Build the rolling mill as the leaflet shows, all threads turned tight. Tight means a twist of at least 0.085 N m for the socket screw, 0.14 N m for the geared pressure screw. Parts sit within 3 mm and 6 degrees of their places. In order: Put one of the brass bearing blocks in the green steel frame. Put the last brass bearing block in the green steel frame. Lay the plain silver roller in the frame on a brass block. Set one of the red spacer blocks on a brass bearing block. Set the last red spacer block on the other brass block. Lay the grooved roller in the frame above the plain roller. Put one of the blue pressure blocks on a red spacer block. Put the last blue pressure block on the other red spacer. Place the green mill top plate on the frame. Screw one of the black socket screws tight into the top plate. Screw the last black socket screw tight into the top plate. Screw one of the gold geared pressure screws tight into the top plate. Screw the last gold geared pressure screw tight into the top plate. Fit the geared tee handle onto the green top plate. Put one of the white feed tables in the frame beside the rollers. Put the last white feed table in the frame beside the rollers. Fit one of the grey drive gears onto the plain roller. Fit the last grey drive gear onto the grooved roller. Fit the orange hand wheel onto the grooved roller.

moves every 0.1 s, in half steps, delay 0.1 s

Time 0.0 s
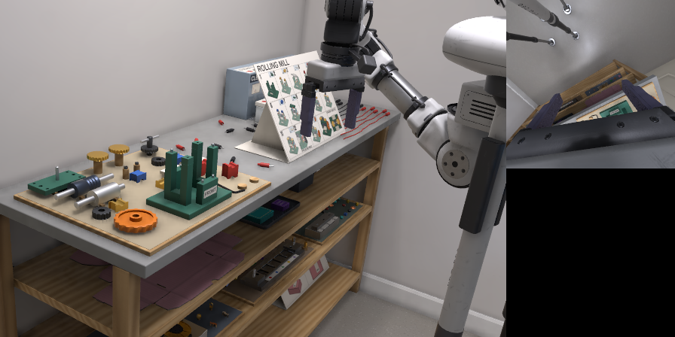C520 R543569509500600499424499435110e566543591

hold
R500494500
R500480500e500482500
R500464500e500464500
R500450500e500450500
R500446500e501448498
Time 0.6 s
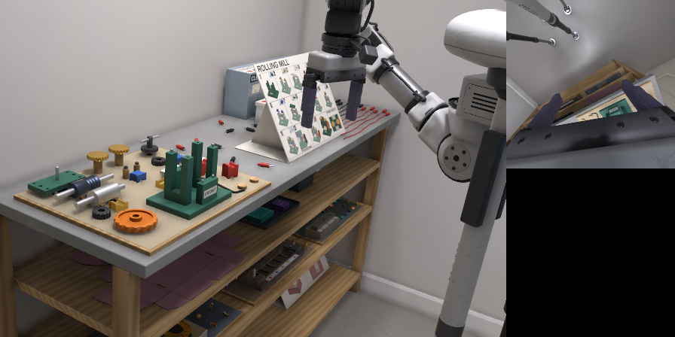C520 R543563509500600499424499435110e566537591

R500448500e501452498
R500456500e500458500
R500470500e499464502
R500486500e499478504
hold
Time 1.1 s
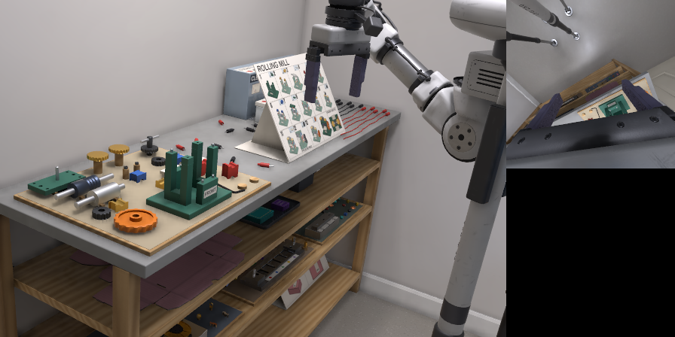C520 R543553509500600499424499435110e566527591

hold
hold
hold
hold
B502503503
B506509510
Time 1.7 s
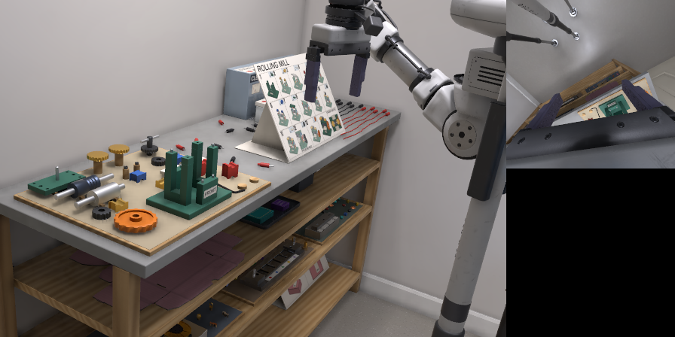C520 R543553509500600499424499435110e566527591

B511517520
B515525529
B519532537
B522537542
B525541546
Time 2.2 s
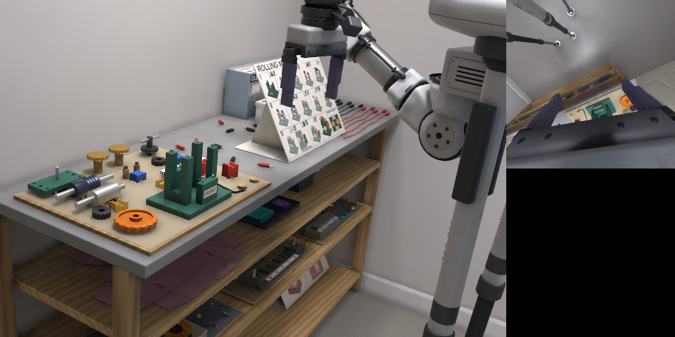C520 R527553494500600499431499428110e541527578

B526543548
B525543549
B524540547
B521536542
B519530535
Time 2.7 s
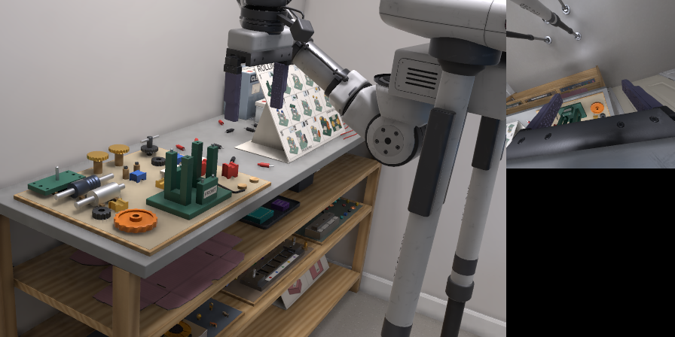C520 R504553466500600499444500417110e504527552

B514524527
B510516519
B505508509
hold
hold
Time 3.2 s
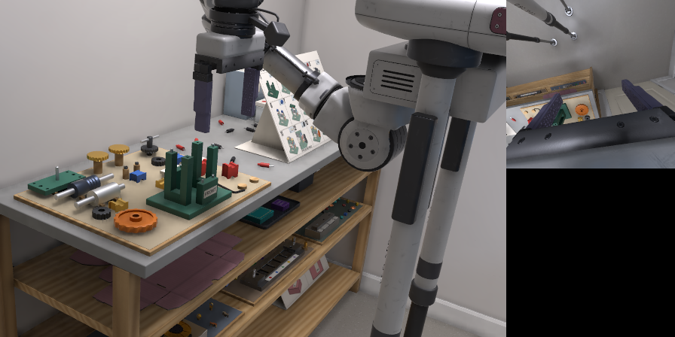C520 R497553456500600499449500414110e492527541

hold
hold
hold
hold
E499500
E486503
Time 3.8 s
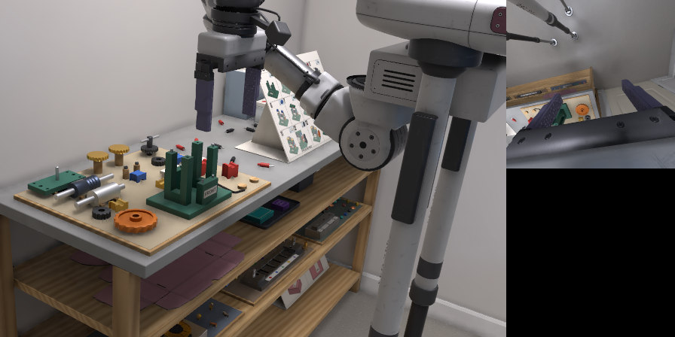C520 R497553456500600499449499414110e493527542

E459510
E424519
E393527
E377531
E381530
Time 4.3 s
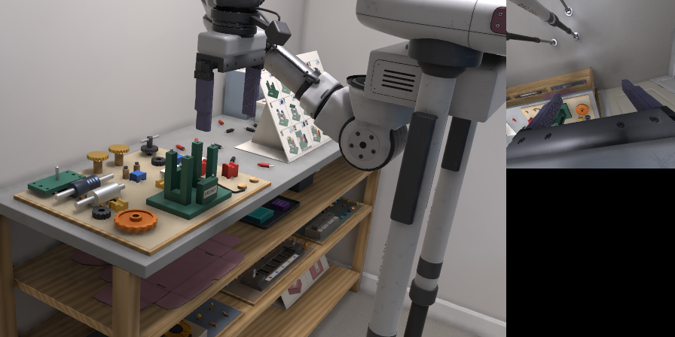C520 R497553456500600499449499414110e492527542

E404524
E440515
hold
hold
hold
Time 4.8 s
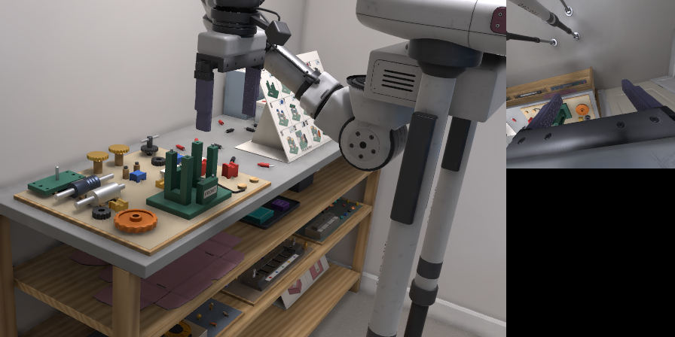C520 R497553456500600499449499414110e492527542

hold
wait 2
R491512514500508500500
R481524528500518500500
R467538546500528500500
R459546556500534500460
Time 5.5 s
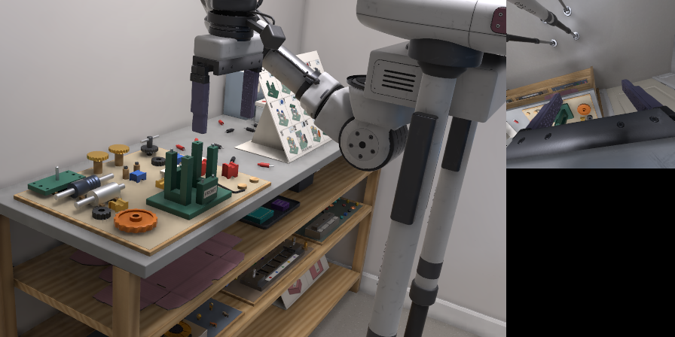C520 R494556460500600499442499419110e494529547

R456552562500538500460
R455552564500540500460
R455552564500540500500
R455552564500540500500
R454552563500538500460
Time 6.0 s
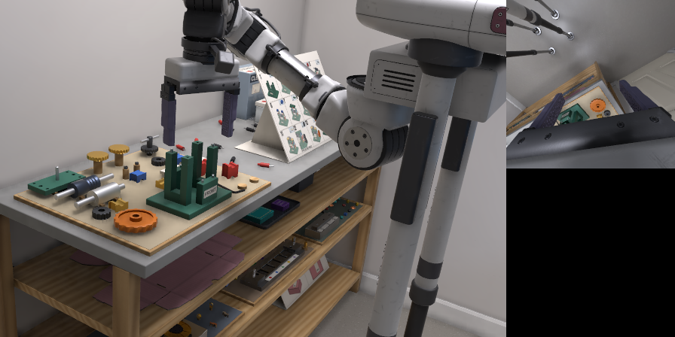C520 R483569476500600499418499443087e501537563

R454554563500538500460
R455554564500540500465
R455552564500540500500
R455552564501540502500
R454552563501538502500
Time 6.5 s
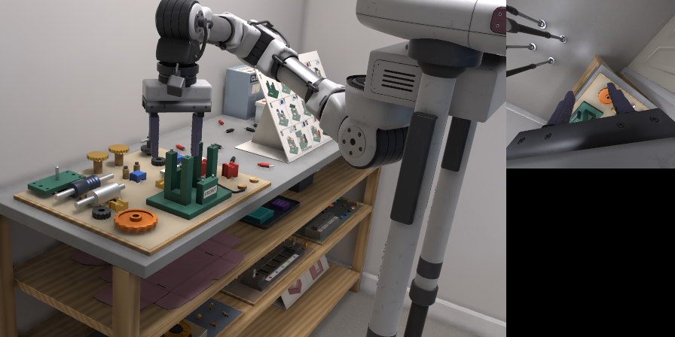C520 R471583492500600499403500474046e509544574

R454554563502538499500
R452552564500540500500
R455554564500540500500
R455552564501540502500
R454554563500538500500
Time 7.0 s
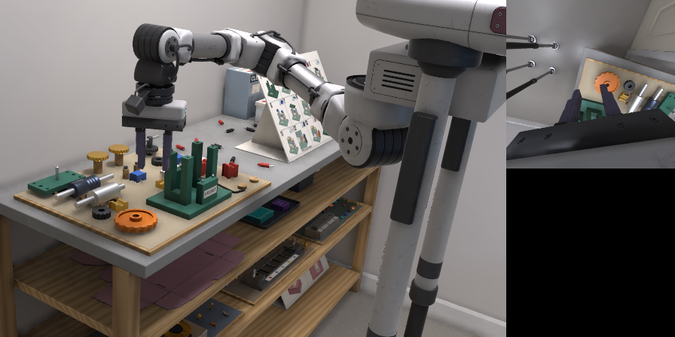C520 R460595507500600499400500505035e514549580

R454552563500540500500
R455552564500540500500
R455552564501540502500
R455554564501538502500
R456552562503538500500
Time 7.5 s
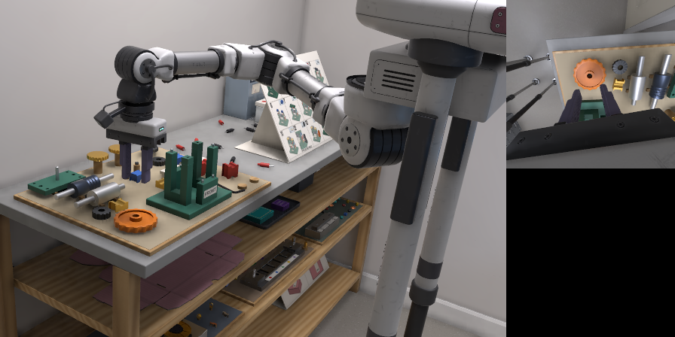C520 R448610524500600499409500542035e517556584

R458548558502536499500
R464542549500532500500
R476536535500522500500
R487526519501512502500
R495514506
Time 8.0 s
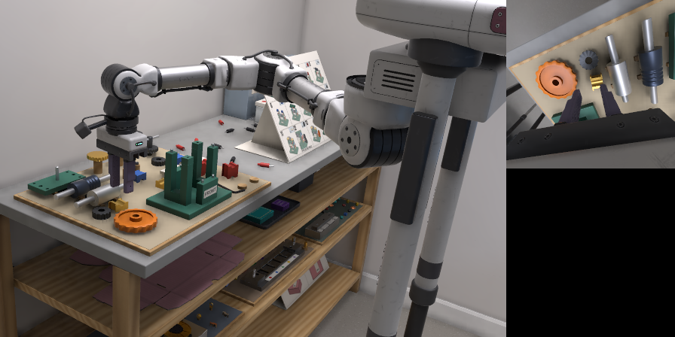C520 R439621537501600499424501564035e516561584

hold
hold
hold
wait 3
R497514502
R494528505
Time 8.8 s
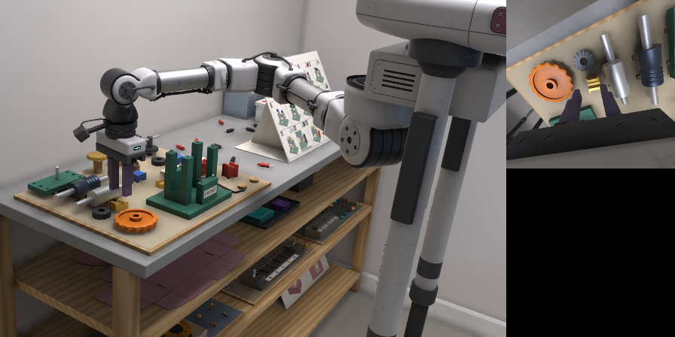C520 R438623537500600500424500565035e516561584

R495534504
R497526500498500501500
R499520498
R500514500
R501510502
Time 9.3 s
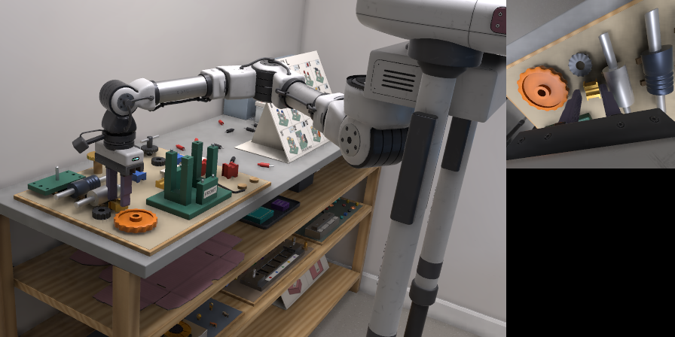C520 R438629538499600499424500565035e516565584

hold
hold
R499500498500500500479
hold
R500500500
hold
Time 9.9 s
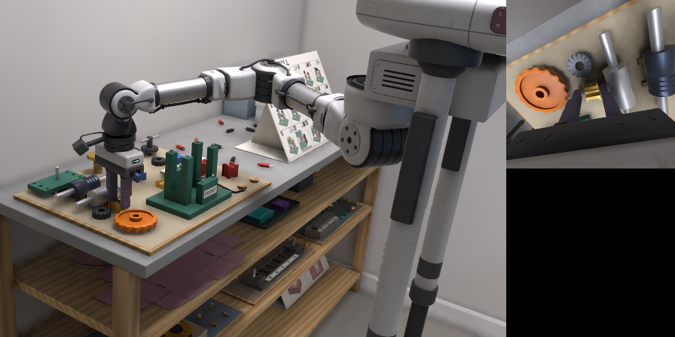C520 R437630537499600499424500565035e516565584

hold
hold
hold
hold
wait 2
R500478500
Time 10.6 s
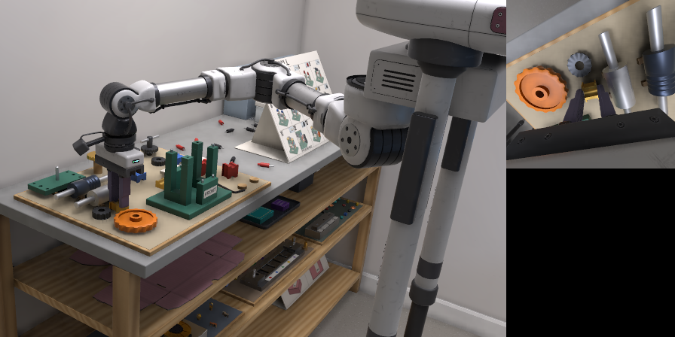C520 R438630538499600499424500565025e516565584

R500454500500504500500
R500436500500516500500
R500432500500530500500
R500430500500536500500
R500428500502538499500
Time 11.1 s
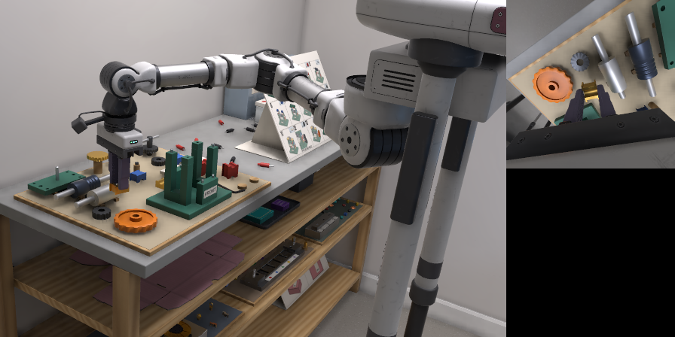C520 R438615538499600499436500577025e517557583

R500428500502540499500
R500428500500540500500
R498430501500540500500
R501432502499538498500
R506440501500538500500
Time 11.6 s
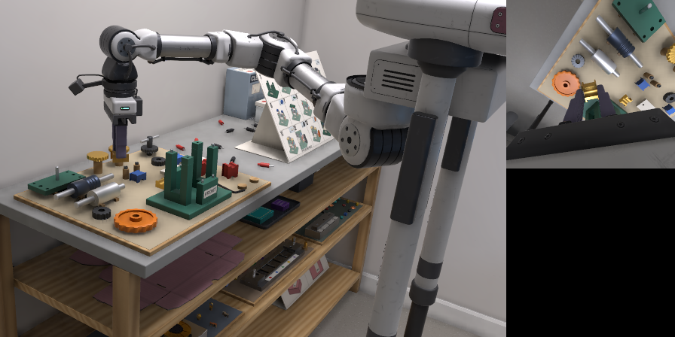C520 R438597538500600499466501594025e517547581

R515448504500538500500e514474499
R525460507500538500500
R533472508500540500500
R543488511502540499500
R551498513500538497500
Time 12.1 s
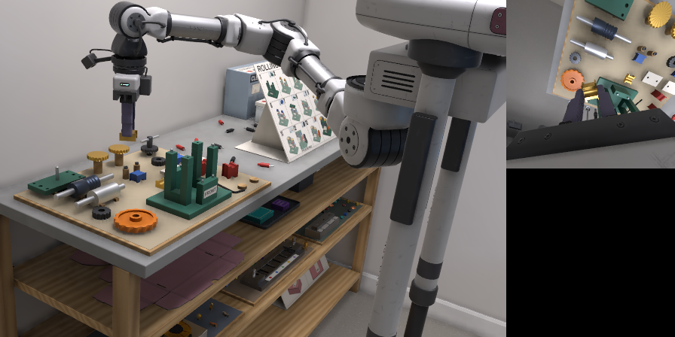C520 R444588539499600500500500600025e524541583

R558510515499538498500
R563516516500540500500
R566520516500540500500
R566518516500538500500
R562518514499536498500
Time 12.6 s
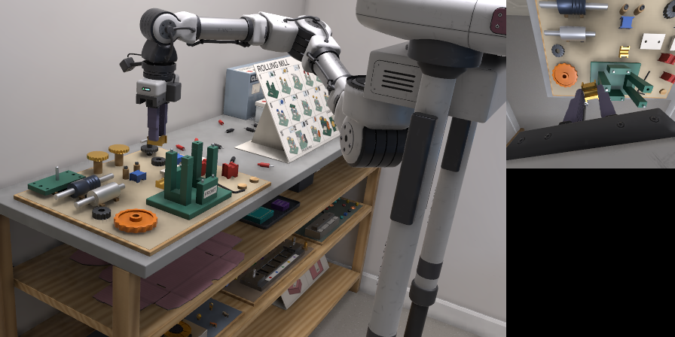C520 R460592543499600499534501594025e539539588

R555516512499532498500
R541512510500524500500
R527510507500516500500
R512510503
R503514500
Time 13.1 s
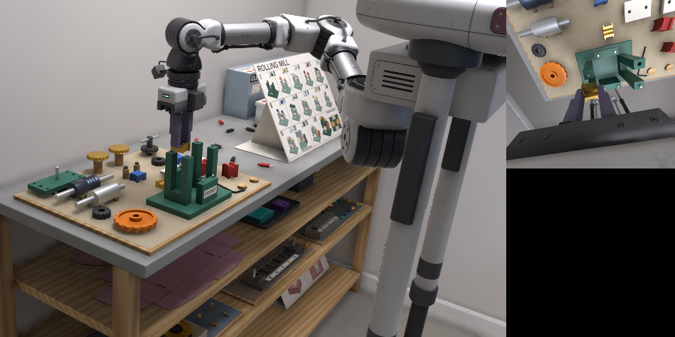C520 R470596546500600499551501586025e549538590

hold
R500504500
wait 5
R498500501
R496500501503500500500
R494502502
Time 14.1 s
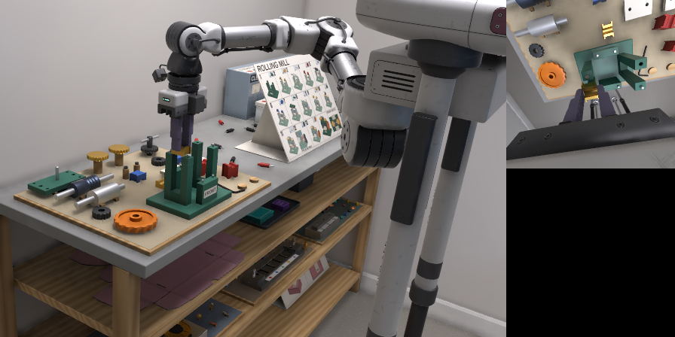C520 R469597546500600499551501586025e549538591

R497506502
R498508501
R500510500
hold
R500504500
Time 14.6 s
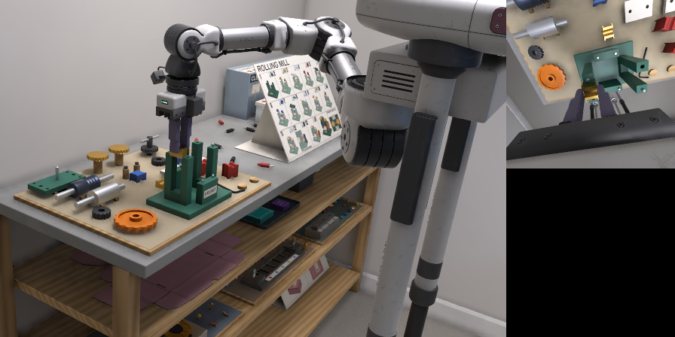C520 R469599546500600500551500586025e548539591

R500500500
hold
hold
R500522500
R500546500
R500568500
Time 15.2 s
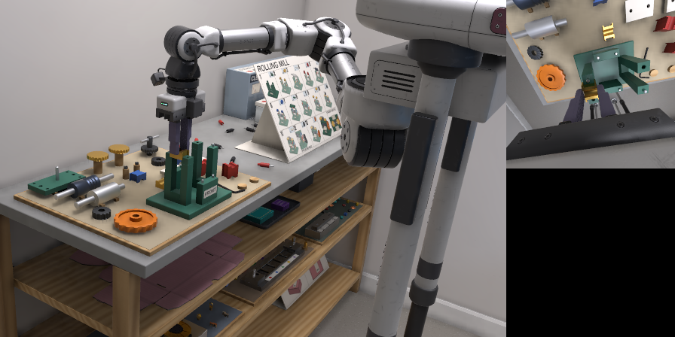C520 R469602546499600500551500586025e547541591

R500570500
R502564499
R500554497
R500538500
R500524500
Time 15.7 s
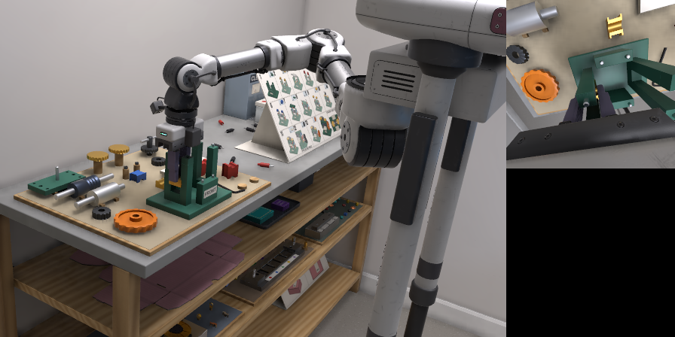C520 R469618546499600500551500586025e546547593

R500510500
hold
hold
R500500500500500500510
R500500500500500500509
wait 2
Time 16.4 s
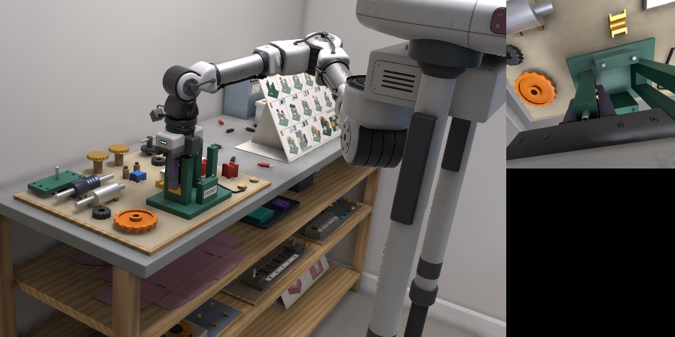C520 R469620546499600500551500586029e545548593

hold
hold
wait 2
R500478500e507498503
R500452500
R498422501
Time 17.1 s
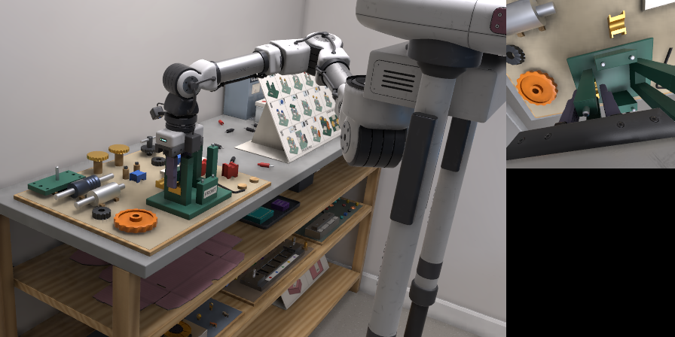C520 R469615546499600500551500586034e546547593

R498406504
R490404524500502500500
R480418551500502500510
R470452578
R464488593497502500500
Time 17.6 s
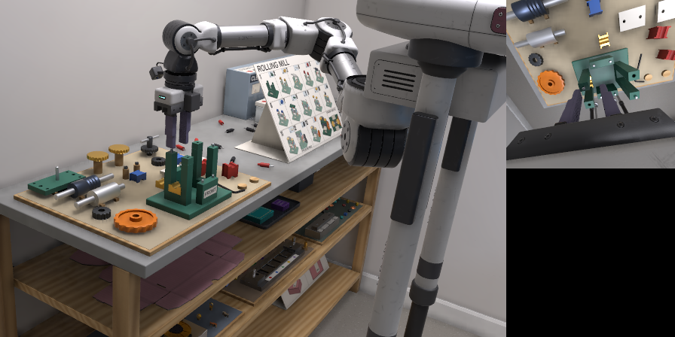C520 R465595555499600500552500586041e549539591

R464526593
R467552583500502500500
R477576554
R488590528
R496580508
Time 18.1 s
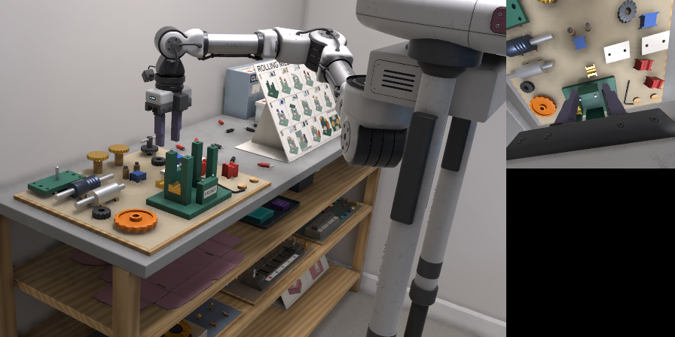C520 R458608572500600499553501585044e547548593

R500558500
R502530499
hold
hold
hold
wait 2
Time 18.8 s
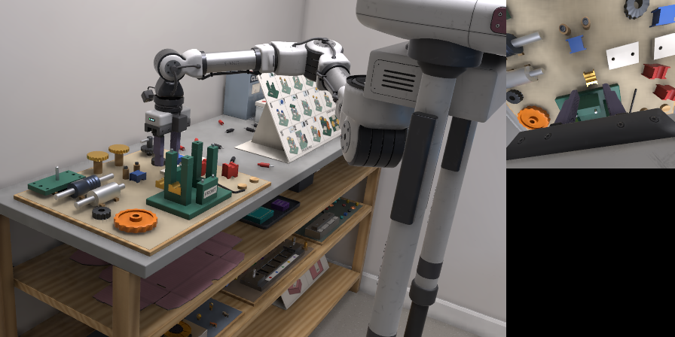C520 R458616572499600500553501585044e547551594

hold
R497518502500498500500
R494538505500494500500
R494552505
R494550502500496500500
R497544500
R500534500
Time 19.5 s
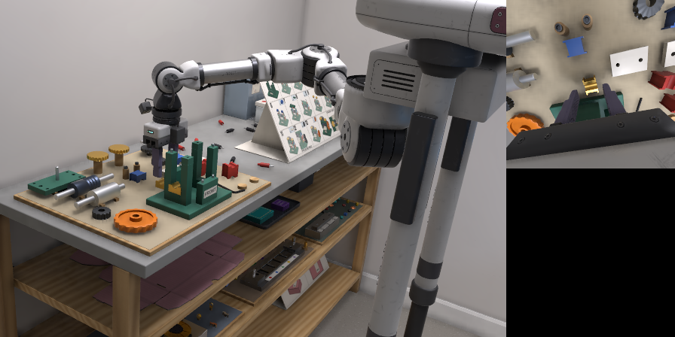C520 R457626573499600499550501587044e545557595

R500520500
R500508500
hold
R501500502500500500470
hold
hold
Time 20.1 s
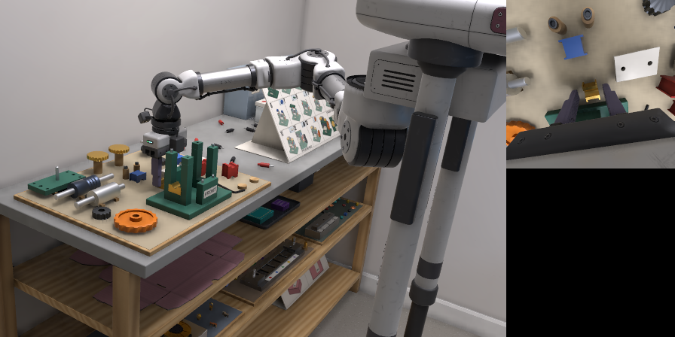C520 R457630573499600500550501587044e545558595

hold
hold
hold
hold
hold
R500474500
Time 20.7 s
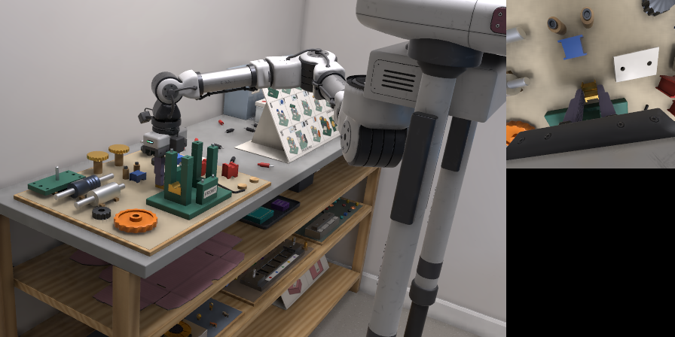C520 R457630573499600500550501587025e545558595

R500446500
R500414500e506466495
R500396500
R502384499
R510386497
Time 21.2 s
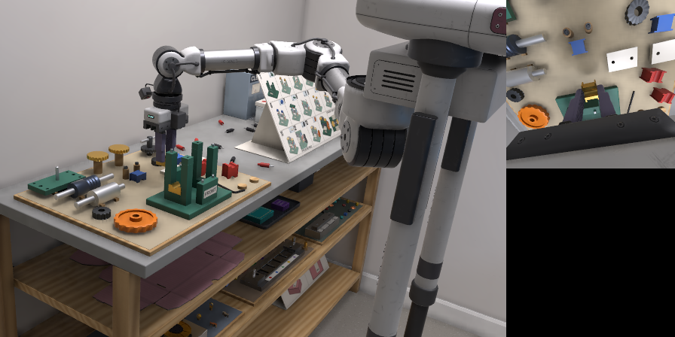C520 R457609573499600500550501587025e546549593

R539404489
R570430481
R593462475500502500500
R596488475
R578504478499502498500
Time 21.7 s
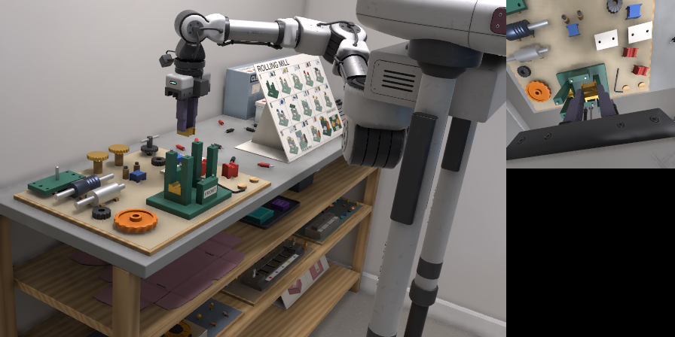C520 R474593569499600500550501586025e562540593

R551508485
R526512491
R509514496
hold
R500504500
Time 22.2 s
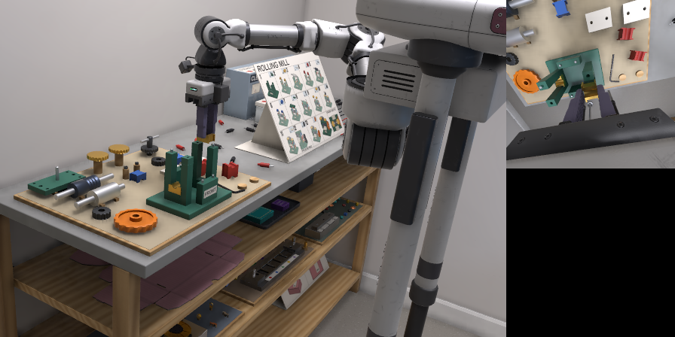C520 R481596566499600500551501586025e568541593

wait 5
R498502501
R498506501
R498510501500502500500
R500510500
R500510500
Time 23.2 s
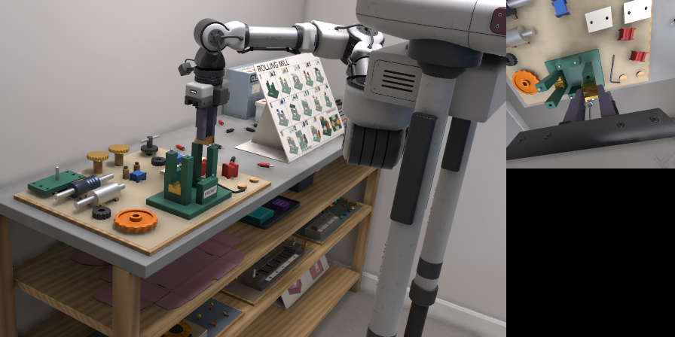C520 R481597567500600499551501586025e568541593

R500508500
R500508500
hold
hold
hold
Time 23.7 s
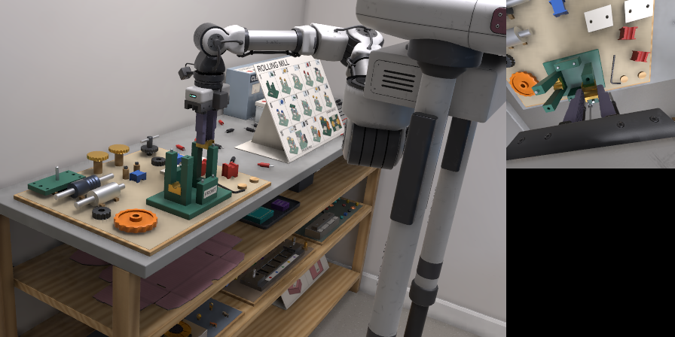C520 R481599567499600500551501586025e568542593

R500522500
R500546500
R499566498
R497570500
R499566498
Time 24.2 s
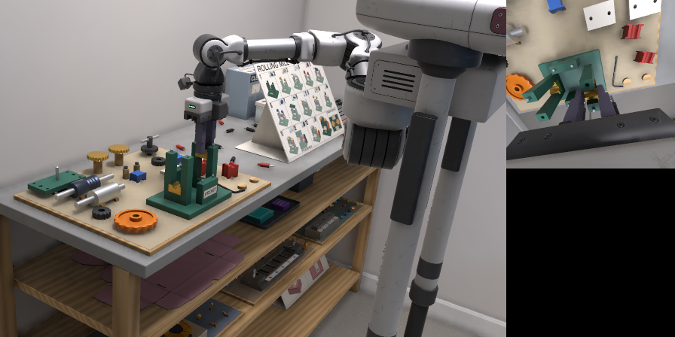C520 R481609567500600500552501586025e567547595

R499554498
R500538500
R500524500e501518504
Re500514503
R499504498
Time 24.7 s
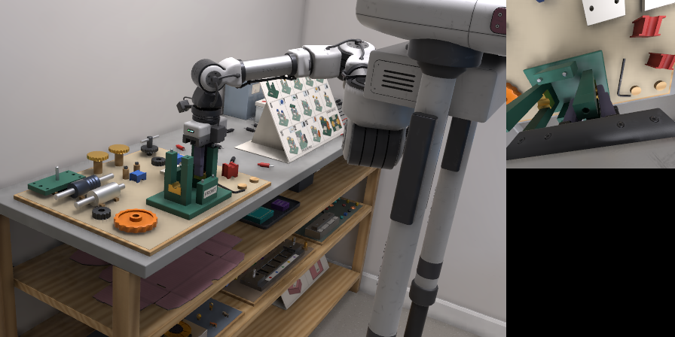C520 R481620567500600500551500586025e567552596

hold
hold
R500500500
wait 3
R500500500500500500510
R500500500500500500509
hold
hold
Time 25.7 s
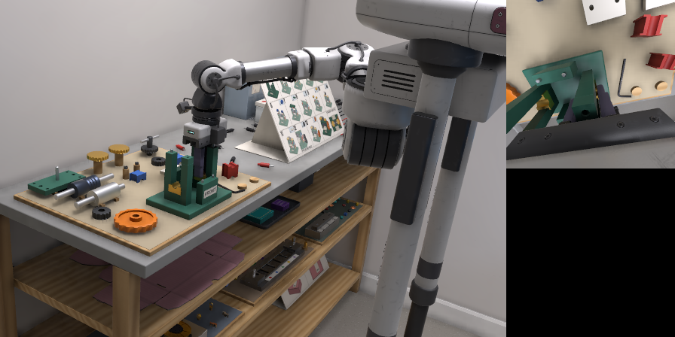C520 R481620567499600500551500586035e567552596

hold
hold
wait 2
R500476500
R500450500
R500424500500496500500
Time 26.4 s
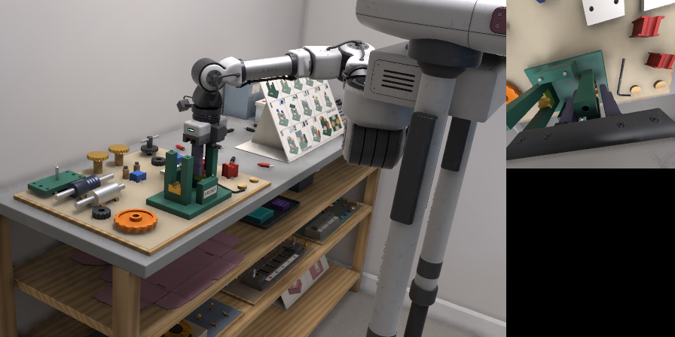C520 R481615567499600500551501586034e567550595

R500412500500488500500
R496414501500476500500
R493428497500466500520
R484446495500460500500
R476458490500460500500
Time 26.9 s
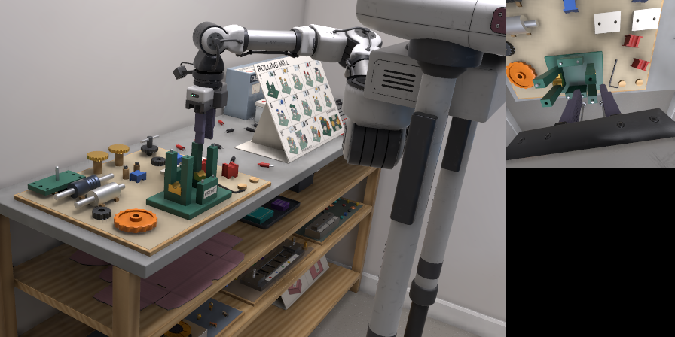C520 R479596566499600500531500595034e566543593

R463474487500460500500
R454486481500460500500
R445500478500460500500
R437510474502460499500
R433516472500460500500
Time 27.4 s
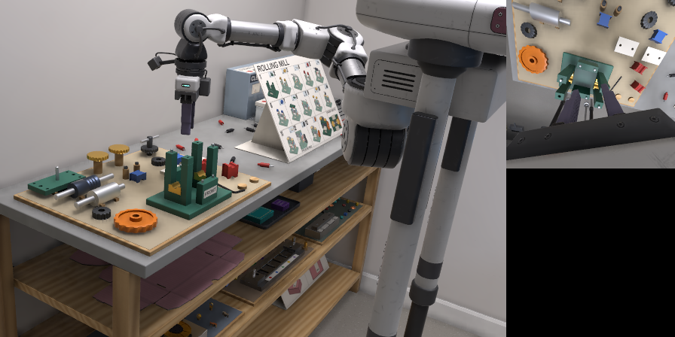C520 R467593561499600500497500600053e552543593

R431518473500460500500
R431518473500460500500
R431518473501460502500
R431518473501460502500
R431518473500460500500
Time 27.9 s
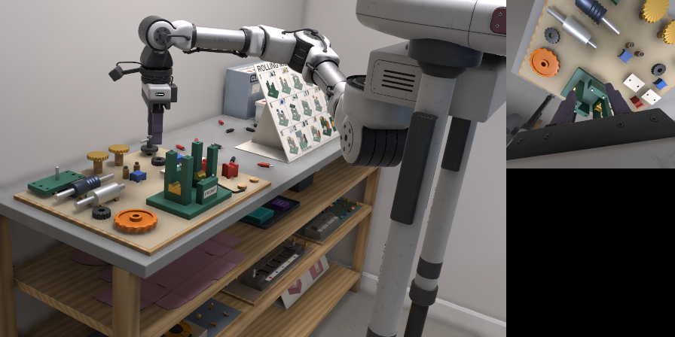C520 R450597554500600500462500593054e534548589

R430516472500460500500
R433518472498460501500
R437520474500460503500
R442526478501460502500
R450534479501460502500
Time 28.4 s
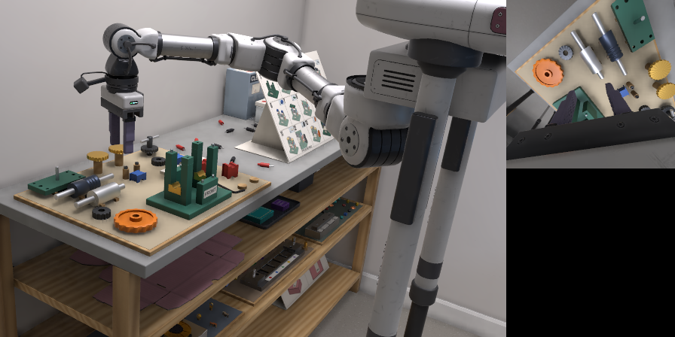C520 R433602548499600500432500573054e517552583

R461542484500460500500
R476554490500464500500
R485560496500470500500
R493560497500482500500
R497550500500492500500
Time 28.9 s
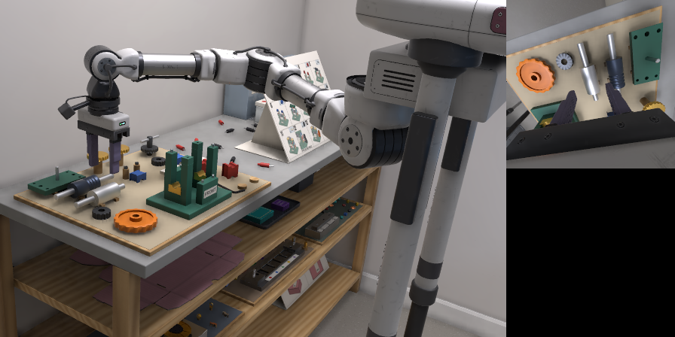C520 R427616545500600500414500552054e511560580

R502530499
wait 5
R500500500
hold
hold
R500514500
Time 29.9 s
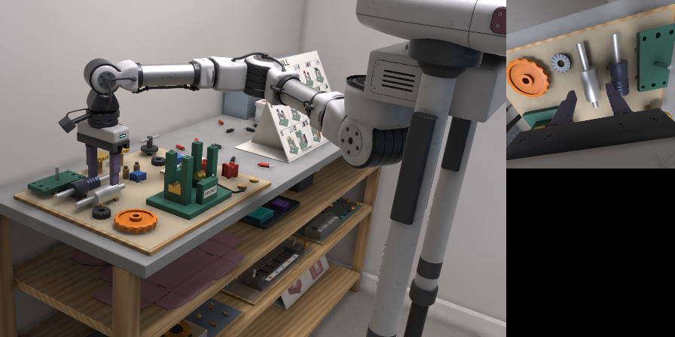C520 R427619545500600500414500551054e511561580

R500526500498500501500
R502536499
R502534499
R499530498
R500524500
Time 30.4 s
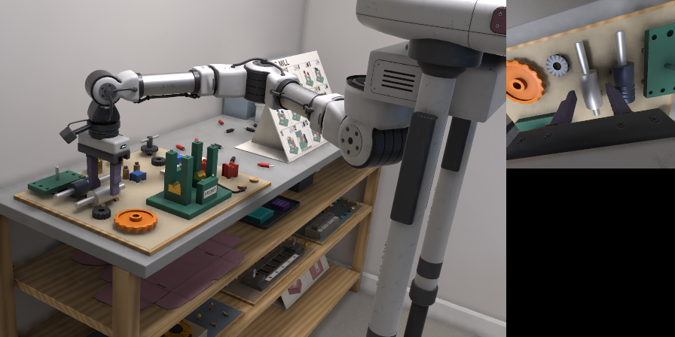C520 R427627545499600499414500551054e511565581

R500514500
R500506500
hold
R499500498501500502470
hold
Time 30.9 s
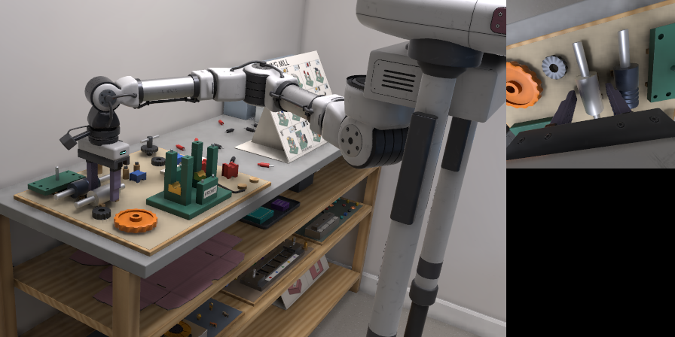C520 R427629545499600499414499551054e511566581

hold
R501500502
hold
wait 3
R501476502
R501448502
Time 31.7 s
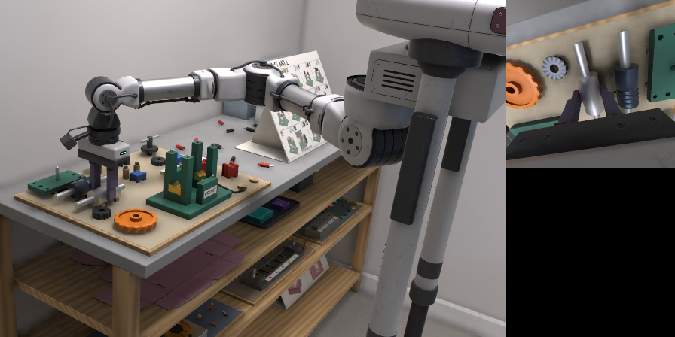C520 R427629545499600500414499551036e512566581

R497410500e500466497
R499386498e501454494
R502376499
R511382502
R536398509
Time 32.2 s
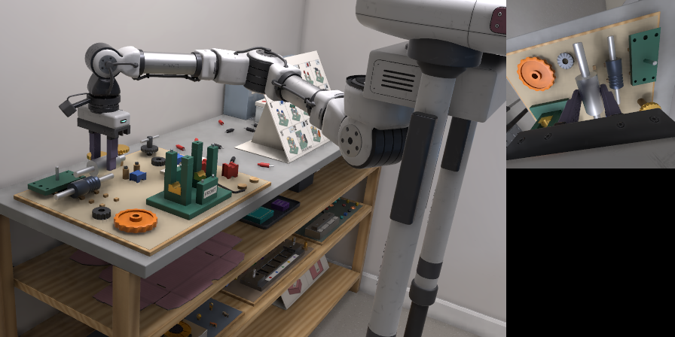C520 R428605545498600500414499551036e512554580

R566418516
R592448522
R608474526
R613492527
R616494527
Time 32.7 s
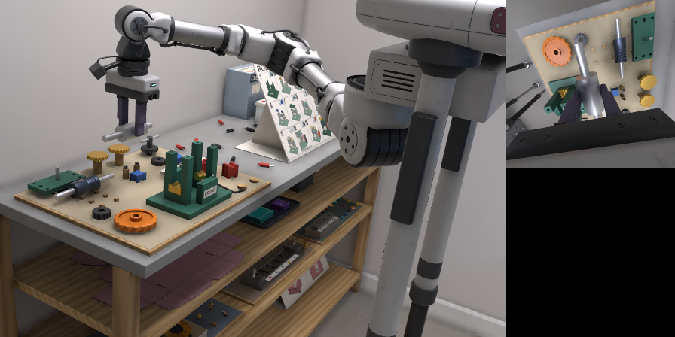C520 R447591550498600500414498551036e532548589

R615494526499500498500
R609496525
R587510518
R558524512
R529528506
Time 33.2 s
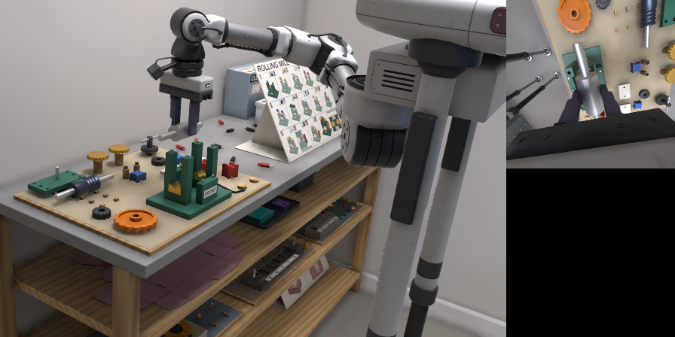C520 R473592556499600500414499551036e555551595

R510520503
R503508500
hold
hold
R499496498
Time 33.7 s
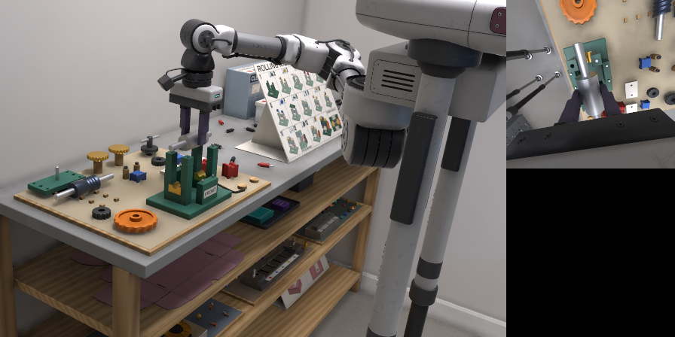C520 R475596556499600500414499551036e556552596

hold
R500496500
hold
hold
hold
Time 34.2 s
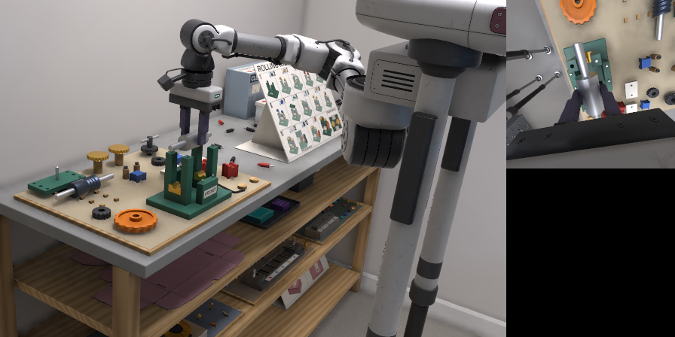C520 R475596556499600500414499551036e556552596

R500516497
R500536497
R500554497
R500558500
R500552500
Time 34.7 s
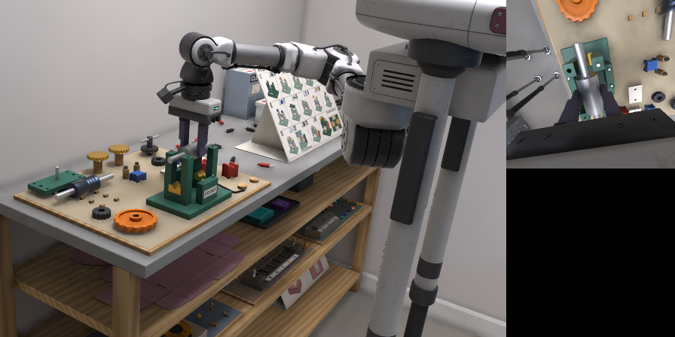C520 R475607556499600500414499551036e556557597

R500538500
R502524499
R502516499
hold
hold
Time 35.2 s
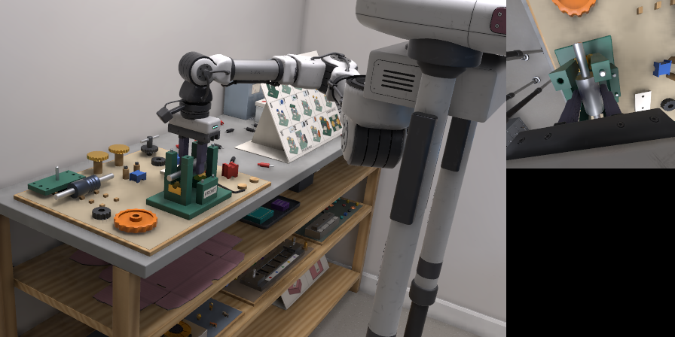C520 R475614556499600500414499551036e557561597

hold
R500496500
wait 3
R500498500
R500502500499500498500
R500504500
R500506500
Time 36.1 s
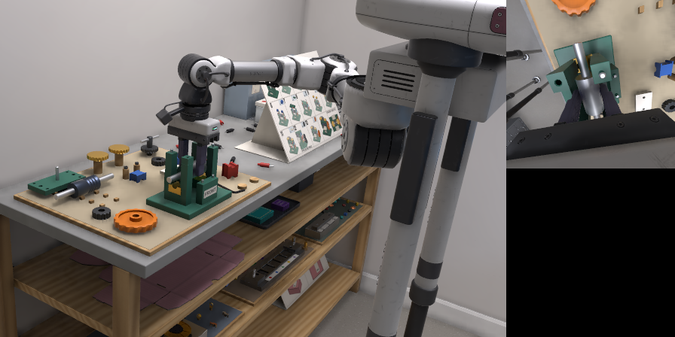C520 R475615556500600499414500551036e556561597

R500506500
R502506499
R502506499
R500506500
R500506500
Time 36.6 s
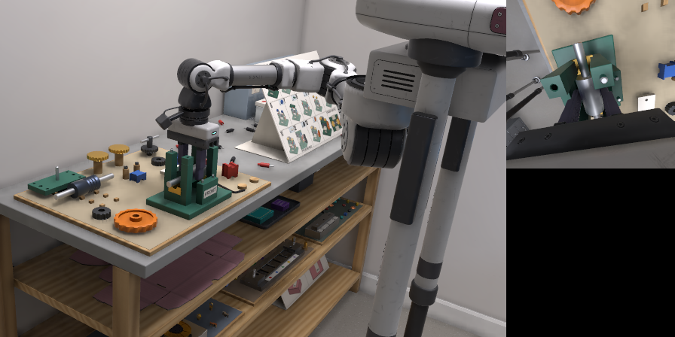C520 R475618556500600499414500551036e556562597

R500506500
R500506500
R500506500
R500504500
R500496500
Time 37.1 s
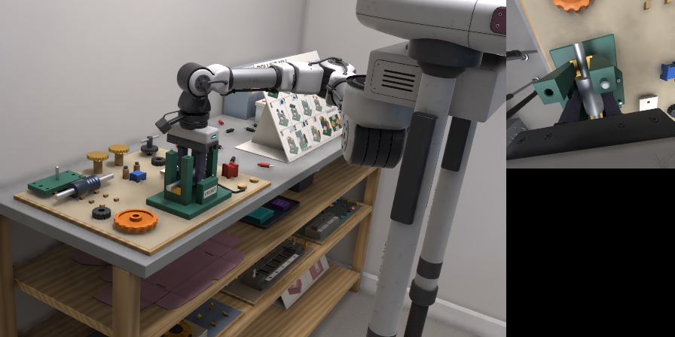C520 R475620556500600499414500551036e556563597

hold
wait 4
R502500499500500500510
R502500499500500500508
hold
hold
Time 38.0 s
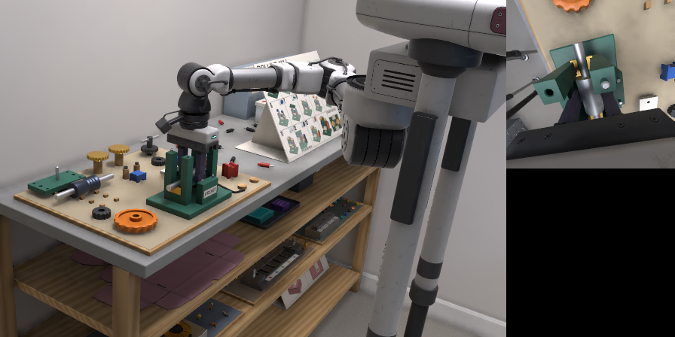C520 R475620556500600499414500551036e556563597

hold
hold
hold
hold
R500478500
R500452500
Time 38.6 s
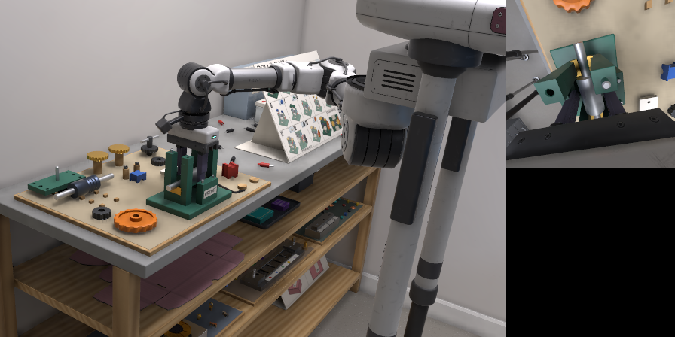C520 R475619556500600499414500551044e556563597

R498422501
R501408504500504500500
R506402515500510500500
R516412533500516500500
R531446559500516500500
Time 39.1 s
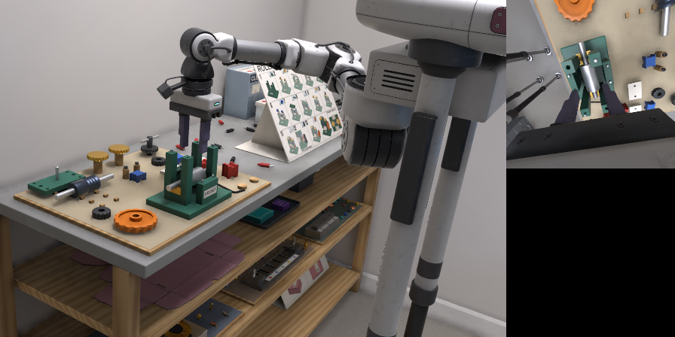C520 R476597559499600499417500556044e559552596

R543484583500516500500
R549512595500516500500
R548522596500514500500
R548526594502512499500
R548528594502512499500
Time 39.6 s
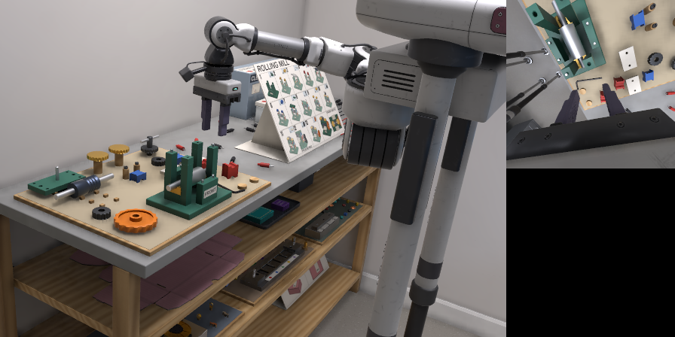C520 R487597582499600499425500566044e576555596

R546538590500514500500
R540550582500514500500
R529568558500514500500
R516580533502512499500
R507572513e508542501
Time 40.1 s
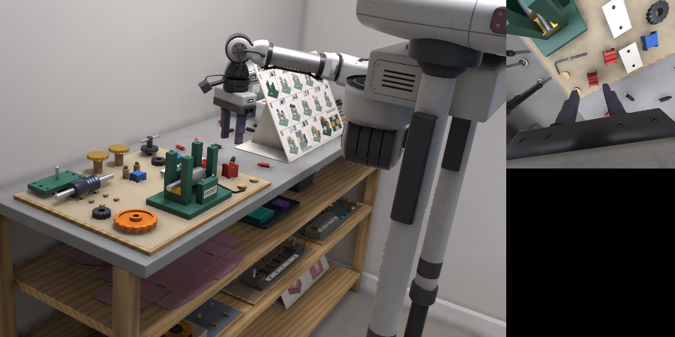C520 R496610599499600499433500574044e586561595

R502554503
R500528500
R500510500
hold
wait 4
R498518501
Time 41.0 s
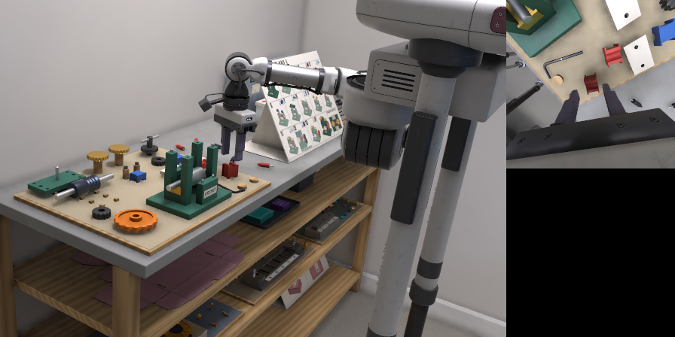C520 R496619600500600500434500575044e587567595

R497536502
R497544502
R498536501
R500522500
hold
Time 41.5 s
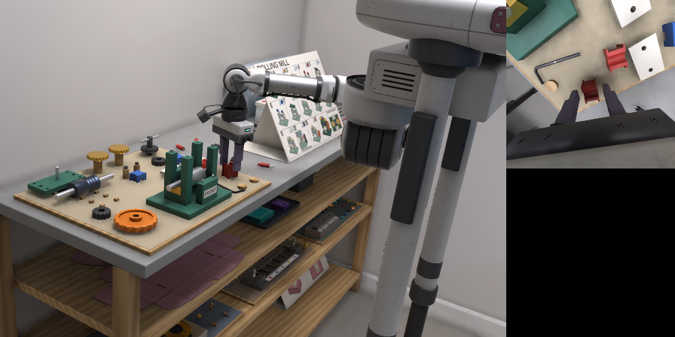C520 R496627600500600500434500575044e587571595

hold
R500500500500502500470
hold
hold
hold
hold
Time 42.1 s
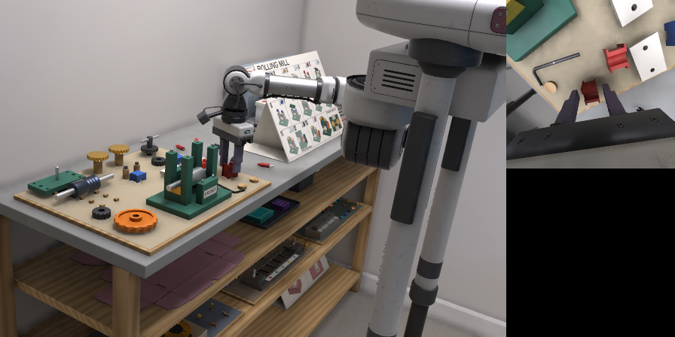C520 R496627600500600500435500576031e587572595

hold
hold
hold
R500476500
R500452500500502500500
R500432500500516500500
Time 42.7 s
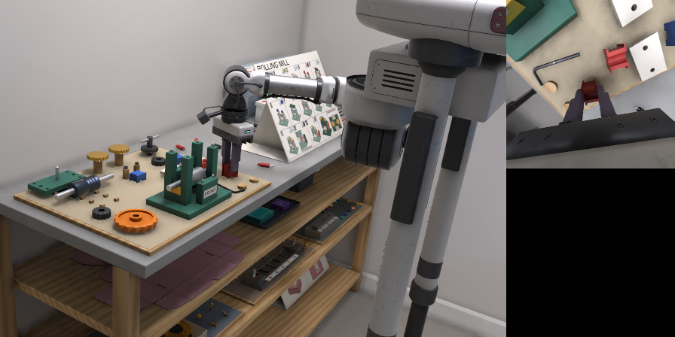C520 R496625600500600500435500576025e587569595

R500426500500530500500
R501420502500536500500
R500418500500538500500
R500418500500538500500
R500420500500540500500
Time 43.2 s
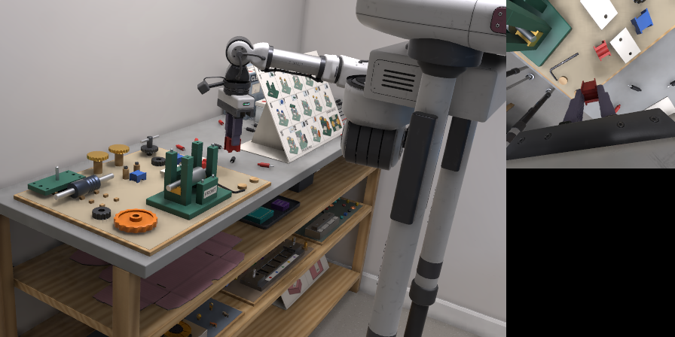C520 R496605600499600500457500590025e586558594

R499424498500540500500e498430487
R497430492500538500500e495424484
R493442483500538500500
R486458471500538500500
R480476458500538500500
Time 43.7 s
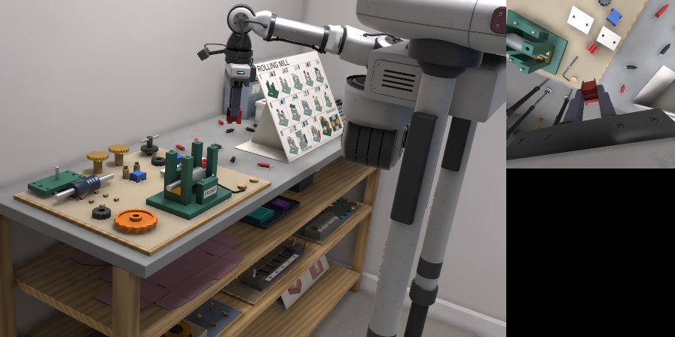C520 R495588597499600500490500599025e584543591

R476490446500538500500e478488501
R473504436500538500500e475494503
R470514431500540500500
R467518427499540498500
R467518427498538501500
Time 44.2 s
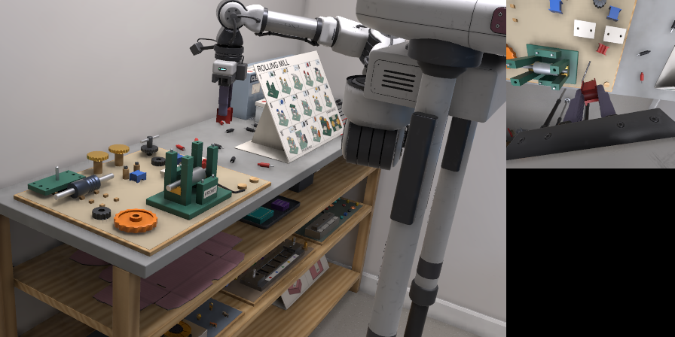C520 R488587582499600500524500597025e577539591

R468518432498536501500e462492503
R474516440500532500500e462502505
R480514455500524500500
R487510472500516500500
R495510486
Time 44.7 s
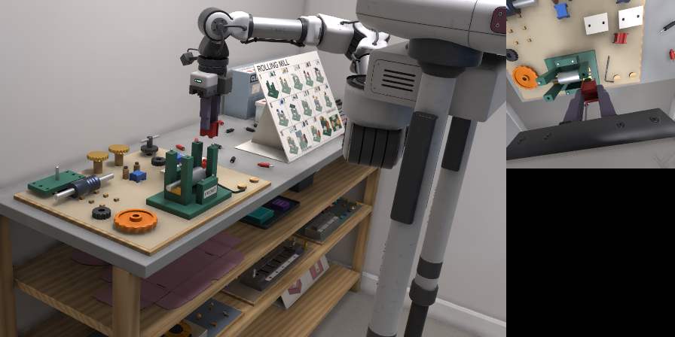C520 R482592568499600500549500587025e569538592

R498512494
R500510500
hold
hold
hold
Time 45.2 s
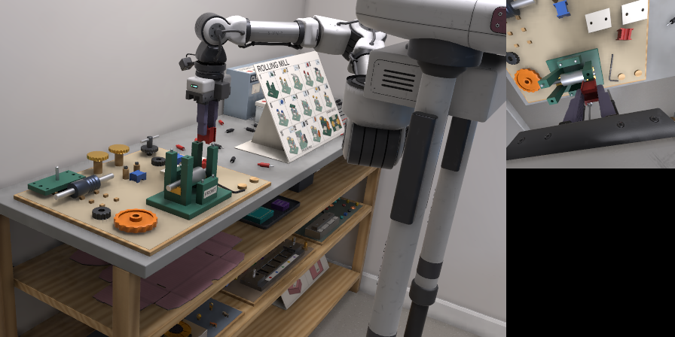C520 R481594567499600500550501586025e569538592

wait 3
R497502500500502500500
R496506501
R496510501500502500500
R498510501
R500510500
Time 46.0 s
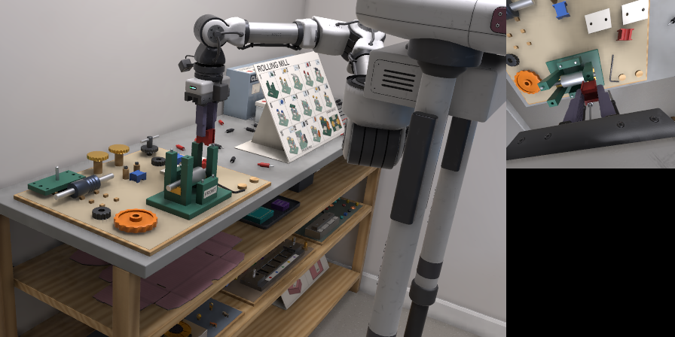C520 R481595567499600500552500586025e568539592

R500510500
R500510500
hold
hold
hold
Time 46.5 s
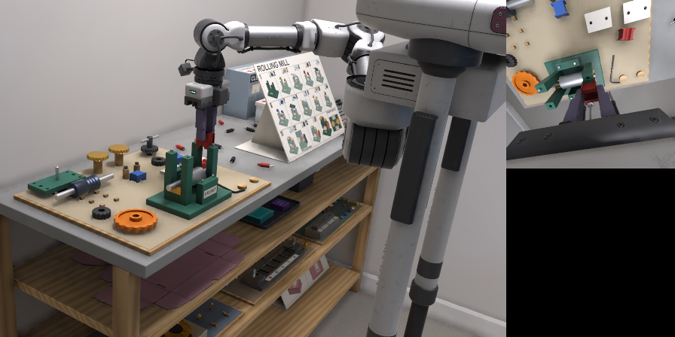C520 R481597567499600500552501586025e568540592

R499518498
R499538498
R500554500
R500558500
R500550500
R499538498
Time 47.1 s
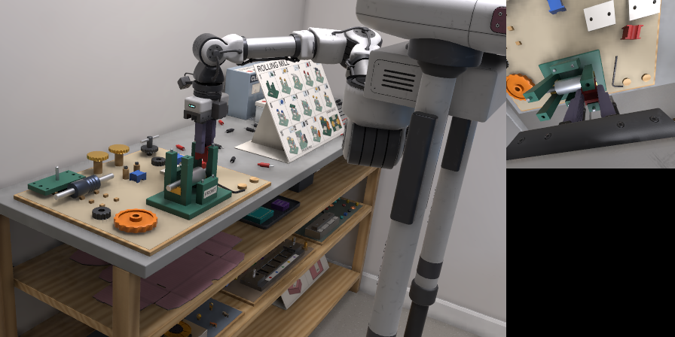C520 R481608567500600500552500586025e567545594

R499524498
R499518498
R499510498
hold
hold
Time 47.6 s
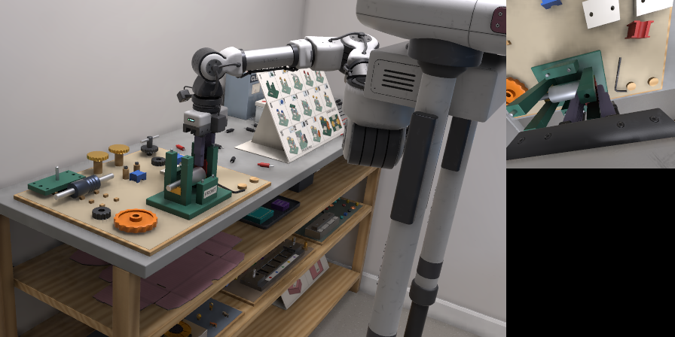C520 R481613567500600500551500586025e567546595

R499500498498500501510
R499500498498500501509
hold
hold
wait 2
R501476502
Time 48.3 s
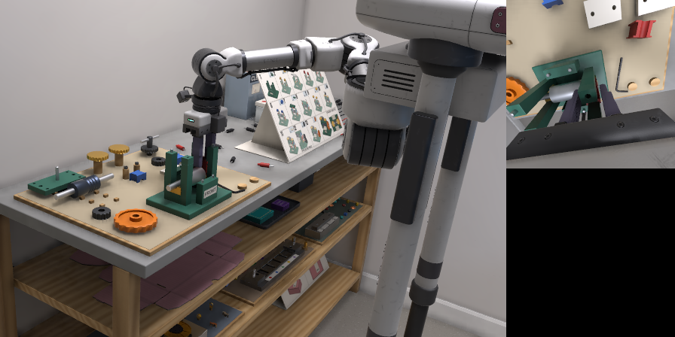C520 R480613567499600499551501586034e567547595

R501450502
R500430500502490499500
R500424500502480499510
R498426501500470500500
R501434504500464500500
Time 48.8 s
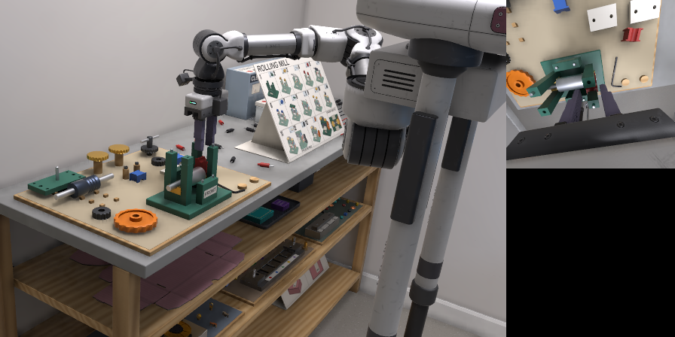C520 R480599567499600500544500590034e568540593

R500448507500460500500
R499462513500460500500
R498482521500460500500
R498496528500462500500
R499516536500462500500
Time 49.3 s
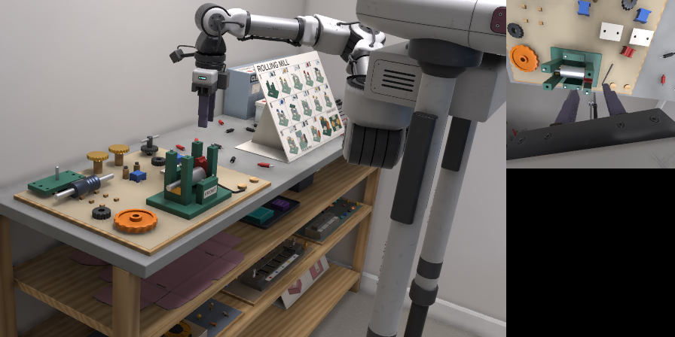C520 R480588570499600500510500599044e568541593

R498530541500460500500
R497540547500460500500
R498546548500460500500
R498550548502460499500
R498550548502460499500
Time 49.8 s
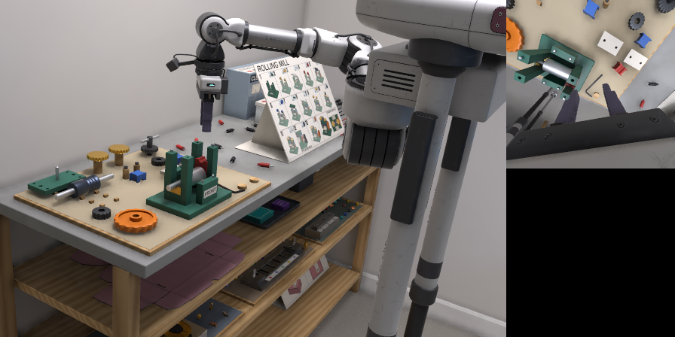C520 R480597581499600499476500597044e569551596

R496550550500460500500
R497550551500462500500
R497550551500462500500
R498548548501460502500
R497544544501462502500
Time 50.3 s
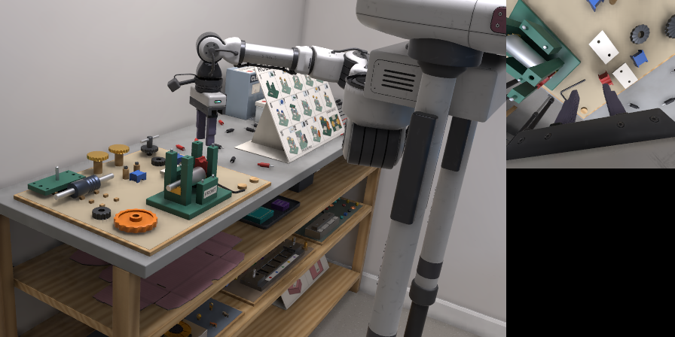C520 R479610594500600500444500583044e570559597

R498540538500468500500
R499532526500478500500
R499524516500488500500
R500514507
Re498512501
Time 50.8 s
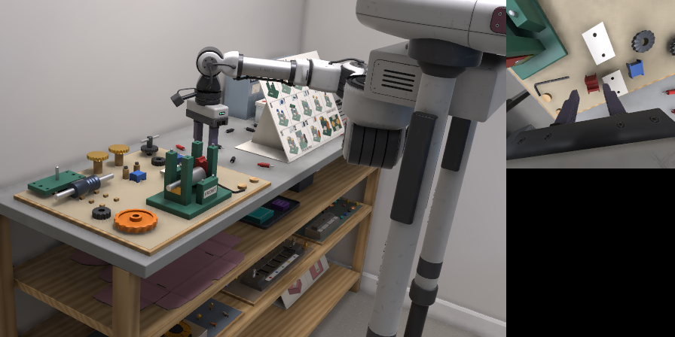C520 R479618601499600499428500570044e570564598

R500500500
hold
hold
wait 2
R498520501
R500538503501500502500
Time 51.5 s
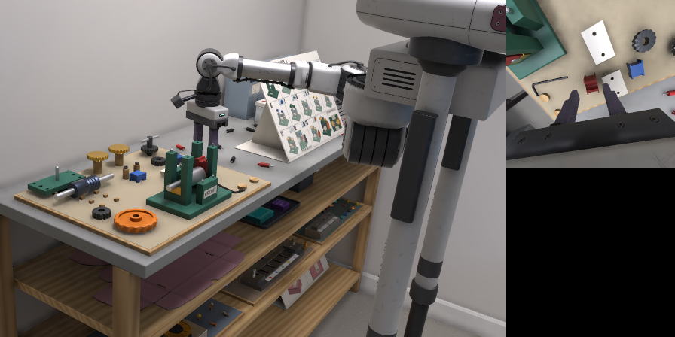C520 R479619601499600500428500570044e570566598

R498546501
R500538500
R500524500
hold
R500500500
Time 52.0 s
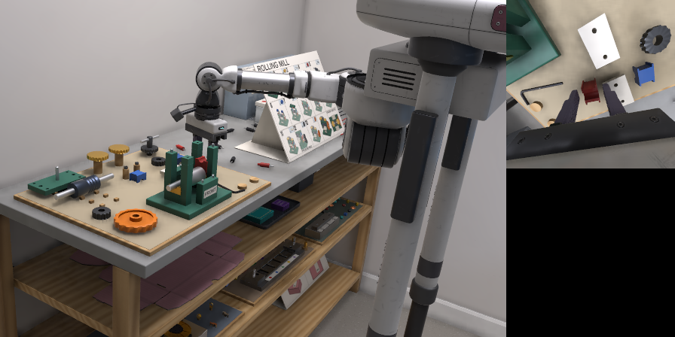C520 R478627602499600500428499570044e570569598

R500498500500500500470
hold
R500500500
hold
hold
hold
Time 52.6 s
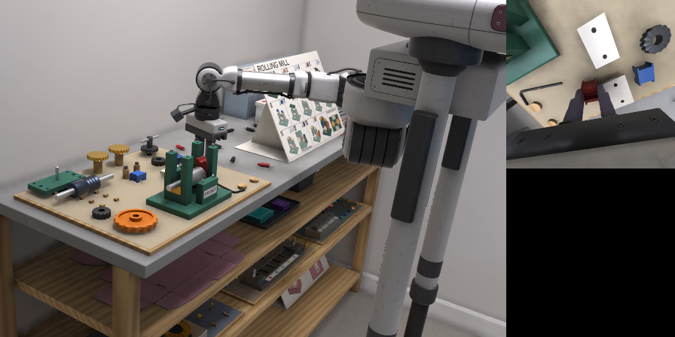C520 R478627602499600500428499570025e570569598

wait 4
R500496500
R500476500
R500450500500504500500
R500424500502518499500
R500410500500532500500
R498400501500540500500
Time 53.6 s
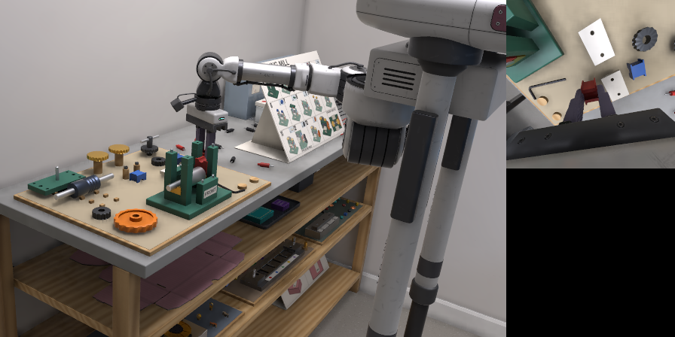C520 R478616601499600501434499575025e570562597

R501398502499540498500
R499400498499540498500
R498406494500540500500
R496422481500542500500
R494440465500542500500
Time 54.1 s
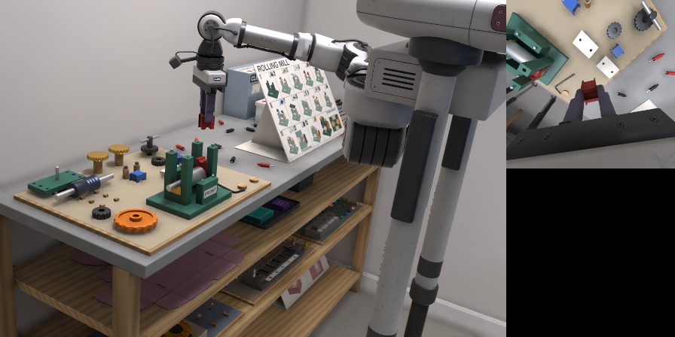C520 R478591601499600500464499593025e568548595

R491464443500540500500
R486484426500540500500
R483502411500540500500
R482510404500540500500
R483516401500540500500
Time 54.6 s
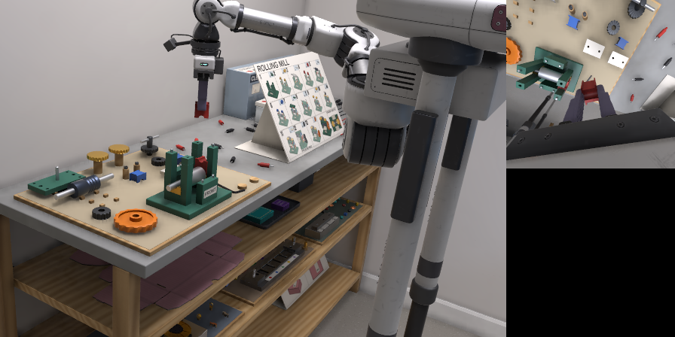C520 R475586583499600501499499600025e564541593

R483514401498542501500
R483514401498542501500
R483514401500542500500e459480488
R484514406500540500500e449504495
R484512413498536501500e449514497
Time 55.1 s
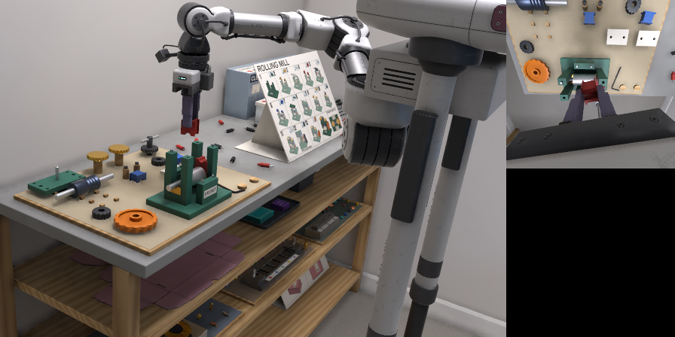C520 R471589558499600501535499594025e554537591

R488510435498526501500e460506497
R493510456500518500500
R498510480
R500512493
R500510500
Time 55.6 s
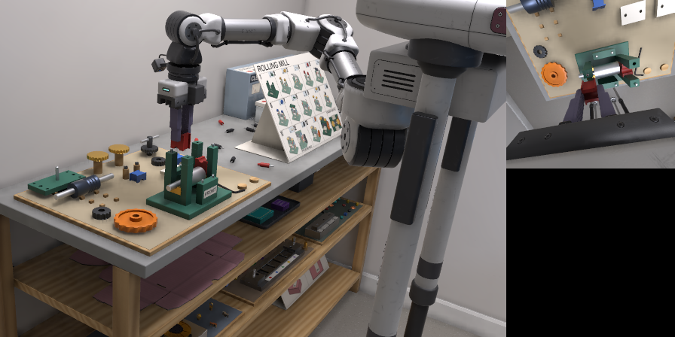C520 R469592546499600501551500586025e548538590

hold
hold
hold
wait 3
R498502501500502500500
R497506502
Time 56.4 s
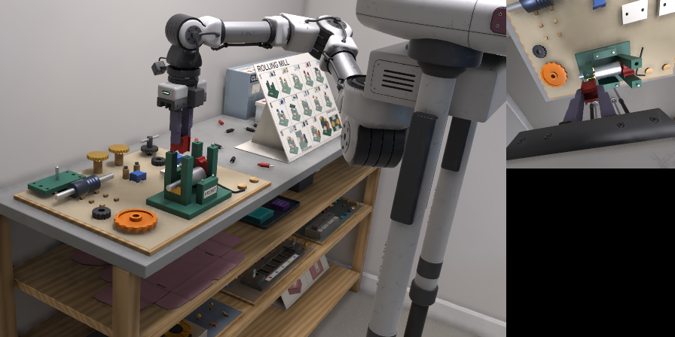C520 R469593546499600500550500586025e548538590

R498510501
R500512500
R500512500
R500512500
R500508500
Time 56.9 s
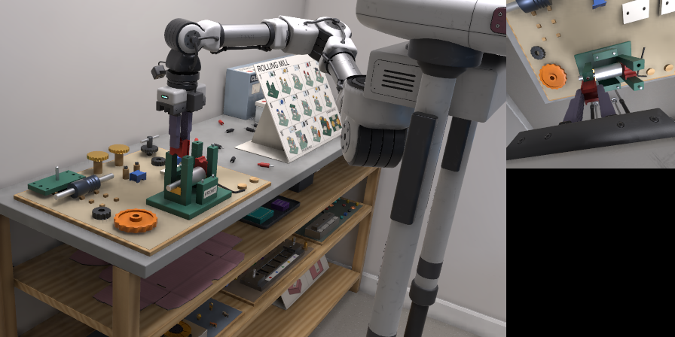C520 R469596546499600500551500586025e548539591

hold
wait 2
R500518500
R500538500
R500556500
R499558498
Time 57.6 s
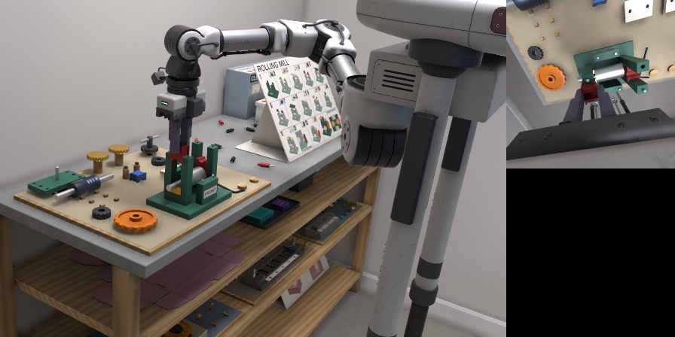C520 R469601546499600500551500586025e547542592

R499550498
R500538500
R500526500
R500518500
R499510498
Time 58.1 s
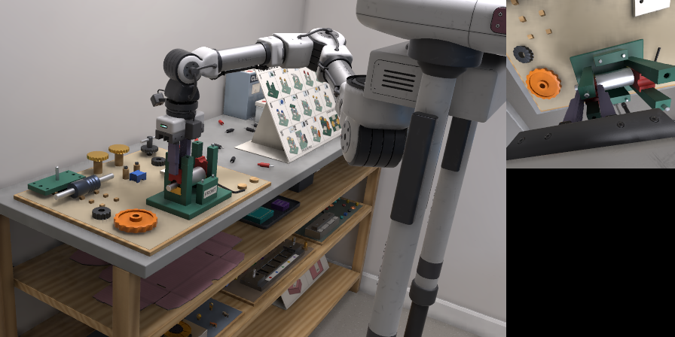C520 R469612546499600500551500586025e546546593

hold
hold
hold
R500500500500500500510
R500500500500500500509
hold
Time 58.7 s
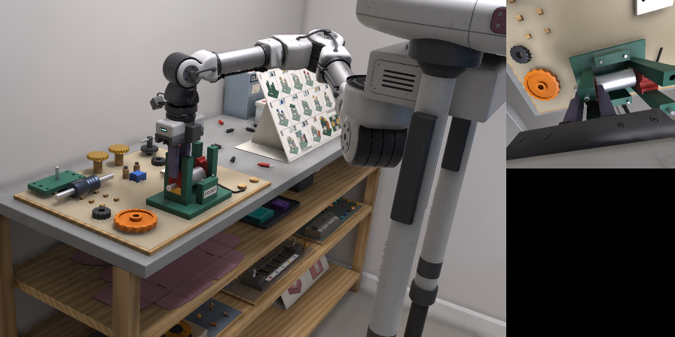C520 R469613546500600501551499586029e546546593

hold
hold
hold
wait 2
R500476500
R500452500
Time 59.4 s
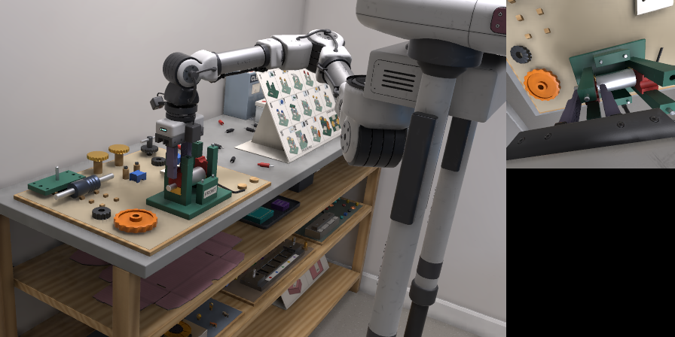C520 R469611546500600501551500586034e546545592

R497436500500492500500
R496438501499480498500
R487450502499470498500
R480468502500464500514
R472484503500462500500
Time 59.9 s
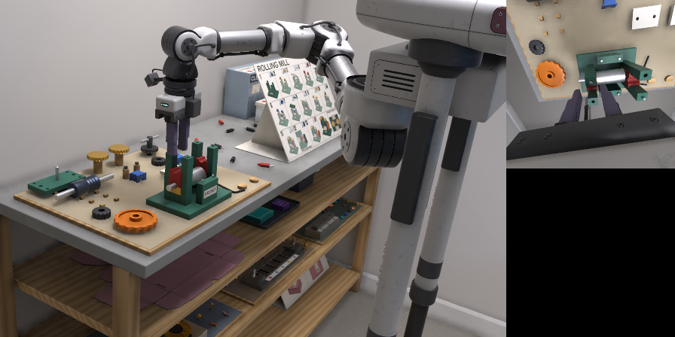C520 R466598546500600500535500594034e545541591

R466496505500462500500
R457510506500462500500
R450518506500462500500
R447522506500460500500
R447524506500462500500
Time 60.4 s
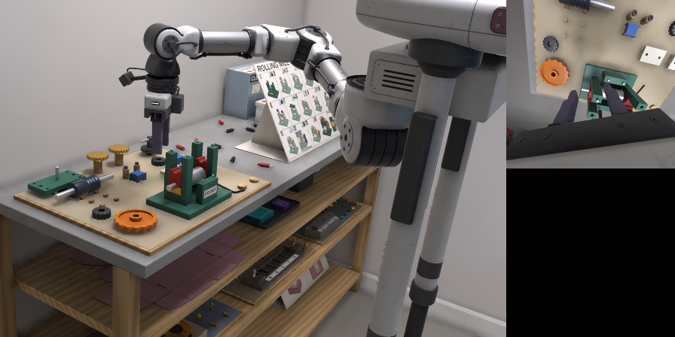C520 R455600547500600500501500600048e536546590

R449524507500462500500
R447524509500462500500
R446524507500460500500
R446524507501460502500
R447524506500462503500
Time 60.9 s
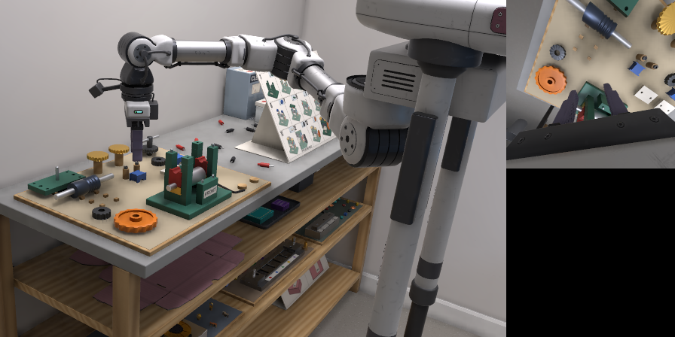C520 R442606549500600500467500594048e524552587

R447524506498462501500
R447524506500462500500
R446524507500462500500
R446524507501462502500
R447524506501460502500
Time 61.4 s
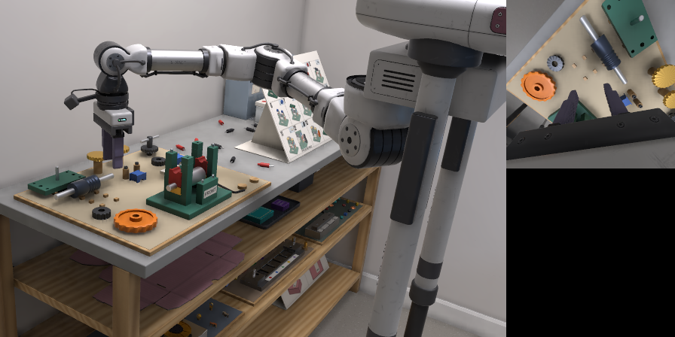C520 R428612551500600500438500579048e514557582

R447524506500460500500
R447524506500462500500
R450522506500466500500
R459520505501470502500
R472518506500478503500
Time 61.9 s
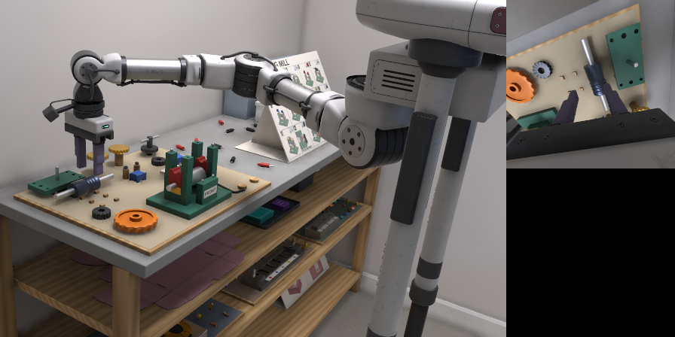C520 R416618552500600500417500555048e504561574

R485516503498488501500
R493512500500496500500
hold
hold
hold
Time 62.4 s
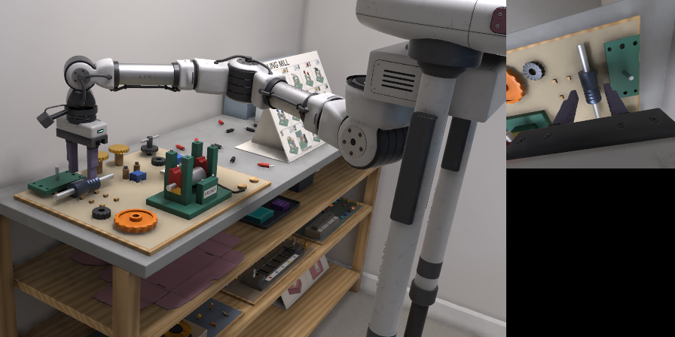C520 R414620553499600500414500551048e502563573

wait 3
R501520502
R504538502498500501500
R504548502
R501538502
R500524500
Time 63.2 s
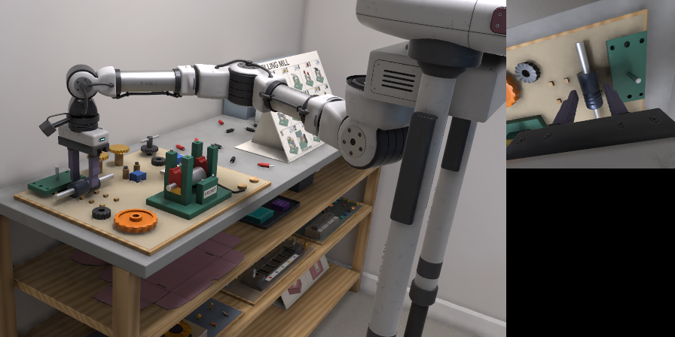C520 R414627553499600499414499551048e503567574

hold
hold
R500500500500500500476
hold
hold
hold
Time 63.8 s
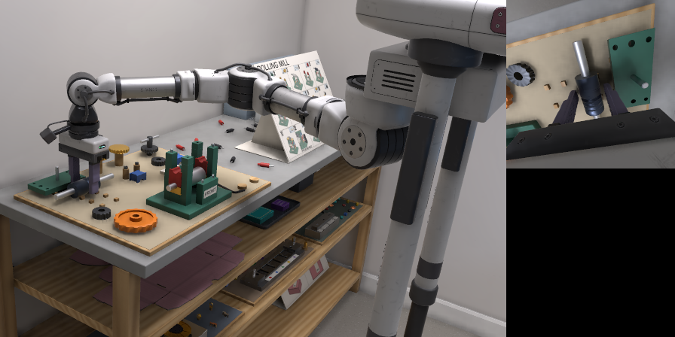C520 R414629553499600499414499551037e503567574

hold
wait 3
R500476500
R500450500
R500412500
R502388499
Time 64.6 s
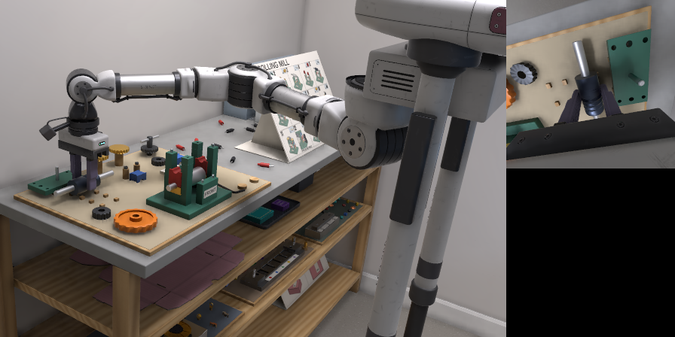C520 R414624553499600499414500551036e503563574

R507380500
R517386500
R547408503e535462521
R577430504e559470541
R602458508
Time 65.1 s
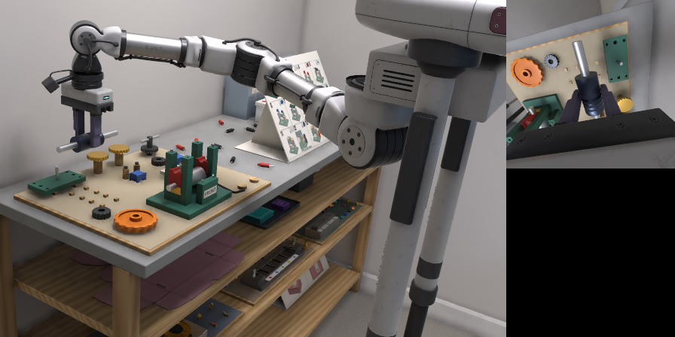C520 R420598553499600499414499551036e510552578

R611474506
R615486506
R614488504
R615488506
R615488506
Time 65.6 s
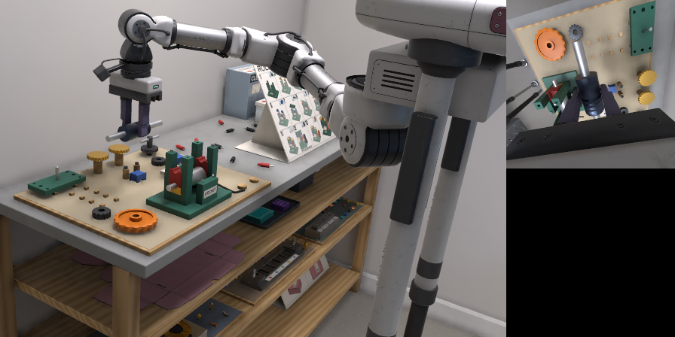C520 R445594555499600500414499551036e529549588

R615488506
R608490503
R583506502
R554522500
R526526501
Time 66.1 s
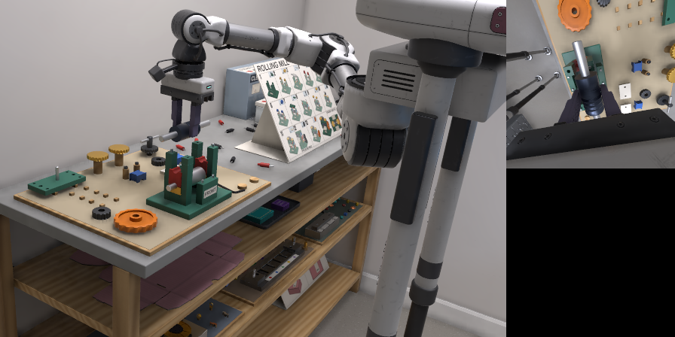C520 R473593556499600500414499551036e555550595

R510518500
R502508499
hold
R500496500
hold
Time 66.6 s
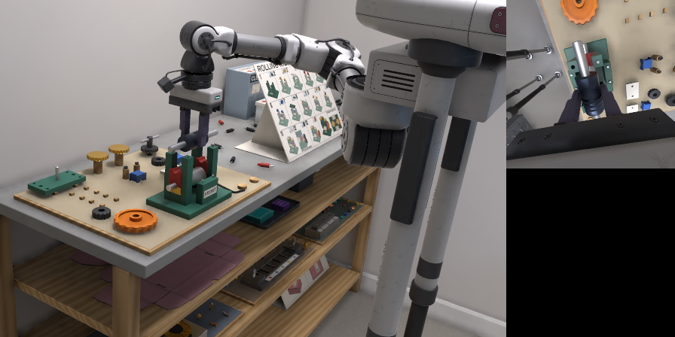C520 R475597556499600499414500551036e556552596

hold
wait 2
R500512500
R500526503
R501532502
R501524502
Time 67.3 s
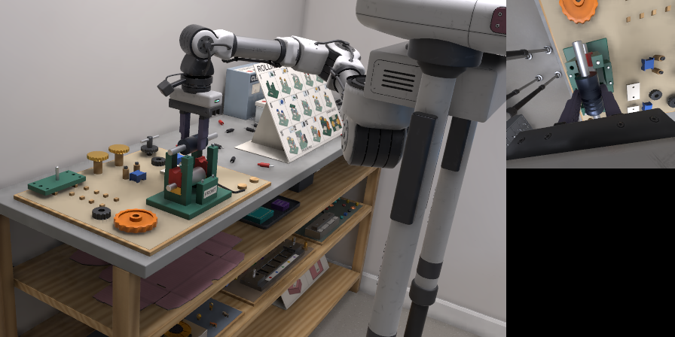C520 R475601556499600499414500551036e557554596

R502518499
R500510500
R500504500
hold
hold
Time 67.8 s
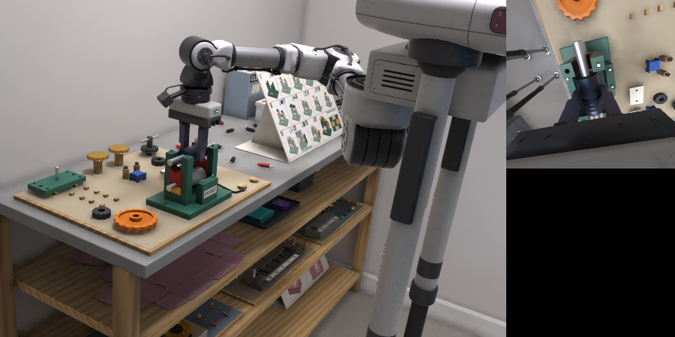C520 R475605557499600499414500551036e557556596

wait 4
R500498500
R500502500
R502506499
R502506499
R500506500
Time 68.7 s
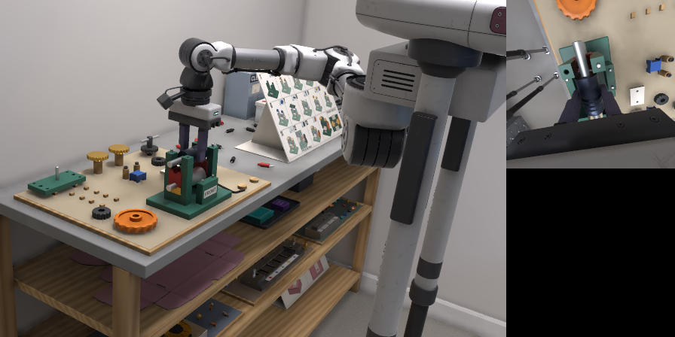C520 R475607556499600499414500551036e557556596

R500506500
R500506500
R500506500
R500506500
R502506499
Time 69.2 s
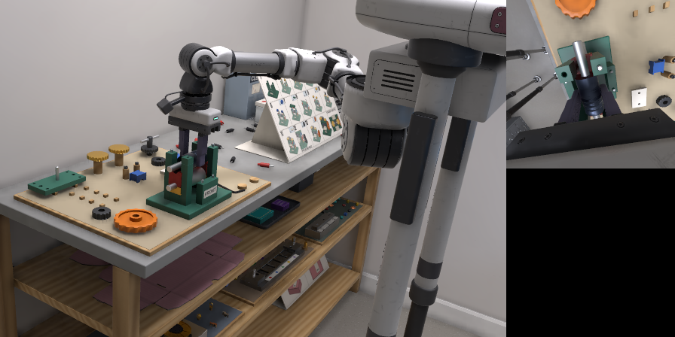C520 R475610557499600499414500551036e557558597

R502506499
R500506500
R500504500
R500496500
hold
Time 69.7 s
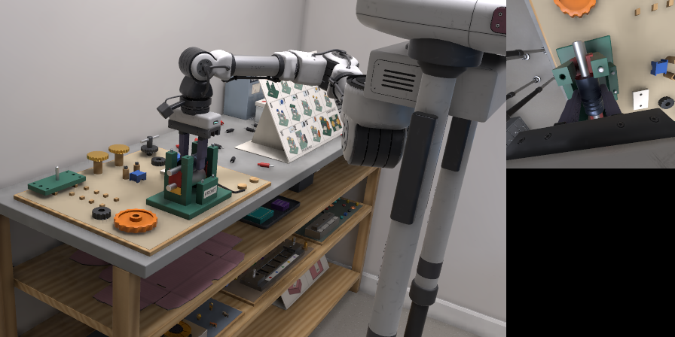C520 R475611556499600499414500551036e557558597

hold
hold
hold
hold
R500500500500500500510
R500500500500500500508
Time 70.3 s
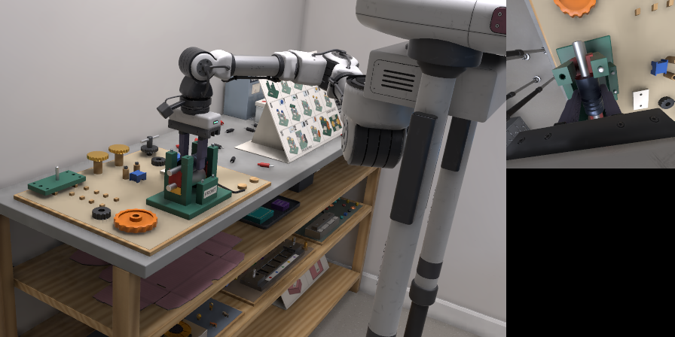C520 R475611556499600499414500551036e557558597

hold
hold
hold
hold
hold
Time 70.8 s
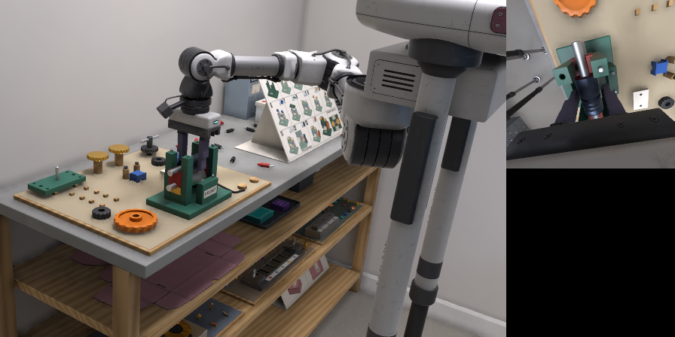C520 R475611556499600499414500551044e557558597

hold
R500476500
R500448500
R497418507
R497410520500502500500
R487434551500504500500
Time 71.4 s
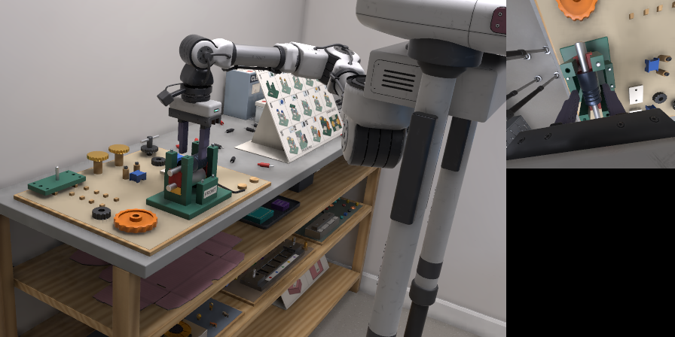C520 R475600557499600499414500551044e557551596

R479472584500504500491
R473508606502504499500
R472526609502506499500
R474532608500506500500
R474532608500506500500
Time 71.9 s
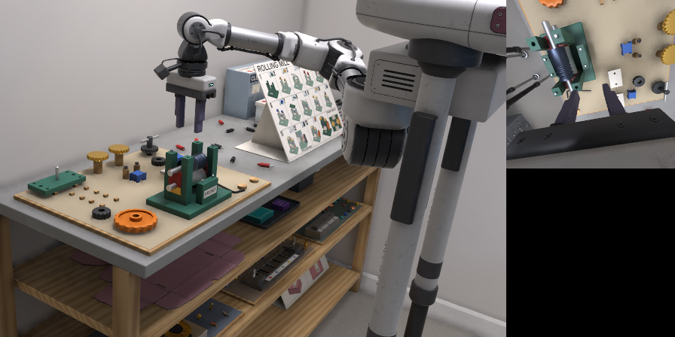C520 R469596579500600499416500554035e557553596

R472532609501506502500
R471534607503506500500
R471536607
R473540603500504500500
R479558587500504500500
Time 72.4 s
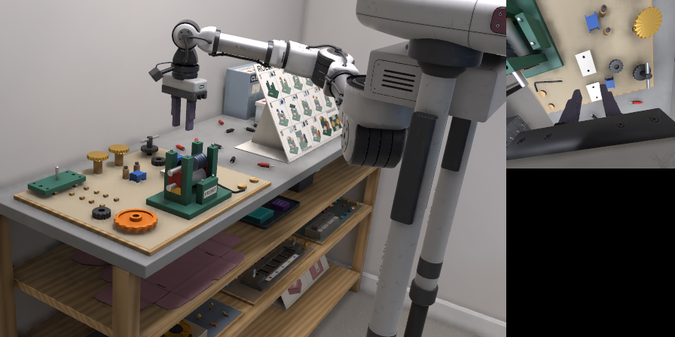C520 R462604606499600499419500558035e551558596

R484574563501504502500
R492572533503502500500
R495556511
R498532501
hold
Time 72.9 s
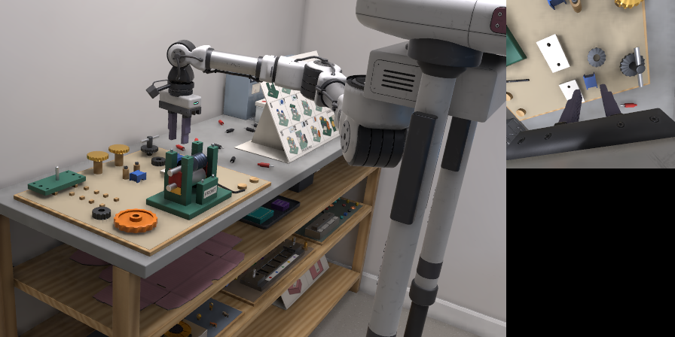C520 R459619618500600499420500560035e548565596

hold
hold
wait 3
R497518500
R497538500
R498546501
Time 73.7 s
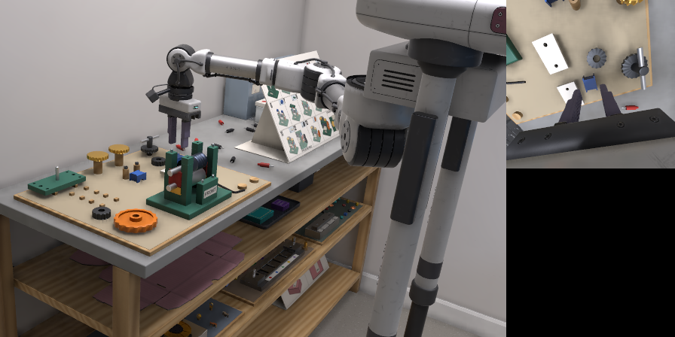C520 R459621618499600500420499560035e548566596

R498538501
R500522500
hold
hold
hold
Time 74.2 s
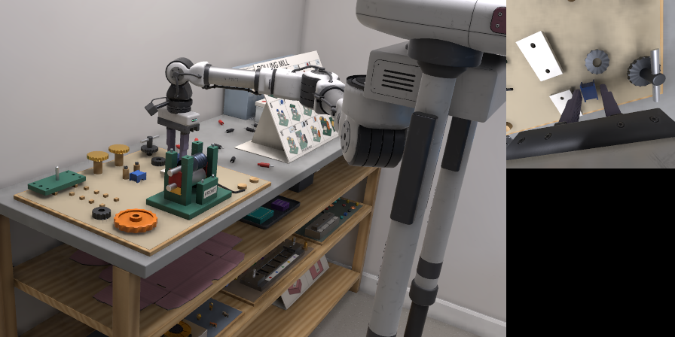C520 R459629618499600500420500560035e547570596

R500500500500500500479
hold
hold
hold
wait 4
R500476500
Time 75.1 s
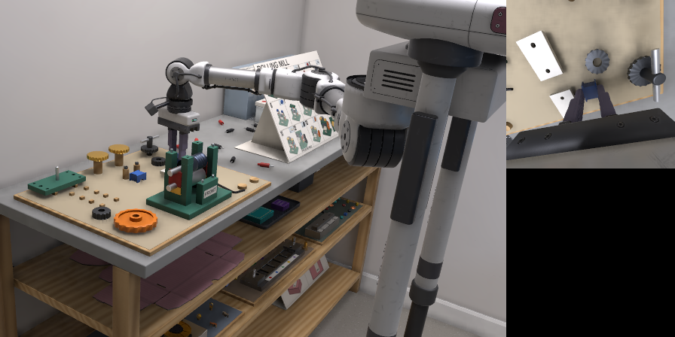C520 R459629618499600500420500560025e548570596

R500452500501504502500
R500430500501516502500
R500424500500530500500
R498420501499538498500
R499422498499542498500
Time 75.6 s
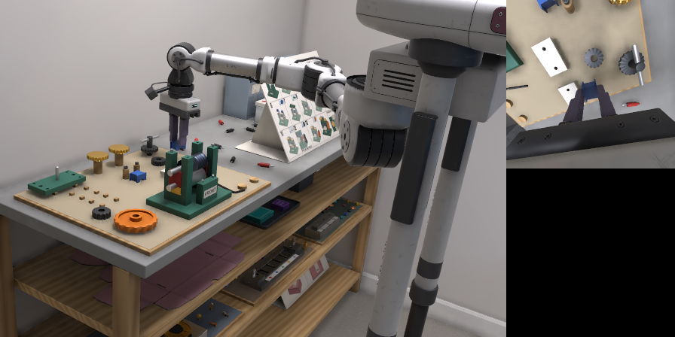C520 R459617618499600500427499568025e548564596

R503426493500542500500
R507434485500540500500
R511446475500540500500e516478498
R516458464500540500500
R522470452500542500500
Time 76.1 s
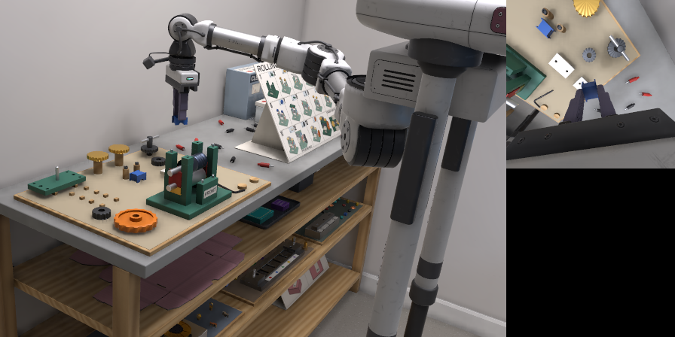C520 R460598614499600500459500591025e549554595

R527480441500542500500
R530488432500540500500
R532494428499540498500
R531496426499540498500
R532496428499542498500
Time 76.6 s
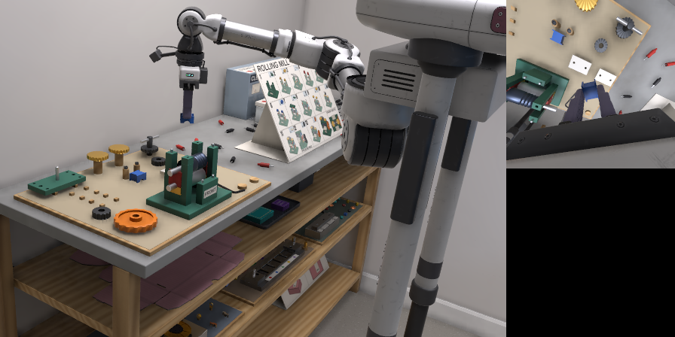C520 R467595600499600500490499599025e557551595

R532496428498542501500
R532494428498540501500
R532494425500540500500
R531494426499540498500
R530496429499540498500
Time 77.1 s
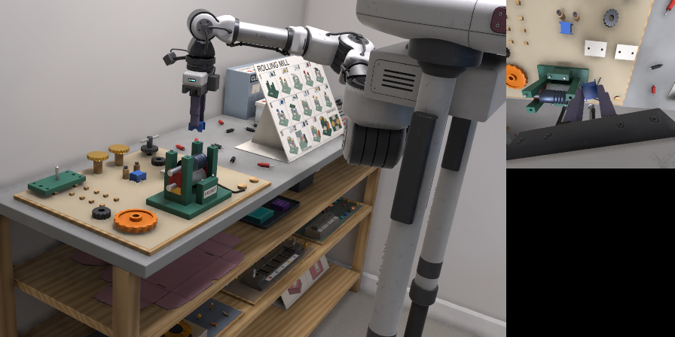C520 R476593579499600501528500596025e566545594

R527496438500536500500
R520498453500528500500
R514500468498518501500
R507508485
R502512496
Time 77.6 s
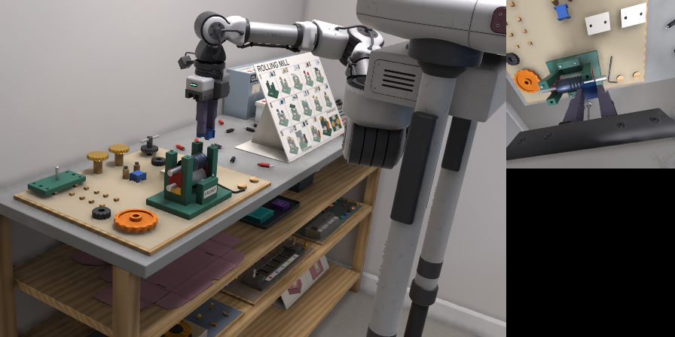C520 R481593567499600500551501586025e568542593

R500510500
hold
hold
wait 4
R500502500
R498506501500500497500
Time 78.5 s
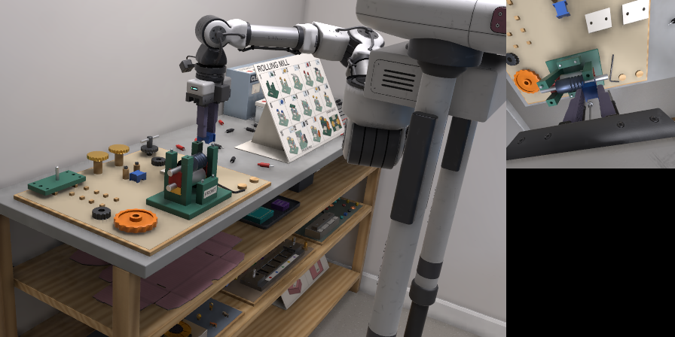C520 R481595567499600500551501586025e568543593

R498508501
R498510501
R500510500
R500510500
R499508498
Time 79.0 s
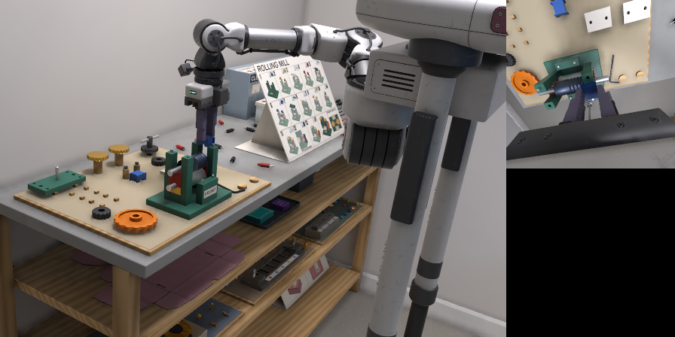C520 R481597567500600500551500586025e568543594

hold
R500502500
hold
hold
R500512500
R500524500
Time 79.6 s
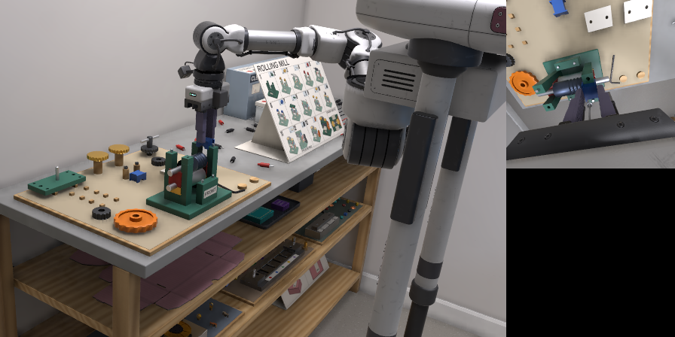C520 R481599567500600500551500586025e567544594

R500526500
R500520500
R500516500
R500514500
hold
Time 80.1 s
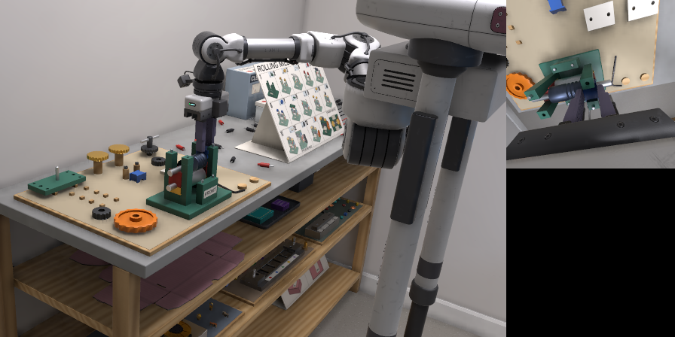C520 R481604567500600500551500586025e567546595

hold
hold
R500500500500500500510
R500500500500500500508
hold
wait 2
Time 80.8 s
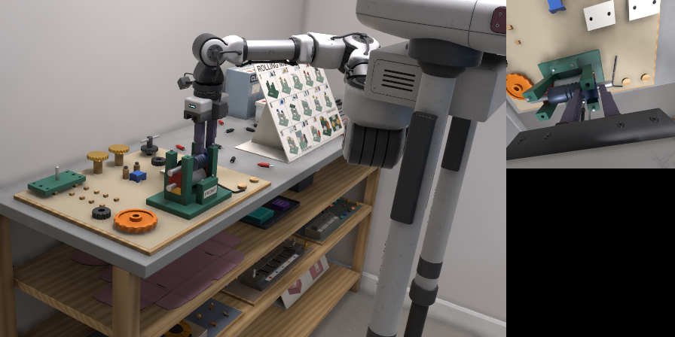C520 R481605567500600500551500586033e567547595

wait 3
R494494502500494500500
R486488505500486500500
R477494509500474500500
R469506512500466500500
R465514513500462500500
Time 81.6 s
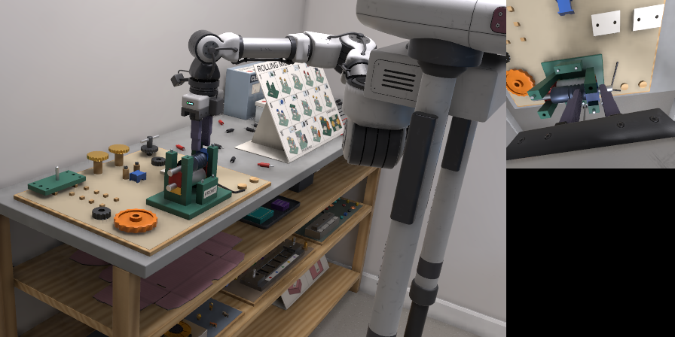C520 R477604568500600500537500593033e564548595

R465514513500462500500
R465514513500462500500
R465514516500462500510
R463514514500460500500
R465514513500460500500
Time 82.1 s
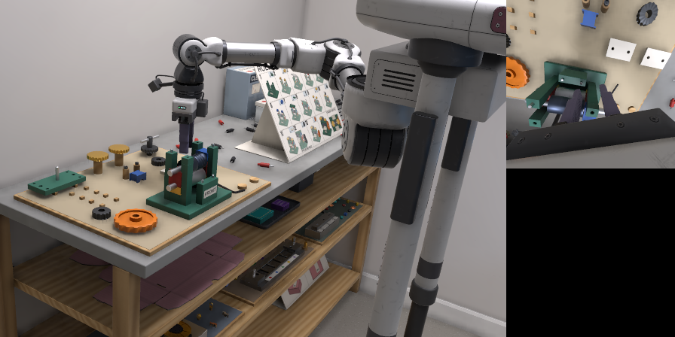C520 R468607572500600500503500600033e555552596

R465514513500462500500
R466514515500462500500
R465514516501462502500
R465514513500460503500
R465514513500460500500
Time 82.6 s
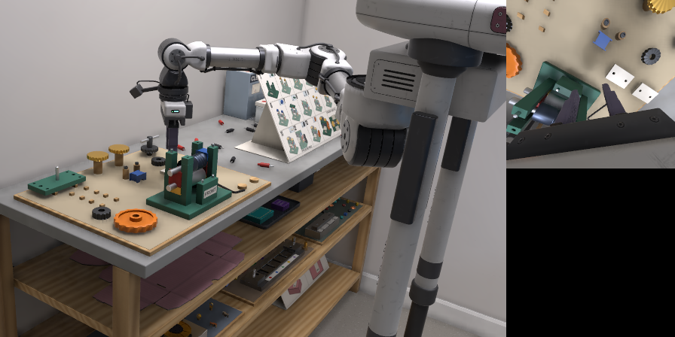C520 R459611575500600500469500595043e547556595

R465514513500462500500
R463514514500462500500e469518495
R465514516498462501500e469520495
R466514515500460500500e468516493
R466514515500460500500e471516494
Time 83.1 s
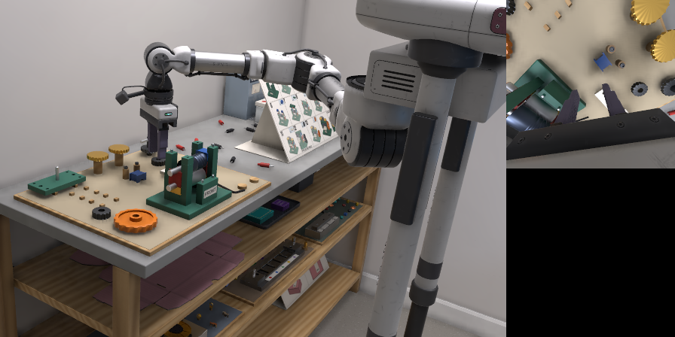C520 R450615579500600500439500579043e539560594

R465514513501460502500e470514492
R463512514501462502500
R467512512500466500500
R473512510500470500500
R483514507500480500500
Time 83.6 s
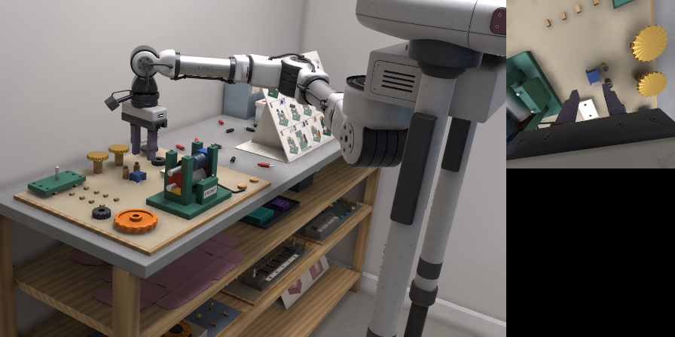C520 R441618582500600500417500556043e532563592

R491514504500488500500
R497510502
R498504501
hold
hold
hold
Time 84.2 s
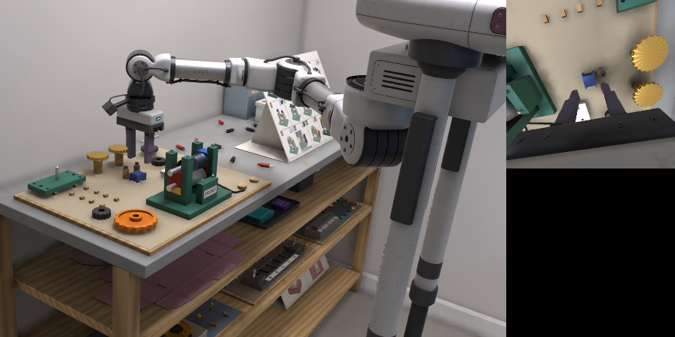C520 R440620583500600500414500552043e530564591

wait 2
R502518499500500503500
R502534499
R502540499
R500530500
R500522500
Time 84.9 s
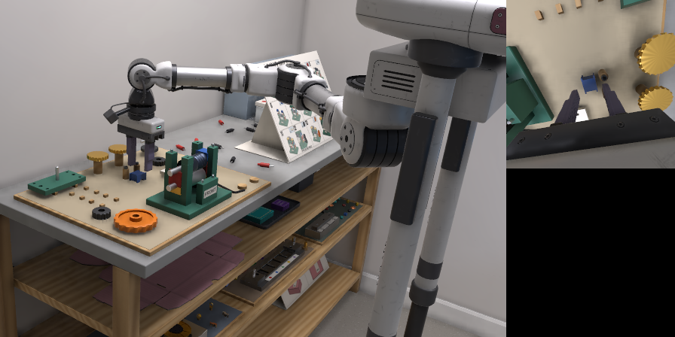C520 R440626583499600500414499552043e531567592

R500518500
hold
hold
R500500500
R500500500500500500470
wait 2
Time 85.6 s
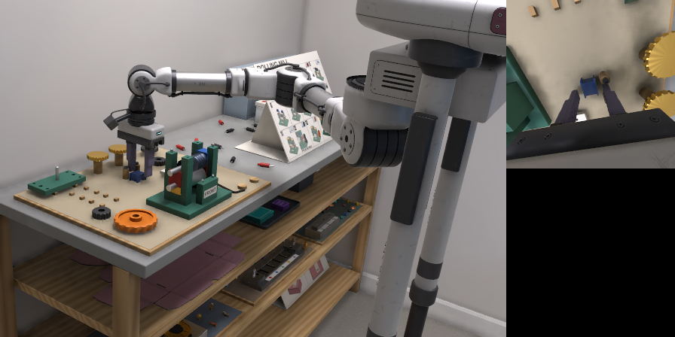C520 R440629583499600500414499552043e531568592

hold
hold
hold
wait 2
R500478500
R500452500500504500500
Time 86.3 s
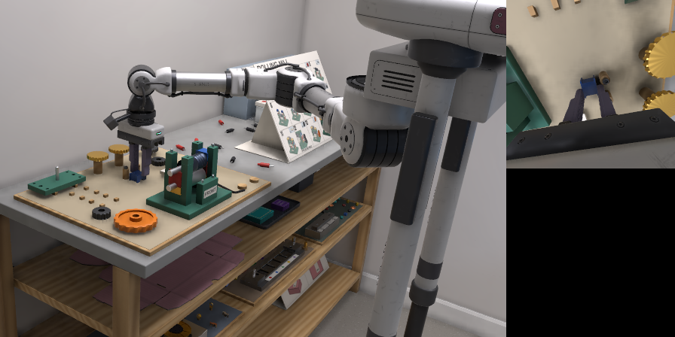C520 R440628583499600500414499552025e531568592

R500428500500516500500
R500420500500530500500
R500416500500538500500
R500414500500540500500
R500414500500540500500
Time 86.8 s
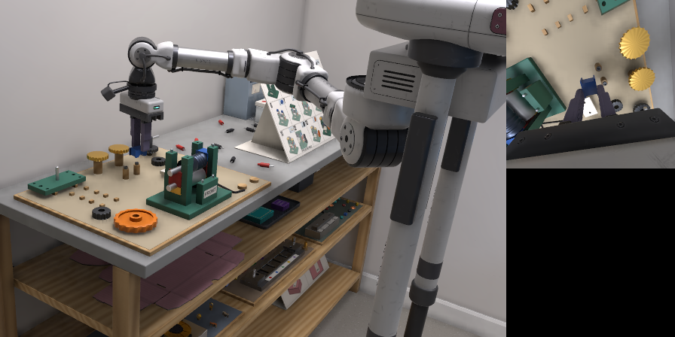C520 R440608583499600500430499571025e531557591

R500414500500540500500
R500414500500540500500
R500416500500538500500
R504424495500538500500
R509436489499540498500
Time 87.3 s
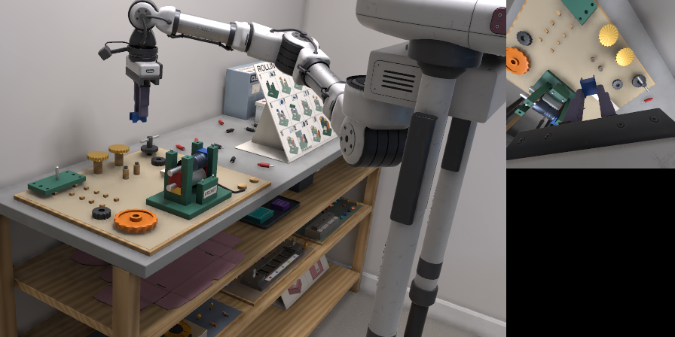C520 R441587582498600500458500591025e530546588

R518454477499540498500
R525472467500540500500
R536492457502540499500
R542506450500540500500
R547518442500540500500
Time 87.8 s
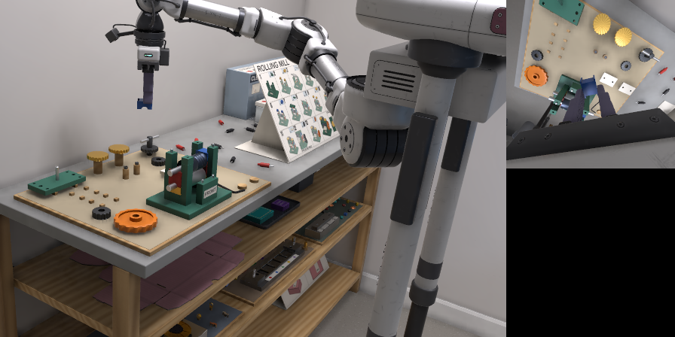C520 R448581573499600500492500600025e536540588

R549522438500540500500
R550526436499540498500
R552526435497540500500e533498508
R550526436498540501500e529496506
R550524436500538500500
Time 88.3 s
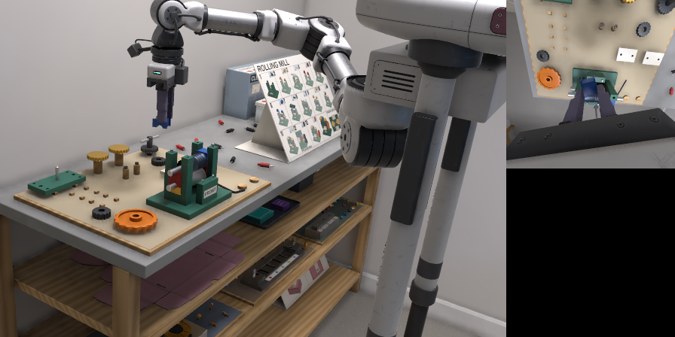C520 R461587557499600500527500596025e545539590

R547524439499538498500e520498503
R542522445499534498500e510520510
R531518461499526498500e504522509
R521512475500516500500e504512505
R511512487500508500500
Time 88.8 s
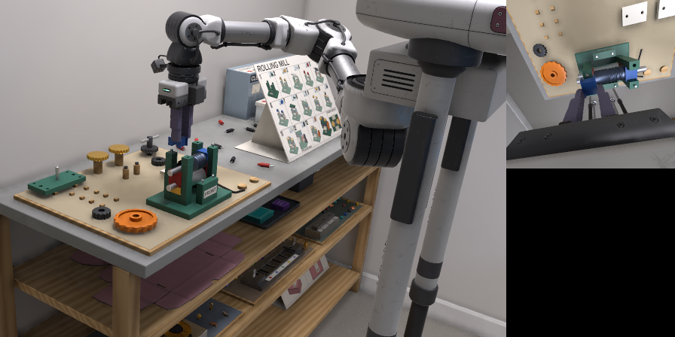C520 R470593545500600500550500586025e548540591

R504512495
R500510500
hold
R500500500
hold
hold
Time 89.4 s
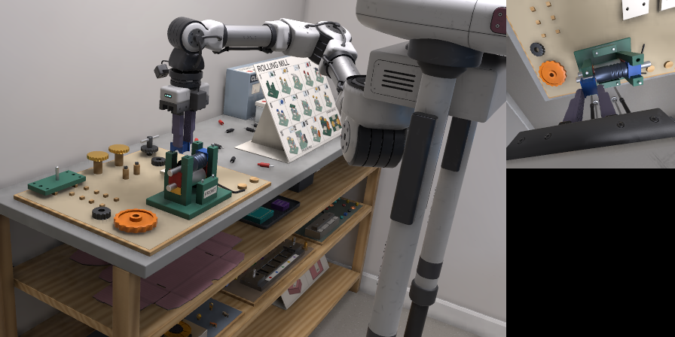C520 R470595545500600500551500586025e548541592

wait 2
R500502500
R498506501
R498510501
R500512500
R500512500
R500512500
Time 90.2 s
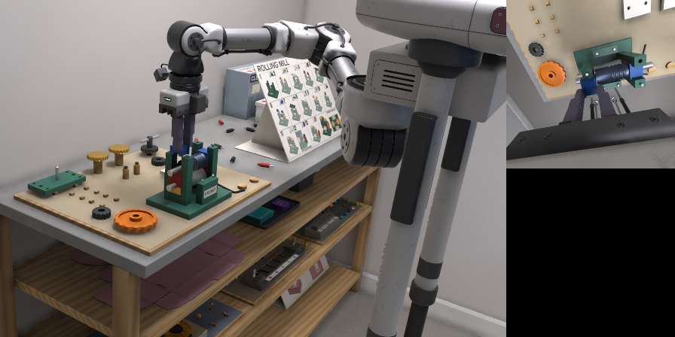C520 R470597545500600500551500586025e548542592

R500508500
R500504500
hold
hold
R500512500
R500524500
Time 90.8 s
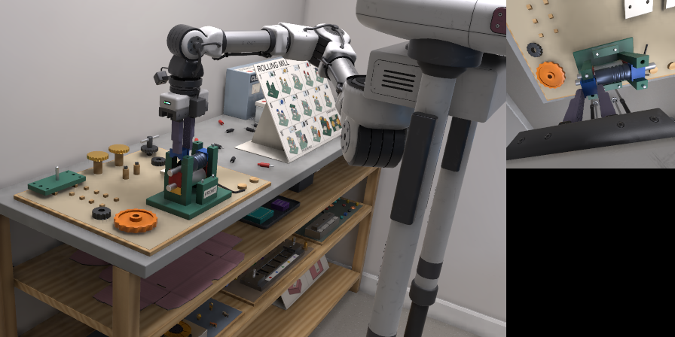C520 R470599545499600500551500586025e548543592

R499528498
R499522498
R500516500
R500512500
R500508500
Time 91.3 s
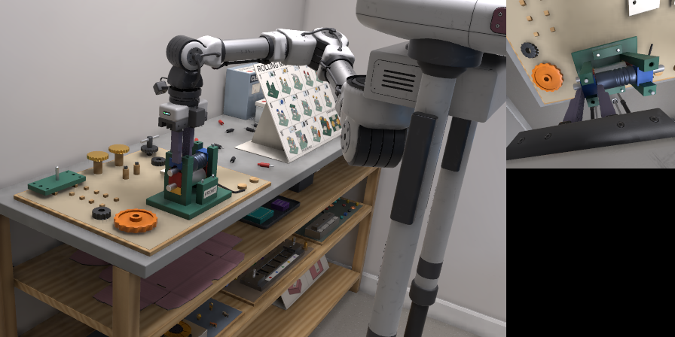C520 R470604545500600500551500586025e548545593

hold
hold
hold
R500500500500500500510
R500500500500500500508
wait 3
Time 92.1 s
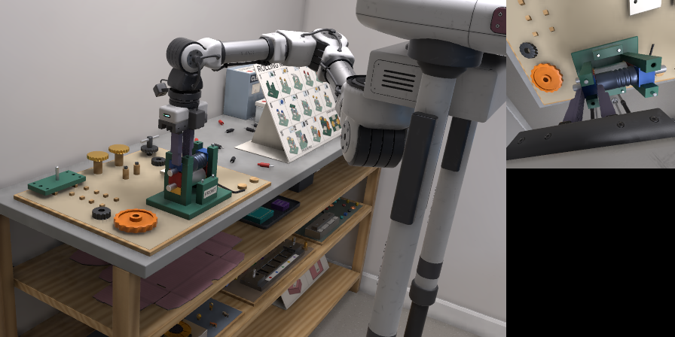C520 R470605545500600500551500586033e548546593

hold
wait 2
R488492501500494500500
R475486503500486500500
R459492508500474500500
R445504510500466500500
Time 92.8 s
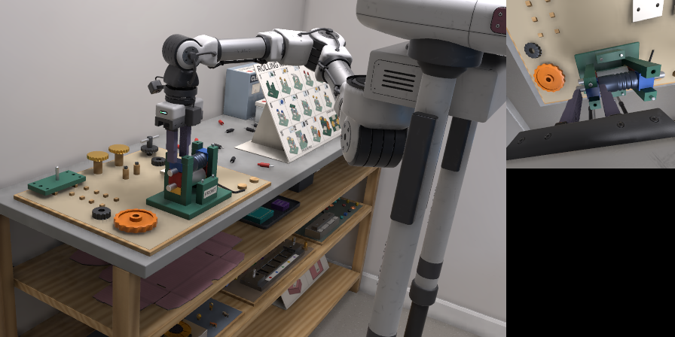C520 R466603546500600500543500590034e544546592

R435512512500462503500
R423516509498460504536
R420518506498458504500
R427516508500458503500
R435510512500458503500
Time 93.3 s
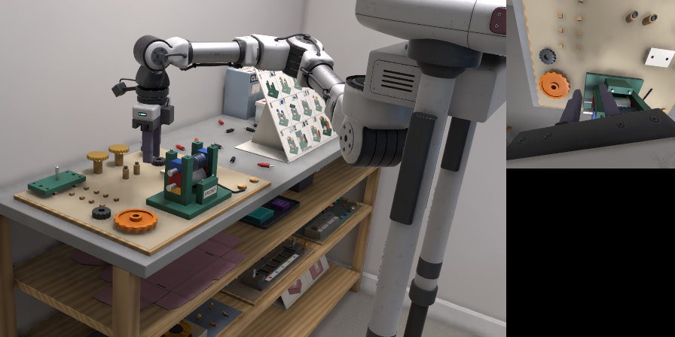C520 R449606549500600500511500599033e531551589

R437510511501460502500
R434514511500460500500
R435514512500460500500
R436512514500460500500
R438512513501462502500
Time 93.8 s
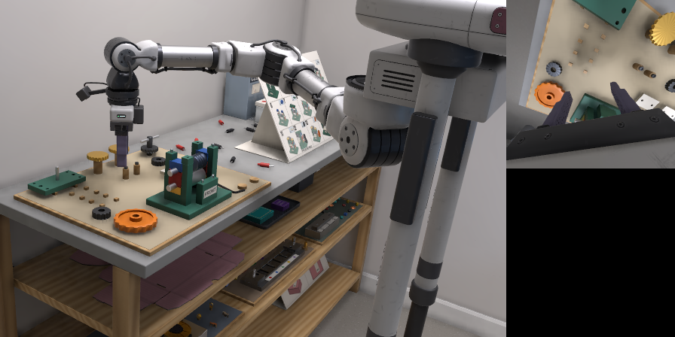C520 R433609552500600500476500597071e518555584

R435512512501462502500
R435512512501460502500
R437512511500460500500
R437512511500462500500
R435512512500462500500
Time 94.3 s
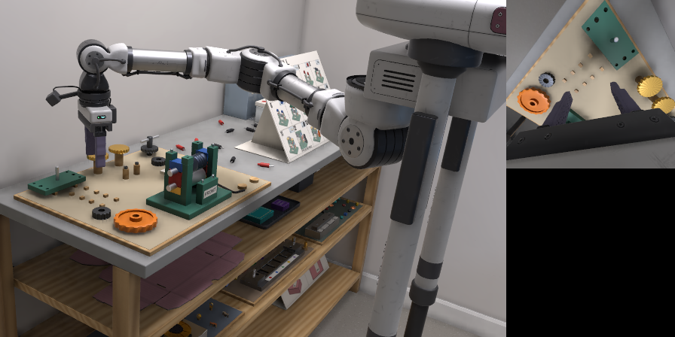C520 R419612555500600500447500585071e508558577

R435512512501460502500
R437512511500460503500
R437512511500462503500
R441510513500464500500
R448510510500468500500
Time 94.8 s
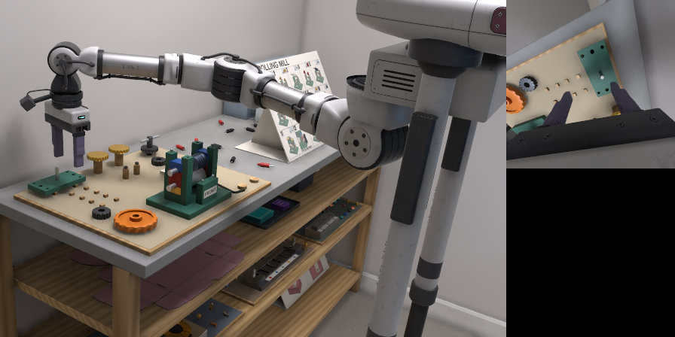C520 R401615558500600499420500560071e492562561

R465512506501478502500
R481514504501488502500
hold
hold
R499500498
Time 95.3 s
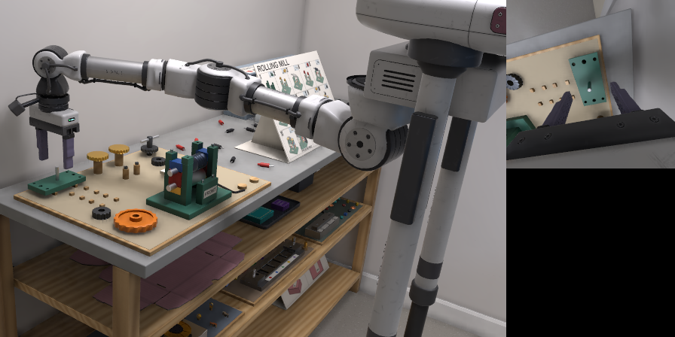C520 R396617559499600500414500551071e487564555

hold
hold
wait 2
R502518499
R504536499
R504548499
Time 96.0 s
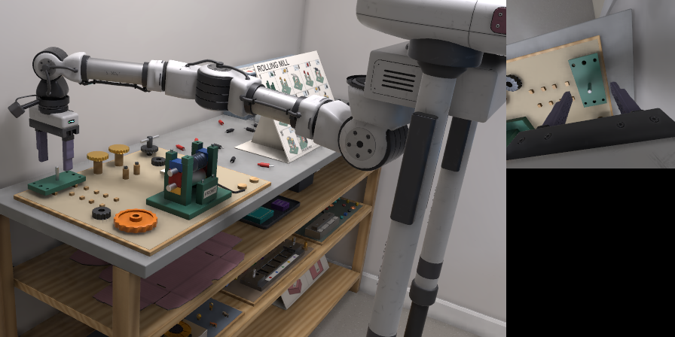C520 R397621559499600500414499551071e488565555

R503546500500498500500
R502542499
R500534500
R500522500
hold
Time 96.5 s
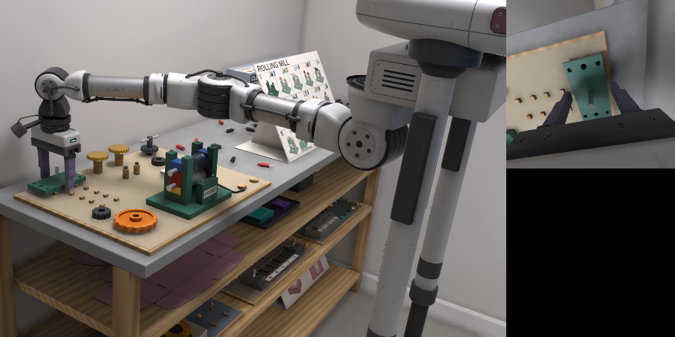C520 R397630559499600500414499551071e488570556

hold
hold
R500498500500500500476
hold
hold
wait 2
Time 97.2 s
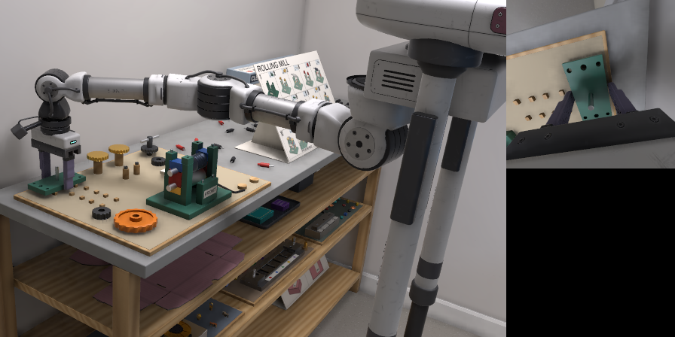C520 R397630559499600500414499551059e488570556

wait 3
R500478500
R500452500
R498418501
R502394499
R504384499
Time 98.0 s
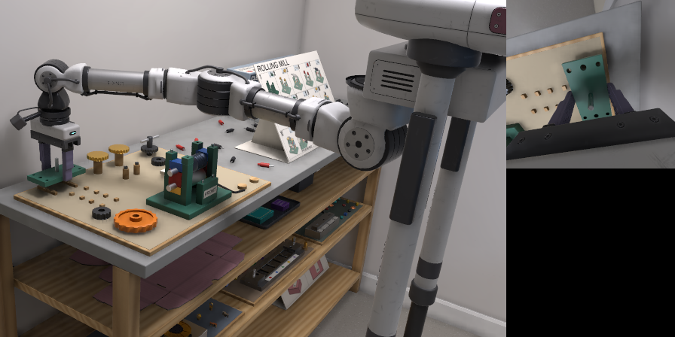C520 R397620559499600500414499551059e488563556

R514388499
R542408500
R572428497
R598458499
R608478496
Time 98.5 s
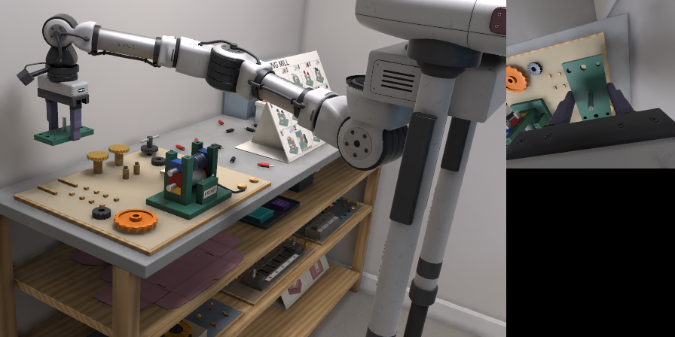C520 R407597558499600500414499551059e499552568

R613490495
R611492494
R613492495499502498500e592502562
R613492495e590500553
R611492496
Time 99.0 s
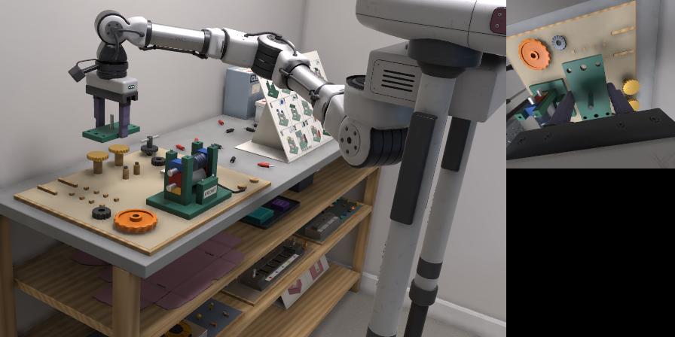C520 R435595557499600500414499551059e523550586

R611492496
R611492494
R610492495
R604492494
R594494496
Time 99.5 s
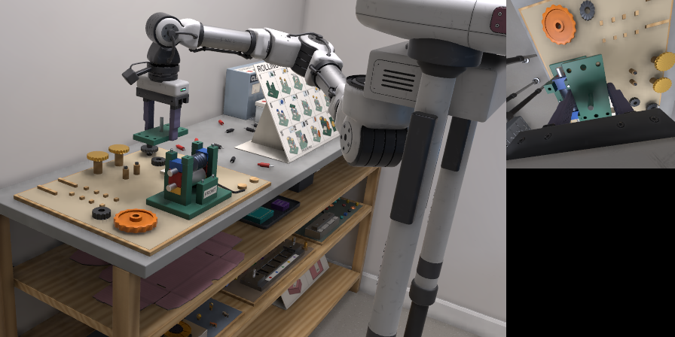C520 R462594557499600500414499551059e547549594

R569496497
R543500498
R519504499
R506508498
R502506499
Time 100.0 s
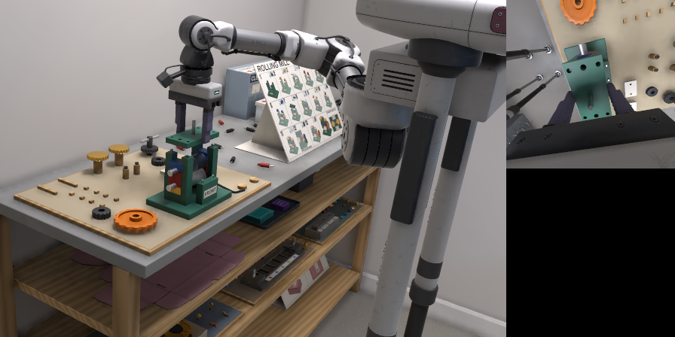C520 R475595556500600500414500551059e556550595

hold
hold
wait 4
R500498500
R498502501
R498506501501498502500
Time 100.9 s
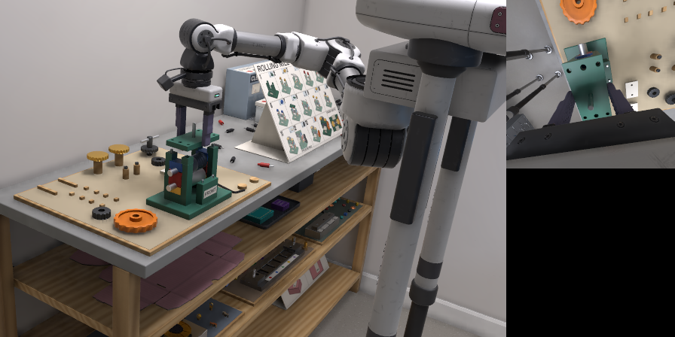C520 R475597556500600500414500551059e556551595

R500506500
R502506499
R500506500
R500506500
R500506500
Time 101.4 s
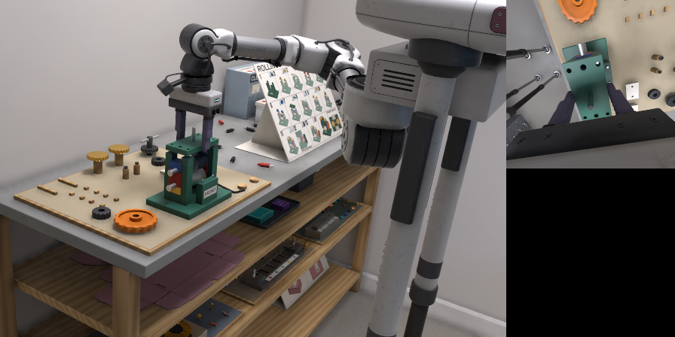C520 R475599556499600500414499551059e556552596

R500506500
R500506500
R500506500
R500510500
hold
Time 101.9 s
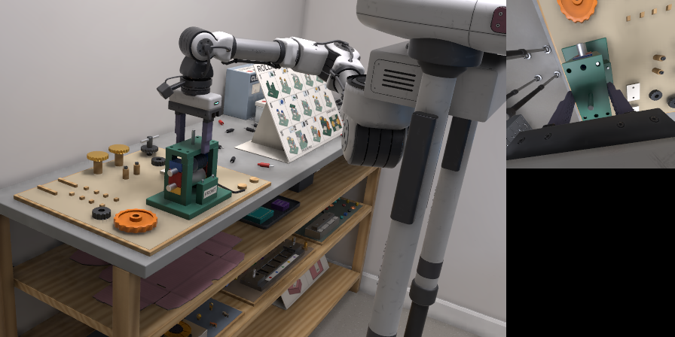C520 R475600556499600500414499551059e556553596

R500496500500500500500
hold
hold
hold
hold
hold
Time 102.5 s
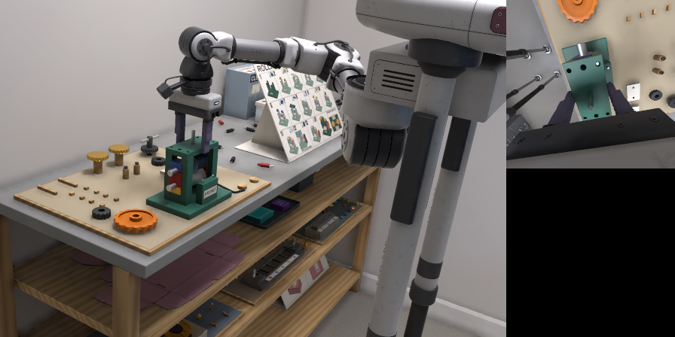C520 R475600556499600500414500551059e556553596

R500500500500500500512
hold
hold
hold
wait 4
R500478500
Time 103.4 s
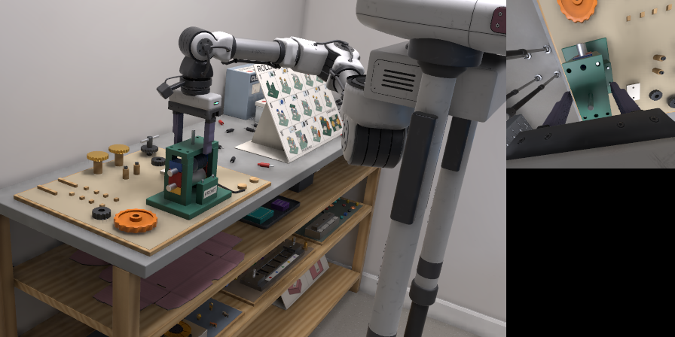C520 R475600556499600500414500551071e556553596

R500454500500498500500
R498432501500486500500
R497428502500472500500
R491438509500462500500e494470492
R483460515500460500460e493468490
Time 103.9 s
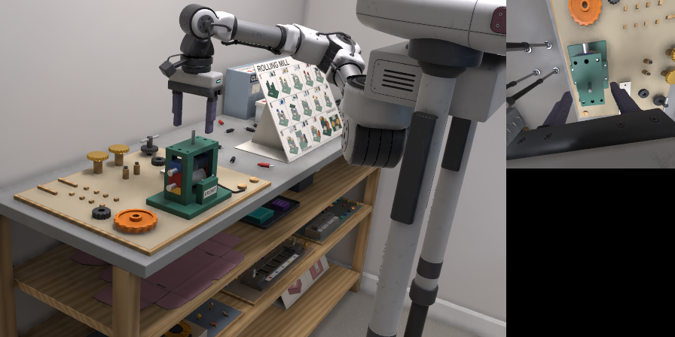C520 R474586557499600500407499536071e555546594

R473486524500460500460e488482494
R462510533500462500460
R455534540500462500500
R450550546500462500500
R448556547500460500471
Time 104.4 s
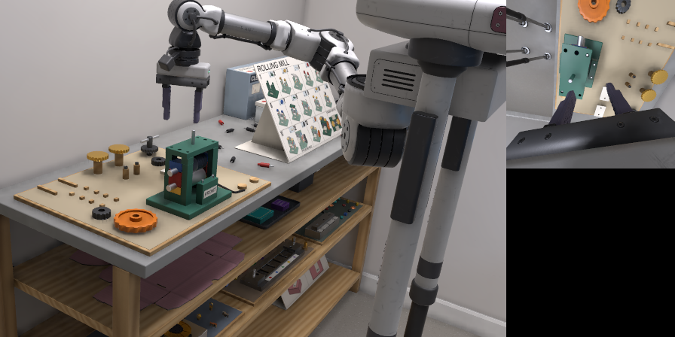C520 R464589565500600500400500502042e549549594

R447556546500460500500
R447556546501462502500
R447558546501462502500
R448556547501462502500
R448556547500460500500
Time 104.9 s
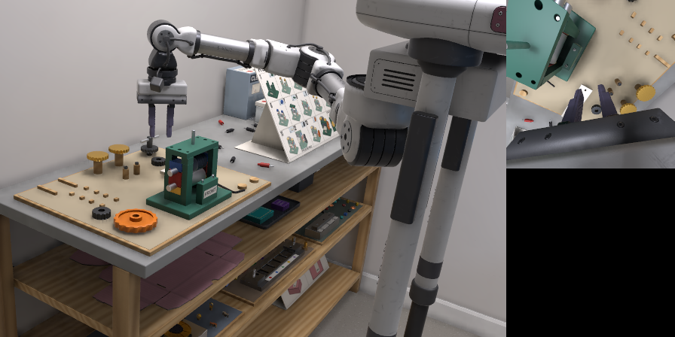C520 R451603577499600500405499469028e540558594

R448556547500460500500
R448556547500462500500
R452552542500464503500
R457544536501470502500
R470534524501480502500
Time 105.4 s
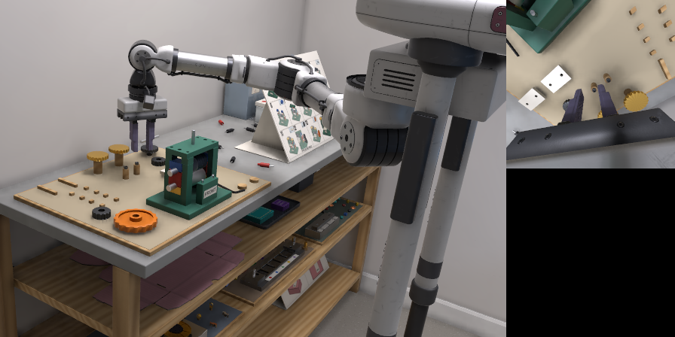C520 R439617588500600499420499441028e529565591

R483526515501488502500
R495516506
hold
hold
hold
hold
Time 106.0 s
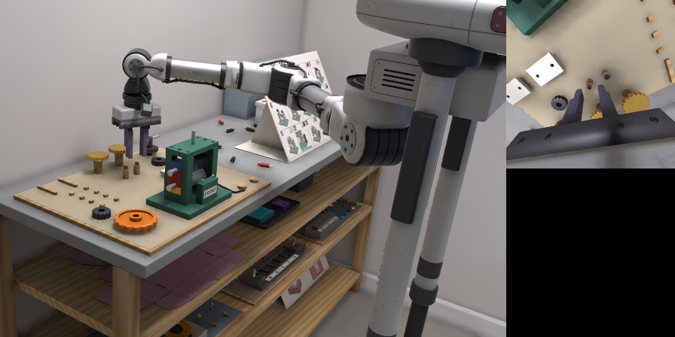C520 R436620590499600499423499436028e528567590

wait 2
R501510502
R504520502
R504526502
R501522502
R500514500
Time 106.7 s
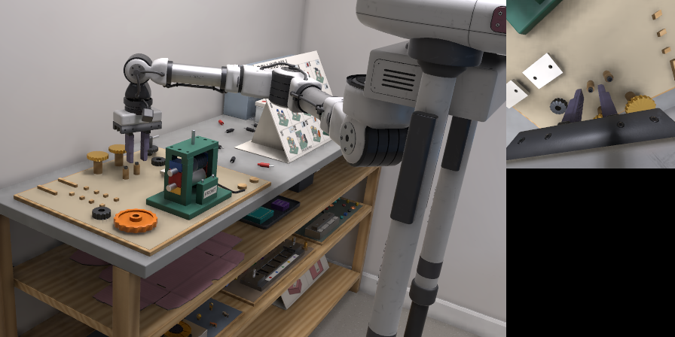C520 R437625591499600499423499436028e528569591

hold
hold
R500500500500500500472
hold
hold
hold
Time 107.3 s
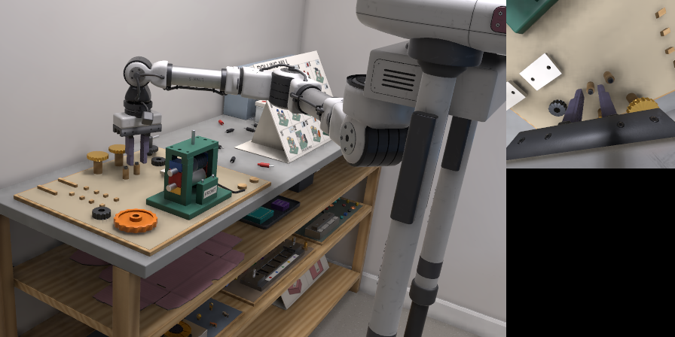C520 R437625591499600500423499436020e528569591

hold
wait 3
R500476500
R500448500
R503414500502492499500
R509398496500482500500
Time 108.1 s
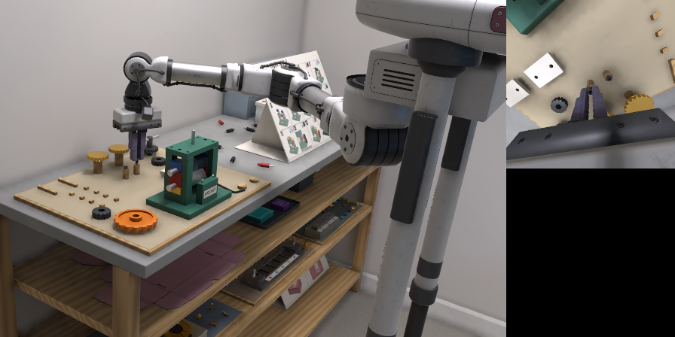C520 R437619591499600500423499436009e528565590

R528398484500472500500
R553410471500468500500
R577432459499468498500
R591452452499470498500e580468519
R597466447499470498500e588464516
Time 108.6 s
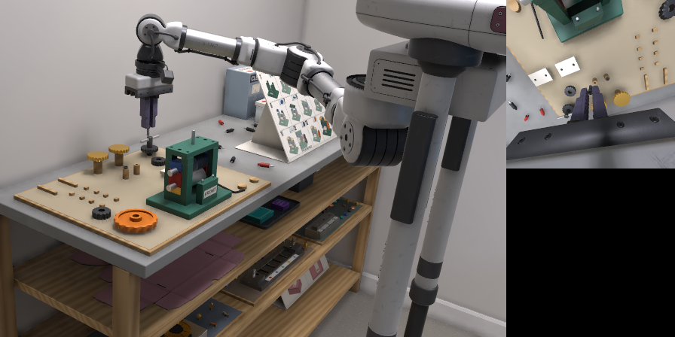C520 R449597584499600500441499419009e541554593

R599470446499472498500e590468512
R597472447497474500500
R589474453497476500500
R567482464499480498500
R544490476499488498500
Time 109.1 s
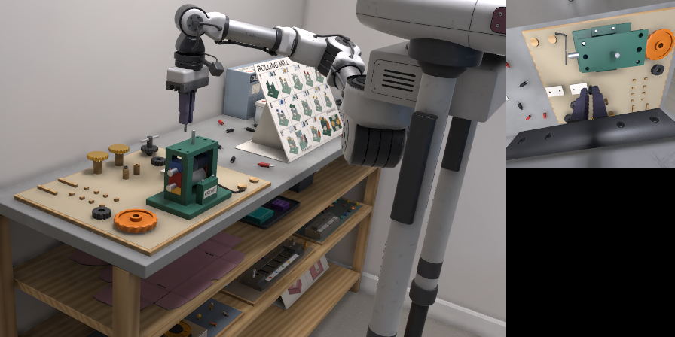C520 R472589572498600500461499408009e560549595

R521502488499494498500
R506510495
R502510499
R500506500
hold
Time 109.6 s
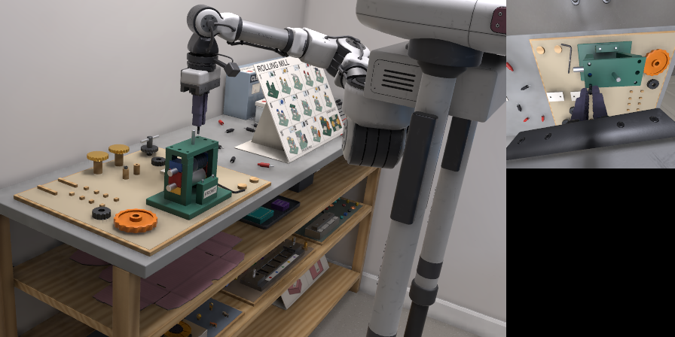C520 R476590569499600499465499406009e562550596

hold
hold
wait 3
R497504500499500498500
R497508500
R498510501499500498500
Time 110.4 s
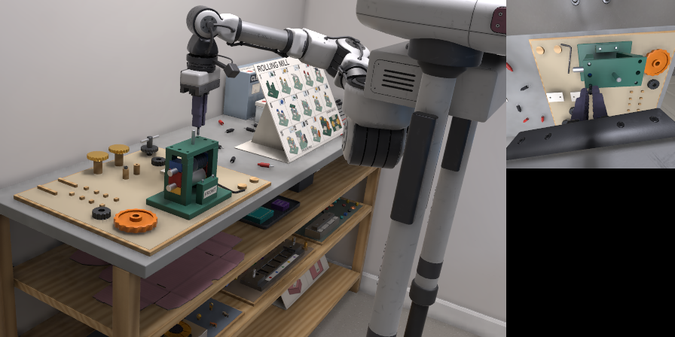C520 R476591569500600499465499406009e561551596

R498510501499500498500
R498510501
R500510500
R500510500
R500510500
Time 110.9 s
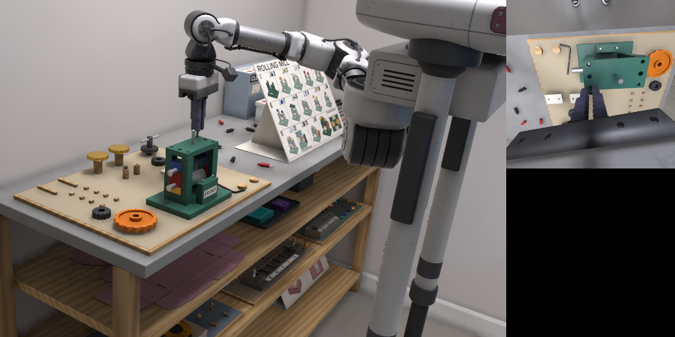C520 R476594570501600498465499406009e561552596

R500512500
R500512500
R500512500
R500510500
R500500500500500500500
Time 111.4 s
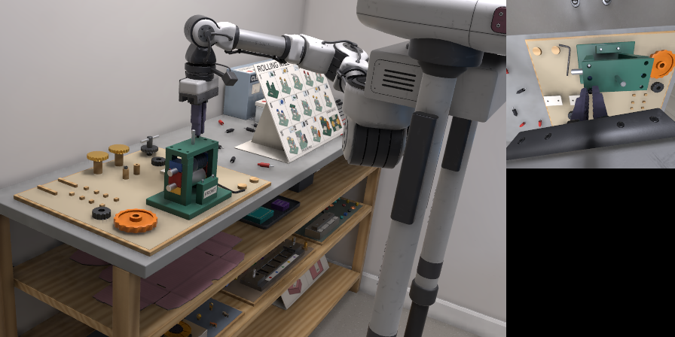C520 R476596569501600498465499406008e561553596

hold
hold
hold
hold
hold
R497500500501544502500
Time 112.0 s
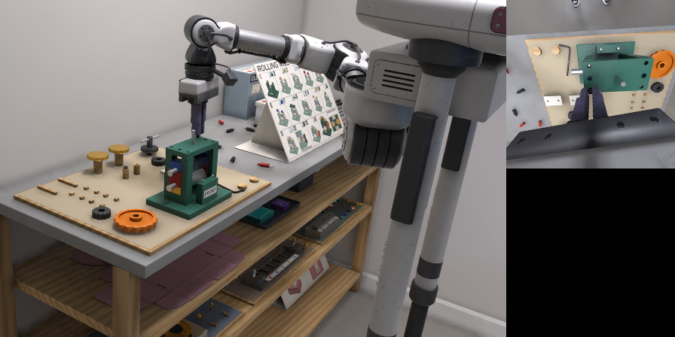C520 R476596569501600498465499406008e561553596

R497500500502590499500
R498500501502616499500
R498500501502618499500
R497500500502616499500
R497500500502616499500
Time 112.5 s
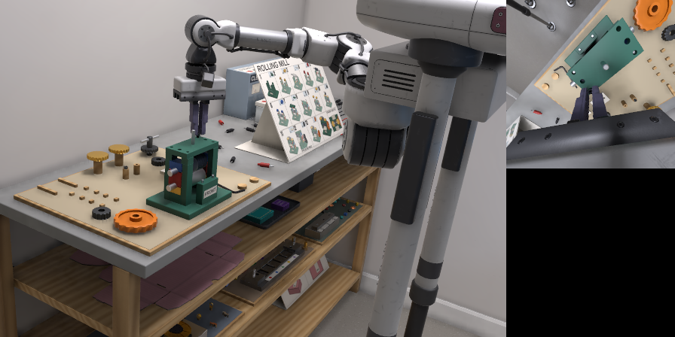C520 R476596570501600498405500469008e563546594

R497500500502616499500
R497500500503618498500e501474492
R497500500503618498500e499486496
R497500500502618499500e500492497
R497500500502616499500e500500500
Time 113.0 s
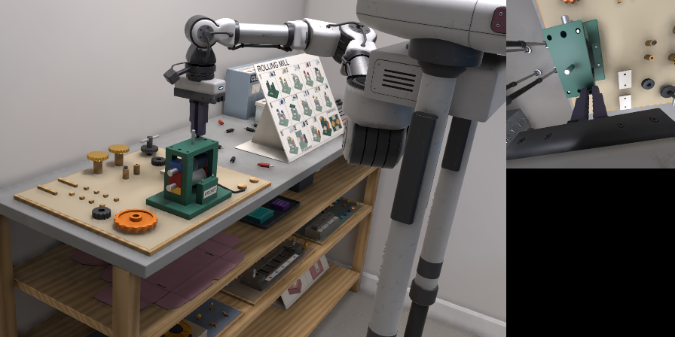C520 R476596570501600498424502565008e564540593

R497500500502616499500
R496500501502616499500e498504501
R496500501503618500500e500502500
R496500501503618500500e499514506
R496500501503618500500e500500500
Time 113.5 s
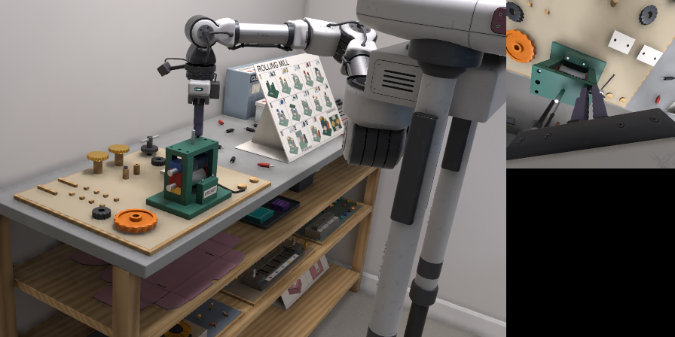C520 R476596569501600498515502599008e564540593

R498500501502616499500e498502501
R498500501502616499500e499498498
R498500501502616499500e499496498
R498502501502618499500e497502500
R498502501502618499500
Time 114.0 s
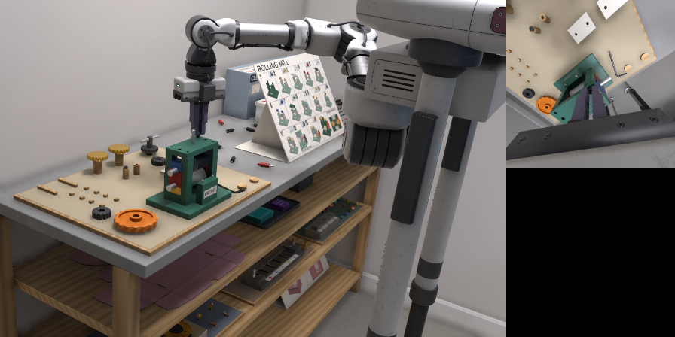C520 R476596570500600498592500539008e564540593

R497500500503616498500e498504501
R497500500503616498500
R497500500502616499500e497506502
R497500500502616499500e498502501
R497500500502610499510
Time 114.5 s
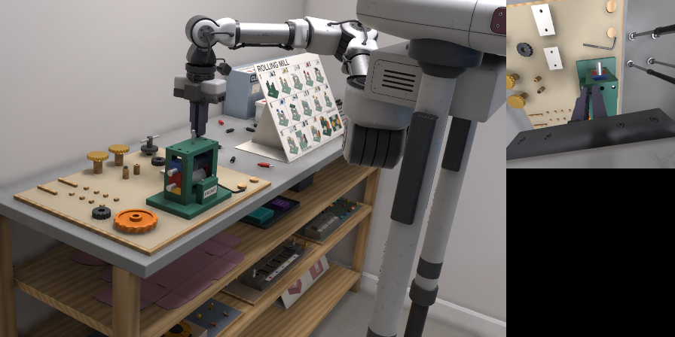C520 R476596570501600498582498443008e564540593

R497500500502572499509
R497500500500530500500
hold
R501502502500492500500
R501500502498452501500
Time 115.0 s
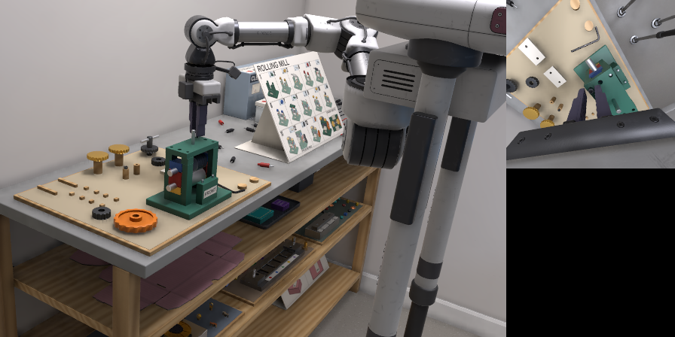C520 R476596570501600498561498421017e564537592

R500500500498410501500
R499500498500386503500e495546516
R500500500500382503500
R500500500498380501500
R500500500498380501500
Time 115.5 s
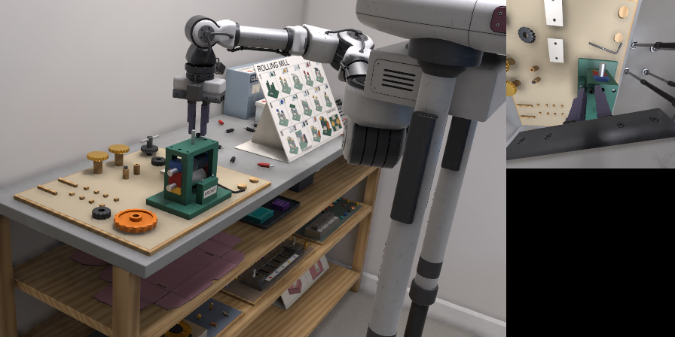C520 R476596570501600498600499499017e563547595

R499502498498380501500
R500500500498380501500
R500500500498380501500e498506501
R500500500497380502500
R500500500498380504500e504496499
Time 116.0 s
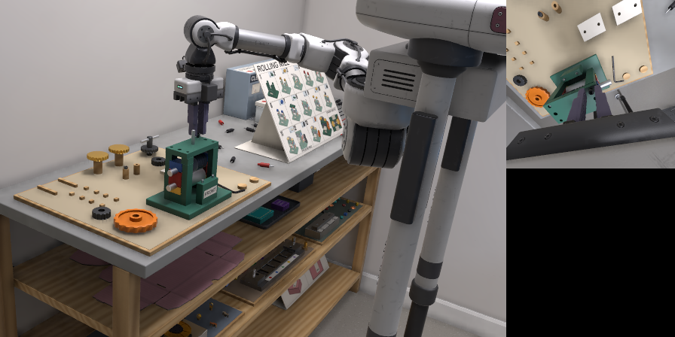C520 R476596569501600498551501586017e561552596

R498500501498380504500e502496499
R500500500500382503500
R500500500498380501500e498504501
R500500500498380501500e499494498
R500500500498380501500
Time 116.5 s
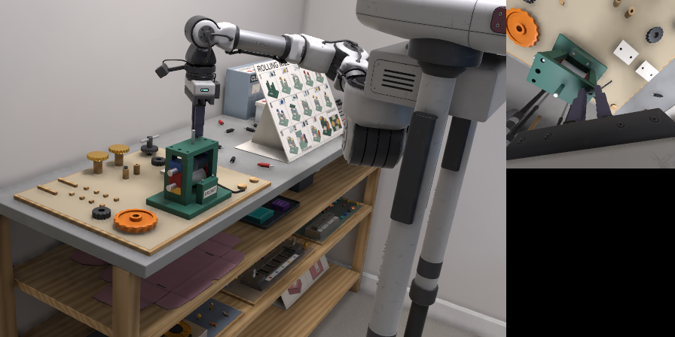C520 R476596570501600498451502587017e562551596

R502500499498380501500e502496499
R500500500498380501500
R501500502498380501500e500500500
R499500498497380502500e502494499
R500500500498380501500
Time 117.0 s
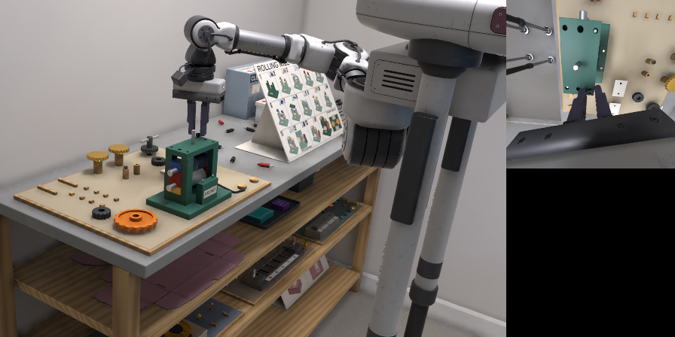C520 R476596570501600498400501501017e561552596

R500500500500380503500e498508501
R500500500497380502500e503500500
R501500502498382501500
R500500500498382501500e502492499
R499502498498380501500e502494499
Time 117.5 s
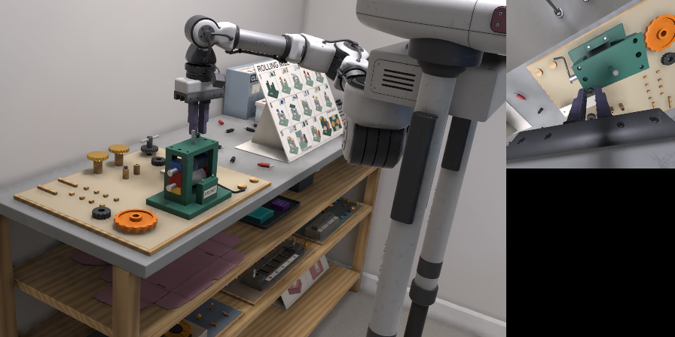C520 R476596569501600498448499415017e561552596

R500500500498380501500
R500500500498388501500
R500500500498426501500
hold
R500500500500494500500
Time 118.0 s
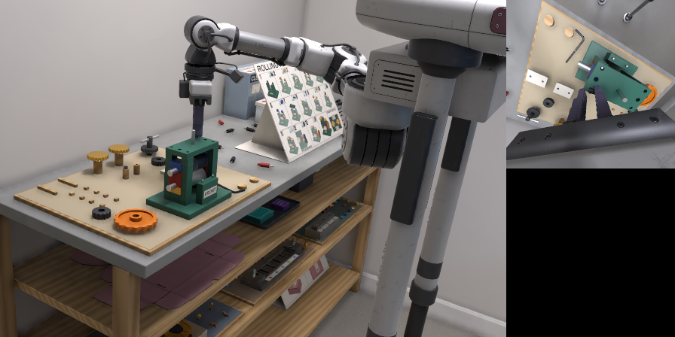C520 R476596569501600498520498402017e561555597

hold
hold
R500500500500502500483
hold
hold
hold
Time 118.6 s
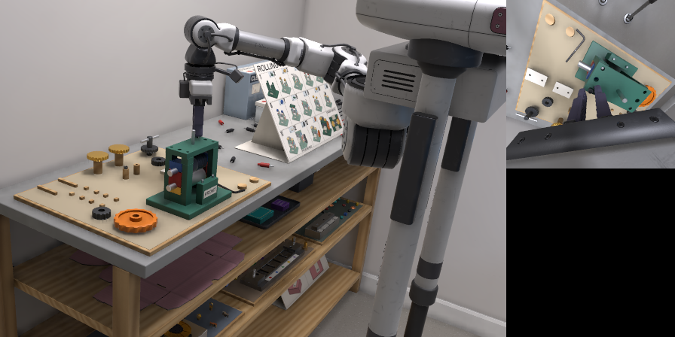C520 R476596569501600498520498402009e561555597

hold
hold
R500500500500524500500
R500500500502568499500
R500500500502604499500
R500500500502618499500
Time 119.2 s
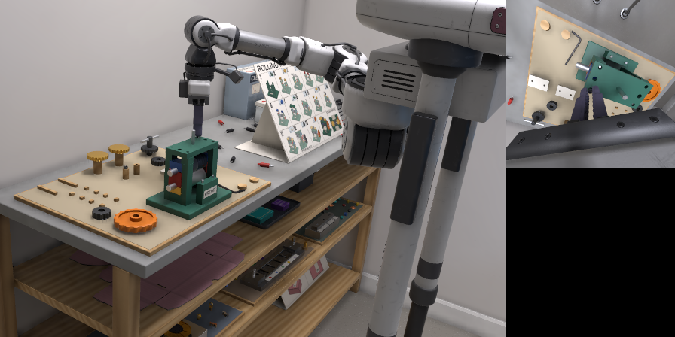C520 R476596569501600498490498401009e561552596

R500500500502620499500e507458490
R500500500502620496500
R500500500502620496500
R500500500502620499500
R499500498502618499500
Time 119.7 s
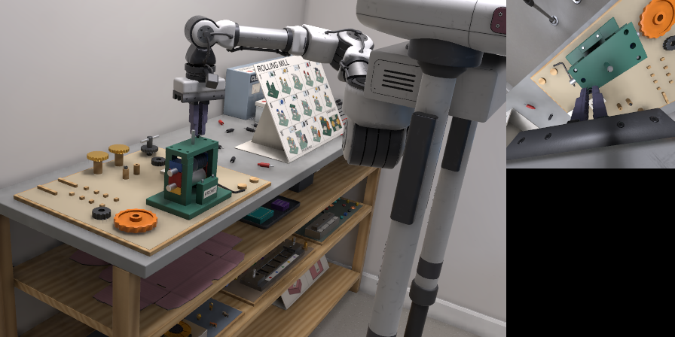C520 R476596570501600498409500459009e563542593

R499500498502618499500e501484494
R499500498502620499500e500492497
R499500498502620499500e498510504
R496500498502620499500
R496500498502620499500e497506502
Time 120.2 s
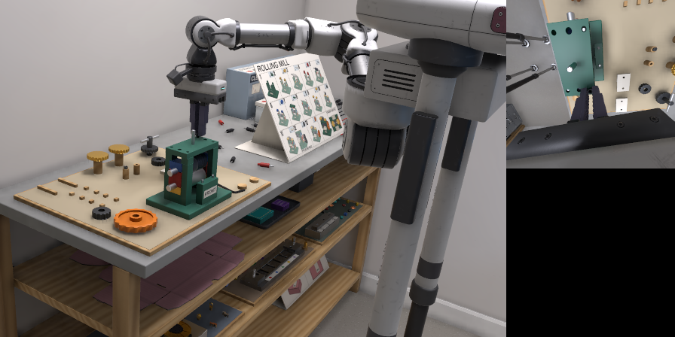C520 R476596570501600499413501549009e564540593

R496500498502620499500e497500500
R494500499502620499500e498512504
R494500499502620499500e501502502
R496500501503620500500e500502500
R496500501503620500500e503500500
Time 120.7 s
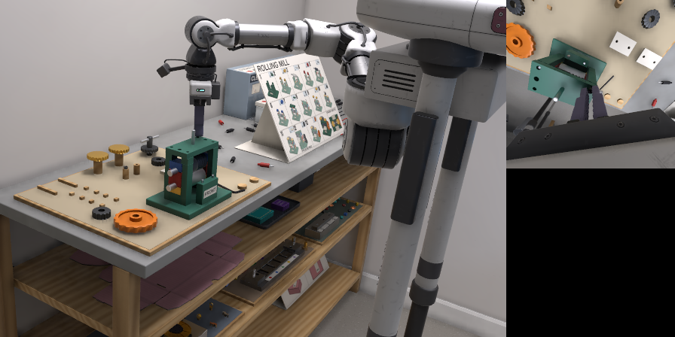C520 R477596569502600498509502600009e563540593

R496500501503620500500
R496500501503620500500e501502502
R497500502503620500500e497502500
R497500502502618499500e496514505
R497500502502620499500e499496498
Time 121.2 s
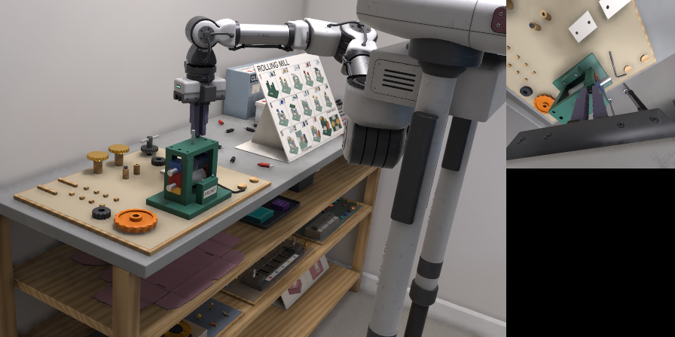C520 R476596569501600498591500542009e564540593

R497500502503620498500e496504501
R497500502503620498500e499496498
R498500504503620498500
R498500504502620499500
R500500503502594499510
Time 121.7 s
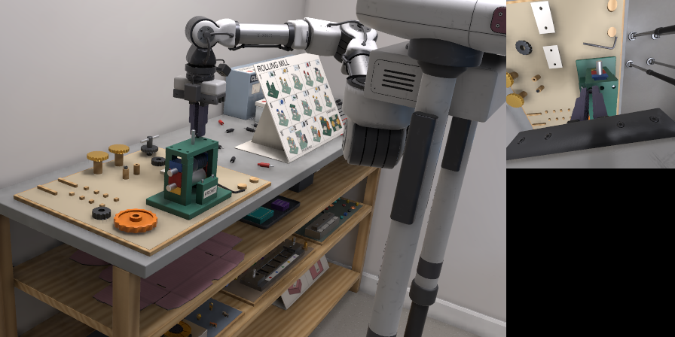C520 R476596569500600498582499443009e564536591

R500500503502550499508
hold
hold
hold
hold
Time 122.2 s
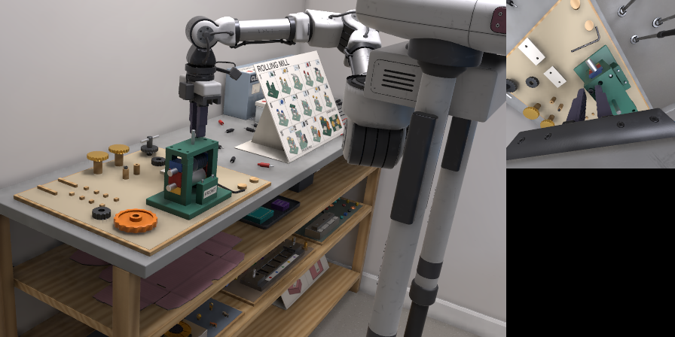C520 R476596570500600498560499420017e564533590

R500500500500476500500e497516507
R500500500498432501500
R500500500498396501500
R500500500498382501500
R500500500498380501500
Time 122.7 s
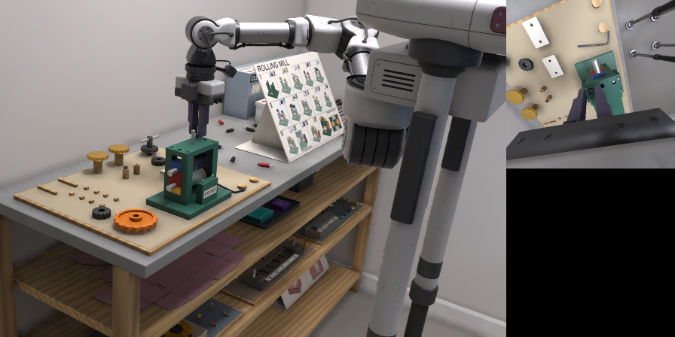C520 R476596570500600498591499458017e564540593

R500500500498380501500e493546515
R500500500500380503500
R499500498500380503500
R499500498498380501500
R500500500498380501500
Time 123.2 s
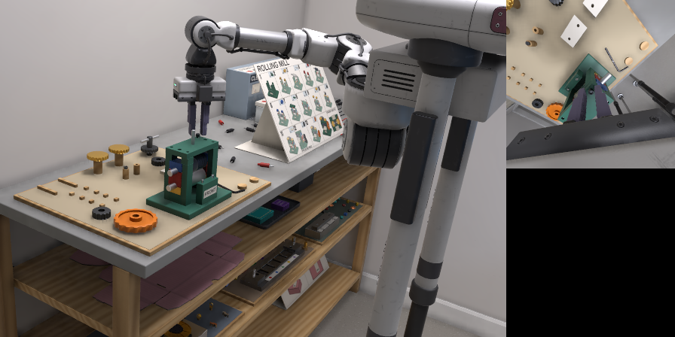C520 R476596569500600499581501558017e562550596

R501500502498380501500e498506501
R500500500498380501500
R500500500498380501500e500498500
R499502498497380502500e502496499
R501500502497380502500
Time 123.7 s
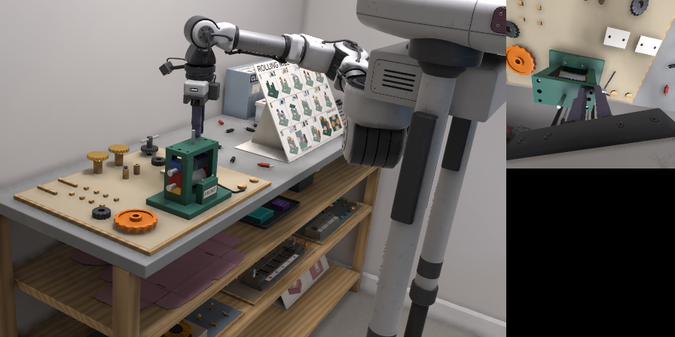C520 R476596569501600498491502600017e561551596

R500500500498380501500e498506501
R500500500500380503500e502494499
R500500500500380503500
R500498500497382502500e502496499
R500500500498380501500e500500500
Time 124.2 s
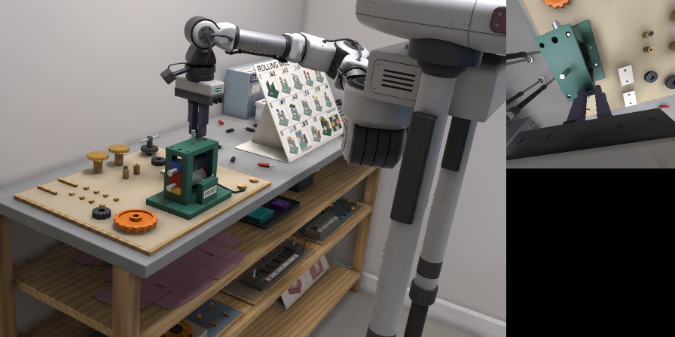C520 R476596569500600499409501542017e562552596

R500500500498380501500e498504501
R500500500498380501500e500498500
R500500500498380501500e500500500
R500500500498380501500e498506501
R499500498498380501500e500498500
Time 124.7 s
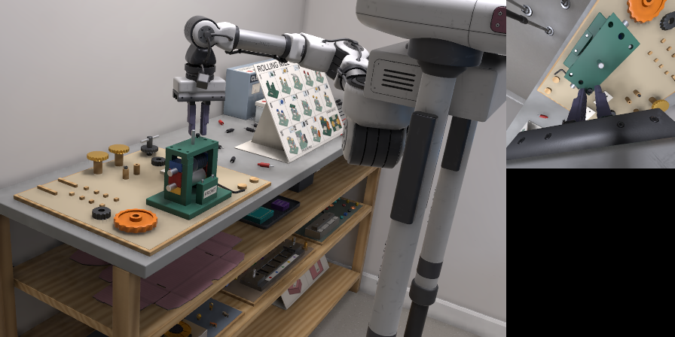C520 R476596570501600499412500452017e562552596

R498500501498382501500e500498500
R501500502498380501500
R500500500497380502500
R500500500498406501500
R500500500500450500500
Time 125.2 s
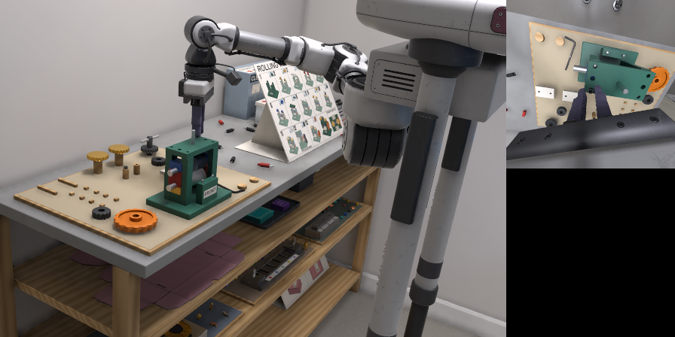C520 R476596570500600498507498400017e560556597

hold
hold
hold
R500502500500500500483
hold
R500500500
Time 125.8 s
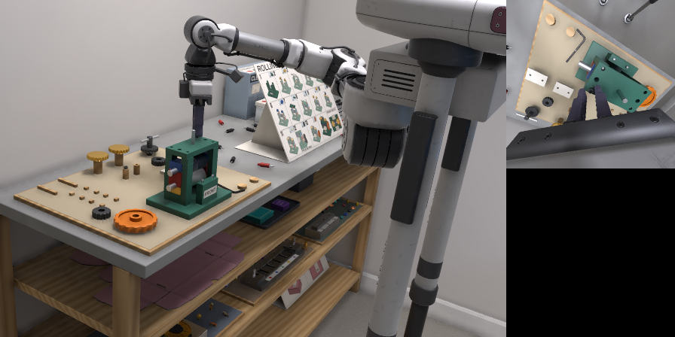C520 R476596570501600498520498402017e560557597

hold
hold
hold
R498500501500526500500
R500500500502570499500
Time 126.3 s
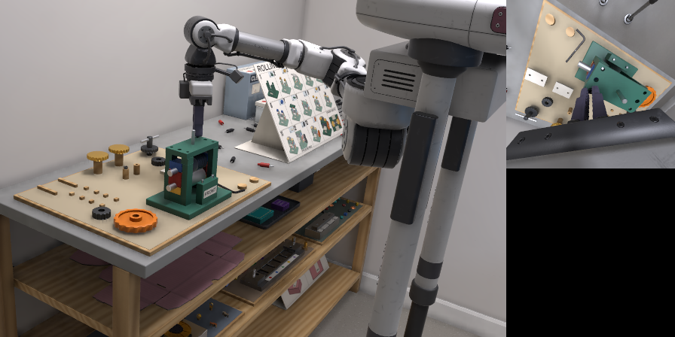C520 R476596569501600498520498402008e560557597

R500500500502604499500
R500500500502618499500
R500500500502620499500e509460491
R500500500503620498500
R500500500503620498500
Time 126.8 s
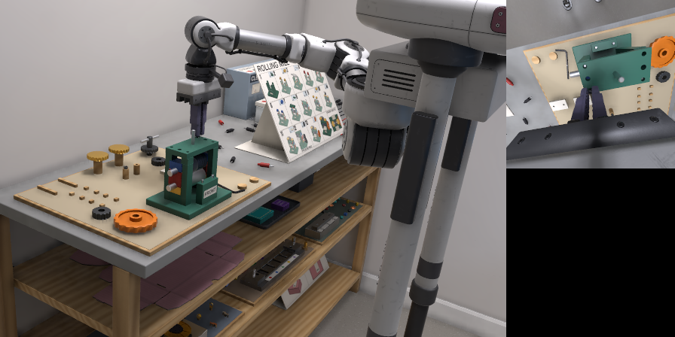C520 R476596570500600498434499425008e562548595

R499500498502620499500
R499500498502620499500
R499500498502618499500
R499500498502618499500e501486494
R497500500502620499500
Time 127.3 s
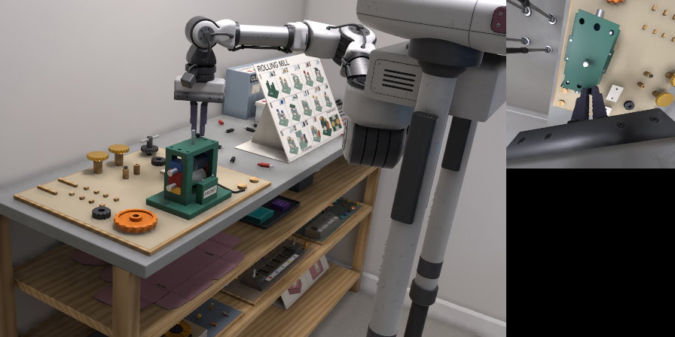C520 R476596570501600499402501519008e564540593

R497500500502620499500e498504501
R497500500502620499500e498500501
R496500498502620499500e499512506
R497500500502620499500e500500500
R496500501502620499500e500500500
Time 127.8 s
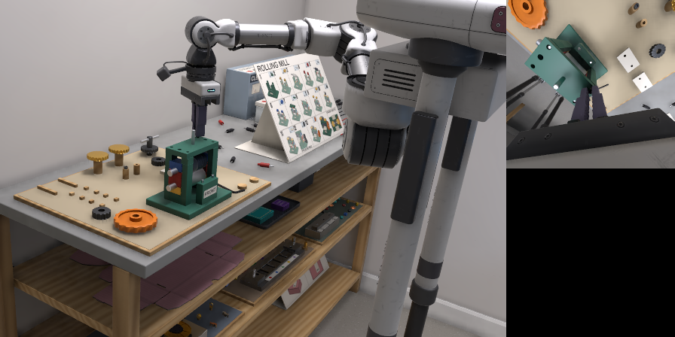C520 R476596570501600498468502595008e564540593

R496500501502620499500e500500500
R496500501503620500500e498504501
R496500501503620500500e498506501
R496500501503620500500e500494497
R497500502503620498500e498504501
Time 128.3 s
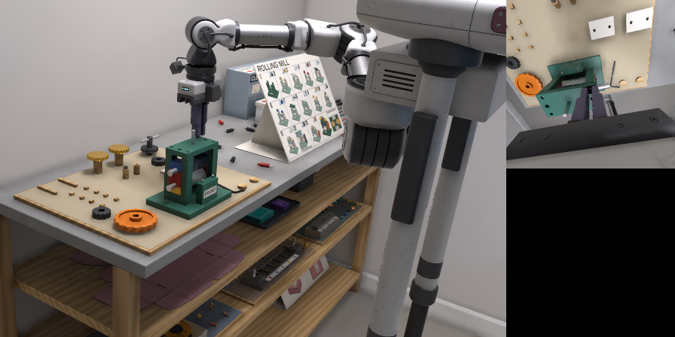C520 R476596569501600498557501582008e564540593

R497500502503620498500
R497500502502620499500e498504501
R497500502502620499500e500500500
R497500502503620498500e499512506
R497500502503620498500e498500501
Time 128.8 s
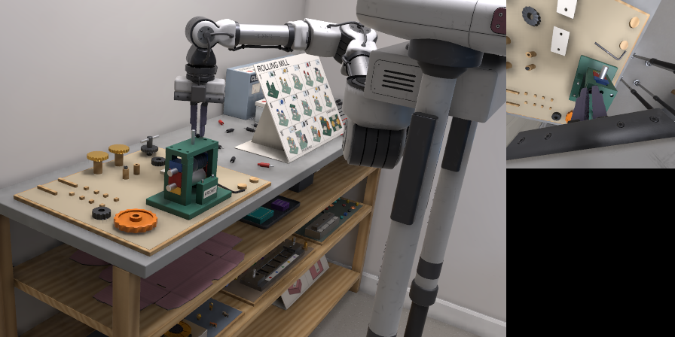C520 R476596569501600497598499481008e564540593

R498500501503620498500
R500500503502594499510
R500500503502550499509
hold
hold
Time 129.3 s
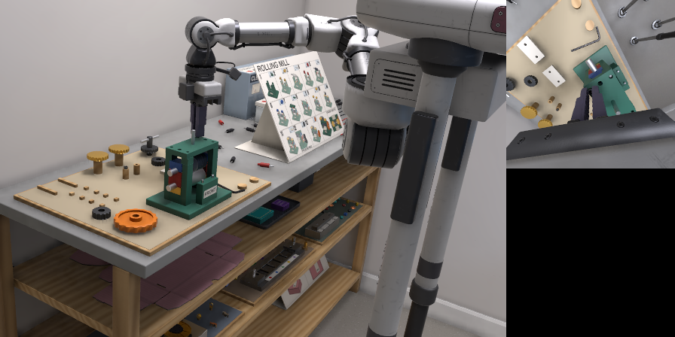C520 R476596569501600498559498420017e564536591

hold
hold
R499500498500476500500
R500500500498432501500e498530511
R500500500498396501500
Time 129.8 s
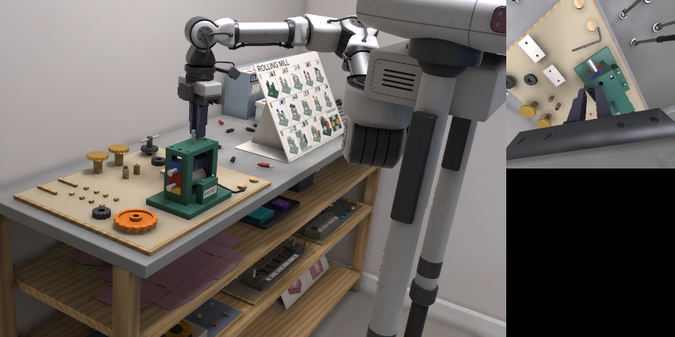C520 R476596569501600498574498433017e564539592

R501500502500382503500
R500500500500380503500
R500500500498380501500e492546513
R499500498498380501500
R500500500498380501500
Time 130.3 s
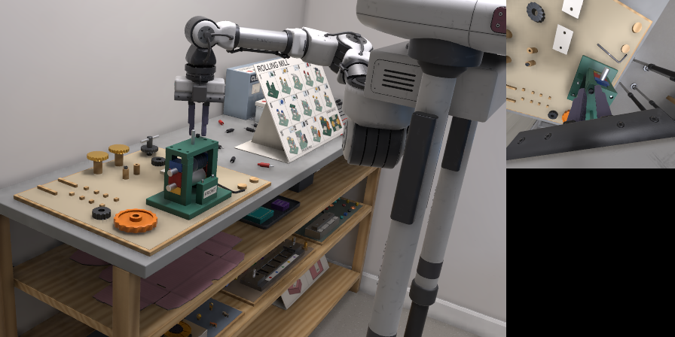C520 R476596570501600498595500530017e562549595

R500500500498380501500
R500500500498380501500e501504502
R500500500497380502500
R500500500500380503500e502496499
R500500500498380501500e502494499
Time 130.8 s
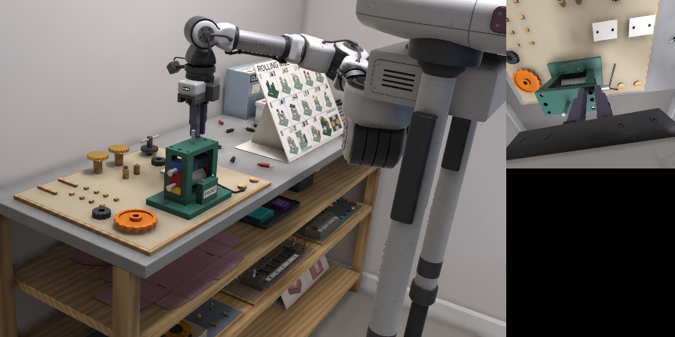C520 R476596569501600498522502598017e561553596

R500500500498380501500
R500500500497380502500e501506502
R500502500497380502500e504494499
R501500502500380503500
R500500500498380501500e499494498
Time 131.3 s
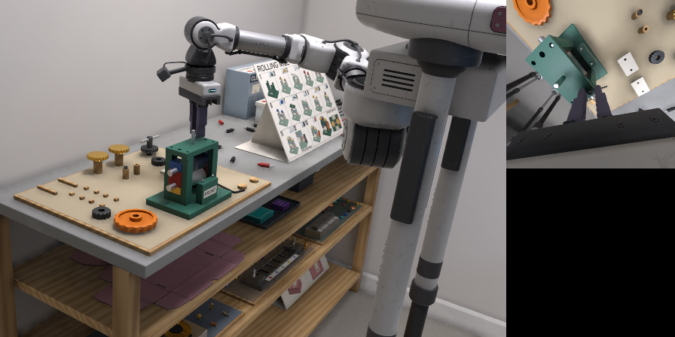C520 R476596570501600498427501568017e562552596

R499500498498380501500e500498500
R500498500498382501500
R500500500497380502500e502496499
R500500500498380501500
R500500500500380503500e498506501
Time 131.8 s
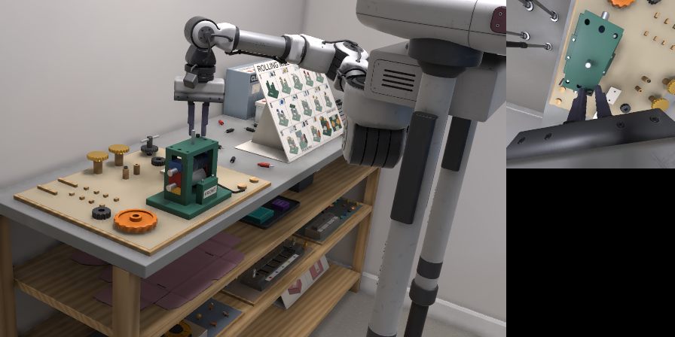C520 R476596570501600498402500481017e561552596

R499500498498380501500e500498500
R498500501498380501500
R501500502498380501500
R500500500497380502500
R500500500498380501500
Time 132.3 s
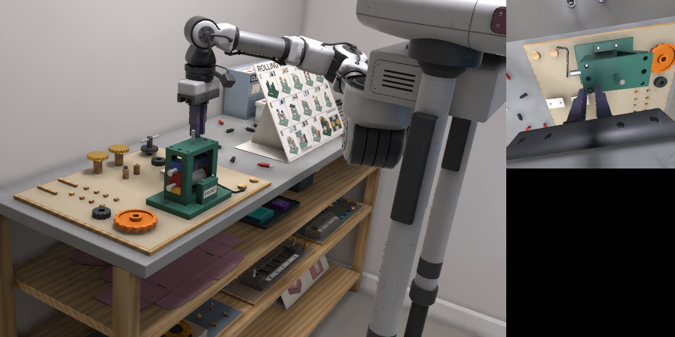C520 R476596570501600498477498403017e561556597

R500500500498406501500
R500502500500450500500
R500500500
hold
hold
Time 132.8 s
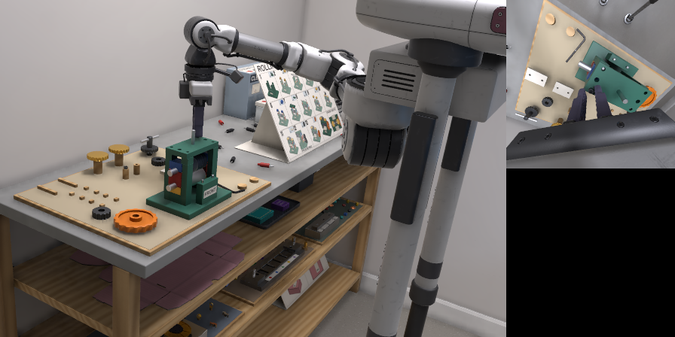C520 R476596569501600498520498402017e560559597

R500500500500500500483
hold
hold
hold
R500500500500508500500
R500502500500546500500e506484498
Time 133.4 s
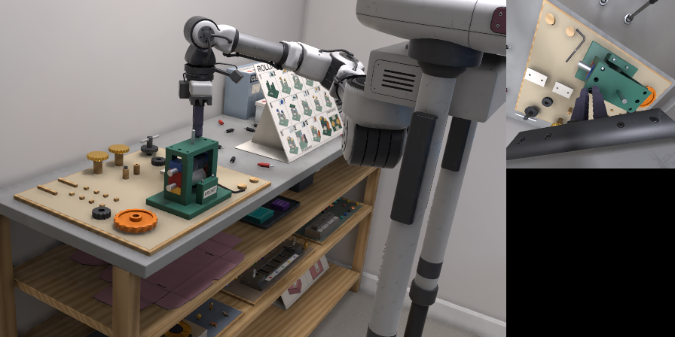C520 R476596569501600498520498402009e560559597

R500502500502590499500
R500502500502614499500
R500502500502618499500
R500502500502620499500
R500502500502620496500
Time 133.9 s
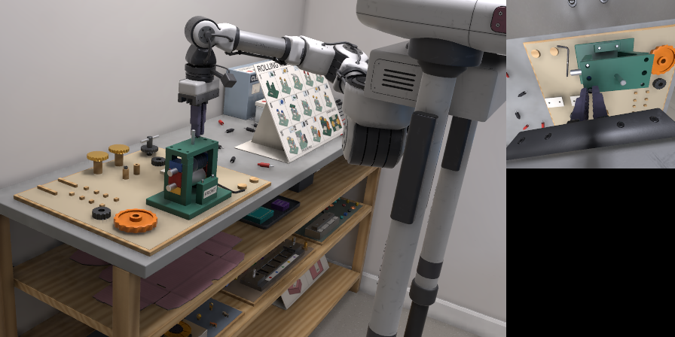C520 R476596570500600498442499418009e562551596

R500502500500620497500
R499502498502620499500
R499500498502620499500e508456487
R499500498502620499500
R499500498502620499500e501476492
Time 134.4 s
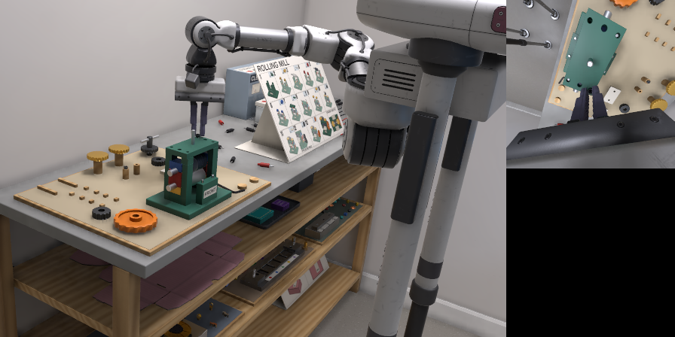C520 R476596570501600498400500499009e563544594

R497500500502620499500e498492497
R496502498500618497500e499494498
R496502498502620499500e498502501
R496500498502620499500
R496500501502620499500e500506503
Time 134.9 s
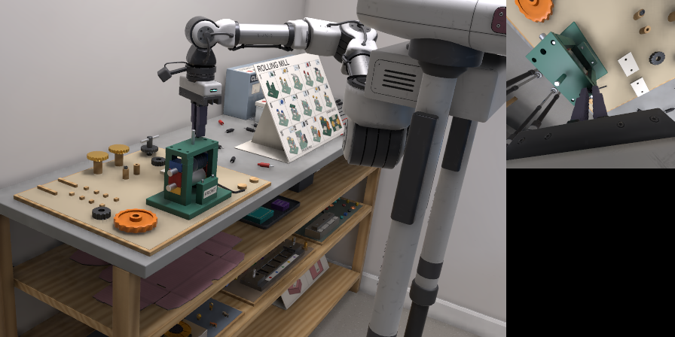C520 R476596570501600499458502591009e564539592

R496500501503620500500e500500500
R496500501503620500500e499516506
R496502501503620500500
R496502501502620499500e500502500
R496502501502620499500e500500500
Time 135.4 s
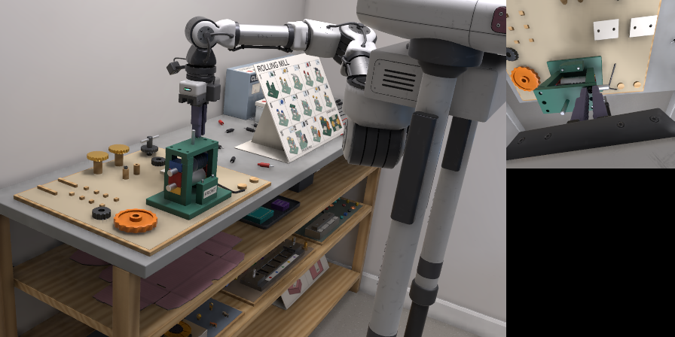C520 R476596569501600498549501587009e564540593

R497500502503620498500e498510504
R497500502504620499500e500506503
R497502502503620498500e499496498
R497502502502620499500e500500500
R497502502502620499500e500492497
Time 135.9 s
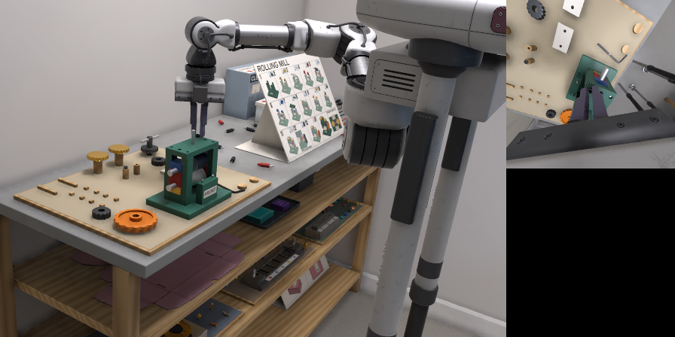C520 R476596569501600498600499491009e564540593

R498500504503618498500
R500500503503612498510
R500500503502574499508
hold
hold
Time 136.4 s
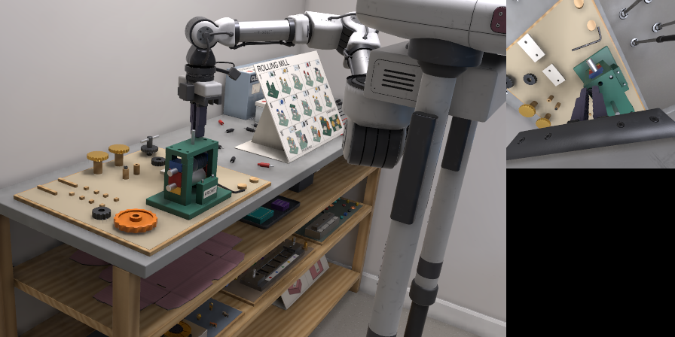C520 R476596569500600498560498420009e564534590

R500500503502500499500
R500500500
R500500500500492500500
R500500500498454501500
R500500500498410501500e497540517
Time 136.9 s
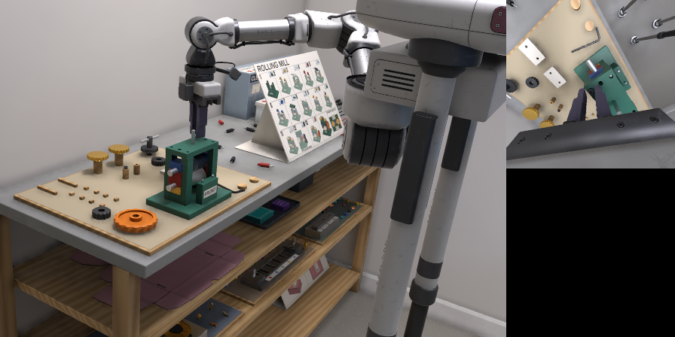C520 R476596569501600499561498421017e564534590

R500500500498386501500
R499502498498380501500
R500500500498380501500
R500500500500380503500
R500500500498380504500e495542511
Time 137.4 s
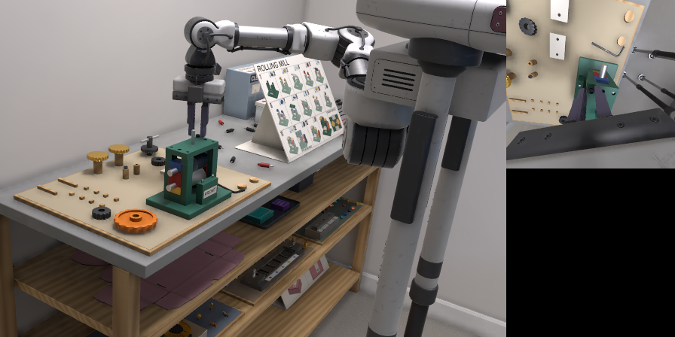C520 R476596570501600498600499510017e563546594

R500500500498380501500
R500500500498380501500
R500500500498382501500e495516504
R500502500498382501500e500500500
R500500500498380501500
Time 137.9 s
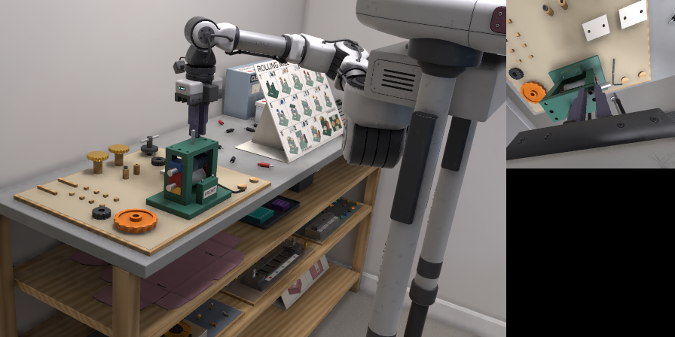C520 R476596570501600498542501591017e562552596

R500500500497380502500e500502500
R500500500497380502500e503500500
R500500500500380503500
R499500498500380503500e502494499
R500500500498380501500
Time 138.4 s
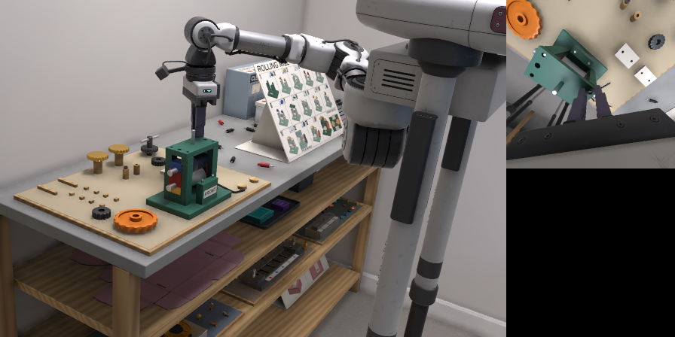C520 R476596569500600498442502582017e561553596

R501498502498380501500e498508501
R500500500497380502500e500500500
R500500500498380501500e502494499
R500500500498380501500e500500500
R499502498498380501500e500498500
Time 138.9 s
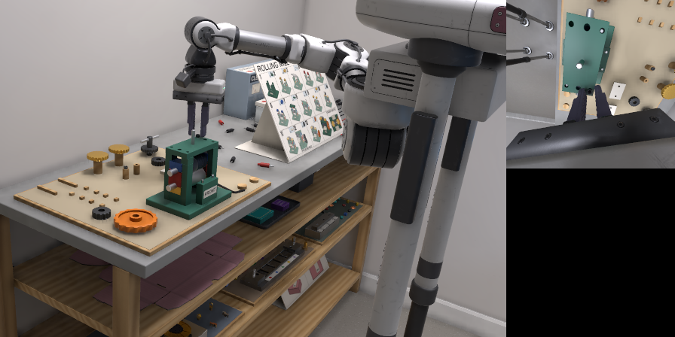C520 R476596570501600498400501491017e561553596

R498500501498380501500
R500500500498380501500e498504501
R500500500497380502500e502496499
R501500502498382501500
R500500500500382503500
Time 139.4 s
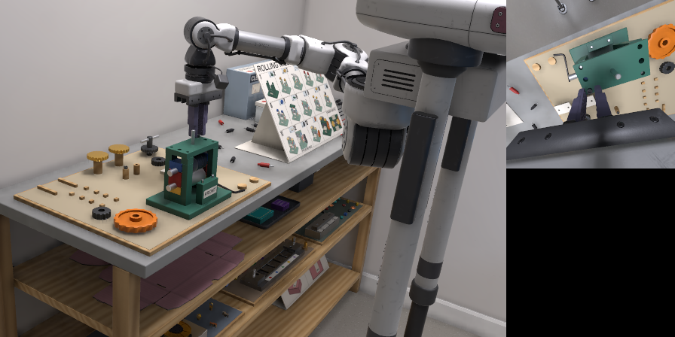C520 R476596570501600498458499409017e561553596

R499500498498388501500
R500500500498426501500
R500500500500468500500
hold
hold
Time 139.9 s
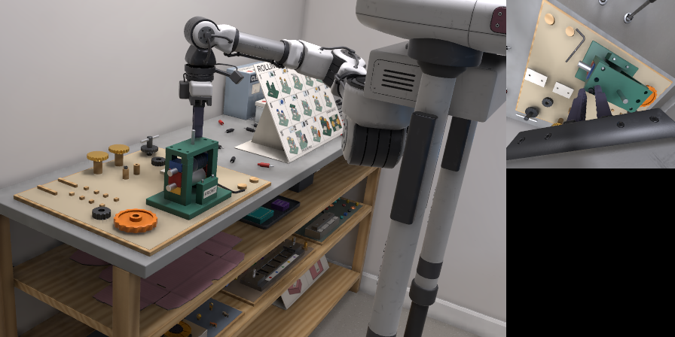C520 R476596570501600498520498402017e560557597

hold
R500500500500502500483
hold
hold
hold
hold
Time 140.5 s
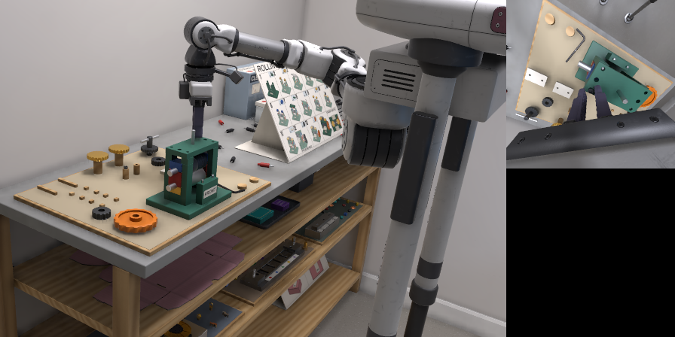C520 R476596569501600499520498402014e560557597

hold
hold
hold
R500500500500524500500
R500500500500568500500
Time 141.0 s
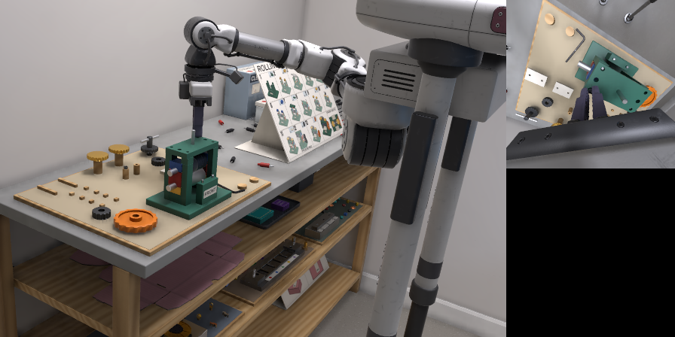C520 R476596569501600498514498401008e560557597

R500500500502604499500e508466494
R500500500502618499500
R500500500500620497500
R500500500500620497500
R500500500500620497500
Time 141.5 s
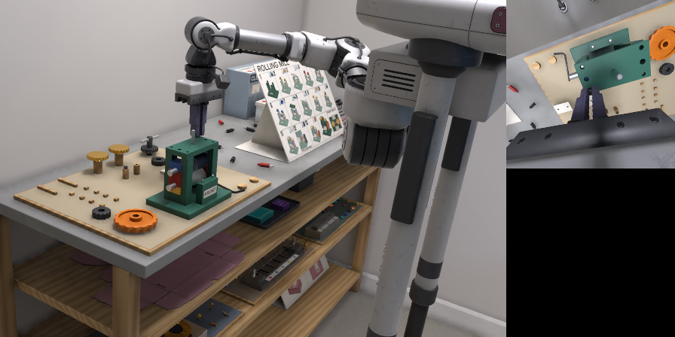C520 R476596570501600498426499433008e562548595

R499500498502620499500
R499500498502618499500e507454485
R499500498503618498500
R499500498502620499500e501486494
R499500498502620499500e500500500
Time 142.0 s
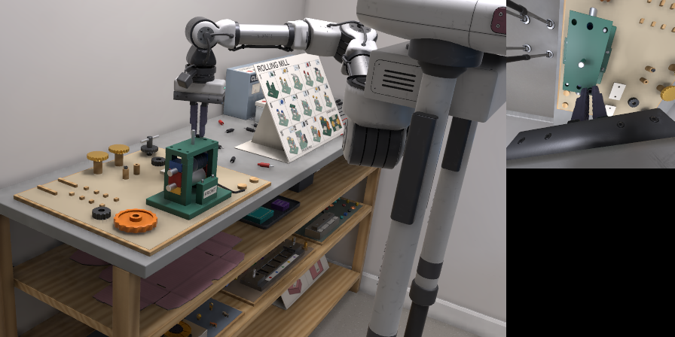C520 R476597570501600499405501530008e564539592

R498500497502620499500e496514505
R496500498502620499500
R496500498502620499500e498504501
R496500498502620499500e500500500
R494500499502620499500e498502501
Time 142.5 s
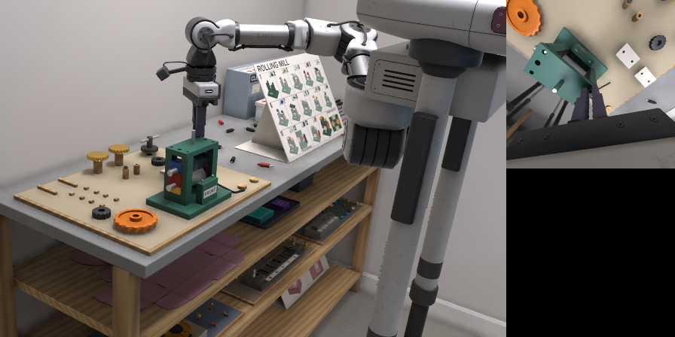C520 R477597570501600498478502598008e564540593

R496500501503620500500e500500500
R496500501503620500500e498504501
R496500501503620500500e500508503
R496500501502620499500
R496500501502618499500e498502501
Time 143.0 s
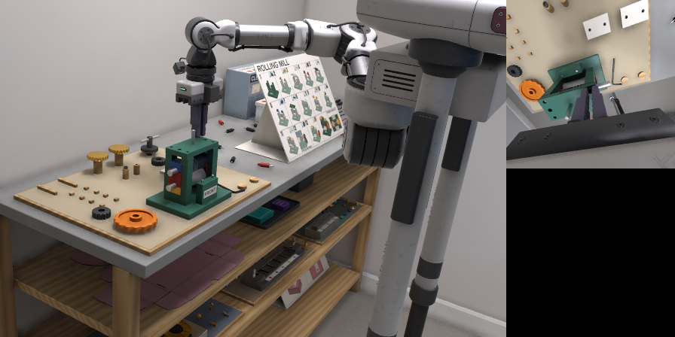C520 R476597569501600498573501568008e564540593

R497500502503618498500e497500500
R497498502504620499500e498514504
R497498502503620498500
R497498502503620498500e498502501
R498498504503620498500e500498500
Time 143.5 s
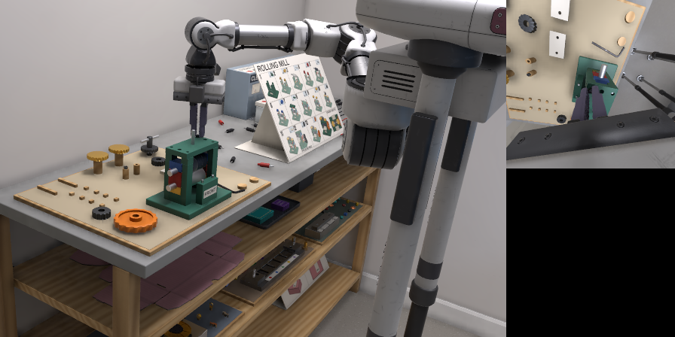C520 R476597569501600498596498472008e564540592

R500498503503620498500
R500498503502596499510
R500498503502552499509
hold
hold
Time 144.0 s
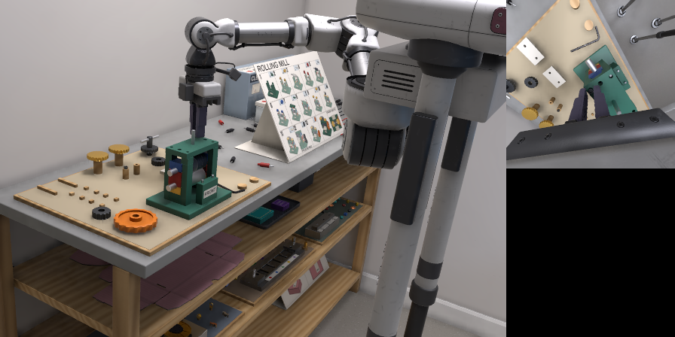C520 R476596570501600498559498419017e564536591

R500500500500474500500
R500500500500430503500
R500500500500396503500e497544517
R500500500498384501500
R500500500498382501500
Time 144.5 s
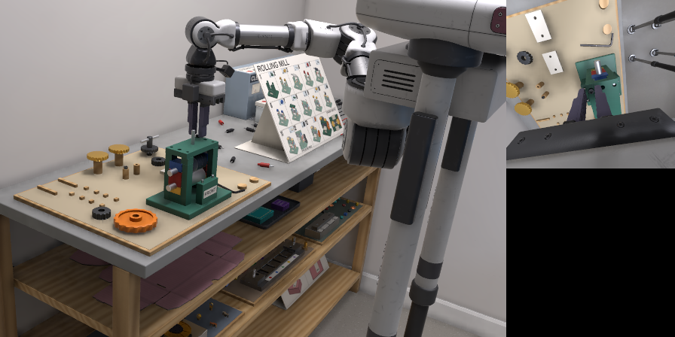C520 R476596569500600498595499468017e563543594

R500502500498380501500
R500500500500380503500
R500500500500382503500
R500500500498382501500e491540509
R500502500498382501500e497512502
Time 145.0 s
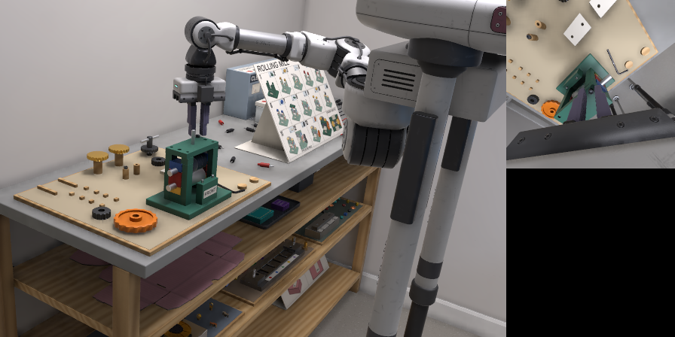C520 R476596570500600498582501557017e562550596

R500502500498382501500
R500498500500382503500e500500500
R499500498497380502500e502494499
R500500500498380501500
R501500502498382501500e498508501
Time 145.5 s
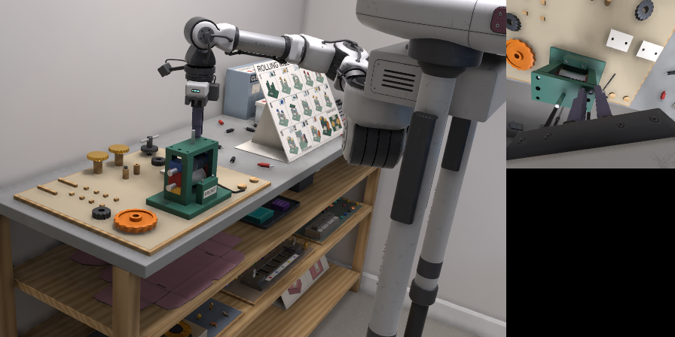C520 R476597570501600498483502599017e561552596

R500500500497382502500e503500500
R500500500497382502500
R500500500500382503500e502494499
R499500498500382503500e502494499
R500500500498382501500
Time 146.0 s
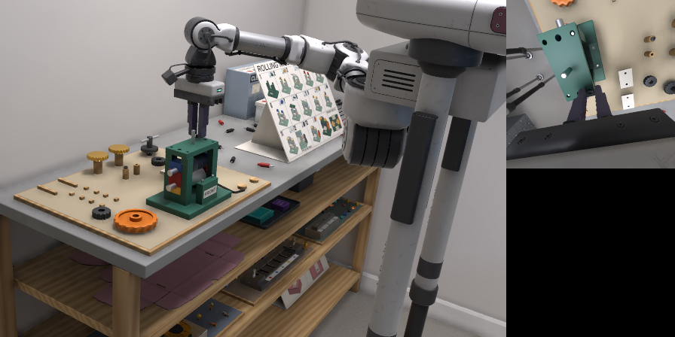C520 R476597570500600499407501536017e562552596

R500500500498380501500e498504501
R500500500498380501500e502494499
R501498502498406501500
R500500500498450501500
hold
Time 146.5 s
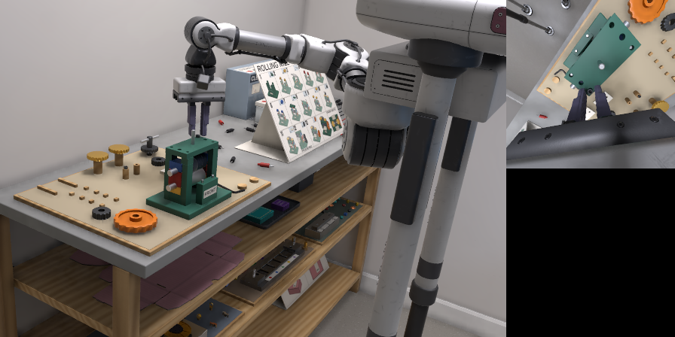C520 R476596570501600498411500455017e561553596

hold
hold
R500500500500500500483
hold
hold
hold
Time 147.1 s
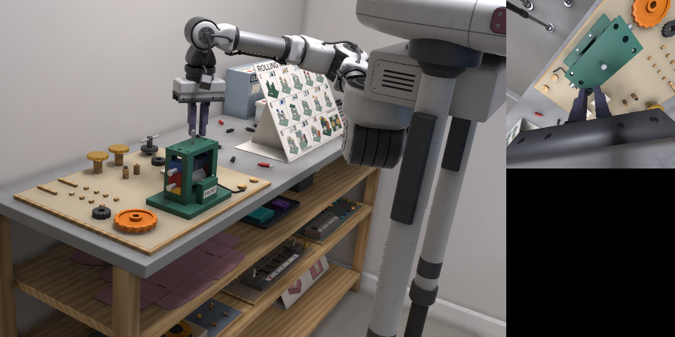C520 R476597570500600498411500454009e562553596

R499500498
hold
R500500497500508500500
R500500497502546499500
R500500497502588499500
R499500496500612497500
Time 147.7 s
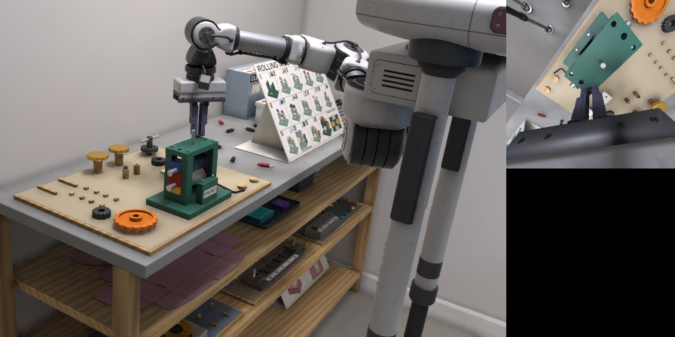C520 R476597570501600499404500473008e562551596

R498500497500618497500e505458489
R498500497502618499500
R498500497502618499500
R498500497502618499500
R496500498500620500500e502486496
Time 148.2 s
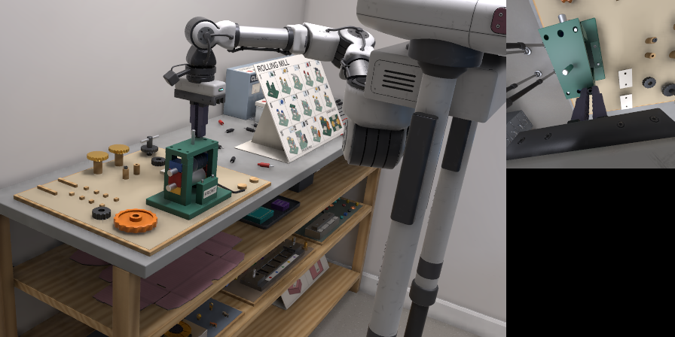C520 R476597570501600499426502567008e564540593

R496500498503620500500e502494499
R494500499503618500500e498510504
R494500499503618500500e500500500
R494500499503618500500e498504501
R494500502503620500500e500500500
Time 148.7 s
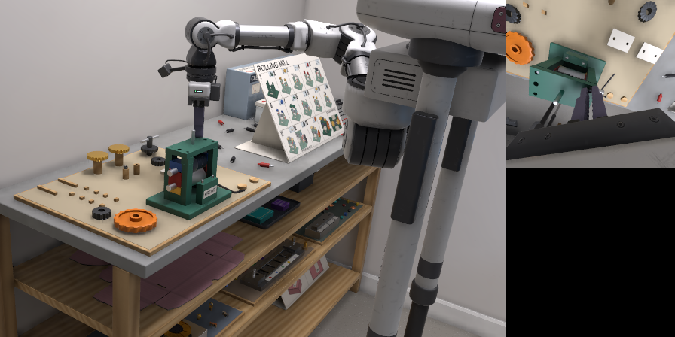C520 R477597569501600498518501598008e564540593

R494500502502620499500e500494497
R494500502503620500500e500500500
R495500504503618500500
R495498504504618499500e500504503
R497498502503616498500
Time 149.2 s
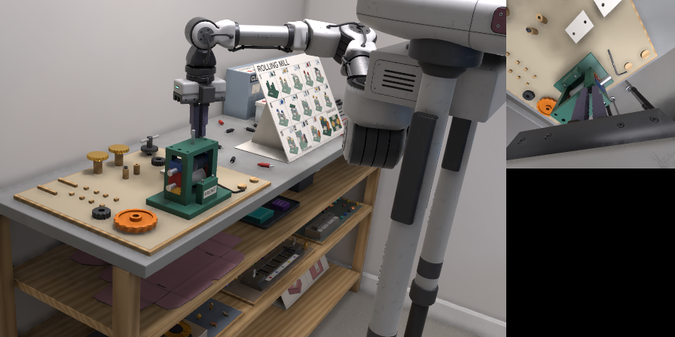C520 R476597569501600498593500537008e564540593

R500500500498482501500e502496499
hold
R502500499498448501500
R500500500
hold
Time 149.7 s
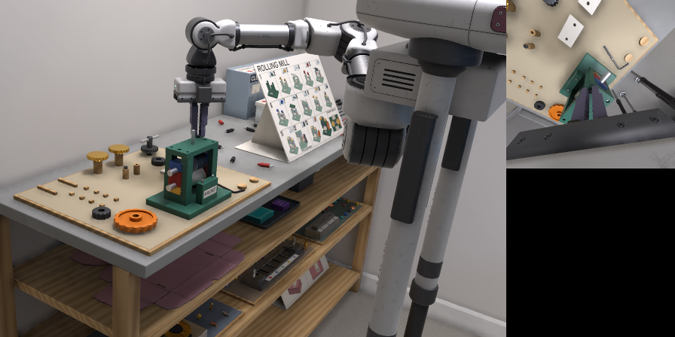C520 R476597569501600498594500535008e564539592

R500500500500500500510
R500500500500500500509
hold
hold
R500500500500494500500
R500500500500460500500
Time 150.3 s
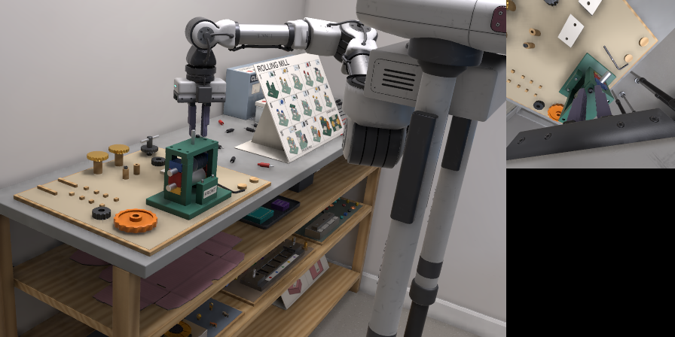C520 R476597569501600498593500536017e564539592

R500498500498422501500
R500498500498398501500
R500498500498394504500
R500498500498392504500
R500498500498392501500
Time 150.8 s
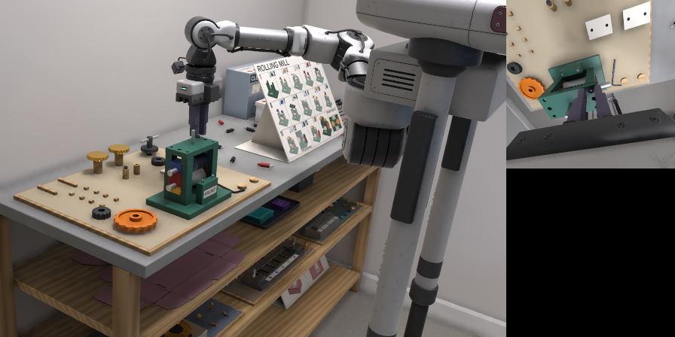C520 R476596569501600497538502593017e563547595

R500498500498392501500
R499498498498400501500
R500498500500434503500
hold
hold
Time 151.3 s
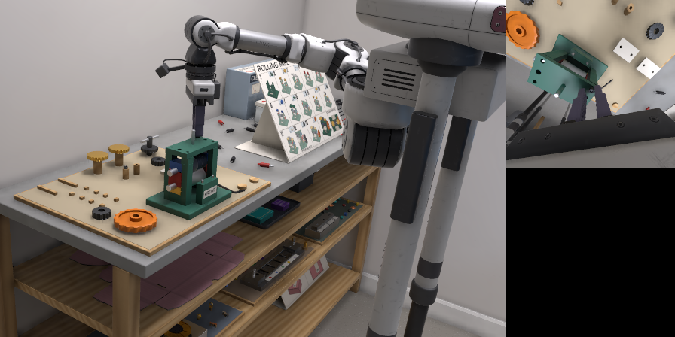C520 R476596569501600498472502596017e562552596

hold
R500478500e501478494
R498458501499498498511e502452489
R492452503500486500500e495456489
R484466505500474500500
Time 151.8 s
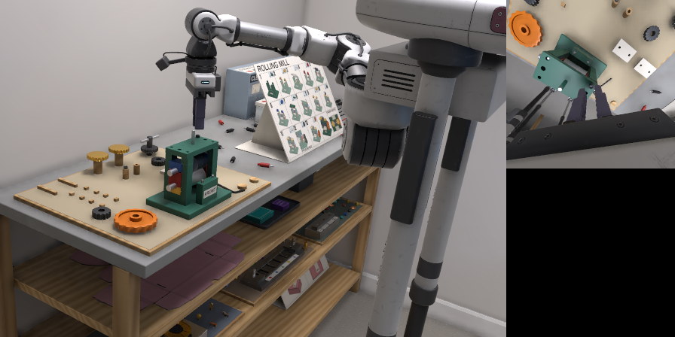C520 R476589569501600498469502595017e562546594

R470492507500466500500
R459514512500464500500
R451530514500462500500
R447538516501460502500
R445542515500460503500
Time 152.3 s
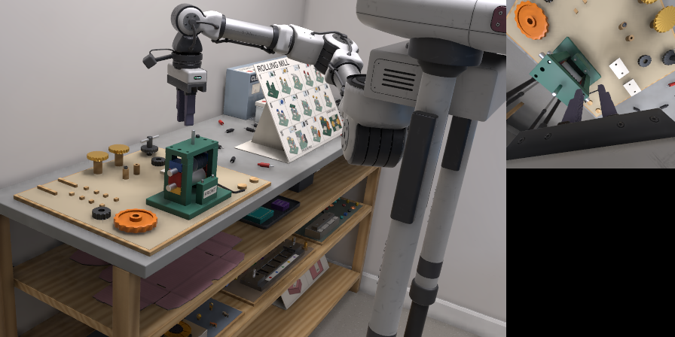C520 R465592572501600498441502580028e552549595

R446544517500462503500
R446542517501462502500
R447542516501462502500
R446540514501462502500
R445542515500462500500
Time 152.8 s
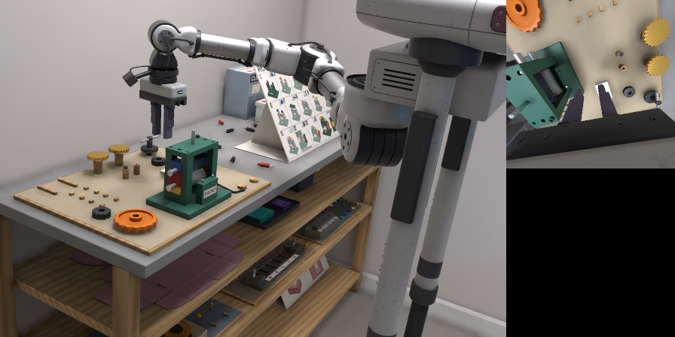C520 R452603576501600499417501556028e540556594

R445542515500462500500
R445542515501462502500
R447542516501462502500
R447540516501462502500
R451538514500466503500
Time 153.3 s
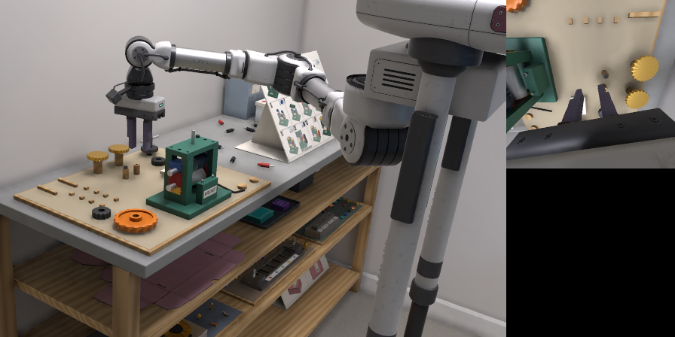C520 R438614580501600499403501526028e528562590

R457532512501470502500
R471526508501480502500
R485522503500488500500
R495514504
hold
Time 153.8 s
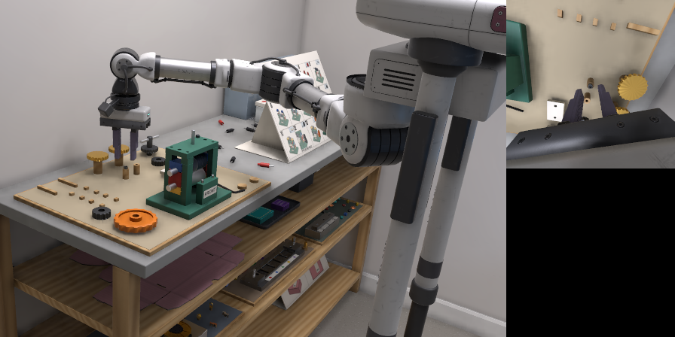C520 R431620582500600499400500510028e522566587

hold
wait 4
R502512499501500502500
R503524498
R503530498500500503500
R502524499
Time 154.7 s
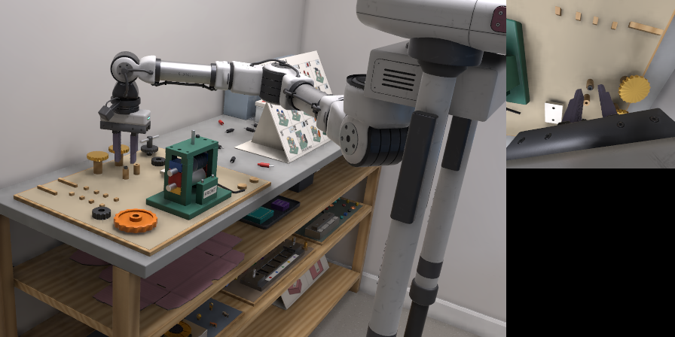C520 R432623582499600500400499510028e523567588

R500514500
hold
hold
R500500500500500500472
hold
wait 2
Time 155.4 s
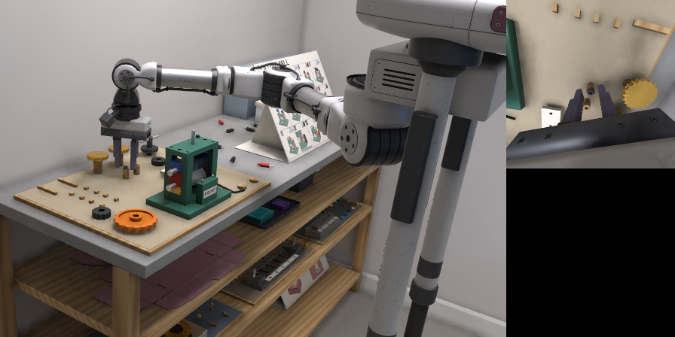C520 R432625582499600500400499510028e523569588

hold
hold
hold
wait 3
R500476500
R500450500500498500500
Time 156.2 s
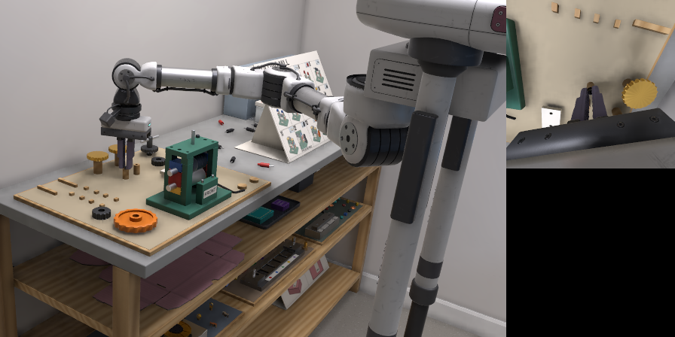C520 R432625582499600500400499510008e523568588

R500422500500488500500
R500414500502474499500
R500408500500464500500
R502410499499460498500
R506416495499460498500
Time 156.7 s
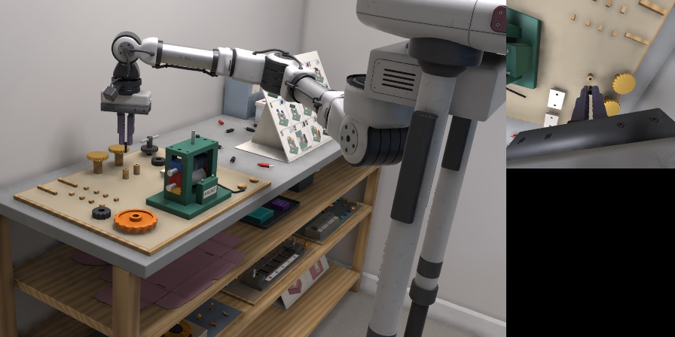C520 R432605582499600500400499491008e522557587

R514428485500460500500
R526444474500460500500
R537458466500458500500
R552474455500458500500e541470512
R561486444499460498500e551474515
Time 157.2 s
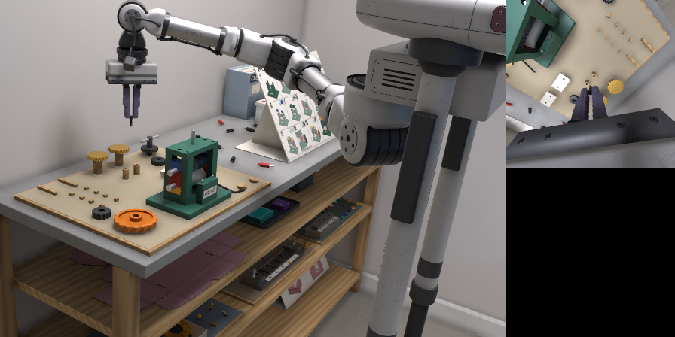C520 R438590576499600500410499456008e528550588

R567494439499460498500
R566496438499460498500
R566498438499460498500
R568498436499458498500
R568498436499458498500
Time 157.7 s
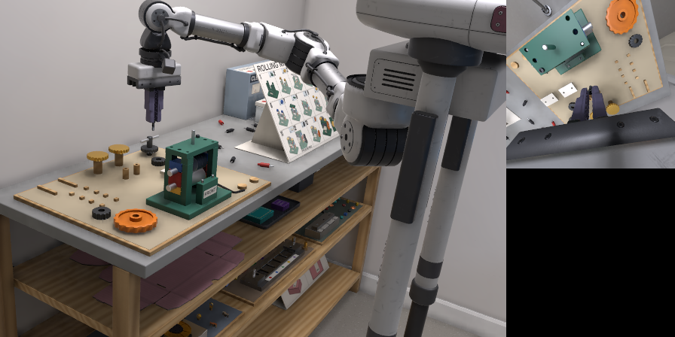C520 R453588562499600500429499430008e537548591

R566496438500460500500e539486506
R563496440499462498500e540468501
R559498445499464498500
R546500457499472498500
R529502472499482498500
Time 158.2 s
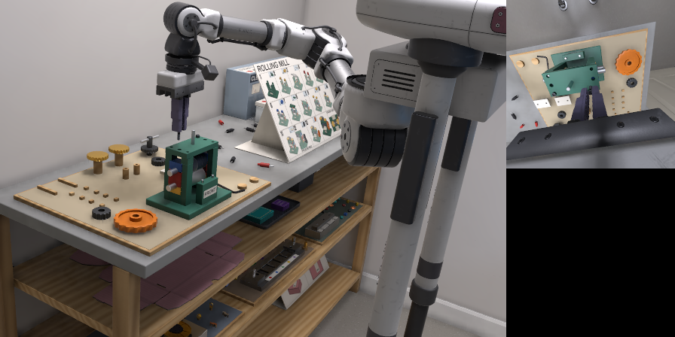C520 R471588546500600500460500409008e547545593

R515508487499492498500
R506512495
R500510500
hold
hold
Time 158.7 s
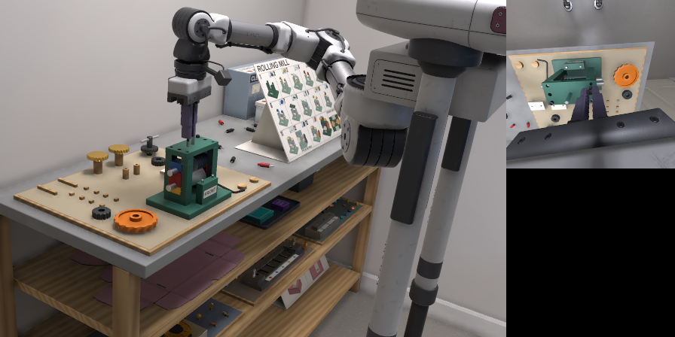C520 R473590543500600500465500406008e548546593

R500500500
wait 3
R500502500
R502506499498500501500
R502510499
R502512499497500500500
R502512499
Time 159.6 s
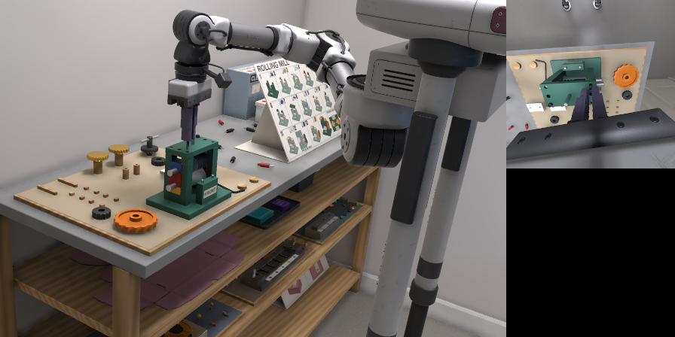C520 R473591543500600498464498407008e548547593

R500510500
R500510500
R500512500
R499512498
R500512500
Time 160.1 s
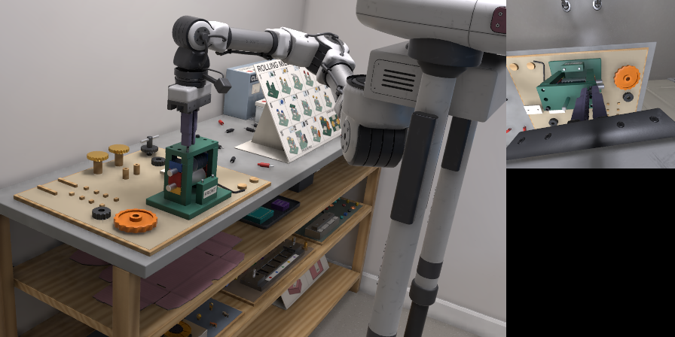C520 R473594543500600498464498407008e548549594

R500510500
R500510500
R499510498
R500512500
R500500500
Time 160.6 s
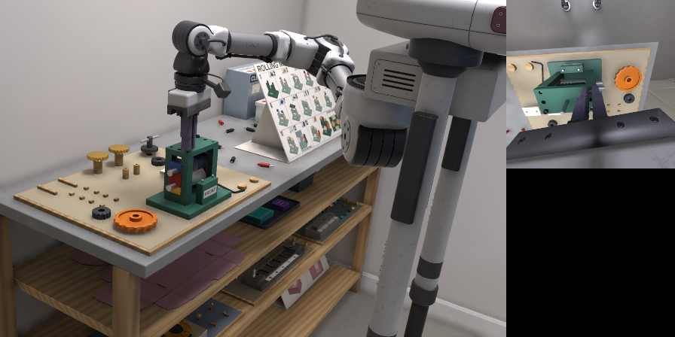C520 R474596543500600498464498407008e548550594

hold
hold
hold
hold
hold
R499500498500546500500
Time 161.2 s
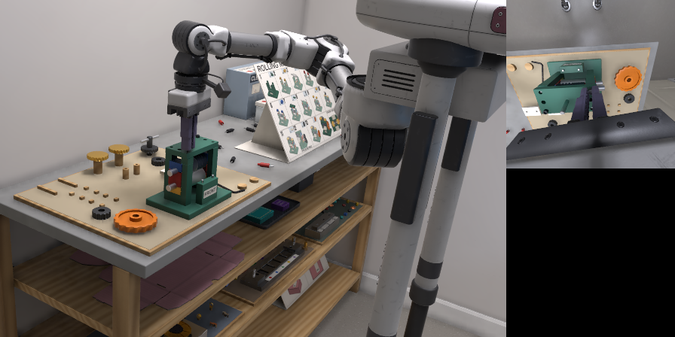C520 R474596543500600498464498407008e548550594

R499500498500592500500
R499500498502616499500
R499500498500618497500
R497500500500620497500e504472492
R497500500500620497500e502486496
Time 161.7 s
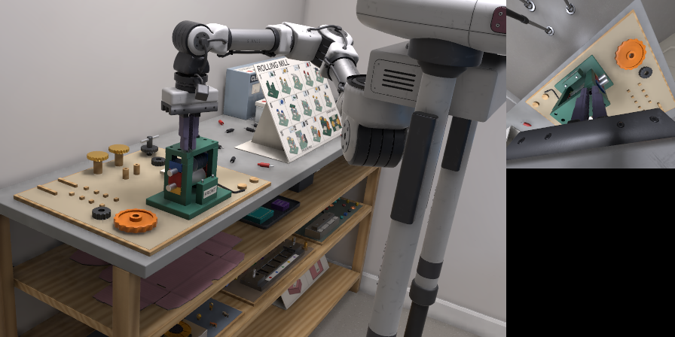C520 R473596543500600498408500462008e550541592

R497500500502618499500e502488496
R497500500502618499500e502496499
R497500500502620499500e502496499
R497500500502620499500e500504503
R497500500502620499500e500498500
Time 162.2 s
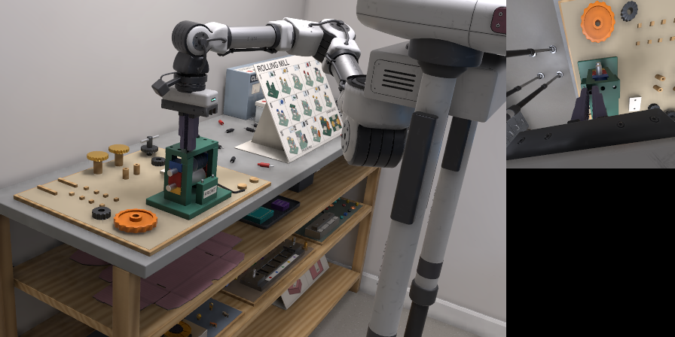C520 R473596543501600498420502560008e550540591

R497500500502620499500e500504503
R498500501502620499500e502498499
R498500501502618499500e502506503
R498500501502618499500e503500500
R498500501502620499500e498504501
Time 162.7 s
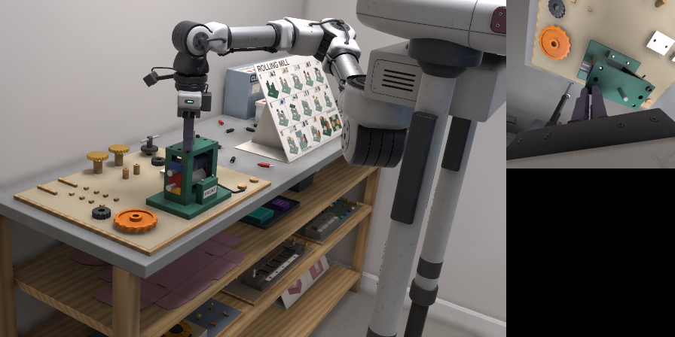C520 R473596543500600498511502599008e551540592

R498500501500620497500e499496498
R498500501500620497500e498504501
R498500501502618499500e502498499
R498500501502618499500e498506501
R498500501502620499500e502496499
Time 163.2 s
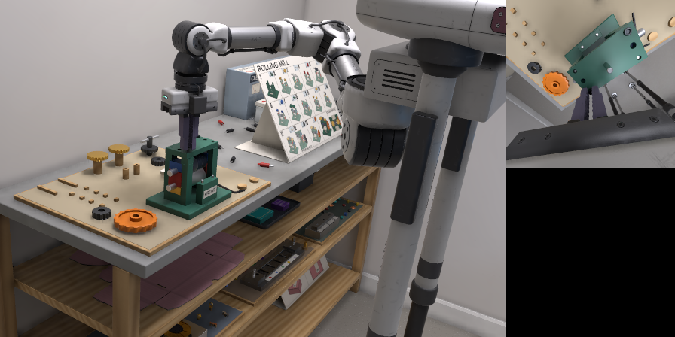C520 R473596543500600498591501541008e551540592

R498500501500620497500e498502501
R500500500500620497500e501486494
R500500500502612496510
R500500500502574499509
hold
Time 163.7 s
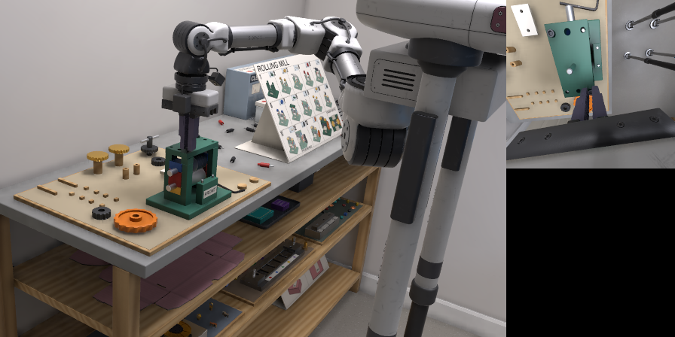C520 R473596543500600498584499445008e552536590

hold
R498500501500492500500
R500500500500454500500
R500500500500410500500e489542515
R498502501498386501500
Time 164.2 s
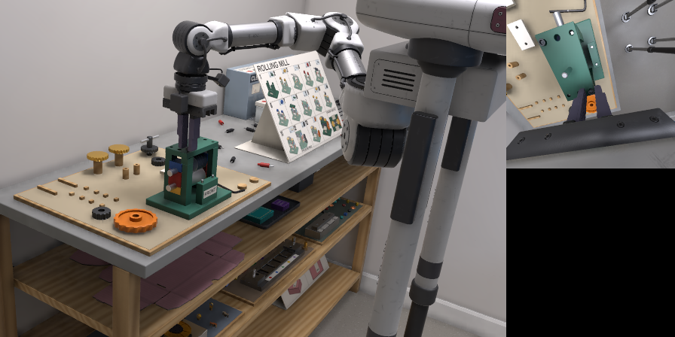C520 R473596543500600498591499458017e551539591

R498502501500380503500
R500500500500380503500
R502500499500380503500e487548509
R499500498498380501500
R497500500500380503500
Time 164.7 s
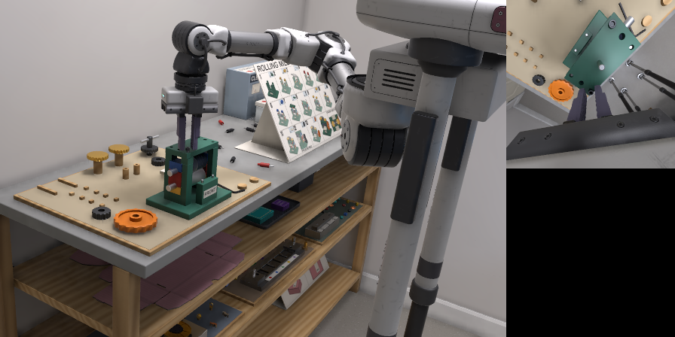C520 R473596543500600498582501557017e548551594

R497500500500380503500e496504501
R502500499500380503500
R502500499500382503500e503488498
R500500500498382501500
R498500501498380501500e497502500
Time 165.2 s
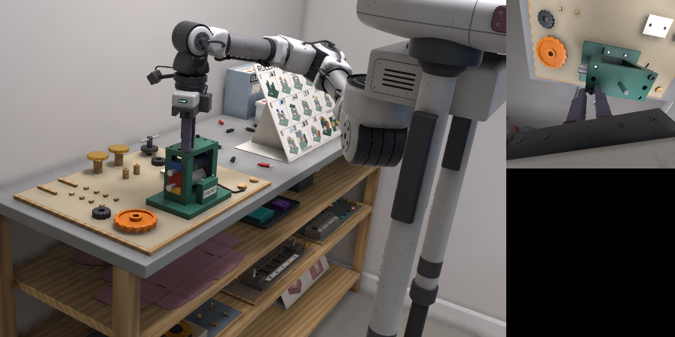C520 R473596543500600498493502600017e547553595

R500500500498380501500e500498500
R502500499500380503500
R502500499500380503500e504492499
R500500500500380503500
R500500500500380503500e504492499
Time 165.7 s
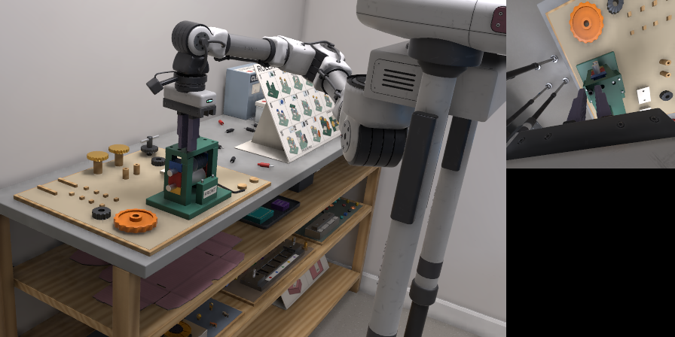C520 R473596543500600498415501553017e547553595

R502500499498380501500e500500500
R500500500498380501500
R500500500498380501500e500500500
R500500500500380503500e502494499
R501500502500380503500e503488498
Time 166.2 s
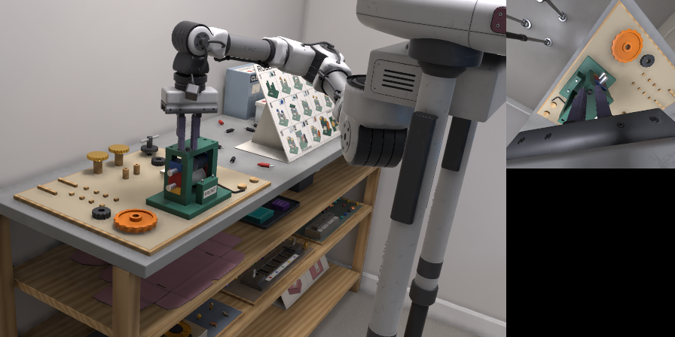C520 R473596543500600498417499444017e547553595

R500500500498380501500e500498500
R500500503498382501500
R500500500500380503500
R500500500500380503500
R500500500500388503500
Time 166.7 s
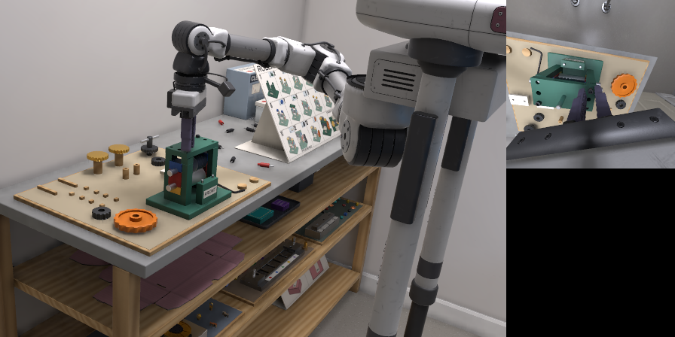C520 R473596543500600498507498400017e546558595

R500500500500426500500
hold
hold
hold
R500500500500500500483
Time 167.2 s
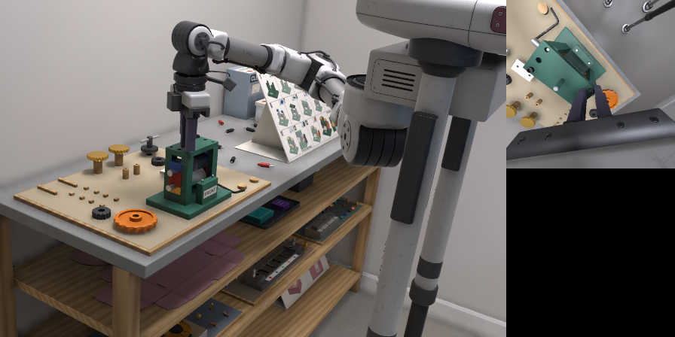C520 R473596543500600498548498412017e545560595

hold
hold
hold
hold
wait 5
R498500501500526500500
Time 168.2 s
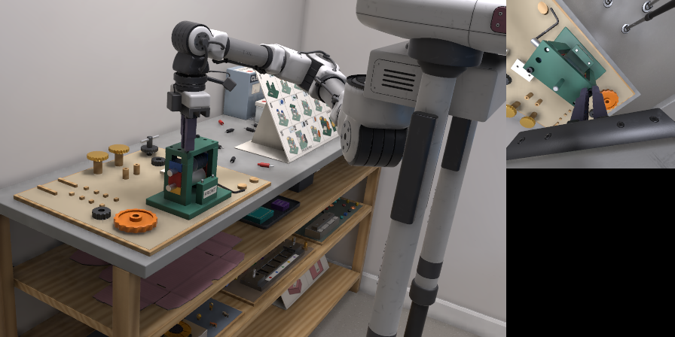C520 R473596543500600498548498412009e545560595

R500500500500570500500
R500500500502604499500
R500500500500618497500
R500500500500620497500e513454493
R500500500500620497500
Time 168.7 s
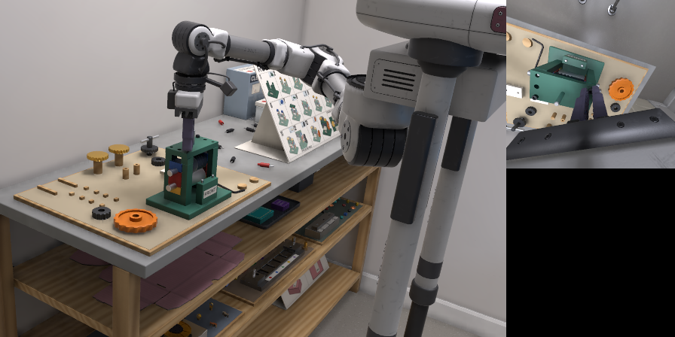C520 R473596543500600498478498402009e547553595

R500500500502620499500
R500500500500620497500
R500500500500620497500
R499500498500618497500
R499500498503618498500e505474494
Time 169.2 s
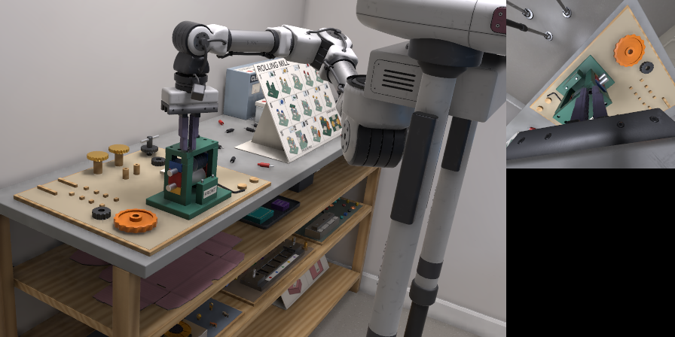C520 R473596543500600497405499470009e550542592

R499500498500620497500e501484494
R499500498500620497500e498504501
R499500498500620497500e500498500
R497500500502620499500e499496498
R497500500502620499500e502496499
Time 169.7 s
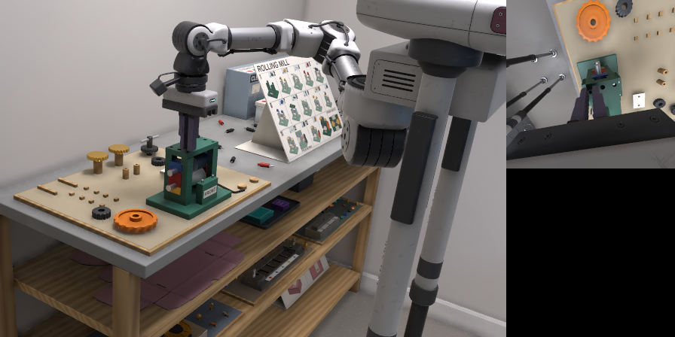C520 R474596543501600498426502567009e551540592

R497500500502620499500e500502500
R497500500502620499500e498502501
R497500500502620499500e501500502
R497500500502620499500e498502501
R497500500502620499500e500500500
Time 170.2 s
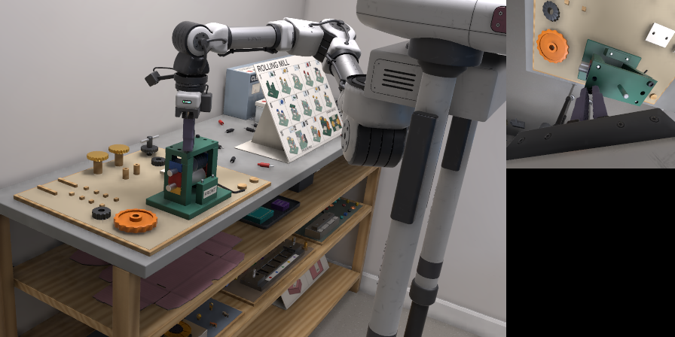C520 R474596543500600498521502598009e551540592

R497500500502618499500e501502502
R498500501502618499500e500500500
R498500501500620497500e497502500
R498500501500620497500e497500500
R498500501502620499500e497502500
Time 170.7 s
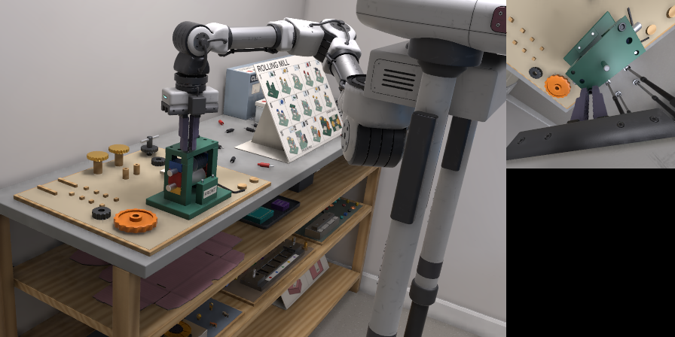C520 R473596543500600497595500531009e551540592

R498500501503620498500
R498500501502620496500
R498500501500596497510e507464485
R498500501500550500508
R498500501500514500500
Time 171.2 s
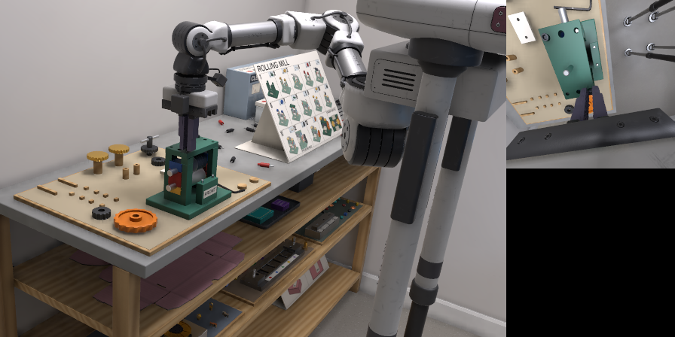C520 R473596543500600498584499446009e552534590

hold
hold
R502500499500500500500
R502500499500476500500
R500500500500430500500
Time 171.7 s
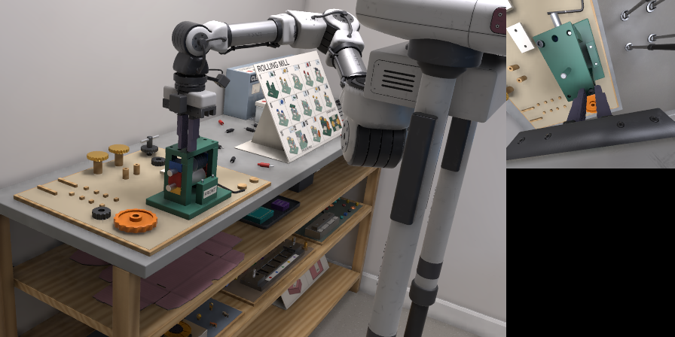C520 R473596543500600498581499441017e552534590

R500500500498394501500
R500500500500382503500
R500502500500382503500e490552517
R500500500500380503500
R500500500498380501500
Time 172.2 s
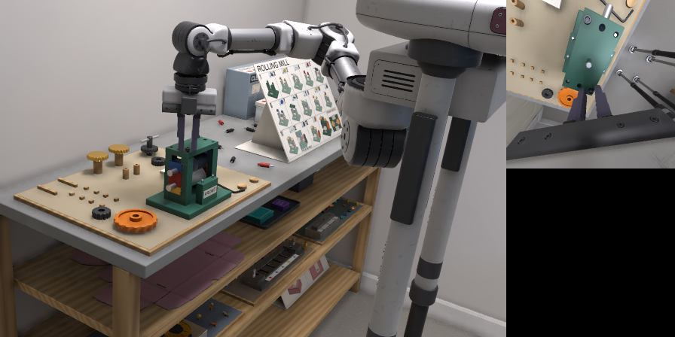C520 R473596543500600498596501528017e549546593

R500500500500380503500
R500500500500380503500
R500500500500380503500e495518504
R500500500498380501500e496508501
R500500500500380503500e500500500
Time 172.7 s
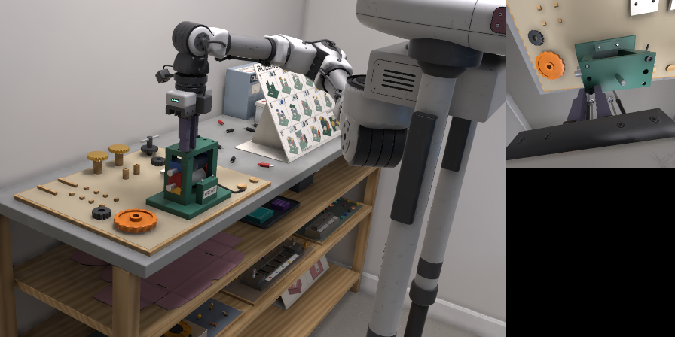C520 R473596543500600498533502594017e547553595

R500500500500380503500e502496499
R500500500500382503500
R500500500498382501500e502494499
R498500501498380501500
R500500500500380503500e500500500
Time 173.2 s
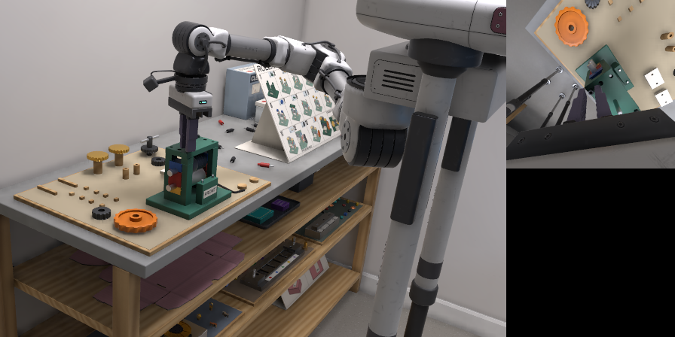C520 R473596543500600498428502569017e547553595

R500502500500380503500e500500500
R500500500500380503500e500500500
R500500500498380501500e502492499
R500500500498380501500
R501500502500380503500e500502500
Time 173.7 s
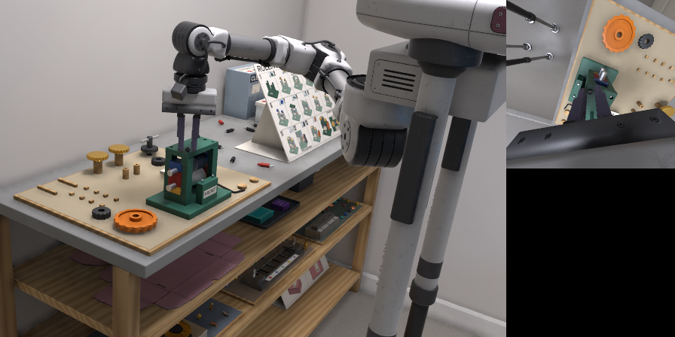C520 R473596543500600498404500472017e547553595

R500500500500380503500e503498500
R500500500500380503500
R500500500498380501500e499496498
R500500500498380501500e499496498
R500500500500380503500
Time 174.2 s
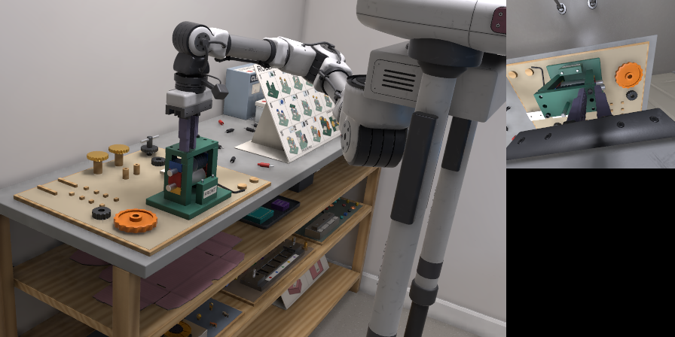C520 R473596543500600498476498403017e547553595

R499500498500380503500
R500500500501406502500
R500500500500450500500
hold
hold
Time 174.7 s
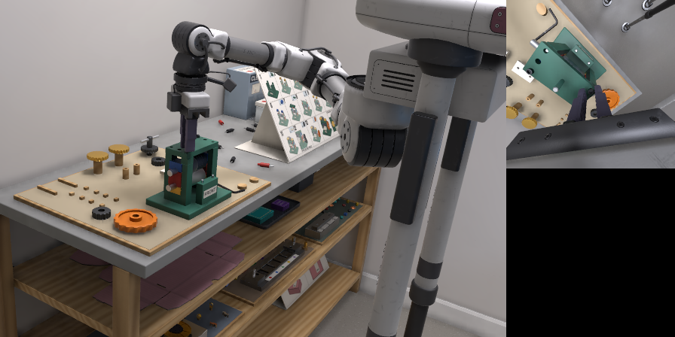C520 R473596543500600498548498412017e545559595

hold
R500500500500500500483
hold
hold
hold
hold
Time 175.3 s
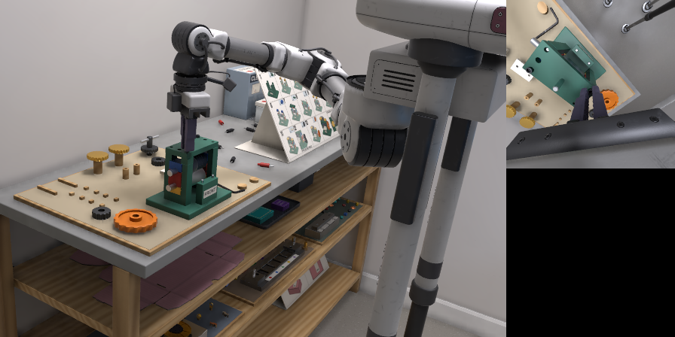C520 R473596543500600498548498412008e545558595

hold
R500500500500526500500
R500500500502570499500
R500500500502604499500
R500500500500616497500
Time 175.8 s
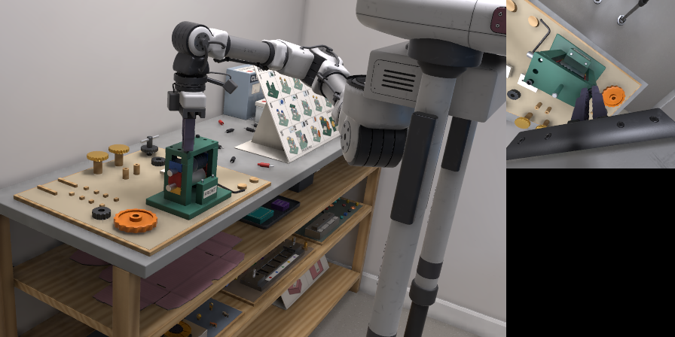C520 R473596543500600498509498400008e547555595

R500500500500620497500
R500500500500620497500
R500500500502620499500
R500500500502620499500e513450488
R500500500500620497500
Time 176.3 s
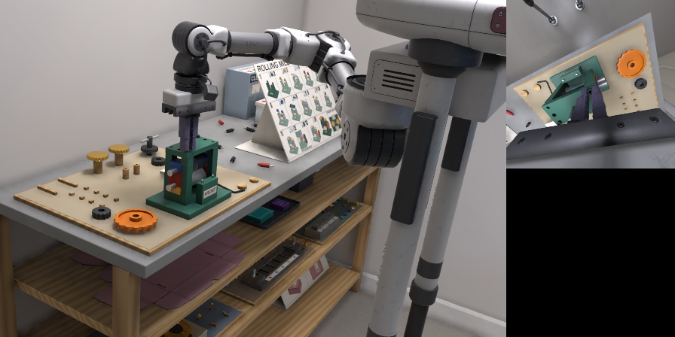C520 R473596543500600498425499434008e549547594

R500500500500620497500e507464490
R499500498500620497500e502486496
R499500498502620499500e500498500
R499500498502620499500e497502500
R499500498500618497500e501502502
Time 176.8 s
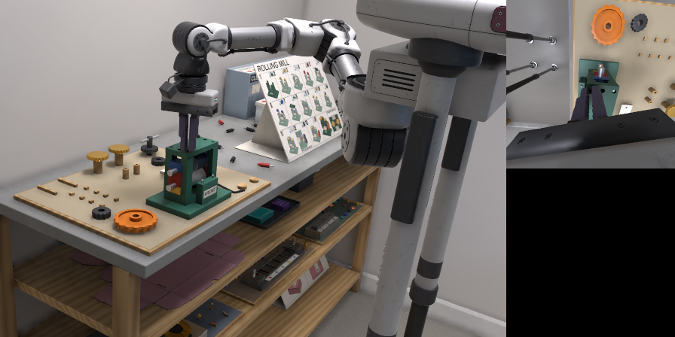C520 R474596543500600498409501541008e551540592

R499500498500618497500e498504501
R497500500500620497500e497500500
R497500500502620499500e498502501
R497500500502620499500e500500500
R497500500502620499500e500502500
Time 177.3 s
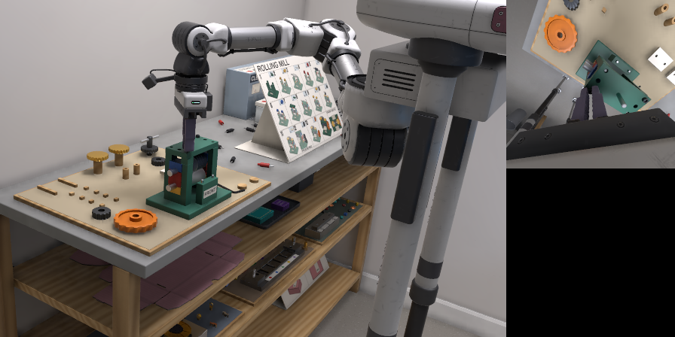C520 R474596543500600498489502599008e551540592

R497500500502620499500e500500500
R497500500502620499500e498502501
R497500500502620499500e498502501
R498500501502620499500e497502500
R498500501500620497500e500500500
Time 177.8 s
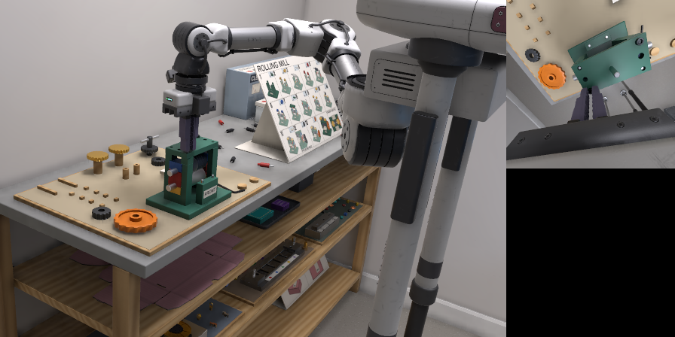C520 R474596543500600498581501559008e551540592

R498500501500620497500e497502500
R498500501500620497500e496500498
R498500501502620499500e497502500
R498500501503620498500
R498500501502594499510
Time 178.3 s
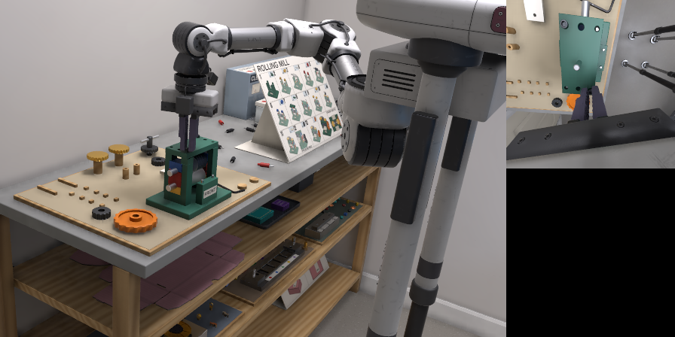C520 R473596543500600498592499460008e551539591

R498500501502550499509
hold
hold
R498500501500500500500
hold
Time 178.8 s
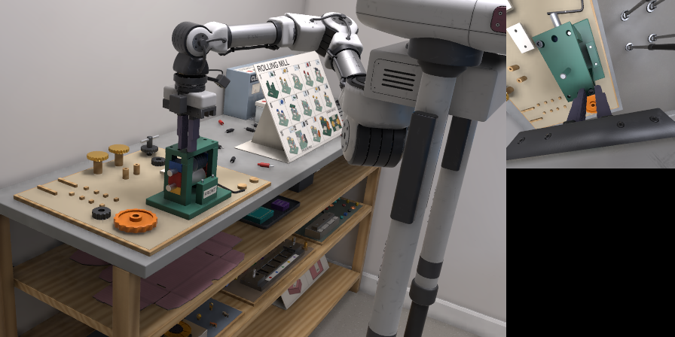C520 R473596543500600498580499440017e551536590

R502500499500474500500e497518507
R502500499498430501500
R500502500498396501500
R498502501500382503500
R500500500500380503500e487548512
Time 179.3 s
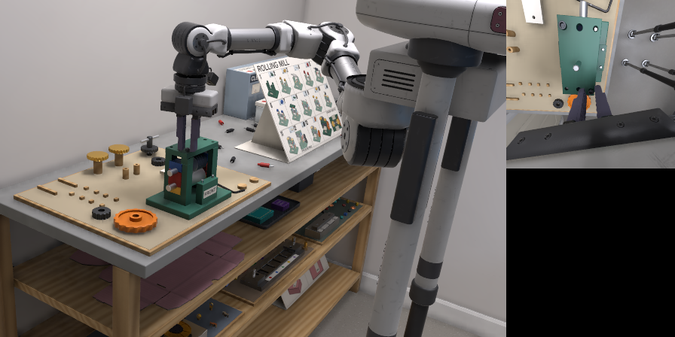C520 R473597543500600498600500497017e550544593

R500500500500380503500
R500500500500380503500
R500500500500380503500
R500500500498380501500e494516502
R500500500498380501500e494506499
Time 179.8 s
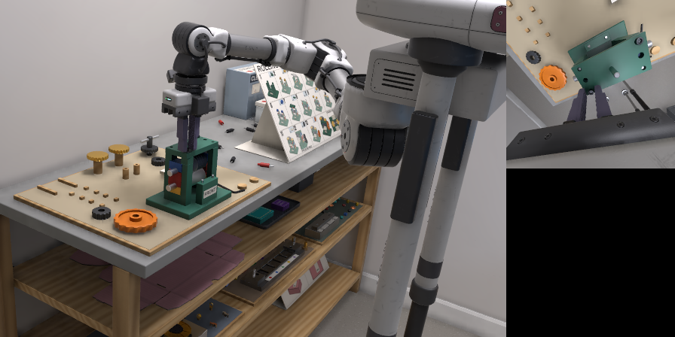C520 R473597543500600497552502585017e547553595

R500500500500380503500e500500500
R500500500500380503500e502494499
R500500500500382503500
R500500500500382503500e502494499
R500500500500380503500
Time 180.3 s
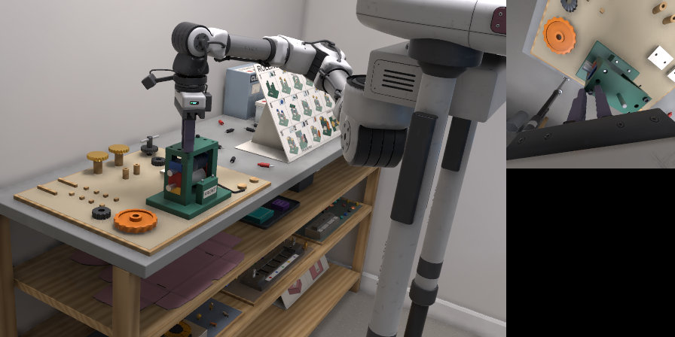C520 R473597543500600498453502588017e547553595

R501500502500380503500e503500500
R500500500498380501500e500500500
R500500500498380501500e500500500
R500500500498380501500e502492499
R500500500500380503500
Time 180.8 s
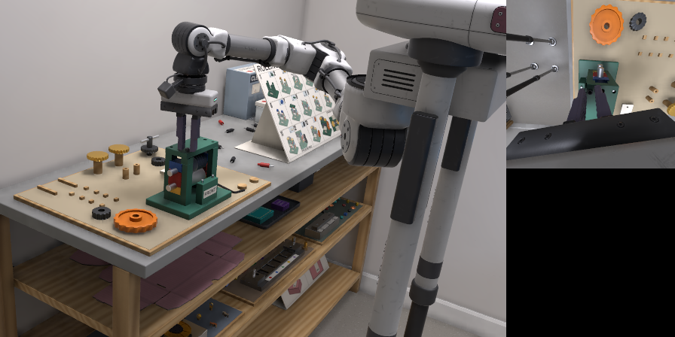C520 R473597543500600498400500503017e547553595

R500500500500380503500e500500500
R499500498500380503500e500498500
R500500500498380501500
R500500500498380501500e502494499
R500502500500380503500
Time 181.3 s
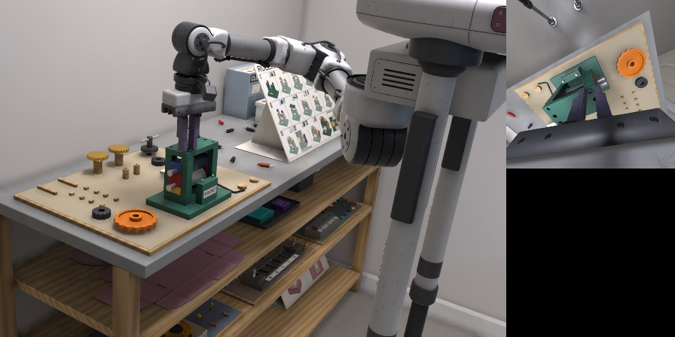C520 R473597543500600497447498415017e547554595

R501500502500380503500
R500498500500380503500
R498500501500380503500
R499500498500406500500
R502500499500450500500
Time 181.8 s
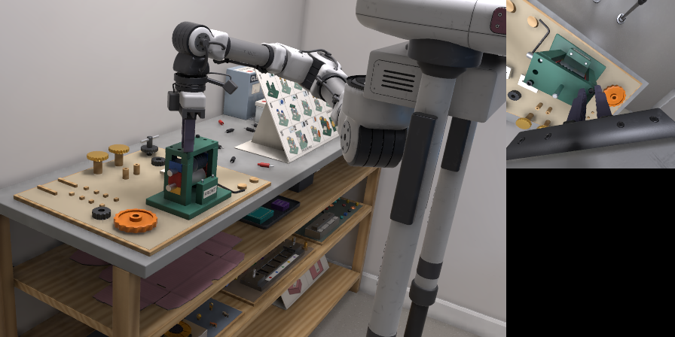C520 R473597543500600497536498407017e546559595

R500500500
hold
hold
R500500500500500500483
hold
hold
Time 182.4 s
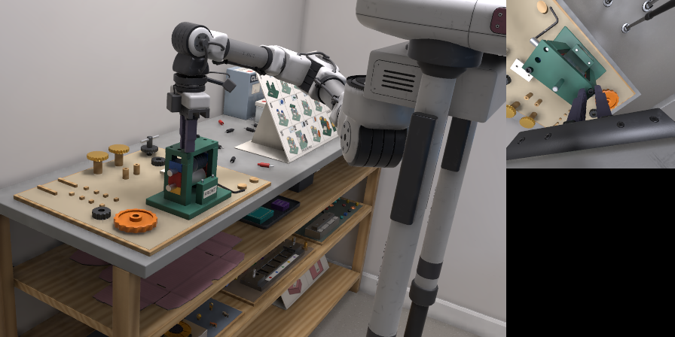C520 R473597543500600498548498412010e545561595

hold
hold
hold
R500500500500526500500
R500500500502570499500e509470499
R500500500500604497500
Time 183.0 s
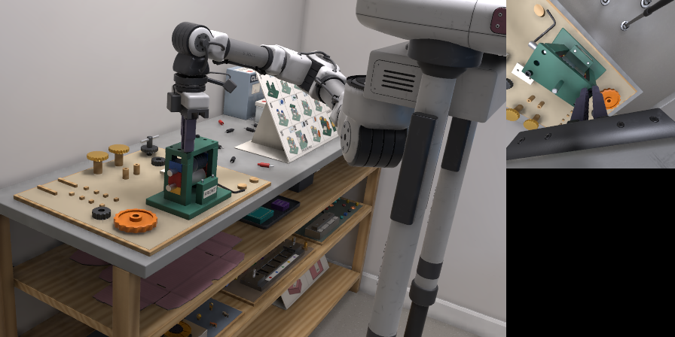C520 R473597543500600498537498407009e545561595

R500500500500616497500
R500500500500620497500
R500500500500620497500
R500500500500620497500
R500500500500620497500
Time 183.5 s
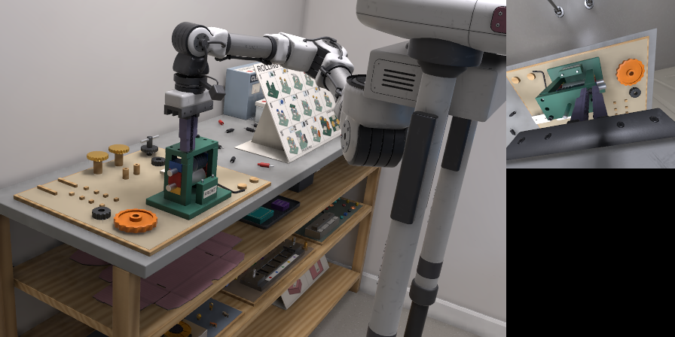C520 R473597543500600498441498420009e548551594

R500500500500620497500
R499500498502620499500e512448486
R499500498502620499500e509460489
R499500498500620497500e504484495
R499500498500618497500e500500500
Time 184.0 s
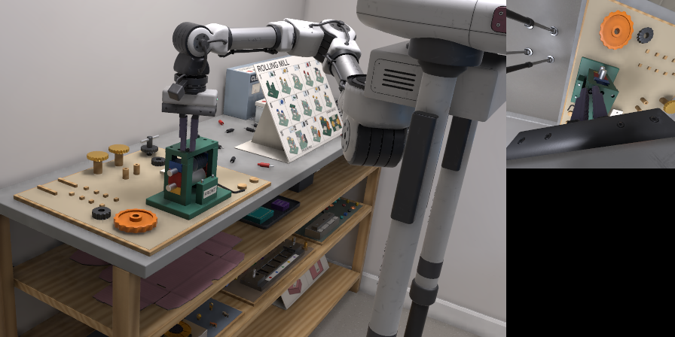C520 R473597543500600498402500522009e551540592

R499500498500618497500e497502500
R499500498502620499500e498502501
R497500500502620499500e498504501
R497500500502620499500e498502501
R497500500502620499500e498502501
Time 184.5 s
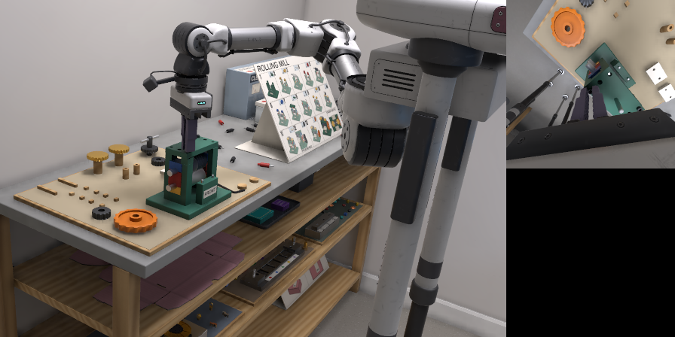C520 R474597543500600498469502595009e551540592

R497500500502620499500e500500500
R497500500502620499500e497502500
R497500500502620499500e500500500
R497500500502620499500e498502501
R497500502502620499500e497502500
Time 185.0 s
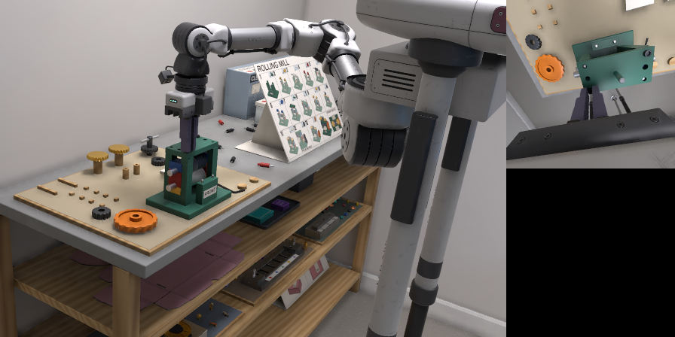C520 R474597543500600498567501574009e551540592

R497500502502620499500e498504501
R498500501502620499500e497502500
R498500501502620499500e497502500
R498500501500620497500
R498500501500620497500
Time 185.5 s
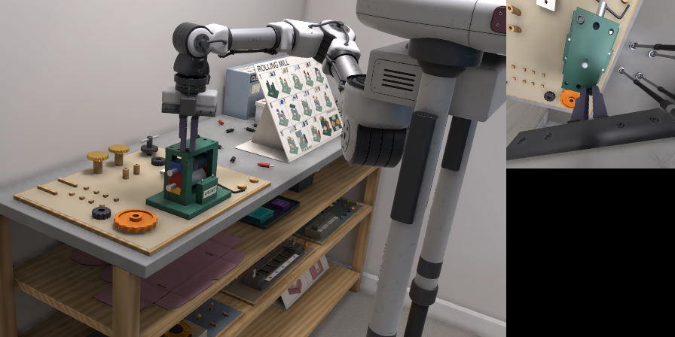C520 R473597543500600498598500480009e551540591

R500500503500594497510e505464486
R500500503502550499508
hold
hold
hold
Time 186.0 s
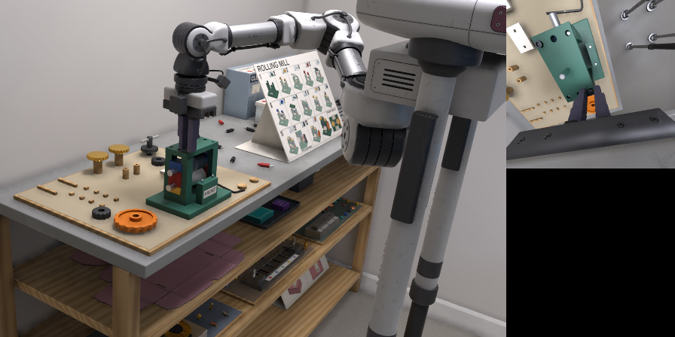C520 R473597543500600498580499440017e552535590

hold
R500500500500474500500
R500500500498430501500
R499500498498396501500
R499500498500382503500e487554517
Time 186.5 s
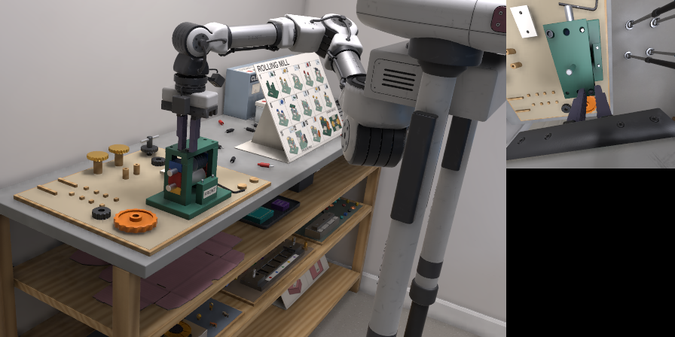C520 R473597543500600497597499477017e551539591

R500500500500380503500
R500502500500380503500
R500500500501380502500
R502500499500380503500
R500500500498380501500
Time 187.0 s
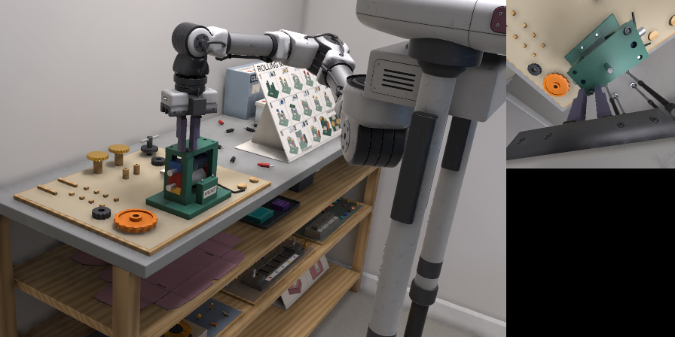C520 R473597543500600498569502573017e548551594

R500500500498382501500e497512502
R500500500500382503500
R500500500500380503500e501504502
R500500500500380503500e500500500
R500500500500380503500e500500500
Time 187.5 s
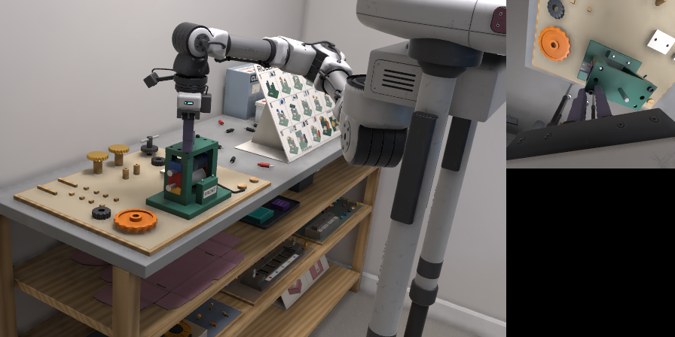C520 R473597543500600498472502596017e547553595

R500500500498380501500e502492499
R500500500498380501500
R500500500500380503500e500502500
R500500500500380503500e503498500
R501500502500380503500e500502500
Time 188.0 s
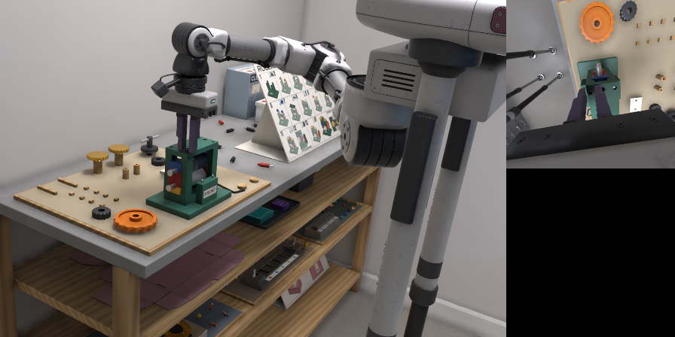C520 R473597543500600498403500524017e547553595

R500500500498380501500e502492499
R500502500498380501500
R500500500500380503500e497504500
R500500500500380503500e500500500
R500500500500382503500e500500500
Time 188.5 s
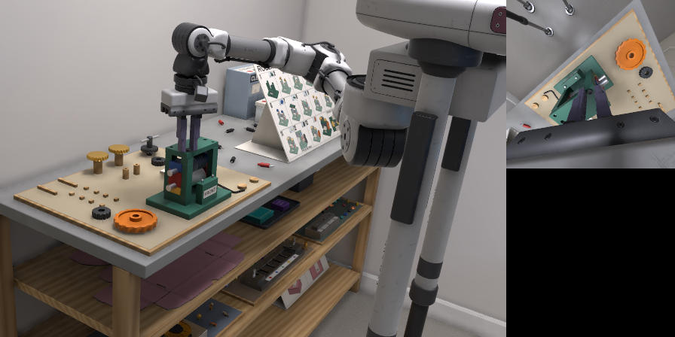C520 R473597543500600498424498436017e547554595

R500500500498382501500e504490499
R500500500498380501500
R498500501500380503500
R499500498500380503500e487532502
R500500500501404502500
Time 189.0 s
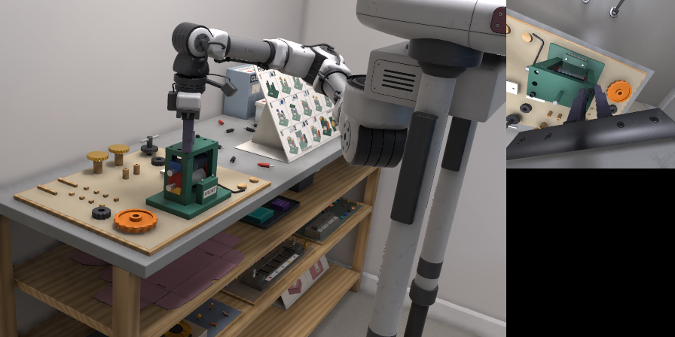C520 R473597543500600498527498404017e546557595

R500500500500448500500
R500500500
R500500500
hold
R500500500500502500483
hold
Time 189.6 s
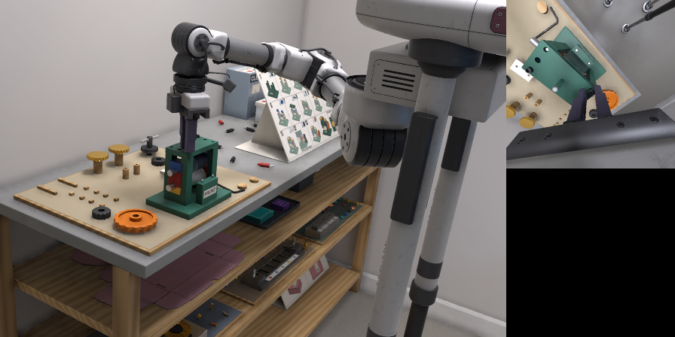C520 R473597543500600498548498412017e545559595

R500500500500500500500
hold
hold
hold
R500500500500508500500
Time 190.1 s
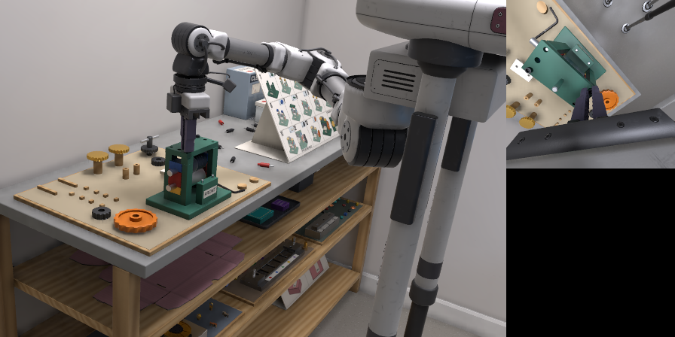C520 R473597543500600498548498412008e545559595

R500500500500546500500
R500500500502588499500
R500500500500614497500
R500500500500620497500
R500500500500620497500
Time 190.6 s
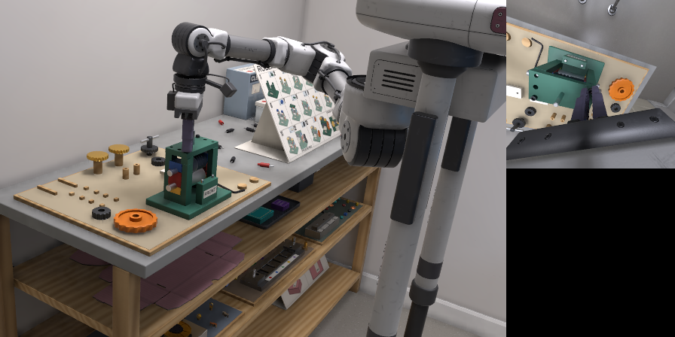C520 R473597543500600498478498402008e547552595

R500500500500620497500
R500500500500620497500
R502500499502620499500e513450488
R502500499502620499500
R499500498500620497500e505478494
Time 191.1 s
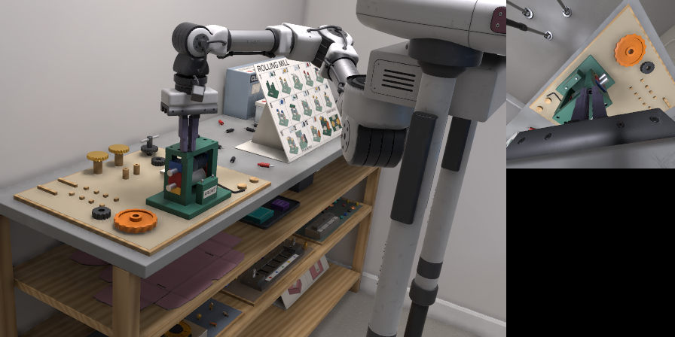C520 R473597543500600498405499470008e551541592

R499500498500618497500e500490497
R499500498500618497500e497506502
R499500498502620499500e499496498
R499500498502620499500e496508501
R499500498502620499500e499498498
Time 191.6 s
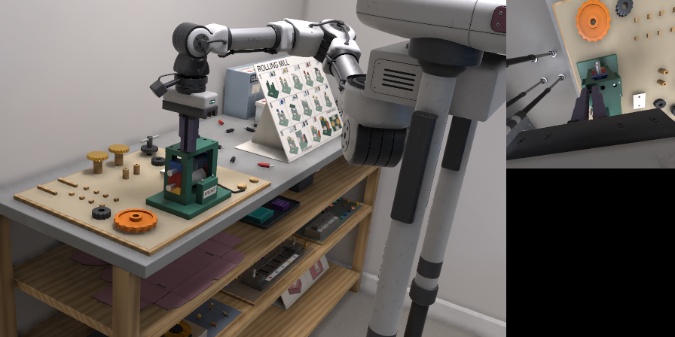C520 R474597543500600498426501567008e551540592

R497500500500620497500e497508502
R497500500500620497500e500498500
R497500500502620499500e497508502
R497500500502620499500e503498500
R497500500502620499500e500508503
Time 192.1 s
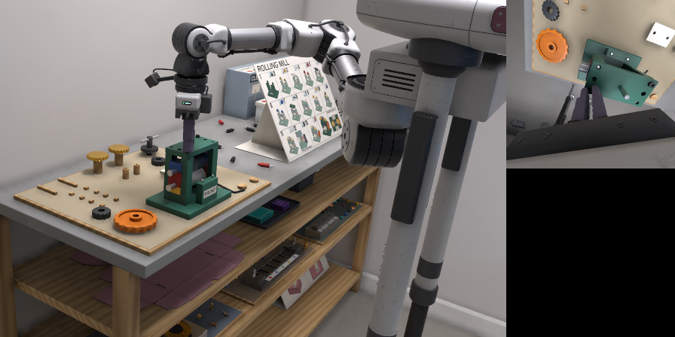C520 R474597543501600498521502598008e551540592

R497500500502620499500e502496499
R497500500502620499500e500498500
R498500501502620499500e500494497
R498500501502620499500e497502500
R498500501500620497500e499498498
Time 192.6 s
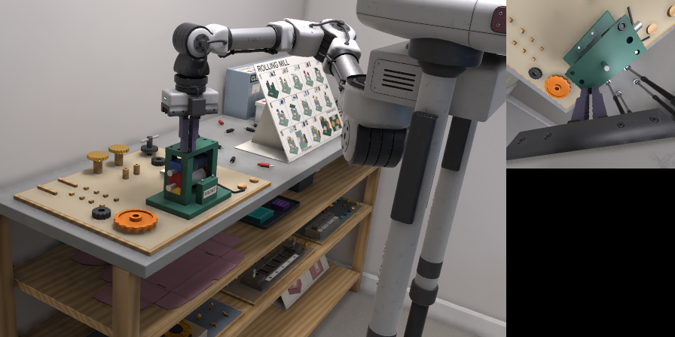C520 R473597543500600498595501531008e551540592

R498500501500618497500e499490496
R498500501502620496500e499496498
R500500503502612496510
R500500503502574499509
Re500492497
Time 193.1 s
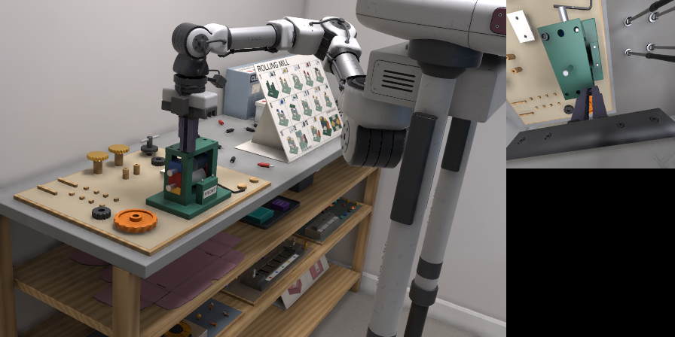C520 R473597543500600498582499443008e551537590

hold
hold
R501500502500500500500
hold
hold
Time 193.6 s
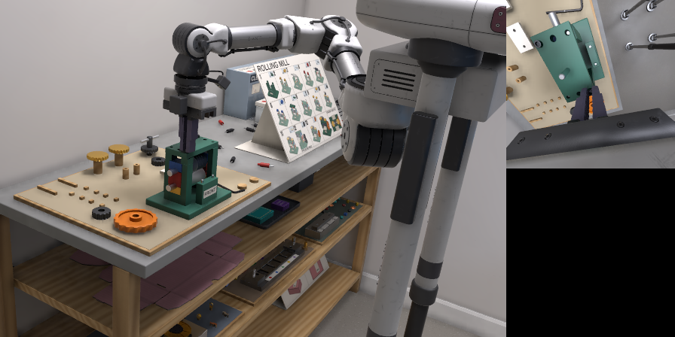C520 R473597543500600498580499440017e552538591

R500500500500492500500
R499500498500454500500
R499500498500412500500
R500500500498390501500
R498500501500386503500e489546513
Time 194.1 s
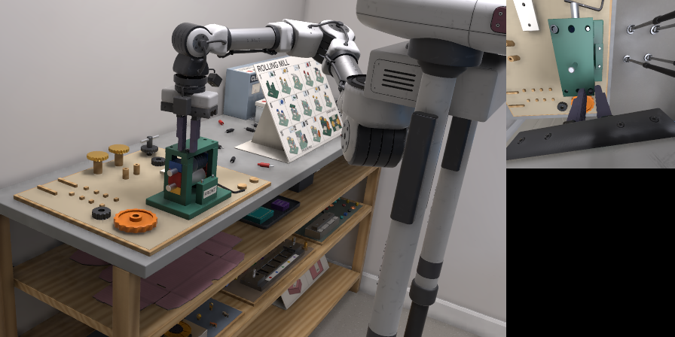C520 R473597543501600498599499486017e550543592

R500500500500384503500
R500500500500384503500
R500500500500384503500e489544508
R500500500500384503500
R500502500498384501500e498506501
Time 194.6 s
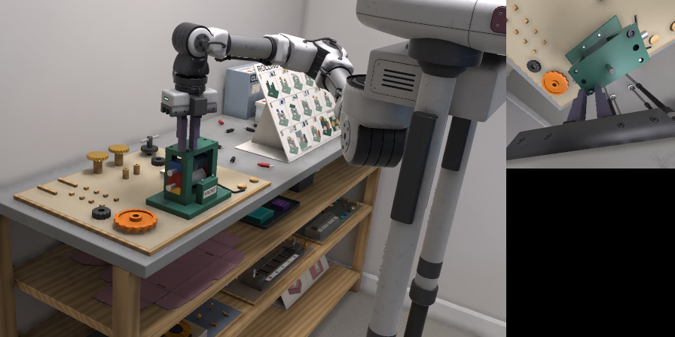C520 R473597543500600498565502576017e547554595

R500500500498384501500
R500500500500384503500e502494499
R500500500500384503500e500500500
R500500500500384503500
R500500500500384503500e499498498
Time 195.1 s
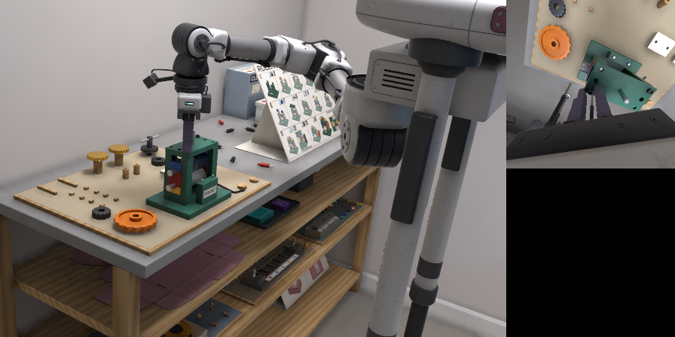C520 R473597543500600498470502595017e547554595

R500500500500384503500e499498498
R501500502500384503500e499500498
R500500500498384501500e500498500
R500500500498384501500
R500500500498384501500e500498500
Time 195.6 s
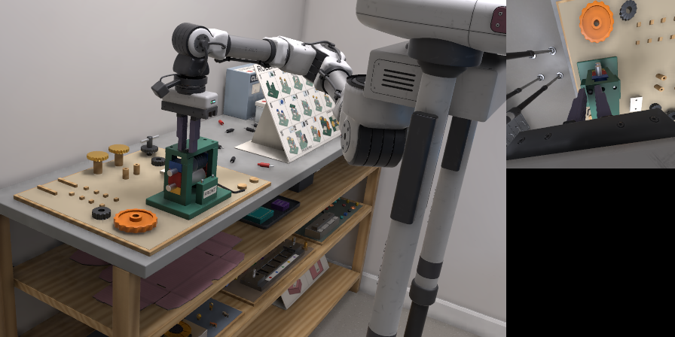C520 R473597543500600498403501525017e547554595

R500500500500384503500e502496499
R500500500500384503500e502496499
R500500500500384503500e502494499
R500500500498384501500
R500500500498392501500e501502502
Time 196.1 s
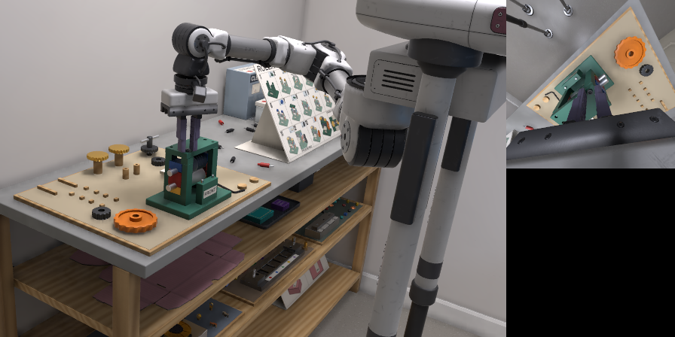C520 R473597543500600498427499431017e547554595

R500500500498430501500
R498500501501472502500
R500500500
hold
hold
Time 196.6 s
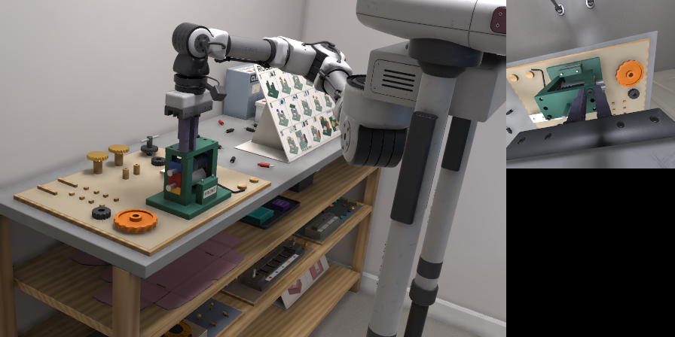C520 R473597543500600498452498412017e547554595

R500500500500500500483
hold
hold
hold
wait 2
R500500500499524498500
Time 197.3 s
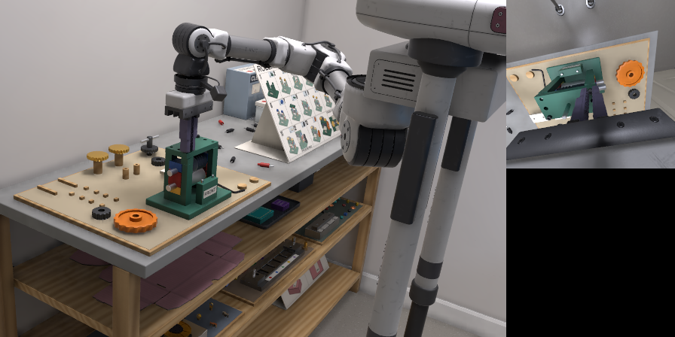C520 R473597543500600498452498412008e547554595

R500500500500566497500
R500500500500600497500
R500500500502612499500
R500500500502614499500
R500500500502614499500e509450486
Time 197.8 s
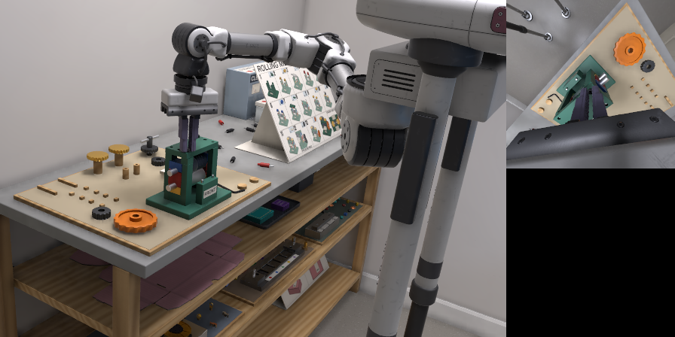C520 R473597543500600498404499472008e549546593

R499500498500614497500
R499500498500614497500e505476494
R499500498500616497500e500490497
R499500498500616497500e500506503
R499500498502614499500e500500500
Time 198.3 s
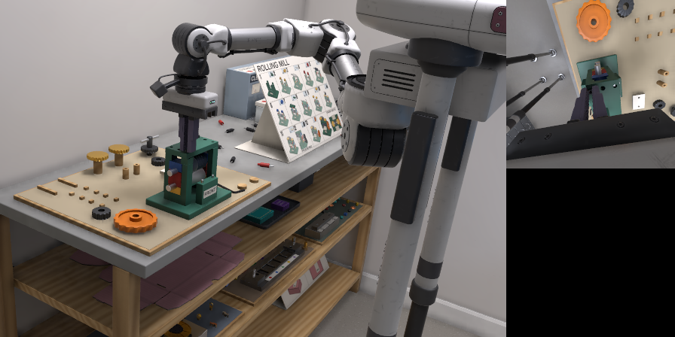C520 R473597543500600498425502566009e551540592

R497500500502614499500e497510502
R497500500502614499500e500500500
R497500500502614499500e500498500
R497500500502614499500e500498500
R497498500502616499500e501502502
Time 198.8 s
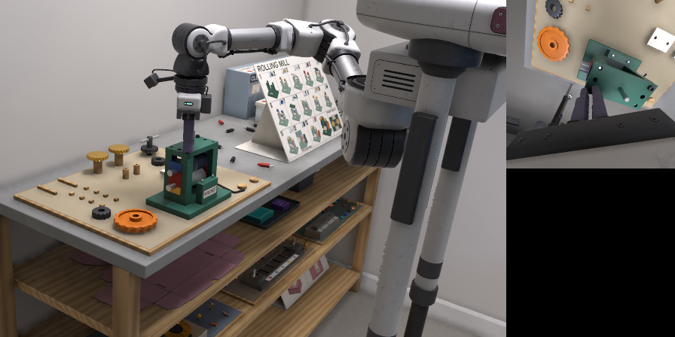C520 R474597543501600498514502599009e551540592

R497498500502616499500e500504503
R498498501502614499500
R498498501502614499500e500500500
R498498501502616499500e503500500
R500498500500600500500e498516504
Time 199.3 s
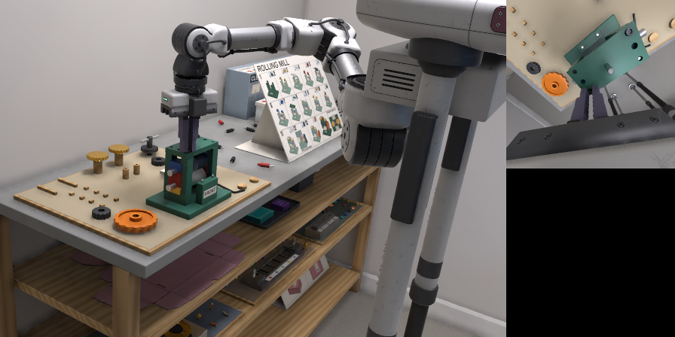C520 R473597543500600498591500542008e551540592

R499500498500570500500e498512504
R499500498499548498500
R499500498499540498500
R500500500500488500500
hold
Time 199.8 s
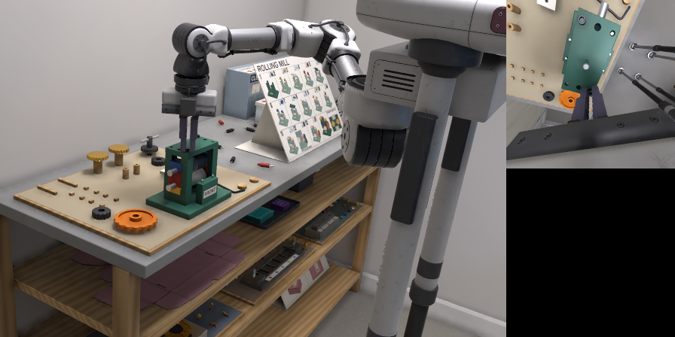C520 R473597543500600498600500506008e551541592

hold
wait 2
R500500500500500500510
R500500500500500500509
hold
hold
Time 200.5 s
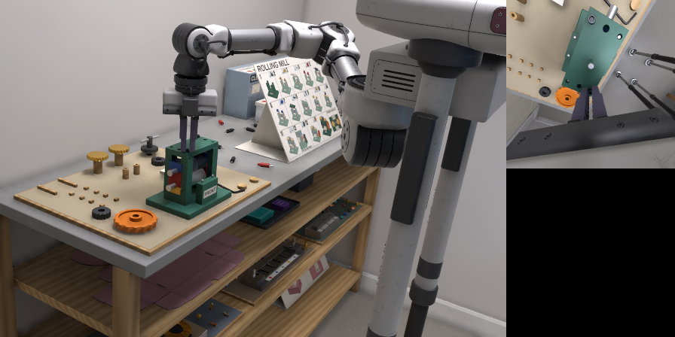C520 R473597543500600498599500514014e551541592

hold
hold
R500500500501484502500
R500500500501442502500
R500498500498404501500
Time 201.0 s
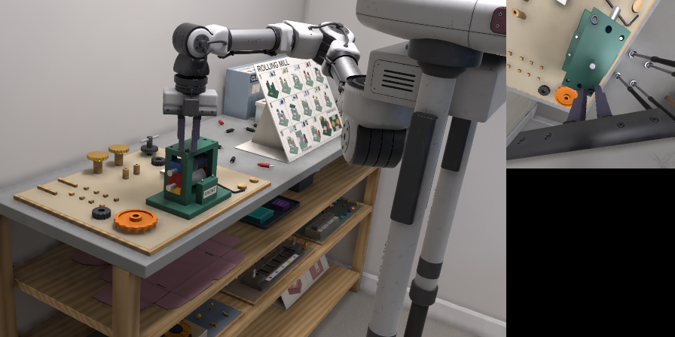C520 R473597543500600498596501529017e550543592

R500498500498386501500
R500498500500384503500e487546509
R500498500500384503500
R500498500500384503500
R500498500501384502500e497502500
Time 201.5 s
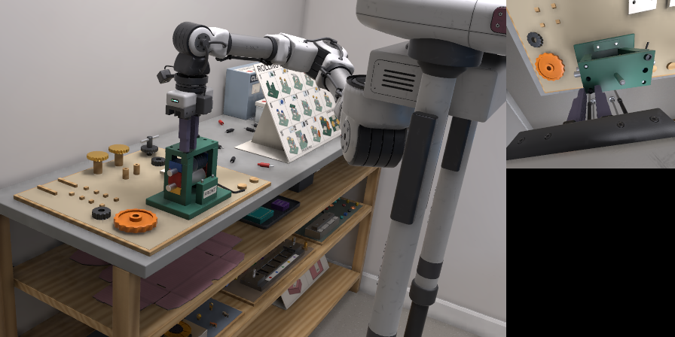C520 R473596543500600498527502596017e548553595

R500498500501384502500
R500496500500384500500e499492498
R500498500498400501500e502494499
R498500501498442501500
R500500500500480500500
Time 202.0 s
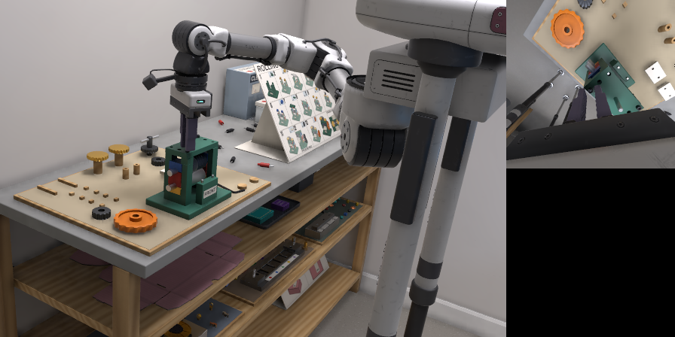C520 R473596543500600498445501583017e548552595

hold
hold
R500478500
R495458504500498500540
R469468522500490500540
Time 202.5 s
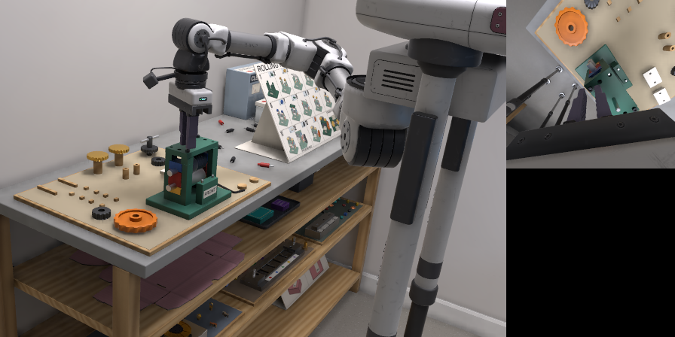C520 R473592543500600498444501583017e547550594

R440498543500480500540e471500494
R419522559500476500540e465490489
R414528565501476502534e462492488
R414530565501474502500e452508488
R412532563501474502500
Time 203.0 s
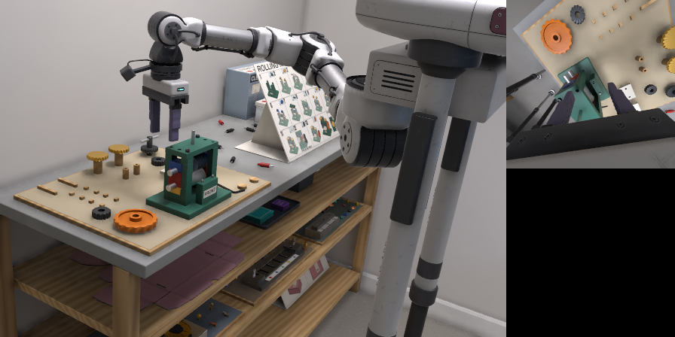C520 R455595557500600498429501570067e538550591

R412534563501474502500
R412532563501476502500
R414532565501476502500
R412534563501474502500
R412534563501474502500
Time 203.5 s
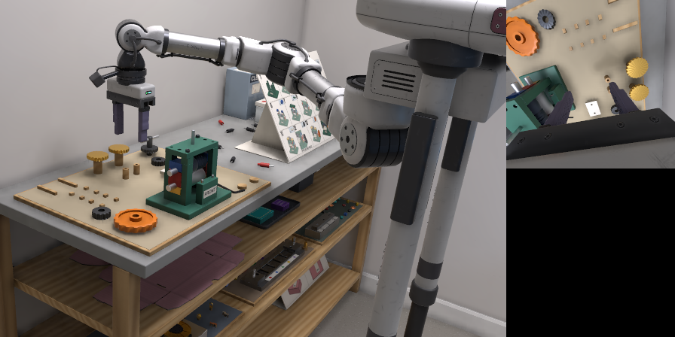C520 R435602571500600498416501555067e525554588

R414534562501474502500
R416534561503476500500
R424536555503478500500
R450540536501486502500
R477542516
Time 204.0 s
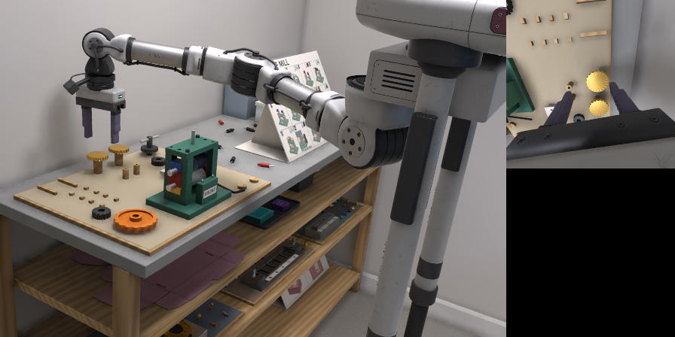C520 R414612586500600499407501536067e503561574

R494528505
hold
hold
hold
hold
hold
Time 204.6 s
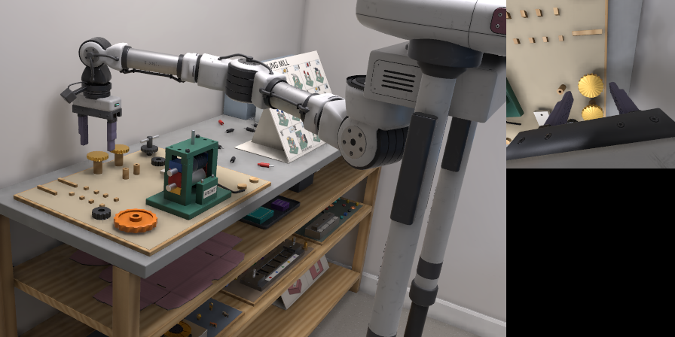C520 R413615587500600499407500536067e503563573

hold
R500516500
R500530500501498502500
R501536502
R500528500
R500518500
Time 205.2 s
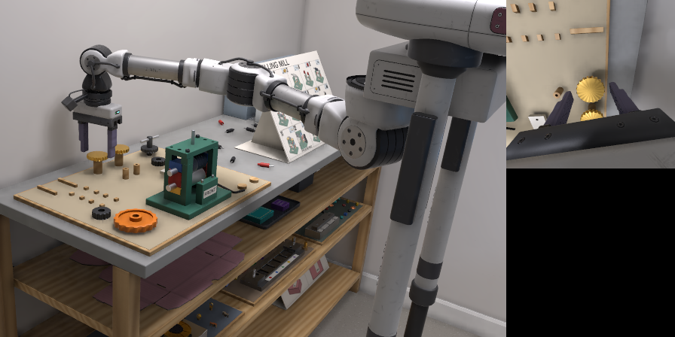C520 R413621587499600500406499535067e503566574

hold
hold
R500498500500500500469
hold
hold
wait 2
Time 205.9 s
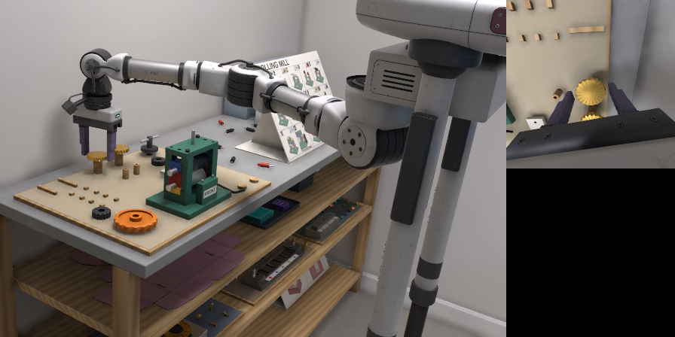C520 R413622587499600500406499535049e503566574

hold
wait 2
R500478500
R500452500
R500424500500496500500
R500412500500488500500
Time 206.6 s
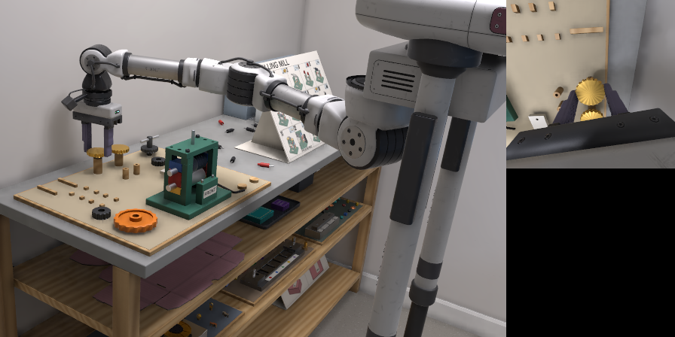C520 R413616587499600500406499535048e503562574

R502412499500476500500
R502420496500466500500
R508432494500462500500
R515440489500462500500
R525450484500462500500
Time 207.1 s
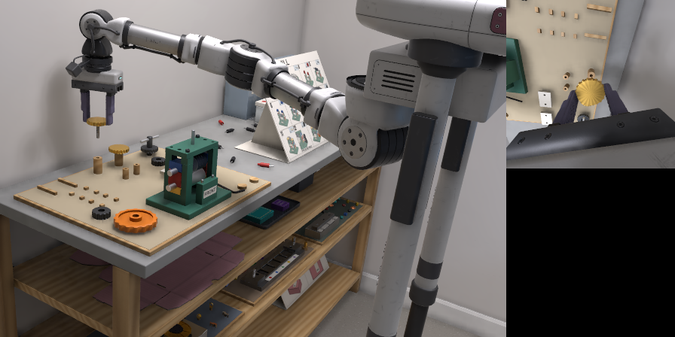C520 R414596586499600500401499510048e504553572

R534460475500462500500
R544472468499462498500
R551480461499462498500
R557488459499462498500
R559490455500460500500
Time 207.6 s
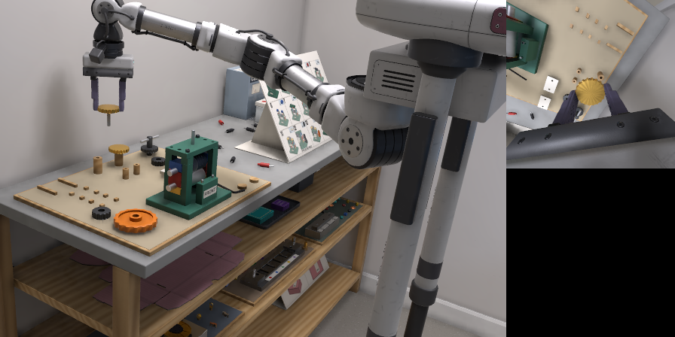C520 R424588579499600500403499477048e515549580

R562492455500462500500
R562492453499462498500
R562492453499462498500
R560492454499460498500e550480518
R562492455499462498500e551476515
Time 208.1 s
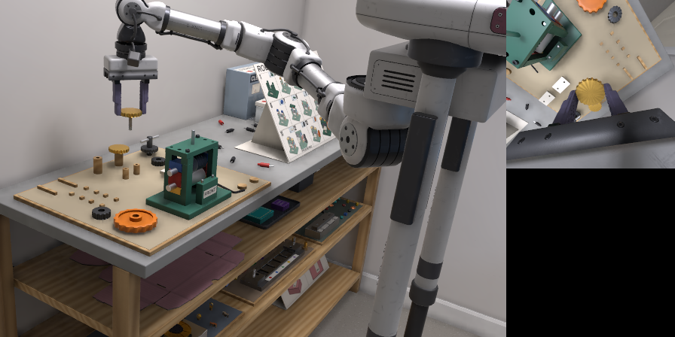C520 R440587567499600500416499445048e528547587

R560490454499462498500e544482513
R562492453497462500500
R560492454498462501500
R562492455500462500500
R559492455499462498500
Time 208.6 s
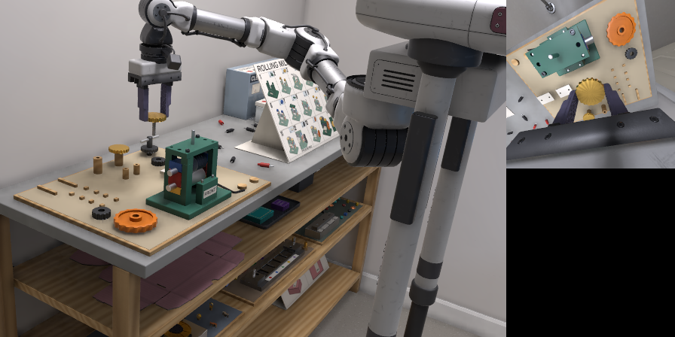C520 R455585556499600500439499421048e539545591

R557492456499464498500
R552494463499468498500e528490504
R539496472500476500500e526476498
R523498481500484500500e520476498
R510506490e509490499
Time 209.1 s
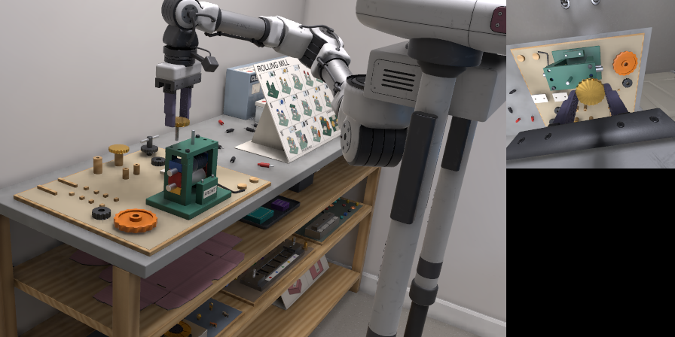C520 R468584547499600500463500407048e546543592

R503512498e503500500
R500510500499500498500
hold
hold
hold
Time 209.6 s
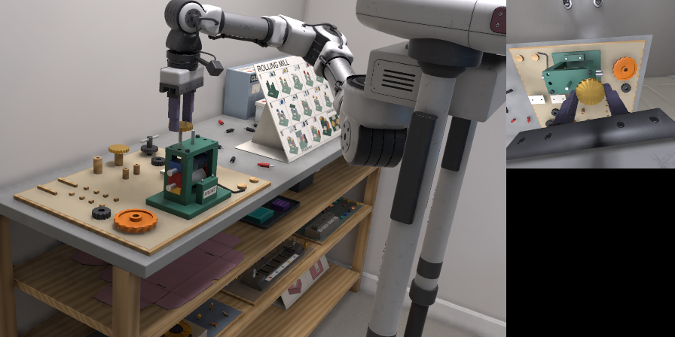C520 R469585546500600499465499406048e546543592

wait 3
R500500500
R498506501
R498510501
R498510501
R500508500501500502500
R500510500
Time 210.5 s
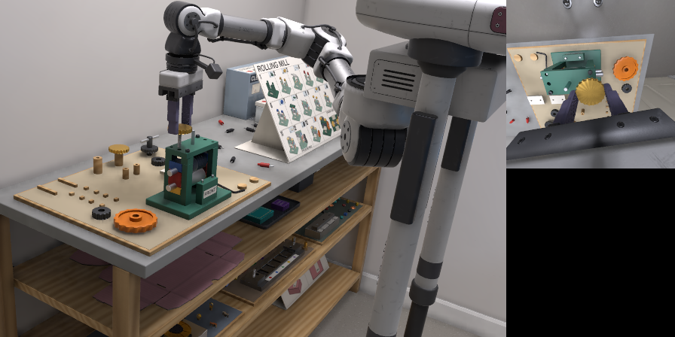C520 R468587546500600500465500406048e546544592

R500510500
R500510500
R500510500
R500510500
R500510500
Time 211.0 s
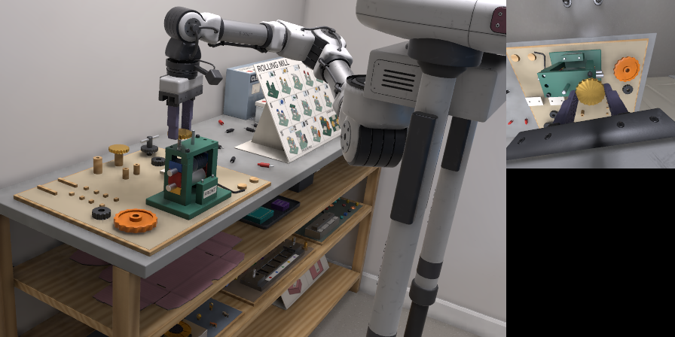C520 R468590546499600500465500406048e546545592

R500510500
R500510500
R500510500
R500510500
R498510501
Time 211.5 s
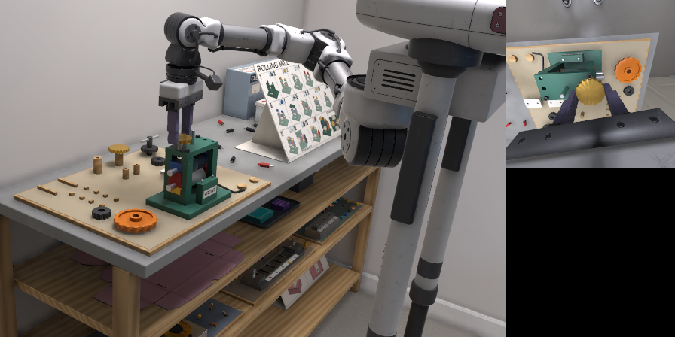C520 R468593546499600500465500407048e546546593

R500500500
hold
hold
hold
hold
hold
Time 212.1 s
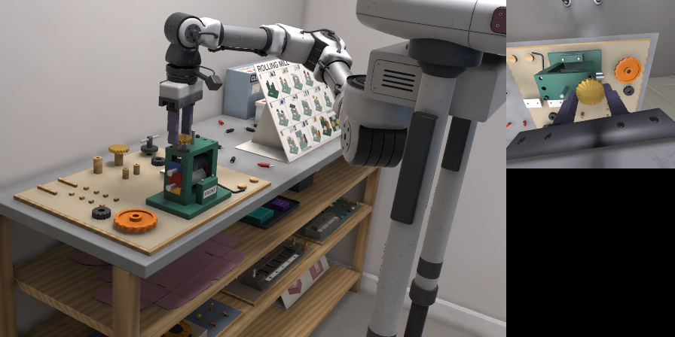C520 R468593546499600500465500407048e546546593

R498500501500542500506
R498500501500586500500
R498500501500610500500
R498500501500612500500
R498500501500610500500e508484497
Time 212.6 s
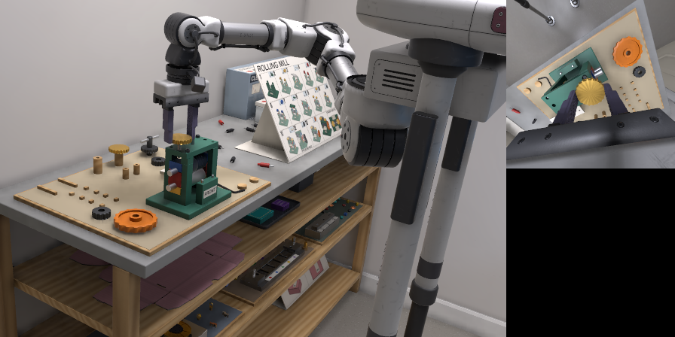C520 R468593546500600500415500448048e547540591

R498500501500612500500e503492498
R498500501500612500500e501502502
R498500501500612500500e503498500
R498500501500610500500e502494499
R498500501501610502500e500500500
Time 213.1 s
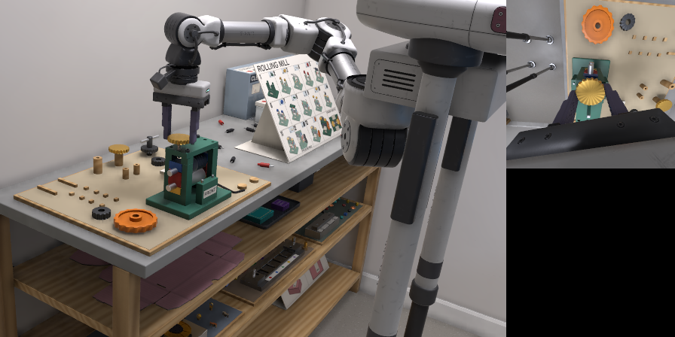C520 R469593546500600499409500541048e548539591

R498500501501612502500e500502500
R498500501500612500500e497510502
R498500501500612500500
R498500501500610500500e498504501
R498500501500610500500e499498498
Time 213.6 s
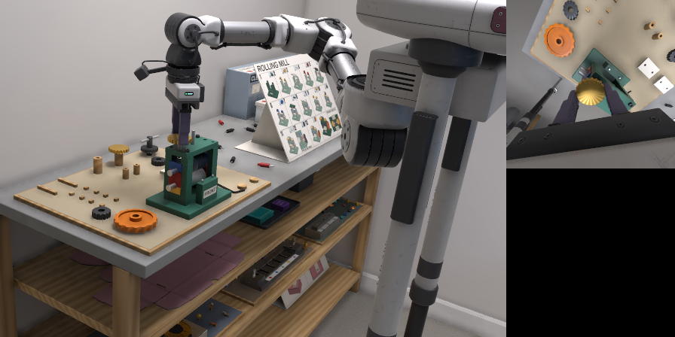C520 R469593546499600499482501598048e548539591

R498500501500612500500e498504501
R498500501500612500500e500500500
R498500501500612500500e502496499
R498500501500610500500e500500500
R498500501500610500500e500492497
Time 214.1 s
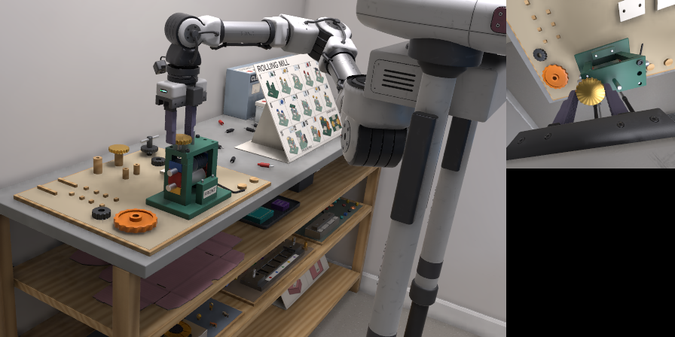C520 R469593546499600499571501571048e548539591

R498500501502612499500e498504501
R498500501502612499500e499496498
R498500501502612499500e498510504
R500500503502610499500e499496498
R500500503502610499500
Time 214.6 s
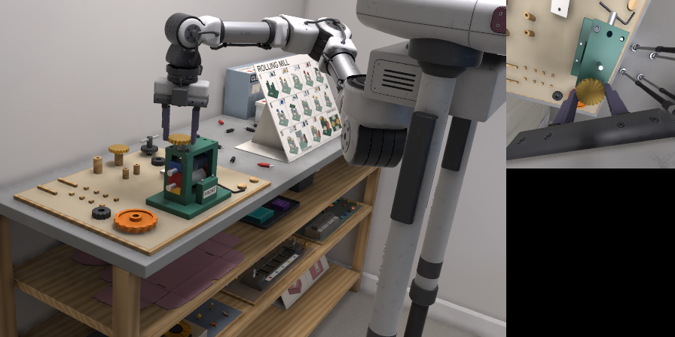C520 R469593546499600499598501482048e548540591

R500500503502604499510
R500500503500570500507
hold
hold
R500500500502492499500
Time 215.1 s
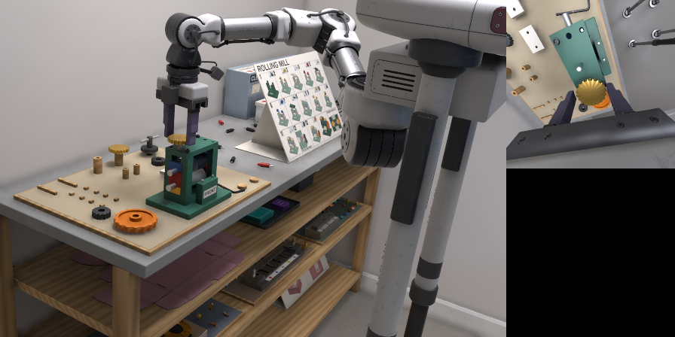C520 R468593546499600499578500437055e549534589

R499500498502454499500e491522509
R499500498500410500500
R500502500500386500500
R501502502500380500500
R502500499500380500500e487546512
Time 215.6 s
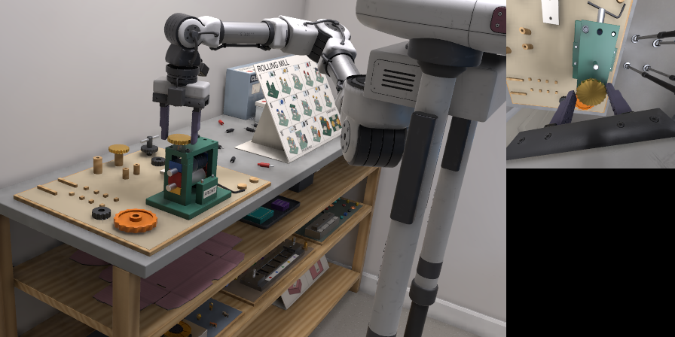C520 R468593546499600500600501503055e547542592

R500500500500380500500
R500500500500380500500
R500500500500380500500e495518504
R500500500500380500500e497504500
R500500500501382502500e500502500
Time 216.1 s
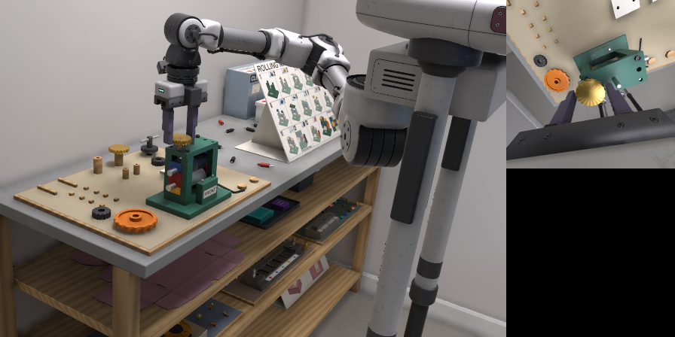C520 R468593546499600499547501588055e545549593

R500500500500382500500e503496500
R500500500500380500500
R500500500500380500500e500500500
R500500500500380500500e500500500
R501500502500380500500e499498498
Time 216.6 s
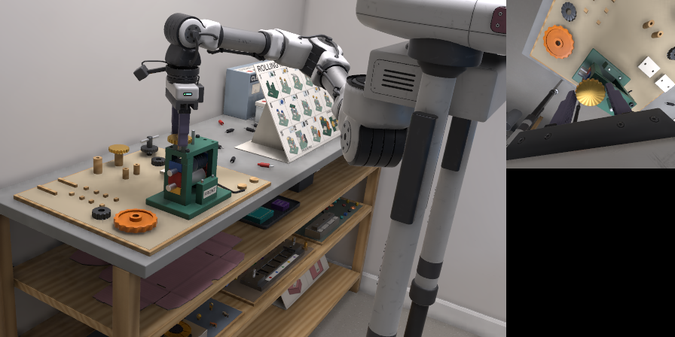C520 R468593546499600499457500590055e545550593

R500500500500380500500e502494499
R500500500500380500500
R500500500500380500500e500500500
R499500498500380500500e500500500
R500500500500380500500e500498500
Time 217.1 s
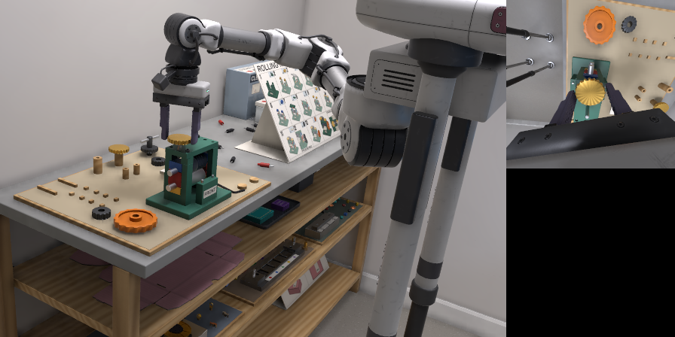C520 R468593546499600500400499498055e545550593

R500500500500380500500e502494499
R500500500500380500500
R500500500500380500500e500500500
R500500500500380500500e500500500
R501500502500382500500
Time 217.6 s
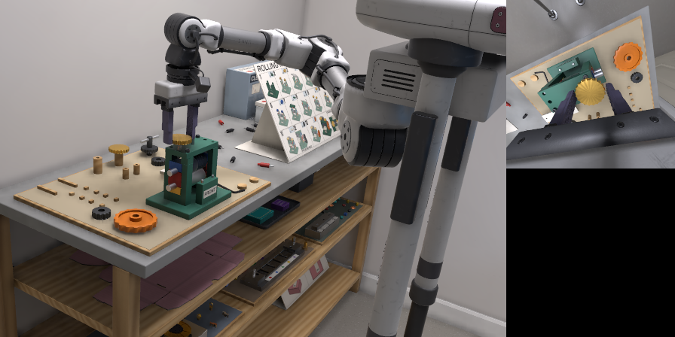C520 R468593546499600500452499412055e545550593

R500500500500382500500
R498500501500380500500
R499500498500388500500
R500500500500426500500
R500500500
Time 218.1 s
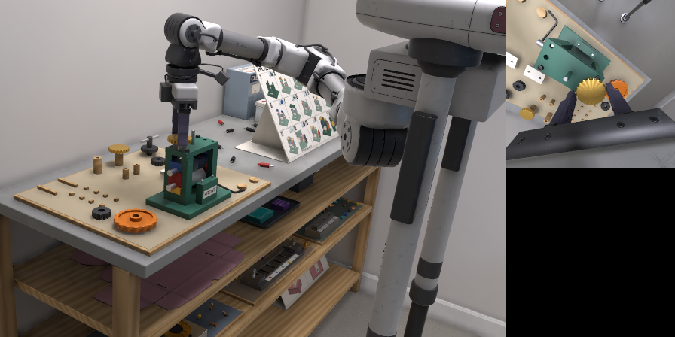C520 R468593546499600499541500409055e543557594

R500500500
R500500500500500500500
hold
R500500500
R500500500500500500490
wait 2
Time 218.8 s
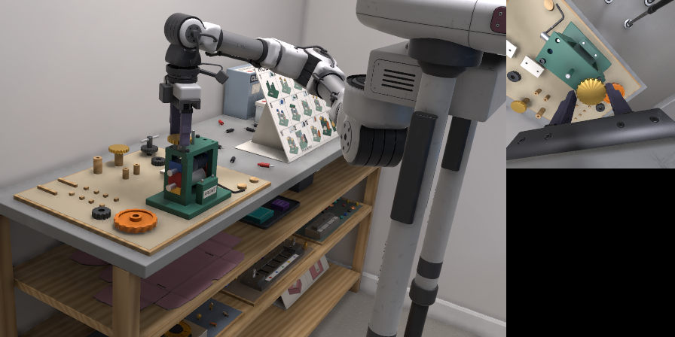C520 R468593546499600499544500410050e543558594

R500500500
hold
hold
R498500501502526499495
R498500501502570499500
R498500501500604500500
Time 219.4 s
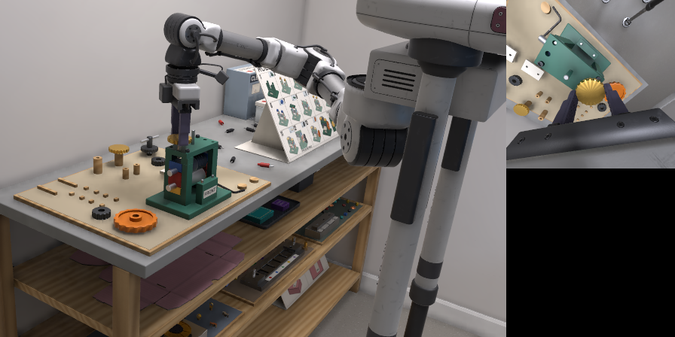C520 R468593546500600499525499403048e543556594

R500500503501618502500e516458495
R500500503501622502500
R498500501501622502500
R498500501502622499500
R498500501500622500500
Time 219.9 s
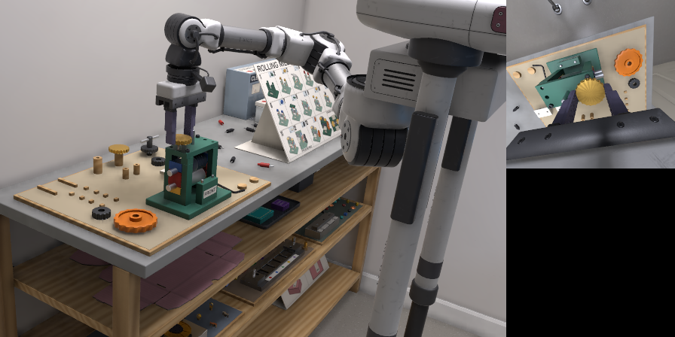C520 R468593546499600499430499429048e546546593

R498500501500622500500
R498500501502620499500
R498500501502620499500e503480493
R498500501500622500500e502488496
R498500501500622500500e498504501
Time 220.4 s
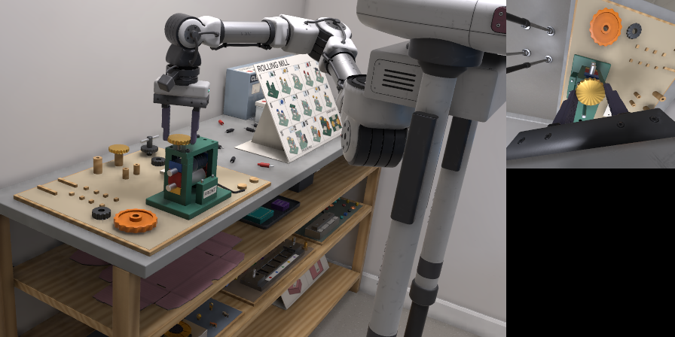C520 R469593546499600500403499525048e548539591

R498500501500620500500e499496498
R498500501500620500500e497508502
R498500501500622500500e499498498
R498500501500622500500e497508502
R498500501500622500500
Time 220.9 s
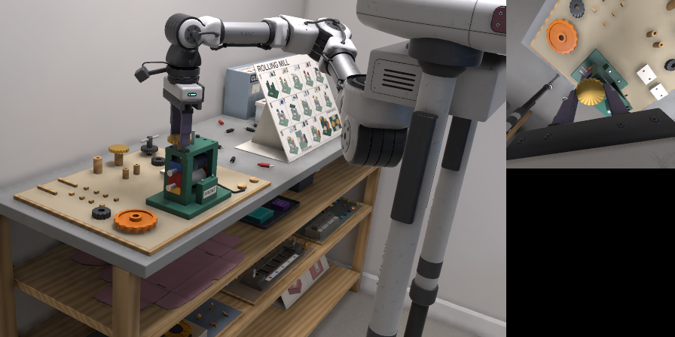C520 R469593546499600500473500596048e548540591

R498500501500620500500e498504501
R498500501500620500500e502498499
R498500501500620500500e497508502
R498500501500622500500e502496499
R498500501500622500500e498504501
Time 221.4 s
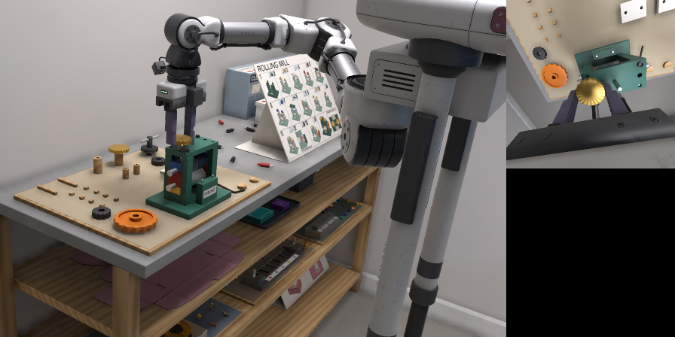C520 R469593546500600500570501572048e548539591

R498500501500620500500e499498498
R498500501500620500500e500498500
R500500503500620500500e499498498
R500500503500620500500
R500500503500620500500e508466487
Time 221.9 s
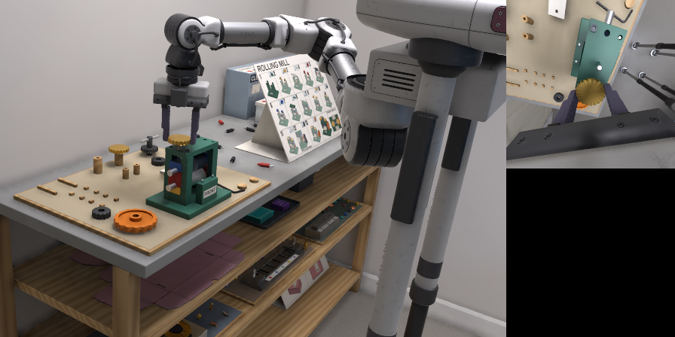C520 R469593546499600499599501486048e548539591

R500500503502596499510
R500500503502552499507
hold
R500500500500502500500
R500500500500476500500
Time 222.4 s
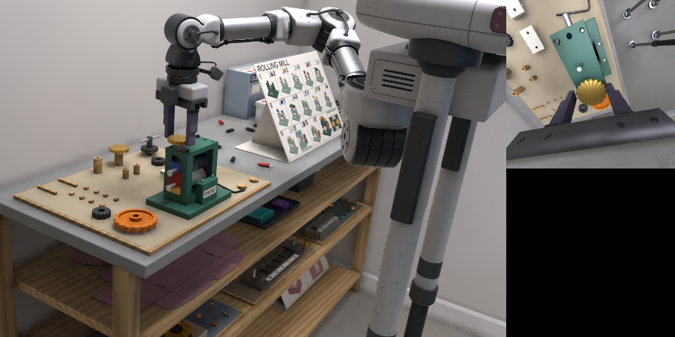C520 R468593546499600500578500437055e549533589

R500500500500430500500
R500500500500394500500e490546517
R500500500500382500500
R500502500500382500500
R500500500500380500500
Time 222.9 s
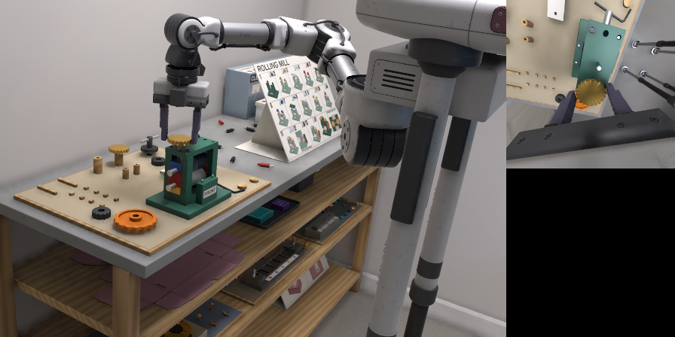C520 R468593546499600499599501514055e547543592

R500500500500380500500
R499500498500380500500e487544509
R500502500500380500500e496520505
R500500500500380500500e498506501
R500498500501380502500
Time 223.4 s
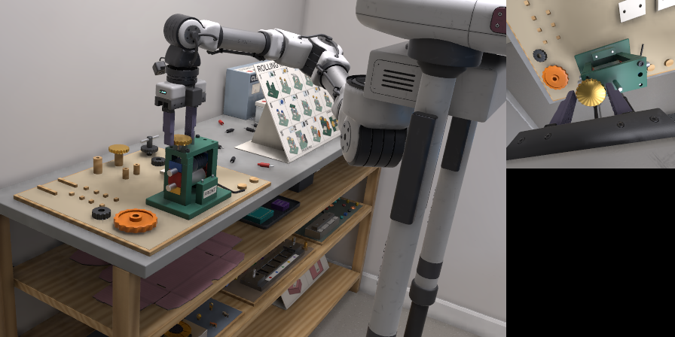C520 R468593546500600499538501593055e545549593

R500500500500380500500e500498500
R500502500500380500500
R501500502500382500500e503488498
R499500498500380500500e503498500
R500500500500380500500
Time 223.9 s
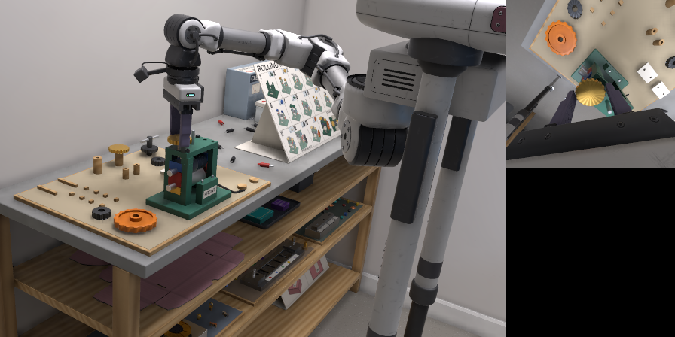C520 R468593546499600500439500579055e545549593

R500500500500380500500e500500500
R500500500500380500500
R501500502500380500500e503488498
R499500498500380500500e502496499
R498500501500382500500
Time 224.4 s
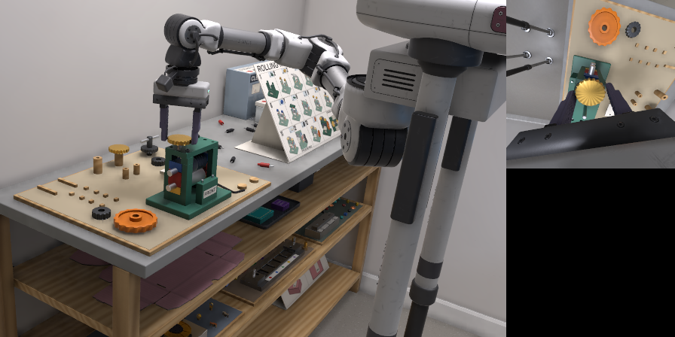C520 R468593546499600500401499487055e545549593

R500500500500380500500e500500500
R500500500500380500500
R503500500500380500500e500500500
R502500499500380500500e499498498
R500500500500380500500
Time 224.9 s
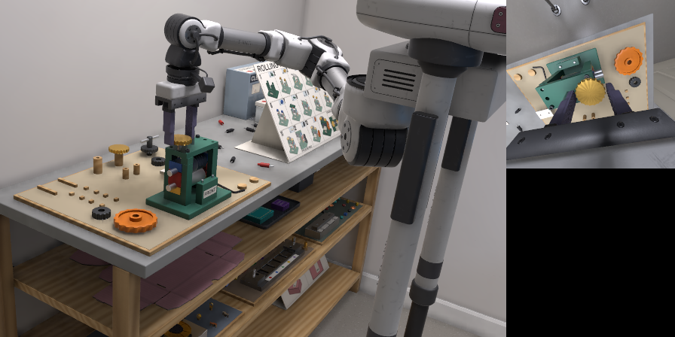C520 R468593546499600500461499408055e545550594

R500500500500380500500
R498500501500380500500
R498500501500406500500
R499500498500450500500
hold
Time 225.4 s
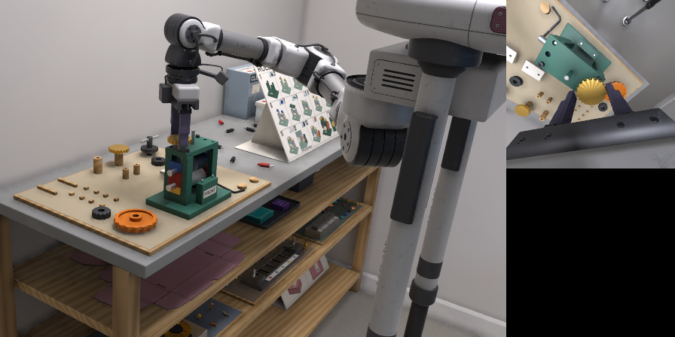C520 R468593546499600499543500410055e543557594

hold
hold
R501500502500500500489
hold
R500500500
hold
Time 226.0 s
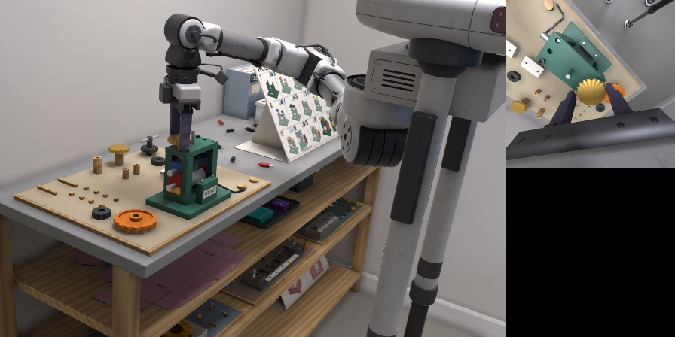C520 R468593546499600499544500410055e543557594

hold
hold
R498500501500526500500
R498500501500570500495
R500500503500606500500e511462495
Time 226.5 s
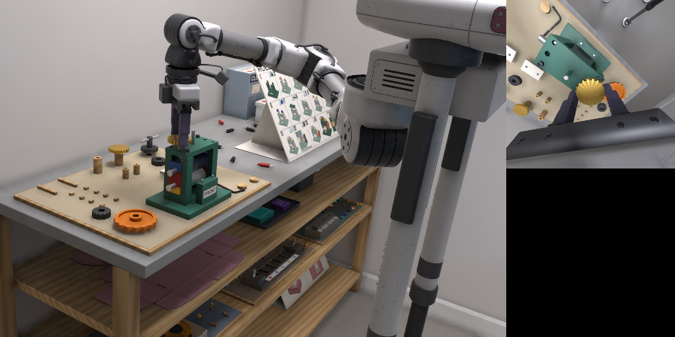C520 R468593546499600499525499403048e543555594

R500500503502618499500
R500500503502620499500
R500500500500622500500
R500500500501622502500
R500500500502620499500
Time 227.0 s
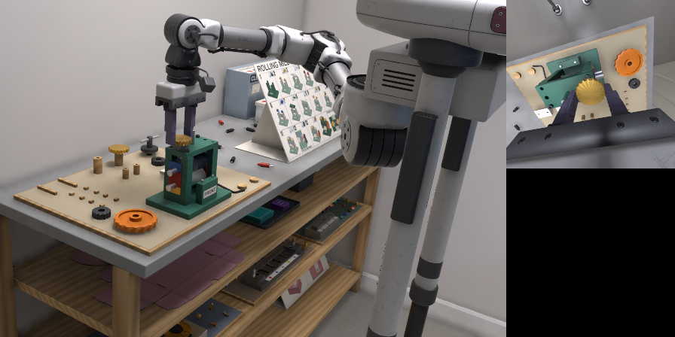C520 R468593546499600499429499430048e546545593

R500500500500620500500
R500500500500620500500e507474493
R498500501502620499500e504482495
R498500501500620500500e497502500
R498500501500620500500e499498498
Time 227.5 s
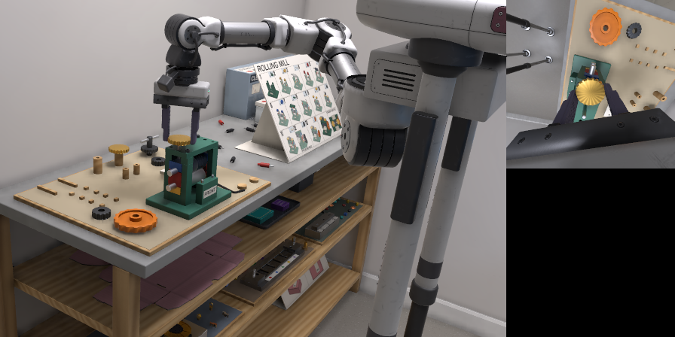C520 R469593546499600499403499526048e548539591

R498500501500620500500e499496498
R498500501500620500500e499498498
R498500501500620500500e497502500
R498500501500620500500e497502500
R498500501500620500500e497502500
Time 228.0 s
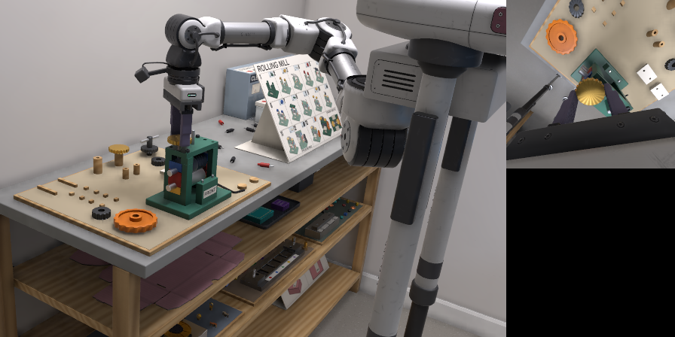C520 R469593546499600500474500596048e548539591

R498500501500620500500e498504501
R498500501500620500500e500492497
R498500501500620500500e497500500
R498500501500620500500e500498500
R498500501500620500500e497508502
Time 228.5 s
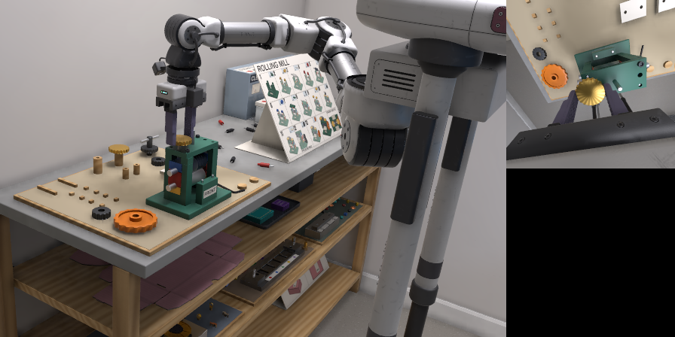C520 R469593546500600500570501571048e548539591

R498500501500620500500e502496499
R498500501500620500500e500508503
R500500503500620500500e500494497
R500500503500620500500
R500500503500620500500e505482494
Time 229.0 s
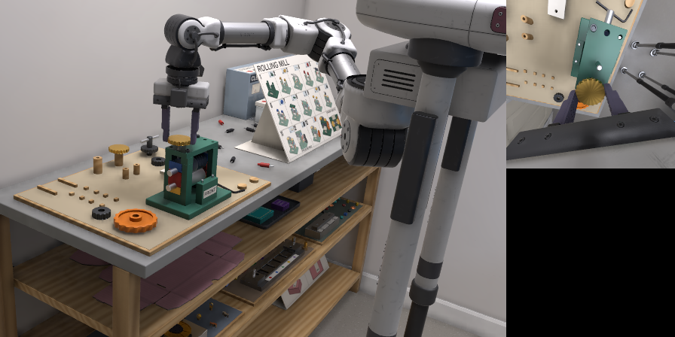C520 R468593546499600499599500486048e548540591

R500500503502596499510e500500500
R500500503502550499507
hold
R500500503500502500500
R501500502500500500500
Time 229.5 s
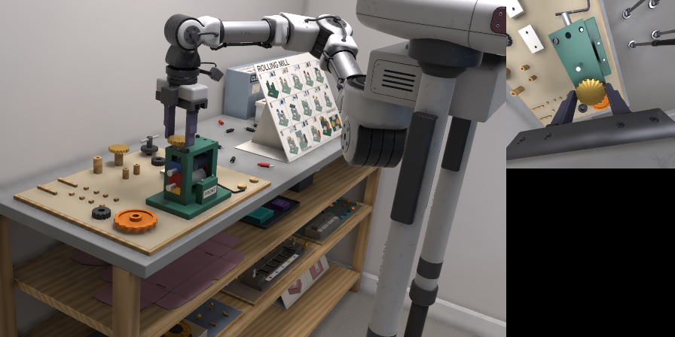C520 R468593546499600499577500437055e548538590

R500500500
R499500498500474500500
R499500498500430500500
R500500500500396500500
R500500500500382500500e488546514
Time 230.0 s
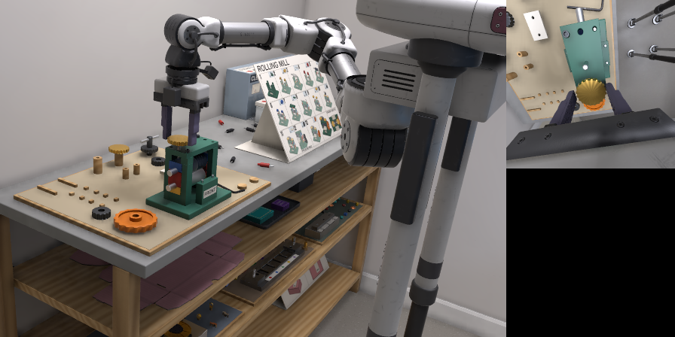C520 R468593546499600499596500472055e547541591

R500500500500380500500
R500502500500380500500
R500502500501380502500
R500500500501380502500e498510501
R500500500500380500500
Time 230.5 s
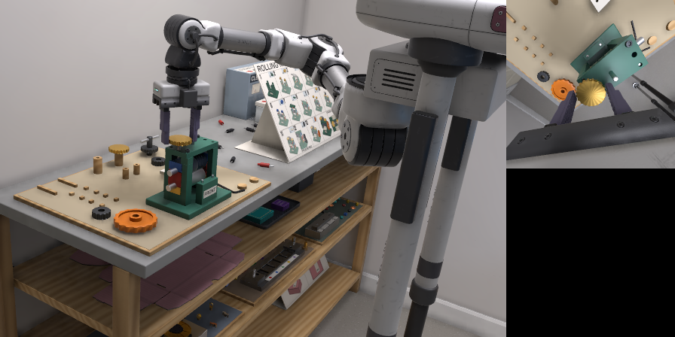C520 R468594546499600499572501569055e545550594

R500498500500380500500e500500500
R500500500500380500500e499496498
R501500502500380500500
R500500500500380500500e502494499
R500500500500380500500
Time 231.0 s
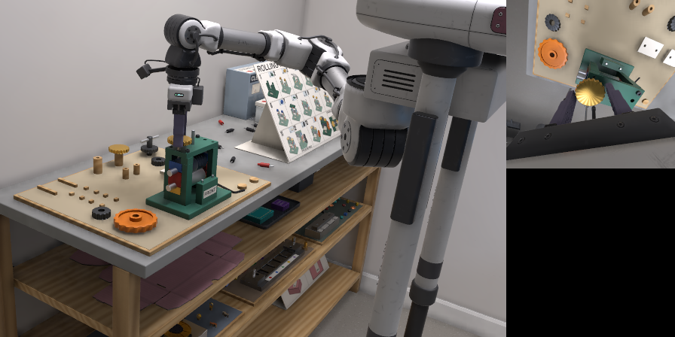C520 R468593546499600499476501597055e545551594

R500500500500382500500e503496500
R499500498500380500500e503496500
R500500500500380500500
R500500500500380500500e500500500
R500500500500380500500e500500500
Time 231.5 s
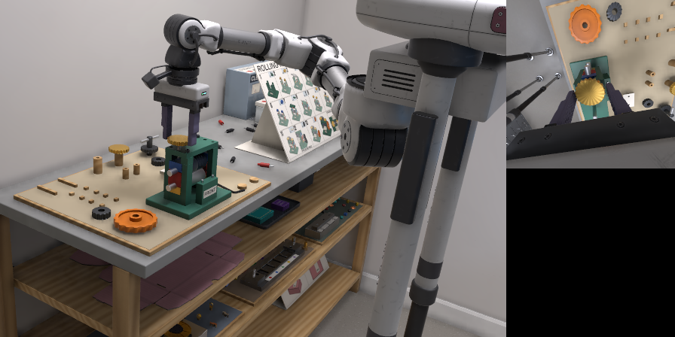C520 R468593546499600499404500528055e545551594

R501500502500380500500e502494499
R500500500500380500500e502496499
R500500500500382500500
R500500500500382500500e500500500
R500500500500380500500e500498500
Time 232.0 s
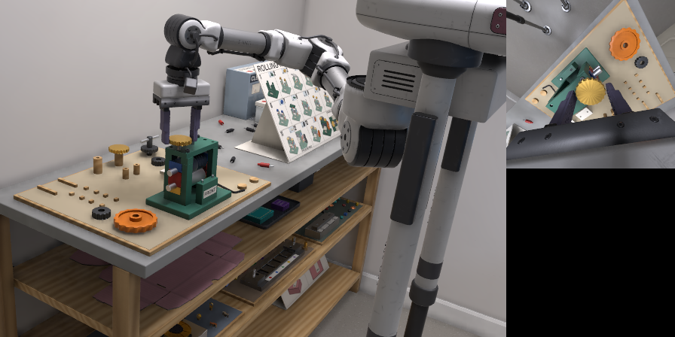C520 R468593546499600500427499432055e545551594

R500500500500380500500e502494499
R500500500500380500500e502496499
R500500500500380500500
R500500500500380500500
R499500498500404500500
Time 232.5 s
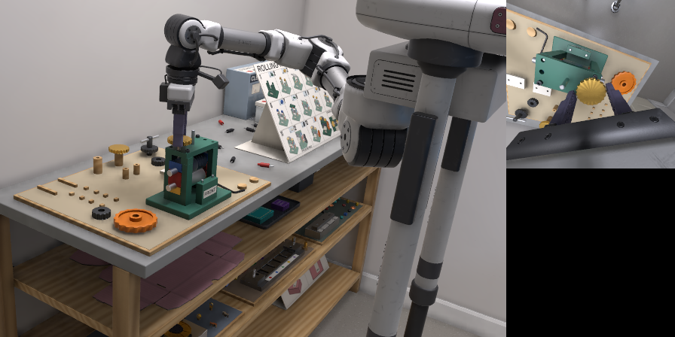C520 R468593546499600499512500401055e545550594

R500500500500450500500
R500500500
hold
hold
R500500500500500500489
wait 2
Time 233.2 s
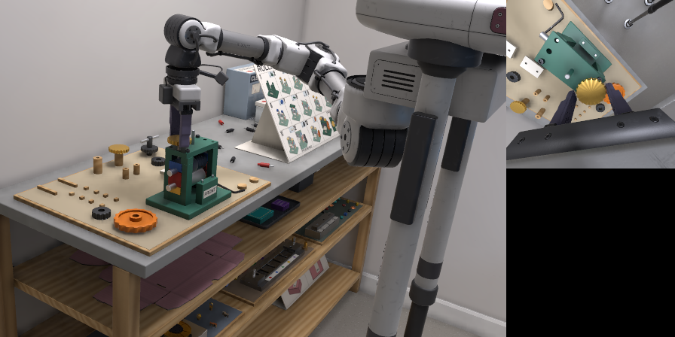C520 R468593546499600499544500410055e544555594

hold
hold
hold
R498500501502526499495
R498500501502570499500e508470497
R498500501500604500500
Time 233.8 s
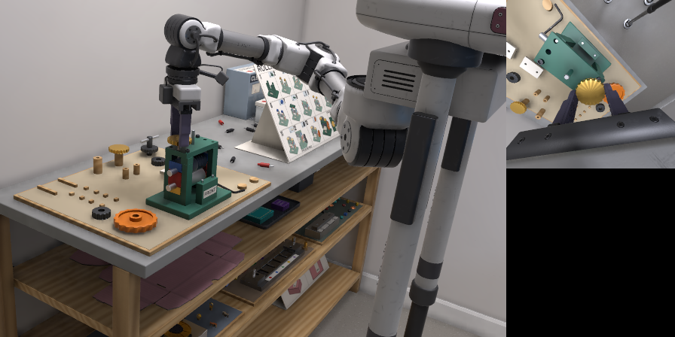C520 R468593546500600499533499406048e544553594

R500500503501618502500
R500500503501620502500
R500500500500622500500
R500500500500622500500
R500500500500620500500
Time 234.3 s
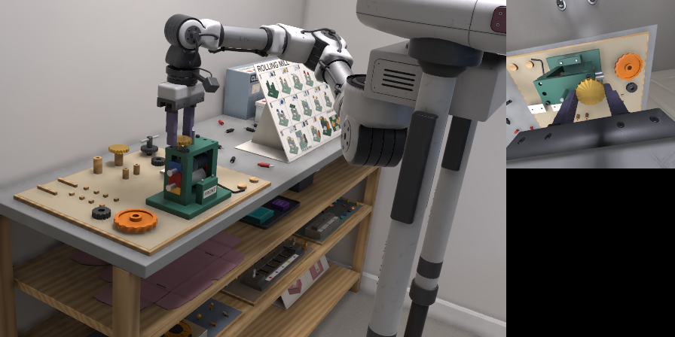C520 R468593546499600499437499423048e547543592

R500500500500620500500e505480494
R500500500500620500500
R498500501500620500500e499498498
R498500501500620500500e499498498
R498500501500620500500e494510502
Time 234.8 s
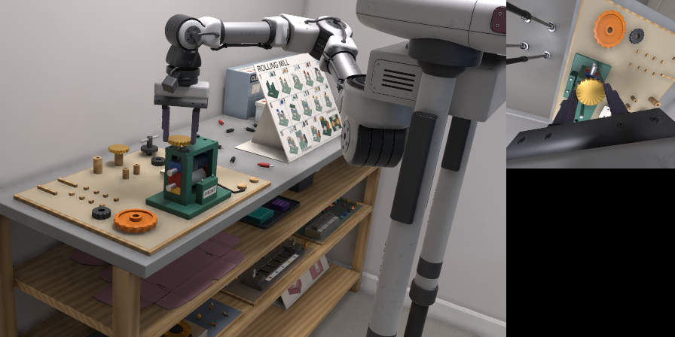C520 R469593546499600500401499516048e548539591

R498500501500620500500e496498498
R498500501500620500500e499496498
R498500501500620500500e499498498
R498500501500620500500e498502501
R498500501500620500500e498504501
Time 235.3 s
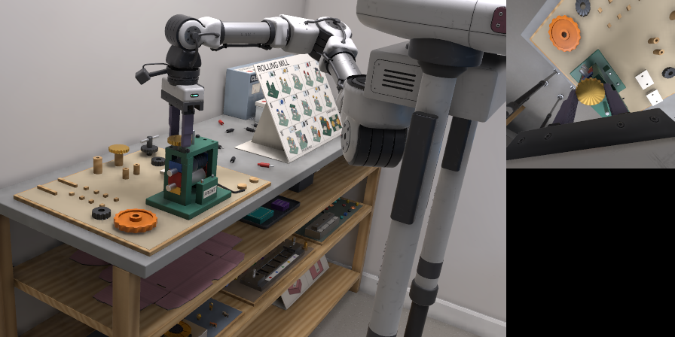C520 R469594546499600500464500593048e548539591

R498500501500620500500e498502501
R498500501500620500500e498504501
R498500501500620500500e503492498
R498500501500620500500e500502500
R498500501500620500500e503498500
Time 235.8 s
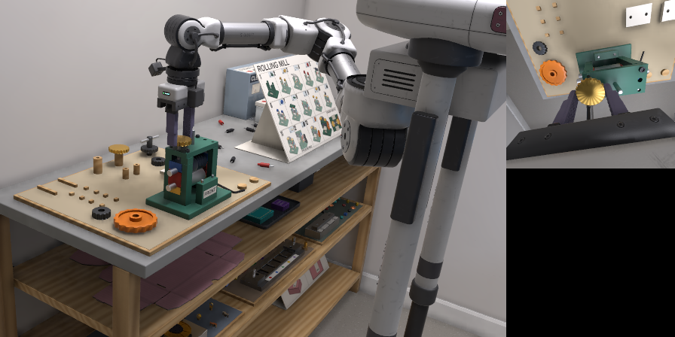C520 R469594546500600500554500584048e548539591

R498500501500620500500e501508504
R498500501501620502500e503498500
R498500501501620502500e500508503
R500500503500620500500
R500500503500620500500e506474491
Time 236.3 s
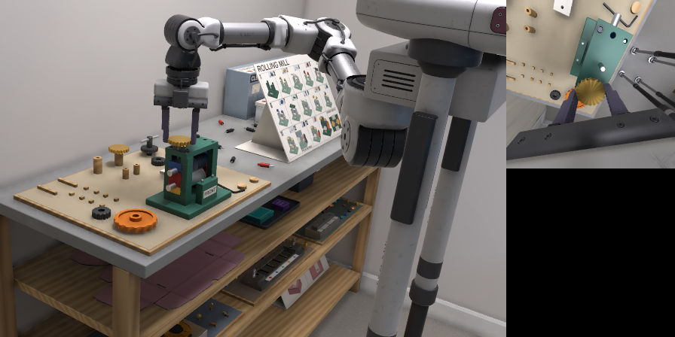C520 R468594546500600500599500486048e548539591

R500500503500596500510
R500500503500550500507
hold
R500500503502502499500
hold
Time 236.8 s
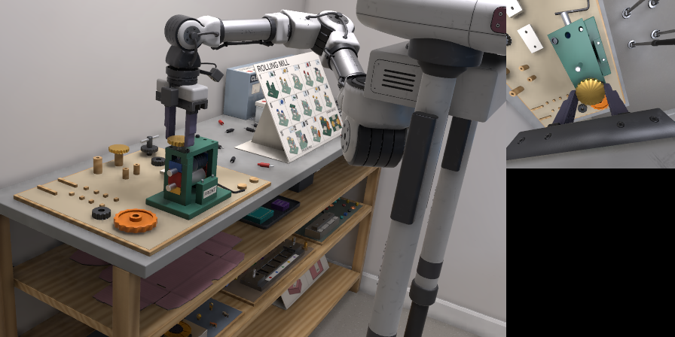C520 R468594546499600499578500437055e549535589

hold
R502500499500474500500
R500500500500430500500
R500502500500394500500
R499502498500382500500e490550517
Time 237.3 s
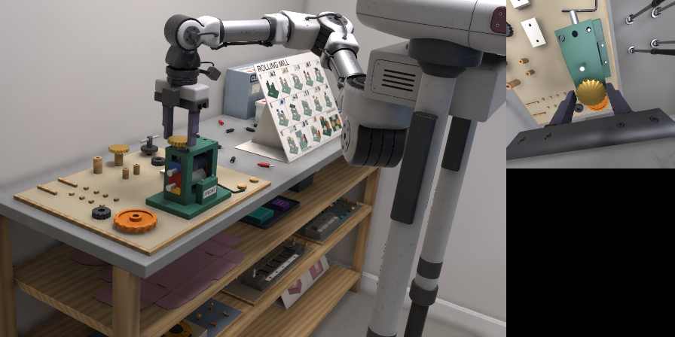C520 R468594546500600500593500463055e548539591

R500500500500380500500
R500500500500380500500
R500500500500380500500
R499500498500380500500
R500500500500380500500e497512502
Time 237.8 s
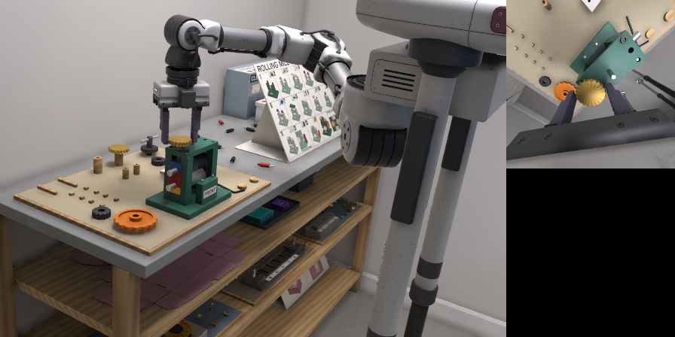C520 R468594546499600500579501562055e545550593

R500500500500380500500
R500500500500382500500e500500500
R500500500500382500500e502496499
R501500502500380500500
R500500500500380500500e503498500
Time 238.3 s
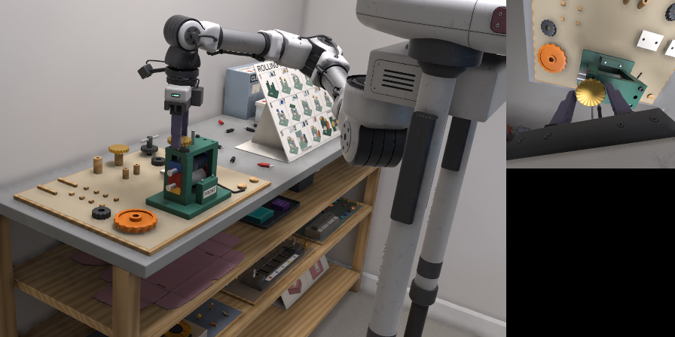C520 R468594546499600500487500599055e545551594

R499500498500380500500e500498500
R500500500500380500500e502494499
R500500500500380500500e502494499
R500500500500380500500
R500500500500380500500e500500500
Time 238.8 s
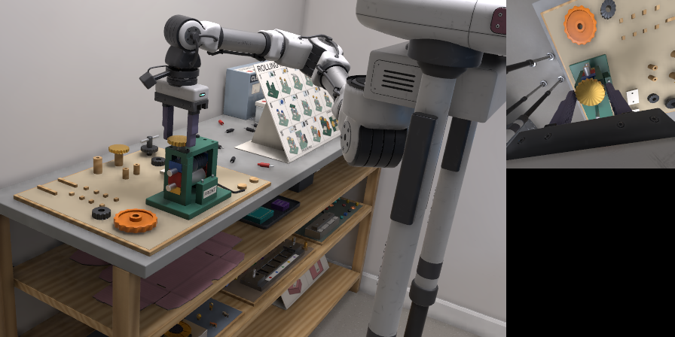C520 R468594546499600500408499538055e545550593

R500500500500380500500e500502500
R501500502500380500500
R500500500500380500500e500498500
R500500500500380500500
R500500500502382499500e496496498
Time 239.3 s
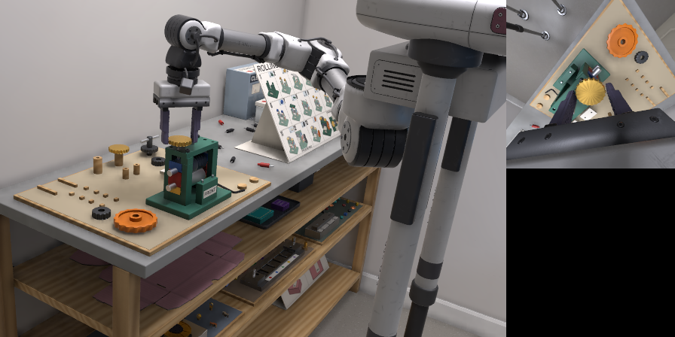C520 R468594546499600500421499439055e545551594

R499500498500380500500e499496498
R500500500500380500500
R501500502500380500500
R500502500500380500500
R500500500500406500500
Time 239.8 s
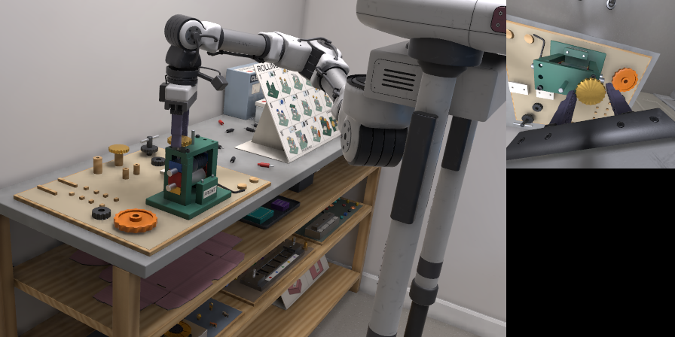C520 R469594546499600500512500401055e544555594

R500500500500450500500
hold
hold
hold
R500500500502500499489
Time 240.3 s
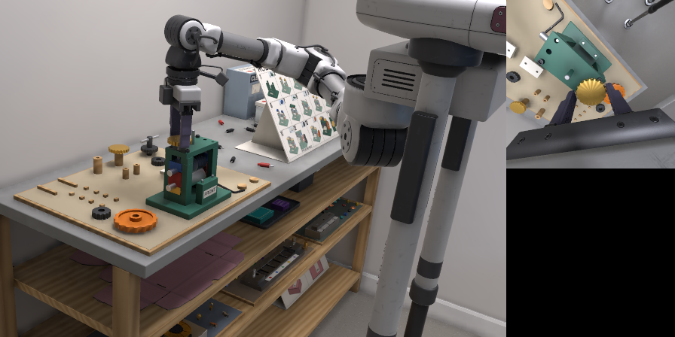C520 R468594546499600499543500410055e543557594

hold
R500500500500500500500
R500500500
hold
hold
R498500501500526500495
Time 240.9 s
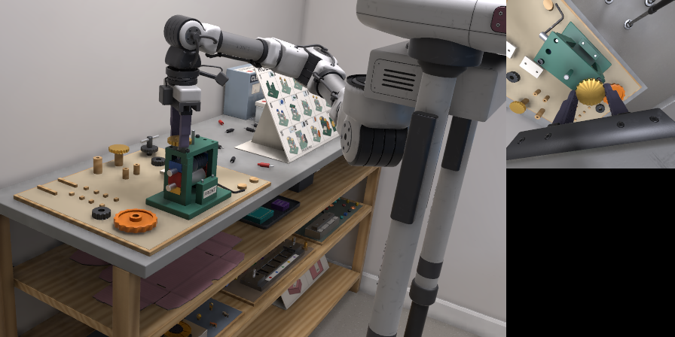C520 R468594546499600500544500410048e543557594

R498500501500570500500
R498500501500604500500
R498500501500618500500
R498500501500622500500e515456494
R498500501500622500500
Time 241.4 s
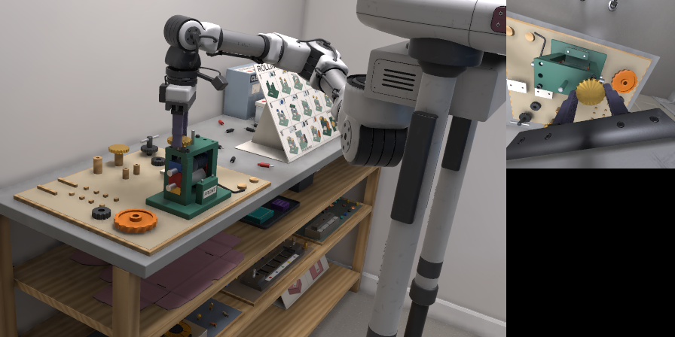C520 R468594546500600500485500401048e544552594

R498500501500622500500
R498500501500620500500
R498500501500620500500
R498500501500620500500e510466490
R498500501500620500500e504484495
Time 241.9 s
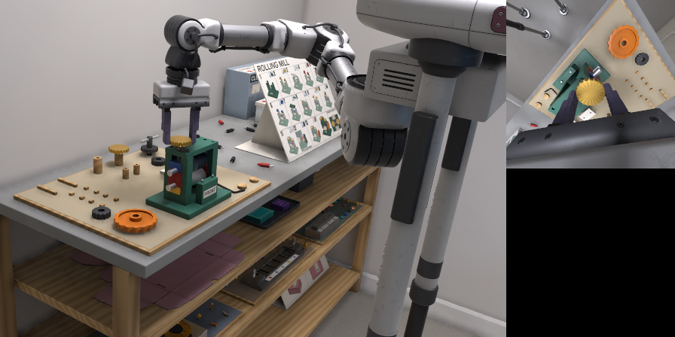C520 R468594546499600499403499474048e548540591

R498498501500620500500e499498498
R498498501502620499500e498502501
R498498501502620499500e498502501
R498498501500620500500e498504501
R498498501500620500500e500492497
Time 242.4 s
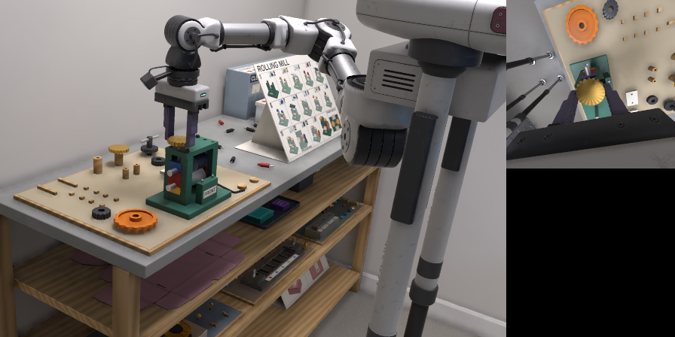C520 R469594546500600500429500570048e548540591

R498498501500620500500e500500500
R498498501500622500500e502496499
R498498501500622500500e500508503
R498498501500620500500e500498500
R498498501500620500500e497508502
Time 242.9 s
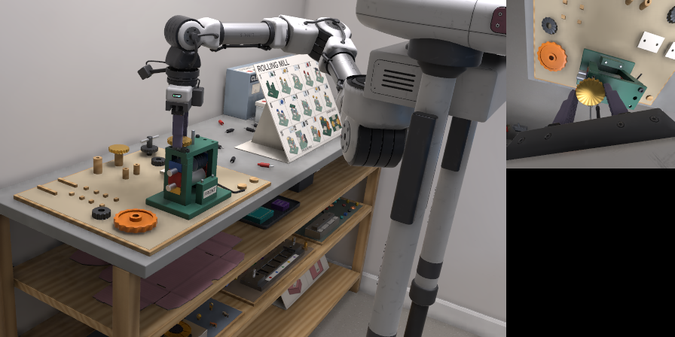C520 R469594546500600499525501597048e548540591

R498498501500620500500
R498498501501620502500e500500500
R498498501501620502500e502496499
R498498501500620500500e497510502
R498498501500620500500e499498498
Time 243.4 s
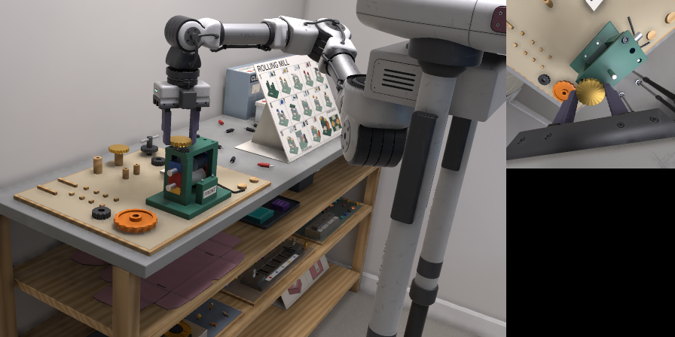C520 R469594546499600500596501527048e548540591

R498498501500620500500
R500498503500620500500
R500498503500596500510
R500498503500552500507
hold
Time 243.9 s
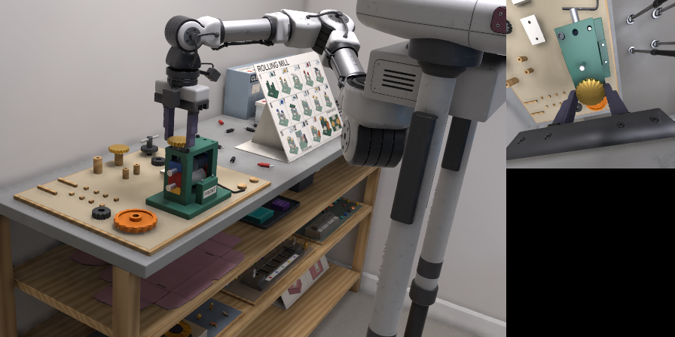C520 R468594546499600499579500439048e549533589

hold
R500498500
hold
R500500500502474499500e495516506
R500500500502430499500
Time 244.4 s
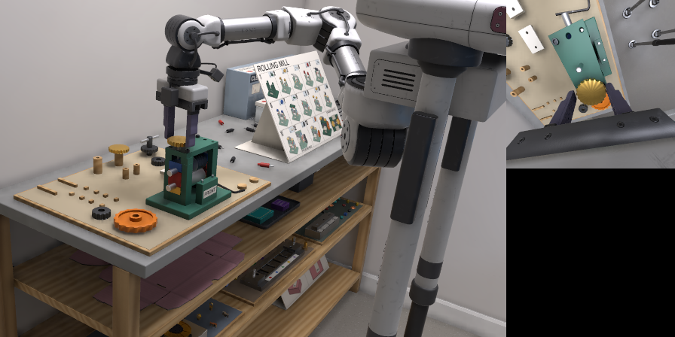C520 R468594546499600500578501438055e549534589

R500500500500396500500
R499500498500382500500
R500500500500380500500
R500500500500380500500e487548512
R500500500500380500500
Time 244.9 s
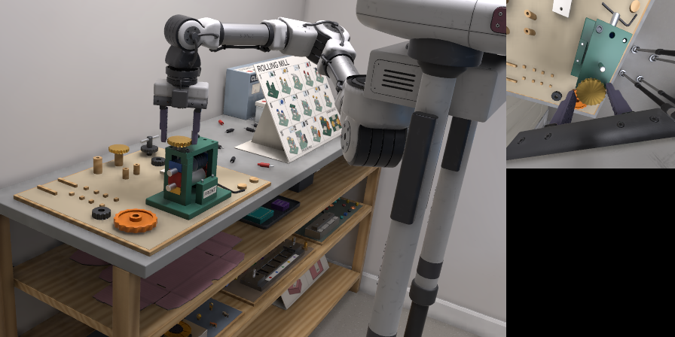C520 R468594546499600500597501524055e547545592

R500502500500380500500
R500502500500380500500
R500500500500380500500e496508501
R500500500500380500500
R500500500500382500500e503486498
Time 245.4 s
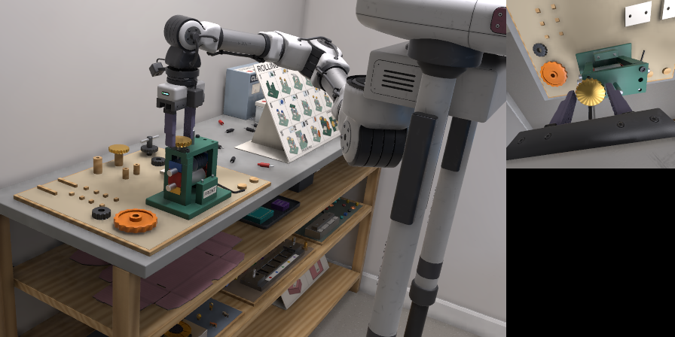C520 R468594546499600500528501596055e545551594

R500500500500382500500
R500498500501380502500e501504502
R500500500500380500500e500500500
R500500500500380500500e500500500
R500500500500380500500e500500500
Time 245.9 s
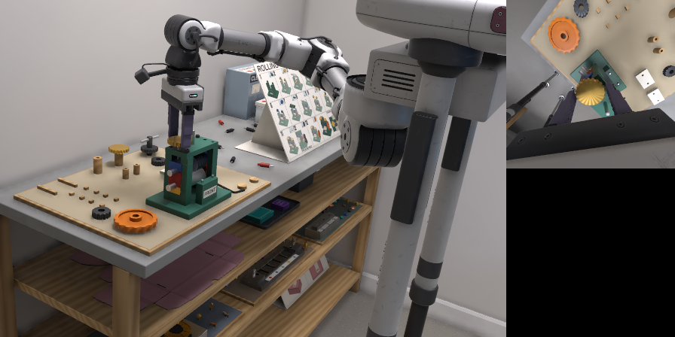C520 R468594546499600500431500573055e545550594

R500500500500380500500e502496499
R500500500500380500500
R500500500500380500500e502494499
R500500500500380500500
R501500502500380500500e502494499
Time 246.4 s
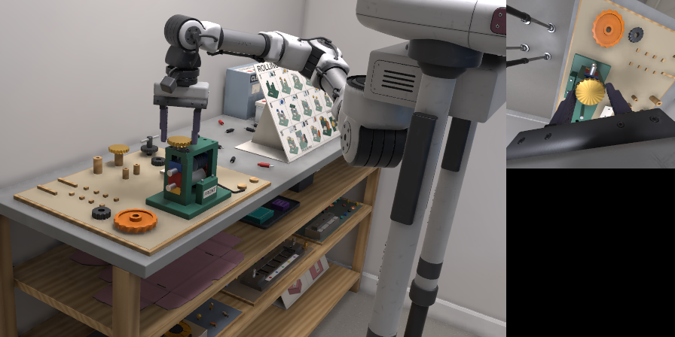C520 R468594546499600500403499477055e545550594

R500500500500380500500e502496499
R500500500500382500500
R499500498500380500500e500498500
R500500500500380500500e499496498
R501500502502380499500
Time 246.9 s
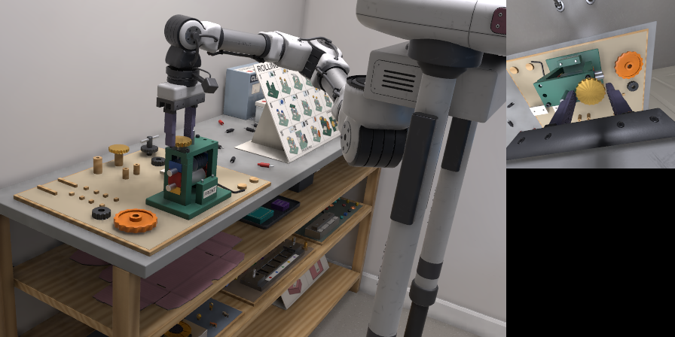C520 R468594546499600499471499404055e545550594

R500500500500380500500
R499502498500406500500
R500500500500450500500
hold
hold
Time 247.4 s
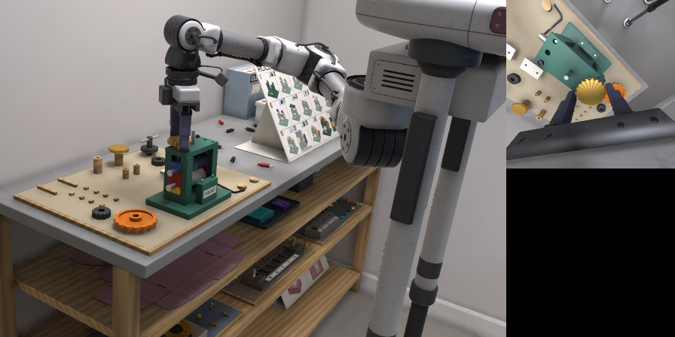C520 R468594546499600500544500410055e543555594

hold
R500502500500500500489
hold
hold
hold
hold
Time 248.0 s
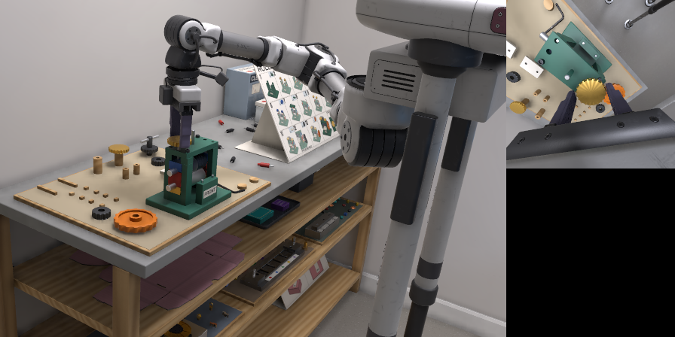C520 R469594546499600499544500410048e543556594

hold
R498500501500508500500
R498500501500542500496
R498500501500578500500
R498500501500600500500
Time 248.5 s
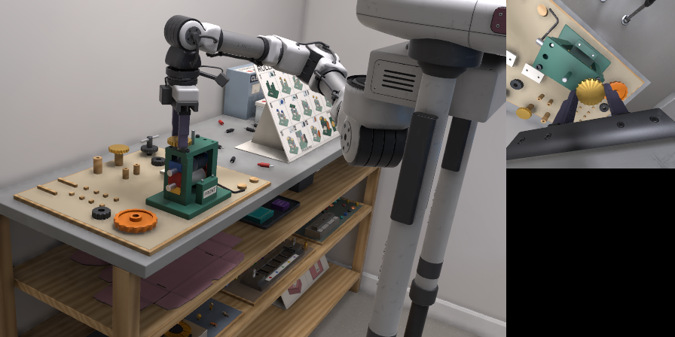C520 R469594546499600499519499402048e544553594

R498498501500606500500
R498498501500606500500e511458492
R498498501500606500500
R498498501500606500500
R498498501500608500500
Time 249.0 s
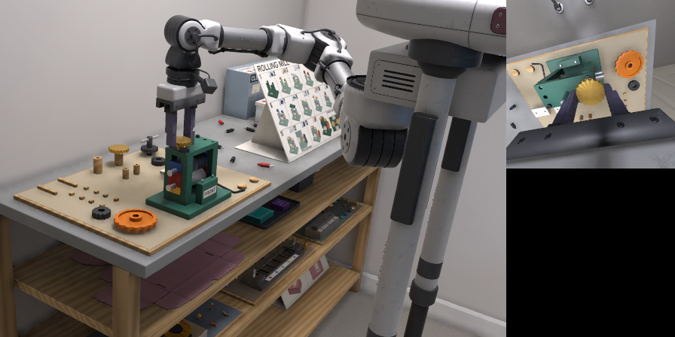C520 R469594546499600499434499425048e547545592

R498498501500608500500
R498498501502606499500e506478495
R498498501502606499500e502492499
R498498501502606499500e499494498
R498498501500606500500e498502501
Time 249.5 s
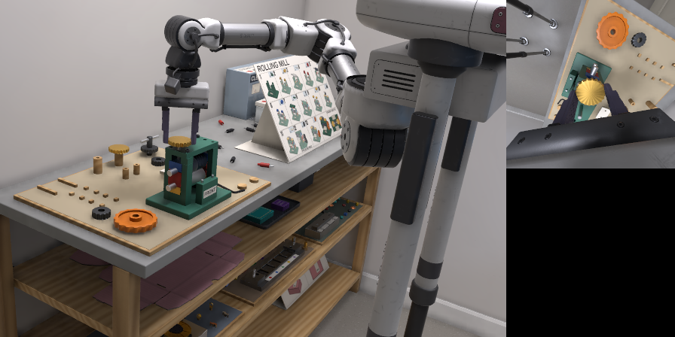C520 R468594546499600499400499506048e548540591

R498498501500604500500
R498498501500588500500e500494497
R498498501500572500500e497510502
R498498501500562500500
R498498501500560500500
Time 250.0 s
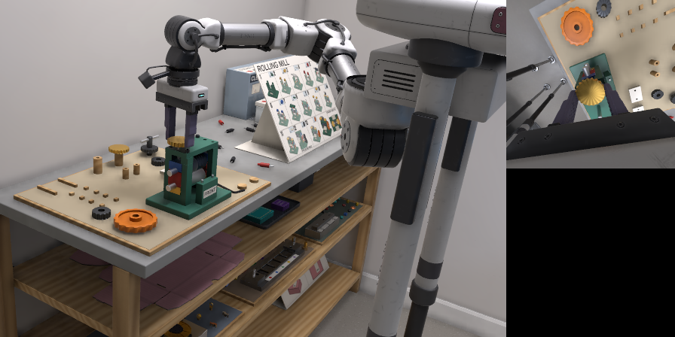C520 R468594546499600499425500567048e548540591

R498498501500558500500
R498498501500556500500e500500500
R498498501500538500500
R498498501500518500506
R500498503500508500504
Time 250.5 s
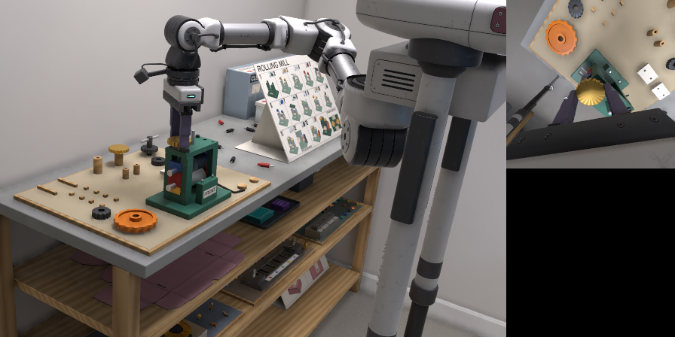C520 R468594546499600500457500590049e548539591

R498498501
hold
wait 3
R498498501500502500510
R498498501500502500507
hold
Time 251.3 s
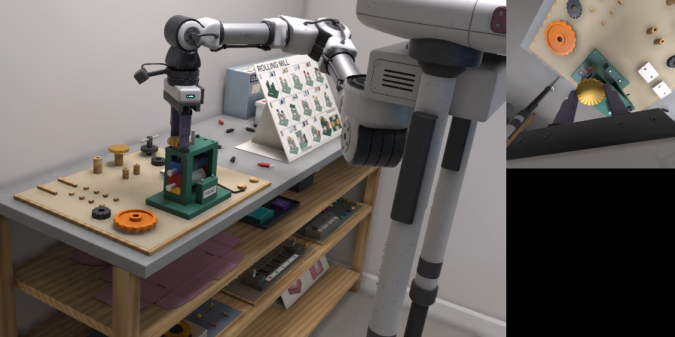C520 R468594546499600500458500591055e548539591

hold
hold
hold
hold
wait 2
R500476500
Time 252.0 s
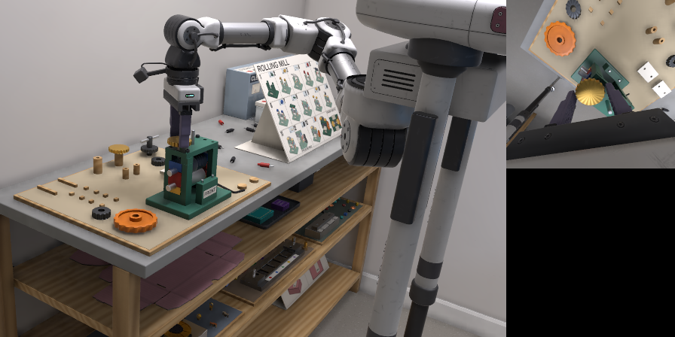C520 R468594546499600500458500591055e548539591

R498452504500498500512
R482448523500486500500
R464466546500474500500
R445500567500468500500
R436528578500468500500
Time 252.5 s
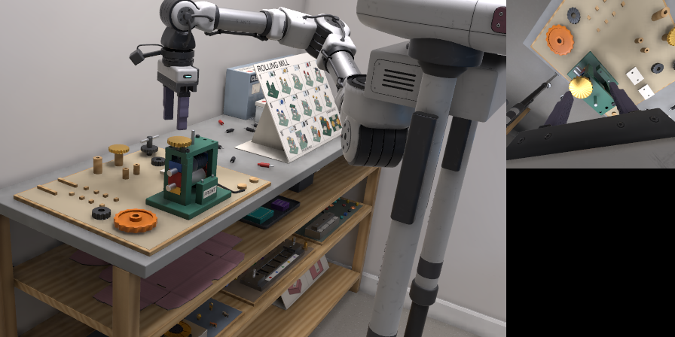C520 R462585554499600499446500584067e545539590

R433544585500468500500
R432546586500468500500
R432546586500470500500
R430546585500470500500
R430546585501468502500
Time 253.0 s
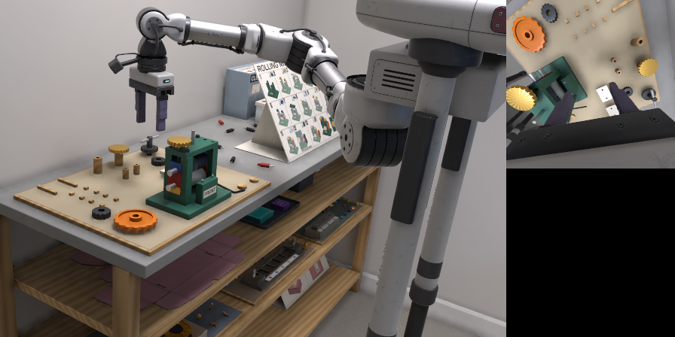C520 R445596576500600498425501566067e534549590

R430546585501468502500
R432546586501468502500
R432546586501468502500
R432546584501470502500
R438546575501472502500
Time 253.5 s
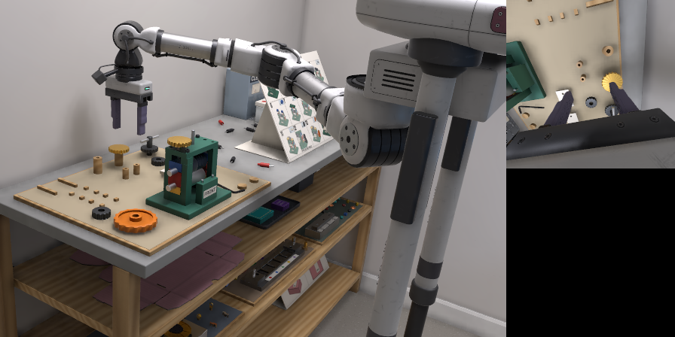C520 R428607597500600498410501543067e517557583

R459548549503482500500
R480546524503492500500
R493530507
R498512501
hold
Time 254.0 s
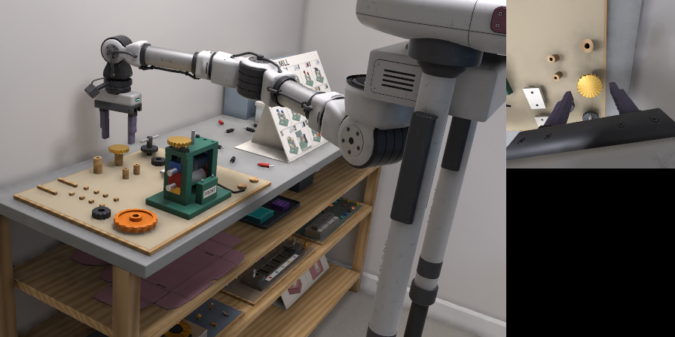C520 R422616604500600499407500536067e509562579

R500500500500500500500
hold
hold
hold
R502514499
R503528498501500502500
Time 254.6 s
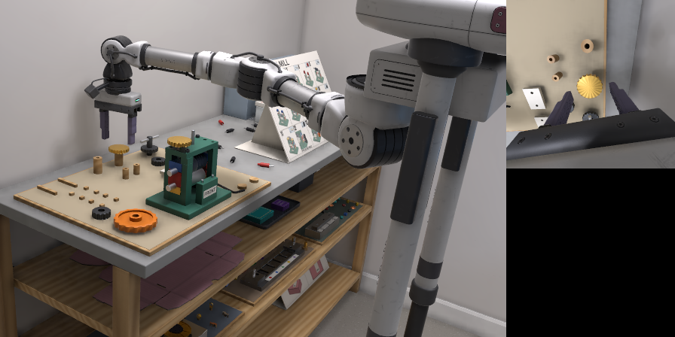C520 R422616604500600499407500536067e509563579

R502534499
R500526500
R500516500
hold
hold
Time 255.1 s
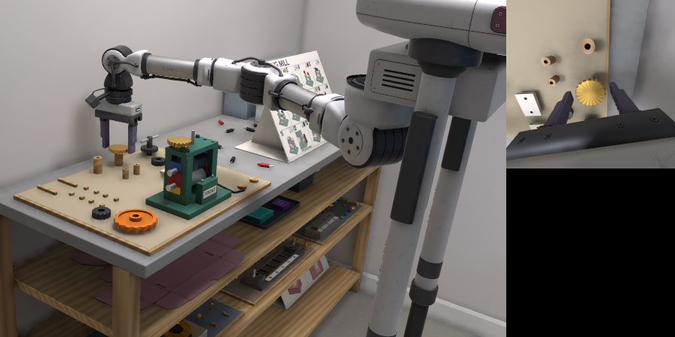C520 R422622603499600500407500536067e510565580

R500498500500500500470
hold
R500500500
hold
hold
hold
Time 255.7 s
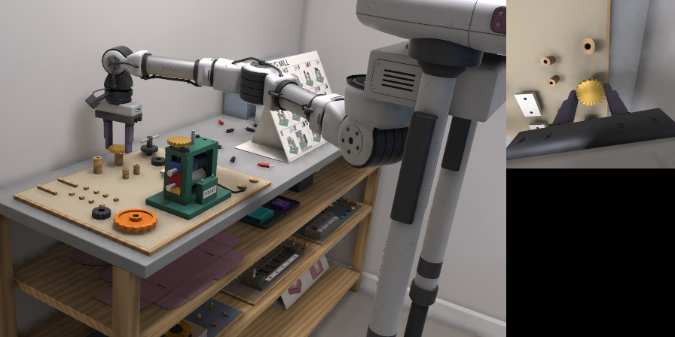C520 R422622603499600500407500536048e510565580

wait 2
R500478500
R500452500500498500500
R498422501500494500500
R500408500500488500500
R500404500500476500500
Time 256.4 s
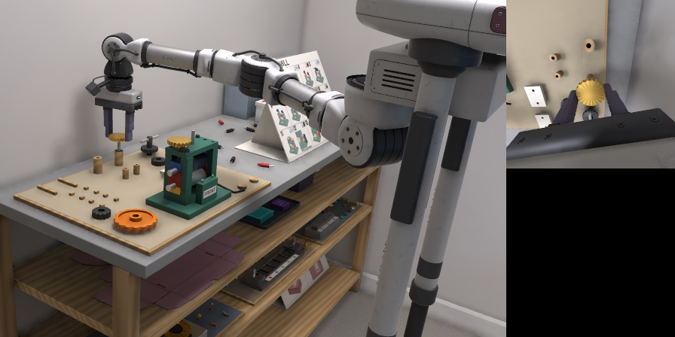C520 R422609603500600500405500532048e509559579

R500408500500466500500
R500412500500462500500
R502416499498462501500
R506424495500462500500
R516434491500462500500
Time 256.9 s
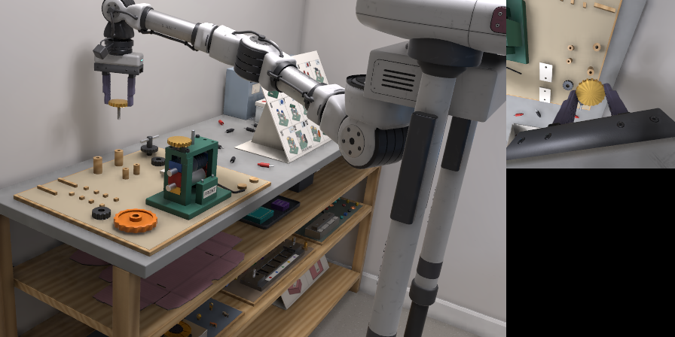C520 R423588603499600499400499501048e507549574

R527448483500462500500
R540462476499462498500
R553480467499462498500
R562492460500462500500
R570502457498462501500
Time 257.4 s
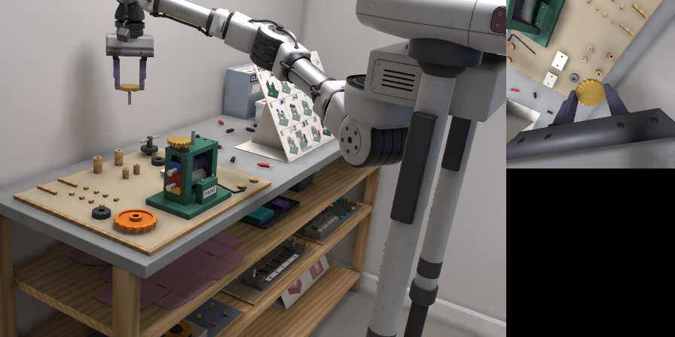C520 R434580596499600500406500467048e521544582

R573504454497460500500
R573506454497460500500
R572506453499462498500
R573506454499462498500
R573506454499462498500e572486514
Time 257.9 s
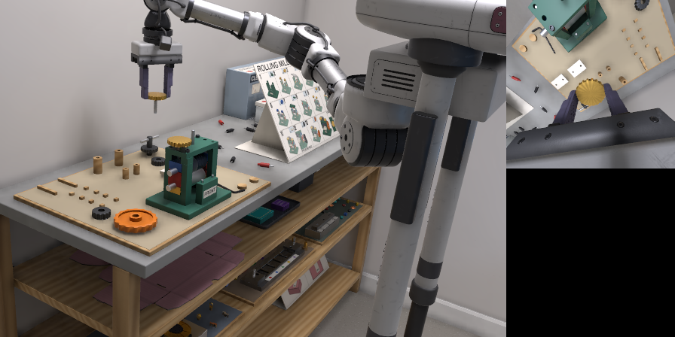C520 R452581585500600500422500437048e540545591

R572504453497462500500e573484512
R572504453497462500500e567494511
R572506453498462501500
R572506456500462500500
R568506458499464498500
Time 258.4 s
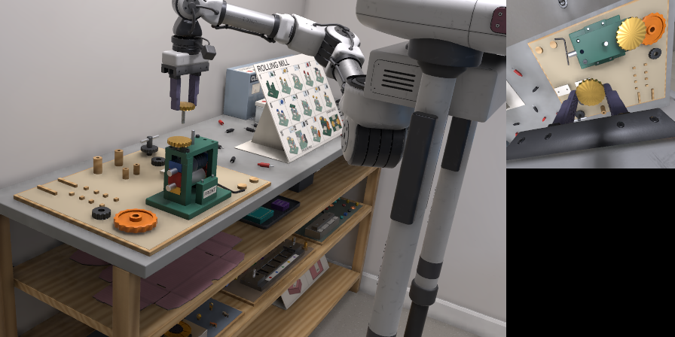C520 R470583573499600500447499415048e557544594

R561504461499468498500
R545504470499476498500
R529506482500484500500
R513510491
R503512498
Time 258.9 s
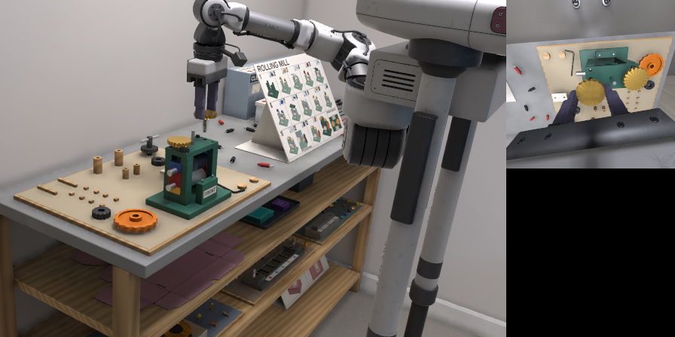C520 R481584567500600500465500406048e565547595

R500508500
hold
hold
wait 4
R499502498
R499506498
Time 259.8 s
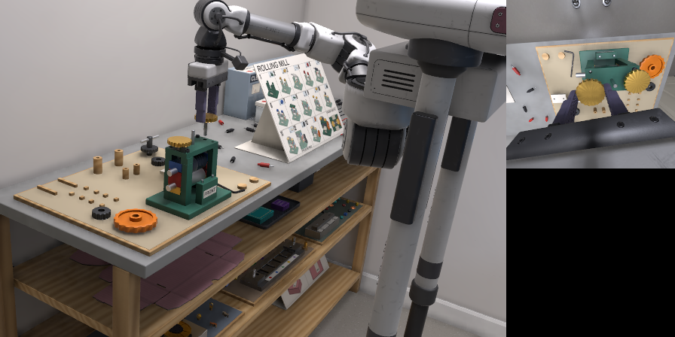C520 R481586567500600500464500407048e565547595

R500510497
R502510499500500503500
R502510499
R500510500
R500512500
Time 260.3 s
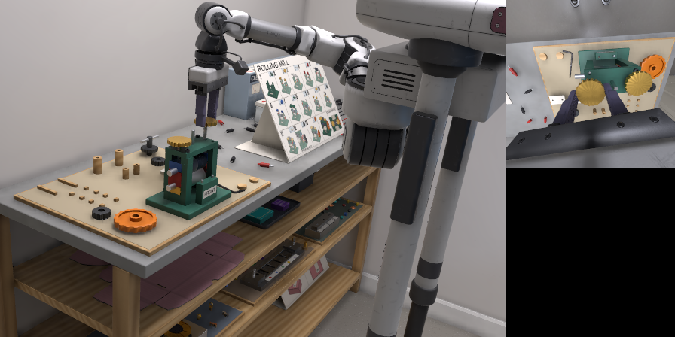C520 R481588567499600500464499407048e566549595

R500514500
R500512500
R500510500
R499510498
R499512498
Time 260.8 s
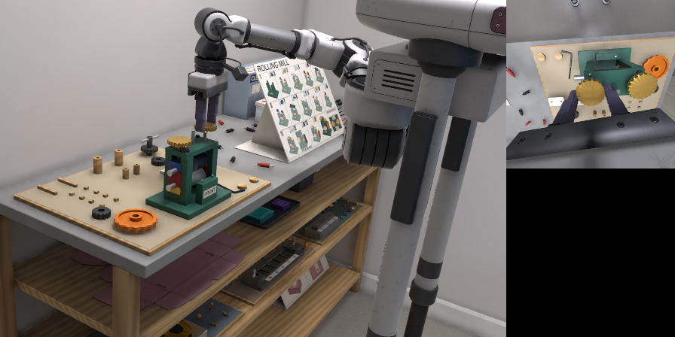C520 R481592567499600500464499407048e566551596

R499512498
R499512498
R500500500500500500500
hold
hold
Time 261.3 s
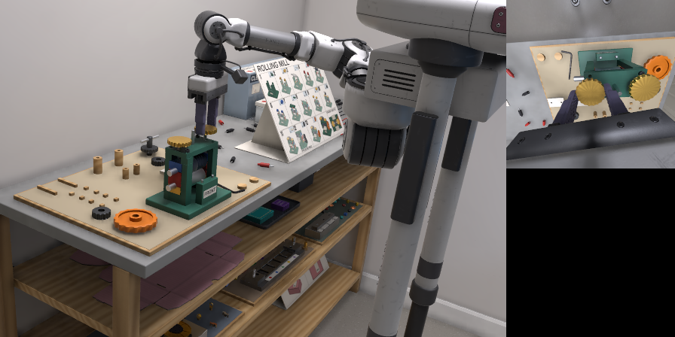C520 R481593567499600500464500407048e566551596

hold
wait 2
R499500498500544500506
R499500498500588500500
R499500498500614500500
R499500498498616501500
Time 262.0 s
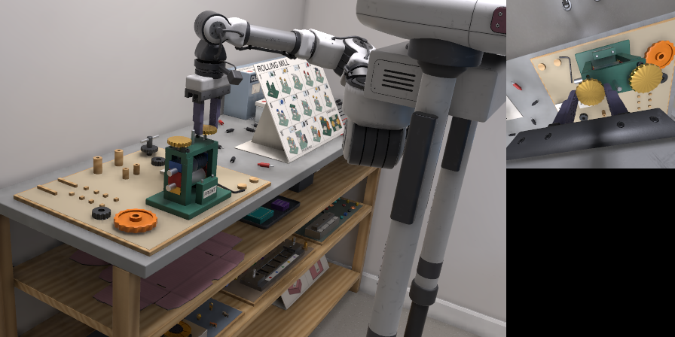C520 R481593567499600500432500427048e567547595

R499500498498616501500
R499500498498614501500e508454484
R499500498498614501500e505472489
R499500498498616501500e502490496
R499500498500616500500e500506503
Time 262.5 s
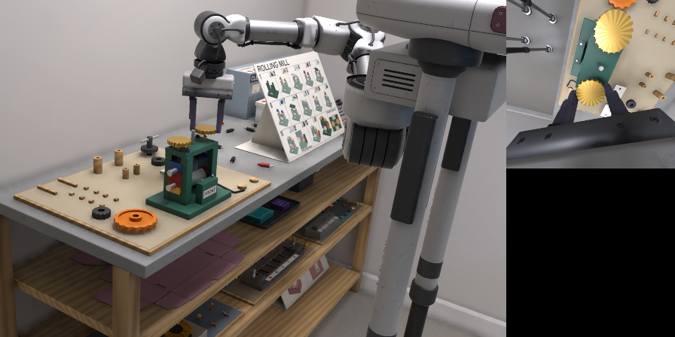C520 R481593567499600500402499518048e568539592

R499500498500616500500e498504501
R499500498500616500500e497508502
R499500498500616500500e498504501
R499500498500614500500e502496499
R499500498500614500500e500500500
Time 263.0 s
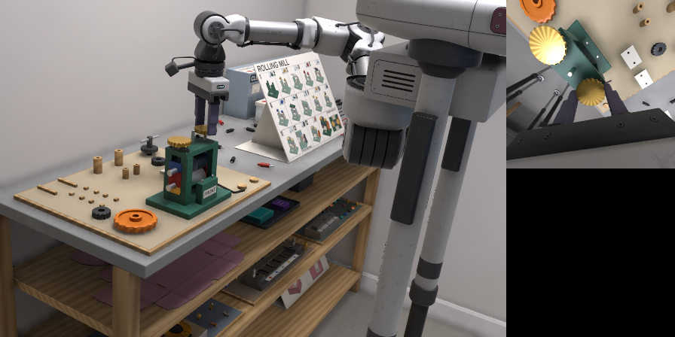C520 R481593567499600500464500593048e568539592

R499500498500616500500e500500500
R499500498500616500500e498508504
R499500498500616500500
R499500498500616500500e498504501
R499500498500616500500e500500500
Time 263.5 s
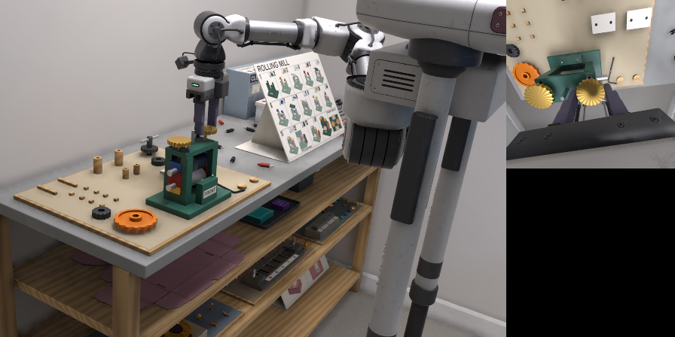C520 R481593567499600500559501581048e568539592

R499500498500614500500e498512504
R499500498500614500500e500498500
R499500498500616500500e498502501
R499500498500616500500e500498500
R499500498500616500500
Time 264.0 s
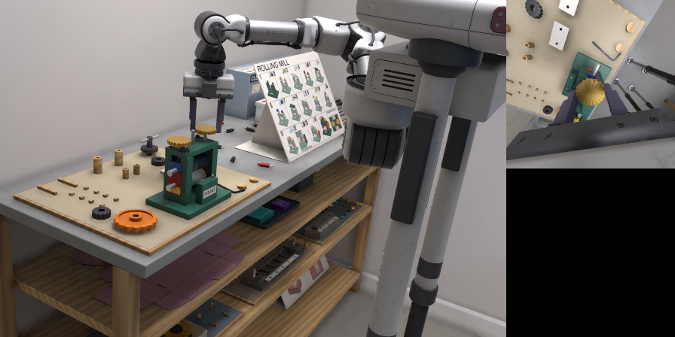C520 R481593567499600500600501493048e568539592

R499500498500616500500e500494497
R499500498500608500510e500500500
R499500498500570500507
R499500498500530500500
hold
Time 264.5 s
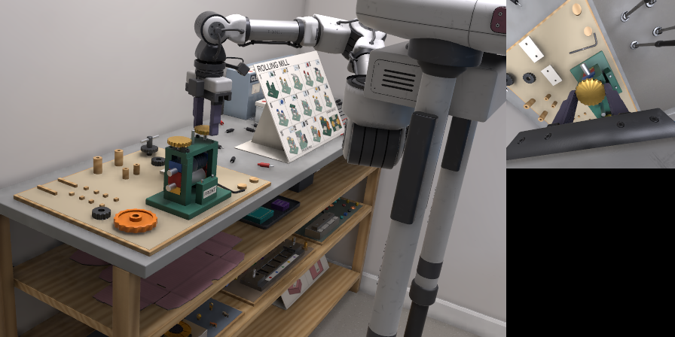C520 R481593566499600500563501423058e568537591

R501500502500492500500
R500500503500452500500
R498500501500410500500
R497500500500386500500
R500500500500382500500e489550515
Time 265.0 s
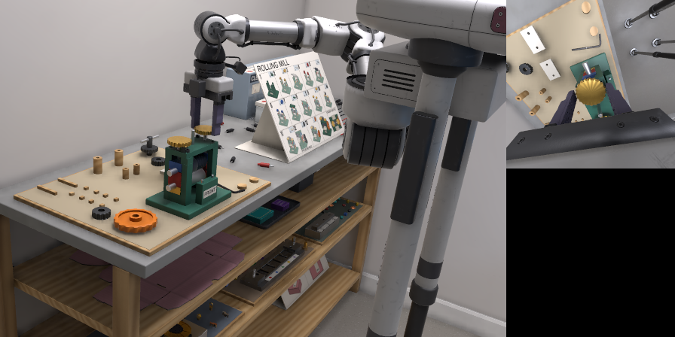C520 R480593567499600500588501453055e567542593

R500500500500380500500
R500500500500380500500
R500500500501380502500e498506501
R499500498500380500500
R500500500500380500500e498504501
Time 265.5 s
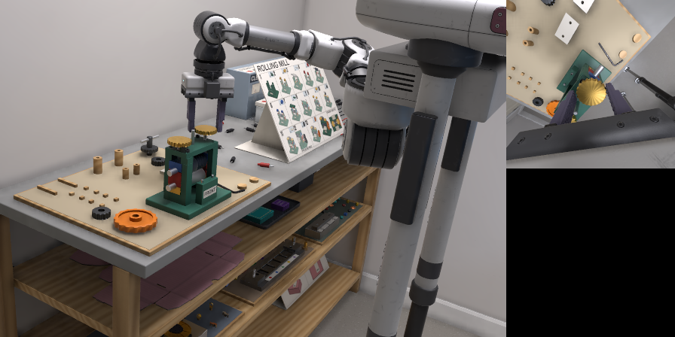C520 R480593567499600500585501553055e566549595

R499502498500380500500e500500500
R500500500501380502500
R502500499500380500500e503490498
R500500500500380500500
R500500500500380500500e498504501
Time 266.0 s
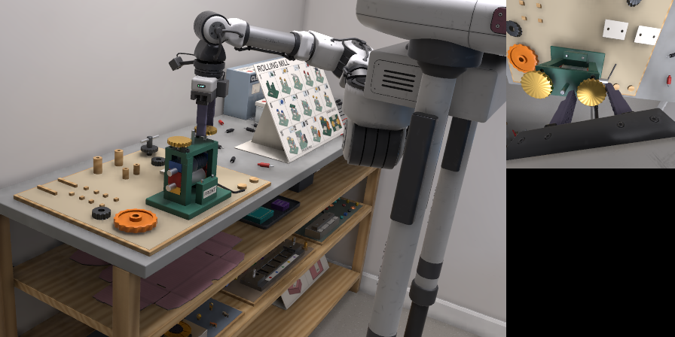C520 R480593567499600500497500600055e566549595

R499500498500380500500e500500500
R500500500500380500500
R502500499500382500500e503492498
R502500499500382500500e500500500
R501500502501380502500e503490498
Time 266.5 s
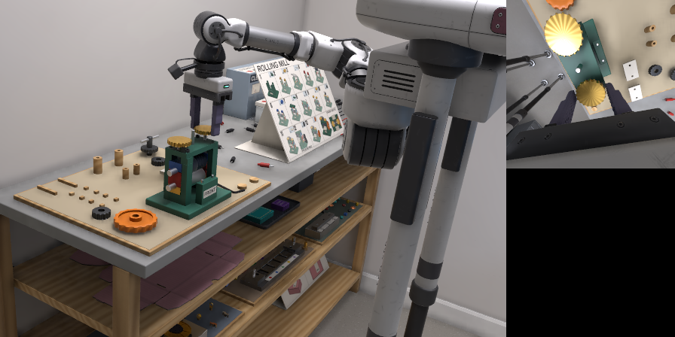C520 R480593566499600500412500548055e566549595

R500500500500380500500e503498500
R500500500500380500500
R500500500500380500500e500500500
R498500501500380500500
R501500502502380499500e500490497
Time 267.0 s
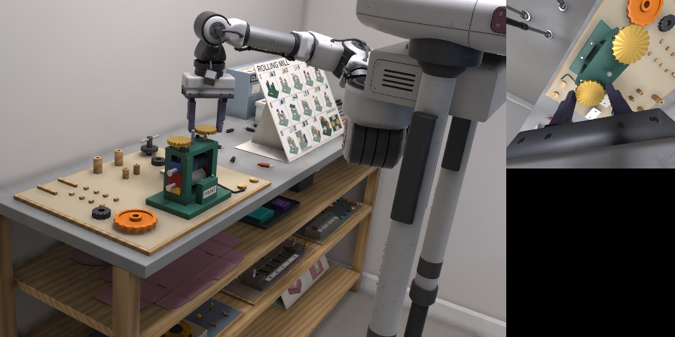C520 R480593567499600500415499448055e566550596

R500500500500380500500e502496499
R500500500500380500500
R500500500500380500500
R500502500500388500500
R498500501500428500500
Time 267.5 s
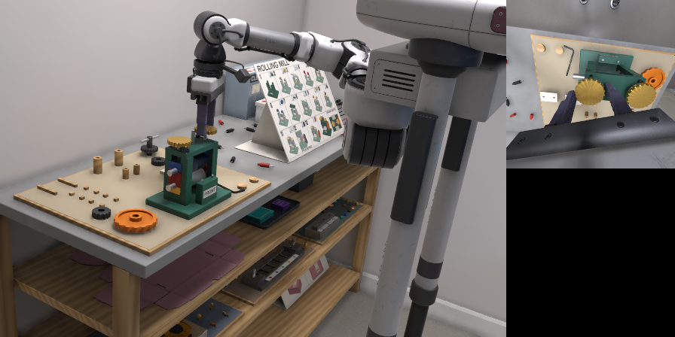C520 R481593567499600500502500400055e565555597

R500500500500470500500
hold
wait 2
R500500500500500500490
hold
hold
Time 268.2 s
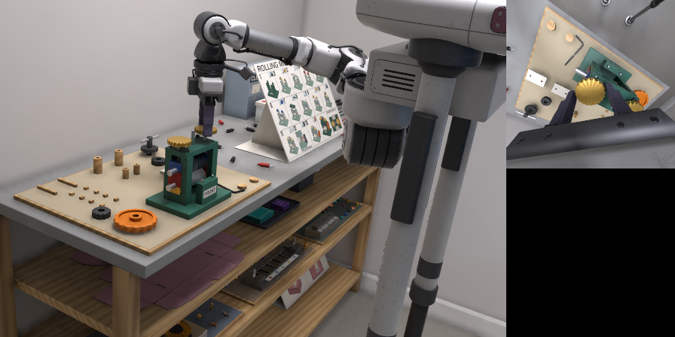C520 R481593567499600499524500403055e564556597

hold
hold
hold
R500500500500526500495
R500500500500570500500
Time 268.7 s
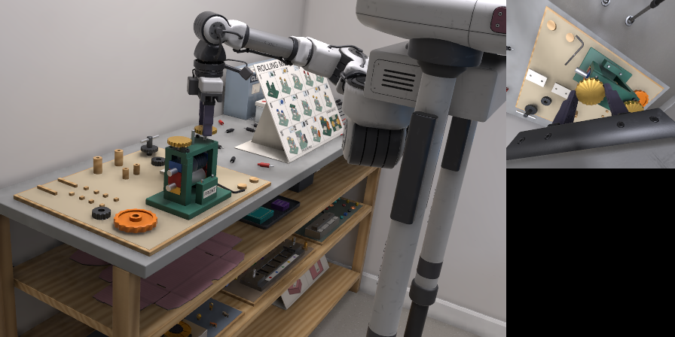C520 R481593567499600500519500402048e564555597

R500500500500604500500e511460492
R500500500500618500500
R500500497500620500500
R500500497500620500500
R500500497500618500500
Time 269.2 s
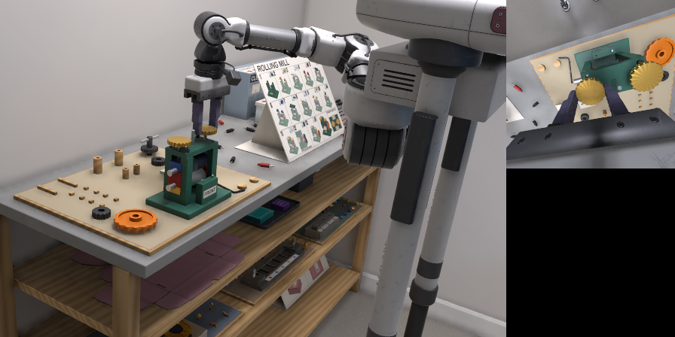C520 R481593567499600500429499430048e567545594

R500500497500620500500
R500500497500620500500e506466488
R500500497500620500500e501486494
R498500497498618501500e500498500
R498500497498618501500e498504501
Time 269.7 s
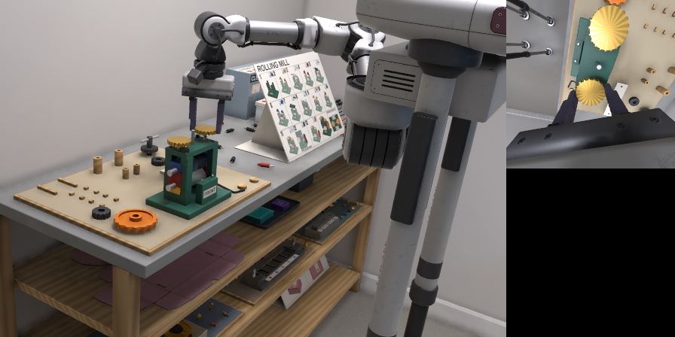C520 R481593567499600500403499526048e568539592

R498500497498620501500e500492497
R498500497498620501500e500502500
R498500497498620501500e502496499
R498500497500620500500e498510504
R496500498500620500500e498500501
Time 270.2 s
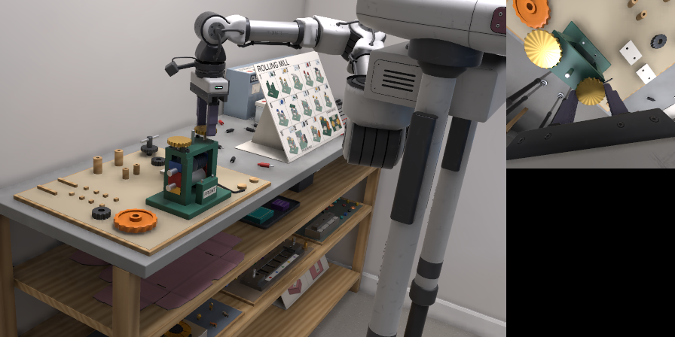C520 R481593567500600500474500597048e568539592

R496500498498620501500e498510504
R496500498501620502500e500498500
R497500500501618502500e500510503
R497500500501618502500
R497500500501620502500e500500500
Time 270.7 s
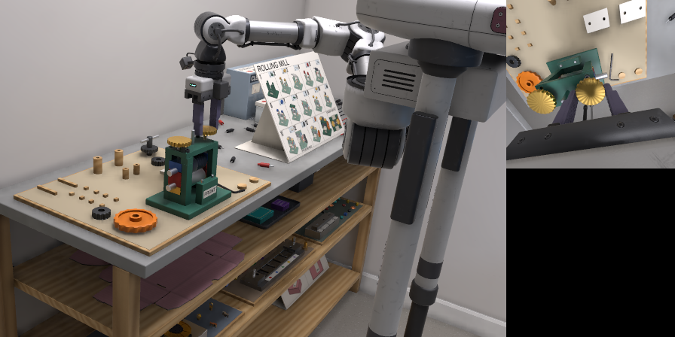C520 R481593566499600500570501572048e568539592

R497500500500620500500e500498500
R497500500500620500500e498508504
R497500500500620500500e500498500
R498500501500620500500e498508504
R498500501500620500500e500500500
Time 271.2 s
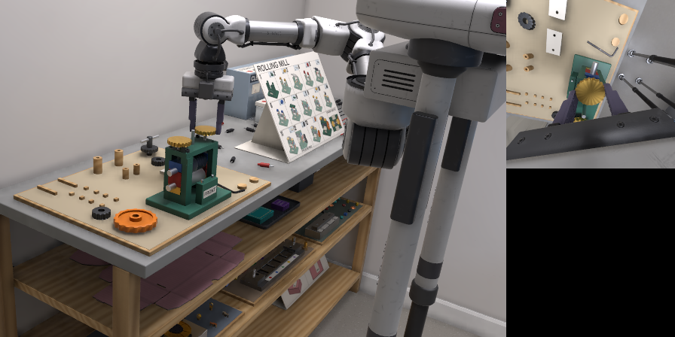C520 R481593566499600500597501475048e568539592

R498500501500620500500
R500500500500596500510
R500500500500550500507
R500500500500514500500
hold
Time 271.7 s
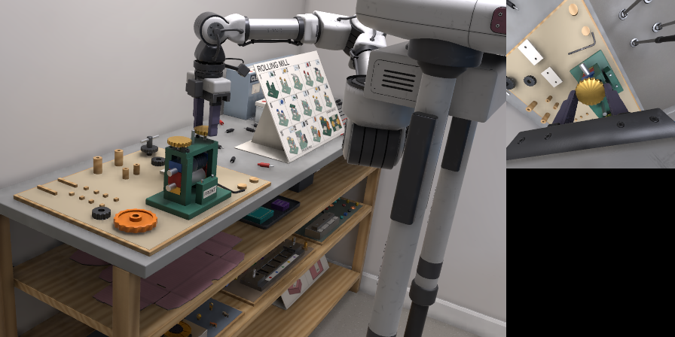C520 R480593567499600500563500422048e569535591

hold
hold
hold
hold
R500500500500476500500
R500500500500432500500e497530512
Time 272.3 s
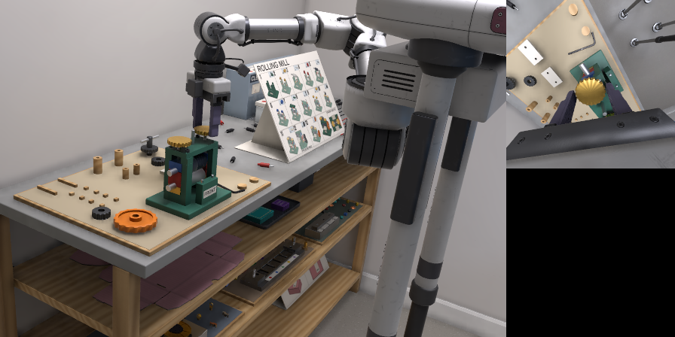C520 R480593566499600500564500423055e569535591

R500500500500396500500
R500500500500382500500
R500500500500380500500e492548516
R499500498500380500500
R498500501500380500500
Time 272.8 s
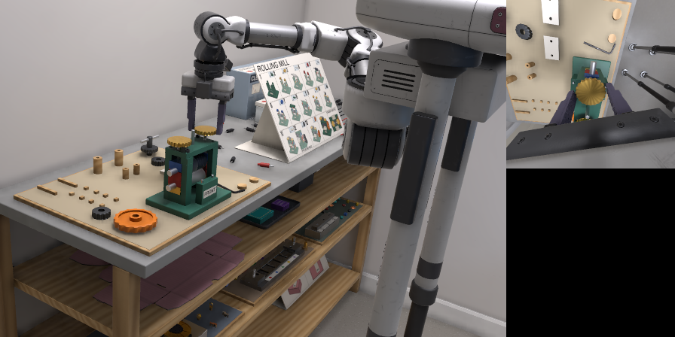C520 R481593566499600500600501504055e567547595

R500500500501380502500e495524506
R500500500501380502500e498506501
R502500499500380500500
R500500500500380500500e500492497
R500502500500380500500
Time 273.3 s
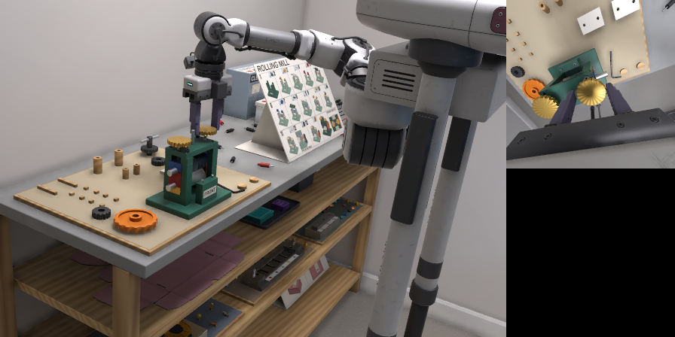C520 R481593566499600500556501583055e566550596

R500500500500382500500e500498500
R500500500500380500500e500498500
R498500501500380500500
R500500500500380500500e502494499
R500500500500380500500
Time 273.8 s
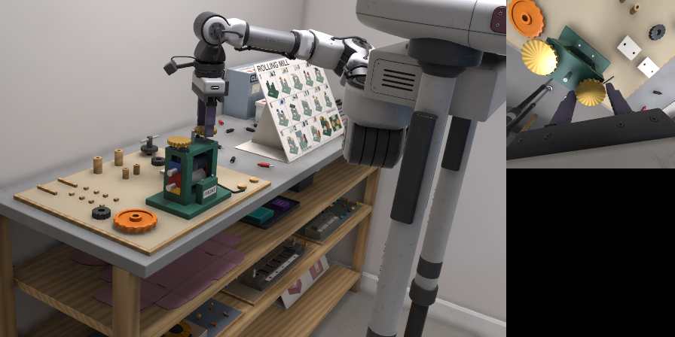C520 R480593566499600499447500585055e566550596

R500500500501380502500e502498499
R499500498500380500500e500500500
R500500500500382500500e500500500
R500500500500380500500e500490497
R500500500500380500500
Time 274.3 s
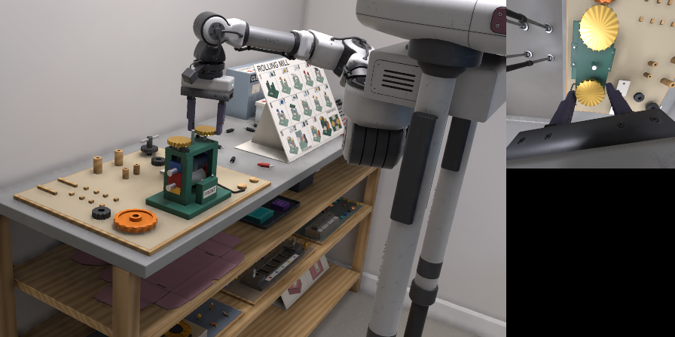C520 R480593566499600500400499498055e566550596

R501500502500380500500e498506501
R500500500500380500500e500500500
R500500500500380500500
R502500499500380500500e500500500
R500500500500380500500e500500500
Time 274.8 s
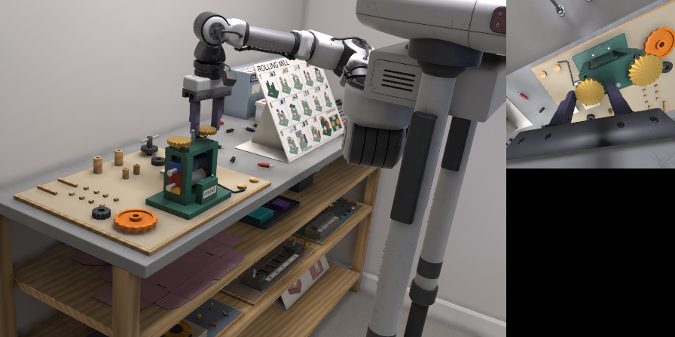C520 R480593566499600499452499412055e565551596

R500500500503380500500
R500500500500406500500
R500502500500450500500
hold
hold
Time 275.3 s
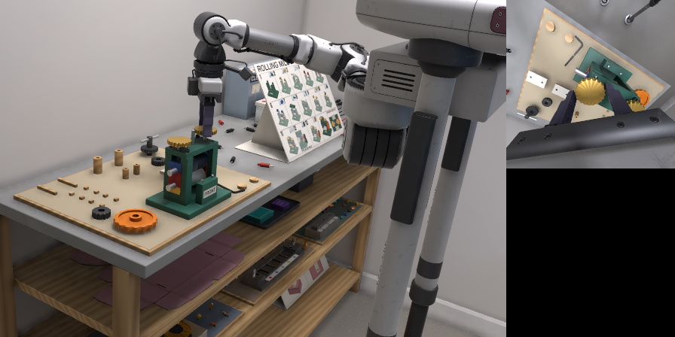C520 R481593567499600500524500403055e565554596

hold
R500500500500500500489
hold
hold
hold
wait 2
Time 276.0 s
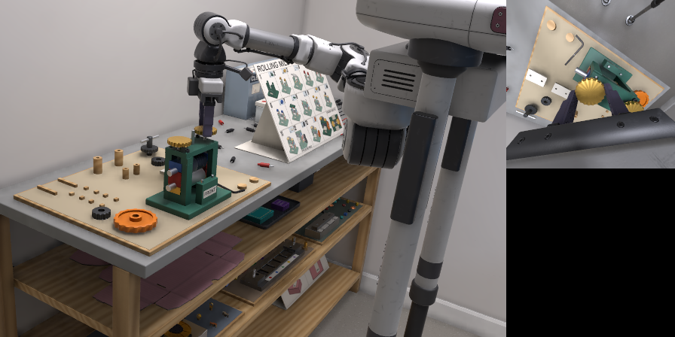C520 R480593567499600500524500403048e565554596

R500500500500508500500
R500500500500546500496
R500500500500590500500e510466493
R500500500500614500500
R502500499500620500500
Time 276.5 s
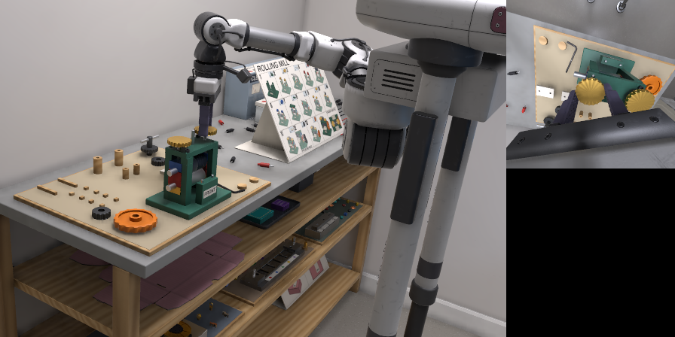C520 R480593567499600500474500403048e566548595

R500500497498620501500
R500500497498620501500
R500500497498618501500
R500500497498620501500e504480492
R500500497498620501500e501488494
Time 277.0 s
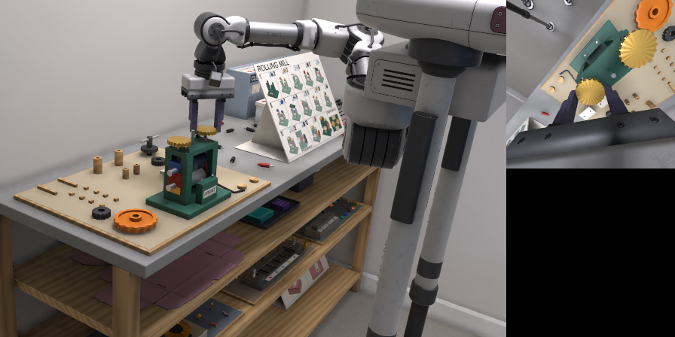C520 R481593567499600501403499474048e568540592

R499500496498620501500e500506503
R498500497498618501500
R498500497498618501500e500500500
R498500497498620501500e502500499
R498500497500620503500e500510503
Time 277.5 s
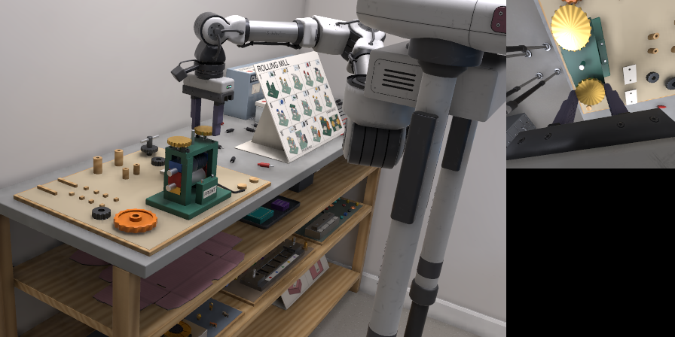C520 R481593567500600500429500570048e568539592

R498500497500620503500e501504502
R496500498501620502500e498508504
R496500498500620500500e498502501
R496500498500620500500e500492497
R497500500501620502500e502498499
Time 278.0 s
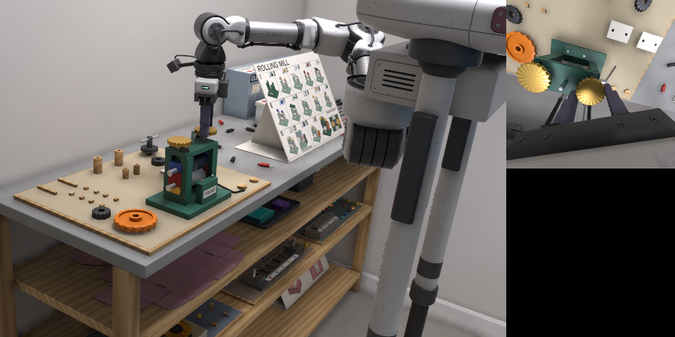C520 R481593567500600500525500597048e568539592

R497500500501620502500e503500500
R497500500501620502500e500506503
R497500500501620502500e500498500
R497500500500618500500e500506503
R497500500500618500500e500492497
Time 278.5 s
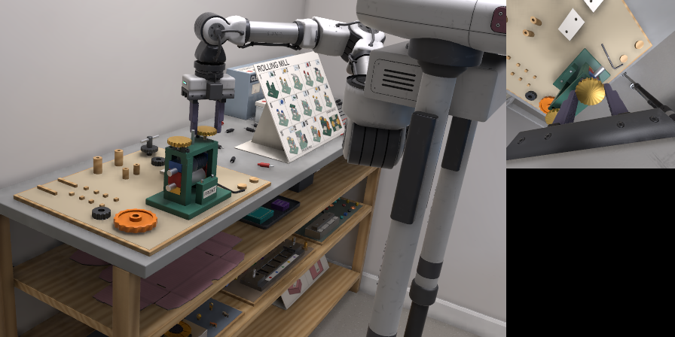C520 R481593566499600500596501527048e568539592

R498500501500620500500e500502500
R498500501500620500500e500494497
R498500501500620500500
R500500500500612500510
R500500500500574500507
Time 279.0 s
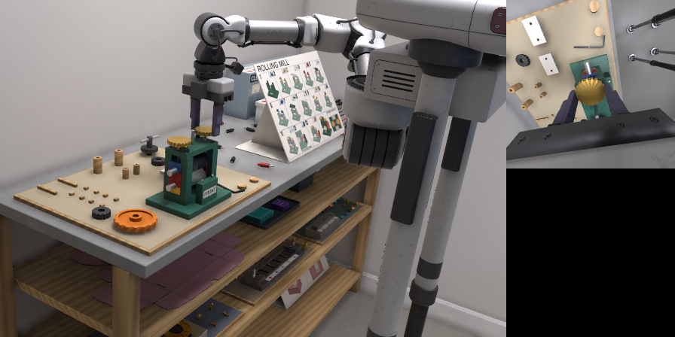C520 R481593566499600500573500432048e569535590

R500500500500532500500
hold
R500500500500492500500
R500500500500452500500e498524511
R500500500500410500500
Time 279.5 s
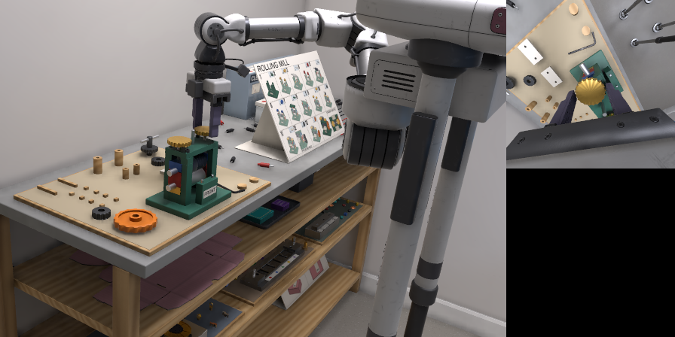C520 R481593566499600500571500430055e569534590

R500500500500386500500
R500500500500380500500
R500500500501380502500e489548515
R500500500501380502500
R500500500500380500500
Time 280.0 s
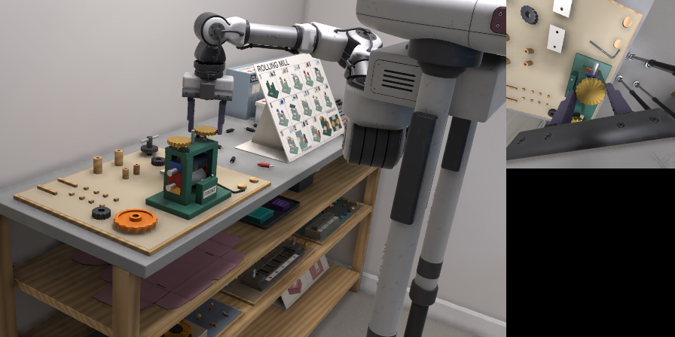C520 R481593566499600500597501524055e567546595

R500500500502380499500
R498500501502380499500e495510504
R500500500500380500500
R500500500500382500500e502496499
R499500498500382500500e502496499
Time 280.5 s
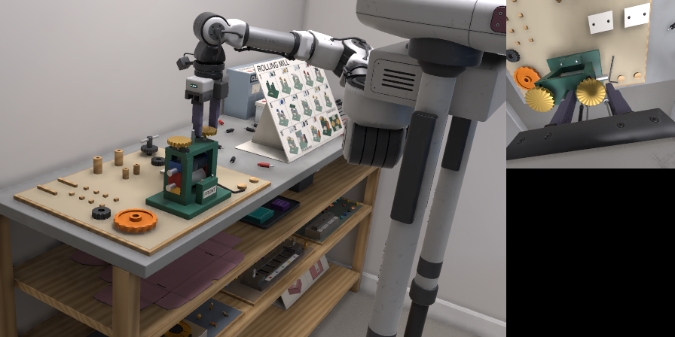C520 R481593566499600500528501596055e566551596

R500500500500380500500
R500500500500380500500e500500500
R500502500500380500500e503498500
R500500500500380500500e503490498
R500500500500380500500e502496499
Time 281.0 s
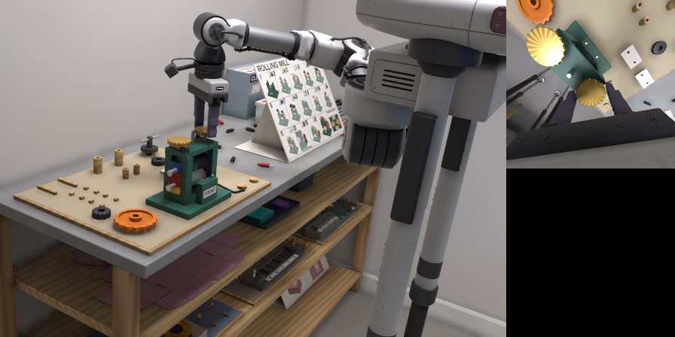C520 R480593566499600500431500572055e566550596

R500500500500380500500
R500500500500380500500e500500500
R500500500500380500500e500500500
R501500502500380500500e500502500
R500500500500380500500e500500500
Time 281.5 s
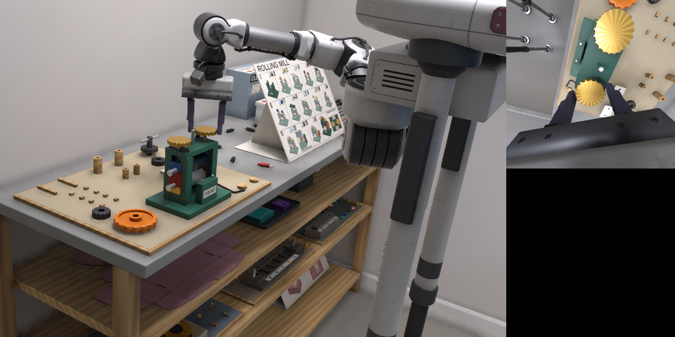C520 R481593566499600500403499477055e566551596

R500500500500380500500
R500500500500380500500e500490497
R500500500500380500500
R500500500500382500500e497510502
R499500498500382500500
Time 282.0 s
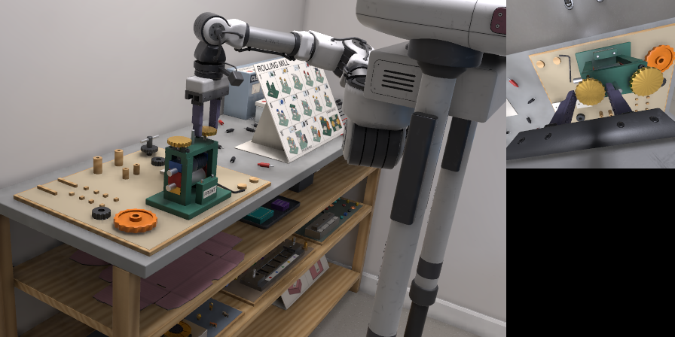C520 R481593566499600499471499404055e565552596

R500500500502388499500
R500500500500426500500
R500500500500468500500
hold
hold
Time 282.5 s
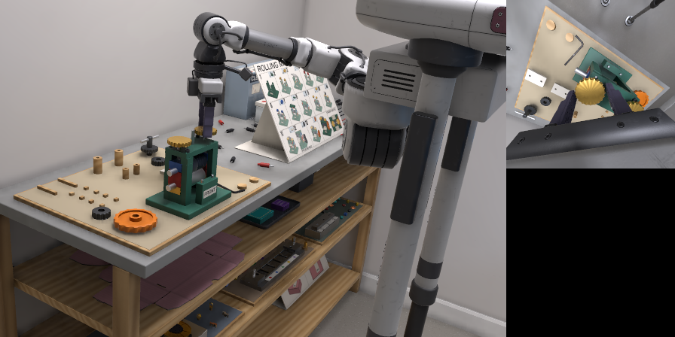C520 R480593566499600500525500403055e564556597

R500500500500502500490
hold
hold
hold
hold
hold
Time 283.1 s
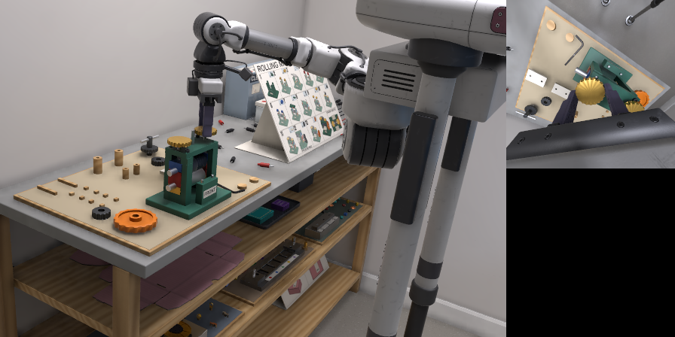C520 R480593567499600500524500403049e564556597

R500500500500508500500
R500500500500546500495
R502500499500588500500
R502500499500614500500
R502500499500620500500
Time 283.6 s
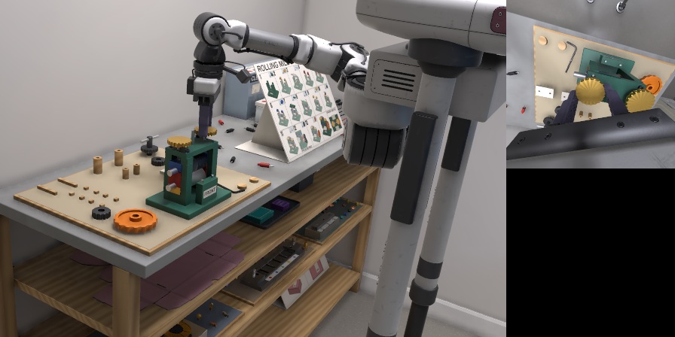C520 R480593567499600500474500403048e565552596

R500500497500620500500
R500500497500618500500e512456489
R500500497500618500500
R500500497498620501500
R500500497498620501500
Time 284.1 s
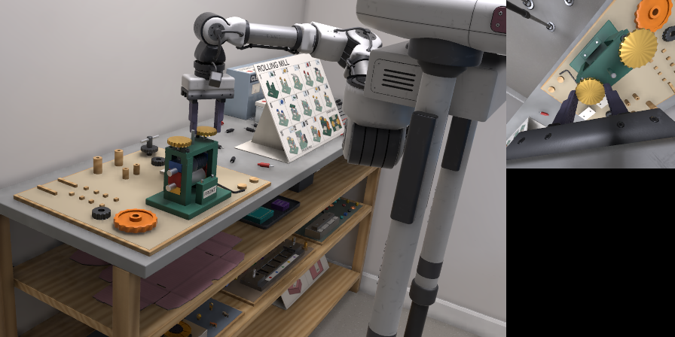C520 R481593567499600500403499474048e568542593

R499500496498620501500e503484493
R499500496498620501500e499498498
R498500497498620501500e498510504
R498500497498620501500e498502501
R498500497498620501500e500508503
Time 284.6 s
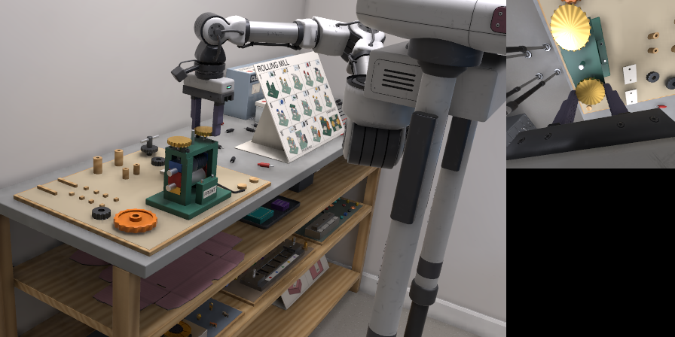C520 R481593567500600500429500571048e568539592

R498500497498618501500
R496500498500618500500e498502501
R496500498500620500500e500498500
R496500498501620502500e498512504
R496500498501620502500e500498500
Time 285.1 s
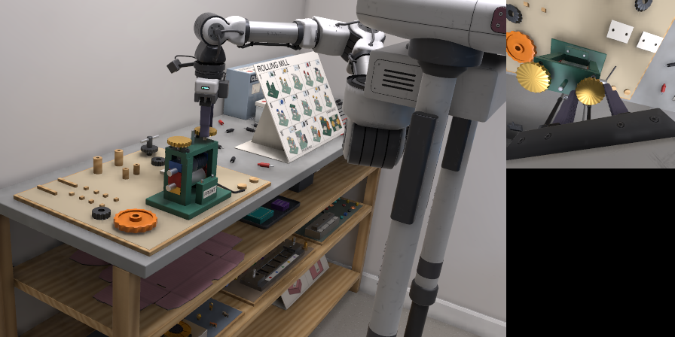C520 R481594567500600500525500597048e568539592

R494500499501620502500e498508504
R496500501501620502500e499496498
R496500501501620502500e500500500
R497500500500620500500e500494497
R498500501500620500500e498502501
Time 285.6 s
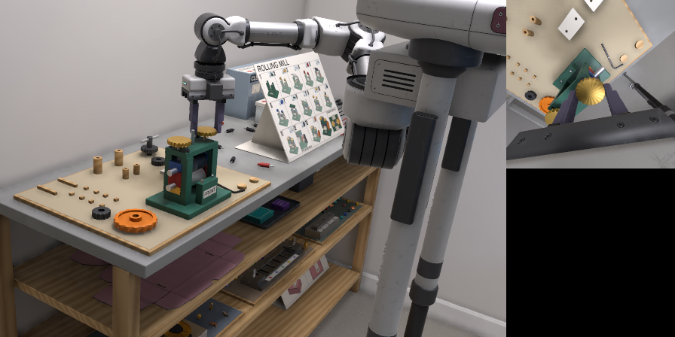C520 R481594566499600500596501527048e568539592

R498500501500620500500e500500500
R498500501500620500500e500494497
R498500501500620500500e499498498
R498500501500612500510
R500500500500574500507e502490496
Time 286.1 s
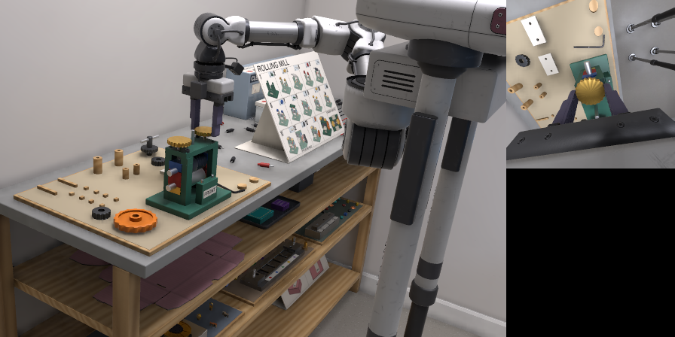C520 R480594566499600500573500431048e568538592

hold
hold
hold
hold
R500500500500492500500
R500500500500454500500
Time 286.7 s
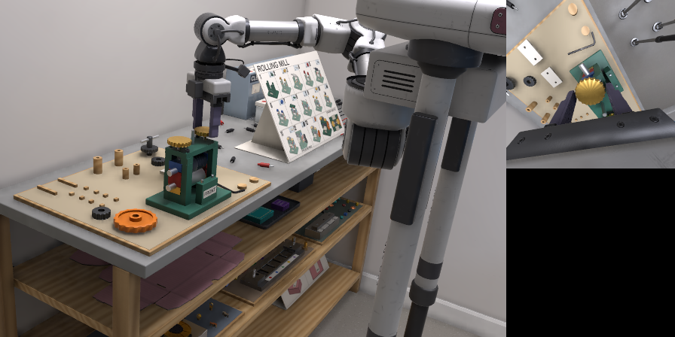C520 R481594566499600500563500423055e568538592

R500500500500412500500
R498500501500386500500
R498500501500380500500
R500500500500380500500e491546514
R500500500501380502500
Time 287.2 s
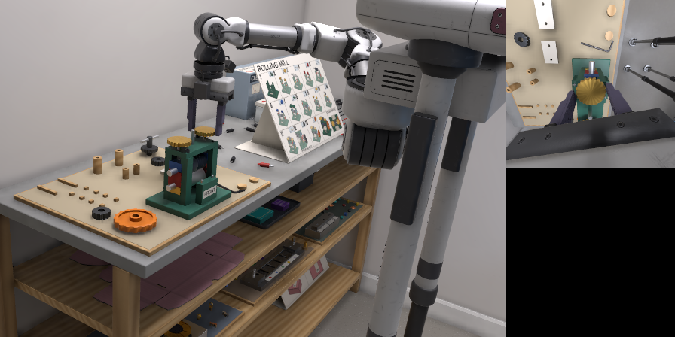C520 R480594567499600499600501493055e567547595

R500502500501380502500
R500500500502380499500e500506503
R500500500502380499500
R500500500500380500500e502484496
R500502500500380500500
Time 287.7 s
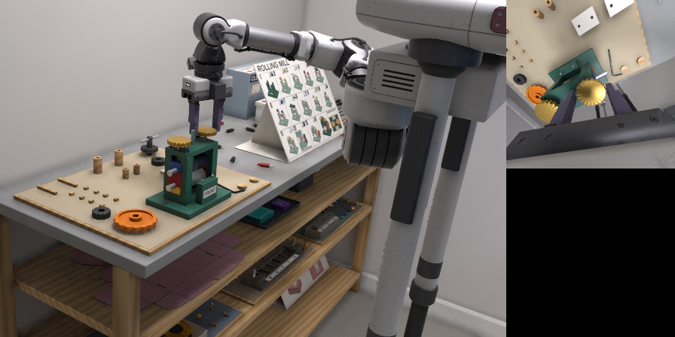C520 R480594567499600500556500583055e566551596

R500500500500382500500e500500500
R499500498500380500500e500500500
R500500500500380500500
R500500500500380500500e504494499
R500500500500380500500e502496499
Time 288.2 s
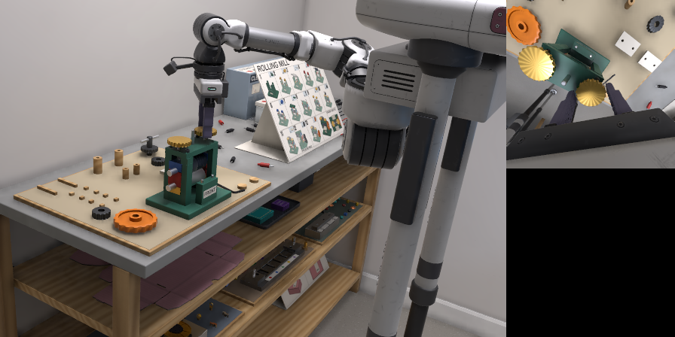C520 R481594566499600500457500590055e566551596

R500498500500380500500e500500500
R500500500500380500500e500500500
R500500500500382500500
R500500500500382500500e500500500
R500500500500380500500e499496498
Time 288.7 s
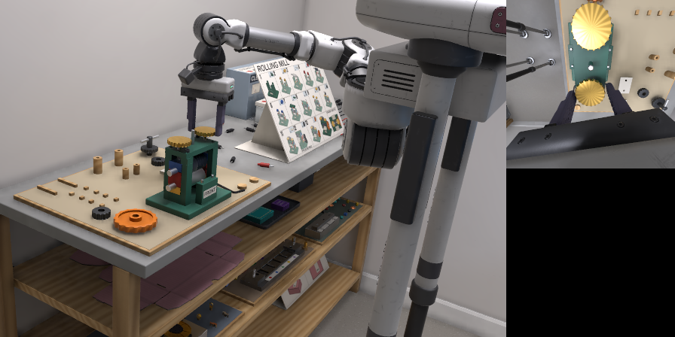C520 R481594566499600500400499508055e566551596

R501500502500380500500e499496498
R500500500500380500500e502494499
R500500500500380500500
R500500500500380500500e500500500
R500500500500380500500e499496498
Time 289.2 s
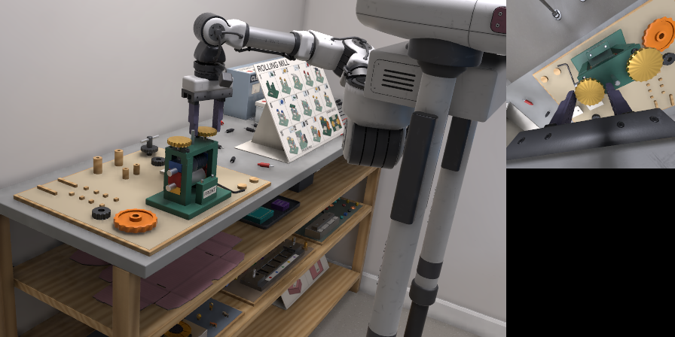C520 R481594566499600500443499418055e566551596

R500500500500380500500
R500500500500388500500
R500500500500426500500
R500500500
hold
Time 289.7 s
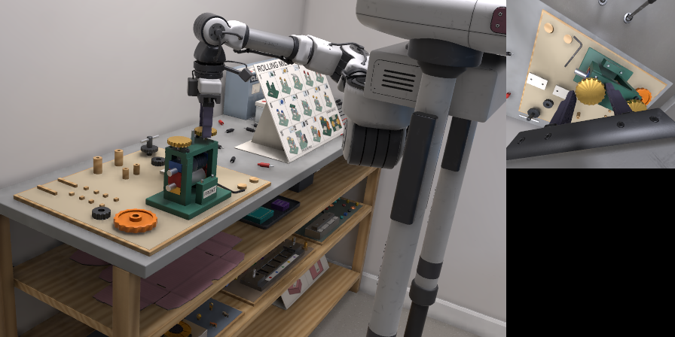C520 R480594567499600499524500403055e565554596

hold
hold
R500500500500500500489
hold
hold
hold
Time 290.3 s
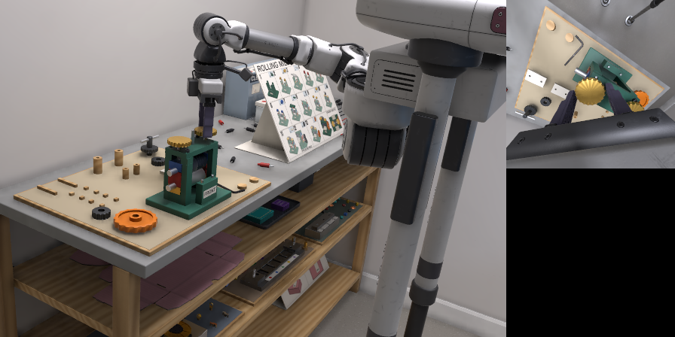C520 R480594567499600500524500403048e565554596

hold
hold
R500500500500524500495
R500500500500568500500
R500500500500604500500
R500500500500618500500e510458490
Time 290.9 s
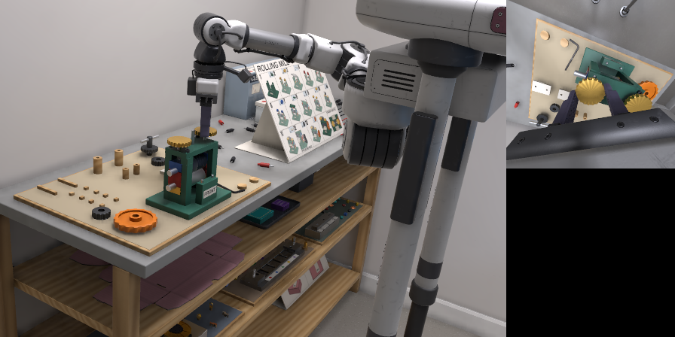C520 R480594567499600500484500401048e566551596

R502500499500620500500
R500500497500620500500
R500500497500620500500
R500500497500620500500
R500500497500620500500e503482493
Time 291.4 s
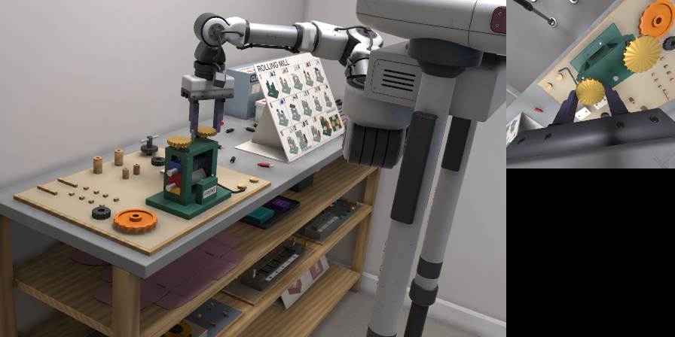C520 R481594567499600500407499464048e568540593

R500500497500620500500e503492498
R498500497498620501500e500506503
R498500497498620501500
R498500497498618501500e498504501
R498500497498618501500e500500500
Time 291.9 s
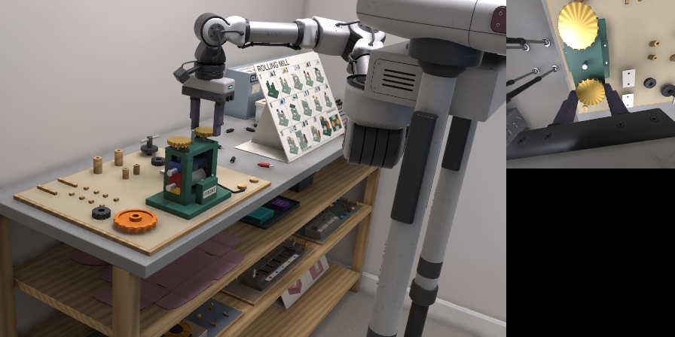C520 R481594567499600500422499563048e568539592

R498500497498620501500e498512504
R498500497500620500500e500500500
R496500498500620500500e497500500
R496500498500620500500e500498500
R496500498501620502500e498502501
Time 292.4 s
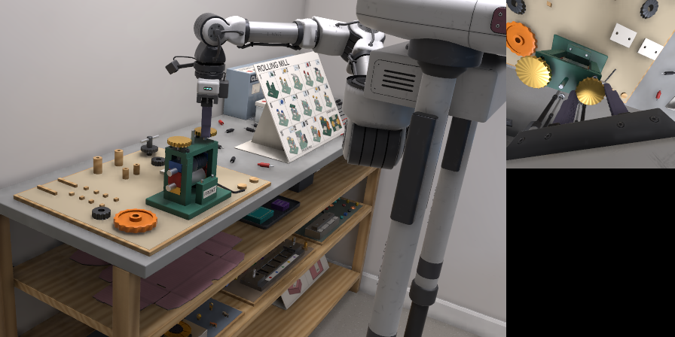C520 R481594567500600500515500599048e568539592

R497498500501620502500e501504502
R497498500501620502500e501502502
R497498500501620502500e500500500
R497498500501620502500e498502501
R497498500500620500500e498504501
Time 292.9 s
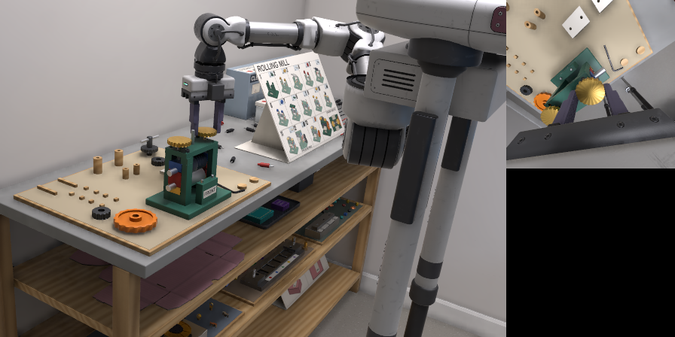C520 R481594566499600500593501537048e568540592

R498498501500620500500e500492497
R498498501500620500500e500500500
R498498501500620500500
R498498501500618500500e503474490
R500498500500594500510
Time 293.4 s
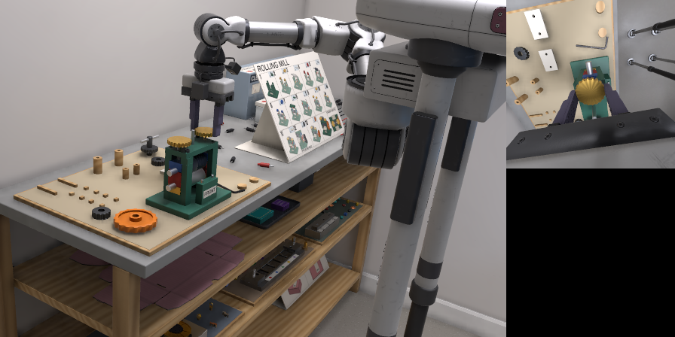C520 R481594566499600500579500438048e568537591

R500498500500550500507
R500498500500516500500
hold
hold
hold
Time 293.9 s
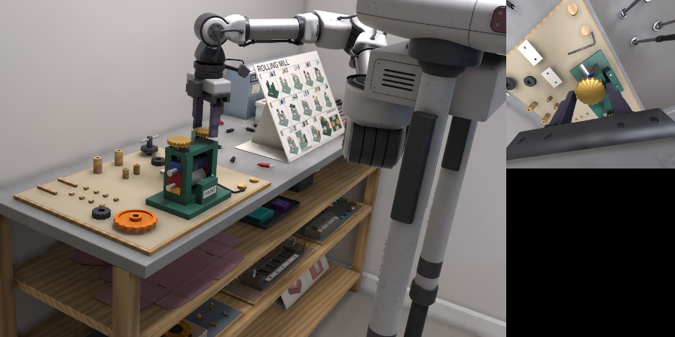C520 R480594566499600500563500422055e569534590

R500500500500474500500
R500500500500430500500
R500500500500396500500
R500502500500382500500e493550517
R500502500500380500500
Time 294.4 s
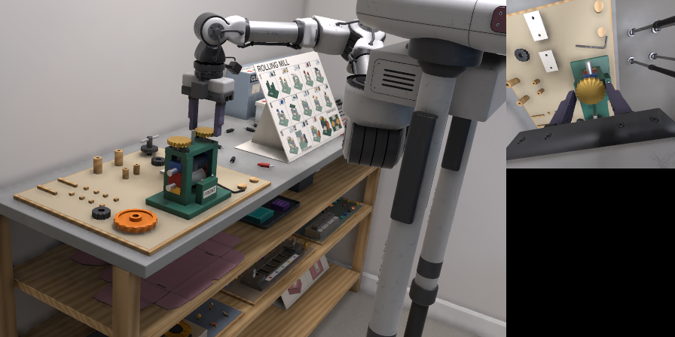C520 R481594567499600500596501472055e568541593

R500500500500380500500
R500498500501380502500
R500500500501380502500
R500502500502380499500e494516505
R500500500502380499500e497506502
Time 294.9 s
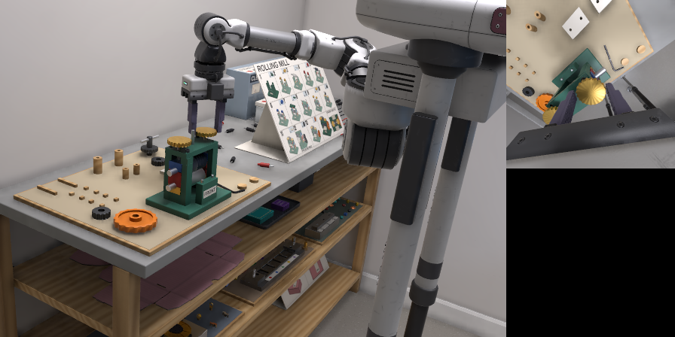C520 R481594567499600500579501562055e566550595

R500500500500380500500e500498500
R500500500500382500500e502496499
R500500500500382500500
R500500500500380500500e500500500
R500500500500380500500e500500500
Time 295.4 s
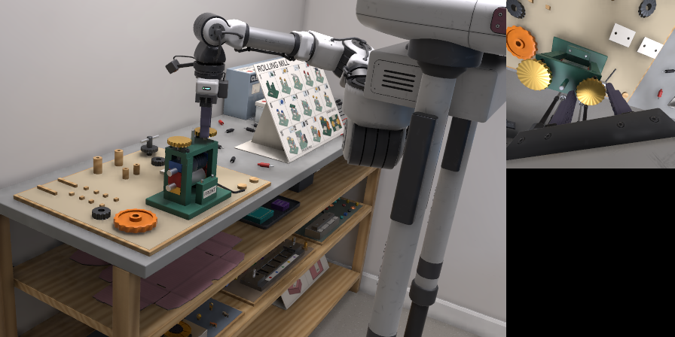C520 R480594566499600500476500597055e566551596

R500500500500380500500
R499500498500380500500e500498500
R498500501500380500500
R501500502500380500500e505486496
R500500500500380500500e502498499
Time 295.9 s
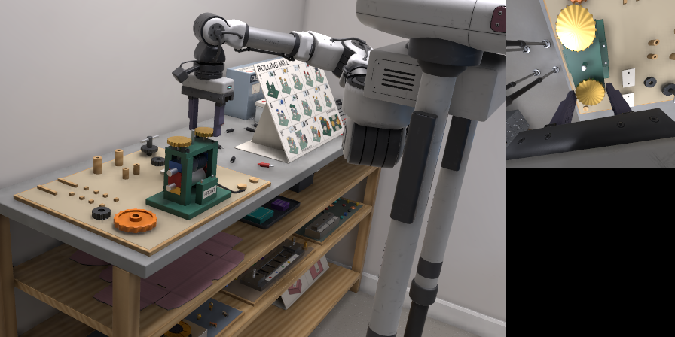C520 R480594566499600500404499528055e566551596

R500500500500380500500e498506501
R499500498500380500500e500500500
R500500500500380500500
R501500502500380500500e503490498
R500500500500380500500e502494499
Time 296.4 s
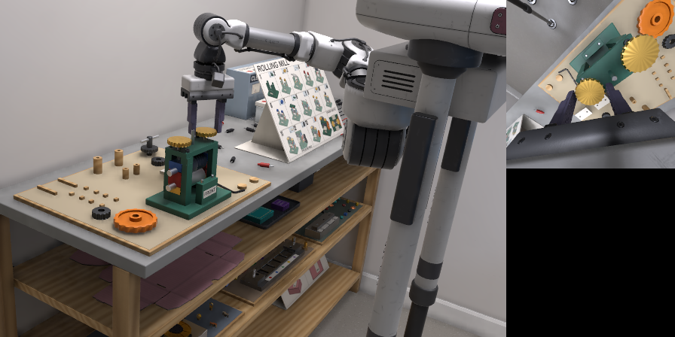C520 R480594566499600499427499431055e566551596

R500500500502382499500
R500500497500380500500
R500500500500380500500
R500500500500406500500
R500500500500450500500
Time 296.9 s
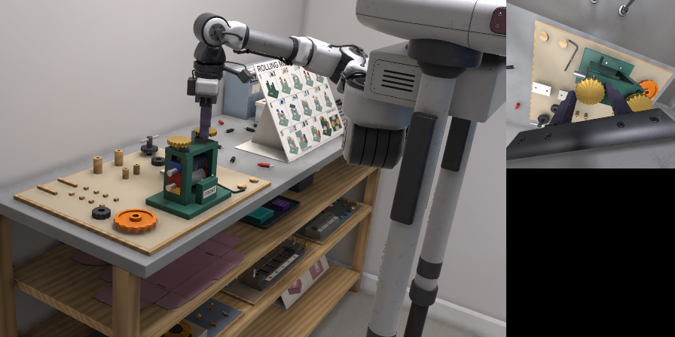C520 R481594566499600500518500402055e564556597

hold
hold
hold
R500500500500500500489
hold
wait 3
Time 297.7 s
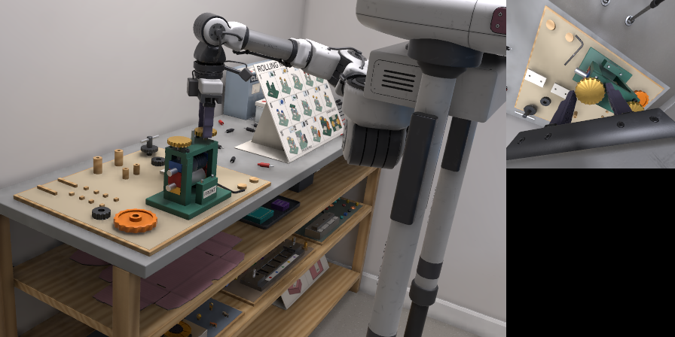C520 R480594567499600500524500403049e564557597

hold
R500500500500524500500
R500500500500566500495
R500500500500598500500
R502500499500610500500
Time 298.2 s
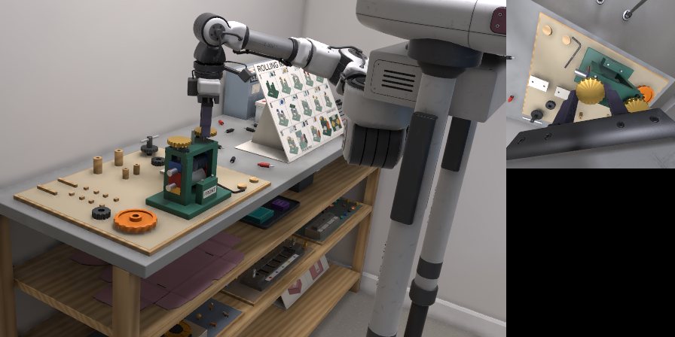C520 R480594567499600500496500400048e565554596

R502500499500612500500e513456491
R500500497500612500500
R500500497500612500500
R500500497500612500500
R500500497497612500500
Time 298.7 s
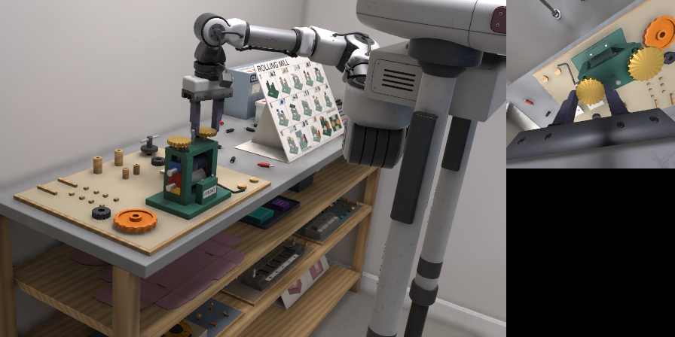C520 R481594567499600500415499448048e567544594

R500500497498614501500
R499500496500614500500e502486496
R499498496500612500500
R498498497498600501500e500500500
R498498497498580501500e498512504
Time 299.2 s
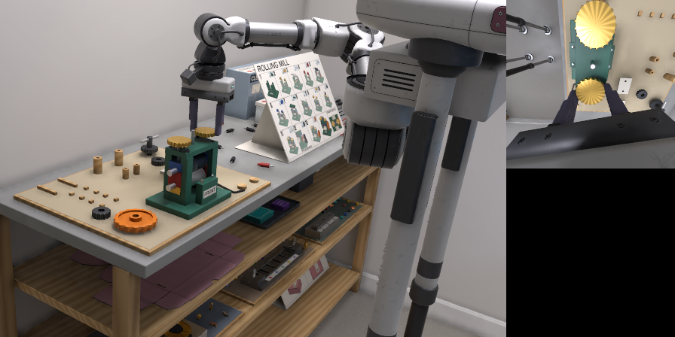C520 R481594567499600500409499541048e568539592

R498498497498564501500
R498498497498558501500
R498498497498558501500
R498498497498558501500e498506501
R496498498498546501500e496522508
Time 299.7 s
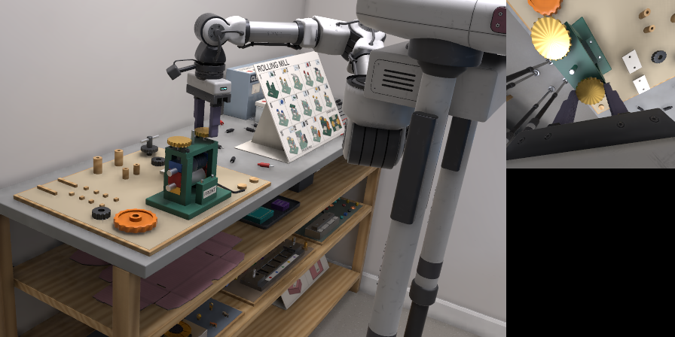C520 R481594567499600500445500583048e568538592

hold
R497498500500508500500
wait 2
R499498498501502502510
R499498498501502502507
hold
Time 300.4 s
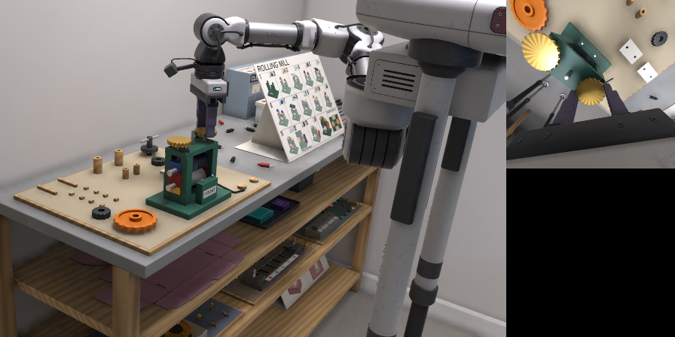C520 R481594567499600500458500591048e568541593

hold
hold
hold
hold
hold
R500476500
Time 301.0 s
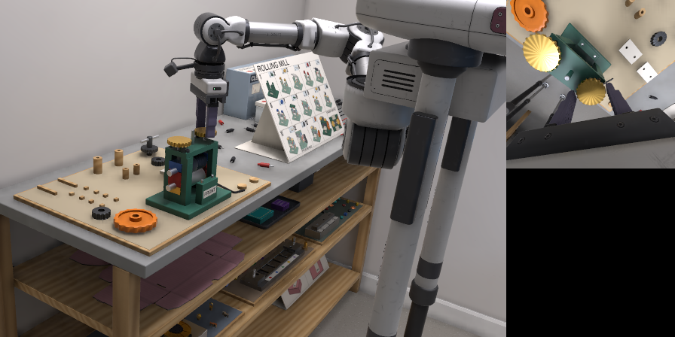C520 R481594566499600500458500591055e568540593

R496454505500498500500
R483452527500490500500
R463472551500480500479
R448504575499474498500
R440532585499474498500
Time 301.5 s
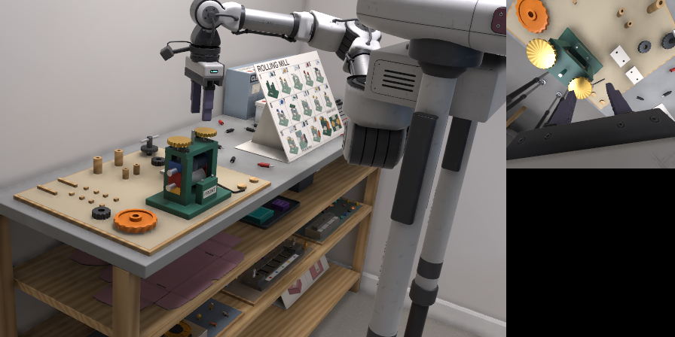C520 R474586575499600500448500586055e563540593

R438546589500476500500
R438550589501476502500
R438548589501476502500
R438550589501476502500
R437550590501476502500
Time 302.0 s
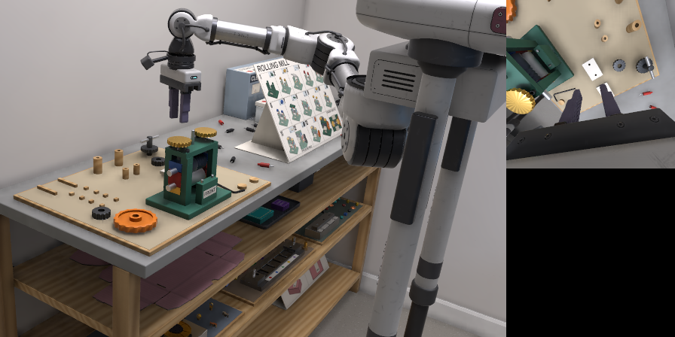C520 R459598598500600499431501573034e549550594

R437550590503476500500
R438548589502476499500
R439548586500476500500
R442546584501476502500
R447540573501480502500
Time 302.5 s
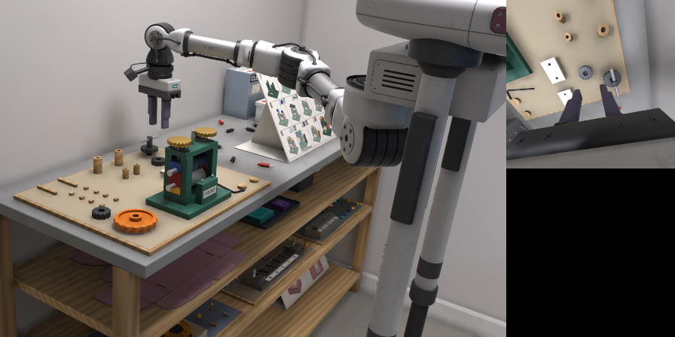C520 R443610620500600498418501557034e528558590

R463532551503486500500
R478526528503492500500
R492514513
R496506505
hold
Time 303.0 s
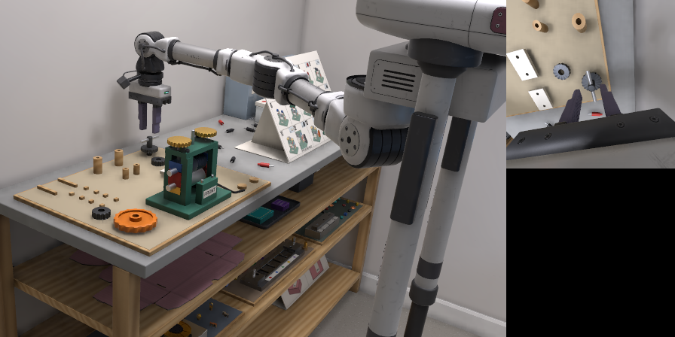C520 R438615627500600499414500551034e518562585

hold
hold
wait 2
R501514502
R502528503501500502500
R502538503
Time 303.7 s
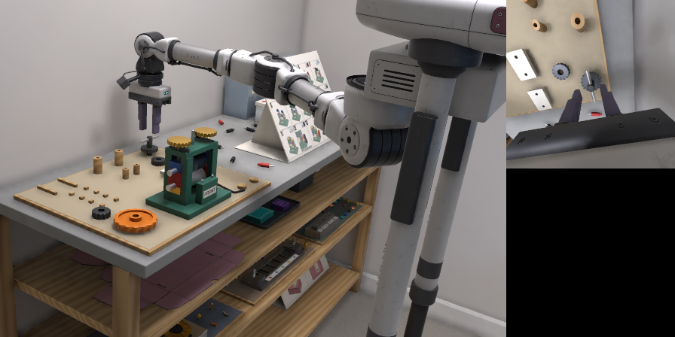C520 R438617627500600500414500551034e519563585

R501536502
R499532498
R500526500
R500516500
hold
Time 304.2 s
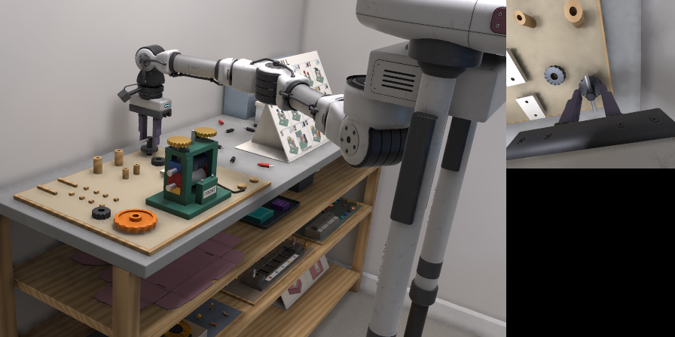C520 R438625627499600500414499551034e519567586

hold
R500500500500500500473
hold
hold
hold
hold
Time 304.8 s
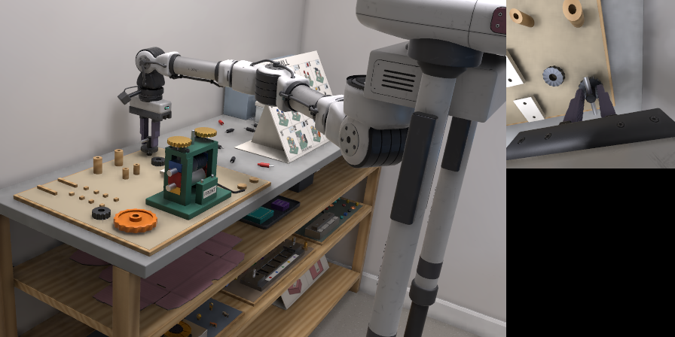C520 R438625627499600500414499551016e519567586

hold
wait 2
R500474500
R500446500
R500410500
R504394492
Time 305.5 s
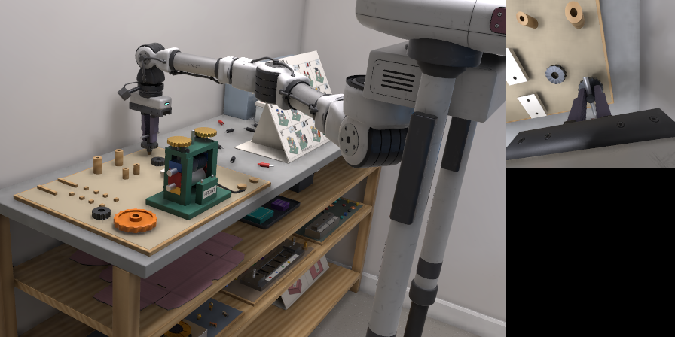C520 R438618628499600500414499551016e519562586

R513392471
R526406447
R539430425
R548450409
R553464400
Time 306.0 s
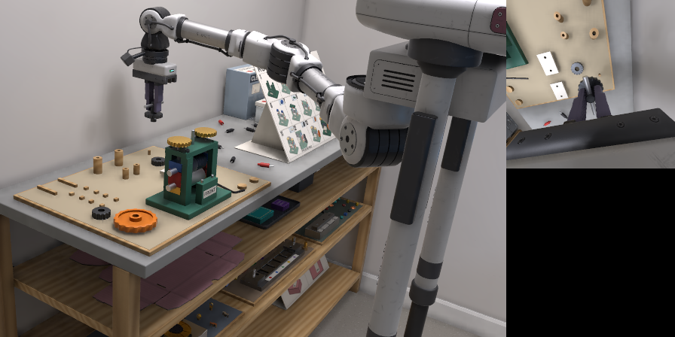C520 R444596616499600501414499551016e533550590

R552468398
R551468396
R551468396
R553468395
R553468395
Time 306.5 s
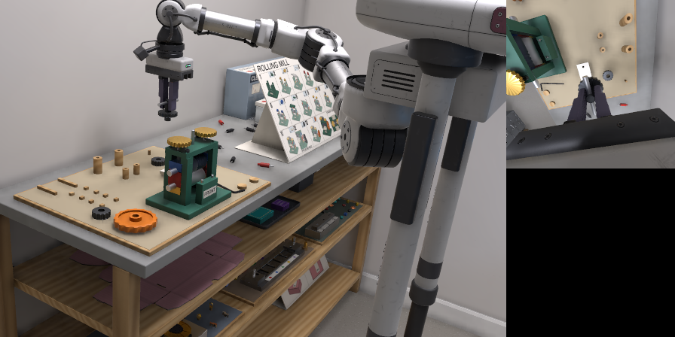C520 R457588590499600501414499551016e548544592

R551466396
R551466399
R549468400
R546472407
R534480428
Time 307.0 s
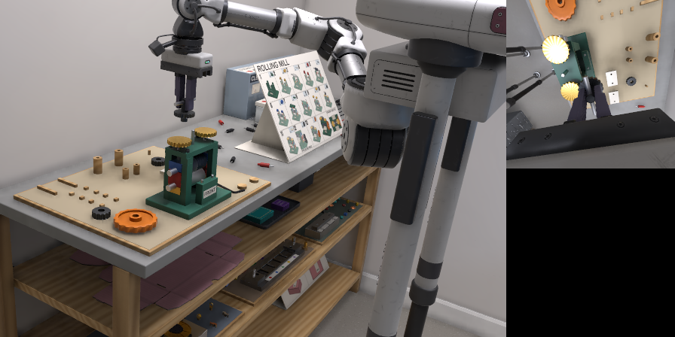C520 R470580565499600500414499551016e556537591

R523488454
R511500477497500500500
R503508490
R500510497
hold
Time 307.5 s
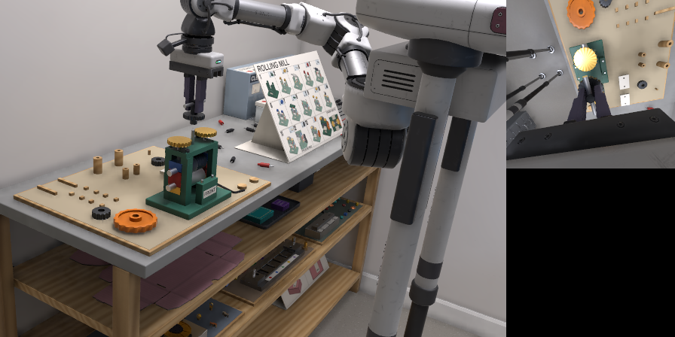C520 R474579556500600499414500551016e557536591

R500500500
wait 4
R500500500
R500506500
R500510500500502500500
R500510500
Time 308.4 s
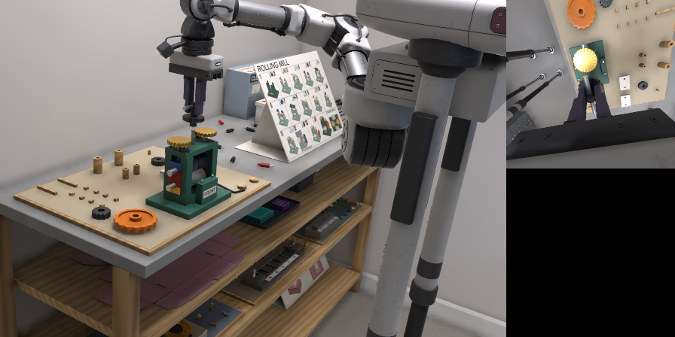C520 R474580556500600499414500551016e557537591

R500510500
R500510500
R500510500
R500510500
R500512500
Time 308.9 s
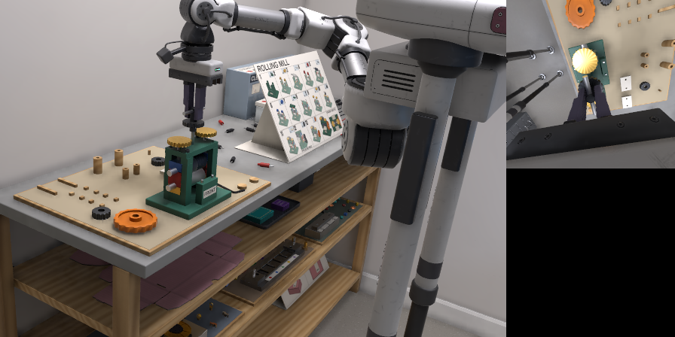C520 R474583556500600499414500552016e557538592

R500512500
R500510500
R500510500
R500510500
R500510500
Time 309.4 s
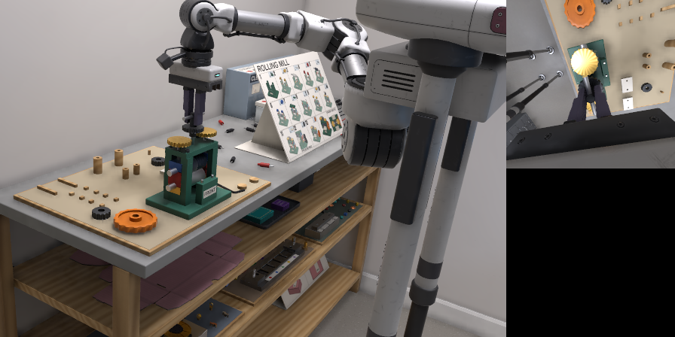C520 R474586556500600499414500552016e557539592

R500510500
R500510500
R500510500
R500510500
R500510500
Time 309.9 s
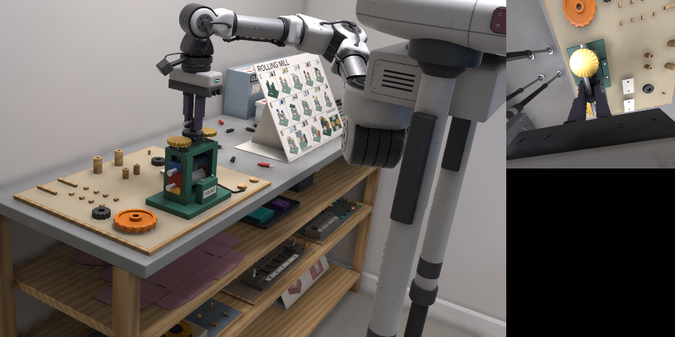C520 R474589556500600499414500552016e557541593

R500510500
R500510500
R500512500
hold
R500500500
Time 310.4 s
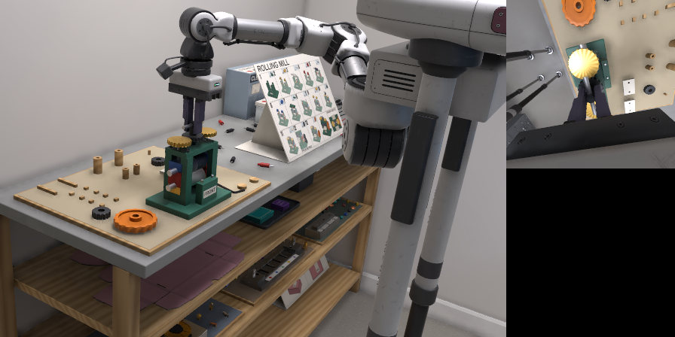C520 R474590556499600499414500552016e557541593

hold
hold
hold
hold
hold
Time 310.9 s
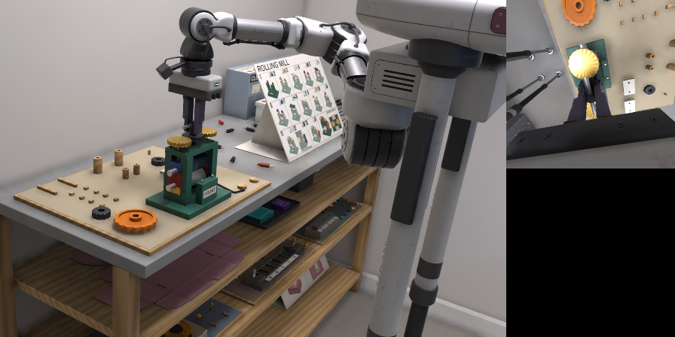C520 R474590556500600499414500552016e557541593

R500500500500500500512
hold
hold
hold
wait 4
R500478500
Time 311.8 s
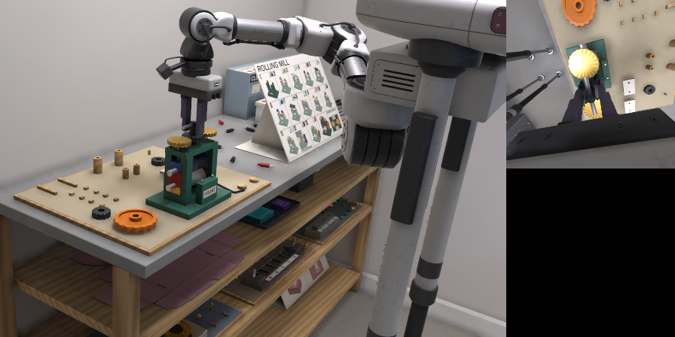C520 R474590556500600499414500552028e557541593

R500454500500502500500
R500438503500510497500
R497440510501518494540
R491460521501528494540
R487482534501534494540
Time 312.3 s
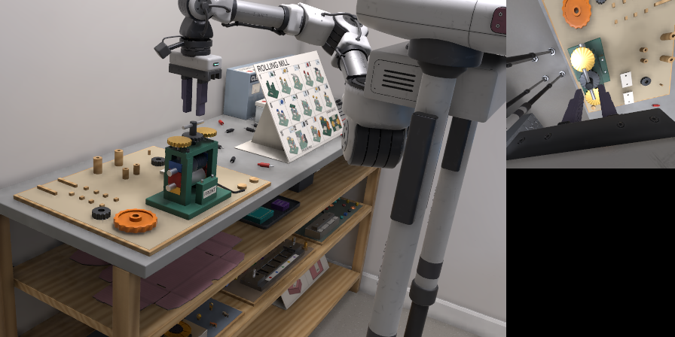C520 R474578558502600500421502561036e556534590

R484504546503538493540
R480516551503540493532
R478522555503540493500
R478522555503538493500
R478522555501538492500
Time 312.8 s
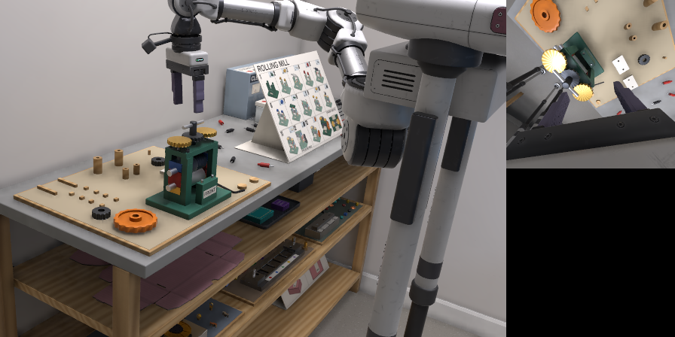C520 R469581571508600499446505584082e552533589

R478522555503538493500
R478522555503538493500
R478522555503538493500
R480524551503538493500
R481526548504538492500
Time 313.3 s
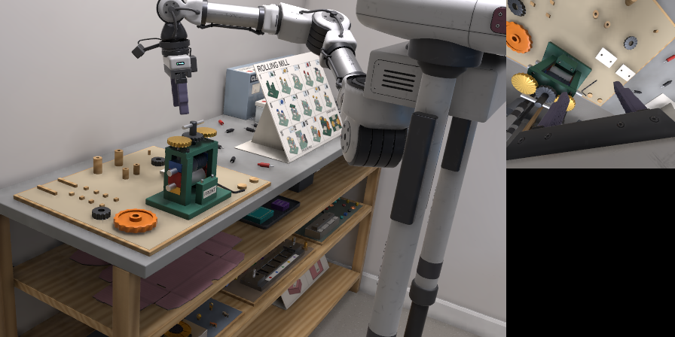C520 R463587585514599496478507597082e546535589

R483530542504538492500
R486536535503540493500
R490542527503540493500
R492546520503538493500
R495552514503538493500
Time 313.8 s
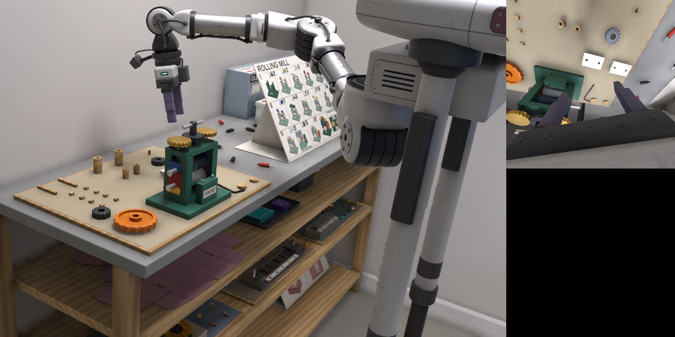C520 R460595593519598493509505599082e540539589

R497558507503538493500
R498562501503538493500
R499564498503538493500
R502564499503534493500
R502564499501528494500
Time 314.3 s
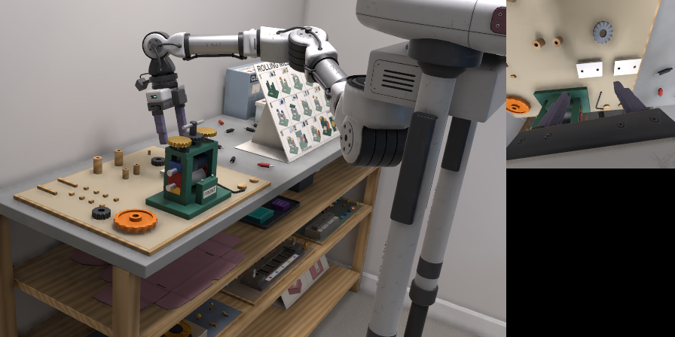C520 R460612594522597487544502590082e536546590

R502558499500518497500
R502548499
R499528498
hold
hold
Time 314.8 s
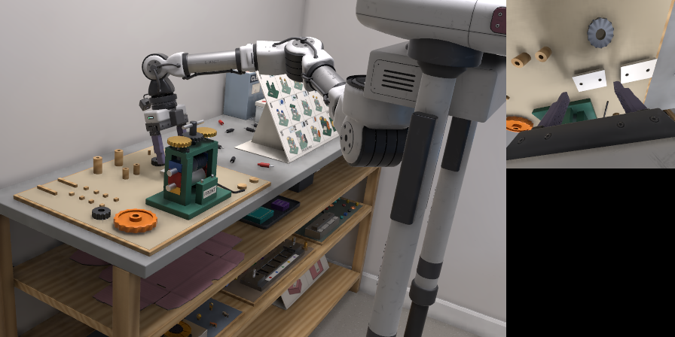C520 R460622594522596486551501586082e536551591

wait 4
R500520503501500502500
R498538504502500503500
R498546504
R498536501
R500522500
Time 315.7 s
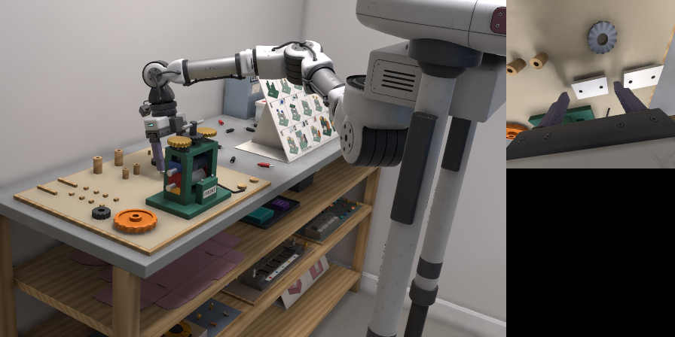C520 R459628594521597487551501586082e535555592

hold
hold
R500500500500500500470
hold
hold
hold
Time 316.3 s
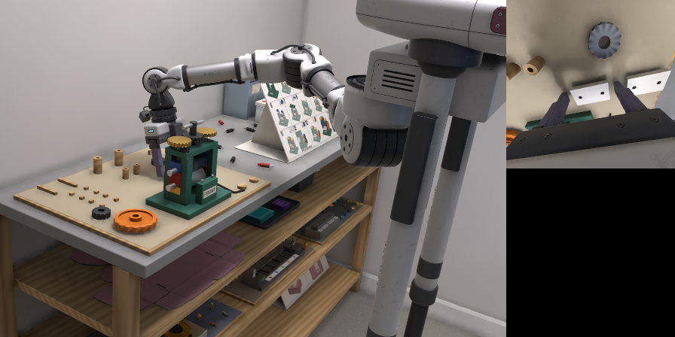C520 R459630594521597487551501586075e535555592

hold
hold
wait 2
R499480491
R498458477
R496440451
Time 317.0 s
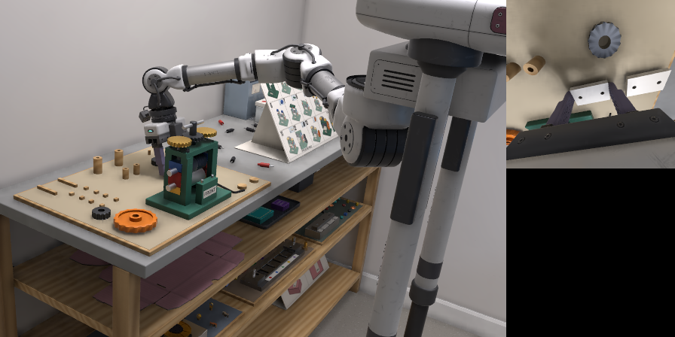C520 R459628593521597487551501586063e536553592

R496434429499500498500
R495430417
R492428414
R495430415499500498500
R497442421
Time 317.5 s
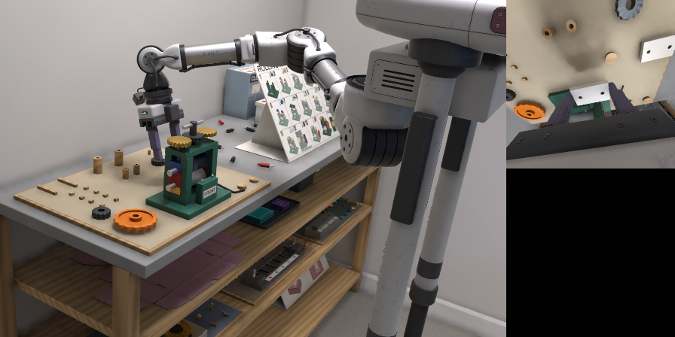C520 R458611575521597487551501586063e535542588

R508484443499500498500
R518524467
R521536488
R513524493
R505510496
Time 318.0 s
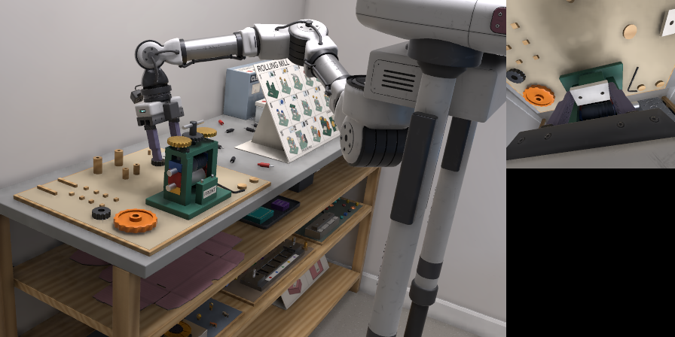C520 R461610564522597486551501586063e536541589

R502504499
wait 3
R500500500
hold
hold
R502502499
R506504498
R508504497
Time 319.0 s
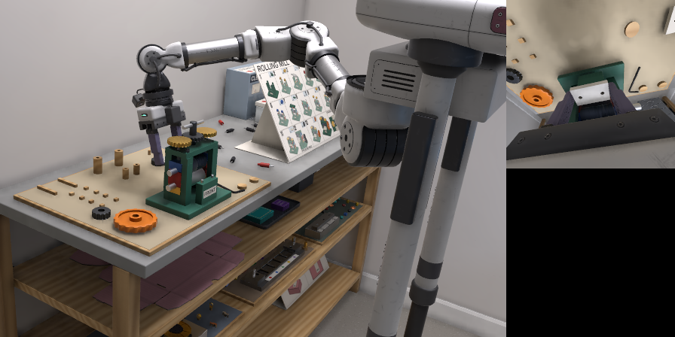C520 R461612564522597486551501586063e537542589

R509504496
R509504496
R508506497497502500500
R506508498
R502510499
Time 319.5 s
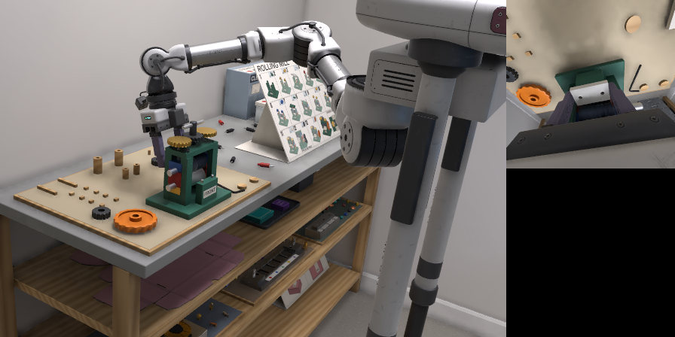C520 R463613563522596485552501586063e538542589

R500510500
R500510500
R500512500
R500514500
R500512500
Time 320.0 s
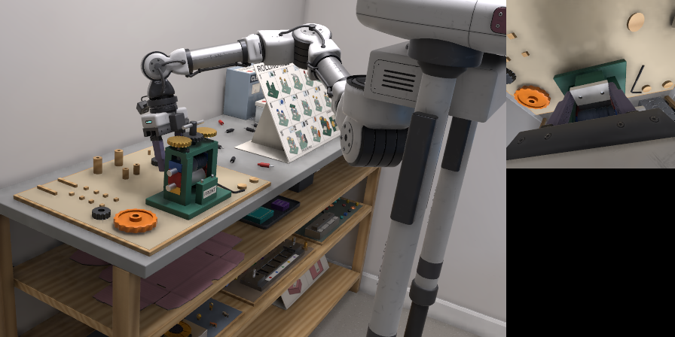C520 R464616563522596485552502585063e538544590

R500514500
R500500500500500500500
hold
hold
hold
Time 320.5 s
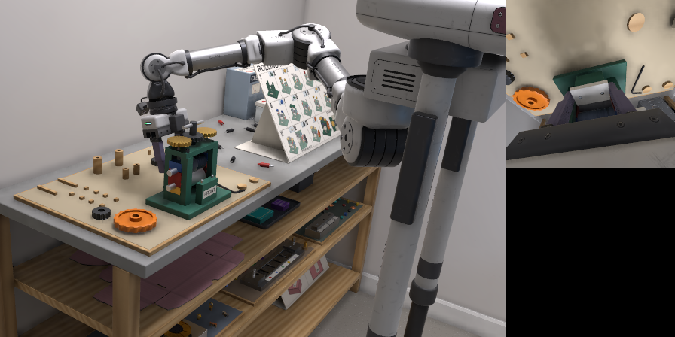C520 R464616563522596485552501585063e538543590

hold
hold
R500500500500500500510
R500500500500500500509
hold
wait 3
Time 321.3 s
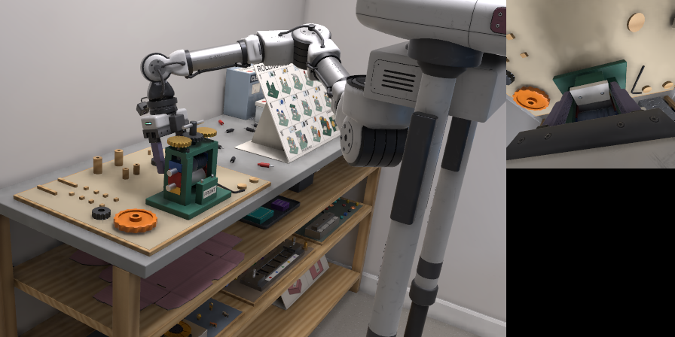C520 R464616563522596485552501585072e538543590

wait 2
R489478505
R481456514500500500510
R475438533502500506500
R480442554505500511500
R500476579511500519500e545502514
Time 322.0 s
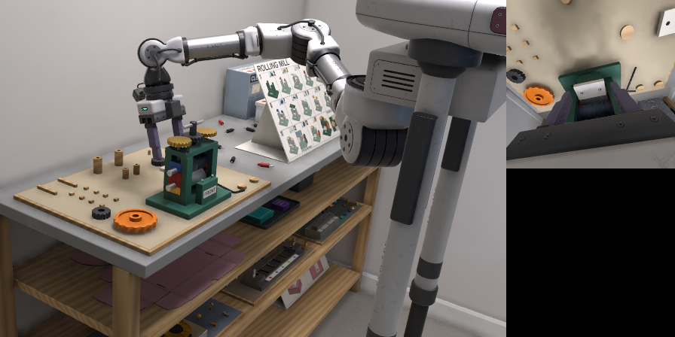C520 R460605569519597487552502585076e538539588

R520516596516500525500e578528530
R533542607519500530500e598538533
R533544607521500532500e601528523
R535544606521500532500
R533542604519500530500
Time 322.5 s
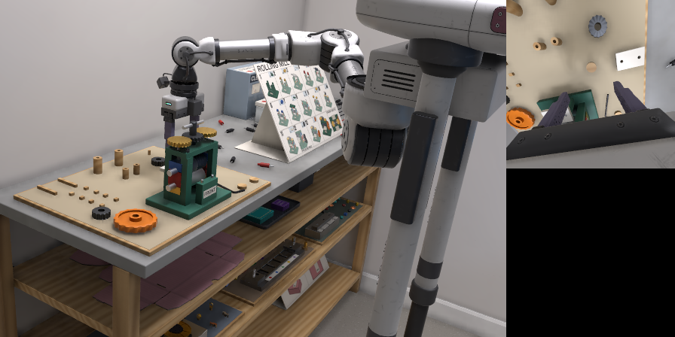C520 R466613595494600503552501586082e560546595

R533540597517500530500
R528534586516500525500
R521530559511500519500
R509524533507500510500
R504514512504500505500
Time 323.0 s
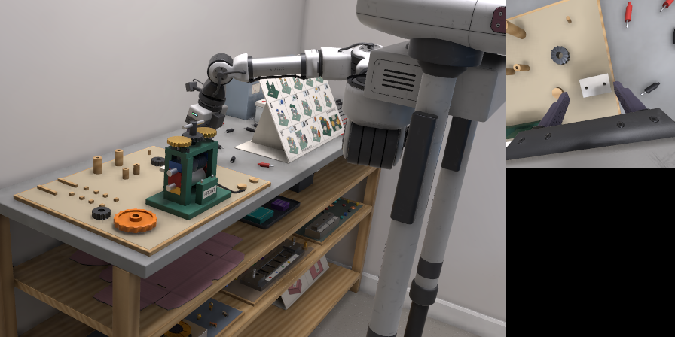C520 R472621613475596514552501586082e576553595

R500504503
hold
hold
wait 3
R503500500500498500500
hold
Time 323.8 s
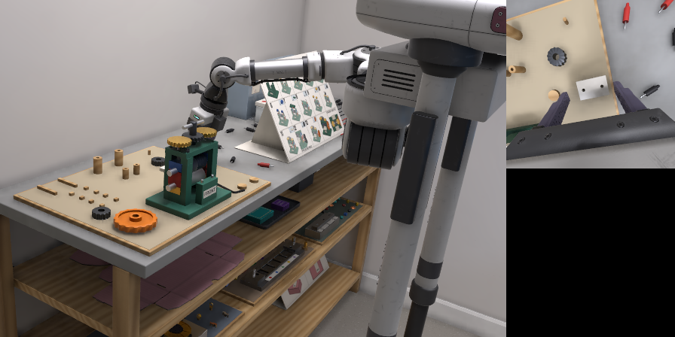C520 R473622614474596514551501586082e577553595

R503500500
hold
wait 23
R500508500496500495500
R500516500495500489500
R500526500493500487500
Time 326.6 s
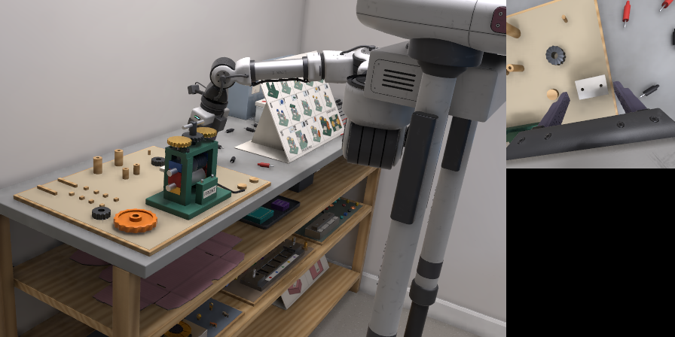C520 R473623614477597512551501586082e575554596

R503532500495500489500
R503534500
R500528500498500497500
R500516500
R500506500500500500500
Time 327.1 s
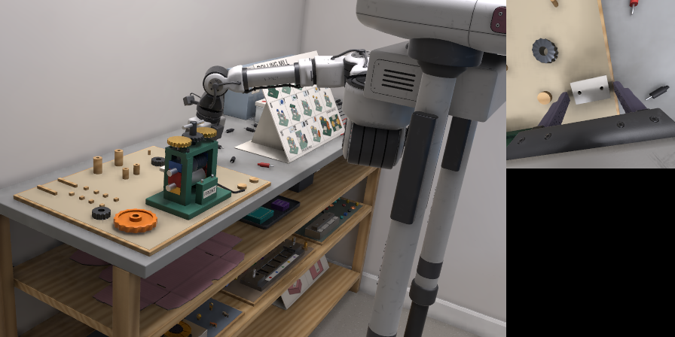C520 R473630614483598509551501586082e572557597

hold
R500500500500500500470
hold
hold
hold
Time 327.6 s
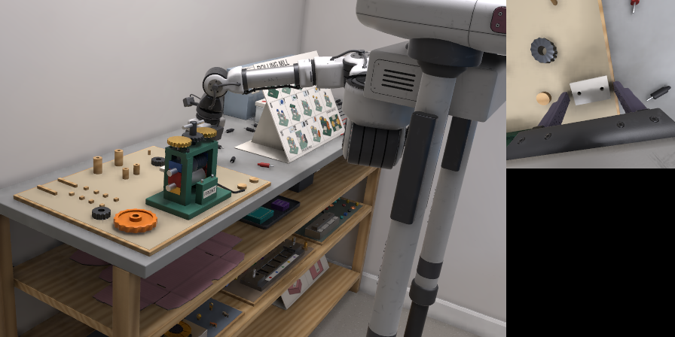C520 R473630614483598509551501586080e572557597

hold
hold
hold
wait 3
R502476499
R505454494
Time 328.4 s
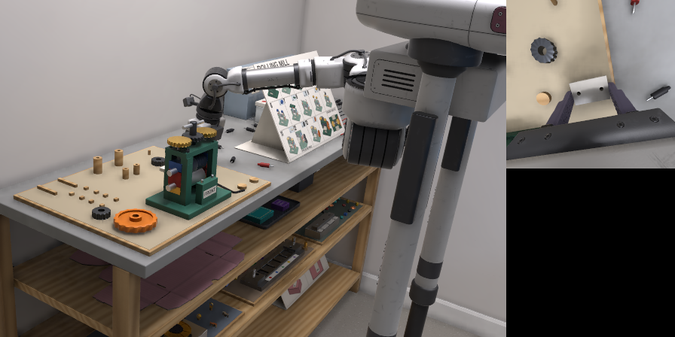C520 R473629614483598509551501586063e572556596

R524438475
R544442451500500500500
R560456432
R569470421
R573480417
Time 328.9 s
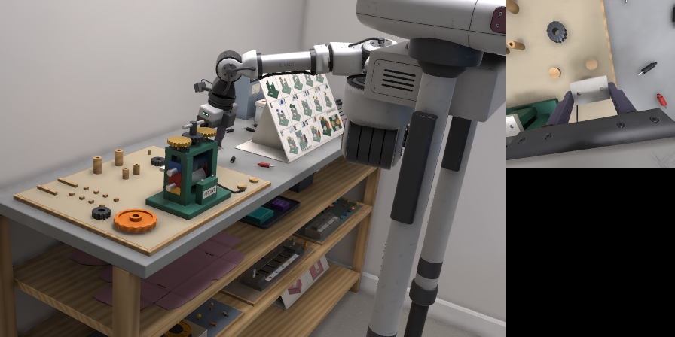C520 R484617601482598510551500586063e585547592

R573482417
R573482417498500501500
R572480416
R567480412e564488466
R556480407e549514479
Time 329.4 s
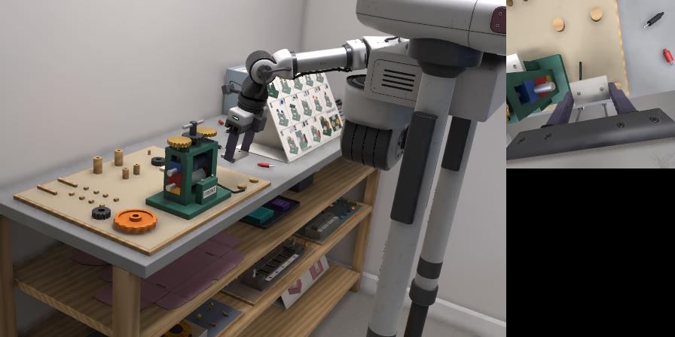C520 R503612580482598510551501586063e602541584

R529478403e518516497
R497478401e474494512
R462478404500500500500e424474525
R440480410e393494543
R429484418e374500541
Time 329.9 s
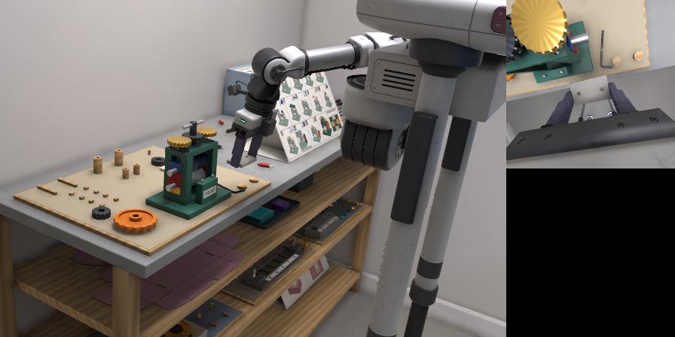C520 R500606556482598510551500586063e593540587

R430490430e375510536
R445512461e407530528
R463534493e446542521
R480538510
R489524508
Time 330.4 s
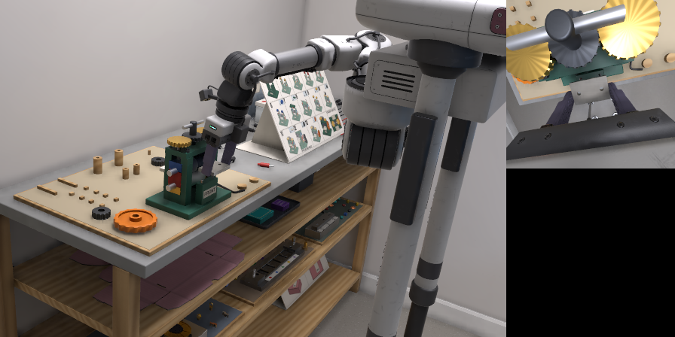C520 R488610548482598510551501586063e573546594

R495510504
hold
hold
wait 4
R498500501
R495502504499500498500
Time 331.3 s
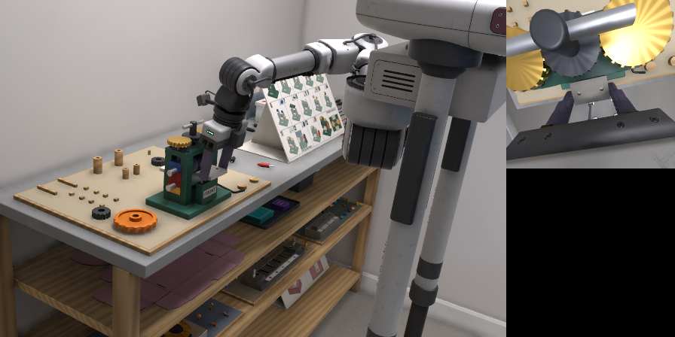C520 R488612548482598510551501586063e572546594

R492504506
R492506506499500496500
R492506506
R492504506
R494506505499498498500
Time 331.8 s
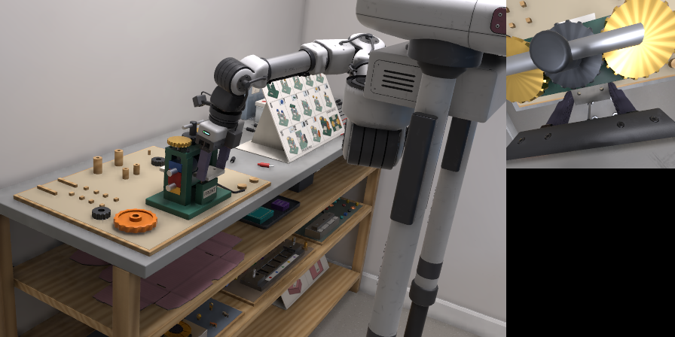C520 R486613550484598509551500586063e570547594

R498508501
R500512500
R500512500
R500512500
R500512500
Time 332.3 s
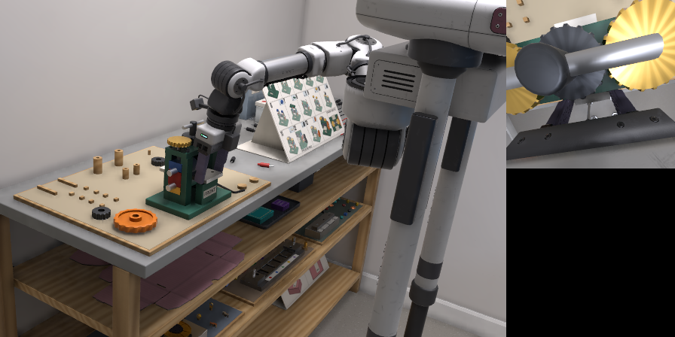C520 R485615550485598509550500586063e569548595

R500512500
R500512500
R500514500
R500500500
hold
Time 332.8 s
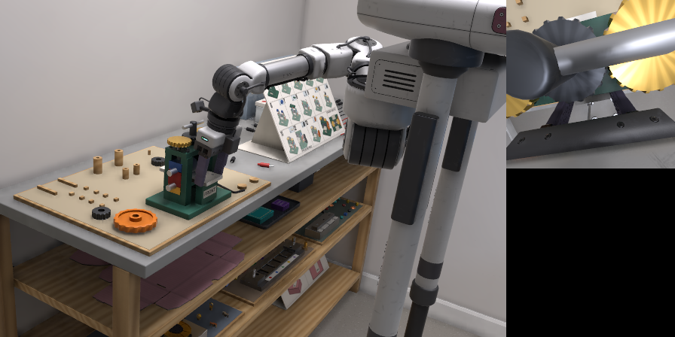C520 R485616550483598509550501586063e570548595

hold
hold
hold
hold
R500502500500500500510
R500502500500500500509
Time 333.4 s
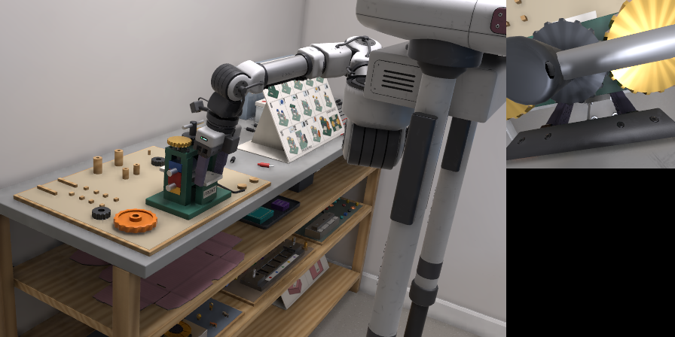C520 R485616550484598508550500586063e569548595

hold
R500500500
hold
hold
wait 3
R508480494
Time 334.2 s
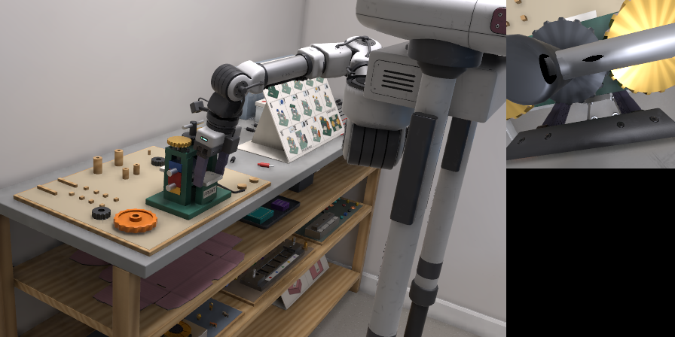C520 R485616550485598508550500586072e569548595

R517456490
R527426486
R528410484501500502480
R519396489501494504500
R506392495501488509500
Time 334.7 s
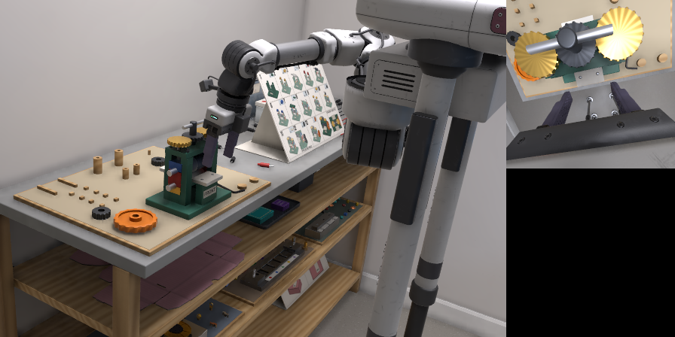C520 R491598547483598509549501587072e576540592

R496388501501482514500
R488394511502480516500e523504498
R470420537501478519500
R452454564502476520500
R442492584502476520500
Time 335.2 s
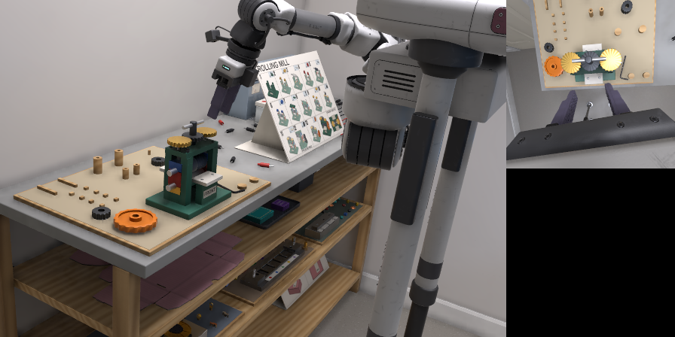C520 R487576551469595507535505594052e581541591

R438518589503478518500
R437532590502480516500
R437536590503482515500
R438536589503482515500
R438534589503482518500
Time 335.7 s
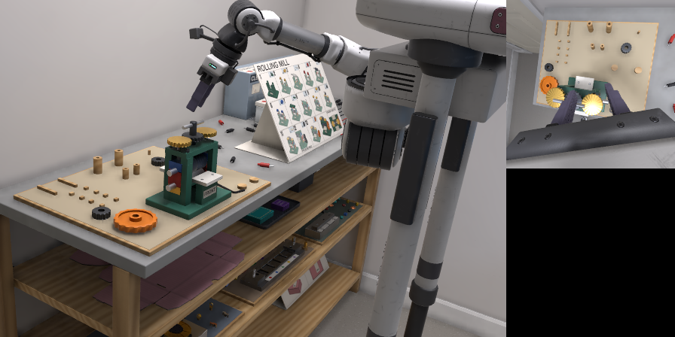C520 R470582576454589501515507599052e581559596

R438534589503482518500
R438534589502482516500
R438534589503482515500
R440536588505482516500
R442544584503480518500
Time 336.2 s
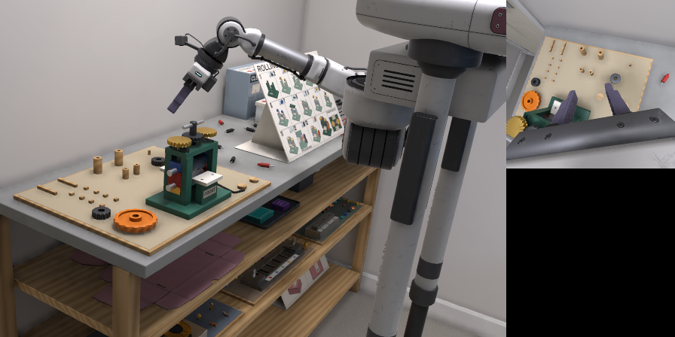C520 R455590598443582494498505600052e574572597

R446556576503480518500
R457576556503480518500
R472594533503480518500
R485604513502482516500
R494598502502486513500
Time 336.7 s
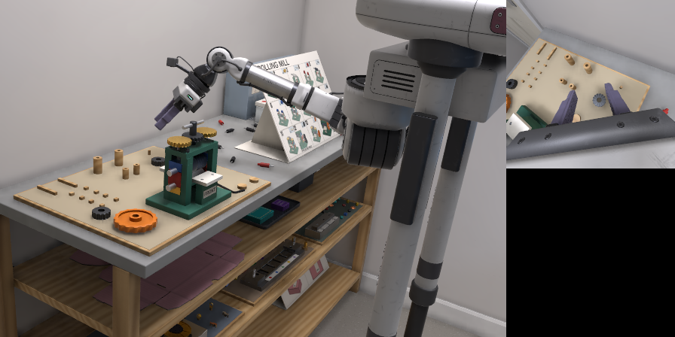C520 R446609610433573485480502598052e570590596

R499580498501492509500
R500556500
R500530500
hold
hold
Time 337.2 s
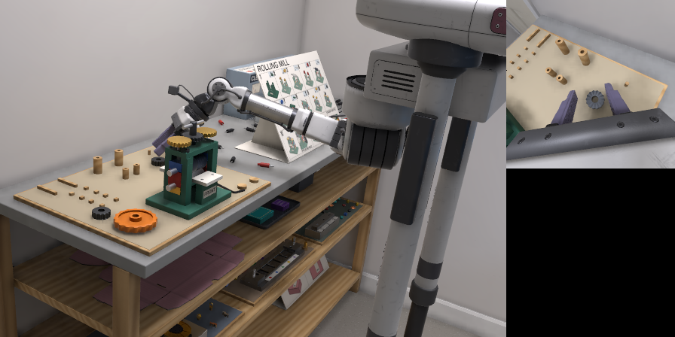C520 R445622610431570483476500597052e571599593

hold
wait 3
R500518503
R499534506500498500500
R501542504
R500534503
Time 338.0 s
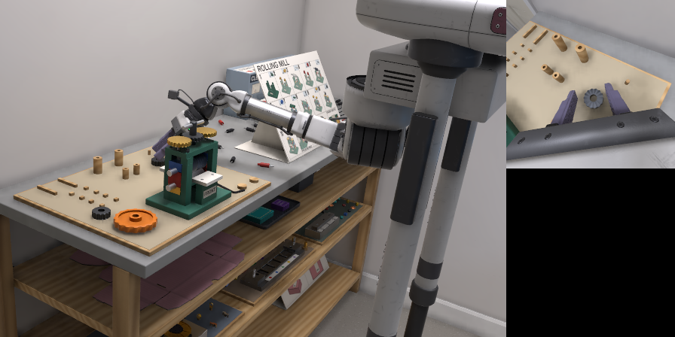C520 R445627611431570482475501597052e571601592

R500520500
hold
hold
hold
R500500500500500500470
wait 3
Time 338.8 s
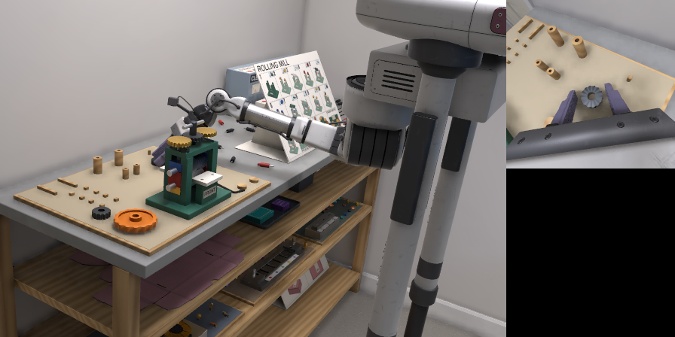C520 R445630611431570482475500597045e571602592

hold
hold
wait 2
R500478500
R501452502503500498500
R502428503512496489500
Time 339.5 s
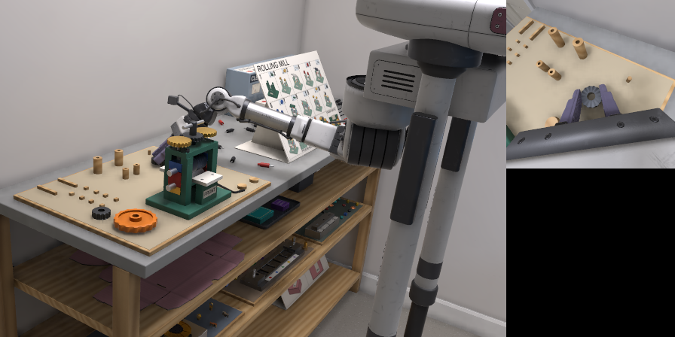C520 R445626611431571483475500597033e571600593

R504420502519492479500
R503422493524490475500e469410522
R502430482526492474500e467414516
R499448464527492473500
R494462450526490471500
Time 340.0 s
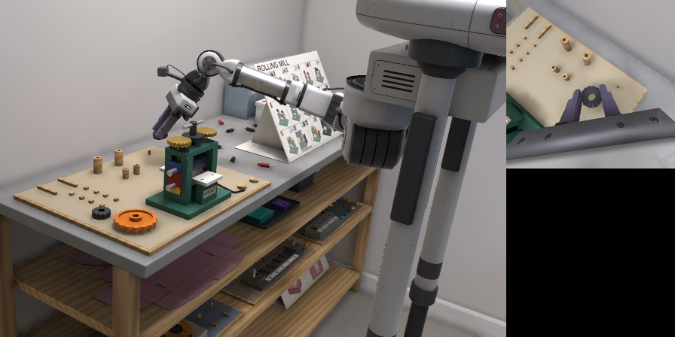C520 R446608608448585494467486594033e564579598

R490478435526490471500
R488490422526490471500
R487496413527490473500
R487496413526490474500
R485496415526490474500
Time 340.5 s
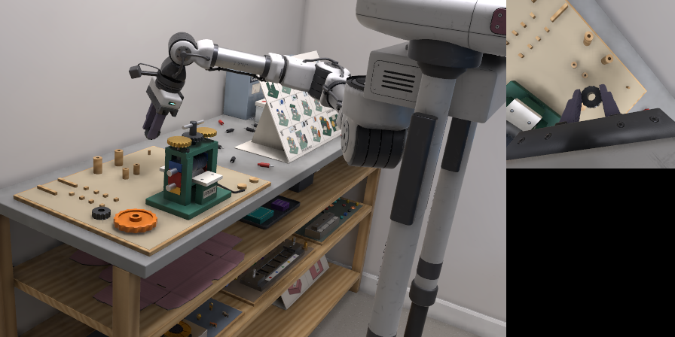C520 R443605588470595512455475586033e549562596

R485496415524490472500
R486496412526490471500
R487494413526490471500
R487494413527490473500
R488492415526490474500
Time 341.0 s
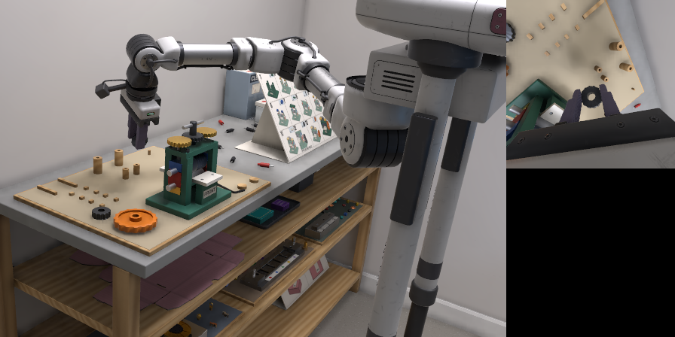C520 R439604566491594532441469574033e526550587

R497492418526490474500
R508492423524490472500e423482445
R523492429526490471500e435474444
R536492434527490473500e447456440
R553490440527490473500e462450444
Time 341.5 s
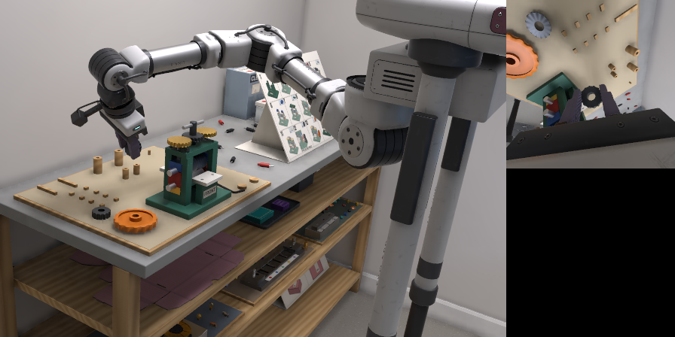C520 R443603547509584553427469561033e508541572

R566494445526492474500
R571510451523492474500e471476457
R566530458520492476500e470480455
R546546472514496485500e472498468
R524552485507498493500
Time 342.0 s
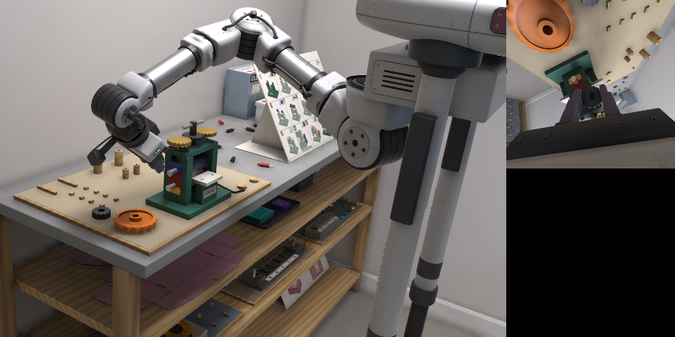C520 R458607535520569569418473550033e500535561

R513538493
R511516495
R508502494
hold
hold
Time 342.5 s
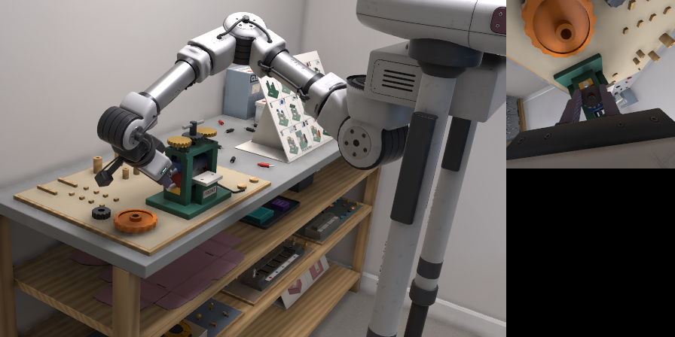C520 R461612534520569570417474550033e499538561

hold
R500498500
hold
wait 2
R500516500
R501532502
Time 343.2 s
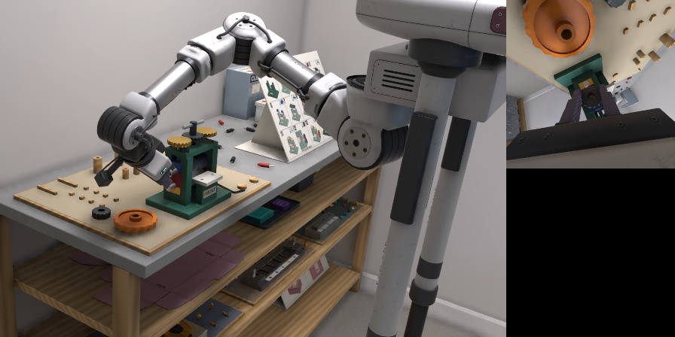C520 R461612534520569570417474550033e499538561

R503544500
R504542502502500499500e490510493
R506528505e495492489
R505510511e503478490
R504502509
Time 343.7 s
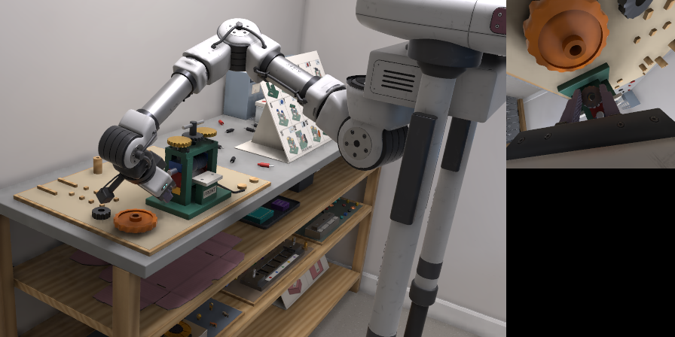C520 R462621535521568570417474550033e497539560

R504500505
hold
hold
hold
R501500502
R502500506
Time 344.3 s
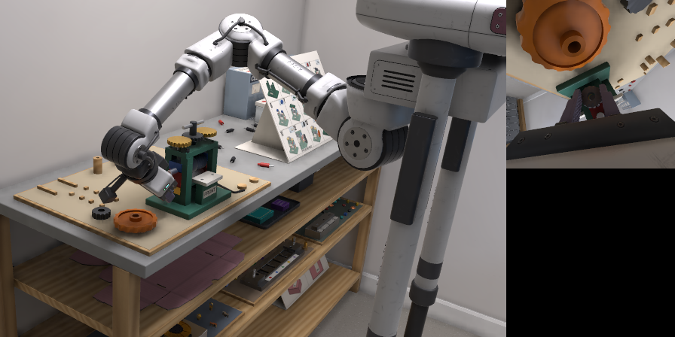C520 R462621536521568570417474550033e497539560

R504498509
R504498509
R506500508
R506500508
R507500510
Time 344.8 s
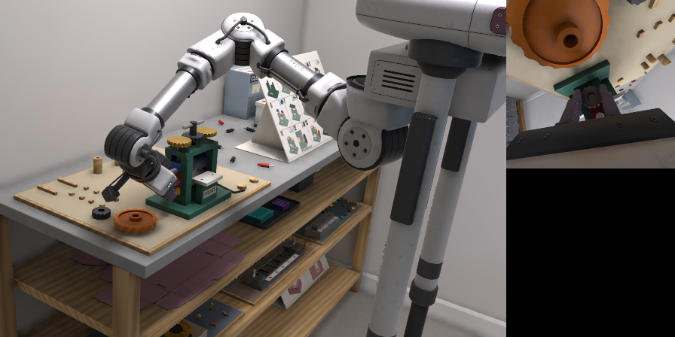C520 R463621538521568570417474550033e499538561

R505498511
R505498511
R506500508
R506500508
R506500508
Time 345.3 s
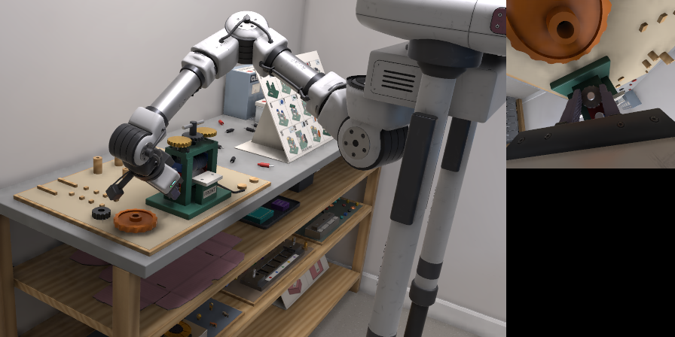C520 R465621541521568570417474550033e501537563

R505498511
R505498511
R507500513500500500500
R500500500
hold
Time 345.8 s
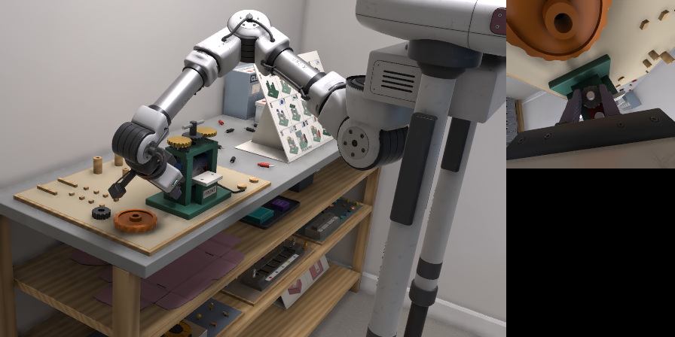C520 R465621541520569570417474550033e502537564

hold
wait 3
R500500500
R498500497
hold
hold
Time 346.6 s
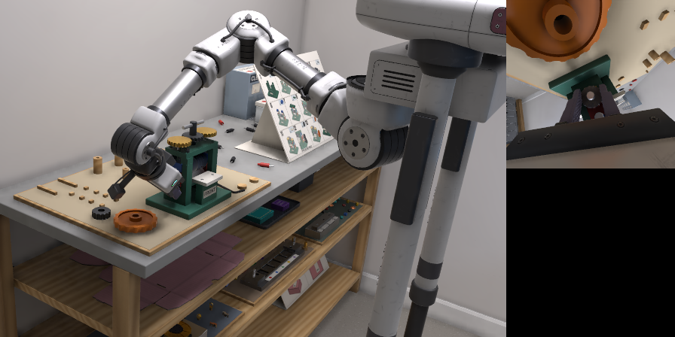C520 R465621541521569570417474550033e501537563

hold
R500500500500500500510
R500500500500500500509
hold
hold
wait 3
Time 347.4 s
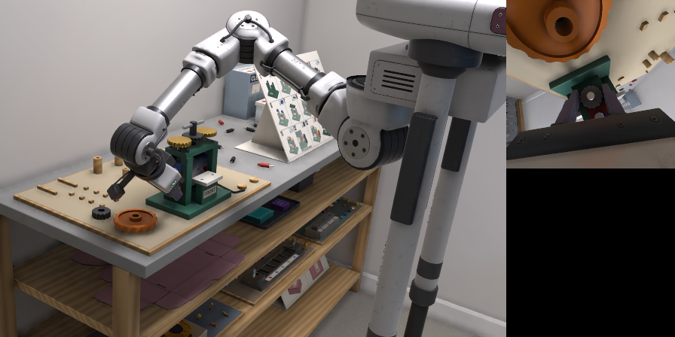C520 R465621541521568570417474550042e501537563

hold
R489488481
R480474465500500503510
R476466463499506508500
R481466474497512517500
R482480486493518525500
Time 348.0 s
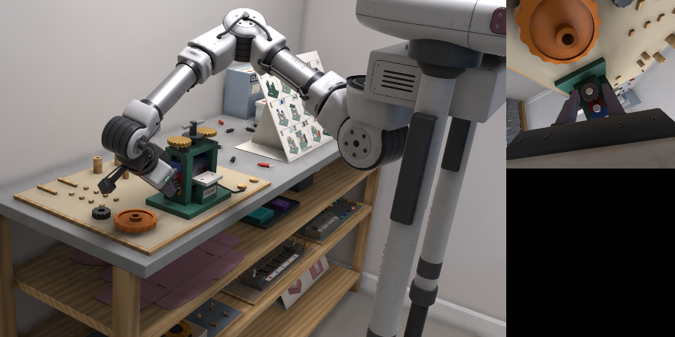C520 R461615535519570568421470553052e499535560

R483494493492522530500
R482504496492524530500
R479506495492524533500
R479508495492522533500
R478508496492522533500
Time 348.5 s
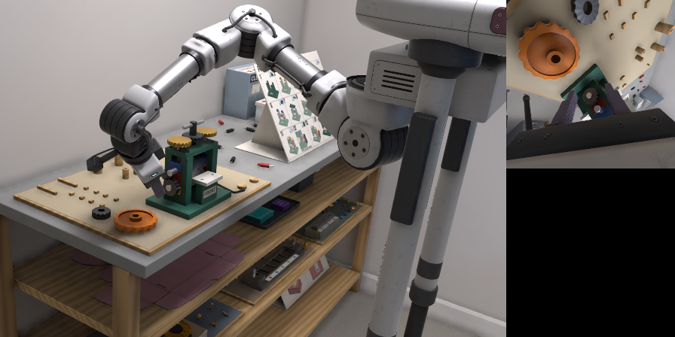C520 R456615533512579560444456570052e502534563

R478508494492522533500
R476506495492524533500e510516520
R476506495492524530500e508534529
R478506496492524530500e506534525
R478506496492522533500e510514517
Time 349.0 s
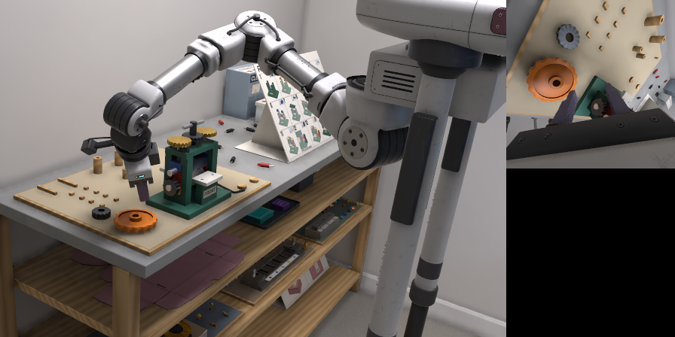C520 R450617532501585553473449582052e505539568

R476506495492522533500
R476506495492524533500
R478506496492524533500
R478506496492522533500
R476504495493522532500
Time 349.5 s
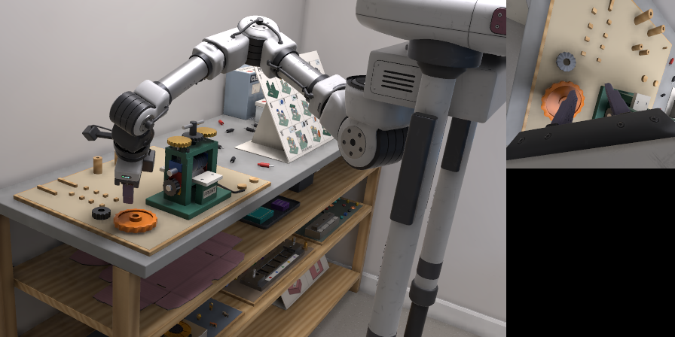C520 R444618531486587548505452588052e507540570

R475504496493524532500
R475504496492524533500
R476504498492522533500
R478502496492522533500
R478502496491524531500
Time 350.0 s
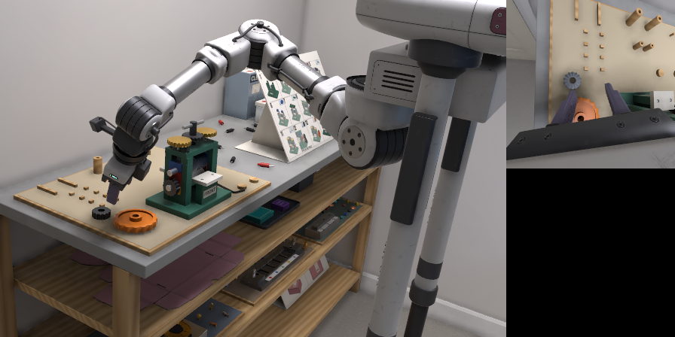C520 R438619530471584546535464587052e507542572

R477504499491524531500
R477504499493522532500
R477502499493522532500
R478502496492524533500
R478502496492524533500
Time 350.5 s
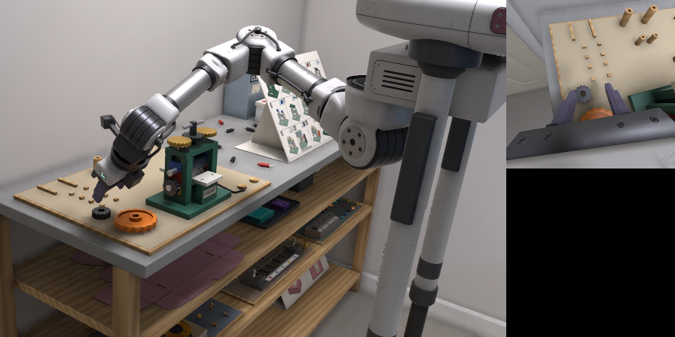C520 R432619529458577548560484579052e506546572

R479502498492522530500
R482502498494518526500
R487506499496512518500
R493510497497506510500
R497510500
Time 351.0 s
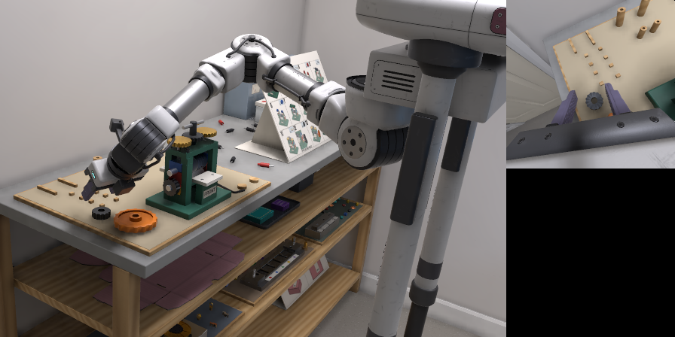C520 R428621529451571550572500570052e504551572

hold
hold
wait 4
R503518500501500502500
R504538499
R506546498
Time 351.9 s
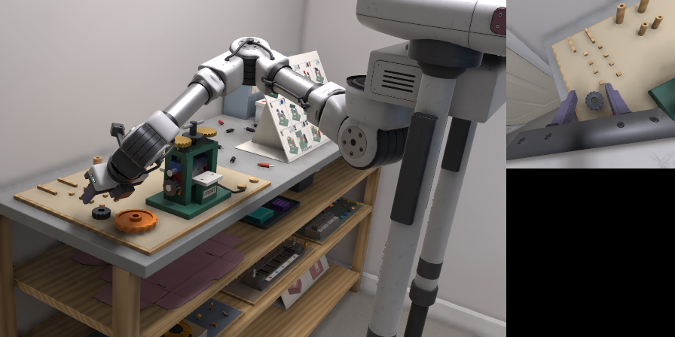C520 R429625529450570551572501570052e503553572

R502538499
R502522499
R500508500
hold
R500500500500502500470
R500500500
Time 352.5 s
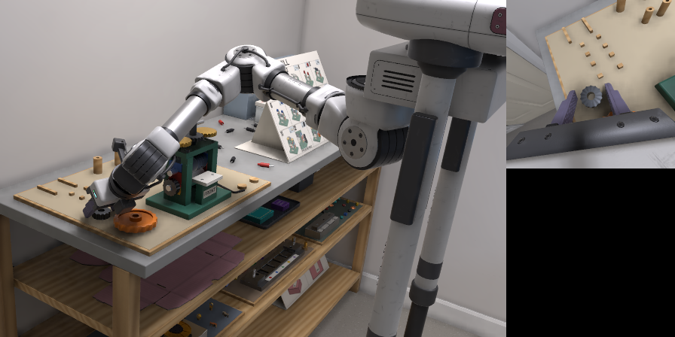C520 R429630529450570551572501570052e502556572

hold
hold
hold
hold
hold
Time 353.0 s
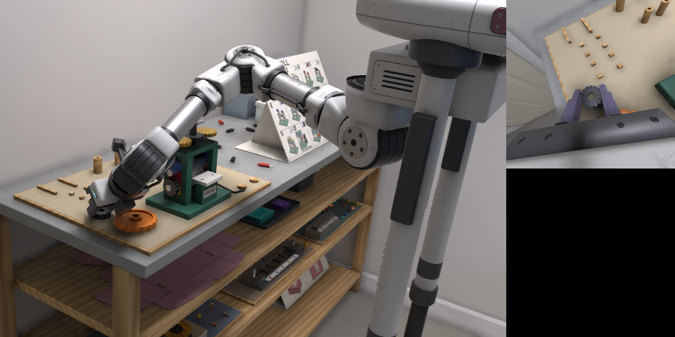C520 R429630529451570551572501569033e502556571

hold
R503488500503494493500
R508476501503490488500
R514472502505484479500
R518476502507480473500
R520482503508478467500
R520484503508478467500
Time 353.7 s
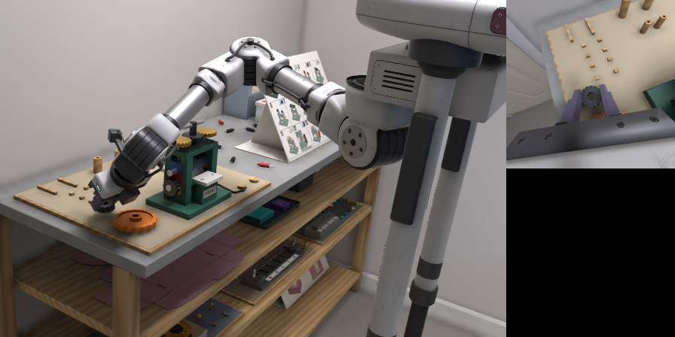C520 R432625529456576549562487577033e505549572

R520486503507476468500
R521484502507476468500
R520484503508478467500
R520484503508478467500
R520486503508476467500
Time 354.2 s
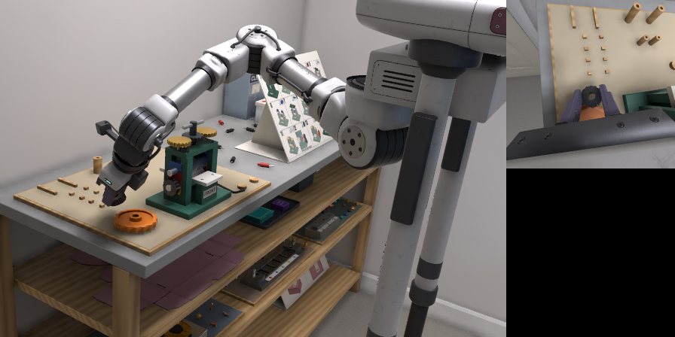C520 R437621530470583546539466586033e506543572

R522484504508476467500e502510506
R521484505509478469500e499514506
R521486505507478468500
R521484505508476467500
R522482504508476467500
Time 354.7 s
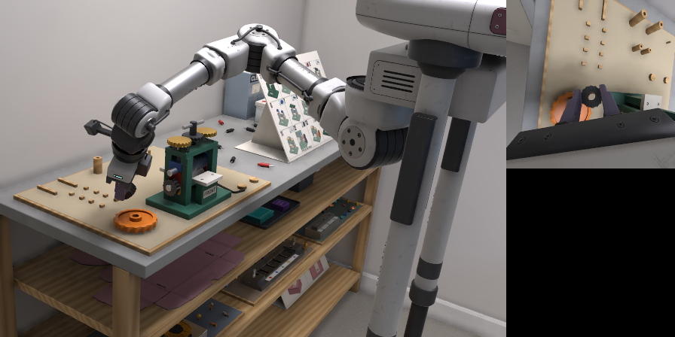C520 R442618531482586547512454588033e507544572

R521482505509478469500
R521482505507478468500
R521482505507476468500
R521482505508476467500
R521482505509478469500
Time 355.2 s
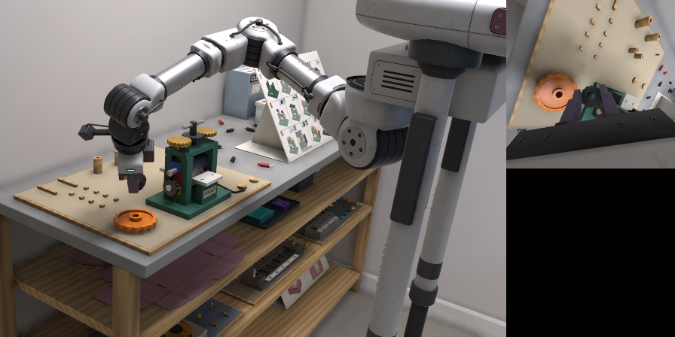C520 R448613532498586551477450583033e505539569

R521482505508478467500
R519480506508476467500
R519480506508476467500e493478480
R519480506509478469500e493476480
R519480506509478469500
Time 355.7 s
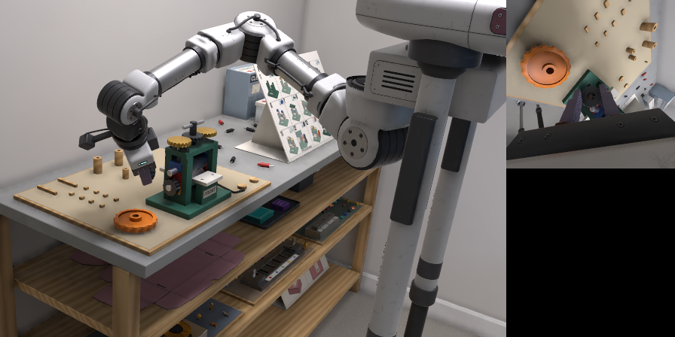C520 R452609533509581558450454573033e504537566

R519482506508476467500
R519482506507478468500
R519482506508478470500
R516482505507480473500
R514486502506484478500
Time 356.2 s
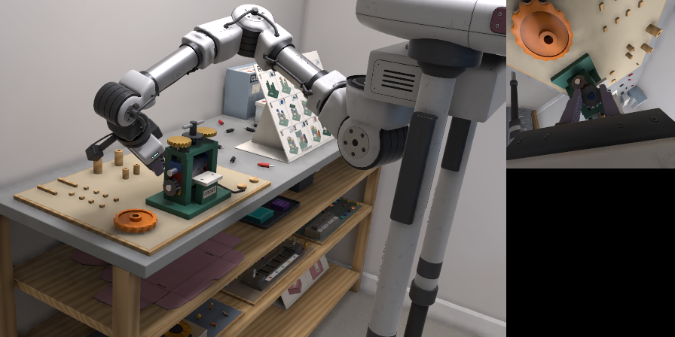C520 R458604535518572567423468555033e502533562

R510490500504490485500
R510496497
R511498495
R509500496
hold
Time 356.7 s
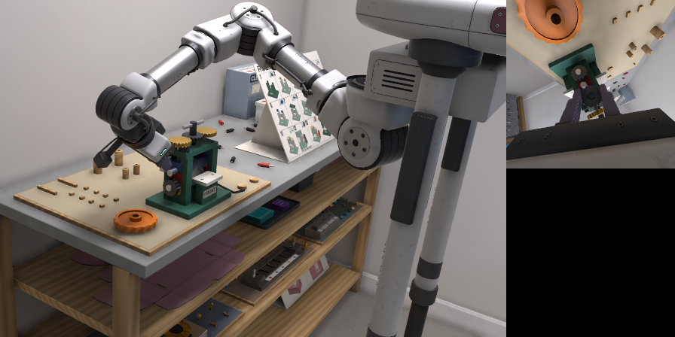C520 R461602535520569570417474550033e502532561

R500500500
hold
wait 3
R502514499
R503530498
R503544498498498501500
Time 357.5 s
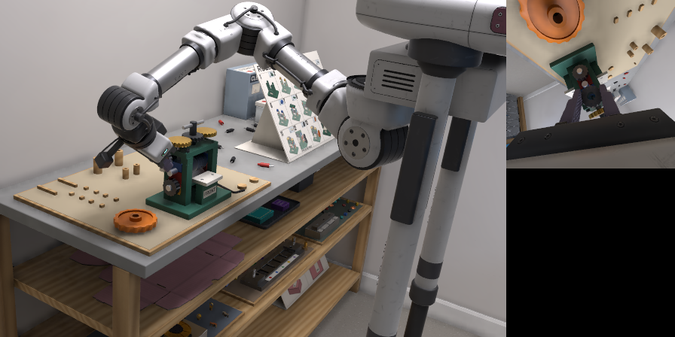C520 R461604534520569570418474550033e501534561

R504544499
R506530505
R507514510
R506504508
hold
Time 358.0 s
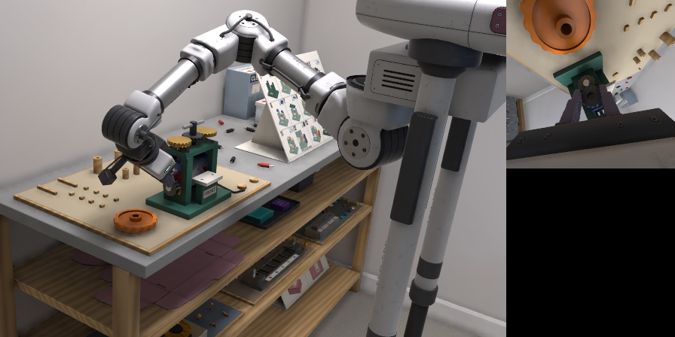C520 R462612536519569569417474549033e501537563

hold
hold
R501500502
R502500506
R504500509
R504498509
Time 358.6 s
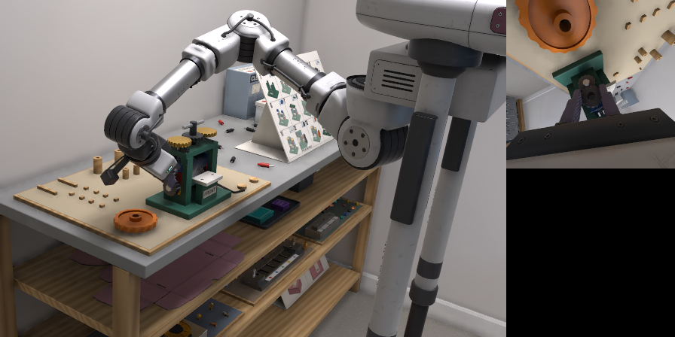C520 R463612537519569569417474550033e501537563

R506498508
R505500511
R505500511
R506500508
R506500508
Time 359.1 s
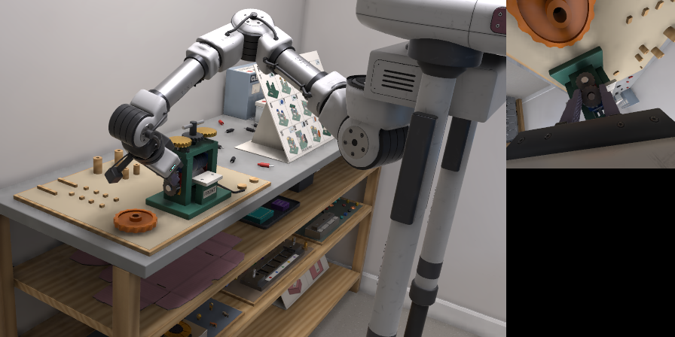C520 R464612539519569569417474550033e503536565

R506500508
R505500511497500500500
R505500511
R505500511500500500500
R506500508
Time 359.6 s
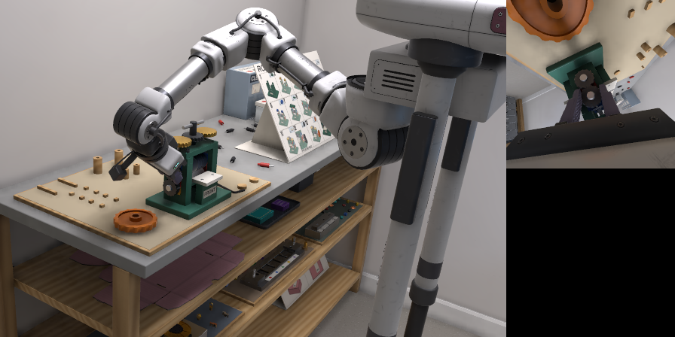C520 R465612541519570569417474550033e505535567

R508500511
R501500502500500500500
hold
hold
R501500502
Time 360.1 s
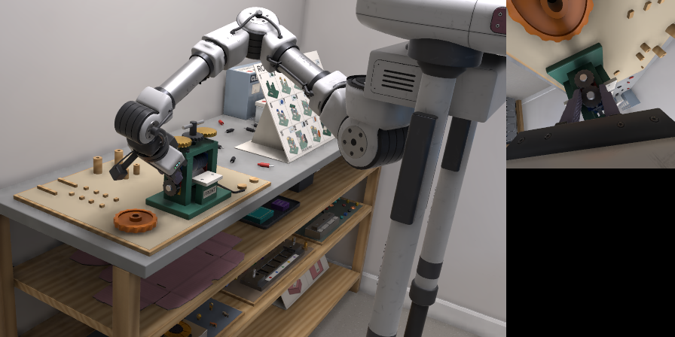C520 R465612541519570569417474549033e506535567

hold
hold
hold
R500500500
R499500498502500499500
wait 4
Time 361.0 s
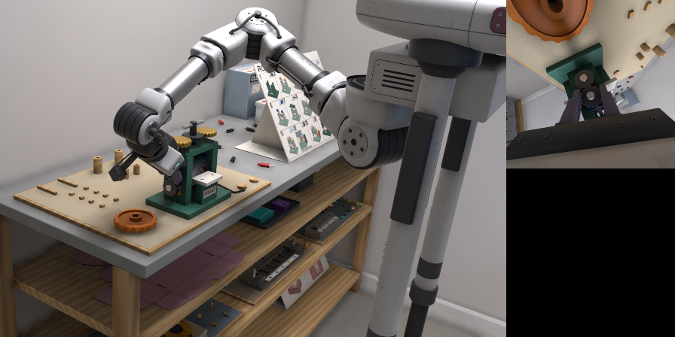C520 R465612541519570569417474549033e505535566

hold
hold
R499500498
hold
hold
hold
R500500500500500500510
R500500500500500500509
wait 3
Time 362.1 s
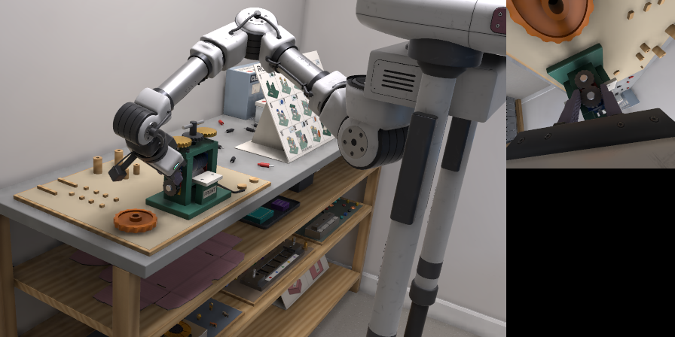C520 R465612541519570569417474549042e505535566

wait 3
R491492484498502501500
R481486470496504505500
R477488465493510515500
R481496470489516525540
R485502476485518531540
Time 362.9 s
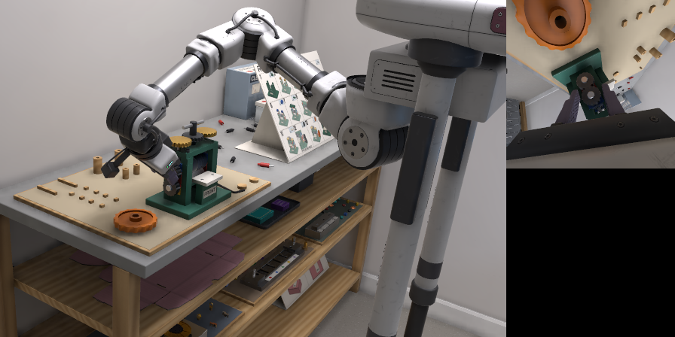C520 R462610535518573566421470554042e503535564

R487506482483518532540
R488506484485520531540
R488506487485520531540
R491506487485518531537
R490508490483518532500
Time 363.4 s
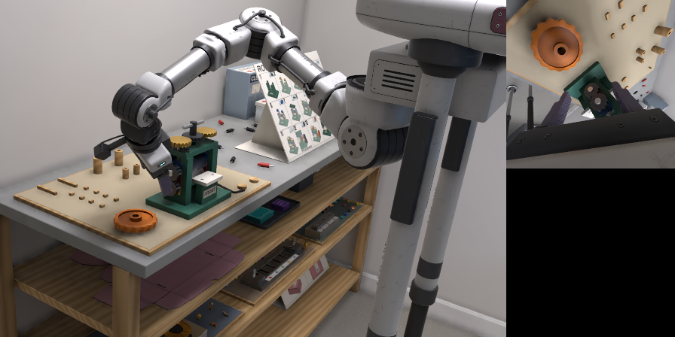C520 R459611531506585553442460571082e508535569

R489508488483518532500
R489508488485520531500
R489508488485520531500e519530530
R490506490485520531500e520546538
R490506490483518532500e522542534
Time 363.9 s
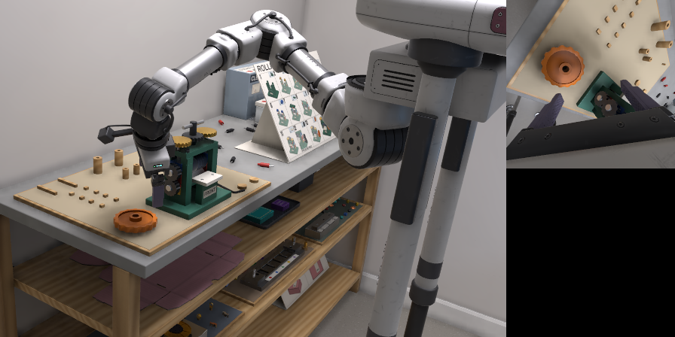C520 R456613528490591541466458584106e514541577

R489506491483518532500
R487504489485518531500
R487504489485520531500
R490504490486520532500
R489504491486518532500
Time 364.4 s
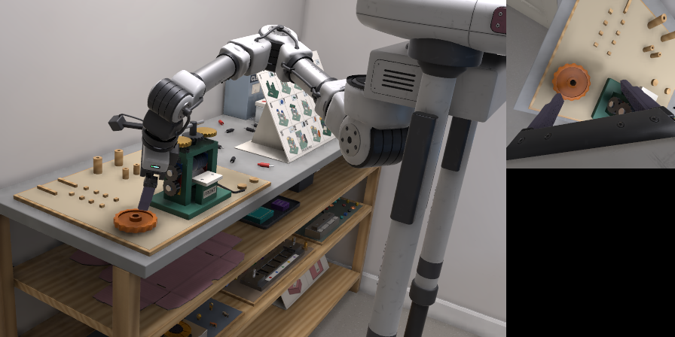C520 R453614525471590532492464593106e519546582

R490504490485518531500
R489504491483518532500
R489504491483518532500
R490504493485520531500
R489504491485520531500
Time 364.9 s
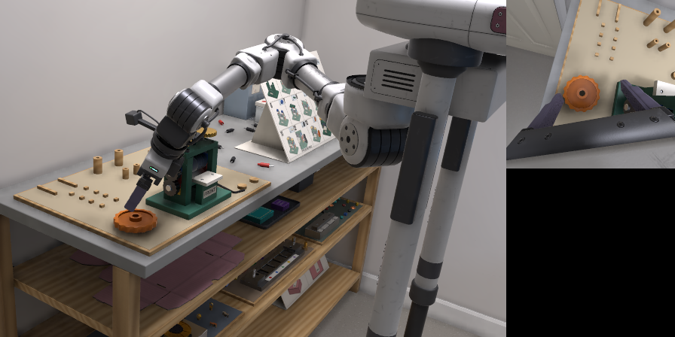C520 R450615523452584526516479596106e523552586

R489506491485518531500e505516506
R490508493485518531500e504516505
R493512493486516528500e501524504
R494522495490512520500
R496528498495506511500
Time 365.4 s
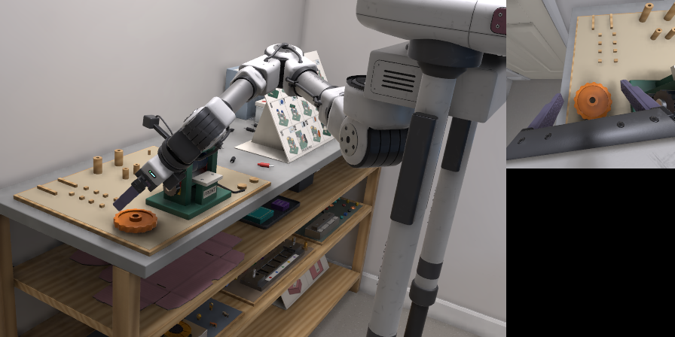C520 R448617521436573525534498594106e523558587

R500522500
R500508500
hold
hold
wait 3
R503514500500502503500
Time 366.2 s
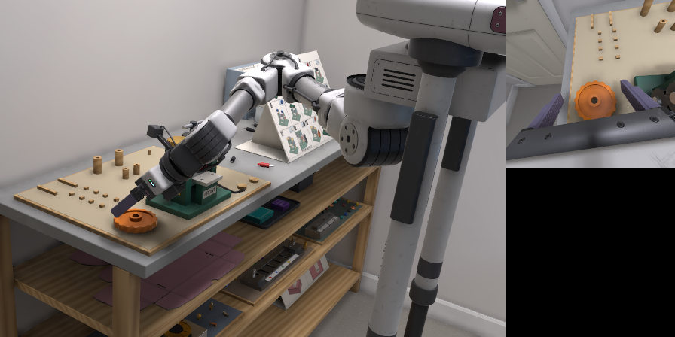C520 R448621521435571525536499593106e522560587

R503528500
R503538500498500501500
R503536500
R503532500
R502526499
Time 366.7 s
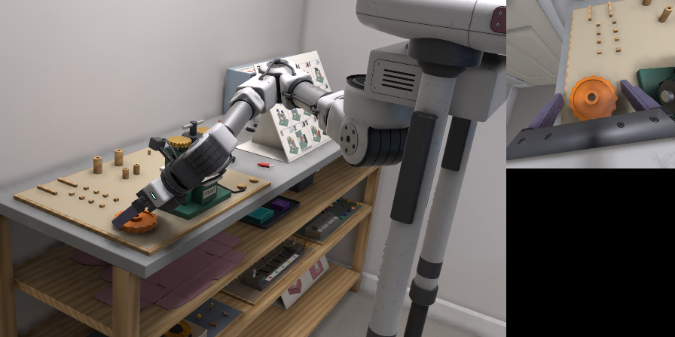C520 R448628521434571525536501593106e522566587

R500516500
R500506500
hold
R500500500500500500470
hold
hold
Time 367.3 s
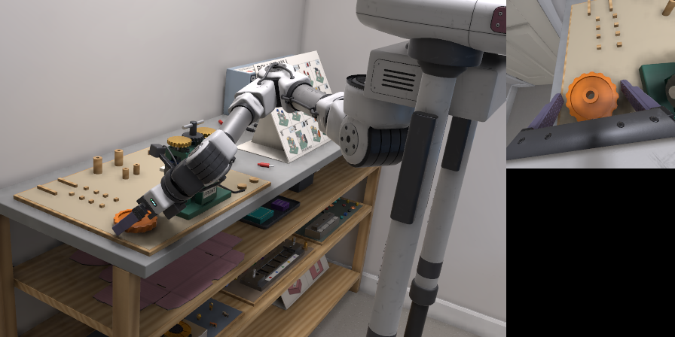C520 R448631521434571525536501593100e521567587

hold
hold
hold
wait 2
R500478500
R500452500497502500500e508472501
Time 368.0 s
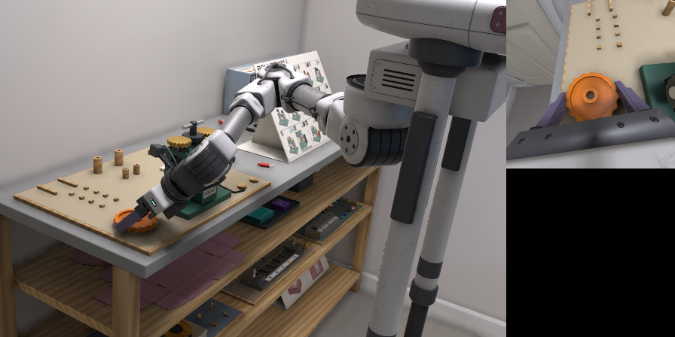C520 R448630521434571525536501593087e522566587

R499422498487508499500e519462506
R500406497476516498500e527466510
R500396497469520498500e531472512
R500394497466520497500
R500394497468520496500
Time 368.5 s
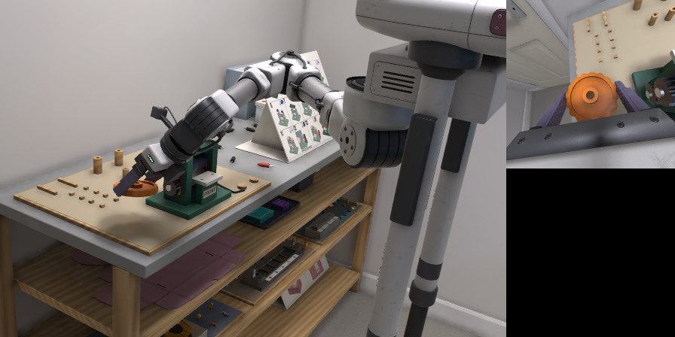C520 R448606520438576518548518586087e528559589

R499394496468520496500
R499394496468522496500
R500396497466522497500
R504402502468520496500
R507412510468520496500
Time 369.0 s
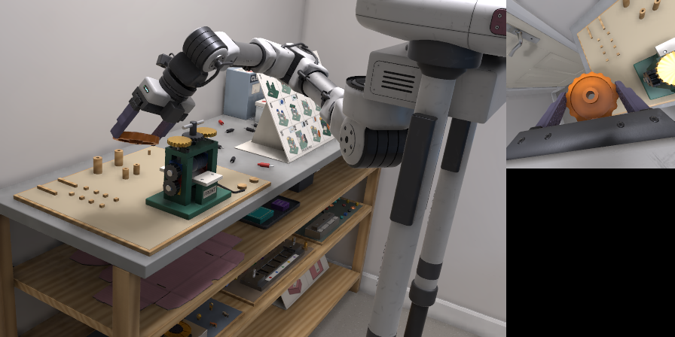C520 R449580520443582506563539567087e530555590

R519432526468520496500
R529454543467520499500
R541478564466520497500
R551494577468520496500
R555504583468520496500
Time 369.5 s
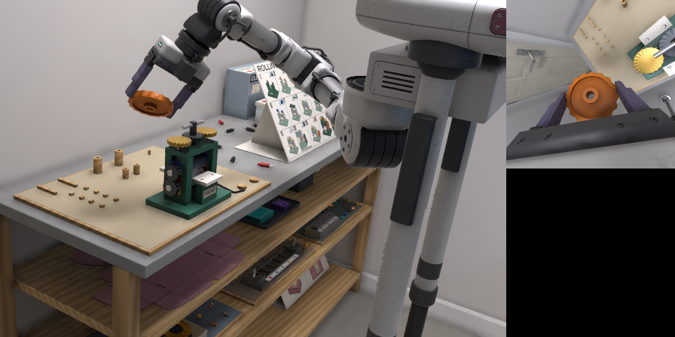C520 R457570532446583491574553542087e545562595

R557506585468522496500
R558506587466522495500e587576508
R556506588468520496500
R555506586468520496500
R555506586468520496500
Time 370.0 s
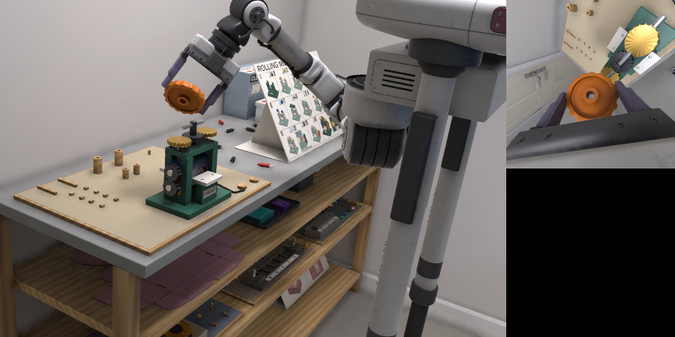C520 R471571554445580477580558511087e568581597

R558504587466520495500
R556506588466520495500
R554508585468520496500
R549514578468520496500
R540528562468520496500e535554477
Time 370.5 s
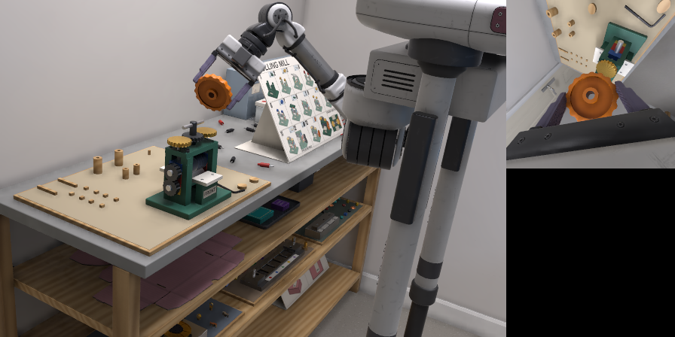C520 R485573576443574464582554480087e584593593

R531546547468520496500
R518570529468520496500
R509582516469520495500
R502578503478514496500
R499562496
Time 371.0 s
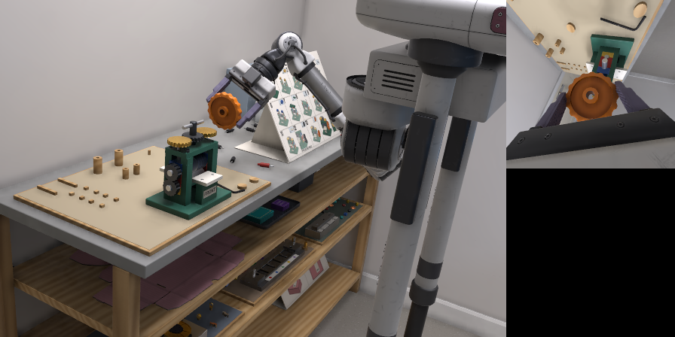C520 R490590583438565455578543454087e591610584

R497536492
R495514489500500500500
R494502492
hold
hold
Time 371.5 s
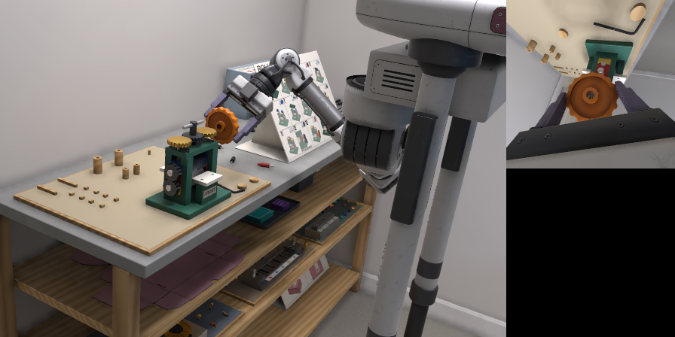C520 R488595581438564455578542453087e591614582

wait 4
R502516499
R502532499
R499546498498500501500
R499550498
R499552498
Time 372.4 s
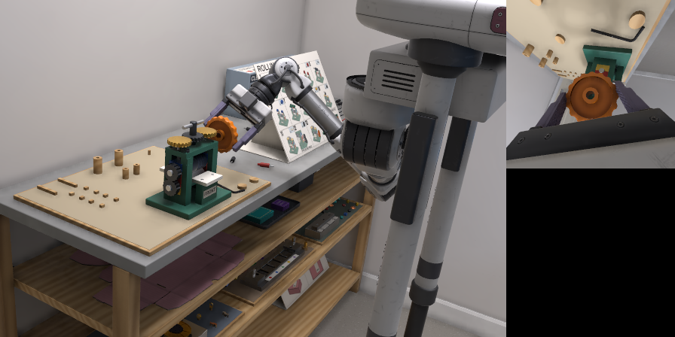C520 R488603581438564455578542453087e592620578

R500550497
R498536494
R496522491
R495508494
R498502497498500501500
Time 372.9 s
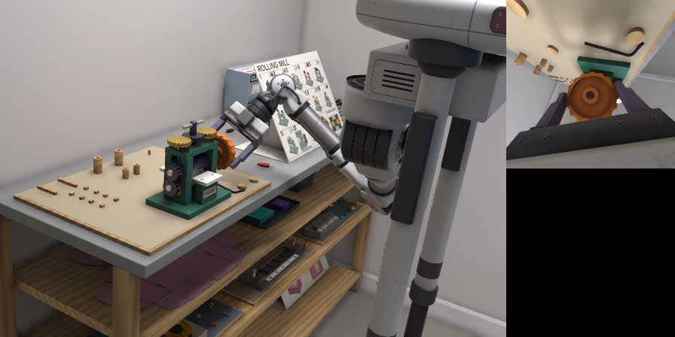C520 R488611579438564455578542453087e592625574

hold
hold
hold
R499498498
R496500495
R494500492
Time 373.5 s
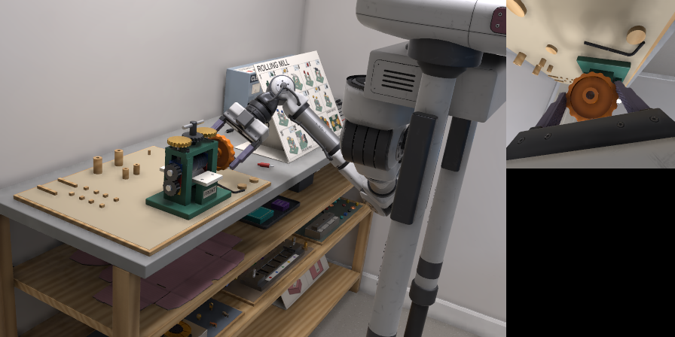C520 R487611579438563454577542453087e592625574

R493500490
R493498490
R496498491
R496500491
R495500489
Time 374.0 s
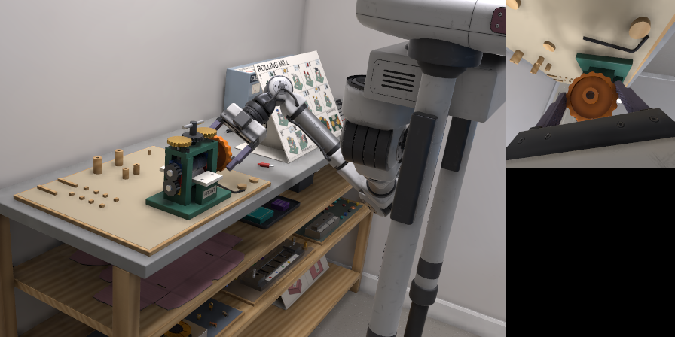C520 R486611577438564454577542453087e591626574

R495498489
R495498489
R493498490
R493498490500500500500
R493500490
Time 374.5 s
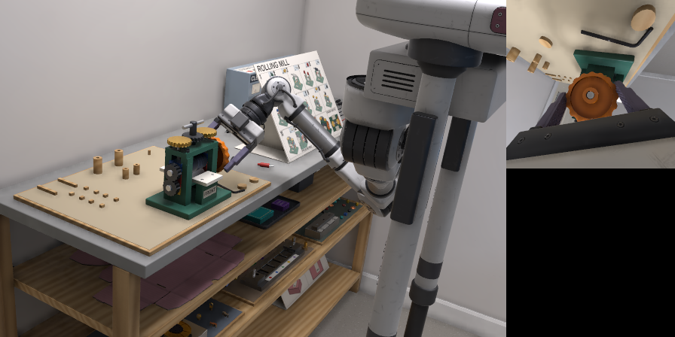C520 R484611574438564454578542453087e590626574

R495500489
R495498489e493508497
R496498491
R494498492
R493498487
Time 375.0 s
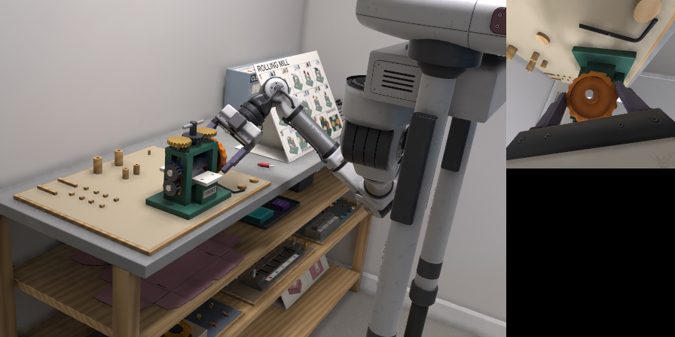C520 R483611572438564455578542453087e589627574

R500498500500500500500
hold
hold
hold
hold
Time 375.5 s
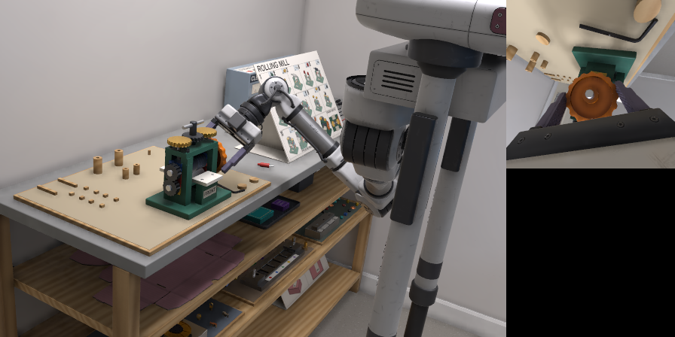C520 R483611572438564455578542453087e589626574

hold
hold
R500500500
R502500503
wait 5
R501498502
hold
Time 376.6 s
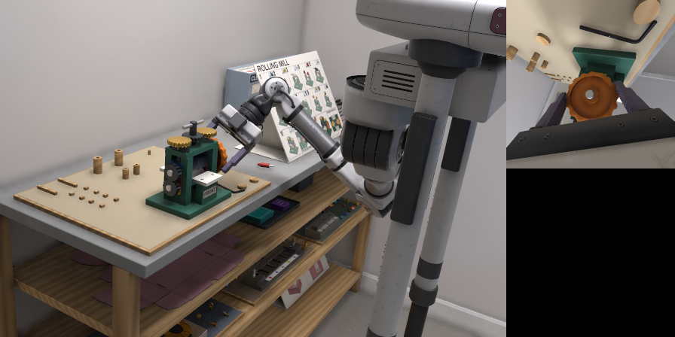C520 R483611573438564455578542453087e589627574

hold
hold
R500500500500500500510
R500500500500500500509
hold
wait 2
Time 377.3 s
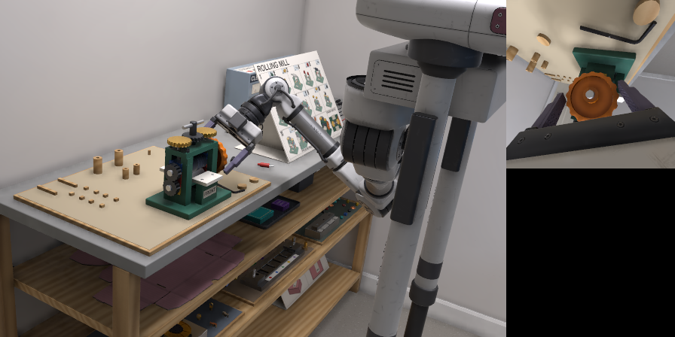C520 R483611573438564455578542453096e589626574

hold
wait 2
R512490516
R525478531
R545458534504502495500
R559442524506504488500
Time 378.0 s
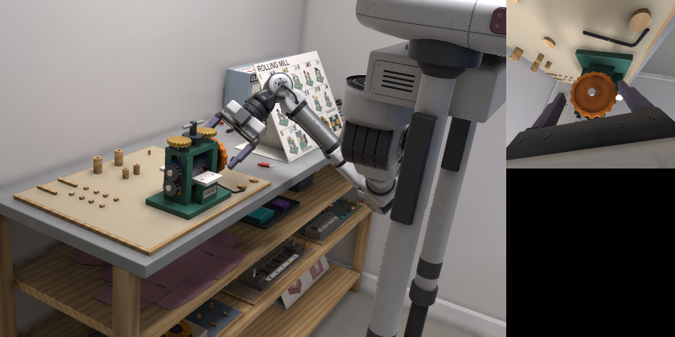C520 R488607578438565455578541453096e592623576

R570430511510504483500
R574428503510504480500
R573428499512504479500e556402526
R568432498512504482500e560396518
R556446499509502486500e556406509
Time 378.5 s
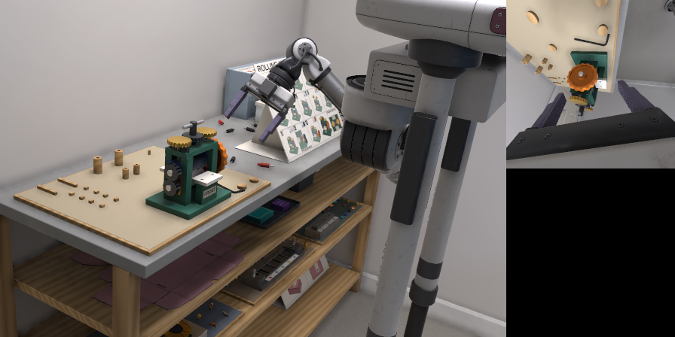C520 R506589579448578465582533453096e604601582

R539462499505502489500e541424502
R520480500e526454498
R507492500500500497500
hold
hold
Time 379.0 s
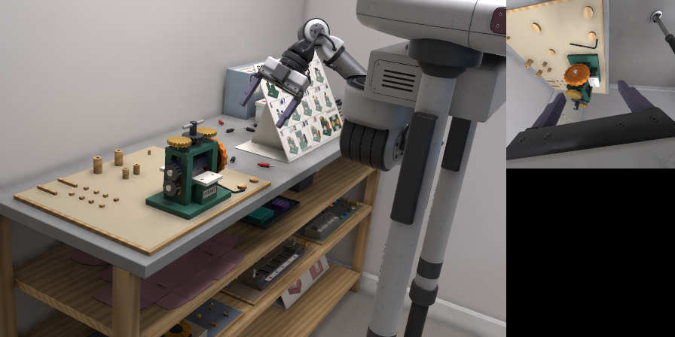C520 R511584579452582467583530454096e610591582

hold
hold
hold
hold
hold
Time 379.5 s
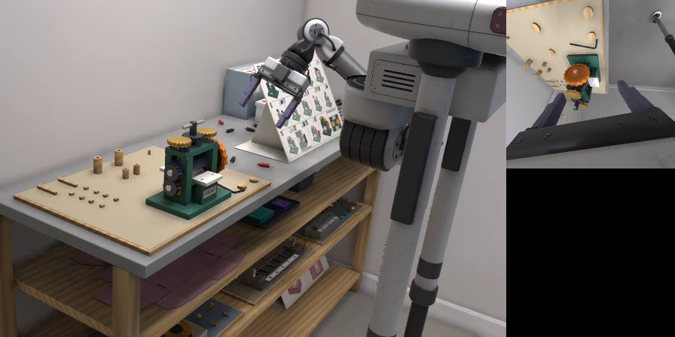C520 R511584579452582467583530454096e610591583

hold
hold
hold
hold
hold
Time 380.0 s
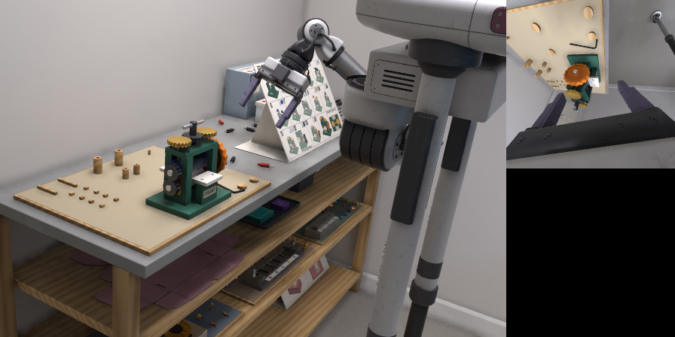C520 R511584579452582467583530454096e610591583

done
